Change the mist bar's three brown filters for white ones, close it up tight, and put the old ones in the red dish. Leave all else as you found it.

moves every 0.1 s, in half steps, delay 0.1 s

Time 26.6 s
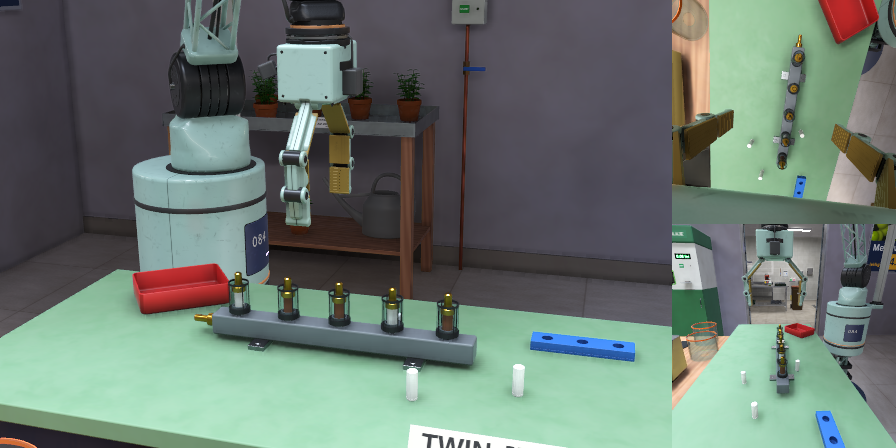C517 R493584549500600500529500596176e460416626

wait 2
R503500499 B499500500
R507500499 B497500500
R510500498 B495500500
R510500496 B494500500
R513500495 B493500500
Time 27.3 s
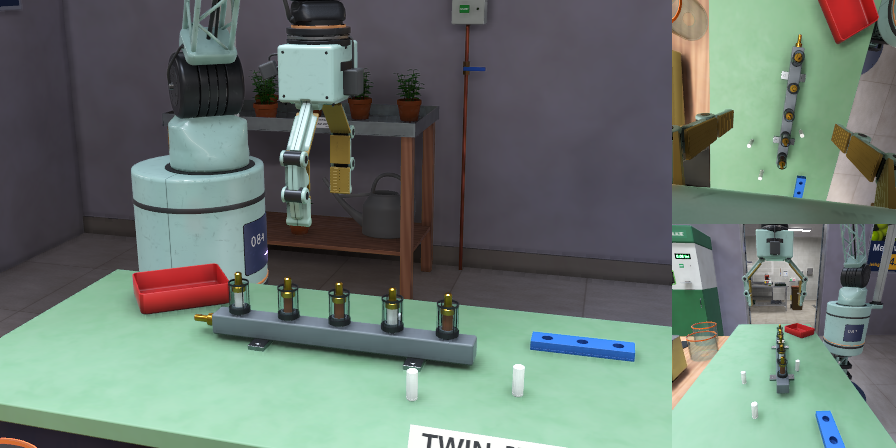C517 R493584549500600500529500596176e460416626

R517500496 B492500500
R519500495 B491500500
R520500493 B489500500
R523500492 B488500500
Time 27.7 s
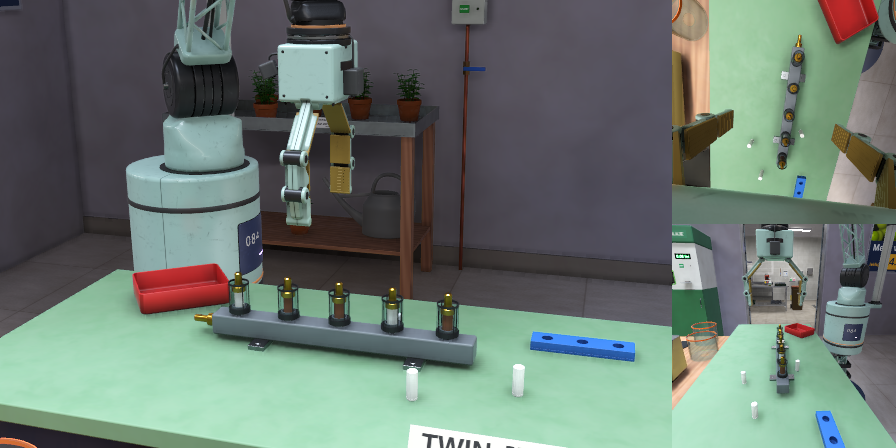C517 R494584549500600500529500596176e458417626

R525500493 B487500501
R527500492 B487500501
R527500492 B486500500
R529500493 B485500500
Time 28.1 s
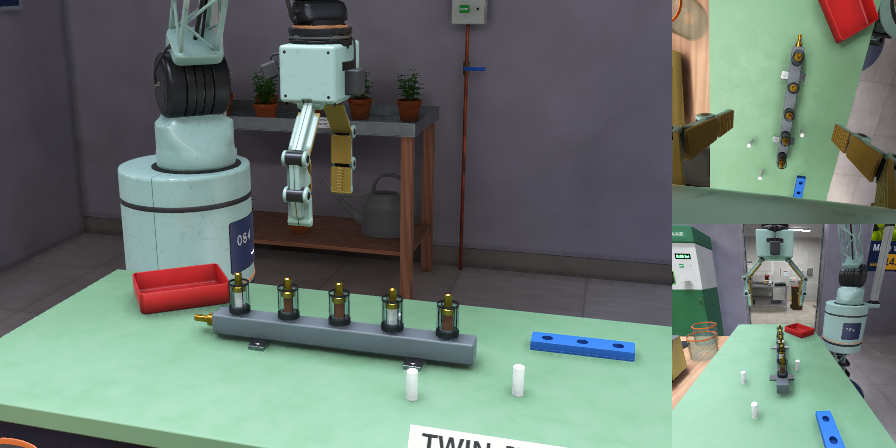C517 R494584549500600500529500596176e456419627

R530500491 B484500500
R531500489 B483500500
R532500492 B483500500
R534500490 B483500500
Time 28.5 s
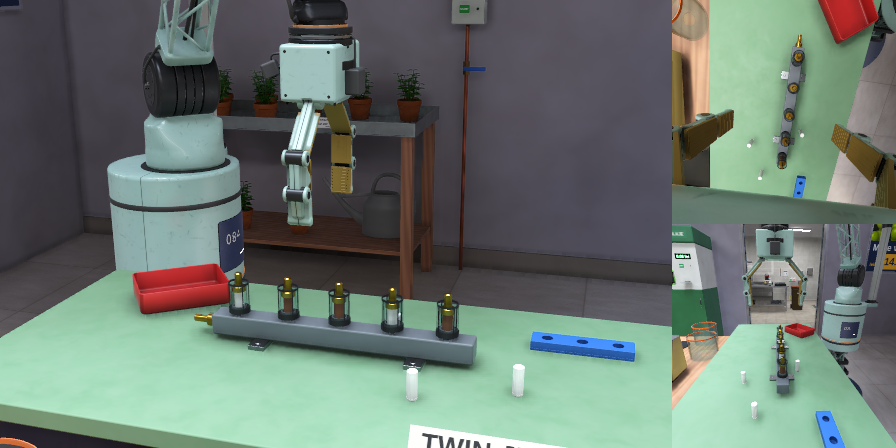C517 R494584549499600500529500596176e453420627

R534500490 B483500500
R532502490 B483500501
R532500490 B483500501
R532500492 B483500500
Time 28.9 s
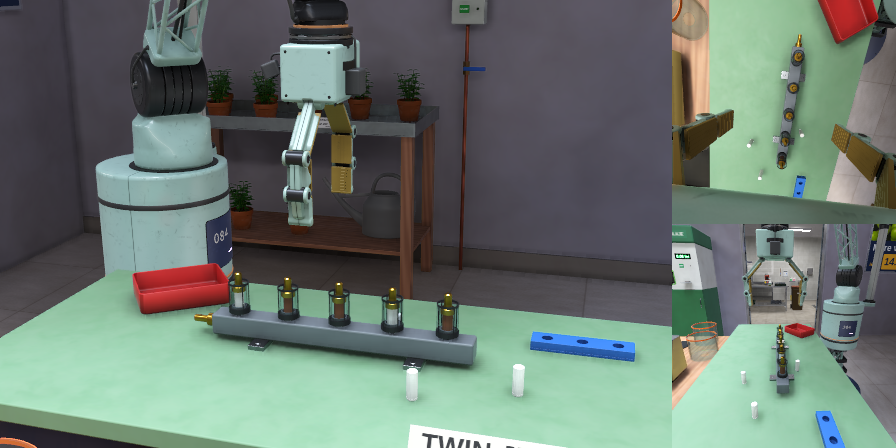C517 R494584549499600500529500596176e450423628

R532500492 B484500500
R530500491 B484500500
R531500489 B484500500
R528500490 B485500500
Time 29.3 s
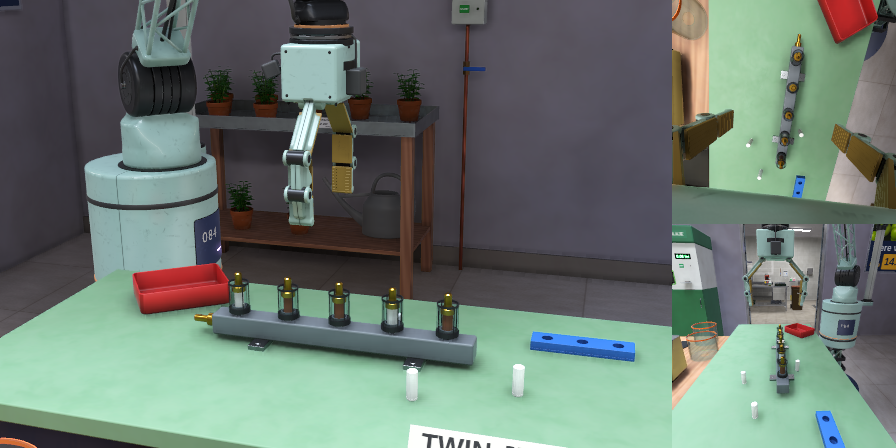C517 R494584550499600500529500596176e447425628

R526502494 B486500500
R526502494 B487500500
R525500493 B487500500
R523500492 B488500501
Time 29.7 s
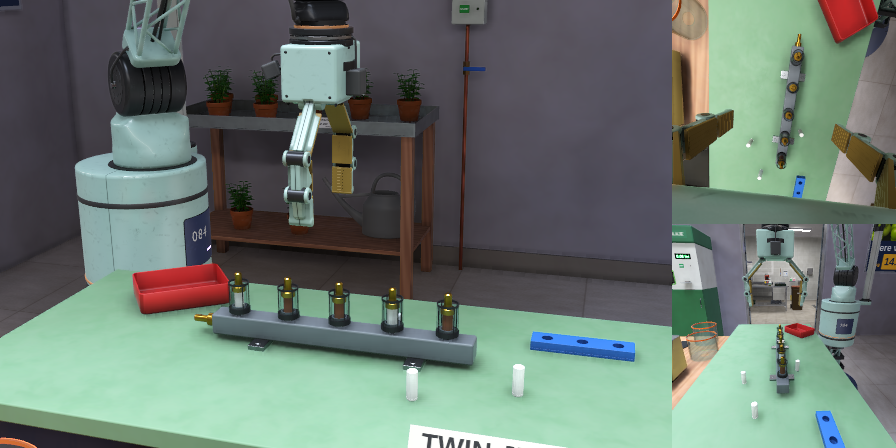C517 R494584549499600500529500596176e445427629

R518500492 B490500501
R516500494 B492500500
R514500497 B493500500
R512500496 B493500500
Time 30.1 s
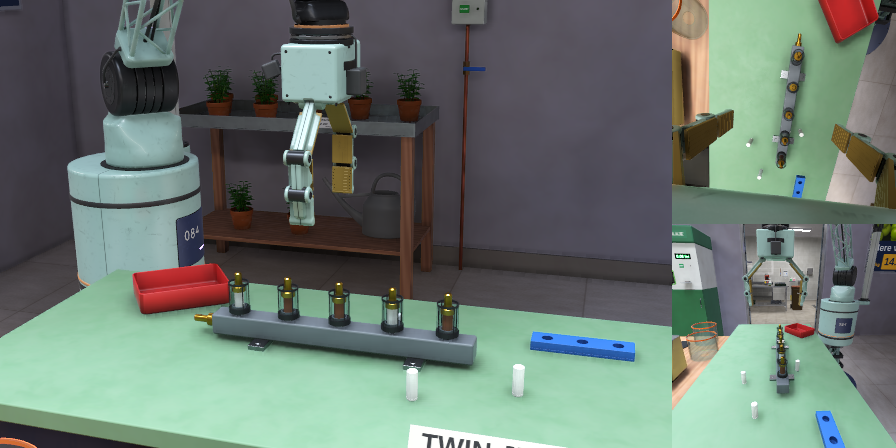C517 R494584549500600500529500596176e443429629

R510500498 B494500500
R507500499 B496500500
hold
R503500499
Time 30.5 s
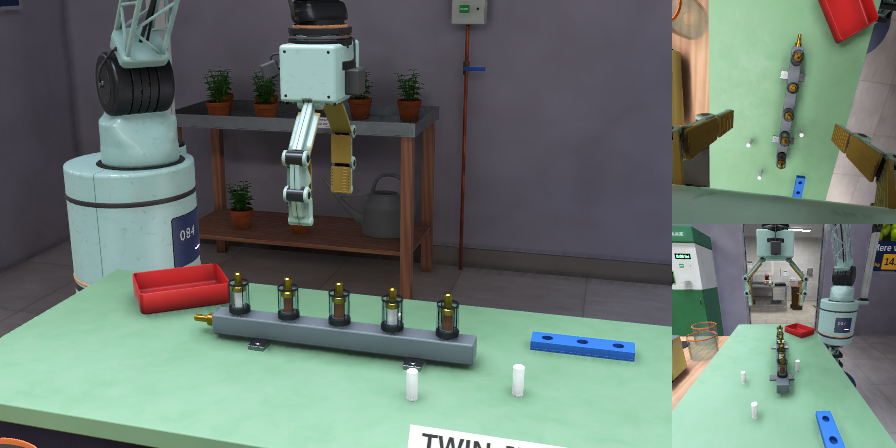C517 R494584550500600500529500596176e442430629

hold
hold
hold
R497502501500520500460
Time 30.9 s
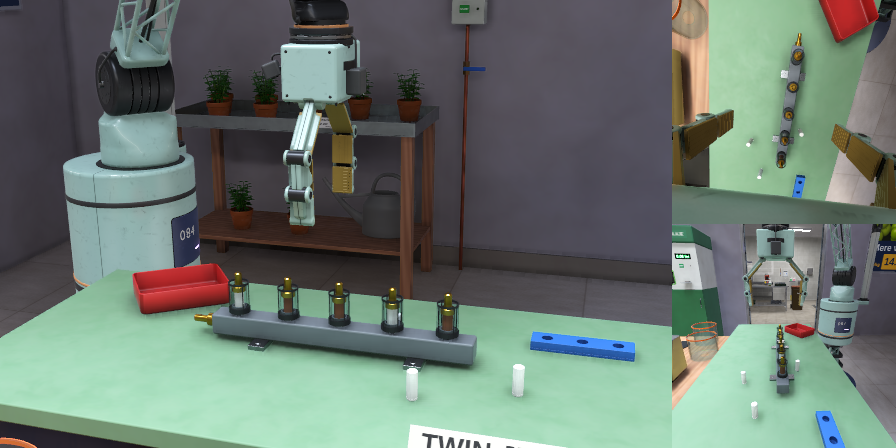C517 R494584550500600500529500596176e442430629

R494504504500542500460
R491506507500560500460
R489506506500570500500
R489506506500574500460
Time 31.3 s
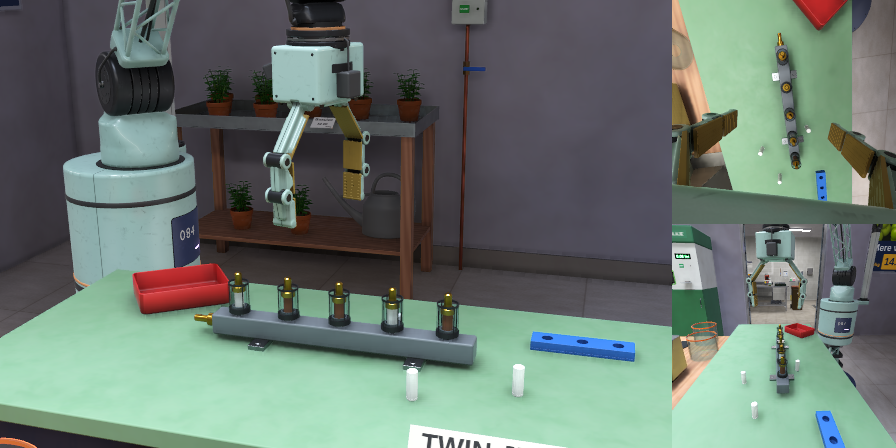C517 R493585551500600500565500576152e441429630

R488506508500574500460
R488506508500574500460
R487506505500574500460
R487508505500576500460
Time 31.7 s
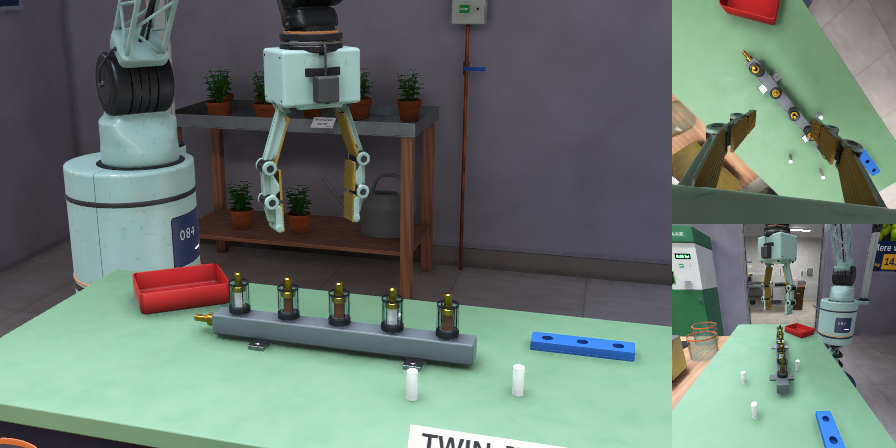C517 R490586552500600500593500536101e440428630

R488506508500576500466
R488506508500574500500
R489506506500574500500
R489506506502574501500
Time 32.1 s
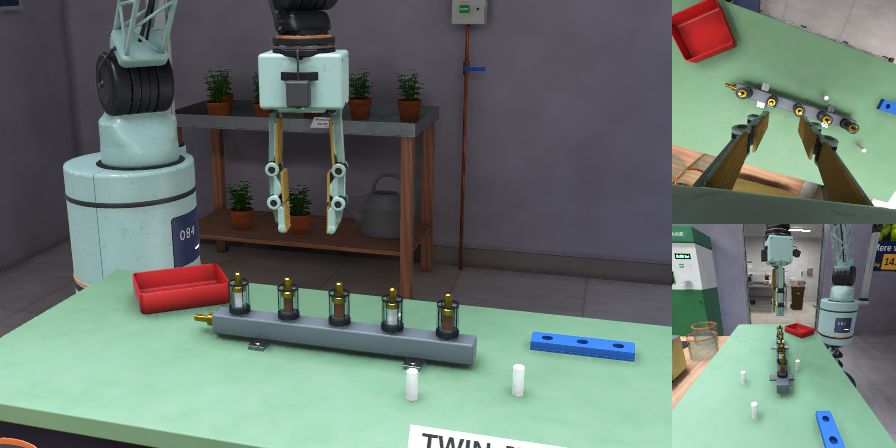C517 R488587553500600499598500481060e439428631

R488506508502574501500
R488506508500576500500
R488506508500576500500
R489506506500574500500
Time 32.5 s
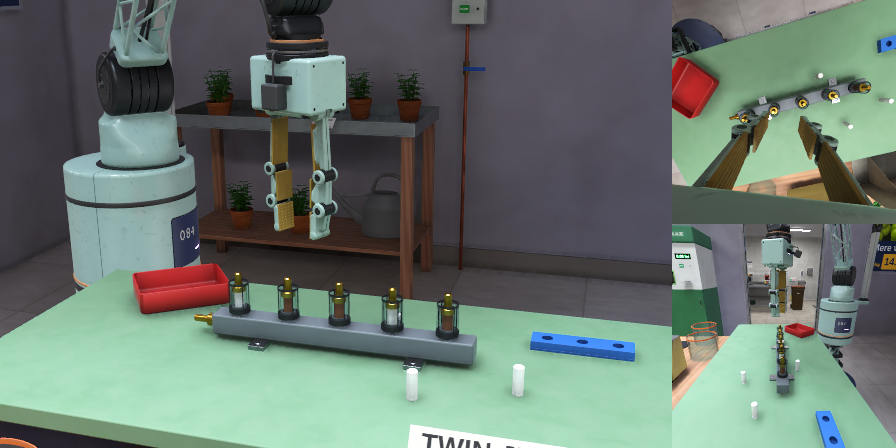C517 R485589555500600500572500431060e438427631

R489508506500574500500
R488508508500574500500
R488506508500576500500
R489506506500576500500
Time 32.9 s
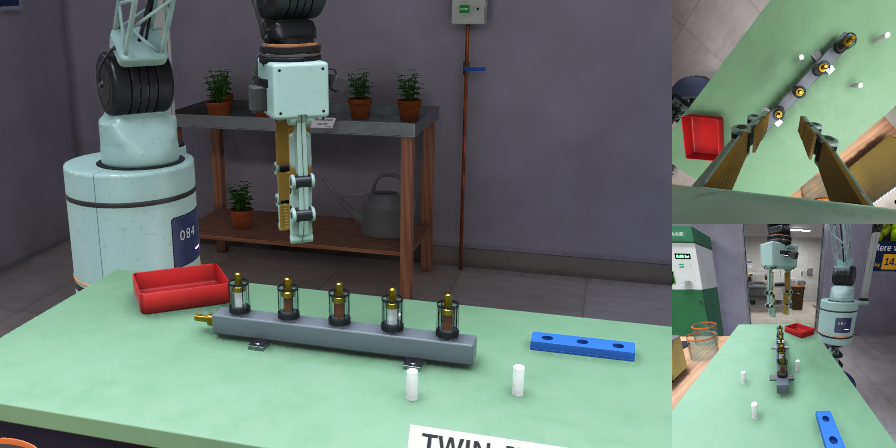C517 R483590556500600500524500403060e437426631

R489510506500574500500
R489520506500570500500
R491532507502564501500
R494546504500546500500
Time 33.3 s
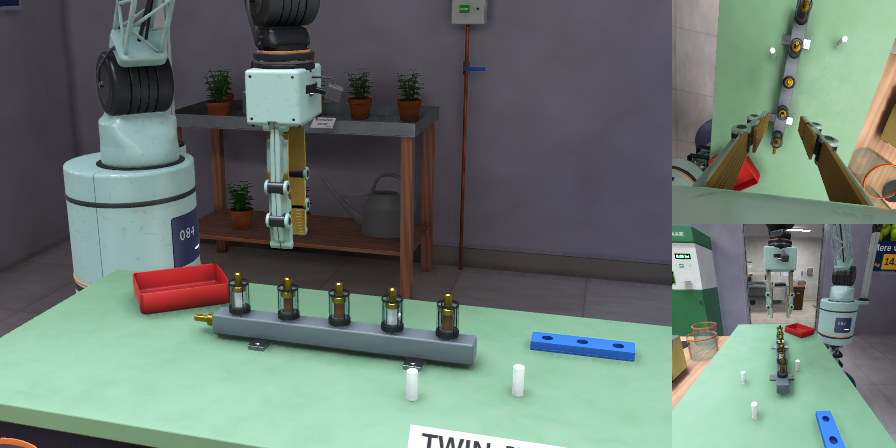C517 R480594558500600500471500404060e436426631

R495556502500524500500
R497546501500508500500
R500530500500502500500
R500512500
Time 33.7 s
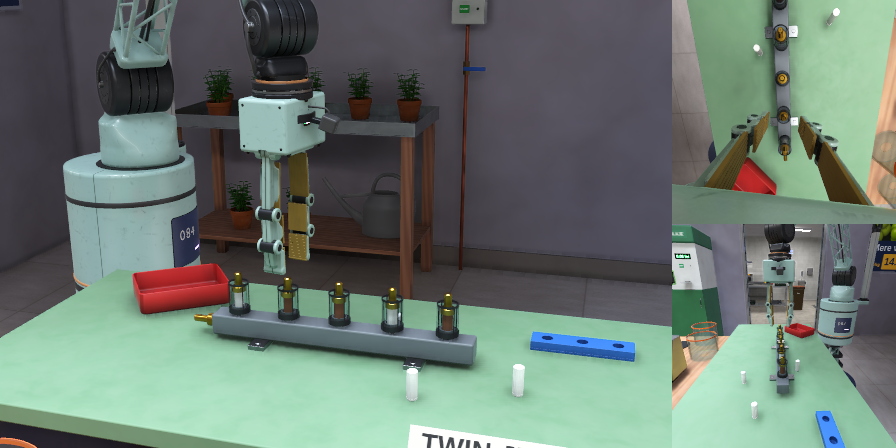C517 R479604558500600500455500411060e439431626

R500504500
hold
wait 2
R499510502
R499524502
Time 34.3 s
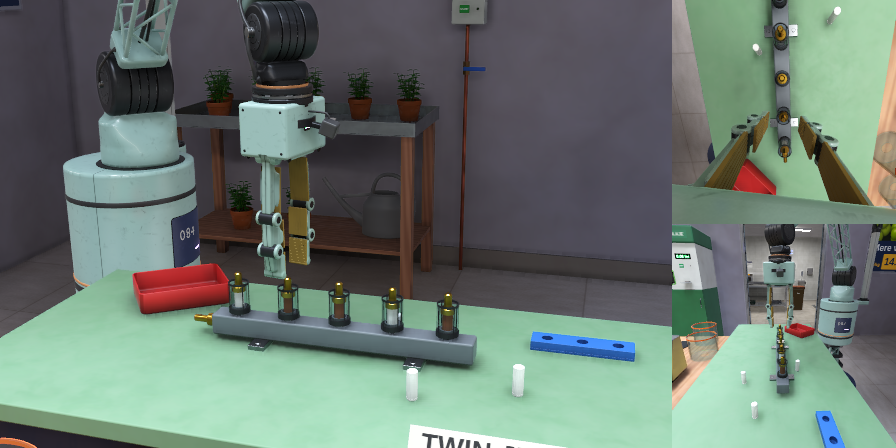C517 R479605558500600500455500411060e440432625

R499538502
R499542502
R499542502
R500538500
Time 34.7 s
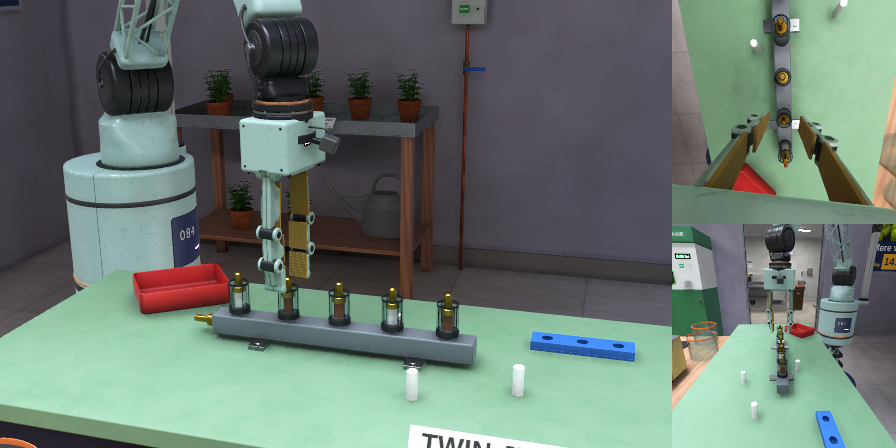C517 R479612559500600500455500411060e441435622

R502530501
R500518500
R500506500
hold
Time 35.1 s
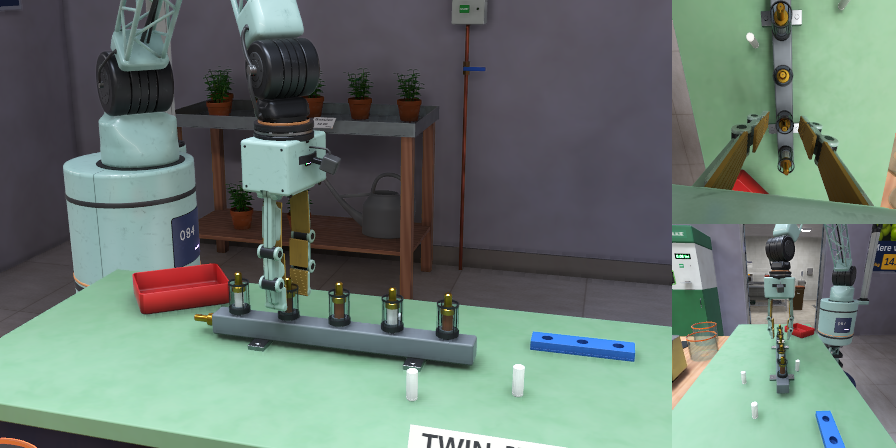C517 R479618559500600500455500411060e444438618

hold
R500500500500500500466
hold
hold
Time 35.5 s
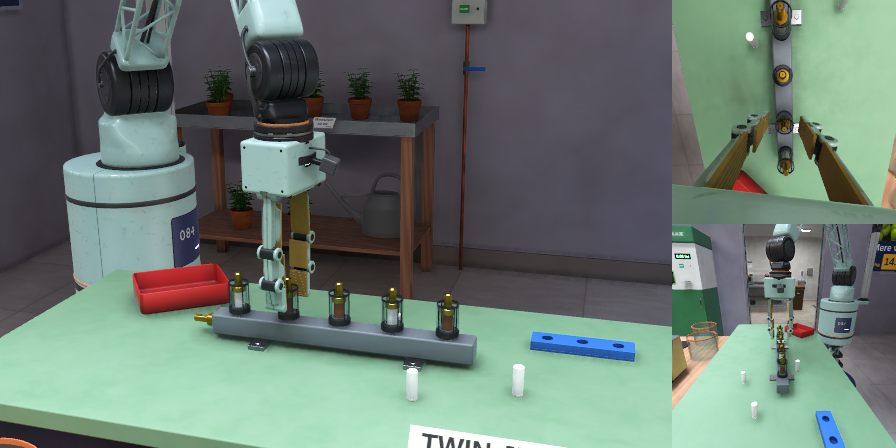C517 R479618559500600500455500411056e444439618

hold
hold
hold
hold
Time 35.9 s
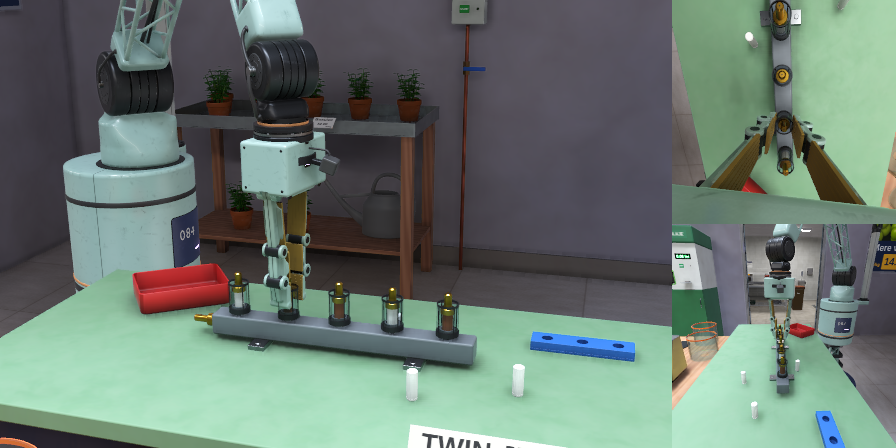C517 R479618559500600500455500411031e444439618

R502500501500500500494
hold
hold
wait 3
R500500500500466500500
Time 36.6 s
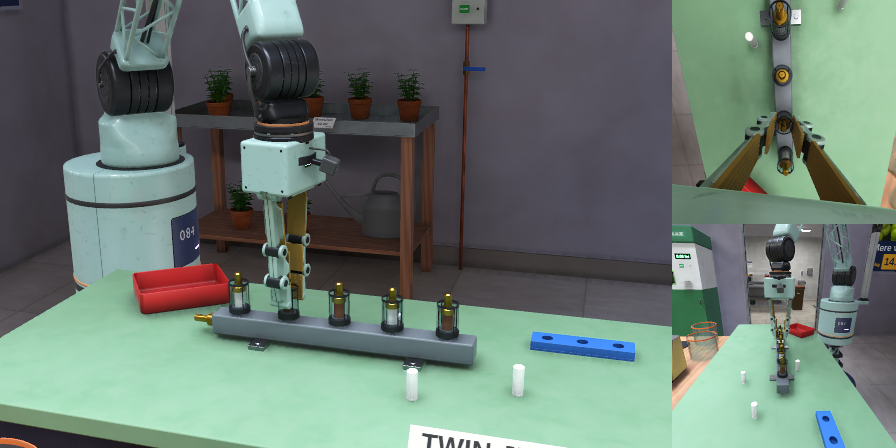C517 R479618559500600500455500411030e444439618

R502500501500430500500
R502500501500416500500
R502500501500416500500
R502500501500416500500
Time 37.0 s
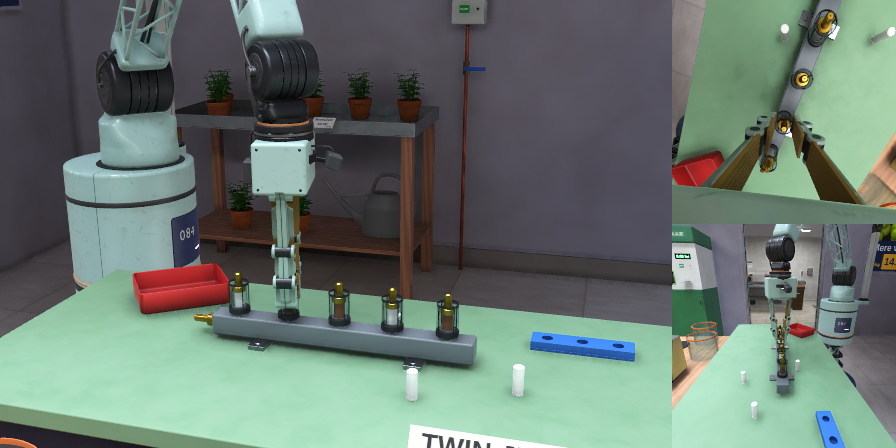C517 R479618559500600500501500400030e444439618

R502500501500416500500
R502500501500416500500
R500500500500418500500
R502500501500416500500
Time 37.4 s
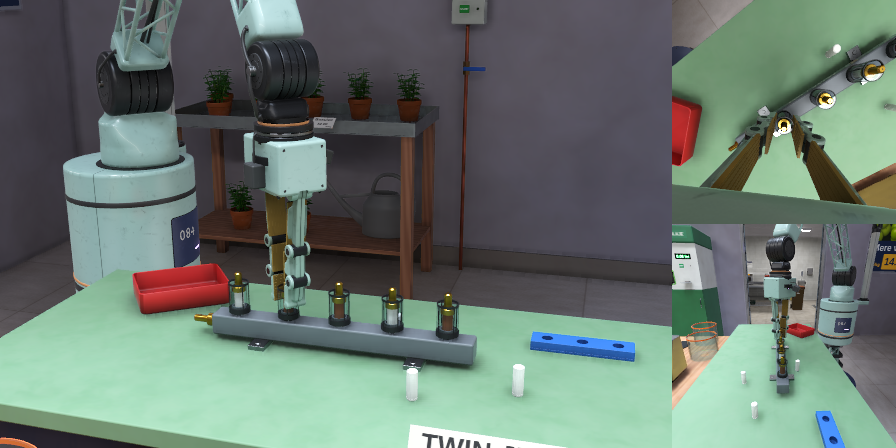C517 R479618559500600500560500420030e444439618

R502500501500416500500
R502500501500418500500
R500500500500418500500
R502500501500416500500
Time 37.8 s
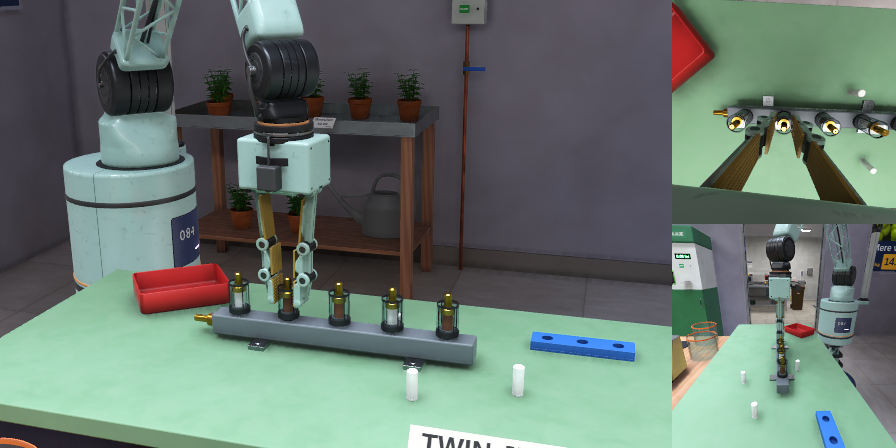C517 R479618559500600500595500469030e444438619

R502500501500416500500
R502500501500418500500
R502500501500418500500
R502500501500418500500
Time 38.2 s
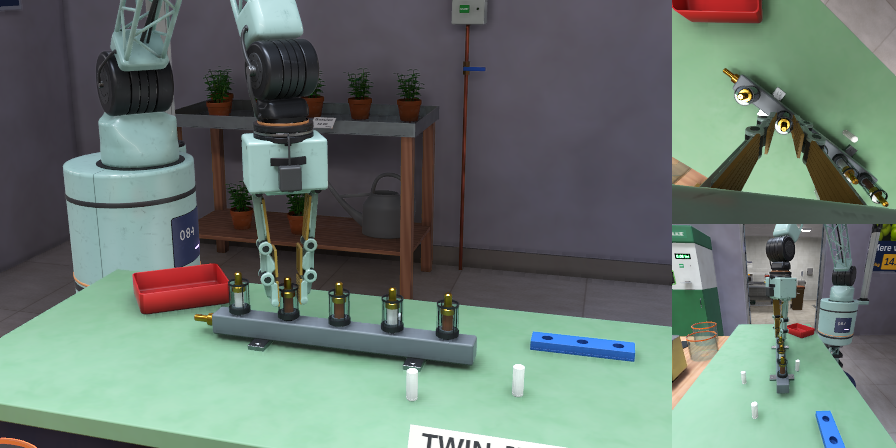C517 R479618559500600500595500530030e444438619

R502500501500416500500
R502500501500416500500
R502500501500418500500
R502500501500418500500
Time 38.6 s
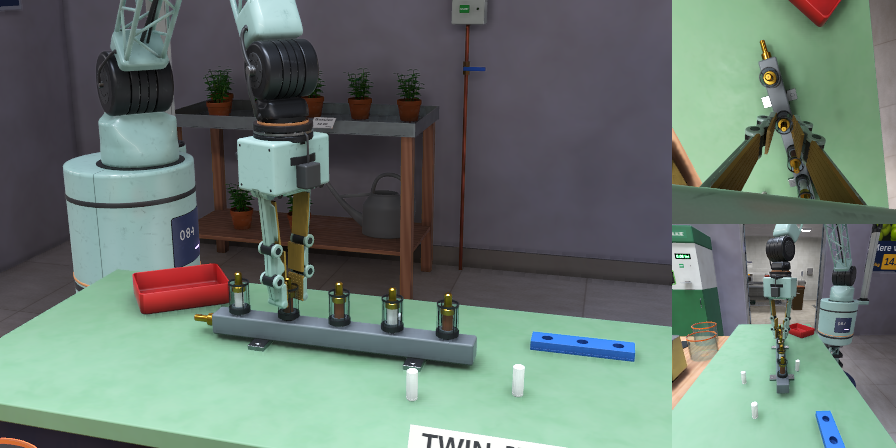C517 R479618559500600500559500581030e443438619

R502500501500418500500
R502500501500418500500
R502500501500416500500
R502500501500416500500
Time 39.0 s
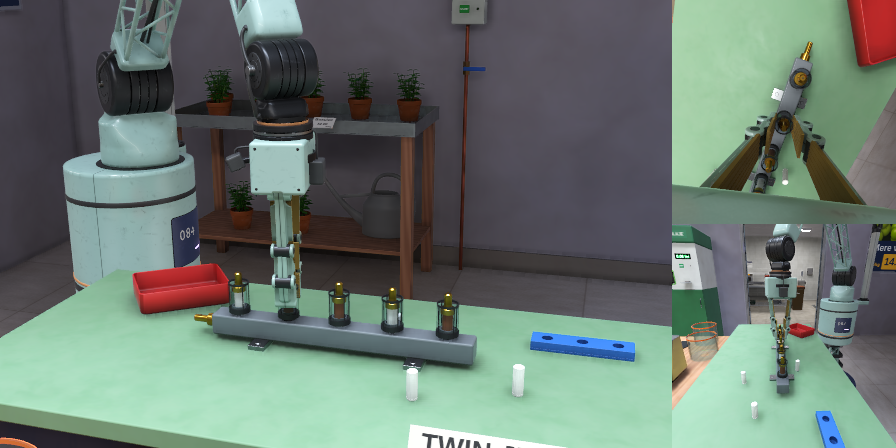C517 R479618559500600500502500600030e443438619

R502500501500418500500
R502500501500418500500
R502500501500416500500
R502500501500416500500
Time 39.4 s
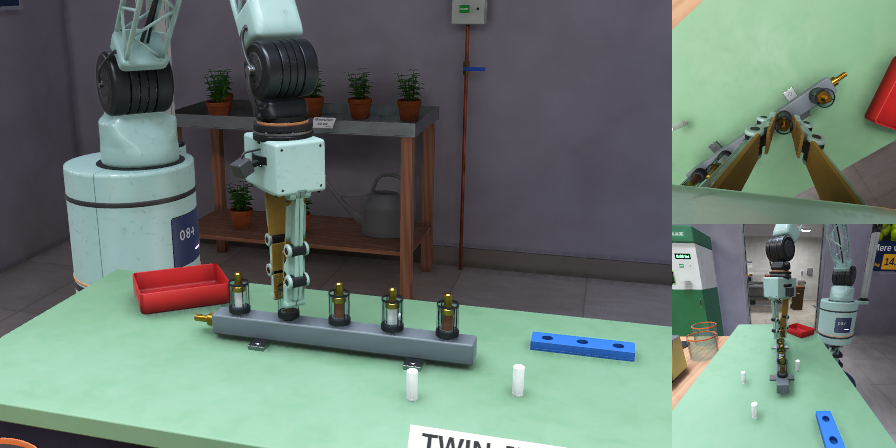C517 R479618559500600500443500582030e443438619

R502500501500418500500
R502500501500418500500
R502500501500416500500
R502500501500416500500
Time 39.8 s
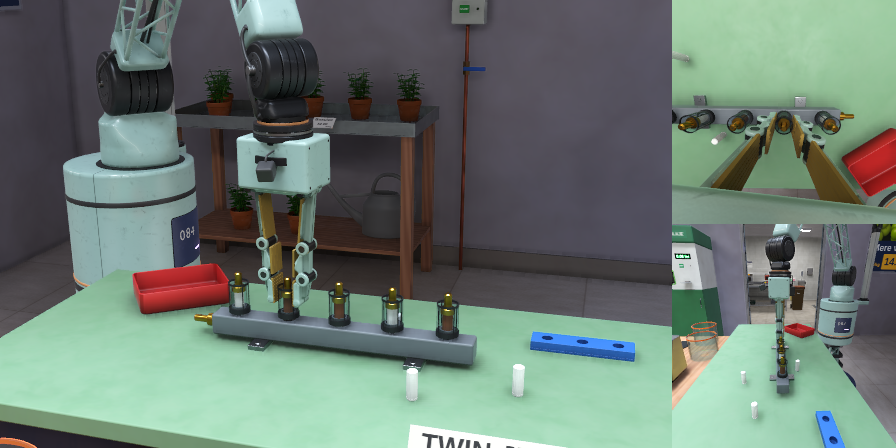C517 R479618559500600500406500533030e443438619

R502500501500418500500
R502500501500424500510
R502500501500452500500
R502500501500482500500
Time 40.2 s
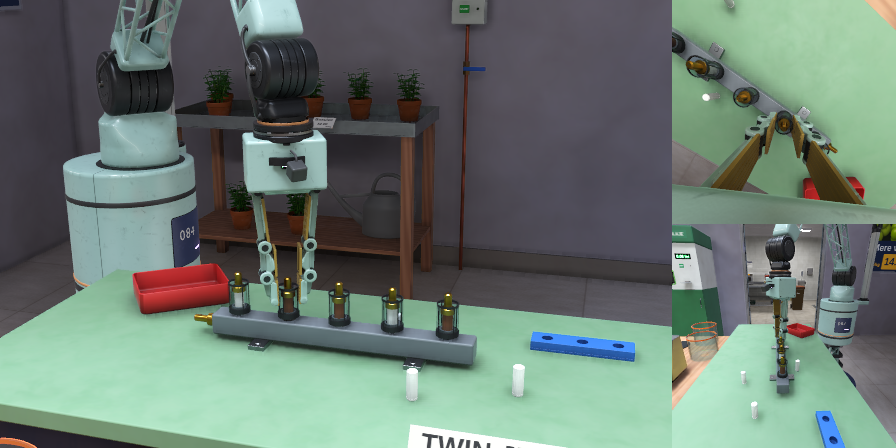C517 R479618559500600500403500475031e443438619

hold
hold
hold
R500500500500506500500
R500500500500534500500
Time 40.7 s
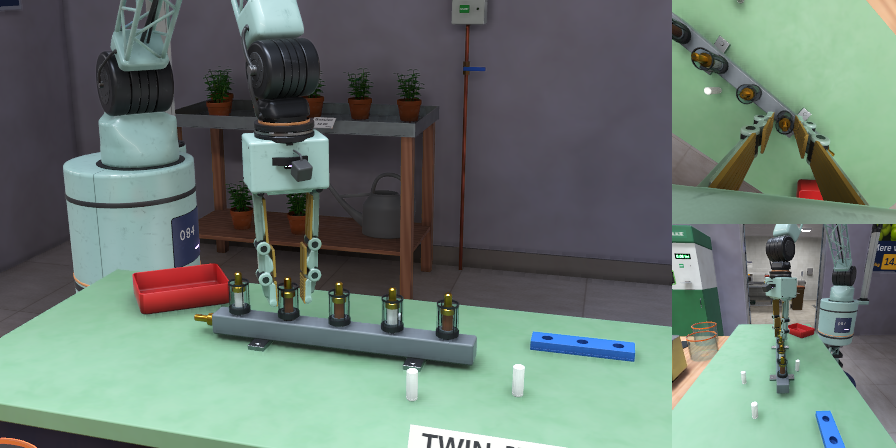C517 R480618559500600500404500474041e444438619

R500500500500564500500
R500500500500578500500
R500500500500582500500
R500500500500582500500
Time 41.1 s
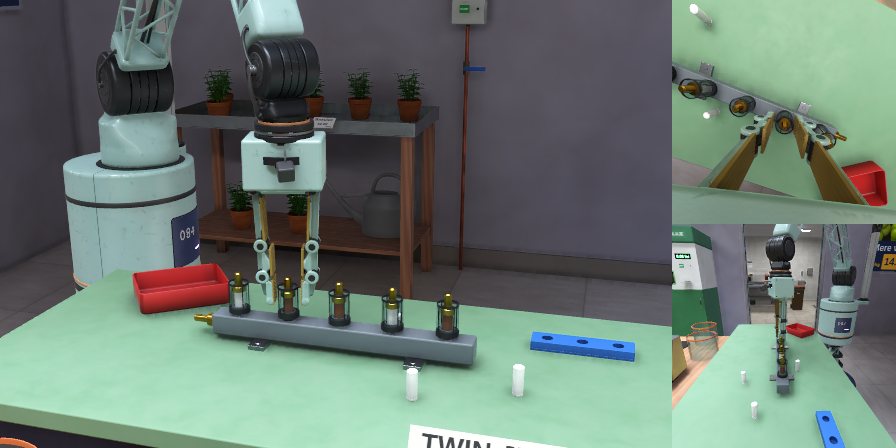C517 R480618559500600500401500513041e444438619

R500500500500580500500
R500500500500580500500
R500500500500580500500
R500500500500580500500
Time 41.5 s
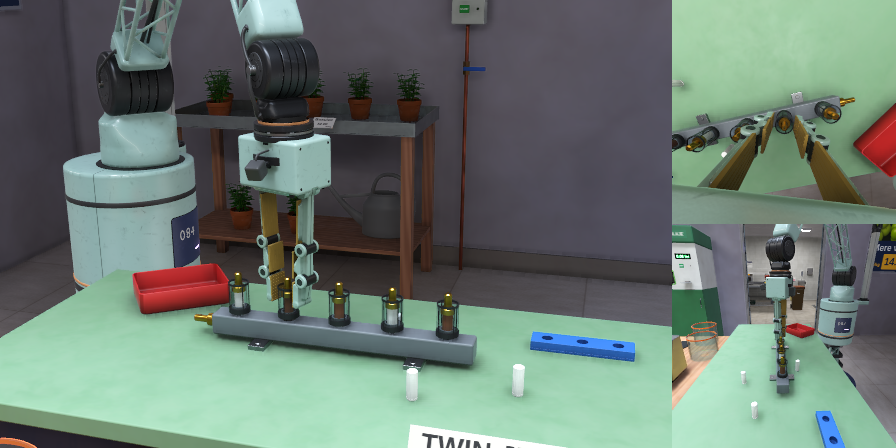C517 R480618559500600500426500567041e443438619

R500500500500580500500
R500500500500580500500
R500498500500580500500
R500498500500580500500
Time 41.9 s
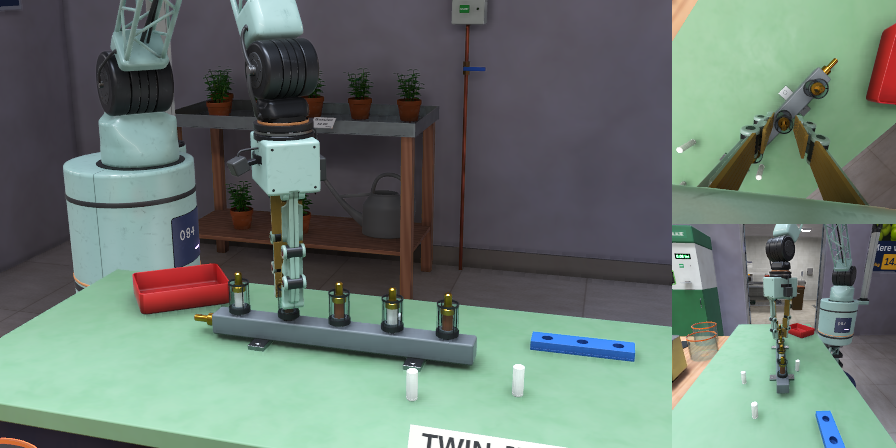C517 R480618559500600500477500597041e443438619

R500500500500580500500
R500502500500580500500
R500500500500582500500
R500498500500580500500
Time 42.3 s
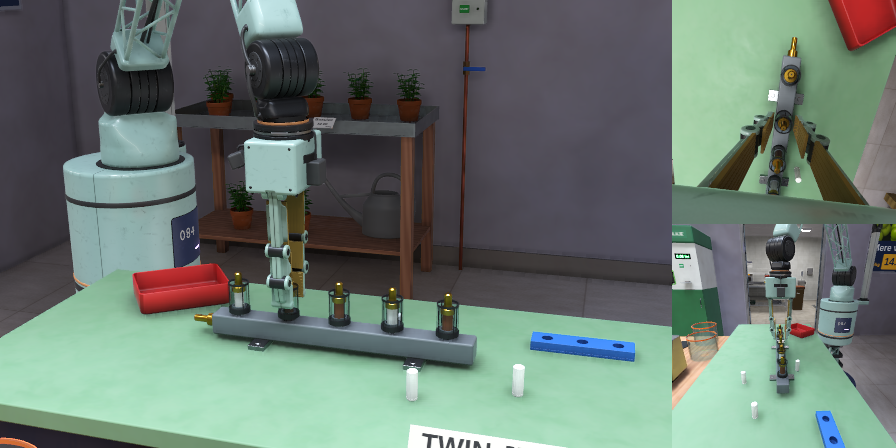C517 R480618559500600500536500593041e443438619

R500500500500580500500
R500500500500580500500
R500500500500582500500
R500500500500580500500
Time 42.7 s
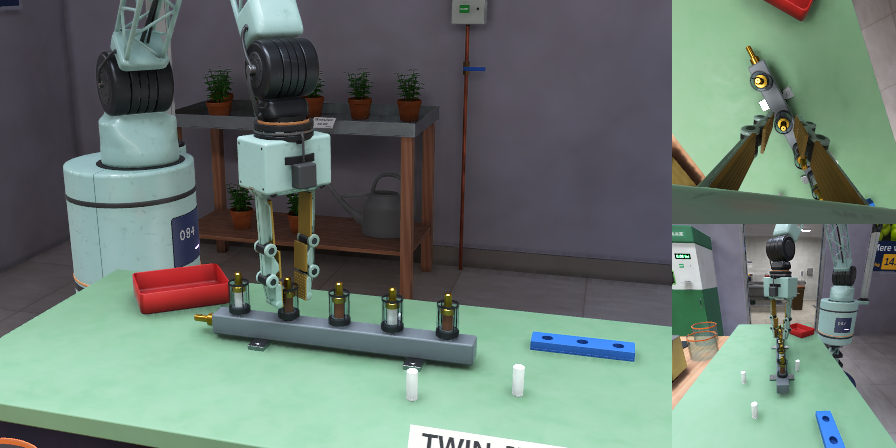C517 R480618559500600500583500556041e443438619

R500500500500580500500
R500500500500580500500
R500500500501580498500
R500500500501580498500
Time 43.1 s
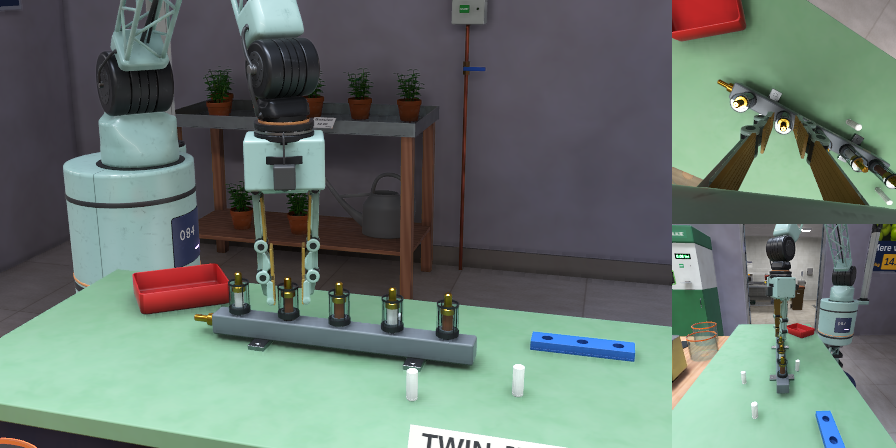C517 R479618559500600500600500499041e444438619

R498500499500580500500
R500500500500580500500
R500500500500580500500
R500500500500580500500
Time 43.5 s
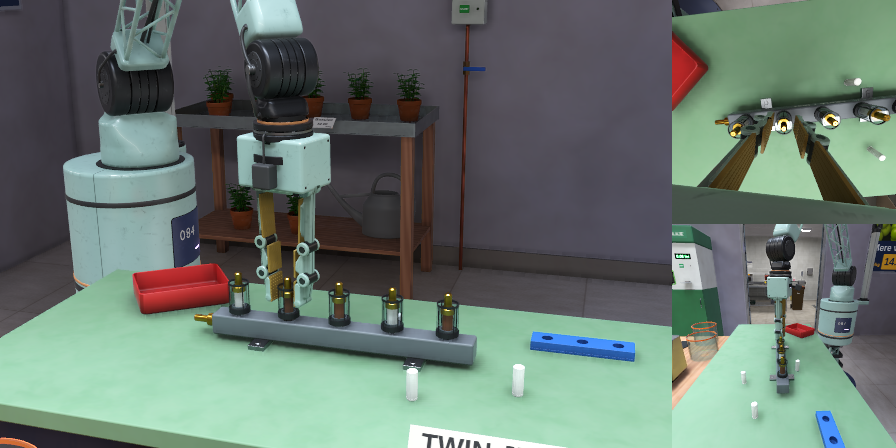C517 R479618559500600500582500442041e443438619

R500500500500580500500
R500500500500580500500
R500500500500580500500
R500498500500582500500
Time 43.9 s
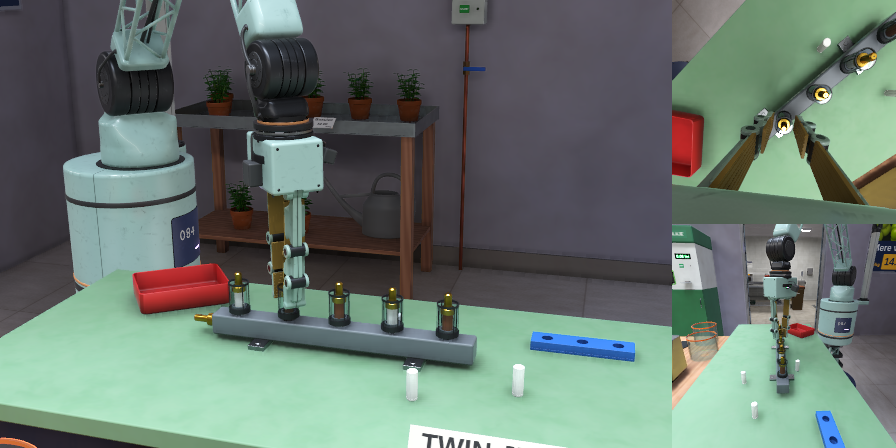C517 R479618559500600500535500406041e443438619

R500500500500582500500
R500500500501580498500
R500500500501580498500
R500500500500580500500
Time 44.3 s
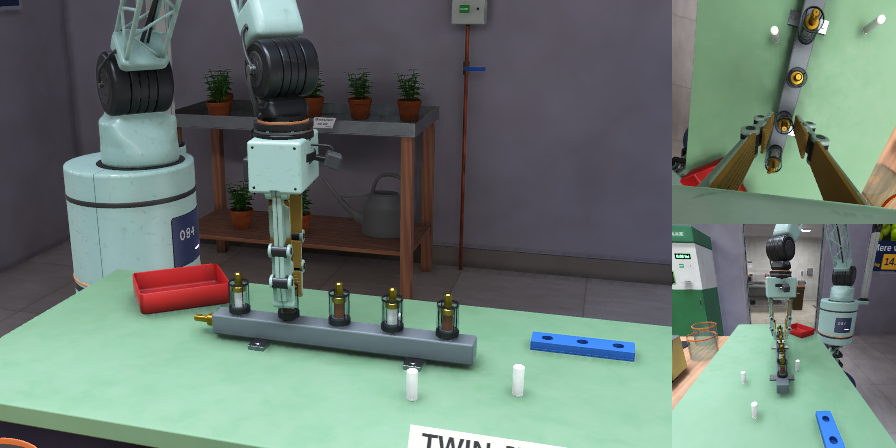C517 R479618559500600500475500403041e443438619

R500500500500570500500
R500500500500540500500
hold
hold
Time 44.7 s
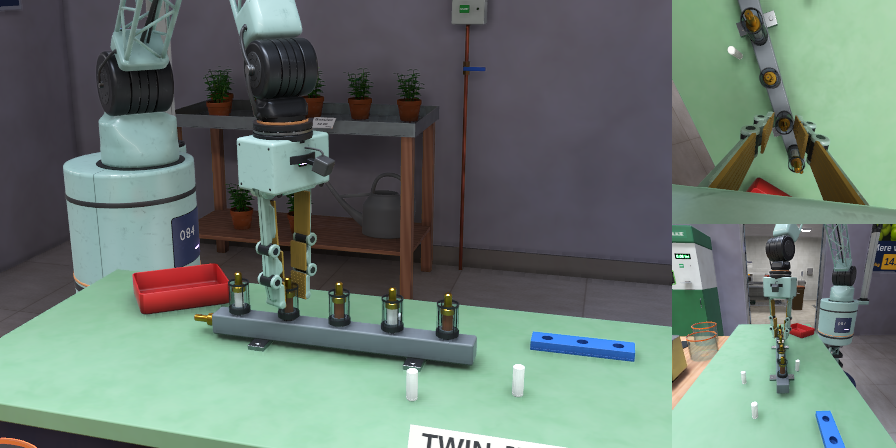C517 R479618559500600500433500426041e443438619

R500500500500498500485
hold
R500500500500500500500
hold
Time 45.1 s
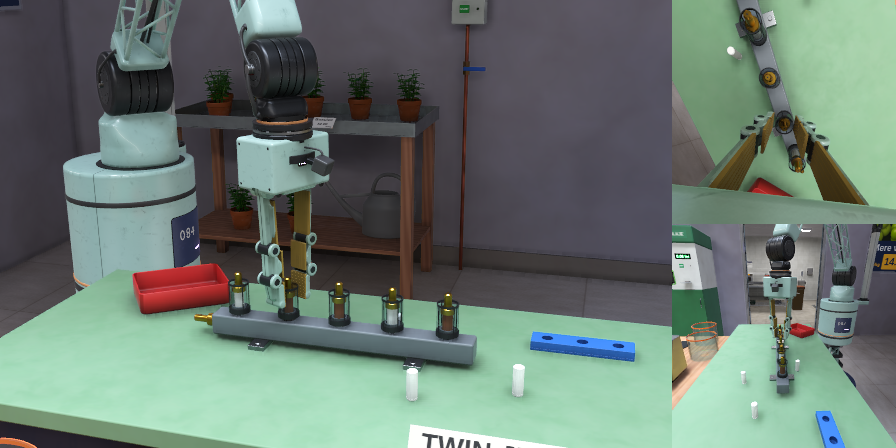C517 R479618559500600500433500426040e443438619

hold
hold
R502500501500500500493
R502500501500500500504
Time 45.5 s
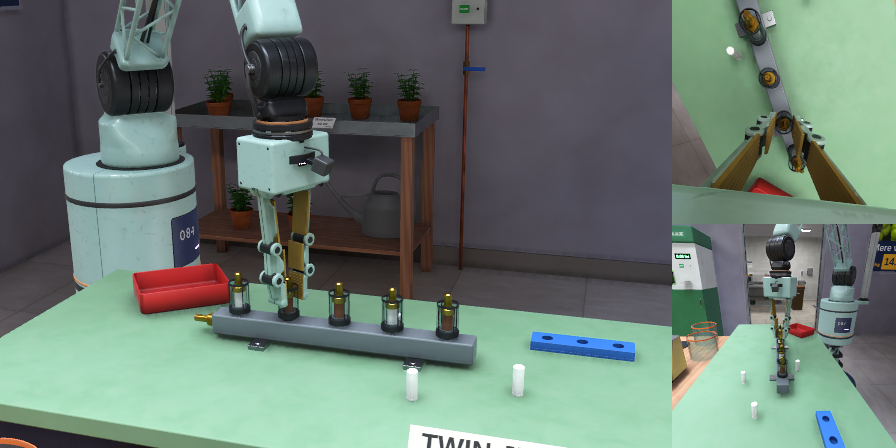C517 R479618559500600500433500426031e443438619

hold
hold
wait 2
R500500500500466500500
R500500500500432500500
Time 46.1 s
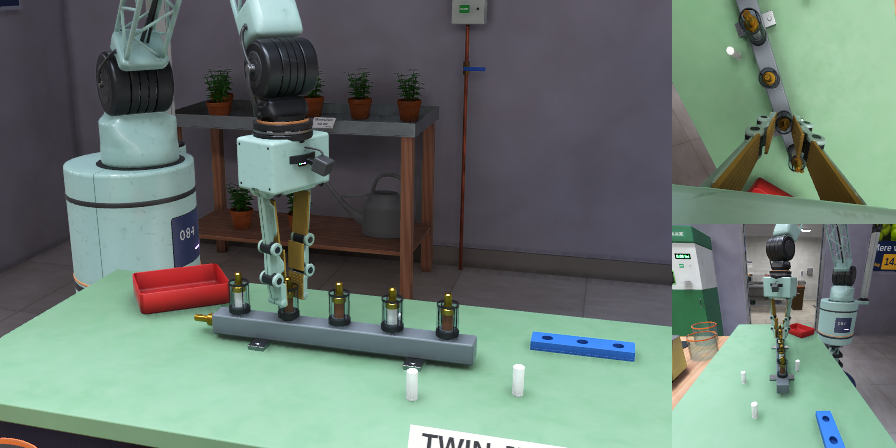C517 R479618559500600500433500426030e443438619

R502500501500420500500
R502500501500420500500
R502500501500420500500
R500500500500420500500
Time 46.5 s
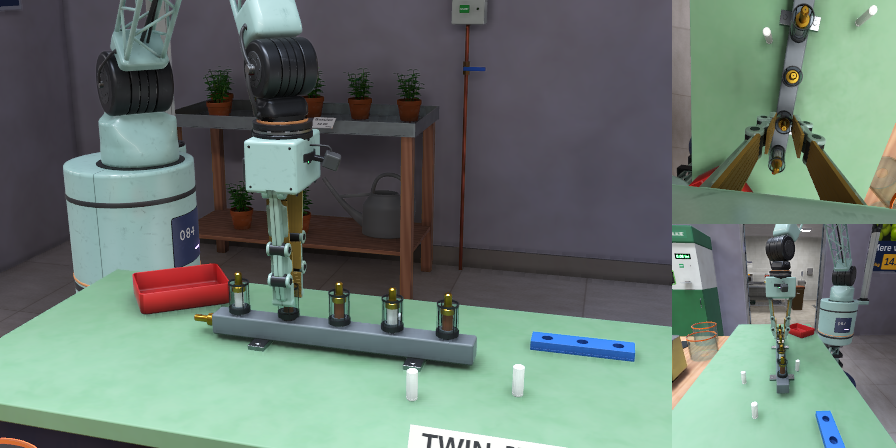C517 R479618559500600500488500401030e443438619

R500500500500420500500
R502500501500420500500
R502500501500418500500
R502500501500418500500
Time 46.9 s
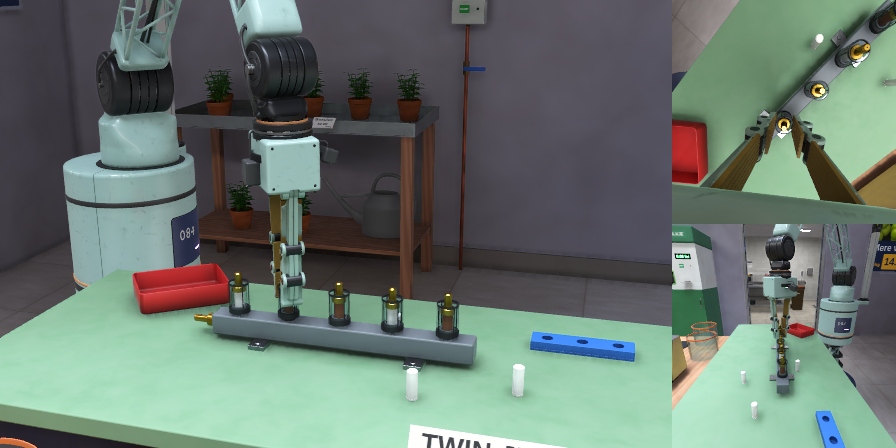C517 R479618559500600500540500408030e443438619

R500500500500420500500
R500500500500420500500
R502500501500420500500
R502500501500420500500
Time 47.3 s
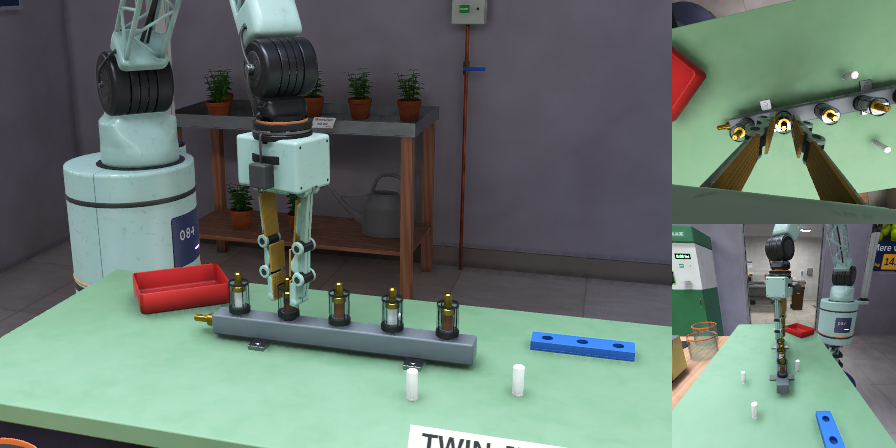C517 R479618559500600500585500447030e443438619

R502500501498420499500
R502500501500420500500
R502500501500420500500
R500500500500420500500
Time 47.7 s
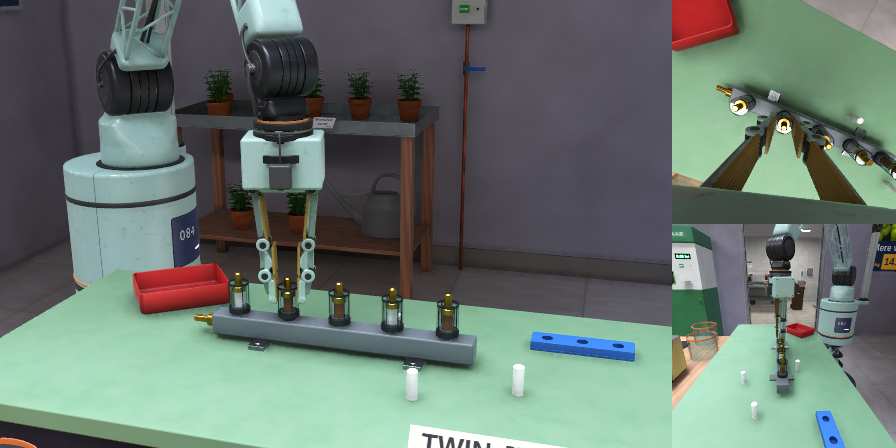C517 R479618559500600500600500505030e443438619

R502500501500420500500
R502500501500420500500
R502500501500418500500
R502500501500418500500
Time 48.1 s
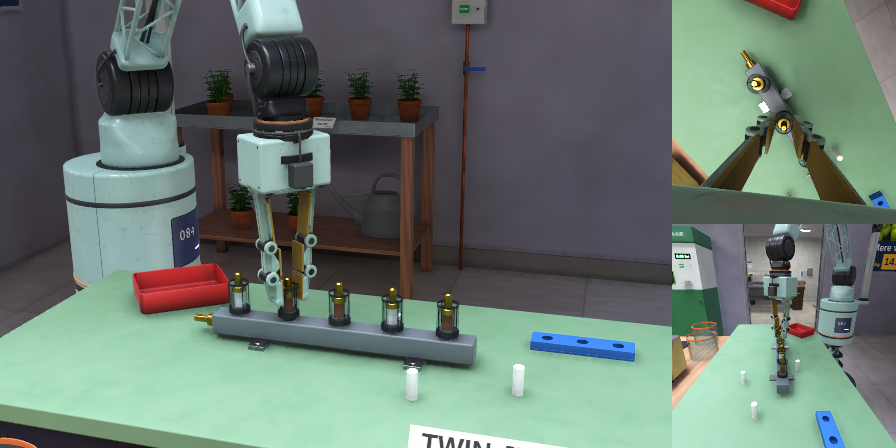C517 R479618559500600500580500561030e443438619

R502500501500420500500
R502500501500420500500
R502500501500420500500
R502500501500420500500
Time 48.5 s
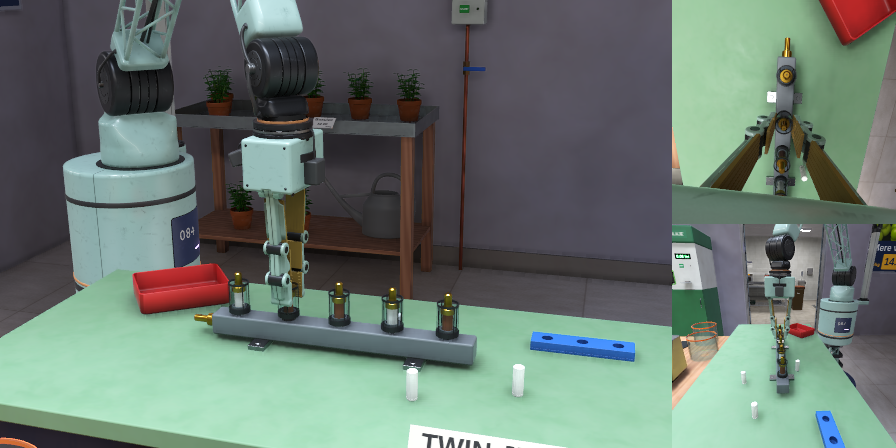C517 R479617559500600500531500595030e443438619

R502500501500420500500
R502500501500420500500
R502500501500420500500
R502500501500420500500
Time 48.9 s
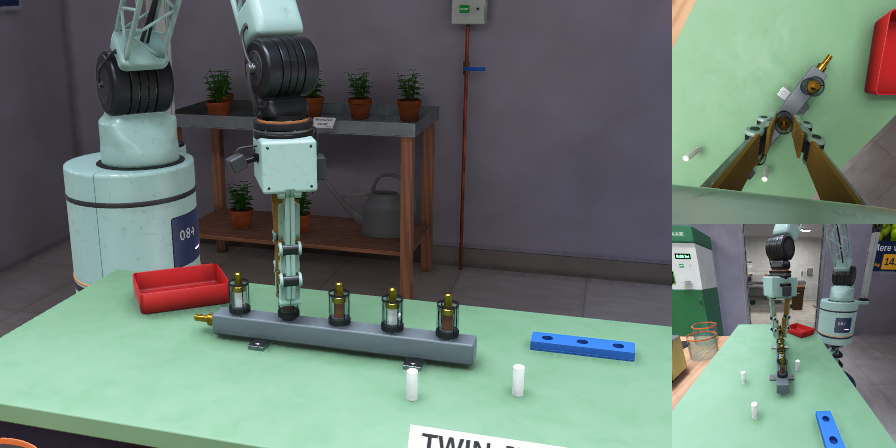C517 R479617559500600500471500596030e443438619

R502500501500420500500
R502500501500420500500
R502500501500418500500
R502500501500418500500
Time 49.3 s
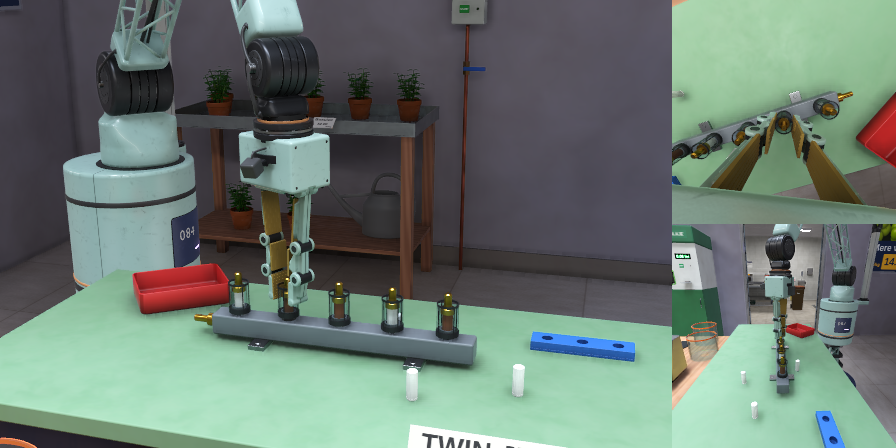C517 R479617559500600500418500557030e443438619

R502500501500420500500
R502500501500420500500
R502500501500420500500
R502500501500430500510
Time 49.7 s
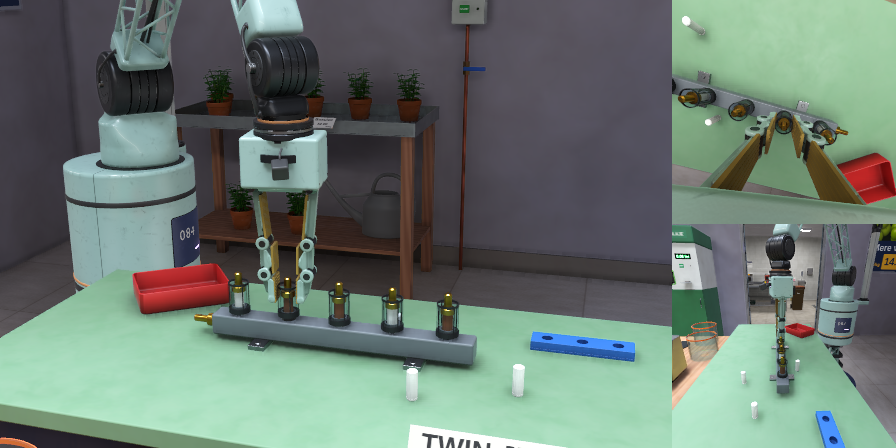C517 R479617559500600500400500507030e443438619

R502500501500460500500
hold
hold
R498500499500510500500
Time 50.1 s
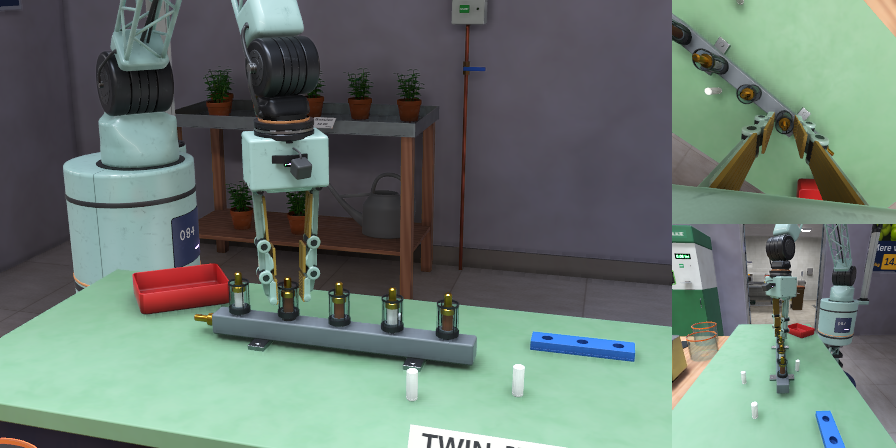C517 R480617559500600500403500474041e443438619

R498500499501540498500
R500500500501568498500
R500500500500580500500
R500500500500582500500
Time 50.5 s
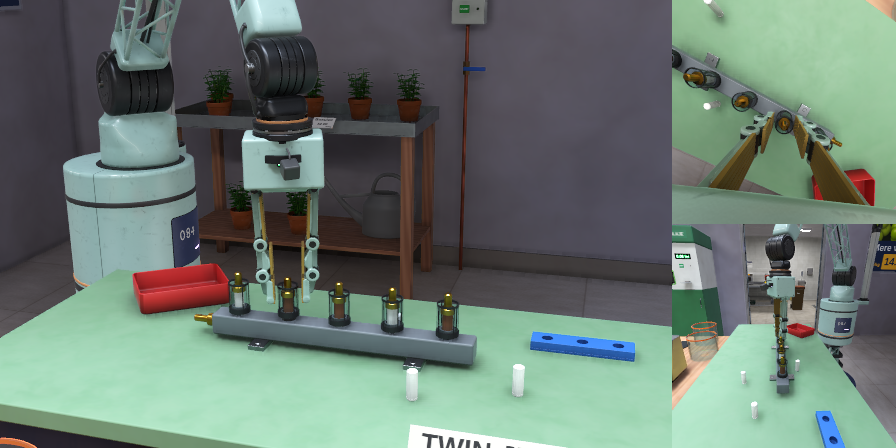C517 R479617559501600500400501501041e443438619

R500500500500582500500
R500500500500580500500
R500500500500580500500
R500500500500580500500
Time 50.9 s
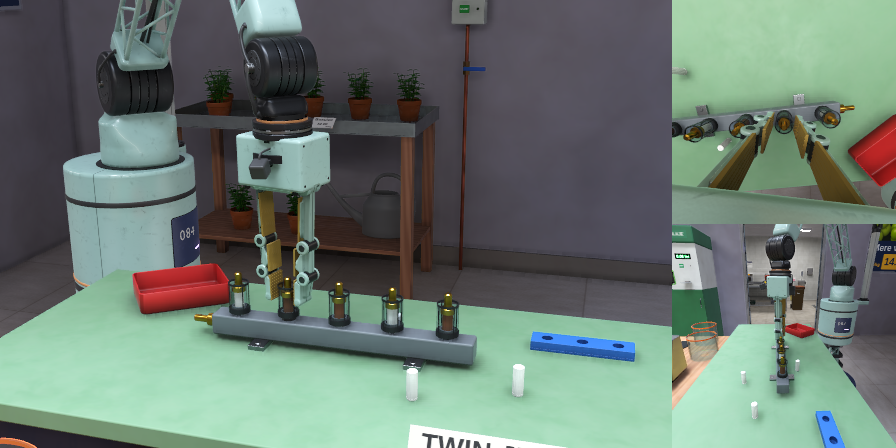C517 R479617559500600500419500558041e443438619

R500500500500580500500
R500500500500580500500
R500500500500580500500
R500500500502582501500
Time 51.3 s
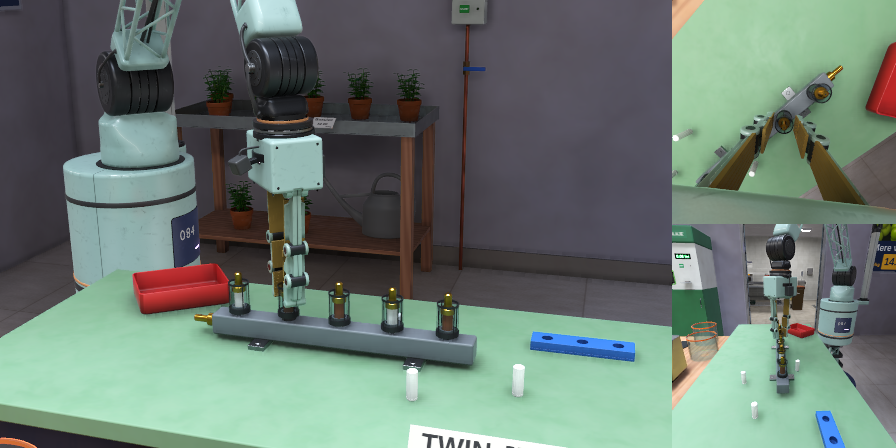C517 R479617559500600500466500594041e443438619

R500500500502582501500
R500500500500580500500
R500500500500580500500
R500500500500580500500
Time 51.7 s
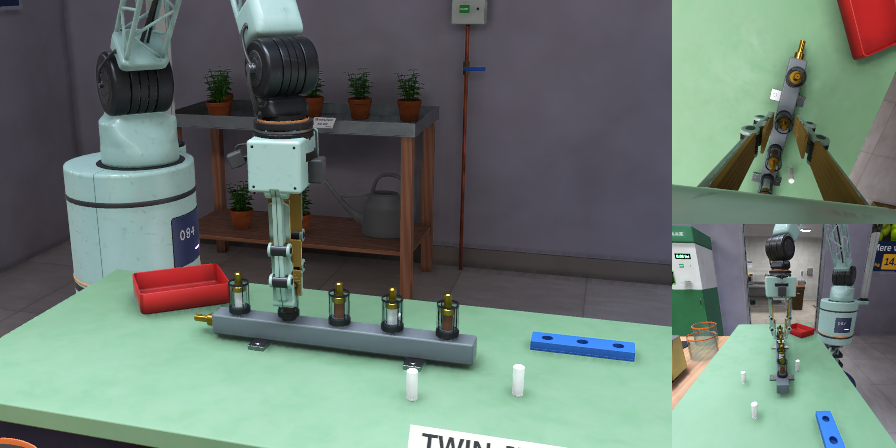C517 R479617559500600500526500597041e443438619

R500500500500580500500
R500500500500580500500
R500500500500580500500
R500500500500580500500
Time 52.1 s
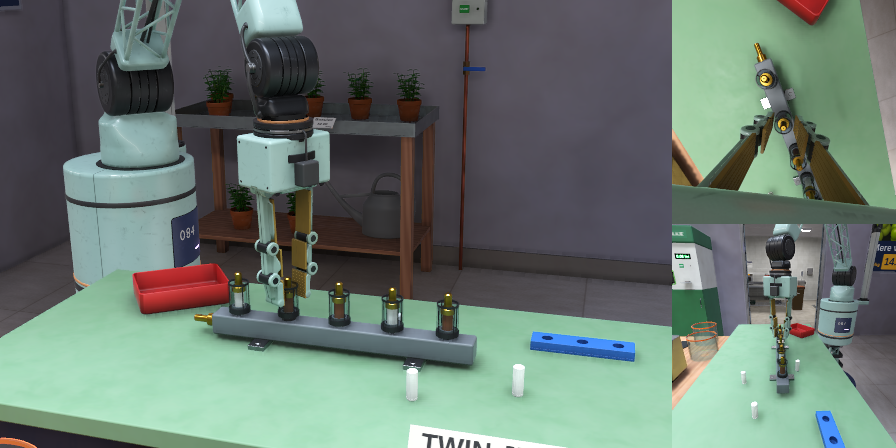C517 R479617559500600500576500565041e443438619

R500500500500582500500
R500500500500582500500
R500500500500580500500
R500500500500580500500
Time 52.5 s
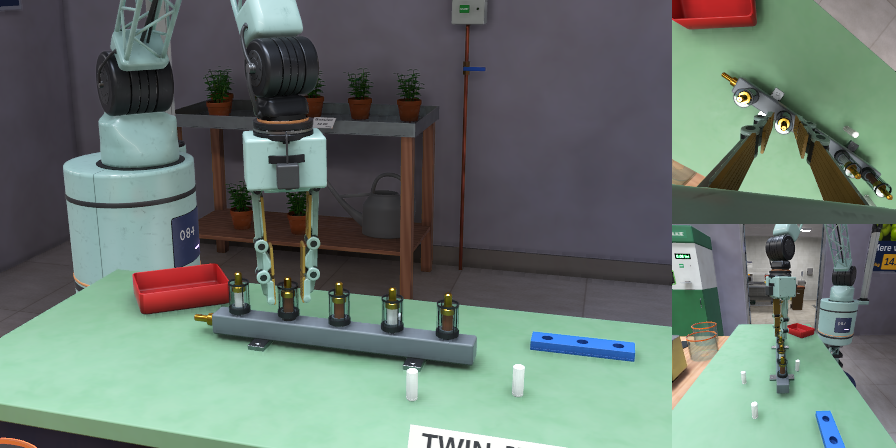C517 R479617559500600500600500510041e443438619

R500500500500580500500
R500500500500580500500
R500500500500580500500
R500500500500580500500
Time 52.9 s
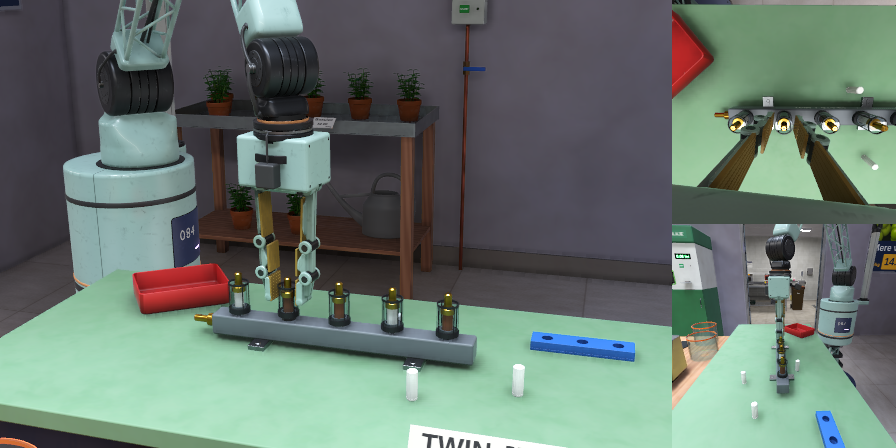C517 R479617559500600500588500452041e443438619

R500500500500580500500
R500500500500580500500
R501500498500582500500
R500500500500582500500
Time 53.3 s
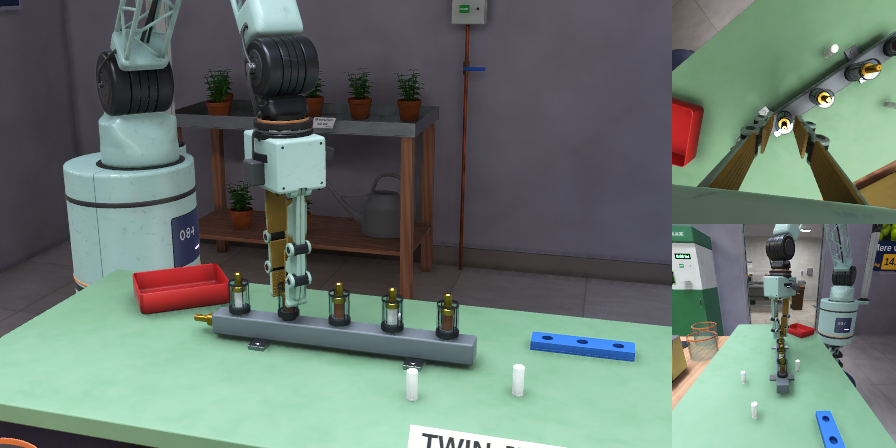C517 R479617559500600500545500411041e443438619

R500500500500580500500
R500500500500580500500
R500500500500580500500
R500500500500580500500
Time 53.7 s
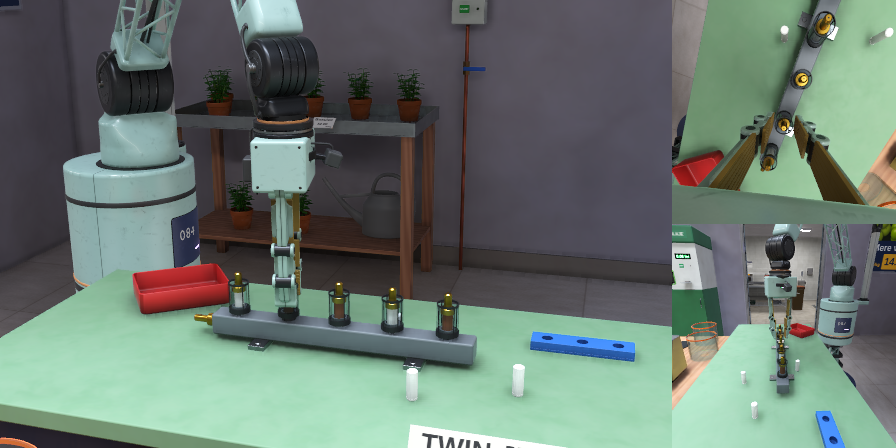C517 R479617559500600500485500401041e443438619

R500500500500580500500
R500500500500566500500
R500500500498534499500
R500500500
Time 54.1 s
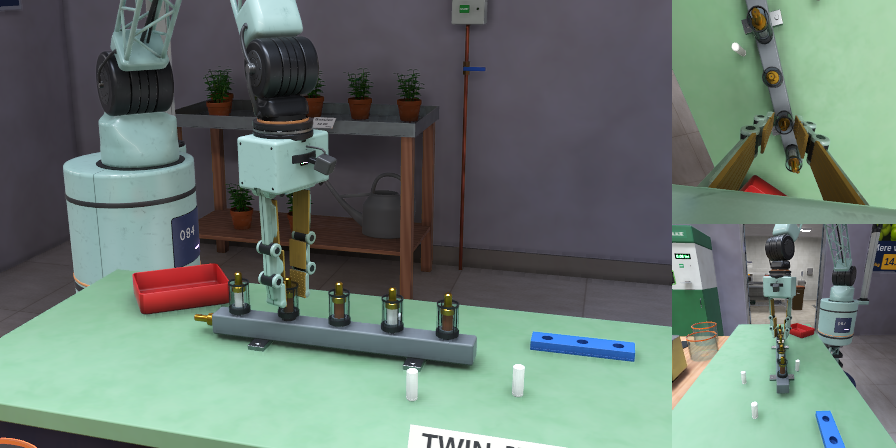C517 R479617559500600500435500424041e443438619

hold
R500500500500498500485
R500500500
hold
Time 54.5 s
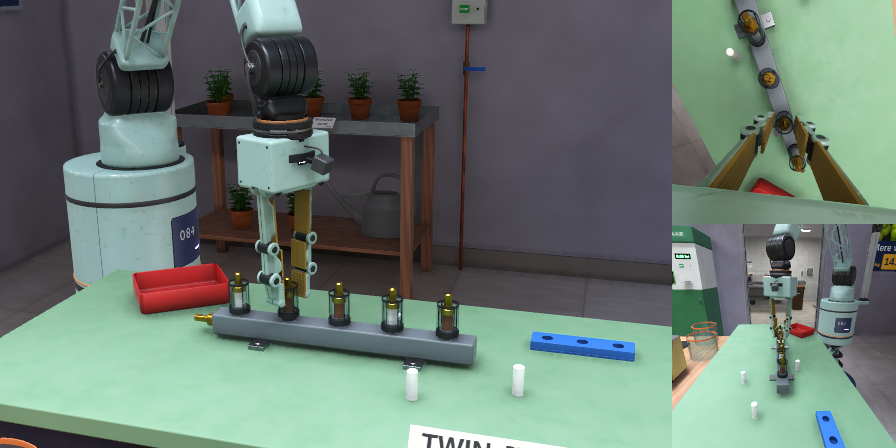C517 R479617559500600500432500427041e443438619

hold
hold
hold
R500500500502500501493
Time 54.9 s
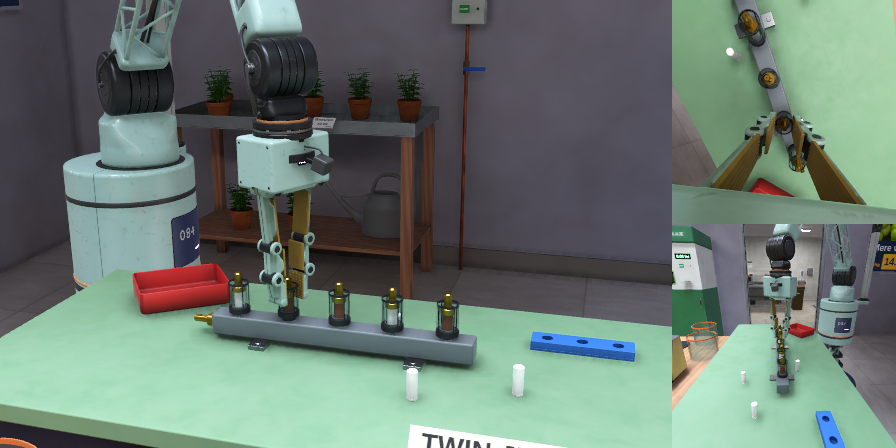C517 R479617559500600500432500427031e443438619

R500500500502500501504
R500500500500500500500
hold
hold
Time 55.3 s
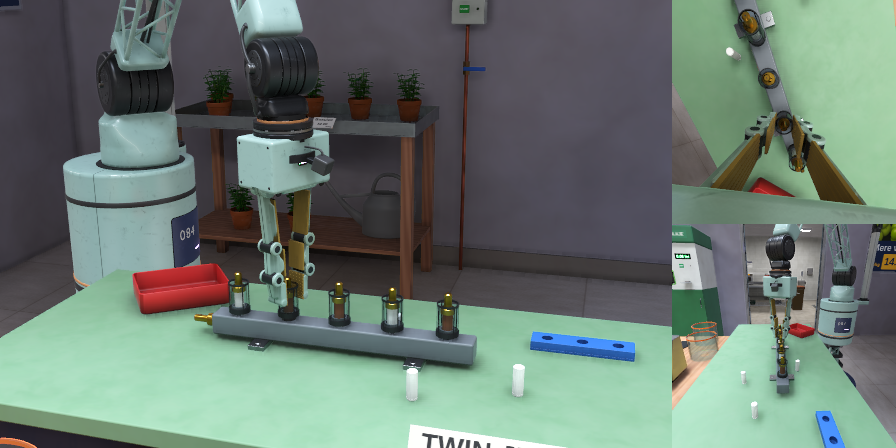C517 R479617559500600500432500427031e443438619

hold
hold
R500500500500466500500
R502500501500432500500
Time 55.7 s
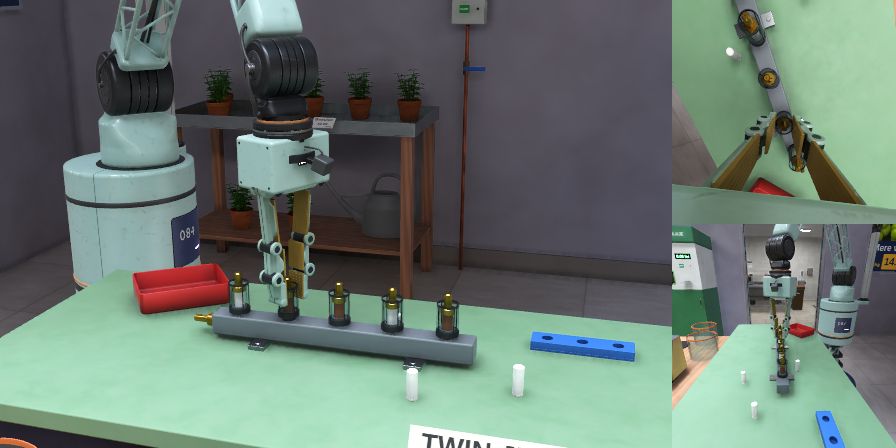C517 R479617559500600500439500421031e443438619

R500500500500420500500
R500500500500420500500
R500500500500420500500
R500500500500420500500
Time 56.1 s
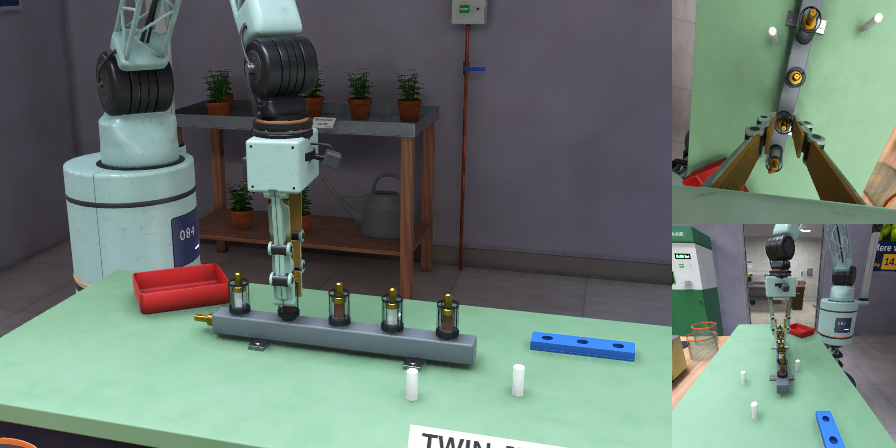C517 R479617559500600500488500401031e443438619

R500500500500420500500
R500500500500420500500
R500500500500420500500
R500500500500420500500
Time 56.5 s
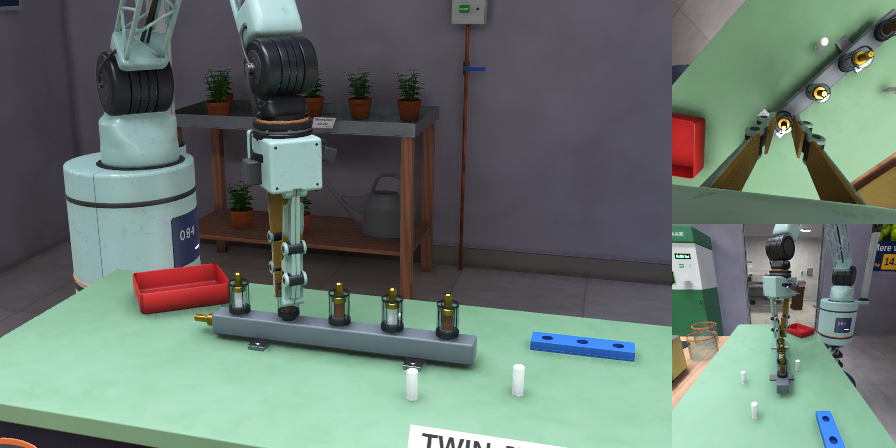C517 R479617559500600500546500411031e443438619

R500500500500418500500
R500500500500418500500
R500500500500418500500
R500500500498420499500
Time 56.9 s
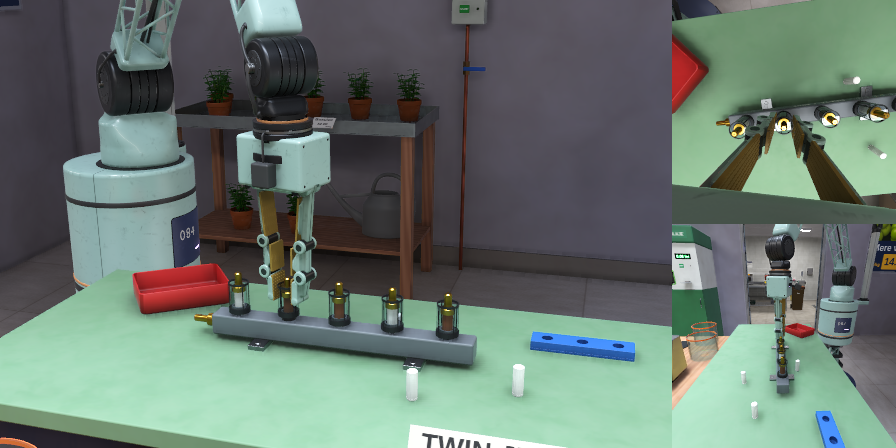C517 R479617559500600500589500454031e443438619

R500500500498420499500
R502500501500420500500
R500500500500420500500
R500500500500420500500
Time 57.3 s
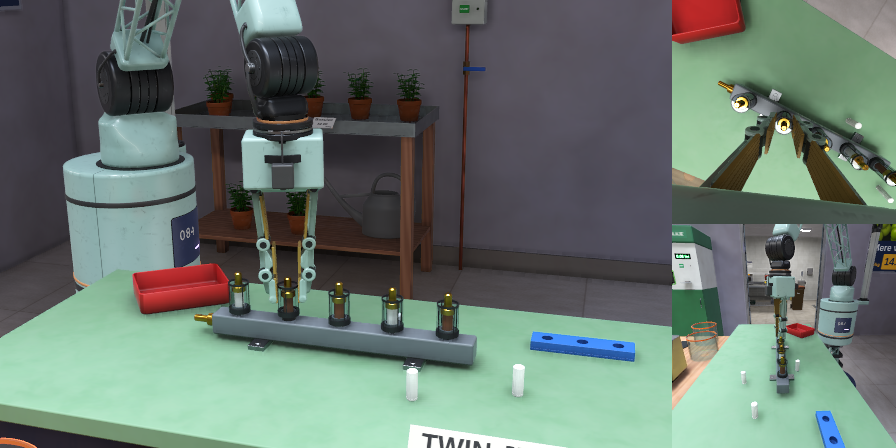C517 R479617559500600500599500512031e443438619

R500500500500418500500
R502500501500418500500
R502500501500420500500
R502500501500420500500
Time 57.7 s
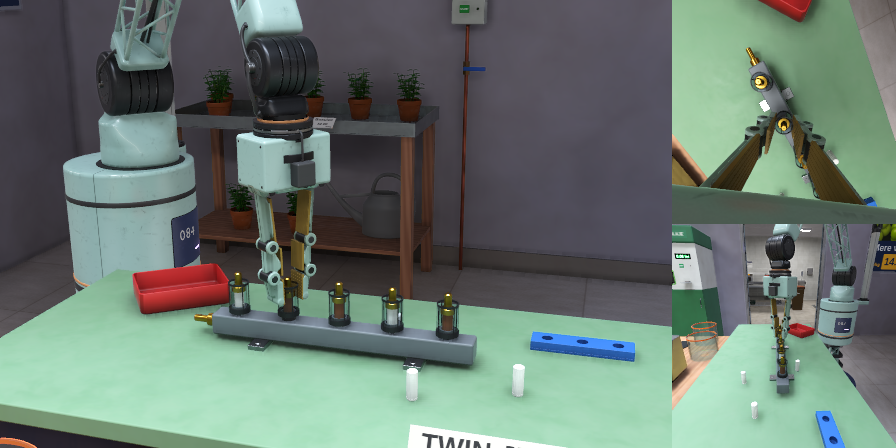C517 R479617559500600500575500567031e443438619

R502500501498420499500
R502500501500420500500
R502500501500420500500
R502500501500418500500
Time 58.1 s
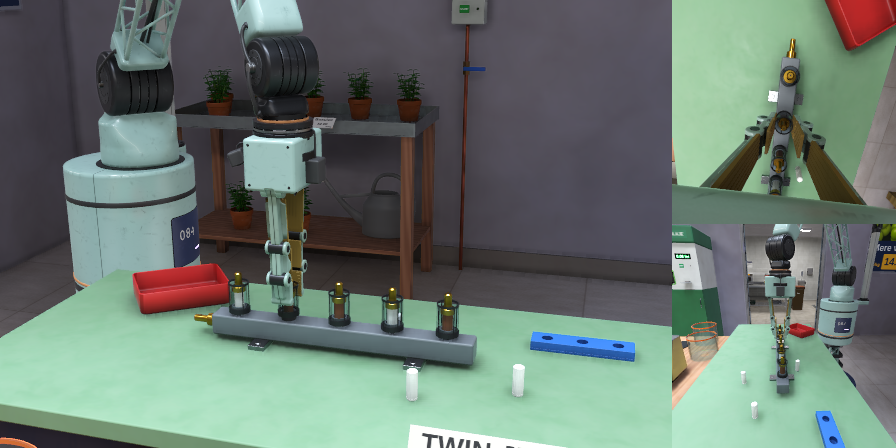C517 R479617559500600500524500597031e443438619

R502500501500418500500
R502500501500420500500
R502500501500420500500
R502500501501420498500
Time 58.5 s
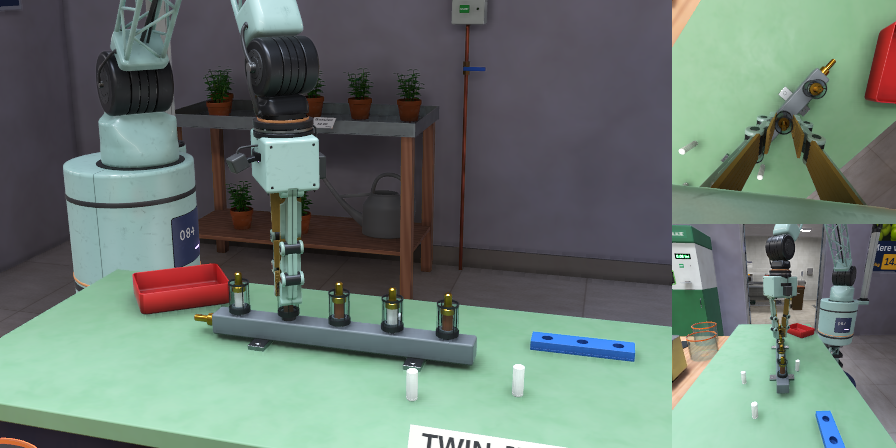C517 R479617559500600500464500593031e443438619

R502500501501420498500
R502500501500420500500
R502500501500418500500
R502500501500418500500
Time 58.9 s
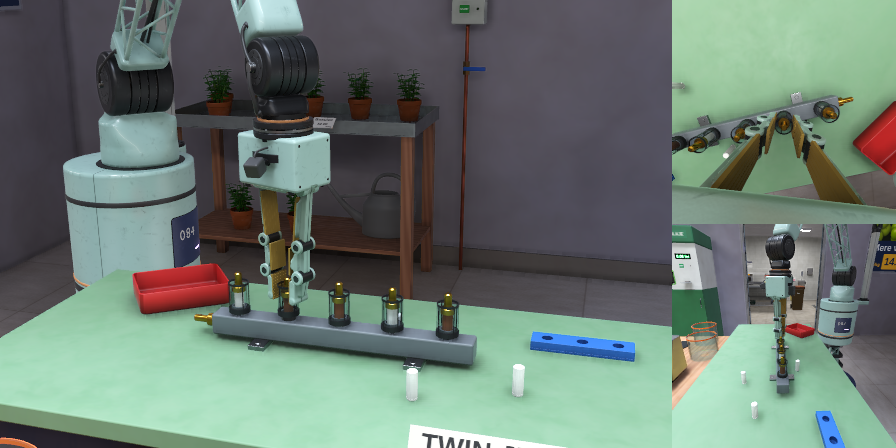C517 R479617559500600500417500556031e443438619

R502500501500420500500
R502500501501420498500
R502500501500420500500
R502500501500430500510
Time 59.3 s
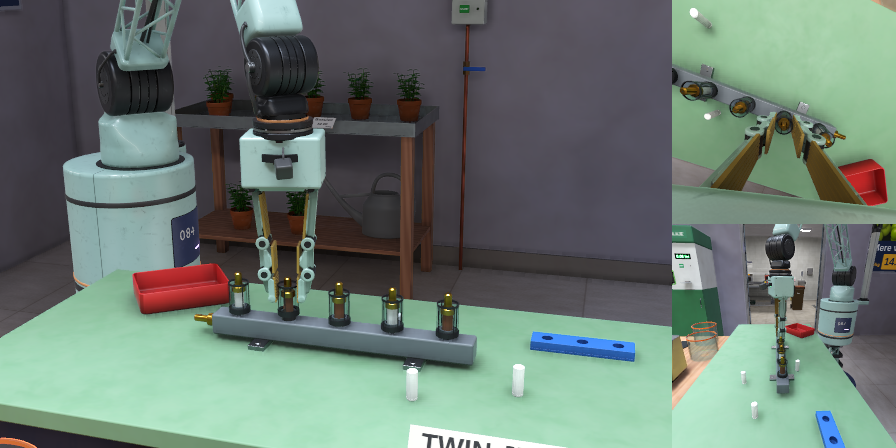C517 R479617559500600500400500499031e443438619

R501500503501460498500
R502500501500486500500
R500500500
R498500499500512500500
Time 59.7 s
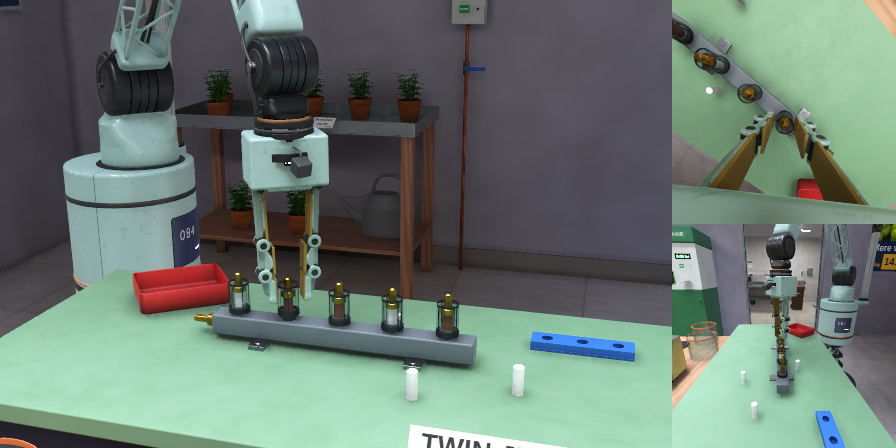C517 R480617559500600500404500473041e443438619

R498500499501542498500
R500500500500568500500
R500500500500580500500
R502500501500582500500
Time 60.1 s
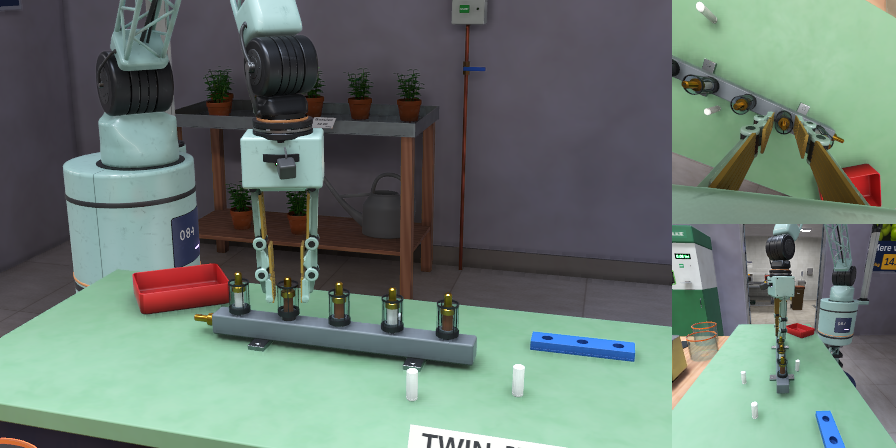C517 R479617559500600500400500508041e443438619

R500500500500582500500
R500500500500580500500
R500500500500580500500
R500500500500580500500
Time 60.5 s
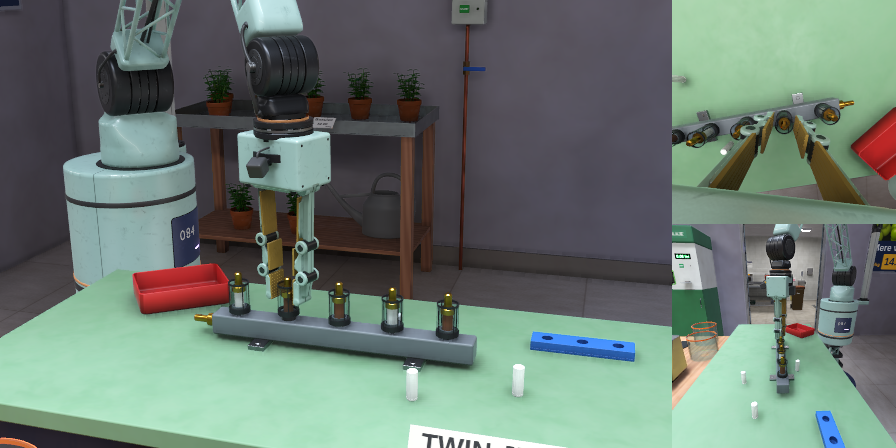C517 R479617559500600500423500564041e443438619

R500500500500580500500
R500500500500580500500
R500500500500582500500
R500500500501582498500
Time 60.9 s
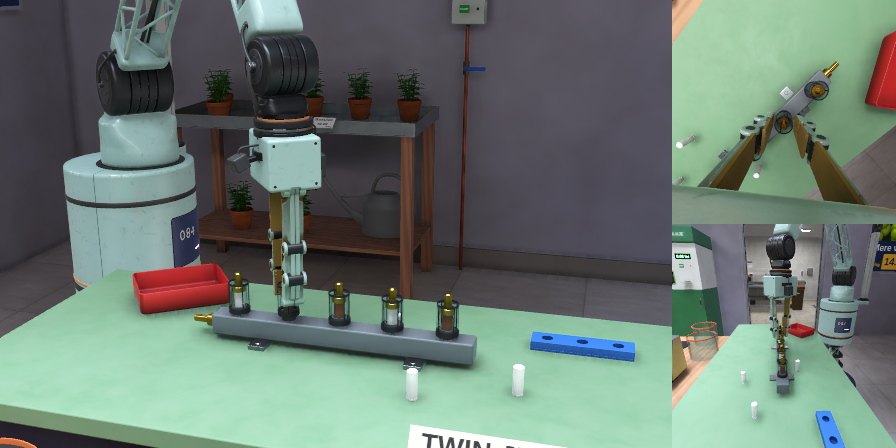C517 R479617559500600500473500596041e443438619

R500500500501580498500
R500500500500580500500
R500500500500580500500
R500500500500580500500
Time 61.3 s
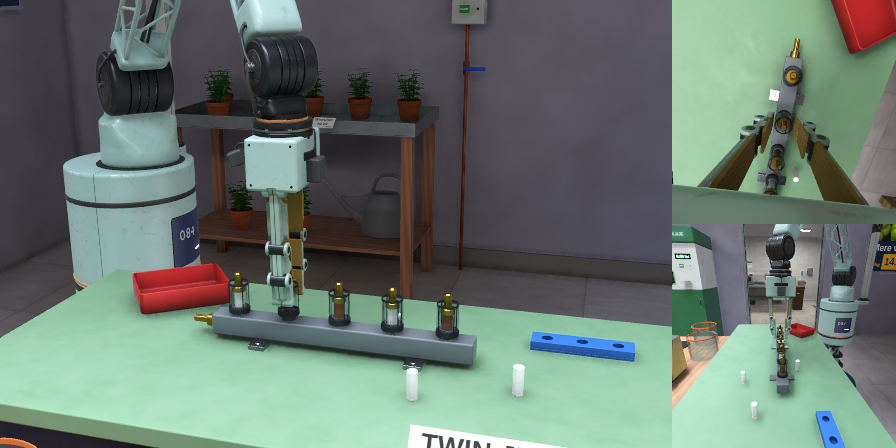C517 R479617559500600500533500594041e443438619

R500500500500582500500
R500500500502582501500
R500500500502580501500
R500500500500580500500
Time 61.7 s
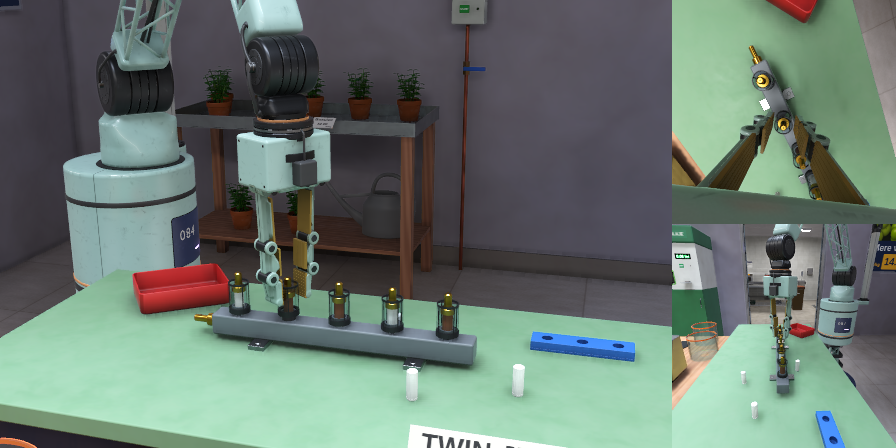C517 R479617559500600500581500559041e443438619

R500500500500580500500
R500498500500580500500
R501500498500580500500
R500500500500580500500
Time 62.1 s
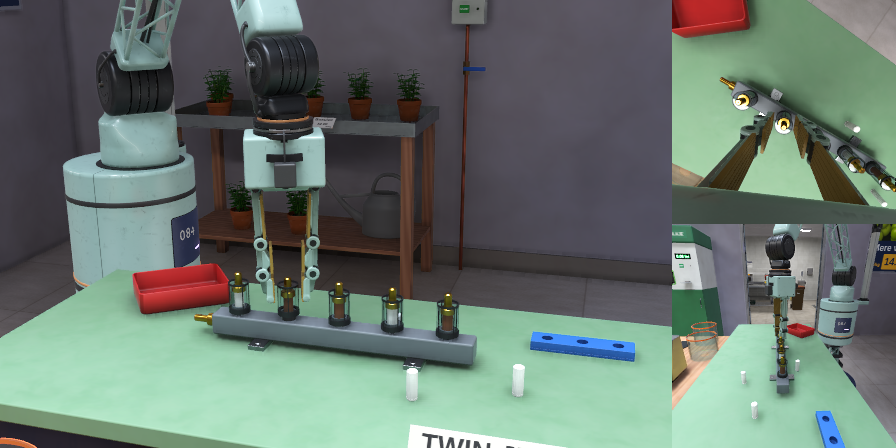C517 R479617559500600500600500502041e443438619

R500500500500582500500
R500500500500582500500
R500500500500580500500
R500500500500580500500
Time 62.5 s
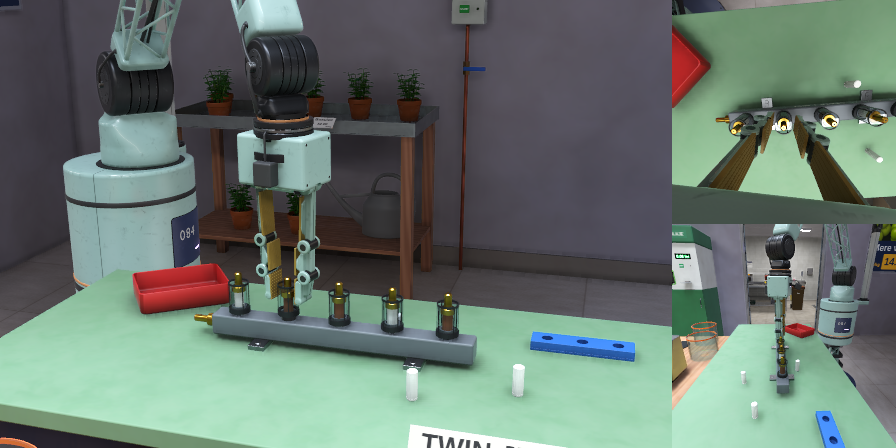C517 R479617559500600500583500445041e443438619

R500500500500580500500
R500500500500580500500
R500500500500580500500
R500500500500582500500
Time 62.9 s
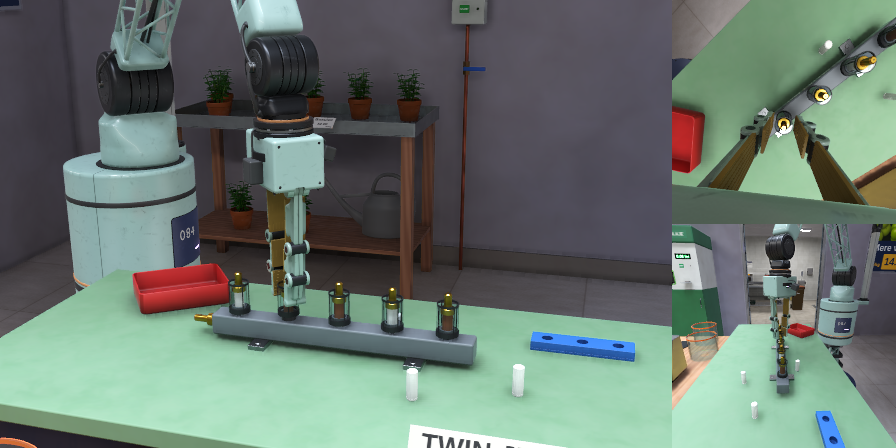C517 R479617559500600500537500407041e443438619

R500500500500582500500
R500500500500580500500
R500500500500580500500
R500500500500580500500
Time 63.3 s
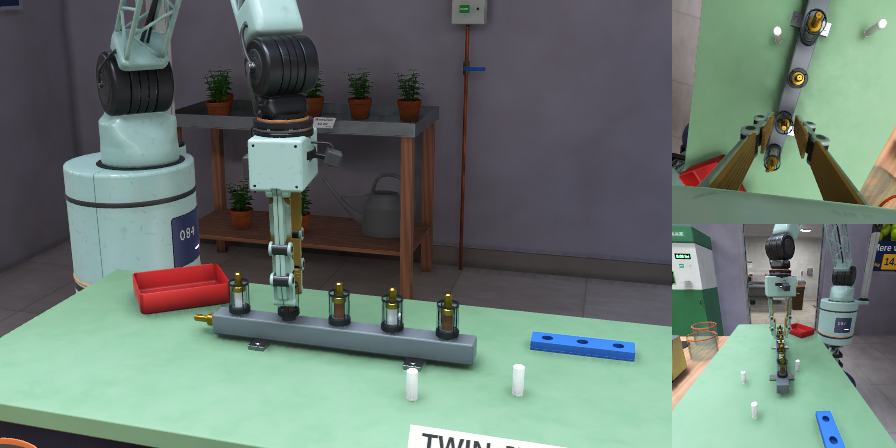C517 R479617559500600500478500403041e443438619

R500500500500580500500
R500500500500566500500
R500500500500534500500
hold
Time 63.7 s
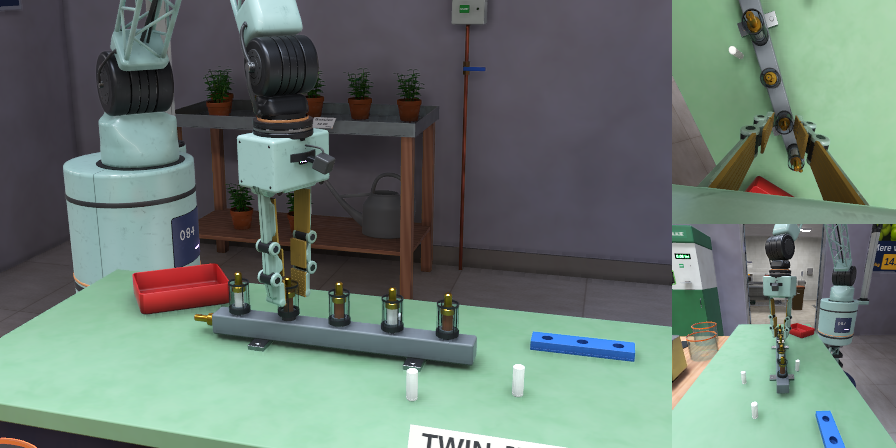C517 R479617559500600500432500427041e443438619

hold
R500500500500500500485
hold
hold
hold
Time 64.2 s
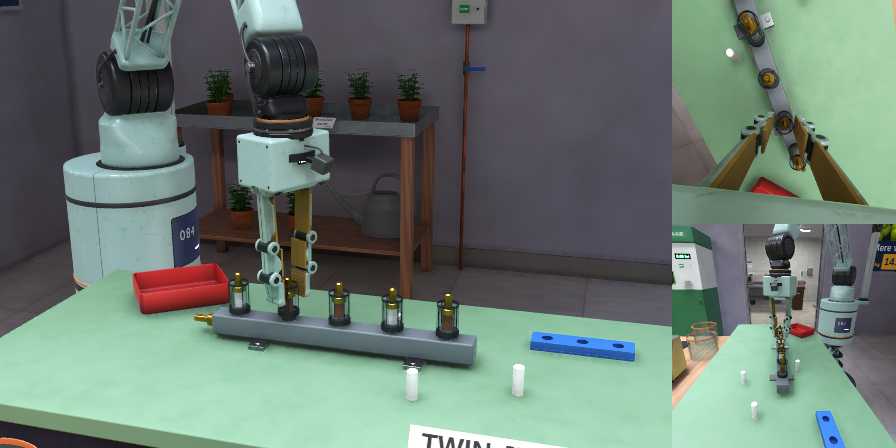C517 R479617559500600500431500428035e443438619

hold
hold
R502500501500498500493
hold
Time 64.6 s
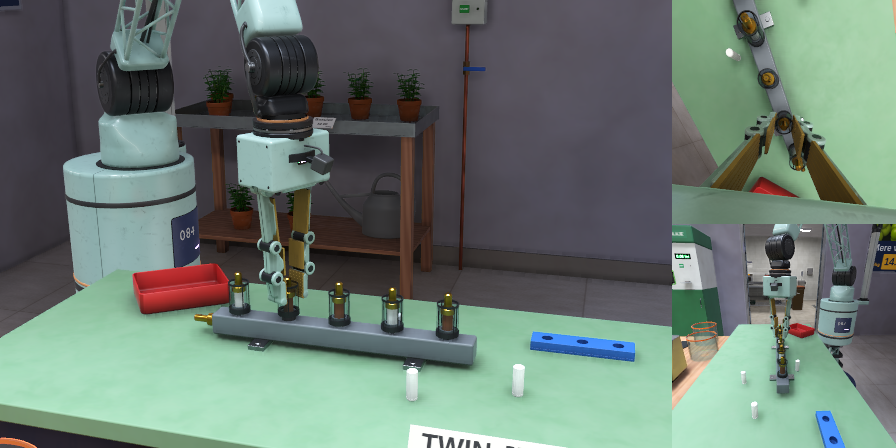C517 R479617559500600500431500428031e443438619

R500500500500500500504
hold
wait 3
R502500501500466500500
R502500501500430500500
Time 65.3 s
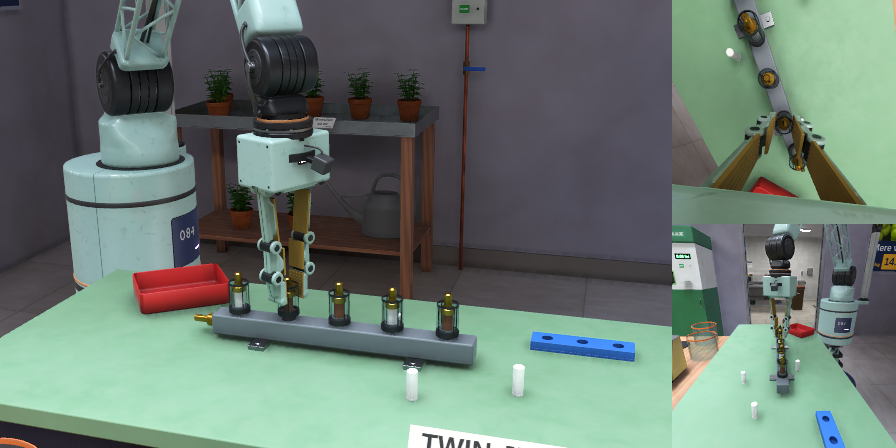C517 R479617559500600500431500427031e443438619

R502500501500416500500
R500500500500416500500
R500500500500418500500
R500500500500418500500
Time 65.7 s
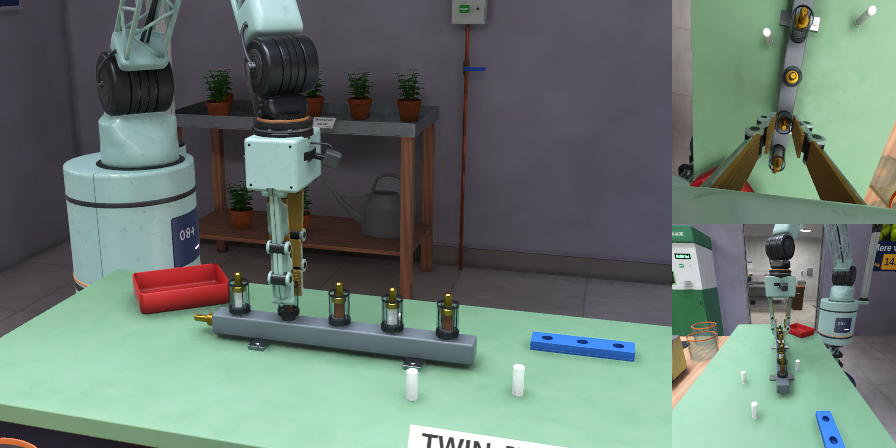C517 R479617559500600500481500402031e443438619

R502500501498416499500
R502500501500416500500
R502500501500418500500
R500500500498418499500
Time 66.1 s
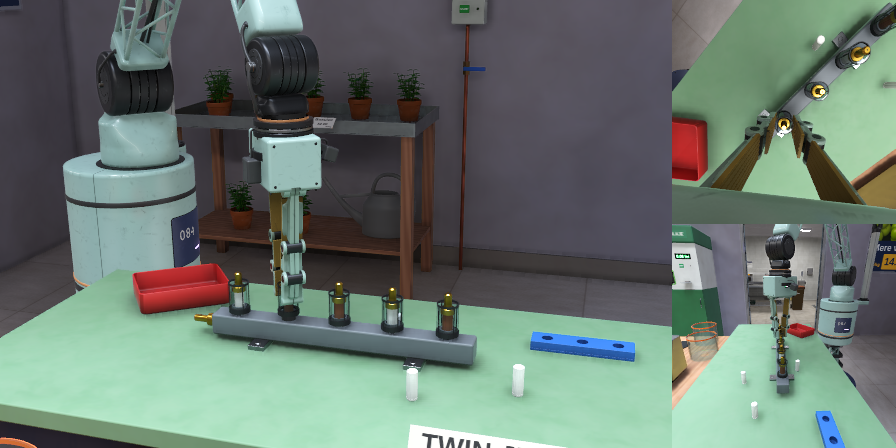C517 R479617559500600500542500409031e443438619

R500500500500416500500
R500500500500416500500
R502500501500416500500
R502500501500418500500
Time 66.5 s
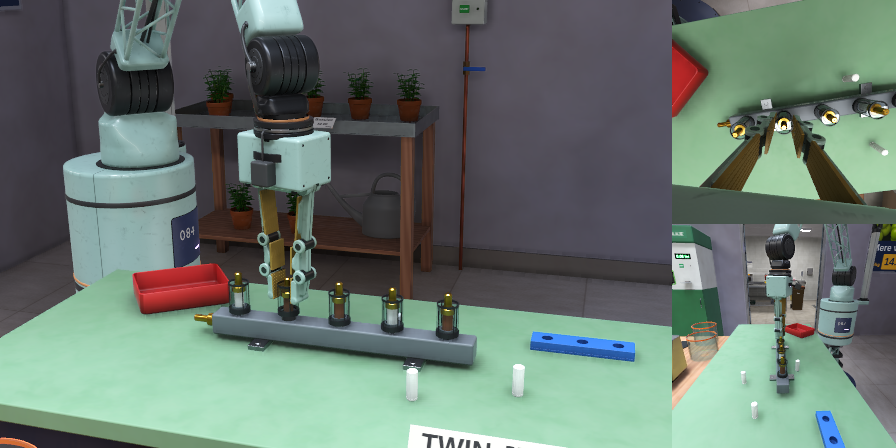C517 R479617559500600500587500451031e443438619

R502500501501418498500
R500500500501416498500
R500500500500416500500
R502500501500418500500
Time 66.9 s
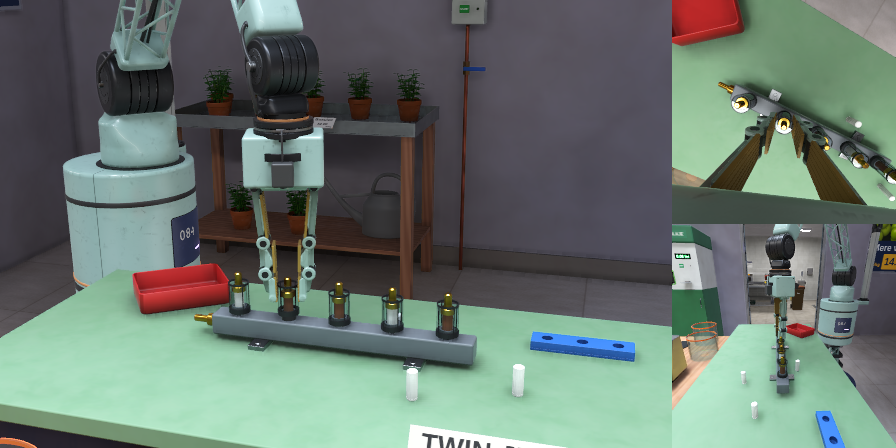C517 R479617559500600500599500511031e443438619

R502500501500418500500
R502500501501418498500
R500500500500416500500
R502500501500416500500
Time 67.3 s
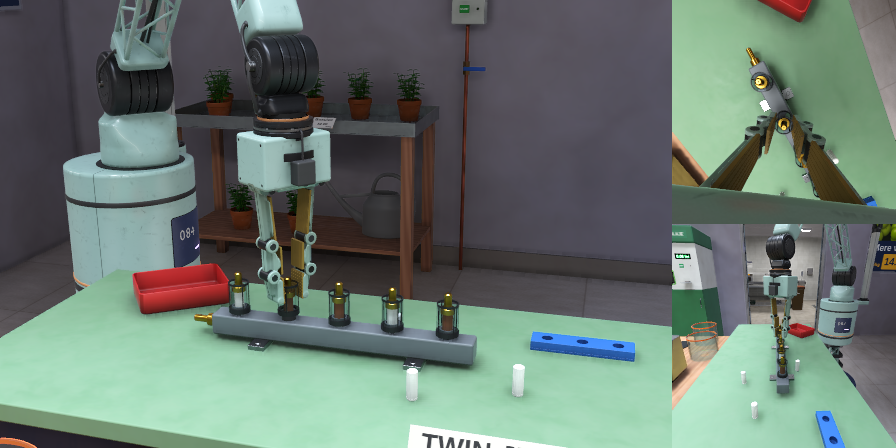C517 R479617559500600500575500567031e443438619

R502500501501418498500
R502500501500418500500
R502500501500416500500
R502500501500416500500
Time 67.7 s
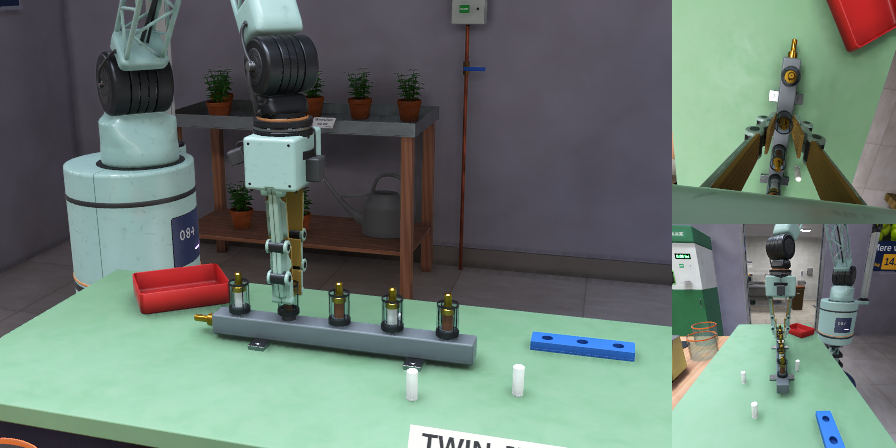C517 R479617559500600500522500598031e443437619

R502500501500418500500
R502500501500418500500
R502500501500416500500
R502500501500416500500
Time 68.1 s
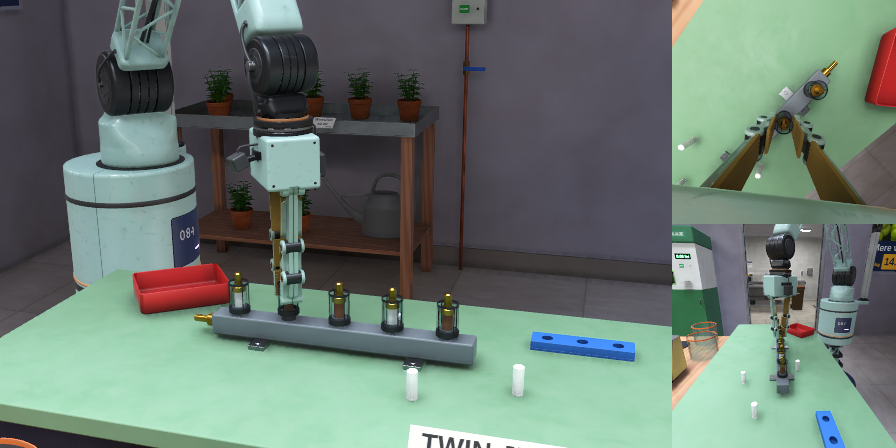C517 R479617559500600500461500592031e443437619

R502500501500418500500
R500500500500418500500
R500500500501418498500
R500500500501416498500
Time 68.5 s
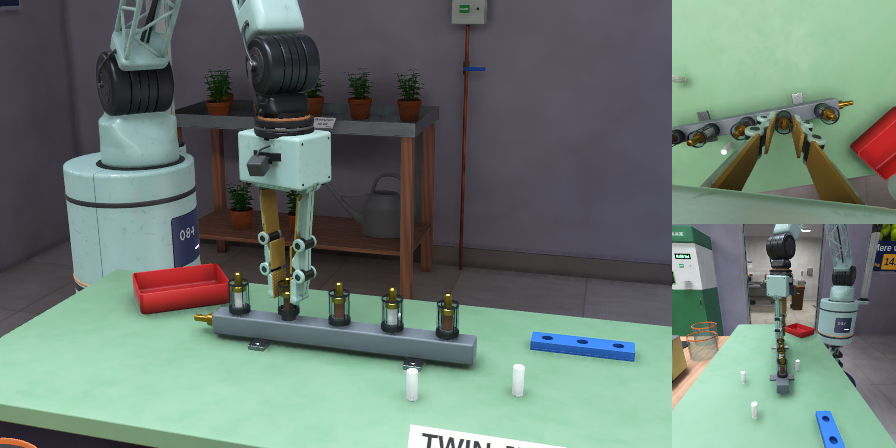C517 R479617559500600500414500551031e443437620

R500500500500422500500
R500496500500452500500
R500492500
R500494500500498500500
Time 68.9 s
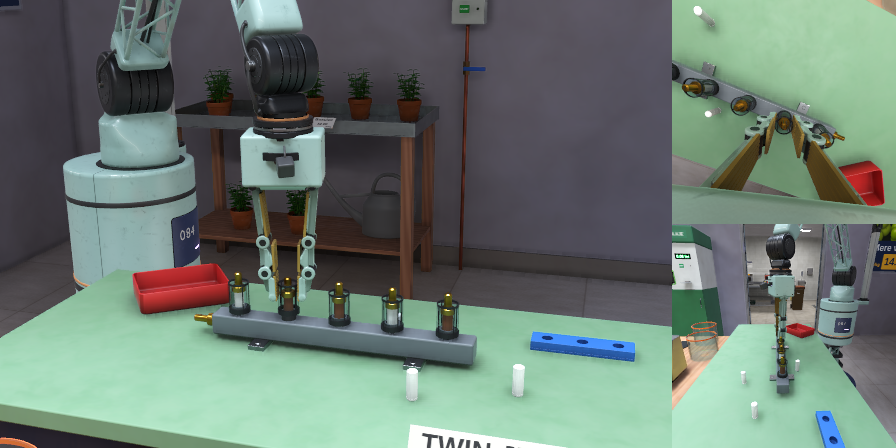C517 R479616559500600500400500501031e443437620

hold
hold
R500482500
R500464500
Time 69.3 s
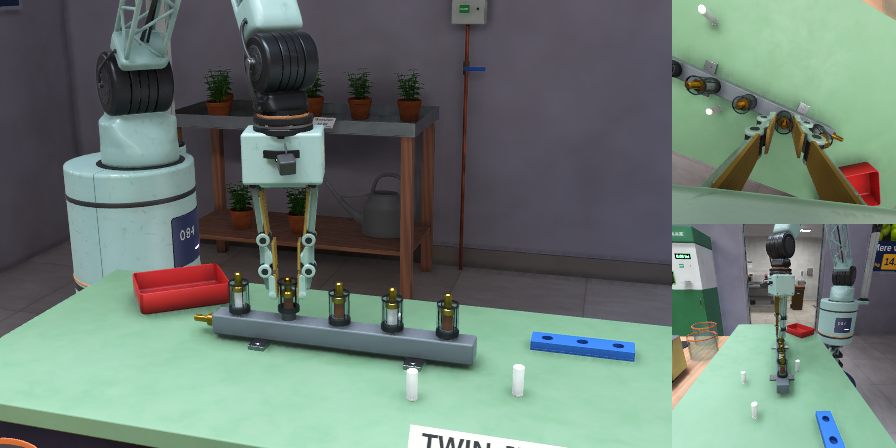C517 R479615559500600500400500501031e442436621

R499452502
R500450500
R500446500
R501446503
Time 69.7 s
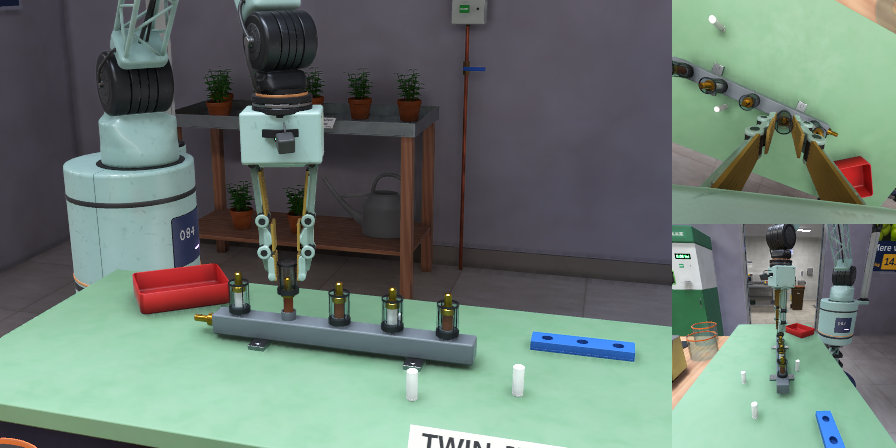C517 R479607559500600499400500501031e440432625

R502452510
R506458522502498501500
R514482545502496501500
R520510565502494501500
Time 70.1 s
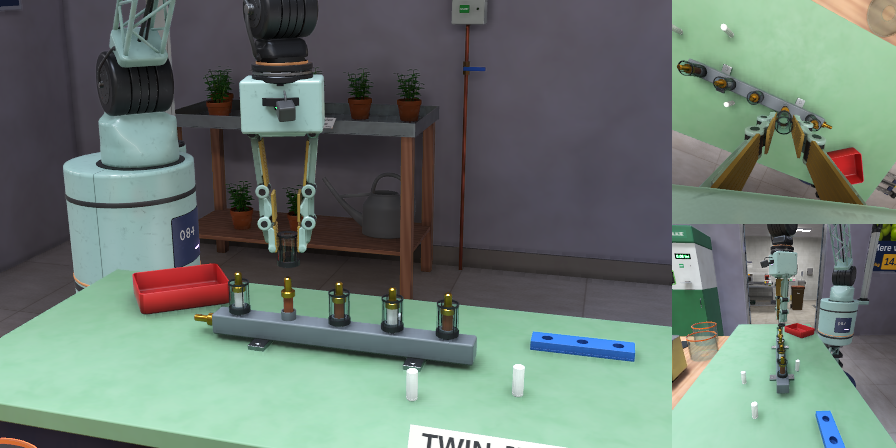C517 R480595562500600499400500500031e437425633

R524544573500494500500
R523564570500494500500
R516584550503496499500
R507594529
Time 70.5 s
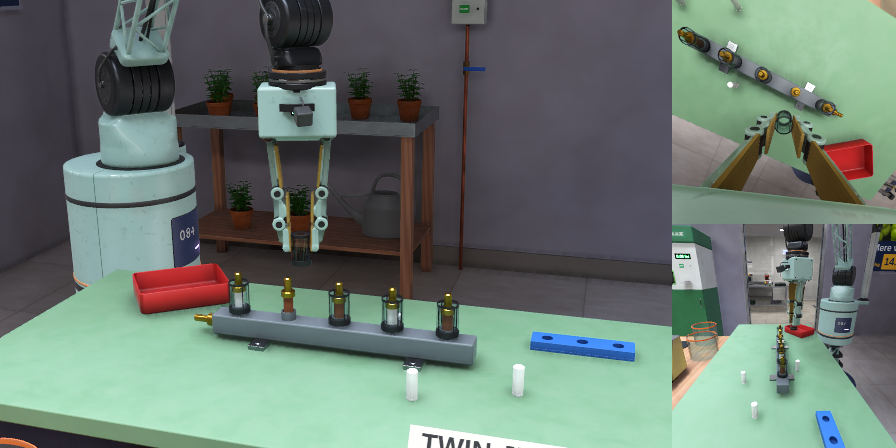C517 R485603575500600499400500497031e442426636

R502586512
R500568504501498498500
R500544500
R501530498
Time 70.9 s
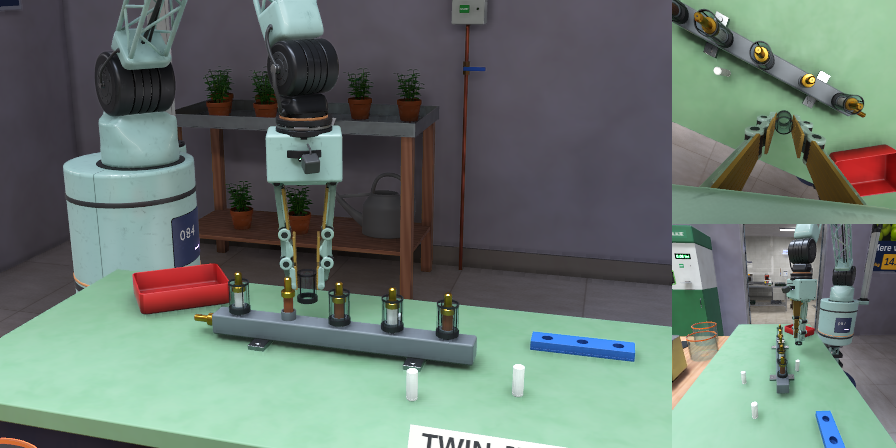C517 R486621579500600501400500495031e450435627

hold
R500504500
hold
hold
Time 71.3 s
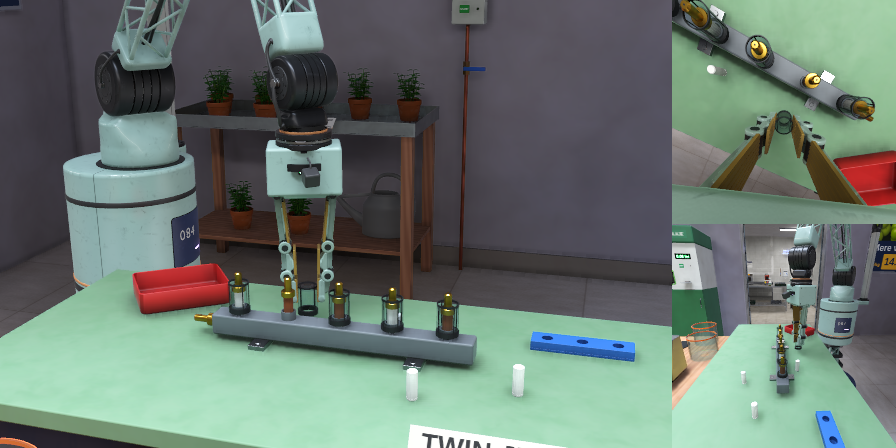C517 R486625579500600500400500495031e452437625

R500512500
R500522500
R501524498
R498516499500502500523
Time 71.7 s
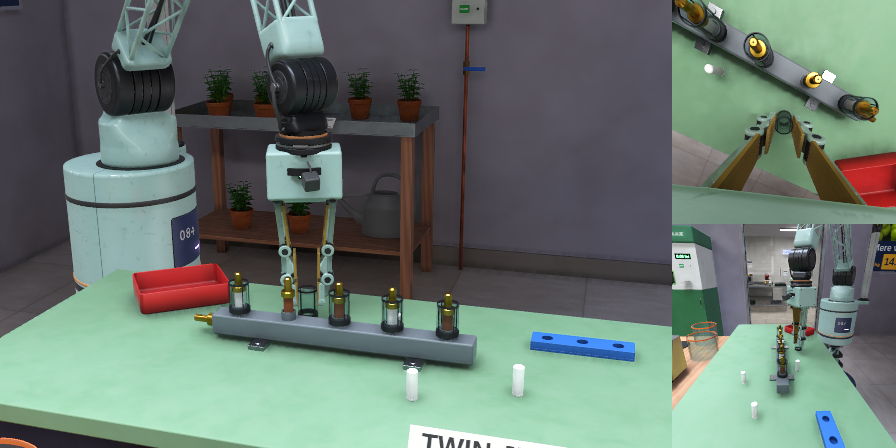C517 R486628579500600500400500495031e453439624

hold
R500504500
hold
R500500500
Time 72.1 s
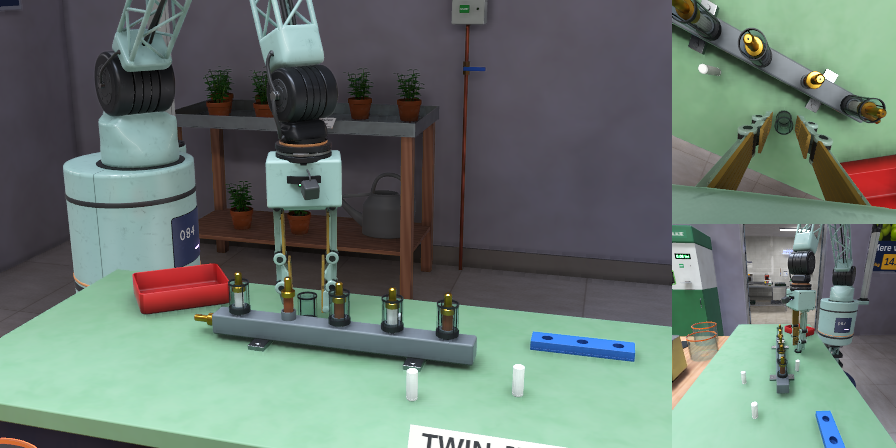C517 R486630579500600500400500496054e453440623

hold
hold
hold
R500484500
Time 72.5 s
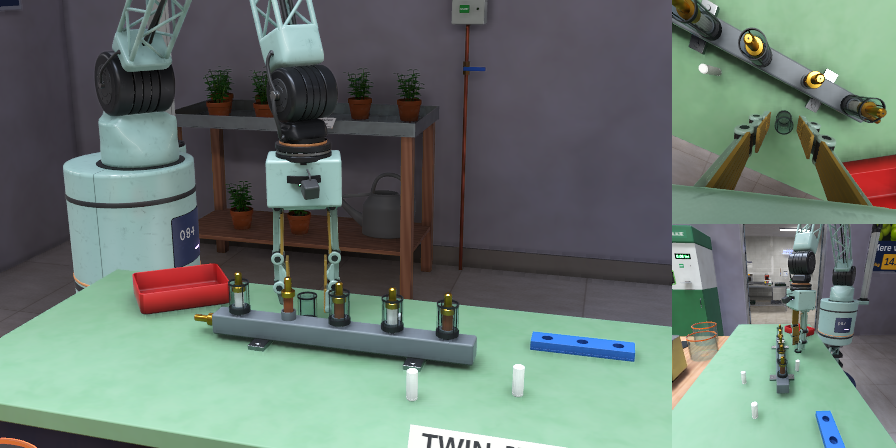C517 R486630579500600500400500496054e453440623

R500464500
R500438500
R499422497
R494416482
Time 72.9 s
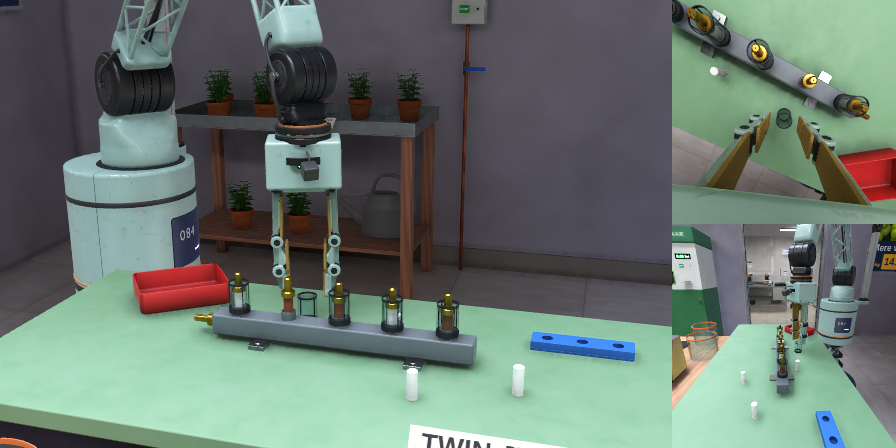C517 R486620579500600500400500496054e450436627

R490420463500502500482
R484438441
R479454431502504501500
R479472431
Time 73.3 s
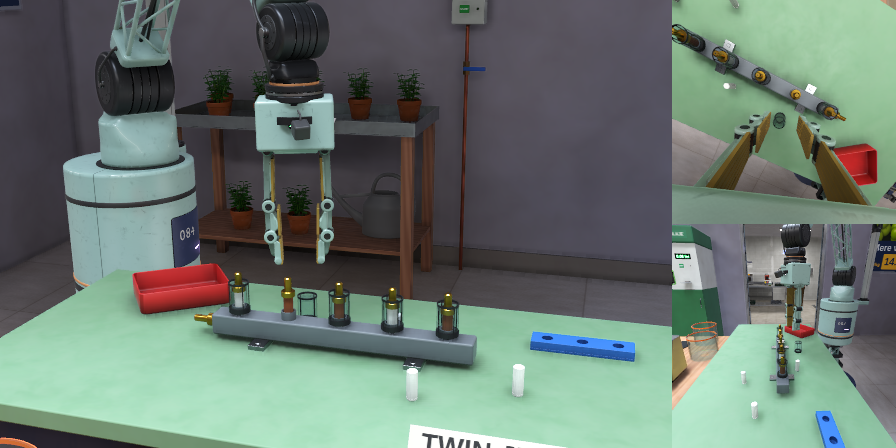C517 R483605570501600500400501497049e442428632

R483488443499504502500
R488510460
R493532475
R496544490
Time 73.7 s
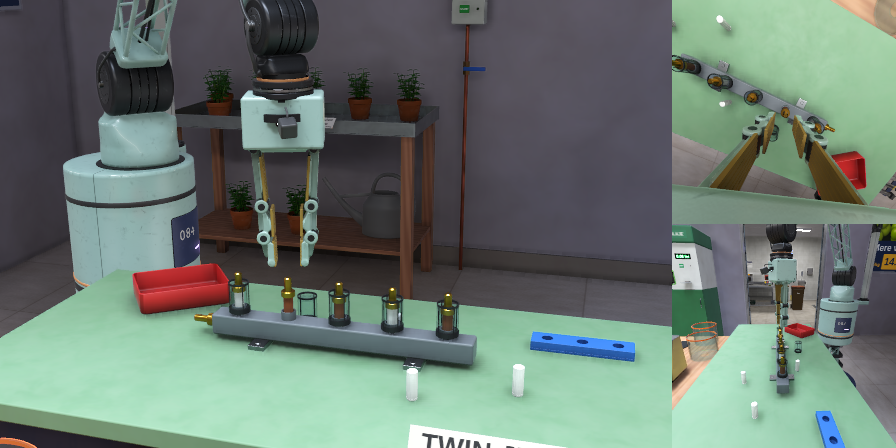C517 R480604559500600501400500499036e439430627

R499540497
R500534500
R500524500
hold
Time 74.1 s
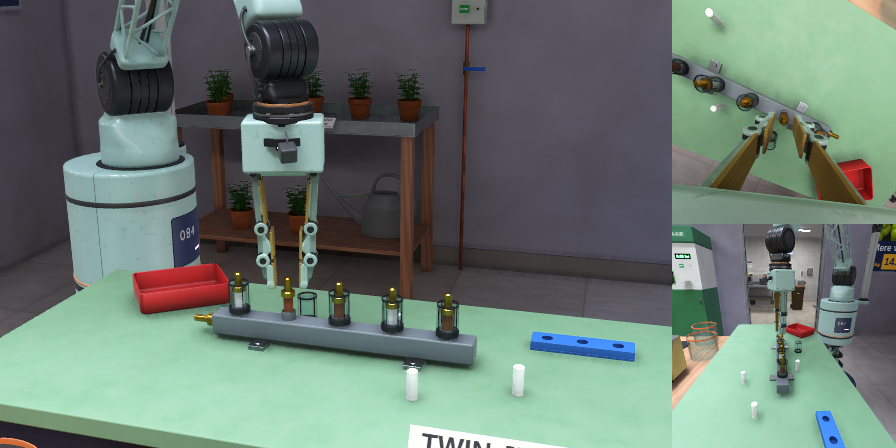C517 R479612559500600500400500499036e441435622

R500502500
hold
R500502500500500500473
hold
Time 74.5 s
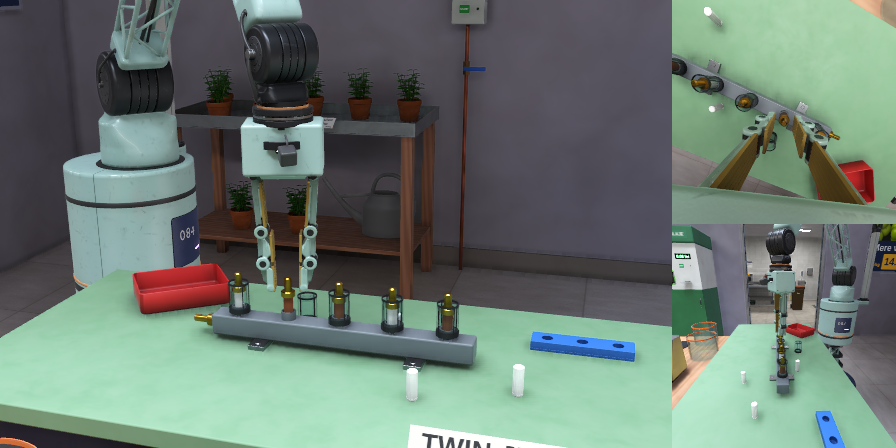C517 R479613559500600500400500499036e442435622

hold
hold
hold
hold
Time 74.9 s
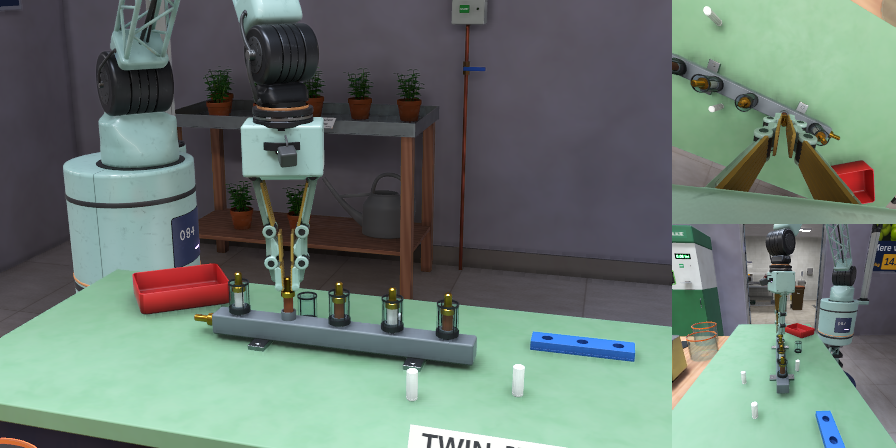C517 R479613559500600500400500499010e442435621

R500500500500500500497
hold
hold
R500480500
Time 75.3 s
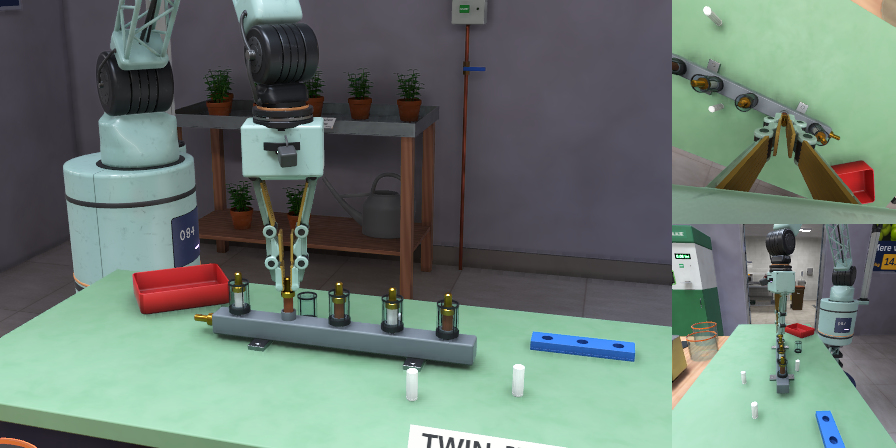C517 R479613559500600500400500499009e442435621

R500462496
R495460485500502500500
R492476468500504500500
R483504443502508501500
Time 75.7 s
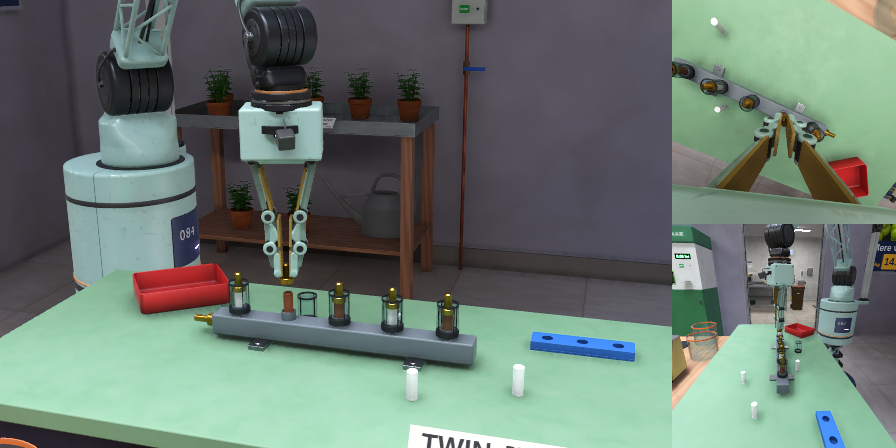C517 R479606557500600499400500500009e440433624

R476528427502508501500
R478560423500508500500
R481576438498508499500
R488580460
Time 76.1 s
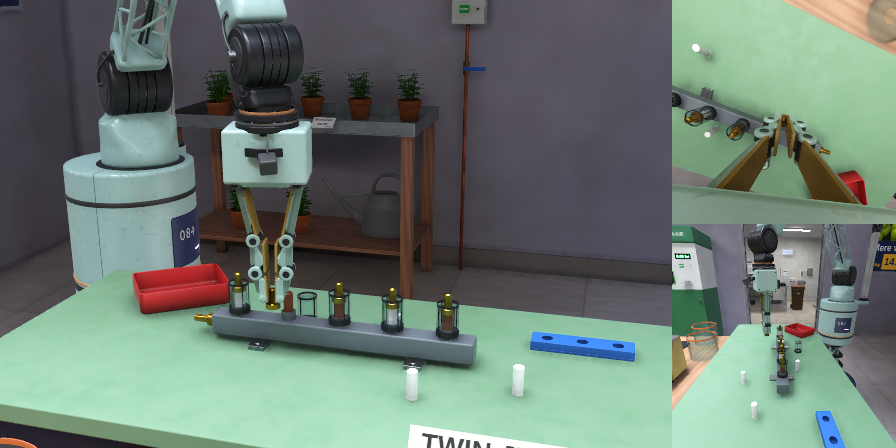C517 R474616541500600501400500507009e439444610

R494572482
R500550496
R500532500
R499516502
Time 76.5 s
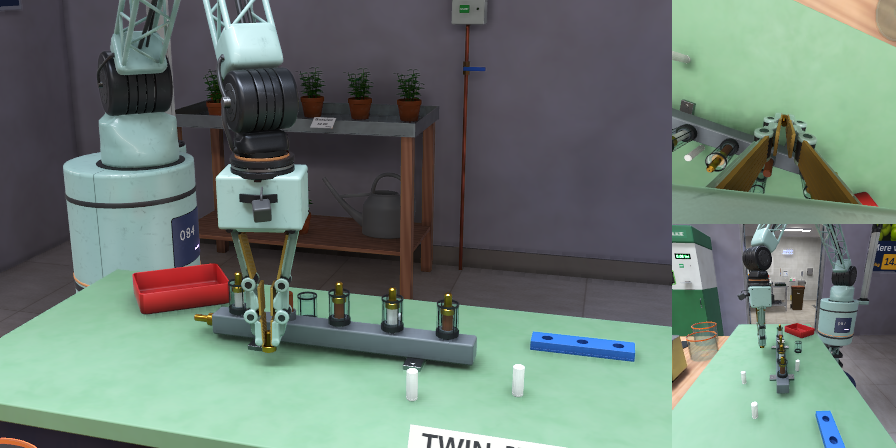C517 R473627538500600501400500507009e440450604

hold
R500500500
hold
R500502500
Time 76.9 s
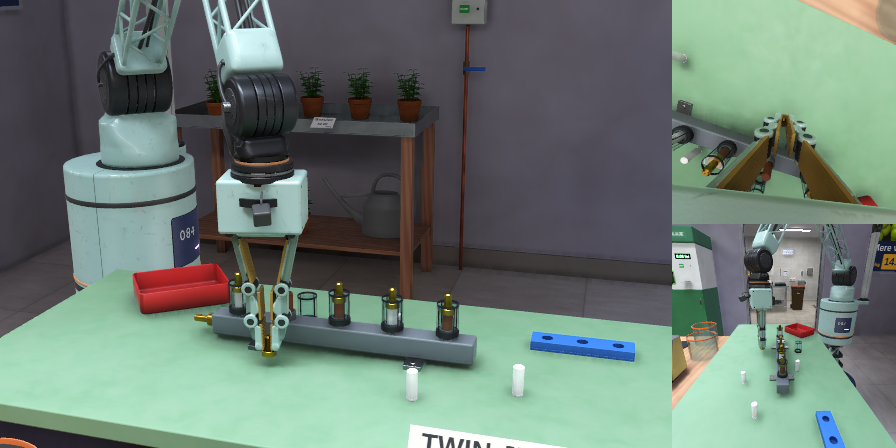C517 R473628538500600500400500507009e441451604

R500514500
R500524500
R500524500
R500514500500500500526
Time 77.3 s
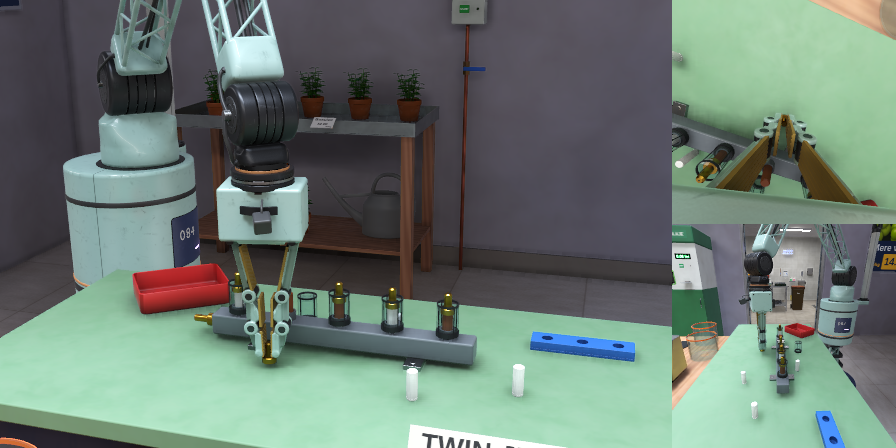C517 R473632538500600500400500507009e441453602

R500506500
hold
hold
hold
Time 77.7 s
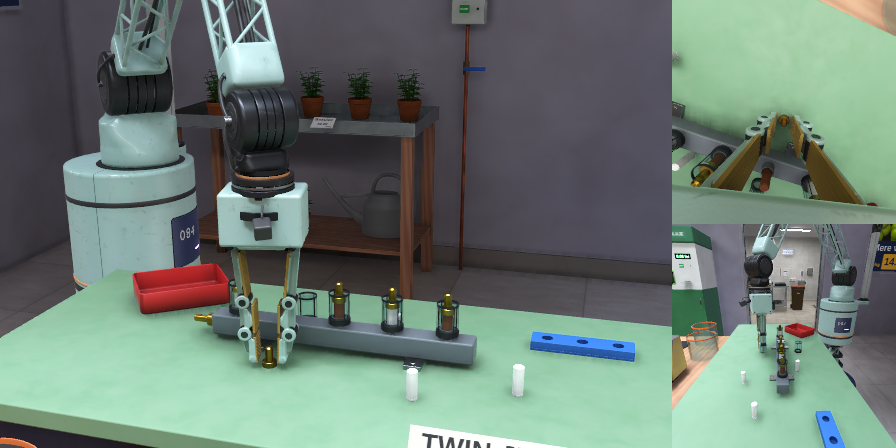C517 R473633538500600500400500507036e442454602

hold
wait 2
R500484500
R502464501
R501436503
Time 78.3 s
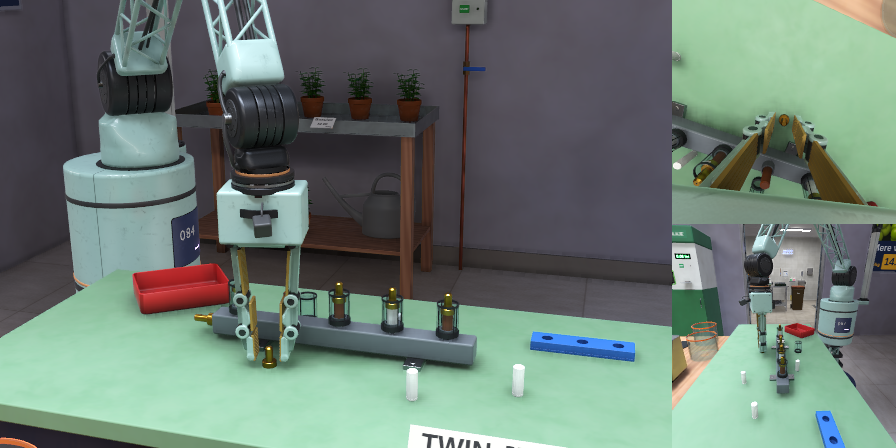C517 R473631538500600500400500507036e442453602

R501422507
R507420525
R514428543
R520446561502498501500
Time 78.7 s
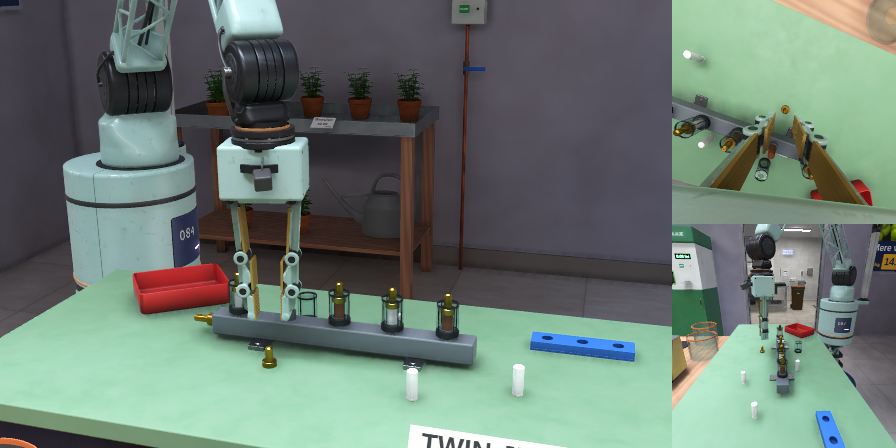C517 R474615542500600499400500507036e439443610

R520462571502496501500
R519482564
R515498552502498501500
R511522531
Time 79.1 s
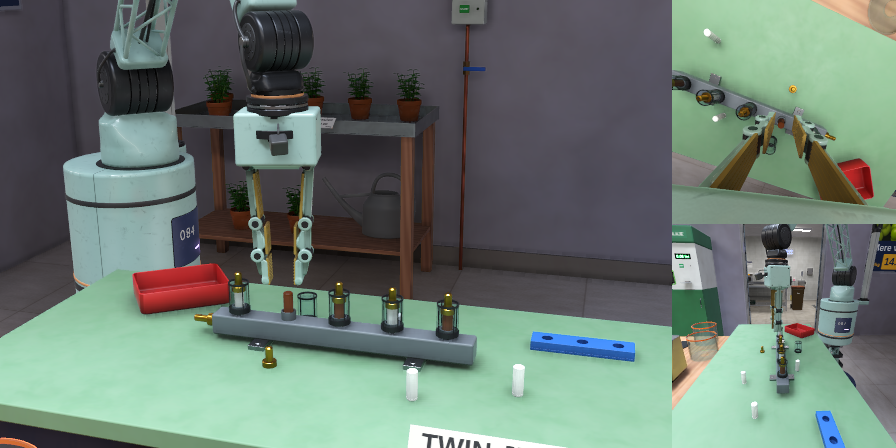C517 R478608555500600498400500505036e439434622

R506538518
R500546504
R499542502
R500532500
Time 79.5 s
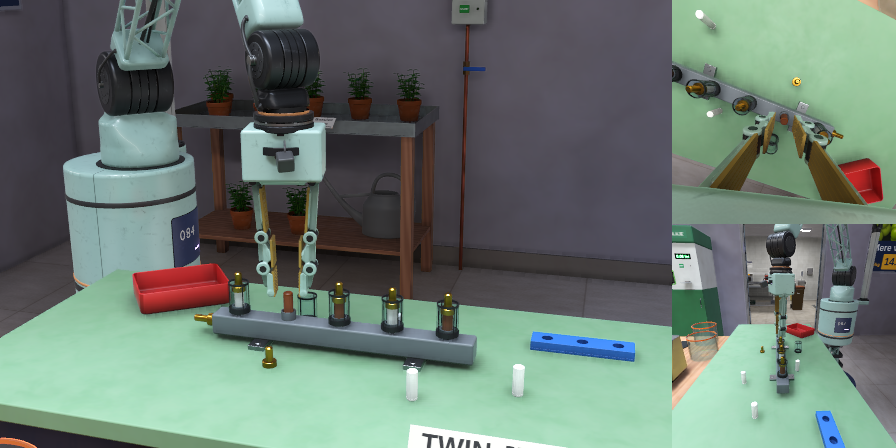C517 R479616559500600500400500505036e443436621

R501524498
R500512500
hold
hold
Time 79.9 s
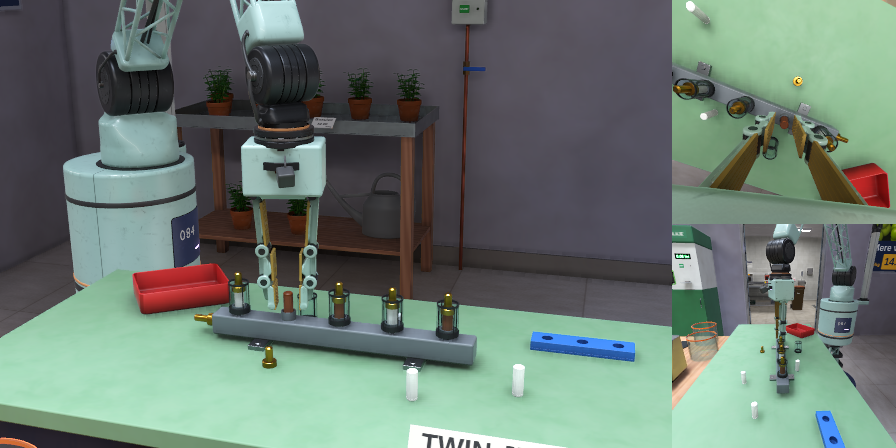C517 R479620559500600500400500505036e444439618

R500500500500500500477
R500500500
hold
hold
hold
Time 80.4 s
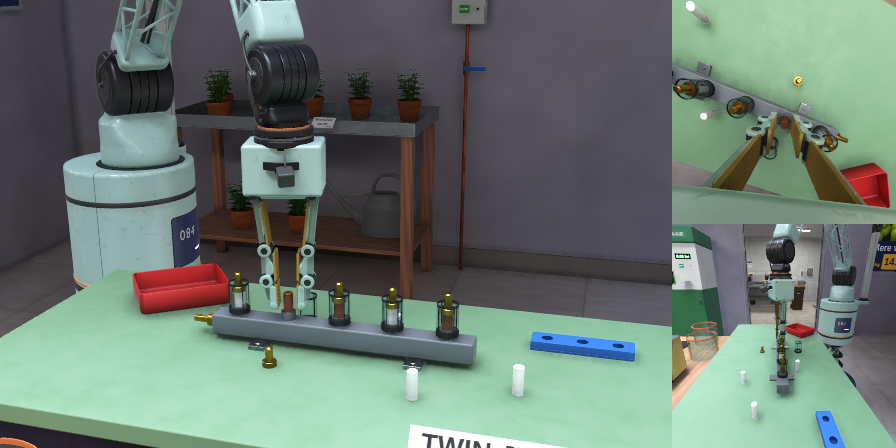C517 R479620559500600500400500505021e444439618

hold
R500500500500500500497
hold
hold
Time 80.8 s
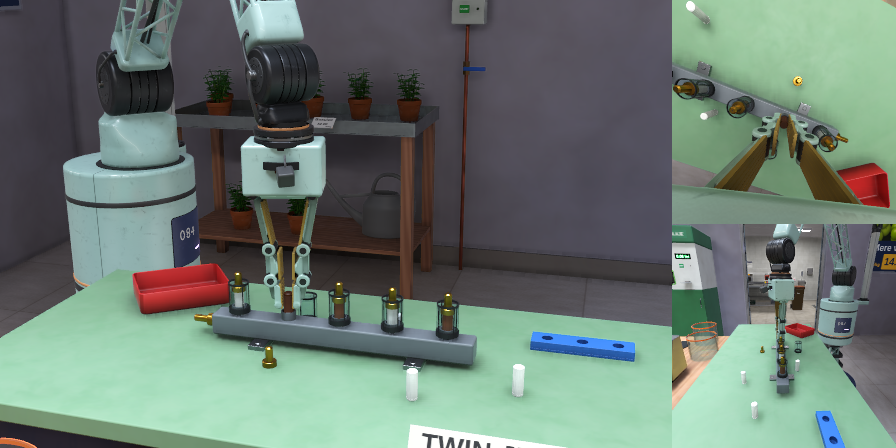C517 R479620559500600500400500505014e444439618

R500482500
R500462500
R499432502
R495416502
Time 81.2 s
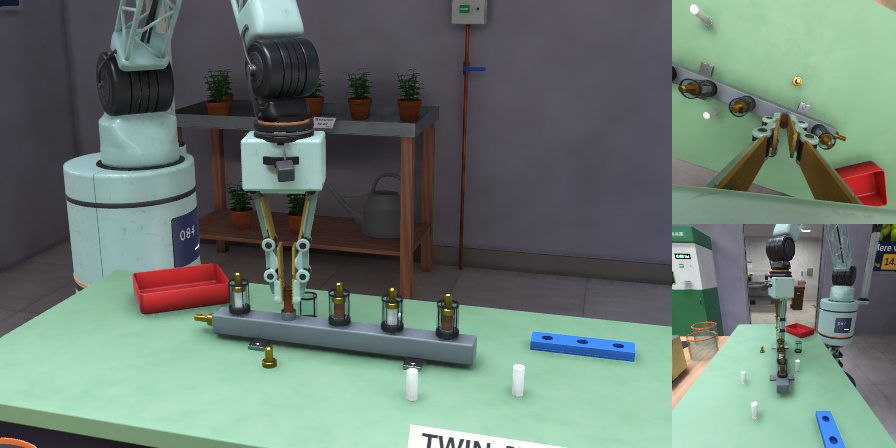C517 R479617559500600500400500505014e443437620

R481412514
R465422527
R441448542
R422476556
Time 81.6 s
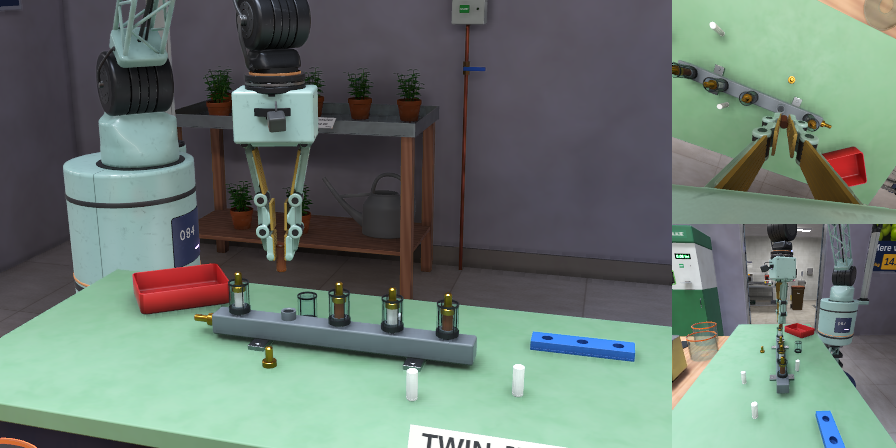C517 R476599562500600499400500505014e435426630

R413502563
R411516567
R409522566
R409522566
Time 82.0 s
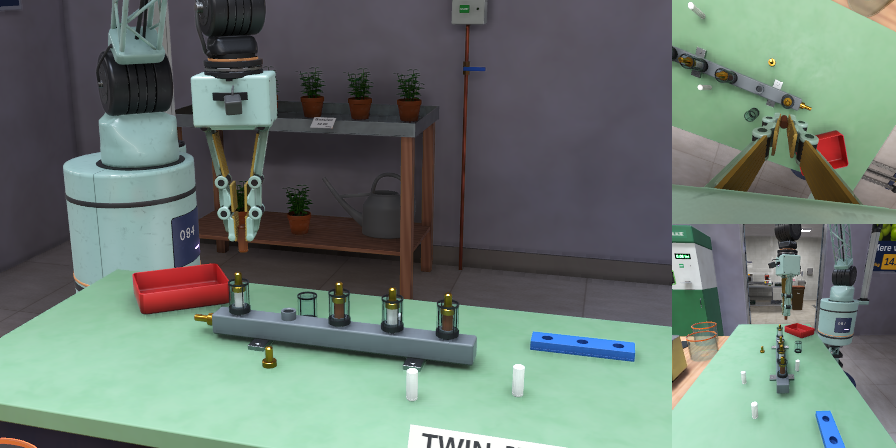C517 R458597574501600499400501505014e425418638

R409522568
R409522568
R409522568
R409524566
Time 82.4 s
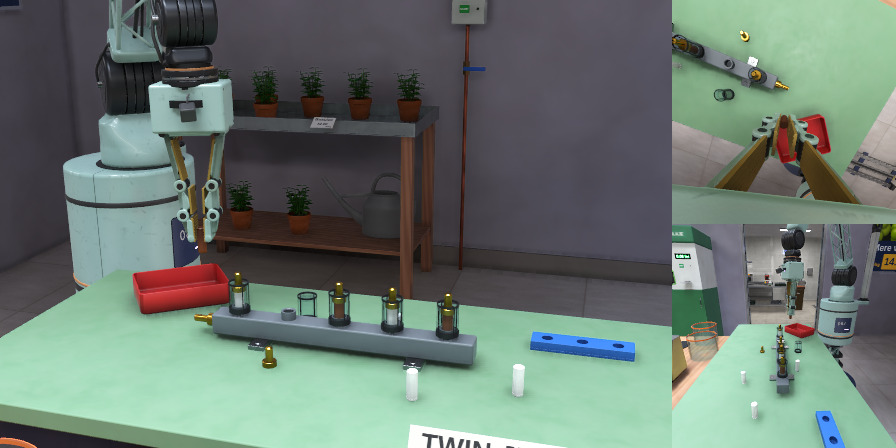C517 R439602588501600499400502505014e416414642

R416534560
R427546554503500503500
R450558537
R471560523
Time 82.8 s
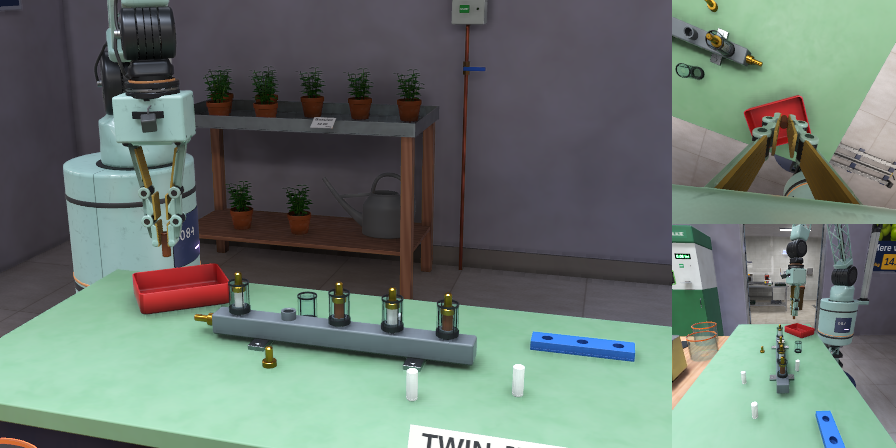C517 R421609601502600499400502505014e408413640

R487548510
R494532504
R499514502
hold
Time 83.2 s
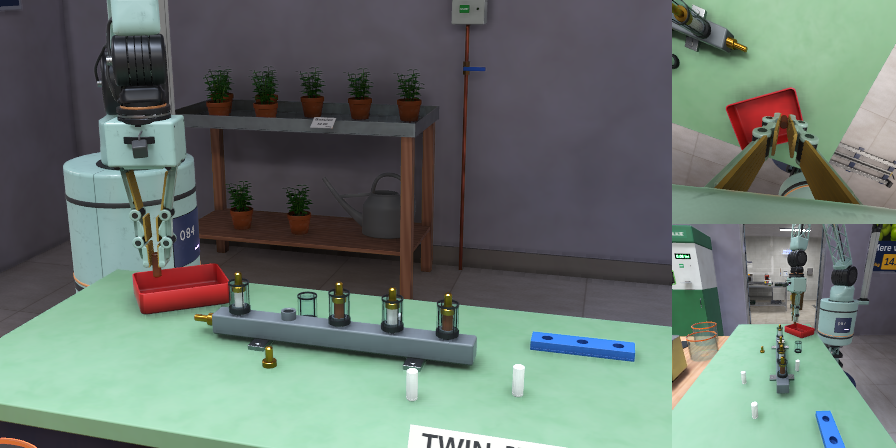C517 R417619604501600500400501505014e409419630

hold
hold
R498516499
R500532500
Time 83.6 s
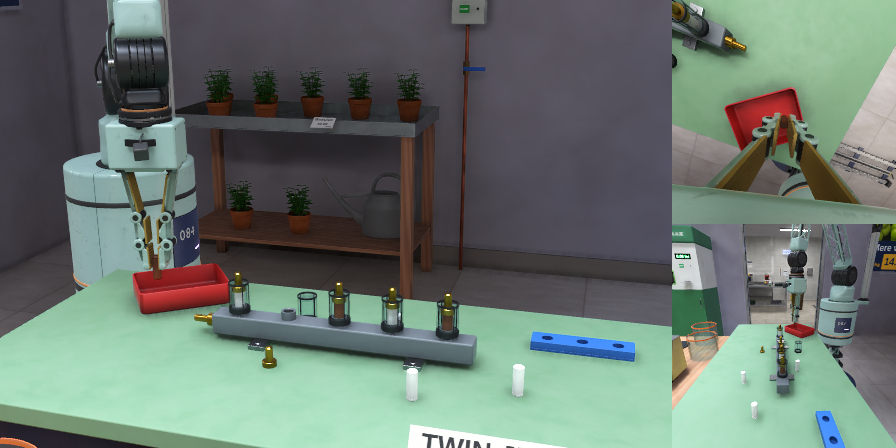C517 R417620604500600500400500505014e410420629

R501542498
R498538499
R498530499
R500520500500500500514
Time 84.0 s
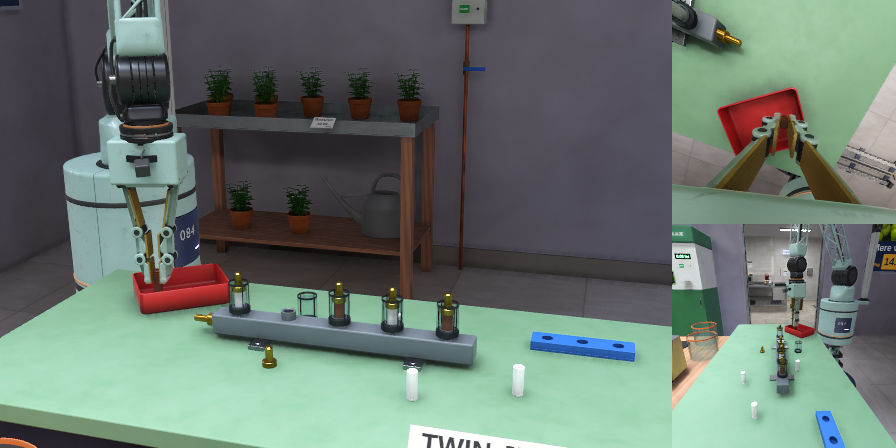C517 R417628604500600500400500505014e413427619

hold
R500502500
hold
hold
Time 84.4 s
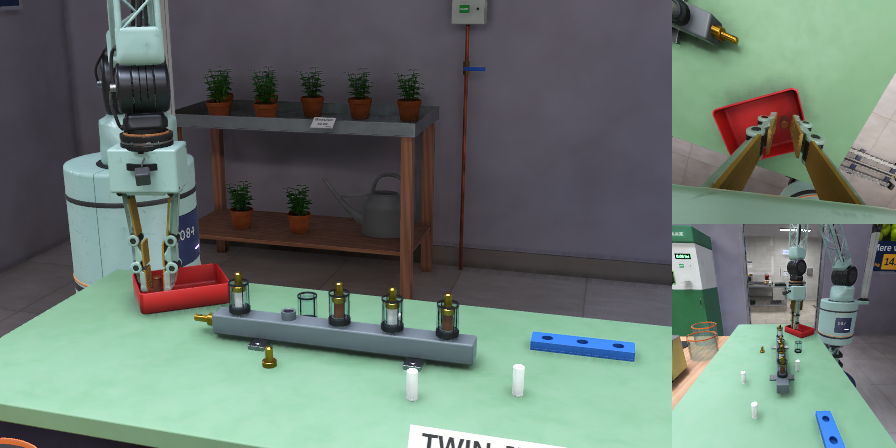C517 R417630604500600500400500505028e413428618

hold
R500482500
R500460500
R500430500
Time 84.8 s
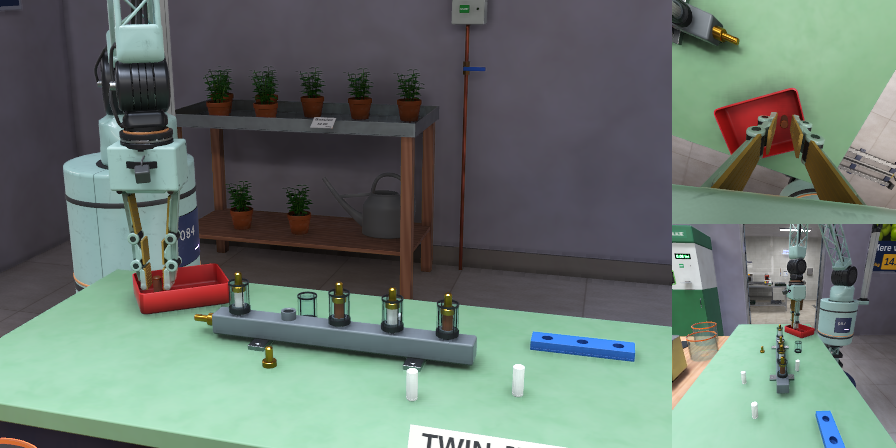C517 R417627604500600500400500505028e413427619

R504412495
R516404487
R533412473500500500508
R552438454
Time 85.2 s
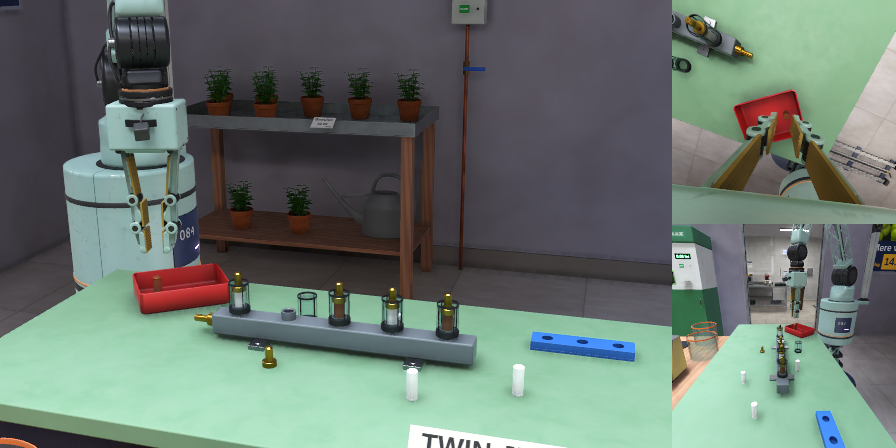C517 R420607601500600499400500505028e408412642

R569462440502498501500
R582484428
R587496428501498498500
R587502426
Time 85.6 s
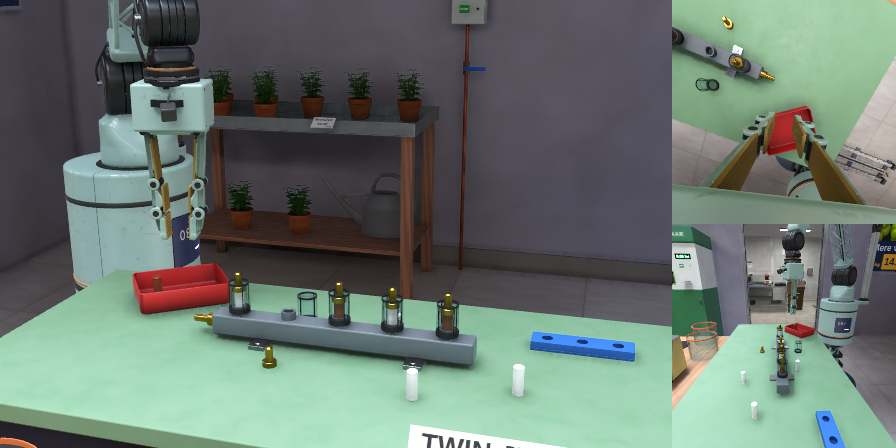C517 R434601590499600500400499504036e413412643

R586502425499498497500
R587502428
R587502426497498497500
R586502425
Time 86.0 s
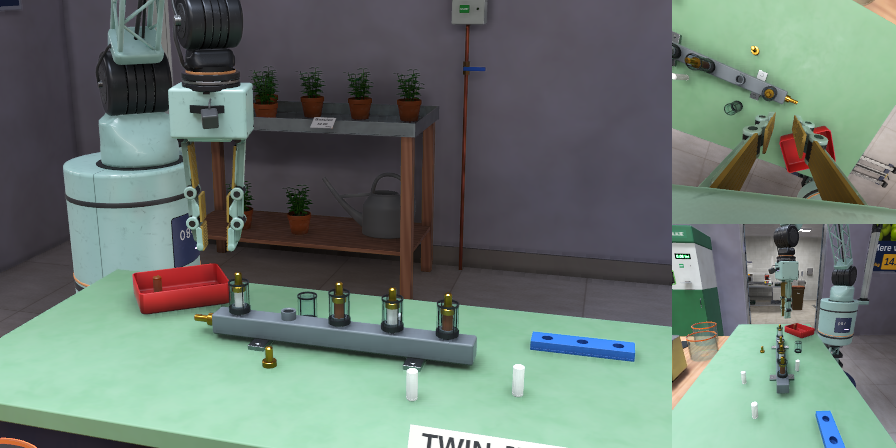C517 R452601574498600501400498503036e423419635

R586502425
R587502426497498497500
R587504426
R587504428
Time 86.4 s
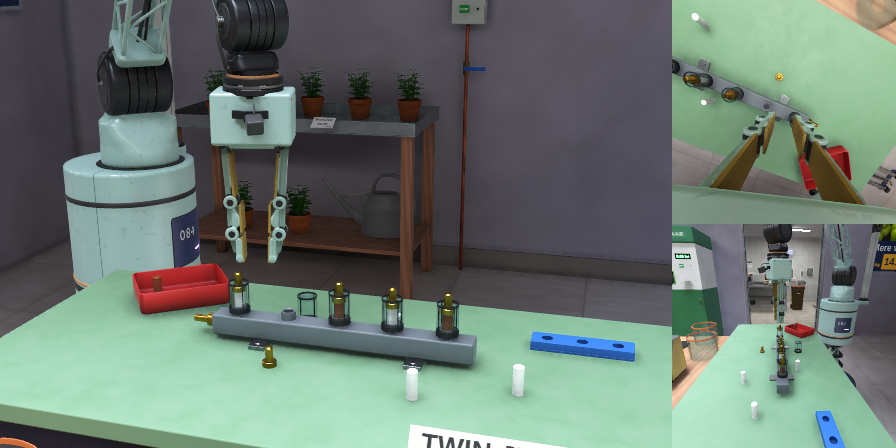C517 R470601559498600502400498502036e433427627

R585504427495498496500
R586502425
R587504426497498497500
R586504425
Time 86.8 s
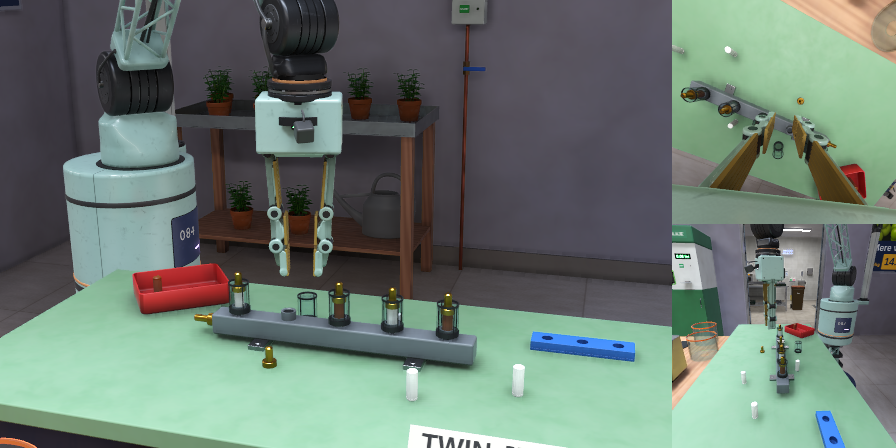C517 R488601543498600501400498501036e442437619

R585504427
R587502426495498496500
R587504426
R585510427
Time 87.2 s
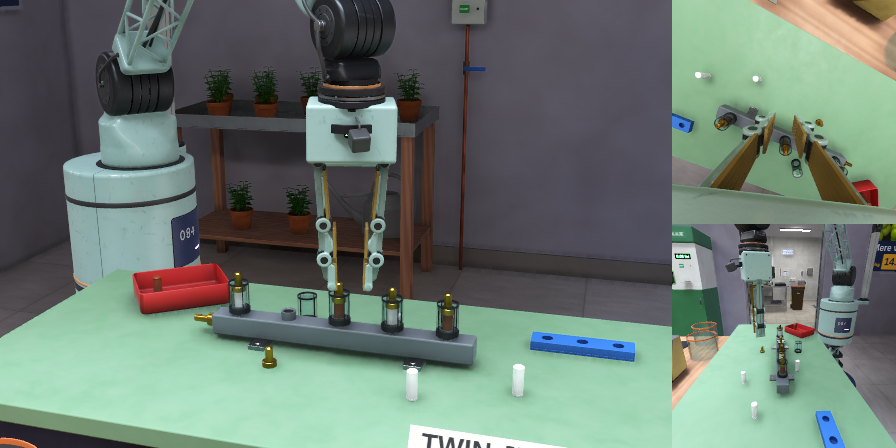C517 R508601526498600501400498500036e455454609

R581520430497498497500
R570542441
R554564453
R531572472
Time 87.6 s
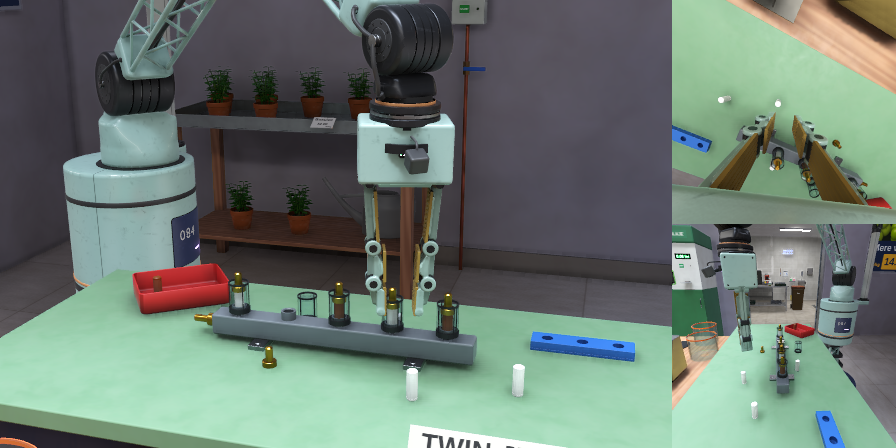C517 R522607515498600502400498499036e462468602

R515568485
R504550495
R501534498
R500514500
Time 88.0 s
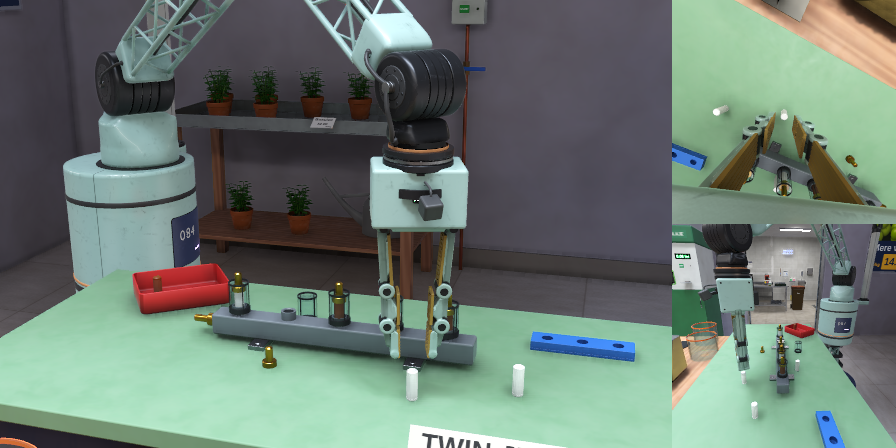C517 R525619512499600501400499499036e467479597

hold
hold
R500500500
hold
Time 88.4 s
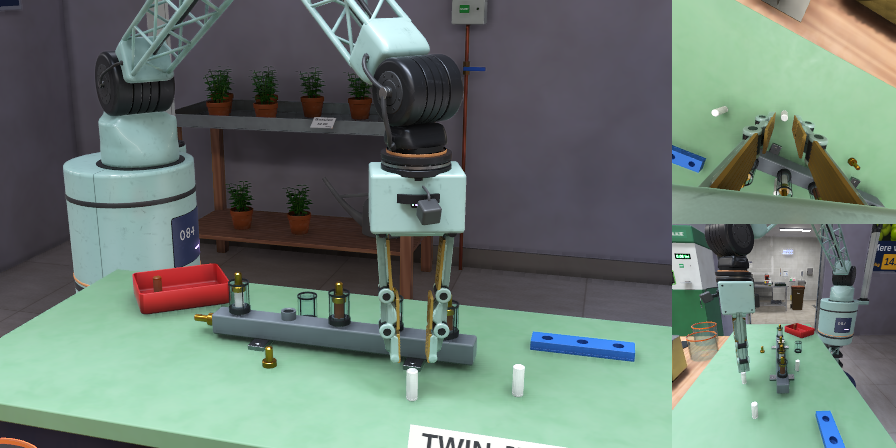C517 R525620512500600500400500499036e467479597

hold
R498514499
R499528497
R501540498
R501538498
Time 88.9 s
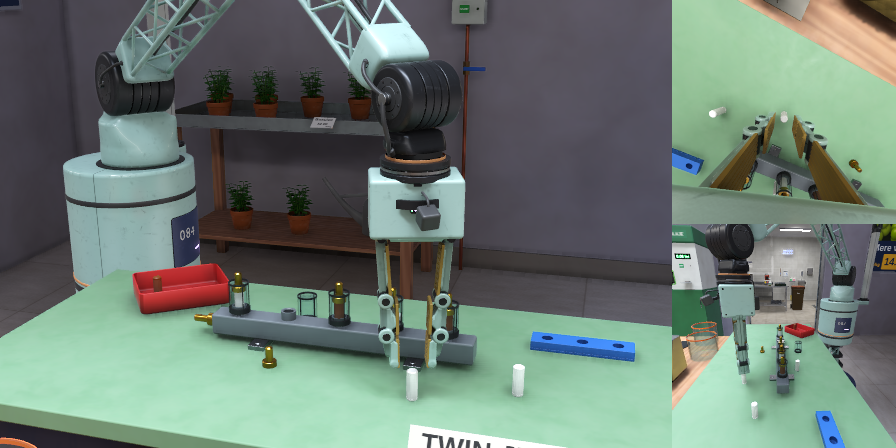C517 R525623511500600500400500499036e467481596

R501530498
R500522500
hold
R500504500
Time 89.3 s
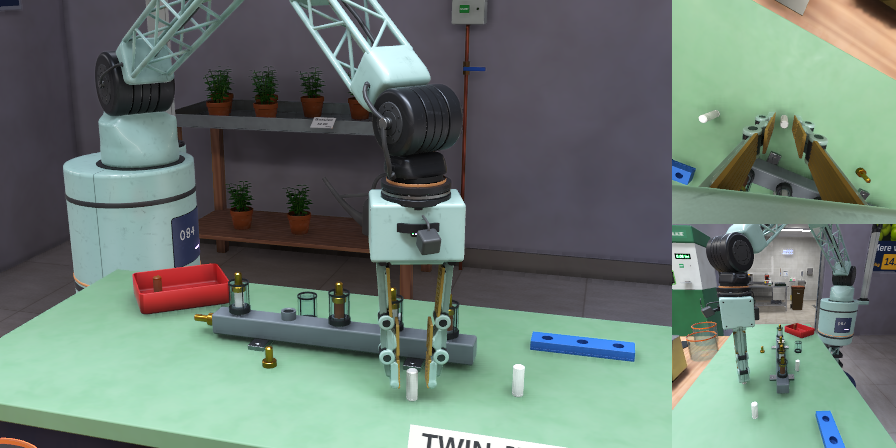C517 R525630511500600500400500499036e468485595

hold
R500502500500500500477
hold
hold
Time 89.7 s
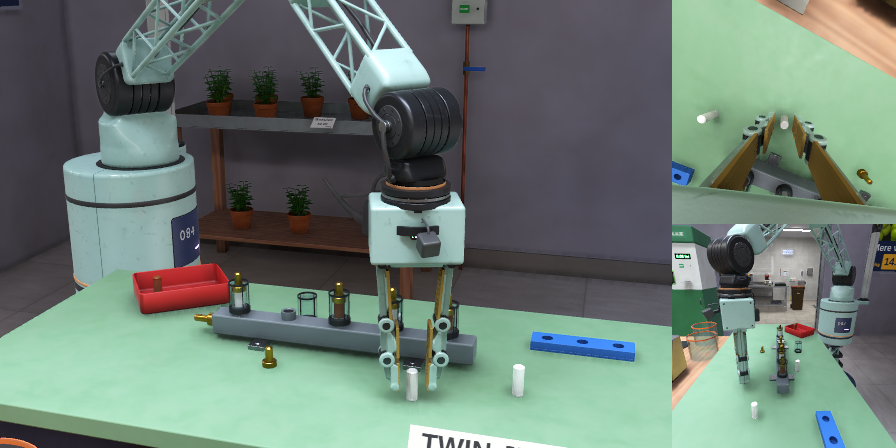C517 R525631511500600500400500499033e468485594

hold
hold
R500500500500500500497
hold
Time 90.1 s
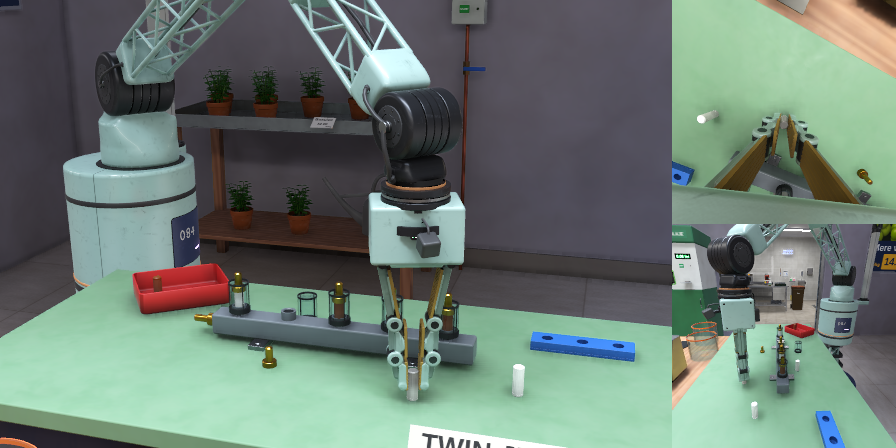C517 R525631511500600500400500499014e468485594

hold
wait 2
R500480500
R497458503
R488428512
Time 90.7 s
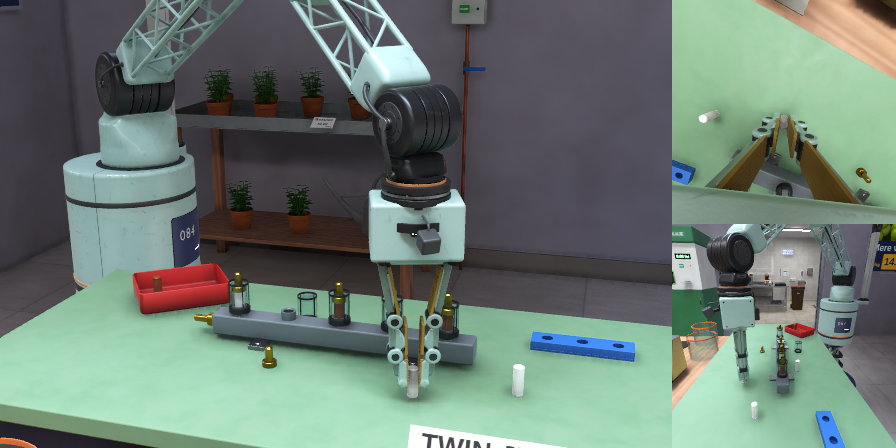C517 R525627512500600500400500499014e467482596

R477414525
R455418544
R439434561502502501500
R430448573502502501500
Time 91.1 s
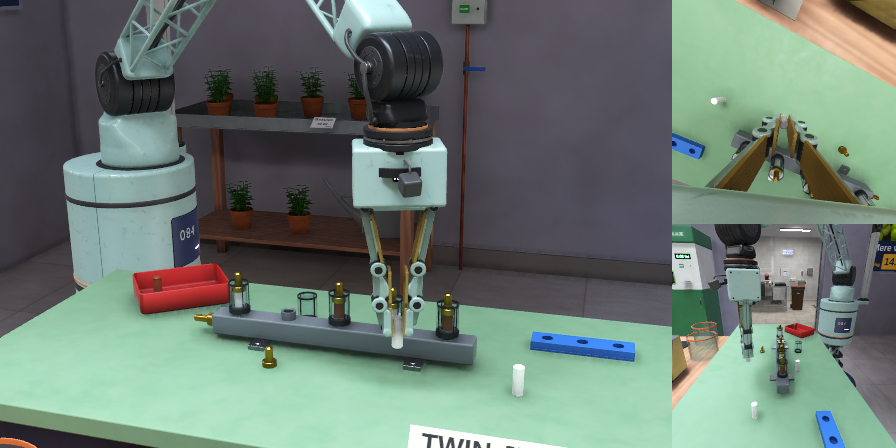C517 R516611520501600499400501499014e460463604

R426456577
R425460579
R426460577
R426460577505502504500
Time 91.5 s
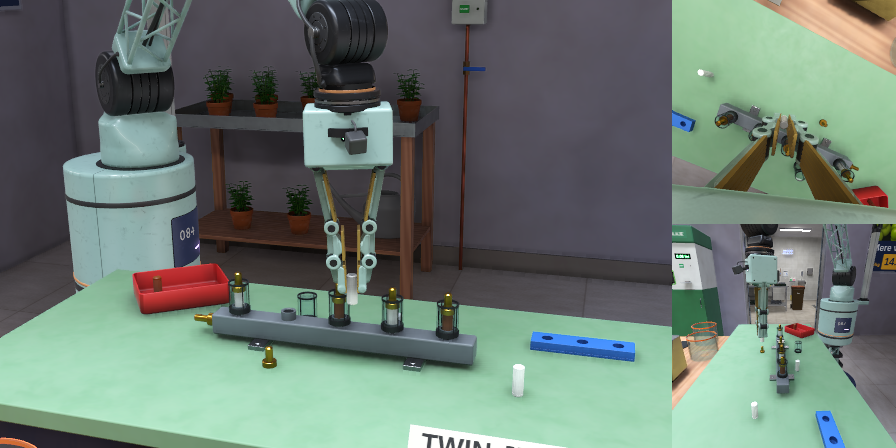C517 R502603535502600498400502500014e452448613

R424462577
R427474576
R433492572506502502500
R446524557
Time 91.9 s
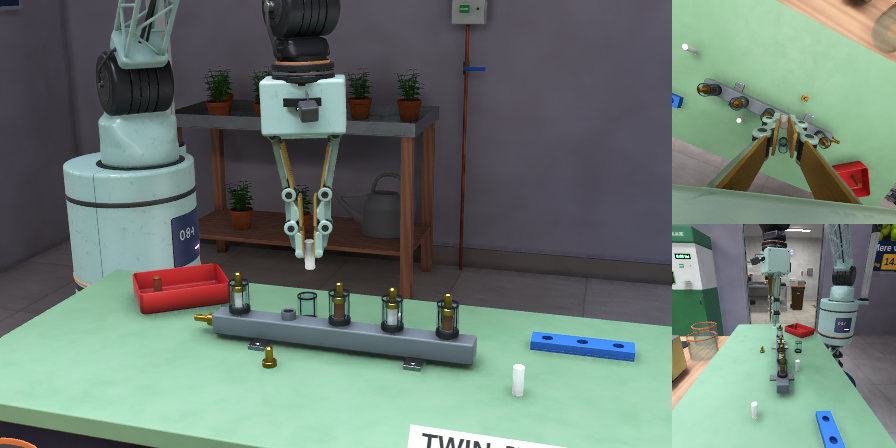C517 R487596551501600498400501501014e441432625

R461552540
R478570521
R489570511
R497550503
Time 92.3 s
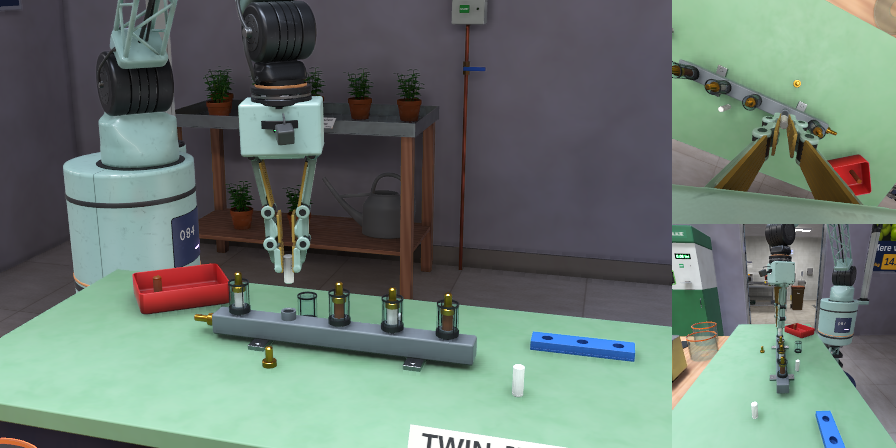C517 R480607558501600500400501502014e439431625

R499532502
R500514500
hold
hold
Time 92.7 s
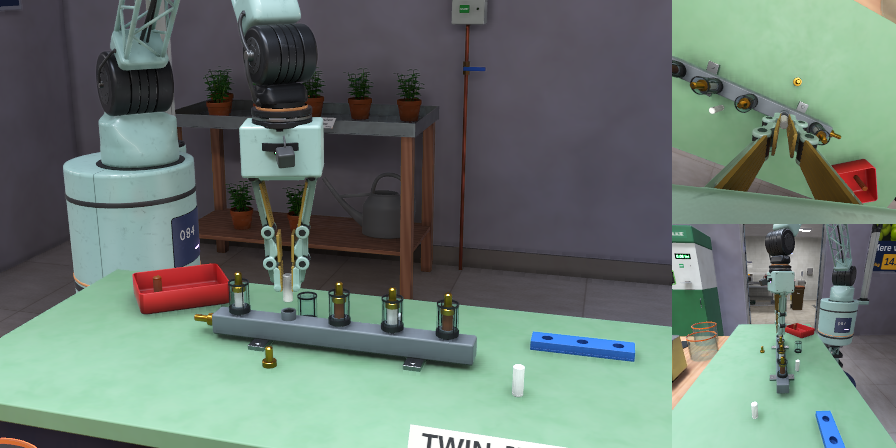C517 R479613559500600500400500502014e442435621

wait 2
R500510500
R501520498
R501524498
R500518500
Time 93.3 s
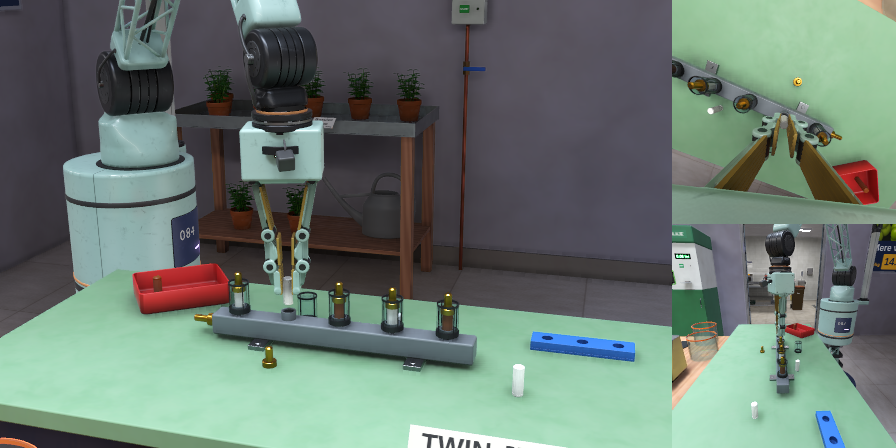C517 R479616558500600500400500502014e443437619

R500514500
R500514500
R500514500
R500512500
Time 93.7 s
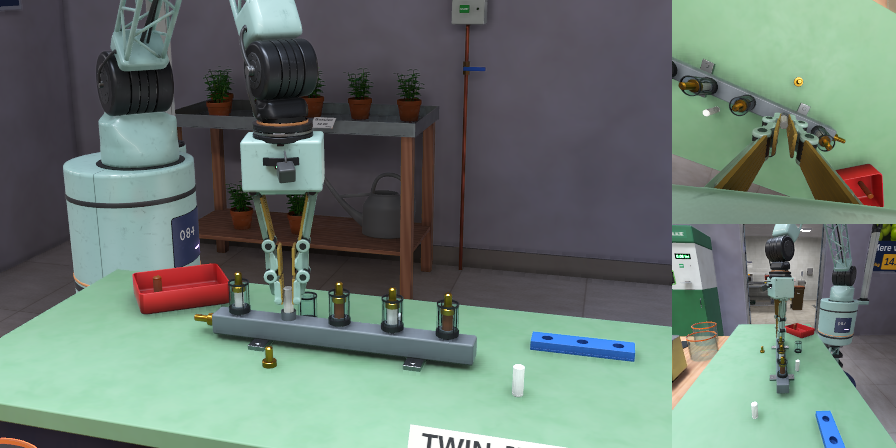C517 R479619559500600500400500502014e443439618

R500508500
hold
hold
R500502500500500500522
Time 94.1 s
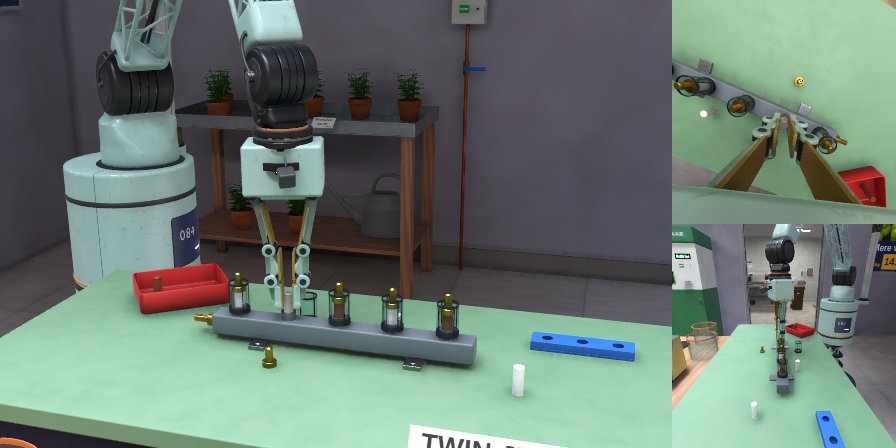C517 R479620559500600500400500502014e444440617

hold
hold
R500500500
hold
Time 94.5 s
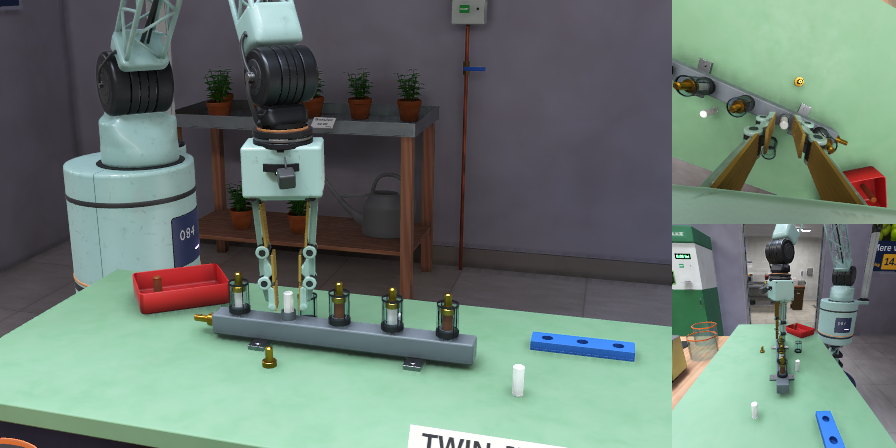C517 R479620559500600500400500502036e444440617

hold
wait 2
R500484500
R500468500
R500450500
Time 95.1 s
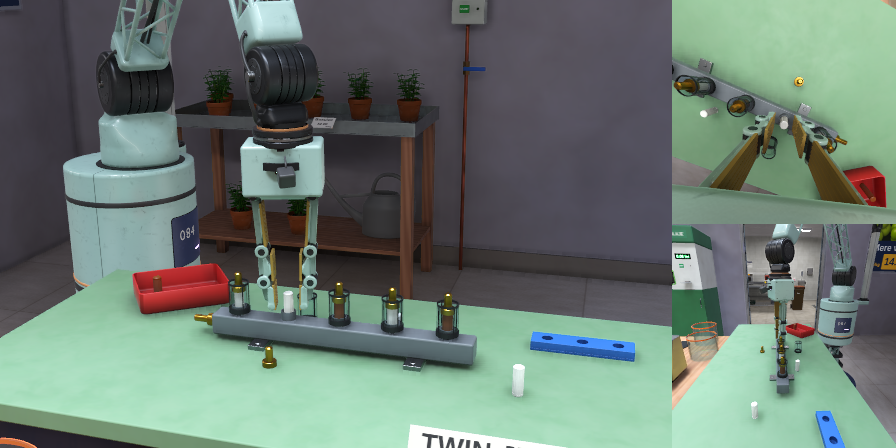C517 R479619558500600500400500502036e443439618

R498446495
R494456482500502500500
R491476466
R484502445502504501500
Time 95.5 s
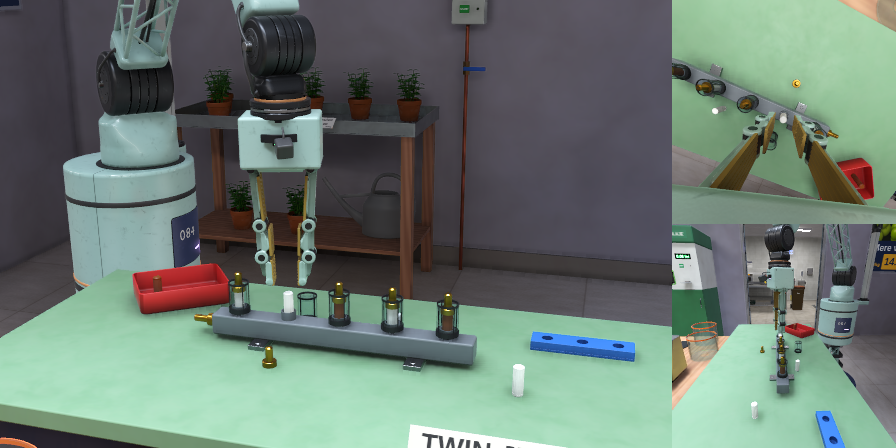C517 R479609557501600499400501502036e440434622

R481522431502506501500
R479540431500506500500
R482550440497506501500
R487552460
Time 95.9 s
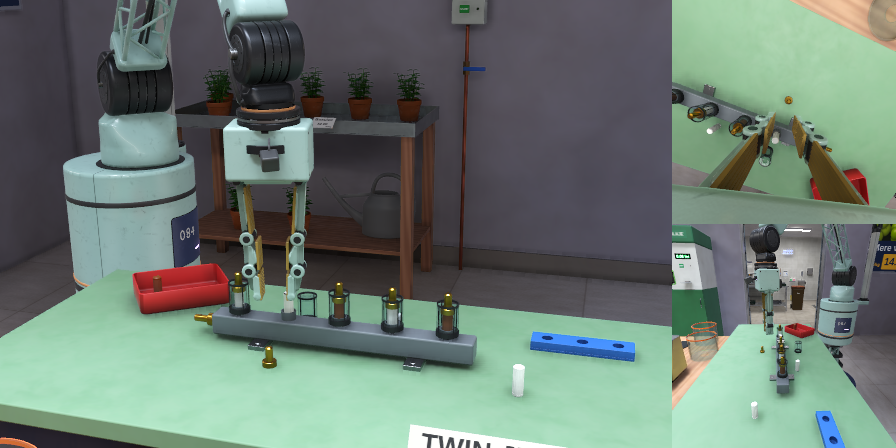C517 R475612544500600501400500506036e438440613

R494552478
R499540493
R500524500
R499510502
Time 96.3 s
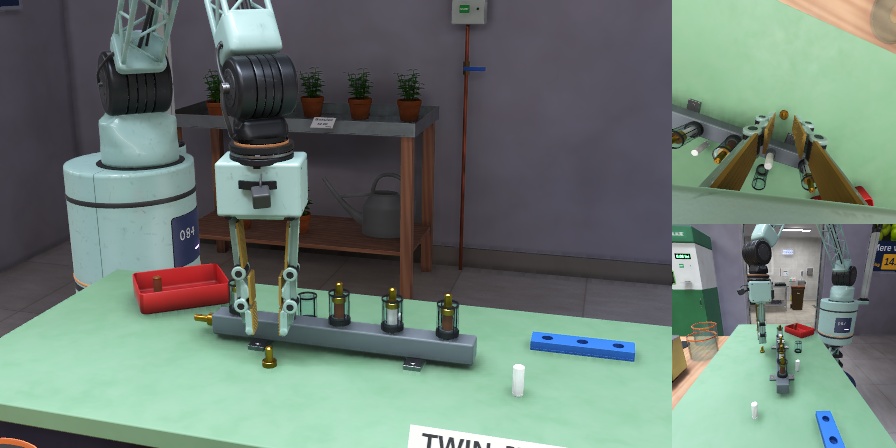C517 R473623538500600501400500507036e439448606

hold
R500500500
hold
hold
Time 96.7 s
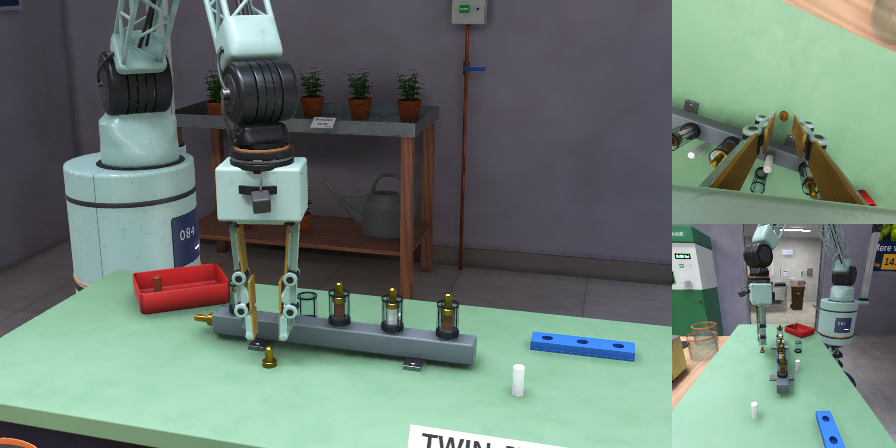C517 R473624538500600500400500507036e440448606

R500512500
R502526501
R502534501
R500534500
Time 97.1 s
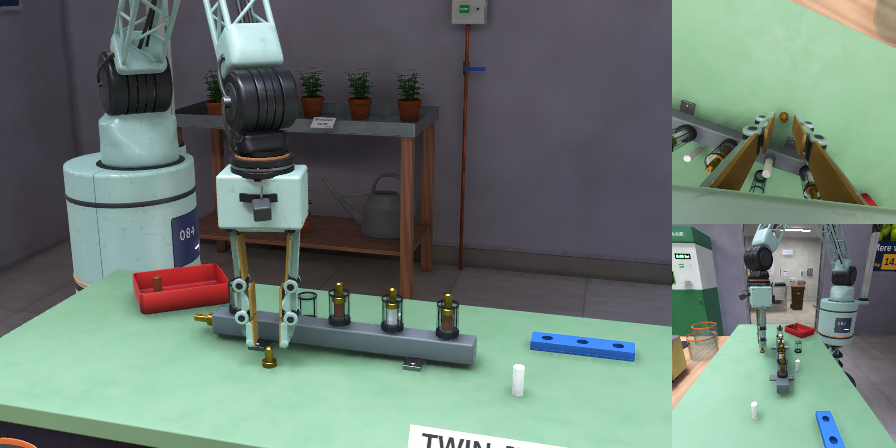C517 R473628538500600500400500507036e440450605

R498528499
R500520500
R500508500
hold
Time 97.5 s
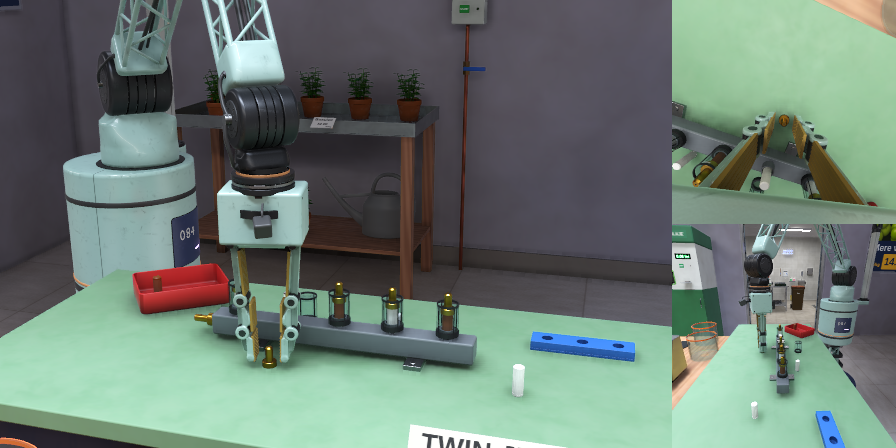C517 R473633538500600500400500507036e442454602

hold
R500500500500502500473
hold
hold
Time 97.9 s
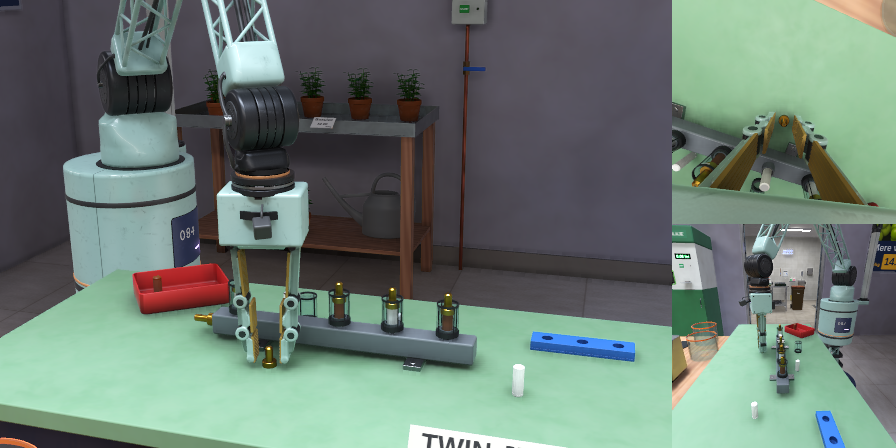C517 R473633538500600500400500508032e442454602

hold
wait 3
R500500500500500500497
hold
hold
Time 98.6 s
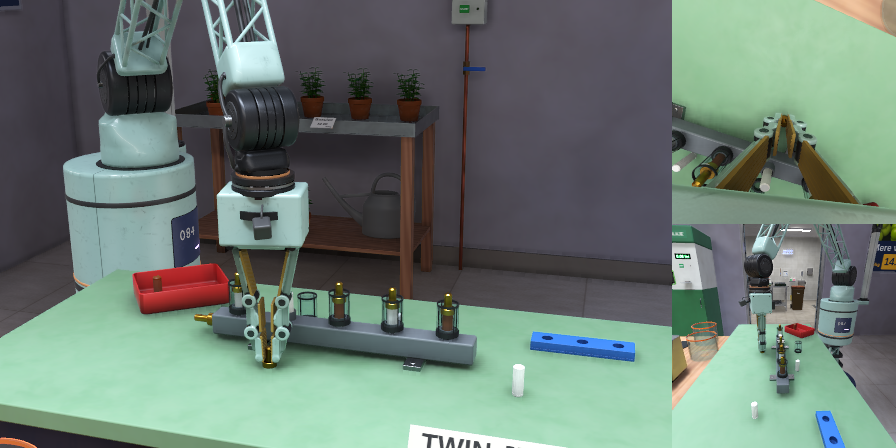C517 R473633538500600500400500508010e442454602

hold
hold
R500480500
R502458501
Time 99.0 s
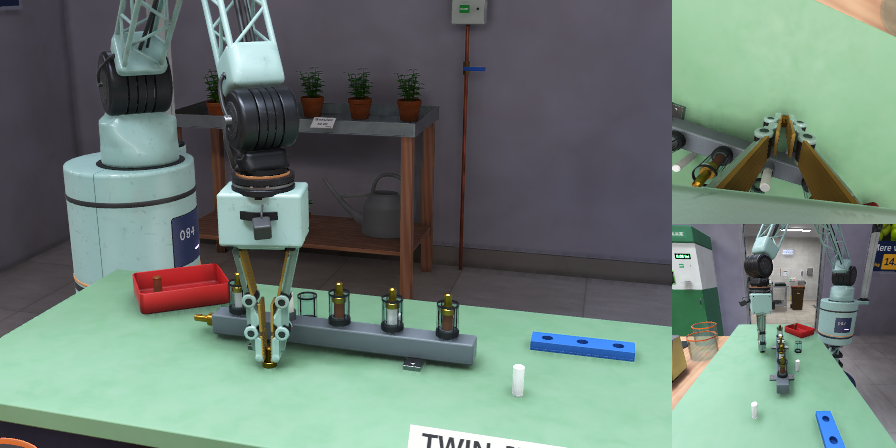C517 R473633538500600500400500508009e442454602

R501428507500498500500
R504412517
R510404537500496500500
R517412557502496501500
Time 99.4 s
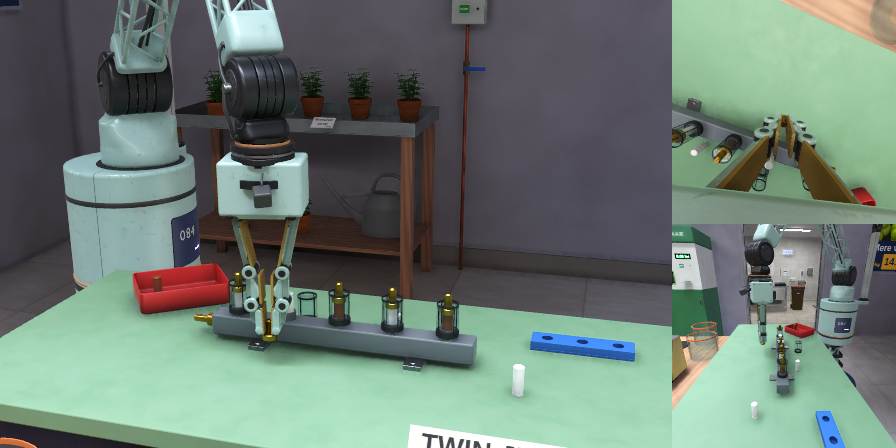C517 R474620540500600499400500507009e439445609

R520434567502494501500
R521456568502494501500
R517482557504496502500
R513504542
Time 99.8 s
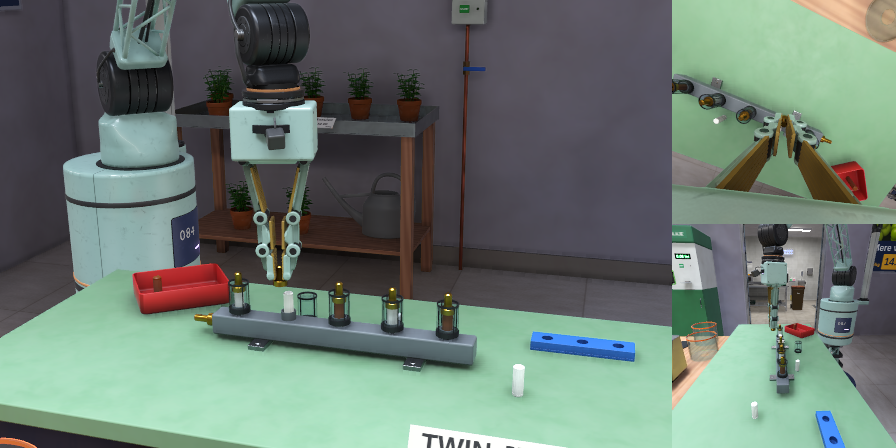C517 R478604553500600498400500503009e438432623

R506520522504498500500
R502522510
hold
R500506500
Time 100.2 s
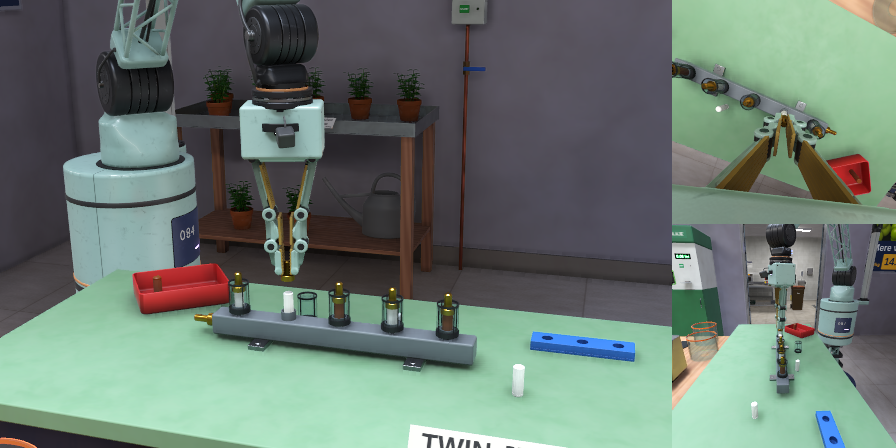C517 R479607559500600499400500502009e440432625

hold
hold
hold
hold
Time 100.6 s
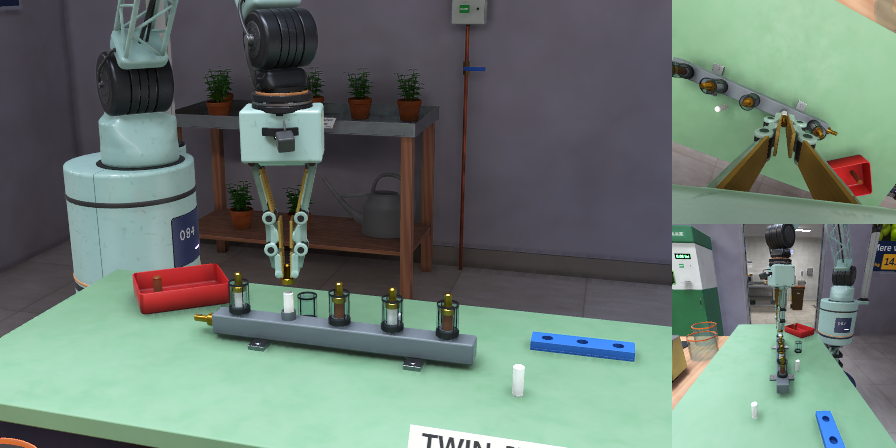C517 R479607559500600500400500502009e440433624

R500510500
R500520500
R501524498
R500518500
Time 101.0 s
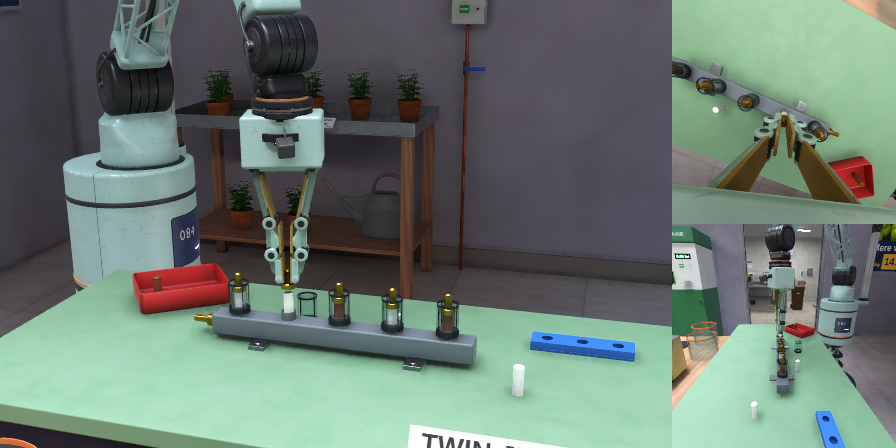C517 R479610559500600500400500502009e441434623

R500512500
R500510500
hold
R500502500
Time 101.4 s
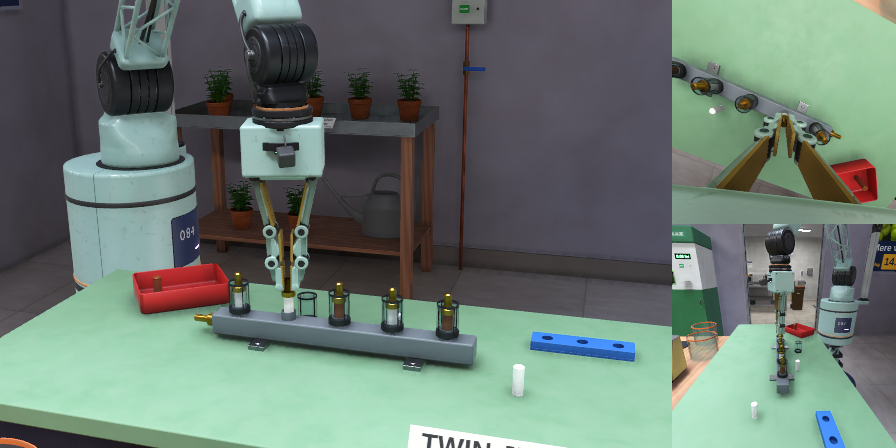C517 R479613559500600500400500502009e442435621

hold
hold
R500502500500500500526
hold
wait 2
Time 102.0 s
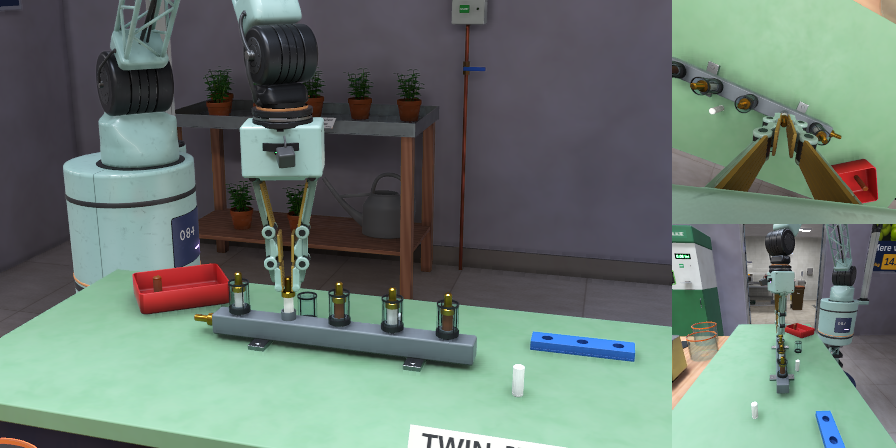C517 R479613559500600500400500502018e442436621

hold
hold
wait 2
R500484500
R500468500
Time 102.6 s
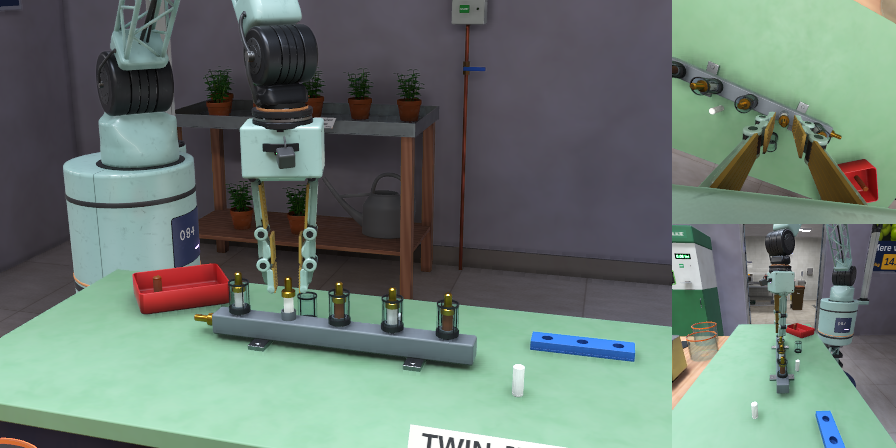C517 R479613559500600500400500502035e442436621

R501452503
R501450507
R507462520500498500500
R511484535500496500518
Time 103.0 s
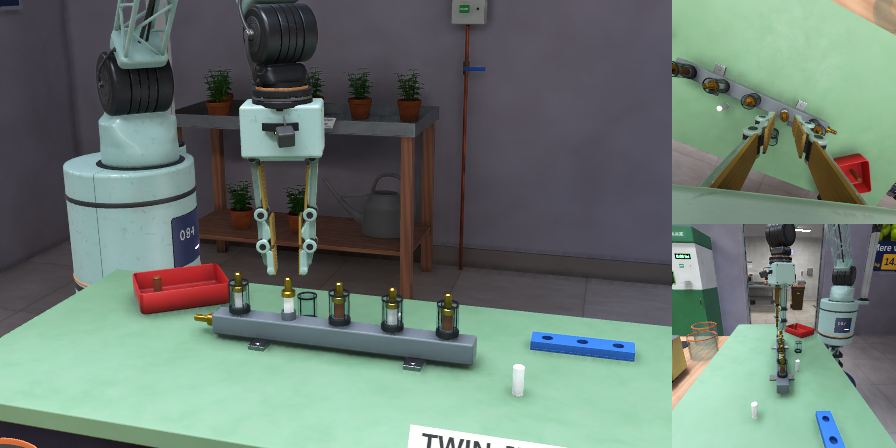C517 R480604559500600500400500502036e439431626

R518510555502494501500
R521528568502494501500
R521542569500494500500
R516550561500494500500
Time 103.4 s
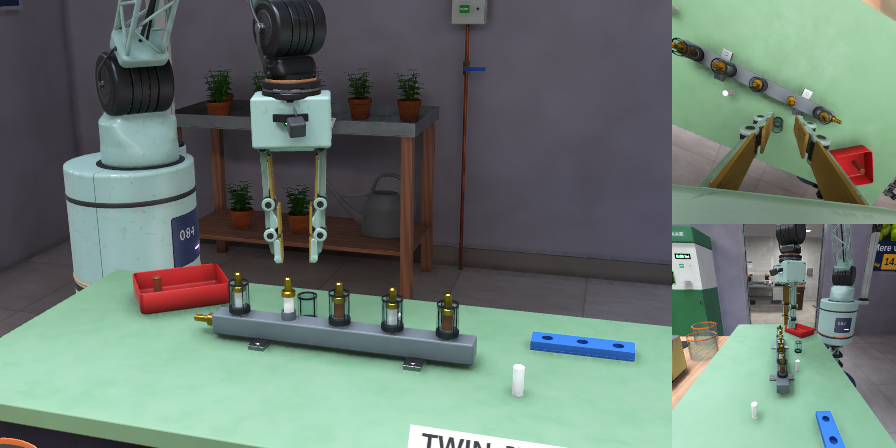C517 R483605570500600500400500498048e442428631

R510554539
R506552518
R502538505
R501522503
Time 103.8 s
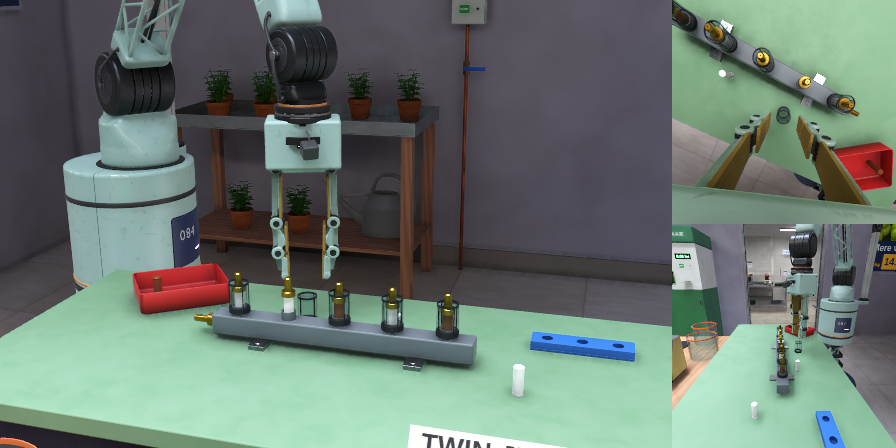C517 R485616579500600499400500496053e448432630

R500510500
R500504500
hold
hold
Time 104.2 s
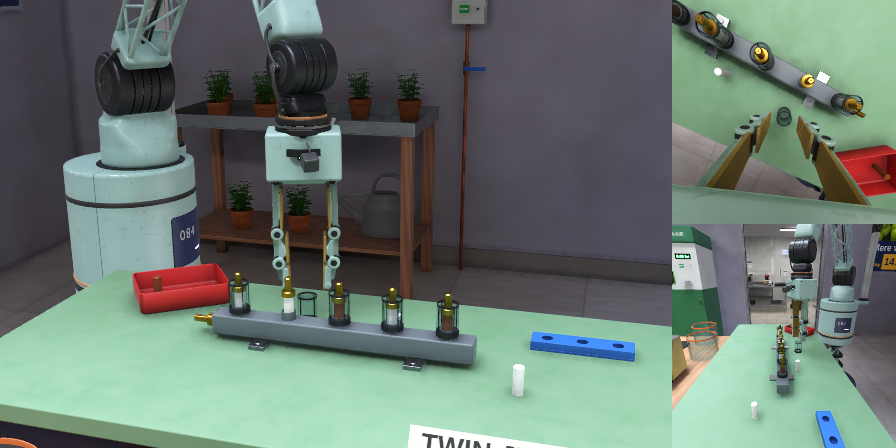C517 R486619579500600500400500496053e449434629

hold
R500514500
R500530500
R501540498
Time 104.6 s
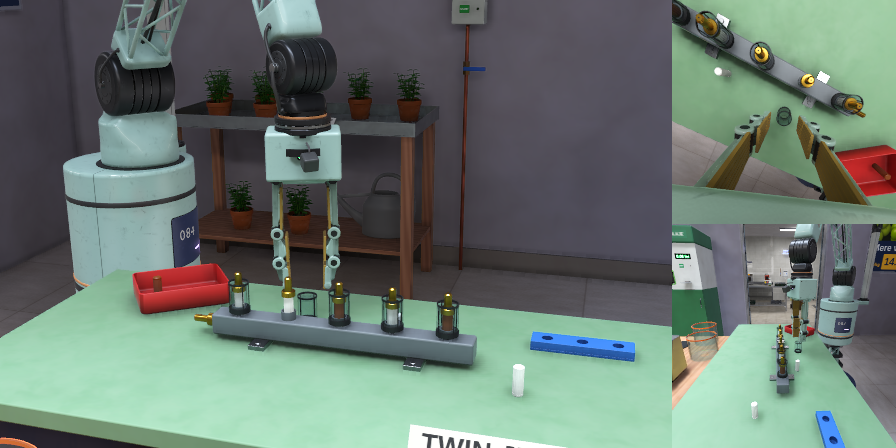C517 R486620579500600500400500496053e450434628

R500538500
R500532500
R500524500
R499512502
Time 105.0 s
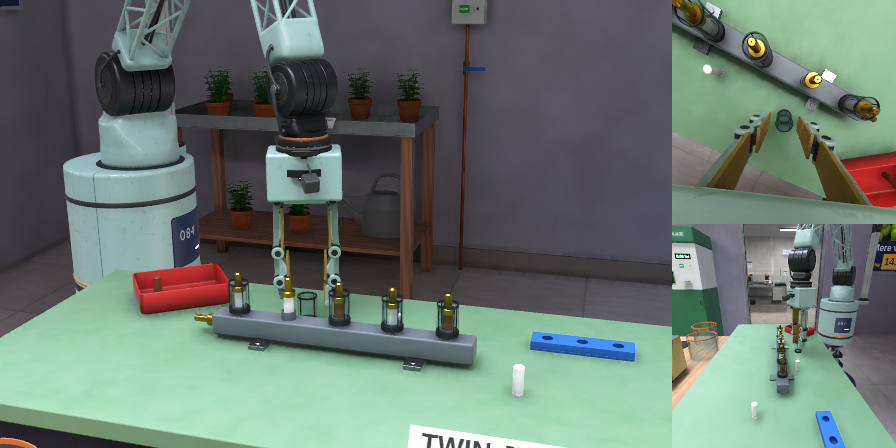C517 R486628579500600500400500496054e453439624

hold
R500500500
R500500500500498500472
hold
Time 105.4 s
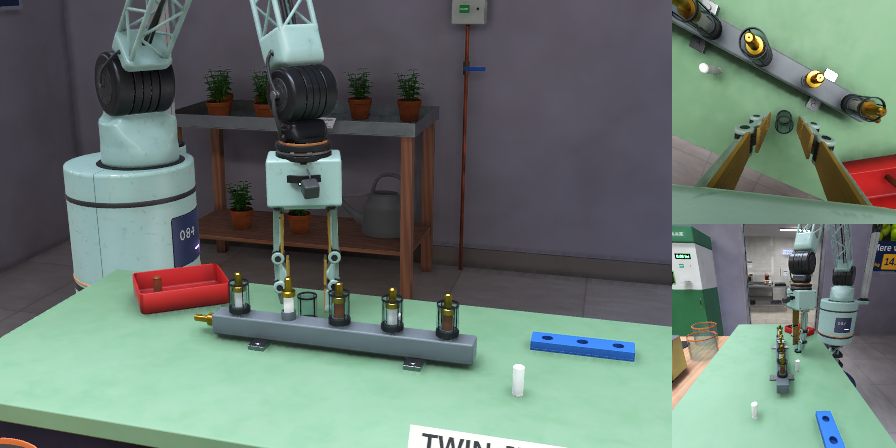C517 R486630579500600500400500496054e453440623

R500500500500500500500
hold
hold
hold
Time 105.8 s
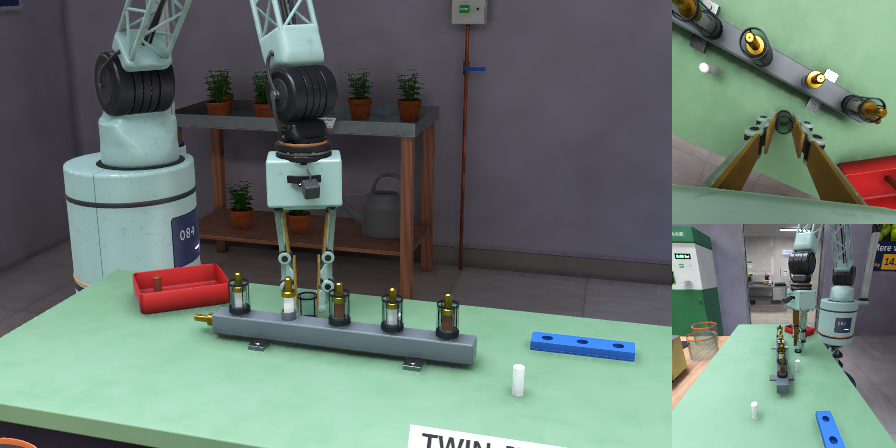C517 R486630579500600500400500495031e453440623

hold
R500500500500500500493
R500500500500500500504
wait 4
R500482500
R500462500
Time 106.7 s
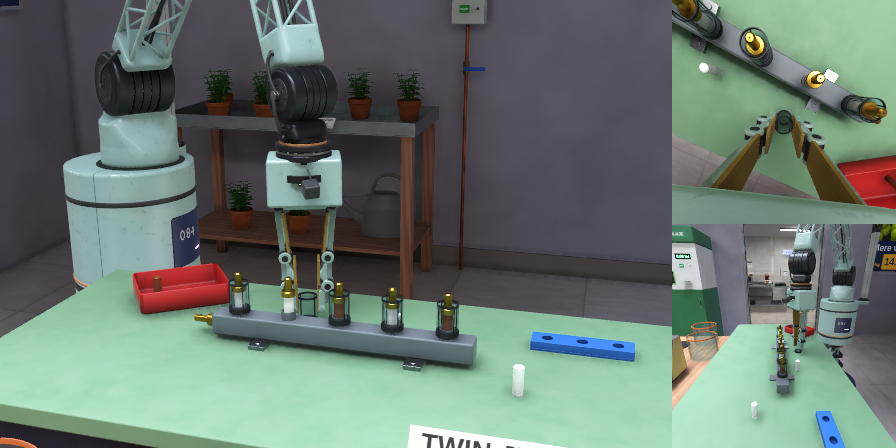C517 R486630579500600500400500495031e453440623

R500436500
R499418497
R497404488502502501500
R492402473
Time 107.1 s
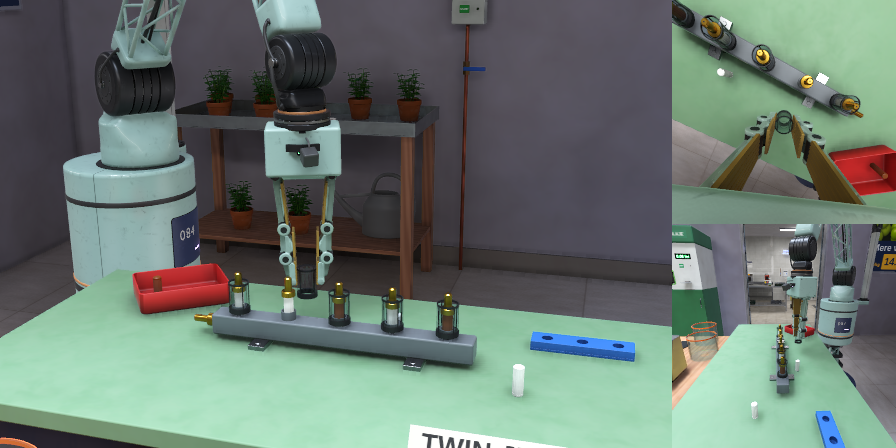C517 R485615579501600499400501495031e448432630

R487414453502504501500
R482426440502506501500
R480446433501506503500
R481464436499506502500
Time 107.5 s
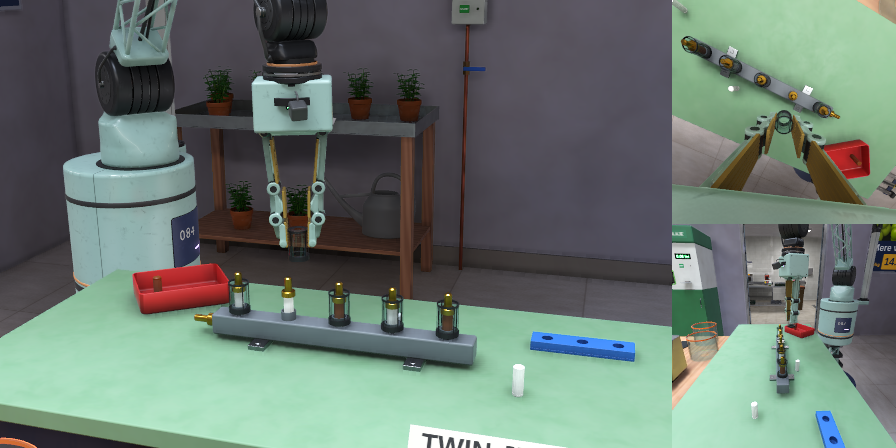C517 R482597569501600500400501499031e439425635

R487492449
R489512463497502501500
R494524478
R497522492
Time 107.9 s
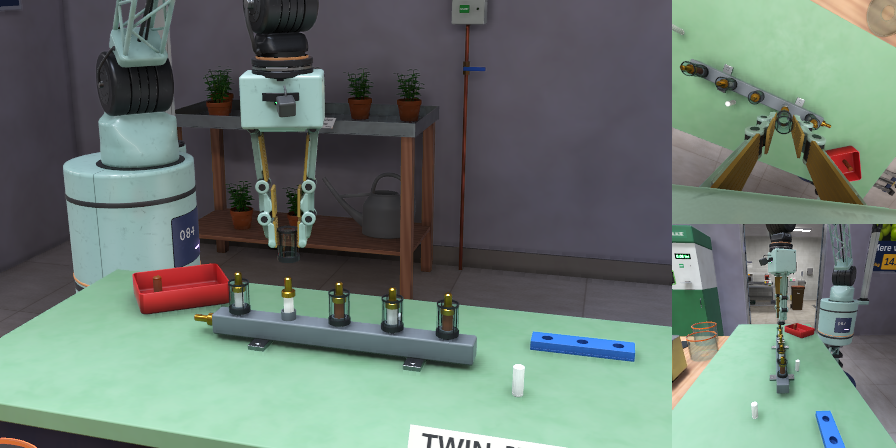C517 R480596559500600501400500501031e437427630

R500512500
hold
R500500500
hold
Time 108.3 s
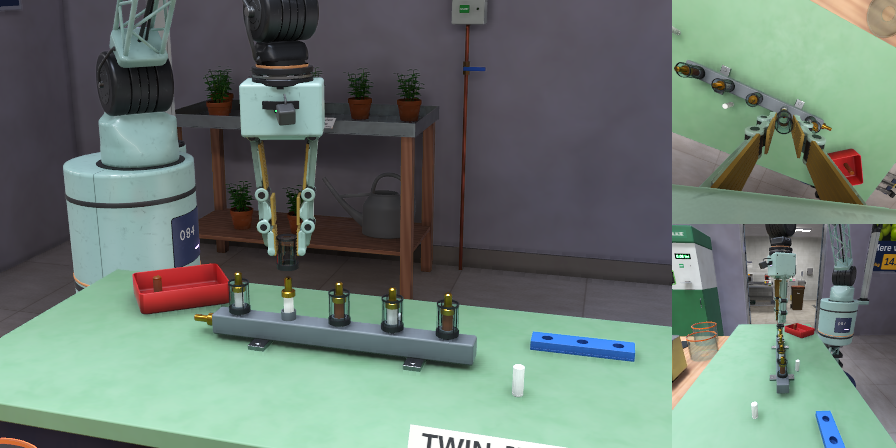C517 R480598559500600500400500501031e437428629

hold
hold
R500512500
R500526500
R500538500
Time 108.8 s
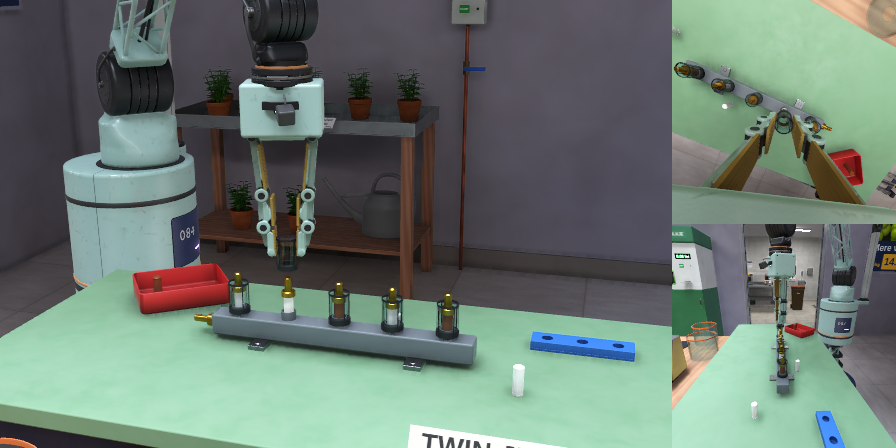C517 R479599559500600500400500501031e438428628

R500538500
R500534500
R500528500
R499526502
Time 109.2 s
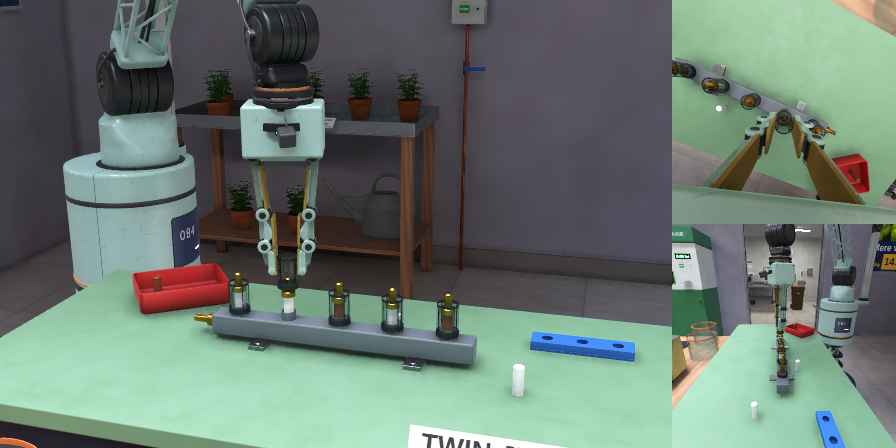C517 R480607559500600500400500501031e440432624

R500526500
R500526500
R500526500
R500522500
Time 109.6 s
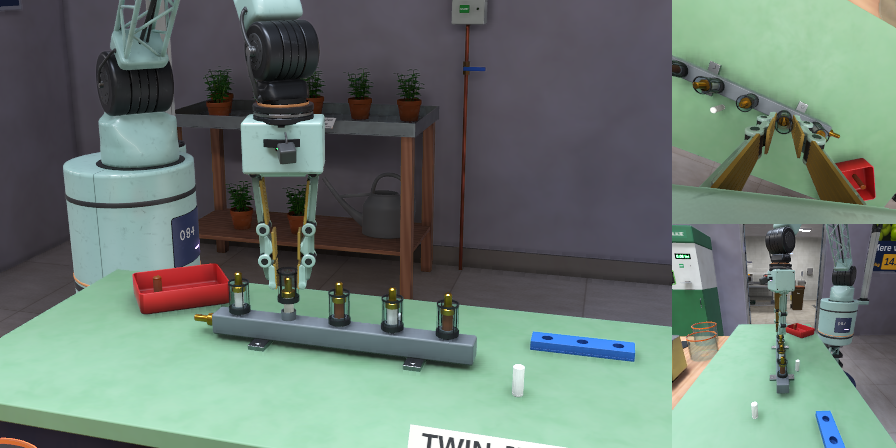C517 R479612559500600500400500501031e442435622

R500518500
R500514500
R500510500
R500506500
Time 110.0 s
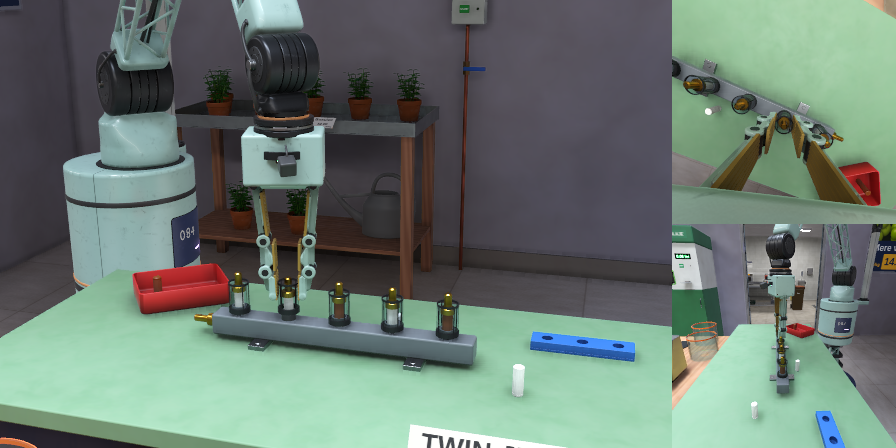C517 R479617559500600500400500501031e443437619

hold
hold
R502504501500536500500
R502504501500570500500
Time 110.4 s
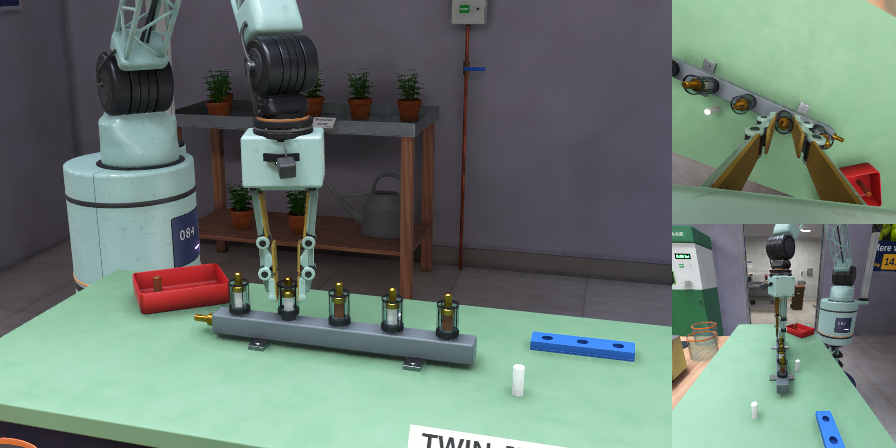C517 R479617559500600500400500501031e443438619

R503504499500582500500
R501504498500582500500
R501504498500584500500
R500504500500584500500
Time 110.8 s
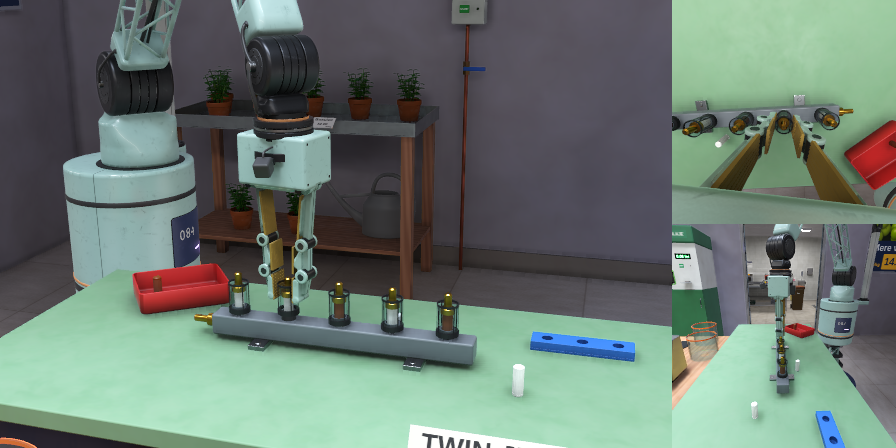C517 R479617559500600500416500554031e443438619

R502504501500582500500
R502504501500582500500
R500504500500582500500
R500504500500584500500
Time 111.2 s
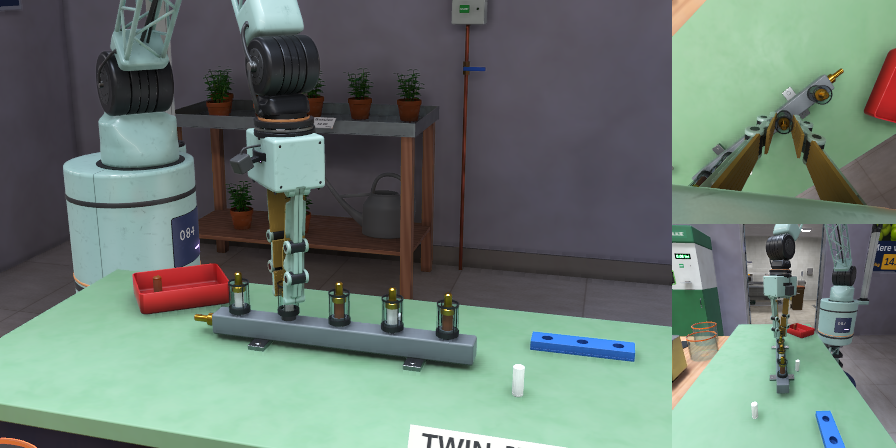C517 R479617559500600500462500592031e443438619

R500504500500582500500
R500504500500582500500
R500504500500582500500
R500504500500584500500
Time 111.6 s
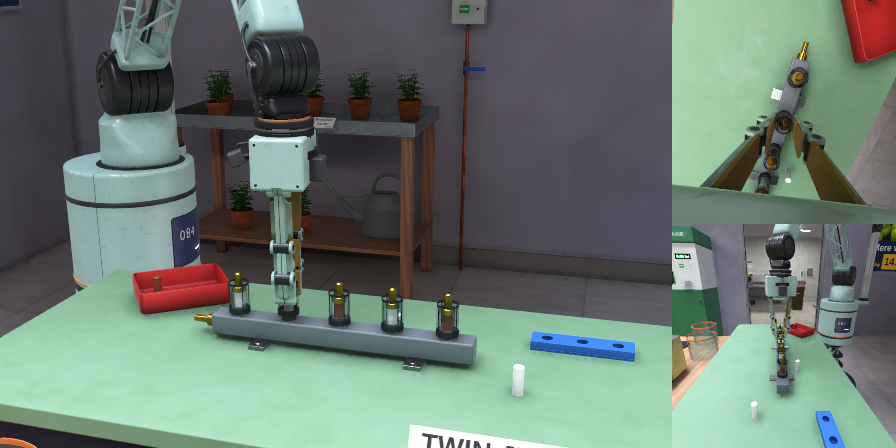C517 R479617559500600500522500598031e443438619

R500504500500584500500
R500504500500582500500
R500504500500582500500
R500504500500584500500
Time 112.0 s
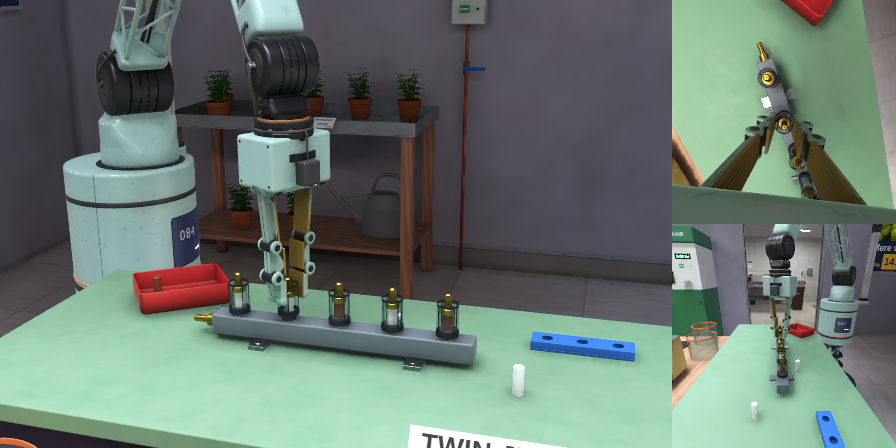C517 R479617559500600500574500567031e443438619

R500504500498584499500
R500504500498582499500
R500504500500582500500
R502504501500582500500
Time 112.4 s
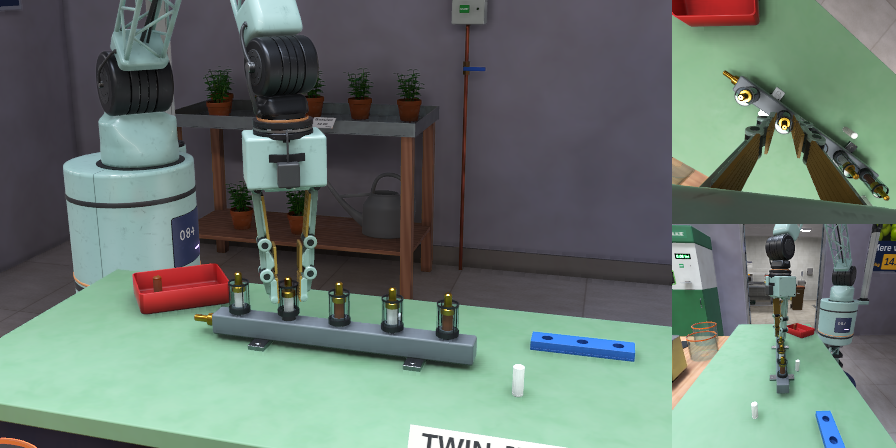C517 R479617558500600500599500512031e443438619

R502504501500582500500
R502504501500582500500
R500504500501584498500
R500504500501584498500
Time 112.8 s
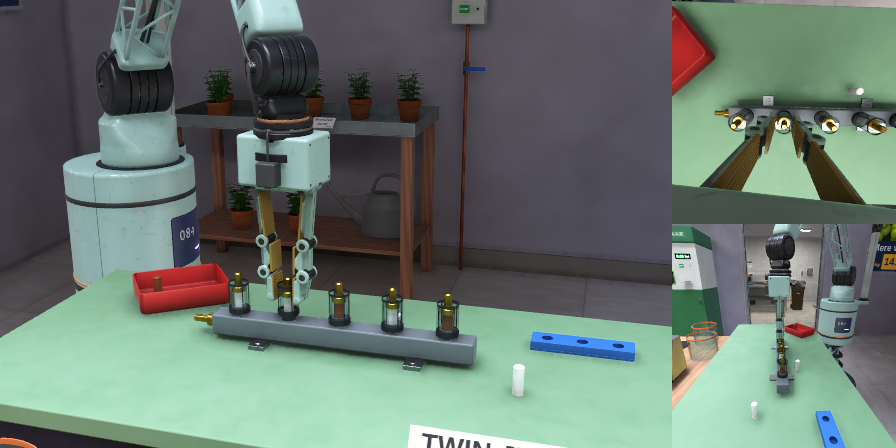C517 R479617559500600500589500453031e443438619

R502504501500582500500
R502504501500582500500
R502504501501582498500
R502504501501582498500
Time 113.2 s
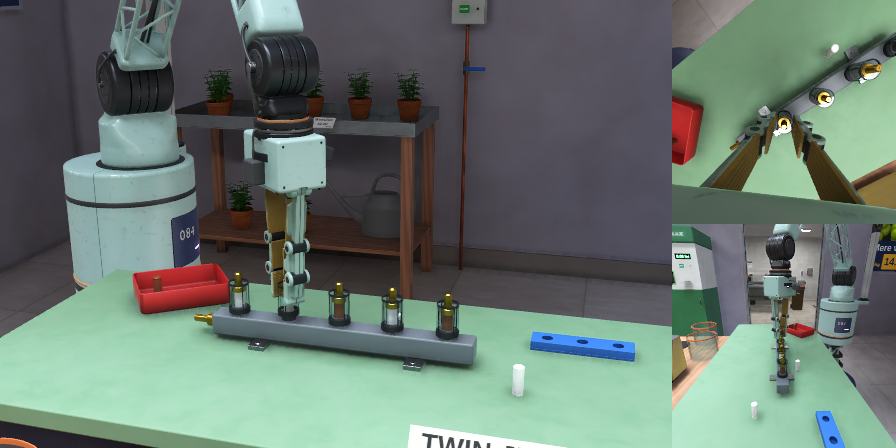C517 R479617559500600500545500411031e443438619

R502504501500584500500
R502504501501584498500
R502504501501582498500
R502504501500582500500
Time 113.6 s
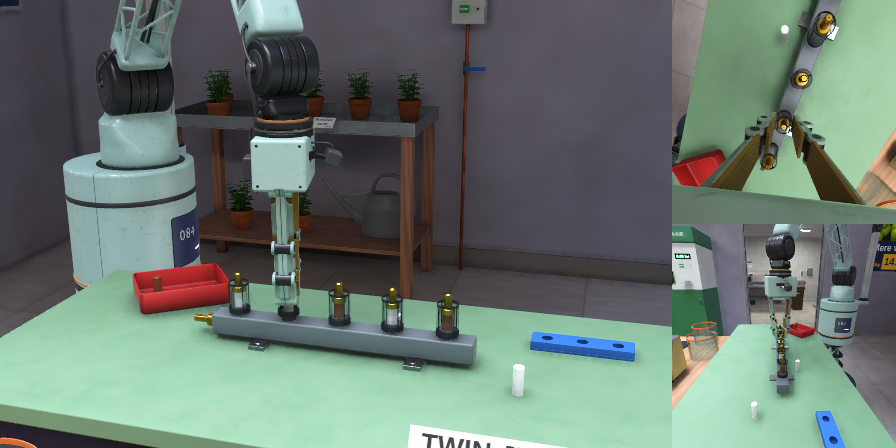C517 R479617559500600500486500401031e443438619

R502504501500580500510
R502504501500556500500
R502504501500524500500
hold
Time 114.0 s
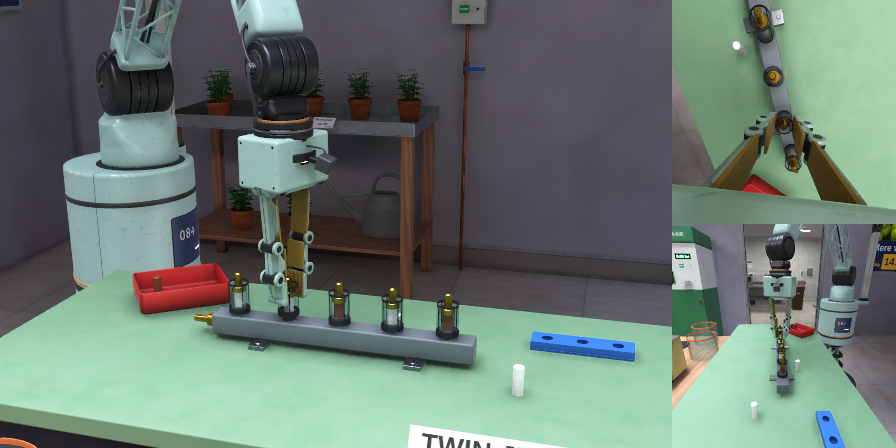C517 R479618559500600500437500422039e443438619

R500498500500498500500
R501498498500472500500
R501500498500438500500
R500500500500420500500
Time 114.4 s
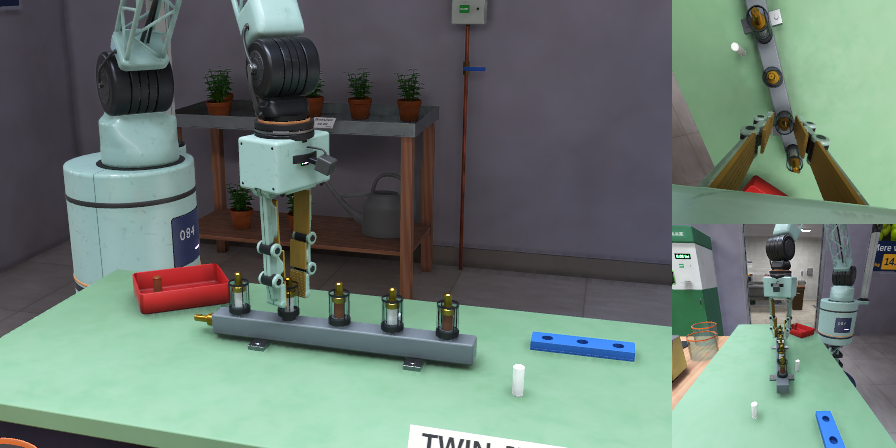C517 R479618559500600500442500419041e443438619

R500500500500418500500
R500500500501418498500
R500500500501418498500
R498500499500418500500
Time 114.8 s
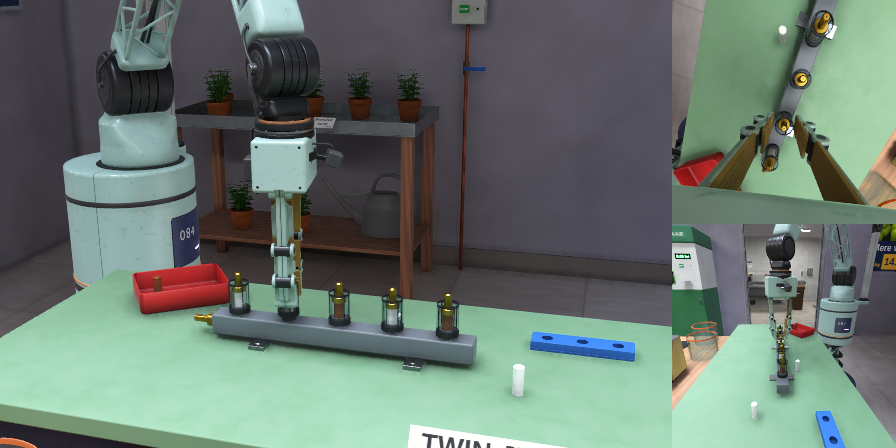C517 R480618559500600500498500400041e443438619

R500500500500418500500
R500500500500418500500
R500500500500418500500
R500498500500418500500
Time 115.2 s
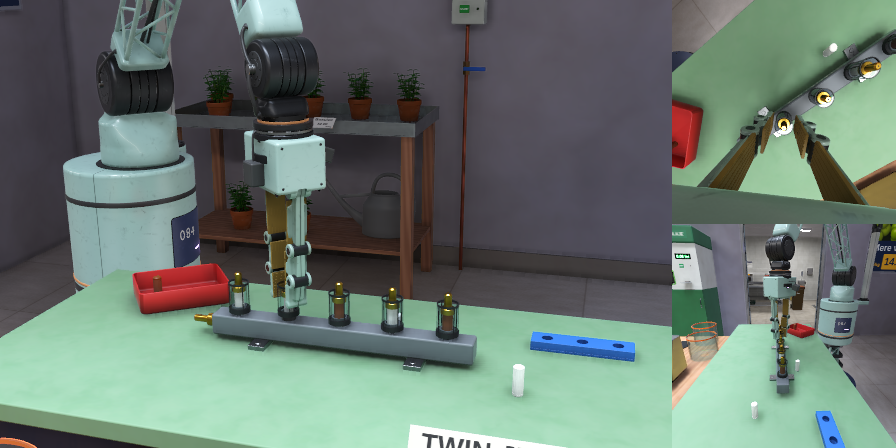C517 R479618559500600500557500418041e443438619

R500500500500418500500
R500500500500418500500
R500500500500418500500
R500500500500418500500
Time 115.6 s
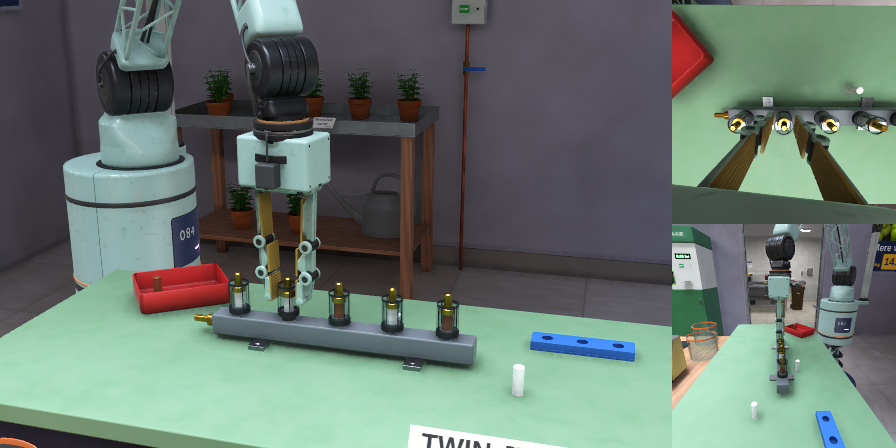C517 R479617559500600500594500466041e443438619

R500500500500418500500
R500500500500418500500
R500500500500418500500
R500500500500418500500
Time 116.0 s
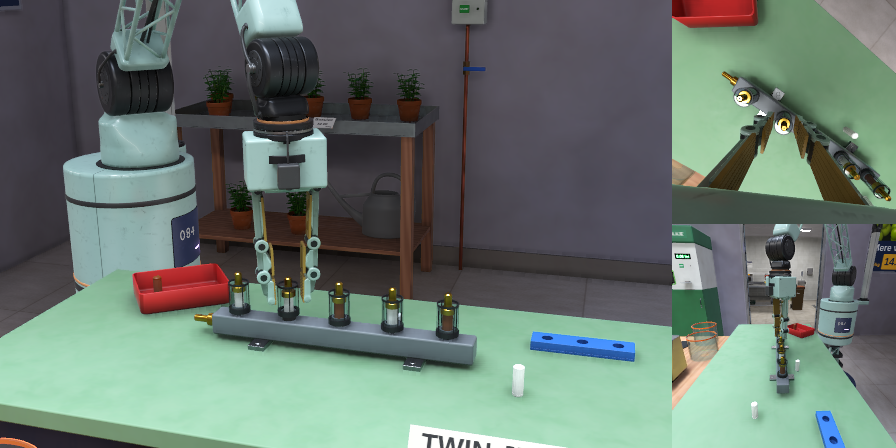C517 R479617559500600500596500526041e443438619

R500500500500418500500
R500500500500418500500
R500500500500418500500
R500500500500418500500
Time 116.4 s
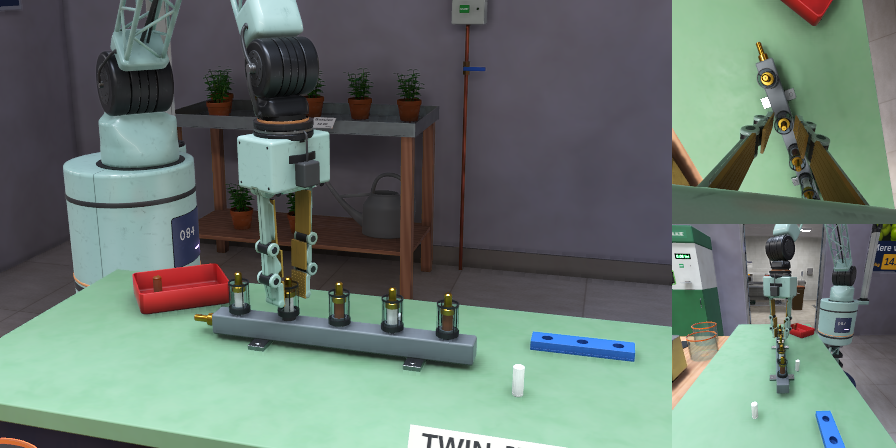C517 R479617559500600500563500577041e443438619

R500500500500418500500
R500500500500420500500
R500500500500420500500
R500500500500418500500
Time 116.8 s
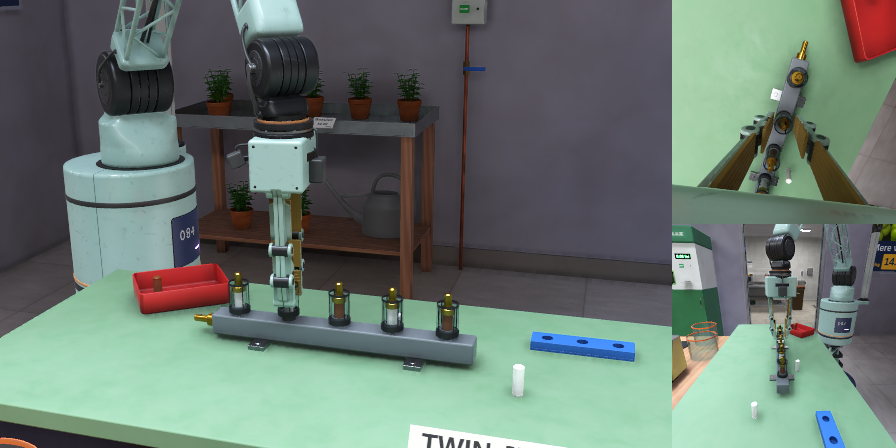C517 R479617559500600500507500600041e443438619

R500500500500418500500
R500500500500418500500
R500500500500418500500
R500498500500418500500
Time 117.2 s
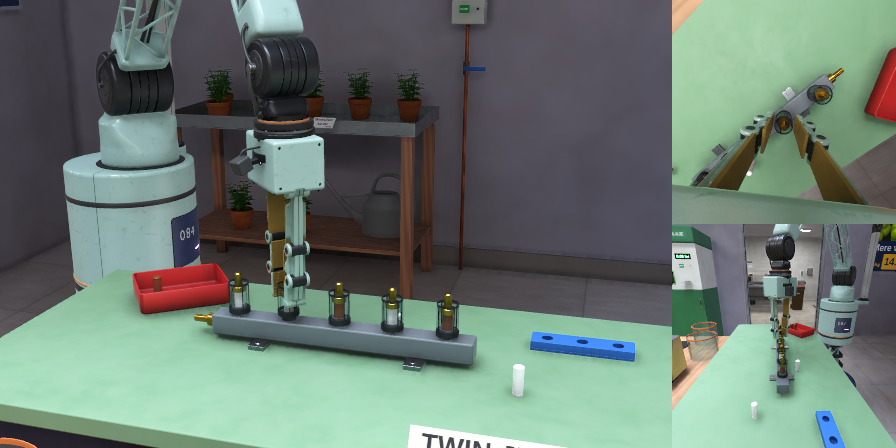C517 R479617559500600500448500586041e443438619

R501498498500418500500
R500500500500418500500
R500502500500418500500
R500500500500418500500
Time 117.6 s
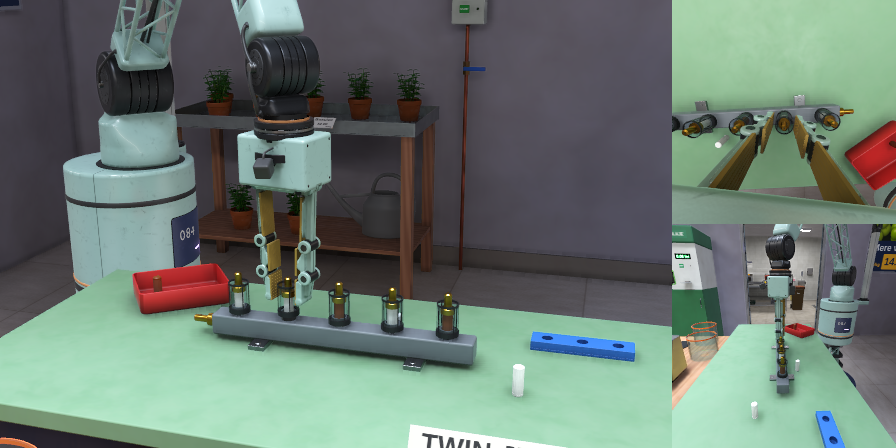C517 R479617559500600500408500540041e443438619

R500498500500418500500
R500500500500434500500
R500500500500466500500
hold
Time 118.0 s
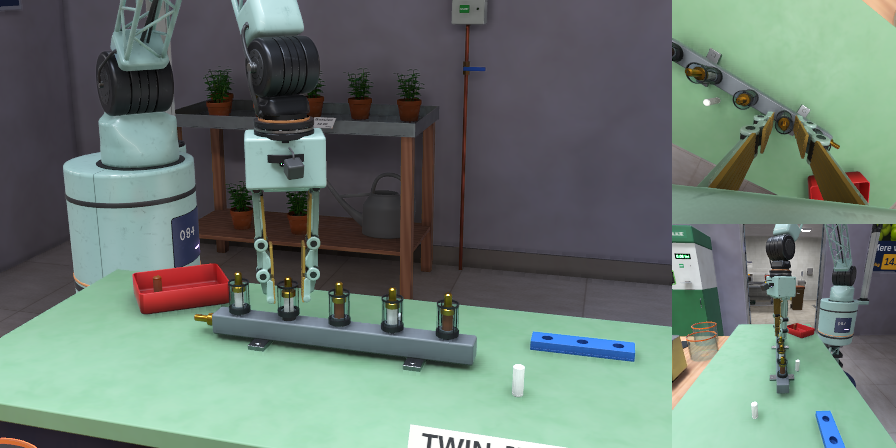C517 R479617559500600500401500484041e443438619

hold
R500500500501500498485
hold
hold
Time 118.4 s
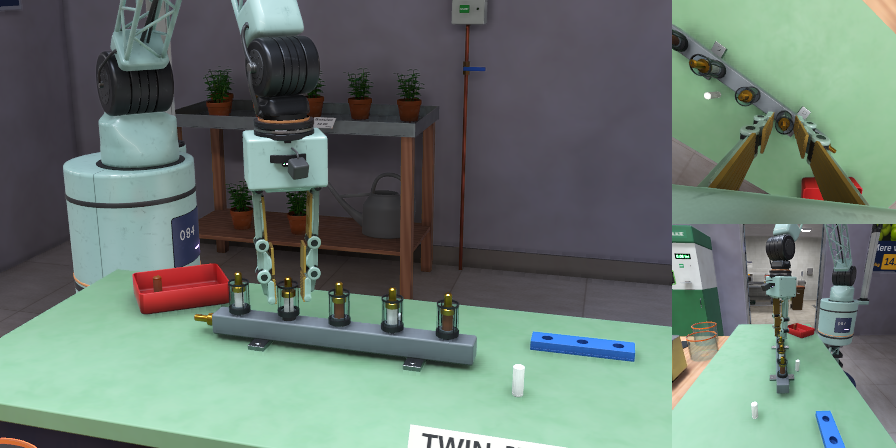C517 R479617559500600500402500479041e443438619

hold
hold
hold
R502500501500502500493
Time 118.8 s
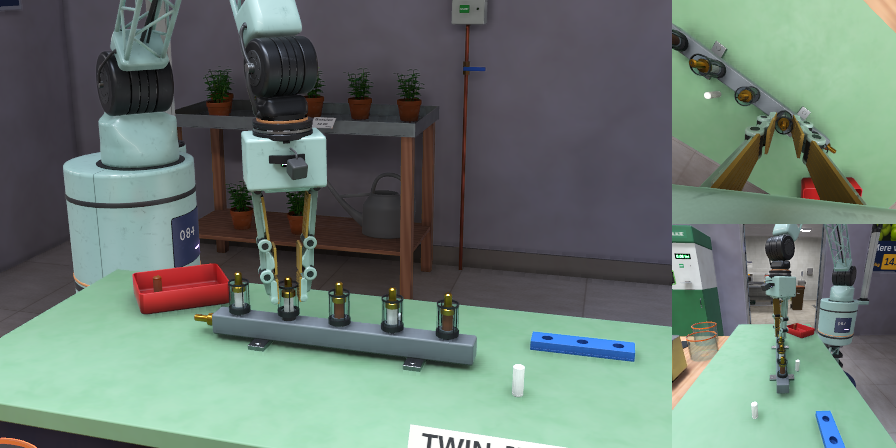C517 R479617559500600500402500479030e443438619

R502500501500502500504
R502500501500500500500
hold
hold
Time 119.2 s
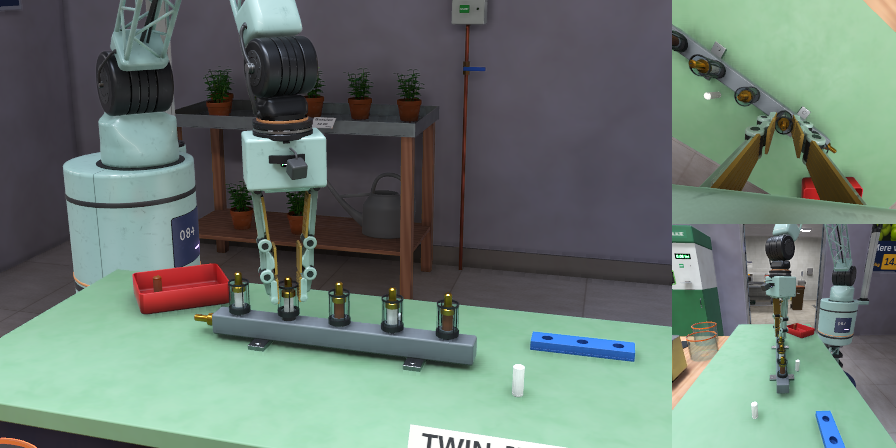C517 R479617559500600500402500480030e443438619

hold
hold
R502500501500534500500
R502500501500568500500
R502500501500582500500
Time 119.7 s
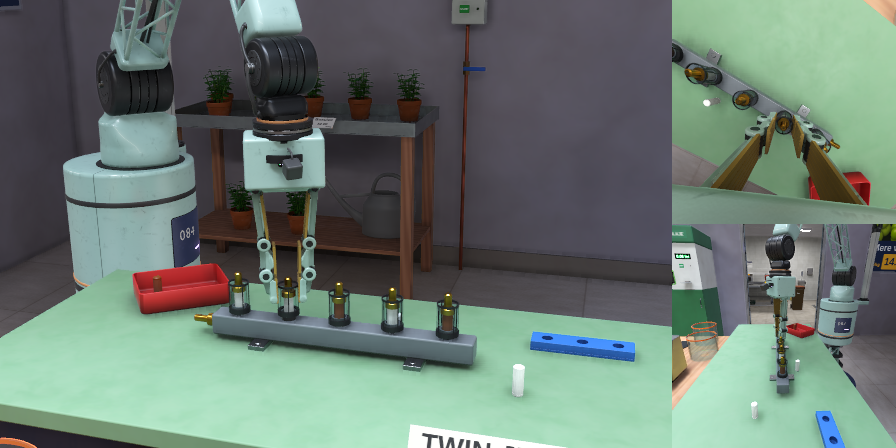C517 R479617559500600500400500496030e443438619

R502500501500584500500
R502500501500584500500
R502500501500584500500
R502500501500584500500
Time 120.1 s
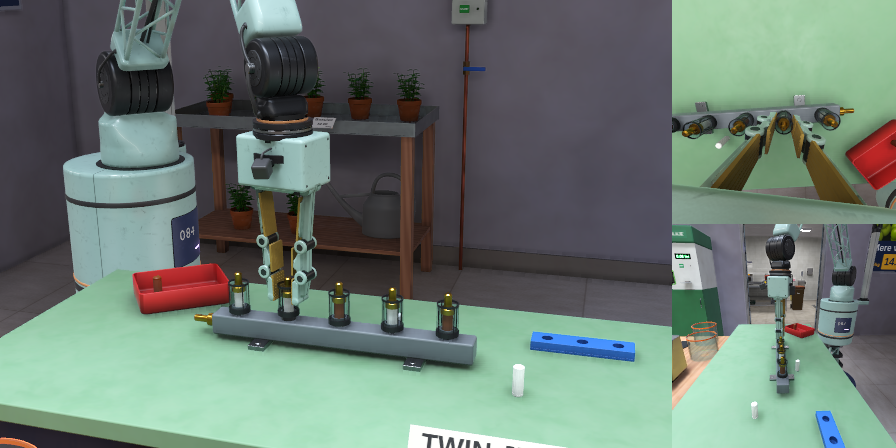C517 R479617559500600500416500555030e443438619

R502500501500582500500
R502500501500582500500
R502500501500584500500
R502500501500584500500
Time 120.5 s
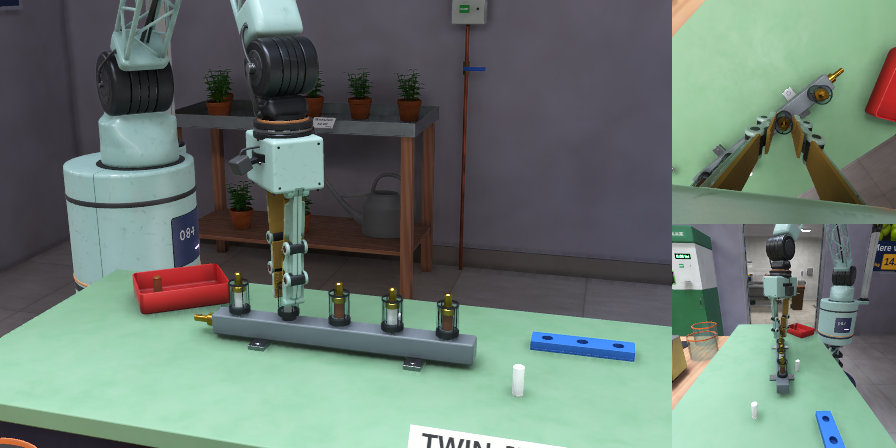C517 R479617559500600500463500593030e443438619

R502500501500584500500
R500500500500584500500
R500500500500584500500
R502500501500584500500
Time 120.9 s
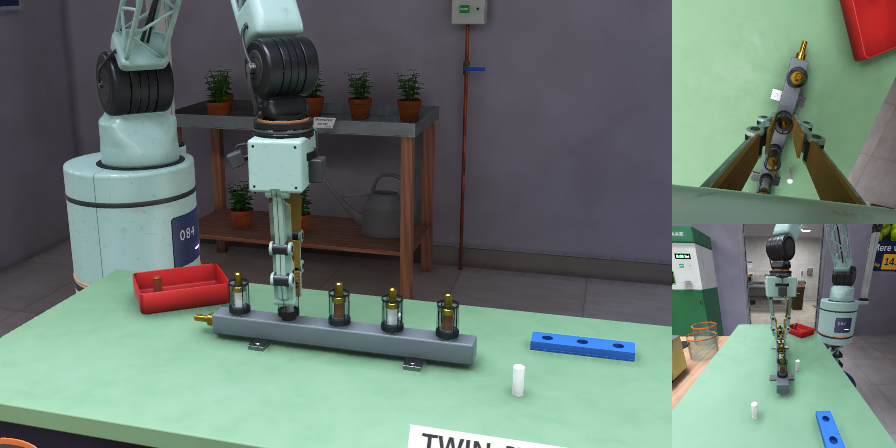C517 R479617559500600500524500597030e443438619

R502500501501582498500
R502500501501582498500
R500500500500582500500
R502500501501582498500
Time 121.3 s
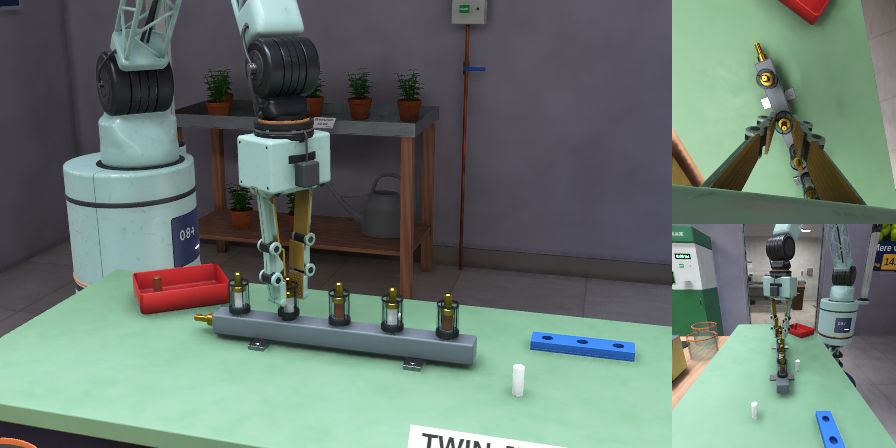C517 R479617559500600500576500565030e443438619

R502500501501582498500
R502500501500582500500
R502500501501582498500
R502500501501582498500
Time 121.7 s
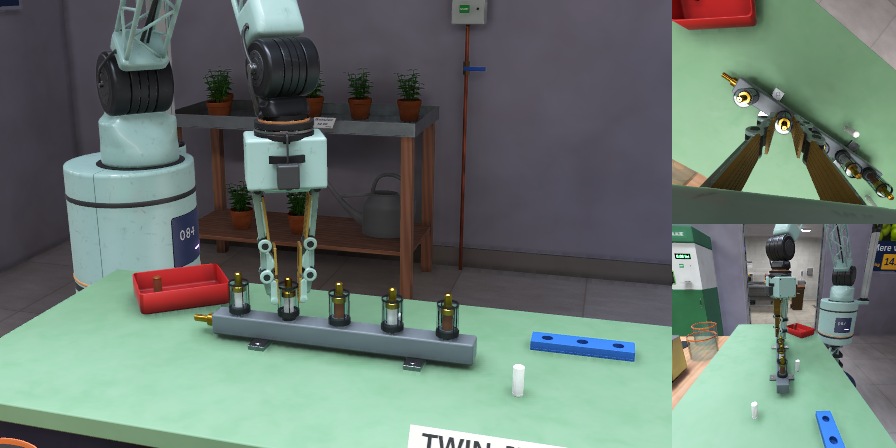C517 R479618559500600500600500509030e443438619

R500500500500582500500
R502500501500582500500
R502500501500584500500
R502500501498582499500
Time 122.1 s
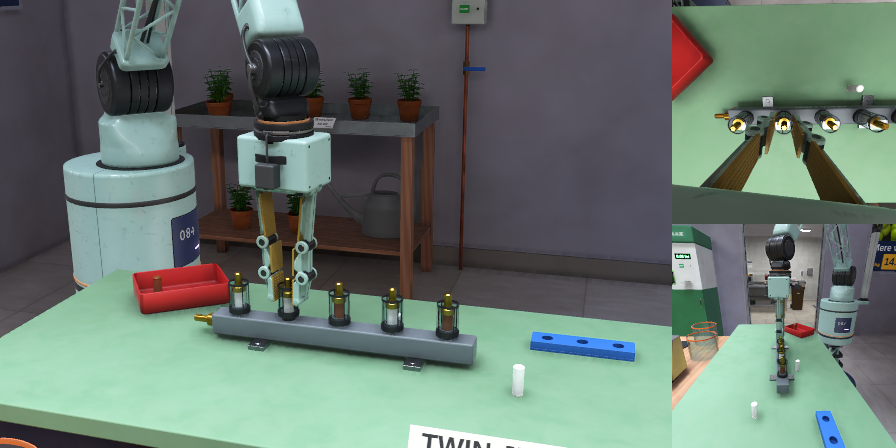C517 R479618559500600500586501450030e443438619

R502500501498582499500
R502500501500582500500
R502500501500582500500
R502500501498582499500
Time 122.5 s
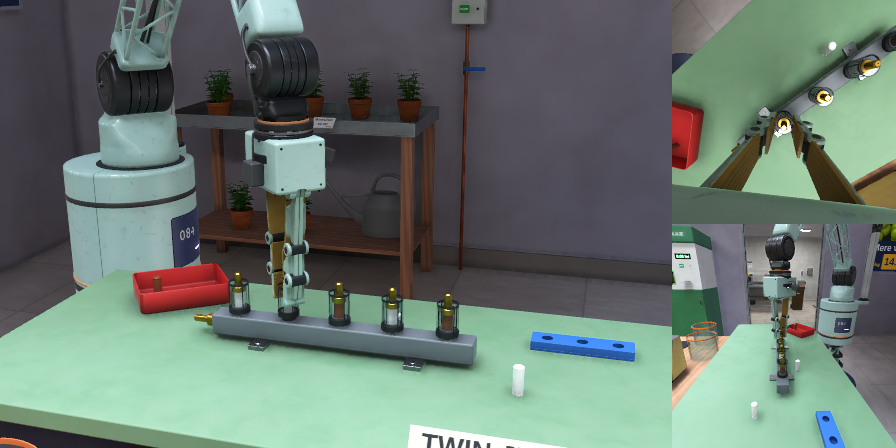C517 R479618559500600500541500409030e443438619

R502500501498582499500
R502500501500584500500
R502500501500582500500
R502500501498582499500
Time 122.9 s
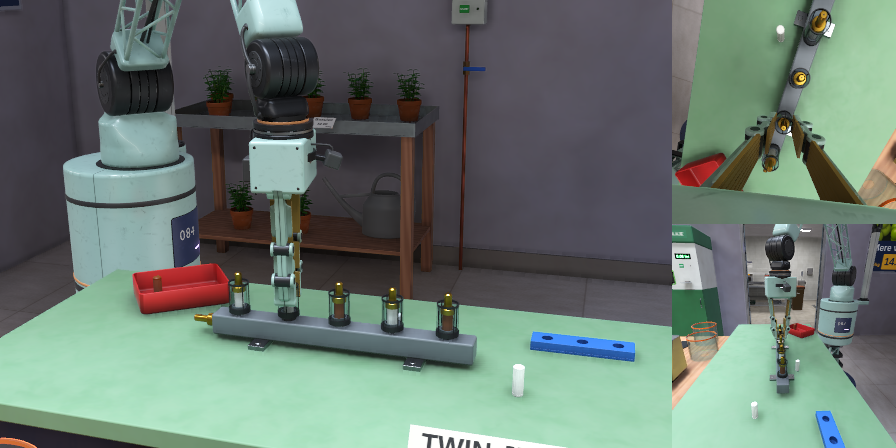C517 R479618559500600500481500402030e443438619

R502500501500582500510
R502500501500562500500
R502500501498528499500
R500500500
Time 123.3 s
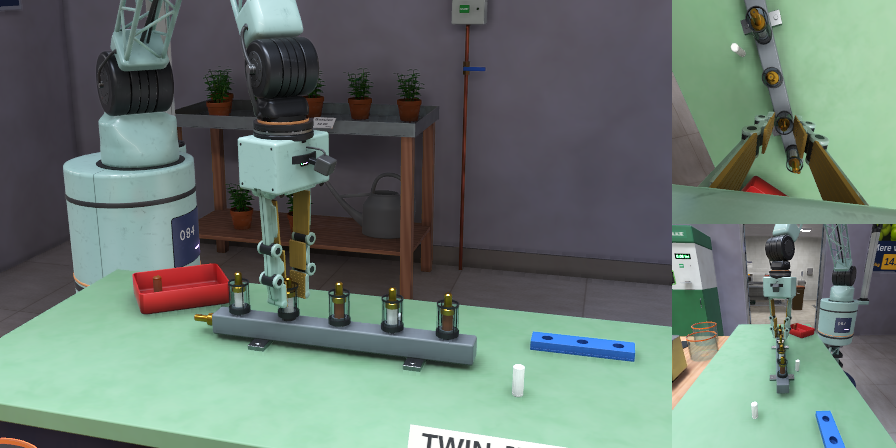C517 R480618559500600500436500423040e443438619

hold
R500500500500478500500
R500500500500446500500
R500500500500424500500
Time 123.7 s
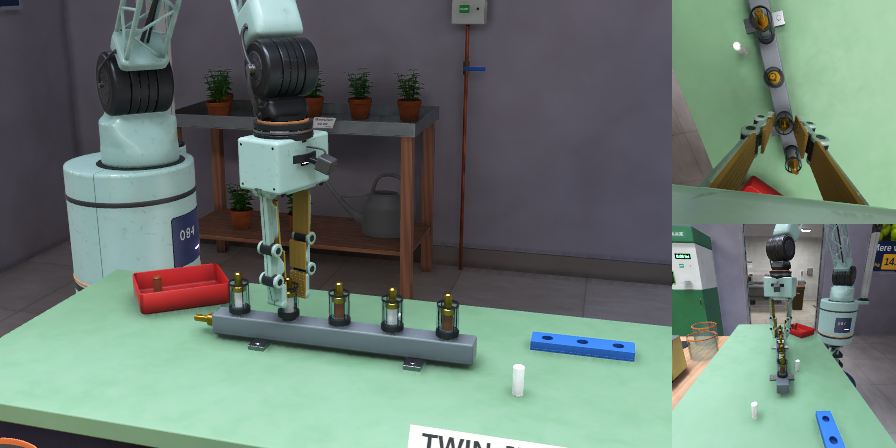C517 R480618559500600500451500413040e443438619

R500500500500416500500
R500500500500416500500
R500500500500418500500
R498500499500418500500
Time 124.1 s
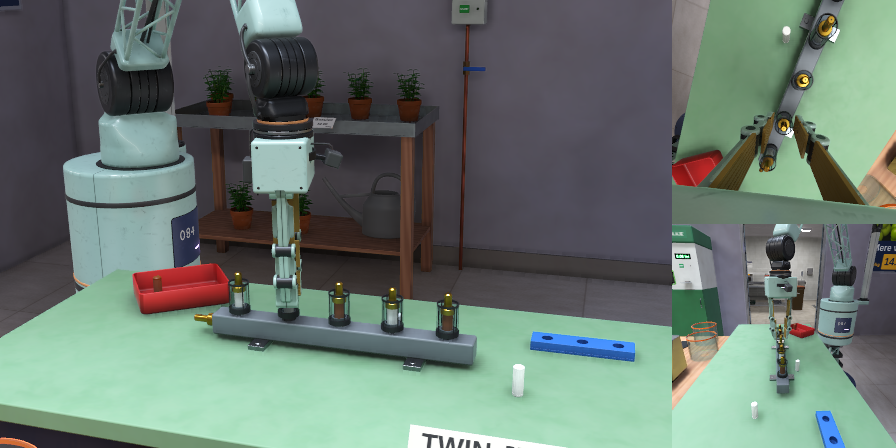C517 R480618559501600500510500401040e443438619

R500500500499418502500
R500500500499418502500
R500500500500418500500
R500500500500418500500
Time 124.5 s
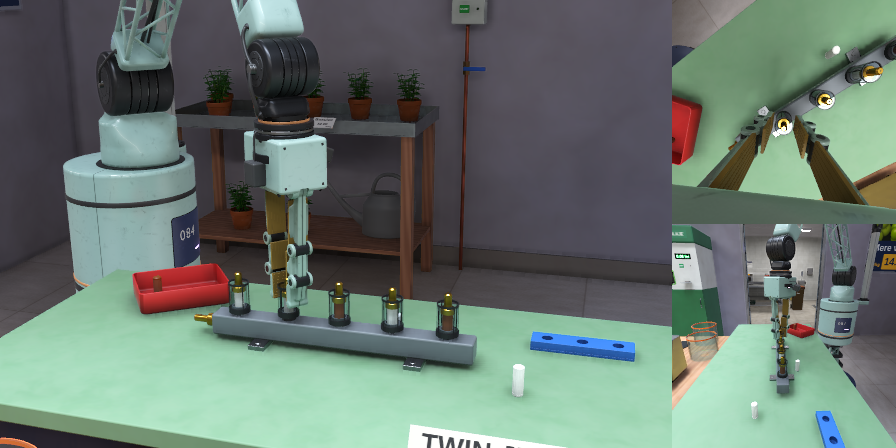C517 R480618559500600500560500420041e443438619

R500500500500418500500
R500500500500418500500
R498500499500418500500
R500500500500418500500
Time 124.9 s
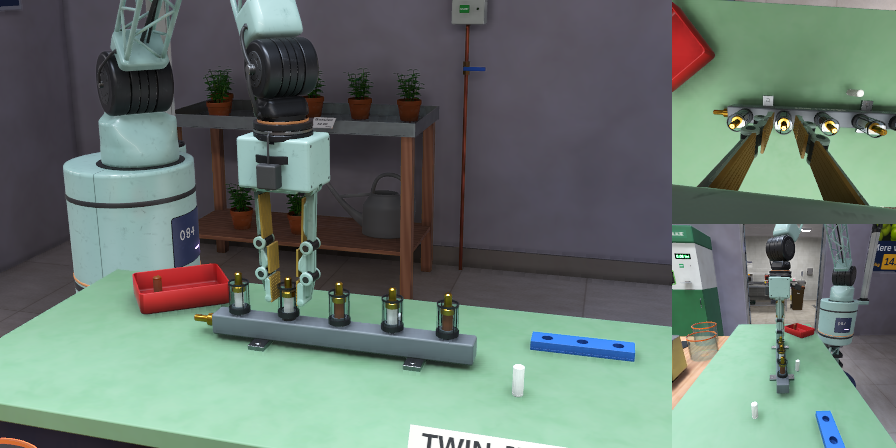C517 R479618559500600500595500470041e443438619

R502500501500420500500
R500500500500418500500
R500500500500418500500
R500500500500418500500
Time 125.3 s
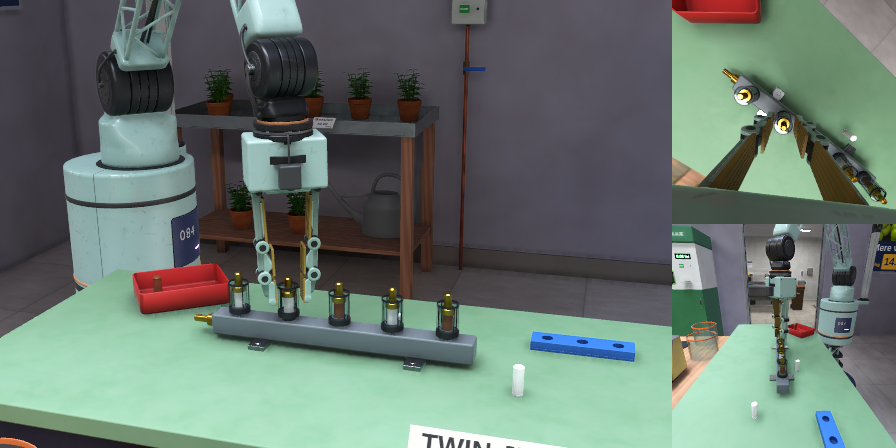C517 R479618559500600500595500530040e443438619

R500500500499418502500
R500500500499418502500
R500500500500418500500
R500500500500418500500
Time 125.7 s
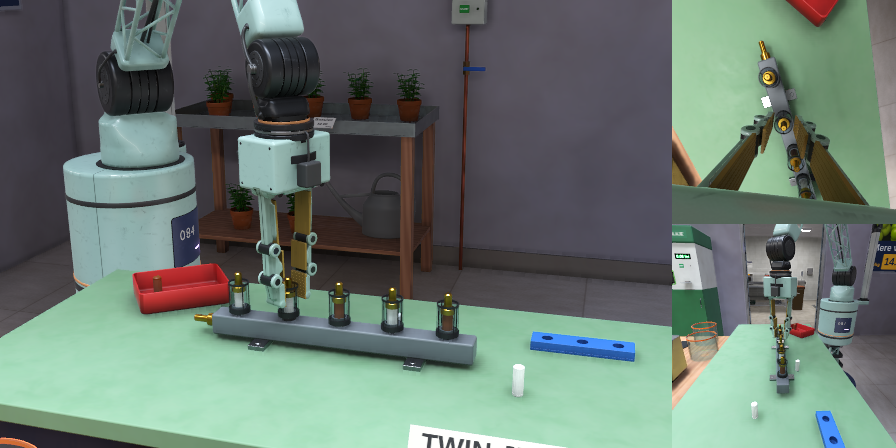C517 R480618559500600500560500580040e443438619

R500500500500418500500
R500500500500418500500
R500500500500418500500
R500500500500418500500
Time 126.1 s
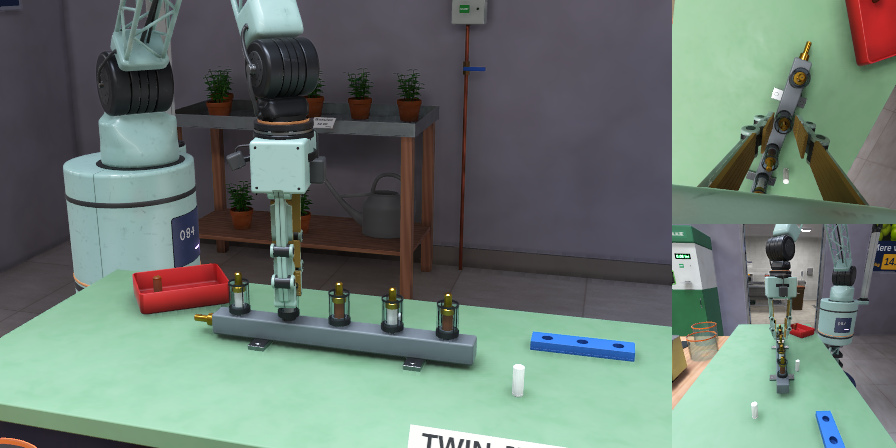C517 R479618559500600500495500600040e443438619

R500500500500418500500
R500500500500418500500
R500500500500418500500
R500500500500418500500
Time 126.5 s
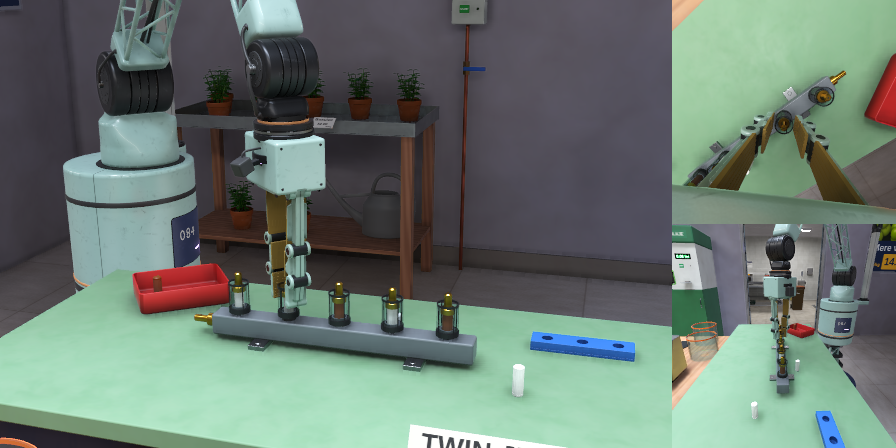C517 R479618559500600500438500579040e443438619

R500500500500418500500
R500500500500420500500
R500500500500418500500
R500500500500418500500
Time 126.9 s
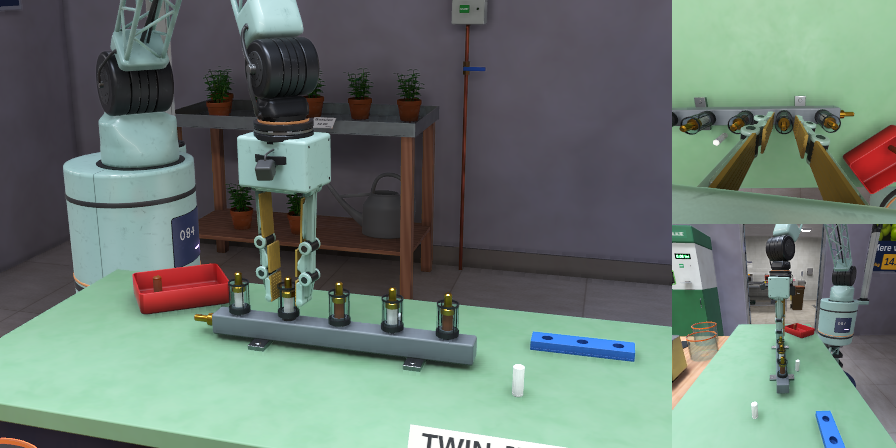C517 R479618559500600500407500536040e443438619

R500500500500418500500
R500500500500428500500
R500500500500460500500
R500500500500488500500
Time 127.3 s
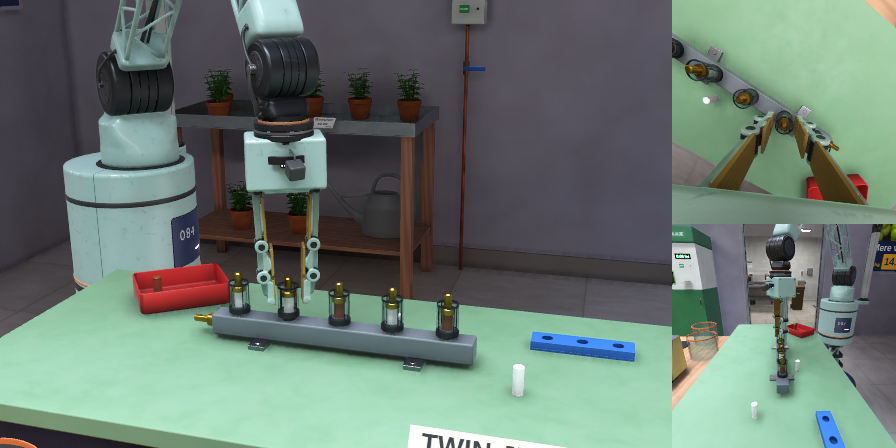C517 R479618559500600500402500482040e443438619

hold
R500500500500500500485
hold
hold
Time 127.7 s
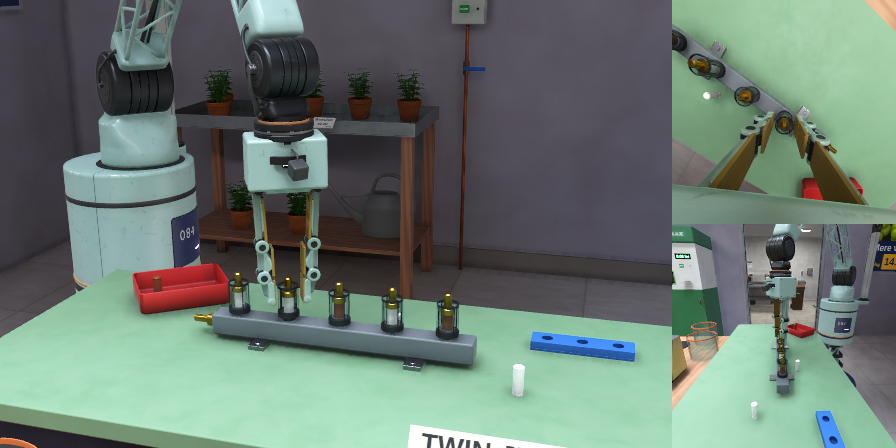C517 R479618559500600500402500480040e443438619

hold
hold
hold
R501500498500502500493
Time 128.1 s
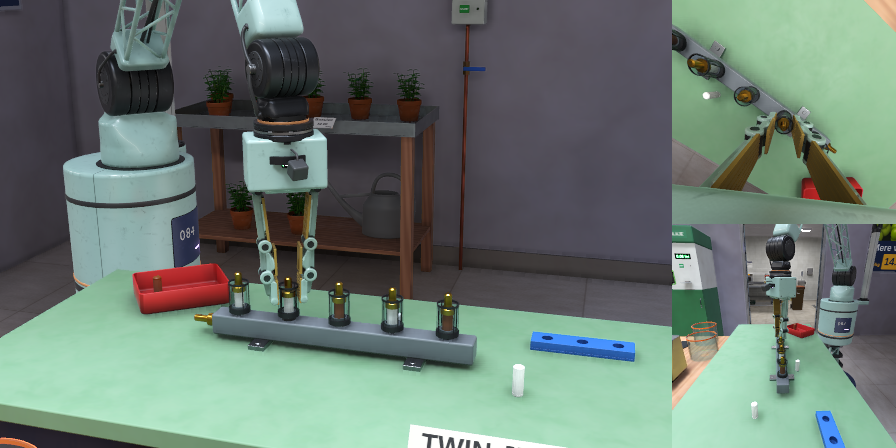C517 R479618559500600500402500480031e443438619

R501500498500502500504
hold
hold
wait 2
R503500499500534500500
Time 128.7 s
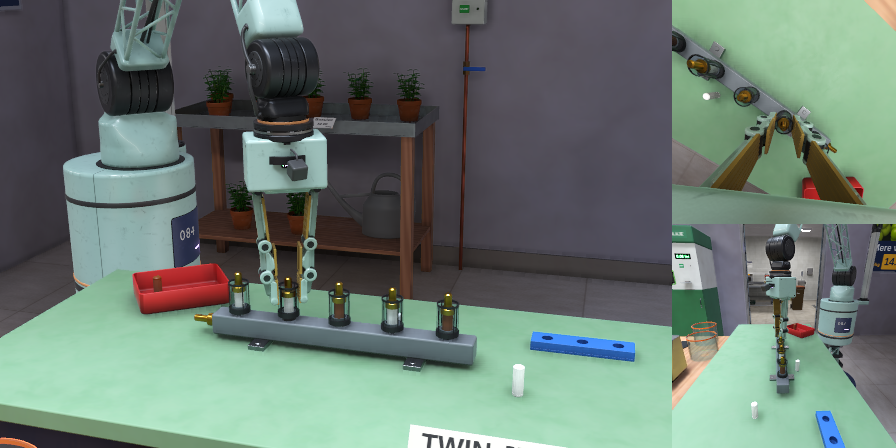C517 R479618559500600500402500481031e443438619

R503500499500568500500
R501500498500582500500
R501500498500582500500
R501500498500582500500
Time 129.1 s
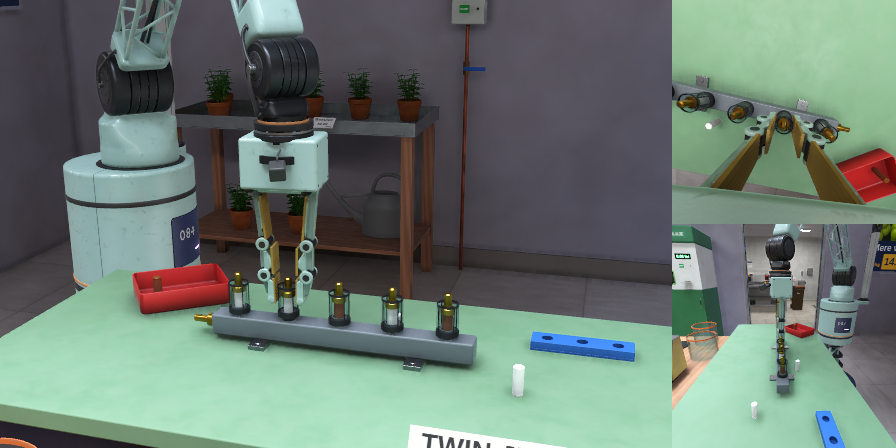C517 R479618559500600500404500527031e443438619

R500500500500584500500
R500500500500584500500
R500500500500582500500
R500500500500582500500
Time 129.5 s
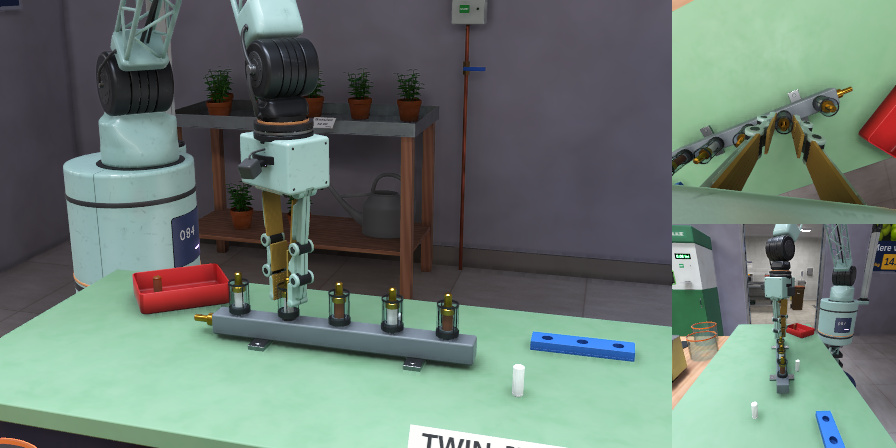C517 R479618559500600500437500578031e443438619

R500500500500582500500
R500500500500582500500
R500500500500582500500
R500500500500582500500
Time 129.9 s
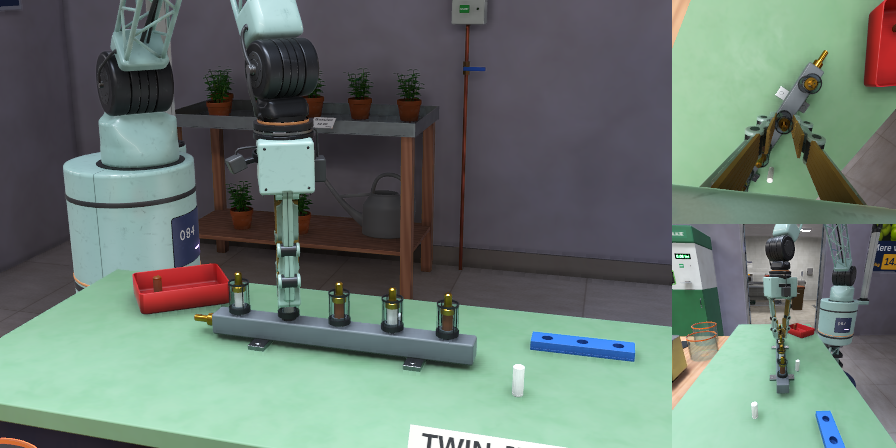C517 R479618559500600500494500600031e443438619

R500500500500582500500
R500500500500582500500
R500500500500582500500
R500500500500582500500
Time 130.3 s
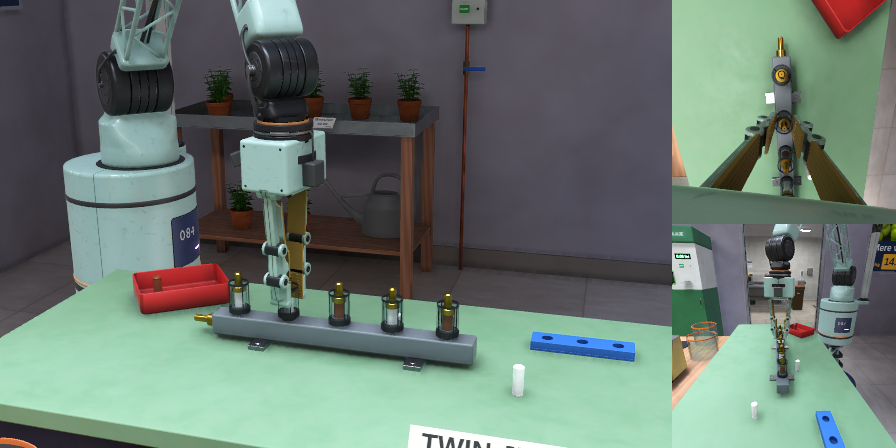C517 R479618559500600500553500585031e443438618

R500500500500582500500
R500500500500582500500
R502500501500582500500
R502500501500582500500
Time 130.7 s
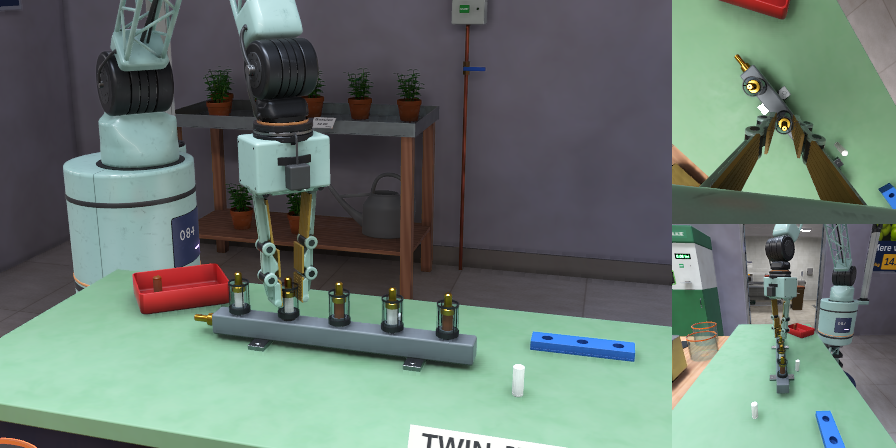C517 R479618558500600500592500539031e443438618

R502500501500582500500
R502500501500582500500
R502500501500582500500
R502500501500582500500
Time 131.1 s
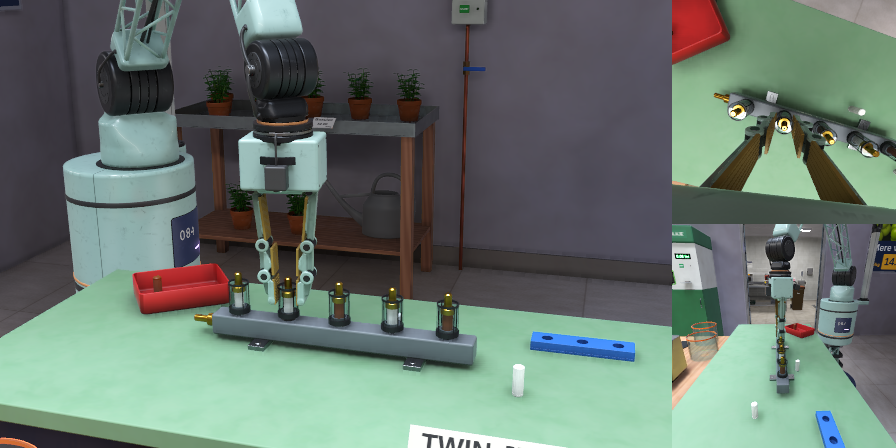C517 R479618559500600500598500478031e443438619

R502500501500582500500
R502500501500582500500
R502500501500582500500
R502500501500582500500
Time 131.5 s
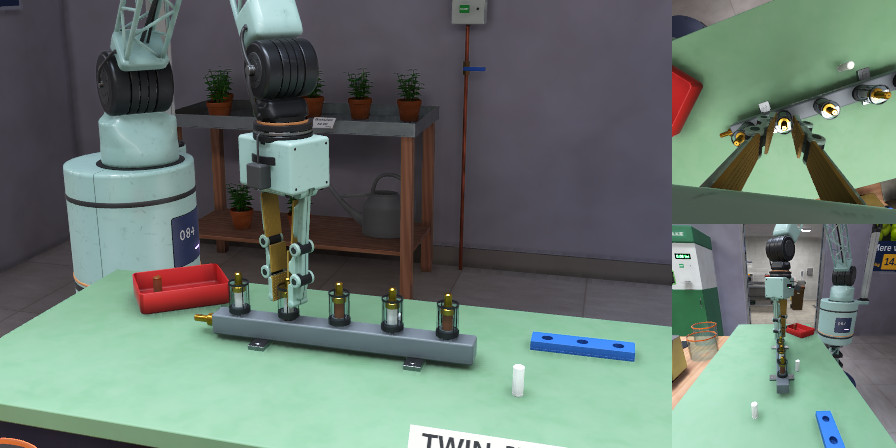C517 R479618559500600500567500426031e443438619

R502500501500582500500
R502500501500582500500
R502500501500582500500
R502500501501582498500
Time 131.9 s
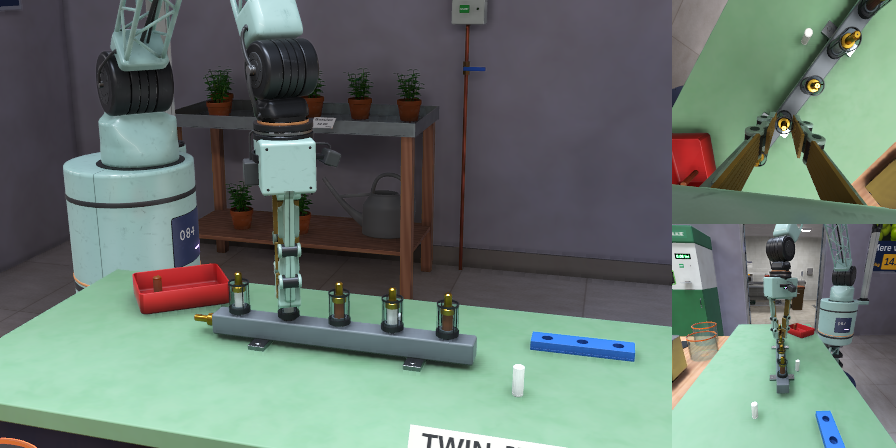C517 R479618559500600500512500401031e443438619

R502500501501582498500
R502500501500582500500
R503500499500582500510
R503500499501560498500
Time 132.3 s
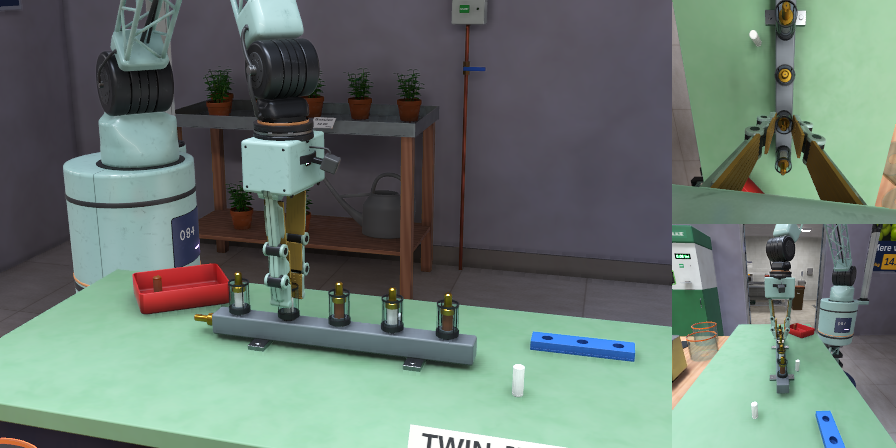C517 R479618559500600500453500412031e444438619

R503500499501526498500
R500500500500506500500
hold
R500500500500478500500
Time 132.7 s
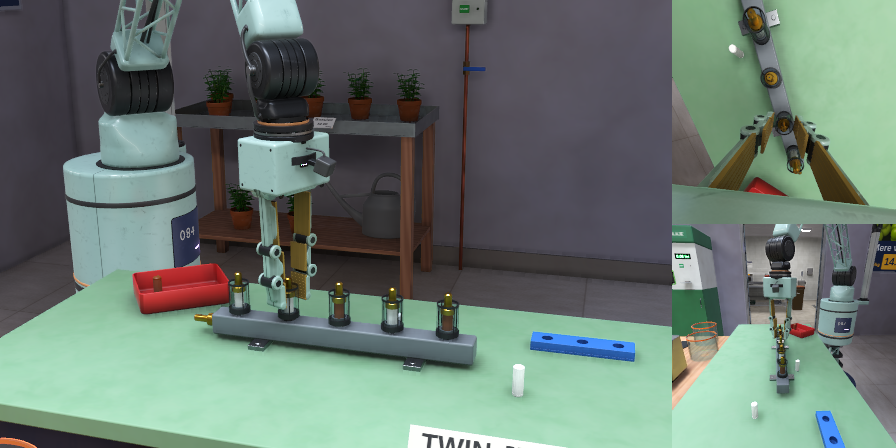C517 R480618559500600500436500423041e444438619

R499500502500444500500
R500500500500422500500
R500500500500416500500
R500500500500418500500
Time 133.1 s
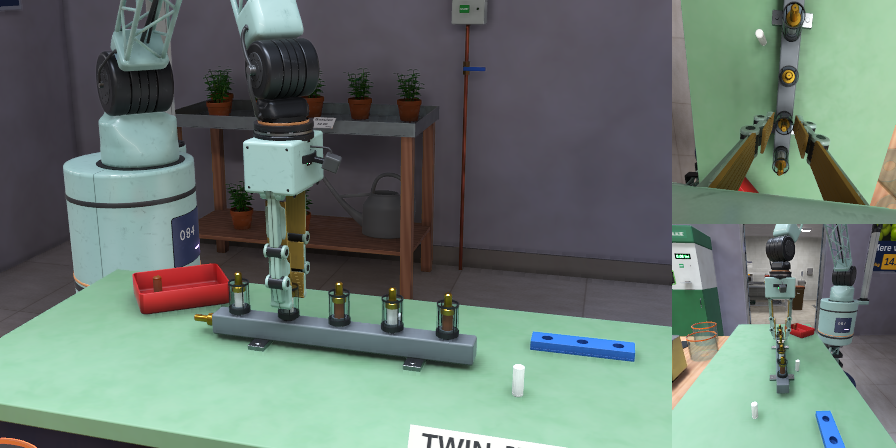C517 R480618559500600500473500404041e443438619

R500500500500418500500
R500500500500418500500
R500500500500418500500
R500500500500418500500
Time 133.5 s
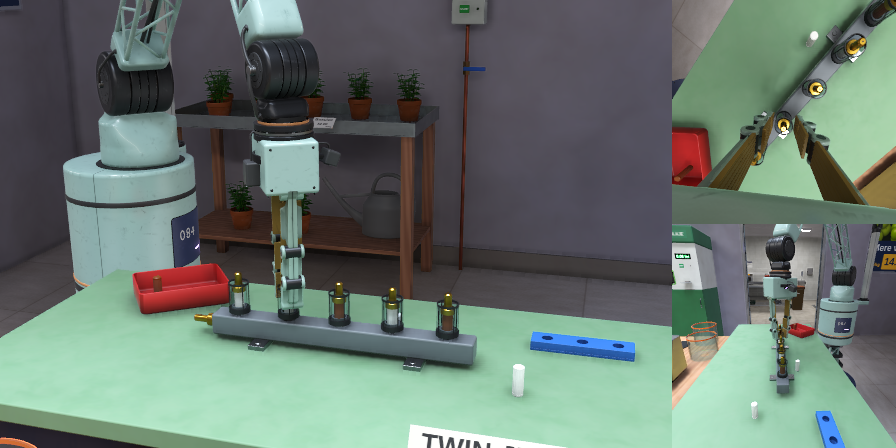C517 R479618559500600500534500406041e443438619

R500500500500418500500
R500500500500418500500
R500500500500418500500
R500500500500418500500
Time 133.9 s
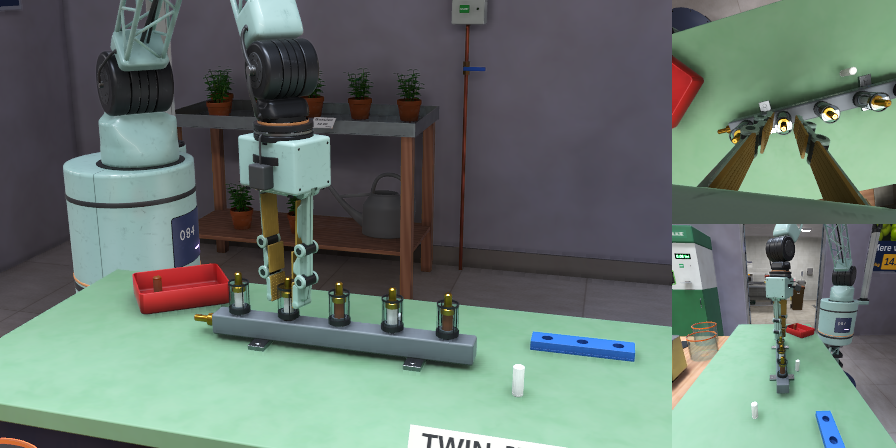C517 R480618559500600500582500443041e443438619

R500500500500418500500
R500500500500418500500
R500500500500418500500
R500500500500418500500
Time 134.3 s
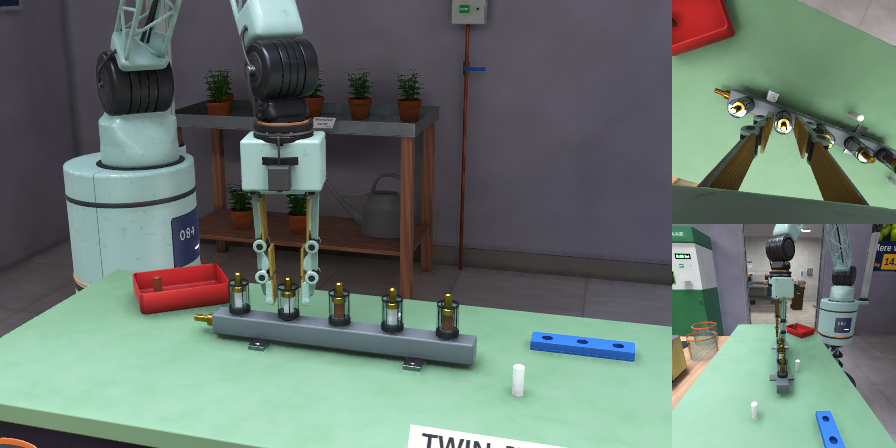C517 R480618559500600500600500501041e443438619

R500500500500418500500
R500500500500418500500
R500500500500416500500
R500500500500418500500
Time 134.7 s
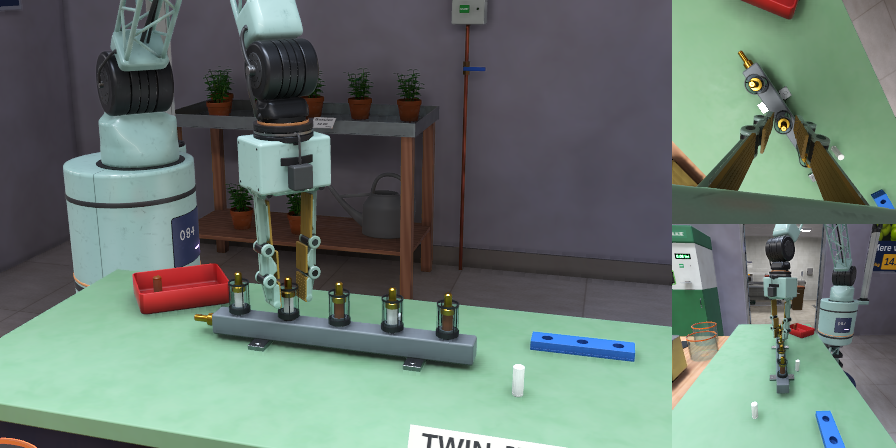C517 R480618559500600500581500559041e443438618

R500500500500418500500
R500500500500418500500
R500500500498418499500
R500500500498418499500
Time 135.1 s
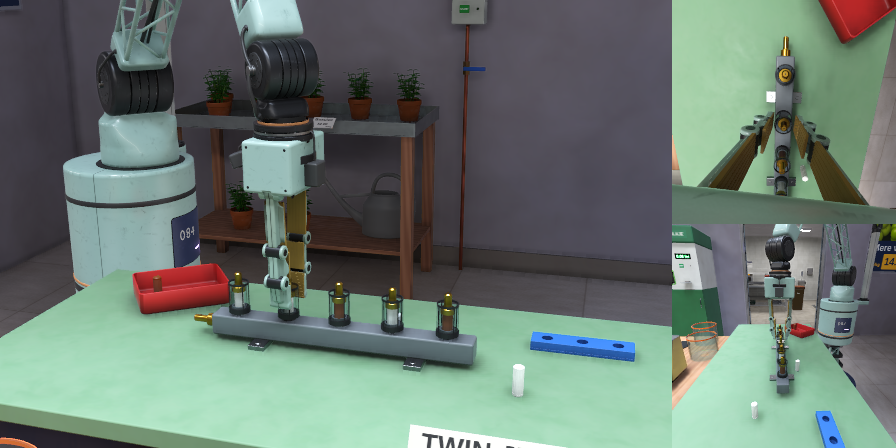C517 R480618559500600500532500595041e443438618

R500500500500418500500
R500500500500418500500
R498500499500418500500
R498498499500418500500
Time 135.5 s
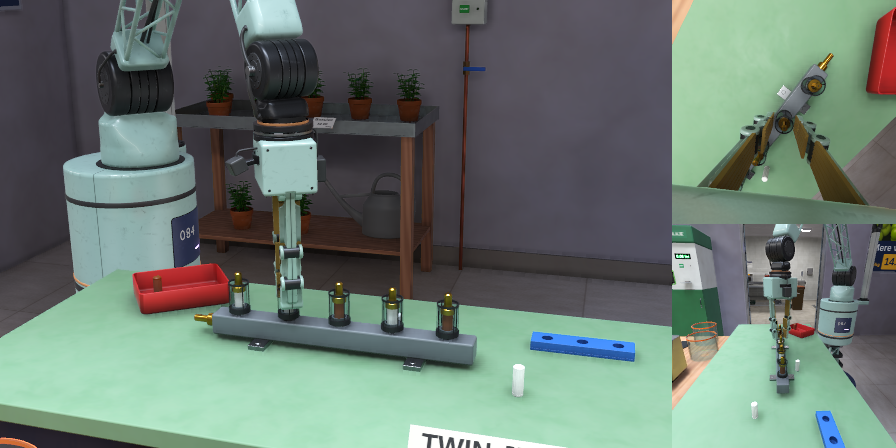C517 R480618559500600500471500596041e443438619

R500500500500418500500
R500500500500418500500
R500500500499418502500
R500500500500418500500
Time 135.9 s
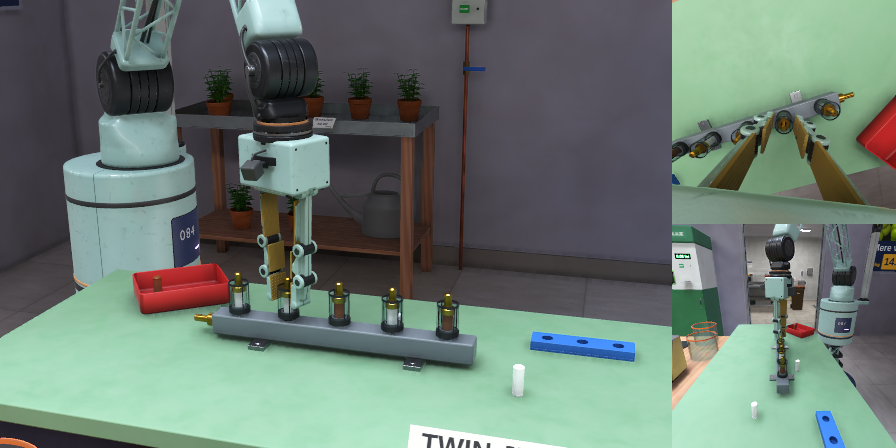C517 R479618559500600500421500561041e443438618

R502500501500418500500
R500500500500418500500
R500500500500416500500
R500500500500428500500
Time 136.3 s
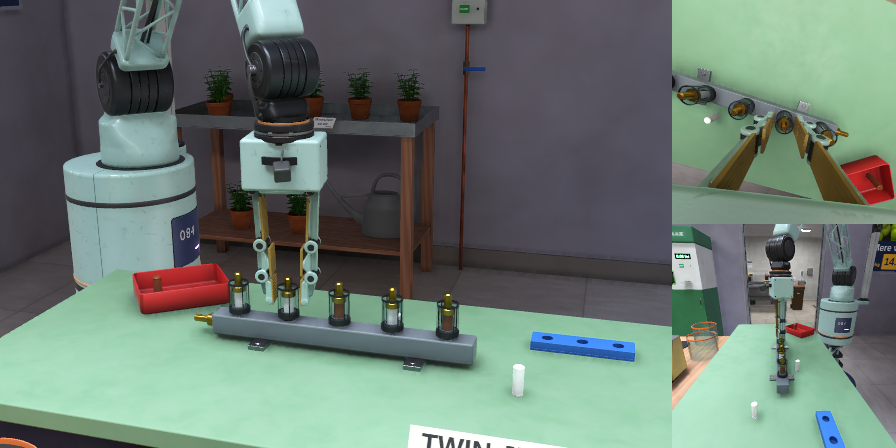C517 R480618559500600500400500504041e443438619

R500500500500460500500
R500500500500488500500
hold
R500500500500500500485
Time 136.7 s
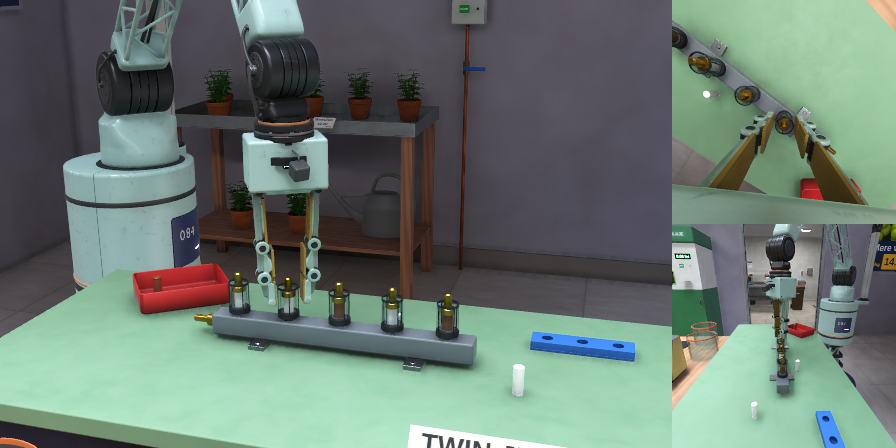C517 R479618559500600500403500478041e444438619

hold
hold
hold
hold
hold
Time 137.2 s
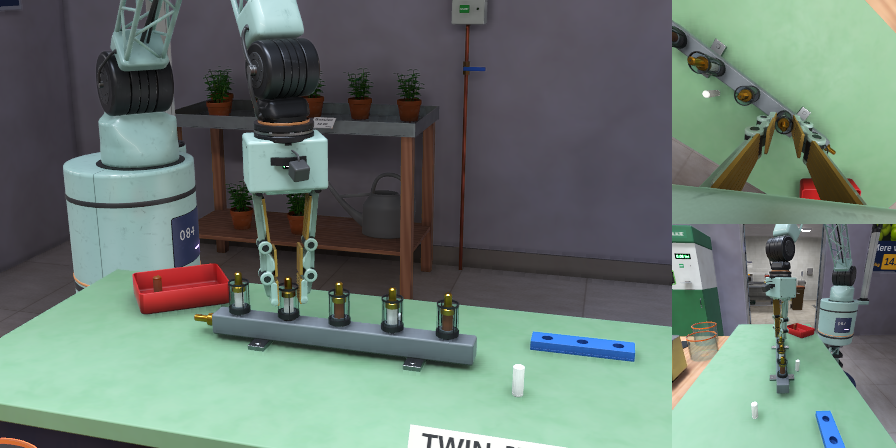C517 R479618559500600500403500478031e444438619

R500500500500500500493
R500500500500500500504
hold
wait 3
R502500501500534500500
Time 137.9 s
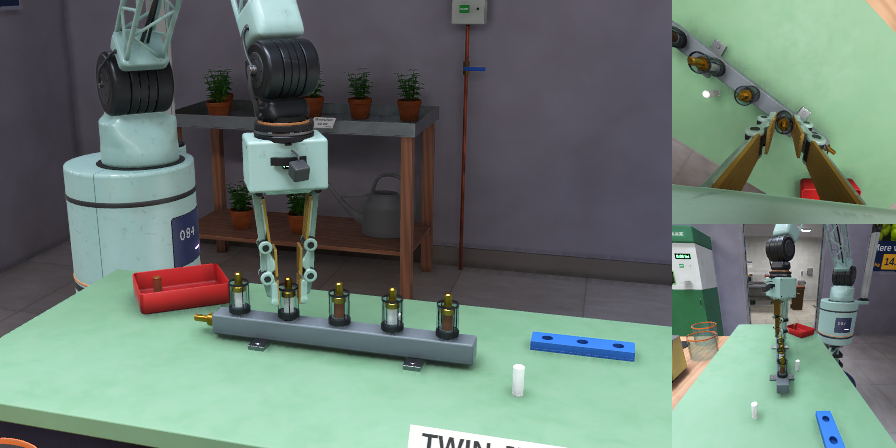C517 R479618559500600500403500478030e444438619

R502500501500568500500
R500500500499582497500
R500500500498582499500
R500500500500582500500
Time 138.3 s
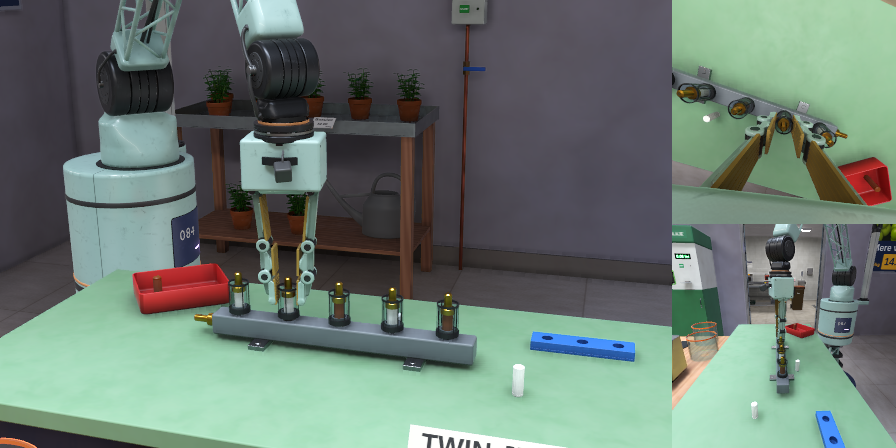C517 R479618559500600500402500517030e443438619

R502500501500582500500
R500500500500582500500
R500500500500582500500
R500500500500582500500
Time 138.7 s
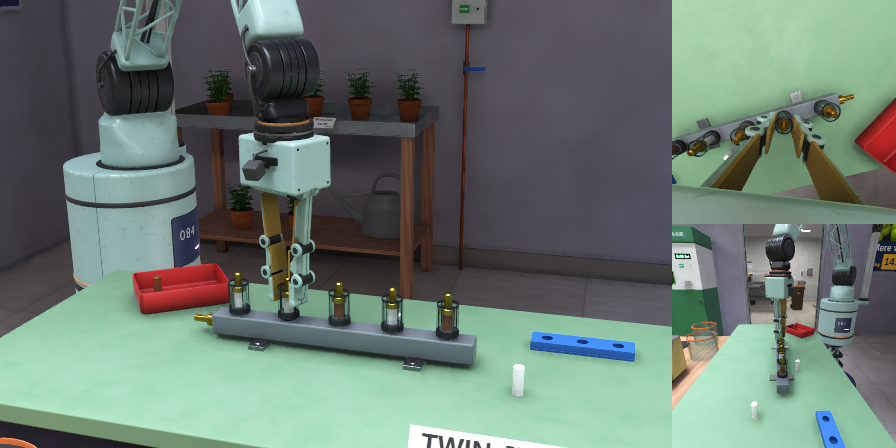C517 R479618559500600500429500571030e443438618

R500500500498582499500
R500500500500582500500
R500500500500582500500
R500500500500582500500
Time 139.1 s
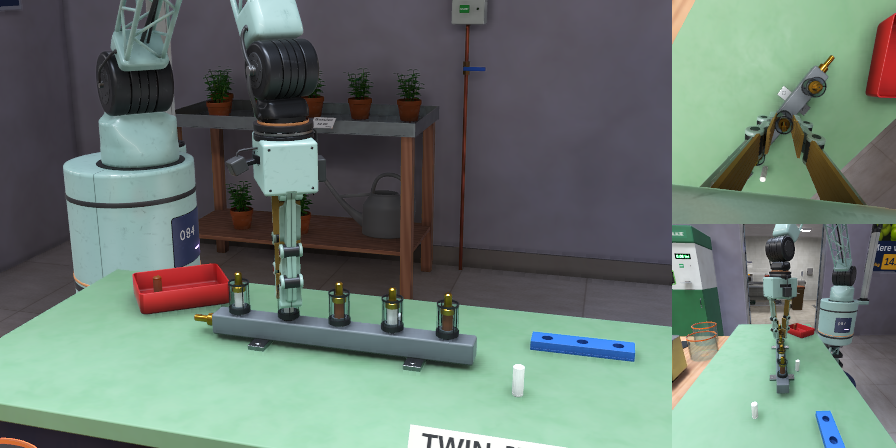C517 R479618559500600500483500599030e443439618

R500500500500582500500
R500500500500580500500
R502500501500580500500
R500500500500582500500
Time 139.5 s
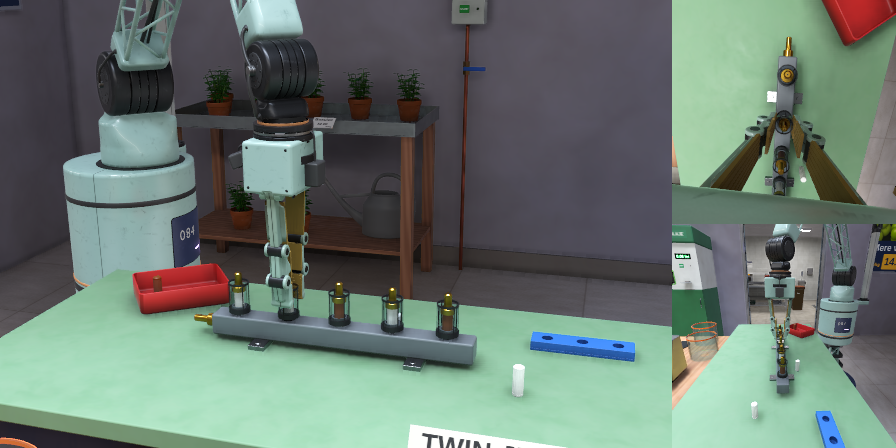C517 R479618559500600500543500590030e443439618

R500500500500582500500
R500500500500582500500
R502500501500582500500
R502500501500582500500
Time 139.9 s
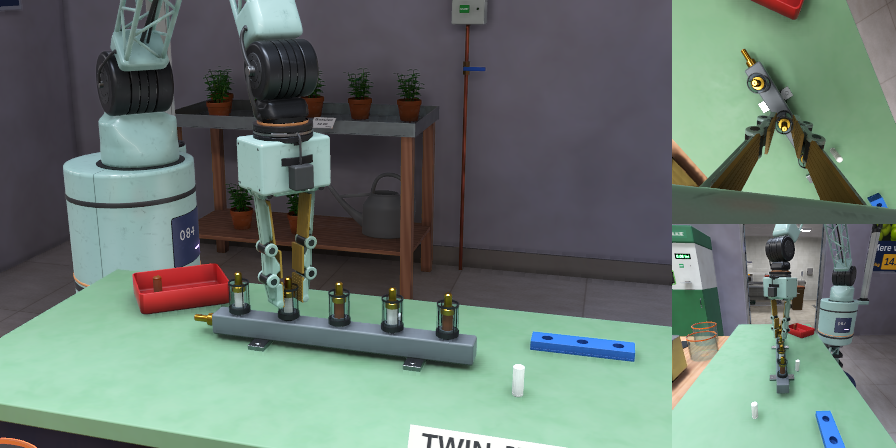C517 R479618559500600500591500542030e443438618

R502500501500580500500
R500500500500582500500
R502500501500582500500
R502500501500582500500
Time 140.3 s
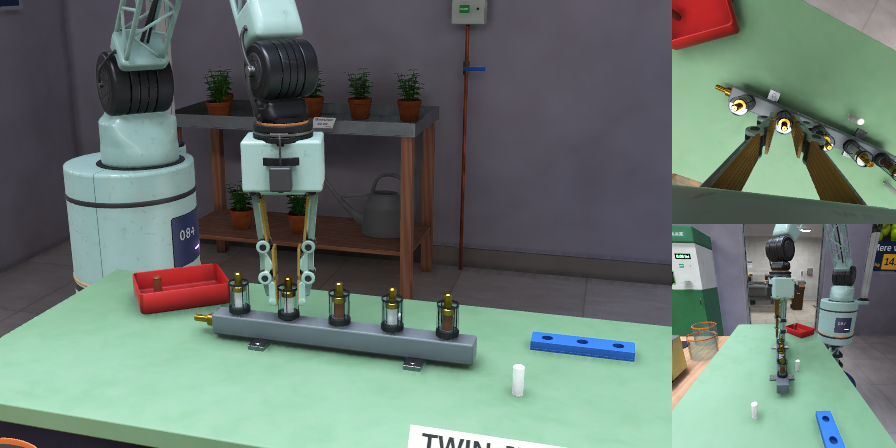C517 R479618559500600500600500490030e443438618

R502500501500582500500
R502500501500582500500
R502500501500580500500
R502500501500582500500
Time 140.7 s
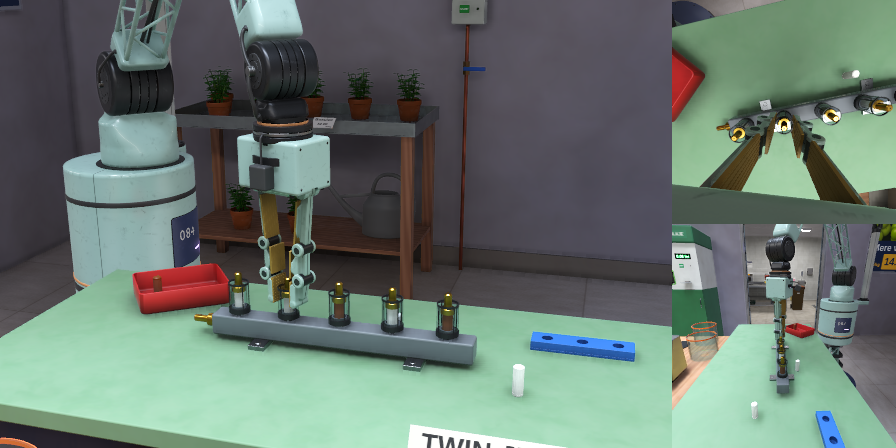C517 R479618559500600500576500435030e443438618

R502500501500582500500
R502500501500582500500
R502500501500582500500
R502500501500582500500
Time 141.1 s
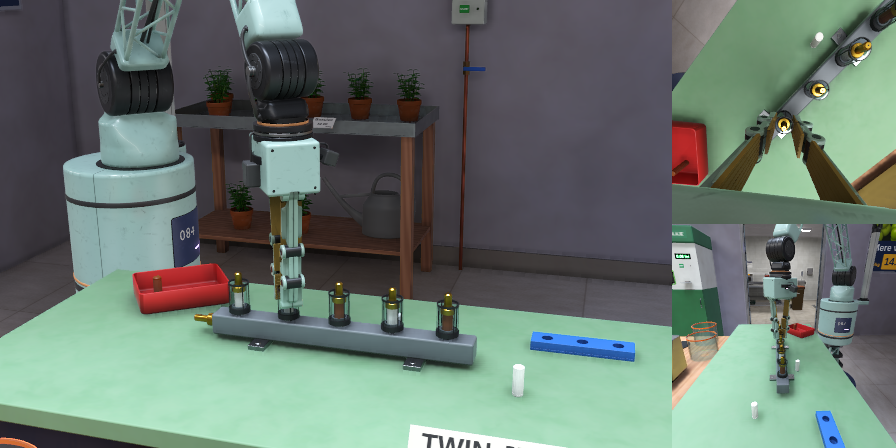C517 R479618559500600500525500403030e443438618

R502500501500576500500
R502500501500558500500
R500500500500490500500
hold
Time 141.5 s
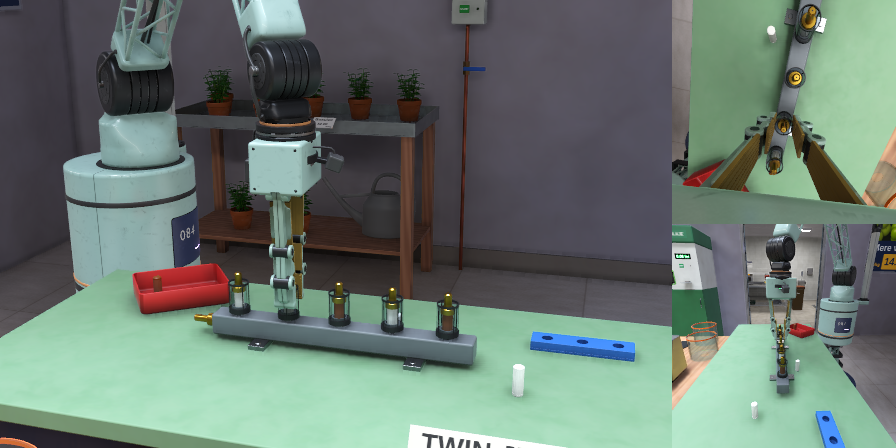C517 R480618559499600500475500403031e444439618

hold
hold
hold
R497500501500518500500
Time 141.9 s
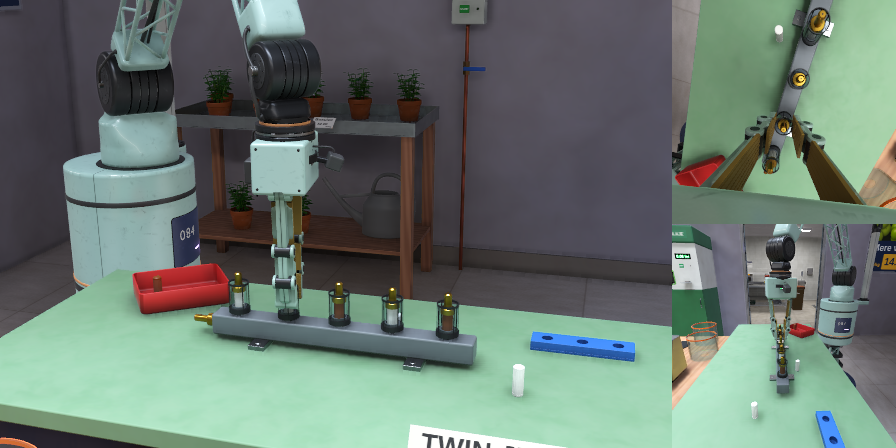C517 R480618559499600500487500401031e444439618

R497500501500538500500
R497500501498544499500
R497500501498538499500
R499500502500536500500
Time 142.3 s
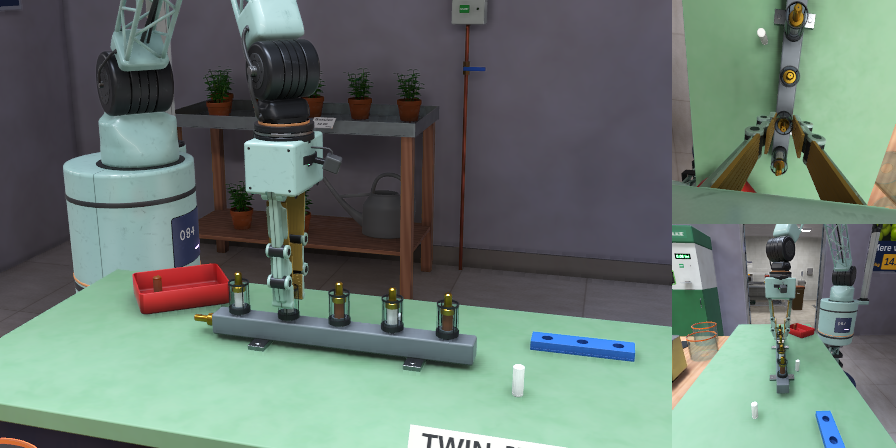C517 R479618559500600499465499406031e444439619

R500500500502530501500
R500500500500518500500
hold
hold
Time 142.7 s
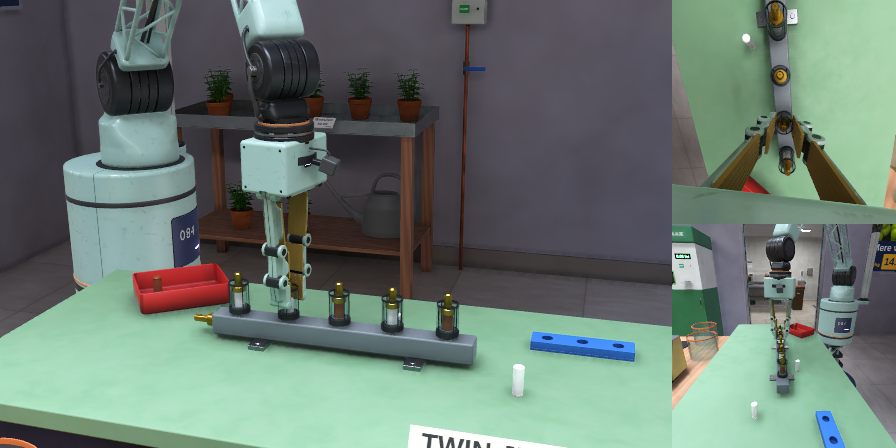C517 R479618559500600500451500413030e444439618

R500500500500504500523
hold
hold
hold
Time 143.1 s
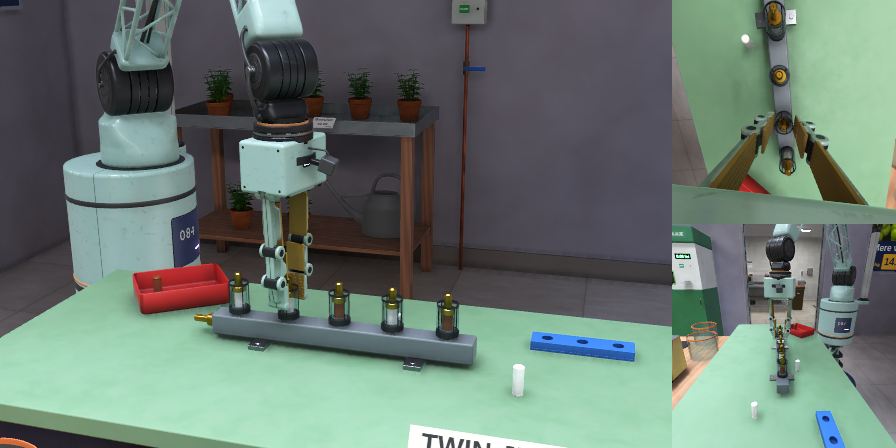C517 R479618559500600500450500413046e443438618

hold
hold
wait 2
R500482500
R500460500
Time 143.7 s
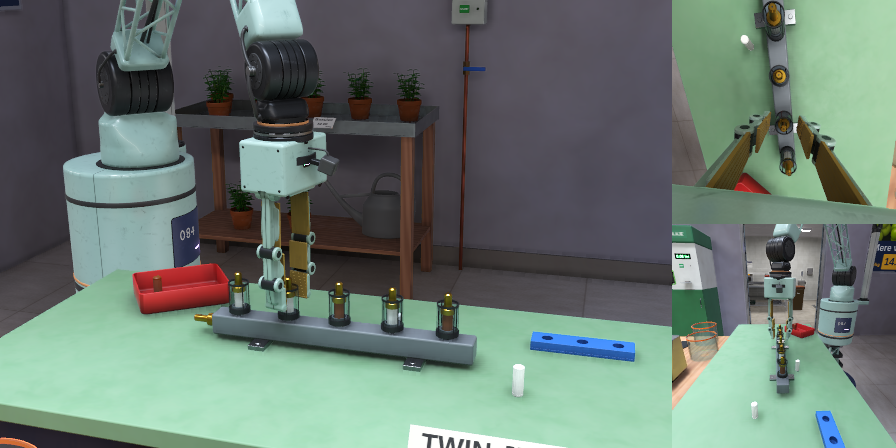C517 R479618559500600500450500413054e443438618

R500434500
R504424500500498500500
R518434494500496500500
R536454491502492501500
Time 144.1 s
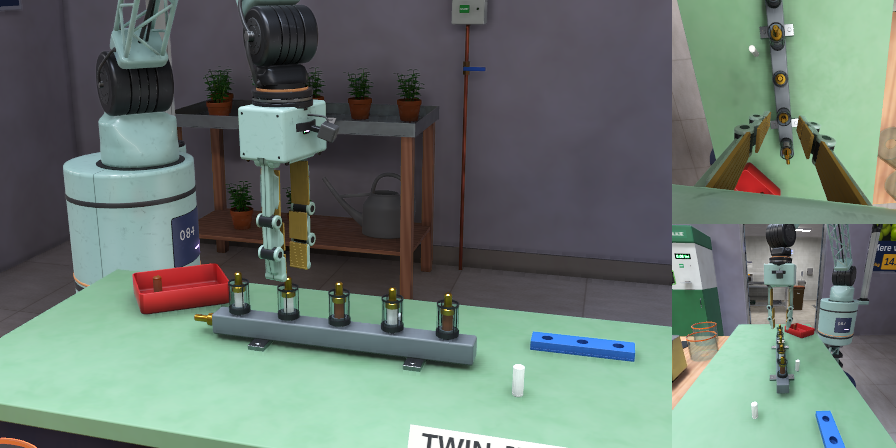C517 R480604559501600499451499413054e440432625

R562478482502488501500
R579494477502486501500
R575514477500486500500
R557530483500490500500
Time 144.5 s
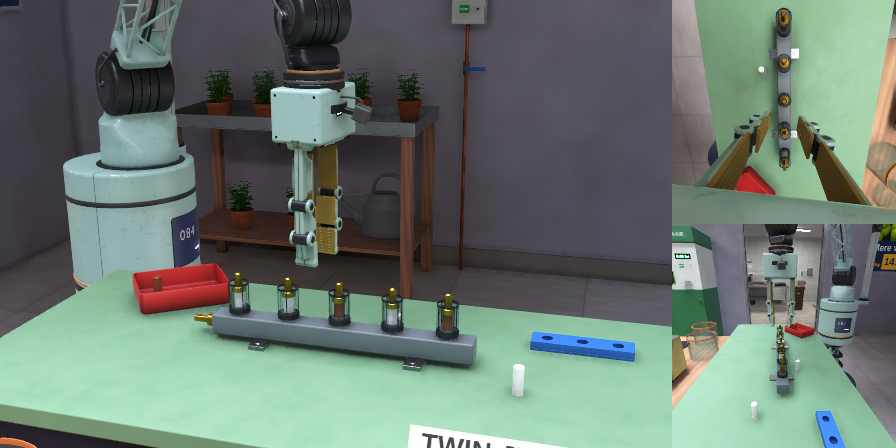C517 R493600555500600500458500409054e444433626

R532544490499494497500
R515558495
R503562499
R500558500
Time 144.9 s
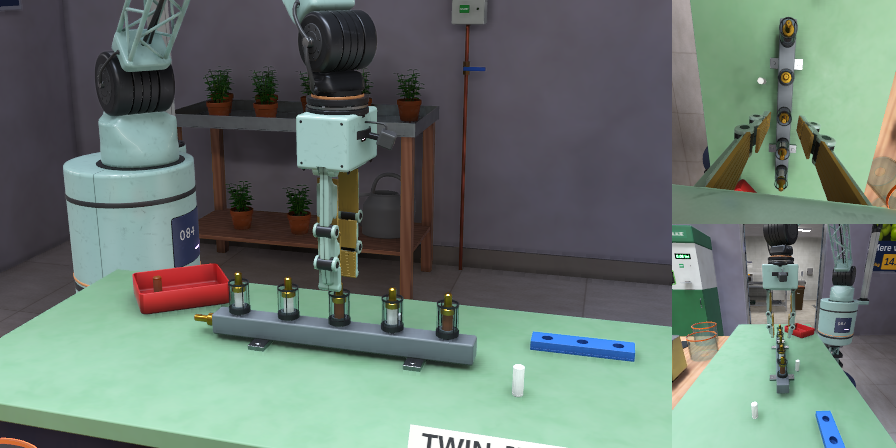C517 R499610553500600500462500407054e452441621

R500544500
R500530500
R500512500
R500504500
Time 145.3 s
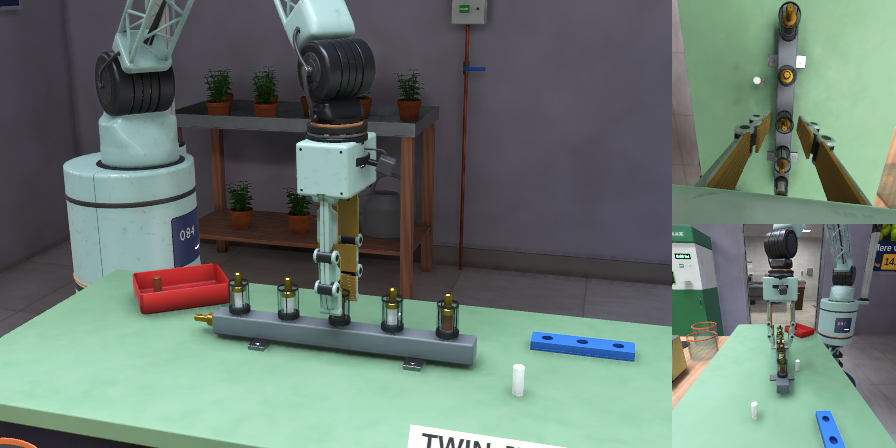C517 R499618553500600500462500407054e454446617

hold
R500500500500500500472
hold
hold
hold
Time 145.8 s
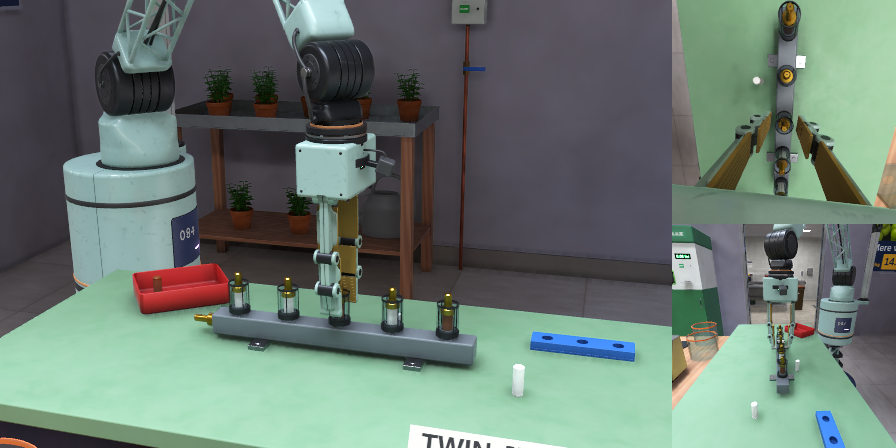C517 R500618553500600500462500407046e454446617

hold
hold
R499500502500500500493
R499500502500500500504
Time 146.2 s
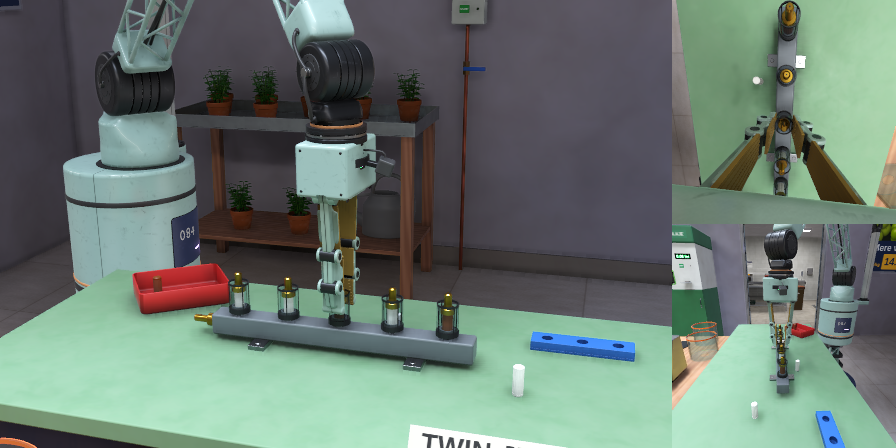C517 R499618552500600500462500408031e454446617

hold
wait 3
R499500502500466500500
R499500502499432502500
R499500502499416502500
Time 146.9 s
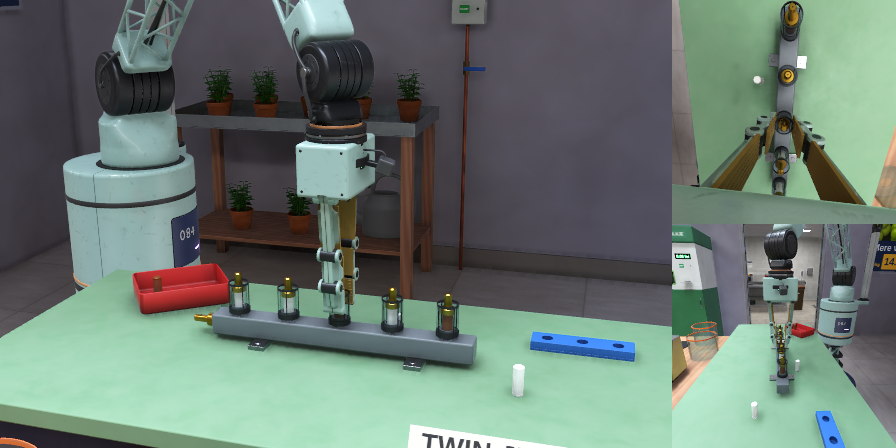C517 R499618552501600500470500405031e454446617

R499500502500414500500
R500500500497416501500
R500500500497416501500
R499500502498416499500
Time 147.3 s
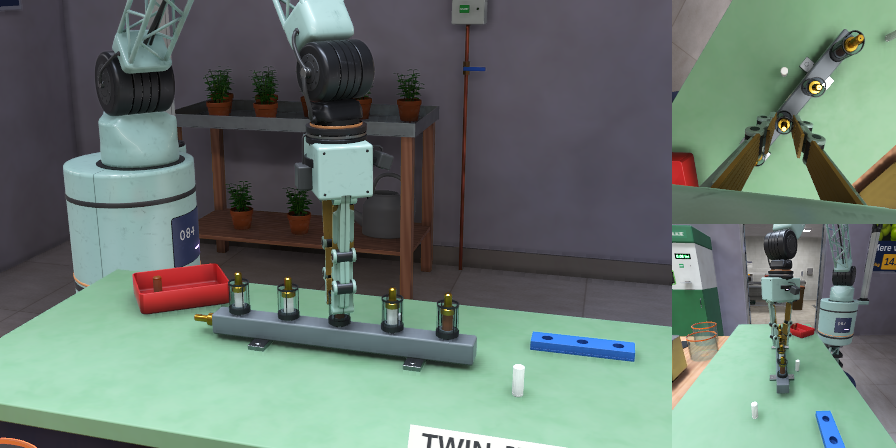C517 R499618553500600500531500405031e454446617

R500500500498416499500
R500500500498418499500
R500500500498418499500
R500500500498418499500
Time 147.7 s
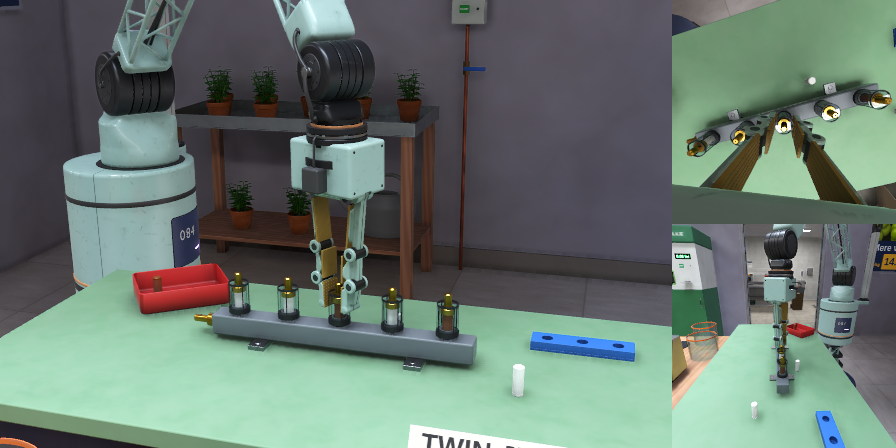C517 R499618553500600500581500441031e454446617

R500500500498418499500
R500500500498418499500
R500500500498418499500
R500500500498418499500
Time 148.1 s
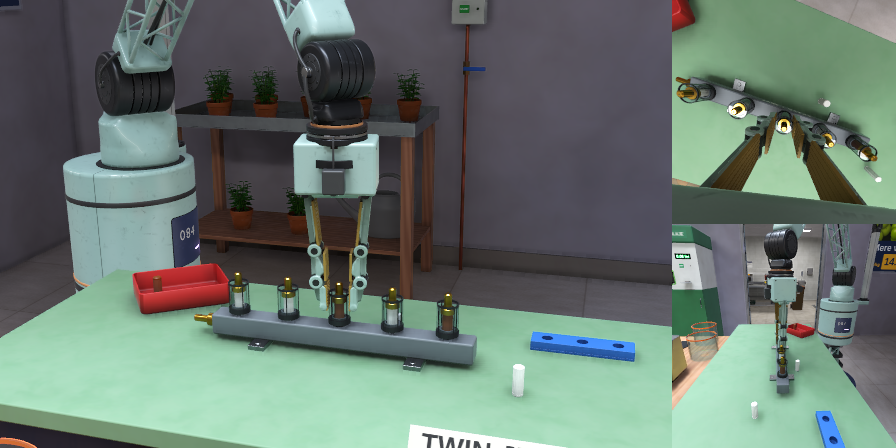C517 R499618553500600500600500498031e454446617

R500500500498418499500
R500500500498418499500
R500500500500418500500
R500500500500418500500
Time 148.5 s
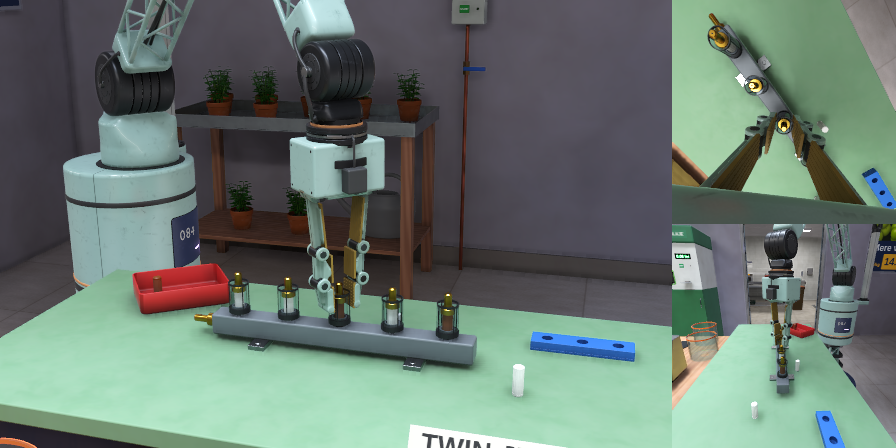C517 R499618553500600500583500556031e454446617

R500500500498418499500
R502500501500418500500
R502500501500418500500
R500500500498416499500
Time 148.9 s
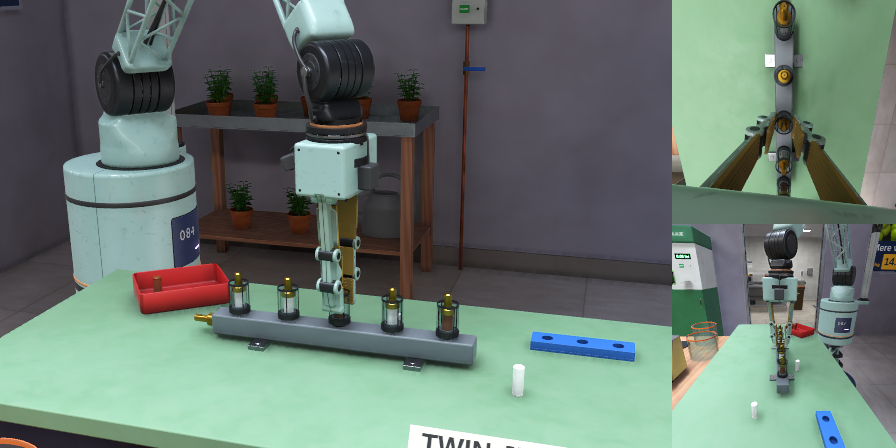C517 R499618552500600500535500594031e454446617

R500500500500418500500
R502500501498418499500
R502500501498418499500
R502500501500418500500
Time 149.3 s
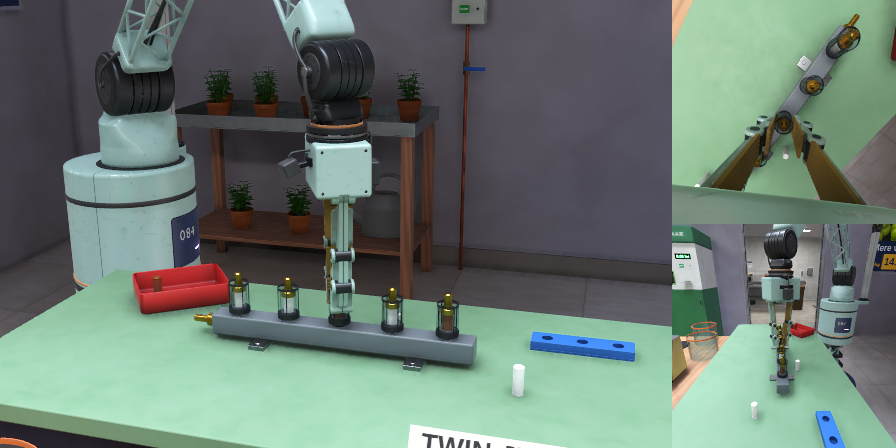C517 R499618552500600500474500597031e454445617

R500500500498418499500
R499500502498418499500
R501500503498418499500
R501500503498418499500
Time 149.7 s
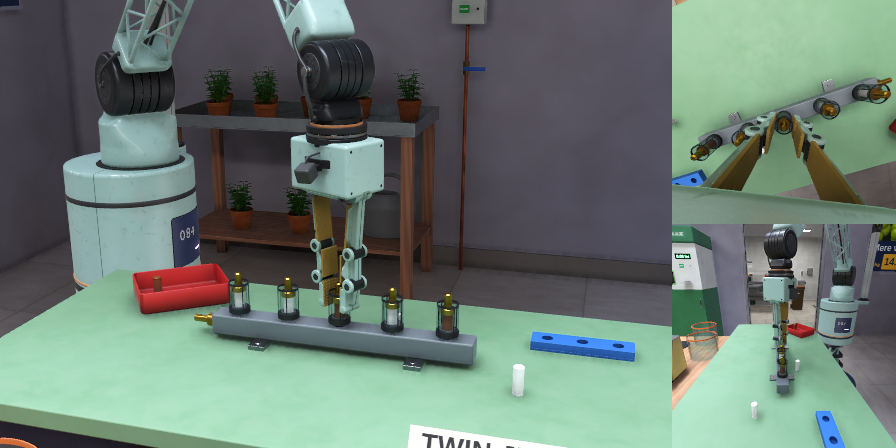C517 R499618552500600500423500564031e454446617

R501500503498418499500
R499500502498418499500
R499500502498418499500
R501500503500422500510
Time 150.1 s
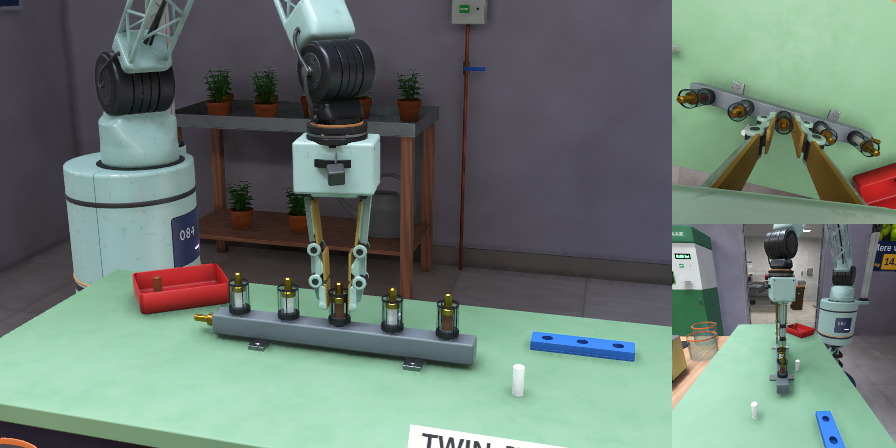C517 R499618552500600500400500508031e454445617

R501500503500452500500
hold
R499500502500498500500
hold
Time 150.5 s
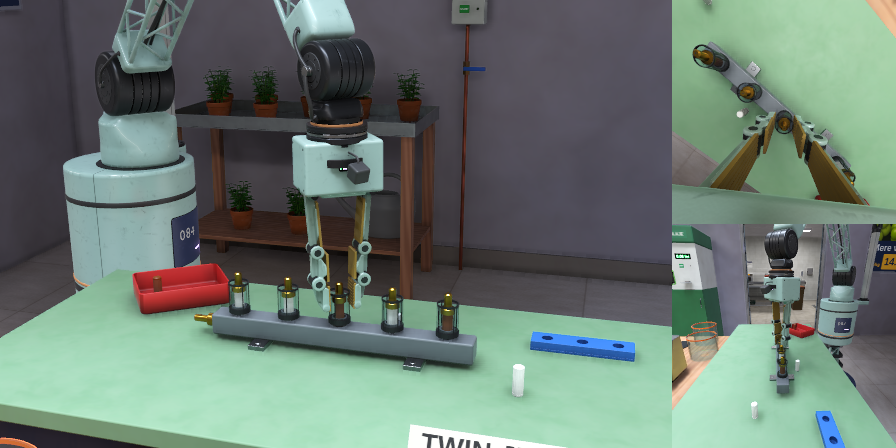C517 R500618553500600500404500471041e454445617

hold
R500500500500508500500
R501500498500536500500
R500500500500566500500
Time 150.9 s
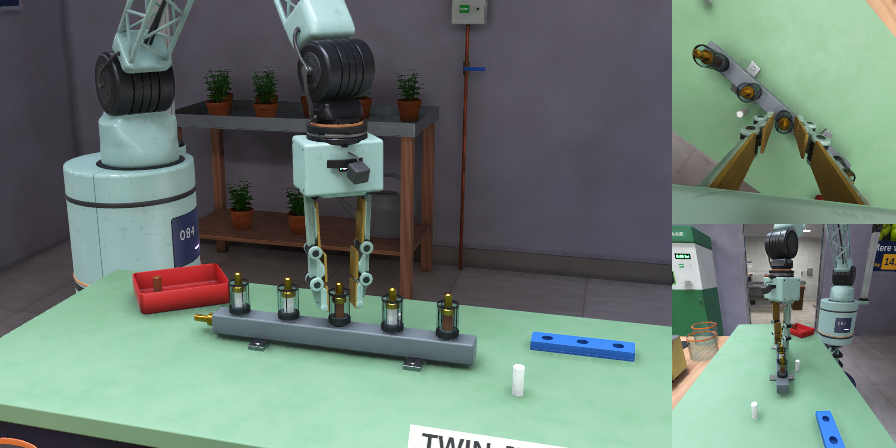C517 R499618553500600500404500472041e454445617

R500500500500580500500
R500500500501582498500
R500500500501584498500
R500500500500584500500
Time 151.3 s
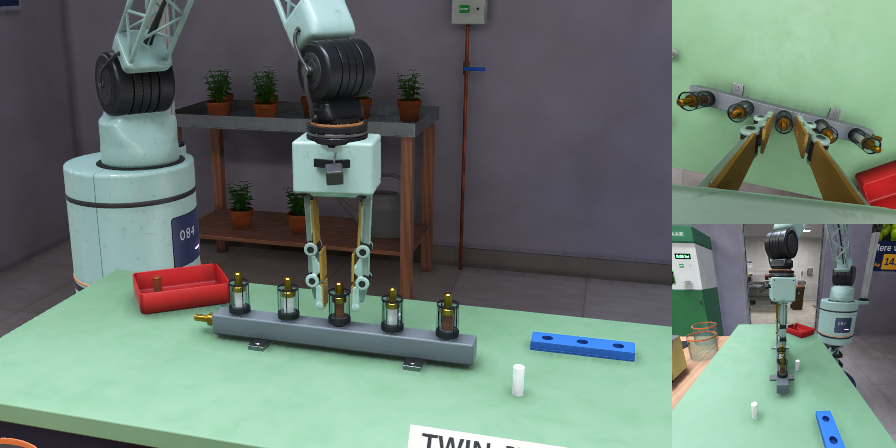C517 R499618553500600500403500526041e454445617

R500498500500582500500
R500500500500582500500
R500500500500582500500
R502500501500582500500
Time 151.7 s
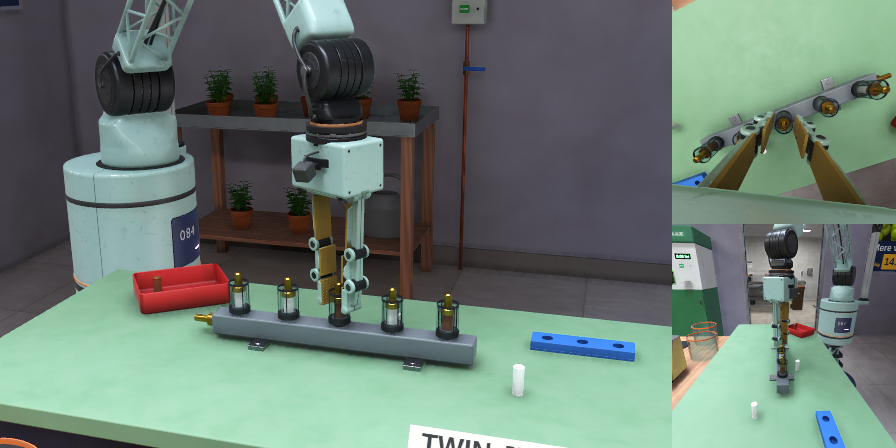C517 R499618553500600500437501578041e454445617

R500500500500584500500
R500500500500584500500
R500500500501582498500
R500500500501582498500
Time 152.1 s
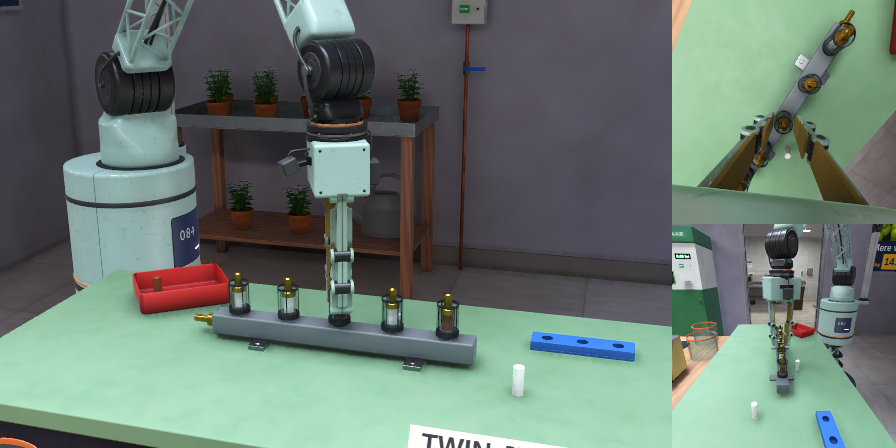C517 R499618553500600499494501600041e454445618

R500500500500582500500
R500500500500582500500
R500500500500584500500
R500500500501584498500
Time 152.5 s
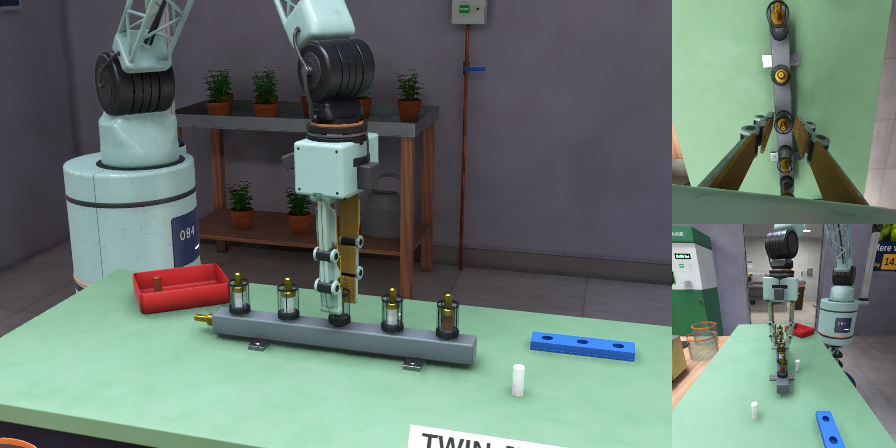C517 R500618553500600499553500585041e454445618

R500500500501582498500
R500500500502582501500
R500500500502582501500
R500502500500582500500
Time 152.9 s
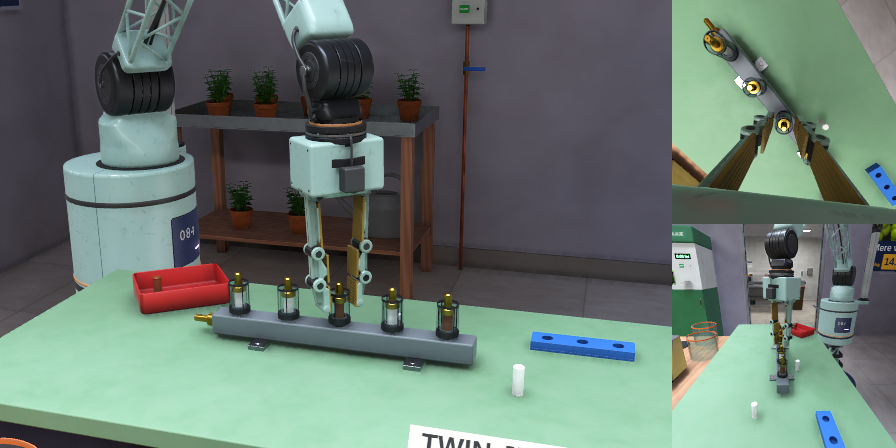C517 R499618553500600500593500538041e454445617

R500500500500582500500
R500498500500584500500
R500500500500584500500
R500500500501582498500
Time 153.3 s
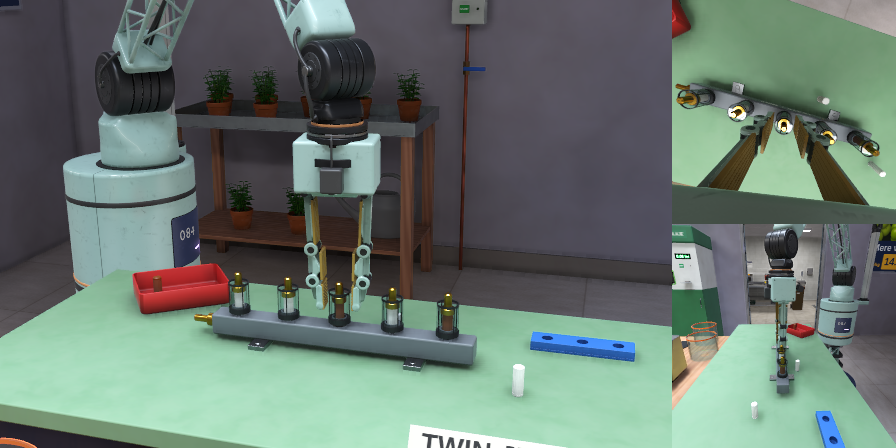C517 R499618553500600500597500477041e454445617

R500500500501582498500
R500500500500582500500
R500500500500582500500
R500500500500582500500
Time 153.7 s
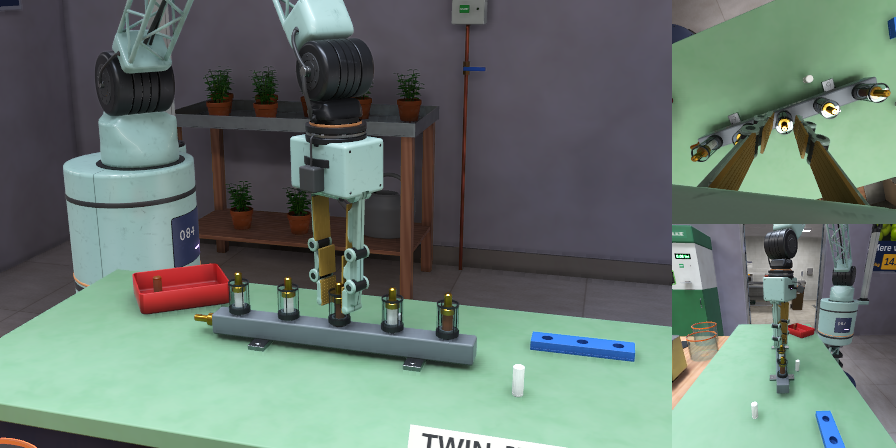C517 R499618553500600500566500425041e454445617

R500500500500582500500
R502500501500584500500
R500500500500584500500
R500500500500582500500
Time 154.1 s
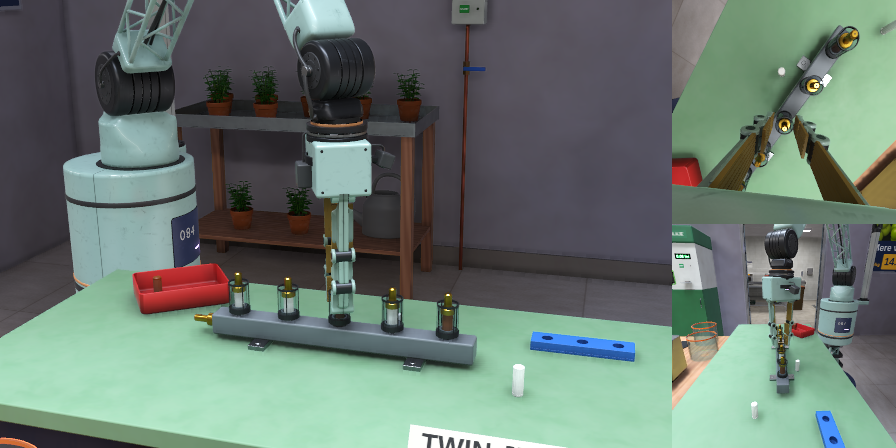C517 R500618553500600500509500400041e454445617

R500500500500582500500
R500500500500582500500
R500500500501562498500
R500500500500528500500
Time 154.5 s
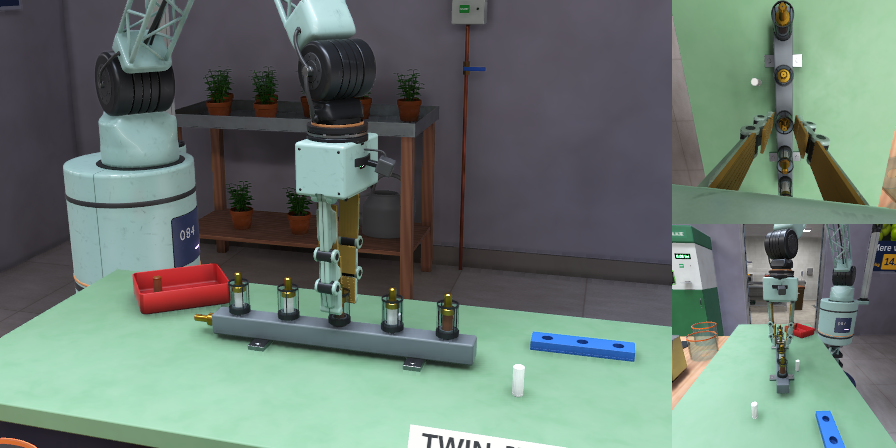C517 R499618553500600500450500414041e454445617

R500500500500506500500
R502500501500498500485
hold
hold
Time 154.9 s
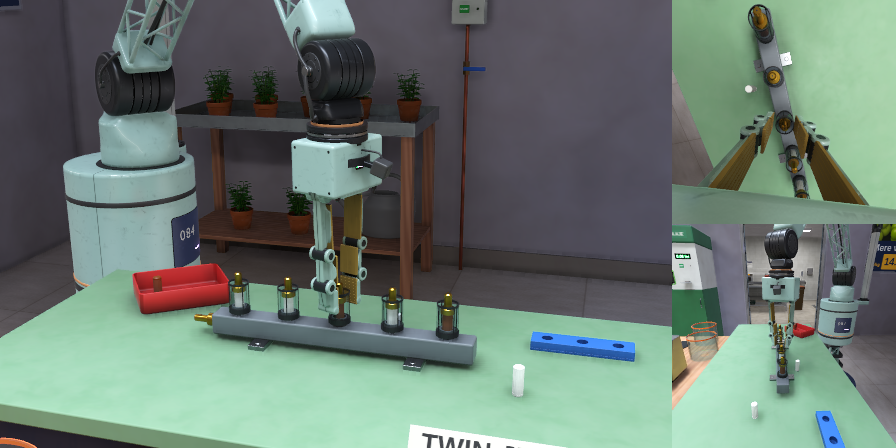C517 R500618553500600500439500421041e454445617

hold
hold
hold
R500500500500500500493
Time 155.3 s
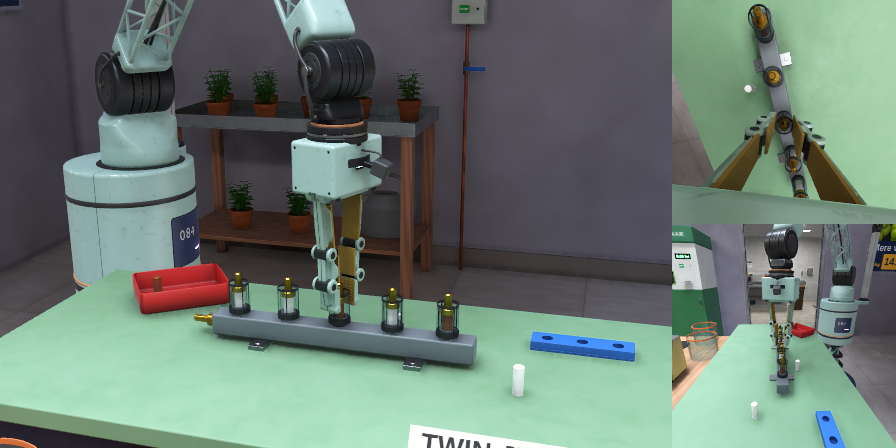C517 R499618553500600500440500420031e454445617

hold
hold
R500500500500466500500
R500500500500432500500
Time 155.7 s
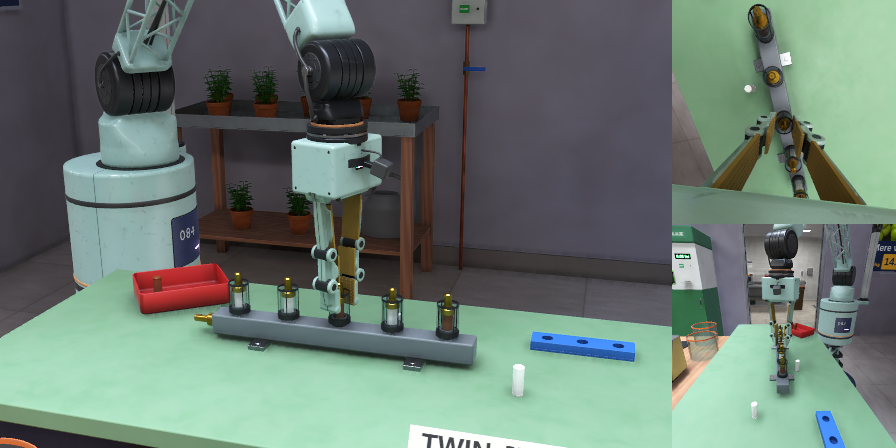C517 R499618553500600500442500419031e454445617

R500500500500418500500
R502500501500416500500
R502500501500416500500
R500500500500418500500
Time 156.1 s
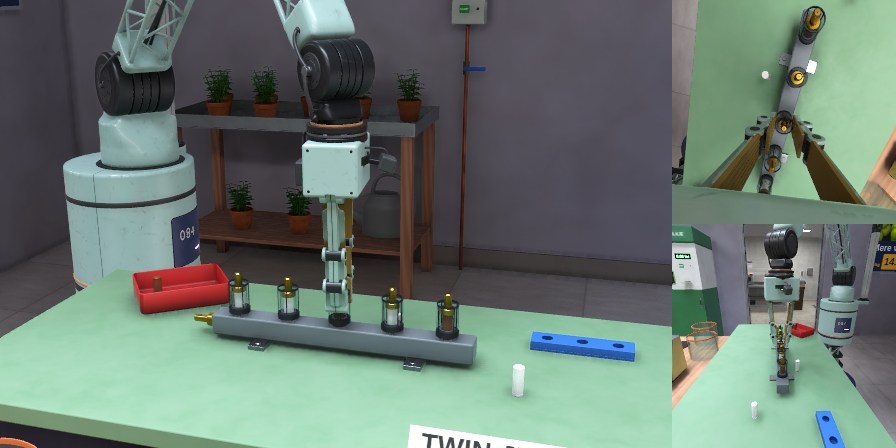C517 R499618553500600500491500400031e454445617

R500498500500418500500
R500498500500416500500
R501498503498416499500
R502498501500418500500
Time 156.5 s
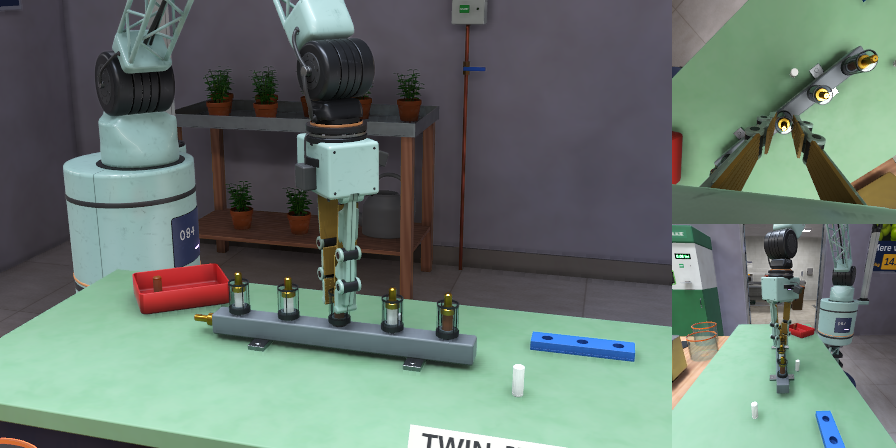C517 R499618552500600500551500414031e454445617

R500498500500418500500
R500498500498416499500
R500500500497416501500
R501500503498418499500
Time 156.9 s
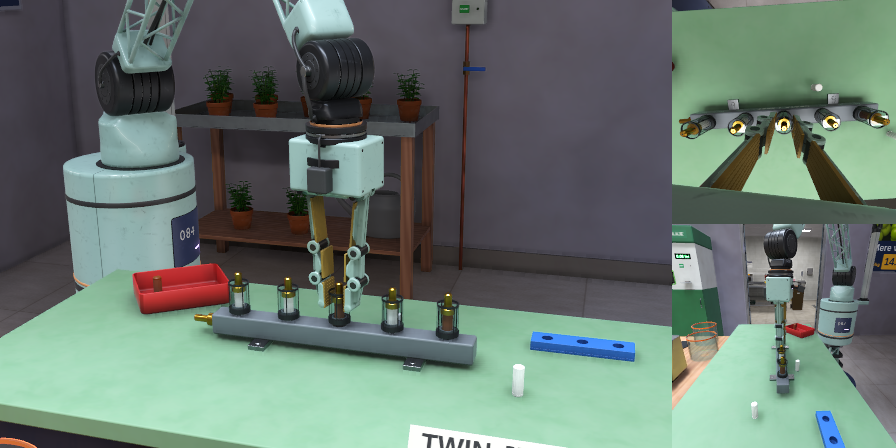C517 R499618552500600500592500460031e454445617

R501500503500418500500
R500500500500418500500
R500498500500416500500
R500498500500416500500
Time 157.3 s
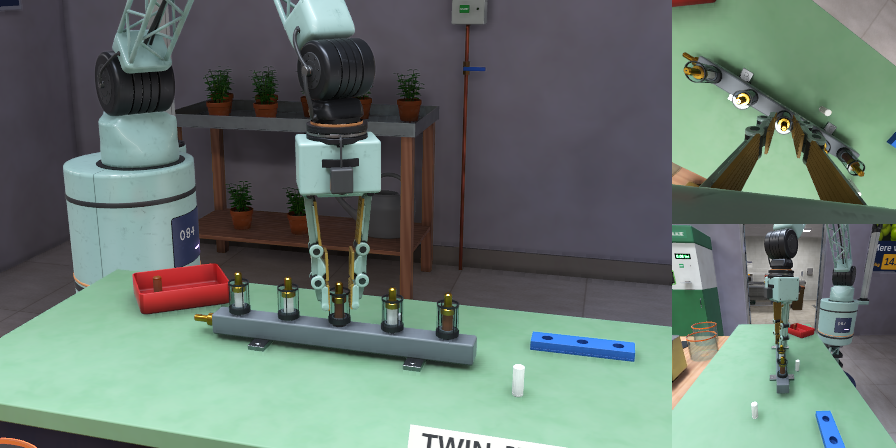C517 R499618552500600500598500520031e454445617

R501498503500418500500
R500498500500418500500
R499498502500416500500
R500498500500416500500
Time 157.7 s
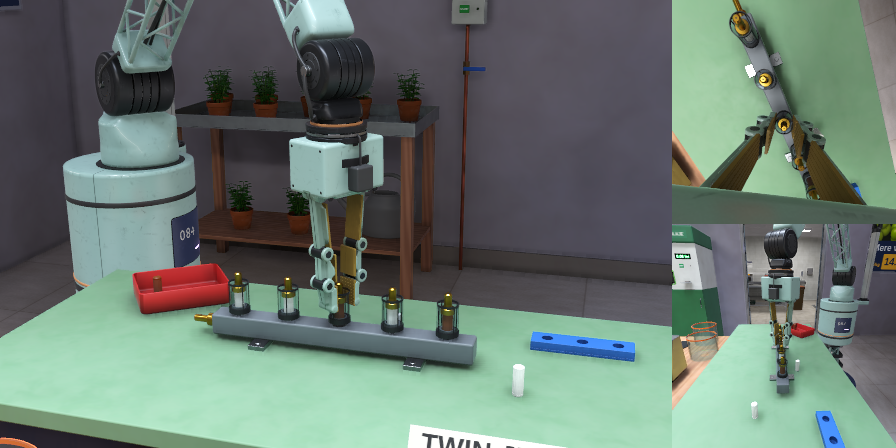C517 R499618552500600500568500574031e454445617

R501498503497418501500
R501500503498418499500
R500500500500416500500
R500500500497416501500
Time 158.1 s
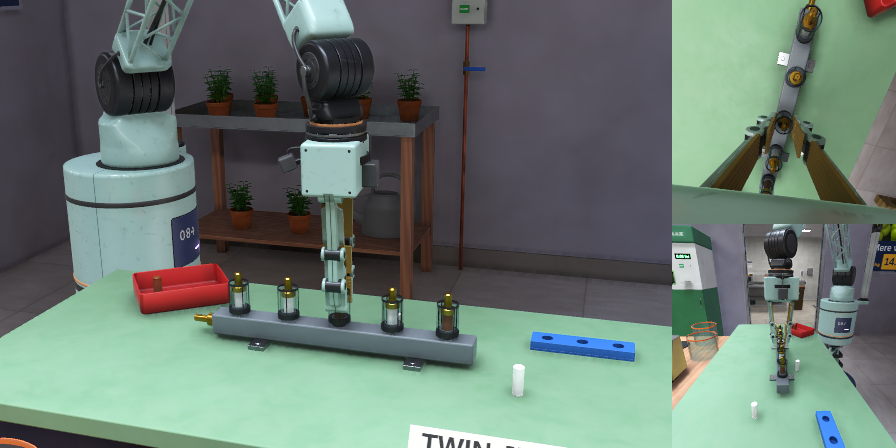C517 R499618552501600500512500599031e454445617

R499498502497418501500
R501498503498418499500
R499498502498416499500
R500498500498416499500
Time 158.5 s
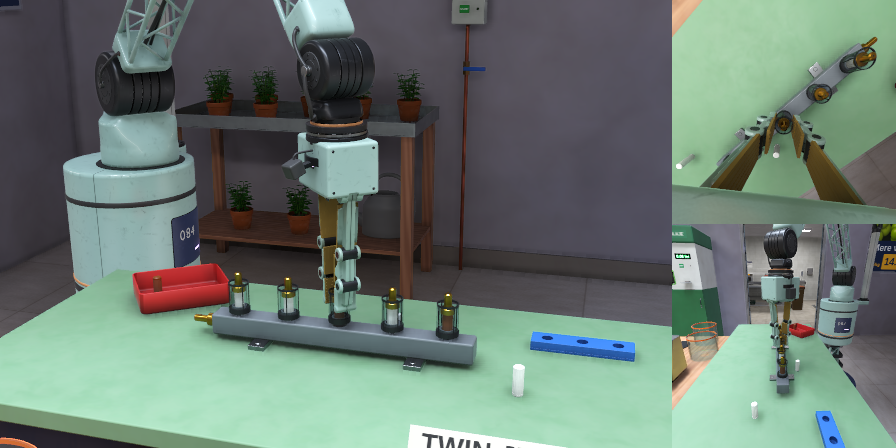C517 R499618552500600500452500588031e454445617

R500498500498416499500
R501498503498418499500
R501498503498418499500
R499498502498418499500
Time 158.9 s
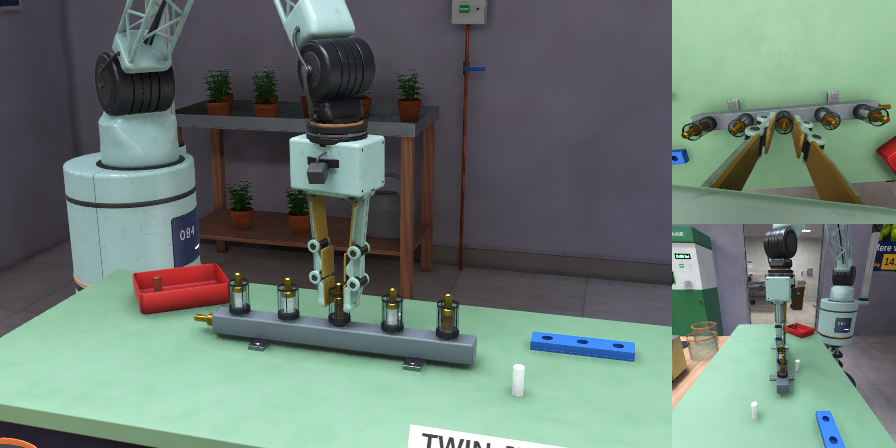C517 R499618552500600500410500543031e454445617

R500500500498416499500
R500500500498416499510
R502500501498440499500
R500500500500472500500
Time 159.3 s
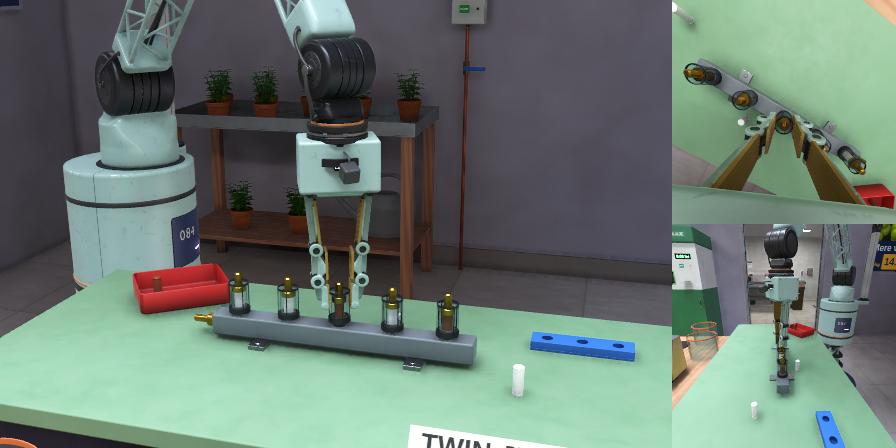C517 R499618553500600500402500482031e454445617

hold
R500500500
R499500502498524499500
R500500500498556499500
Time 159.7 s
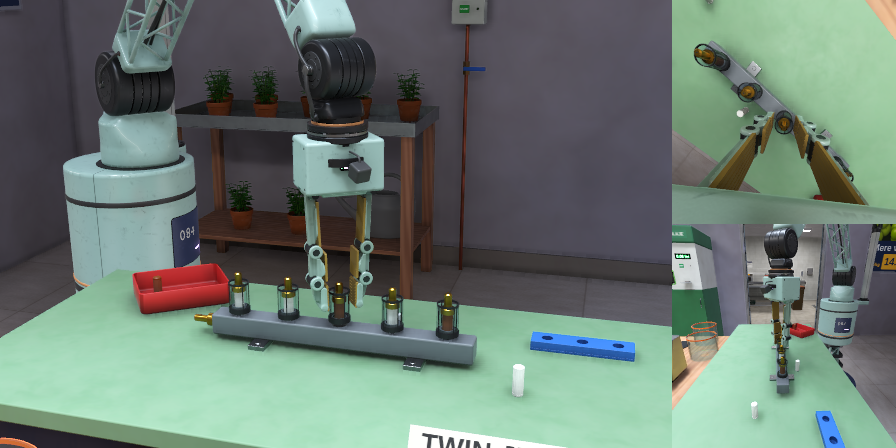C517 R499618553500600500404500471041e454445618

R500498500501578498500
R500500500501584498500
R500500500500582500500
R500500500500582500500
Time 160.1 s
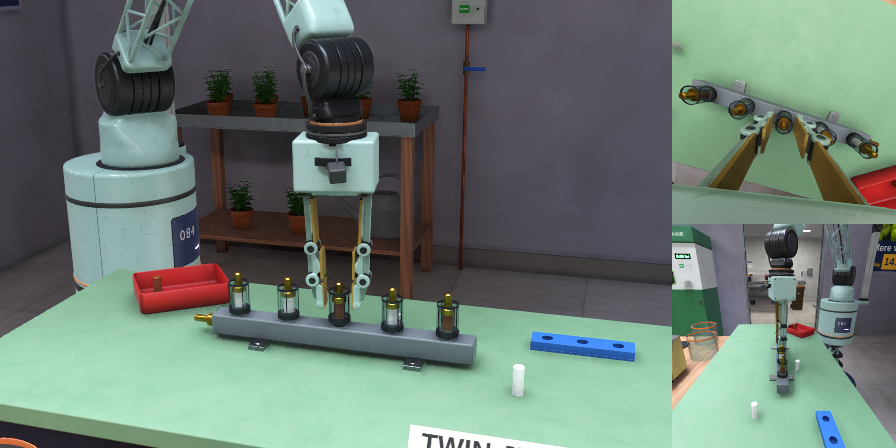C517 R499617553501600499402501520041e454445618

R500500500500584500500
R500500500500584500500
R502500501501582498500
R500500500501582498500
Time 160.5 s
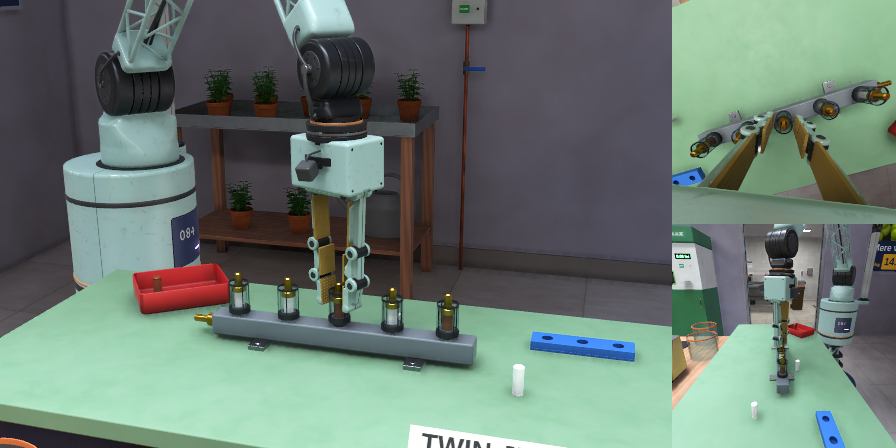C517 R499617553500600499432501573041e454445618

R498500499500582500500
R500500500502582501500
R502500501500582500500
R500500500500584500500
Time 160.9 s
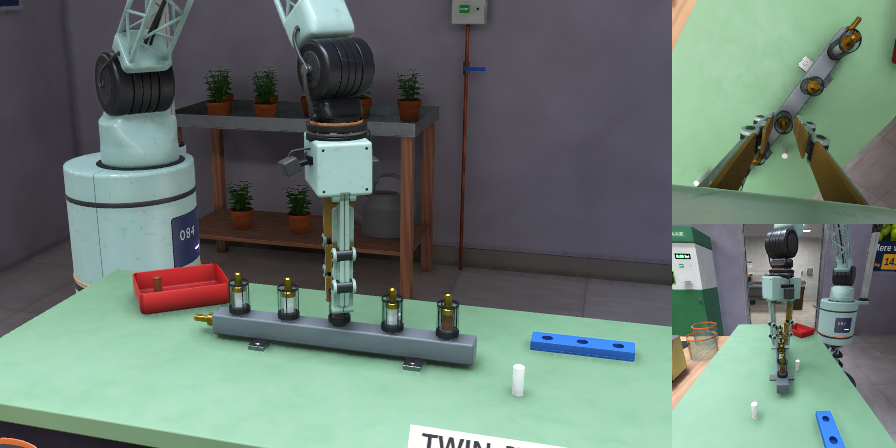C517 R499618553500600500487500599041e454445618

R500500500500584500500
R500500500501582498500
R500500500501582498500
R500498500500582500500
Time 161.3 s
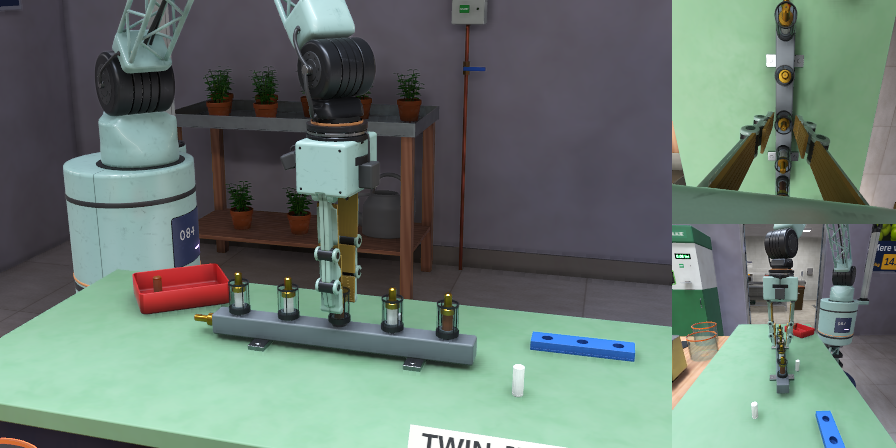C517 R500618553500600500547500588041e454445618

R500500500500584500500
R500500500500584500500
R500500500500582500500
R500500500501582498500
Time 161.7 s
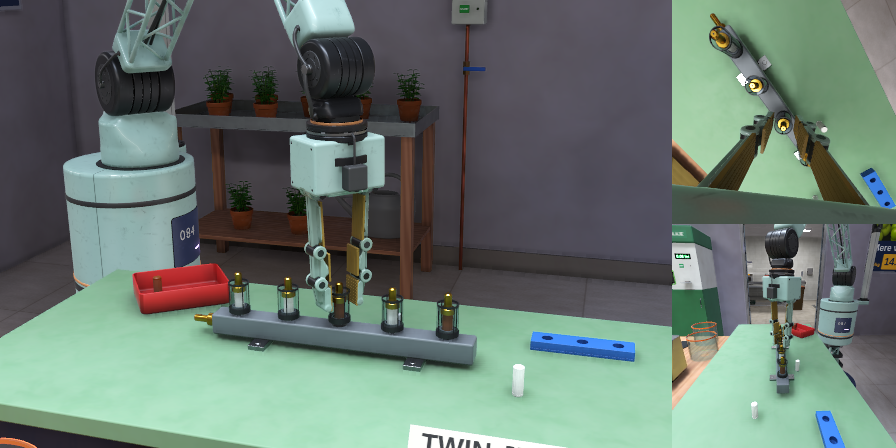C517 R499617553500600499590500544041e454445618

R500500500501582498500
R500500500500584500500
R502500501500584500500
R500500500500582500500
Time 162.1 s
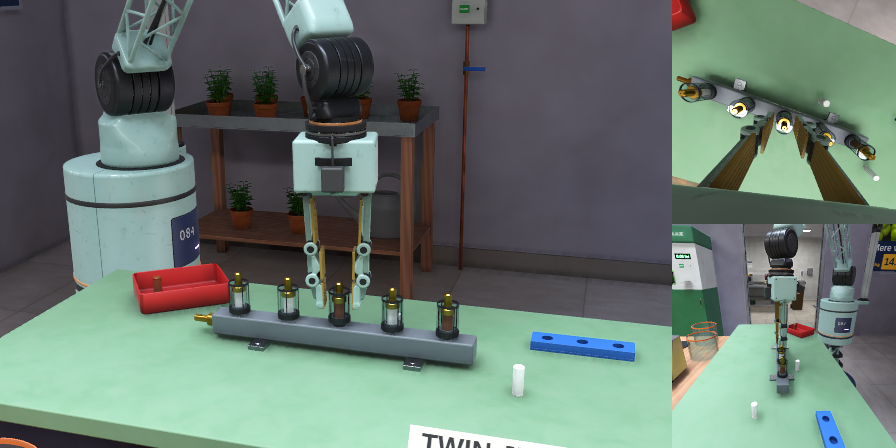C517 R499617553500600499599500483041e454445618

R498500499501582498500
R500500500501582498500
R500500500500582500500
R500500500500582500500
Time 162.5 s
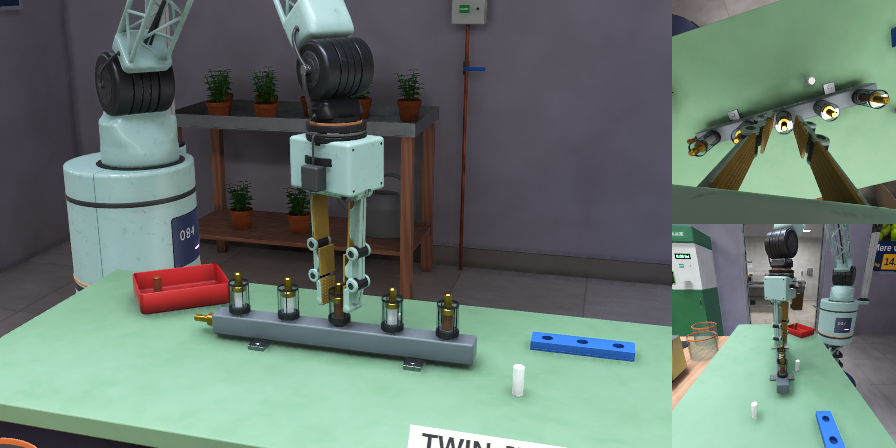C517 R499617553501600499565499424041e454445618

R500500500500584500500
R500500500501584498500
R502500501501582498500
R500500500500582500500
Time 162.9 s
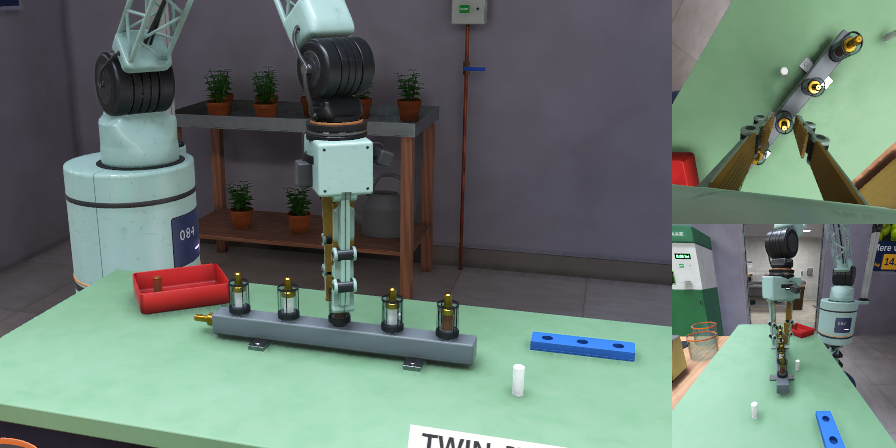C517 R500618553501600499508499400041e454445618

R500500500500582500500
R500500500500582500500
R500500500500572500500
R500500500500542500500
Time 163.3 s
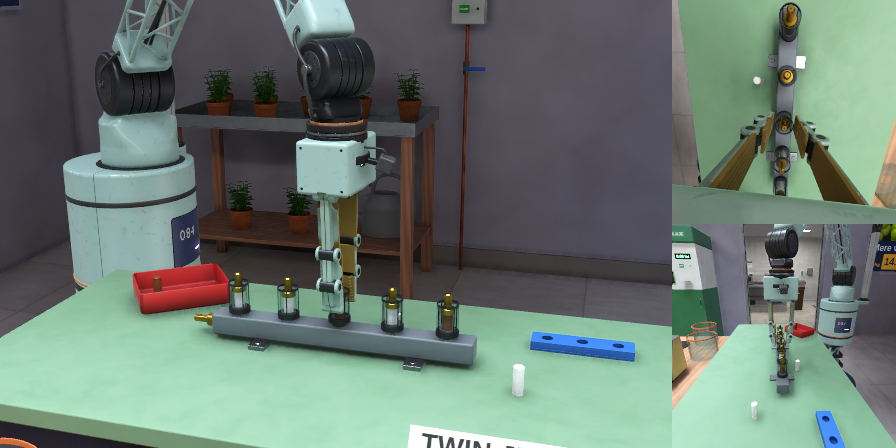C517 R499618553500600499456499410041e454445618

R500500500
hold
R500500500500498500485
R500500500
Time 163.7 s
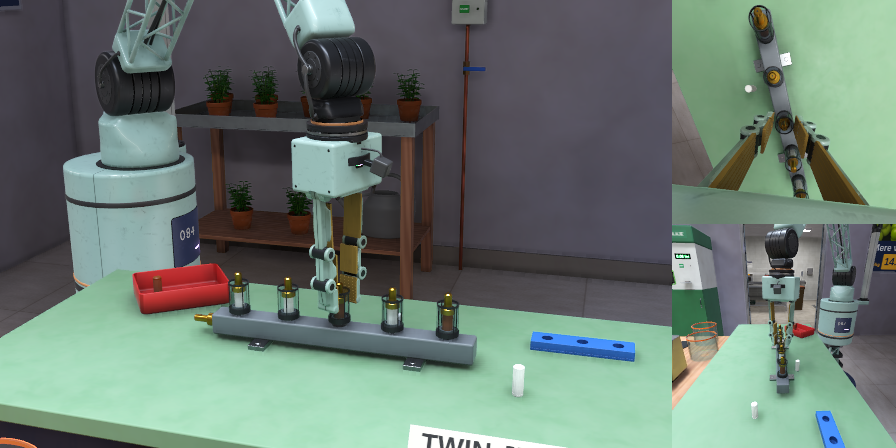C517 R499617553500600499440499420041e454445618

hold
hold
hold
R500500500500500500493
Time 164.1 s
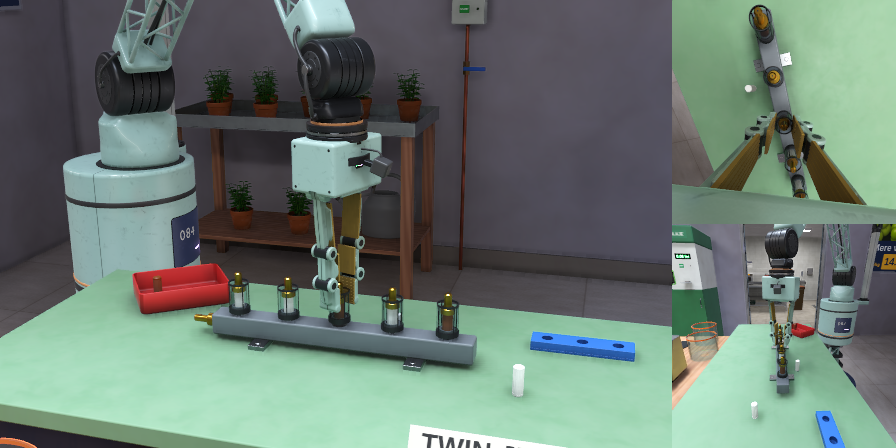C517 R499618553500600499440499420031e454445618

R500500500500500500504
hold
hold
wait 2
R502500501500466500500
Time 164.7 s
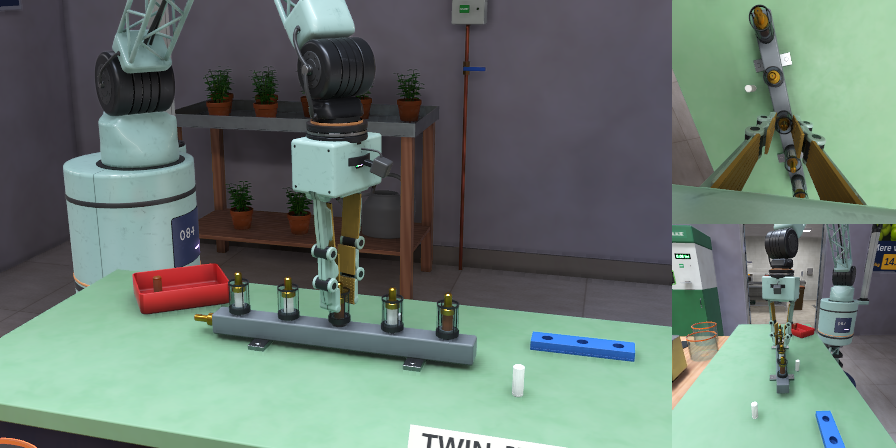C517 R499618553500600499440499420030e454445618

R502500501500432500500
R500500500500418500500
R500500500500416500500
R500500500500416500500
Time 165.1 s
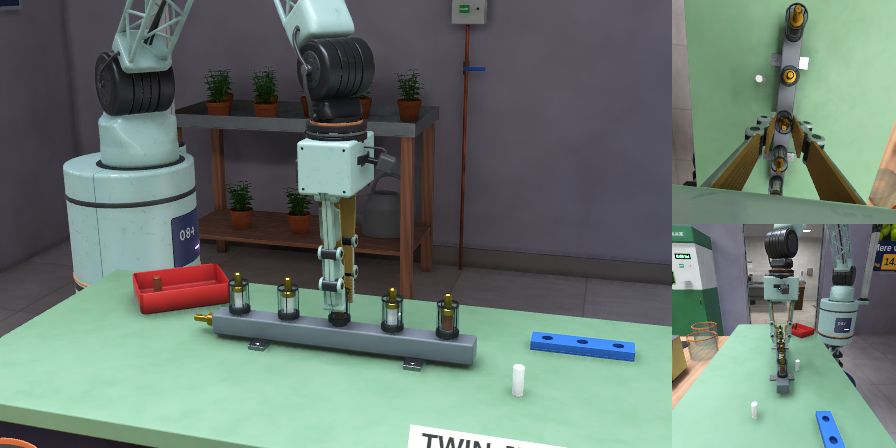C517 R499618553500600499476500403030e454445618

R502500501500418500500
R502500501500418500500
R502500501499416502500
R500500500499416502500
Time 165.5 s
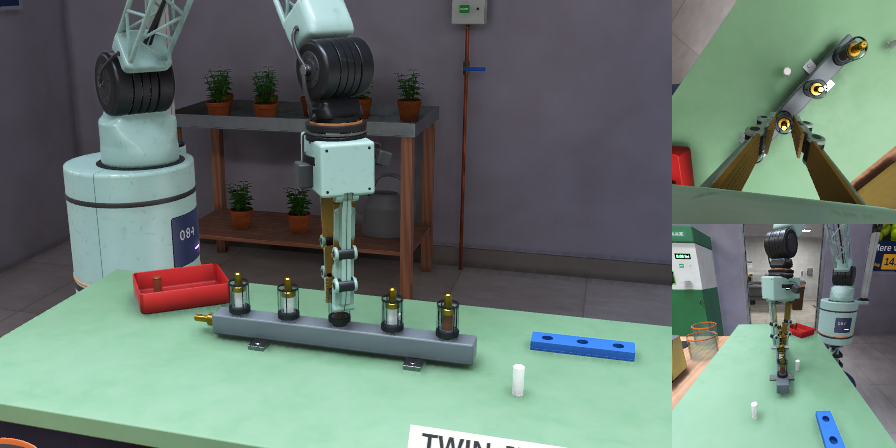C517 R499617552501600500537500407030e454445617

R502500501500418500500
R502500501500418500500
R502500501500416500500
R501500503500416500500
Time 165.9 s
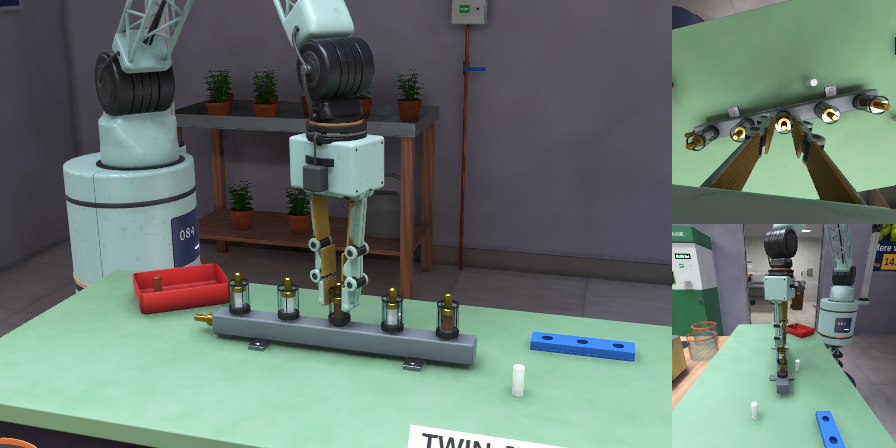C517 R499617552500600500584500446030e454445617

R499500502500418500500
R501500503500418500500
R500500500500418500500
R501500503500416500500
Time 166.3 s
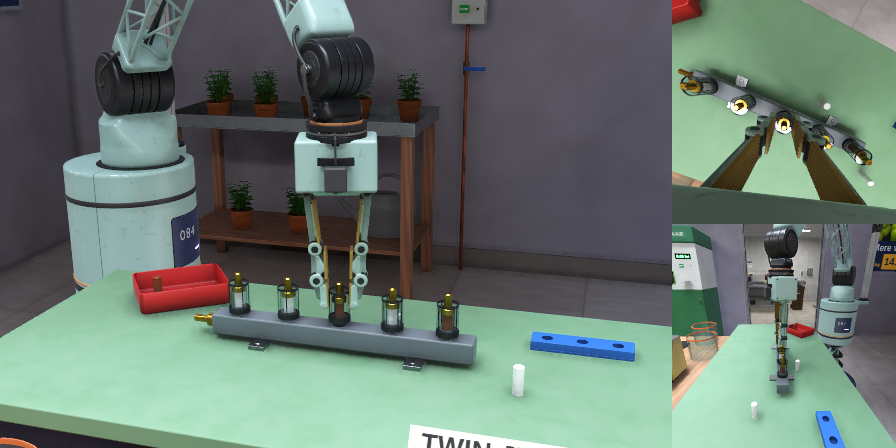C517 R499617552500600500600500506030e454445618

R501500503500416500500
R501500503500418500500
R499500502500418500500
R499500502500418500500
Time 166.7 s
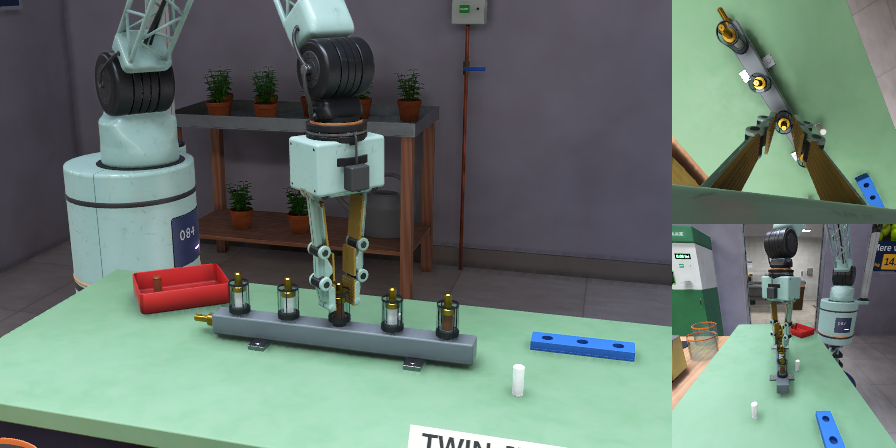C517 R499617552500600500578500563030e454445617

R501500503499416502500
R501500503497416501500
R501500503498418499500
R500500500497418501500
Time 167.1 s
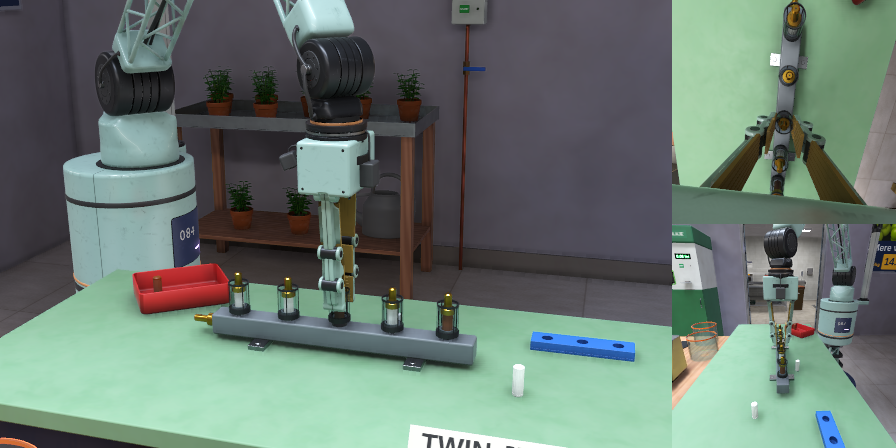C517 R499617552501600500526500597030e454445617

R500500500497416501500
R499500502497416501500
R501500503497418501500
R501498503497418501500
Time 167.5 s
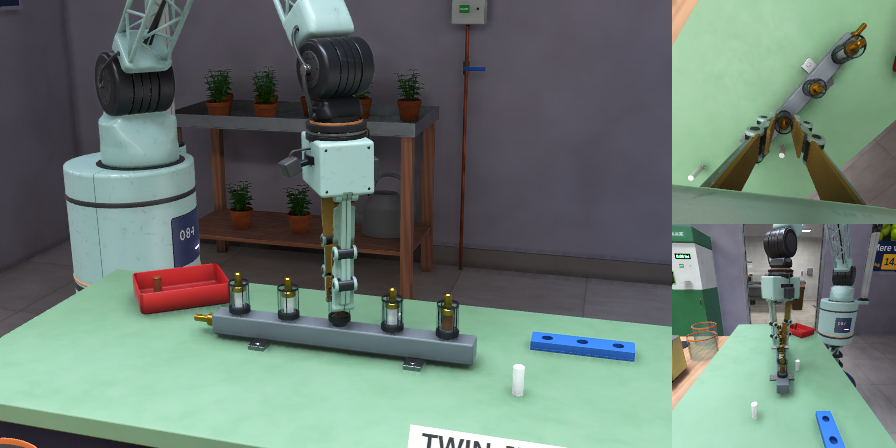C517 R499617552500600500465500594030e454445617

R499500502498418499500
R500500500498416499500
R500500500498416499500
R501500503498418499500
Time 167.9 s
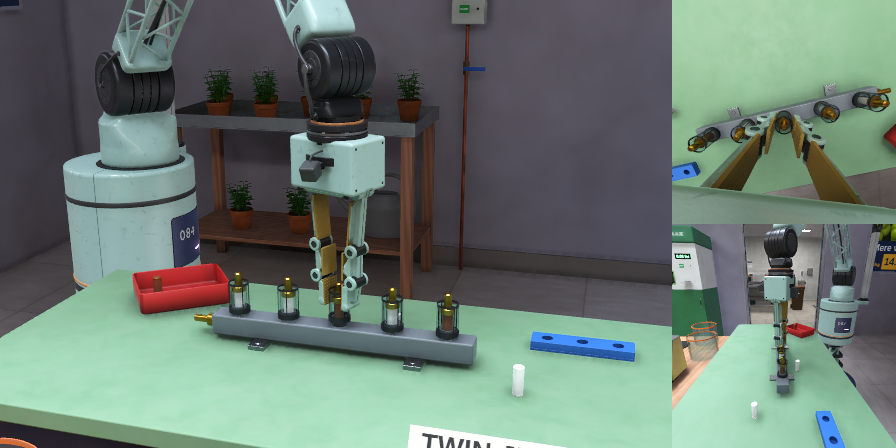C517 R499617553500600500417500556030e454445617

R502500501498418499500
R500500500498416499500
R500500500500416500510
R500500500500440500500
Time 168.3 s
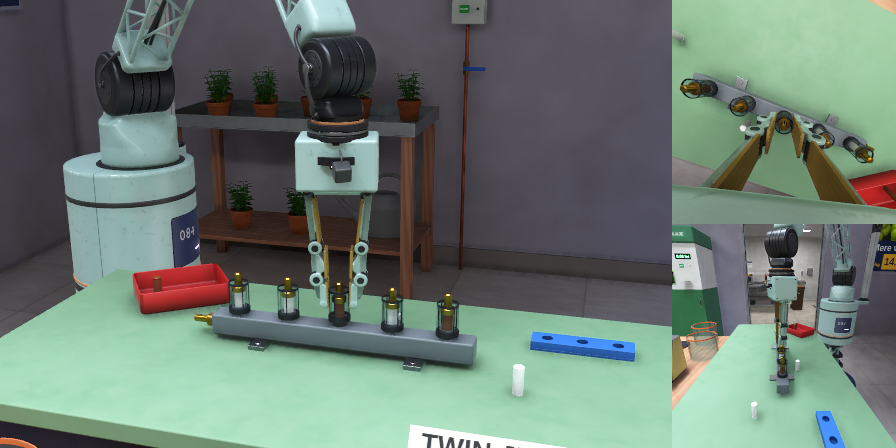C517 R499617553500600500400500497030e454445618

R500500500501472498500
hold
R500500500
R502500501498524499500
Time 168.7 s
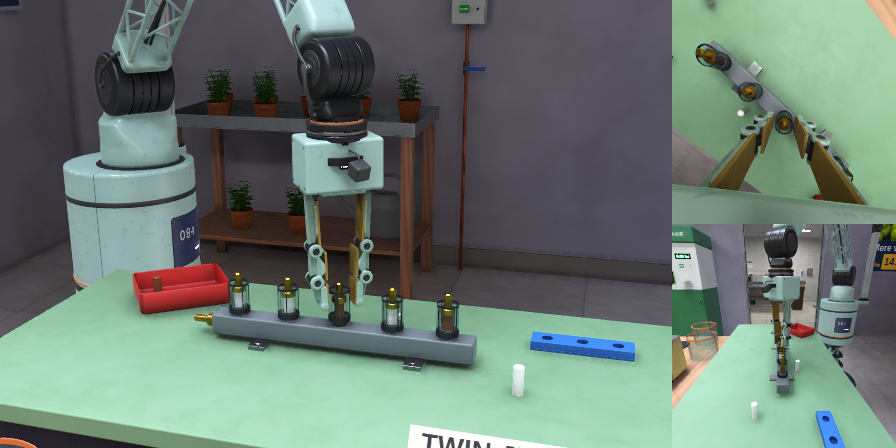C517 R499617553500600500405500469041e454445617

R500500500500556500500
R500498500500576500500
R500500500500584500500
R499500502500584500500
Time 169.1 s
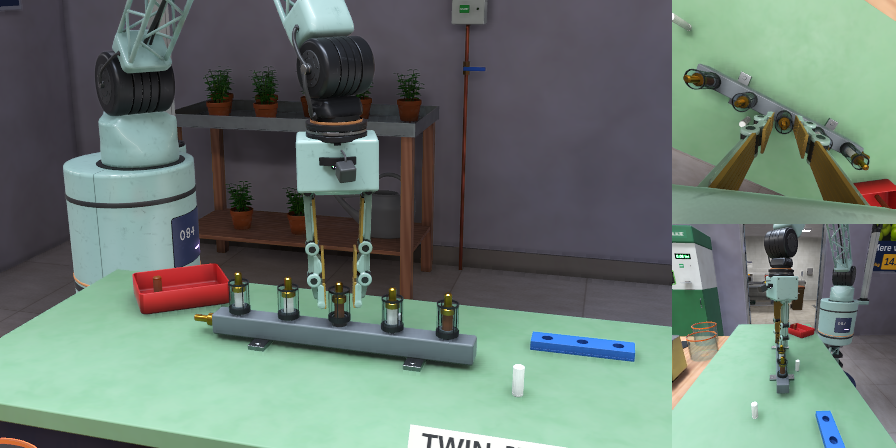C517 R500617553501600500401501511041e454445618

R500500500500584500500
R500500500500582500500
R500500500500582500500
R500500500500584500500
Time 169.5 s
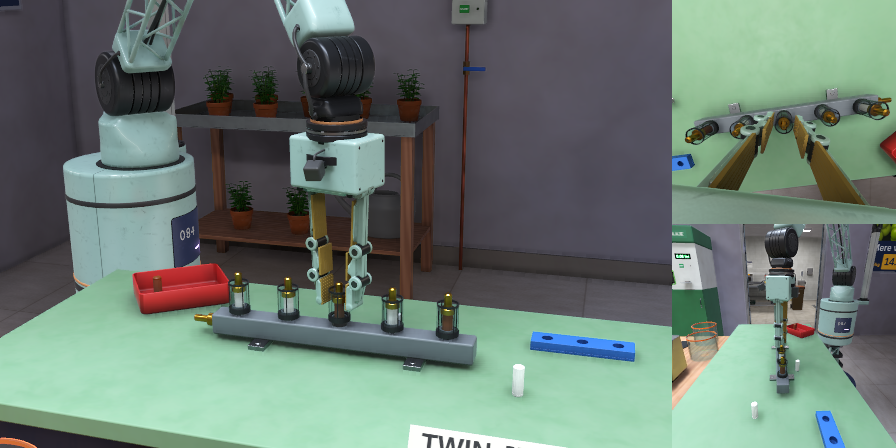C517 R500617553500600499421501561041e454445618

R500500500501584498500
R500500500501582498500
R500500500500582500500
R500500500500582500500
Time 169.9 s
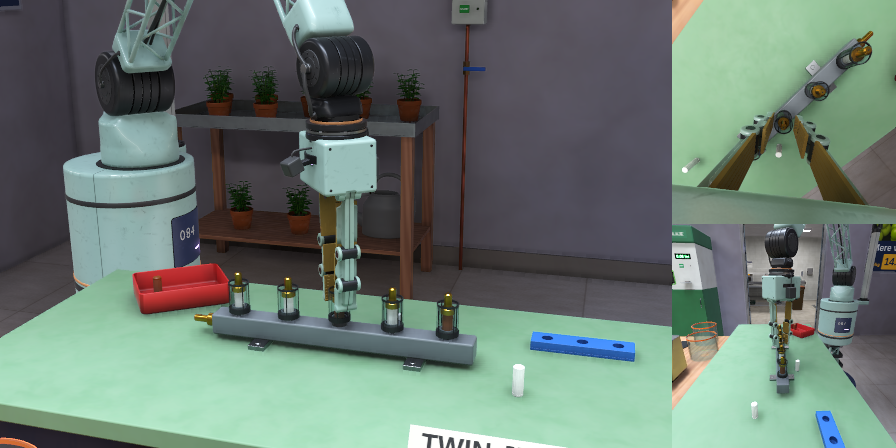C517 R499617553501600499471501596041e454445618

R500500500500584500500
R500500500501584498500
R502500501501582498500
R500500500502582501500
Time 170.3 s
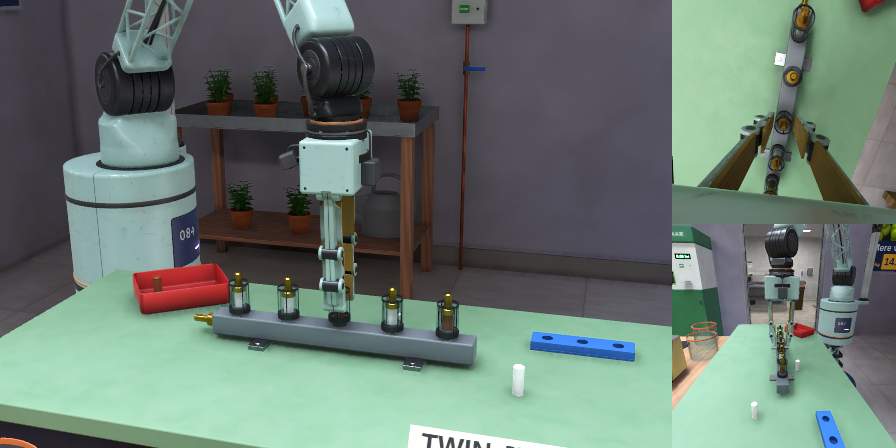C517 R500617553501600499533501594041e454445618

R500500500502584501500
R500500500500584500500
R500500500500582500500
R500500500500582500500
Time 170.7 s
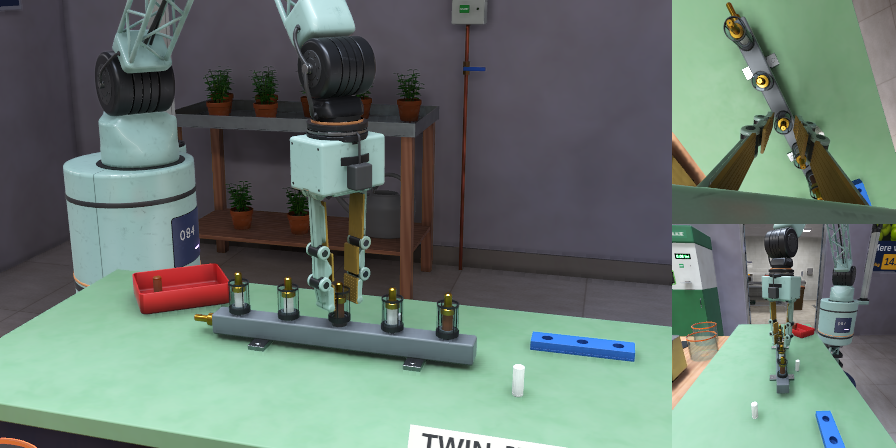C517 R499617553500600500582500557041e454445618

R500500500500582500500
R500498500501582498500
R501500498501582498500
R500500500500584500500
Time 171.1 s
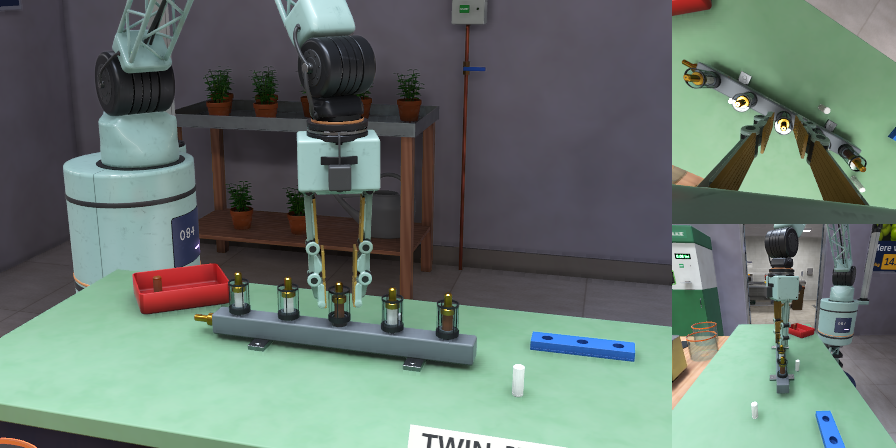C517 R500617553500600500600500499041e454445618

R500500500500584500500
R500500500500582500500
R500500500500582500500
R502500501500582500500
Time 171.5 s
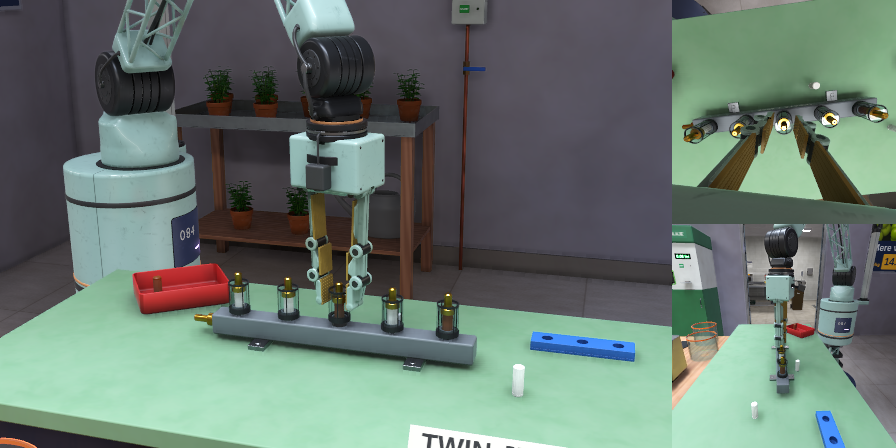C517 R499617553500600500581500441041e454445618

R500500500500584500500
R498500499500584500500
R500500500501582498500
R500500500501582498500
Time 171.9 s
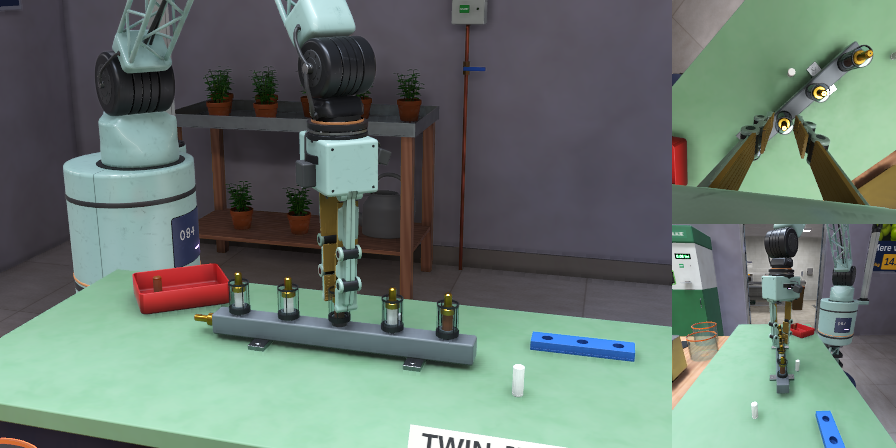C517 R499617553500600500531500405041e454445618

R500500500500584500500
R500500500500584500500
R500500500500582500500
R500500500500572500500
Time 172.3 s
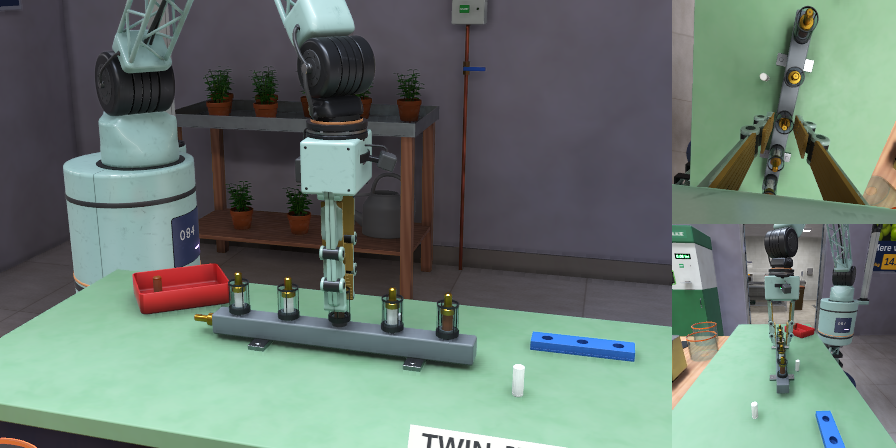C517 R500617553500600500470500405041e454445618

R502500501500542500500
hold
hold
R500500500500498500485
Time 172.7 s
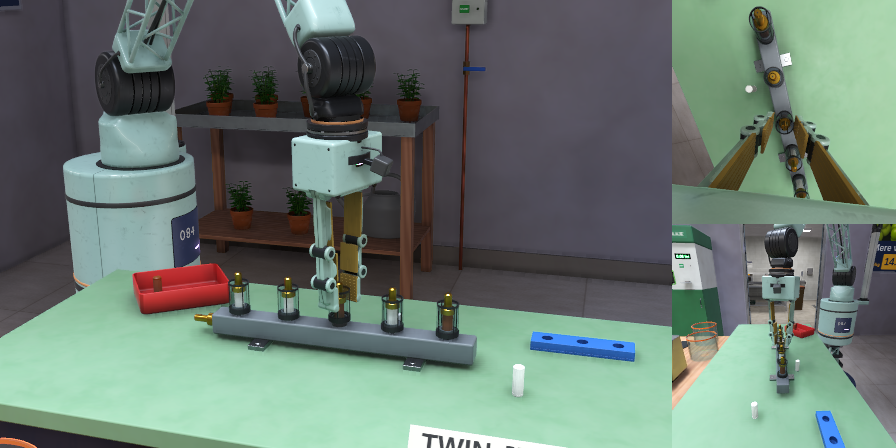C517 R500617553500600500439500421041e454445618

hold
hold
hold
hold
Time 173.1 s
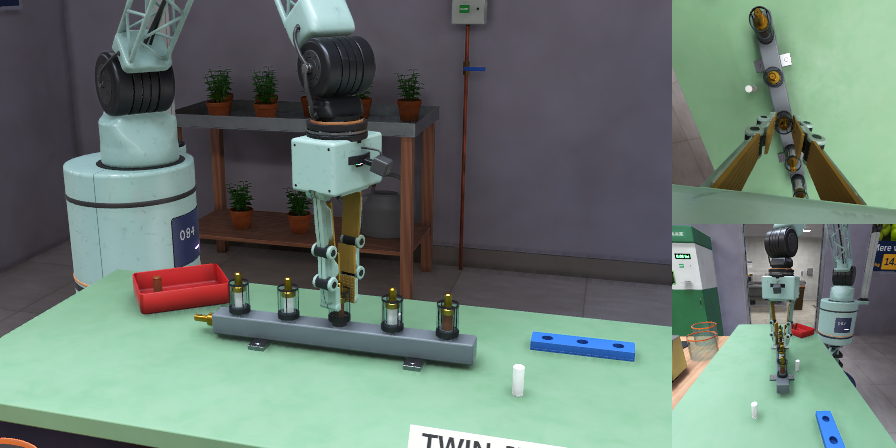C517 R499617552500600500440500420031e454445618

hold
R499500502500500500494
hold
hold
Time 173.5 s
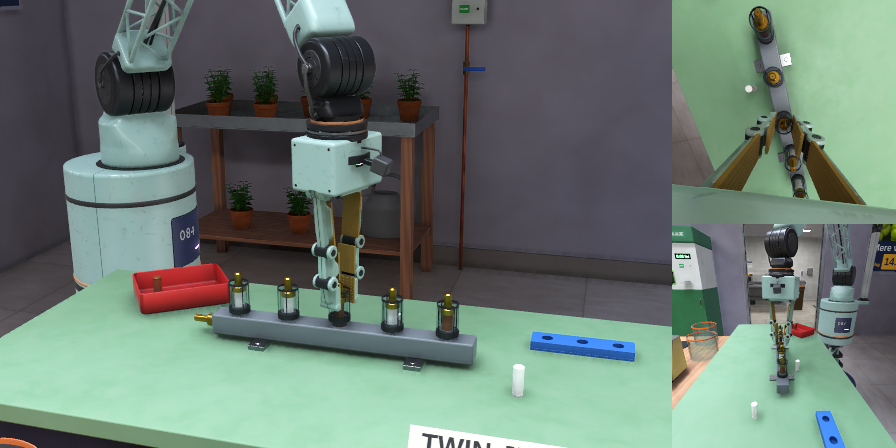C517 R499617552500600499440500420030e454445618

R499500502500466500500
R499500502500432500500
R499500502500416500500
R501500503500416500500
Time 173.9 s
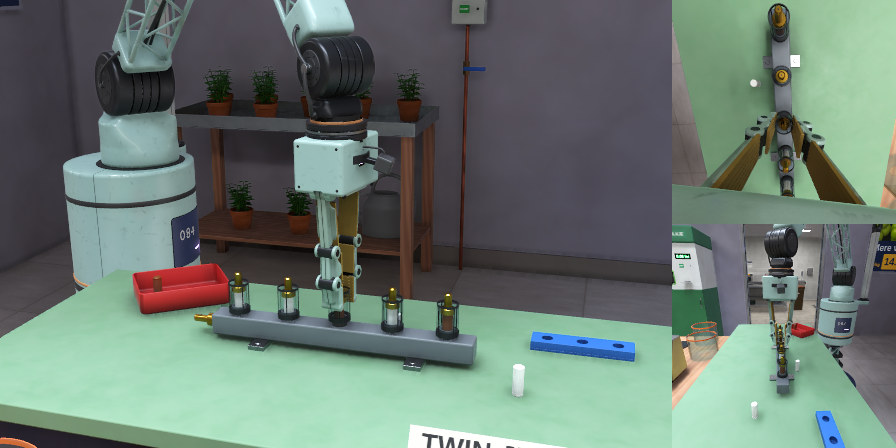C517 R499617552500600500461500408030e454445618

R499500502500416500500
R499500502500416500500
R499500502499416502500
R499500502499416502500
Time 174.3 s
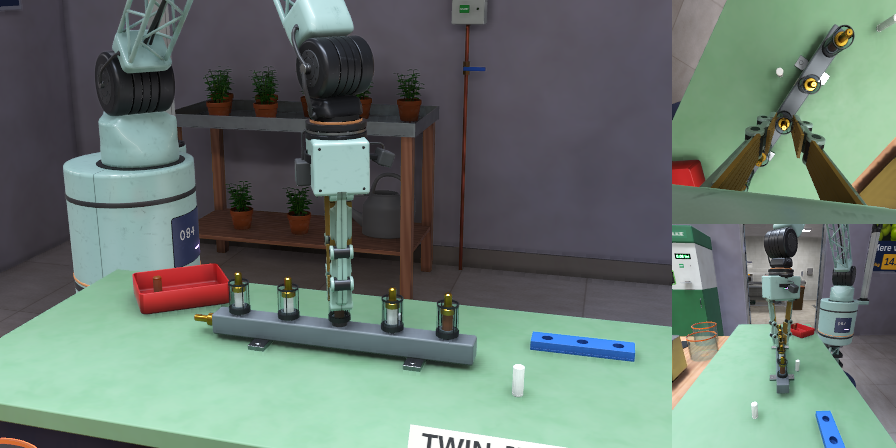C517 R499617553501600500522500402030e454445618

R499500502500418500500
R500500500500418500500
R500500500499416502500
R500500500498416499500
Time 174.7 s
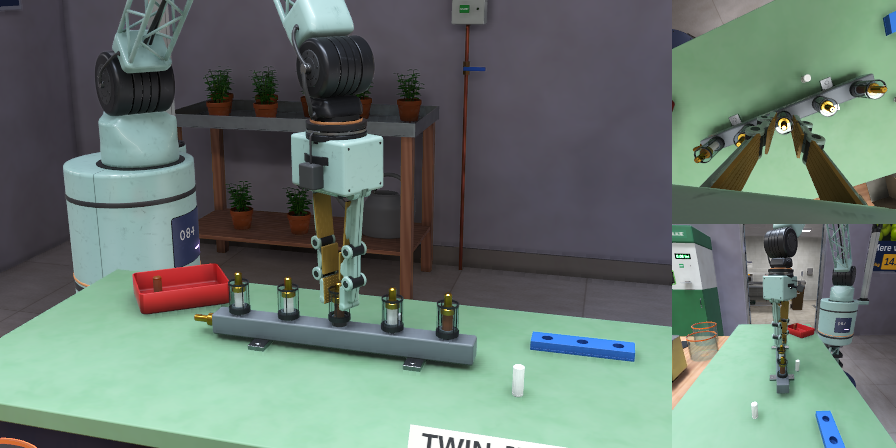C517 R499617553500600500574500433030e454445618

R500500500498418499500
R500500500497418501500
R502500501498416499500
R502500501498416499500
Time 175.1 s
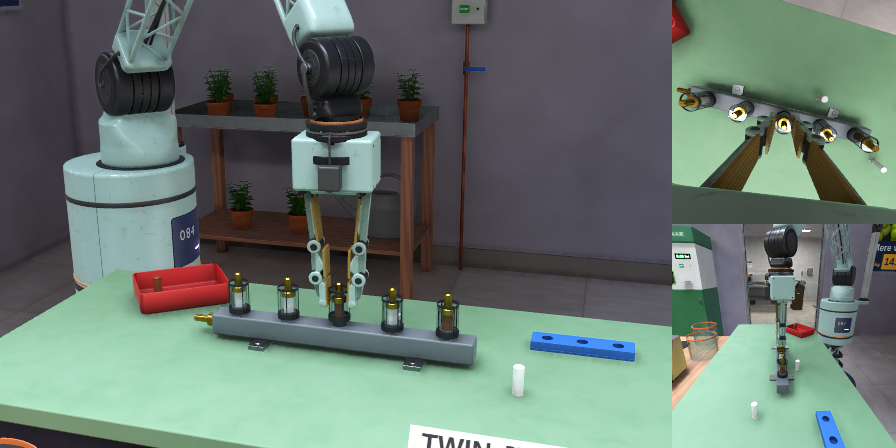C517 R499617553500600500599500489030e454445618

R500500500498418499500
R500500500498418499500
R502500501498418499500
R502500501498418499500
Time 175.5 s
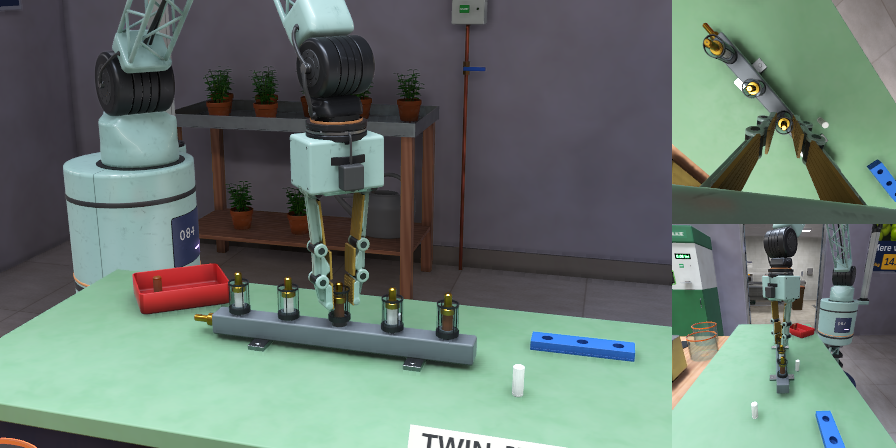C517 R499617553500600500587500549030e454445618

R502500501498418499500
R502500501498418499500
R502500501498416499500
R502500501498418499500
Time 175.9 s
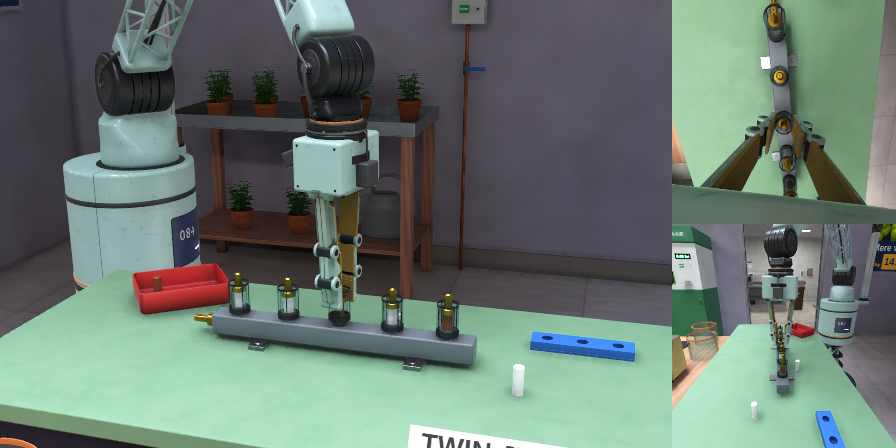C517 R499617553500600500543500590030e454445618

R502500501498418499500
R502500501498418499500
R502500501498418499500
R501500503498418499500
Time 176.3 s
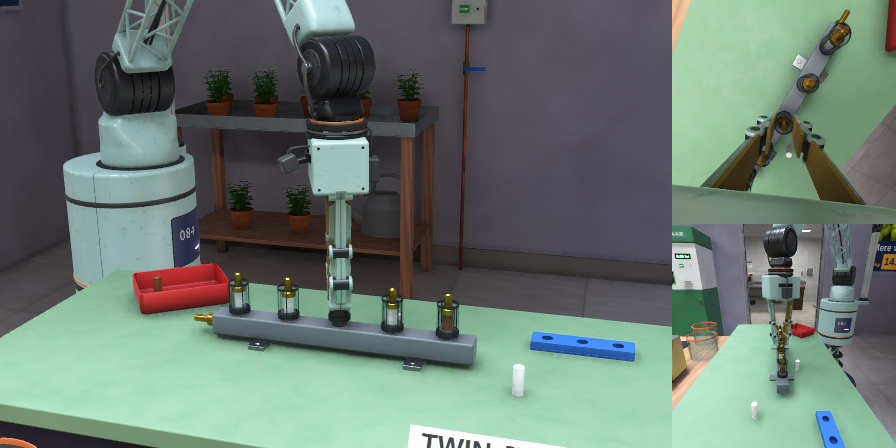C517 R499617552500600500482500598030e454445618

R501500503498416499500
R501500503498416499500
R501500503498418499500
R501500503498418499500
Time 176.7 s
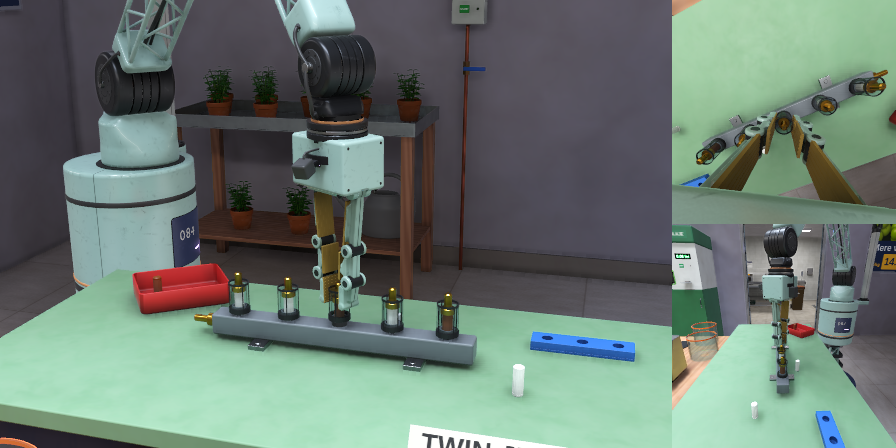C517 R499617552500600500428500569030e454445618

R501500503498418499500
R502500501500418500500
R500498500502422501500
R500496500502452501500
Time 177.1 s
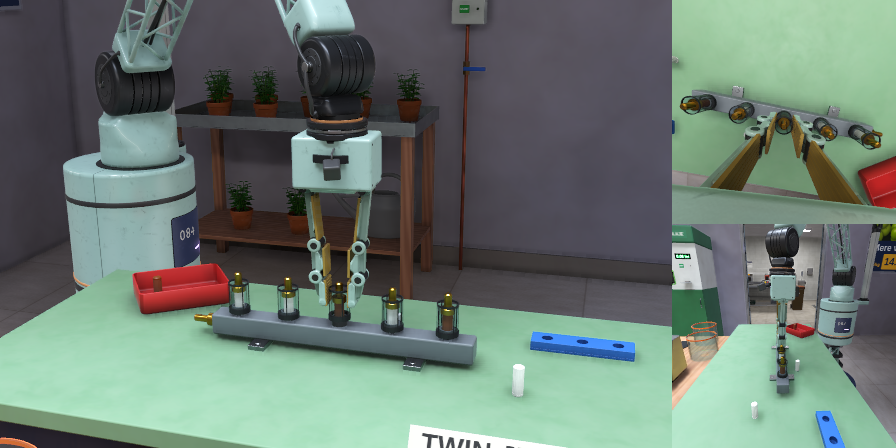C517 R499617553500600499401500515030e454444618

R500494500501484498500
R500494500501498498500
hold
hold
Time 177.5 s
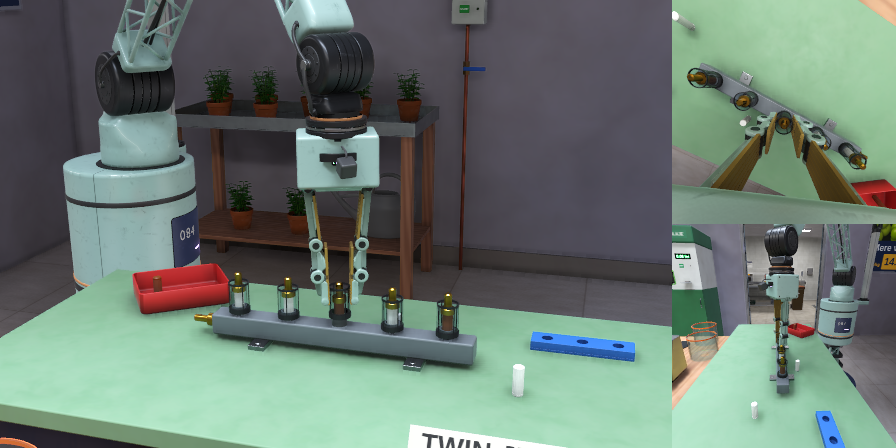C517 R499616553501600499400501493030e453444618

hold
R500484500
R500466500500498500500
R499452502
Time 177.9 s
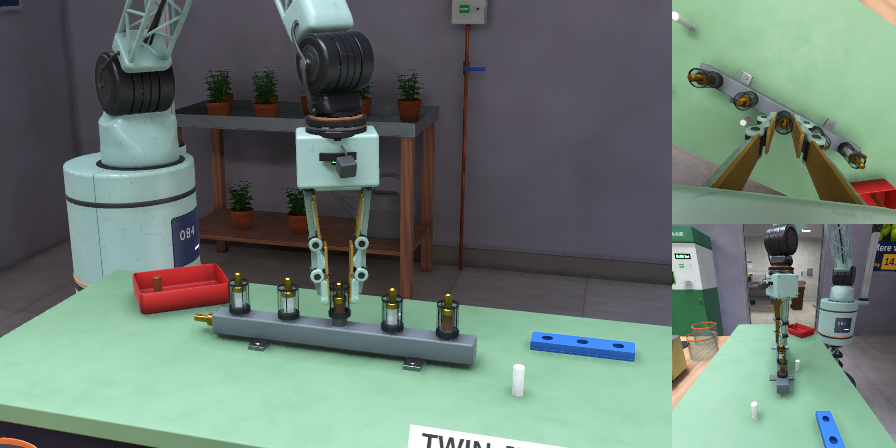C517 R500615552501600500400501494030e453443619

R499448502
R500444500
R501444503
R502452510
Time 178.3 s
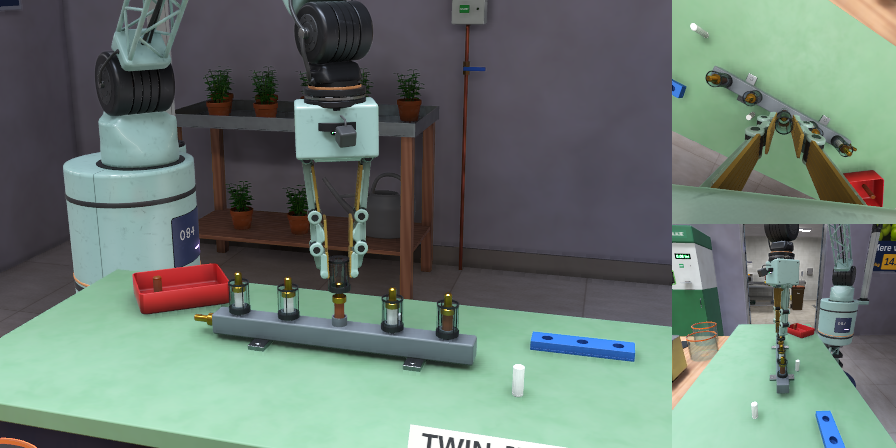C517 R499603553501600499400501493030e450438623

R503460525
R505484545499498502500
R506510568501496503500
R509542576502496501500
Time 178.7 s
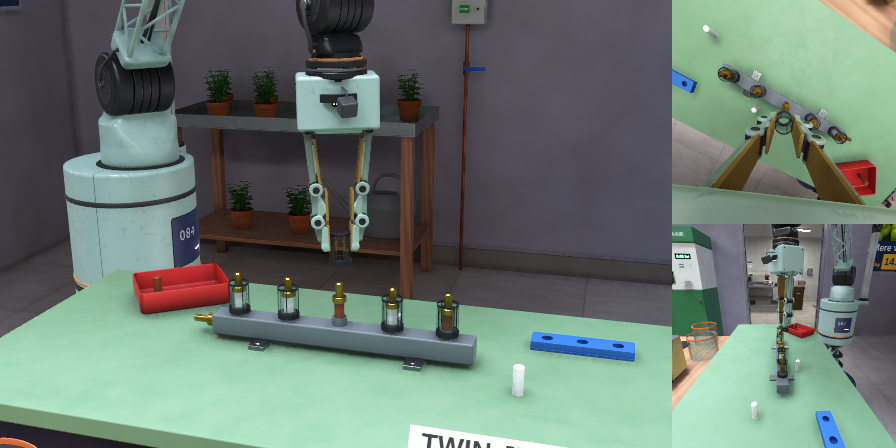C517 R500596560501600499400500492030e448431632

R510564574502496501500
R508584553
R505592530
R501588509
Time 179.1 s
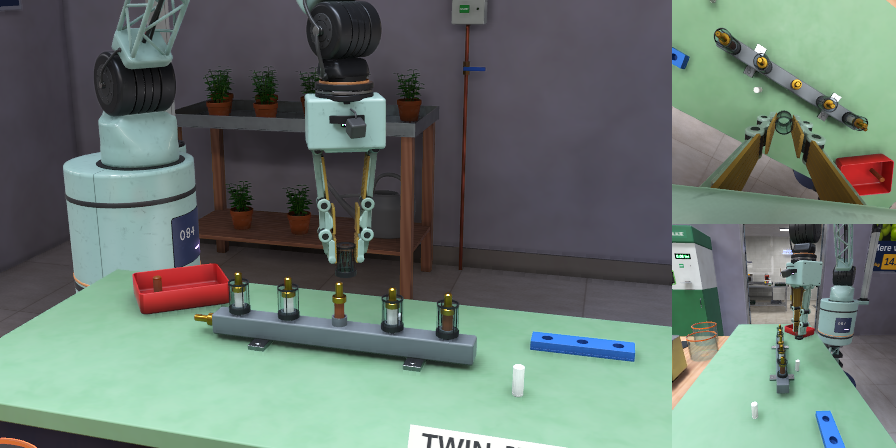C517 R502608573499600499401499490030e454433632

R499570502
R500546500
R500528500
R500510500
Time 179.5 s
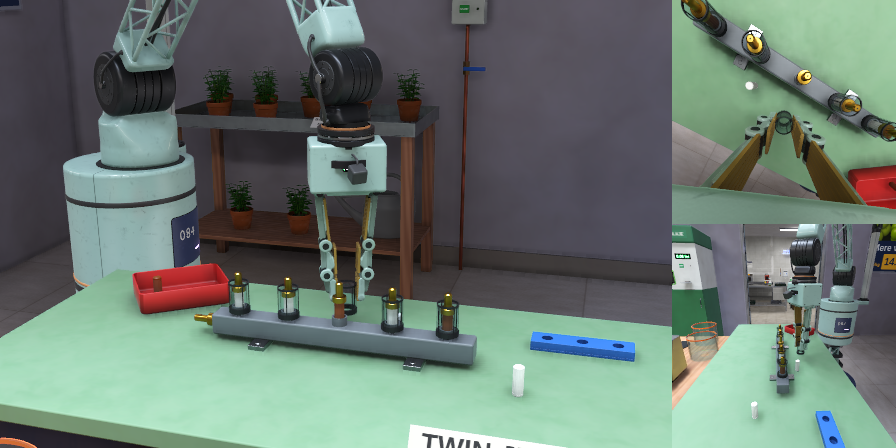C517 R502624574500600500401500490030e460442626

hold
R499500502
hold
R500502500
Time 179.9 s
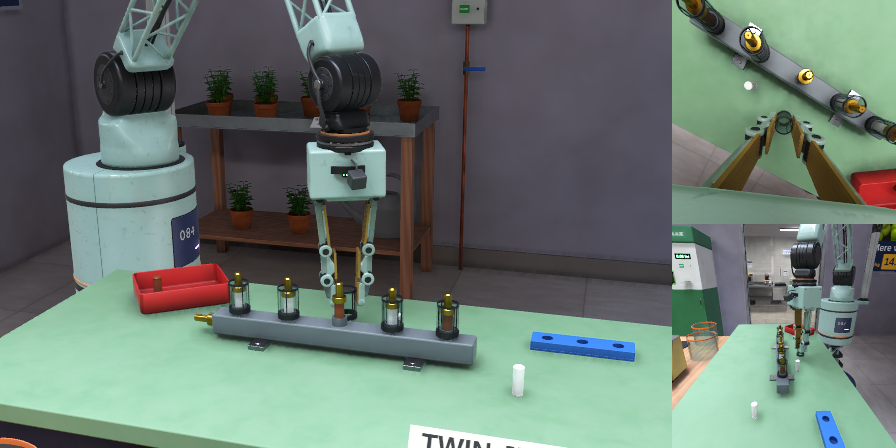C517 R502625574500600500401500490030e460443625

R500512500
R501524498
R501524498
R500516500499500497524
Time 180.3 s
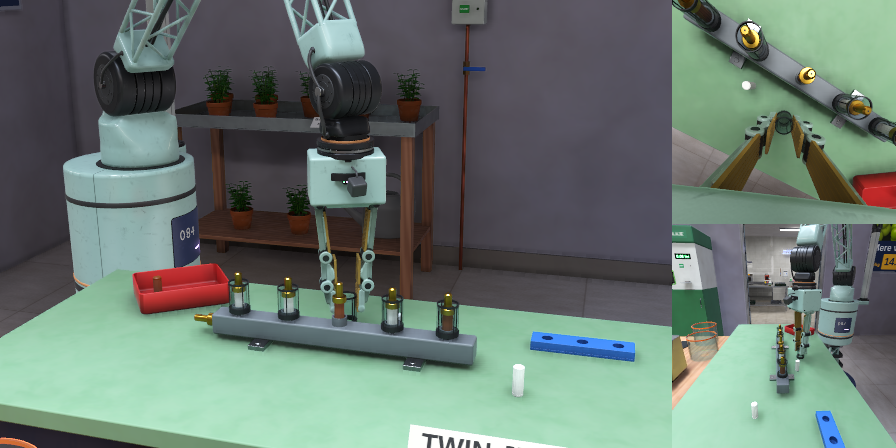C517 R502629574500600500401500490030e461444624

hold
R500502500500500500500
R500502500
hold
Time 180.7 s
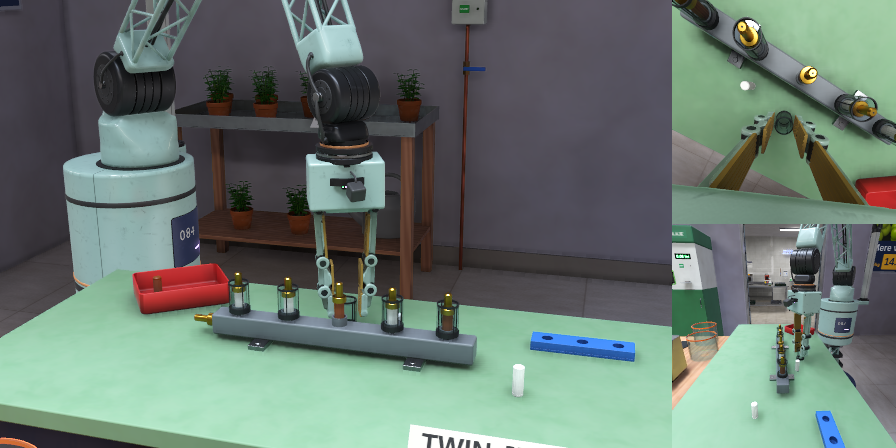C517 R502630574500600500401500489053e462446623

hold
hold
hold
R500484500
R500464500
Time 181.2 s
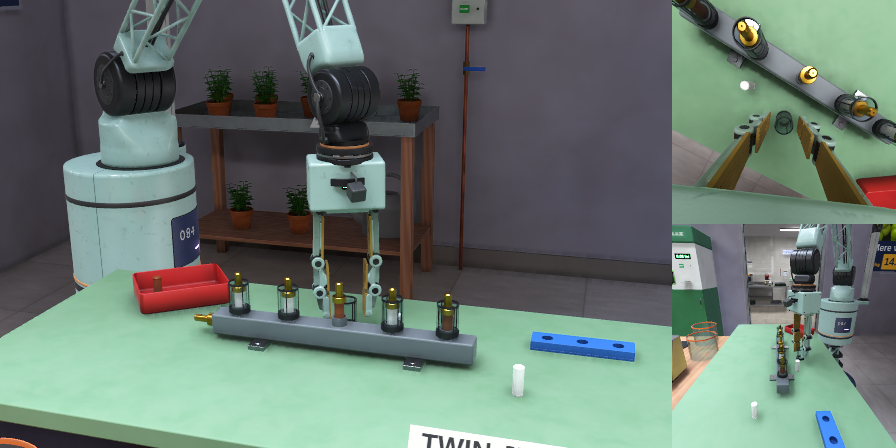C517 R502630574500600500401500489054e462446623

R498436499
R500422496
R498416480
R497422462502502501482
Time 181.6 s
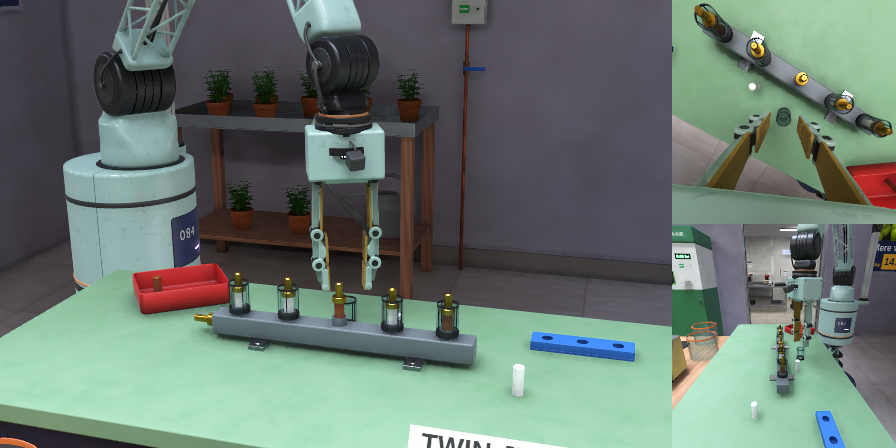C517 R502616573501600499401501489054e457438628

R493436439
R492454427502502501500
R491472429500502500500
R492488440
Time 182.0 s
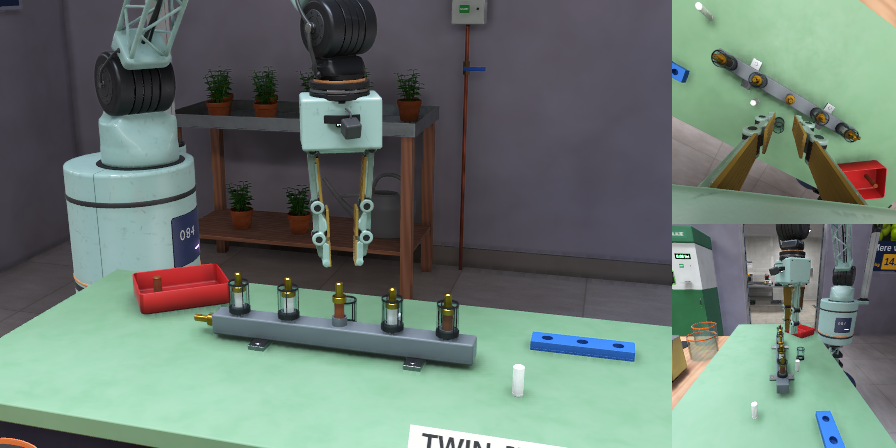C517 R500603560501600500400501491036e451435628

R496510459497502501500
R498532473
R500544489
R501542498
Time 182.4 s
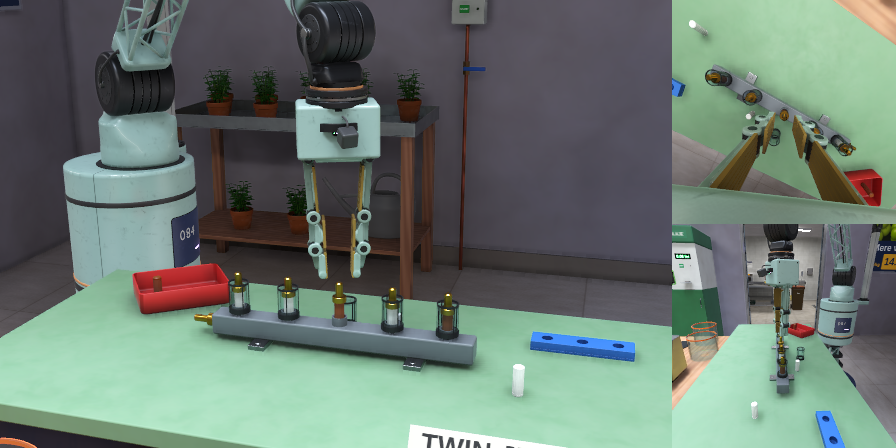C517 R500606553500600500400500492036e450439622

R500534500
R500522500
R500510500
hold
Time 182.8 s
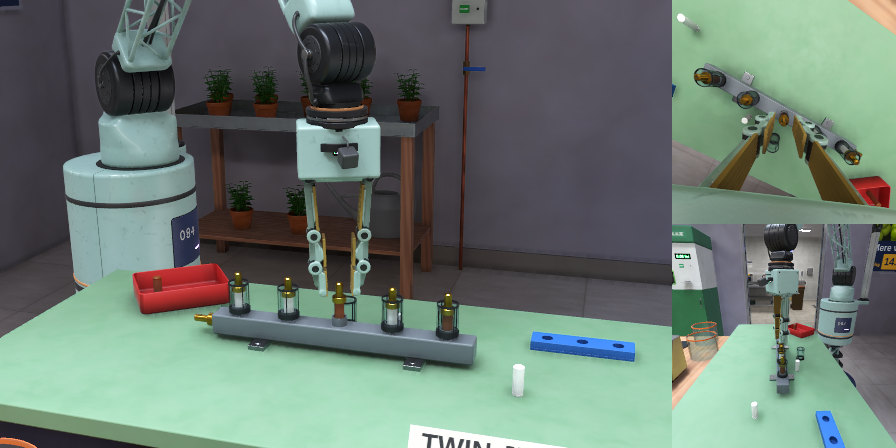C517 R499612553500600500400500492036e452442620

hold
R499500502500500500472
hold
R500500500
hold
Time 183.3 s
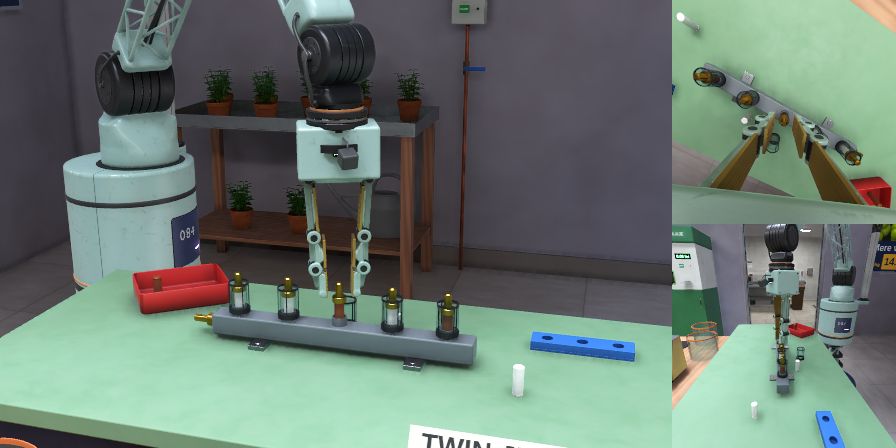C517 R499613553500600500400500492034e453442620

hold
hold
hold
hold
R500486500
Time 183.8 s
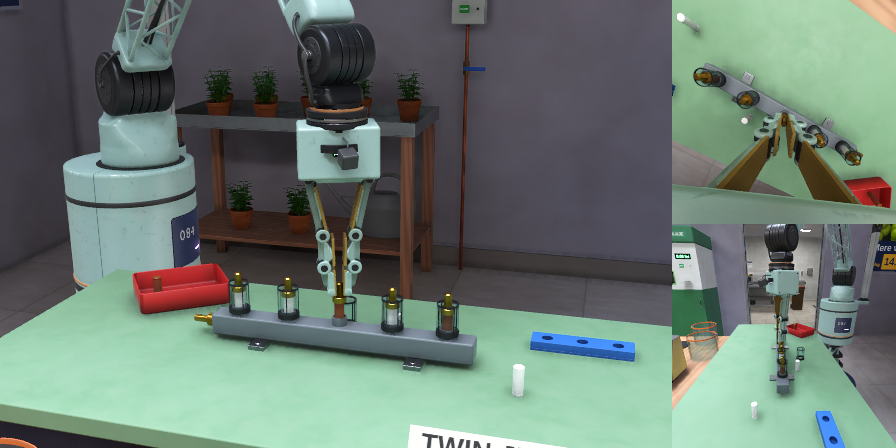C517 R500613553500600500400500492010e453443620

R499470497
R497460492500502500500
R495466481
R489488465502504501500
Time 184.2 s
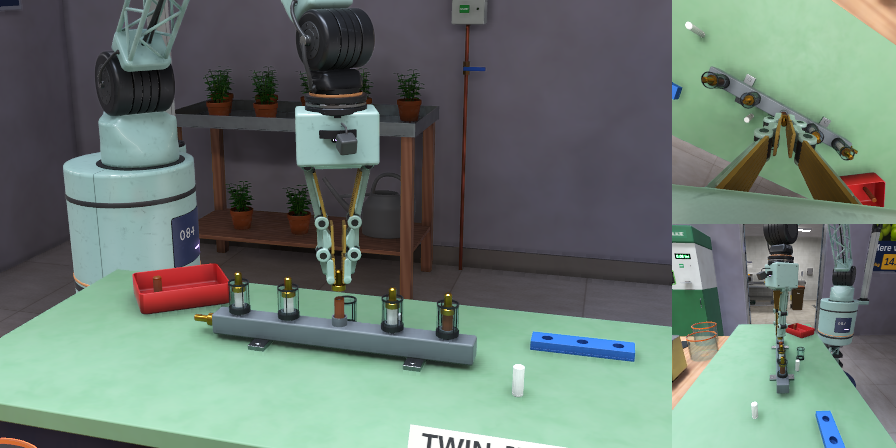C517 R499606551500600499400500493010e451440621

R485510448502506501500
R480534433500508500500
R480548429498508499500
R482564440498506499500
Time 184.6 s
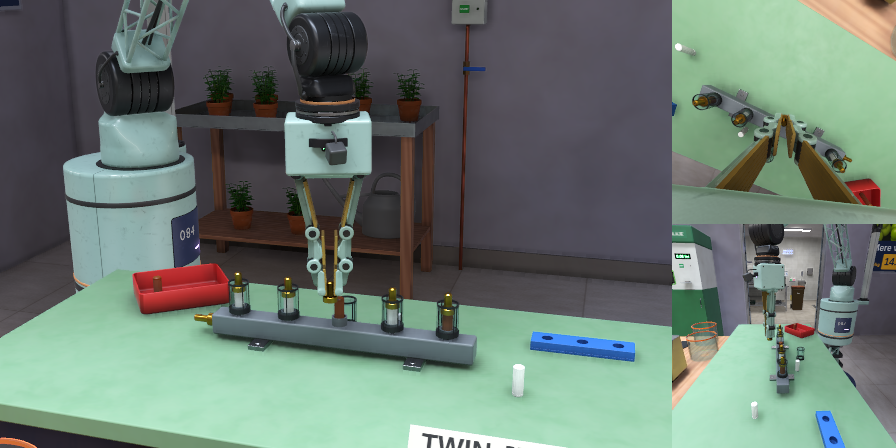C517 R496610540500600501400500497010e449444615

R487572460498504499500
R493566480
R498556490
R499540497
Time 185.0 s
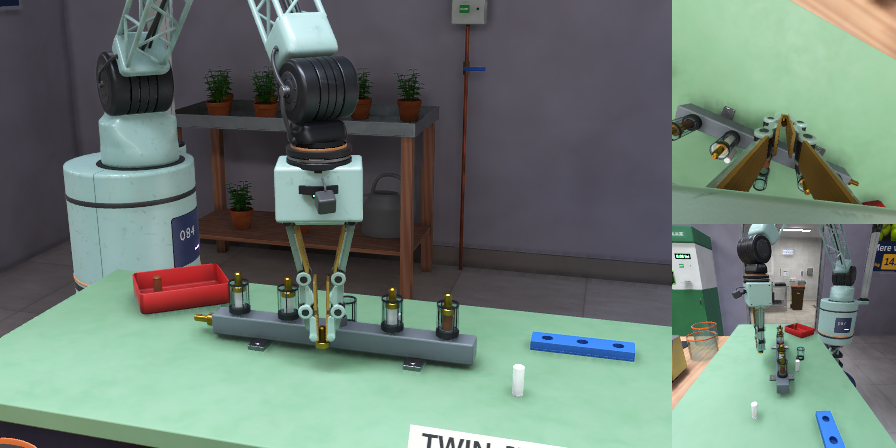C517 R493624532500600501400500500010e450456605

R500524500
hold
hold
R500502500
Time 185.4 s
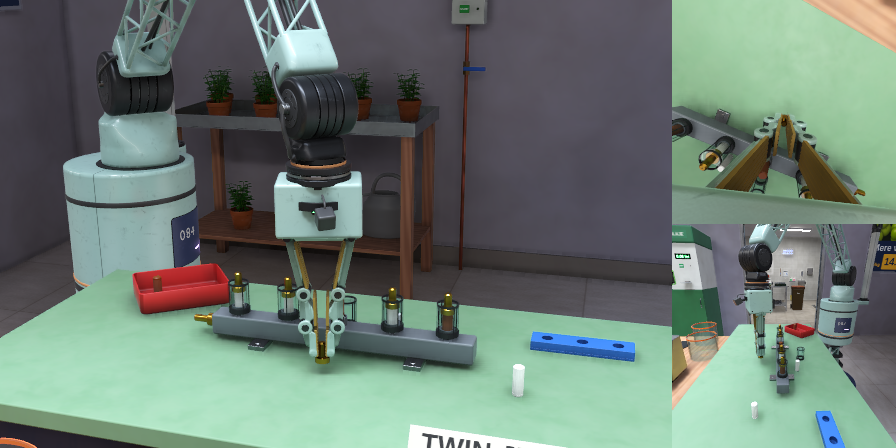C517 R493628532500600500400500500010e452459603

hold
hold
hold
R500512500
R500522500
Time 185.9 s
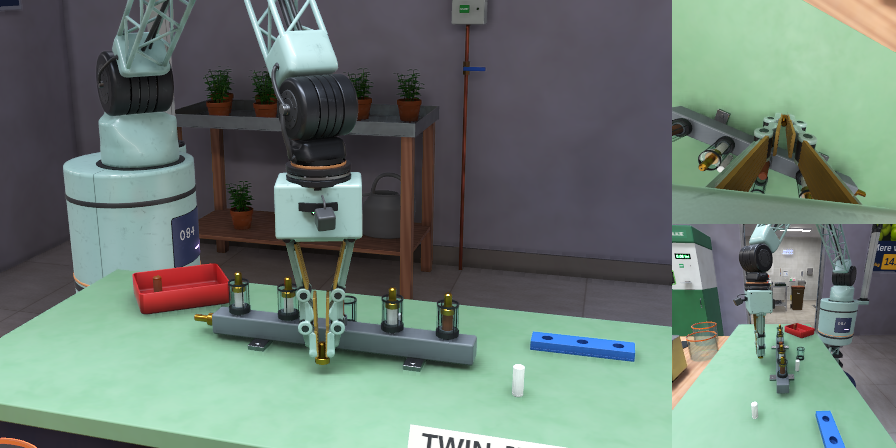C517 R493628532500600500400500500010e452459603

R500524500
R500516500500502500526
hold
R500502500
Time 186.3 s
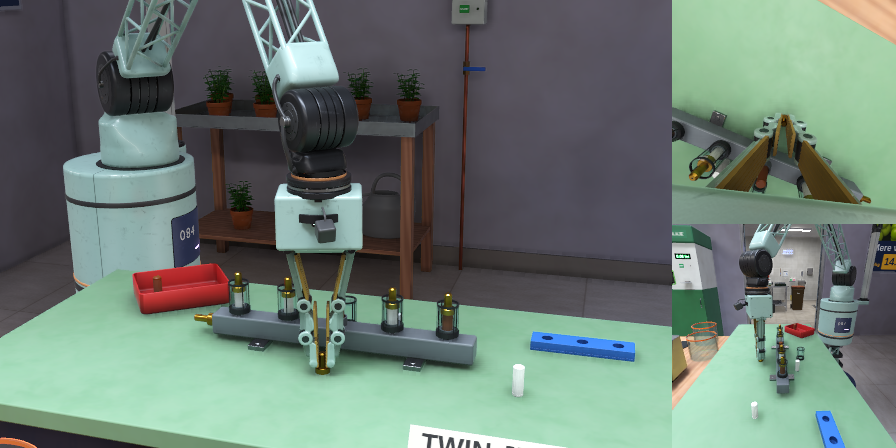C517 R493633532500600500400500501011e453461601

hold
hold
hold
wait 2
R500484500
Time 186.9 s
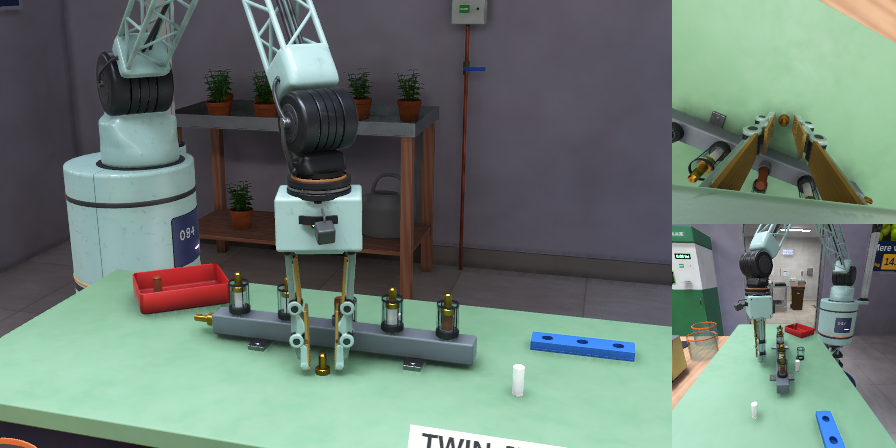C517 R493633532500600500400500501036e453461601

R500464500
R501438503
R501422507
R507420525500498500500
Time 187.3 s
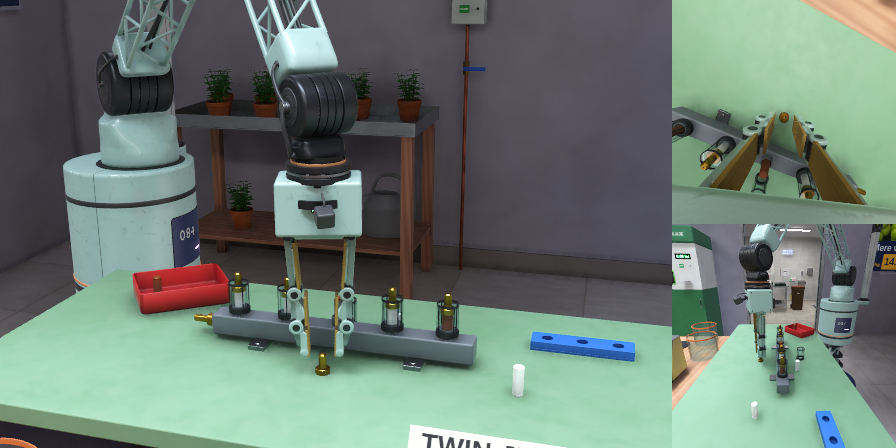C517 R493626532500600500400500501036e451457604

R514428545
R519448562502498501500
R522464572502496501500
R520482565
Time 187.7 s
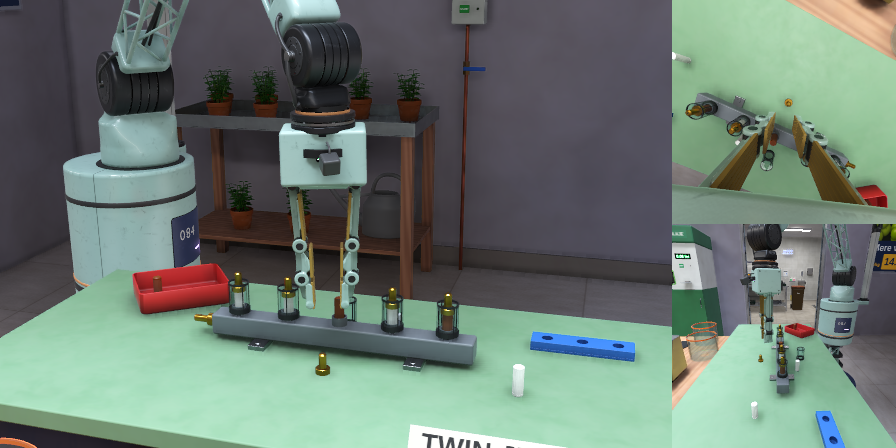C517 R496611541501600499400501499036e449445614

R516498550504498502500
R509522530
R505538515
R502544505
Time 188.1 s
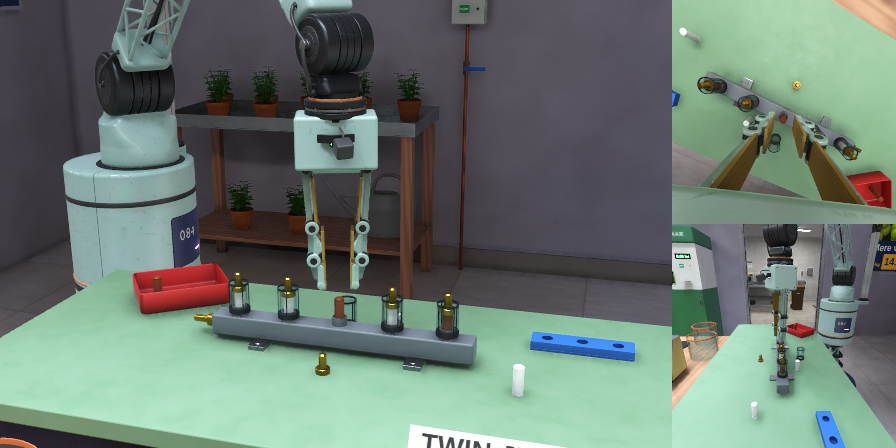C517 R499610552500600499400500498036e452441620

R501542503
R499534502
R500524500
R501512498
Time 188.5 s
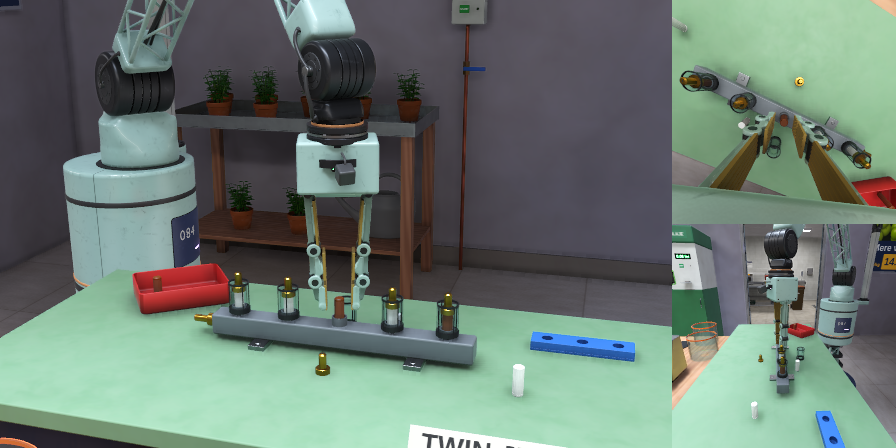C517 R499619553500600500400500498036e454446617

hold
hold
R499498502498500499476
hold
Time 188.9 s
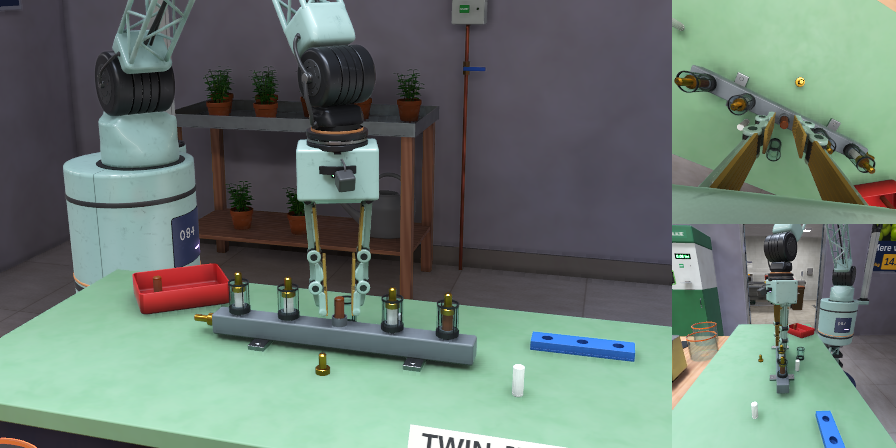C517 R500620552500600500400500498036e455447616

R500500500
hold
hold
hold
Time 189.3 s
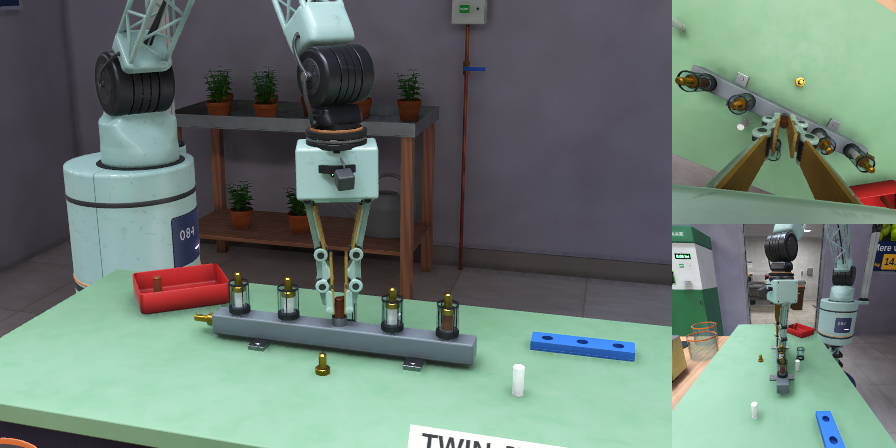C517 R499620553500600500400500498014e455446616

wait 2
R500484500
R500462500
R499434502
R496412505
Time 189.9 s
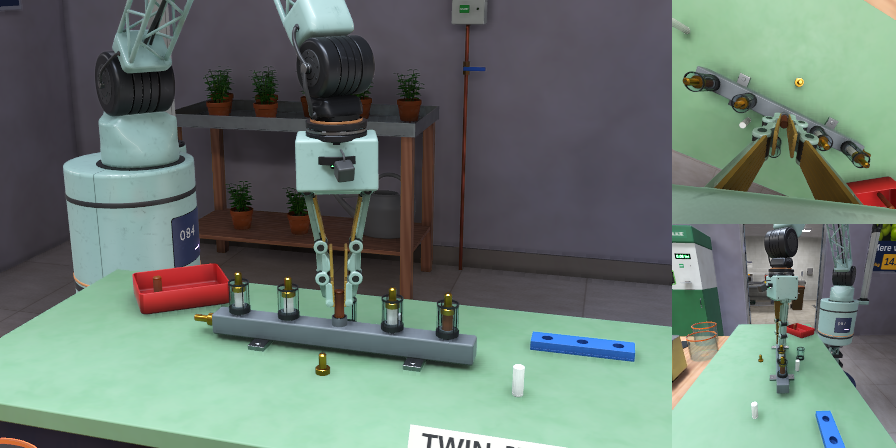C517 R499615553500600500400500498014e454445618

R480414517
R463428530
R443454548
R428478563
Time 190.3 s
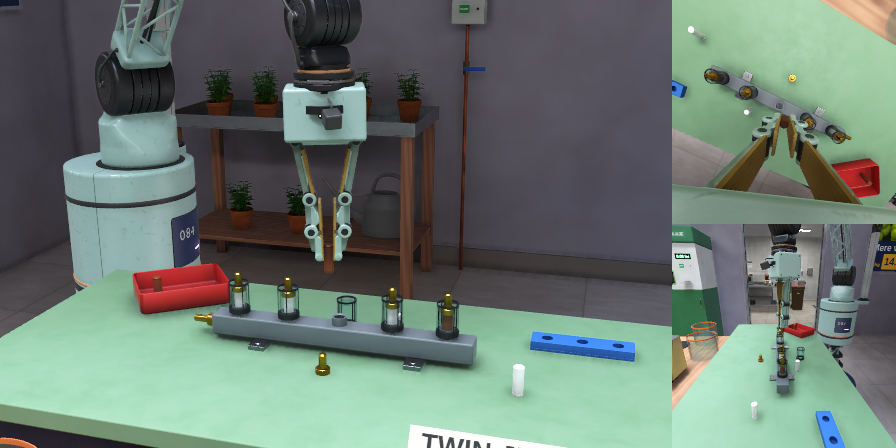C517 R494598557501600499400501498014e446433627

R419498570
R415510573
R414514575
R414514575
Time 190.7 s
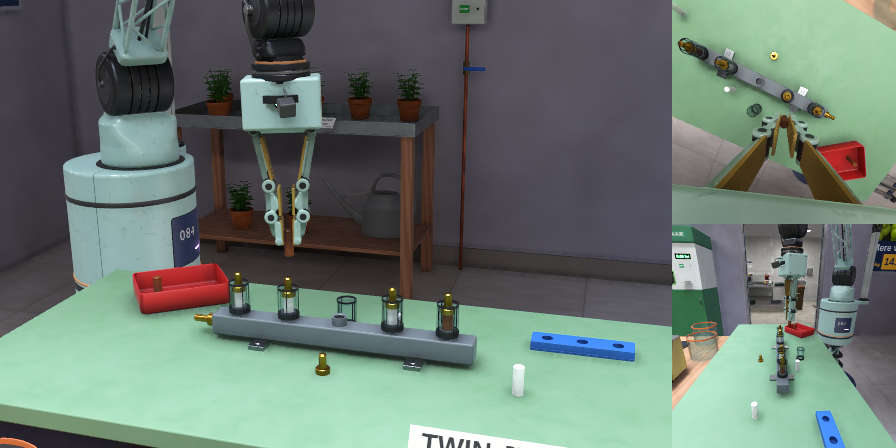C517 R477598572502600498400502498014e436423636

R415514573
R417514574
R414514575
R414514575
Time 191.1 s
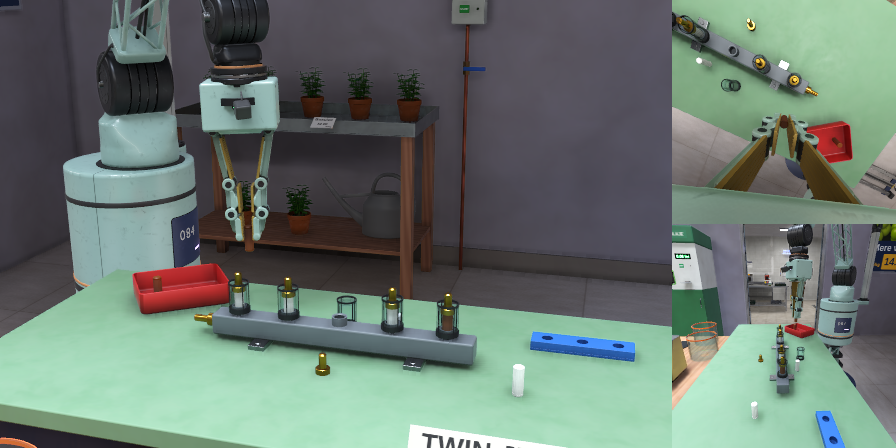C517 R457601590502600498400502498014e425415644

R415516573
R418518572
R427532565
R438548554
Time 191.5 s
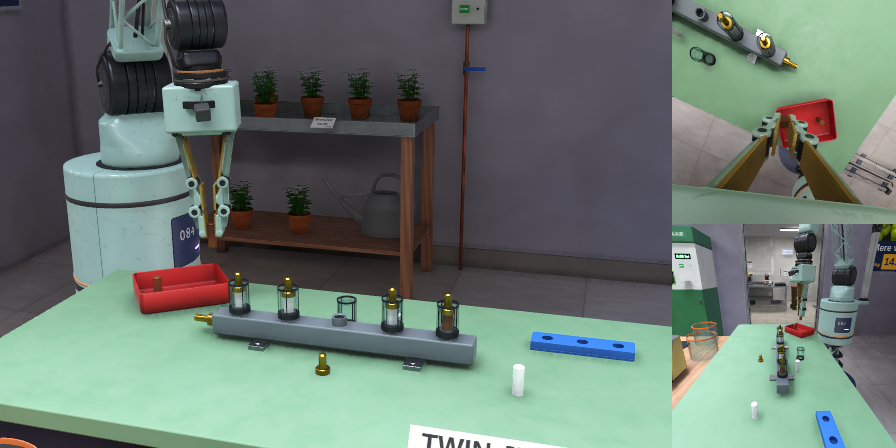C517 R441604603502600498400502498014e419412647

R459562535
R477562519
R492550508
R498530504
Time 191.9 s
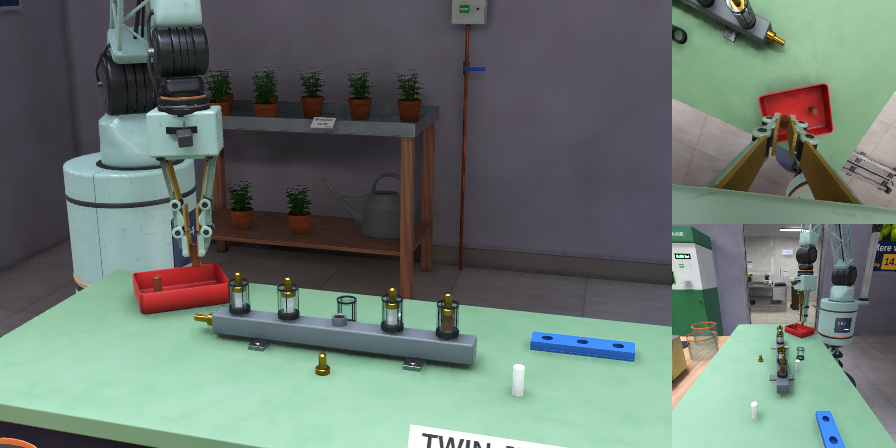C517 R433617610501600499400501498014e420417638

R499514502
R500504500
hold
hold
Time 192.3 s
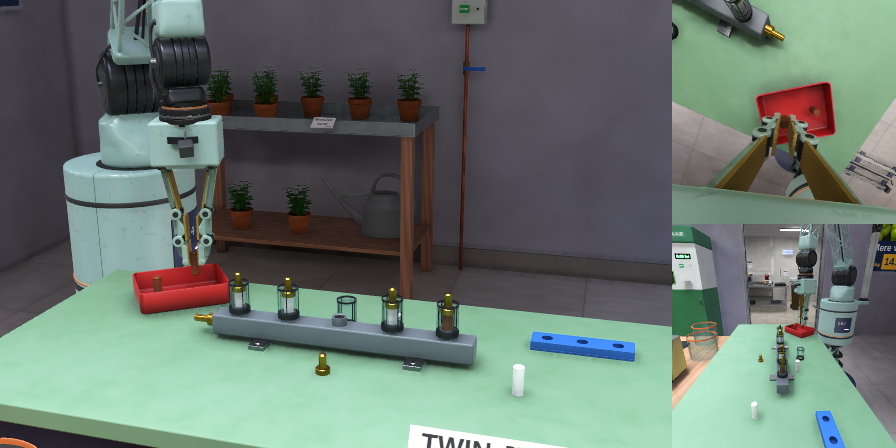C517 R433620610501600500400501498014e422420634

R501516498
R500532500
R501542498
R500538500
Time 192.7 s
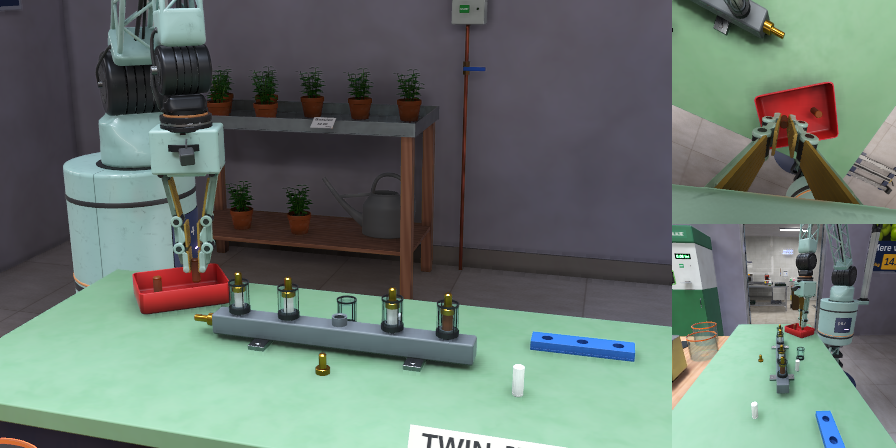C517 R433625610500600500400500498014e425424628

R500528500500500500500
R499518502500500500514
R499508502
hold
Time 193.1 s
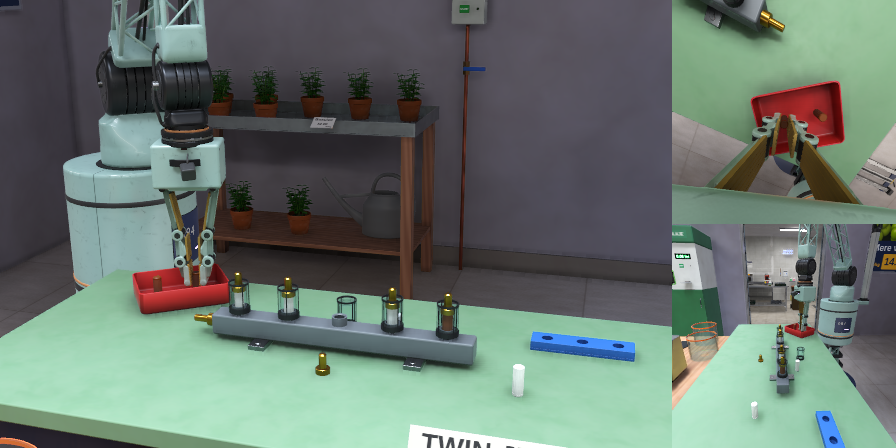C517 R433630610500600500400500498014e427428624

hold
hold
hold
R500482500
R501460498
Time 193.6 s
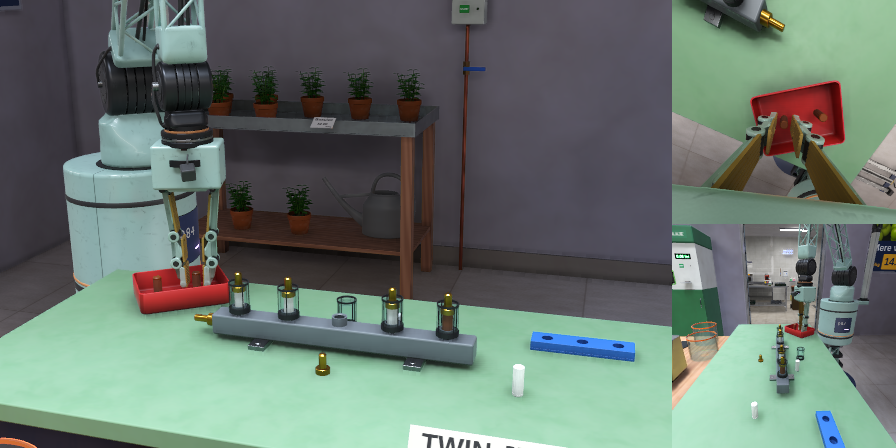C517 R433630610500600500400500498028e427428623

R503434497
R511422494
R530426485502502501500
R551442472502502501508
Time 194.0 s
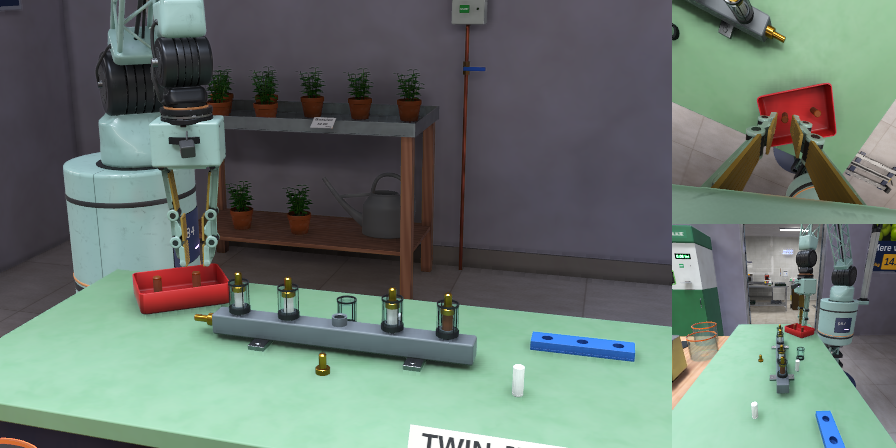C517 R434617610500600499400500498028e422418636

R574470459502504501500
R589488453500506500500
R599498446500506500500
R599498446501506498500
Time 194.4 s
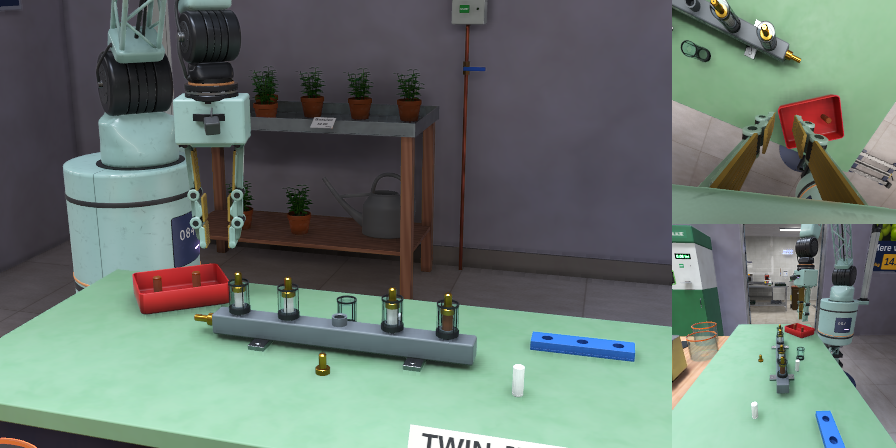C517 R448609602499600500400499501036e426416643

R598498448
R599502446500506496500
R599502446497506497500
R599500446497506497500
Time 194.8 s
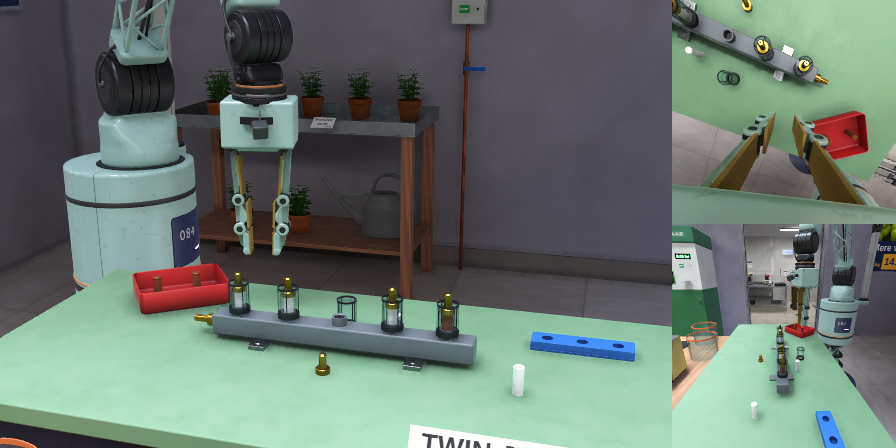C517 R469609591498600501400498505036e437422639

R598500448498506495500
R597500445498506495500
R596502447497504497500
R599500446497504497500
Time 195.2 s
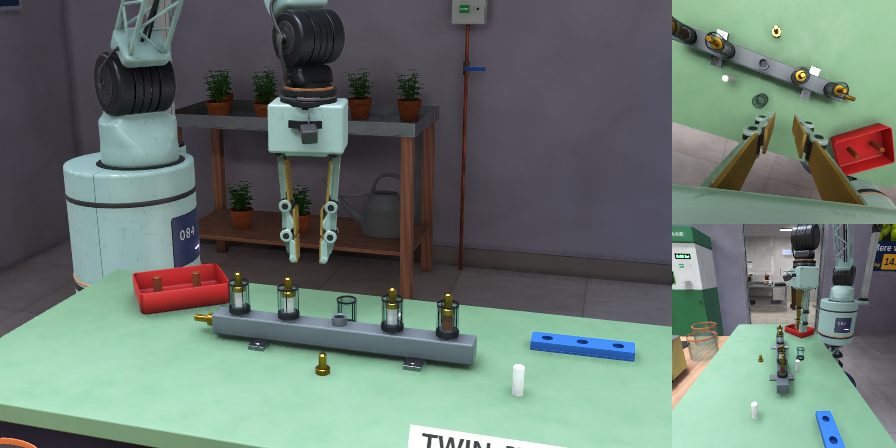C517 R489608579498600501400498509036e448429634

R599500446498506495500
R596502447498506495500
R587516452497506497500
R575532460
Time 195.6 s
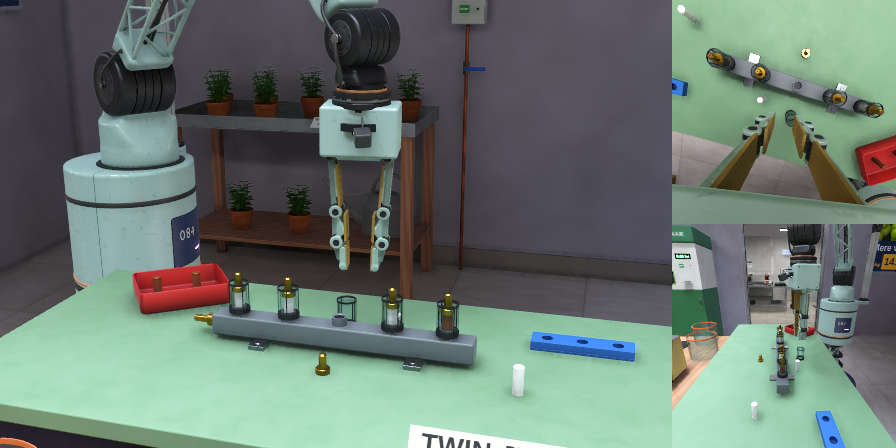C517 R512608567498600501401498514036e461441628

R553546472497502497500
R529554484498502495500
R512546492
R504532495
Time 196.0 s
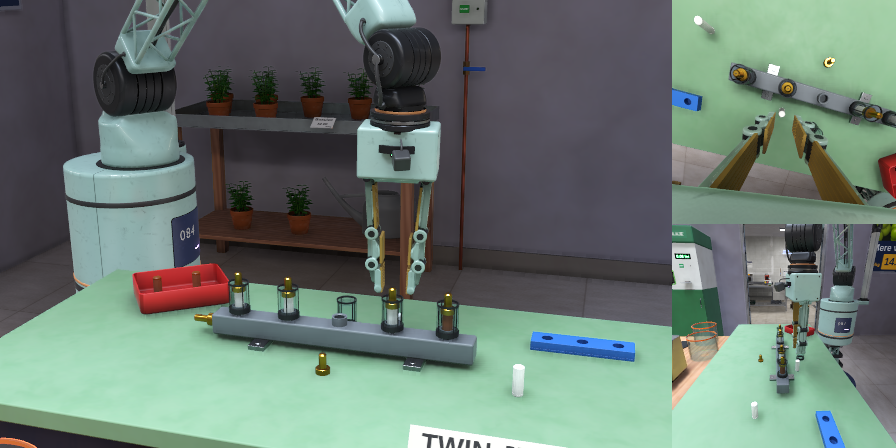C517 R522616562498600501401498516036e467449624

hold
R500506500
hold
hold
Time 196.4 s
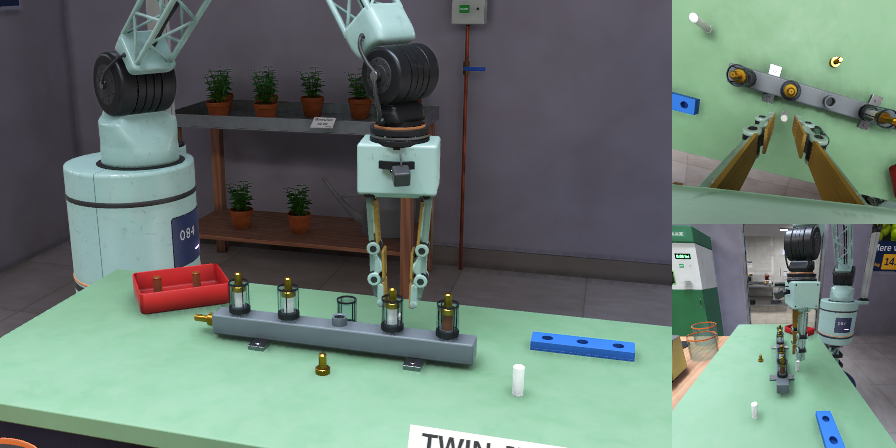C517 R522621561500600500401500516036e468451622

hold
hold
R500514500
R500528500
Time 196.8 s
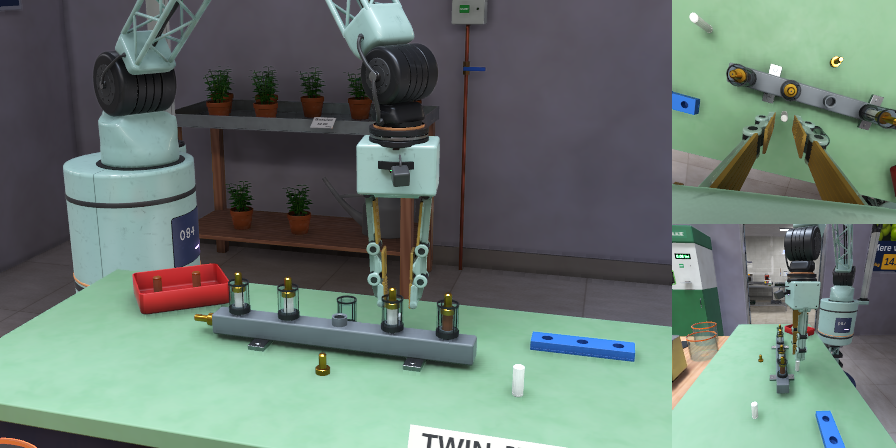C517 R523621561500600500401500516036e468451622

R500538500
R498536499
R500530500
R500524500
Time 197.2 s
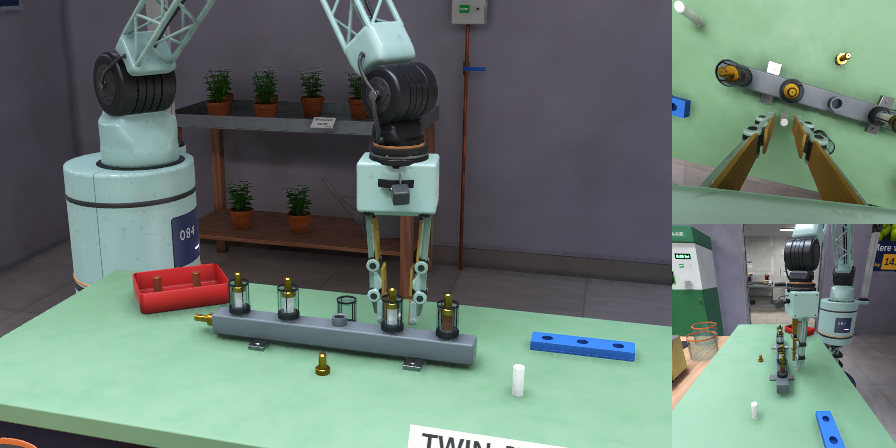C517 R522628561500600500401500516036e470455620

hold
R500502500
hold
R500500500500500500476
hold
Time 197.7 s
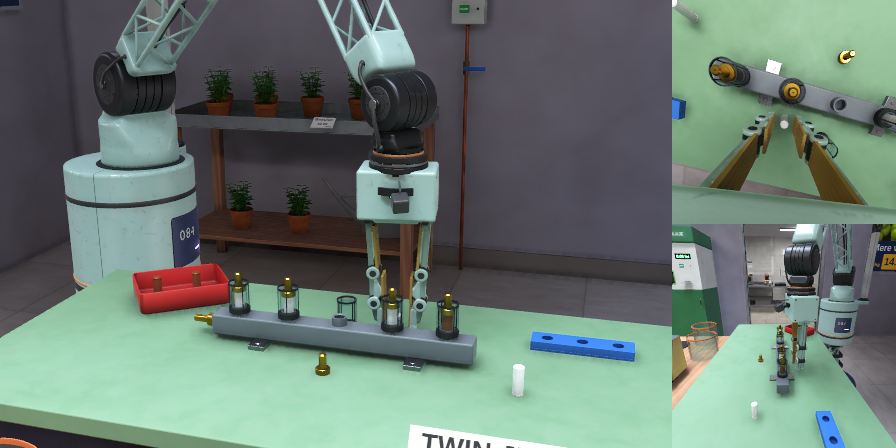C517 R522631562500600500401500516036e471457619

hold
hold
hold
hold
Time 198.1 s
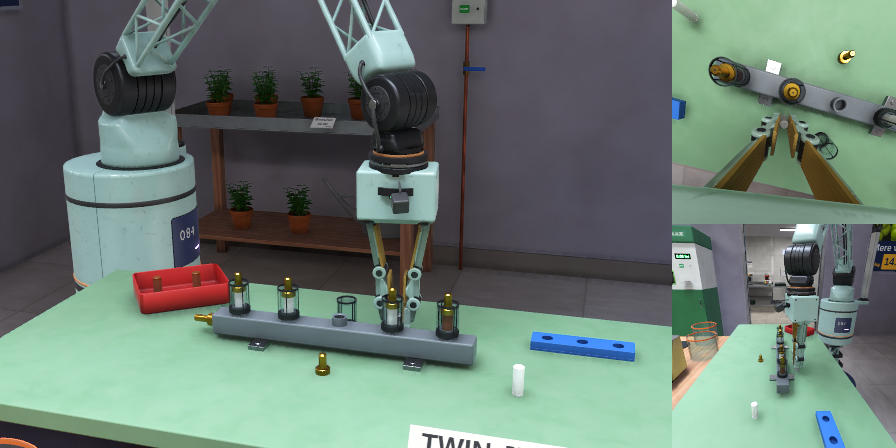C517 R522631562500600500401500516014e471457619

hold
hold
R501482498
R501462498
R500432500
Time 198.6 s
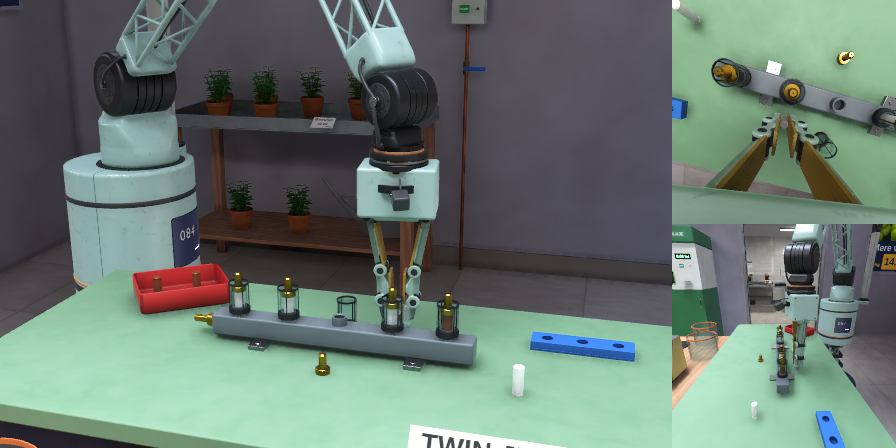C517 R523628561500600500401500516014e471456619

R496416500
R483406495500496500500
R468414489500492500500
R446436479501486503500
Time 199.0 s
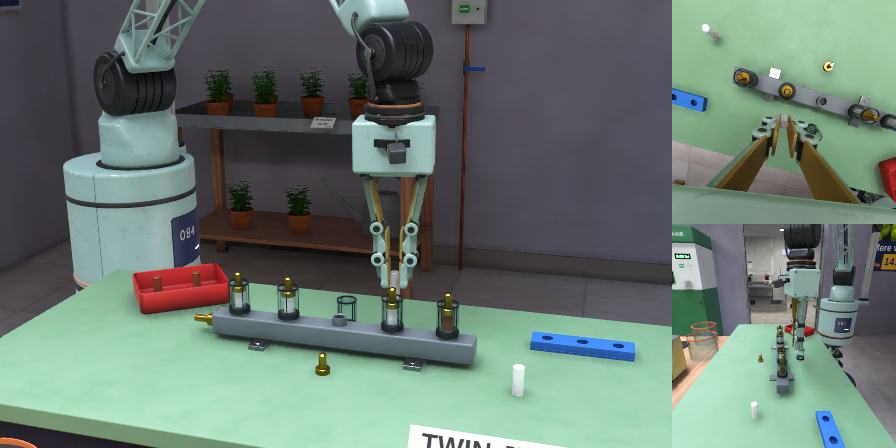C517 R520610561501600499401501514014e465446625

R427460472501480503500
R423490467502478501500
R427512472502480501500
R448534480501486503500
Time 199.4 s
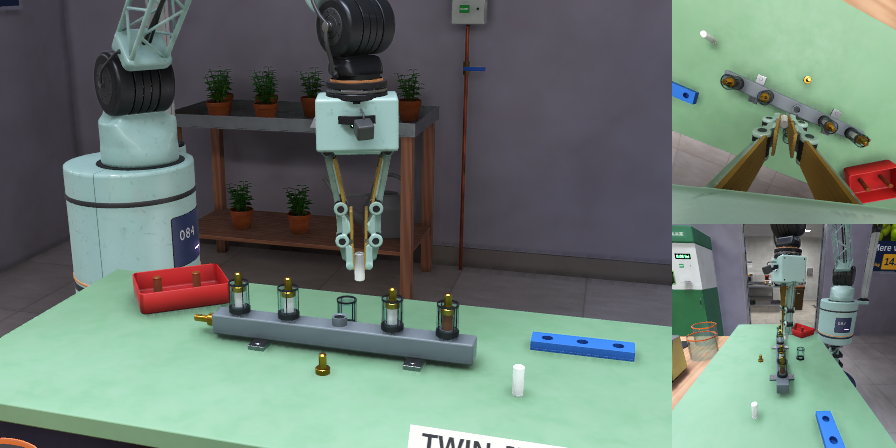C517 R505604555501600500400501500014e454439625

R470544488
R487542495499498502500
R496530498499498502500
R499512502
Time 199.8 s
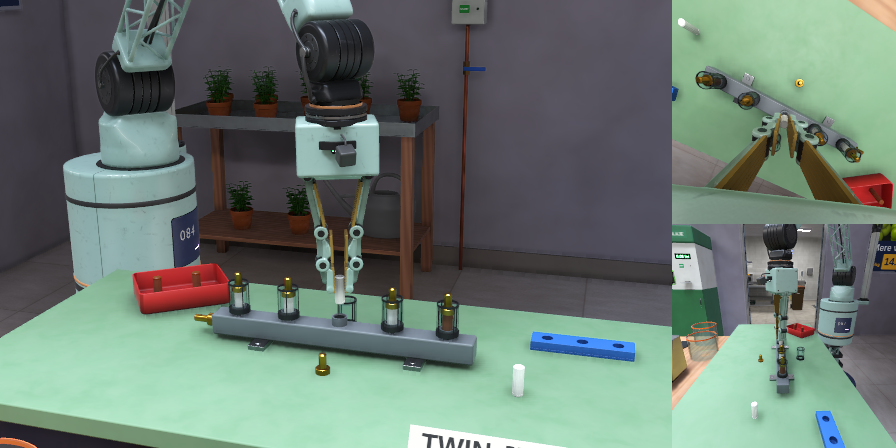C517 R499612553501600500400501494014e452443619

hold
hold
hold
hold
R500510500
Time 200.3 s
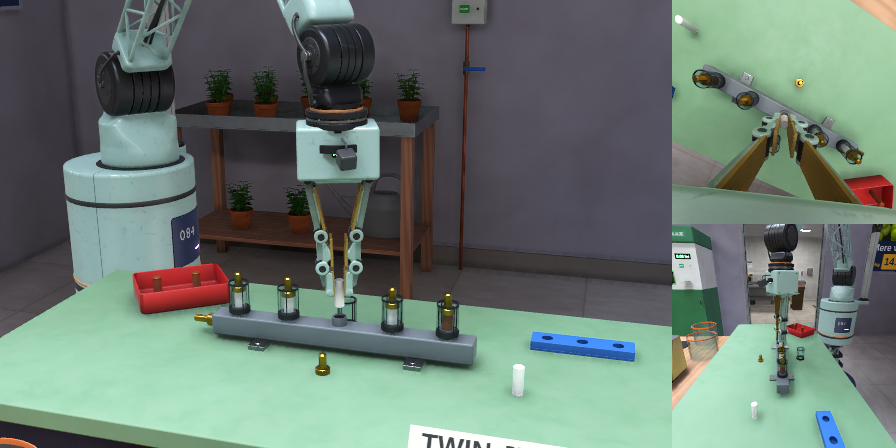C517 R499613553500600500400500494014e452443619

R500520500
R500524500
R500520500
R500516500
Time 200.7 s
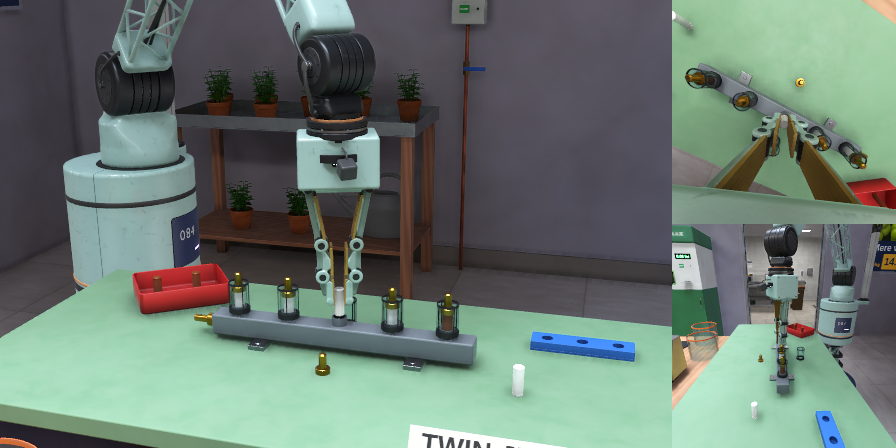C517 R499617553500600500400500494014e454445618

R500514500
R500512500
R500512500
hold
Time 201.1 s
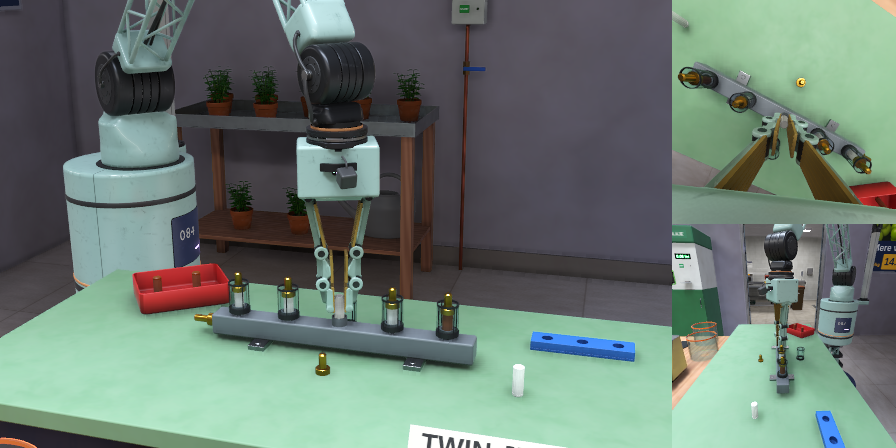C517 R499620553500600500400500494014e454446617

hold
hold
R500500500500500500522
hold
hold
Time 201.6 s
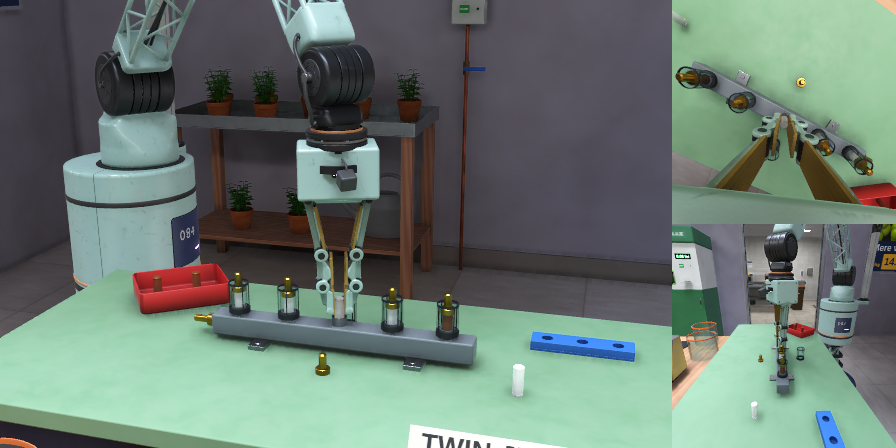C517 R499620553500600500400500494015e455447616

hold
hold
hold
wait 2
R502486501
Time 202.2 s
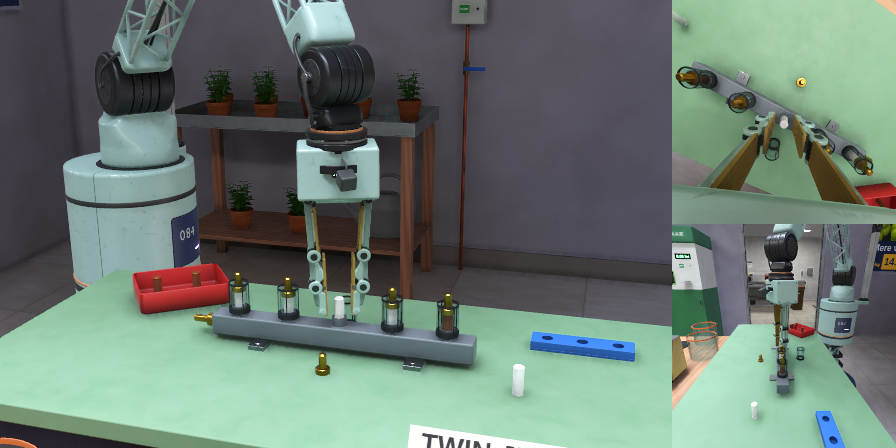C517 R499620553500600500400500494036e455447616

R500468500
R498450499
R499444493
R497456481
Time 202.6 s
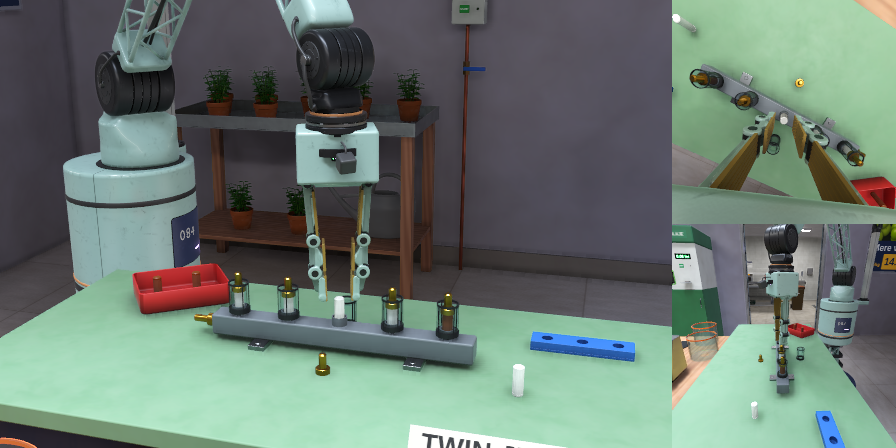C517 R499613552500600500400500494036e453443619

R491478466502502501500
R484504445502506501500
R479522431500508500500
R480540429500506500500
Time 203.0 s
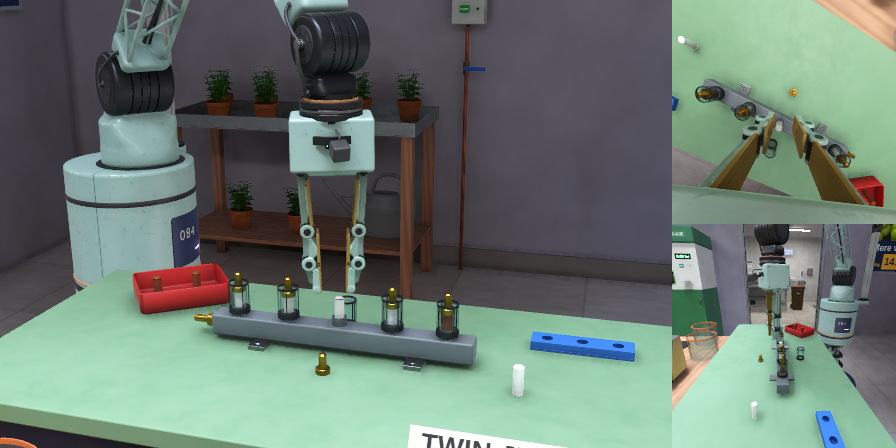C517 R497609544500600500400500497036e450443617

R481550436498504499500
R487554458497504501500
R493552480
R499538493
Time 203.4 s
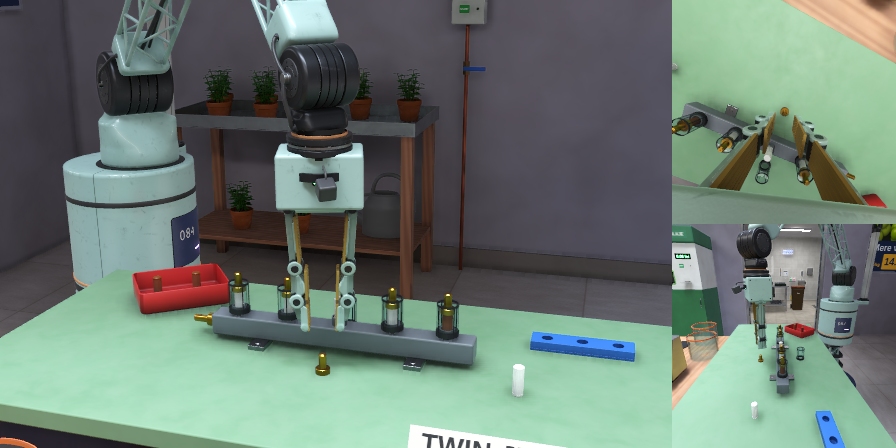C517 R494619532500600502400500500036e450453606

R498524499
R499510502
R500504500
hold
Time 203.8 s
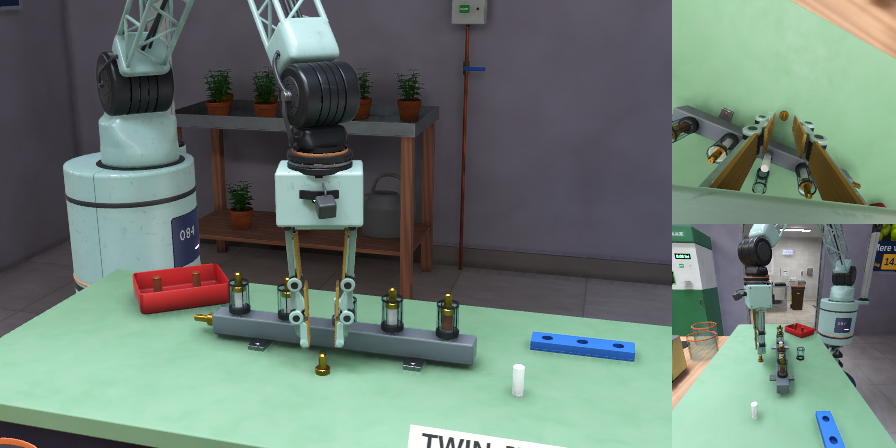C517 R494624532500600500400500500036e451457604

hold
hold
R500512500
R501524498
R501534498
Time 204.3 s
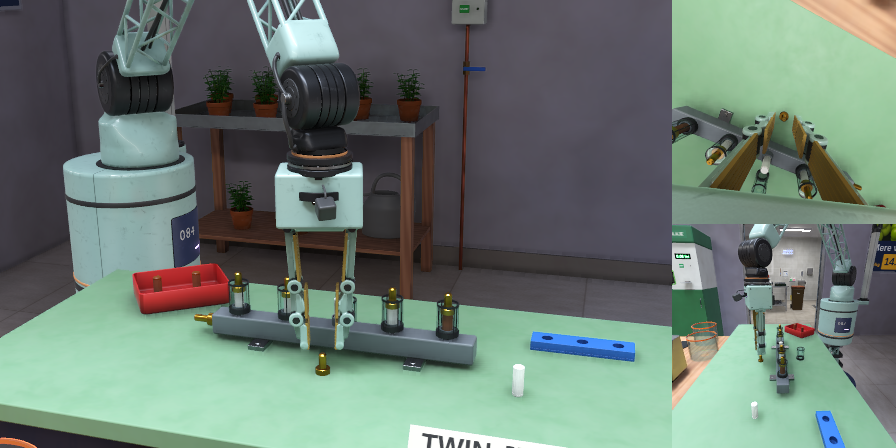C517 R494626532500600500400500500036e451457604

R500534500
R500528500
R500520500
hold
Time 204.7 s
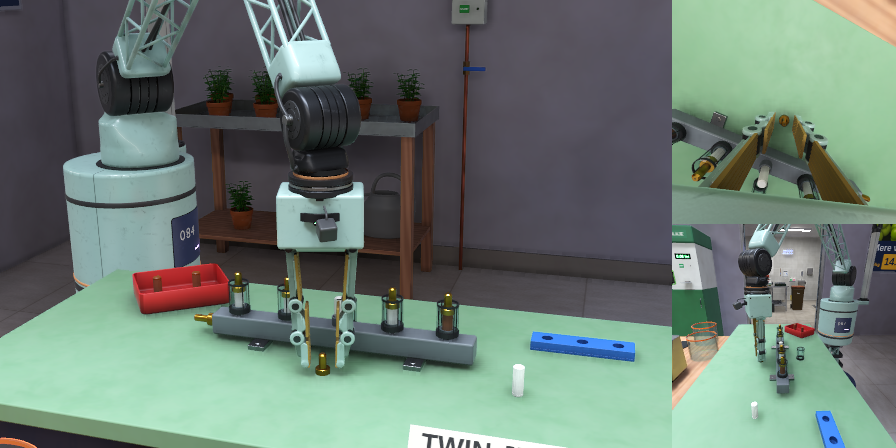C517 R494632532499600500400499500036e453461601

hold
R500500500
R500502500500500500473
hold
hold
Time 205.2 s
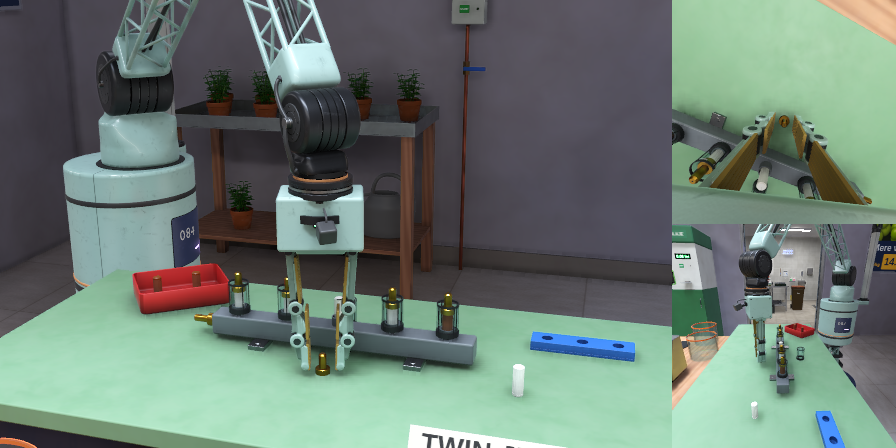C517 R494633532500600500400500500034e453462601

hold
R500500500500500500497
hold
hold
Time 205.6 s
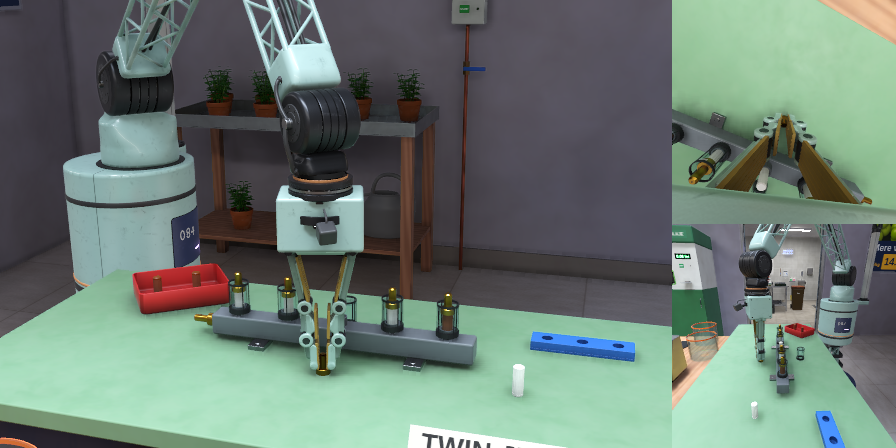C517 R494633532500600500400500500010e453462601

hold
R500480500
R499458502
R501426507
R505410515500498500500
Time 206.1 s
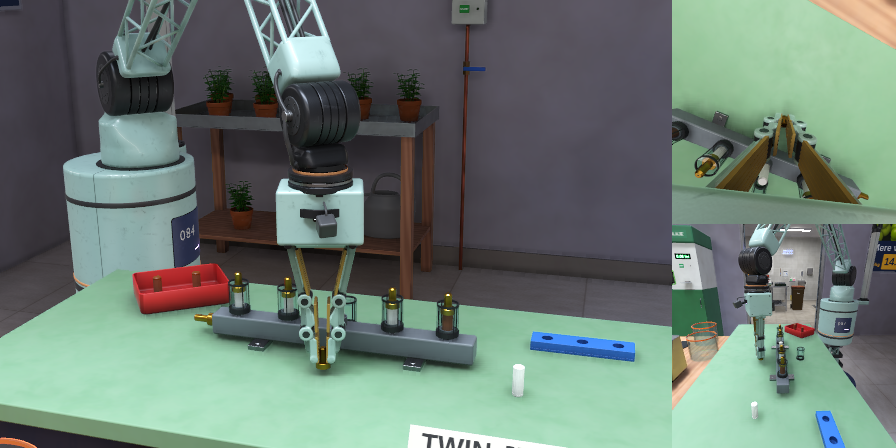C517 R494629532500600500400500500010e452459603

R510404537
R517414557502496501500
R521434569502494501500
R521454569502494501500
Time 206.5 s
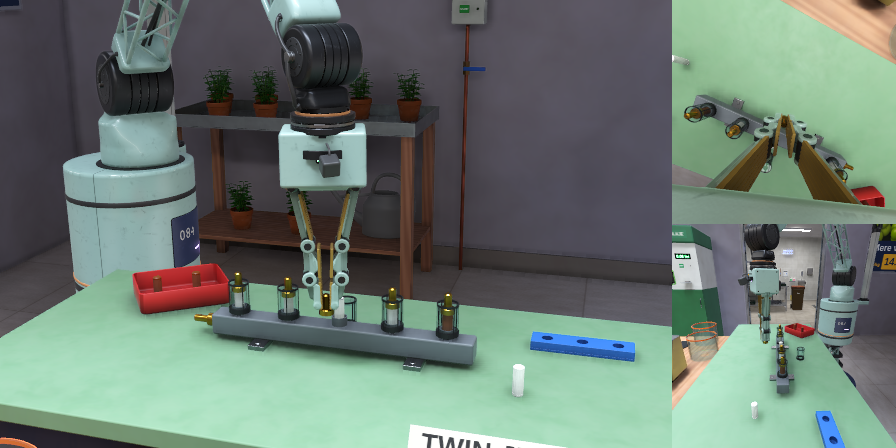C517 R496610539500600499400500499010e449446614

R517482557502496501500
R513504542504496502500
R507520525
R503522508
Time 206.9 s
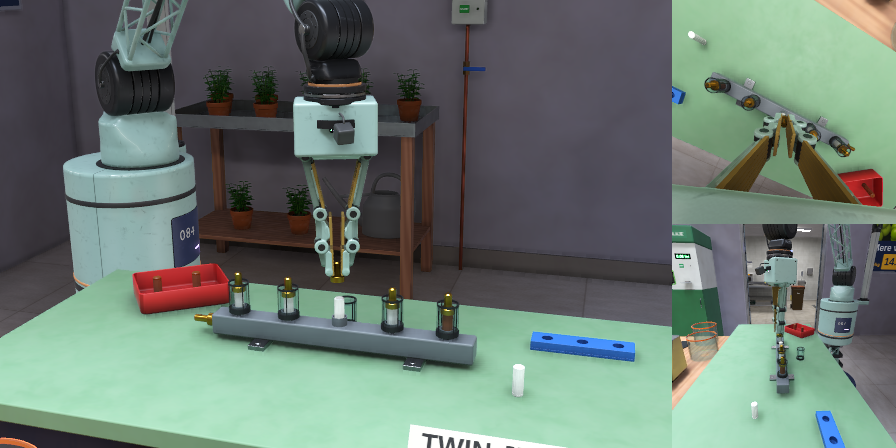C517 R499604551500600499400500495010e450439623

R501516503
hold
hold
hold
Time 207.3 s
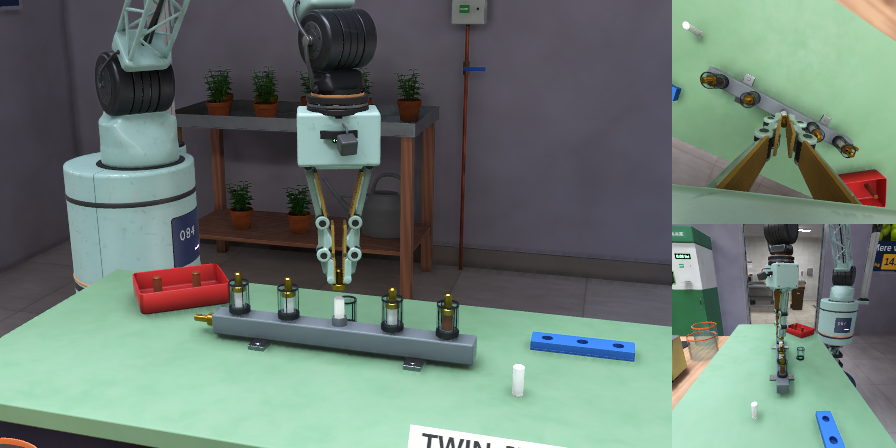C517 R499607553500600500400500495010e451440622

hold
R501510498
R501520498
R501522498
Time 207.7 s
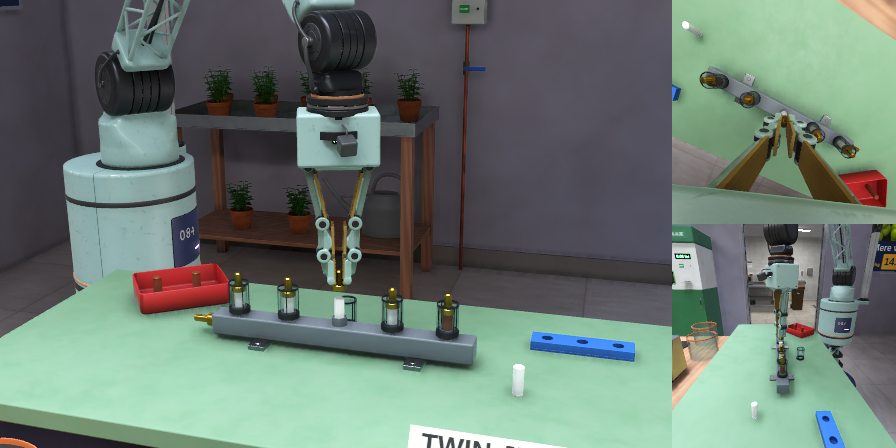C517 R500609552500600500400500495010e451441621

R500516500
R500514500
R500514500
hold
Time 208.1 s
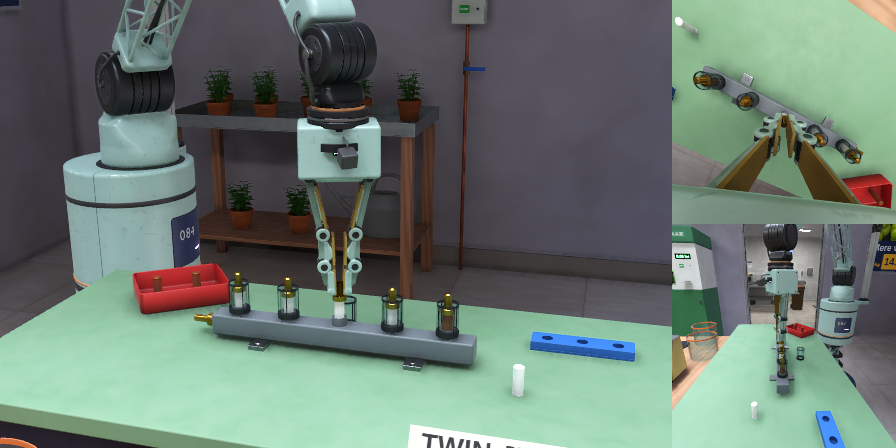C517 R500613552500600500400500495010e453443619

hold
hold
R500502500500500500526
hold
hold
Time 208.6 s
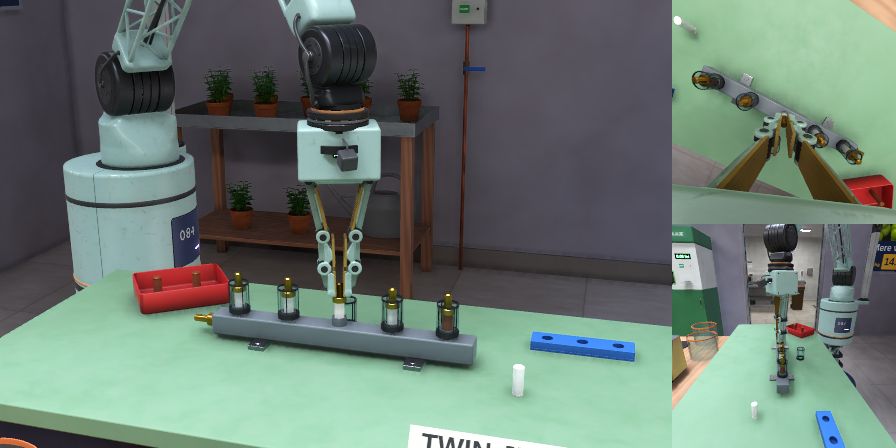C517 R500613552500600500400500495010e453443619

R500500500
hold
hold
hold
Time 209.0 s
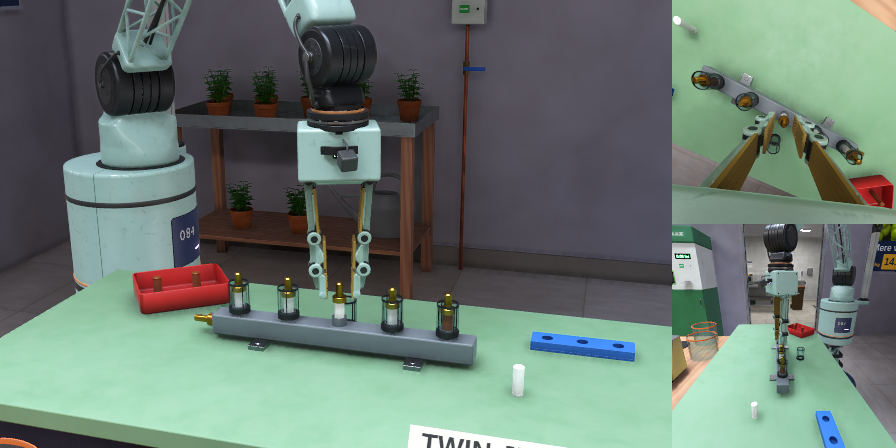C517 R500613552500600500400500495036e453443619

hold
R500484500
R500468500
R500450504
R501448509
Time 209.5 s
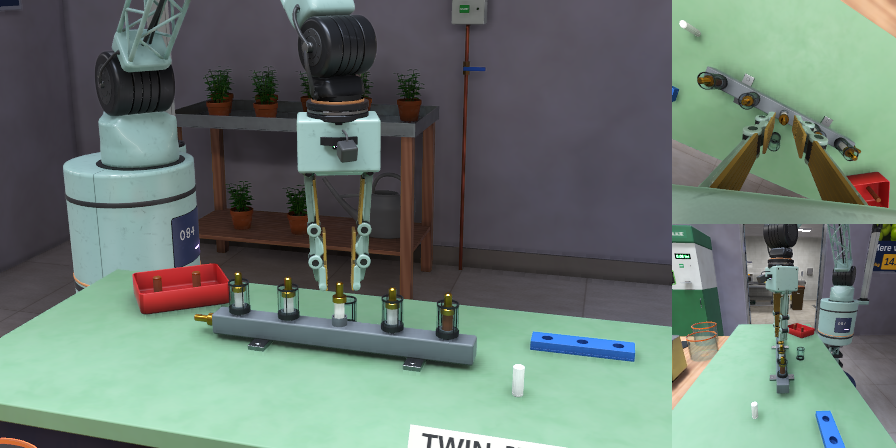C517 R500607552500600500400500495036e451440622

R502460520500498500500
R504484536500498500518
R508510560500496500500
R508528573500494500500
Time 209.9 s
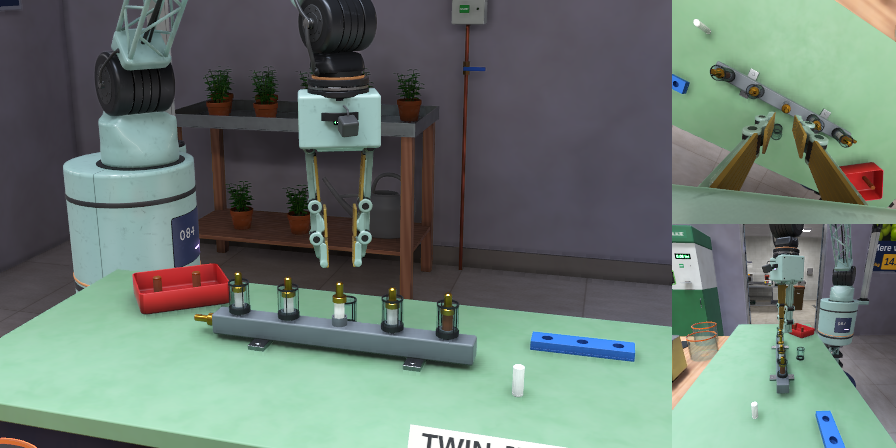C517 R501603560500600499400500493048e450435628

R508544573502494501500
R508552564502496501500
R504554541
R502550520
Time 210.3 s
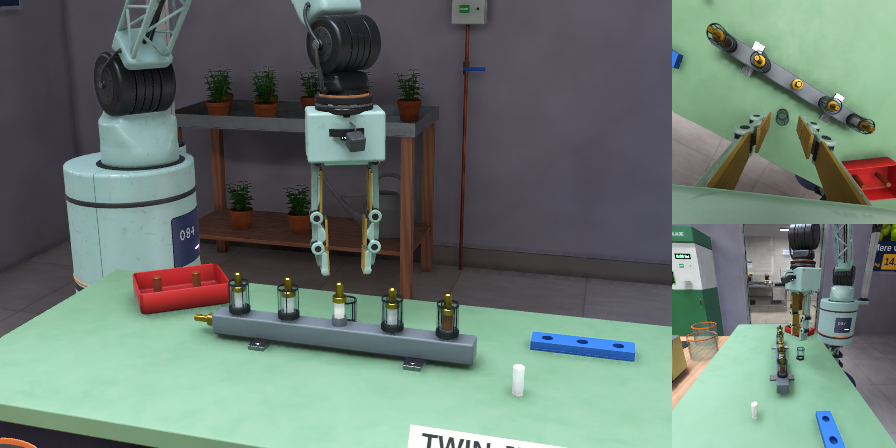C517 R502612573500600499401500490054e454435631

R500538506
R499526502
hold
hold
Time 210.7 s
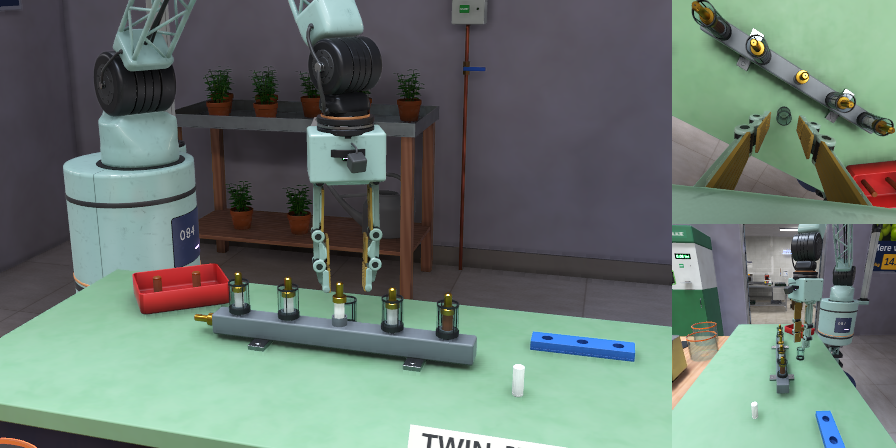C517 R502619574500600500401500490054e458439628

R500500500
hold
hold
R500514500
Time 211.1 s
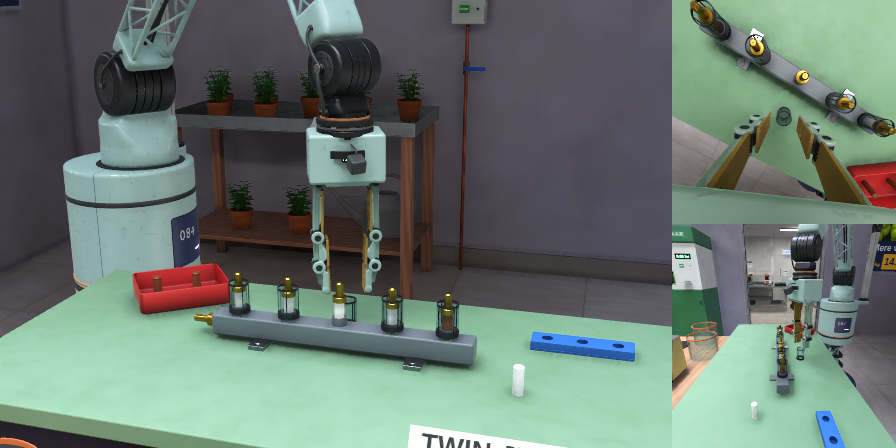C517 R502619574500600500401500490054e458439628

R501530498
R501540498
R501538498
R500532500
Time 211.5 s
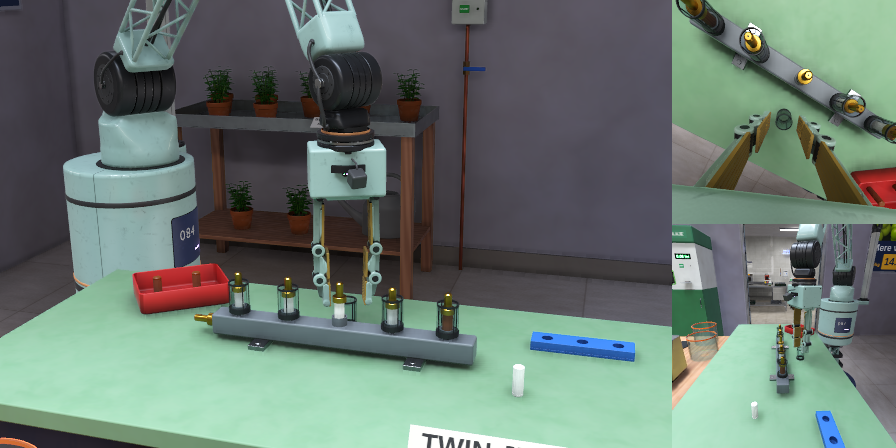C517 R502625574500600500401500490054e460442625

R500526500
hold
R500502500
hold
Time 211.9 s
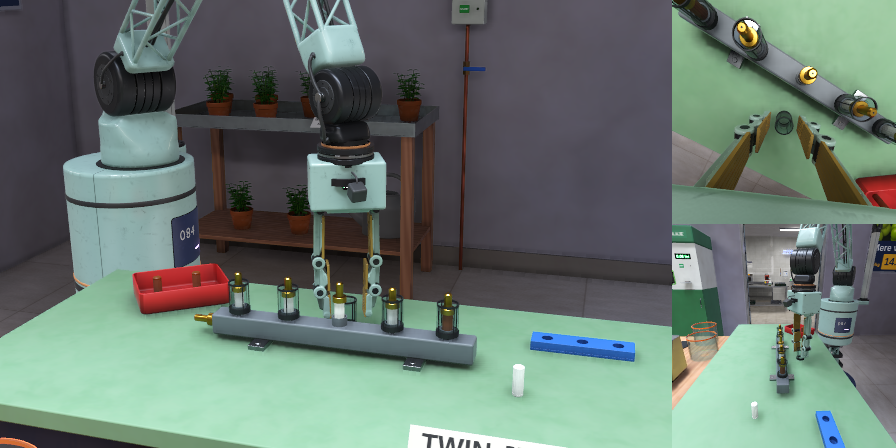C517 R502630574500600500401500490054e462446623

R500500500500498500472
hold
R500500500500500500500
hold
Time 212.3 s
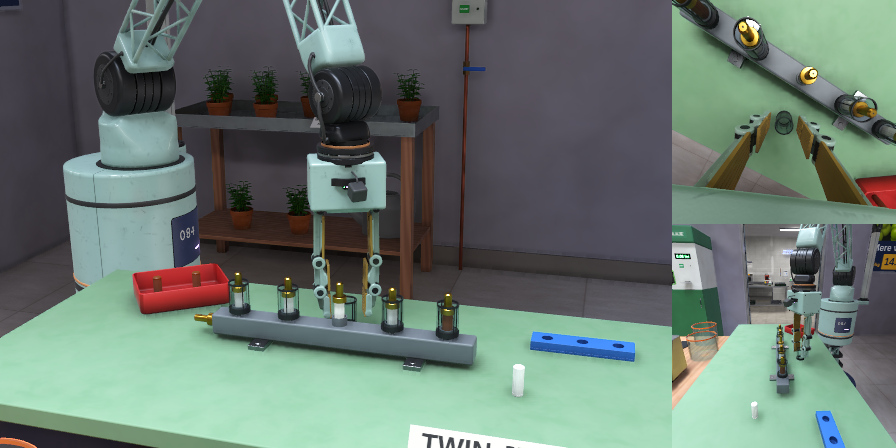C517 R502630574500600500401500489048e462446623

hold
hold
hold
R500500500500500500494
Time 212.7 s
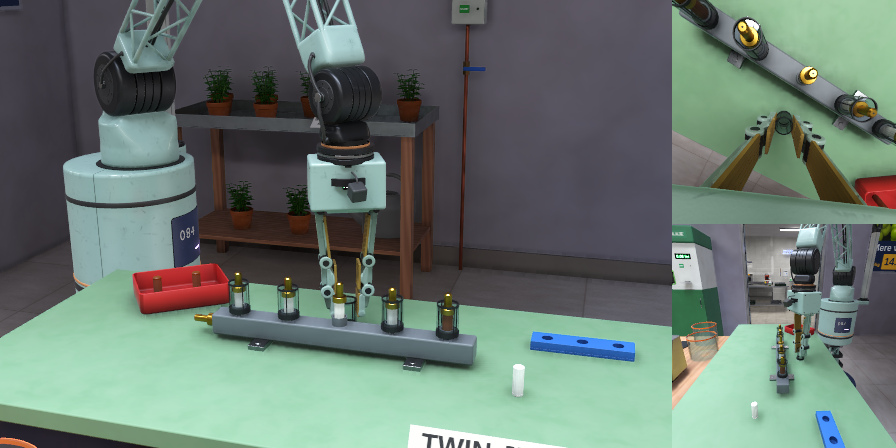C517 R502630574500600500401500489030e462446623

hold
hold
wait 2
R500482500
R500462500
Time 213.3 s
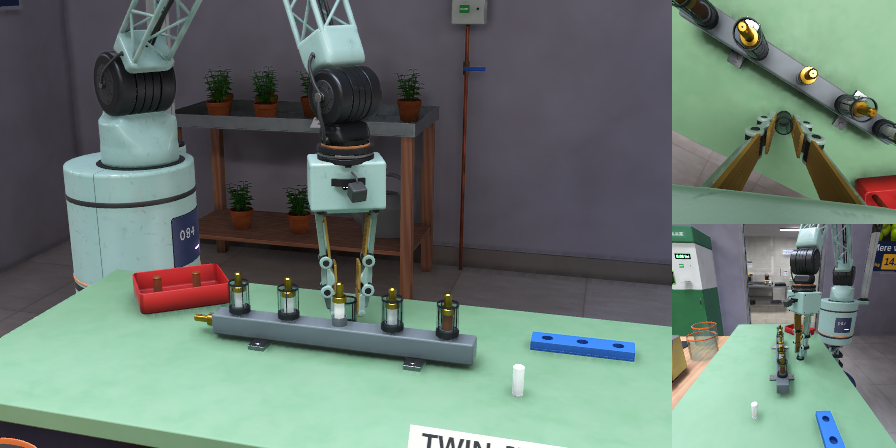C517 R502630574500600500401500489030e462446623

R500434500
R500418496
R497404486502502501500
R496404472
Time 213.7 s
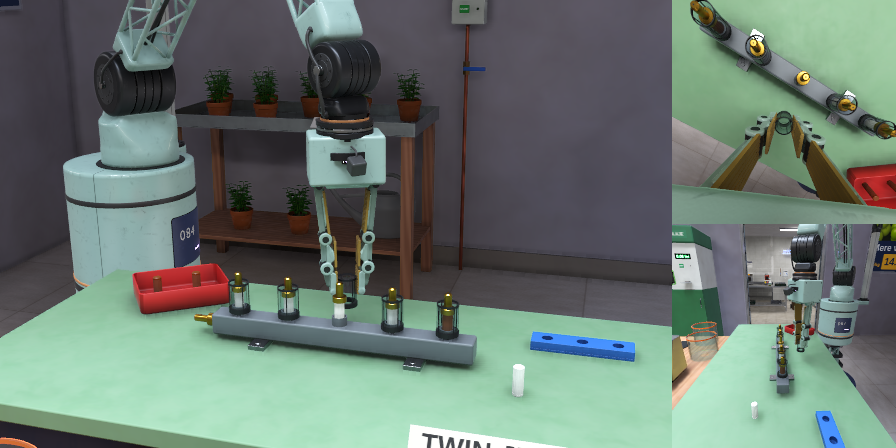C517 R502617574500600499401500489030e457438629

R493414454502502501500
R494426437502504501500
R492446432502506501500
R493466434
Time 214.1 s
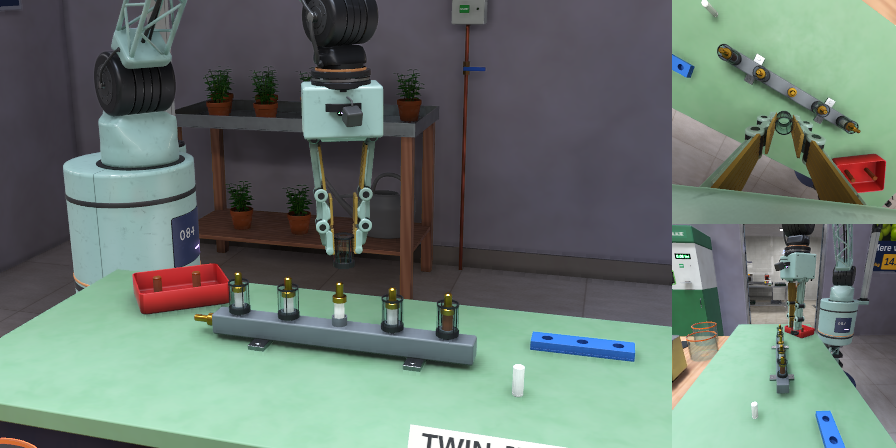C517 R501598565500600500400500492030e449431632

R494492448497502501500
R497514462497502501500
R498524480
R499522493
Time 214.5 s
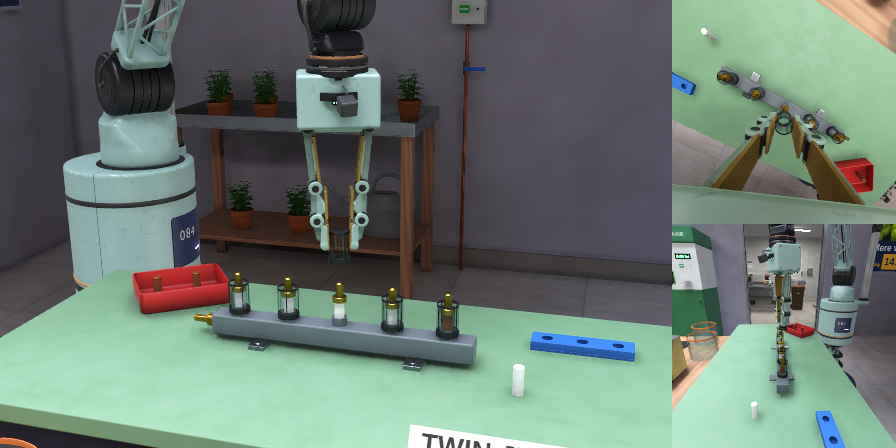C517 R500595554500600501400500494030e448434626

R500512500
hold
hold
R500500500
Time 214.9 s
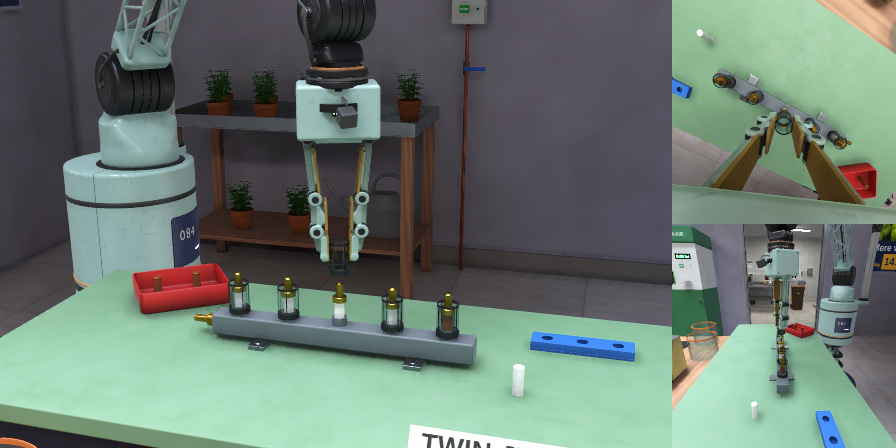C517 R500598553500600500400500494030e449436625

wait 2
R500514500
R500528500
R501538498
R501536498
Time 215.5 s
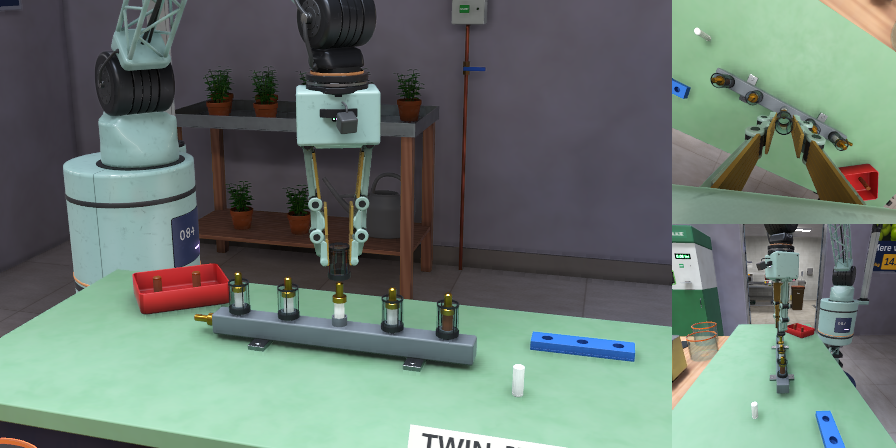C517 R500601553500600500400500494030e449437624

R500532500
R500528500
R500524500
R500524500
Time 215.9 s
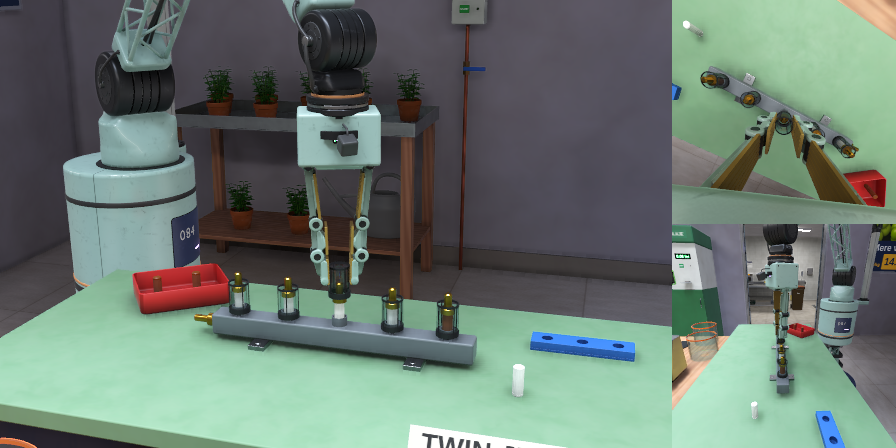C517 R500608552500600500400500494030e451441621

R500526500
R500526500
R500524500
R499518502
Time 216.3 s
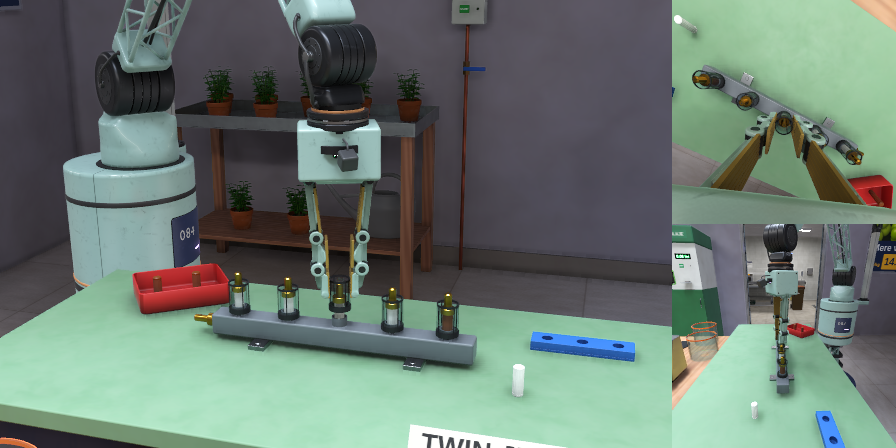C517 R500614552500600500400500494030e453444619

R499512502
R500510500
hold
hold
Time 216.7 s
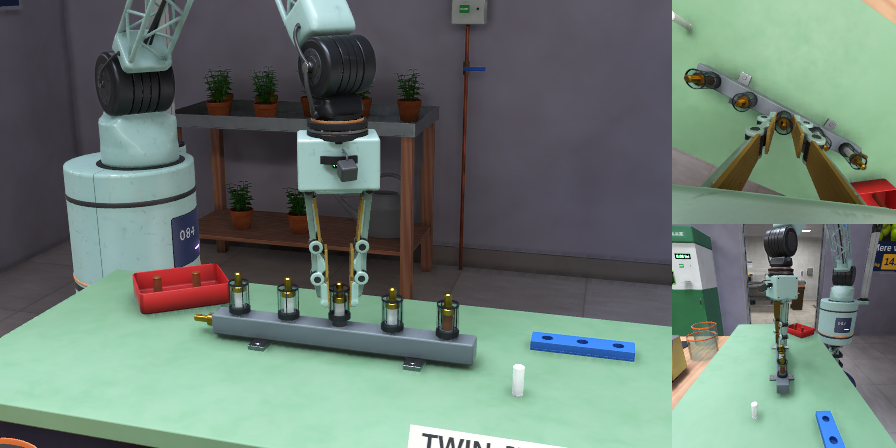C517 R499617552500600500400500494030e454445617

R500502500498534499500
R500502500498570499500
R500502500500584500500
R500502500500582500500
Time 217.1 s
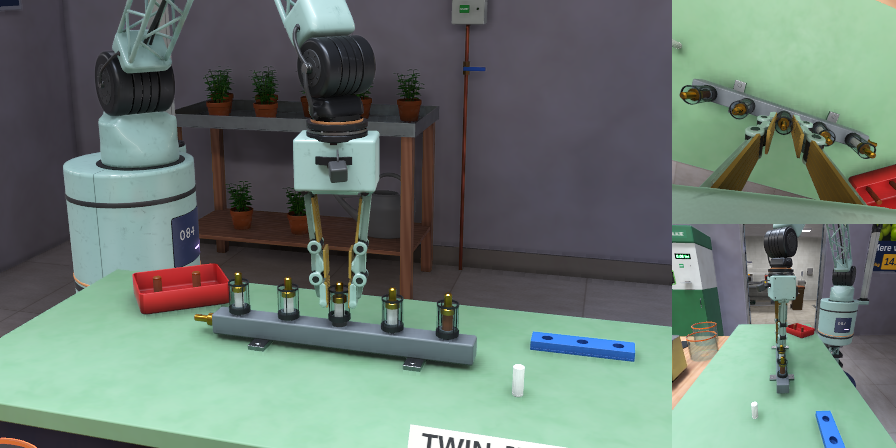C517 R499617552500600500402500519030e454445617

R500502500500582500500
R500502500500582500500
R500502500500582500500
R500502500500582500500
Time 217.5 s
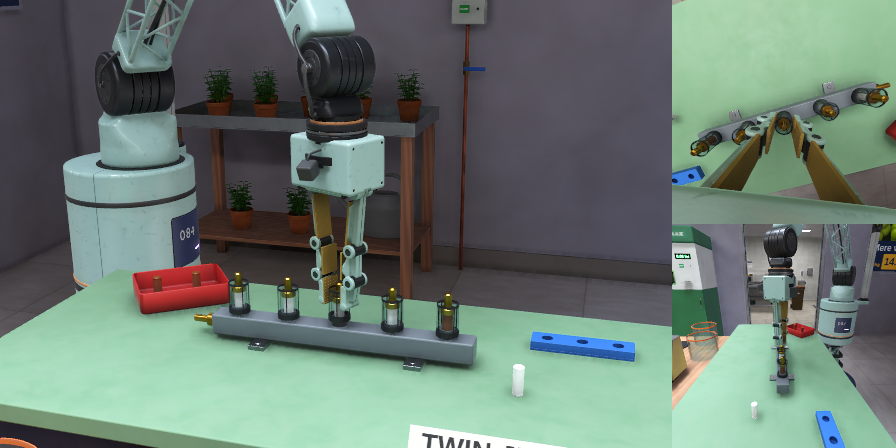C517 R499617552500600500430500572030e454445617

R500502500500582500500
R502502501500582500500
R502502501500582500500
R500502500500582500500
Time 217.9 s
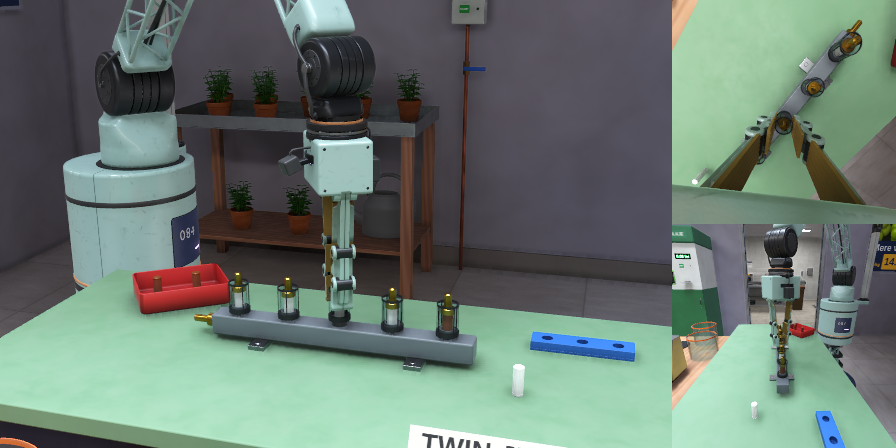C517 R499617552500600500484500599030e454445617

R500502500500582500500
R500502500500582500500
R502502501500582500500
R502502501500582500500
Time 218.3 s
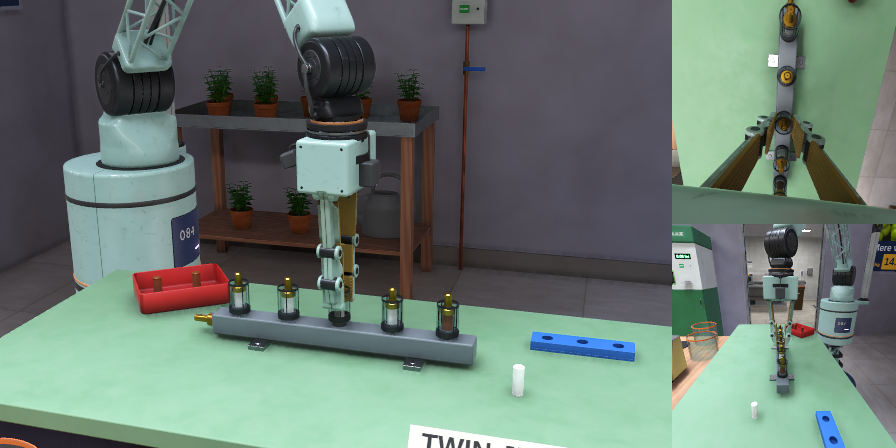C517 R499617553500600500544500590030e454445618

R502502501500580500500
R500502500500580500500
R502502501500582500500
R502502501500582500500
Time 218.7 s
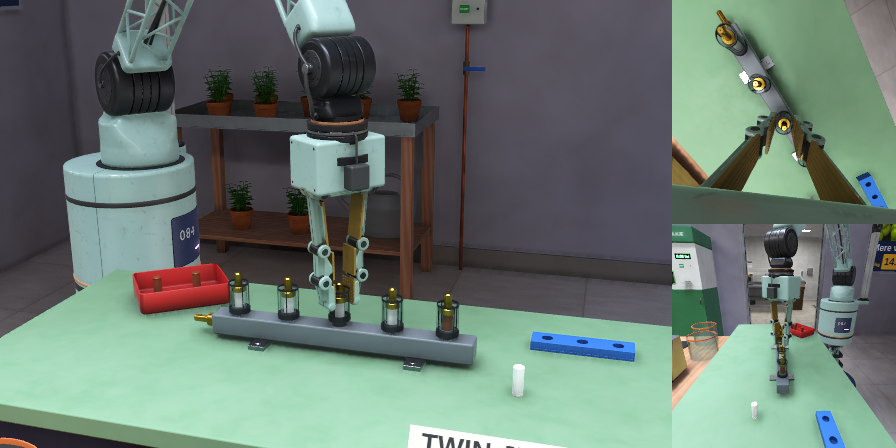C517 R499617553500600500591500542030e454445618

R502502501500582500500
R502502501500582500500
R502502501500582500500
R502502501500580500500
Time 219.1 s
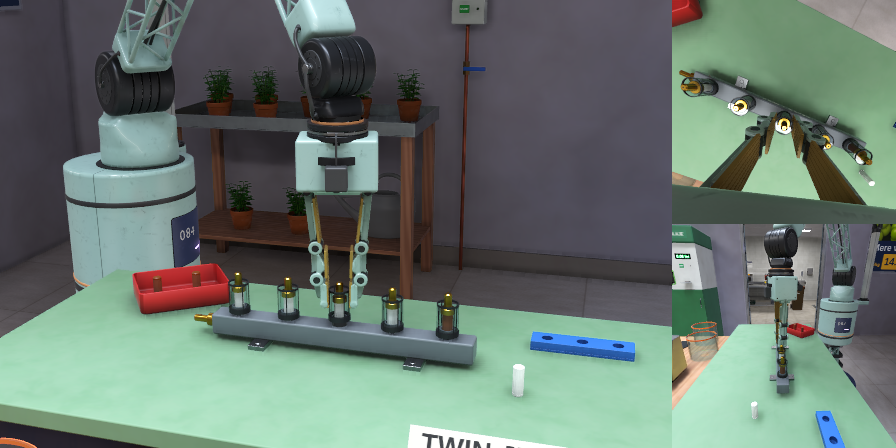C517 R499617553500600500599500489030e454445618

R502502501500580500500
R502502501500580500500
R502502501500582500500
R502502501500582500500
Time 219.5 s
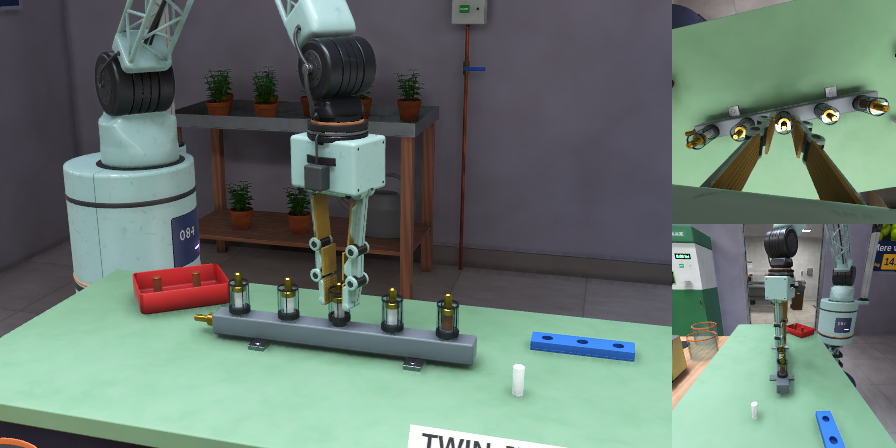C517 R500617553500600500576500435030e454445618

R502502501500582500500
R502502501500582500500
R502502501500582500500
R502502501500580500500
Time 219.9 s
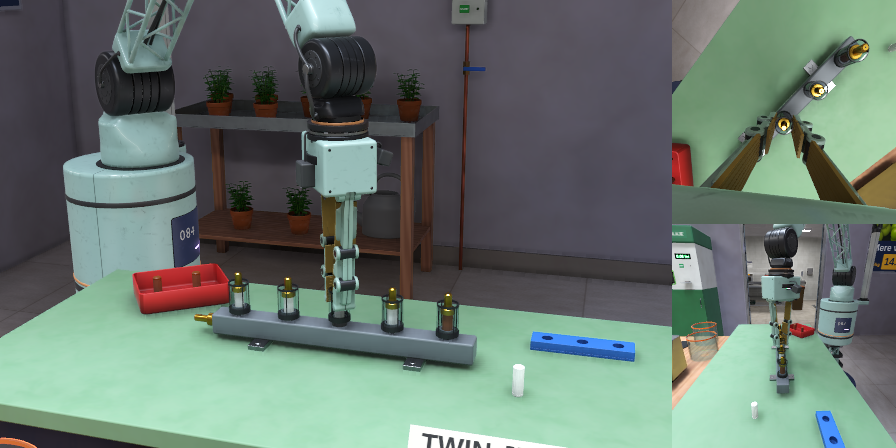C517 R500617553500600500525500403030e454445617

R500502500500580500500
R500502500500582500500
R500502500500580500510
R502502501500554500500
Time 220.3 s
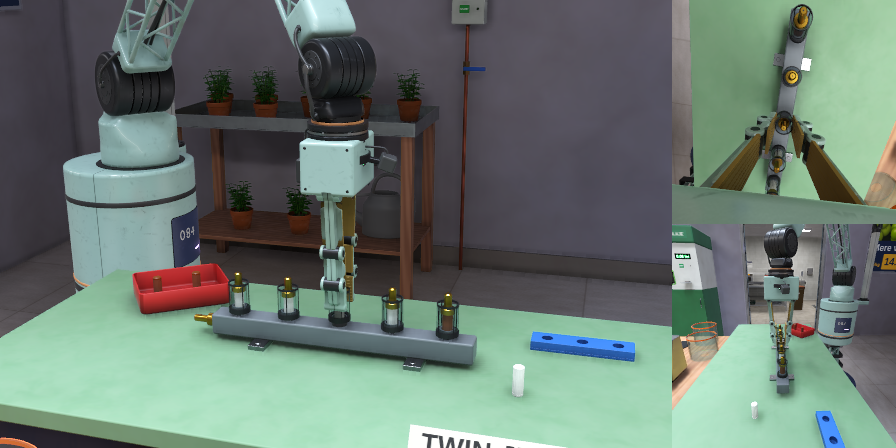C517 R500617552500600500465500406030e454445617

R502502501500522500500
hold
R500500500500496500500
R500500500500472500500
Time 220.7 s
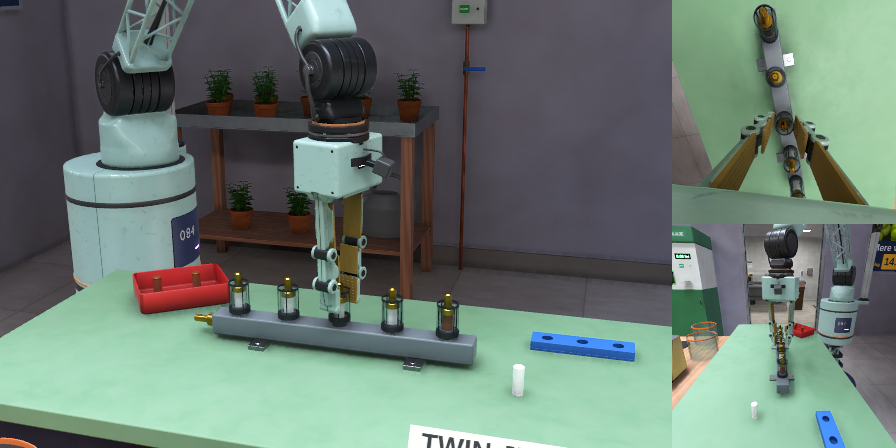C517 R500618553500600500443500418040e454445617

R500500500500440500500
R500500500500422500500
R500500500500418500500
R500500500500418500500
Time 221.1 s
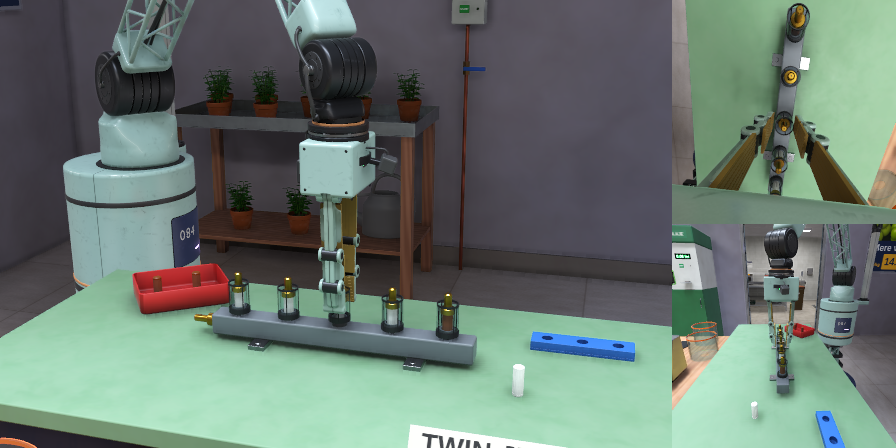C517 R500618553500600500477500403040e454445617

R500500500500418500500
R500498500500418500500
R500500500500420500500
R500500500500420500500
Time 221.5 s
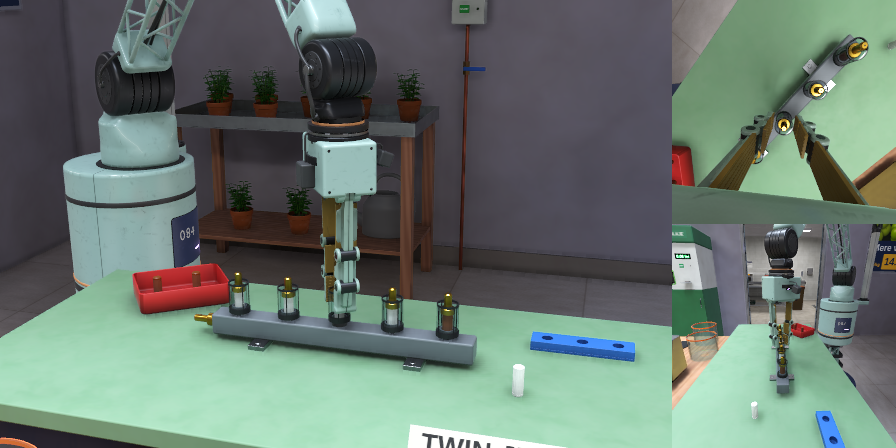C517 R500618553500600500537500407040e454445617

R500500500500418500500
R500500500500418500500
R500500500500420500500
R501500498500420500500
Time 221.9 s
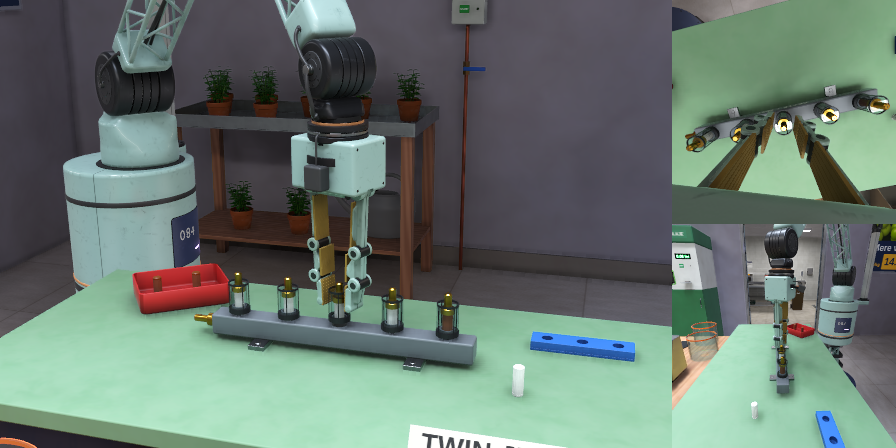C517 R500617553500600500584500445040e454445618

R500498500500418500500
R500500500500418500500
R500500500500420500500
R500500500500420500500
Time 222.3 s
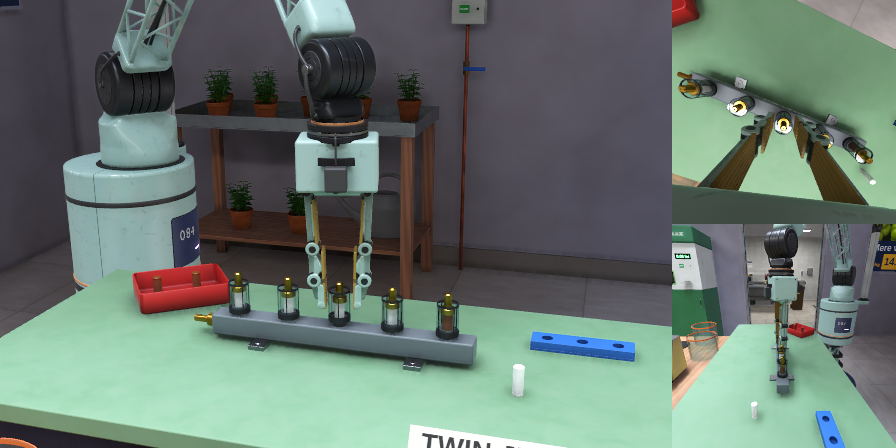C517 R500617553500600500600500503040e454445617

R500500500500420500500
R500500500500418500500
R498500499500418500500
R498500499500418500500
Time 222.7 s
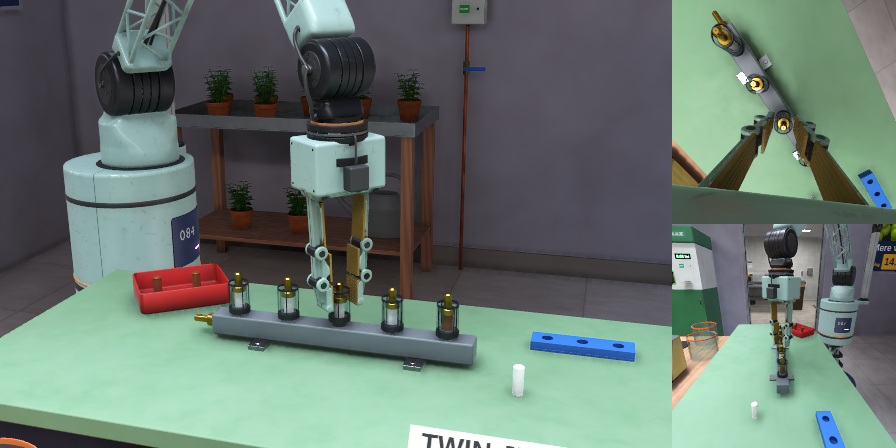C517 R500617553500600500580500559040e454445617

R500500500500420500500
R502500501499420502500
R500500500499418502500
R500500500500418500500
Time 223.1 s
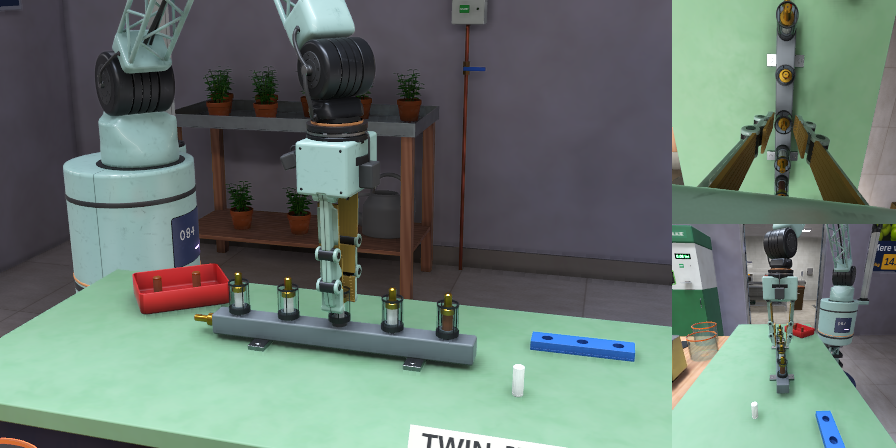C517 R500617553500600500532500595040e454445617

R500500500500420500500
R500500500500420500500
R500500500500418500500
R498500499500418500500
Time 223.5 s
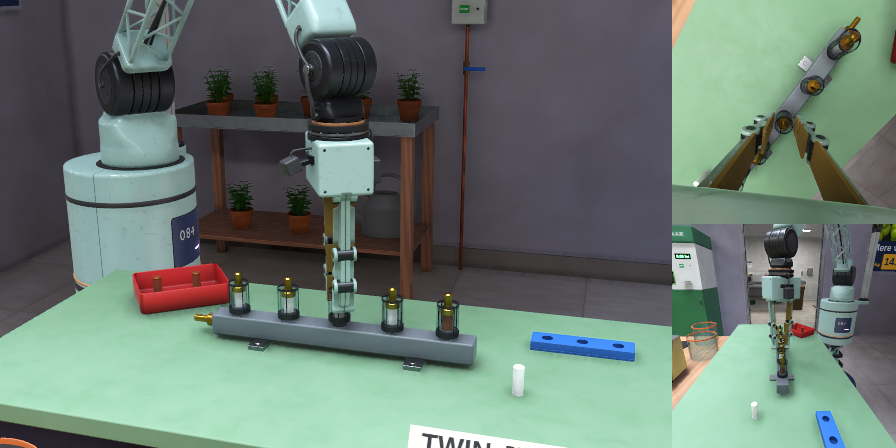C517 R500617553500600500472500596040e454445617

R499498502500420500500
R500498500500420500500
R500500500500418500500
R500500500500418500500
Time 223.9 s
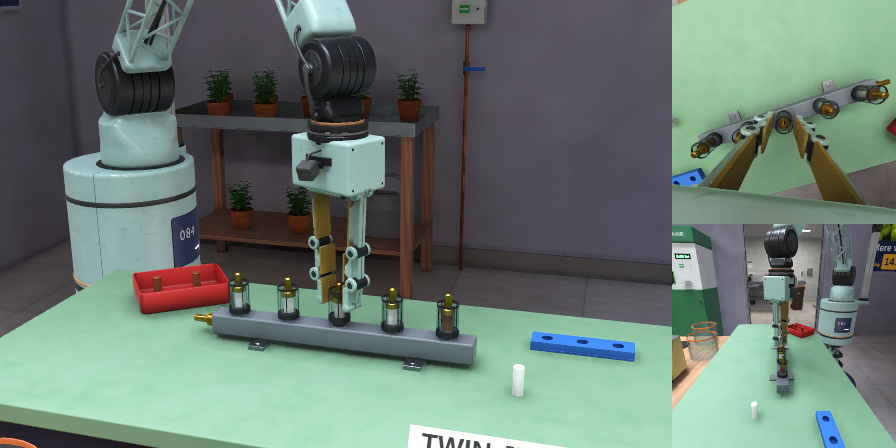C517 R500617553500600500422500563040e454445618

R500500500500420500500
R500500500500420500500
R500500500500420500500
R500500500500434500500
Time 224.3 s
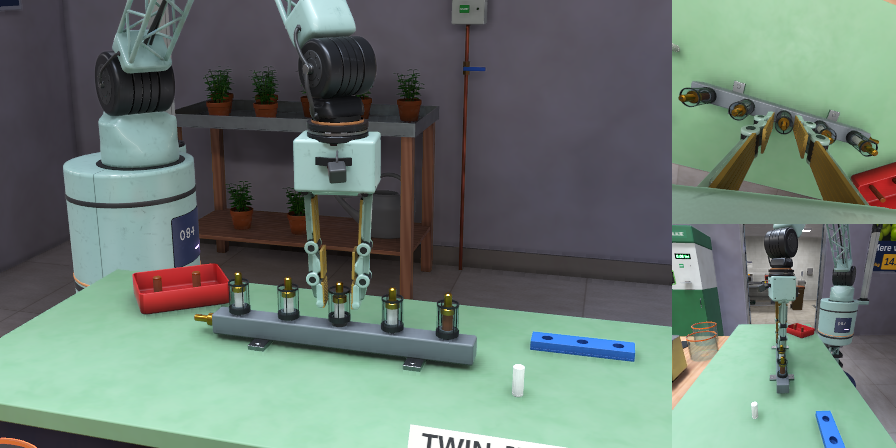C517 R499617553500600500400500506040e454445618

R500500500500466500500
hold
hold
R500500500500500500485
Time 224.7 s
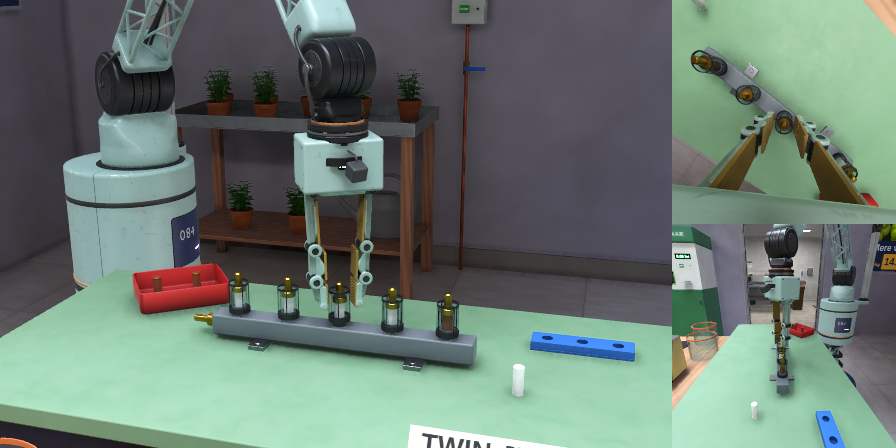C517 R499617553500600500403500476040e454445618

hold
hold
hold
hold
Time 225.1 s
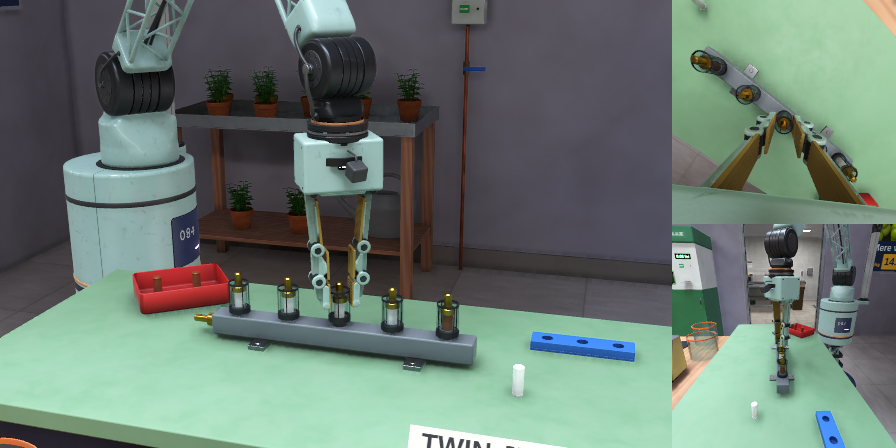C517 R499617553500600500403500476031e454445618

hold
R500500500500500500493
R500500500500500500504
hold
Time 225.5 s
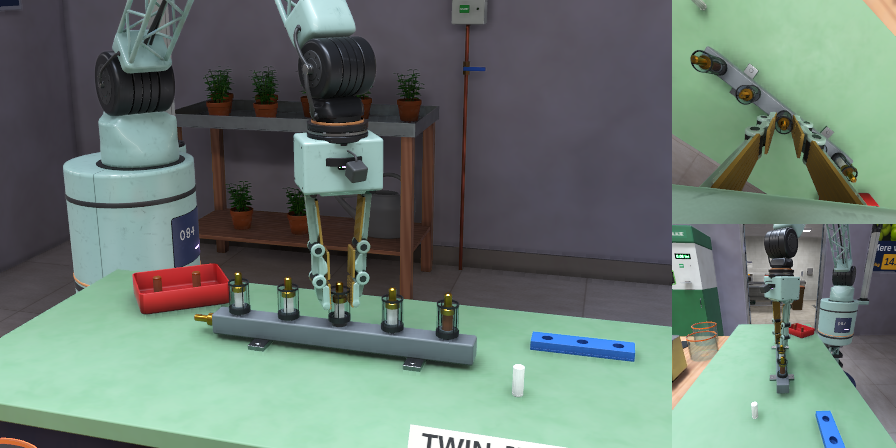C517 R499617553500600500403500476031e454445618

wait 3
R500500500500534500500
R500500500500570500500
R500500500500582500500
R500500500500582500500
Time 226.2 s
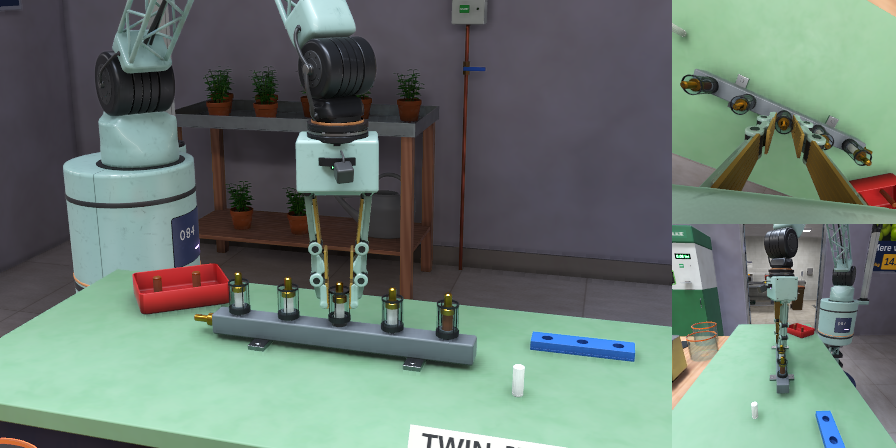C517 R499617553500600500400500509031e454445618

R500500500500582500500
R500500500500582500500
R500500500500580500500
R500500500500580500500
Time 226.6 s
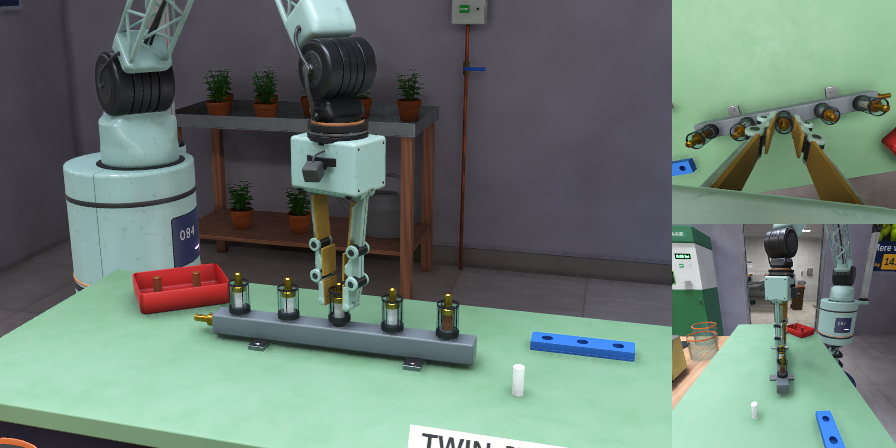C517 R500617553500600500423500564031e454445617

R500500500500582500500
R500500500500582500500
R500500500500582500500
R500500500500580500500
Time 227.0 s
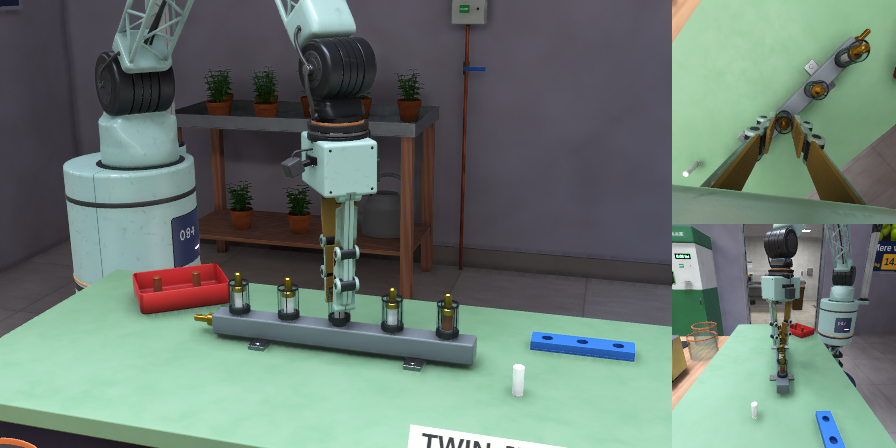C517 R500617553500600500474500597031e454445617

R500500500500580500500
R500500500500582500500
R500500500500582500500
R500500500500580500500
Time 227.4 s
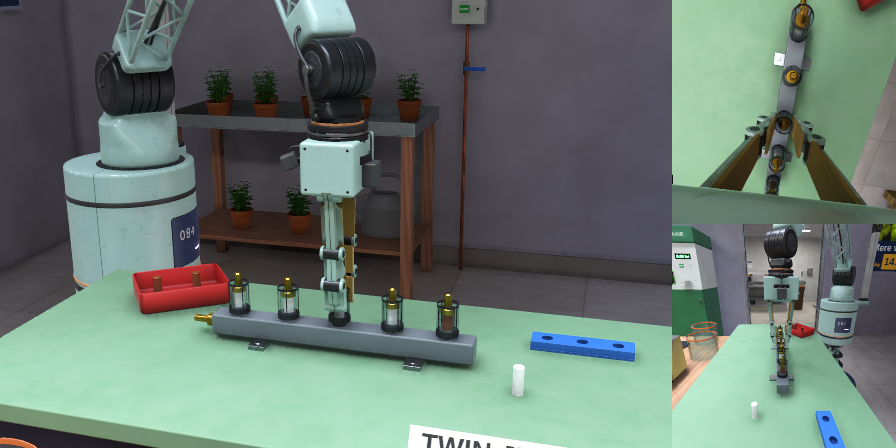C517 R500617552500600500534500594031e454445617

R500500500500580500500
R499500502500580500500
R499500502500582500500
R499500502500582500500
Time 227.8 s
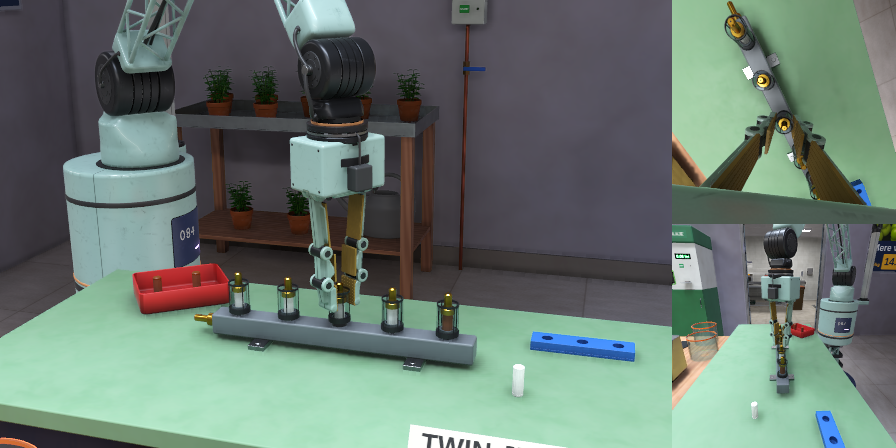C517 R499617552500600500581500558031e454445617

R500500500500580500500
R502500501500580500500
R501500503500582500500
R501500503500582500500
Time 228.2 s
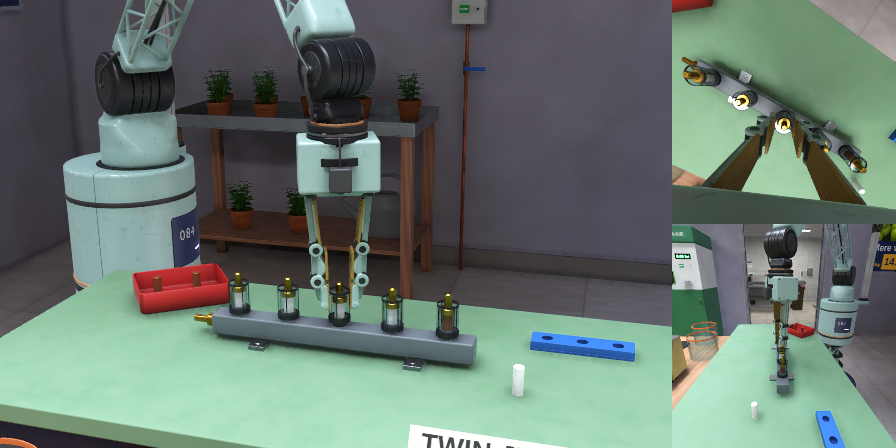C517 R499618552500600500600500501031e454445617

R502500501500580500500
R502500501500580500500
R502500501500582500500
R502500501500582500500
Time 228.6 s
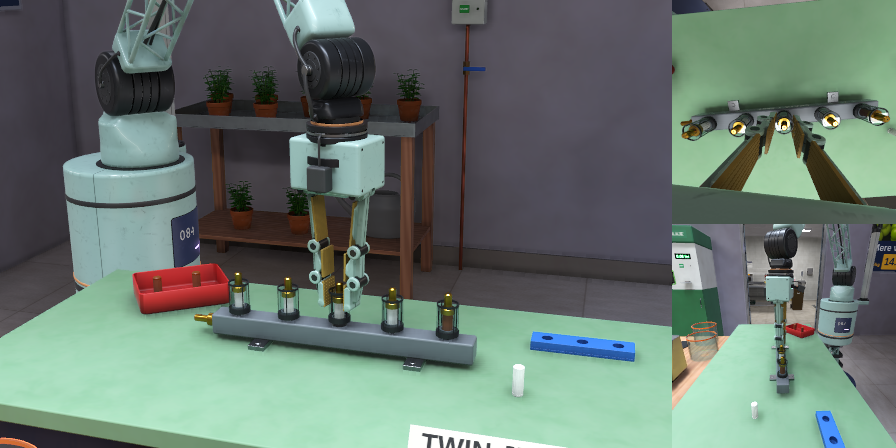C517 R499618552500600500583500444031e454445617

R502500501500580500500
R502500501500580500500
R502500501500582500500
R502500501500582500500
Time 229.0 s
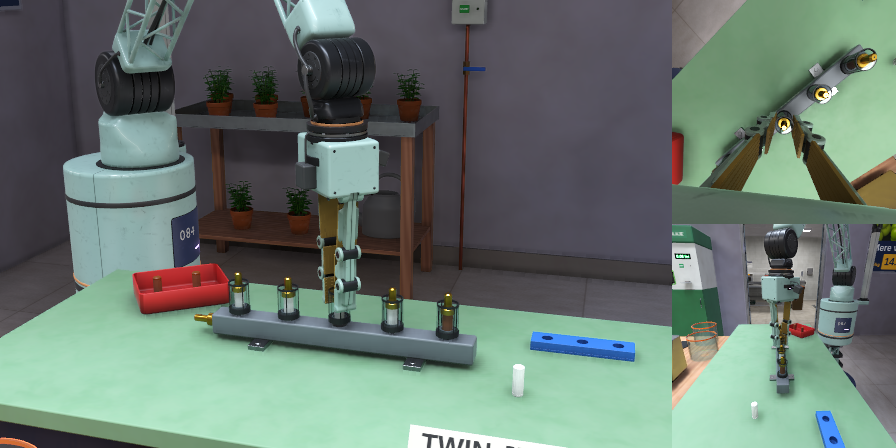C517 R499618552500600500536500407031e454445617

R502500501500580500500
R502500501500580500500
R502500501500582500500
R502500501500580500510
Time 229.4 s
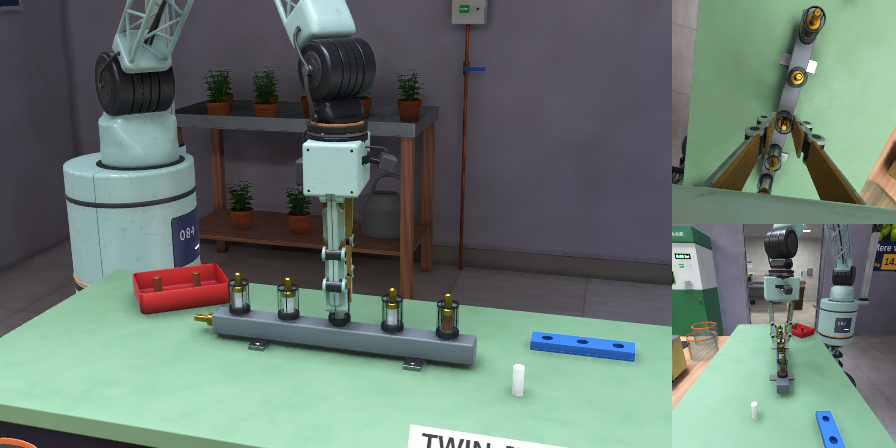C517 R499618553500600500476500403031e454445617

R502500501500560500500
R502500501500528500500
hold
hold
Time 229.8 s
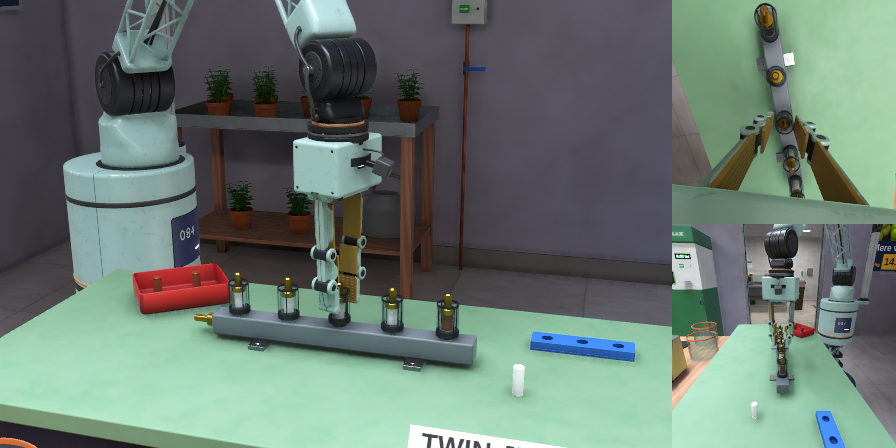C517 R500618553500600500443500417041e454445617

R500500500500478500500
R500500500500444500500
R500500500500424500500
R500500500500418500500
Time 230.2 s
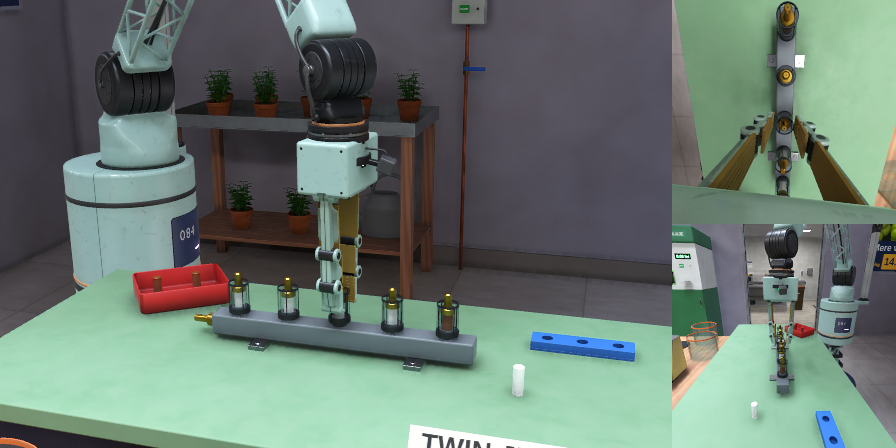C517 R500618553500600500467500405041e454445617

R500500500500418500500
R501500498500418500500
R501500498500420500500
R500500500500420500500
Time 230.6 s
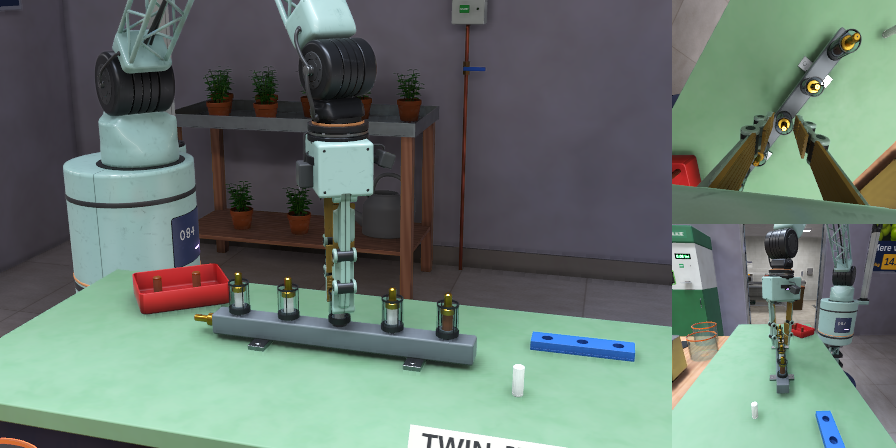C517 R500618552500600500528500404041e454445617

R499500502500418500500
R500498500500418500500
R500500500500420500500
R500500500500420500500
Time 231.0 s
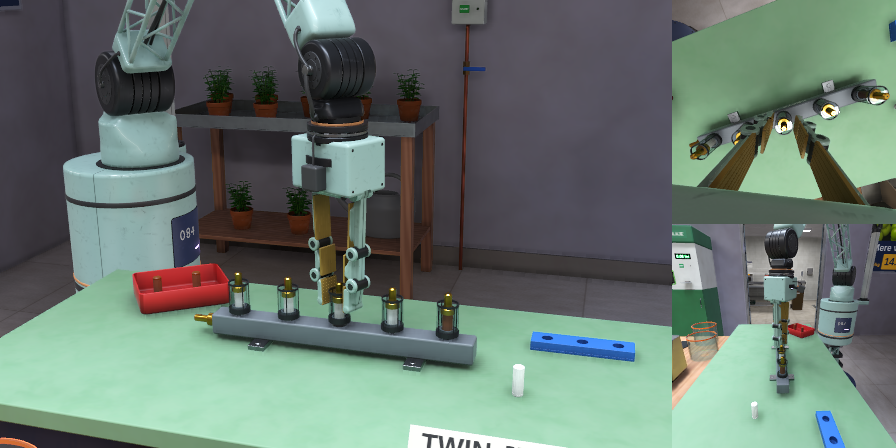C517 R500618553500600500582500443041e454445618

R500500500500418500500
R500500500500418500500
R500500500500420500500
R500500500500420500500
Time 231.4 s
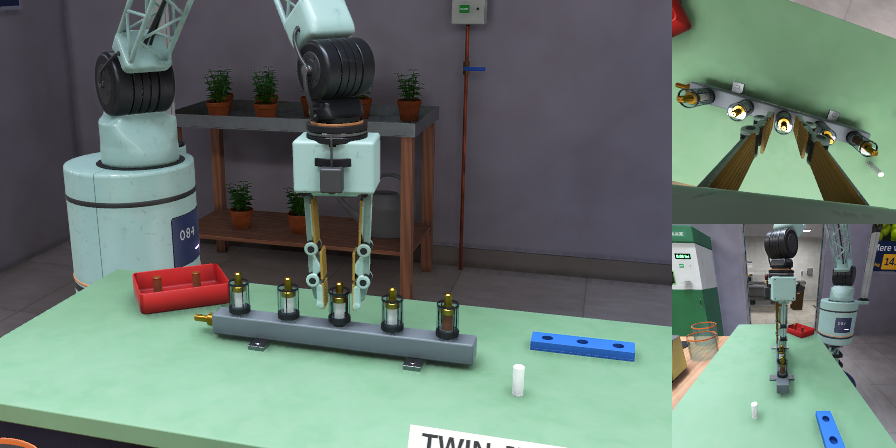C517 R500618553500600500600500493041e454445617

R500500500500418500500
R500500500499418502500
R500500500499420502500
R500500500500420500500
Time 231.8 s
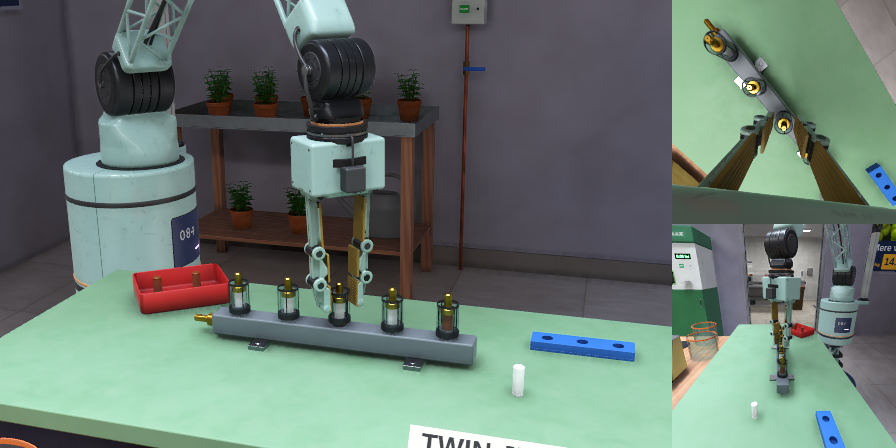C517 R500618553500600500586500551041e454445617

R498500499500418500500
R500500500500418500500
R502500501500420500500
R500500500500420500500
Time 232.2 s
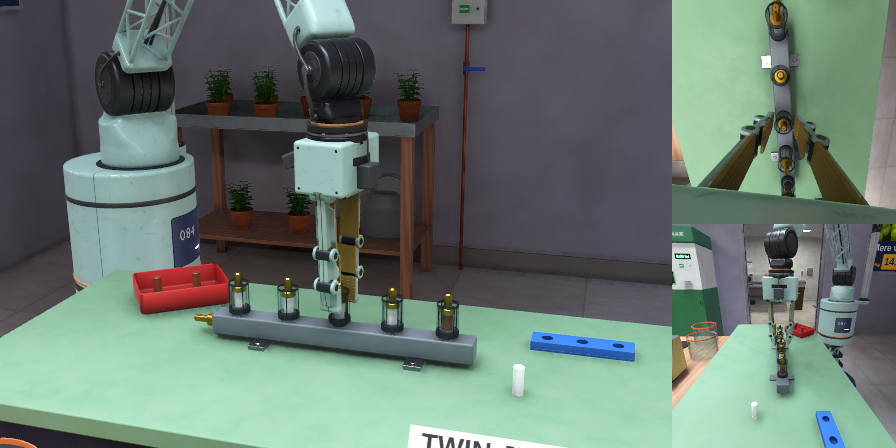C517 R500618553500600500541500591041e454445617

R500500500500418500500
R500500500500418500500
R500500500500420500500
R500500500500420500500
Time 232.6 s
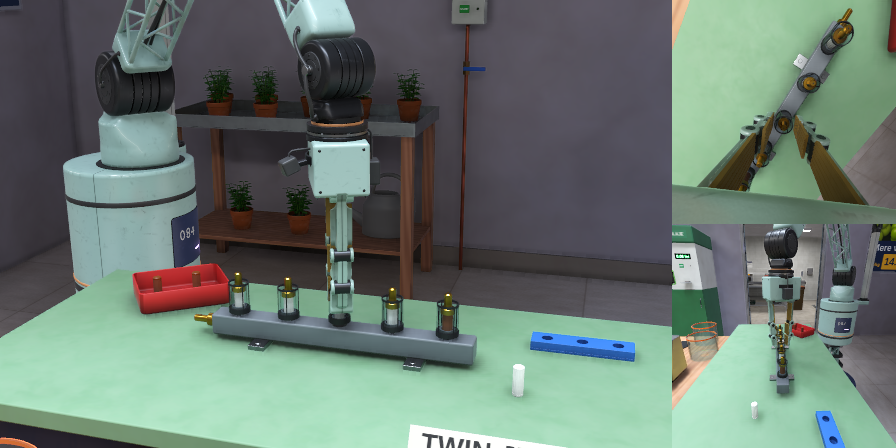C517 R500618553500600500481500598041e454445617

R500500500500418500500
R500500500500418500500
R500500500500420500500
R500500500500420500500
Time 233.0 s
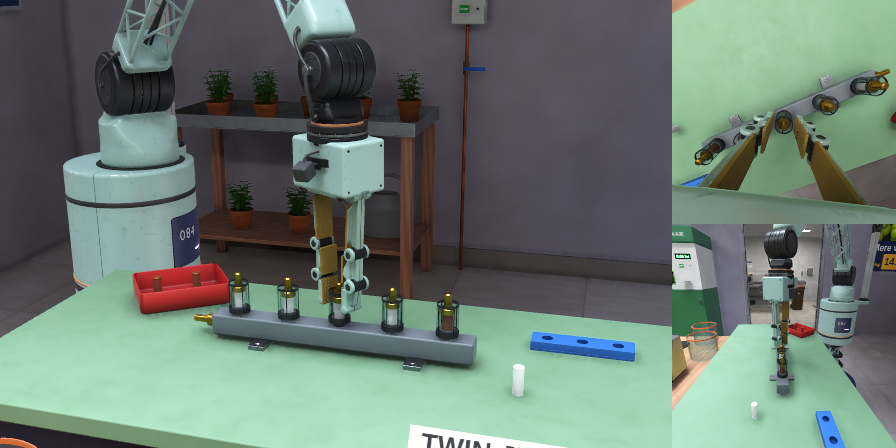C517 R500618553500600500428500569041e454445617

R500500500500418500500
R500500500500418500500
R500500500500420500500
R500500500500420500500
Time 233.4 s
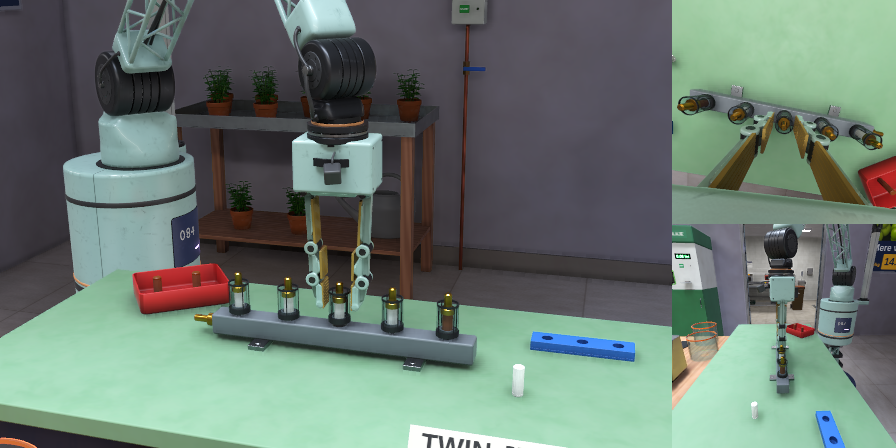C517 R500618553500600500401500516041e454445617

R500500500500428500500
R500500500500460500500
R500500500500488500500
hold
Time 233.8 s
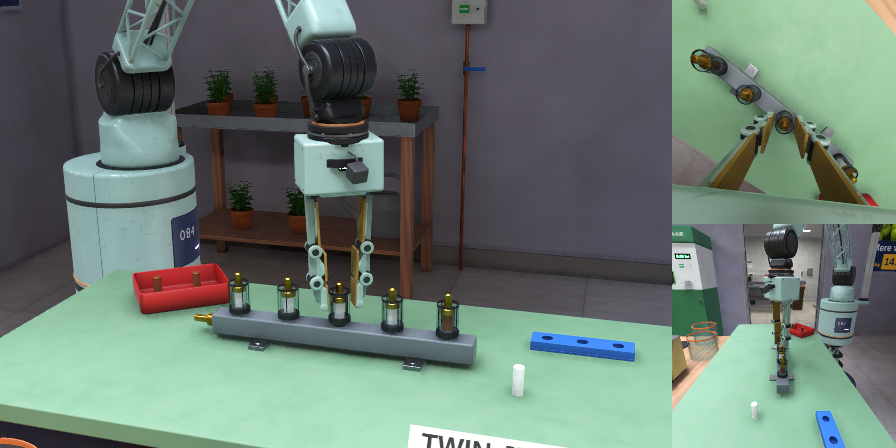C517 R500618553500600500403500475041e454446617

R500500500500500500485
hold
hold
hold
hold
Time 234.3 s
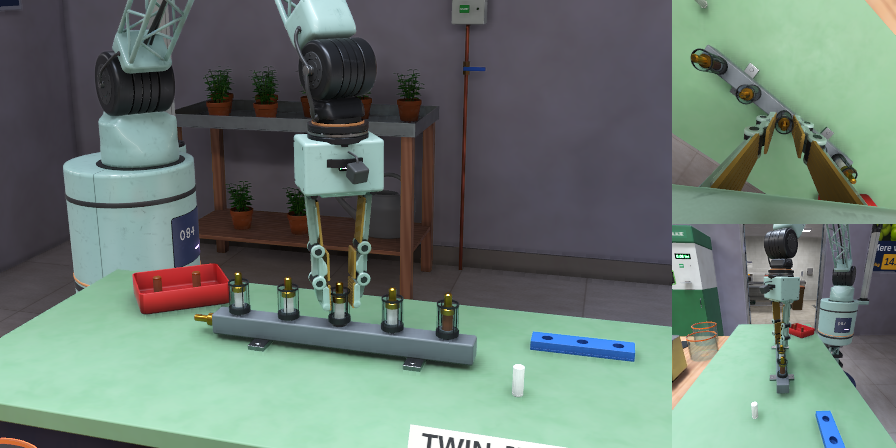C517 R499618553500600500403500475031e454446617

hold
R500500500500502500493
R500500500500502500504
hold
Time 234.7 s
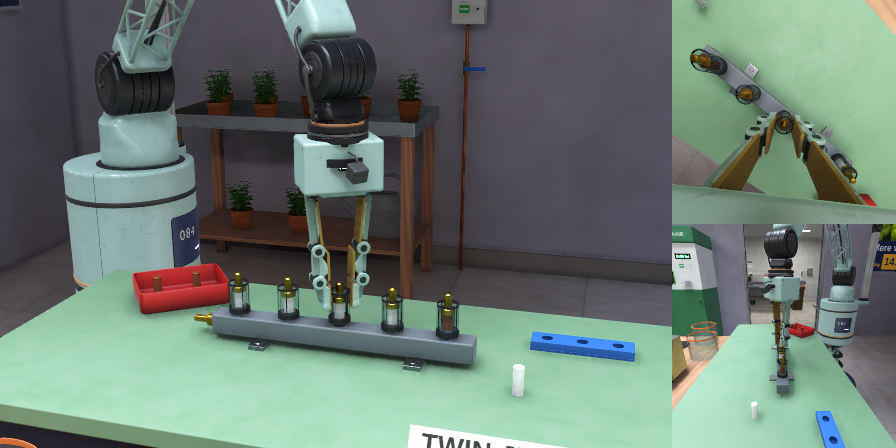C517 R499618553500600500403500475030e454446617

hold
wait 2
R500500500500534500500
R500500500500568500500
R500500500500582500500
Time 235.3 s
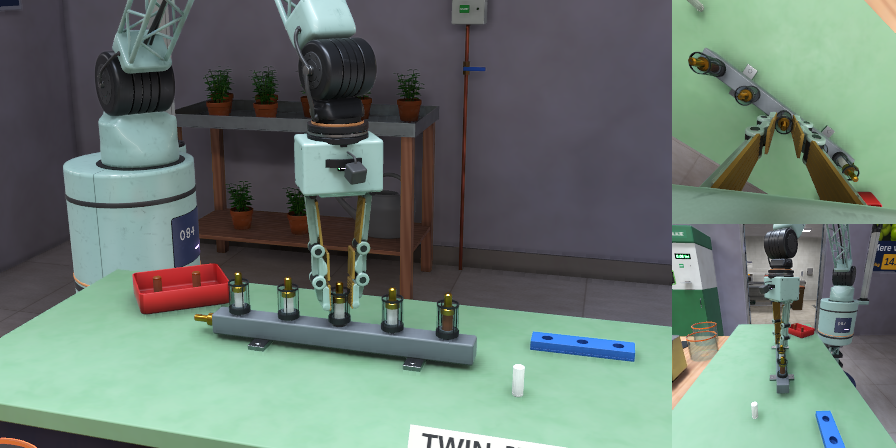C517 R499618553500600500401500485030e454446617

R500500500500582500500
R500500500500582500500
R500500500500580500500
R500500500500580500500
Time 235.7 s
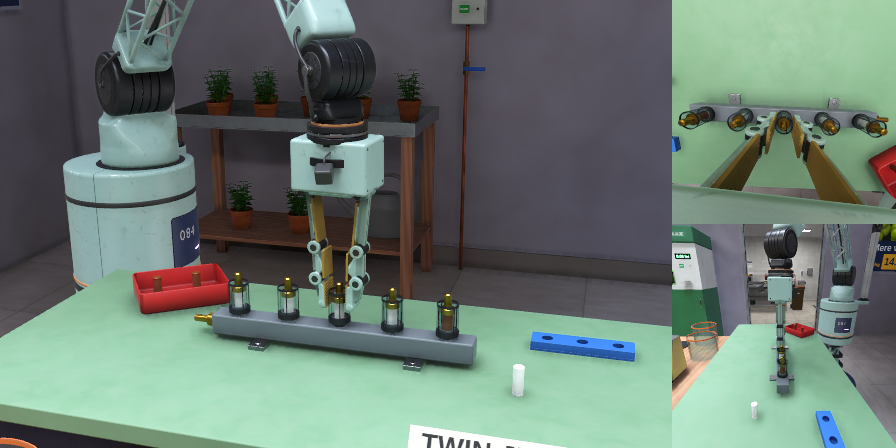C517 R499618553500600500411500545030e454446617

R500500500500582500500
R500500500500582500500
R500500500500580500500
R500500500500580500500
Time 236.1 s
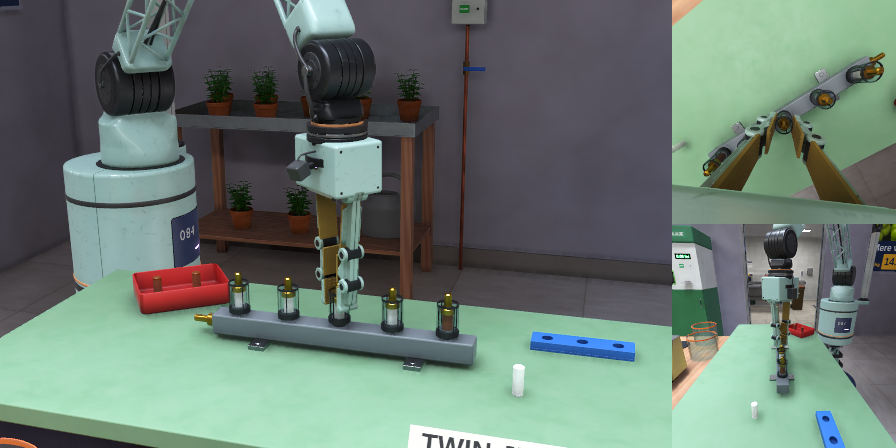C517 R500618553500600500452500588030e454446617

R500500500500582500500
R500500500500582500500
R500500500500580500500
R500500500500580500500
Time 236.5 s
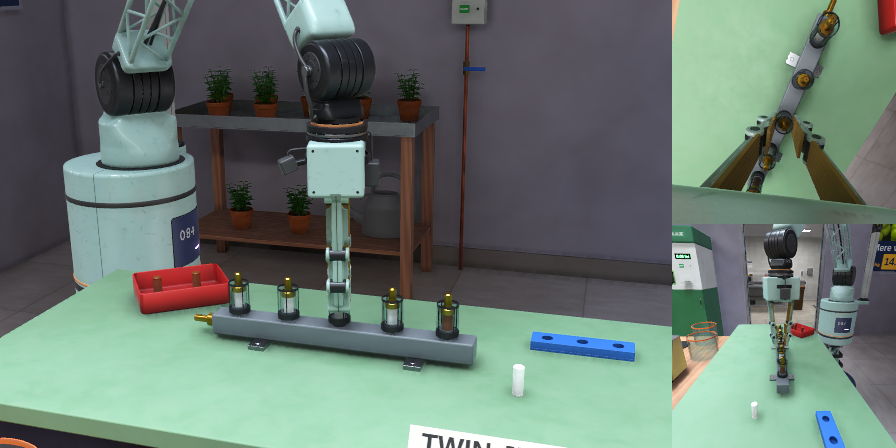C517 R500618552500600500511500599030e454446617

R500500500500582500500
R500500500500582500500
R500500500500580500500
R500500500500580500500
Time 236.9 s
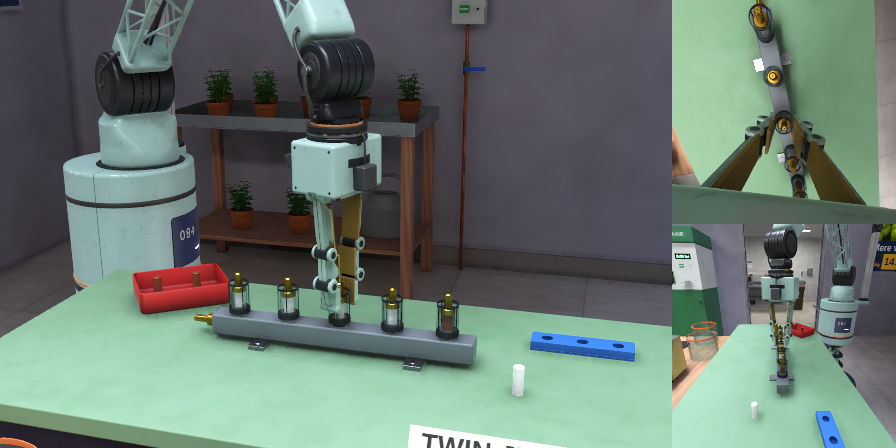C517 R499618552500600500566500575030e454446617

R500500500500582500500
R502500501500582500500
R502500501500582500500
R502500501500580500500
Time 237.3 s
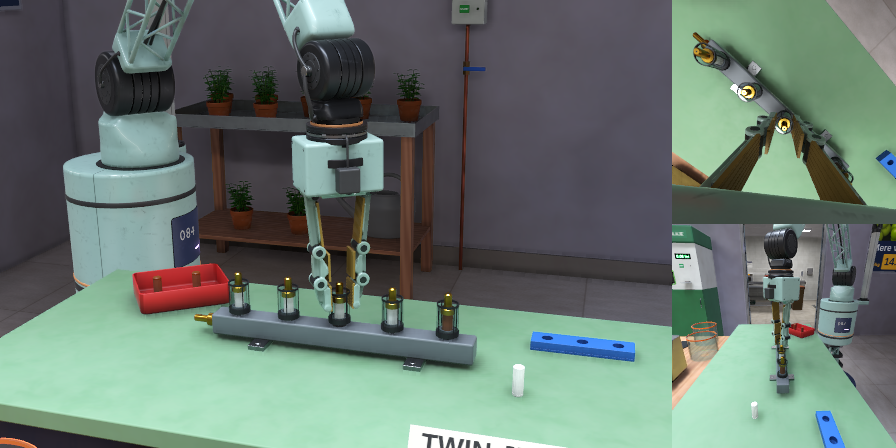C517 R499618552500600500597500524030e454445617

R500500500500580500500
R500500500500582500500
R502500501500582500500
R502500501500582500500
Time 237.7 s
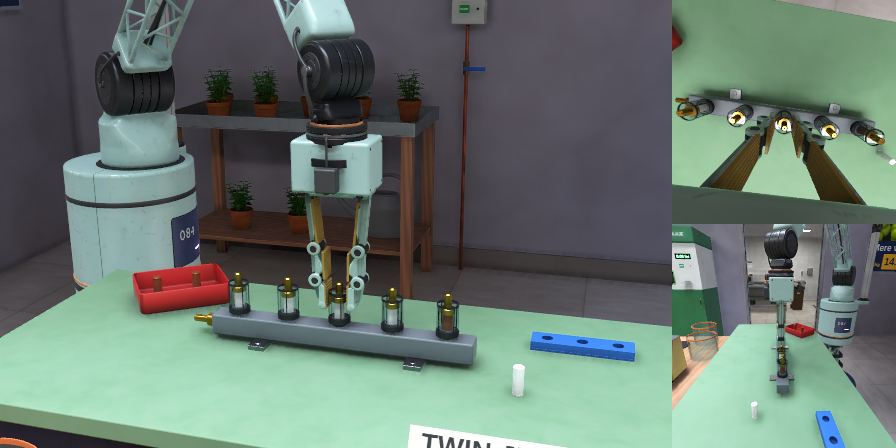C517 R499618552500600500593500464030e454445617

R502500501500582500500
R502500501500580500500
R502500501500580500500
R502500501501580498500
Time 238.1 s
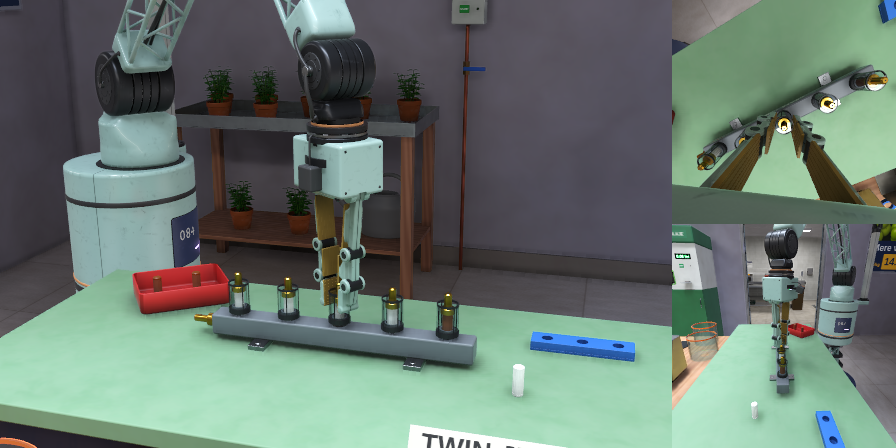C517 R499618552500600500556500417030e454445617

R502500501501582498500
R502500501501582498500
R502500501500580500500
R502500501501580498500
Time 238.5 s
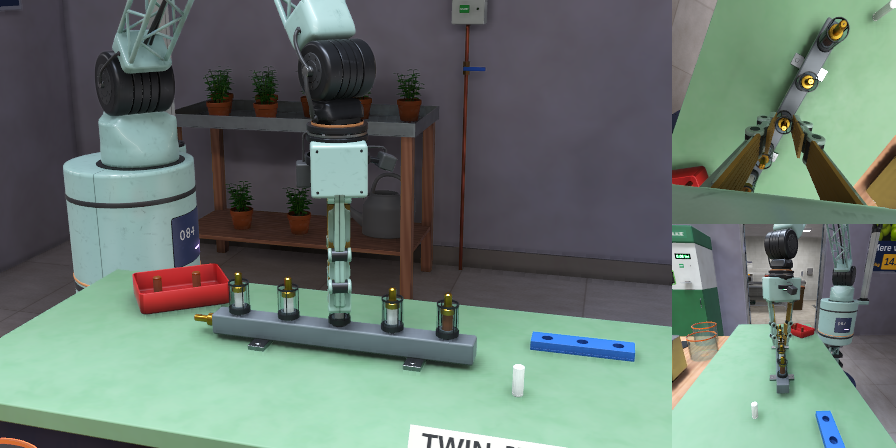C517 R499618553500600500498500400030e454446617

R502500501501580498510
R502500501501560498500
R502500501500528500500
hold
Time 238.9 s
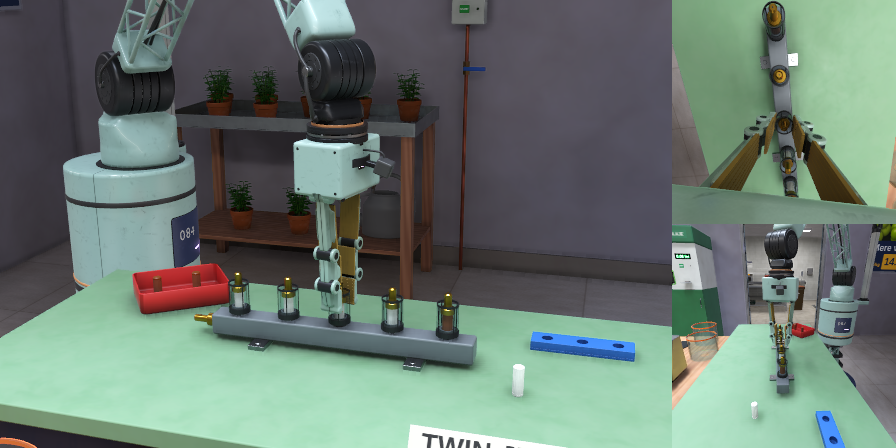C517 R500618553500600500447500415038e454446617

hold
R500500500500478500500
R500500500500446500500
R500500500500424500500
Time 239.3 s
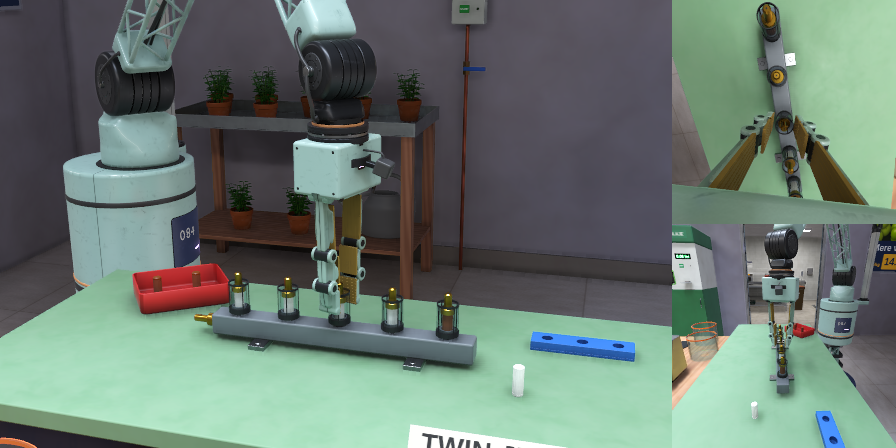C517 R500618553500600500449500414041e454446617

R500500500500418500500
R500500500500418500500
R500500500500418500500
R500500500500418500500
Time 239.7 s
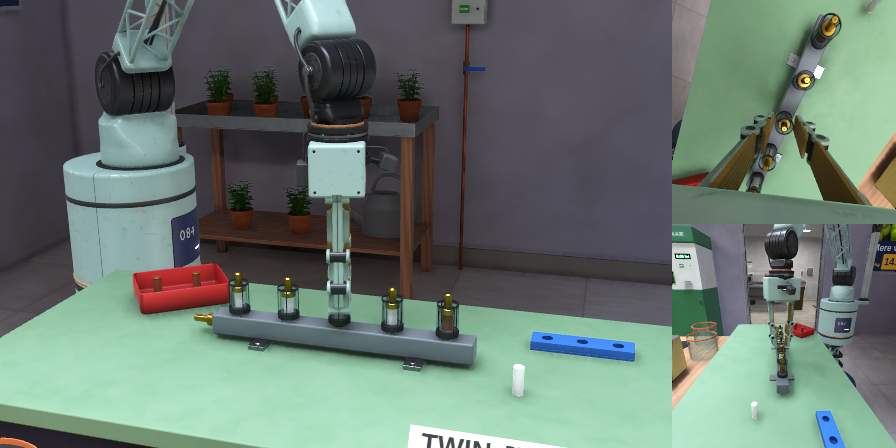C517 R500618553500600500505500400041e454446617

R500500500500418500500
R500500500500420500500
R500500500500420500500
R500500500500418500500
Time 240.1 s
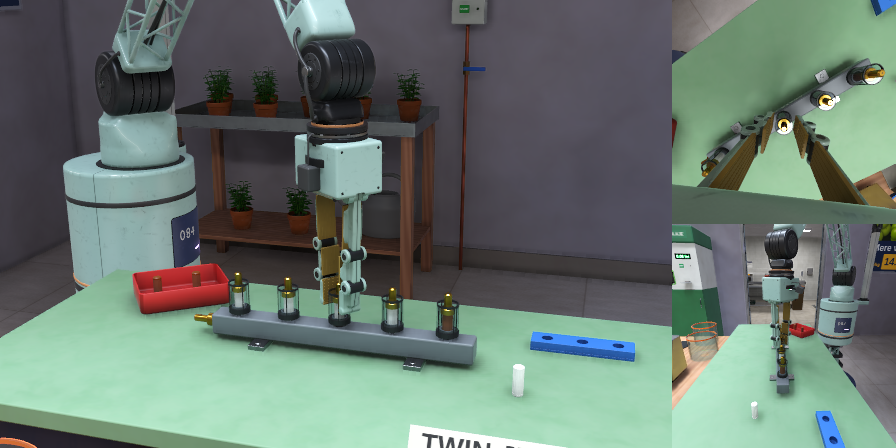C517 R500618553500600500562500421041e454445617

R500500500500418500500
R500500500500420500500
R500500500500420500500
R500500500499418502500
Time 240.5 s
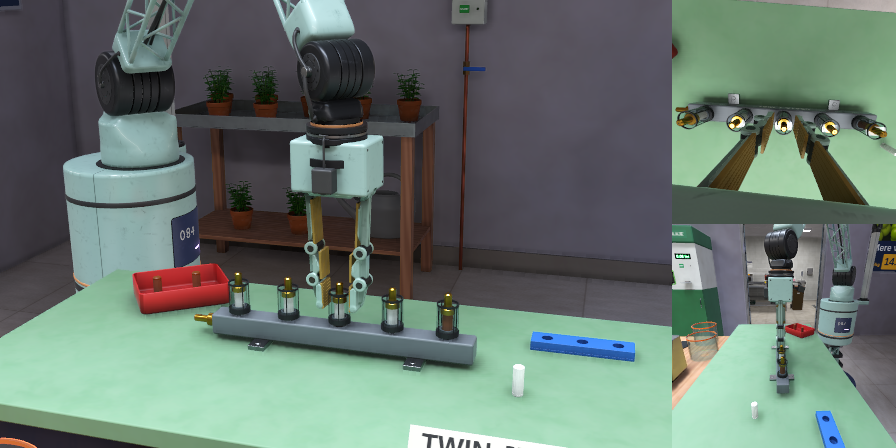C517 R500618553501600500596499471041e454445617

R500500500499418502500
R500500500500418500500
R498500499500418500500
R500500500500420500500
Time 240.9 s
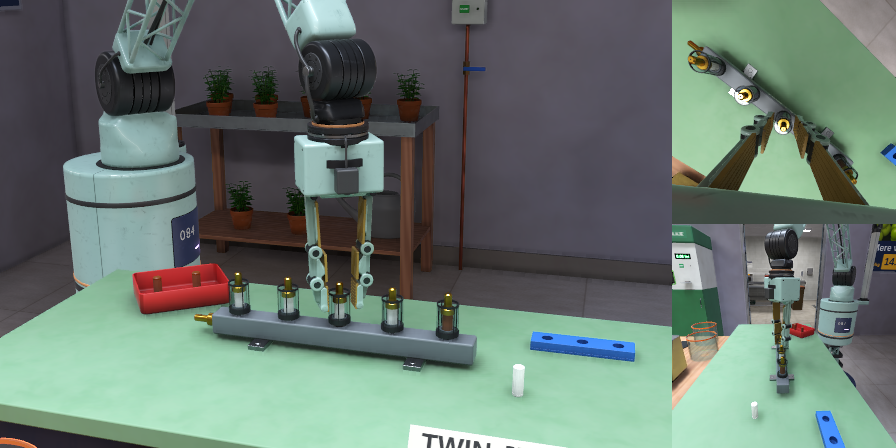C517 R500618553500600500595500531040e454446617

R502498501500420500500
R500500500500418500500
R500500500500418500500
R500500500500418500500
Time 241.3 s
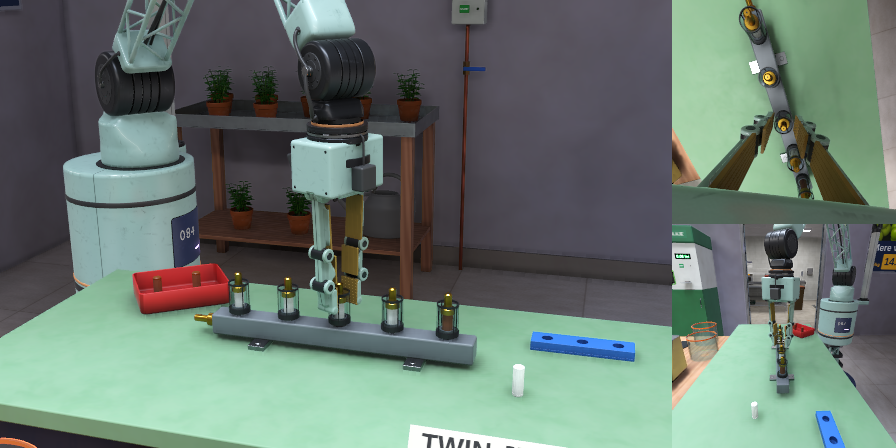C517 R500618553500600500560500580040e454445617

R500500500500420500500
R500500500500420500500
R501500498500418500500
R500500500500418500500
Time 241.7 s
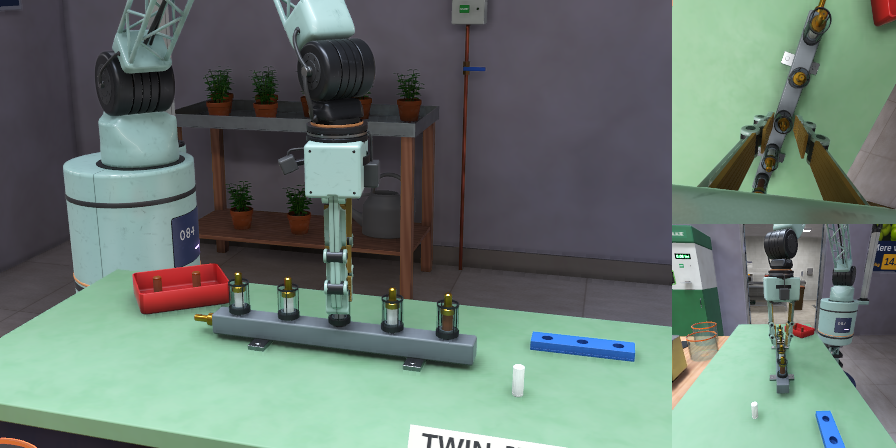C517 R500618553500600500504500600041e454446617

R500500500500420500500
R500500500500420500500
R500500500500418500500
R500500500498418499500
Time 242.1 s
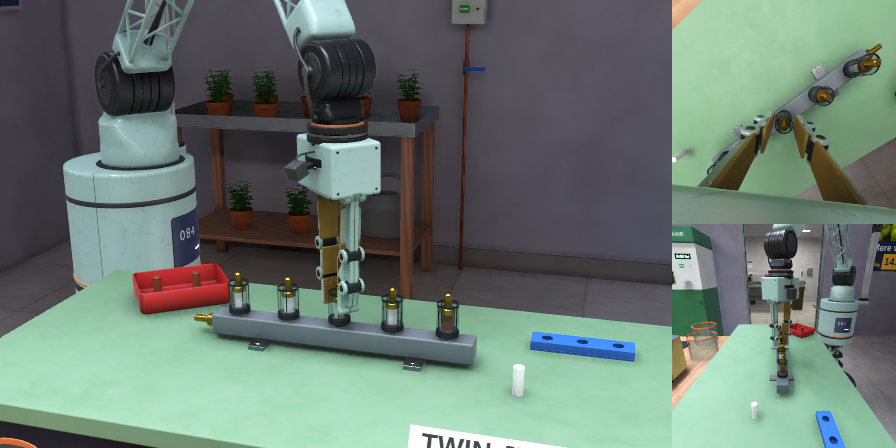C517 R500618553500600500446500584041e454446617

R500500500498418499500
R500500500500420500500
R500500500500420500500
R500500500500418500500
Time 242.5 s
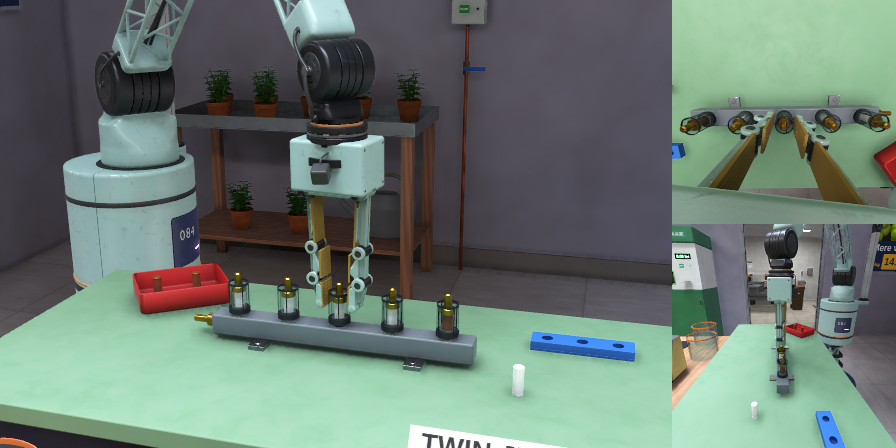C517 R500618553500600500405500530041e454446617

R500500500500418500500
R500500500500428500500
R500500500500460500500
hold
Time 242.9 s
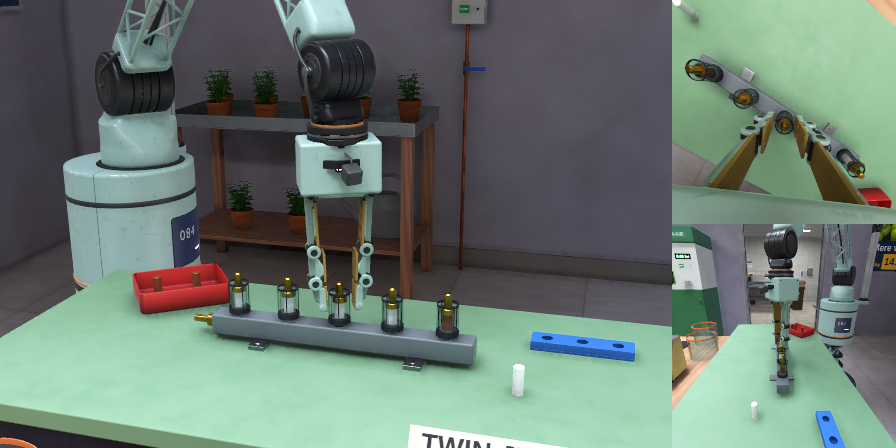C517 R500618553500600500402500480041e454446617

R500500500500500500500
R500500500500500500485
hold
hold
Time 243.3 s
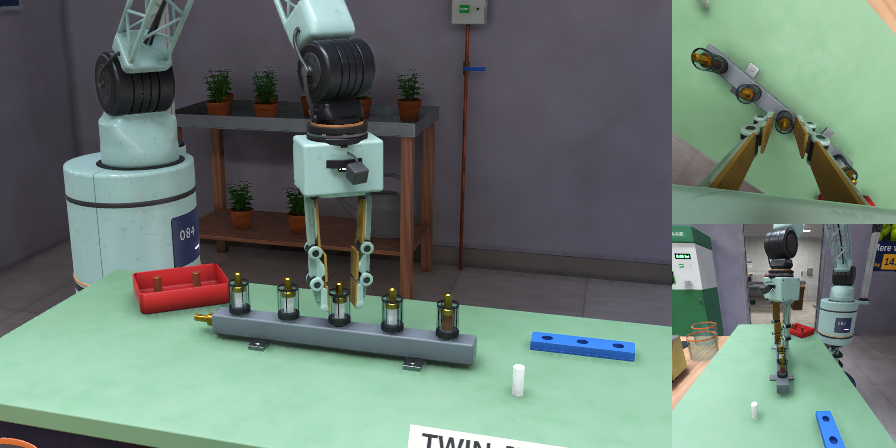C517 R500618553500600500403500474040e454446617

hold
hold
hold
R500500500500500500493
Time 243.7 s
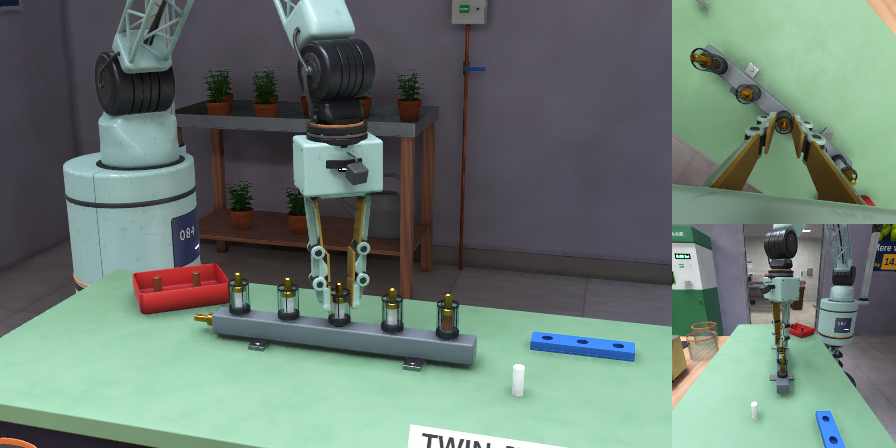C517 R499618553500600500403500474031e454446617

R500500500500500500504
hold
hold
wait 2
R502500501500534500500
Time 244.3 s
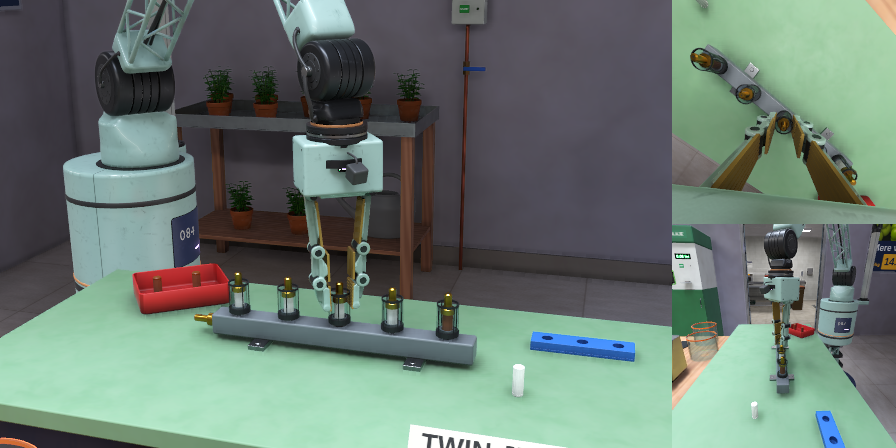C517 R499618553500600500403500474031e454446617

R502500501500568500500
R502500501500582500500
R500500500500582500500
R500500500500582500500
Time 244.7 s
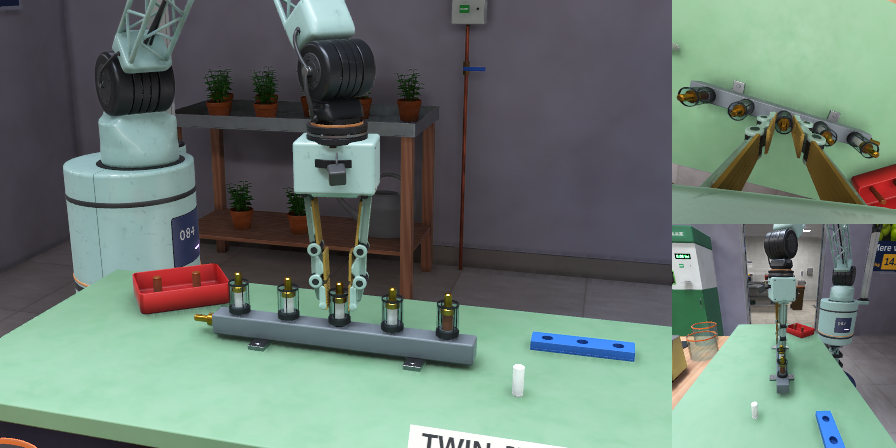C517 R499618553500600500402500521031e454446617

R500500500500582500500
R502500501500582500500
R502500501500580500500
R500500500500580500500
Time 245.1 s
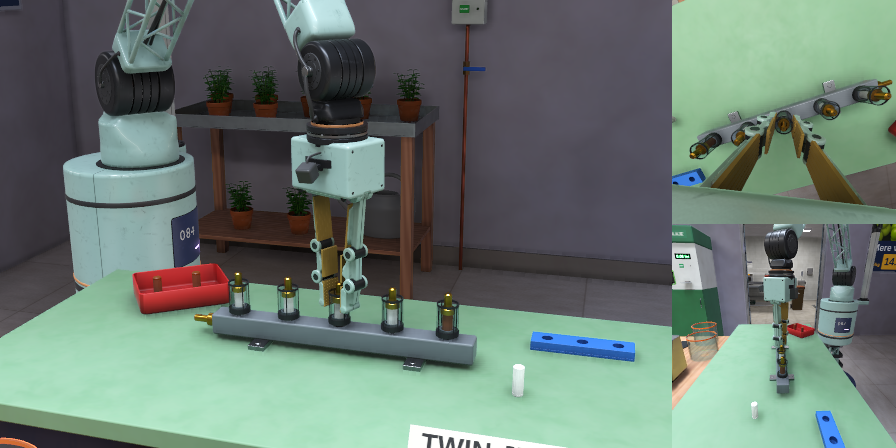C517 R499618553500600500432500573031e454446617

R500500500500582500500
R500500500500582500500
R502500501500580500500
R500500500500580500500
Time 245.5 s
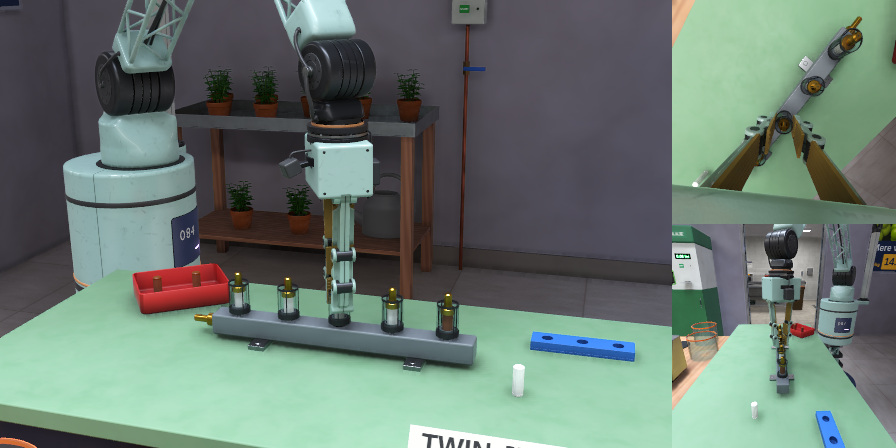C517 R499618553500600500486500599031e454446617

R500500500501582498500
R500500500501582498500
R502500501500580500500
R502500501500580500500
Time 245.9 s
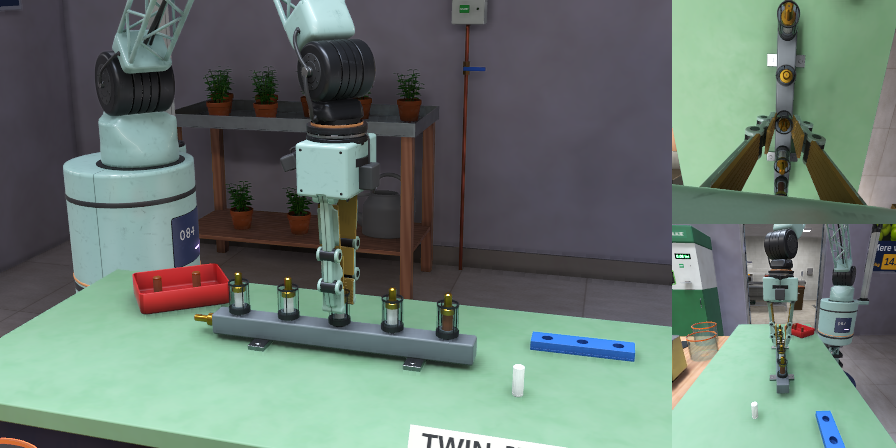C517 R499618552500600500545500589031e454446617

R500500500501582498500
R500500500500582500500
R500500500500580500500
R502500501501580498500
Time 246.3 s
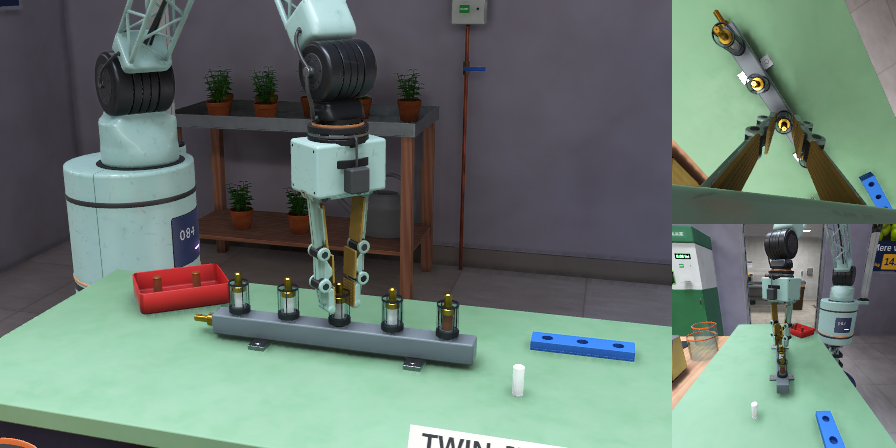C517 R499618552500600500588500547031e454446617

R502500501500582500500
R502500501500582500500
R500500500501580498500
R500500500501580498500
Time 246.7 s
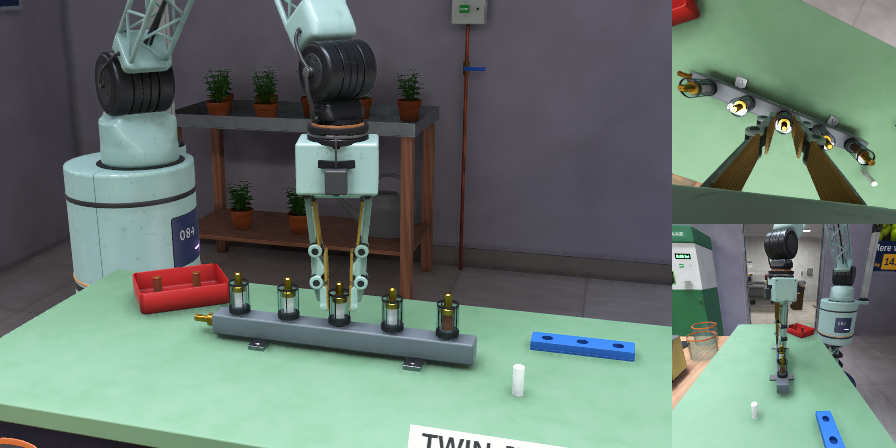C517 R499618552500600500599500489031e454446617

R500500500500582500500
R502500501500582500500
R502500501501580498500
R502500501501582498500
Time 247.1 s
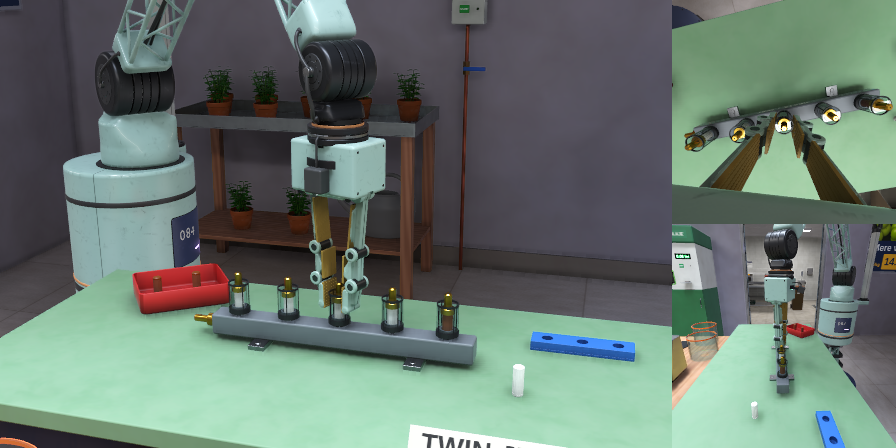C517 R499618552500600500575500434031e454446617

R500500500500582500500
R502500501500580500500
R502500501499580497500
R502500501498582499500
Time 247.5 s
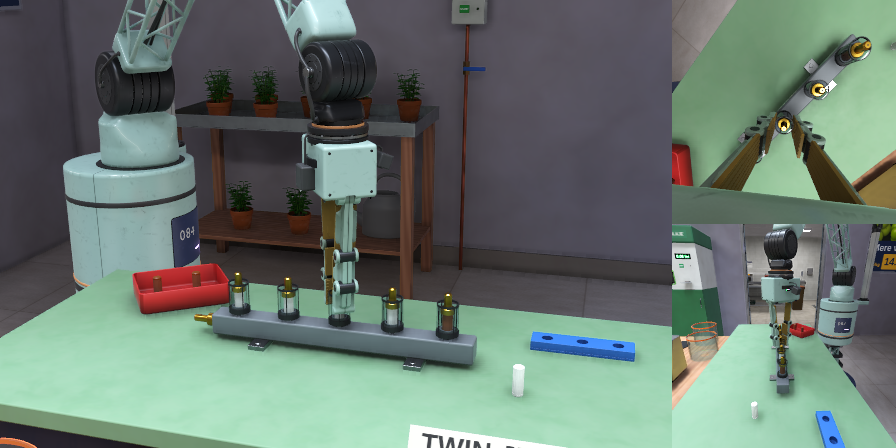C517 R499618552500600500524500403031e454446617

R502500501500578500500
R502500501498560499500
R500500500498544499500
R497500501500534500500
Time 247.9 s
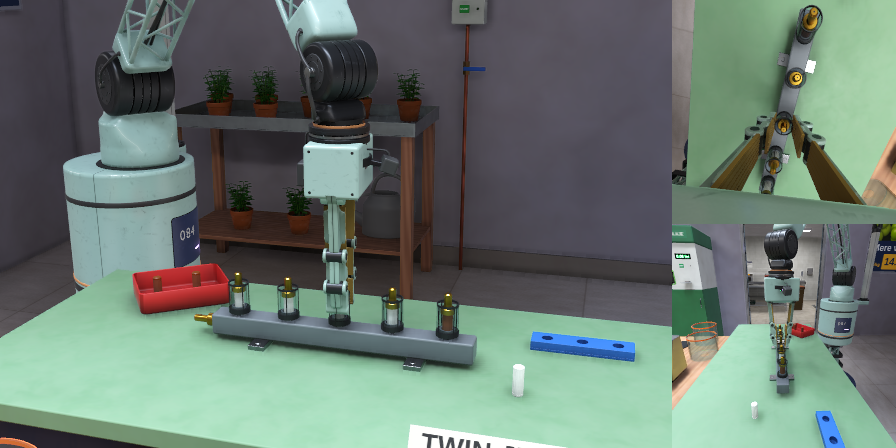C517 R500618552500600500477500403031e455446617

R497500501500528500500
hold
hold
R499500502500506500523
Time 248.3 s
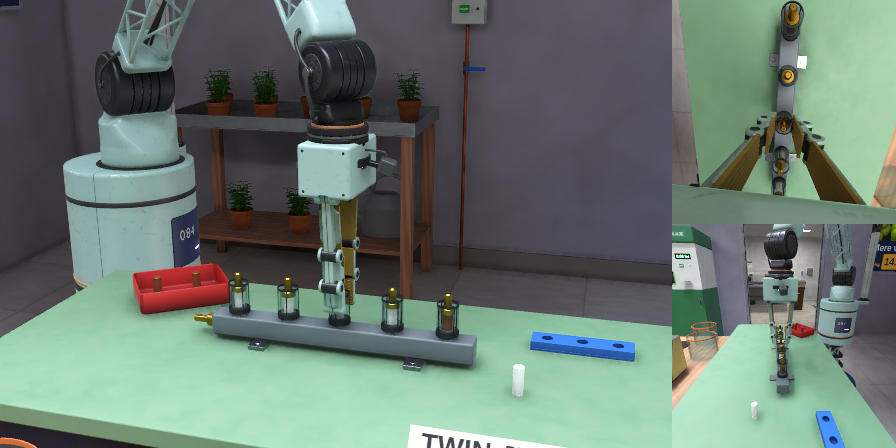C517 R500618552500600500465500406030e454446617

hold
hold
hold
hold
hold
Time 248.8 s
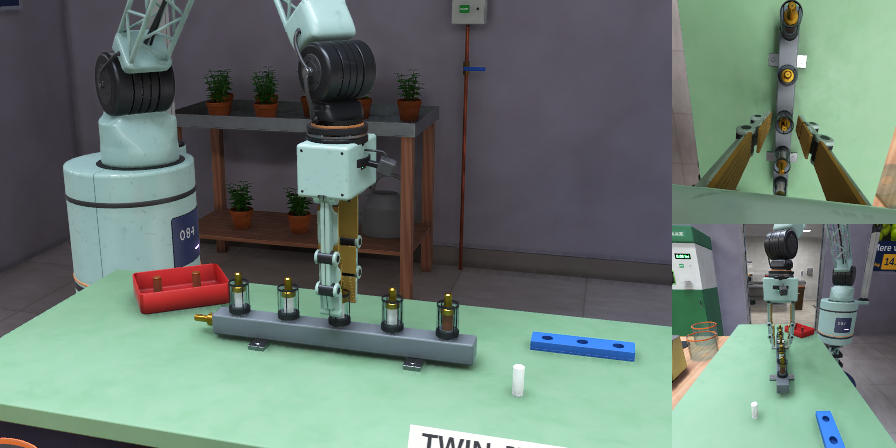C517 R499618553500600500463500407054e454446617

hold
hold
R501482498
R500460500
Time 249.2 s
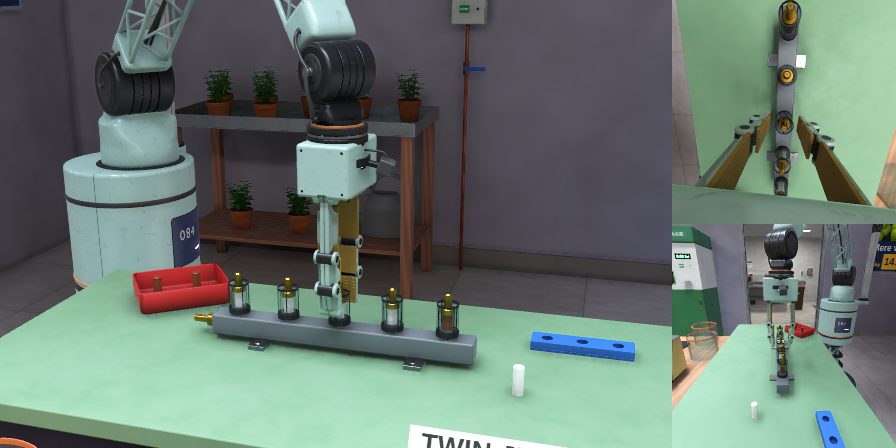C517 R499618553500600500462500407054e454446617

R500430500
R504414500
R519414495500498500500
R537428490502496501500
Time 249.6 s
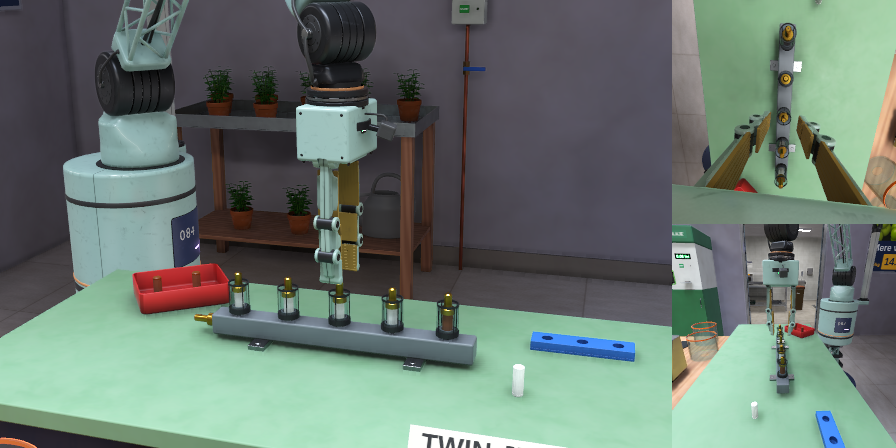C517 R500603552500600499462500407054e451439623

R565452480502496501500
R587476474502494501500
R602494469500492500500
R605502468500492500500
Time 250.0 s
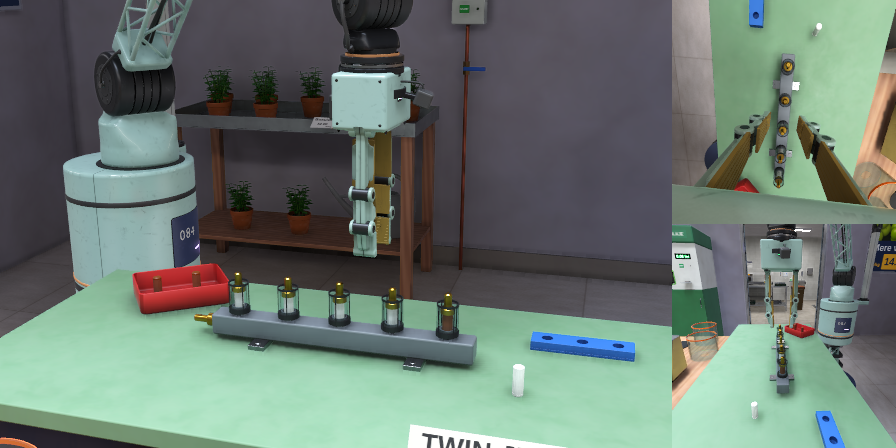C517 R515593548500600500466500406054e454439625

R600510468498492499500
R592524472499492497500
R572546478
R550564484497496497500
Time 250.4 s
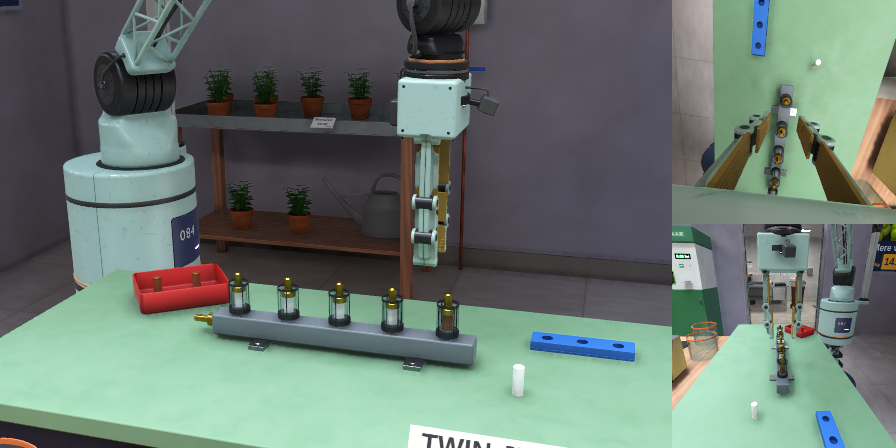C517 R535596542499600501471501404054e467452620

R525570491497498497500
R508566497
R501562498
R500558500
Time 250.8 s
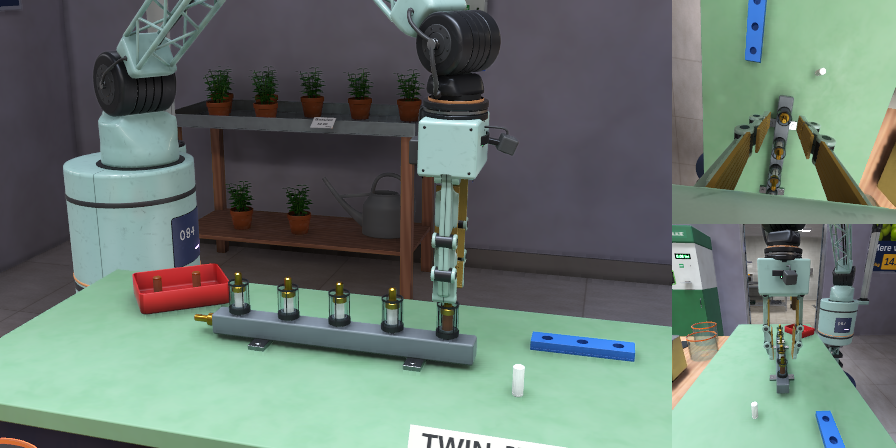C517 R540610540499600501472500404054e474462615

R500546500
R500528500
R500512500
hold
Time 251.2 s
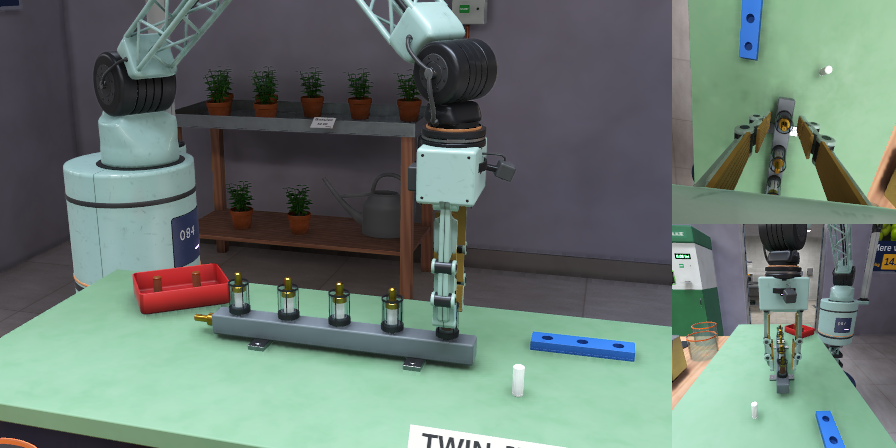C517 R540618540500600500472500404054e476467613

hold
R500500500500500500472
R500500500
hold
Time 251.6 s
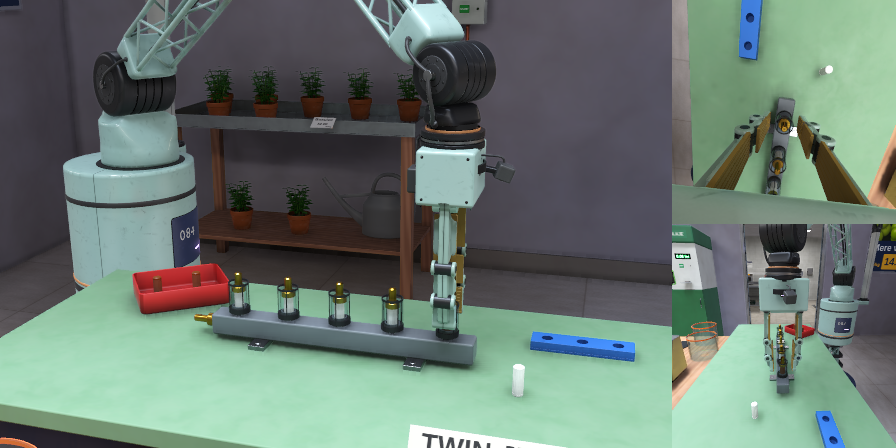C517 R540618540500600500472500404053e476467613

hold
hold
hold
hold
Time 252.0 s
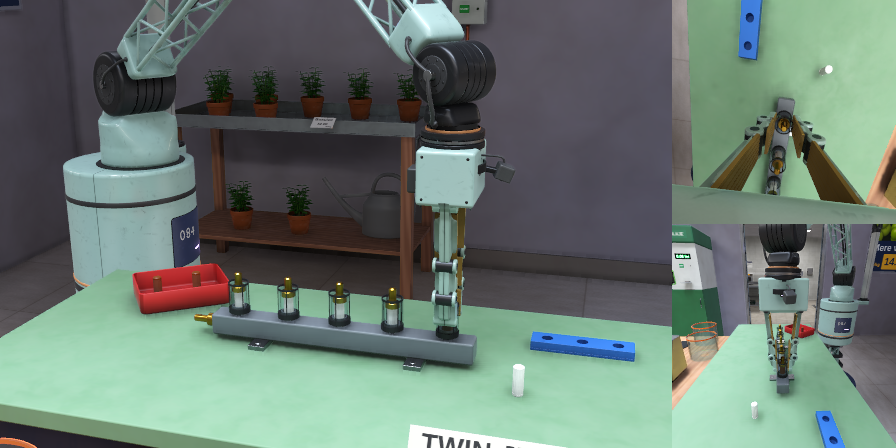C517 R540618540500600500472500404031e475467613

R500500500500500500493
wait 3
R499500502500500500504
hold
hold
R500500500500466500500
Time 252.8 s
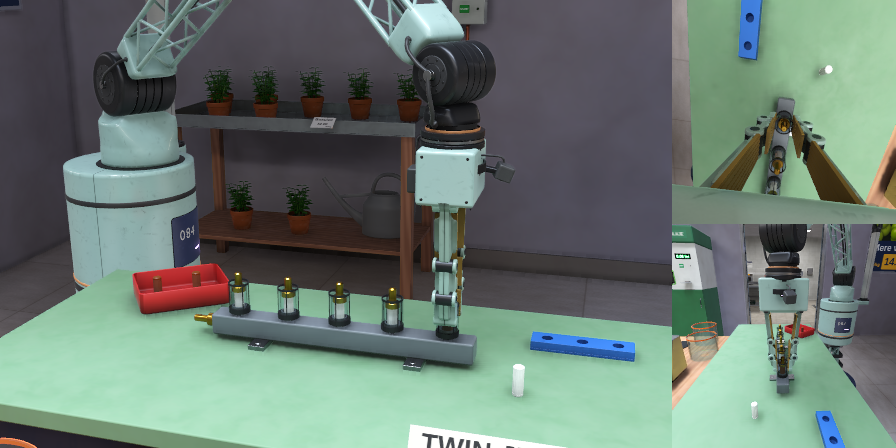C517 R540618540500600500472500404031e475467613

R500500500500432500500
R500500500500416500500
R500500500500416500500
R500500500500418500500
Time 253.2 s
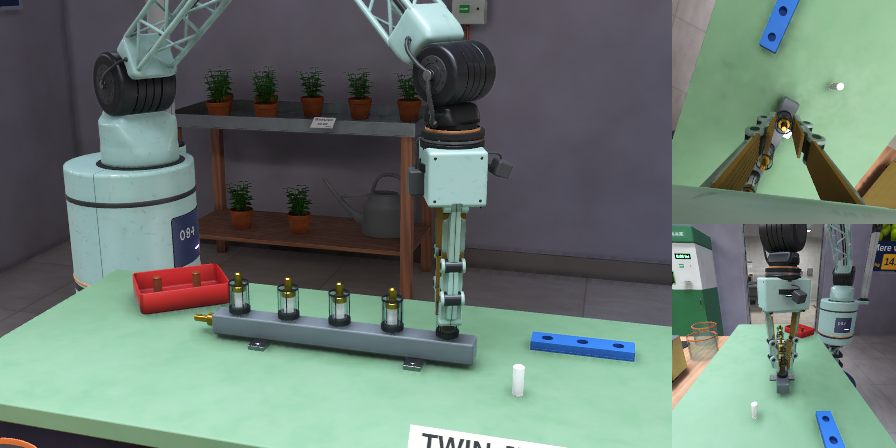C517 R540618540500600500512500401031e475467613

R500500500500418500500
R500500500500418500500
R500500500500418500500
R500500500500418500500
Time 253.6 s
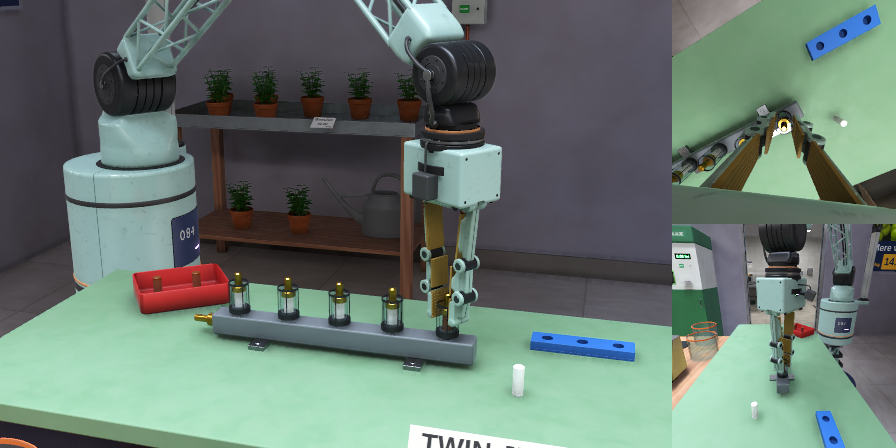C517 R540618540500600500567500426031e475467613

R500500500500418500500
R500500500500418500500
R500500500500418500500
R500500500500418500500
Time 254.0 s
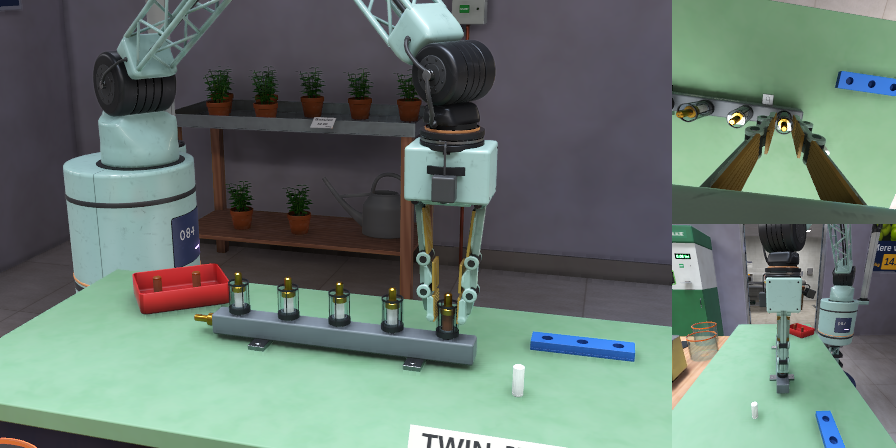C517 R540618540500600500599500486031e475467613

R500500500500418500500
R502500501500418500500
R500500500500418500500
R500500500500418500500
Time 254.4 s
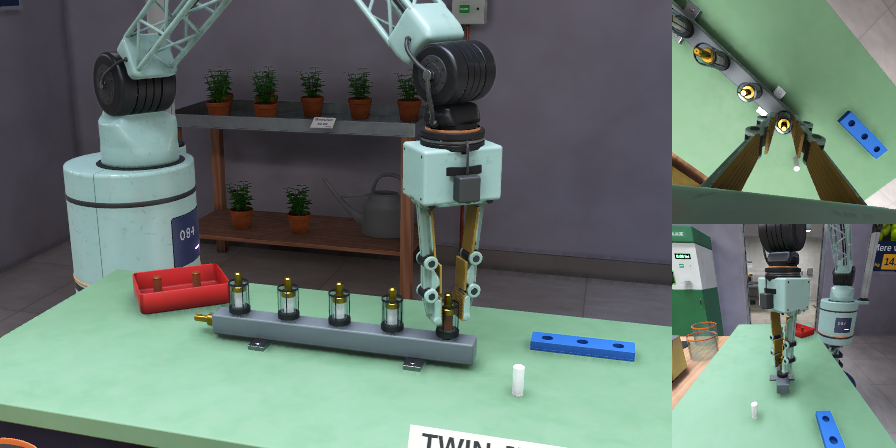C517 R540618540500600500592500539031e475467613

R500500500500418500500
R502500501500418500500
R502500501500418500500
R500500500500418500500
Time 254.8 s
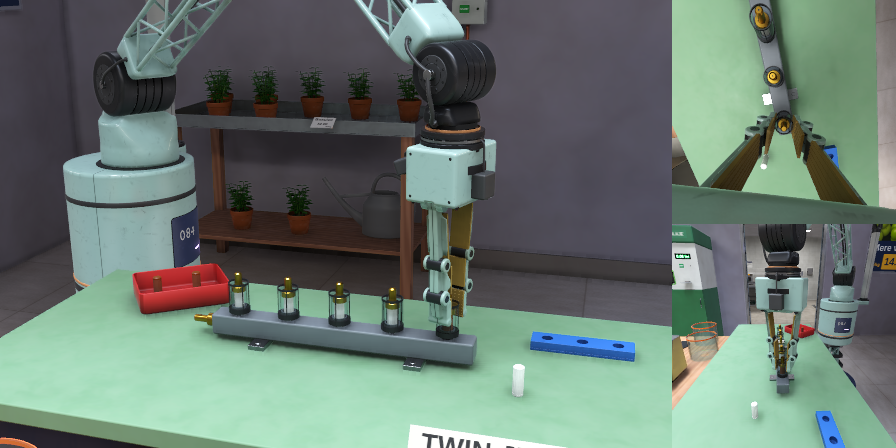C517 R540618540500600500553500585031e475467613

R500500500500418500500
R500500500500418500500
R502500501500418500500
R502500501500418500500
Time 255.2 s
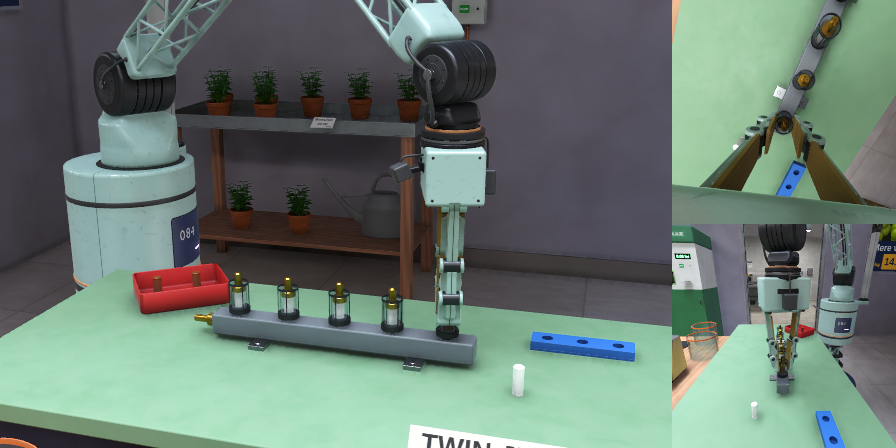C517 R540618540500600500494500600031e475467613

R502500501500418500500
R500500500500418500500
R500500500500418500500
R500500500500418500500
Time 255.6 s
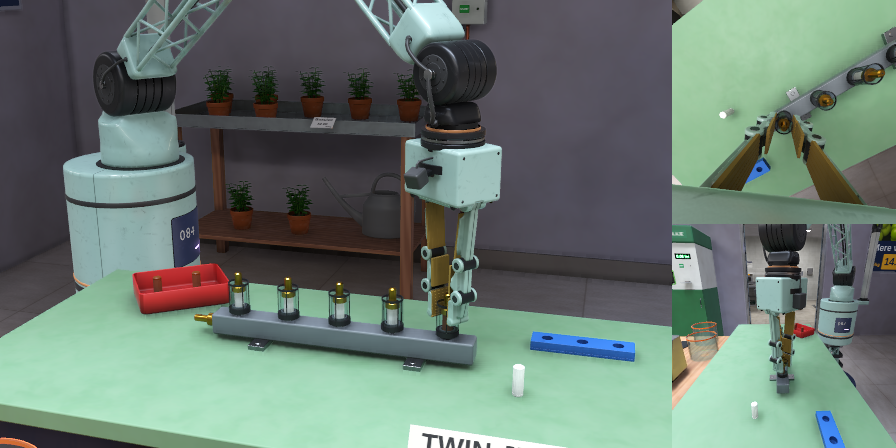C517 R540618540500600500438500578031e475467613

R501500503500418500500
R501500503500418500500
R502500501500418500500
R500500500500418500500
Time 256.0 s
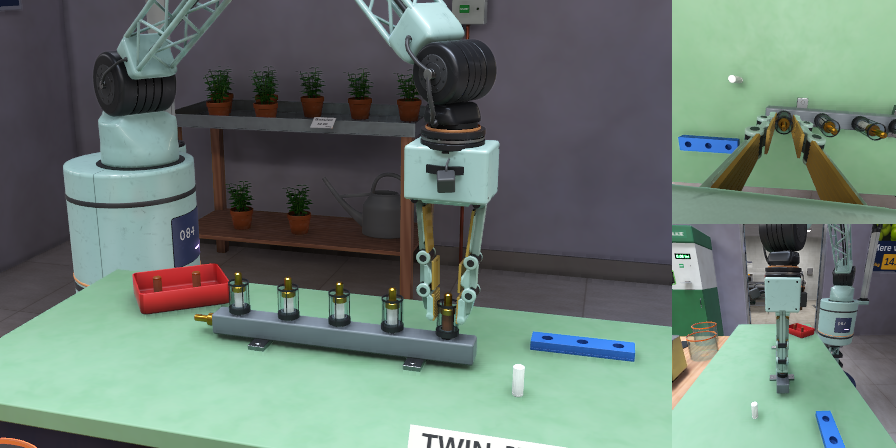C517 R540618540500600500404500528031e475467613

R500500500500418500500
R499500502500424500510
R501500503500452500500
hold
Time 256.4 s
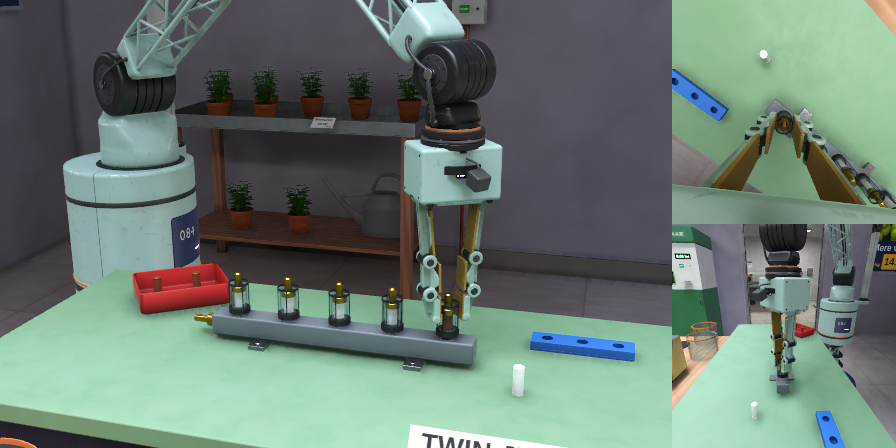C517 R540618540500600500405500468031e475466613

R500500500500498500500
hold
hold
R500500500500506500500
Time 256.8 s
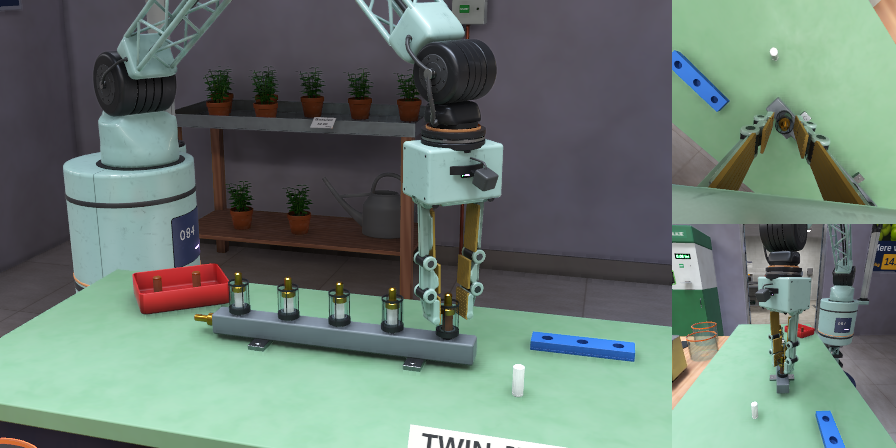C517 R540618540500600500408500461041e475466613

R500500500500536500500
R500500500500566500500
R500500500500580500500
R500500500500582500500
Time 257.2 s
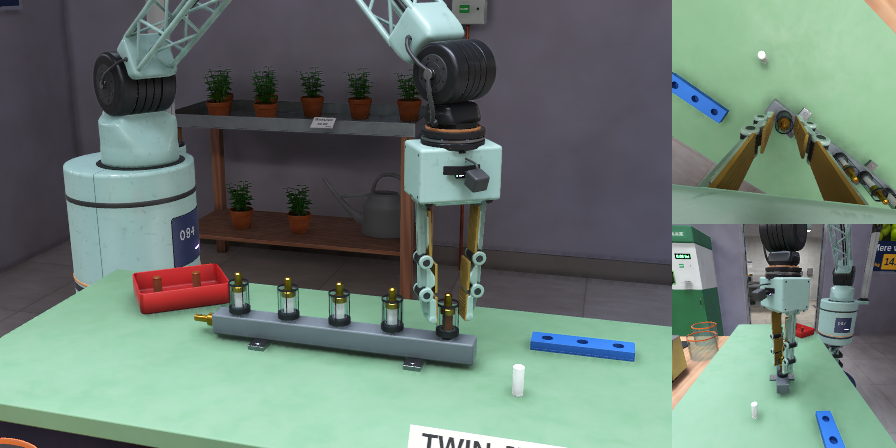C517 R540618540500600500401500485041e475466613

R500500500500582500500
R500500500500582500500
R500500500500584500500
R500500500500582500500
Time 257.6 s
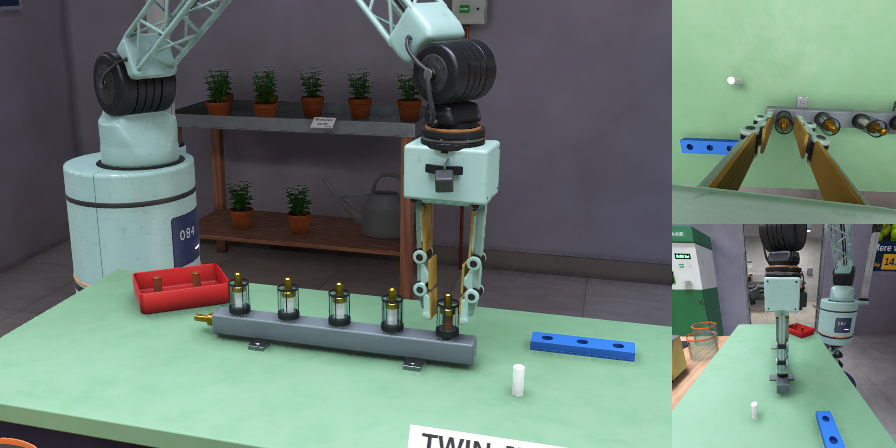C517 R540618540500600500411500545041e475467613

R500500500500582500500
R500500500500582500500
R500500500500582500500
R500500500500582500500
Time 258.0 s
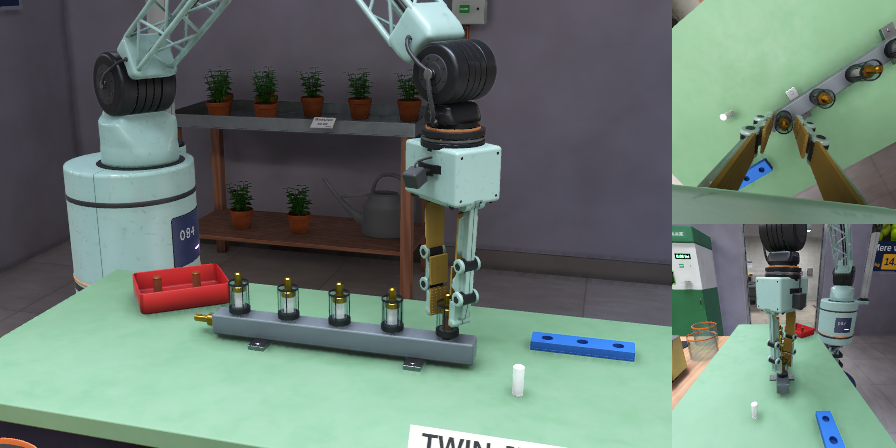C517 R540618540500600500454500589041e475467613

R500500500500582500500
R500500500500582500500
R500500500500582500500
R500500500500582500500
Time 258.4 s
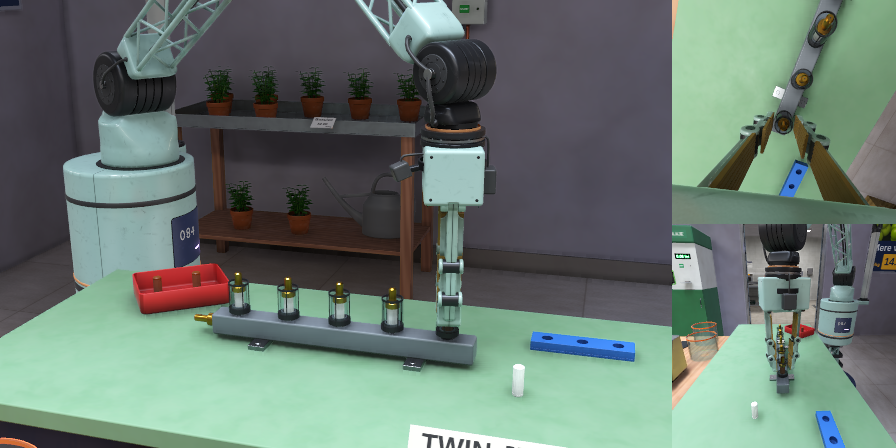C517 R540618540500600500514500599041e475467613

R500500500500582500500
R500500500500582500500
R500500500500582500500
R500500500500582500500
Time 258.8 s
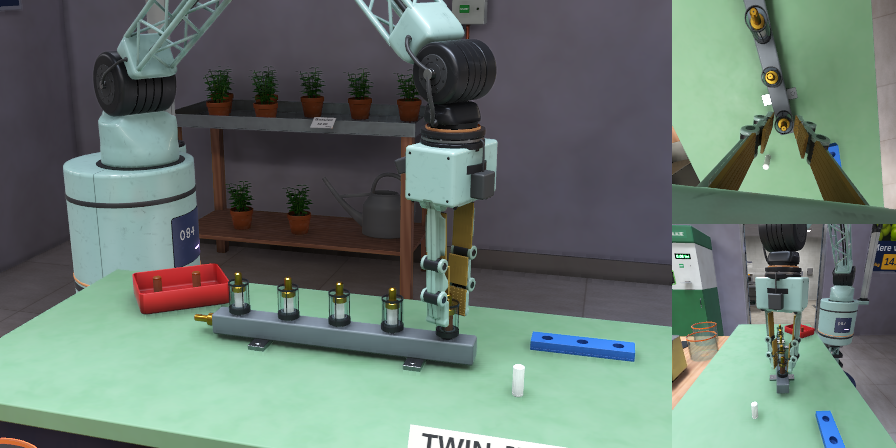C517 R540618540500600500568500573041e475467613

R500500500500582500500
R500500500500582500500
R500500500500582500500
R500500500500582500500
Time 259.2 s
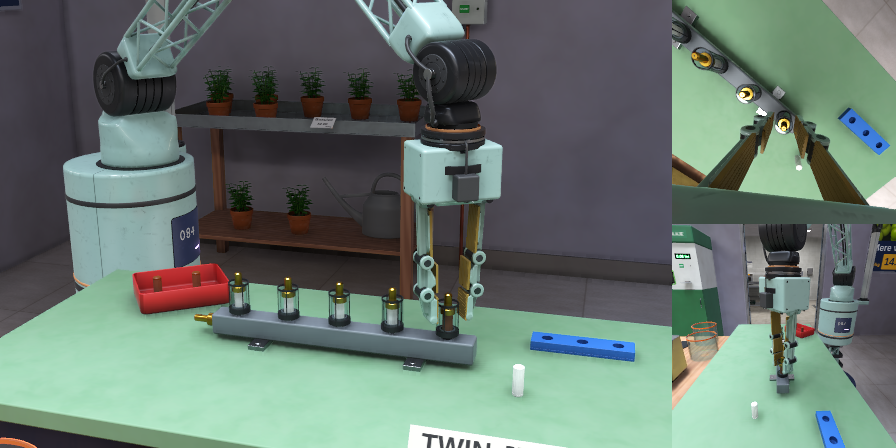C517 R540618540500600500598500520041e475467613

R500500500500582500500
R500500500500582500500
R500500500500582500500
R500502500500582500500
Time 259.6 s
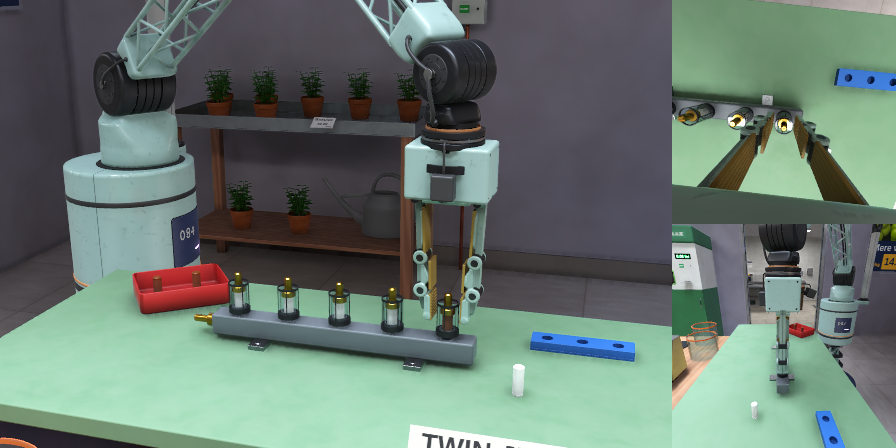C517 R540618540500600500591500459041e475467613

R500502500500582500500
R500500500500582500500
R500498500500582500500
R500500500500582500500
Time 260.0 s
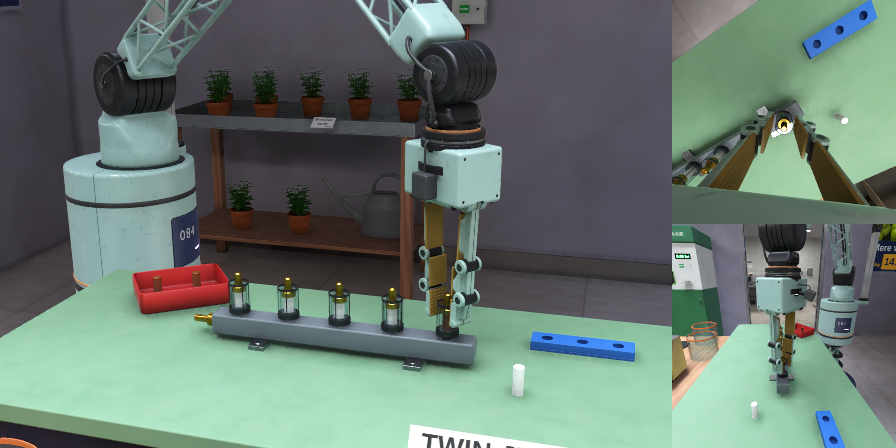C517 R540618540500600500544500410041e475467613

R500500500500582500500
R500500500498582499500
R500500500498582499500
R502500501500582500500
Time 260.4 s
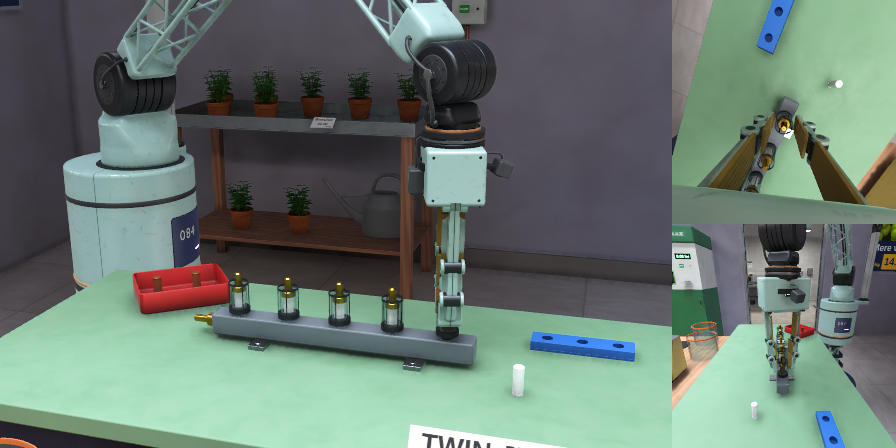C517 R540618540500600500492500400041e475466613

R502500501500560500500
R500500500500528500500
hold
R500500500500500500485
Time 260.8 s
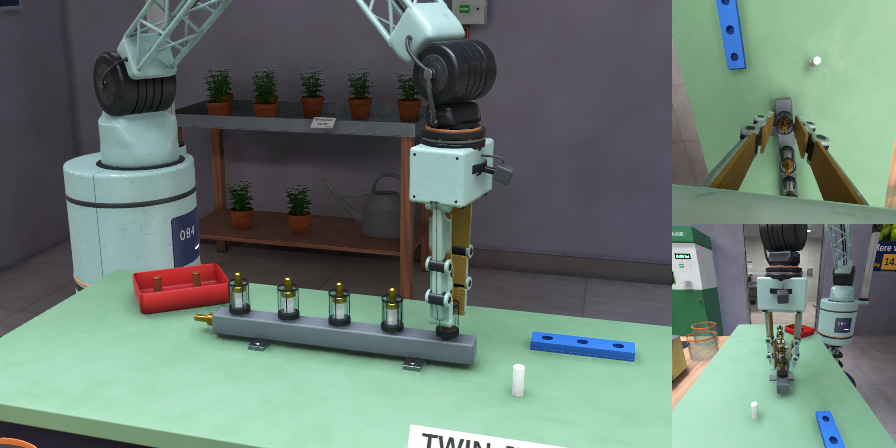C517 R540618540500600500451500413041e476466613

hold
R500500500
hold
hold
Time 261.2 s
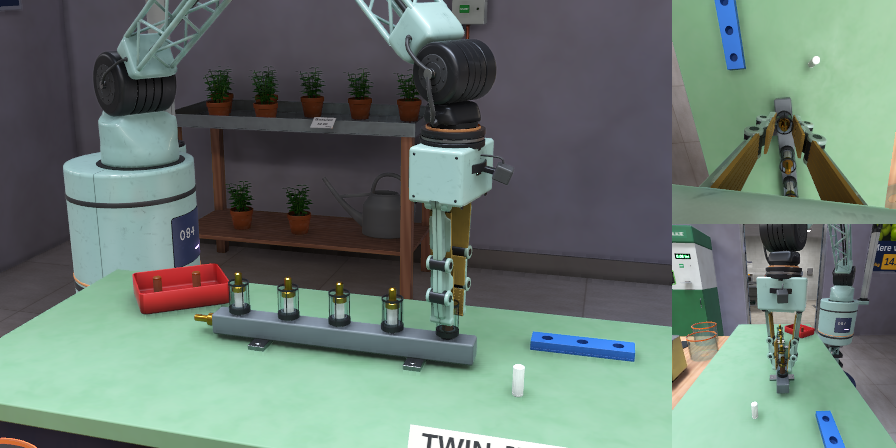C517 R540618540500600500450500413031e475466613

hold
R499500502500498500493
R499500502500498500504
hold
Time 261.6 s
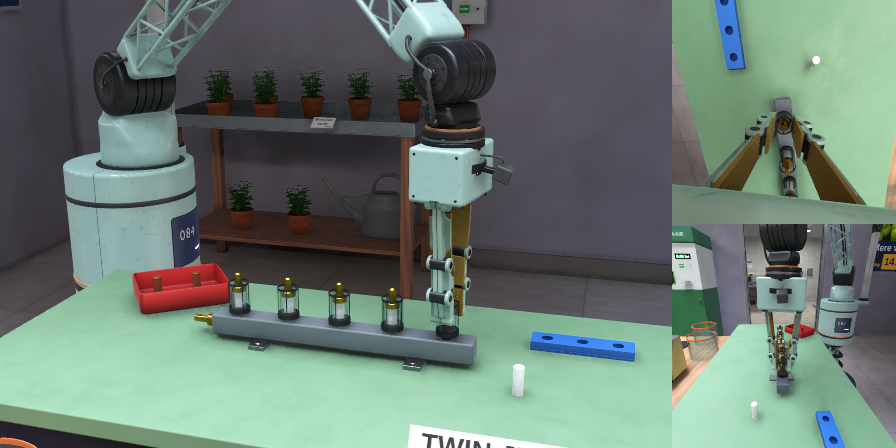C517 R540618540500600499451500413030e475466613

hold
hold
hold
R499500502502466501500
R499500502502432501500
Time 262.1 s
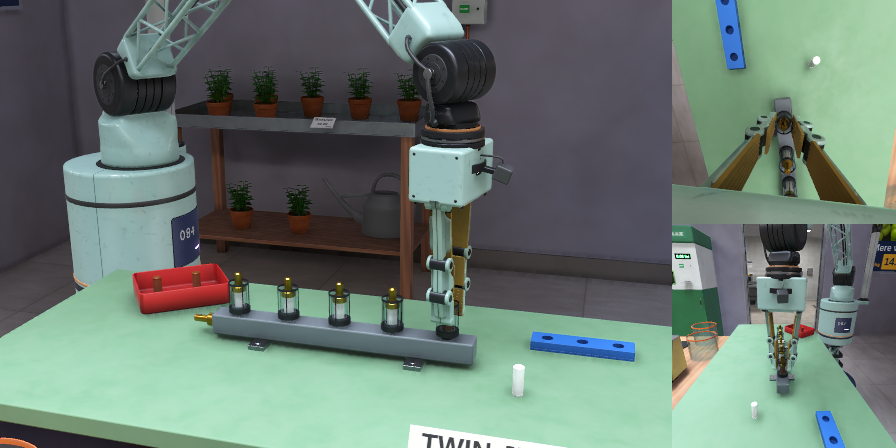C517 R540618540500600500453500412030e475466613

R499500502500418500500
R499500502500418500500
R500500500502416501500
R500500500500416500500
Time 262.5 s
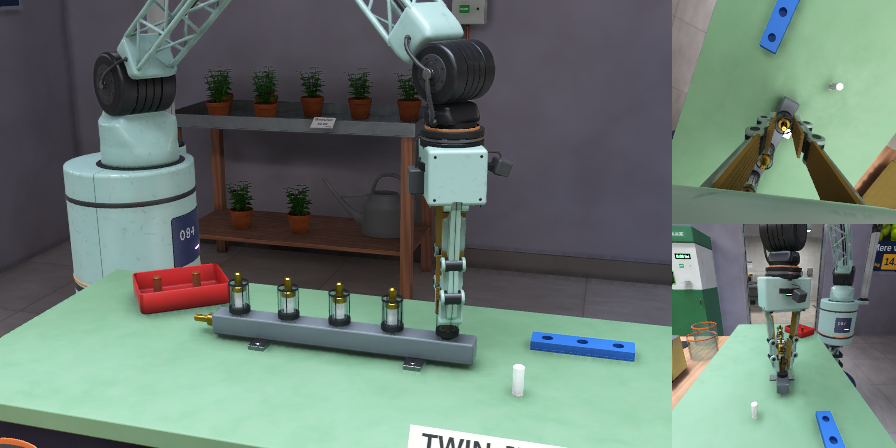C517 R540618540500600500512500401030e475466613

R500500500500418500500
R500500500500418500500
R500500500500418500500
R500500500500418500500
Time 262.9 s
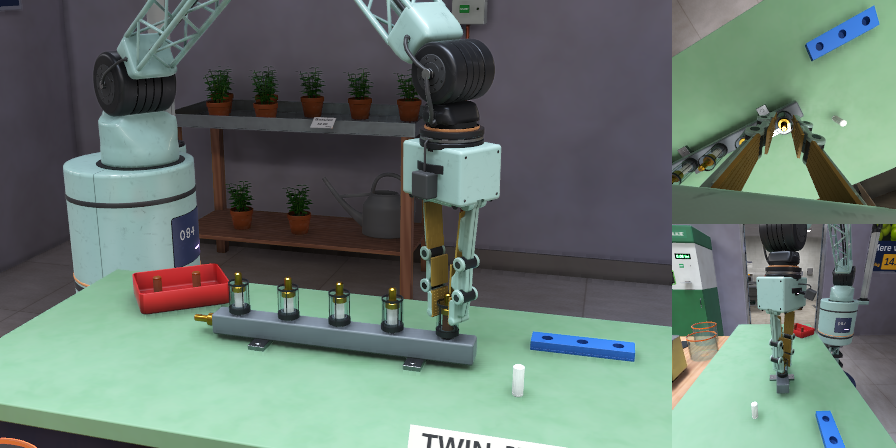C517 R540618540500600500567500426030e475466613

R500500500500418500500
R500500500499418502500
R500500500500418500500
R500500500500416500500
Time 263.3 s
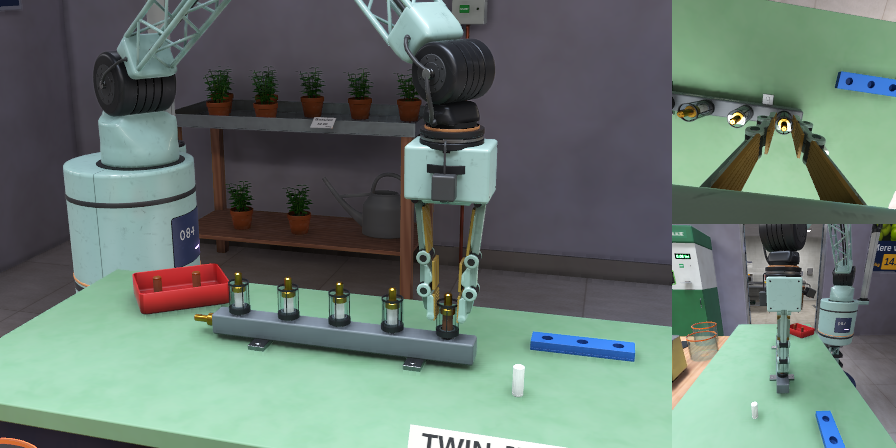C517 R540618540500600500598500479030e475466613

R500500500500416500500
R502500501499418502500
R502500501500418500500
R502500501500418500500
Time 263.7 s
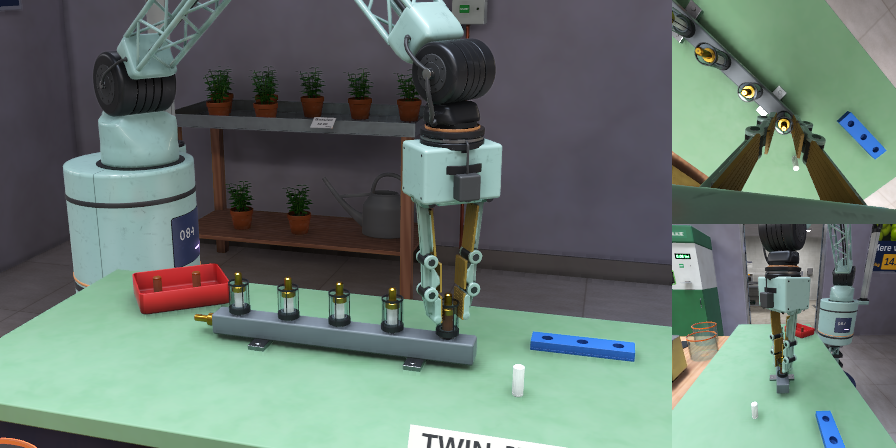C517 R540618540500600500592500540030e475466613

R500500500500418500500
R502500501500418500500
R502500501498418499500
R502500501498418499500
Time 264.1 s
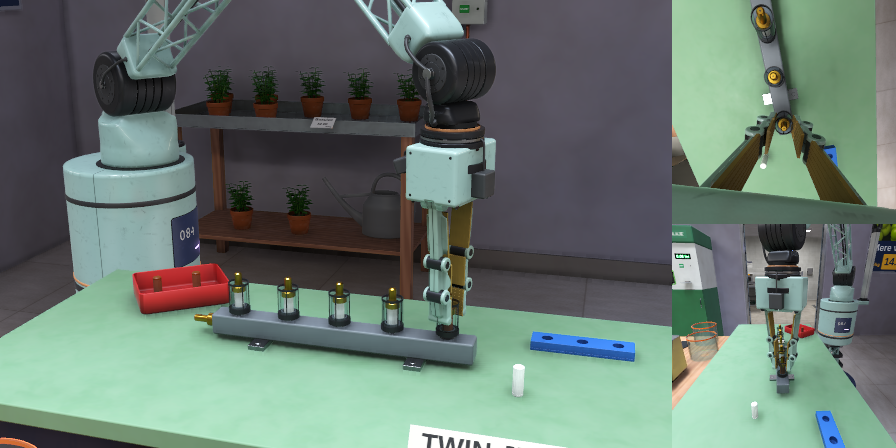C517 R540618540500600500552500585030e475466613

R502500501500418500500
R502500501500418500500
R502500501498418499500
R502500501498418499500
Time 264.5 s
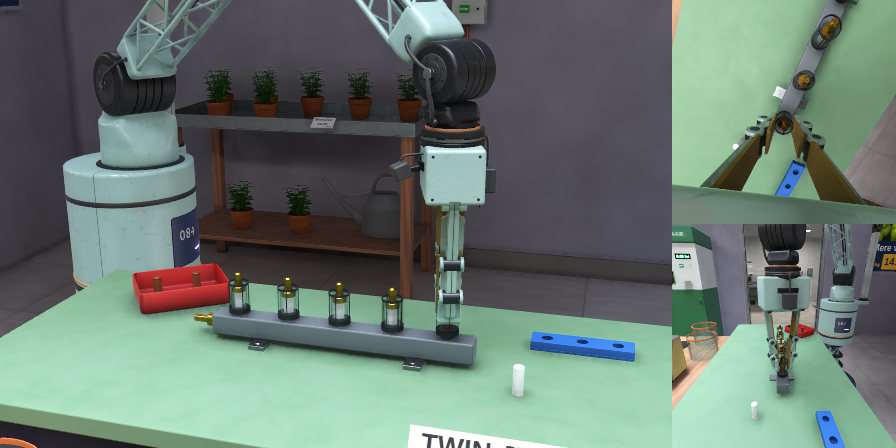C517 R540618540500600500493500600030e475467613

R502500501500418500500
R502500501500416500500
R502500501498416499500
R502500501500418500500
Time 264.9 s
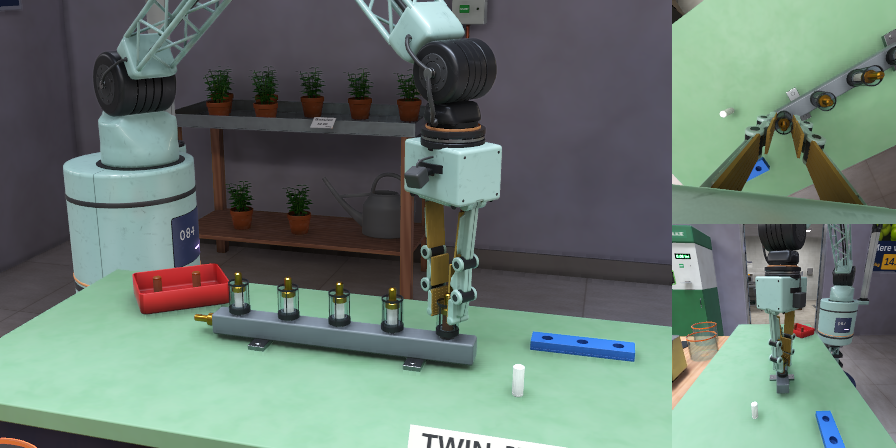C517 R540618540500600500430500572030e475467613

R501500503500418500500
R501500503499418497500
R501500503500418500500
R501500503500418500500
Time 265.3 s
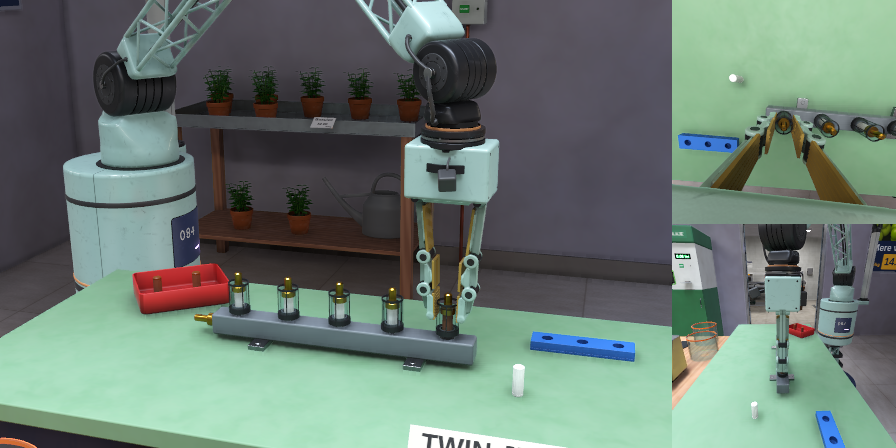C517 R540618540500600500403500526030e475466613

R501500503501418498500
R501500503501418498510
R501500503500440500500
R501500503500472500500
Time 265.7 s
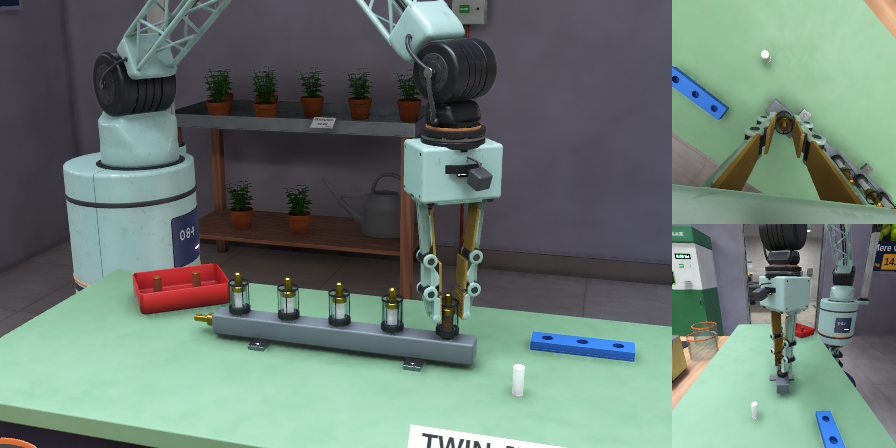C517 R540618541500600500407500464041e476466614

hold
hold
R498500499501522498500
R500500500501556498500
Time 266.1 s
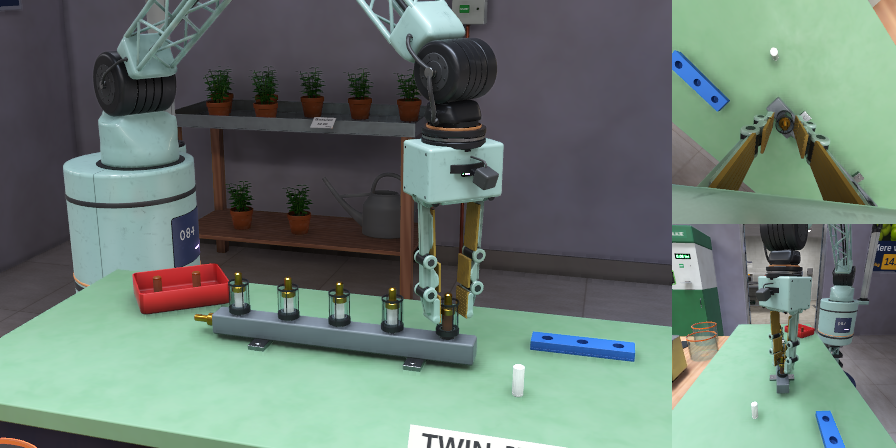C517 R540617541500600500407500462041e476466614

R500500500500578500500
R500500500500582500500
R500500500500582500500
R500500500500582500500
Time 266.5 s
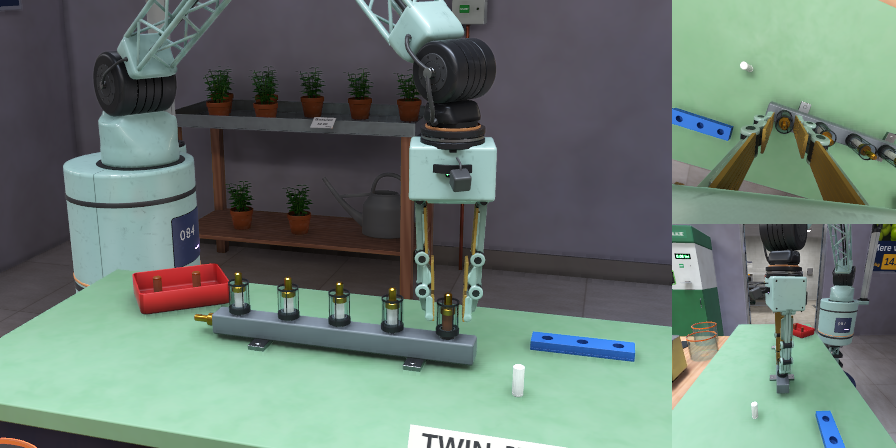C517 R540618540500600500401500517041e475466614

R500500500500582500500
R500500500500582500500
R500500500500582500500
R500500500500582500500
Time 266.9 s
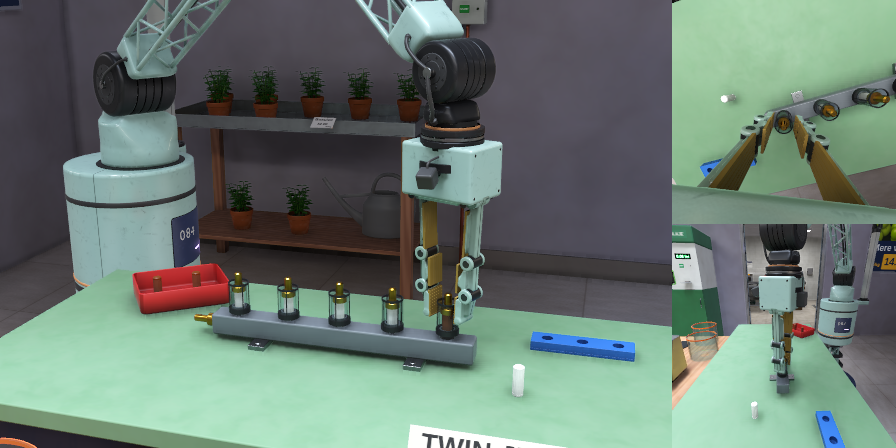C517 R540617540500600500430500571041e475466614

R500500500500584500500
R500500500500582500500
R500500500500582500500
R500500500500582500500
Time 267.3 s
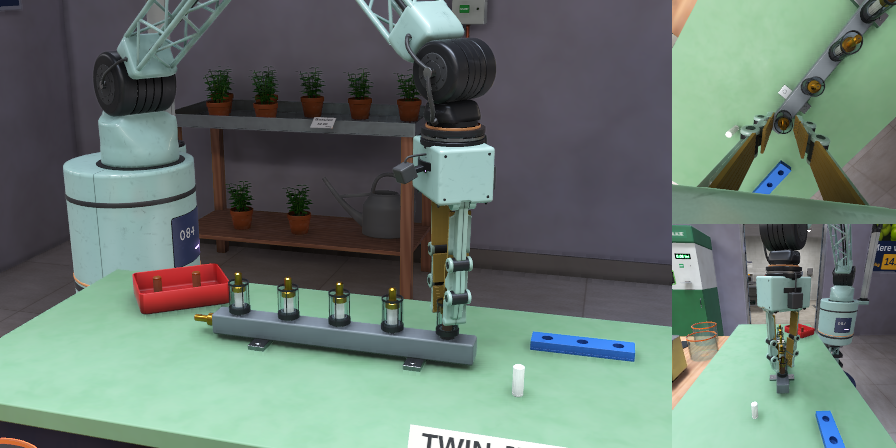C517 R540618540500600500484500599041e475466614

R500500500500582500500
R500500500500582500500
R500502500501582498500
R500500500501582498500
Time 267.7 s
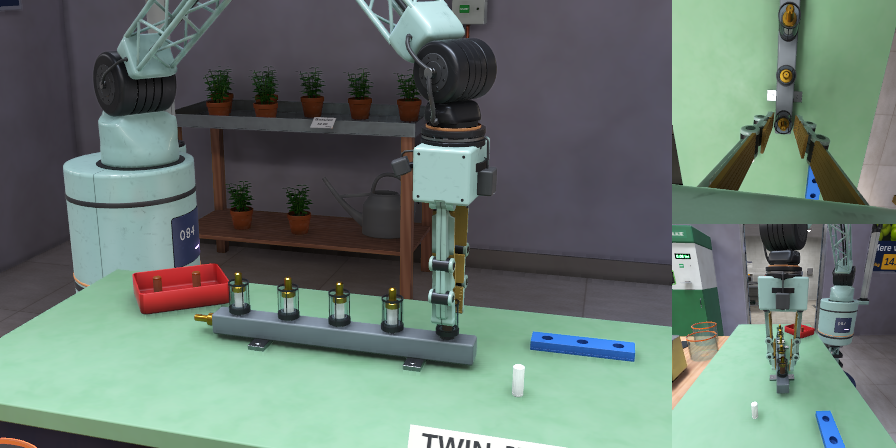C517 R540618540500600500544500590041e475466614

R500500500500582500500
R500500500500582500500
R500500500500582500500
R500500500500582500500
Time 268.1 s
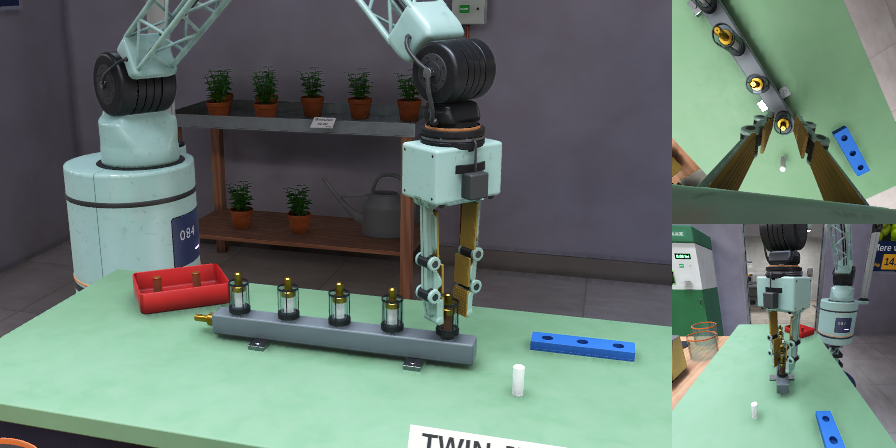C517 R540618540500600500588500548041e475466614

R500500500500582500500
R500500500500582500500
R500500500500582500500
R500500500500584500500
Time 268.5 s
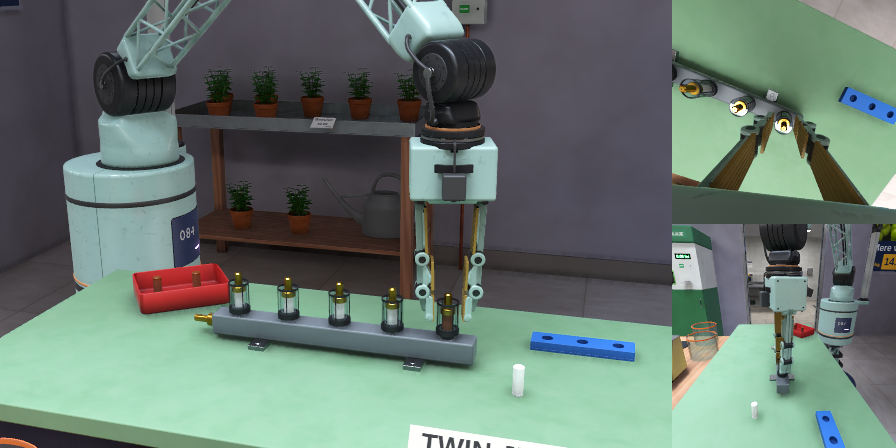C517 R540618540500600500599500488041e475466614

R500500500500582500500
R500500500501582498500
R500500500501582498500
R500500500500582500500
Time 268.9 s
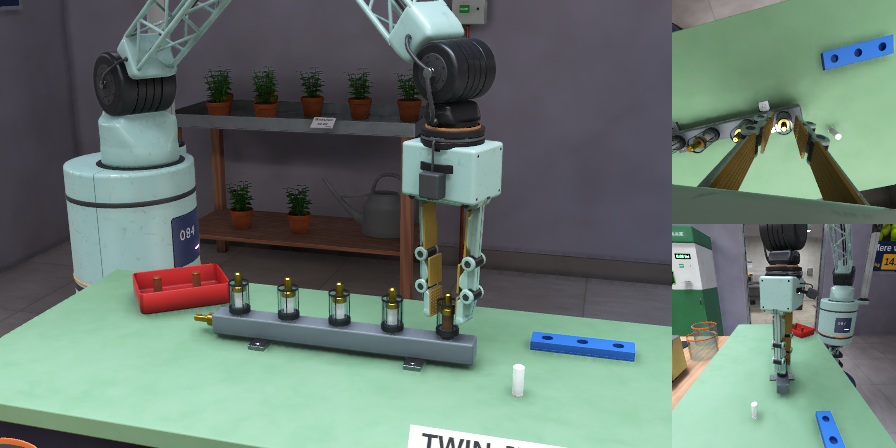C517 R540618540500600500574500432041e475466614

R500500500500582500500
R500500500500582500500
R498500499500582500500
R500500500500582500500
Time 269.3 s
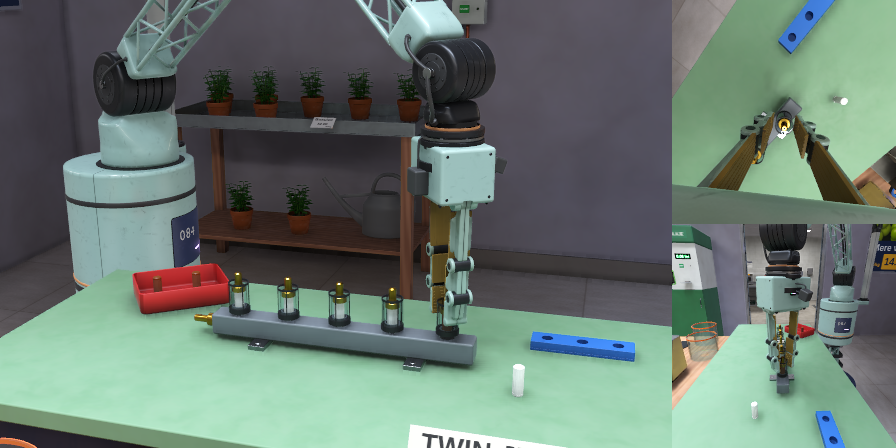C517 R540618540500600500521500402041e475466613

R500500500500582500500
R500500500500582500500
R500500500500572500500
R500500500500542500500
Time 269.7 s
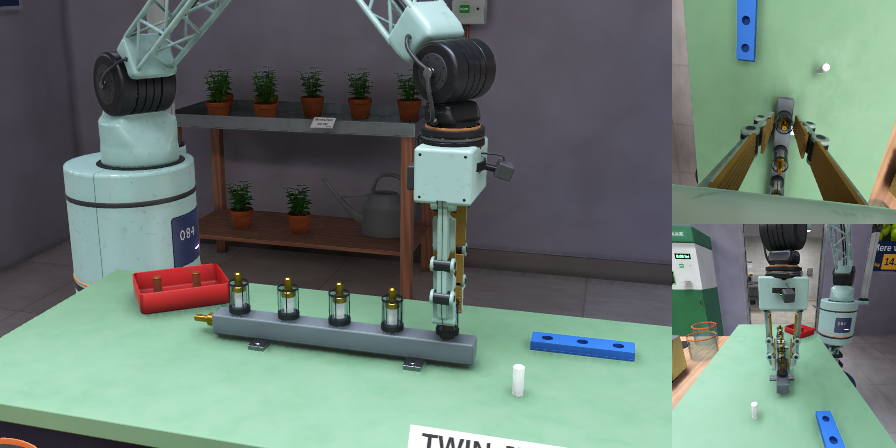C517 R540618540500600500461500408041e475466613

hold
hold
R500500500500498500485
hold
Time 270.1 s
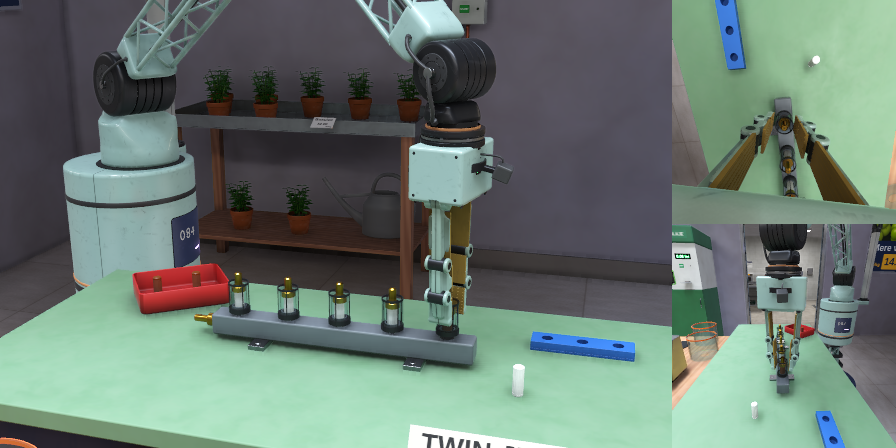C517 R540618540500600500450500413041e475466613

hold
hold
hold
hold
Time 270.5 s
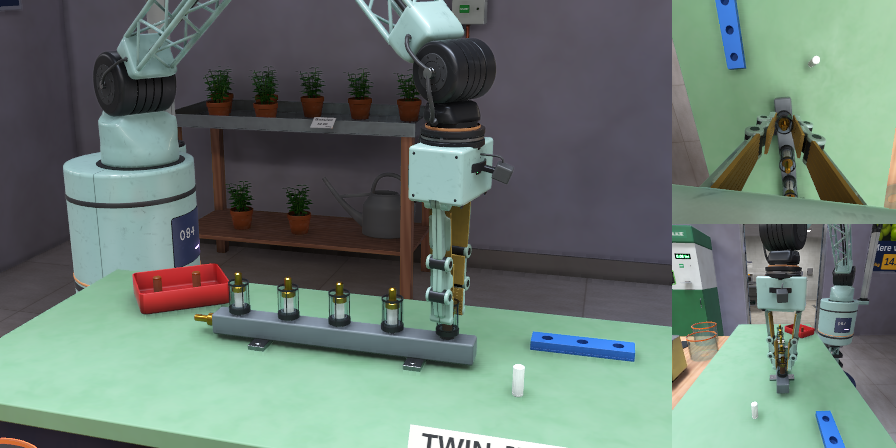C517 R540618540500600500451500413031e475466613

R502500501500500500493
R502500501500500500504
hold
hold
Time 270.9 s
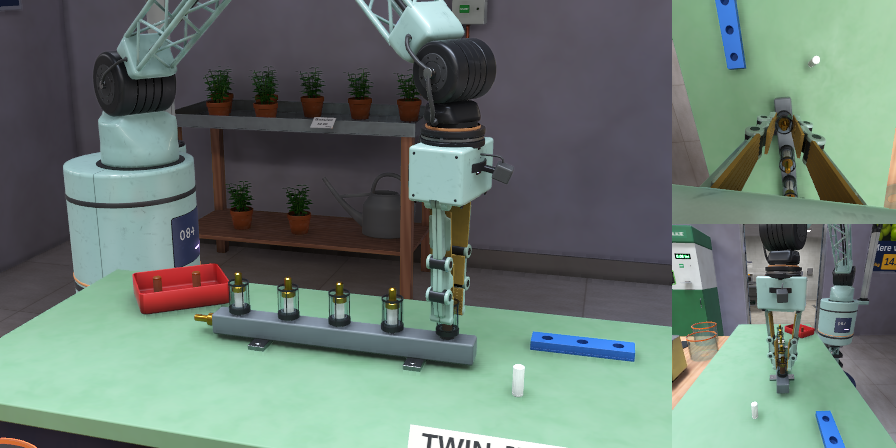C517 R540618540500600500451500413031e475466613

hold
hold
R502500501500466500500
R502500501500432500500
R502500501500418500500
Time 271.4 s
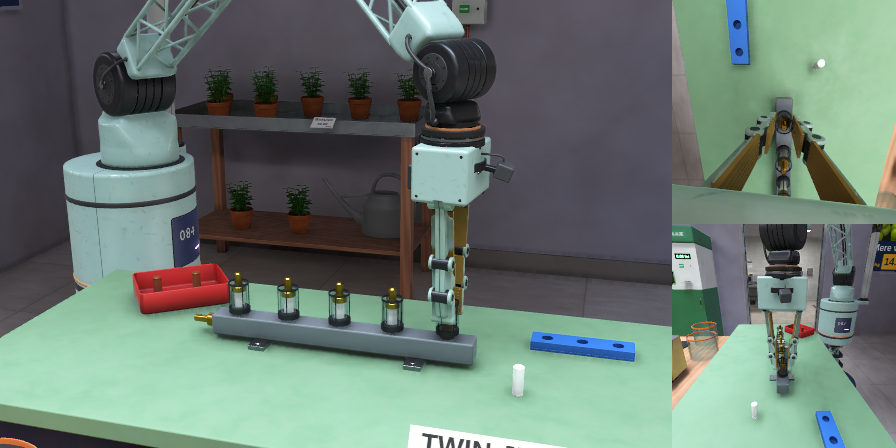C517 R540618540500600500466500406031e475466613

R502500501500416500500
R502500501500416500500
R502500501500416500500
R502500501500416500500
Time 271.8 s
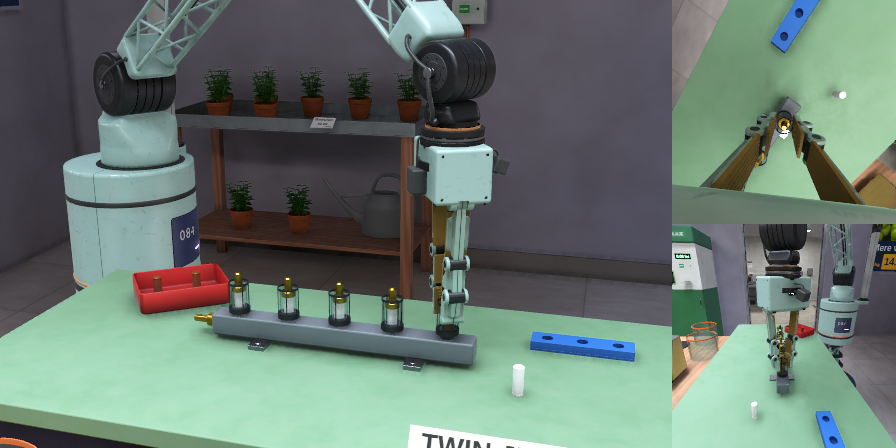C517 R540617540500600500526500403031e475466613

R502500501500416500500
R502500501500416500500
R502500501500416500500
R502500501500416500500
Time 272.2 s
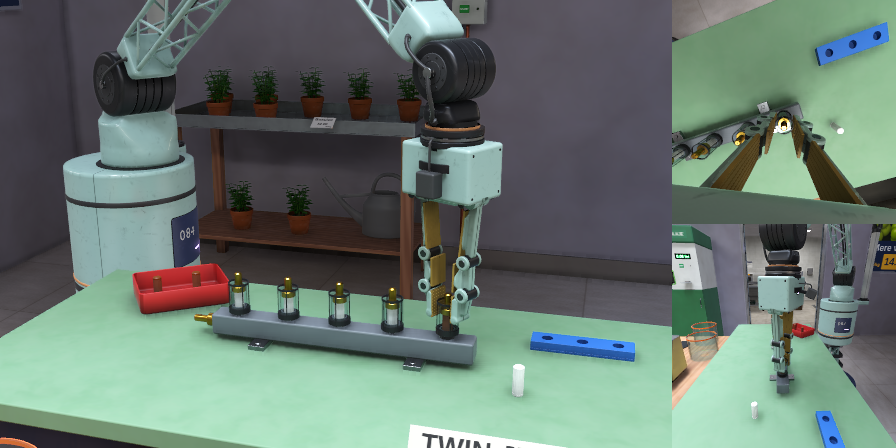C517 R540617540500600500577500437031e475466613

R502500501500416500500
R502500501500416500500
R502500501500416500500
R501500503500416500500
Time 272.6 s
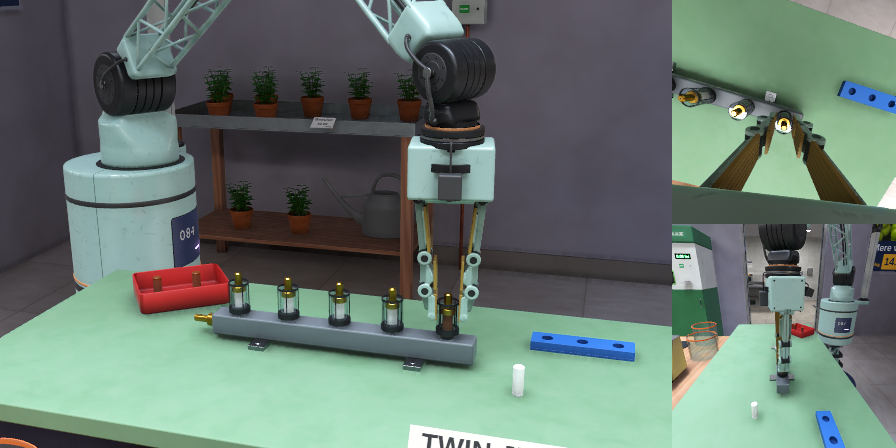C517 R540617540500600500600500494031e475466613

R501500503500416500500
R501500503500416500500
R502500501500416500500
R502500501500416500500
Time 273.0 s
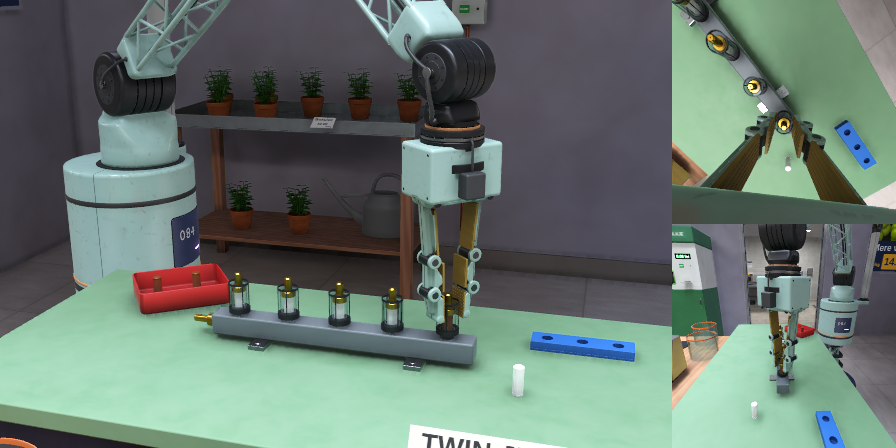C517 R540617540500600500585500553031e475466613

R501500503500416500500
R501500503500418500500
R501500503500418500500
R500500500500416500500
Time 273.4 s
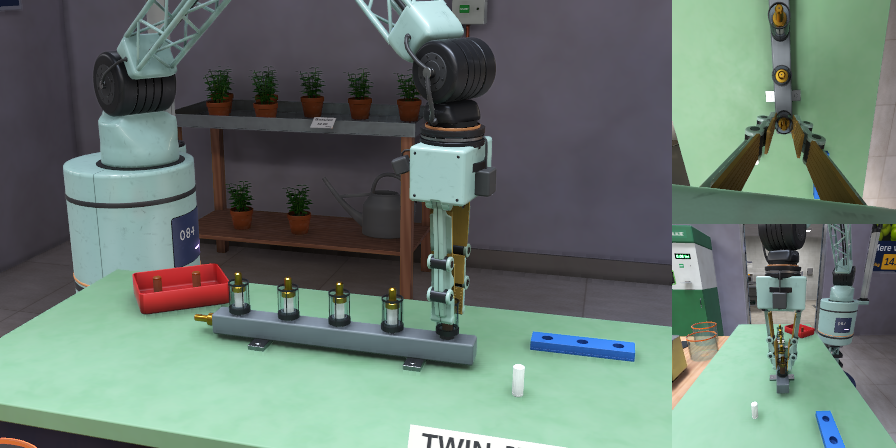C517 R540617540500600500539500592031e475466613

R500500500500416500500
R502500501500416500500
R501500503500416500500
R502500501500418500500
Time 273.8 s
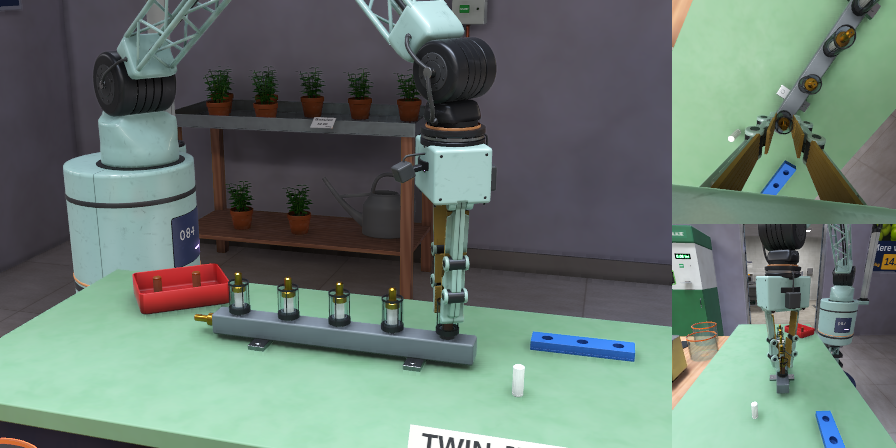C517 R540617540500600500477500597031e475466613

R500500500500418500500
R500500500498418499500
R500500500498418499500
R502500501500418500500
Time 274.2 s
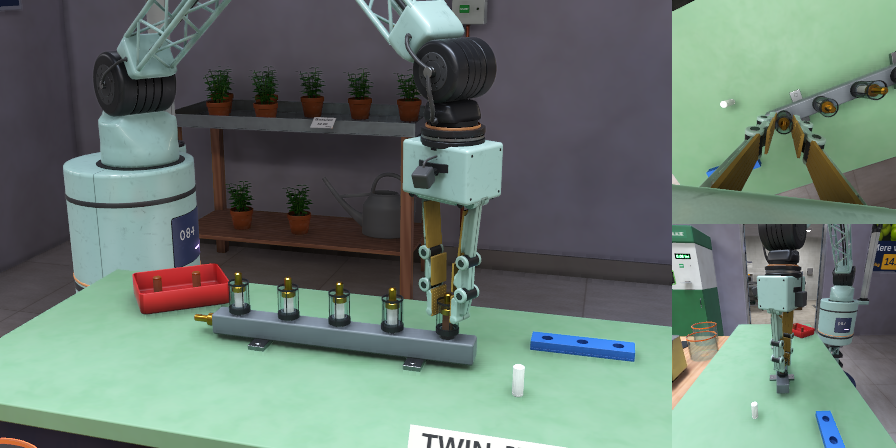C517 R540617540500600500425500566031e475466613

R502500501500418500500
R500500500498418499500
R500500500500418500500
R500500500500418500500
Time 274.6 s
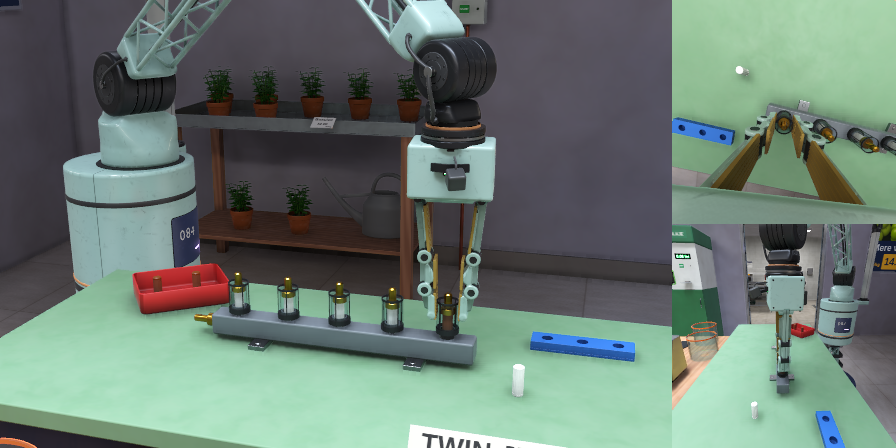C517 R540617540500600500401500511031e475466613

R502500501501418498510
R502500501500438500500
R500500500500472500500
hold
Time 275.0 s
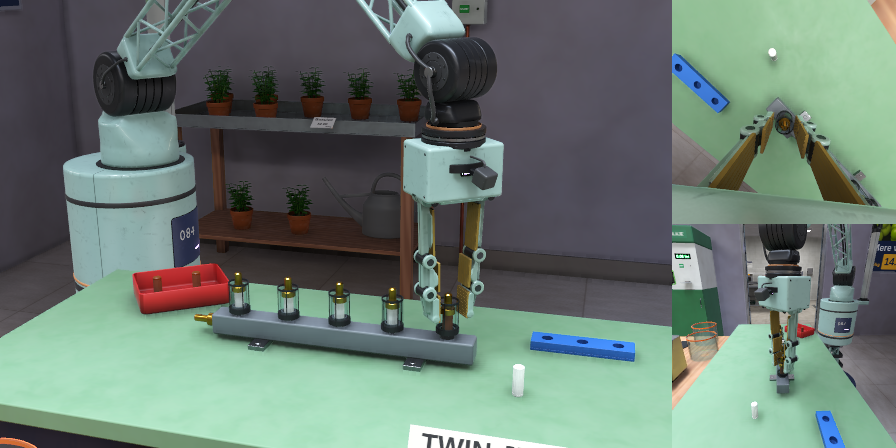C517 R540617540500600500408500461041e475466613

hold
R500500500500522500500
R500500500500556500500
R500500500500578500500
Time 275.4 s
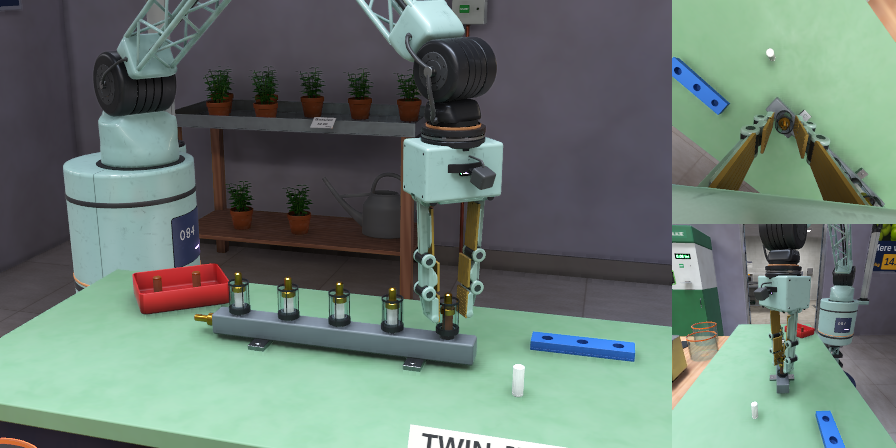C517 R540617540500600500404500471041e475466613

R500500500500582500500
R500500500500582500500
R500500500500582500500
R500500500500582500500
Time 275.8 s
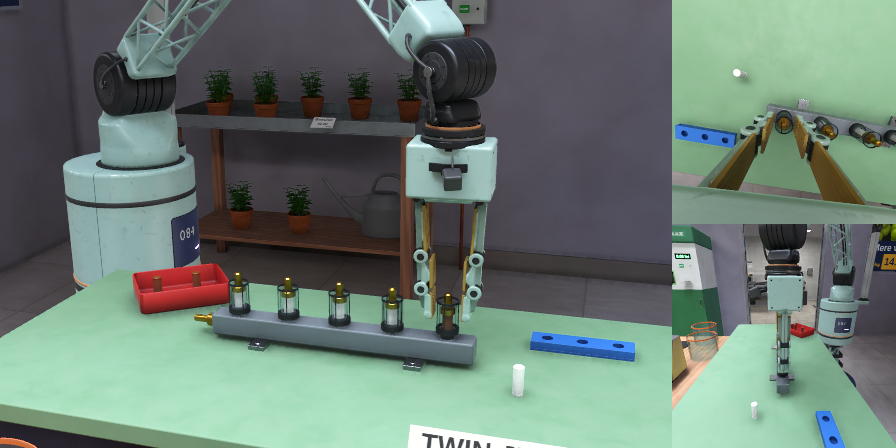C517 R540617540500600500405500532041e475466613

R500500500500582500500
R500500500500584500500
R500500500500584500500
R500500500500582500500
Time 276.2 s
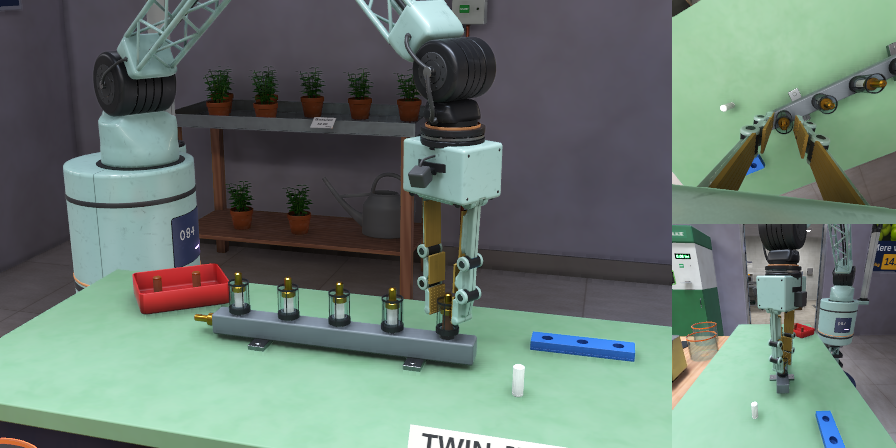C517 R540617540500600500442500581041e475466613

R500500500500582500500
R500500500500582500500
R500500500500582500500
R500500500500582500500
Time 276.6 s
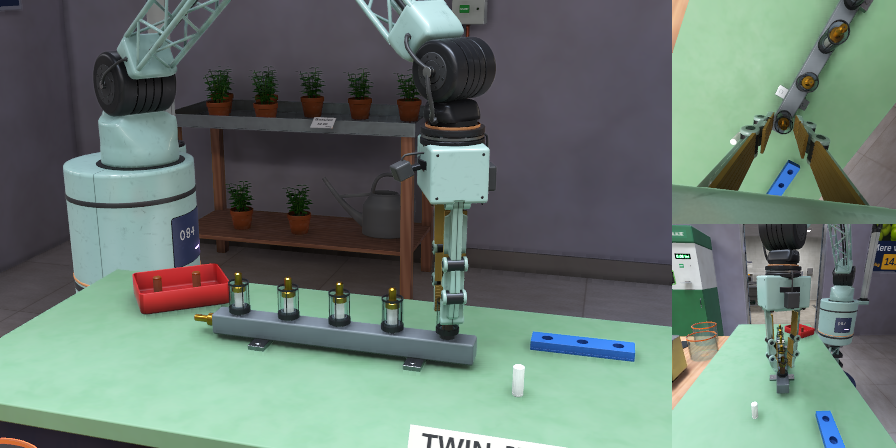C517 R540617540500600500500500600041e475466613

R500500500500582500500
R500500500500582500500
R500500500500582500500
R500500500500582500500
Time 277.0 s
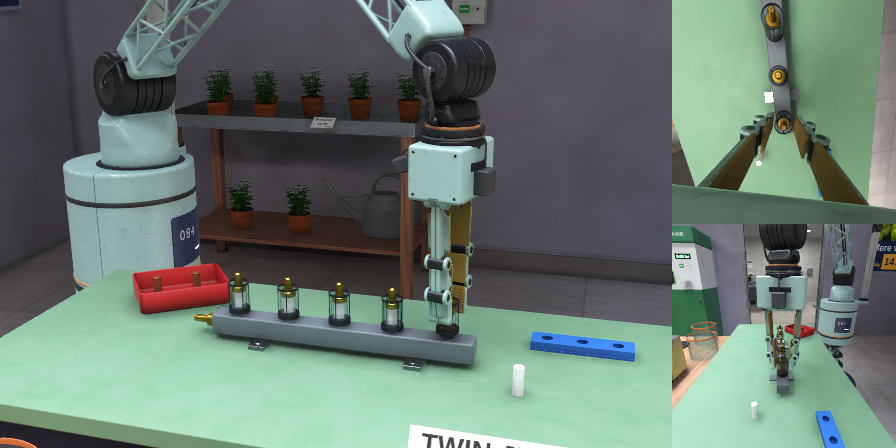C517 R540617540500600500564500577041e475466614

R500500500500582500500
R500500500500582500500
R500500500500584500500
R500500500500582500500
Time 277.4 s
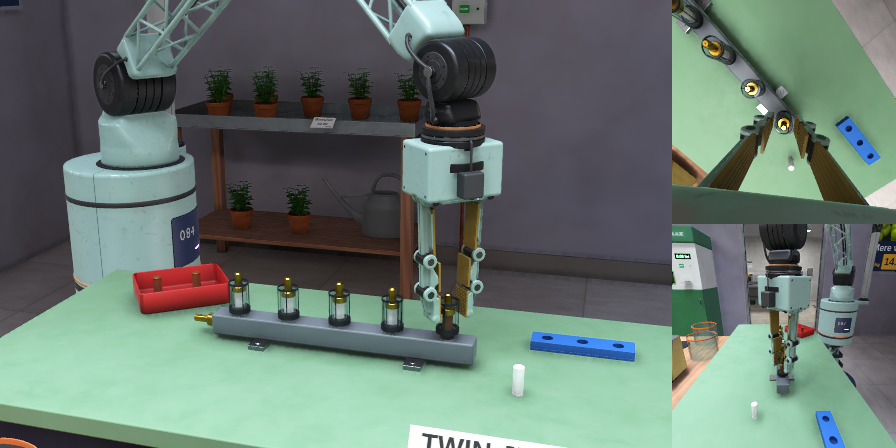C517 R540617540500600500594500533041e475466614

R500500500500582500500
R500500500501582498500
R500500500501582498500
R500500500500582500500
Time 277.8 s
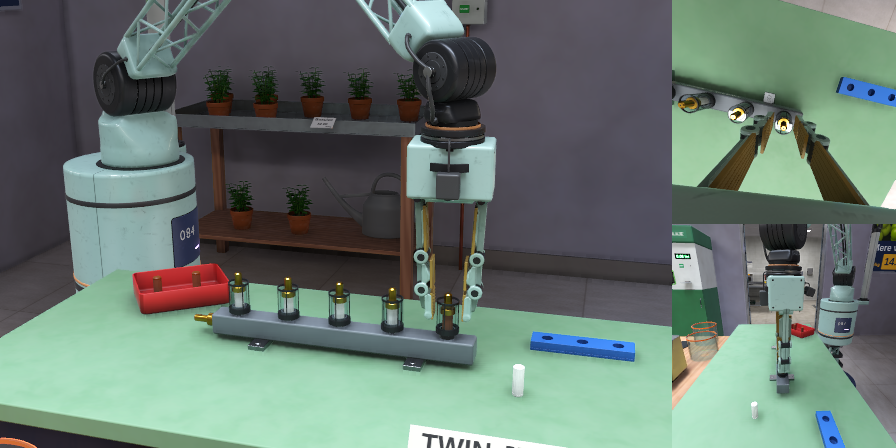C517 R540617540500600500596500472041e475466614

R500500500500582500500
R500500500500582500500
R500500500500584500500
R502500501500582500500
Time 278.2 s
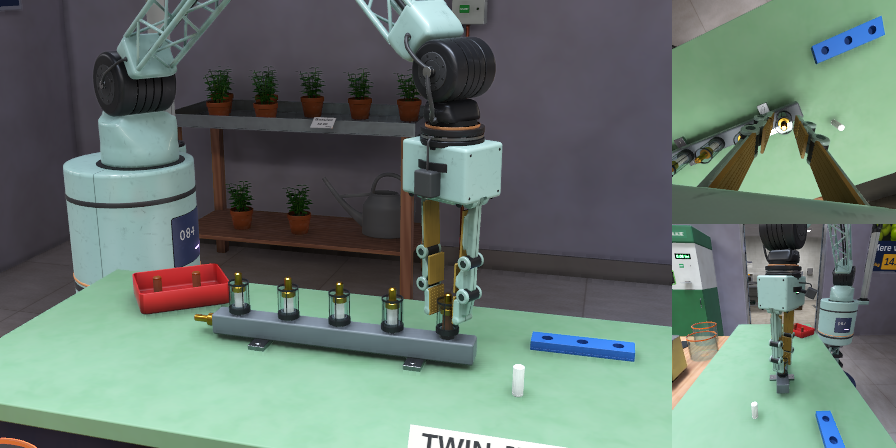C517 R540617540500600500562500422041e475466614

R500500500500582500500
R498500499500582500500
R500500500500582500500
R500500500500582500500
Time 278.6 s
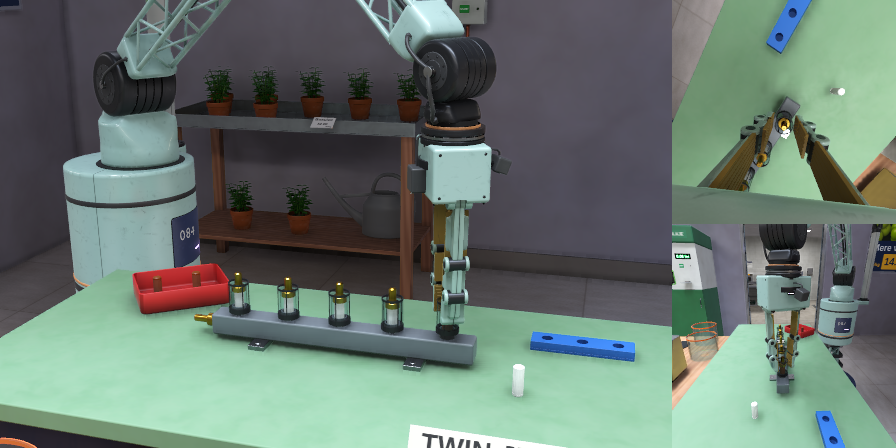C517 R540617540500600500497500400041e475466614

R500500500500584500500
R500500500500572500500
R500500500500542500500
hold
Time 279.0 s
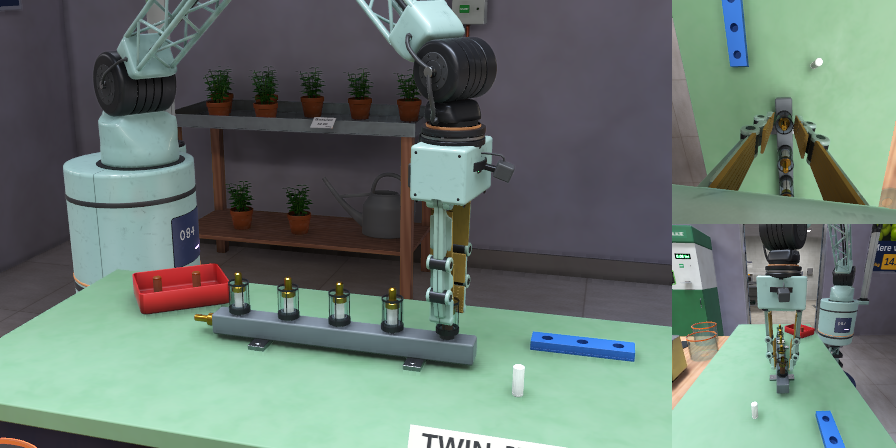C517 R540617540500600500452500412041e475466613

hold
R500500500500498500485
hold
hold
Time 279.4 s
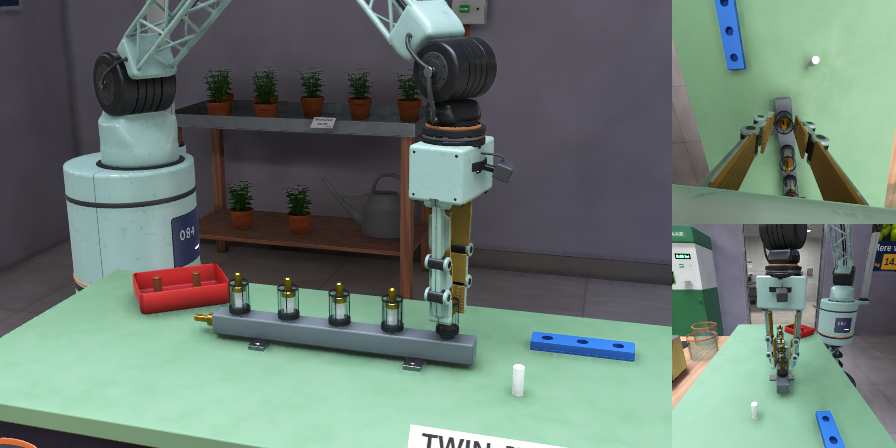C517 R540617540500600500450500413040e475466613

hold
hold
hold
R500500500500500500493
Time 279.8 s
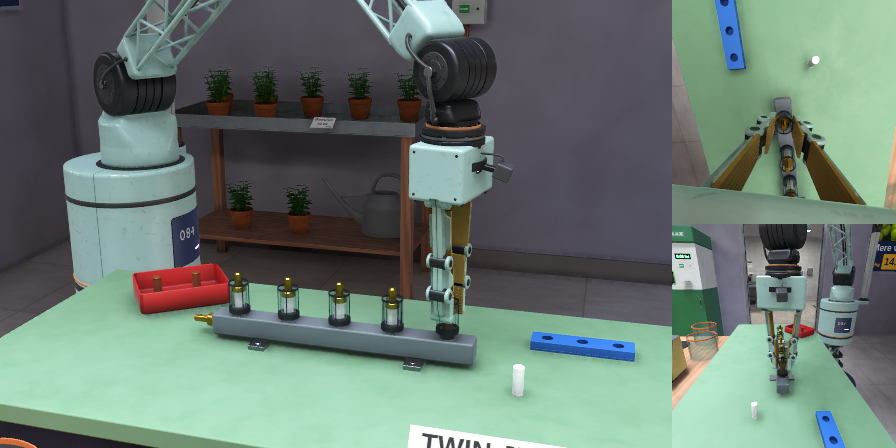C517 R540617540500600500450500413031e475466613

R500500500500500500504
hold
hold
hold
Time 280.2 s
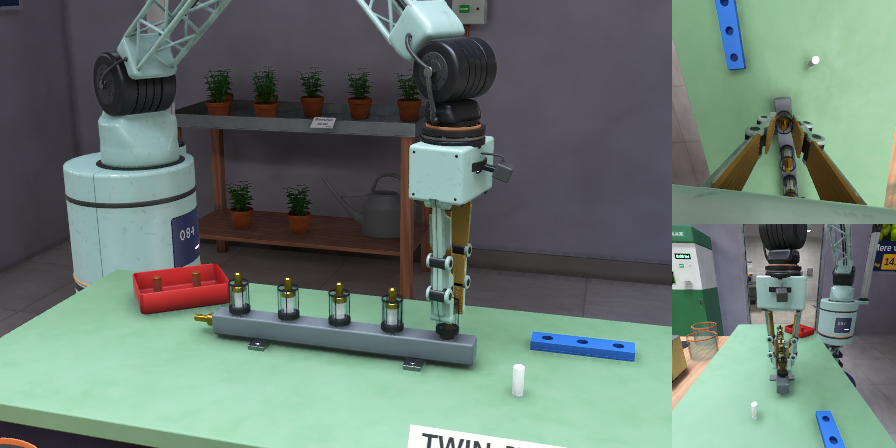C517 R540617540500600500450500413030e475466613

hold
R502500501500466500500
R502500501500432500500
R500500500500418500500
R500500500500418500500
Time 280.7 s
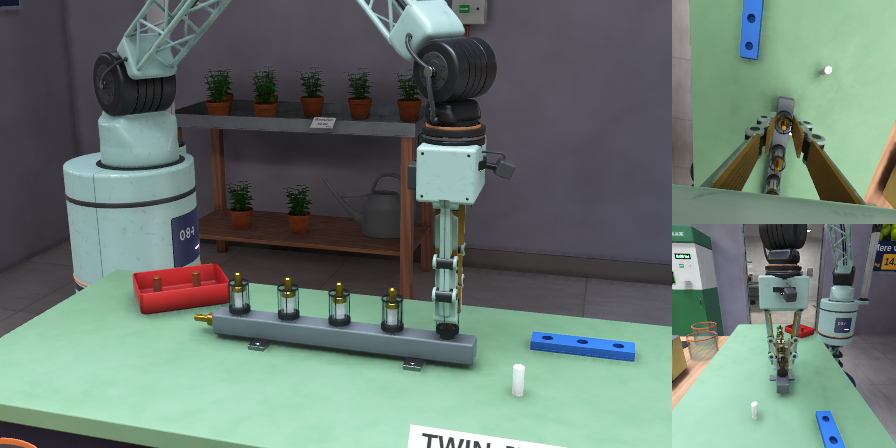C517 R540617540500600500480500402030e475466613

R500500500500418500500
R502500501500418500500
R502500501500418500500
R502500501500418500500
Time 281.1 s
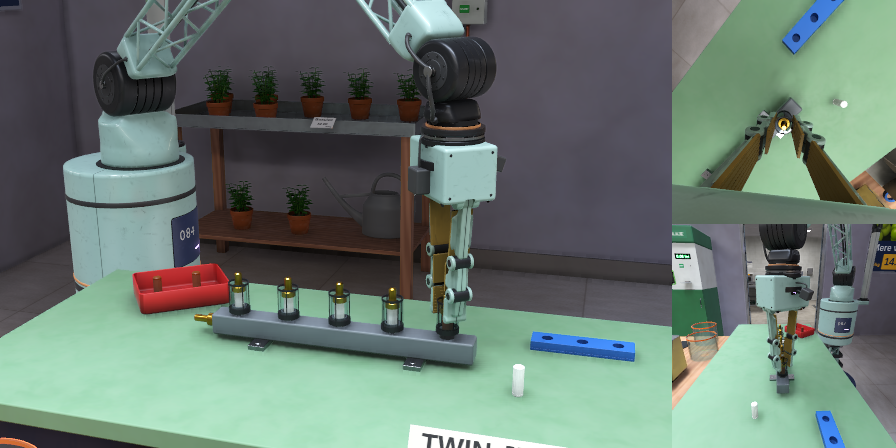C517 R540617540500600500541500409030e475466614

R500500500500416500500
R500500500500416500500
R500500500500418500500
R502500501500418500500
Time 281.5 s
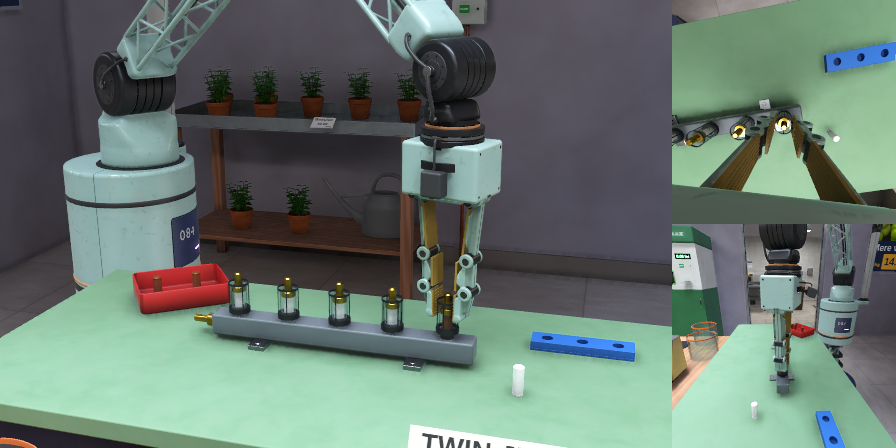C517 R540617540500600500586500450030e475466614

R502500501500418500500
R502500501500418500500
R500500500500418500500
R500500500500418500500
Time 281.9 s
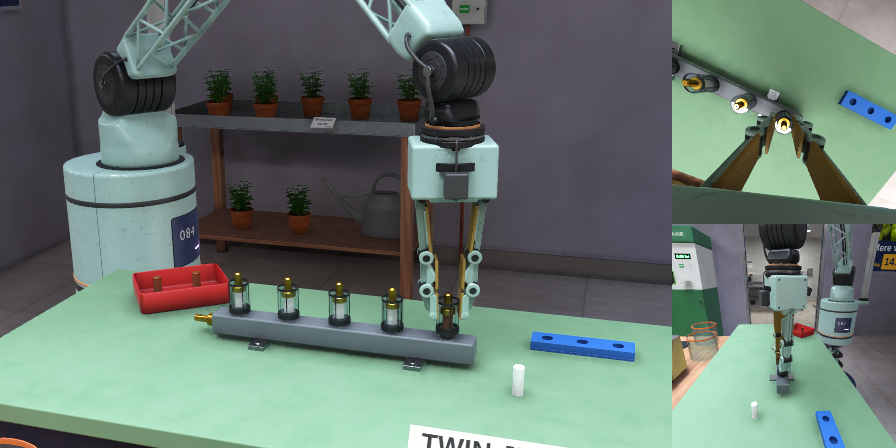C517 R540617540500600500600500509030e475466613

R502500501500418500500
R502500501500418500500
R502500501500416500500
R500500500500418500500
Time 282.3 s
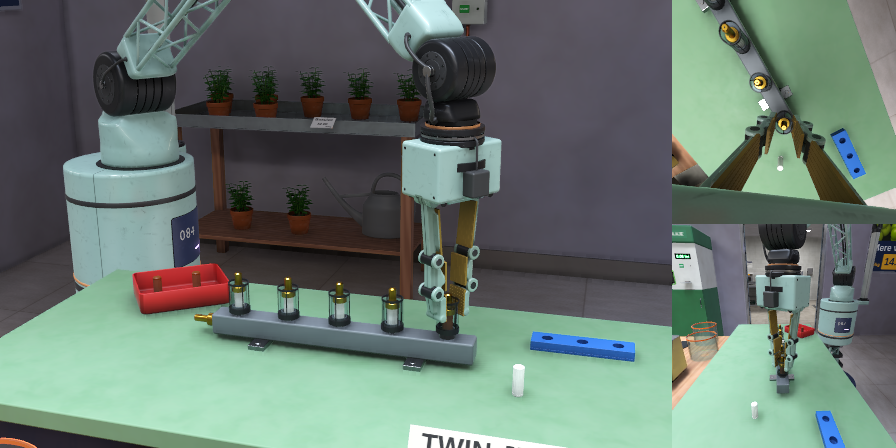C517 R540617540500600500576500565030e475466613

R502500501500418500500
R502500501500418500500
R502500501500418500500
R500500500500418500500
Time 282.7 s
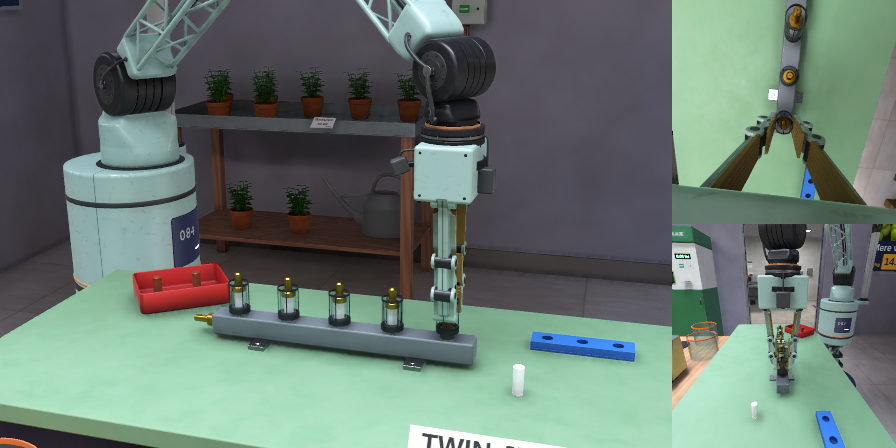C517 R540617540500600500525500597030e475466613

R502500501500418500500
R502500501500416500500
R502500501500416500500
R502500501500418500500
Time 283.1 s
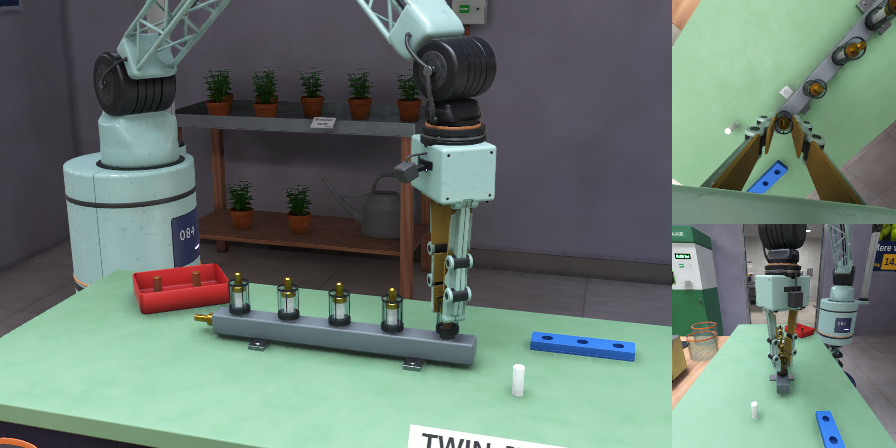C517 R540617540500600500463500593030e475466613

R502500501500418500500
R502500501500418500500
R502500501500418500500
R500500500500418500500
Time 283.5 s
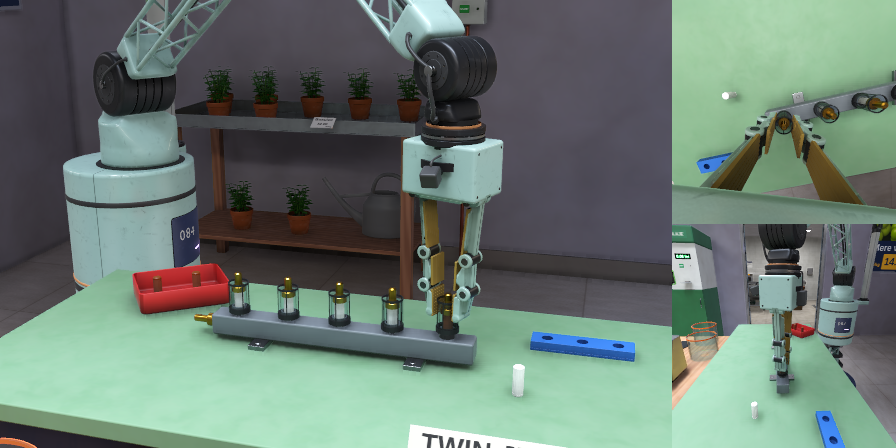C517 R540617540500600500416500555030e475466613

R502500501500418500500
R502500501500418500500
R502500501501422498500
R500496500501452498500
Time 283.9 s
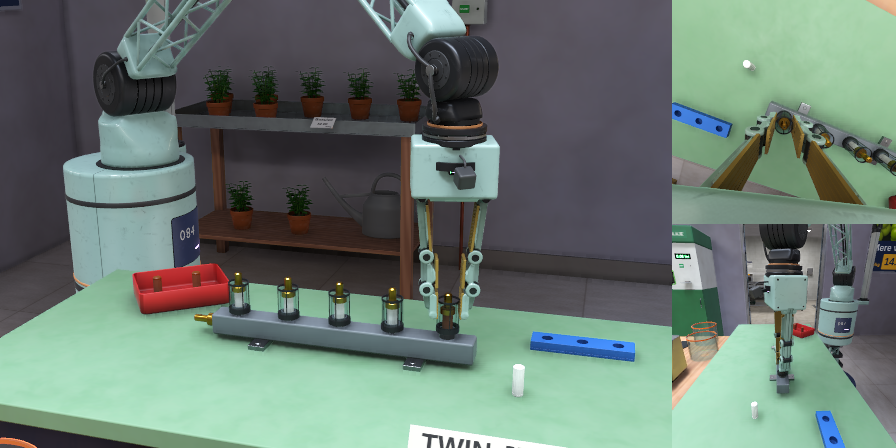C517 R540617540499600500400499497030e476466614

R500494500501484498500
R500494500
R500498500500500500500
hold
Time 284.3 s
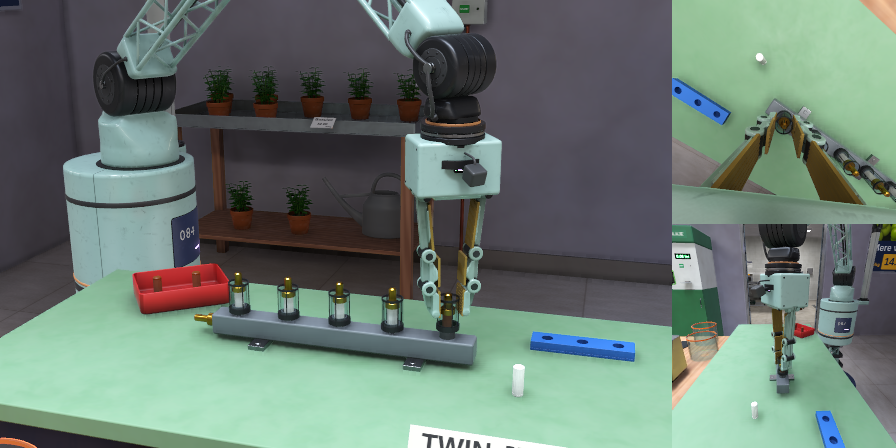C517 R540616540500600500402500483030e475465614

hold
R500482500
R500464500
R500450500
R500450500
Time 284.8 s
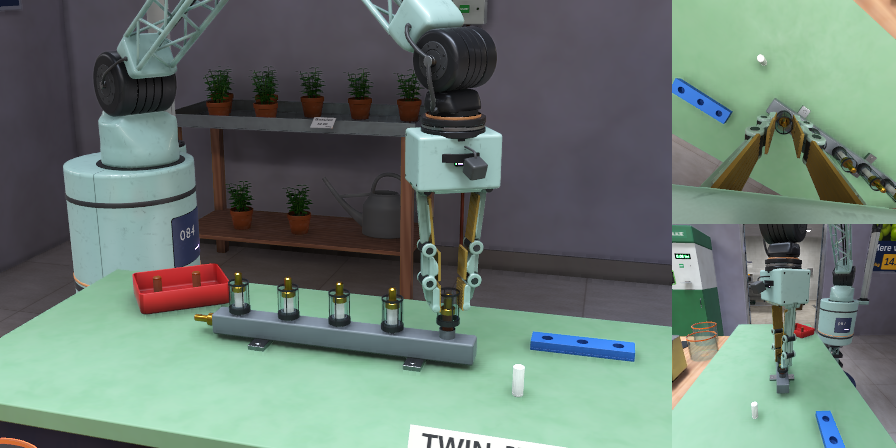C517 R540612540500600500402500483030e474464615

R499448502
R499444502
R502448510
R507460520502498501500
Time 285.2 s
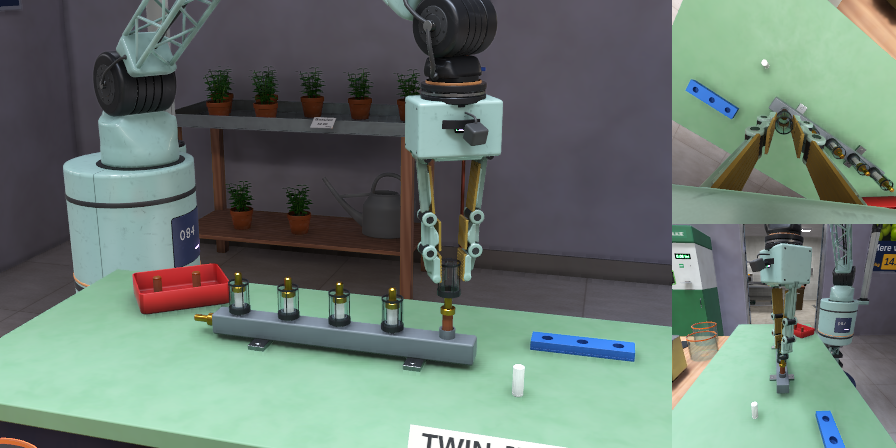C517 R540601541500600500402500483030e472458618

R514484545
R520510565500496500500
R525542575499494502500
R523564570
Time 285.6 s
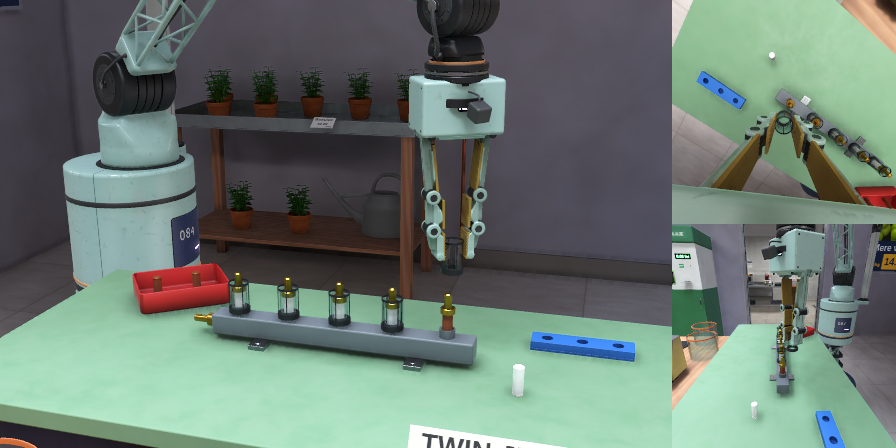C517 R542597549500600500402500481030e472453623

R516586550502498501500
R508594527503498499500
R502586512
R501568503
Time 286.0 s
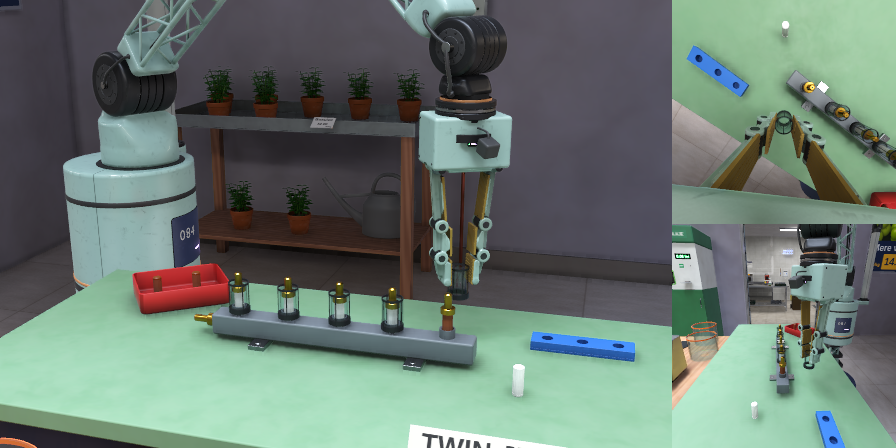C517 R546614560499600500402499479030e479458625

R500544500499500497500
R500528500
R499514502
hold
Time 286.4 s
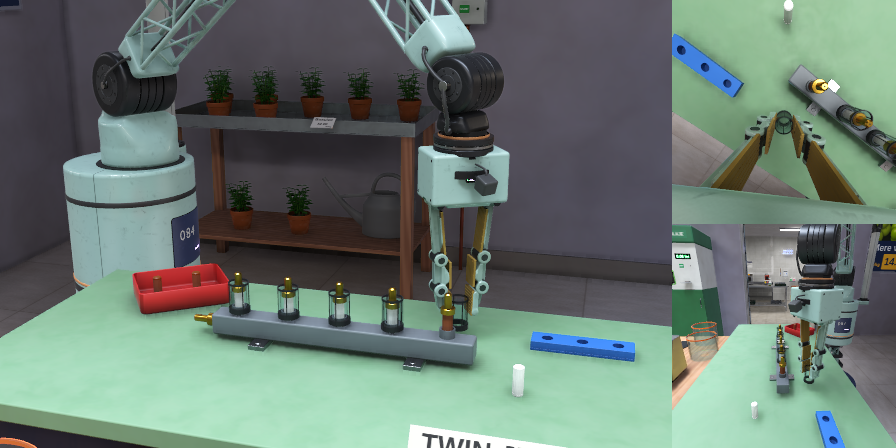C517 R546625561500600500402500478030e482463623

hold
hold
R500512500
R500524500
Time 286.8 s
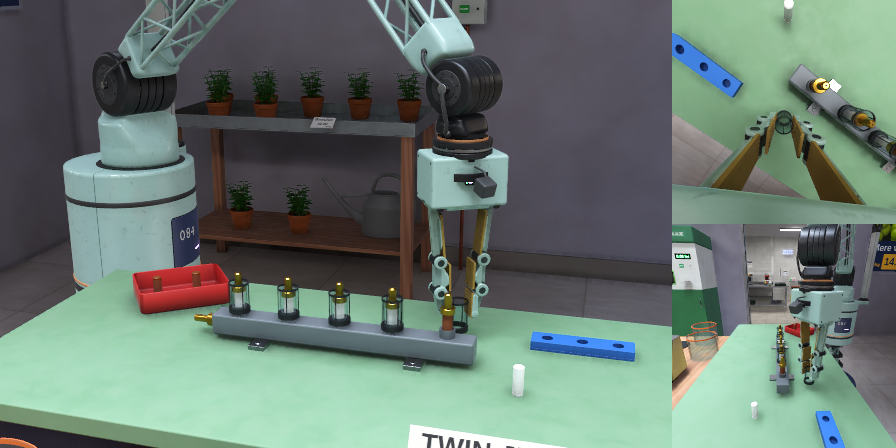C517 R546625561500600500402500478030e482463623

R500526500
R500514500500500500523
R500504500
hold
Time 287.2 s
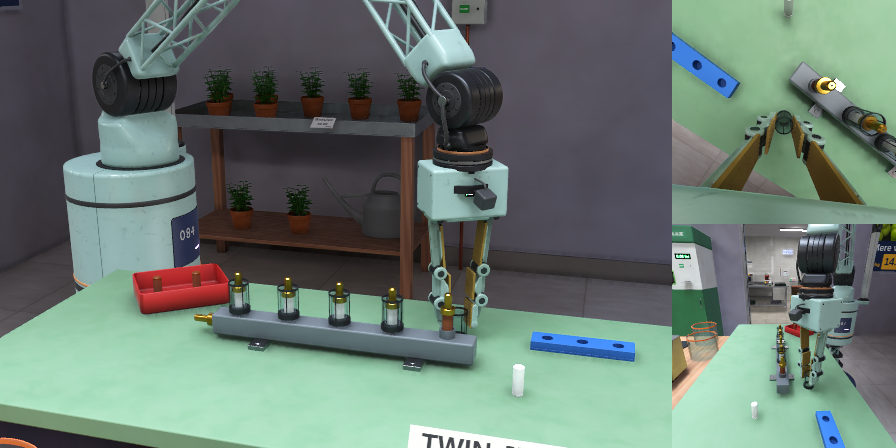C517 R546630561500600500402500478035e483466621

hold
hold
hold
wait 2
R500484500
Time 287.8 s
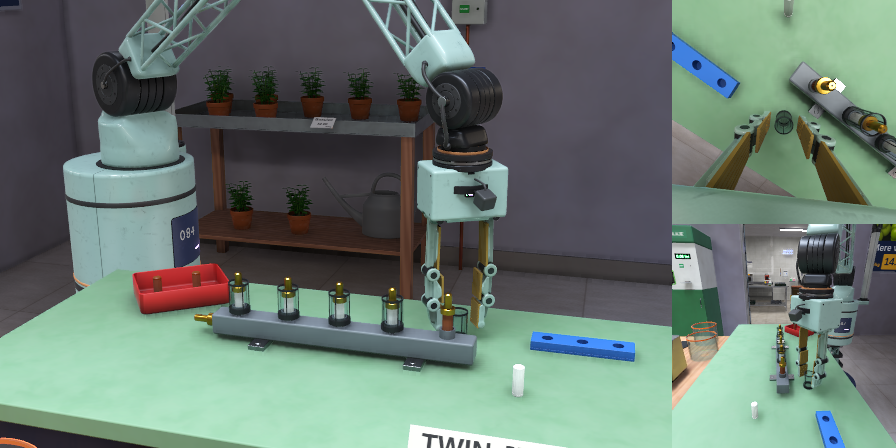C517 R546630561500600500402500478054e483466621

R500464500
R498438499
R498422495
R494414482
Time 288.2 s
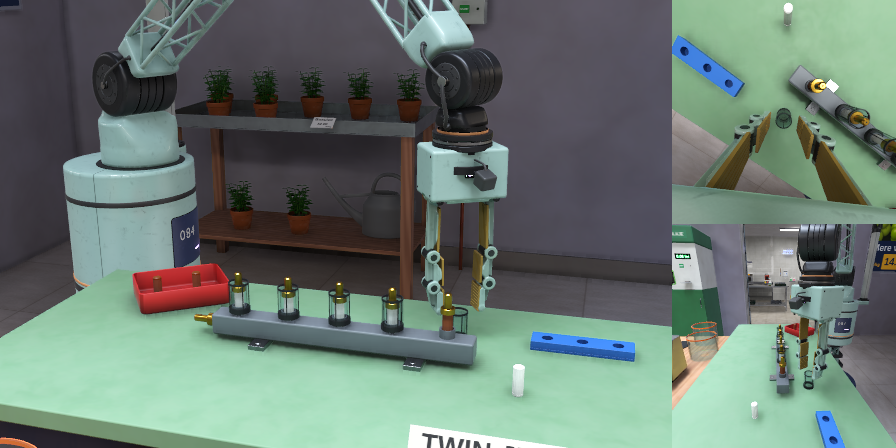C517 R546621561500600500402500478054e481462623

R490416468500502500482
R484436445502504501500
R479454431
R480476429502502501500
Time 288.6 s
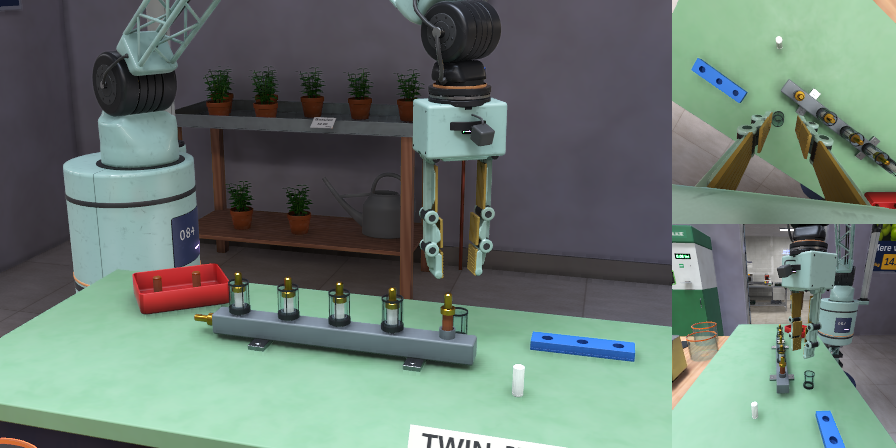C517 R543604552500600500402500480042e475455624

R484490441500502500500
R487512458
R491534475497502501500
R496546490
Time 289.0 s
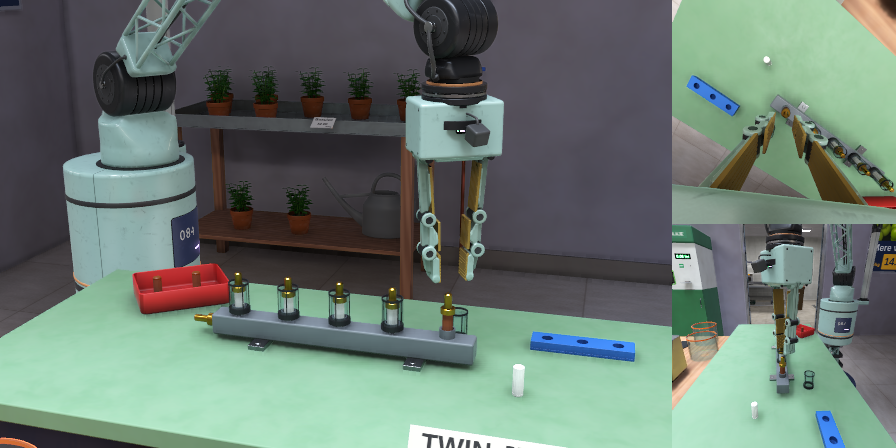C517 R540605541500600501402500481036e473460616

R499542497
R500532500
R500524500
R500514500
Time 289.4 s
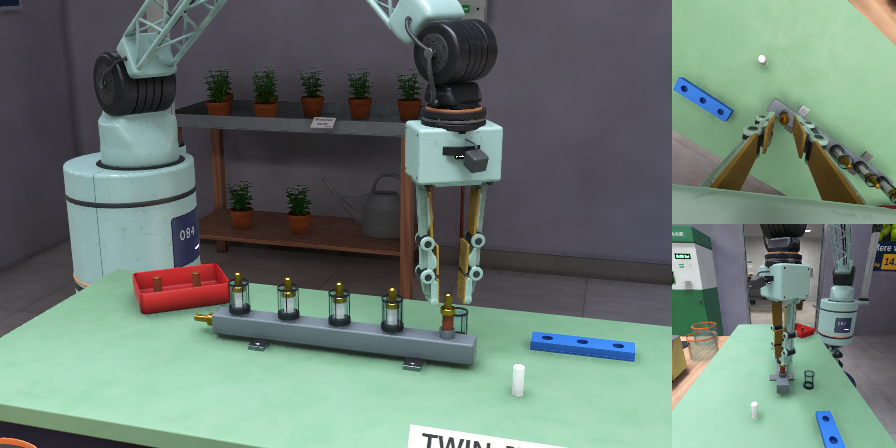C517 R540612540500600500402500482036e474463615

hold
hold
R500498500500500500473
hold
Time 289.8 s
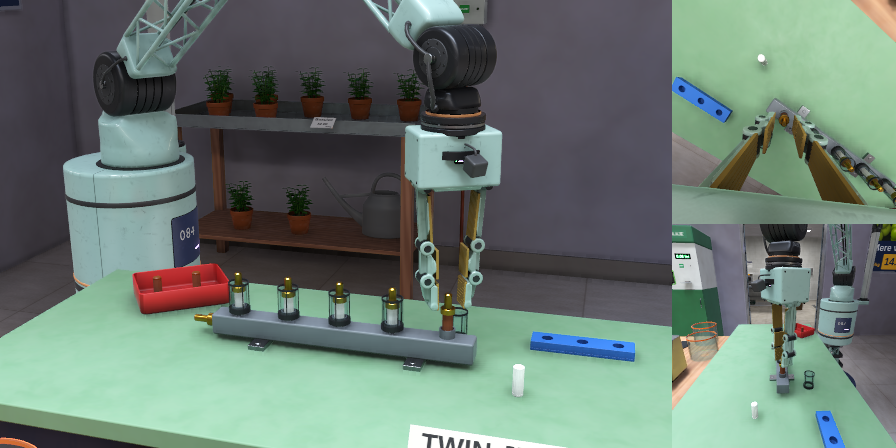C517 R540613540500600500402500482036e474464615

hold
hold
hold
hold
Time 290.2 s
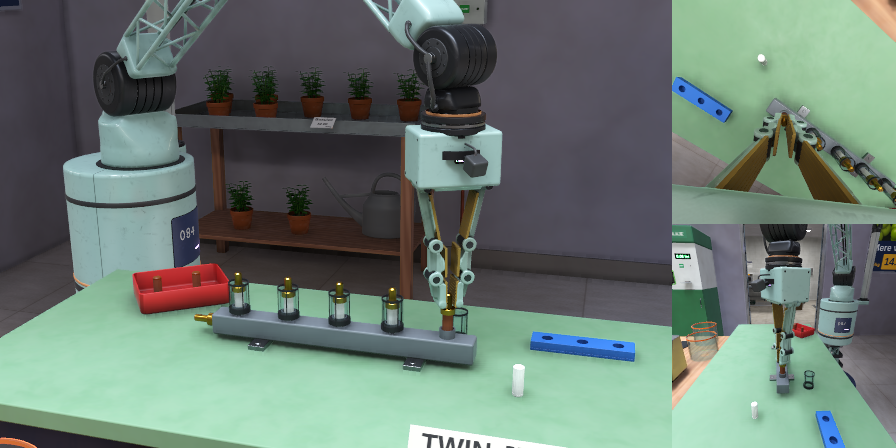C517 R540613540500600500402500482010e474464615

hold
R500500500500500500497
hold
hold
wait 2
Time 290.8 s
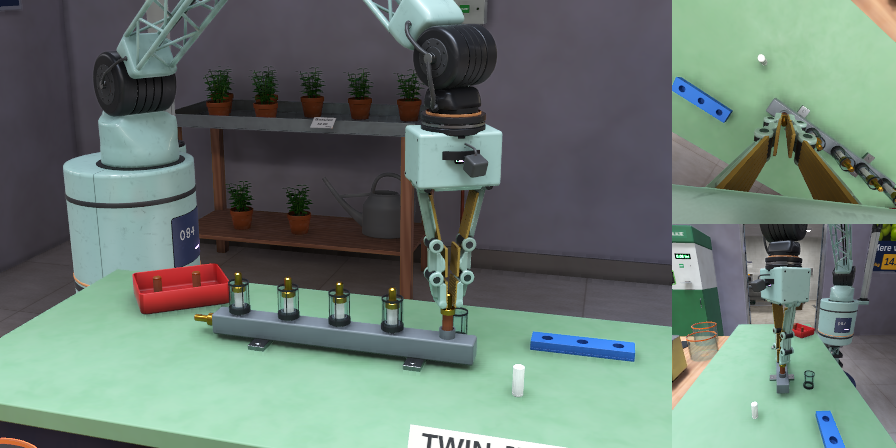C517 R540613540500600500402500482009e474464615

R500486500
R501470498
R498460490
R493468480500502500500
R489488465500504500500
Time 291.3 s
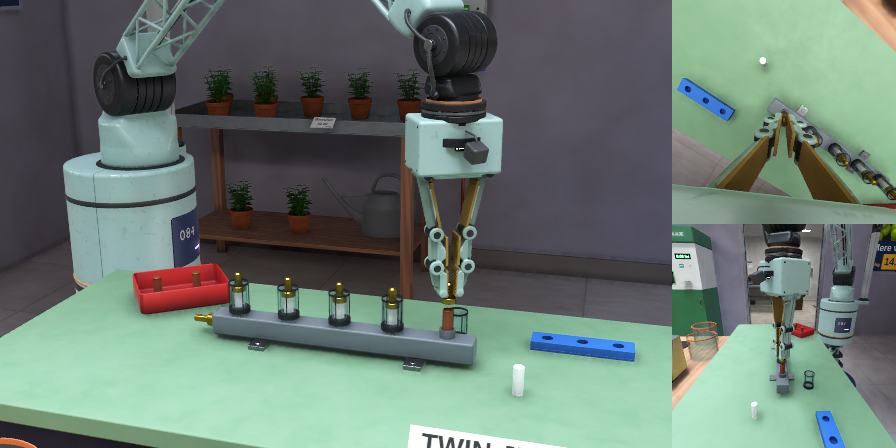C517 R540607540500600500402500482009e473462616

R484508450502506501500
R482532434502506501500
R480550429500508500500
R482564440
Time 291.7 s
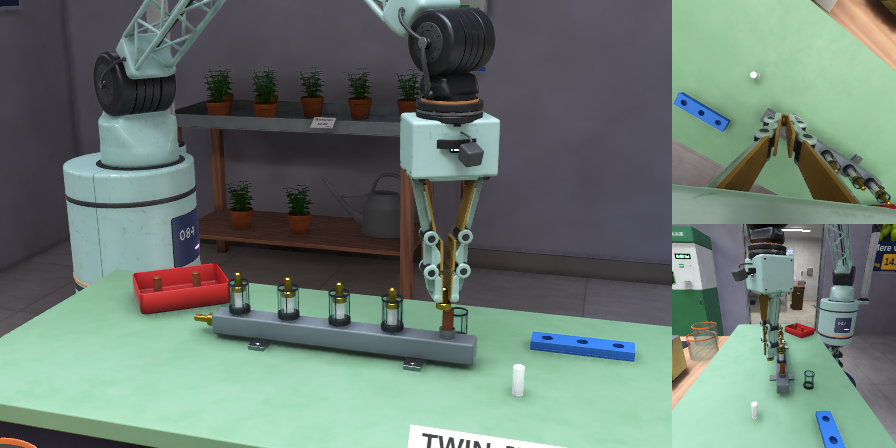C517 R537608530499600501401499485009e472467609

R488572460498504499500
R493568480
R497558492496502498500
R500538500
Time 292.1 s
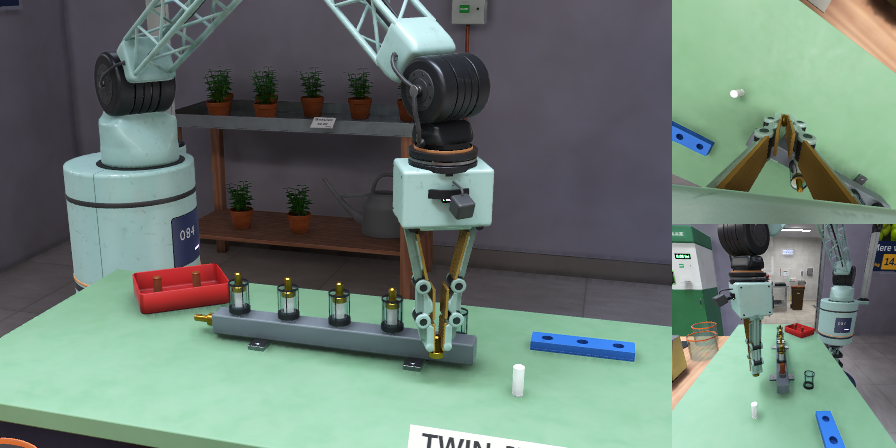C517 R534622520499600502401499489009e472480601

R502524501
R502510501
hold
hold
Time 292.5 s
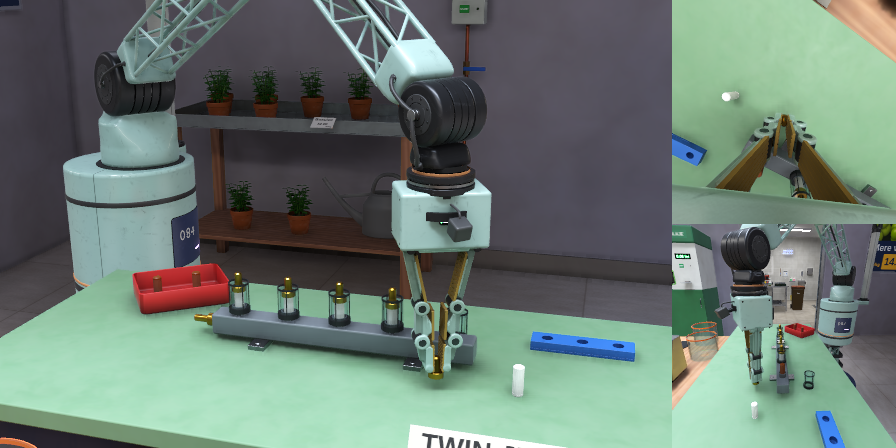C517 R534628520500600500401500489009e473482600

hold
R500512500
R500524500
R500526500
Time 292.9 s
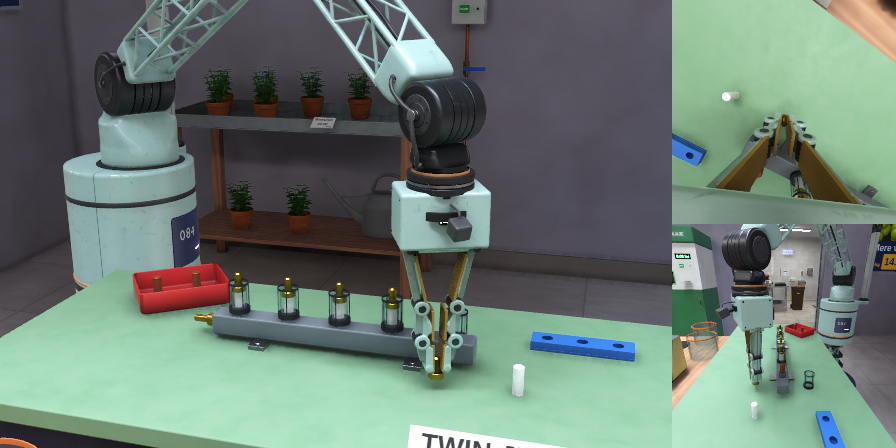C517 R534629520500600500401500489009e473482600

R500516500500500500526
R500506500
R500504500
hold
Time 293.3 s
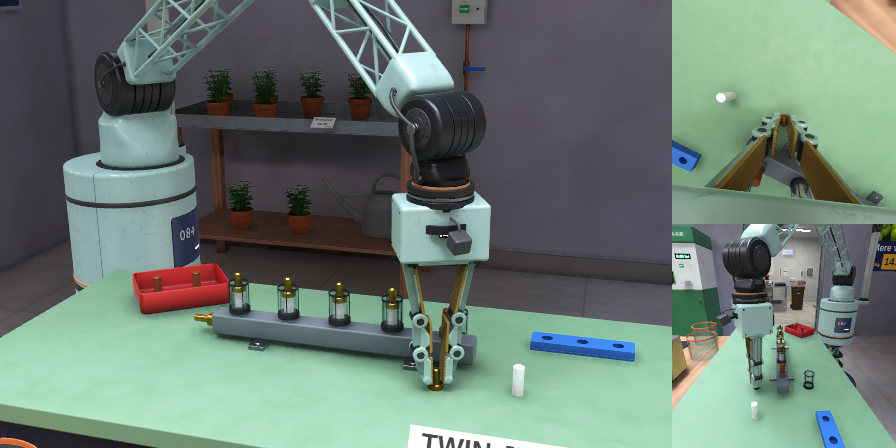C517 R534633520500600500401500489021e474484599

hold
hold
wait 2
R500484500
R500464500
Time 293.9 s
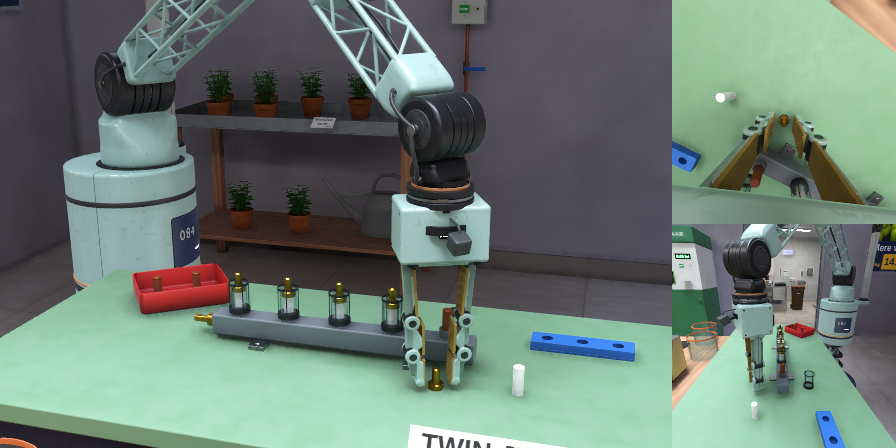C517 R534633520500600500401500489036e474484599

R499436502
R501420507
R507418525500498500500
R514430545
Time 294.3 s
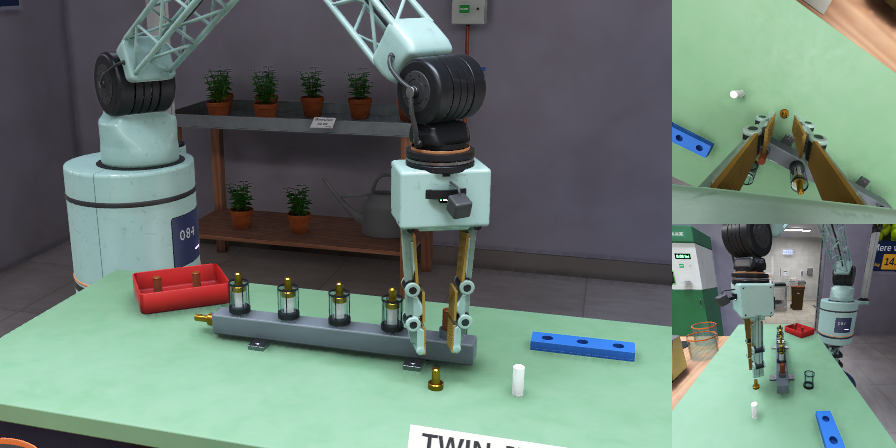C517 R534619521500600500401500489036e472477602

R519448562502498501500
R521462569502498501500
R521480563
R516498550501498503500
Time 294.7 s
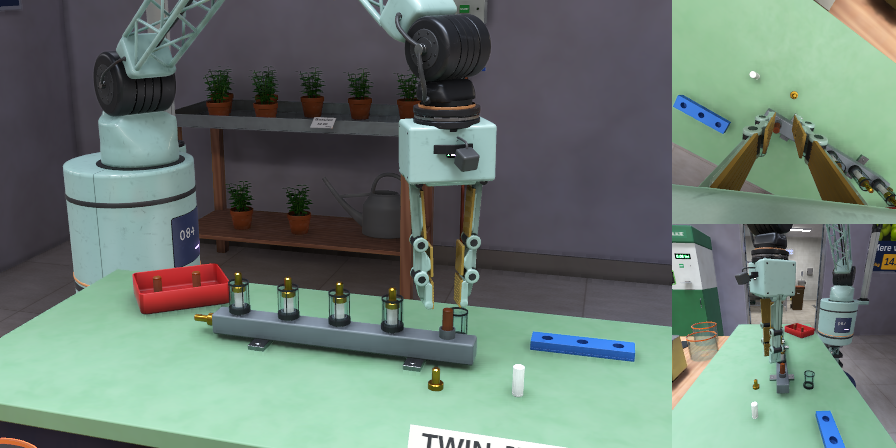C517 R538609534501600499401501487036e472465611

R511522531
R506540518
R500544504
R500540500503500499500
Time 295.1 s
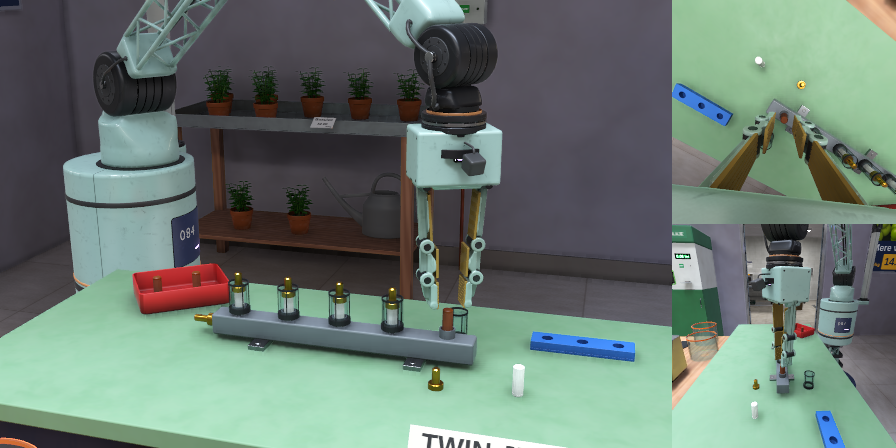C517 R540614540499600499401499487036e474463615

R500532500
R500524500
R500512500
hold
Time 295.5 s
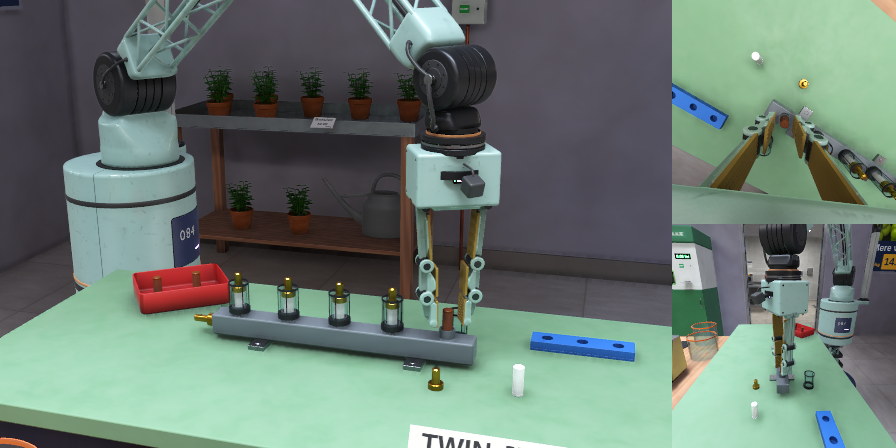C517 R540620540500600500401500487036e476468613

hold
R500500500500500500477
hold
hold
hold
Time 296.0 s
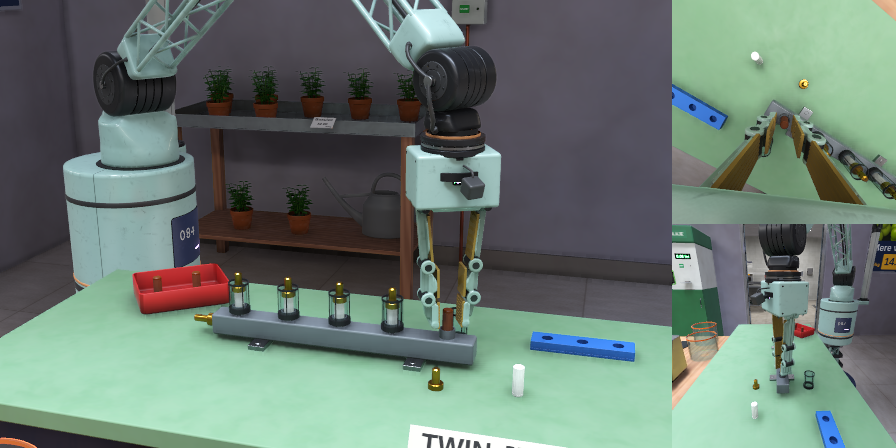C517 R540620540500600500401500487018e476468613

hold
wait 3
R500482500
R500462500
R497432501
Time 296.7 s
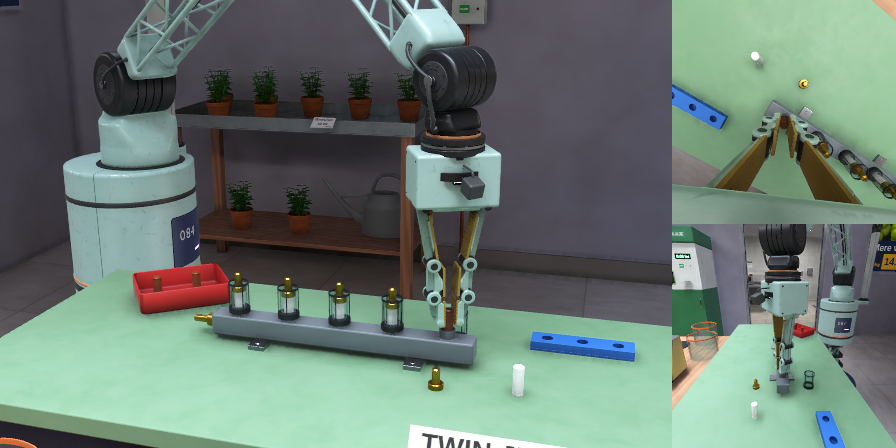C517 R540619540500600500401500487014e476467613

R494416504
R480410511
R463420521
R440442535502502501500
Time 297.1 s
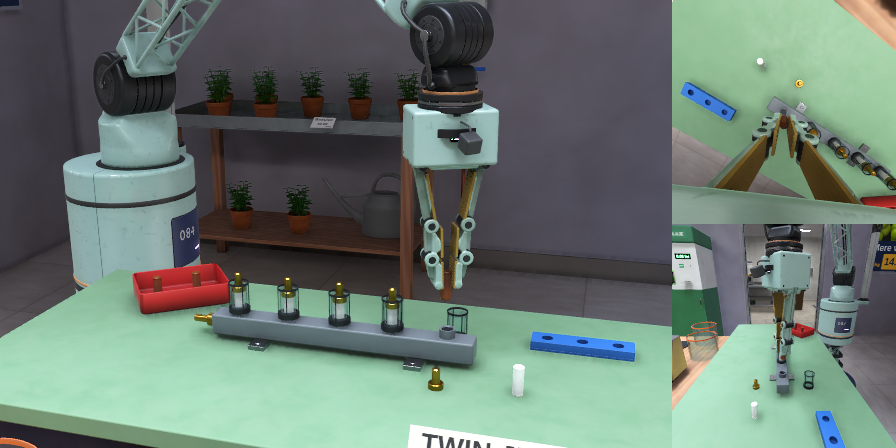C517 R538603541500600500401500487014e471458618

R422468547
R410492553502502501500
R406506554501502503500
R403514555503504503500
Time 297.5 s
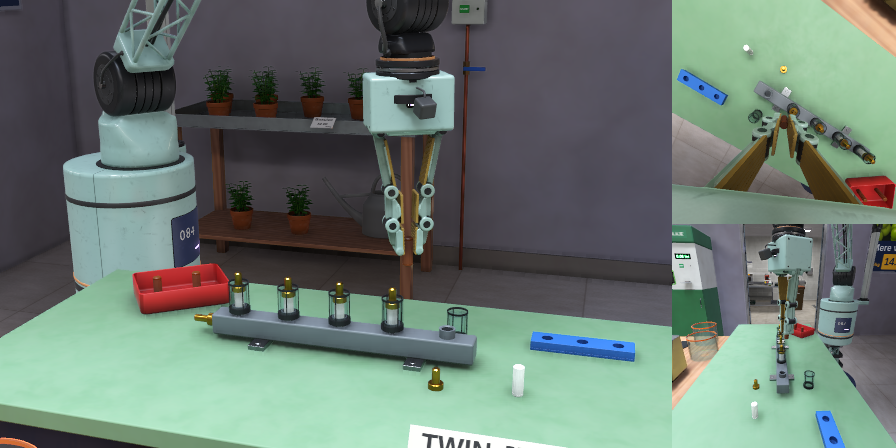C517 R523595550501600499401501488014e460442625

R402514557
R404514557503502503500
R404514557503502503500
R405514556503502503500
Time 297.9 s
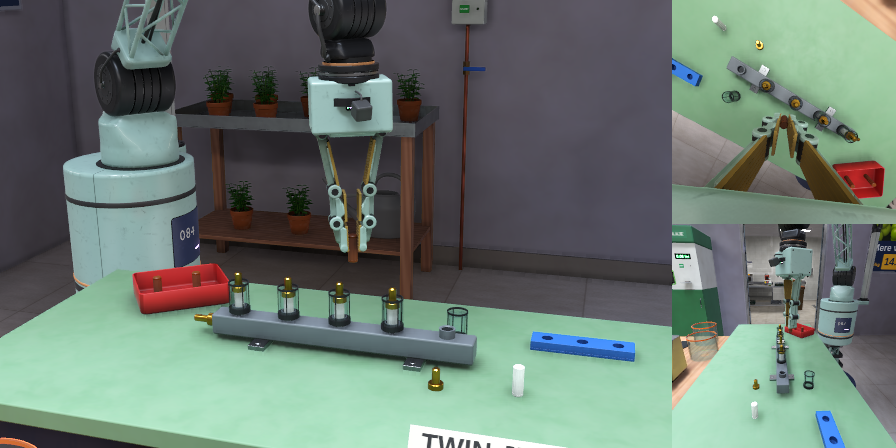C517 R502598562502600499401501490014e449432631

R403512555503502503500
R403512555503504503500
R403514555
R405514556503502503500
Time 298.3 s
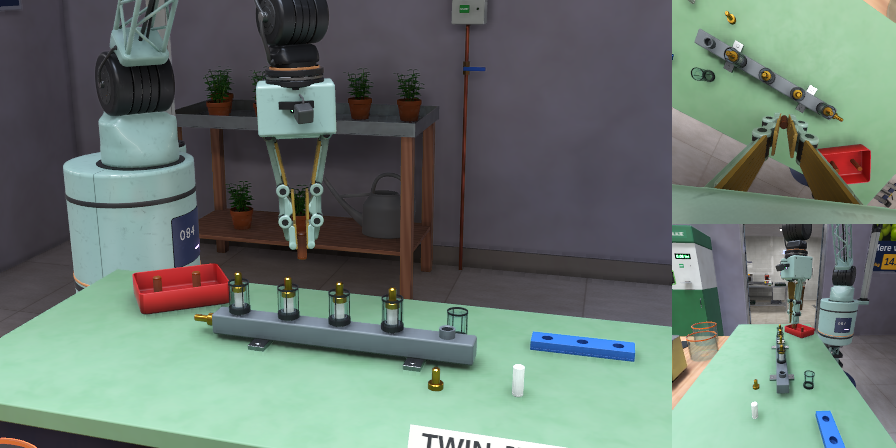C517 R482601574502600499400502492014e439424636

R404514557503502503500
R404514557502504505500
R405514556
R405514556503502503500
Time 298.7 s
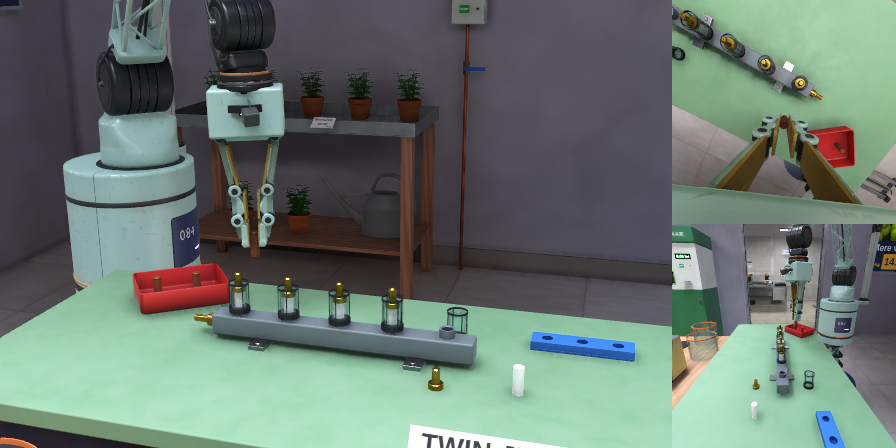C517 R461604586502600499400502494014e429418640

R405516556503502503500
R412526550
R425538544502502505500
R448552530
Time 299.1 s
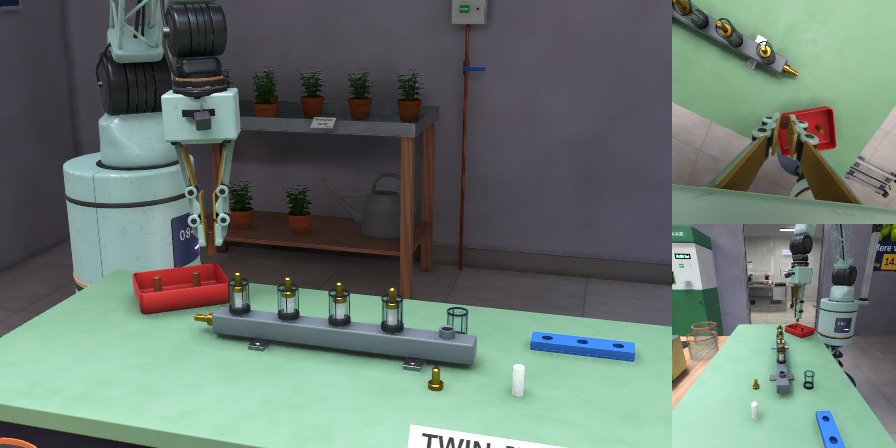C517 R441607598502600499400502496014e420415642

R471558518503502503500
R489548506
R496530500
R499512502
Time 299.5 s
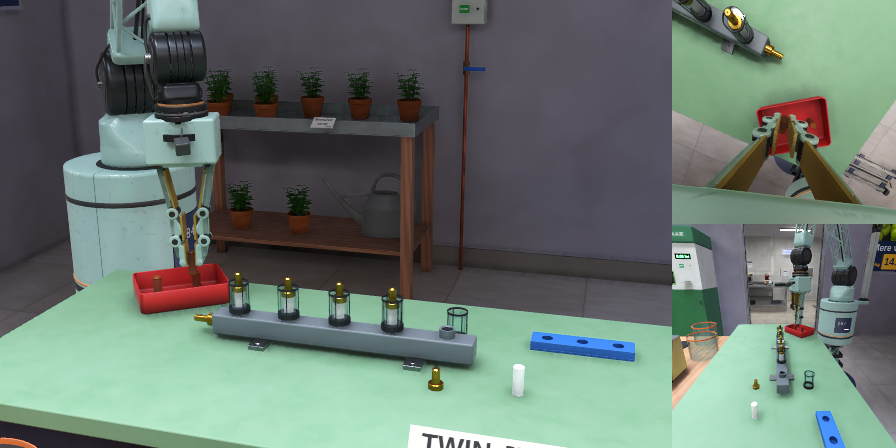C517 R434618602501600500400501497014e420420632

R500506500
hold
hold
R501516498
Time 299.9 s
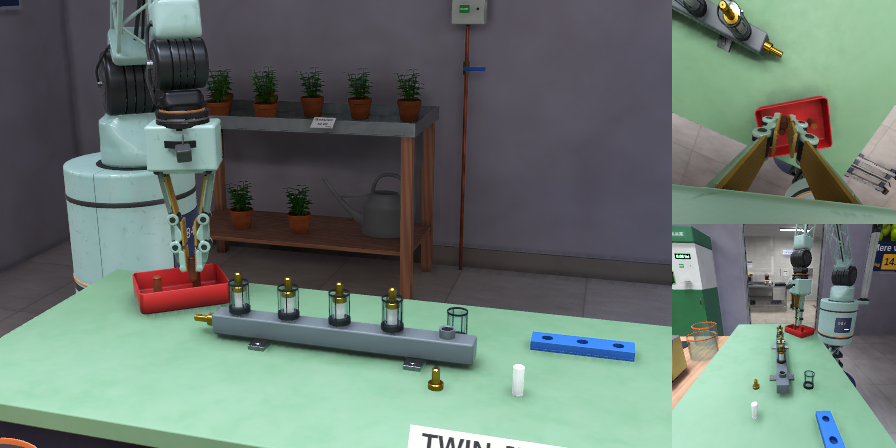C517 R434620603500600500400500497014e421421631

R501532498
R501540498
R499538502
R499530502
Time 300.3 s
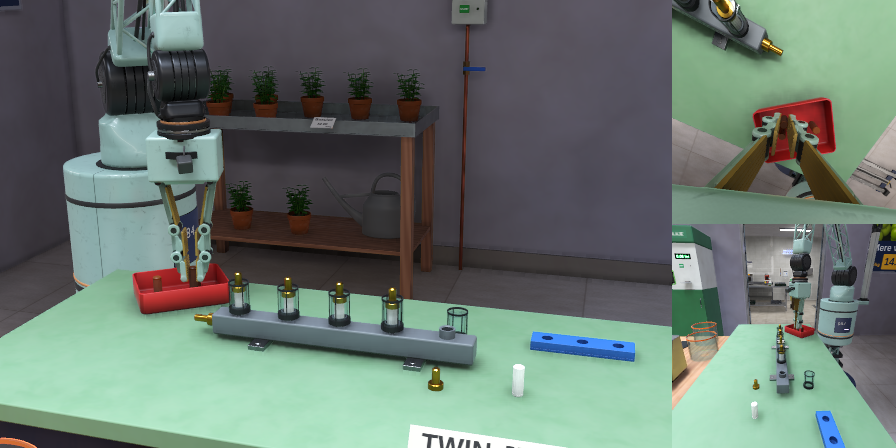C517 R434625602500600500400500497014e424426625

R500520500500500500514
hold
R500502500
hold
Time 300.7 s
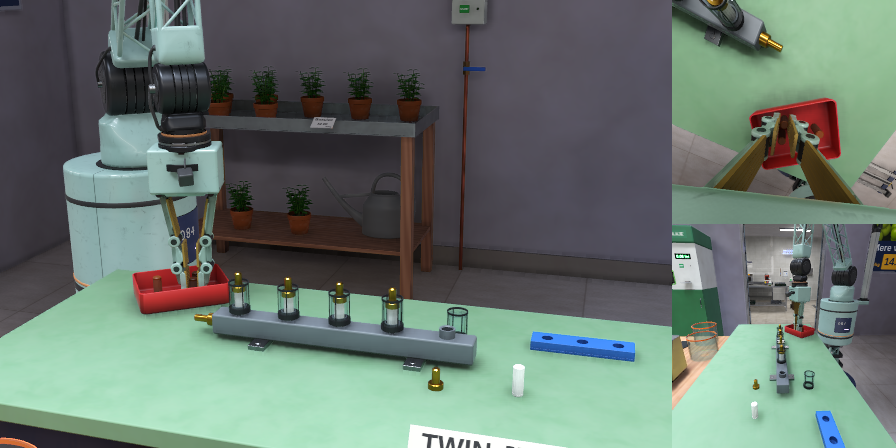C517 R434630602500600500400500497022e425429621

hold
hold
hold
R500482500
R500458500
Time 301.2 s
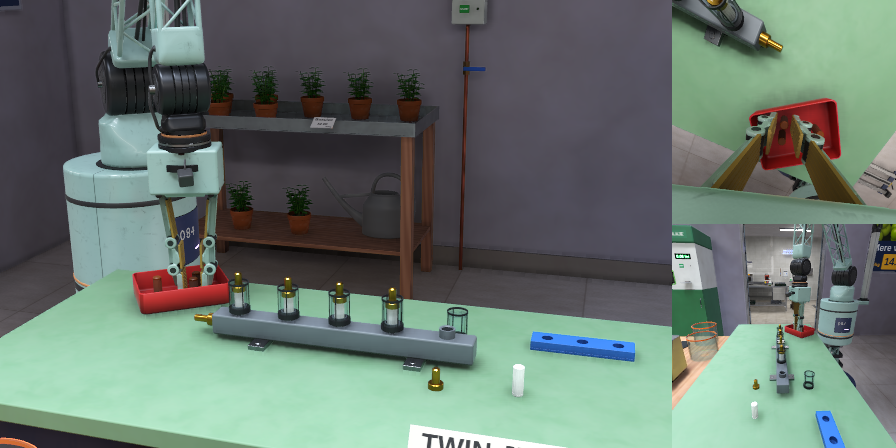C517 R434630602500600500400500497028e426429621

R500428500
R503412497
R518406488
R534412475500498500508
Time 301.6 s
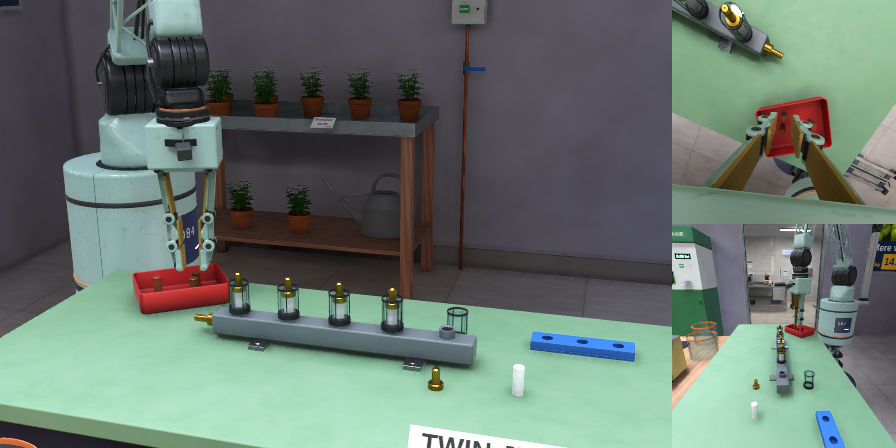C517 R434617602500600500400500497028e420419634

R558436459
R576460447502498501500
R591484438
R594496437500498500500
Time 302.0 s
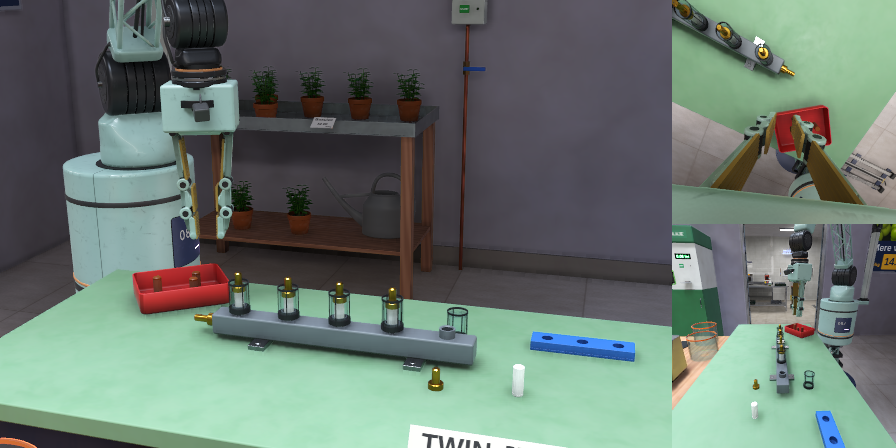C517 R445602595500600500400500496037e420413645

R594502437
R594504436499498497500
R594502436500498496500
R594502436498496495500
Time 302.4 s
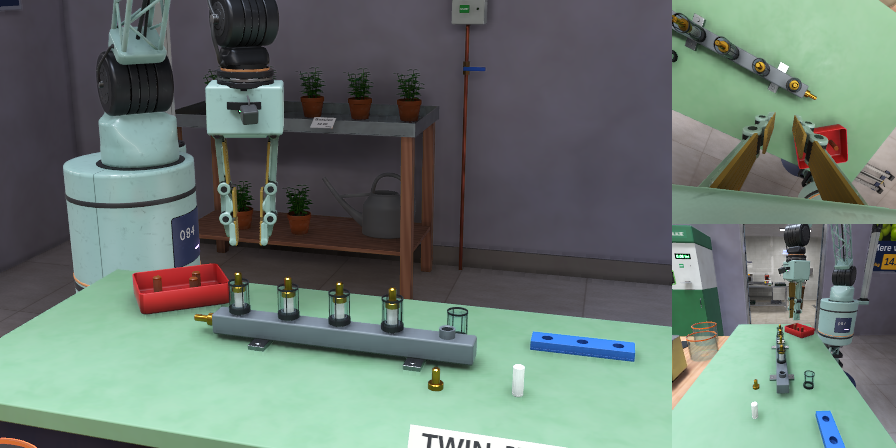C517 R464601581498600501400498495036e431420638

R594502436
R596504436497498497500
R595504434497498497500
R594504436
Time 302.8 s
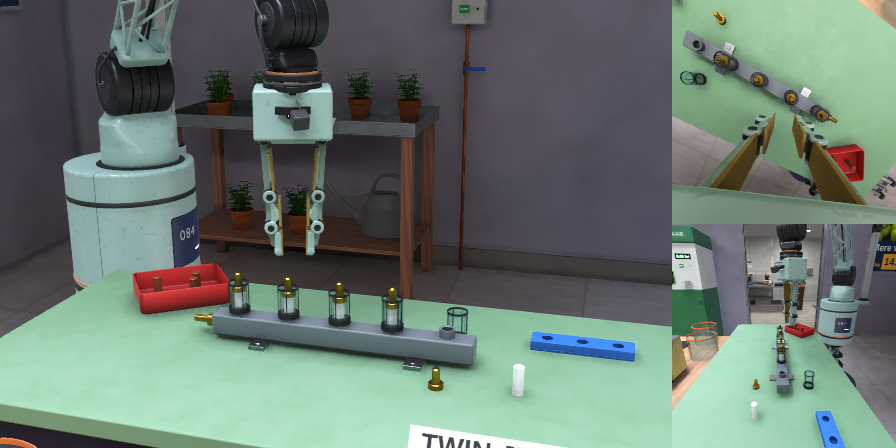C517 R484601568498600501400498493036e442428631

R594502436497498497500
R594502436
R594504436497498497500
R594504436
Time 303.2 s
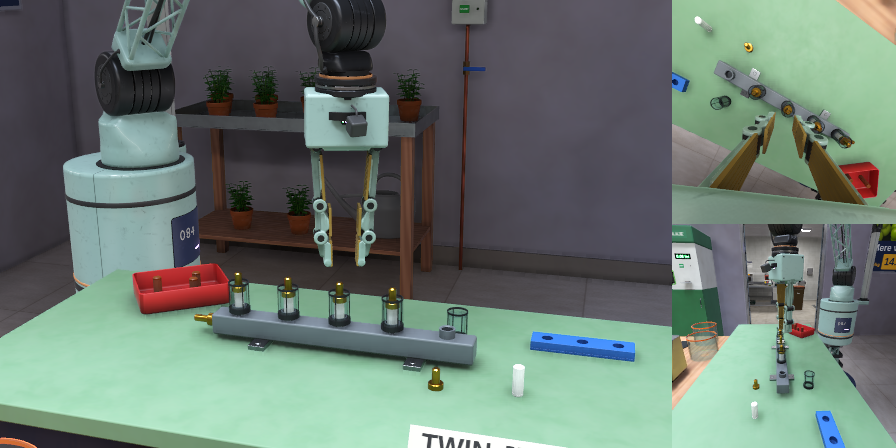C517 R504601554498600501400498492036e453439624

R596504436496496494500
R594504436
R593504435497498497500
R594506436497498497500
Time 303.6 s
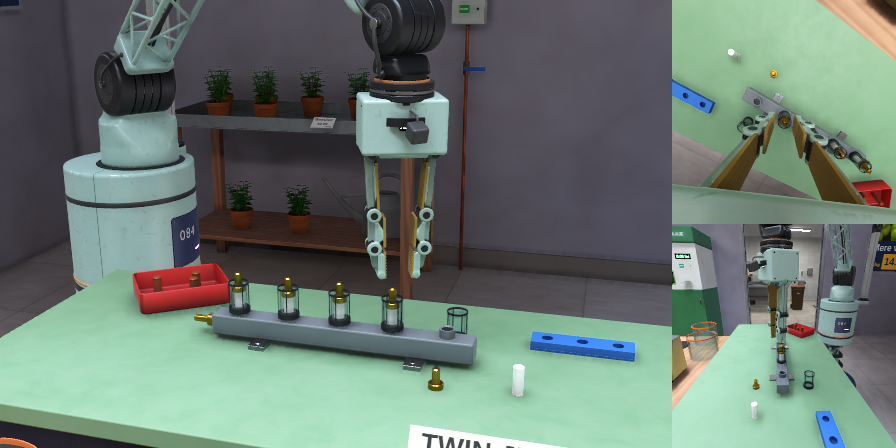C517 R524601541499600501401499490036e463452617

R596506436
R594504436495498496500
R593510435
R589520438497498497500
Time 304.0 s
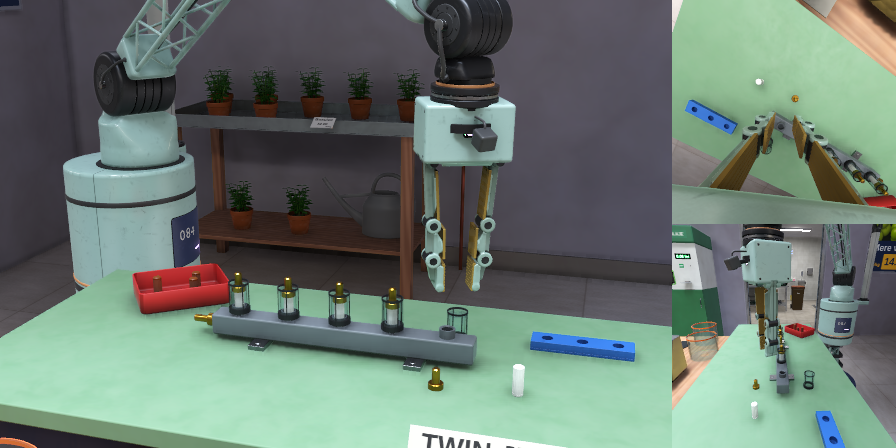C517 R543601527498600501401498488036e475471609

R576544447
R560564460497498497500
R539574475
R519570486
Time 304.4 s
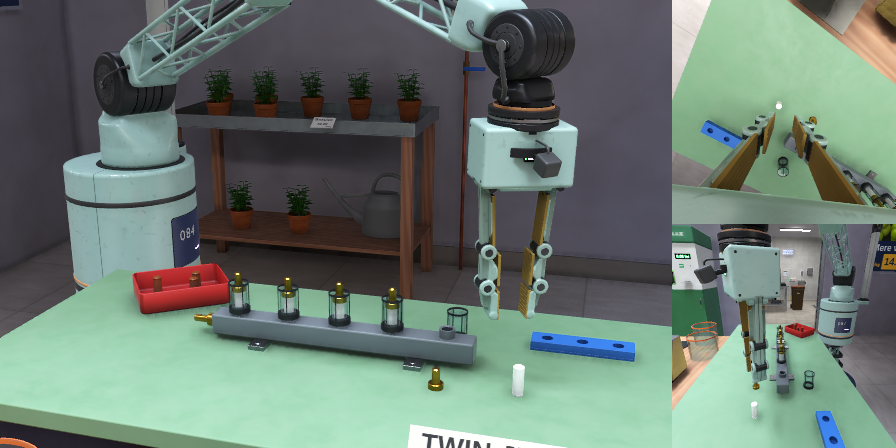C517 R559609516498600502401498487036e485496601

R507552494
R501532498
R500514500497500497500
R500506500
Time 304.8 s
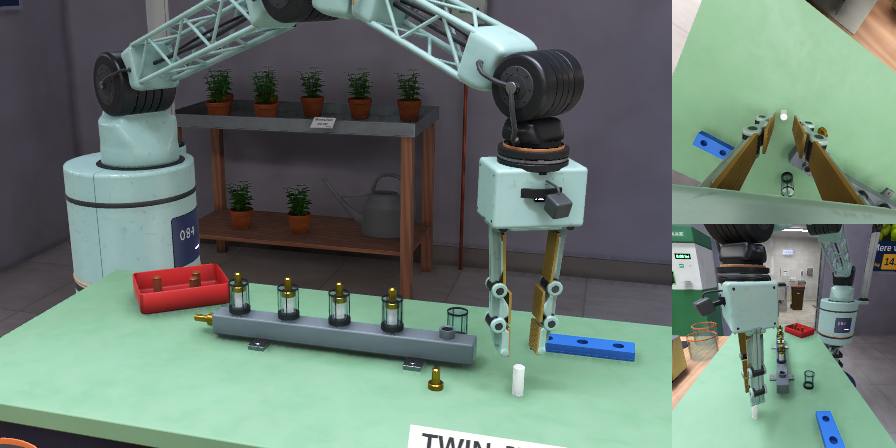C517 R561620515499600501401499487036e487504599

hold
hold
hold
hold
R501514498
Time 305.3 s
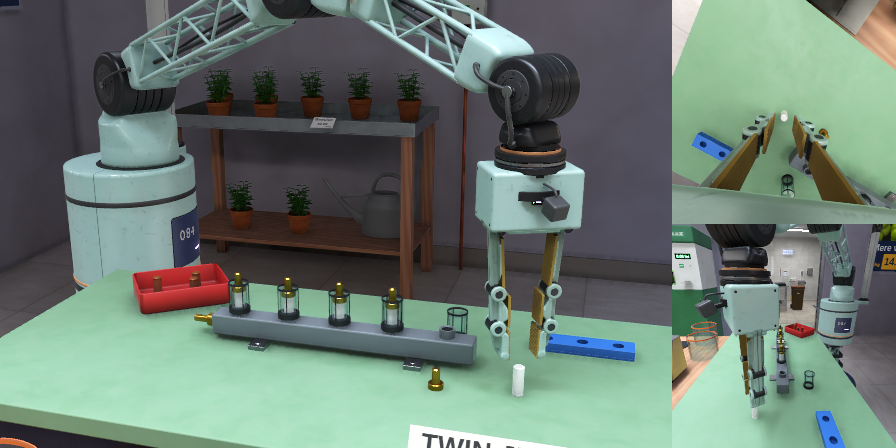C517 R561621515500600500401500487036e487503600

R502528496
R502540496
R501538498
R500530500
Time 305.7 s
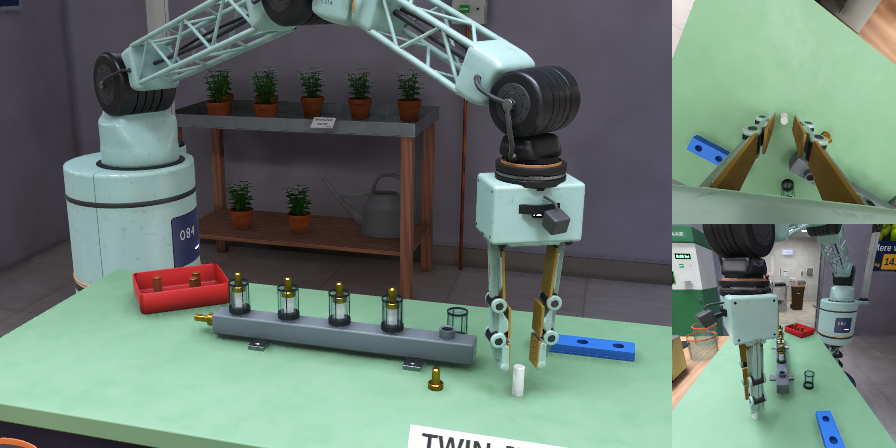C517 R562626514500600500401500487036e488506599

R500522500
R500512500
hold
hold
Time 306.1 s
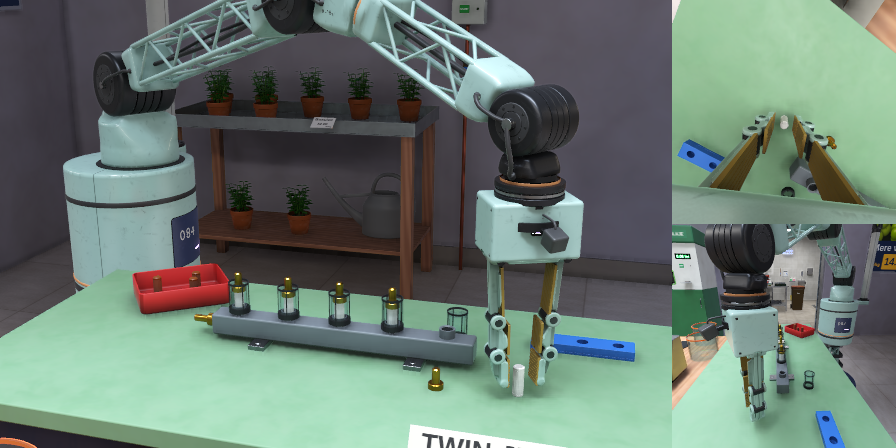C517 R562631514500600500401500487036e488509598

R500500500500500500476
R500500500
hold
hold
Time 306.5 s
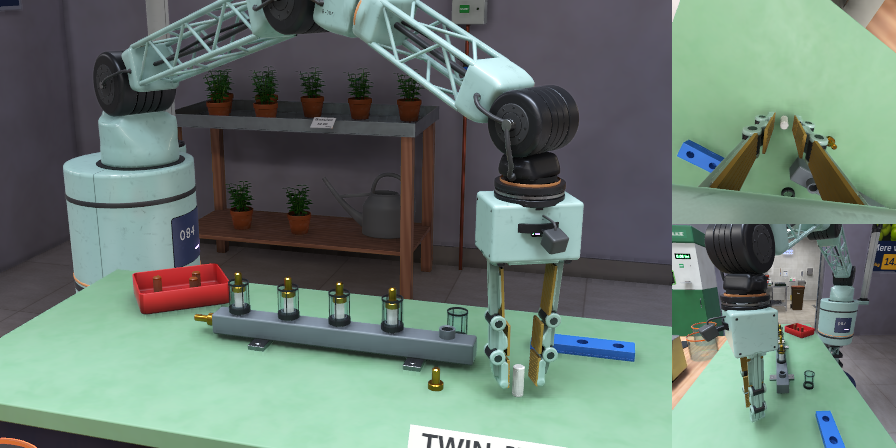C517 R562631514500600500401500487033e488509598

hold
hold
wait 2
R500482500
R498464504
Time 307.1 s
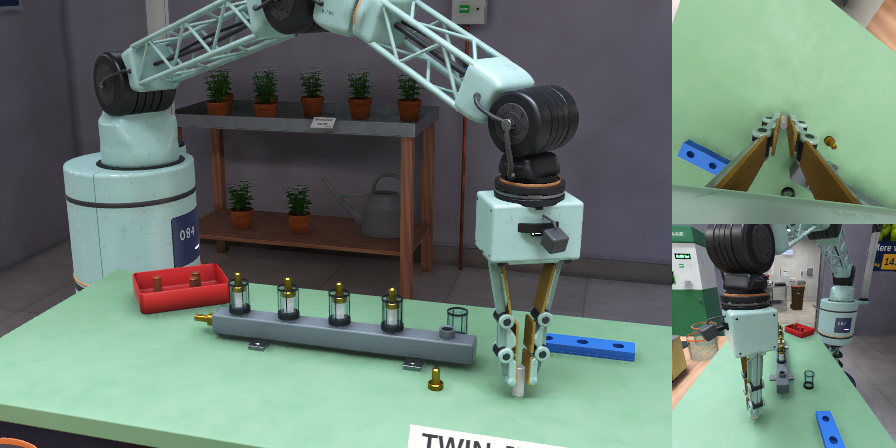C517 R562631514500600500401500487014e488508598

R489438515
R478428527500498500500
R462428545
R449442559502498501500
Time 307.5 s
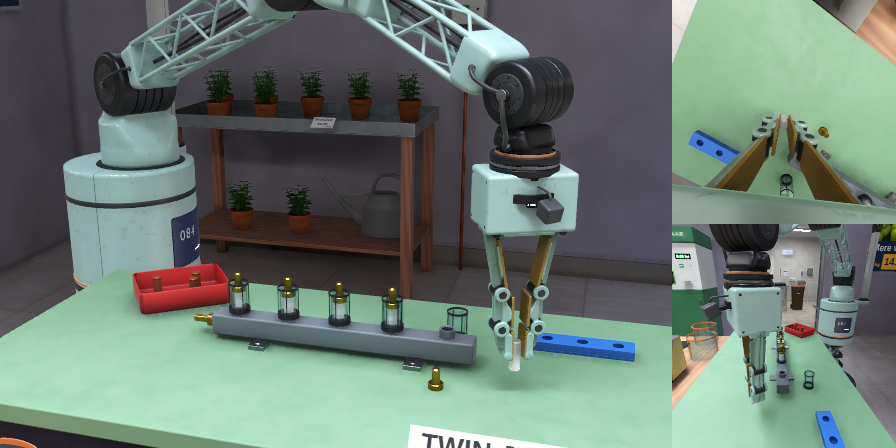C517 R559620517500600499401500486014e486497601

R443452569502498501500
R440454570502498501500
R447464564503498503500
R456480553503498503500
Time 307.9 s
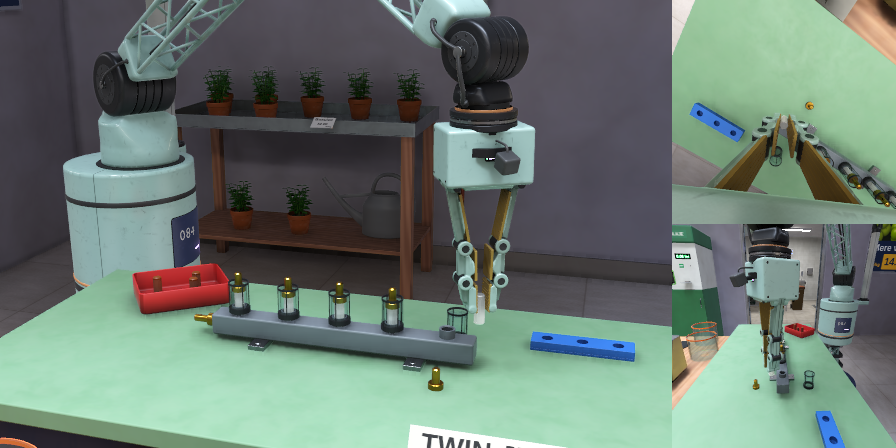C517 R548609531502600498401501485014e477471611

R468510539505498504500
R476530527
R488536512
R496526505
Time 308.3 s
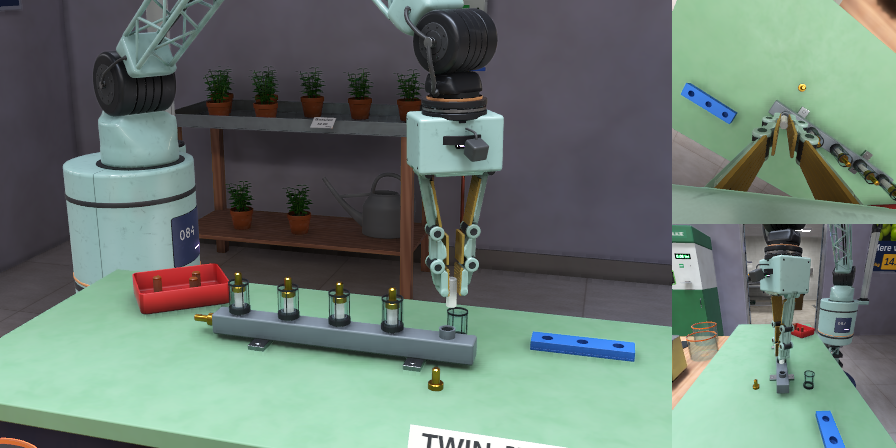C517 R540609540501600499401501484014e473462616

R500512500
hold
hold
hold
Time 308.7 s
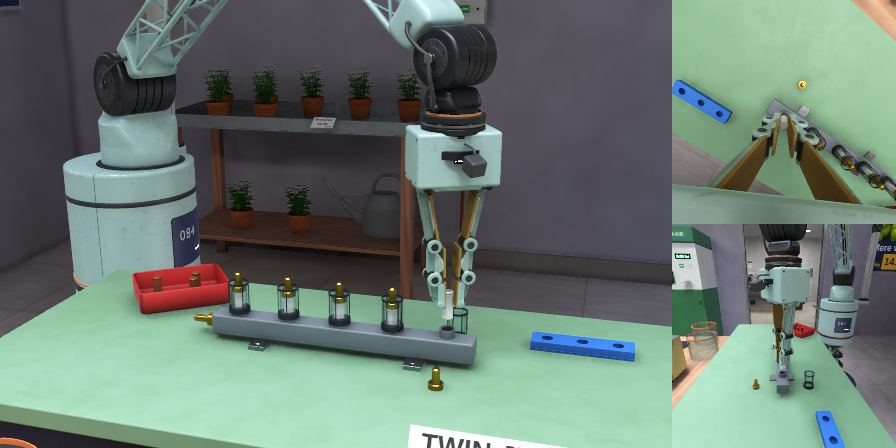C517 R540613540500600500401500484014e474464615

hold
R500512500
R500522500
R501524498
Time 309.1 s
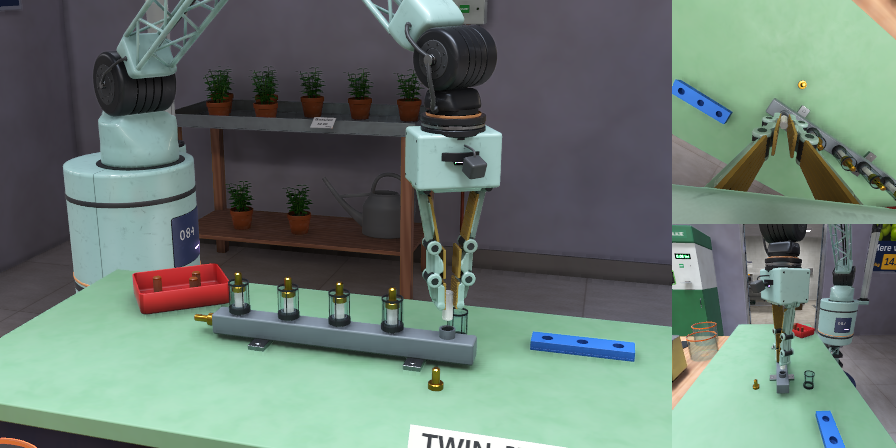C517 R540614540500600500401500484014e475464614

R501518498
R500516500
R500516500
R500514500
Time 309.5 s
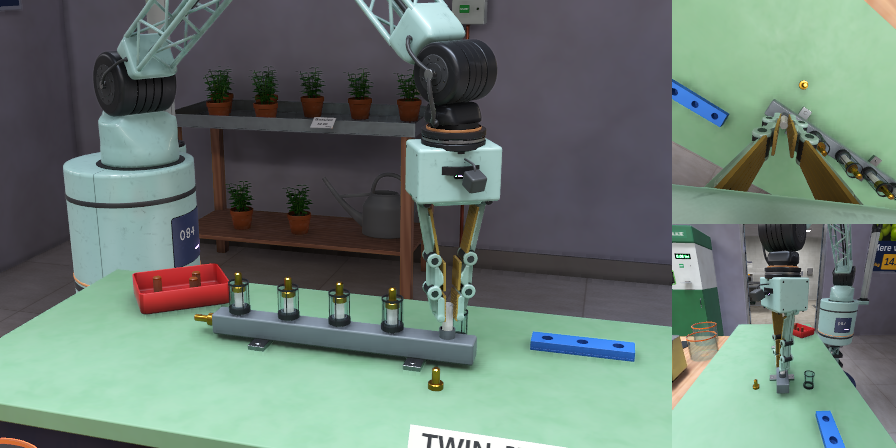C517 R540618540500600500401500484014e476467613

R500512500
hold
hold
R500502500500498500522
hold
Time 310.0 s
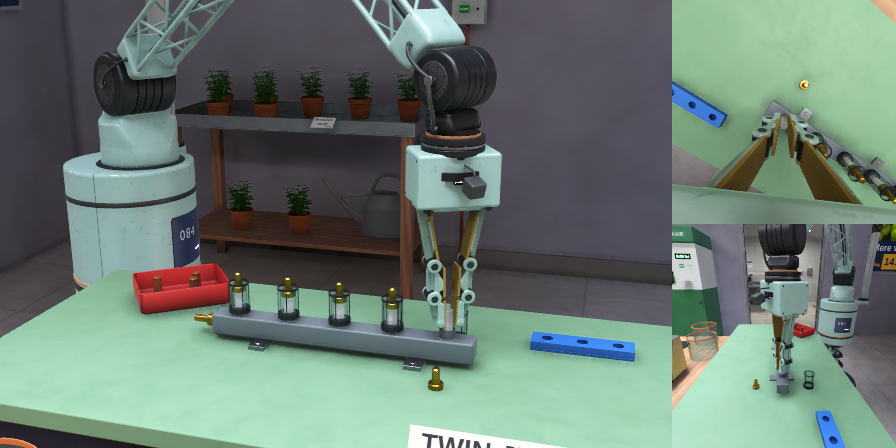C517 R540620540500600500401500484014e476468613

hold
hold
hold
hold
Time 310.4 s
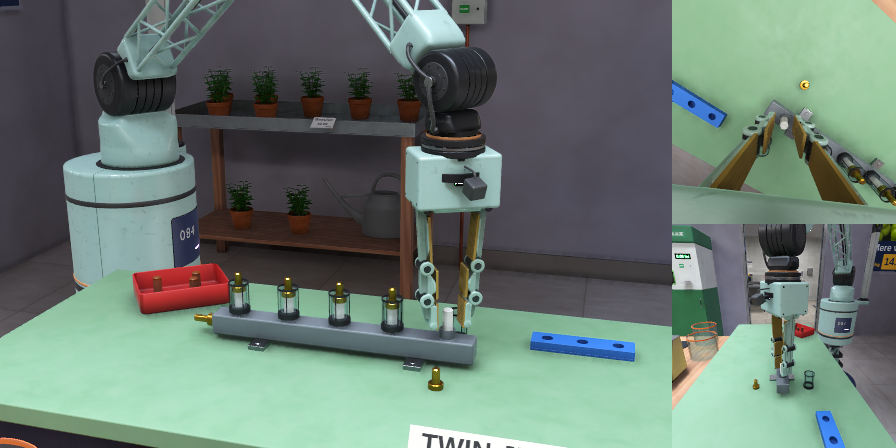C517 R540620540500600500401500483036e476468612

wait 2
R500484500
R500466500
R500448500
R498446495
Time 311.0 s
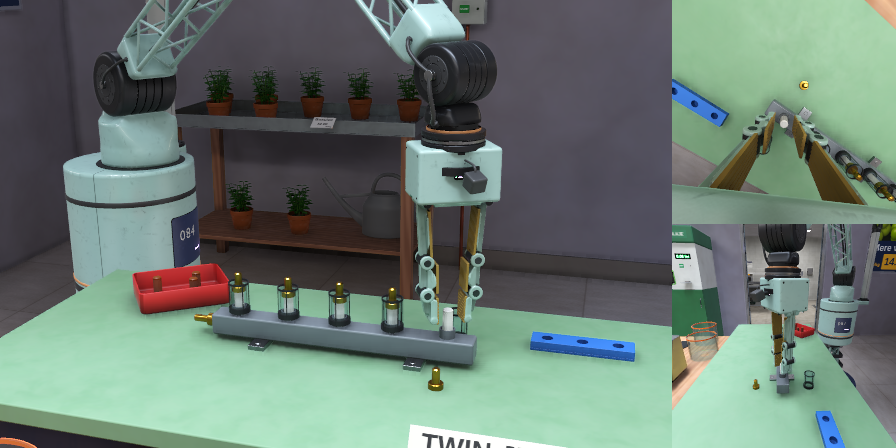C517 R540617540500600500401500483036e475466613

R495458481500502500500
R490478468
R484506445500504500500
R480522433500506500500
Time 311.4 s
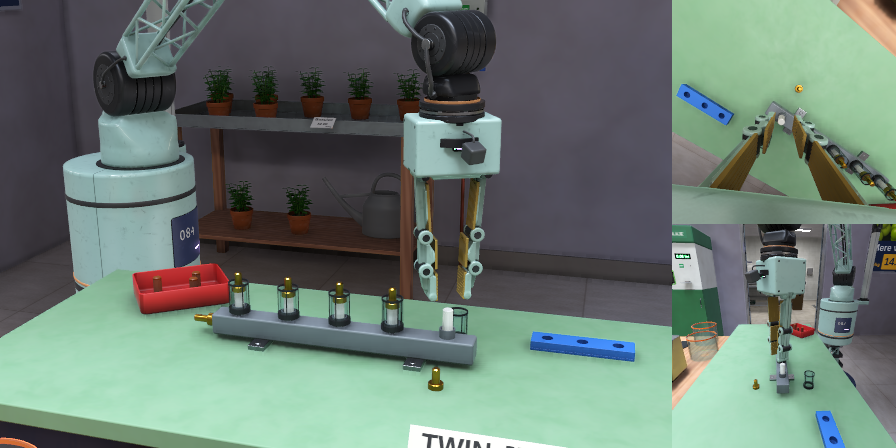C517 R539608536500600500401500484036e473463614

R479540431500506500500
R483550438500506500500
R489554459
R494552478
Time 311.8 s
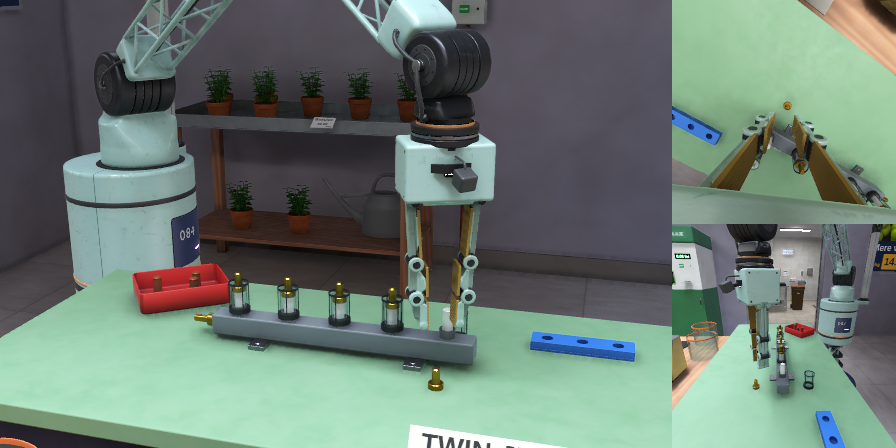C517 R534616521499600501401500489036e472477602

R496540494
R499526497
R499510502
hold
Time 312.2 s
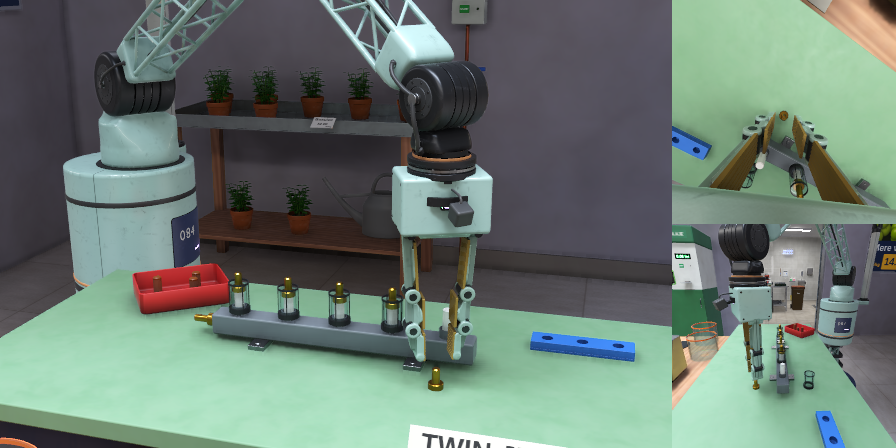C517 R534624520500600501401500489036e472480601

R502500501
hold
hold
hold
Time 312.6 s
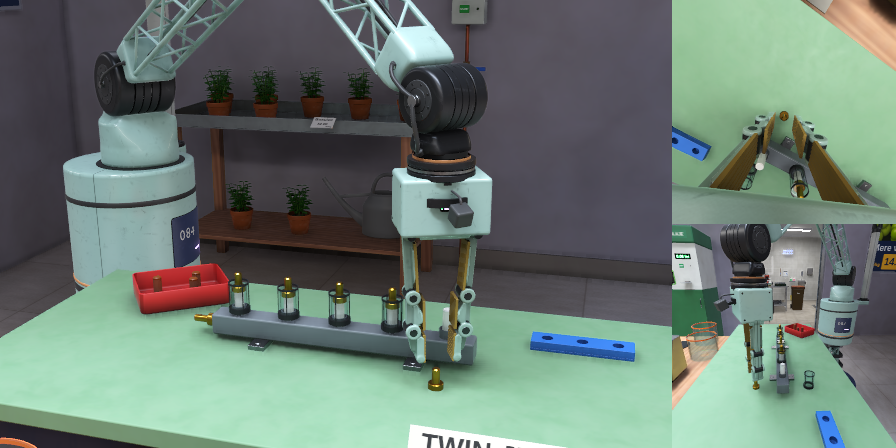C517 R534624520500600500401500489036e472480601

R500512500
R500526500
R501536498
R500534500
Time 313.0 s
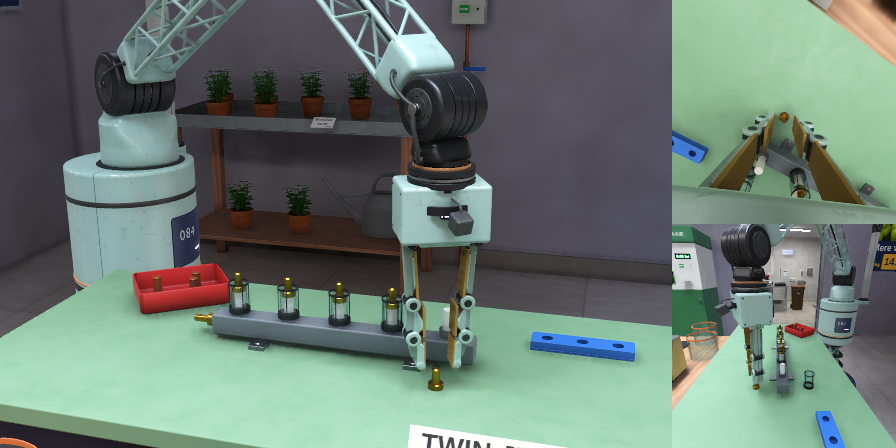C517 R534629520500600500401500489036e473482600

R500526500
R502518501
hold
R500504500
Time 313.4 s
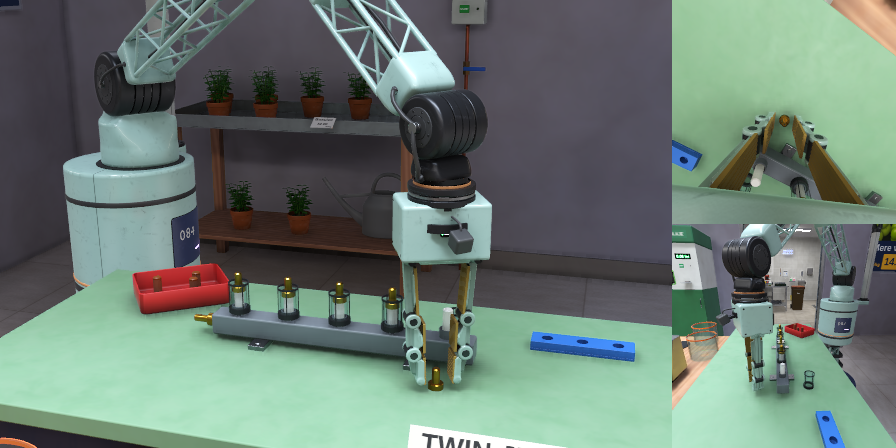C517 R534633520500600500401500489036e474484599

R498500499500500500473
hold
hold
hold
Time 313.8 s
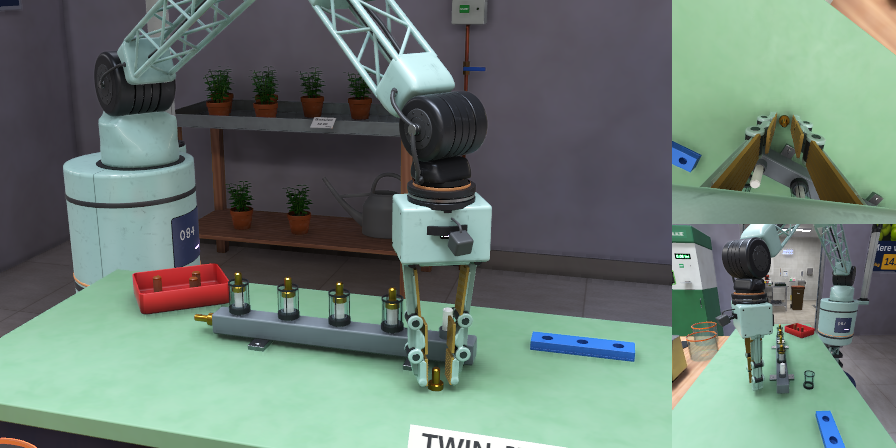C517 R534633520500600500401500489023e474485599

hold
R500500500500500500497
hold
hold
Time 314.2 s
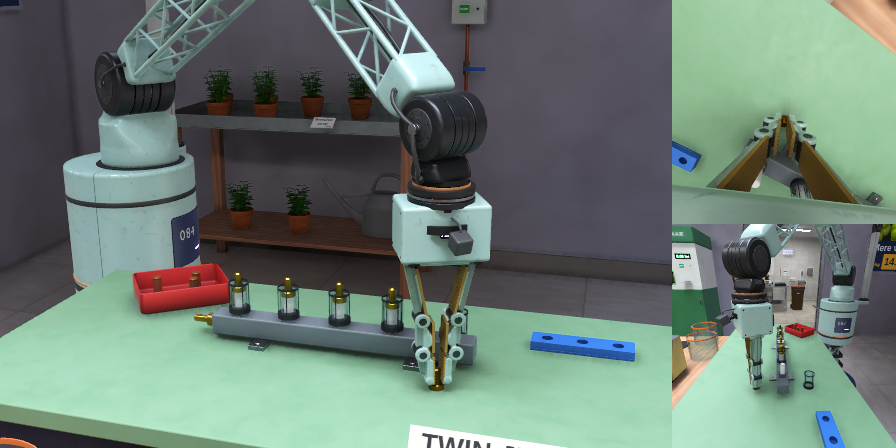C517 R534633520500600500401500489010e474485599

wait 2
R500480500
R501458503
R501428507
R505410515
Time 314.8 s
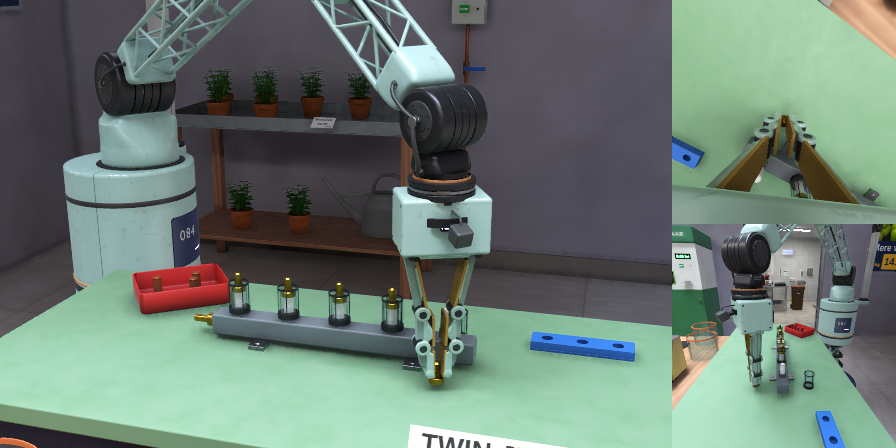C517 R534629520500600500401500489010e473482600

R511404537500498500500
R517412557500496500500
R520432567502494501500
R519452569504494502500
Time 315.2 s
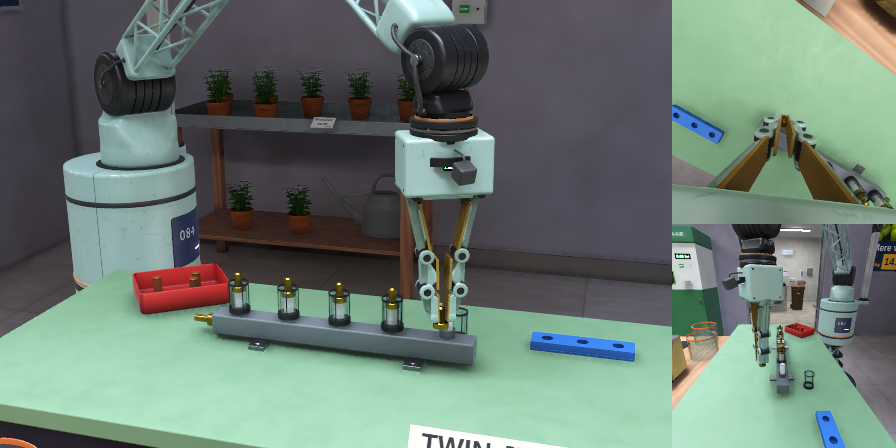C517 R536610527501600499401501487010e471468608

R517482557504496502500
R513504542
R508520523502498501500
R502522512
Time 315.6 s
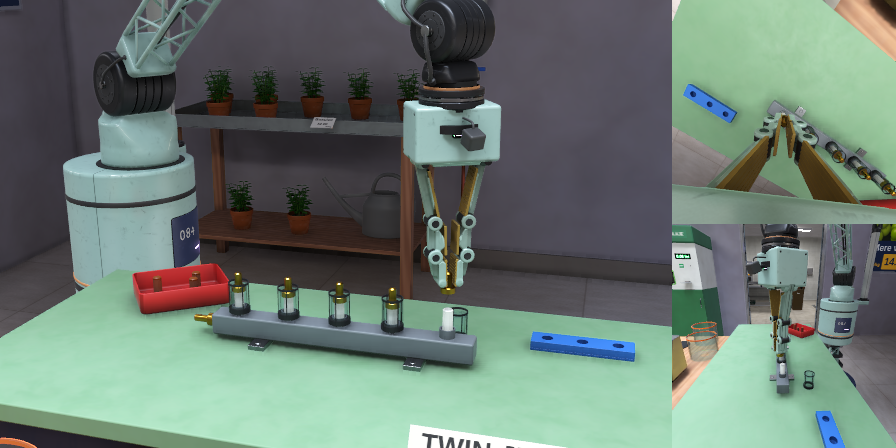C517 R540604539501600499401500484010e472460616

R499514502
R499504497502500501500
R500498500
R500500500
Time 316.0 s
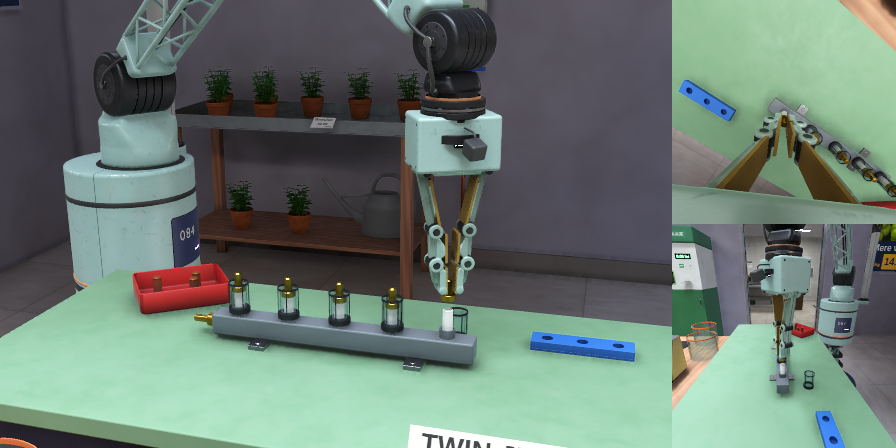C517 R540607540500600500401500483010e473461616

hold
hold
R500510500
R500520500
R501524498
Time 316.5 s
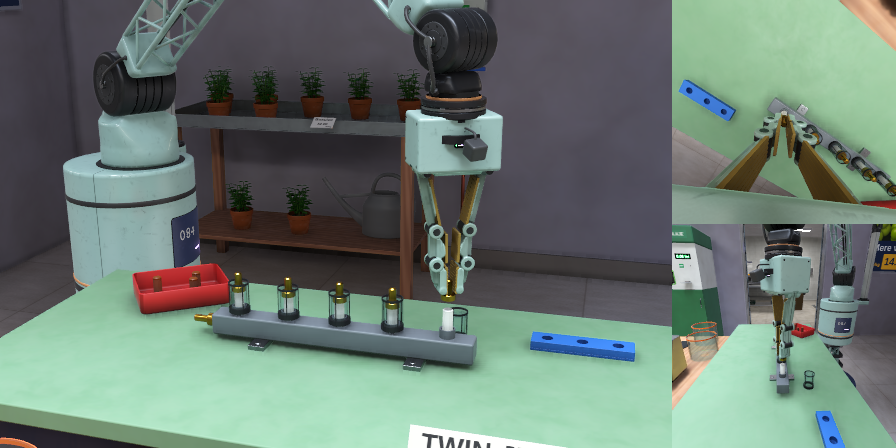C517 R540608540500600500401500483010e473462616

R501518498
R500514500
R499512502
hold
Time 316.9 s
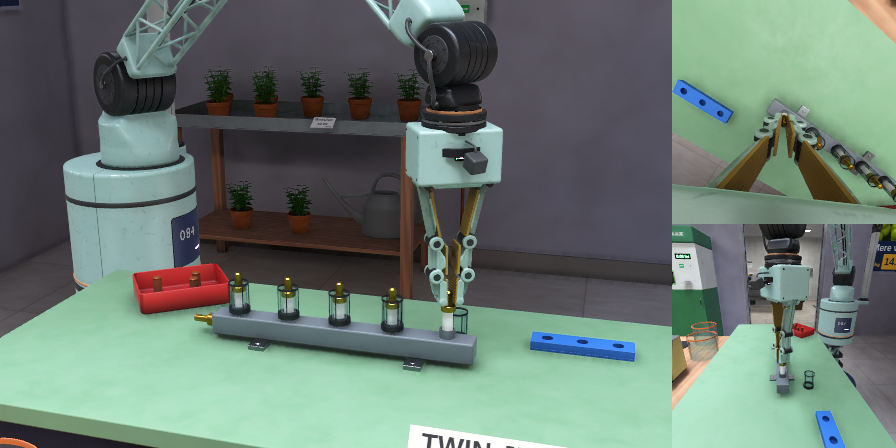C517 R540613540500600500401500483010e474464614

hold
hold
R501502498500500500526
hold
R500502500
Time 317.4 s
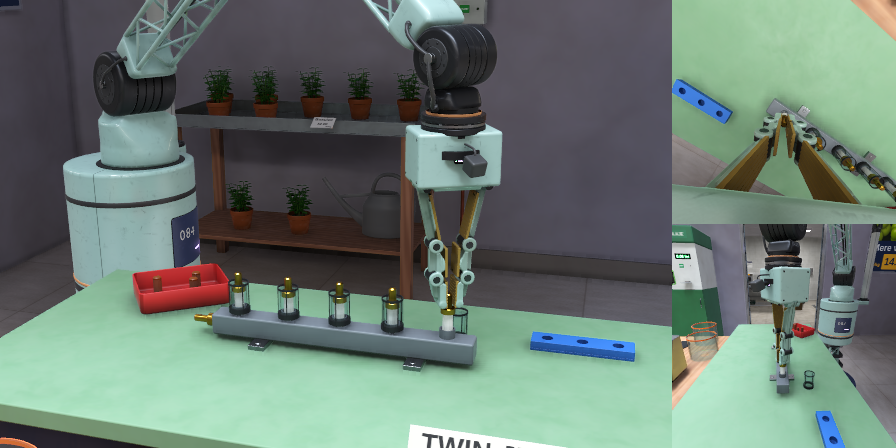C517 R540613540500600500401500483010e474464614

hold
hold
hold
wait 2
R500484500
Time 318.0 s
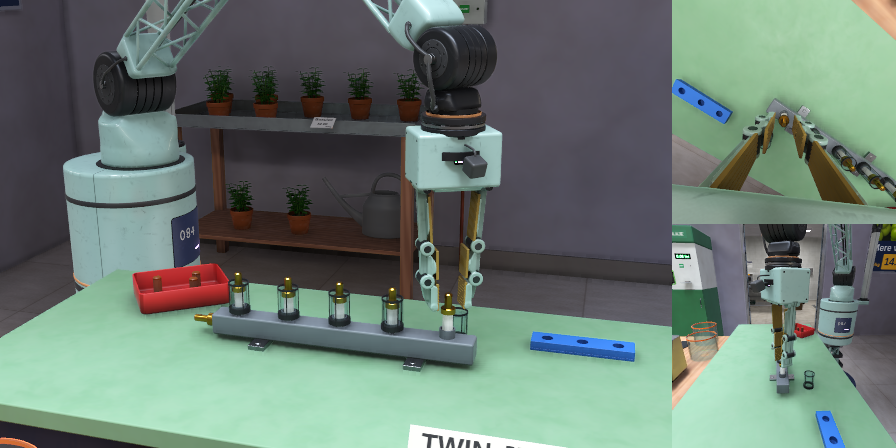C517 R540613540500600500401500483036e474464614

R500468500
R501450503
R501450507
R507464520500498500500
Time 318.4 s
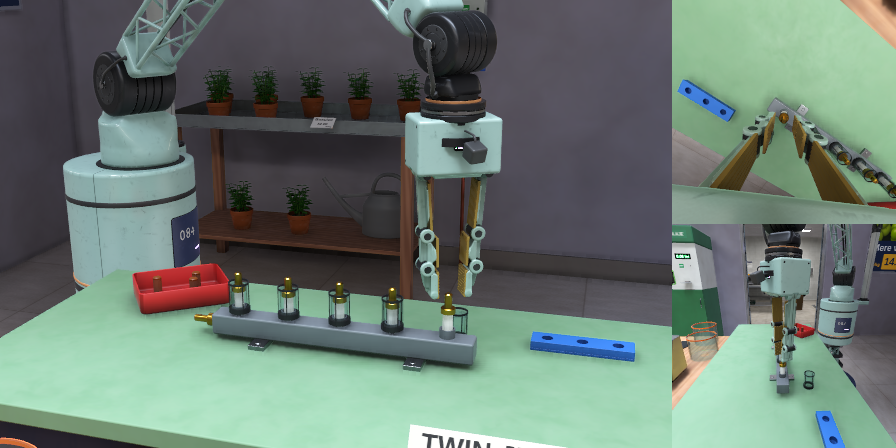C517 R540607540500600500401500483036e473461616

R511484535500496500518
R518512555
R521528569502496501500
R521542569500494500500
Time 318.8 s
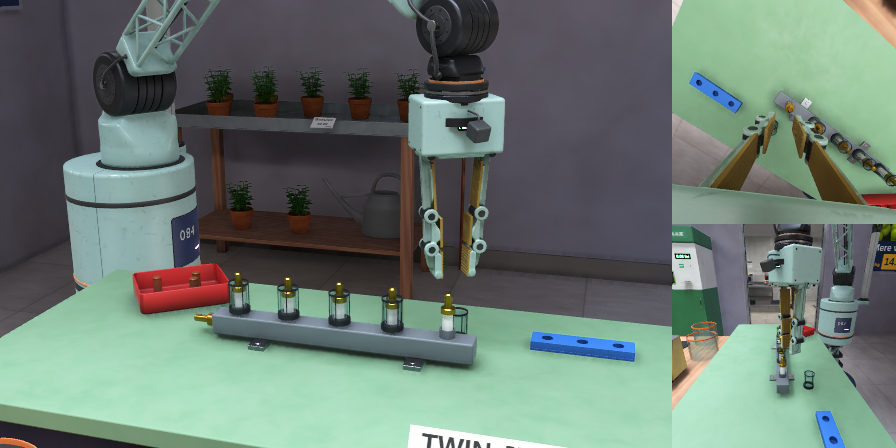C517 R542603548500600500402500482038e473456621

R519550558
R512554540502498501500
R507552520
R502538505
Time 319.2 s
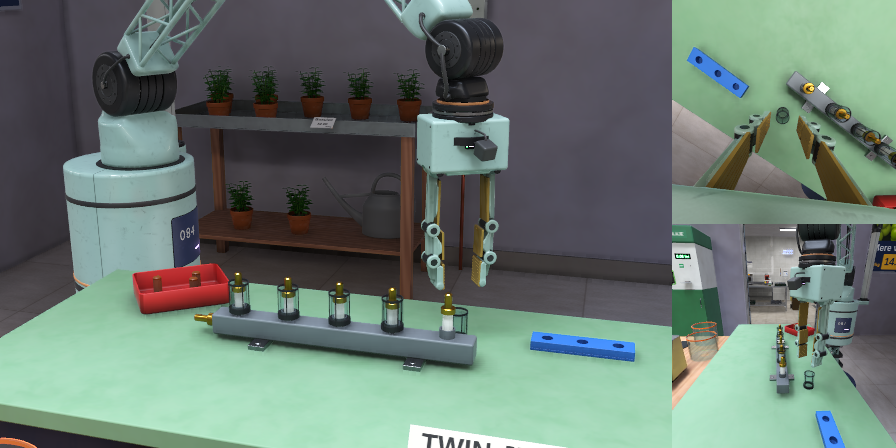C517 R546613560500600499402500479054e478457626

R501524503
hold
R500504500
hold
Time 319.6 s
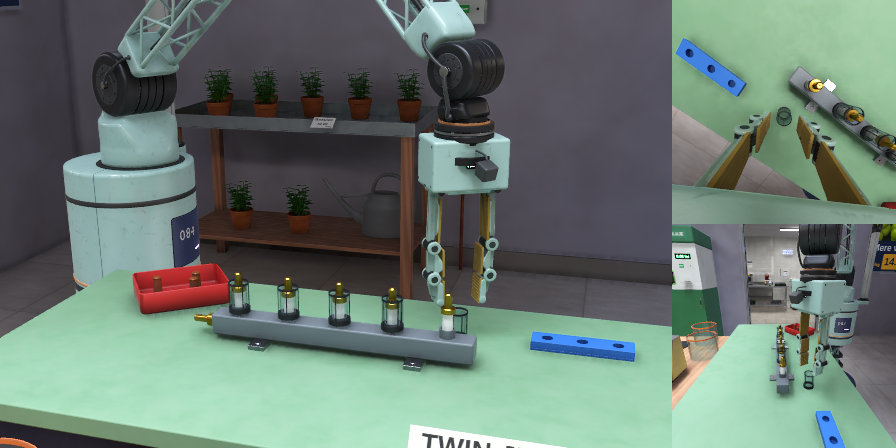C517 R546619561500600500402500479054e480460624

hold
hold
R500514500
R500528500
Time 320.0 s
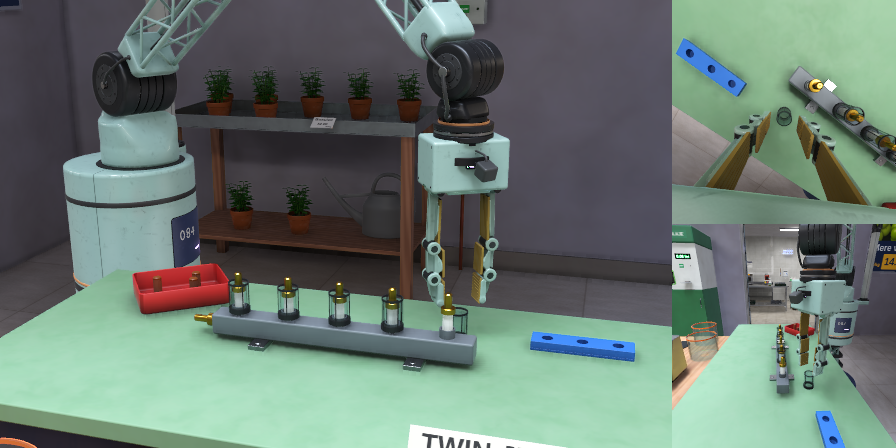C517 R546619561500600500402500479054e480460624

R500540500
R500540500
R500534500
R500524500
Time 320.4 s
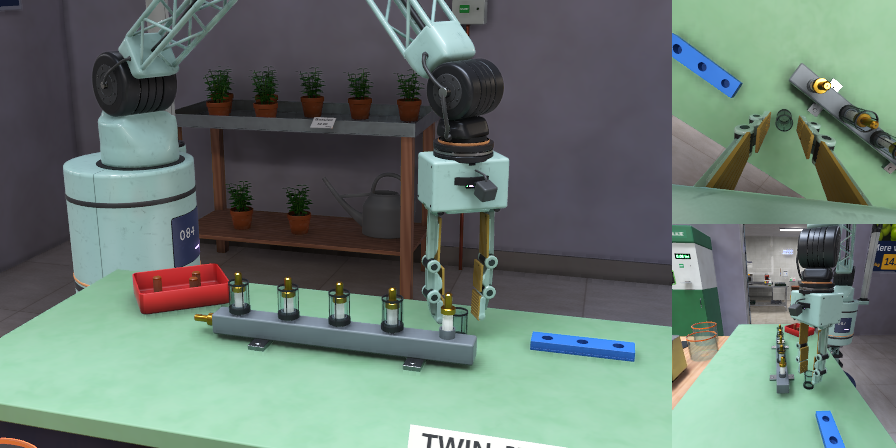C517 R546628561500600500402500479054e482464622

R499510502
hold
hold
R500498500500500500472
hold
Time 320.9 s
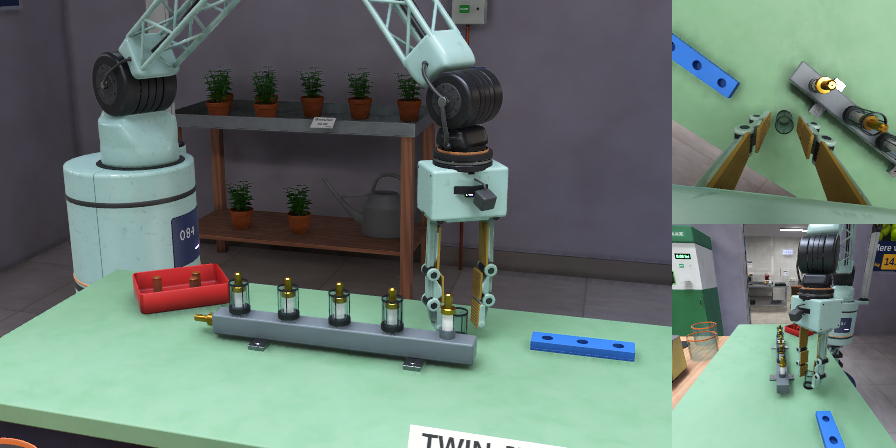C517 R546630561500600500402500479054e483466621

hold
hold
hold
hold
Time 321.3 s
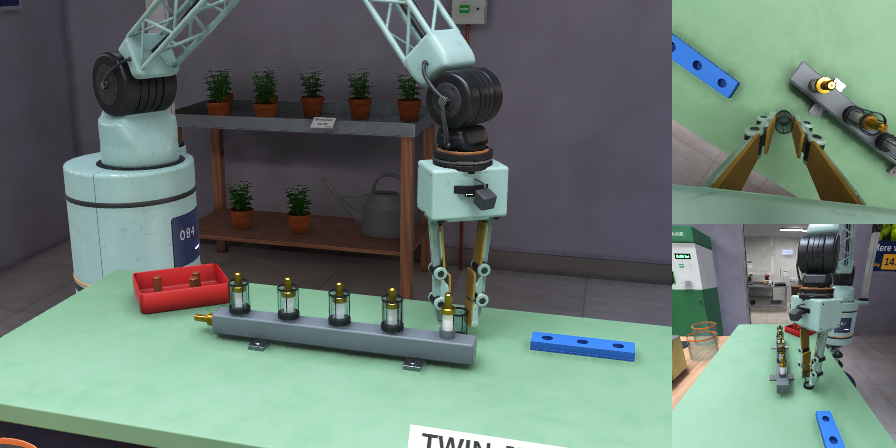C517 R546630561500600500402500479031e483466621

hold
R500500500500500500493
R500500500500500500504
hold
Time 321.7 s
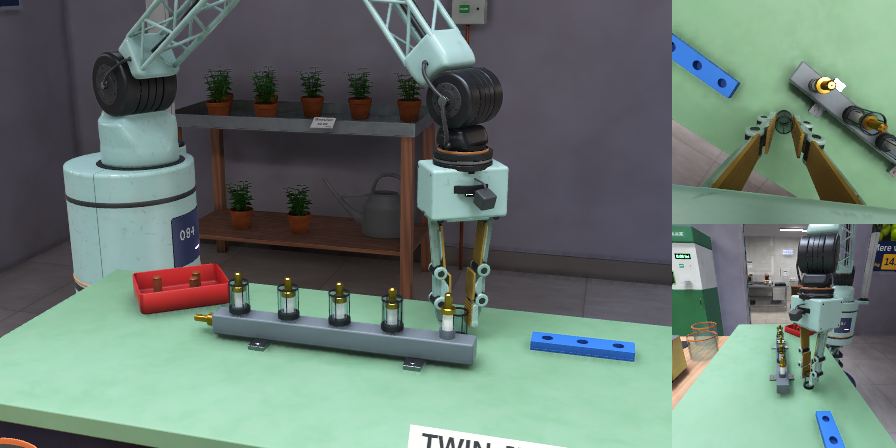C517 R546630561500600500402500479030e483466621

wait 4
R500484500
R500464500
R498434499
R500416496
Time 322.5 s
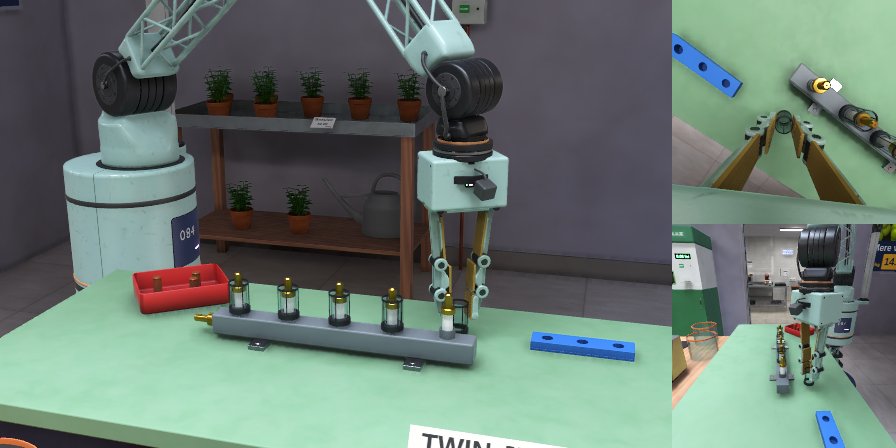C517 R546624561500600500402500479030e482464622

R495404487
R492404473
R487412453502504501500
R482426440
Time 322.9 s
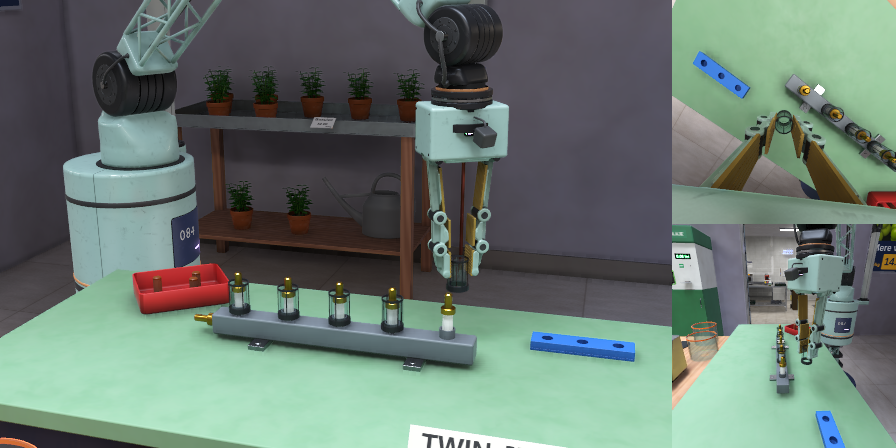C517 R545604557500600500402500479030e476454626

R480446435500504500500
R481464438500504500500
R485492448499504502500
R490514461497504501500
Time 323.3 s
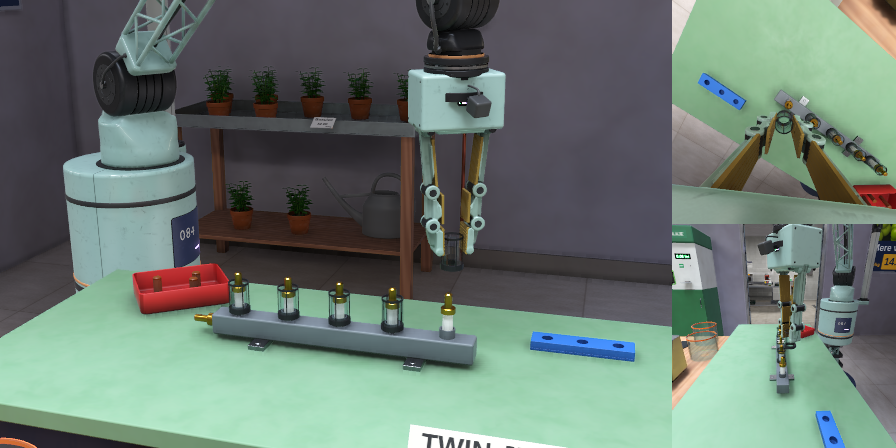C517 R541593544500600501402501482030e471454622

R495524481
R497520492
R498512499
R500506500500500500500
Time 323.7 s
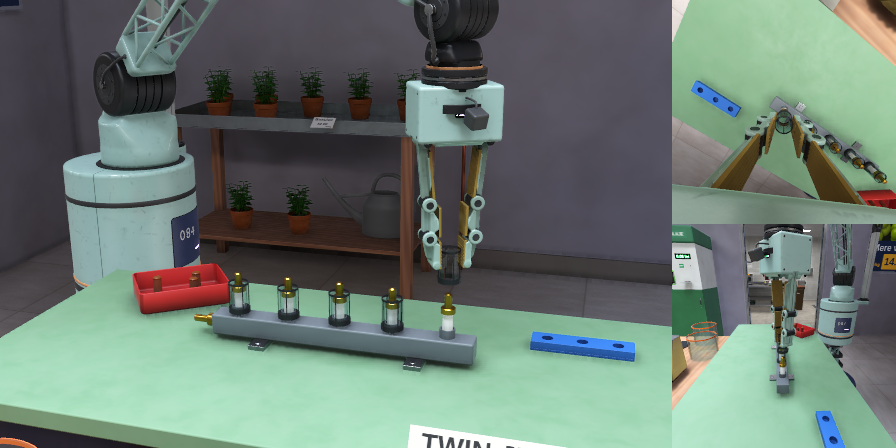C517 R540598540500600500401500484030e471457618

hold
hold
R500514500
R500526500
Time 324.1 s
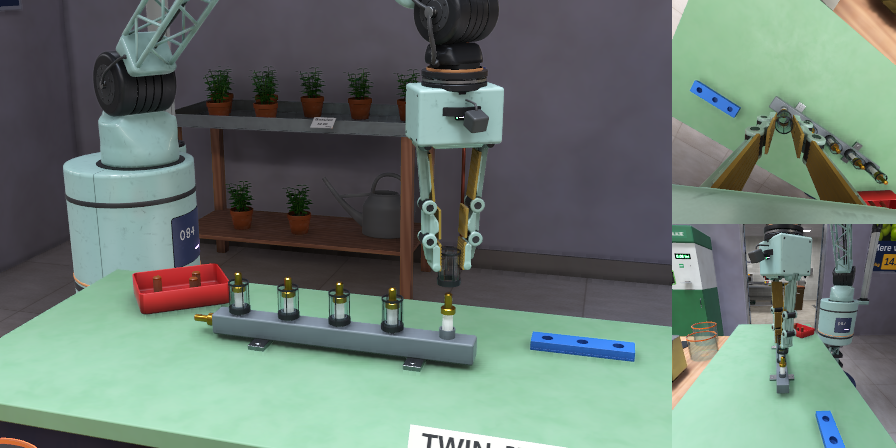C517 R540598540500600500401500484030e471457618

R500538500
R500538500
R500534500
R500528500
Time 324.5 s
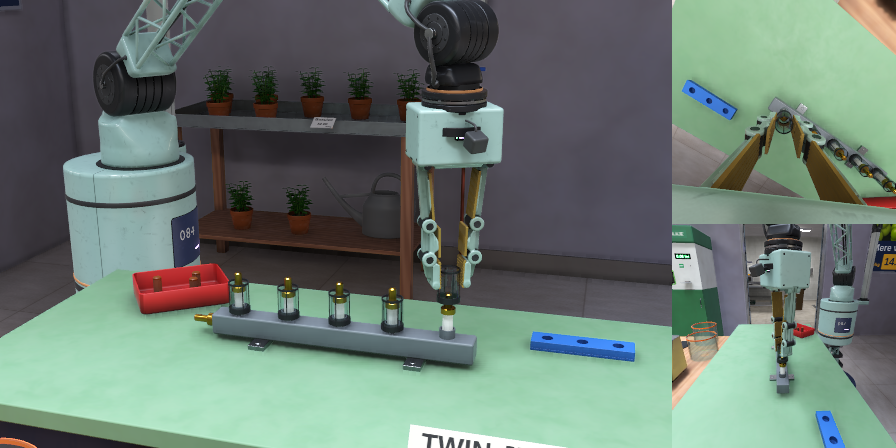C517 R540606540500600500401500484030e473460616

R499524502
R500526500
R500528500
R500526500
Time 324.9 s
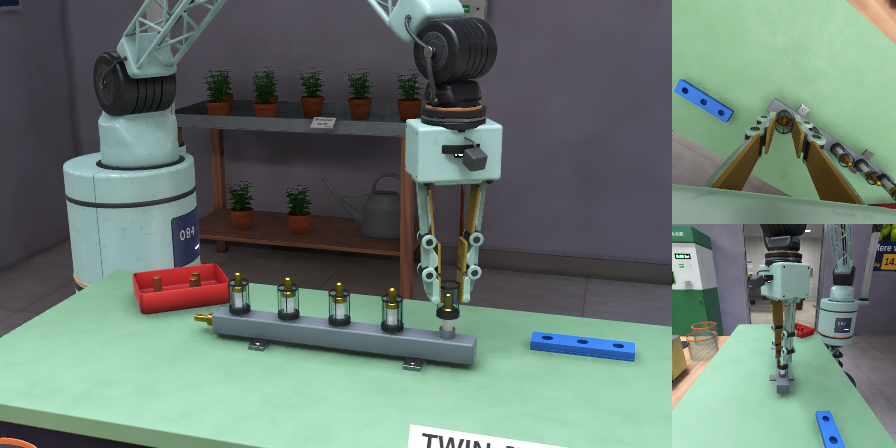C517 R540611540500600500401500484030e474463615

R500522500
R500516500
R500512500
R500510500
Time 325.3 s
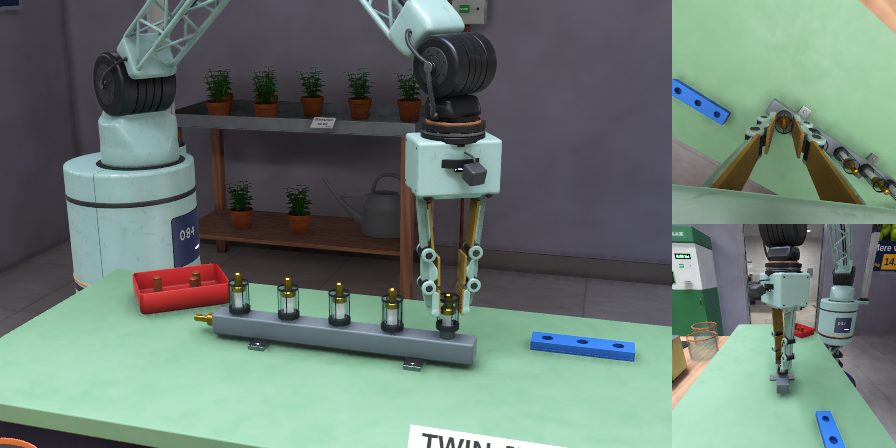C517 R540616540500600500401500484030e475465614

R500506500
hold
hold
R500502500500534500500
R500502500500568500500
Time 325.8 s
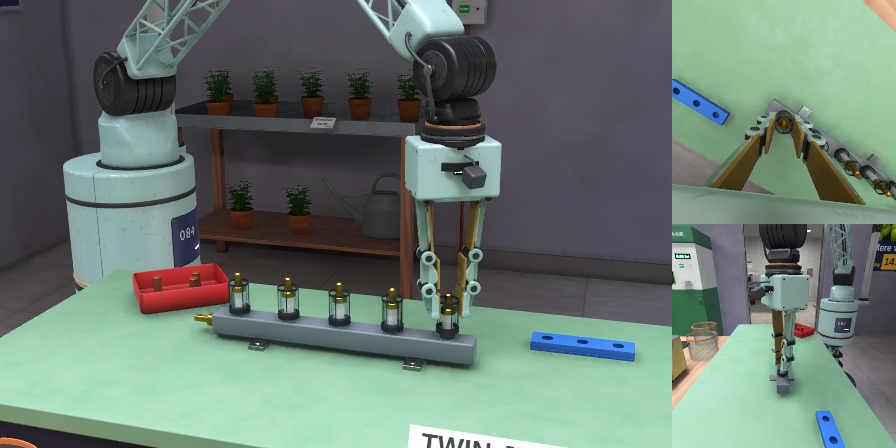C517 R540617540500600500401500484030e475466614

R500502500500582500500
R500502500500582500500
R500502500500582500500
R500502500500582500500
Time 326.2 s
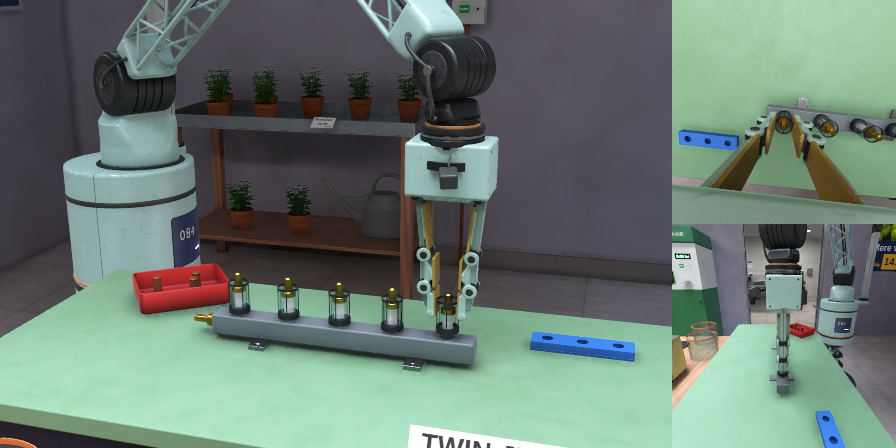C517 R540617540500600500407500538030e475466614

R500502500500582500500
R500502500500580500500
R500502500500580500500
R500502500500580500500
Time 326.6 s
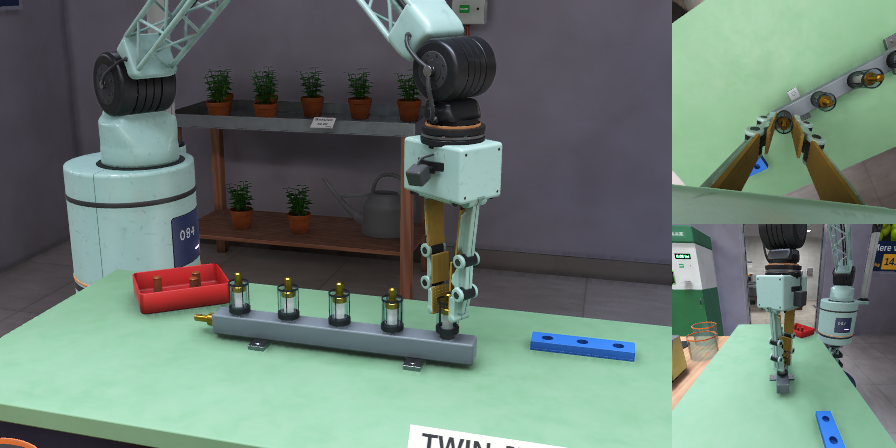C517 R540617540500600500446500584030e475466613

R500502500500580500500
R500502500500580500500
R500502500500582500500
R500502500500582500500
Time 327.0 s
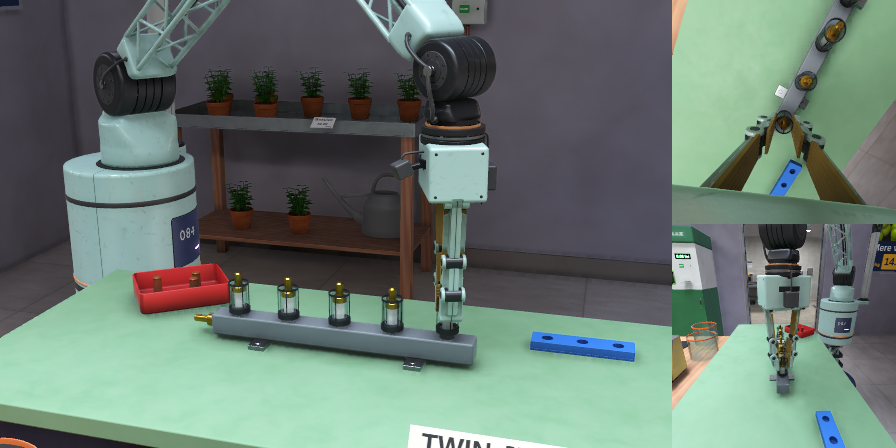C517 R540617540500600500503500600030e475466613

R500502500500580500500
R500502500500580500500
R500502500500580500500
R500502500500580500500
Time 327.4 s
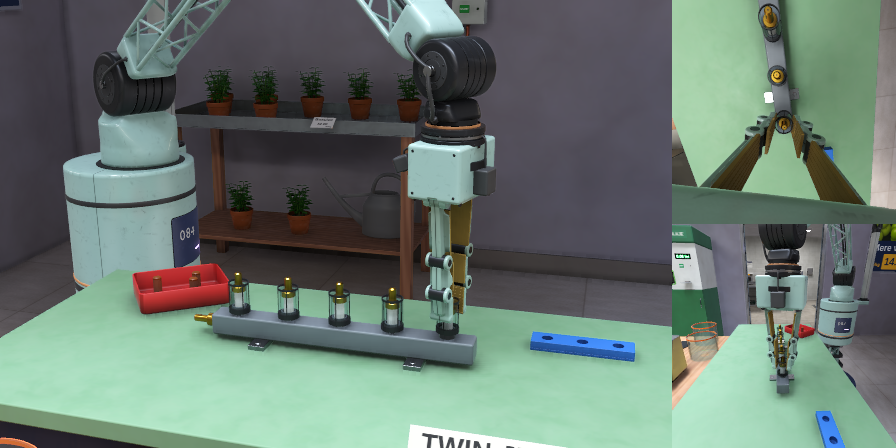C517 R540617540500600500566500575030e475466613

R500502500500580500500
R500502500500580500500
R500502500500580500500
R500502500500582500500
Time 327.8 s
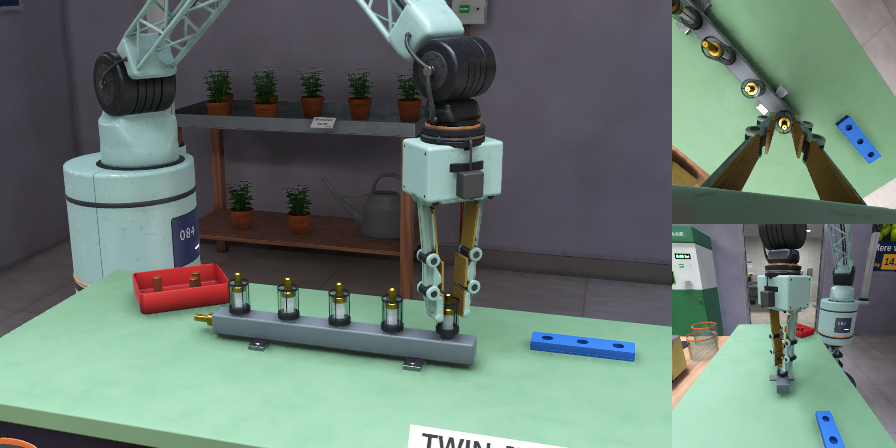C517 R540617540500600500595500532030e475466613

R500502500500582500500
R500502500500580500500
R500502500500580500500
R500502500500582500500
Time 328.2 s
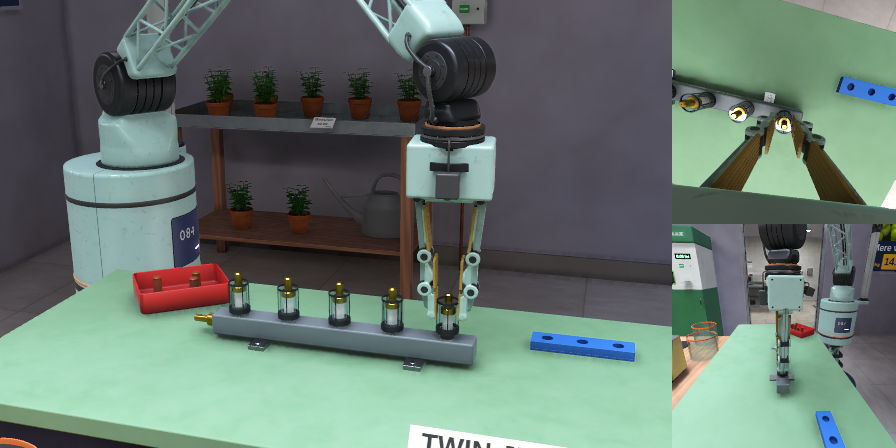C517 R540617540500600500596500473030e475466613

R500502500500582500500
R502502501500580500500
R502502501500580500500
R500502500501580498500
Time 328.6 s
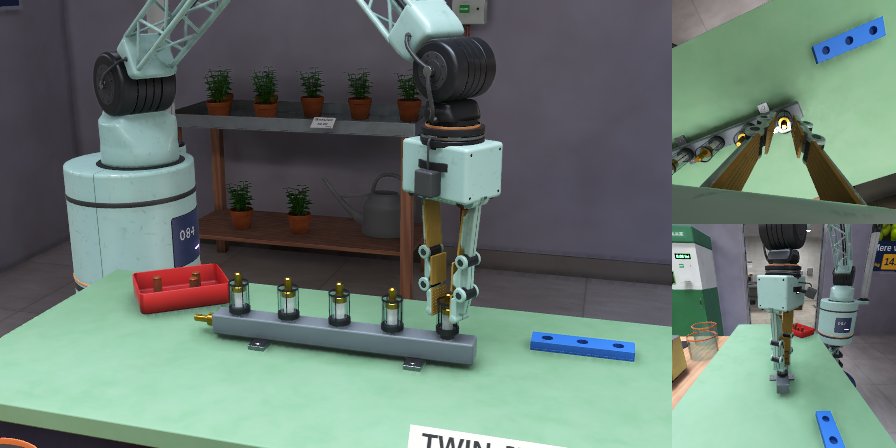C517 R540617540500600500563500423030e475466613

R500502500501580498500
R500502500500580500500
R502502501500582500500
R502502501500582500500
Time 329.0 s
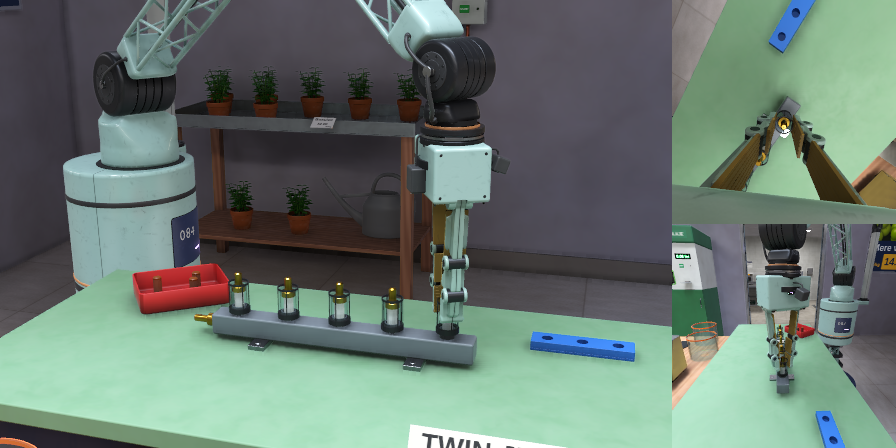C517 R540617540500600500508500400030e475466613

R502502501500578500510
R500502500500554500500
hold
hold
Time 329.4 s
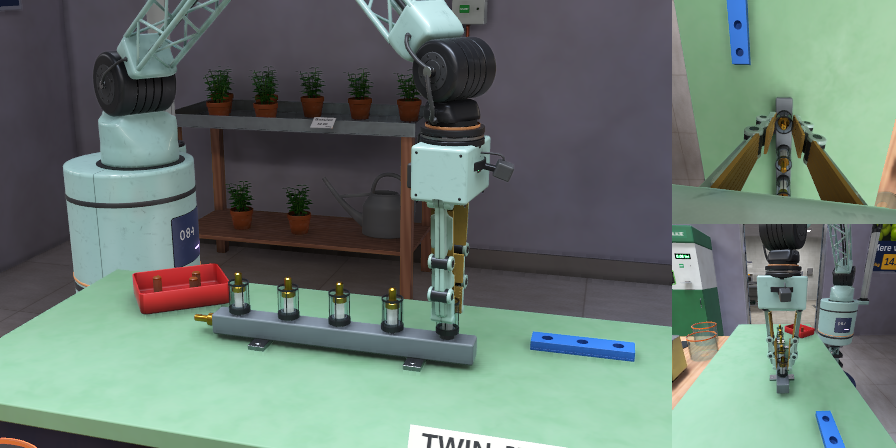C517 R540617540500600500456500410038e475466613

R500500500500496500500
R500500500500472500500
R500500500500440500500
R500500500500422500500
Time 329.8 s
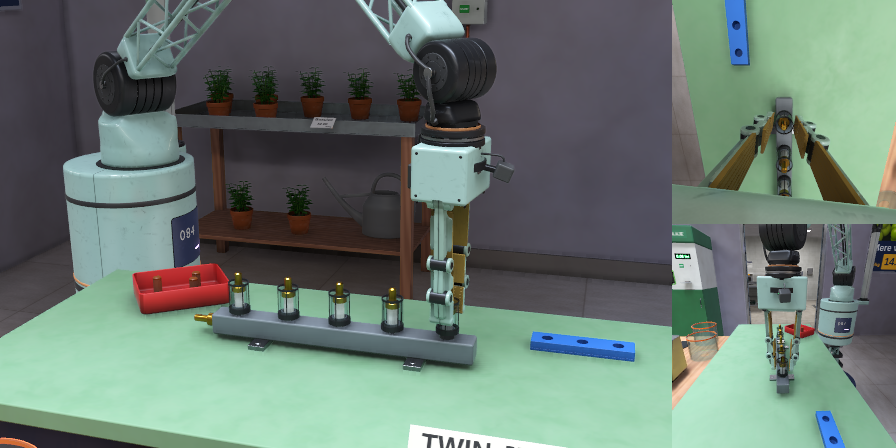C517 R540617540500600500468500405041e475466613

R500500500500420500500
R500500500500420500500
R500500500500418500500
R500500500500418500500
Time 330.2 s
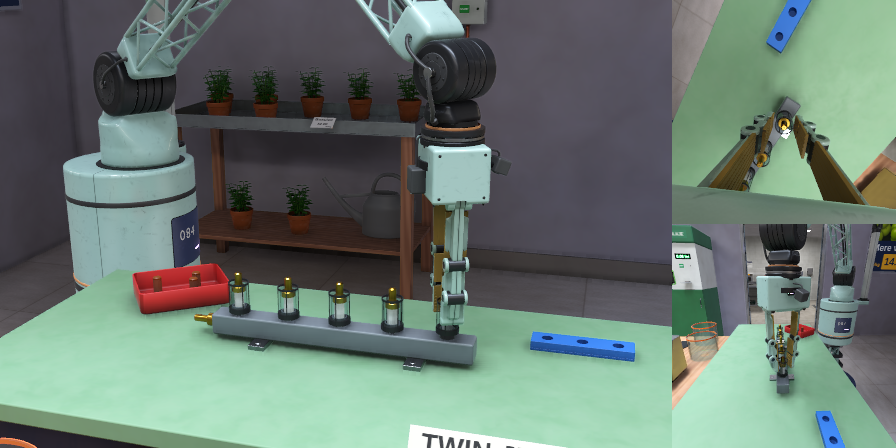C517 R540617540500600500520500402041e475466613

R500500500500420500500
R500500500500420500500
R500500500500420500500
R500500500500420500500
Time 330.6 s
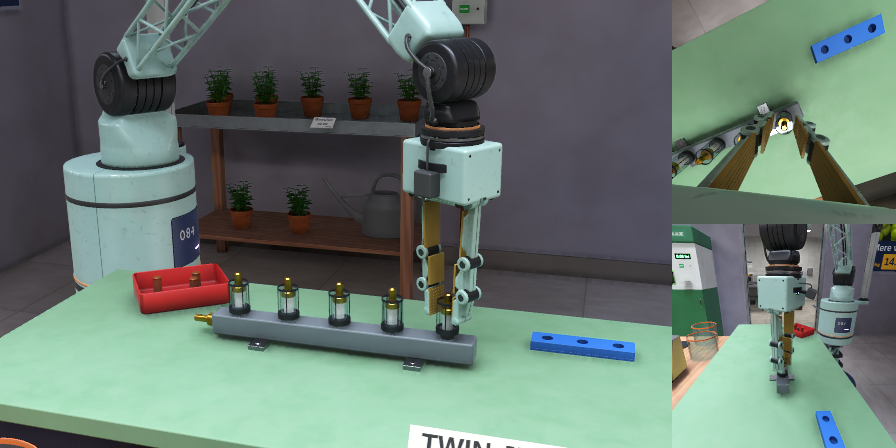C517 R540617540500600500573500431041e475466614

R500500500500420500500
R500500500500420500500
R500500500500418500500
R500500500500418500500
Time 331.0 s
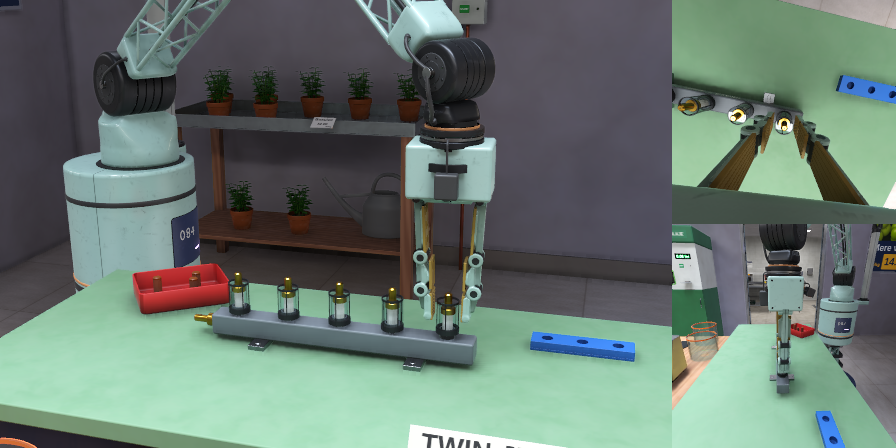C517 R540617540500600500599500484041e475466613

R500500500500420500500
R500500500500420500500
R500500500500420500500
R500500500500420500500
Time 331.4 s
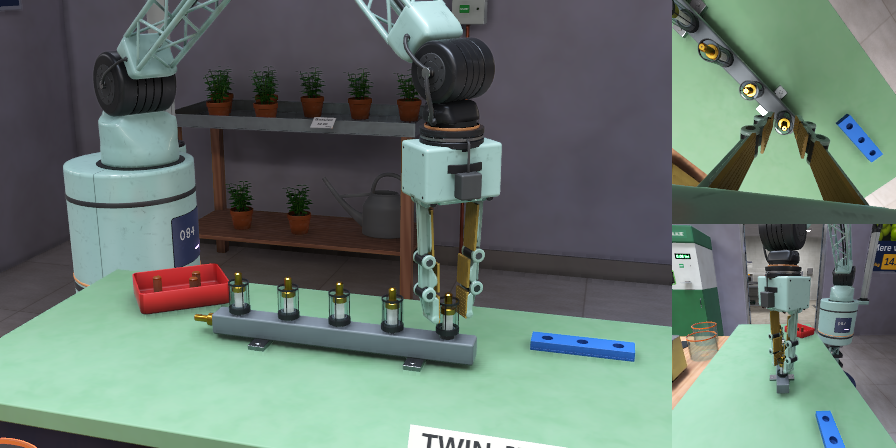C517 R540617540500600500590500544041e475466613

R500500500499420502500
R500500500499418502500
R502500501500418500500
R500500500500420500500
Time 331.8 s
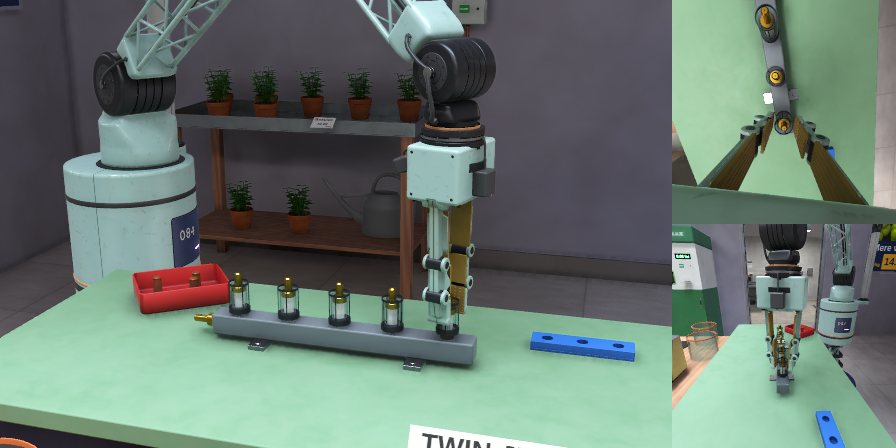C517 R540617540500600500549500587041e475466613

R500500500500420500500
R500500500500420500500
R500500500500420500500
R500498500500420500500
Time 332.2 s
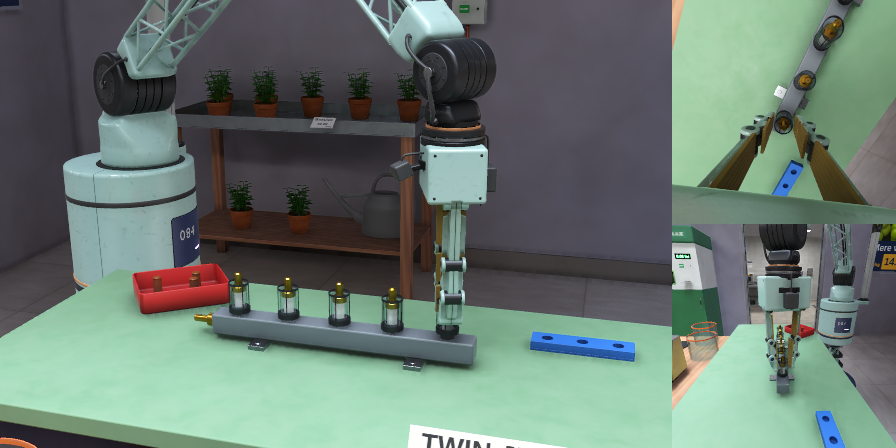C517 R540617540500600500490500600041e475466613

R500500500500418500500
R500500500500418500500
R500500500500420500500
R500500500500420500500
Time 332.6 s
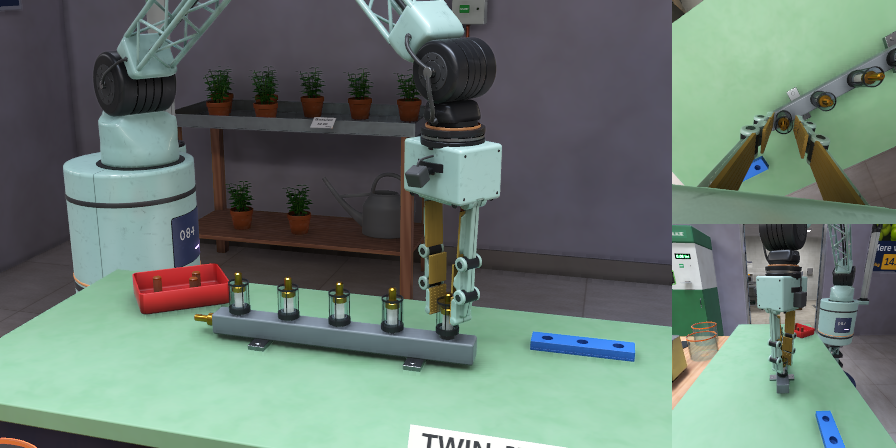C517 R540617540500600500435500576041e475466613

R500500500500420500500
R500500500500420500500
R500500500500420500500
R500500500500418500500
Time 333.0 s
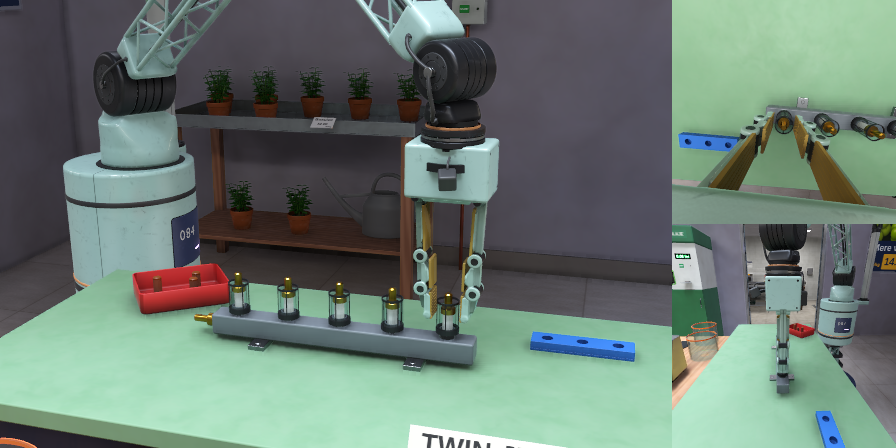C517 R540617540500600500403500526041e475466613

R500500500500420500500
R500500500500436500500
R500500500500466500500
hold
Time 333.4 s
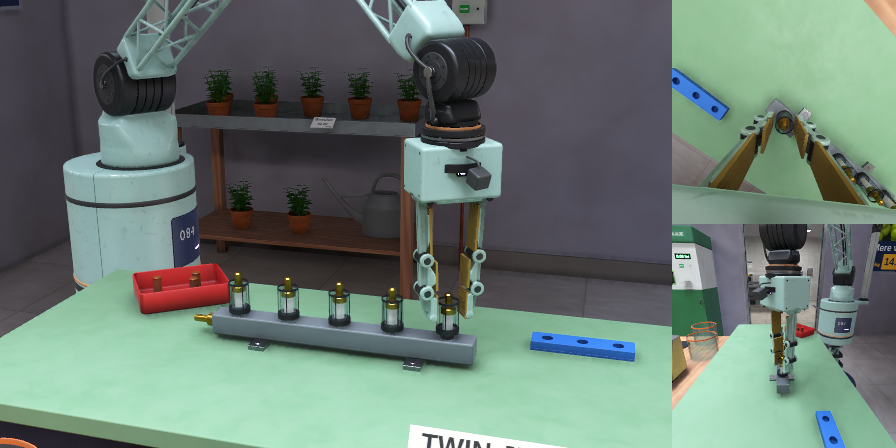C517 R540617540500600500405500470041e475466613

hold
R500500500500502500485
hold
hold
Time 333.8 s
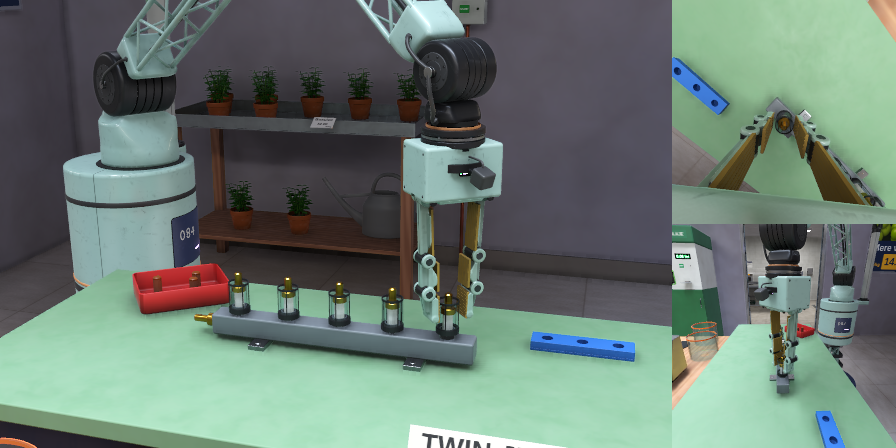C517 R540617540500600500406500466041e475466613

hold
hold
hold
hold
hold
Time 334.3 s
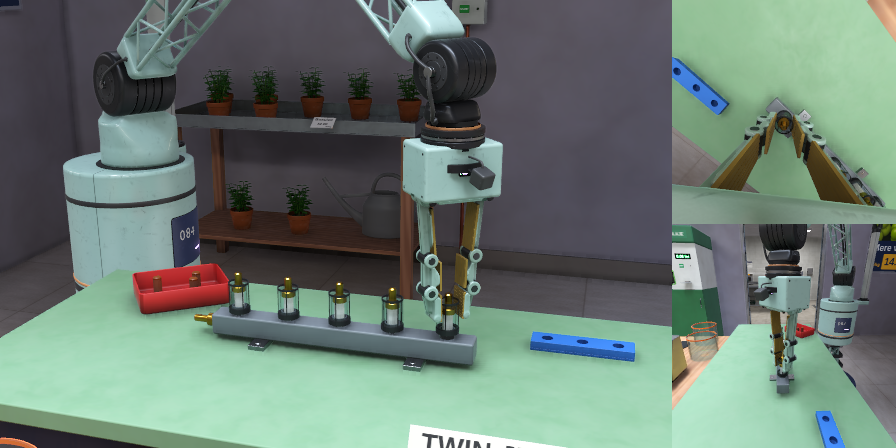C517 R540617540500600500406500467031e475466613

hold
R501500498500500500493
R501500498500500500504
hold
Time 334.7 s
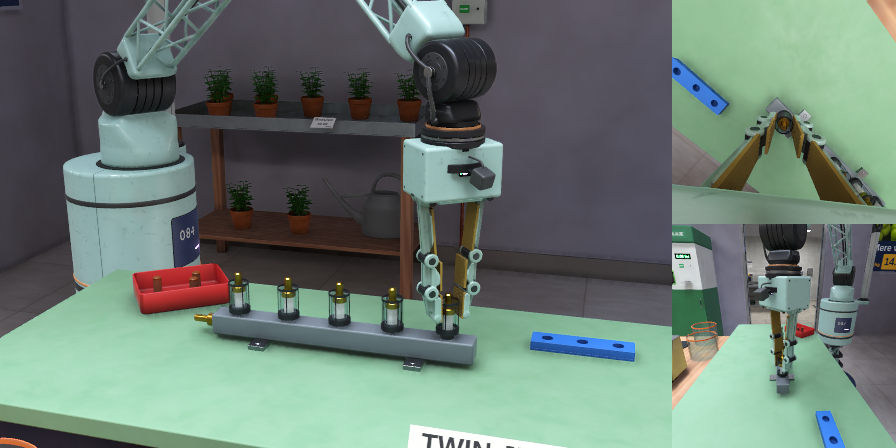C517 R540617540500600500406500467030e475466613

hold
hold
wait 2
R500500500500534500500
R500500500500568500500
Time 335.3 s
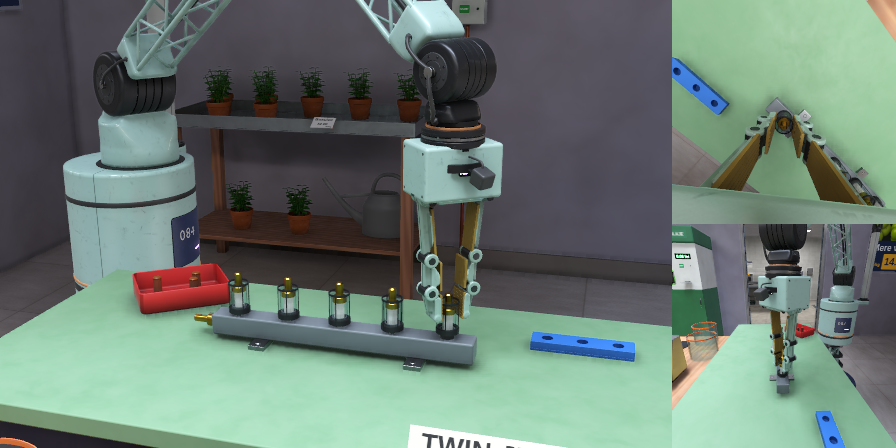C517 R540617540500600500405500469030e475466613

R500500500500582500500
R501500498500582500500
R500500500500582500500
R500500500500582500500
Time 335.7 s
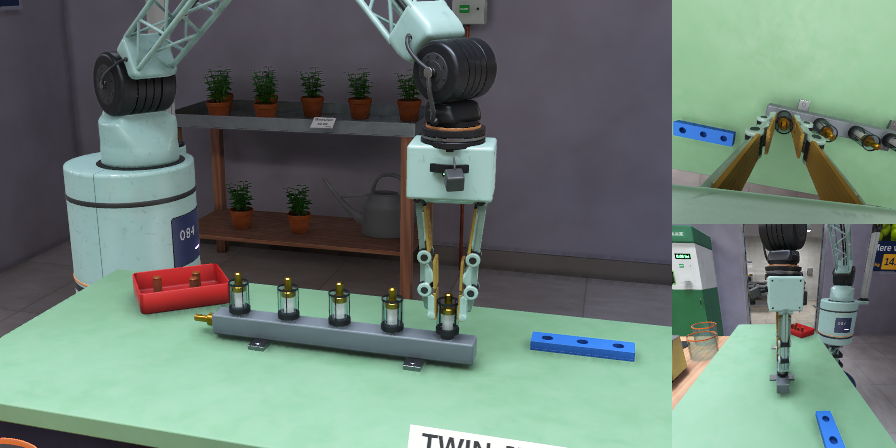C517 R540617540500600500404500529030e475466613

R500500500500580500500
R500500500500580500500
R500500500500580500500
R500500500500580500500
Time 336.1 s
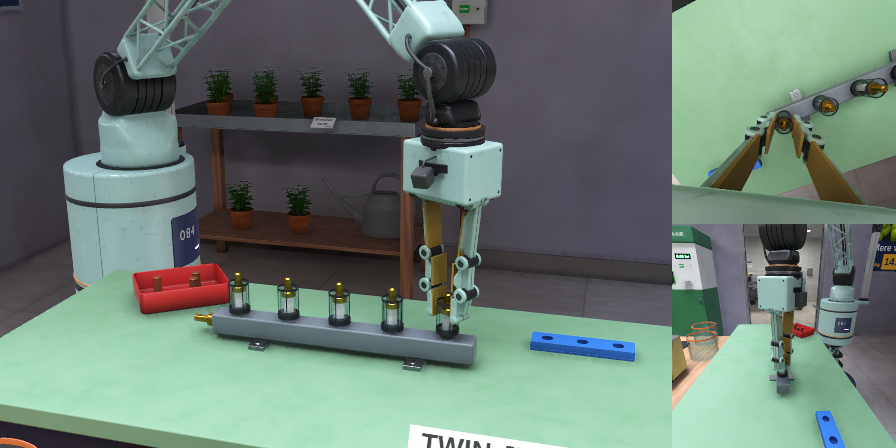C517 R540617540500600500438500578030e475466613

R500500500500580500500
R500500500500580500500
R500500500500582500500
R500500500500582500500
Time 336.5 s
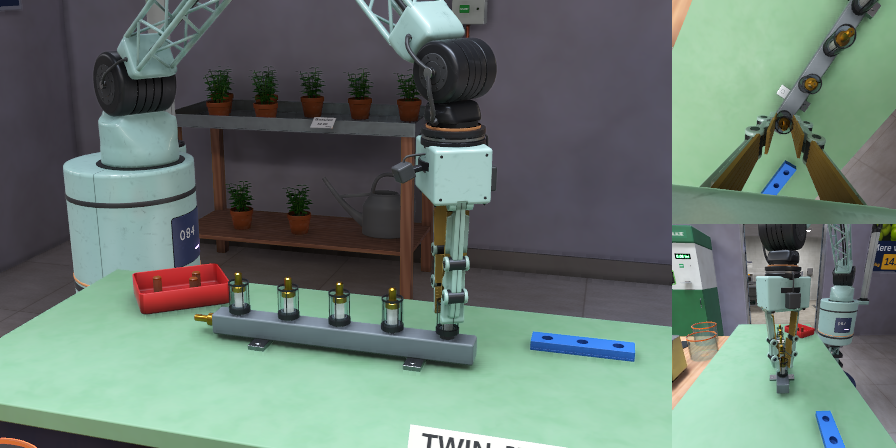C517 R540617540500600500493500600030e475466613

R500500500500580500500
R500500500500580500500
R499500502500580500500
R499500502500580500500
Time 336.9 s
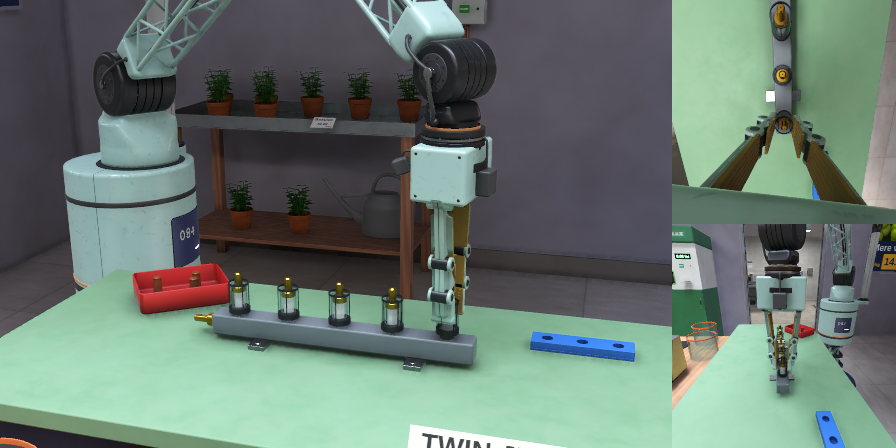C517 R540617540500600500551500586030e475466613

R499500502500580500500
R499500502500580500500
R499500502500582500500
R499500502500582500500
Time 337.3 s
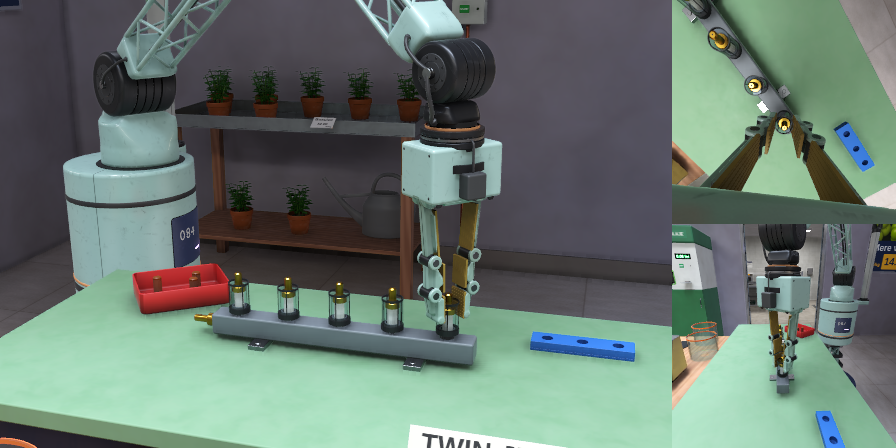C517 R540618540500600500591500542030e475466613

R499500502500580500500
R499500502500580500500
R501500503500580500500
R501500503500580500500
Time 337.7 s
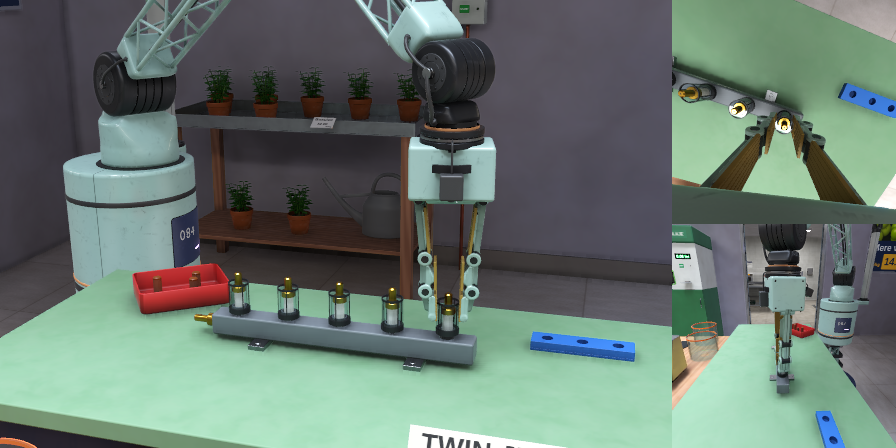C517 R540618540500600500598500483030e475466613

R501500503500580500500
R502500501500580500500
R502500501500582500500
R502500501500582500500
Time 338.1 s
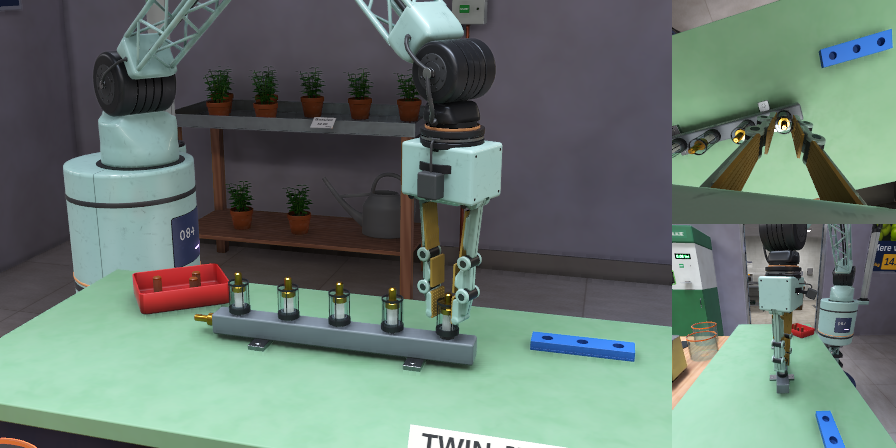C517 R540618540500600500571500430030e475466613

R502500501500580500500
R502500501501580498500
R502500501501580498500
R502500501500580500500
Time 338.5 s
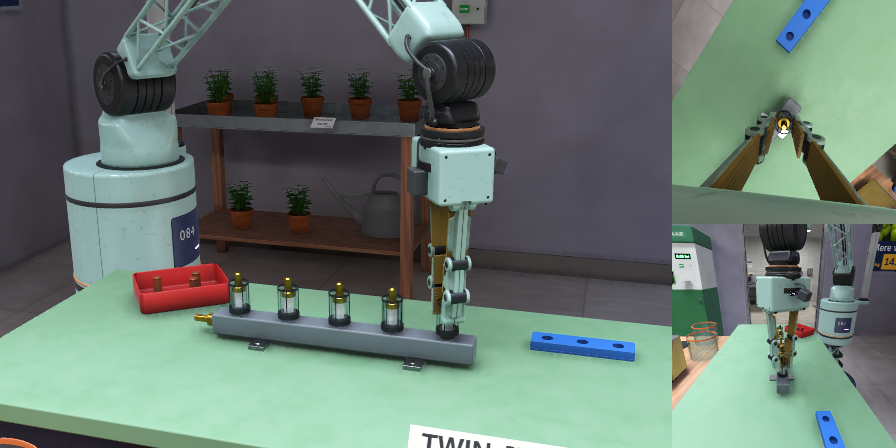C517 R540618540500600500518500402030e475466613

R502500501500580500500
R502500501501580498510
R502500501501560498500
R502500501501528498500
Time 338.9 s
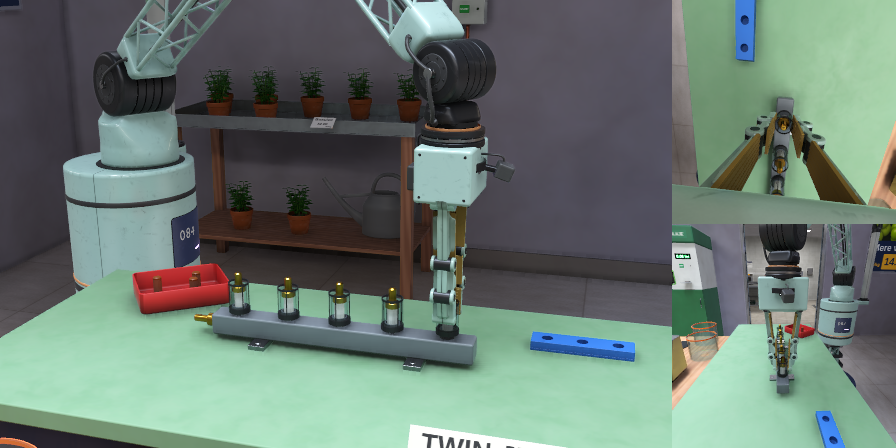C517 R540618540500600500461500408034e475466613

R500500500500506500500
hold
R500500500500478500500
R500500500500446500500
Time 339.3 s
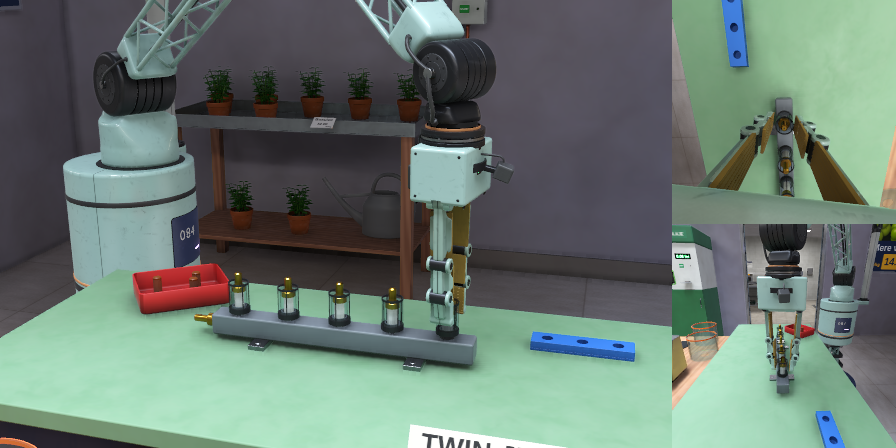C517 R540618540500600500460500408041e475466613

R500500500500424500500
R500500500500418500500
R500500500500418500500
R500500500500420500500
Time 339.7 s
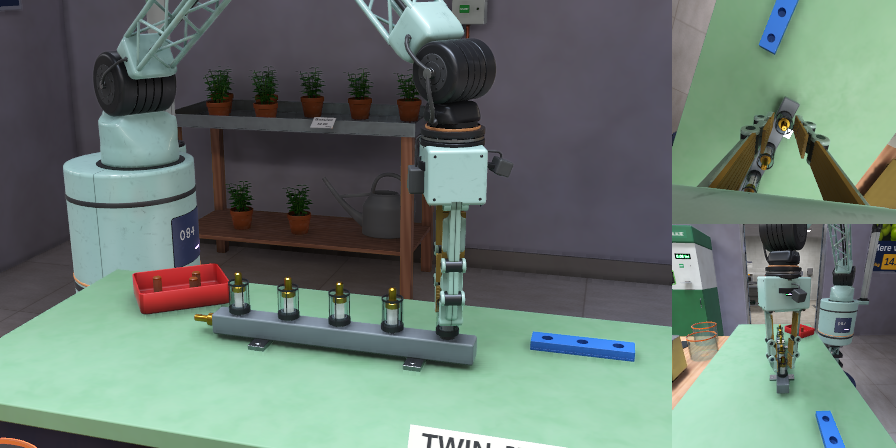C517 R540618540500600500510500401041e475466613

R500500500500420500500
R500500500500418500500
R500500500500418500500
R500500500500420500500
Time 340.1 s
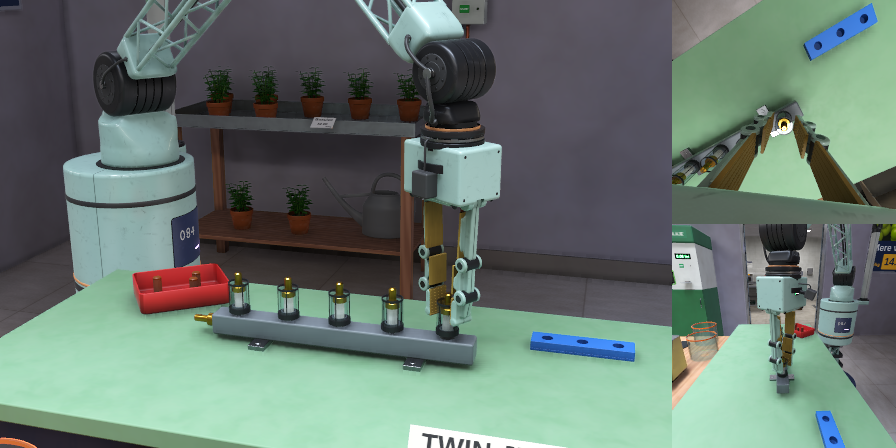C517 R540618540500600500565500424041e475466613

R500500500500420500500
R500500500500420500500
R500500500500420500500
R500500500500420500500
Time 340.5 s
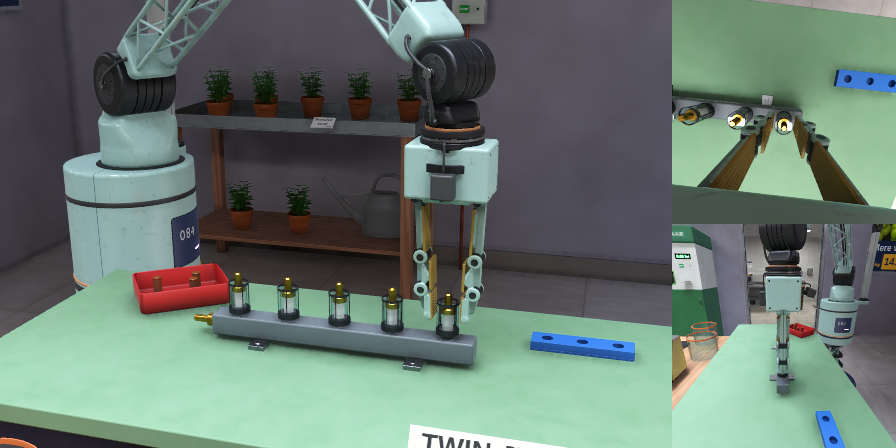C517 R540618540500600500597500474041e475466613

R500500500500418500500
R500500500500418500500
R498500499500420500500
R498500499500420500500
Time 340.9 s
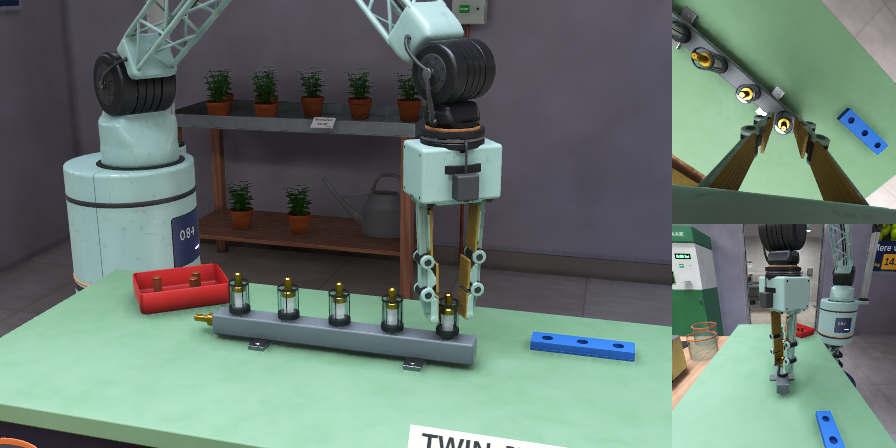C517 R540618540500600500594500535041e475466613

R500500500500420500500
R502500501500420500500
R500500500498420499500
R500500500498418499500
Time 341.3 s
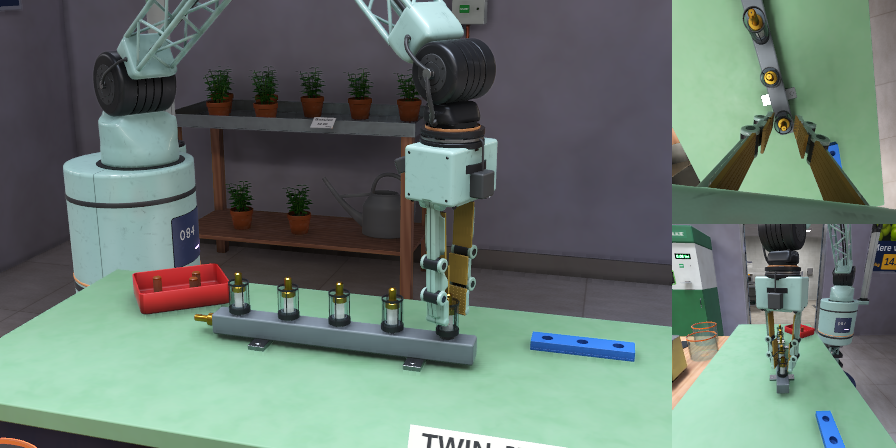C517 R540618540500600500558499582041e475466613

R500500500500418500500
R501500498499420502500
R500500500499420502500
R499500502500420500500
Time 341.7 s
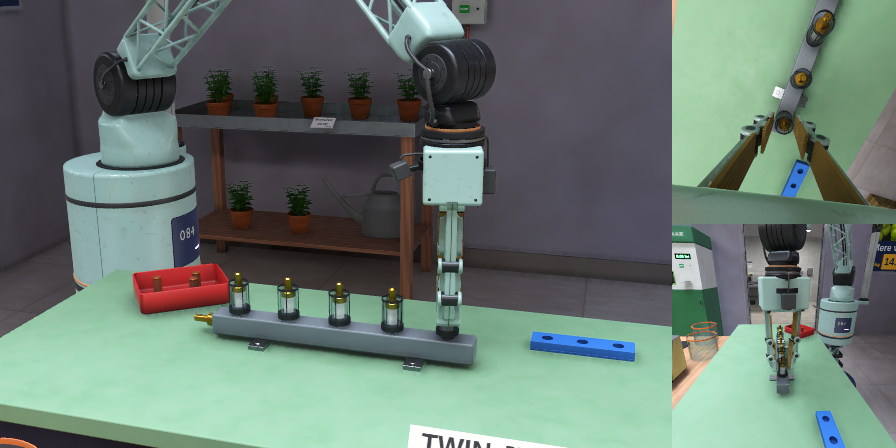C517 R540618540500600500501500600041e475466613

R500500500500420500500
R500500500500420500500
R500500500500420500500
R500500500500418500500
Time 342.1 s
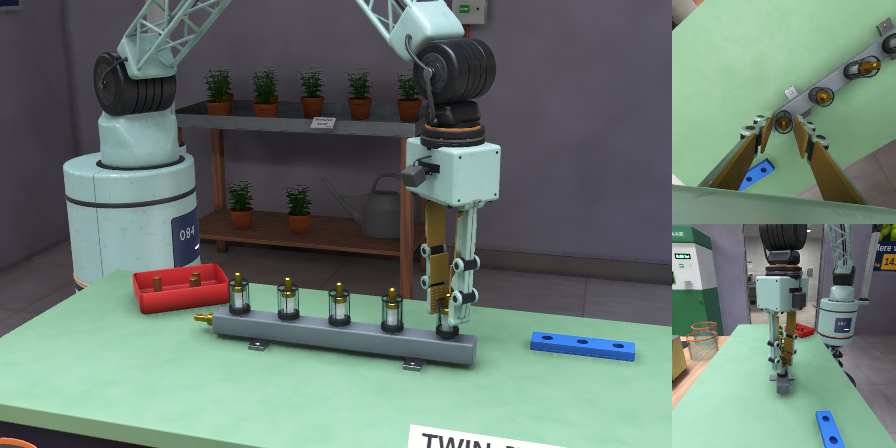C517 R540618540500600500444500583041e475466613

R500500500500418500500
R500500500500420500500
R500500500500420500500
R500500500500420500500
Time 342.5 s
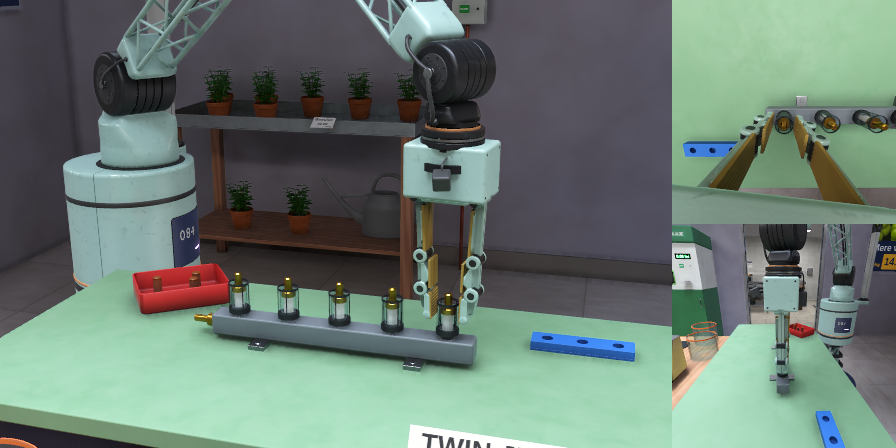C517 R540618540500600500407500536041e475466613

R500500500500420500500
R500500500500420500500
R500500500500428500500
R500500500500460500500
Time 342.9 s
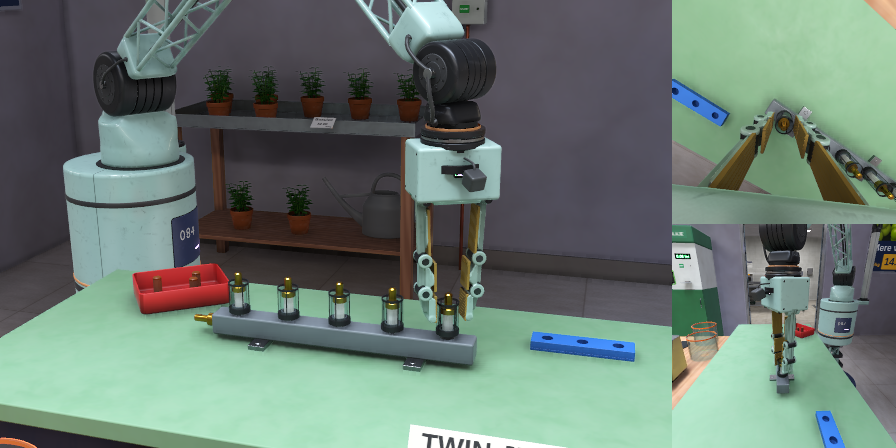C517 R540618540500600500403500477041e475466613

R500500500500488500500
hold
R500500500500502500485
hold
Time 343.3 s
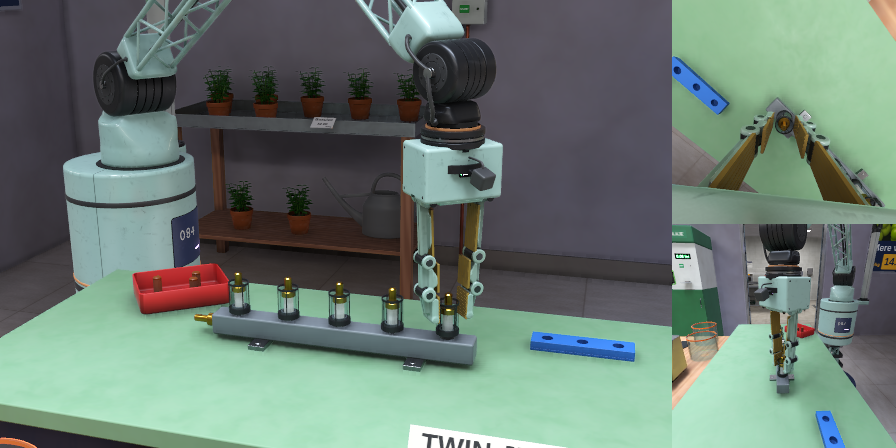C517 R540618540500600500406500466041e475466613

R500500500500500500500
hold
hold
hold
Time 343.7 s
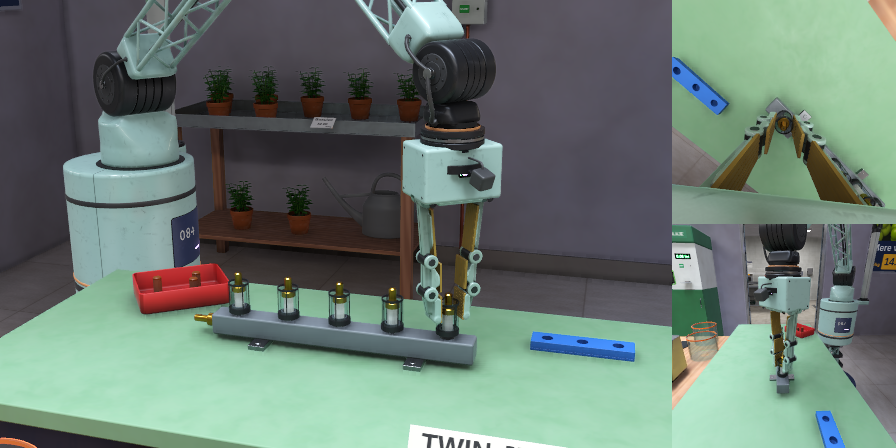C517 R540618540500600500406500466031e475466613

R500500500500500500493
R500500500500500500504
hold
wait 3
R500500500500534500500
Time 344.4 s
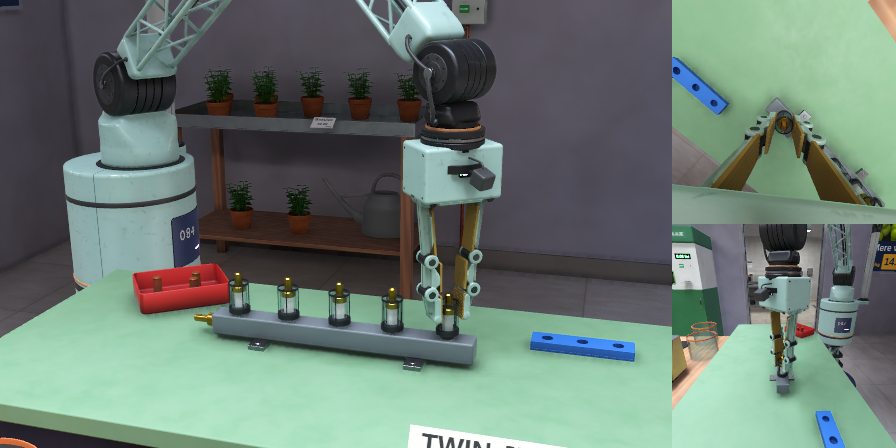C517 R540618540500600500406500466031e475466613

R500500500500568500500
R500500500500582500500
R500500500500582500500
R500500500500582500500
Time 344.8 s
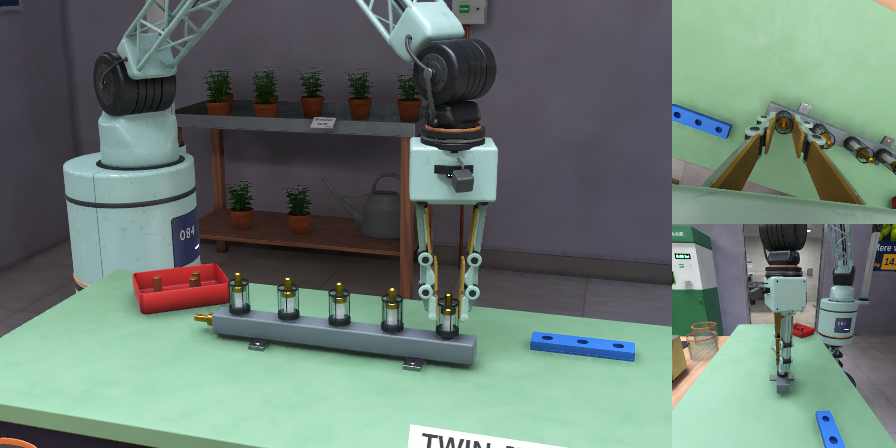C517 R540618540500600500401500513031e475466613

R500500500500582500500
R500500500500580500500
R500500500500580500500
R500500500500580500500
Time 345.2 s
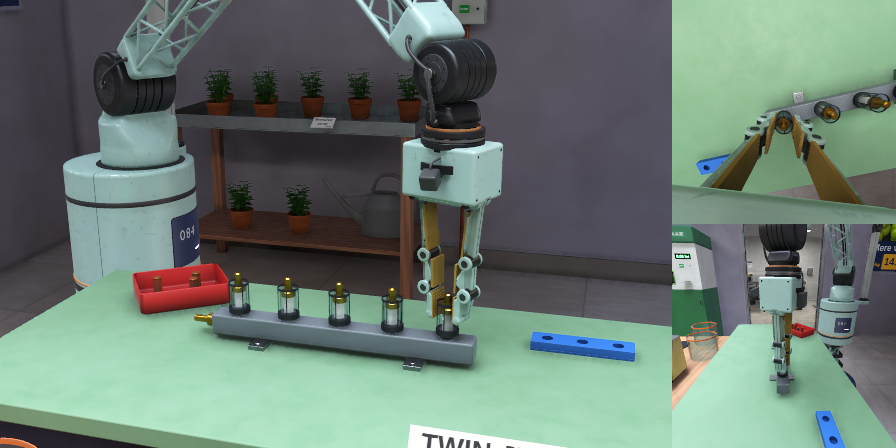C517 R540618540500600500431500573031e475467613

R500500500500582500500
R500500500500580500500
R500500500500580500500
R500500500500580500500
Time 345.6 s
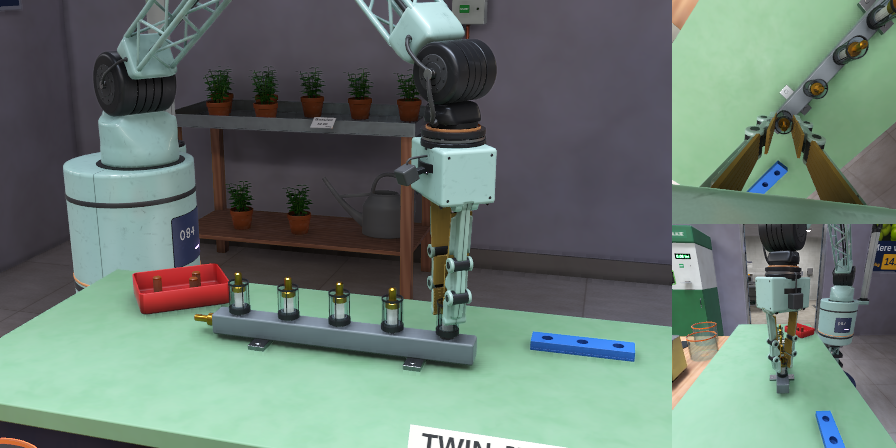C517 R540618540500600500478500597031e475467613

R500500500500582500500
R500500500500582500500
R500500500500580500500
R500500500500580500500
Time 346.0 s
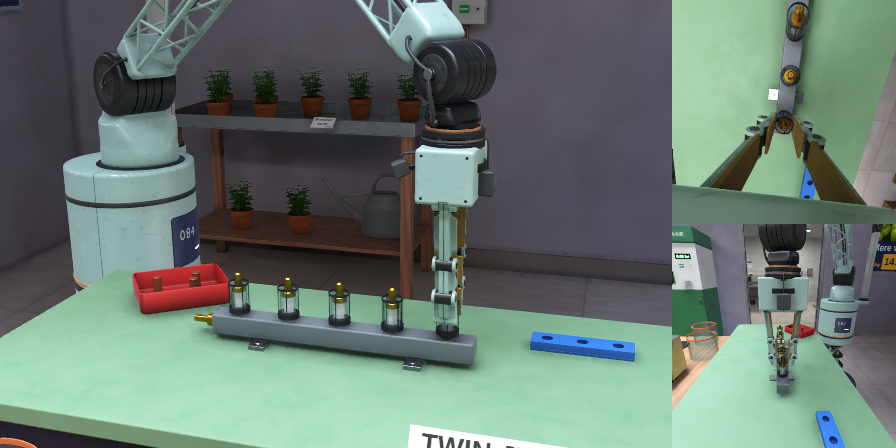C517 R540618540500600500538500593031e475467613

R500500500500580500500
R499500502500580500500
R499500502500580500500
R499500502500580500500
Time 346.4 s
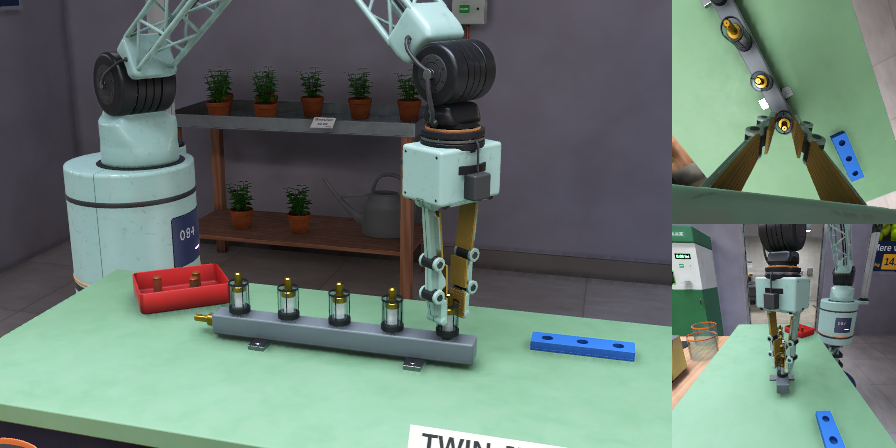C517 R540618540500600500583500555031e475467613

R500500500500582500500
R500500500500582500500
R499500502500580500500
R501500503500580500500
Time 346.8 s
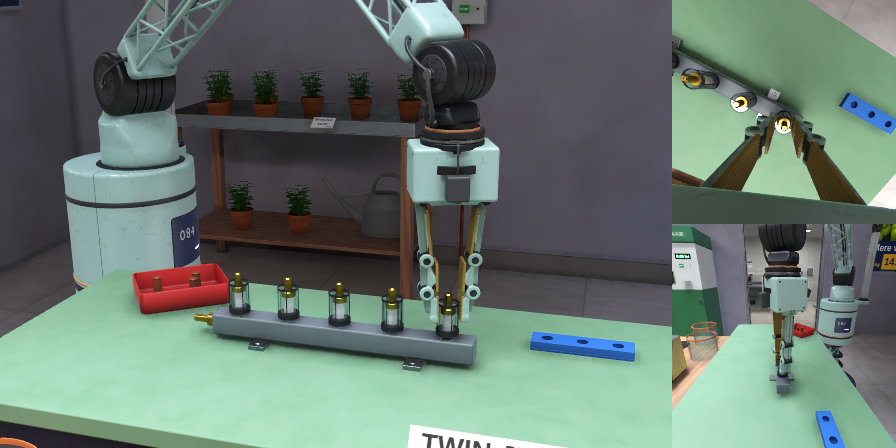C517 R540618540500600500600500498031e475467613

R502500501500580500500
R502500501500580500500
R500500500500582500500
R502500501500582500500
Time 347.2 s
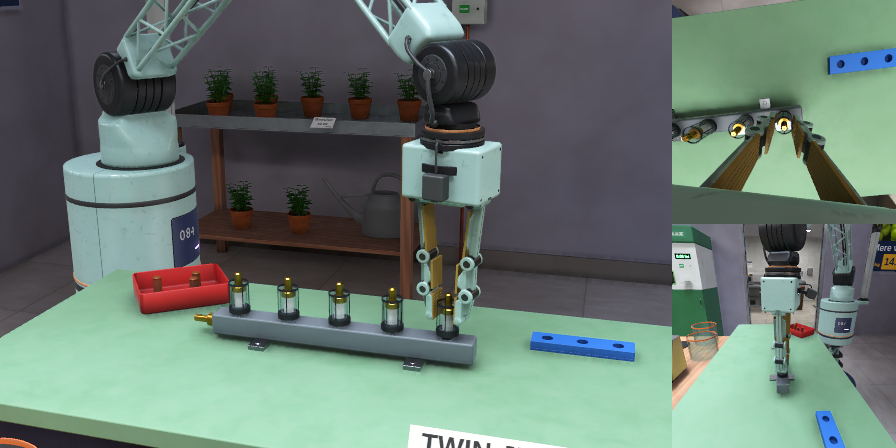C517 R540618540500600500581500441031e475467613

R502500501500580500500
R502500501500580500500
R502500501500580500500
R502500501500580500500
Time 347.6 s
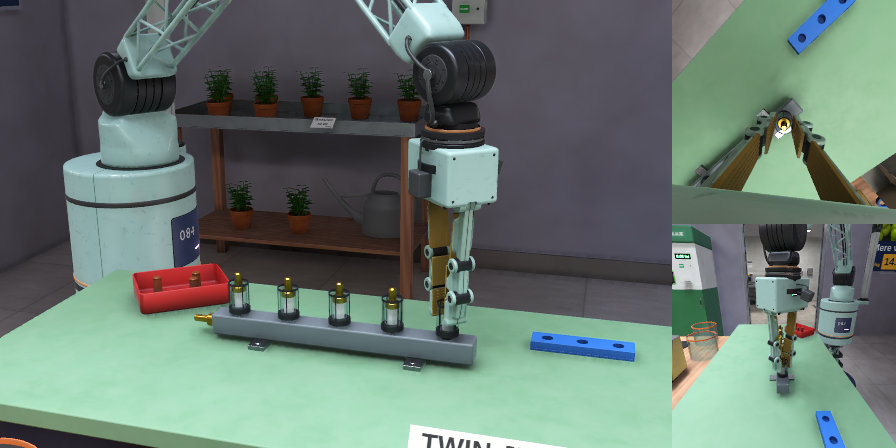C517 R540618540500600500533500406031e475467613

R502500501500580500500
R502500501501580498500
R502500501501582498510
R502500501500560500500
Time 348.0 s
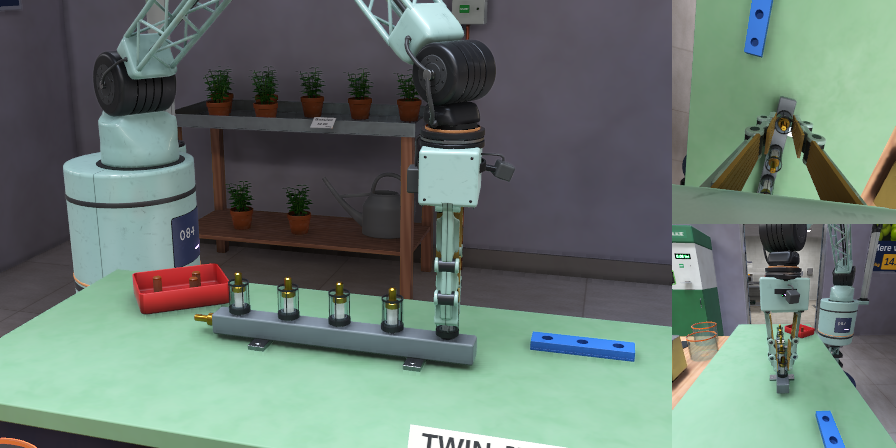C517 R540618540500600500474500403031e475467613

R502500501500526500500
hold
hold
hold
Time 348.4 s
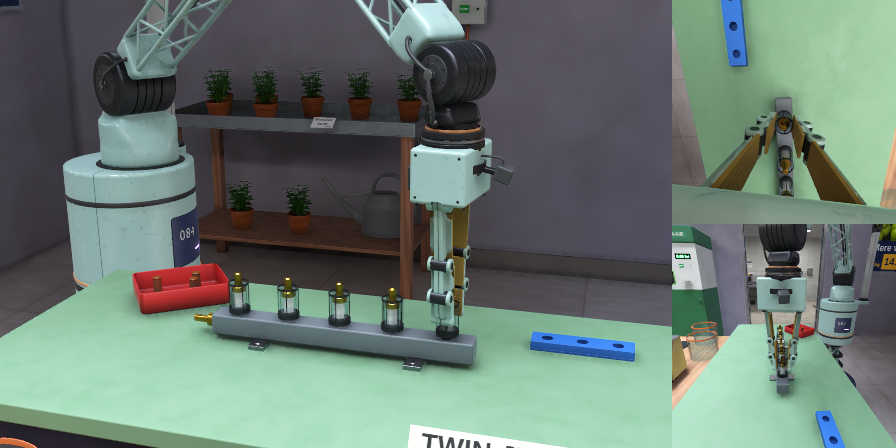C517 R540618540500600500455500411036e476467613

hold
R498500499500480500500
R500500500500448500500
R500500500500426500500
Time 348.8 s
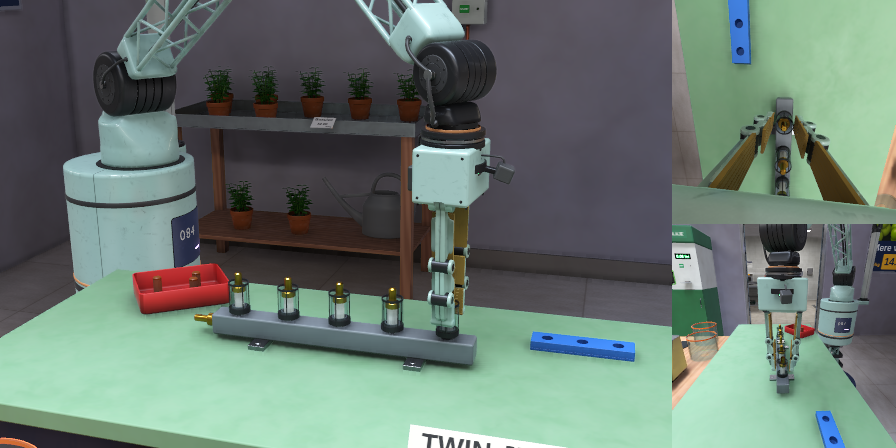C517 R540618540500600500465500406041e476467613

R500500500500418500500
R500500500500418500500
R500500500500418500500
R500500500500420500500
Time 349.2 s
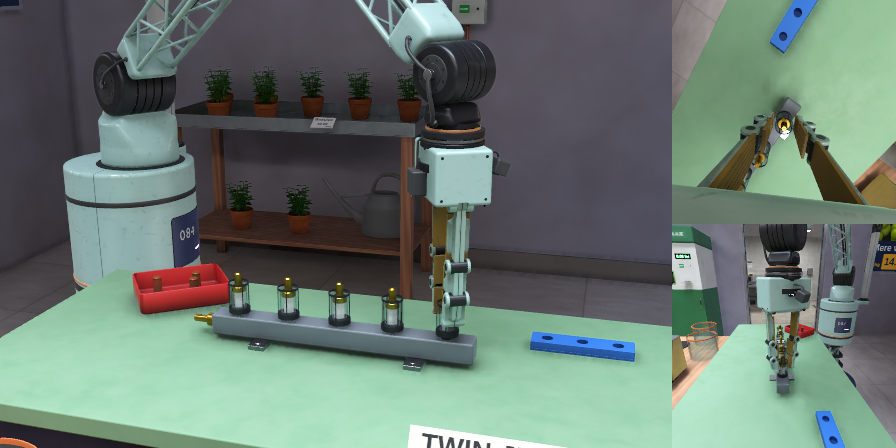C517 R540618540500600500532500405041e475466613

R500500500500420500500
R500500500500420500500
R500500500500418500500
R500500500500418500500
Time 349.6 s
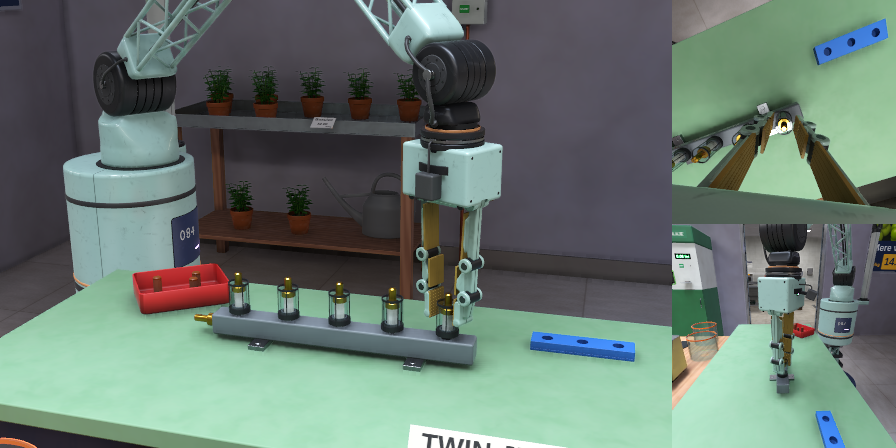C517 R540618540500600500576500435041e475466613

R500500500500420500500
R500500500500420500500
R500500500500420500500
R500500500500420500500
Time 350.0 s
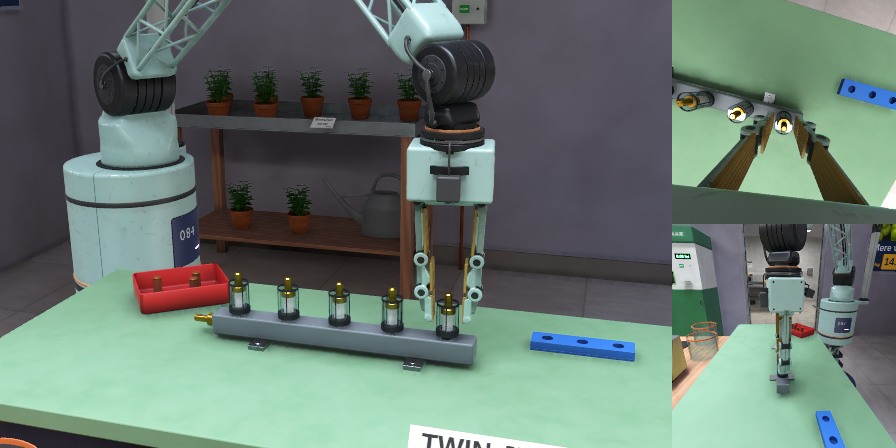C517 R540618540500600500599500490041e475466613

R500500500500420500500
R500500500500420500500
R500500500500420500500
R500500500499418502500
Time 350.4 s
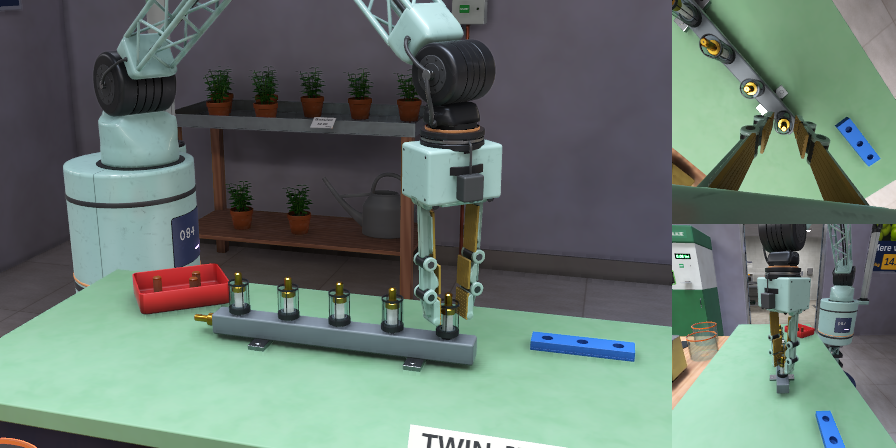C517 R540618540500600500588500548041e475466613

R498500499499418502500
R500500500500420500500
R500500500500420500500
R500500500500420500500
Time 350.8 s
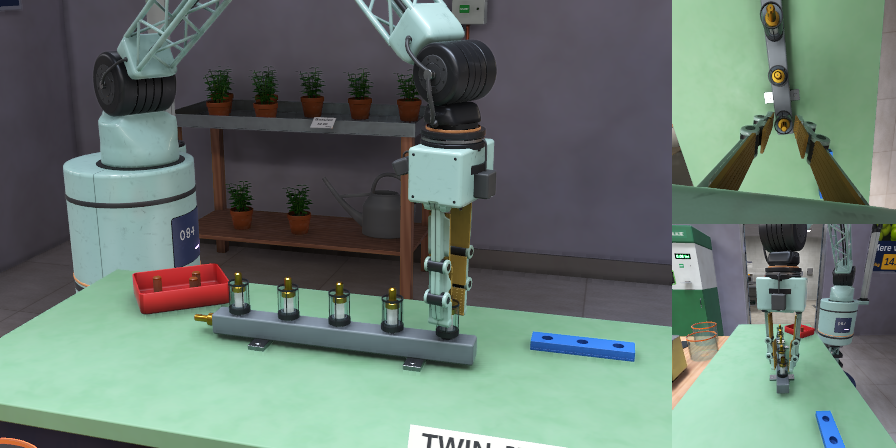C517 R540618540500600500545500589041e476467613

R500500500500420500500
R500500500500420500500
R500500500500418500500
R500500500500418500500
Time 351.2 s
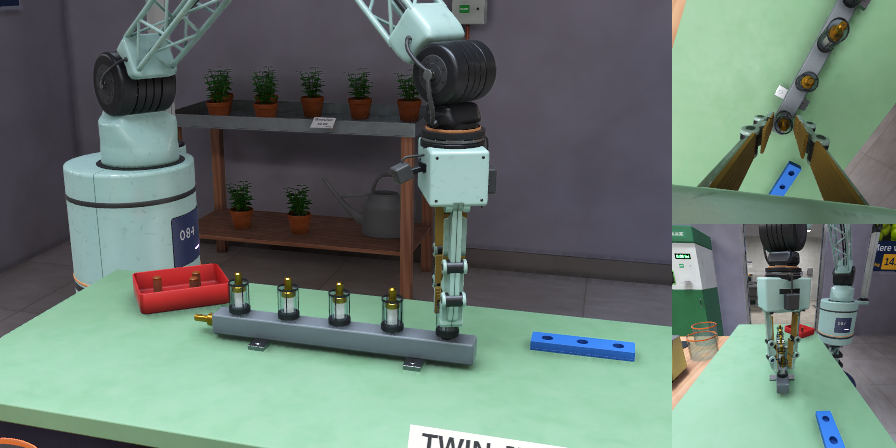C517 R540618540500600500486500599041e475467613

R500500500500420500500
R500500500500420500500
R500500500500420500500
R500500500500420500500
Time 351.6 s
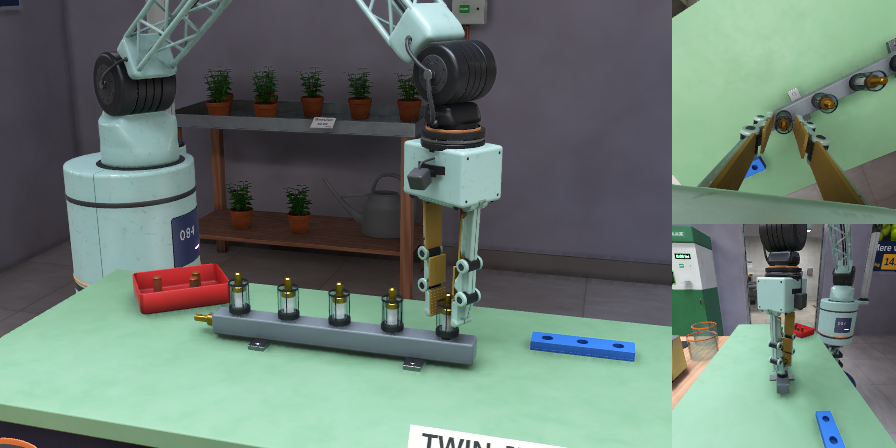C517 R540618540500600500432500573041e475467613

R500500500500420500500
R500500500500420500500
R500500500500420500500
R500500500500418500500
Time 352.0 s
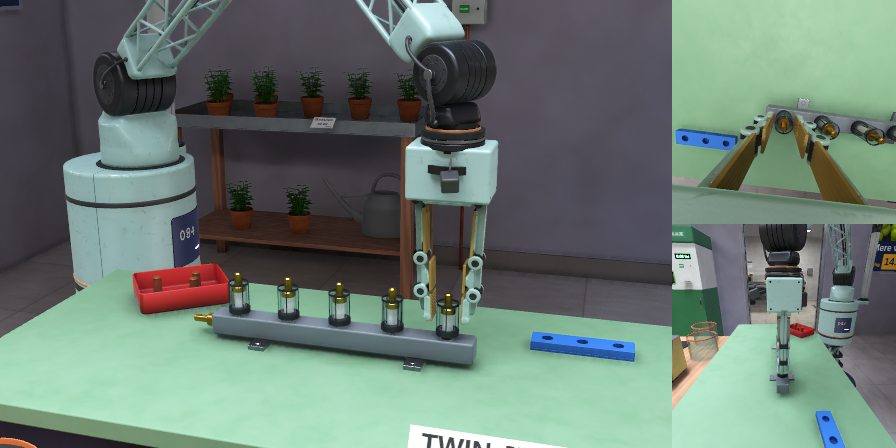C517 R540618540500600500402500521041e476467613

R500500500500418500500
R500500500500430500500
R500500500500460500500
hold
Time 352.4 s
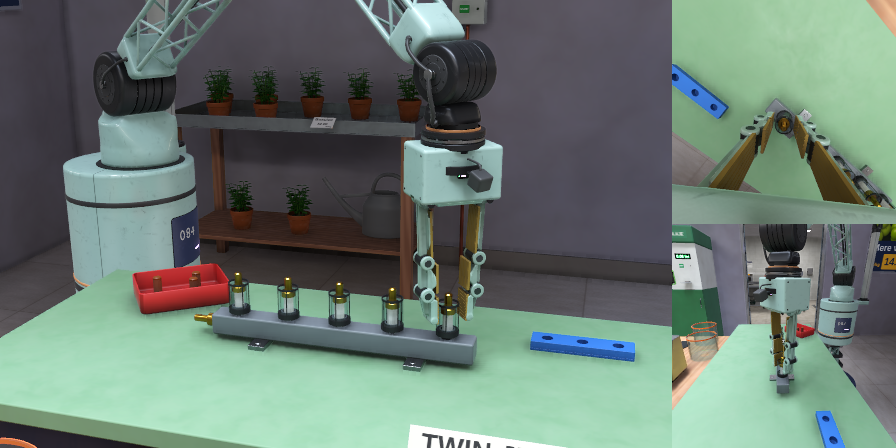C517 R540618540500600500405500468041e476467613

hold
R500500500500502500485
hold
hold
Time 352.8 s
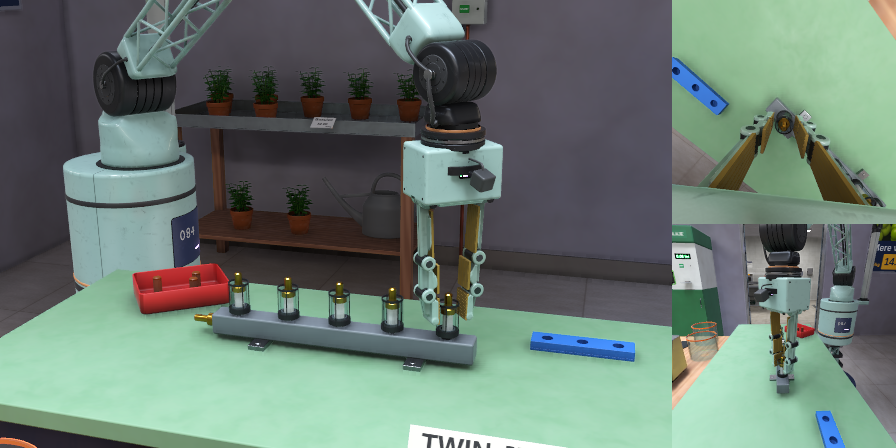C517 R540618540500600500406500466041e476467613

hold
hold
hold
R500500500500500500494
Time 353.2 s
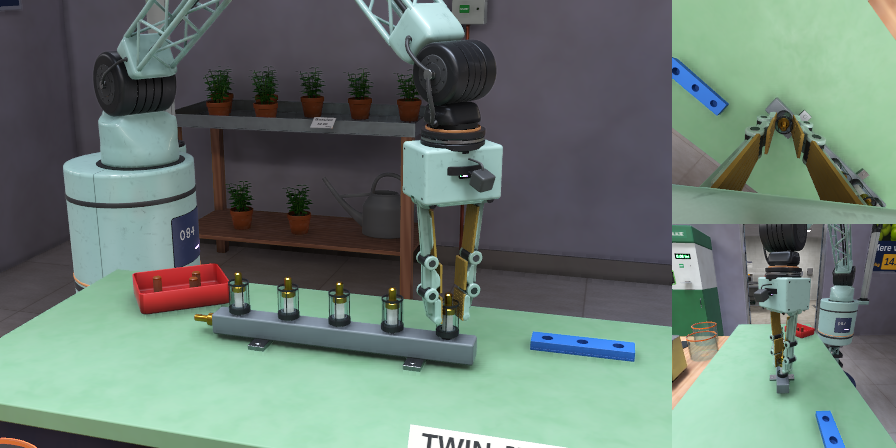C517 R540618540500600500406500466030e475467613

hold
hold
R500500500500534500500
R500500500500568500500
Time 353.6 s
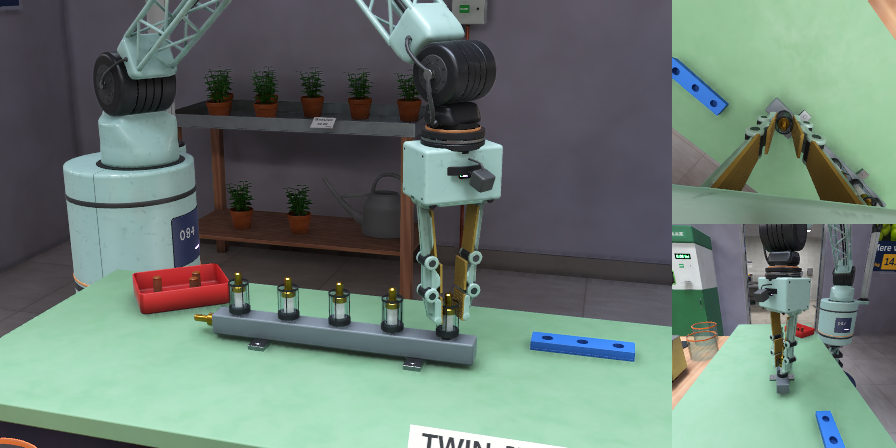C517 R540618540500600500405500469030e475467613

R500500500500580500500
R500500500500580500500
R500500500500580500500
R500500500500580500500
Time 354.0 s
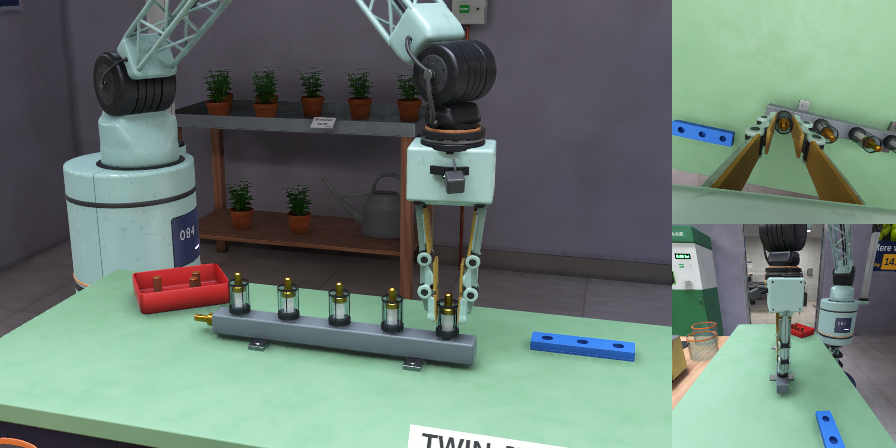C517 R540618540500600500404500528030e476467613

R500500500500580500500
R500500500500580500500
R500500500500582500500
R500500500500582500500
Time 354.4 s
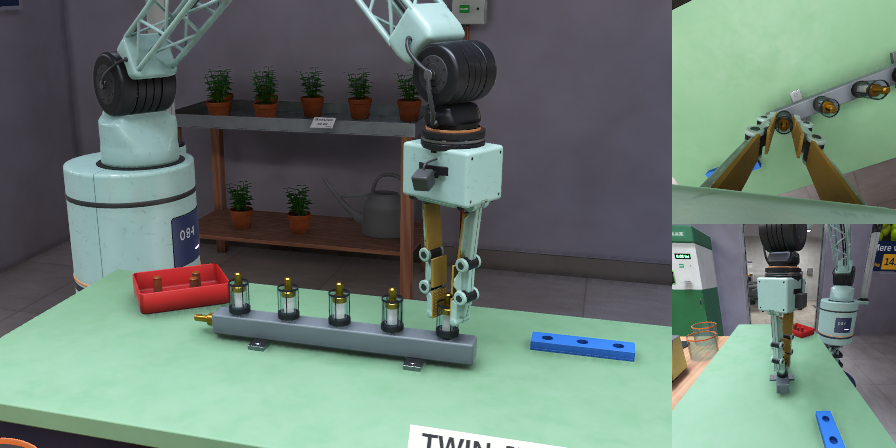C517 R540618540500600500436500577030e476467613

R500500500500580500500
R500500500500580500500
R500500500500582500500
R500500500500580500500
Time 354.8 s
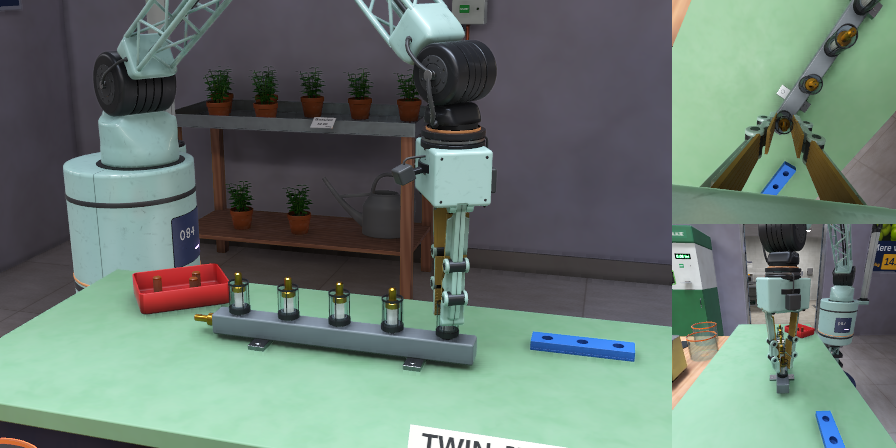C517 R540618540500600500492500600030e476467613

R500500500500580500500
R500500500500580500500
R500500500500582500500
R500500500500580500500
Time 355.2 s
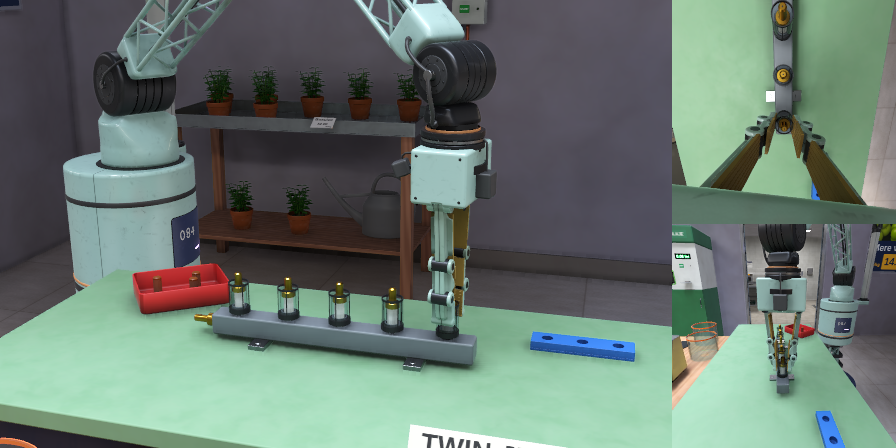C517 R540618540500600500550500587030e475467613

R500500500500580500500
R500500500500580500500
R500500500500580500500
R499500502500582500500
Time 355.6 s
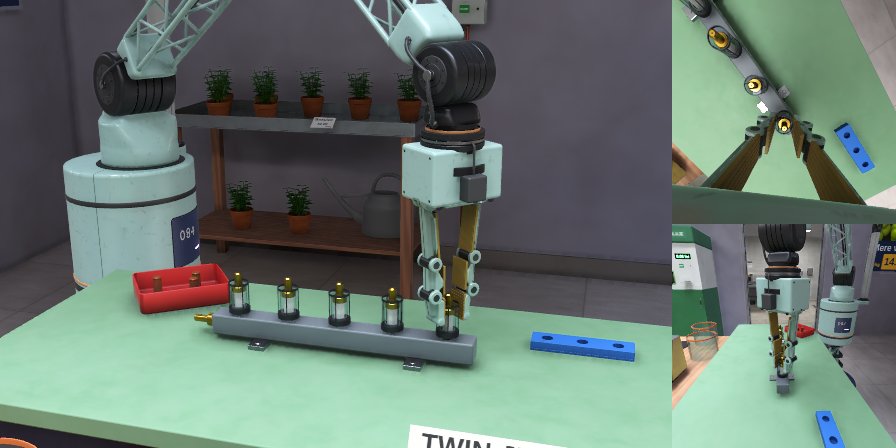C517 R540618540500600500593500536030e475467613

R500500500500582500500
R500500500500580500500
R500500500500580500500
R502500501500580500500
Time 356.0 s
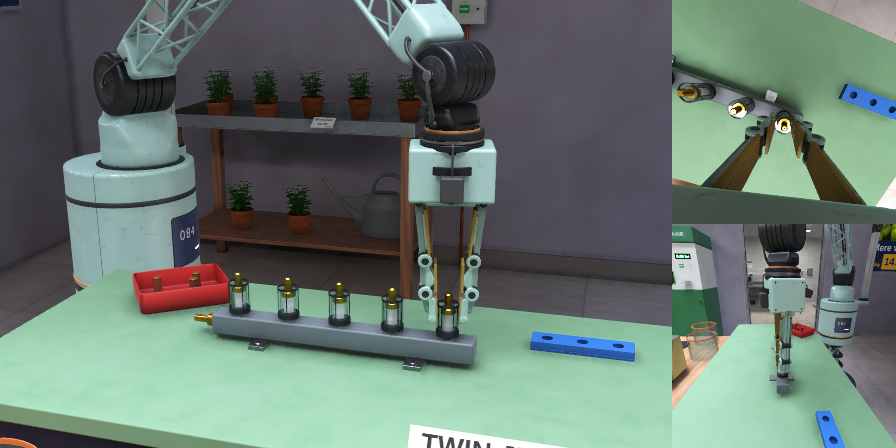C517 R540618540500600500599500484030e475467613

R502500501500580500500
R502500501500582500500
R500500500500582500500
R500500500500580500500
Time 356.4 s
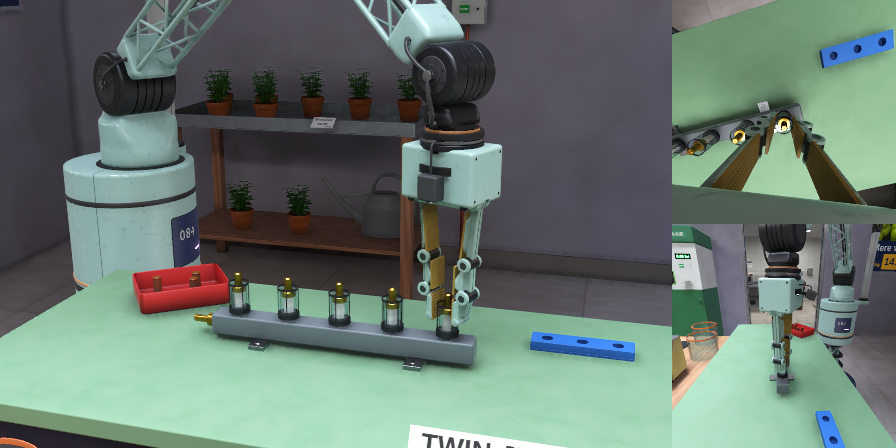C517 R540618540500600500571500430030e475467613

R502500501500580500500
R502500501500582500500
R502500501500580500500
R502500501500574500500
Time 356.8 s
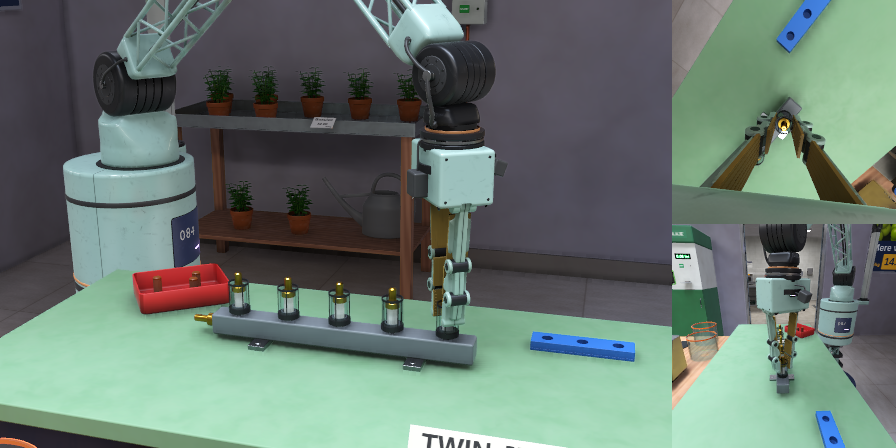C517 R540618540500600500519500402030e475467613

R502500501500558500500
R502500501500542500500
R500500500500534500500
R500500500501530498500
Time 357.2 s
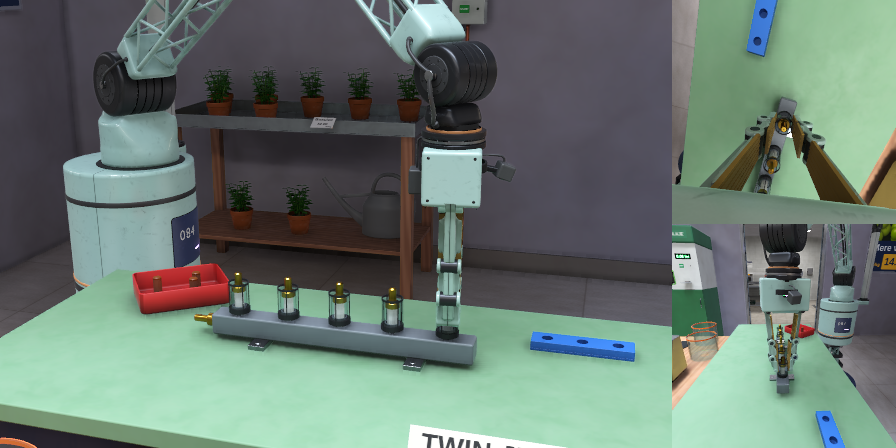C517 R540618540500600500483500401030e476467613

R497500501
hold
hold
R500500500500500500500
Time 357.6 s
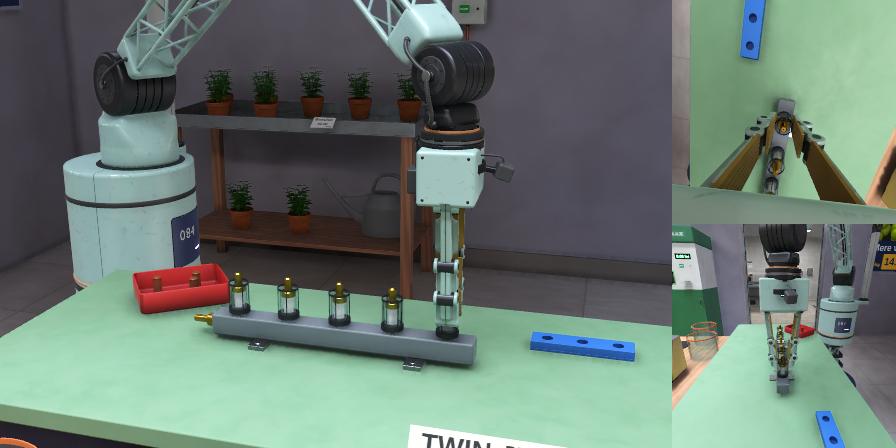C517 R540618540501600500475500403030e475466613

hold
hold
hold
R500500500500500500523
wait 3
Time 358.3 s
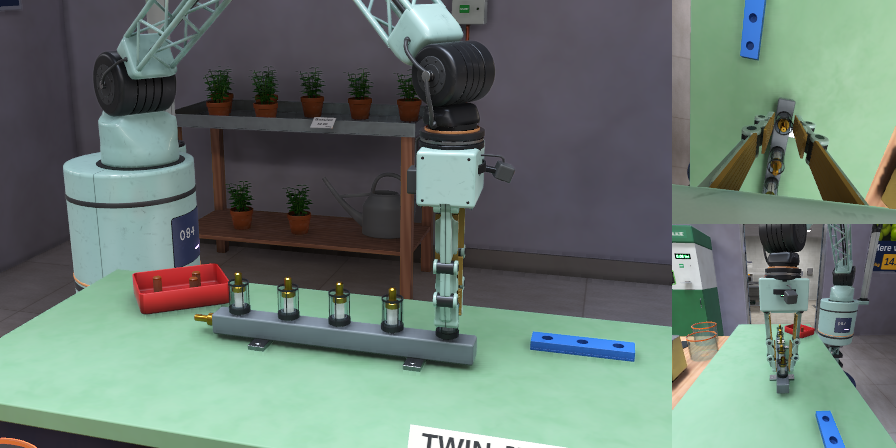C517 R540618540501600500475500403045e475467613

hold
hold
R497482501499502502500
R497460501501500503500
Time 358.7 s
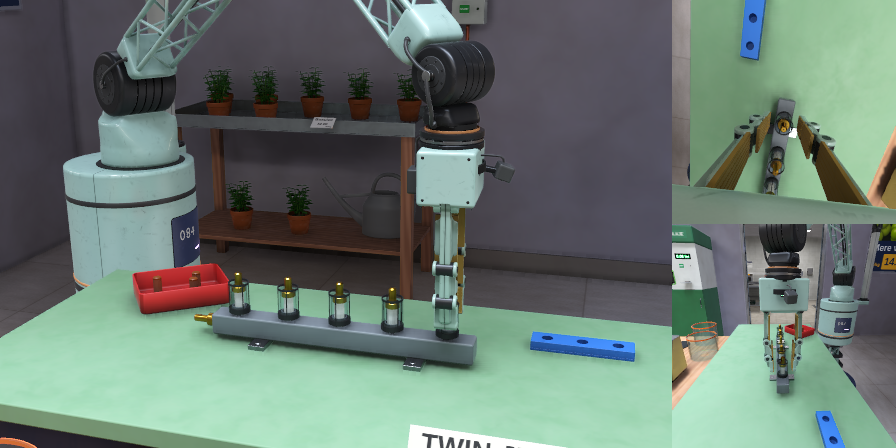C517 R540618540500600500474500403054e475466614

R499432502
R500414500
R500402500
R500402500500500500500
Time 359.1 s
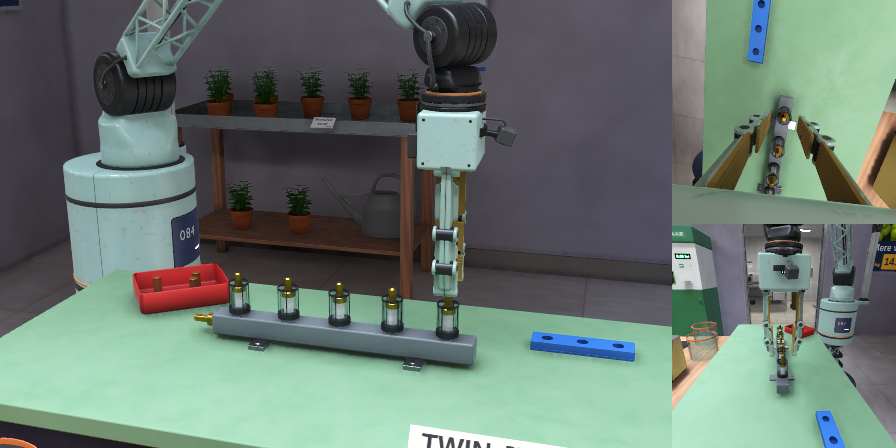C517 R540603540500600500475500403054e473460616

R500418500
R500432500
R500454500
R500472500
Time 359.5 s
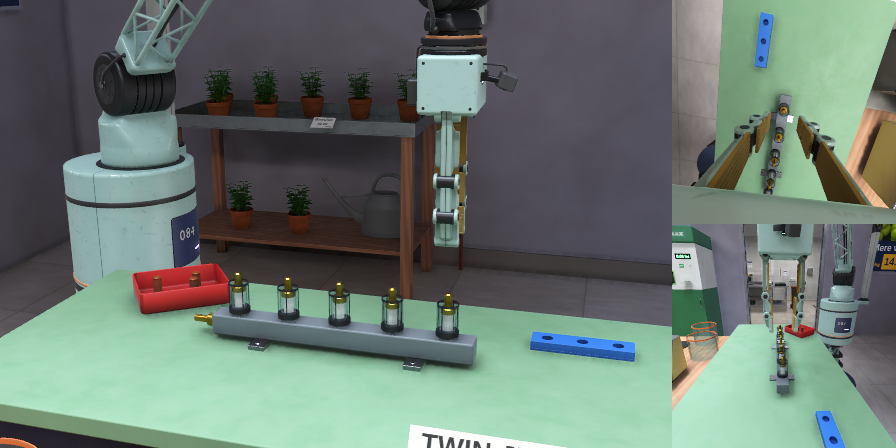C517 R540586540501600499475499403054e469452621

R500488500
R501498498
hold
hold
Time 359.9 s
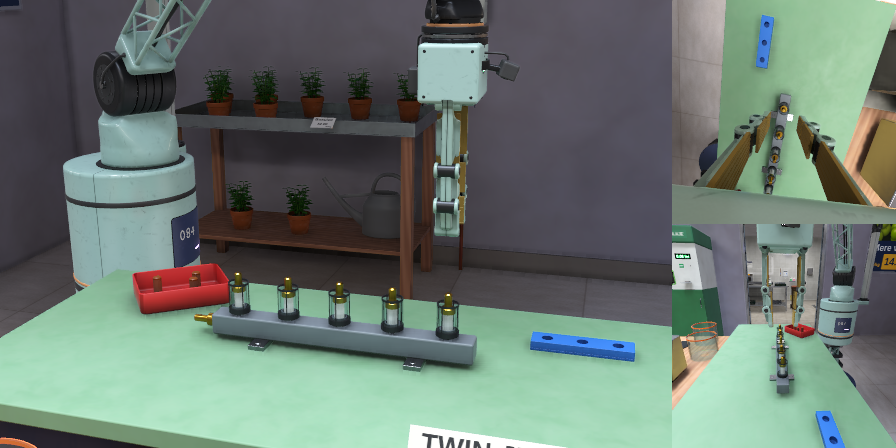C517 R540583540500600500475500403054e468451622

hold
hold
hold
hold
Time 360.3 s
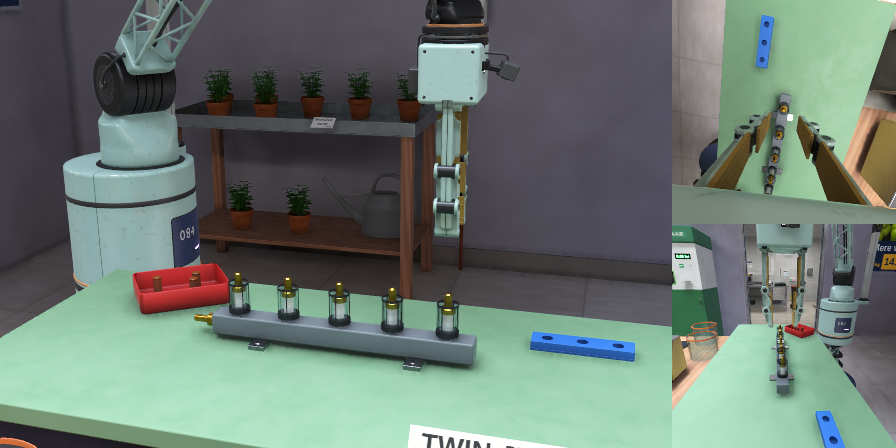C517 R540583540500600500475500403054e468452622

hold
hold
hold
hold
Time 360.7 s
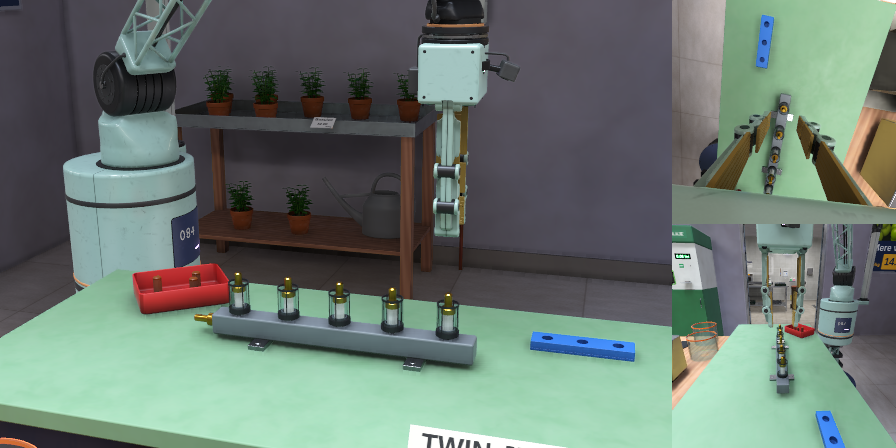C517 R540583540500600500475500403054e468452622

done
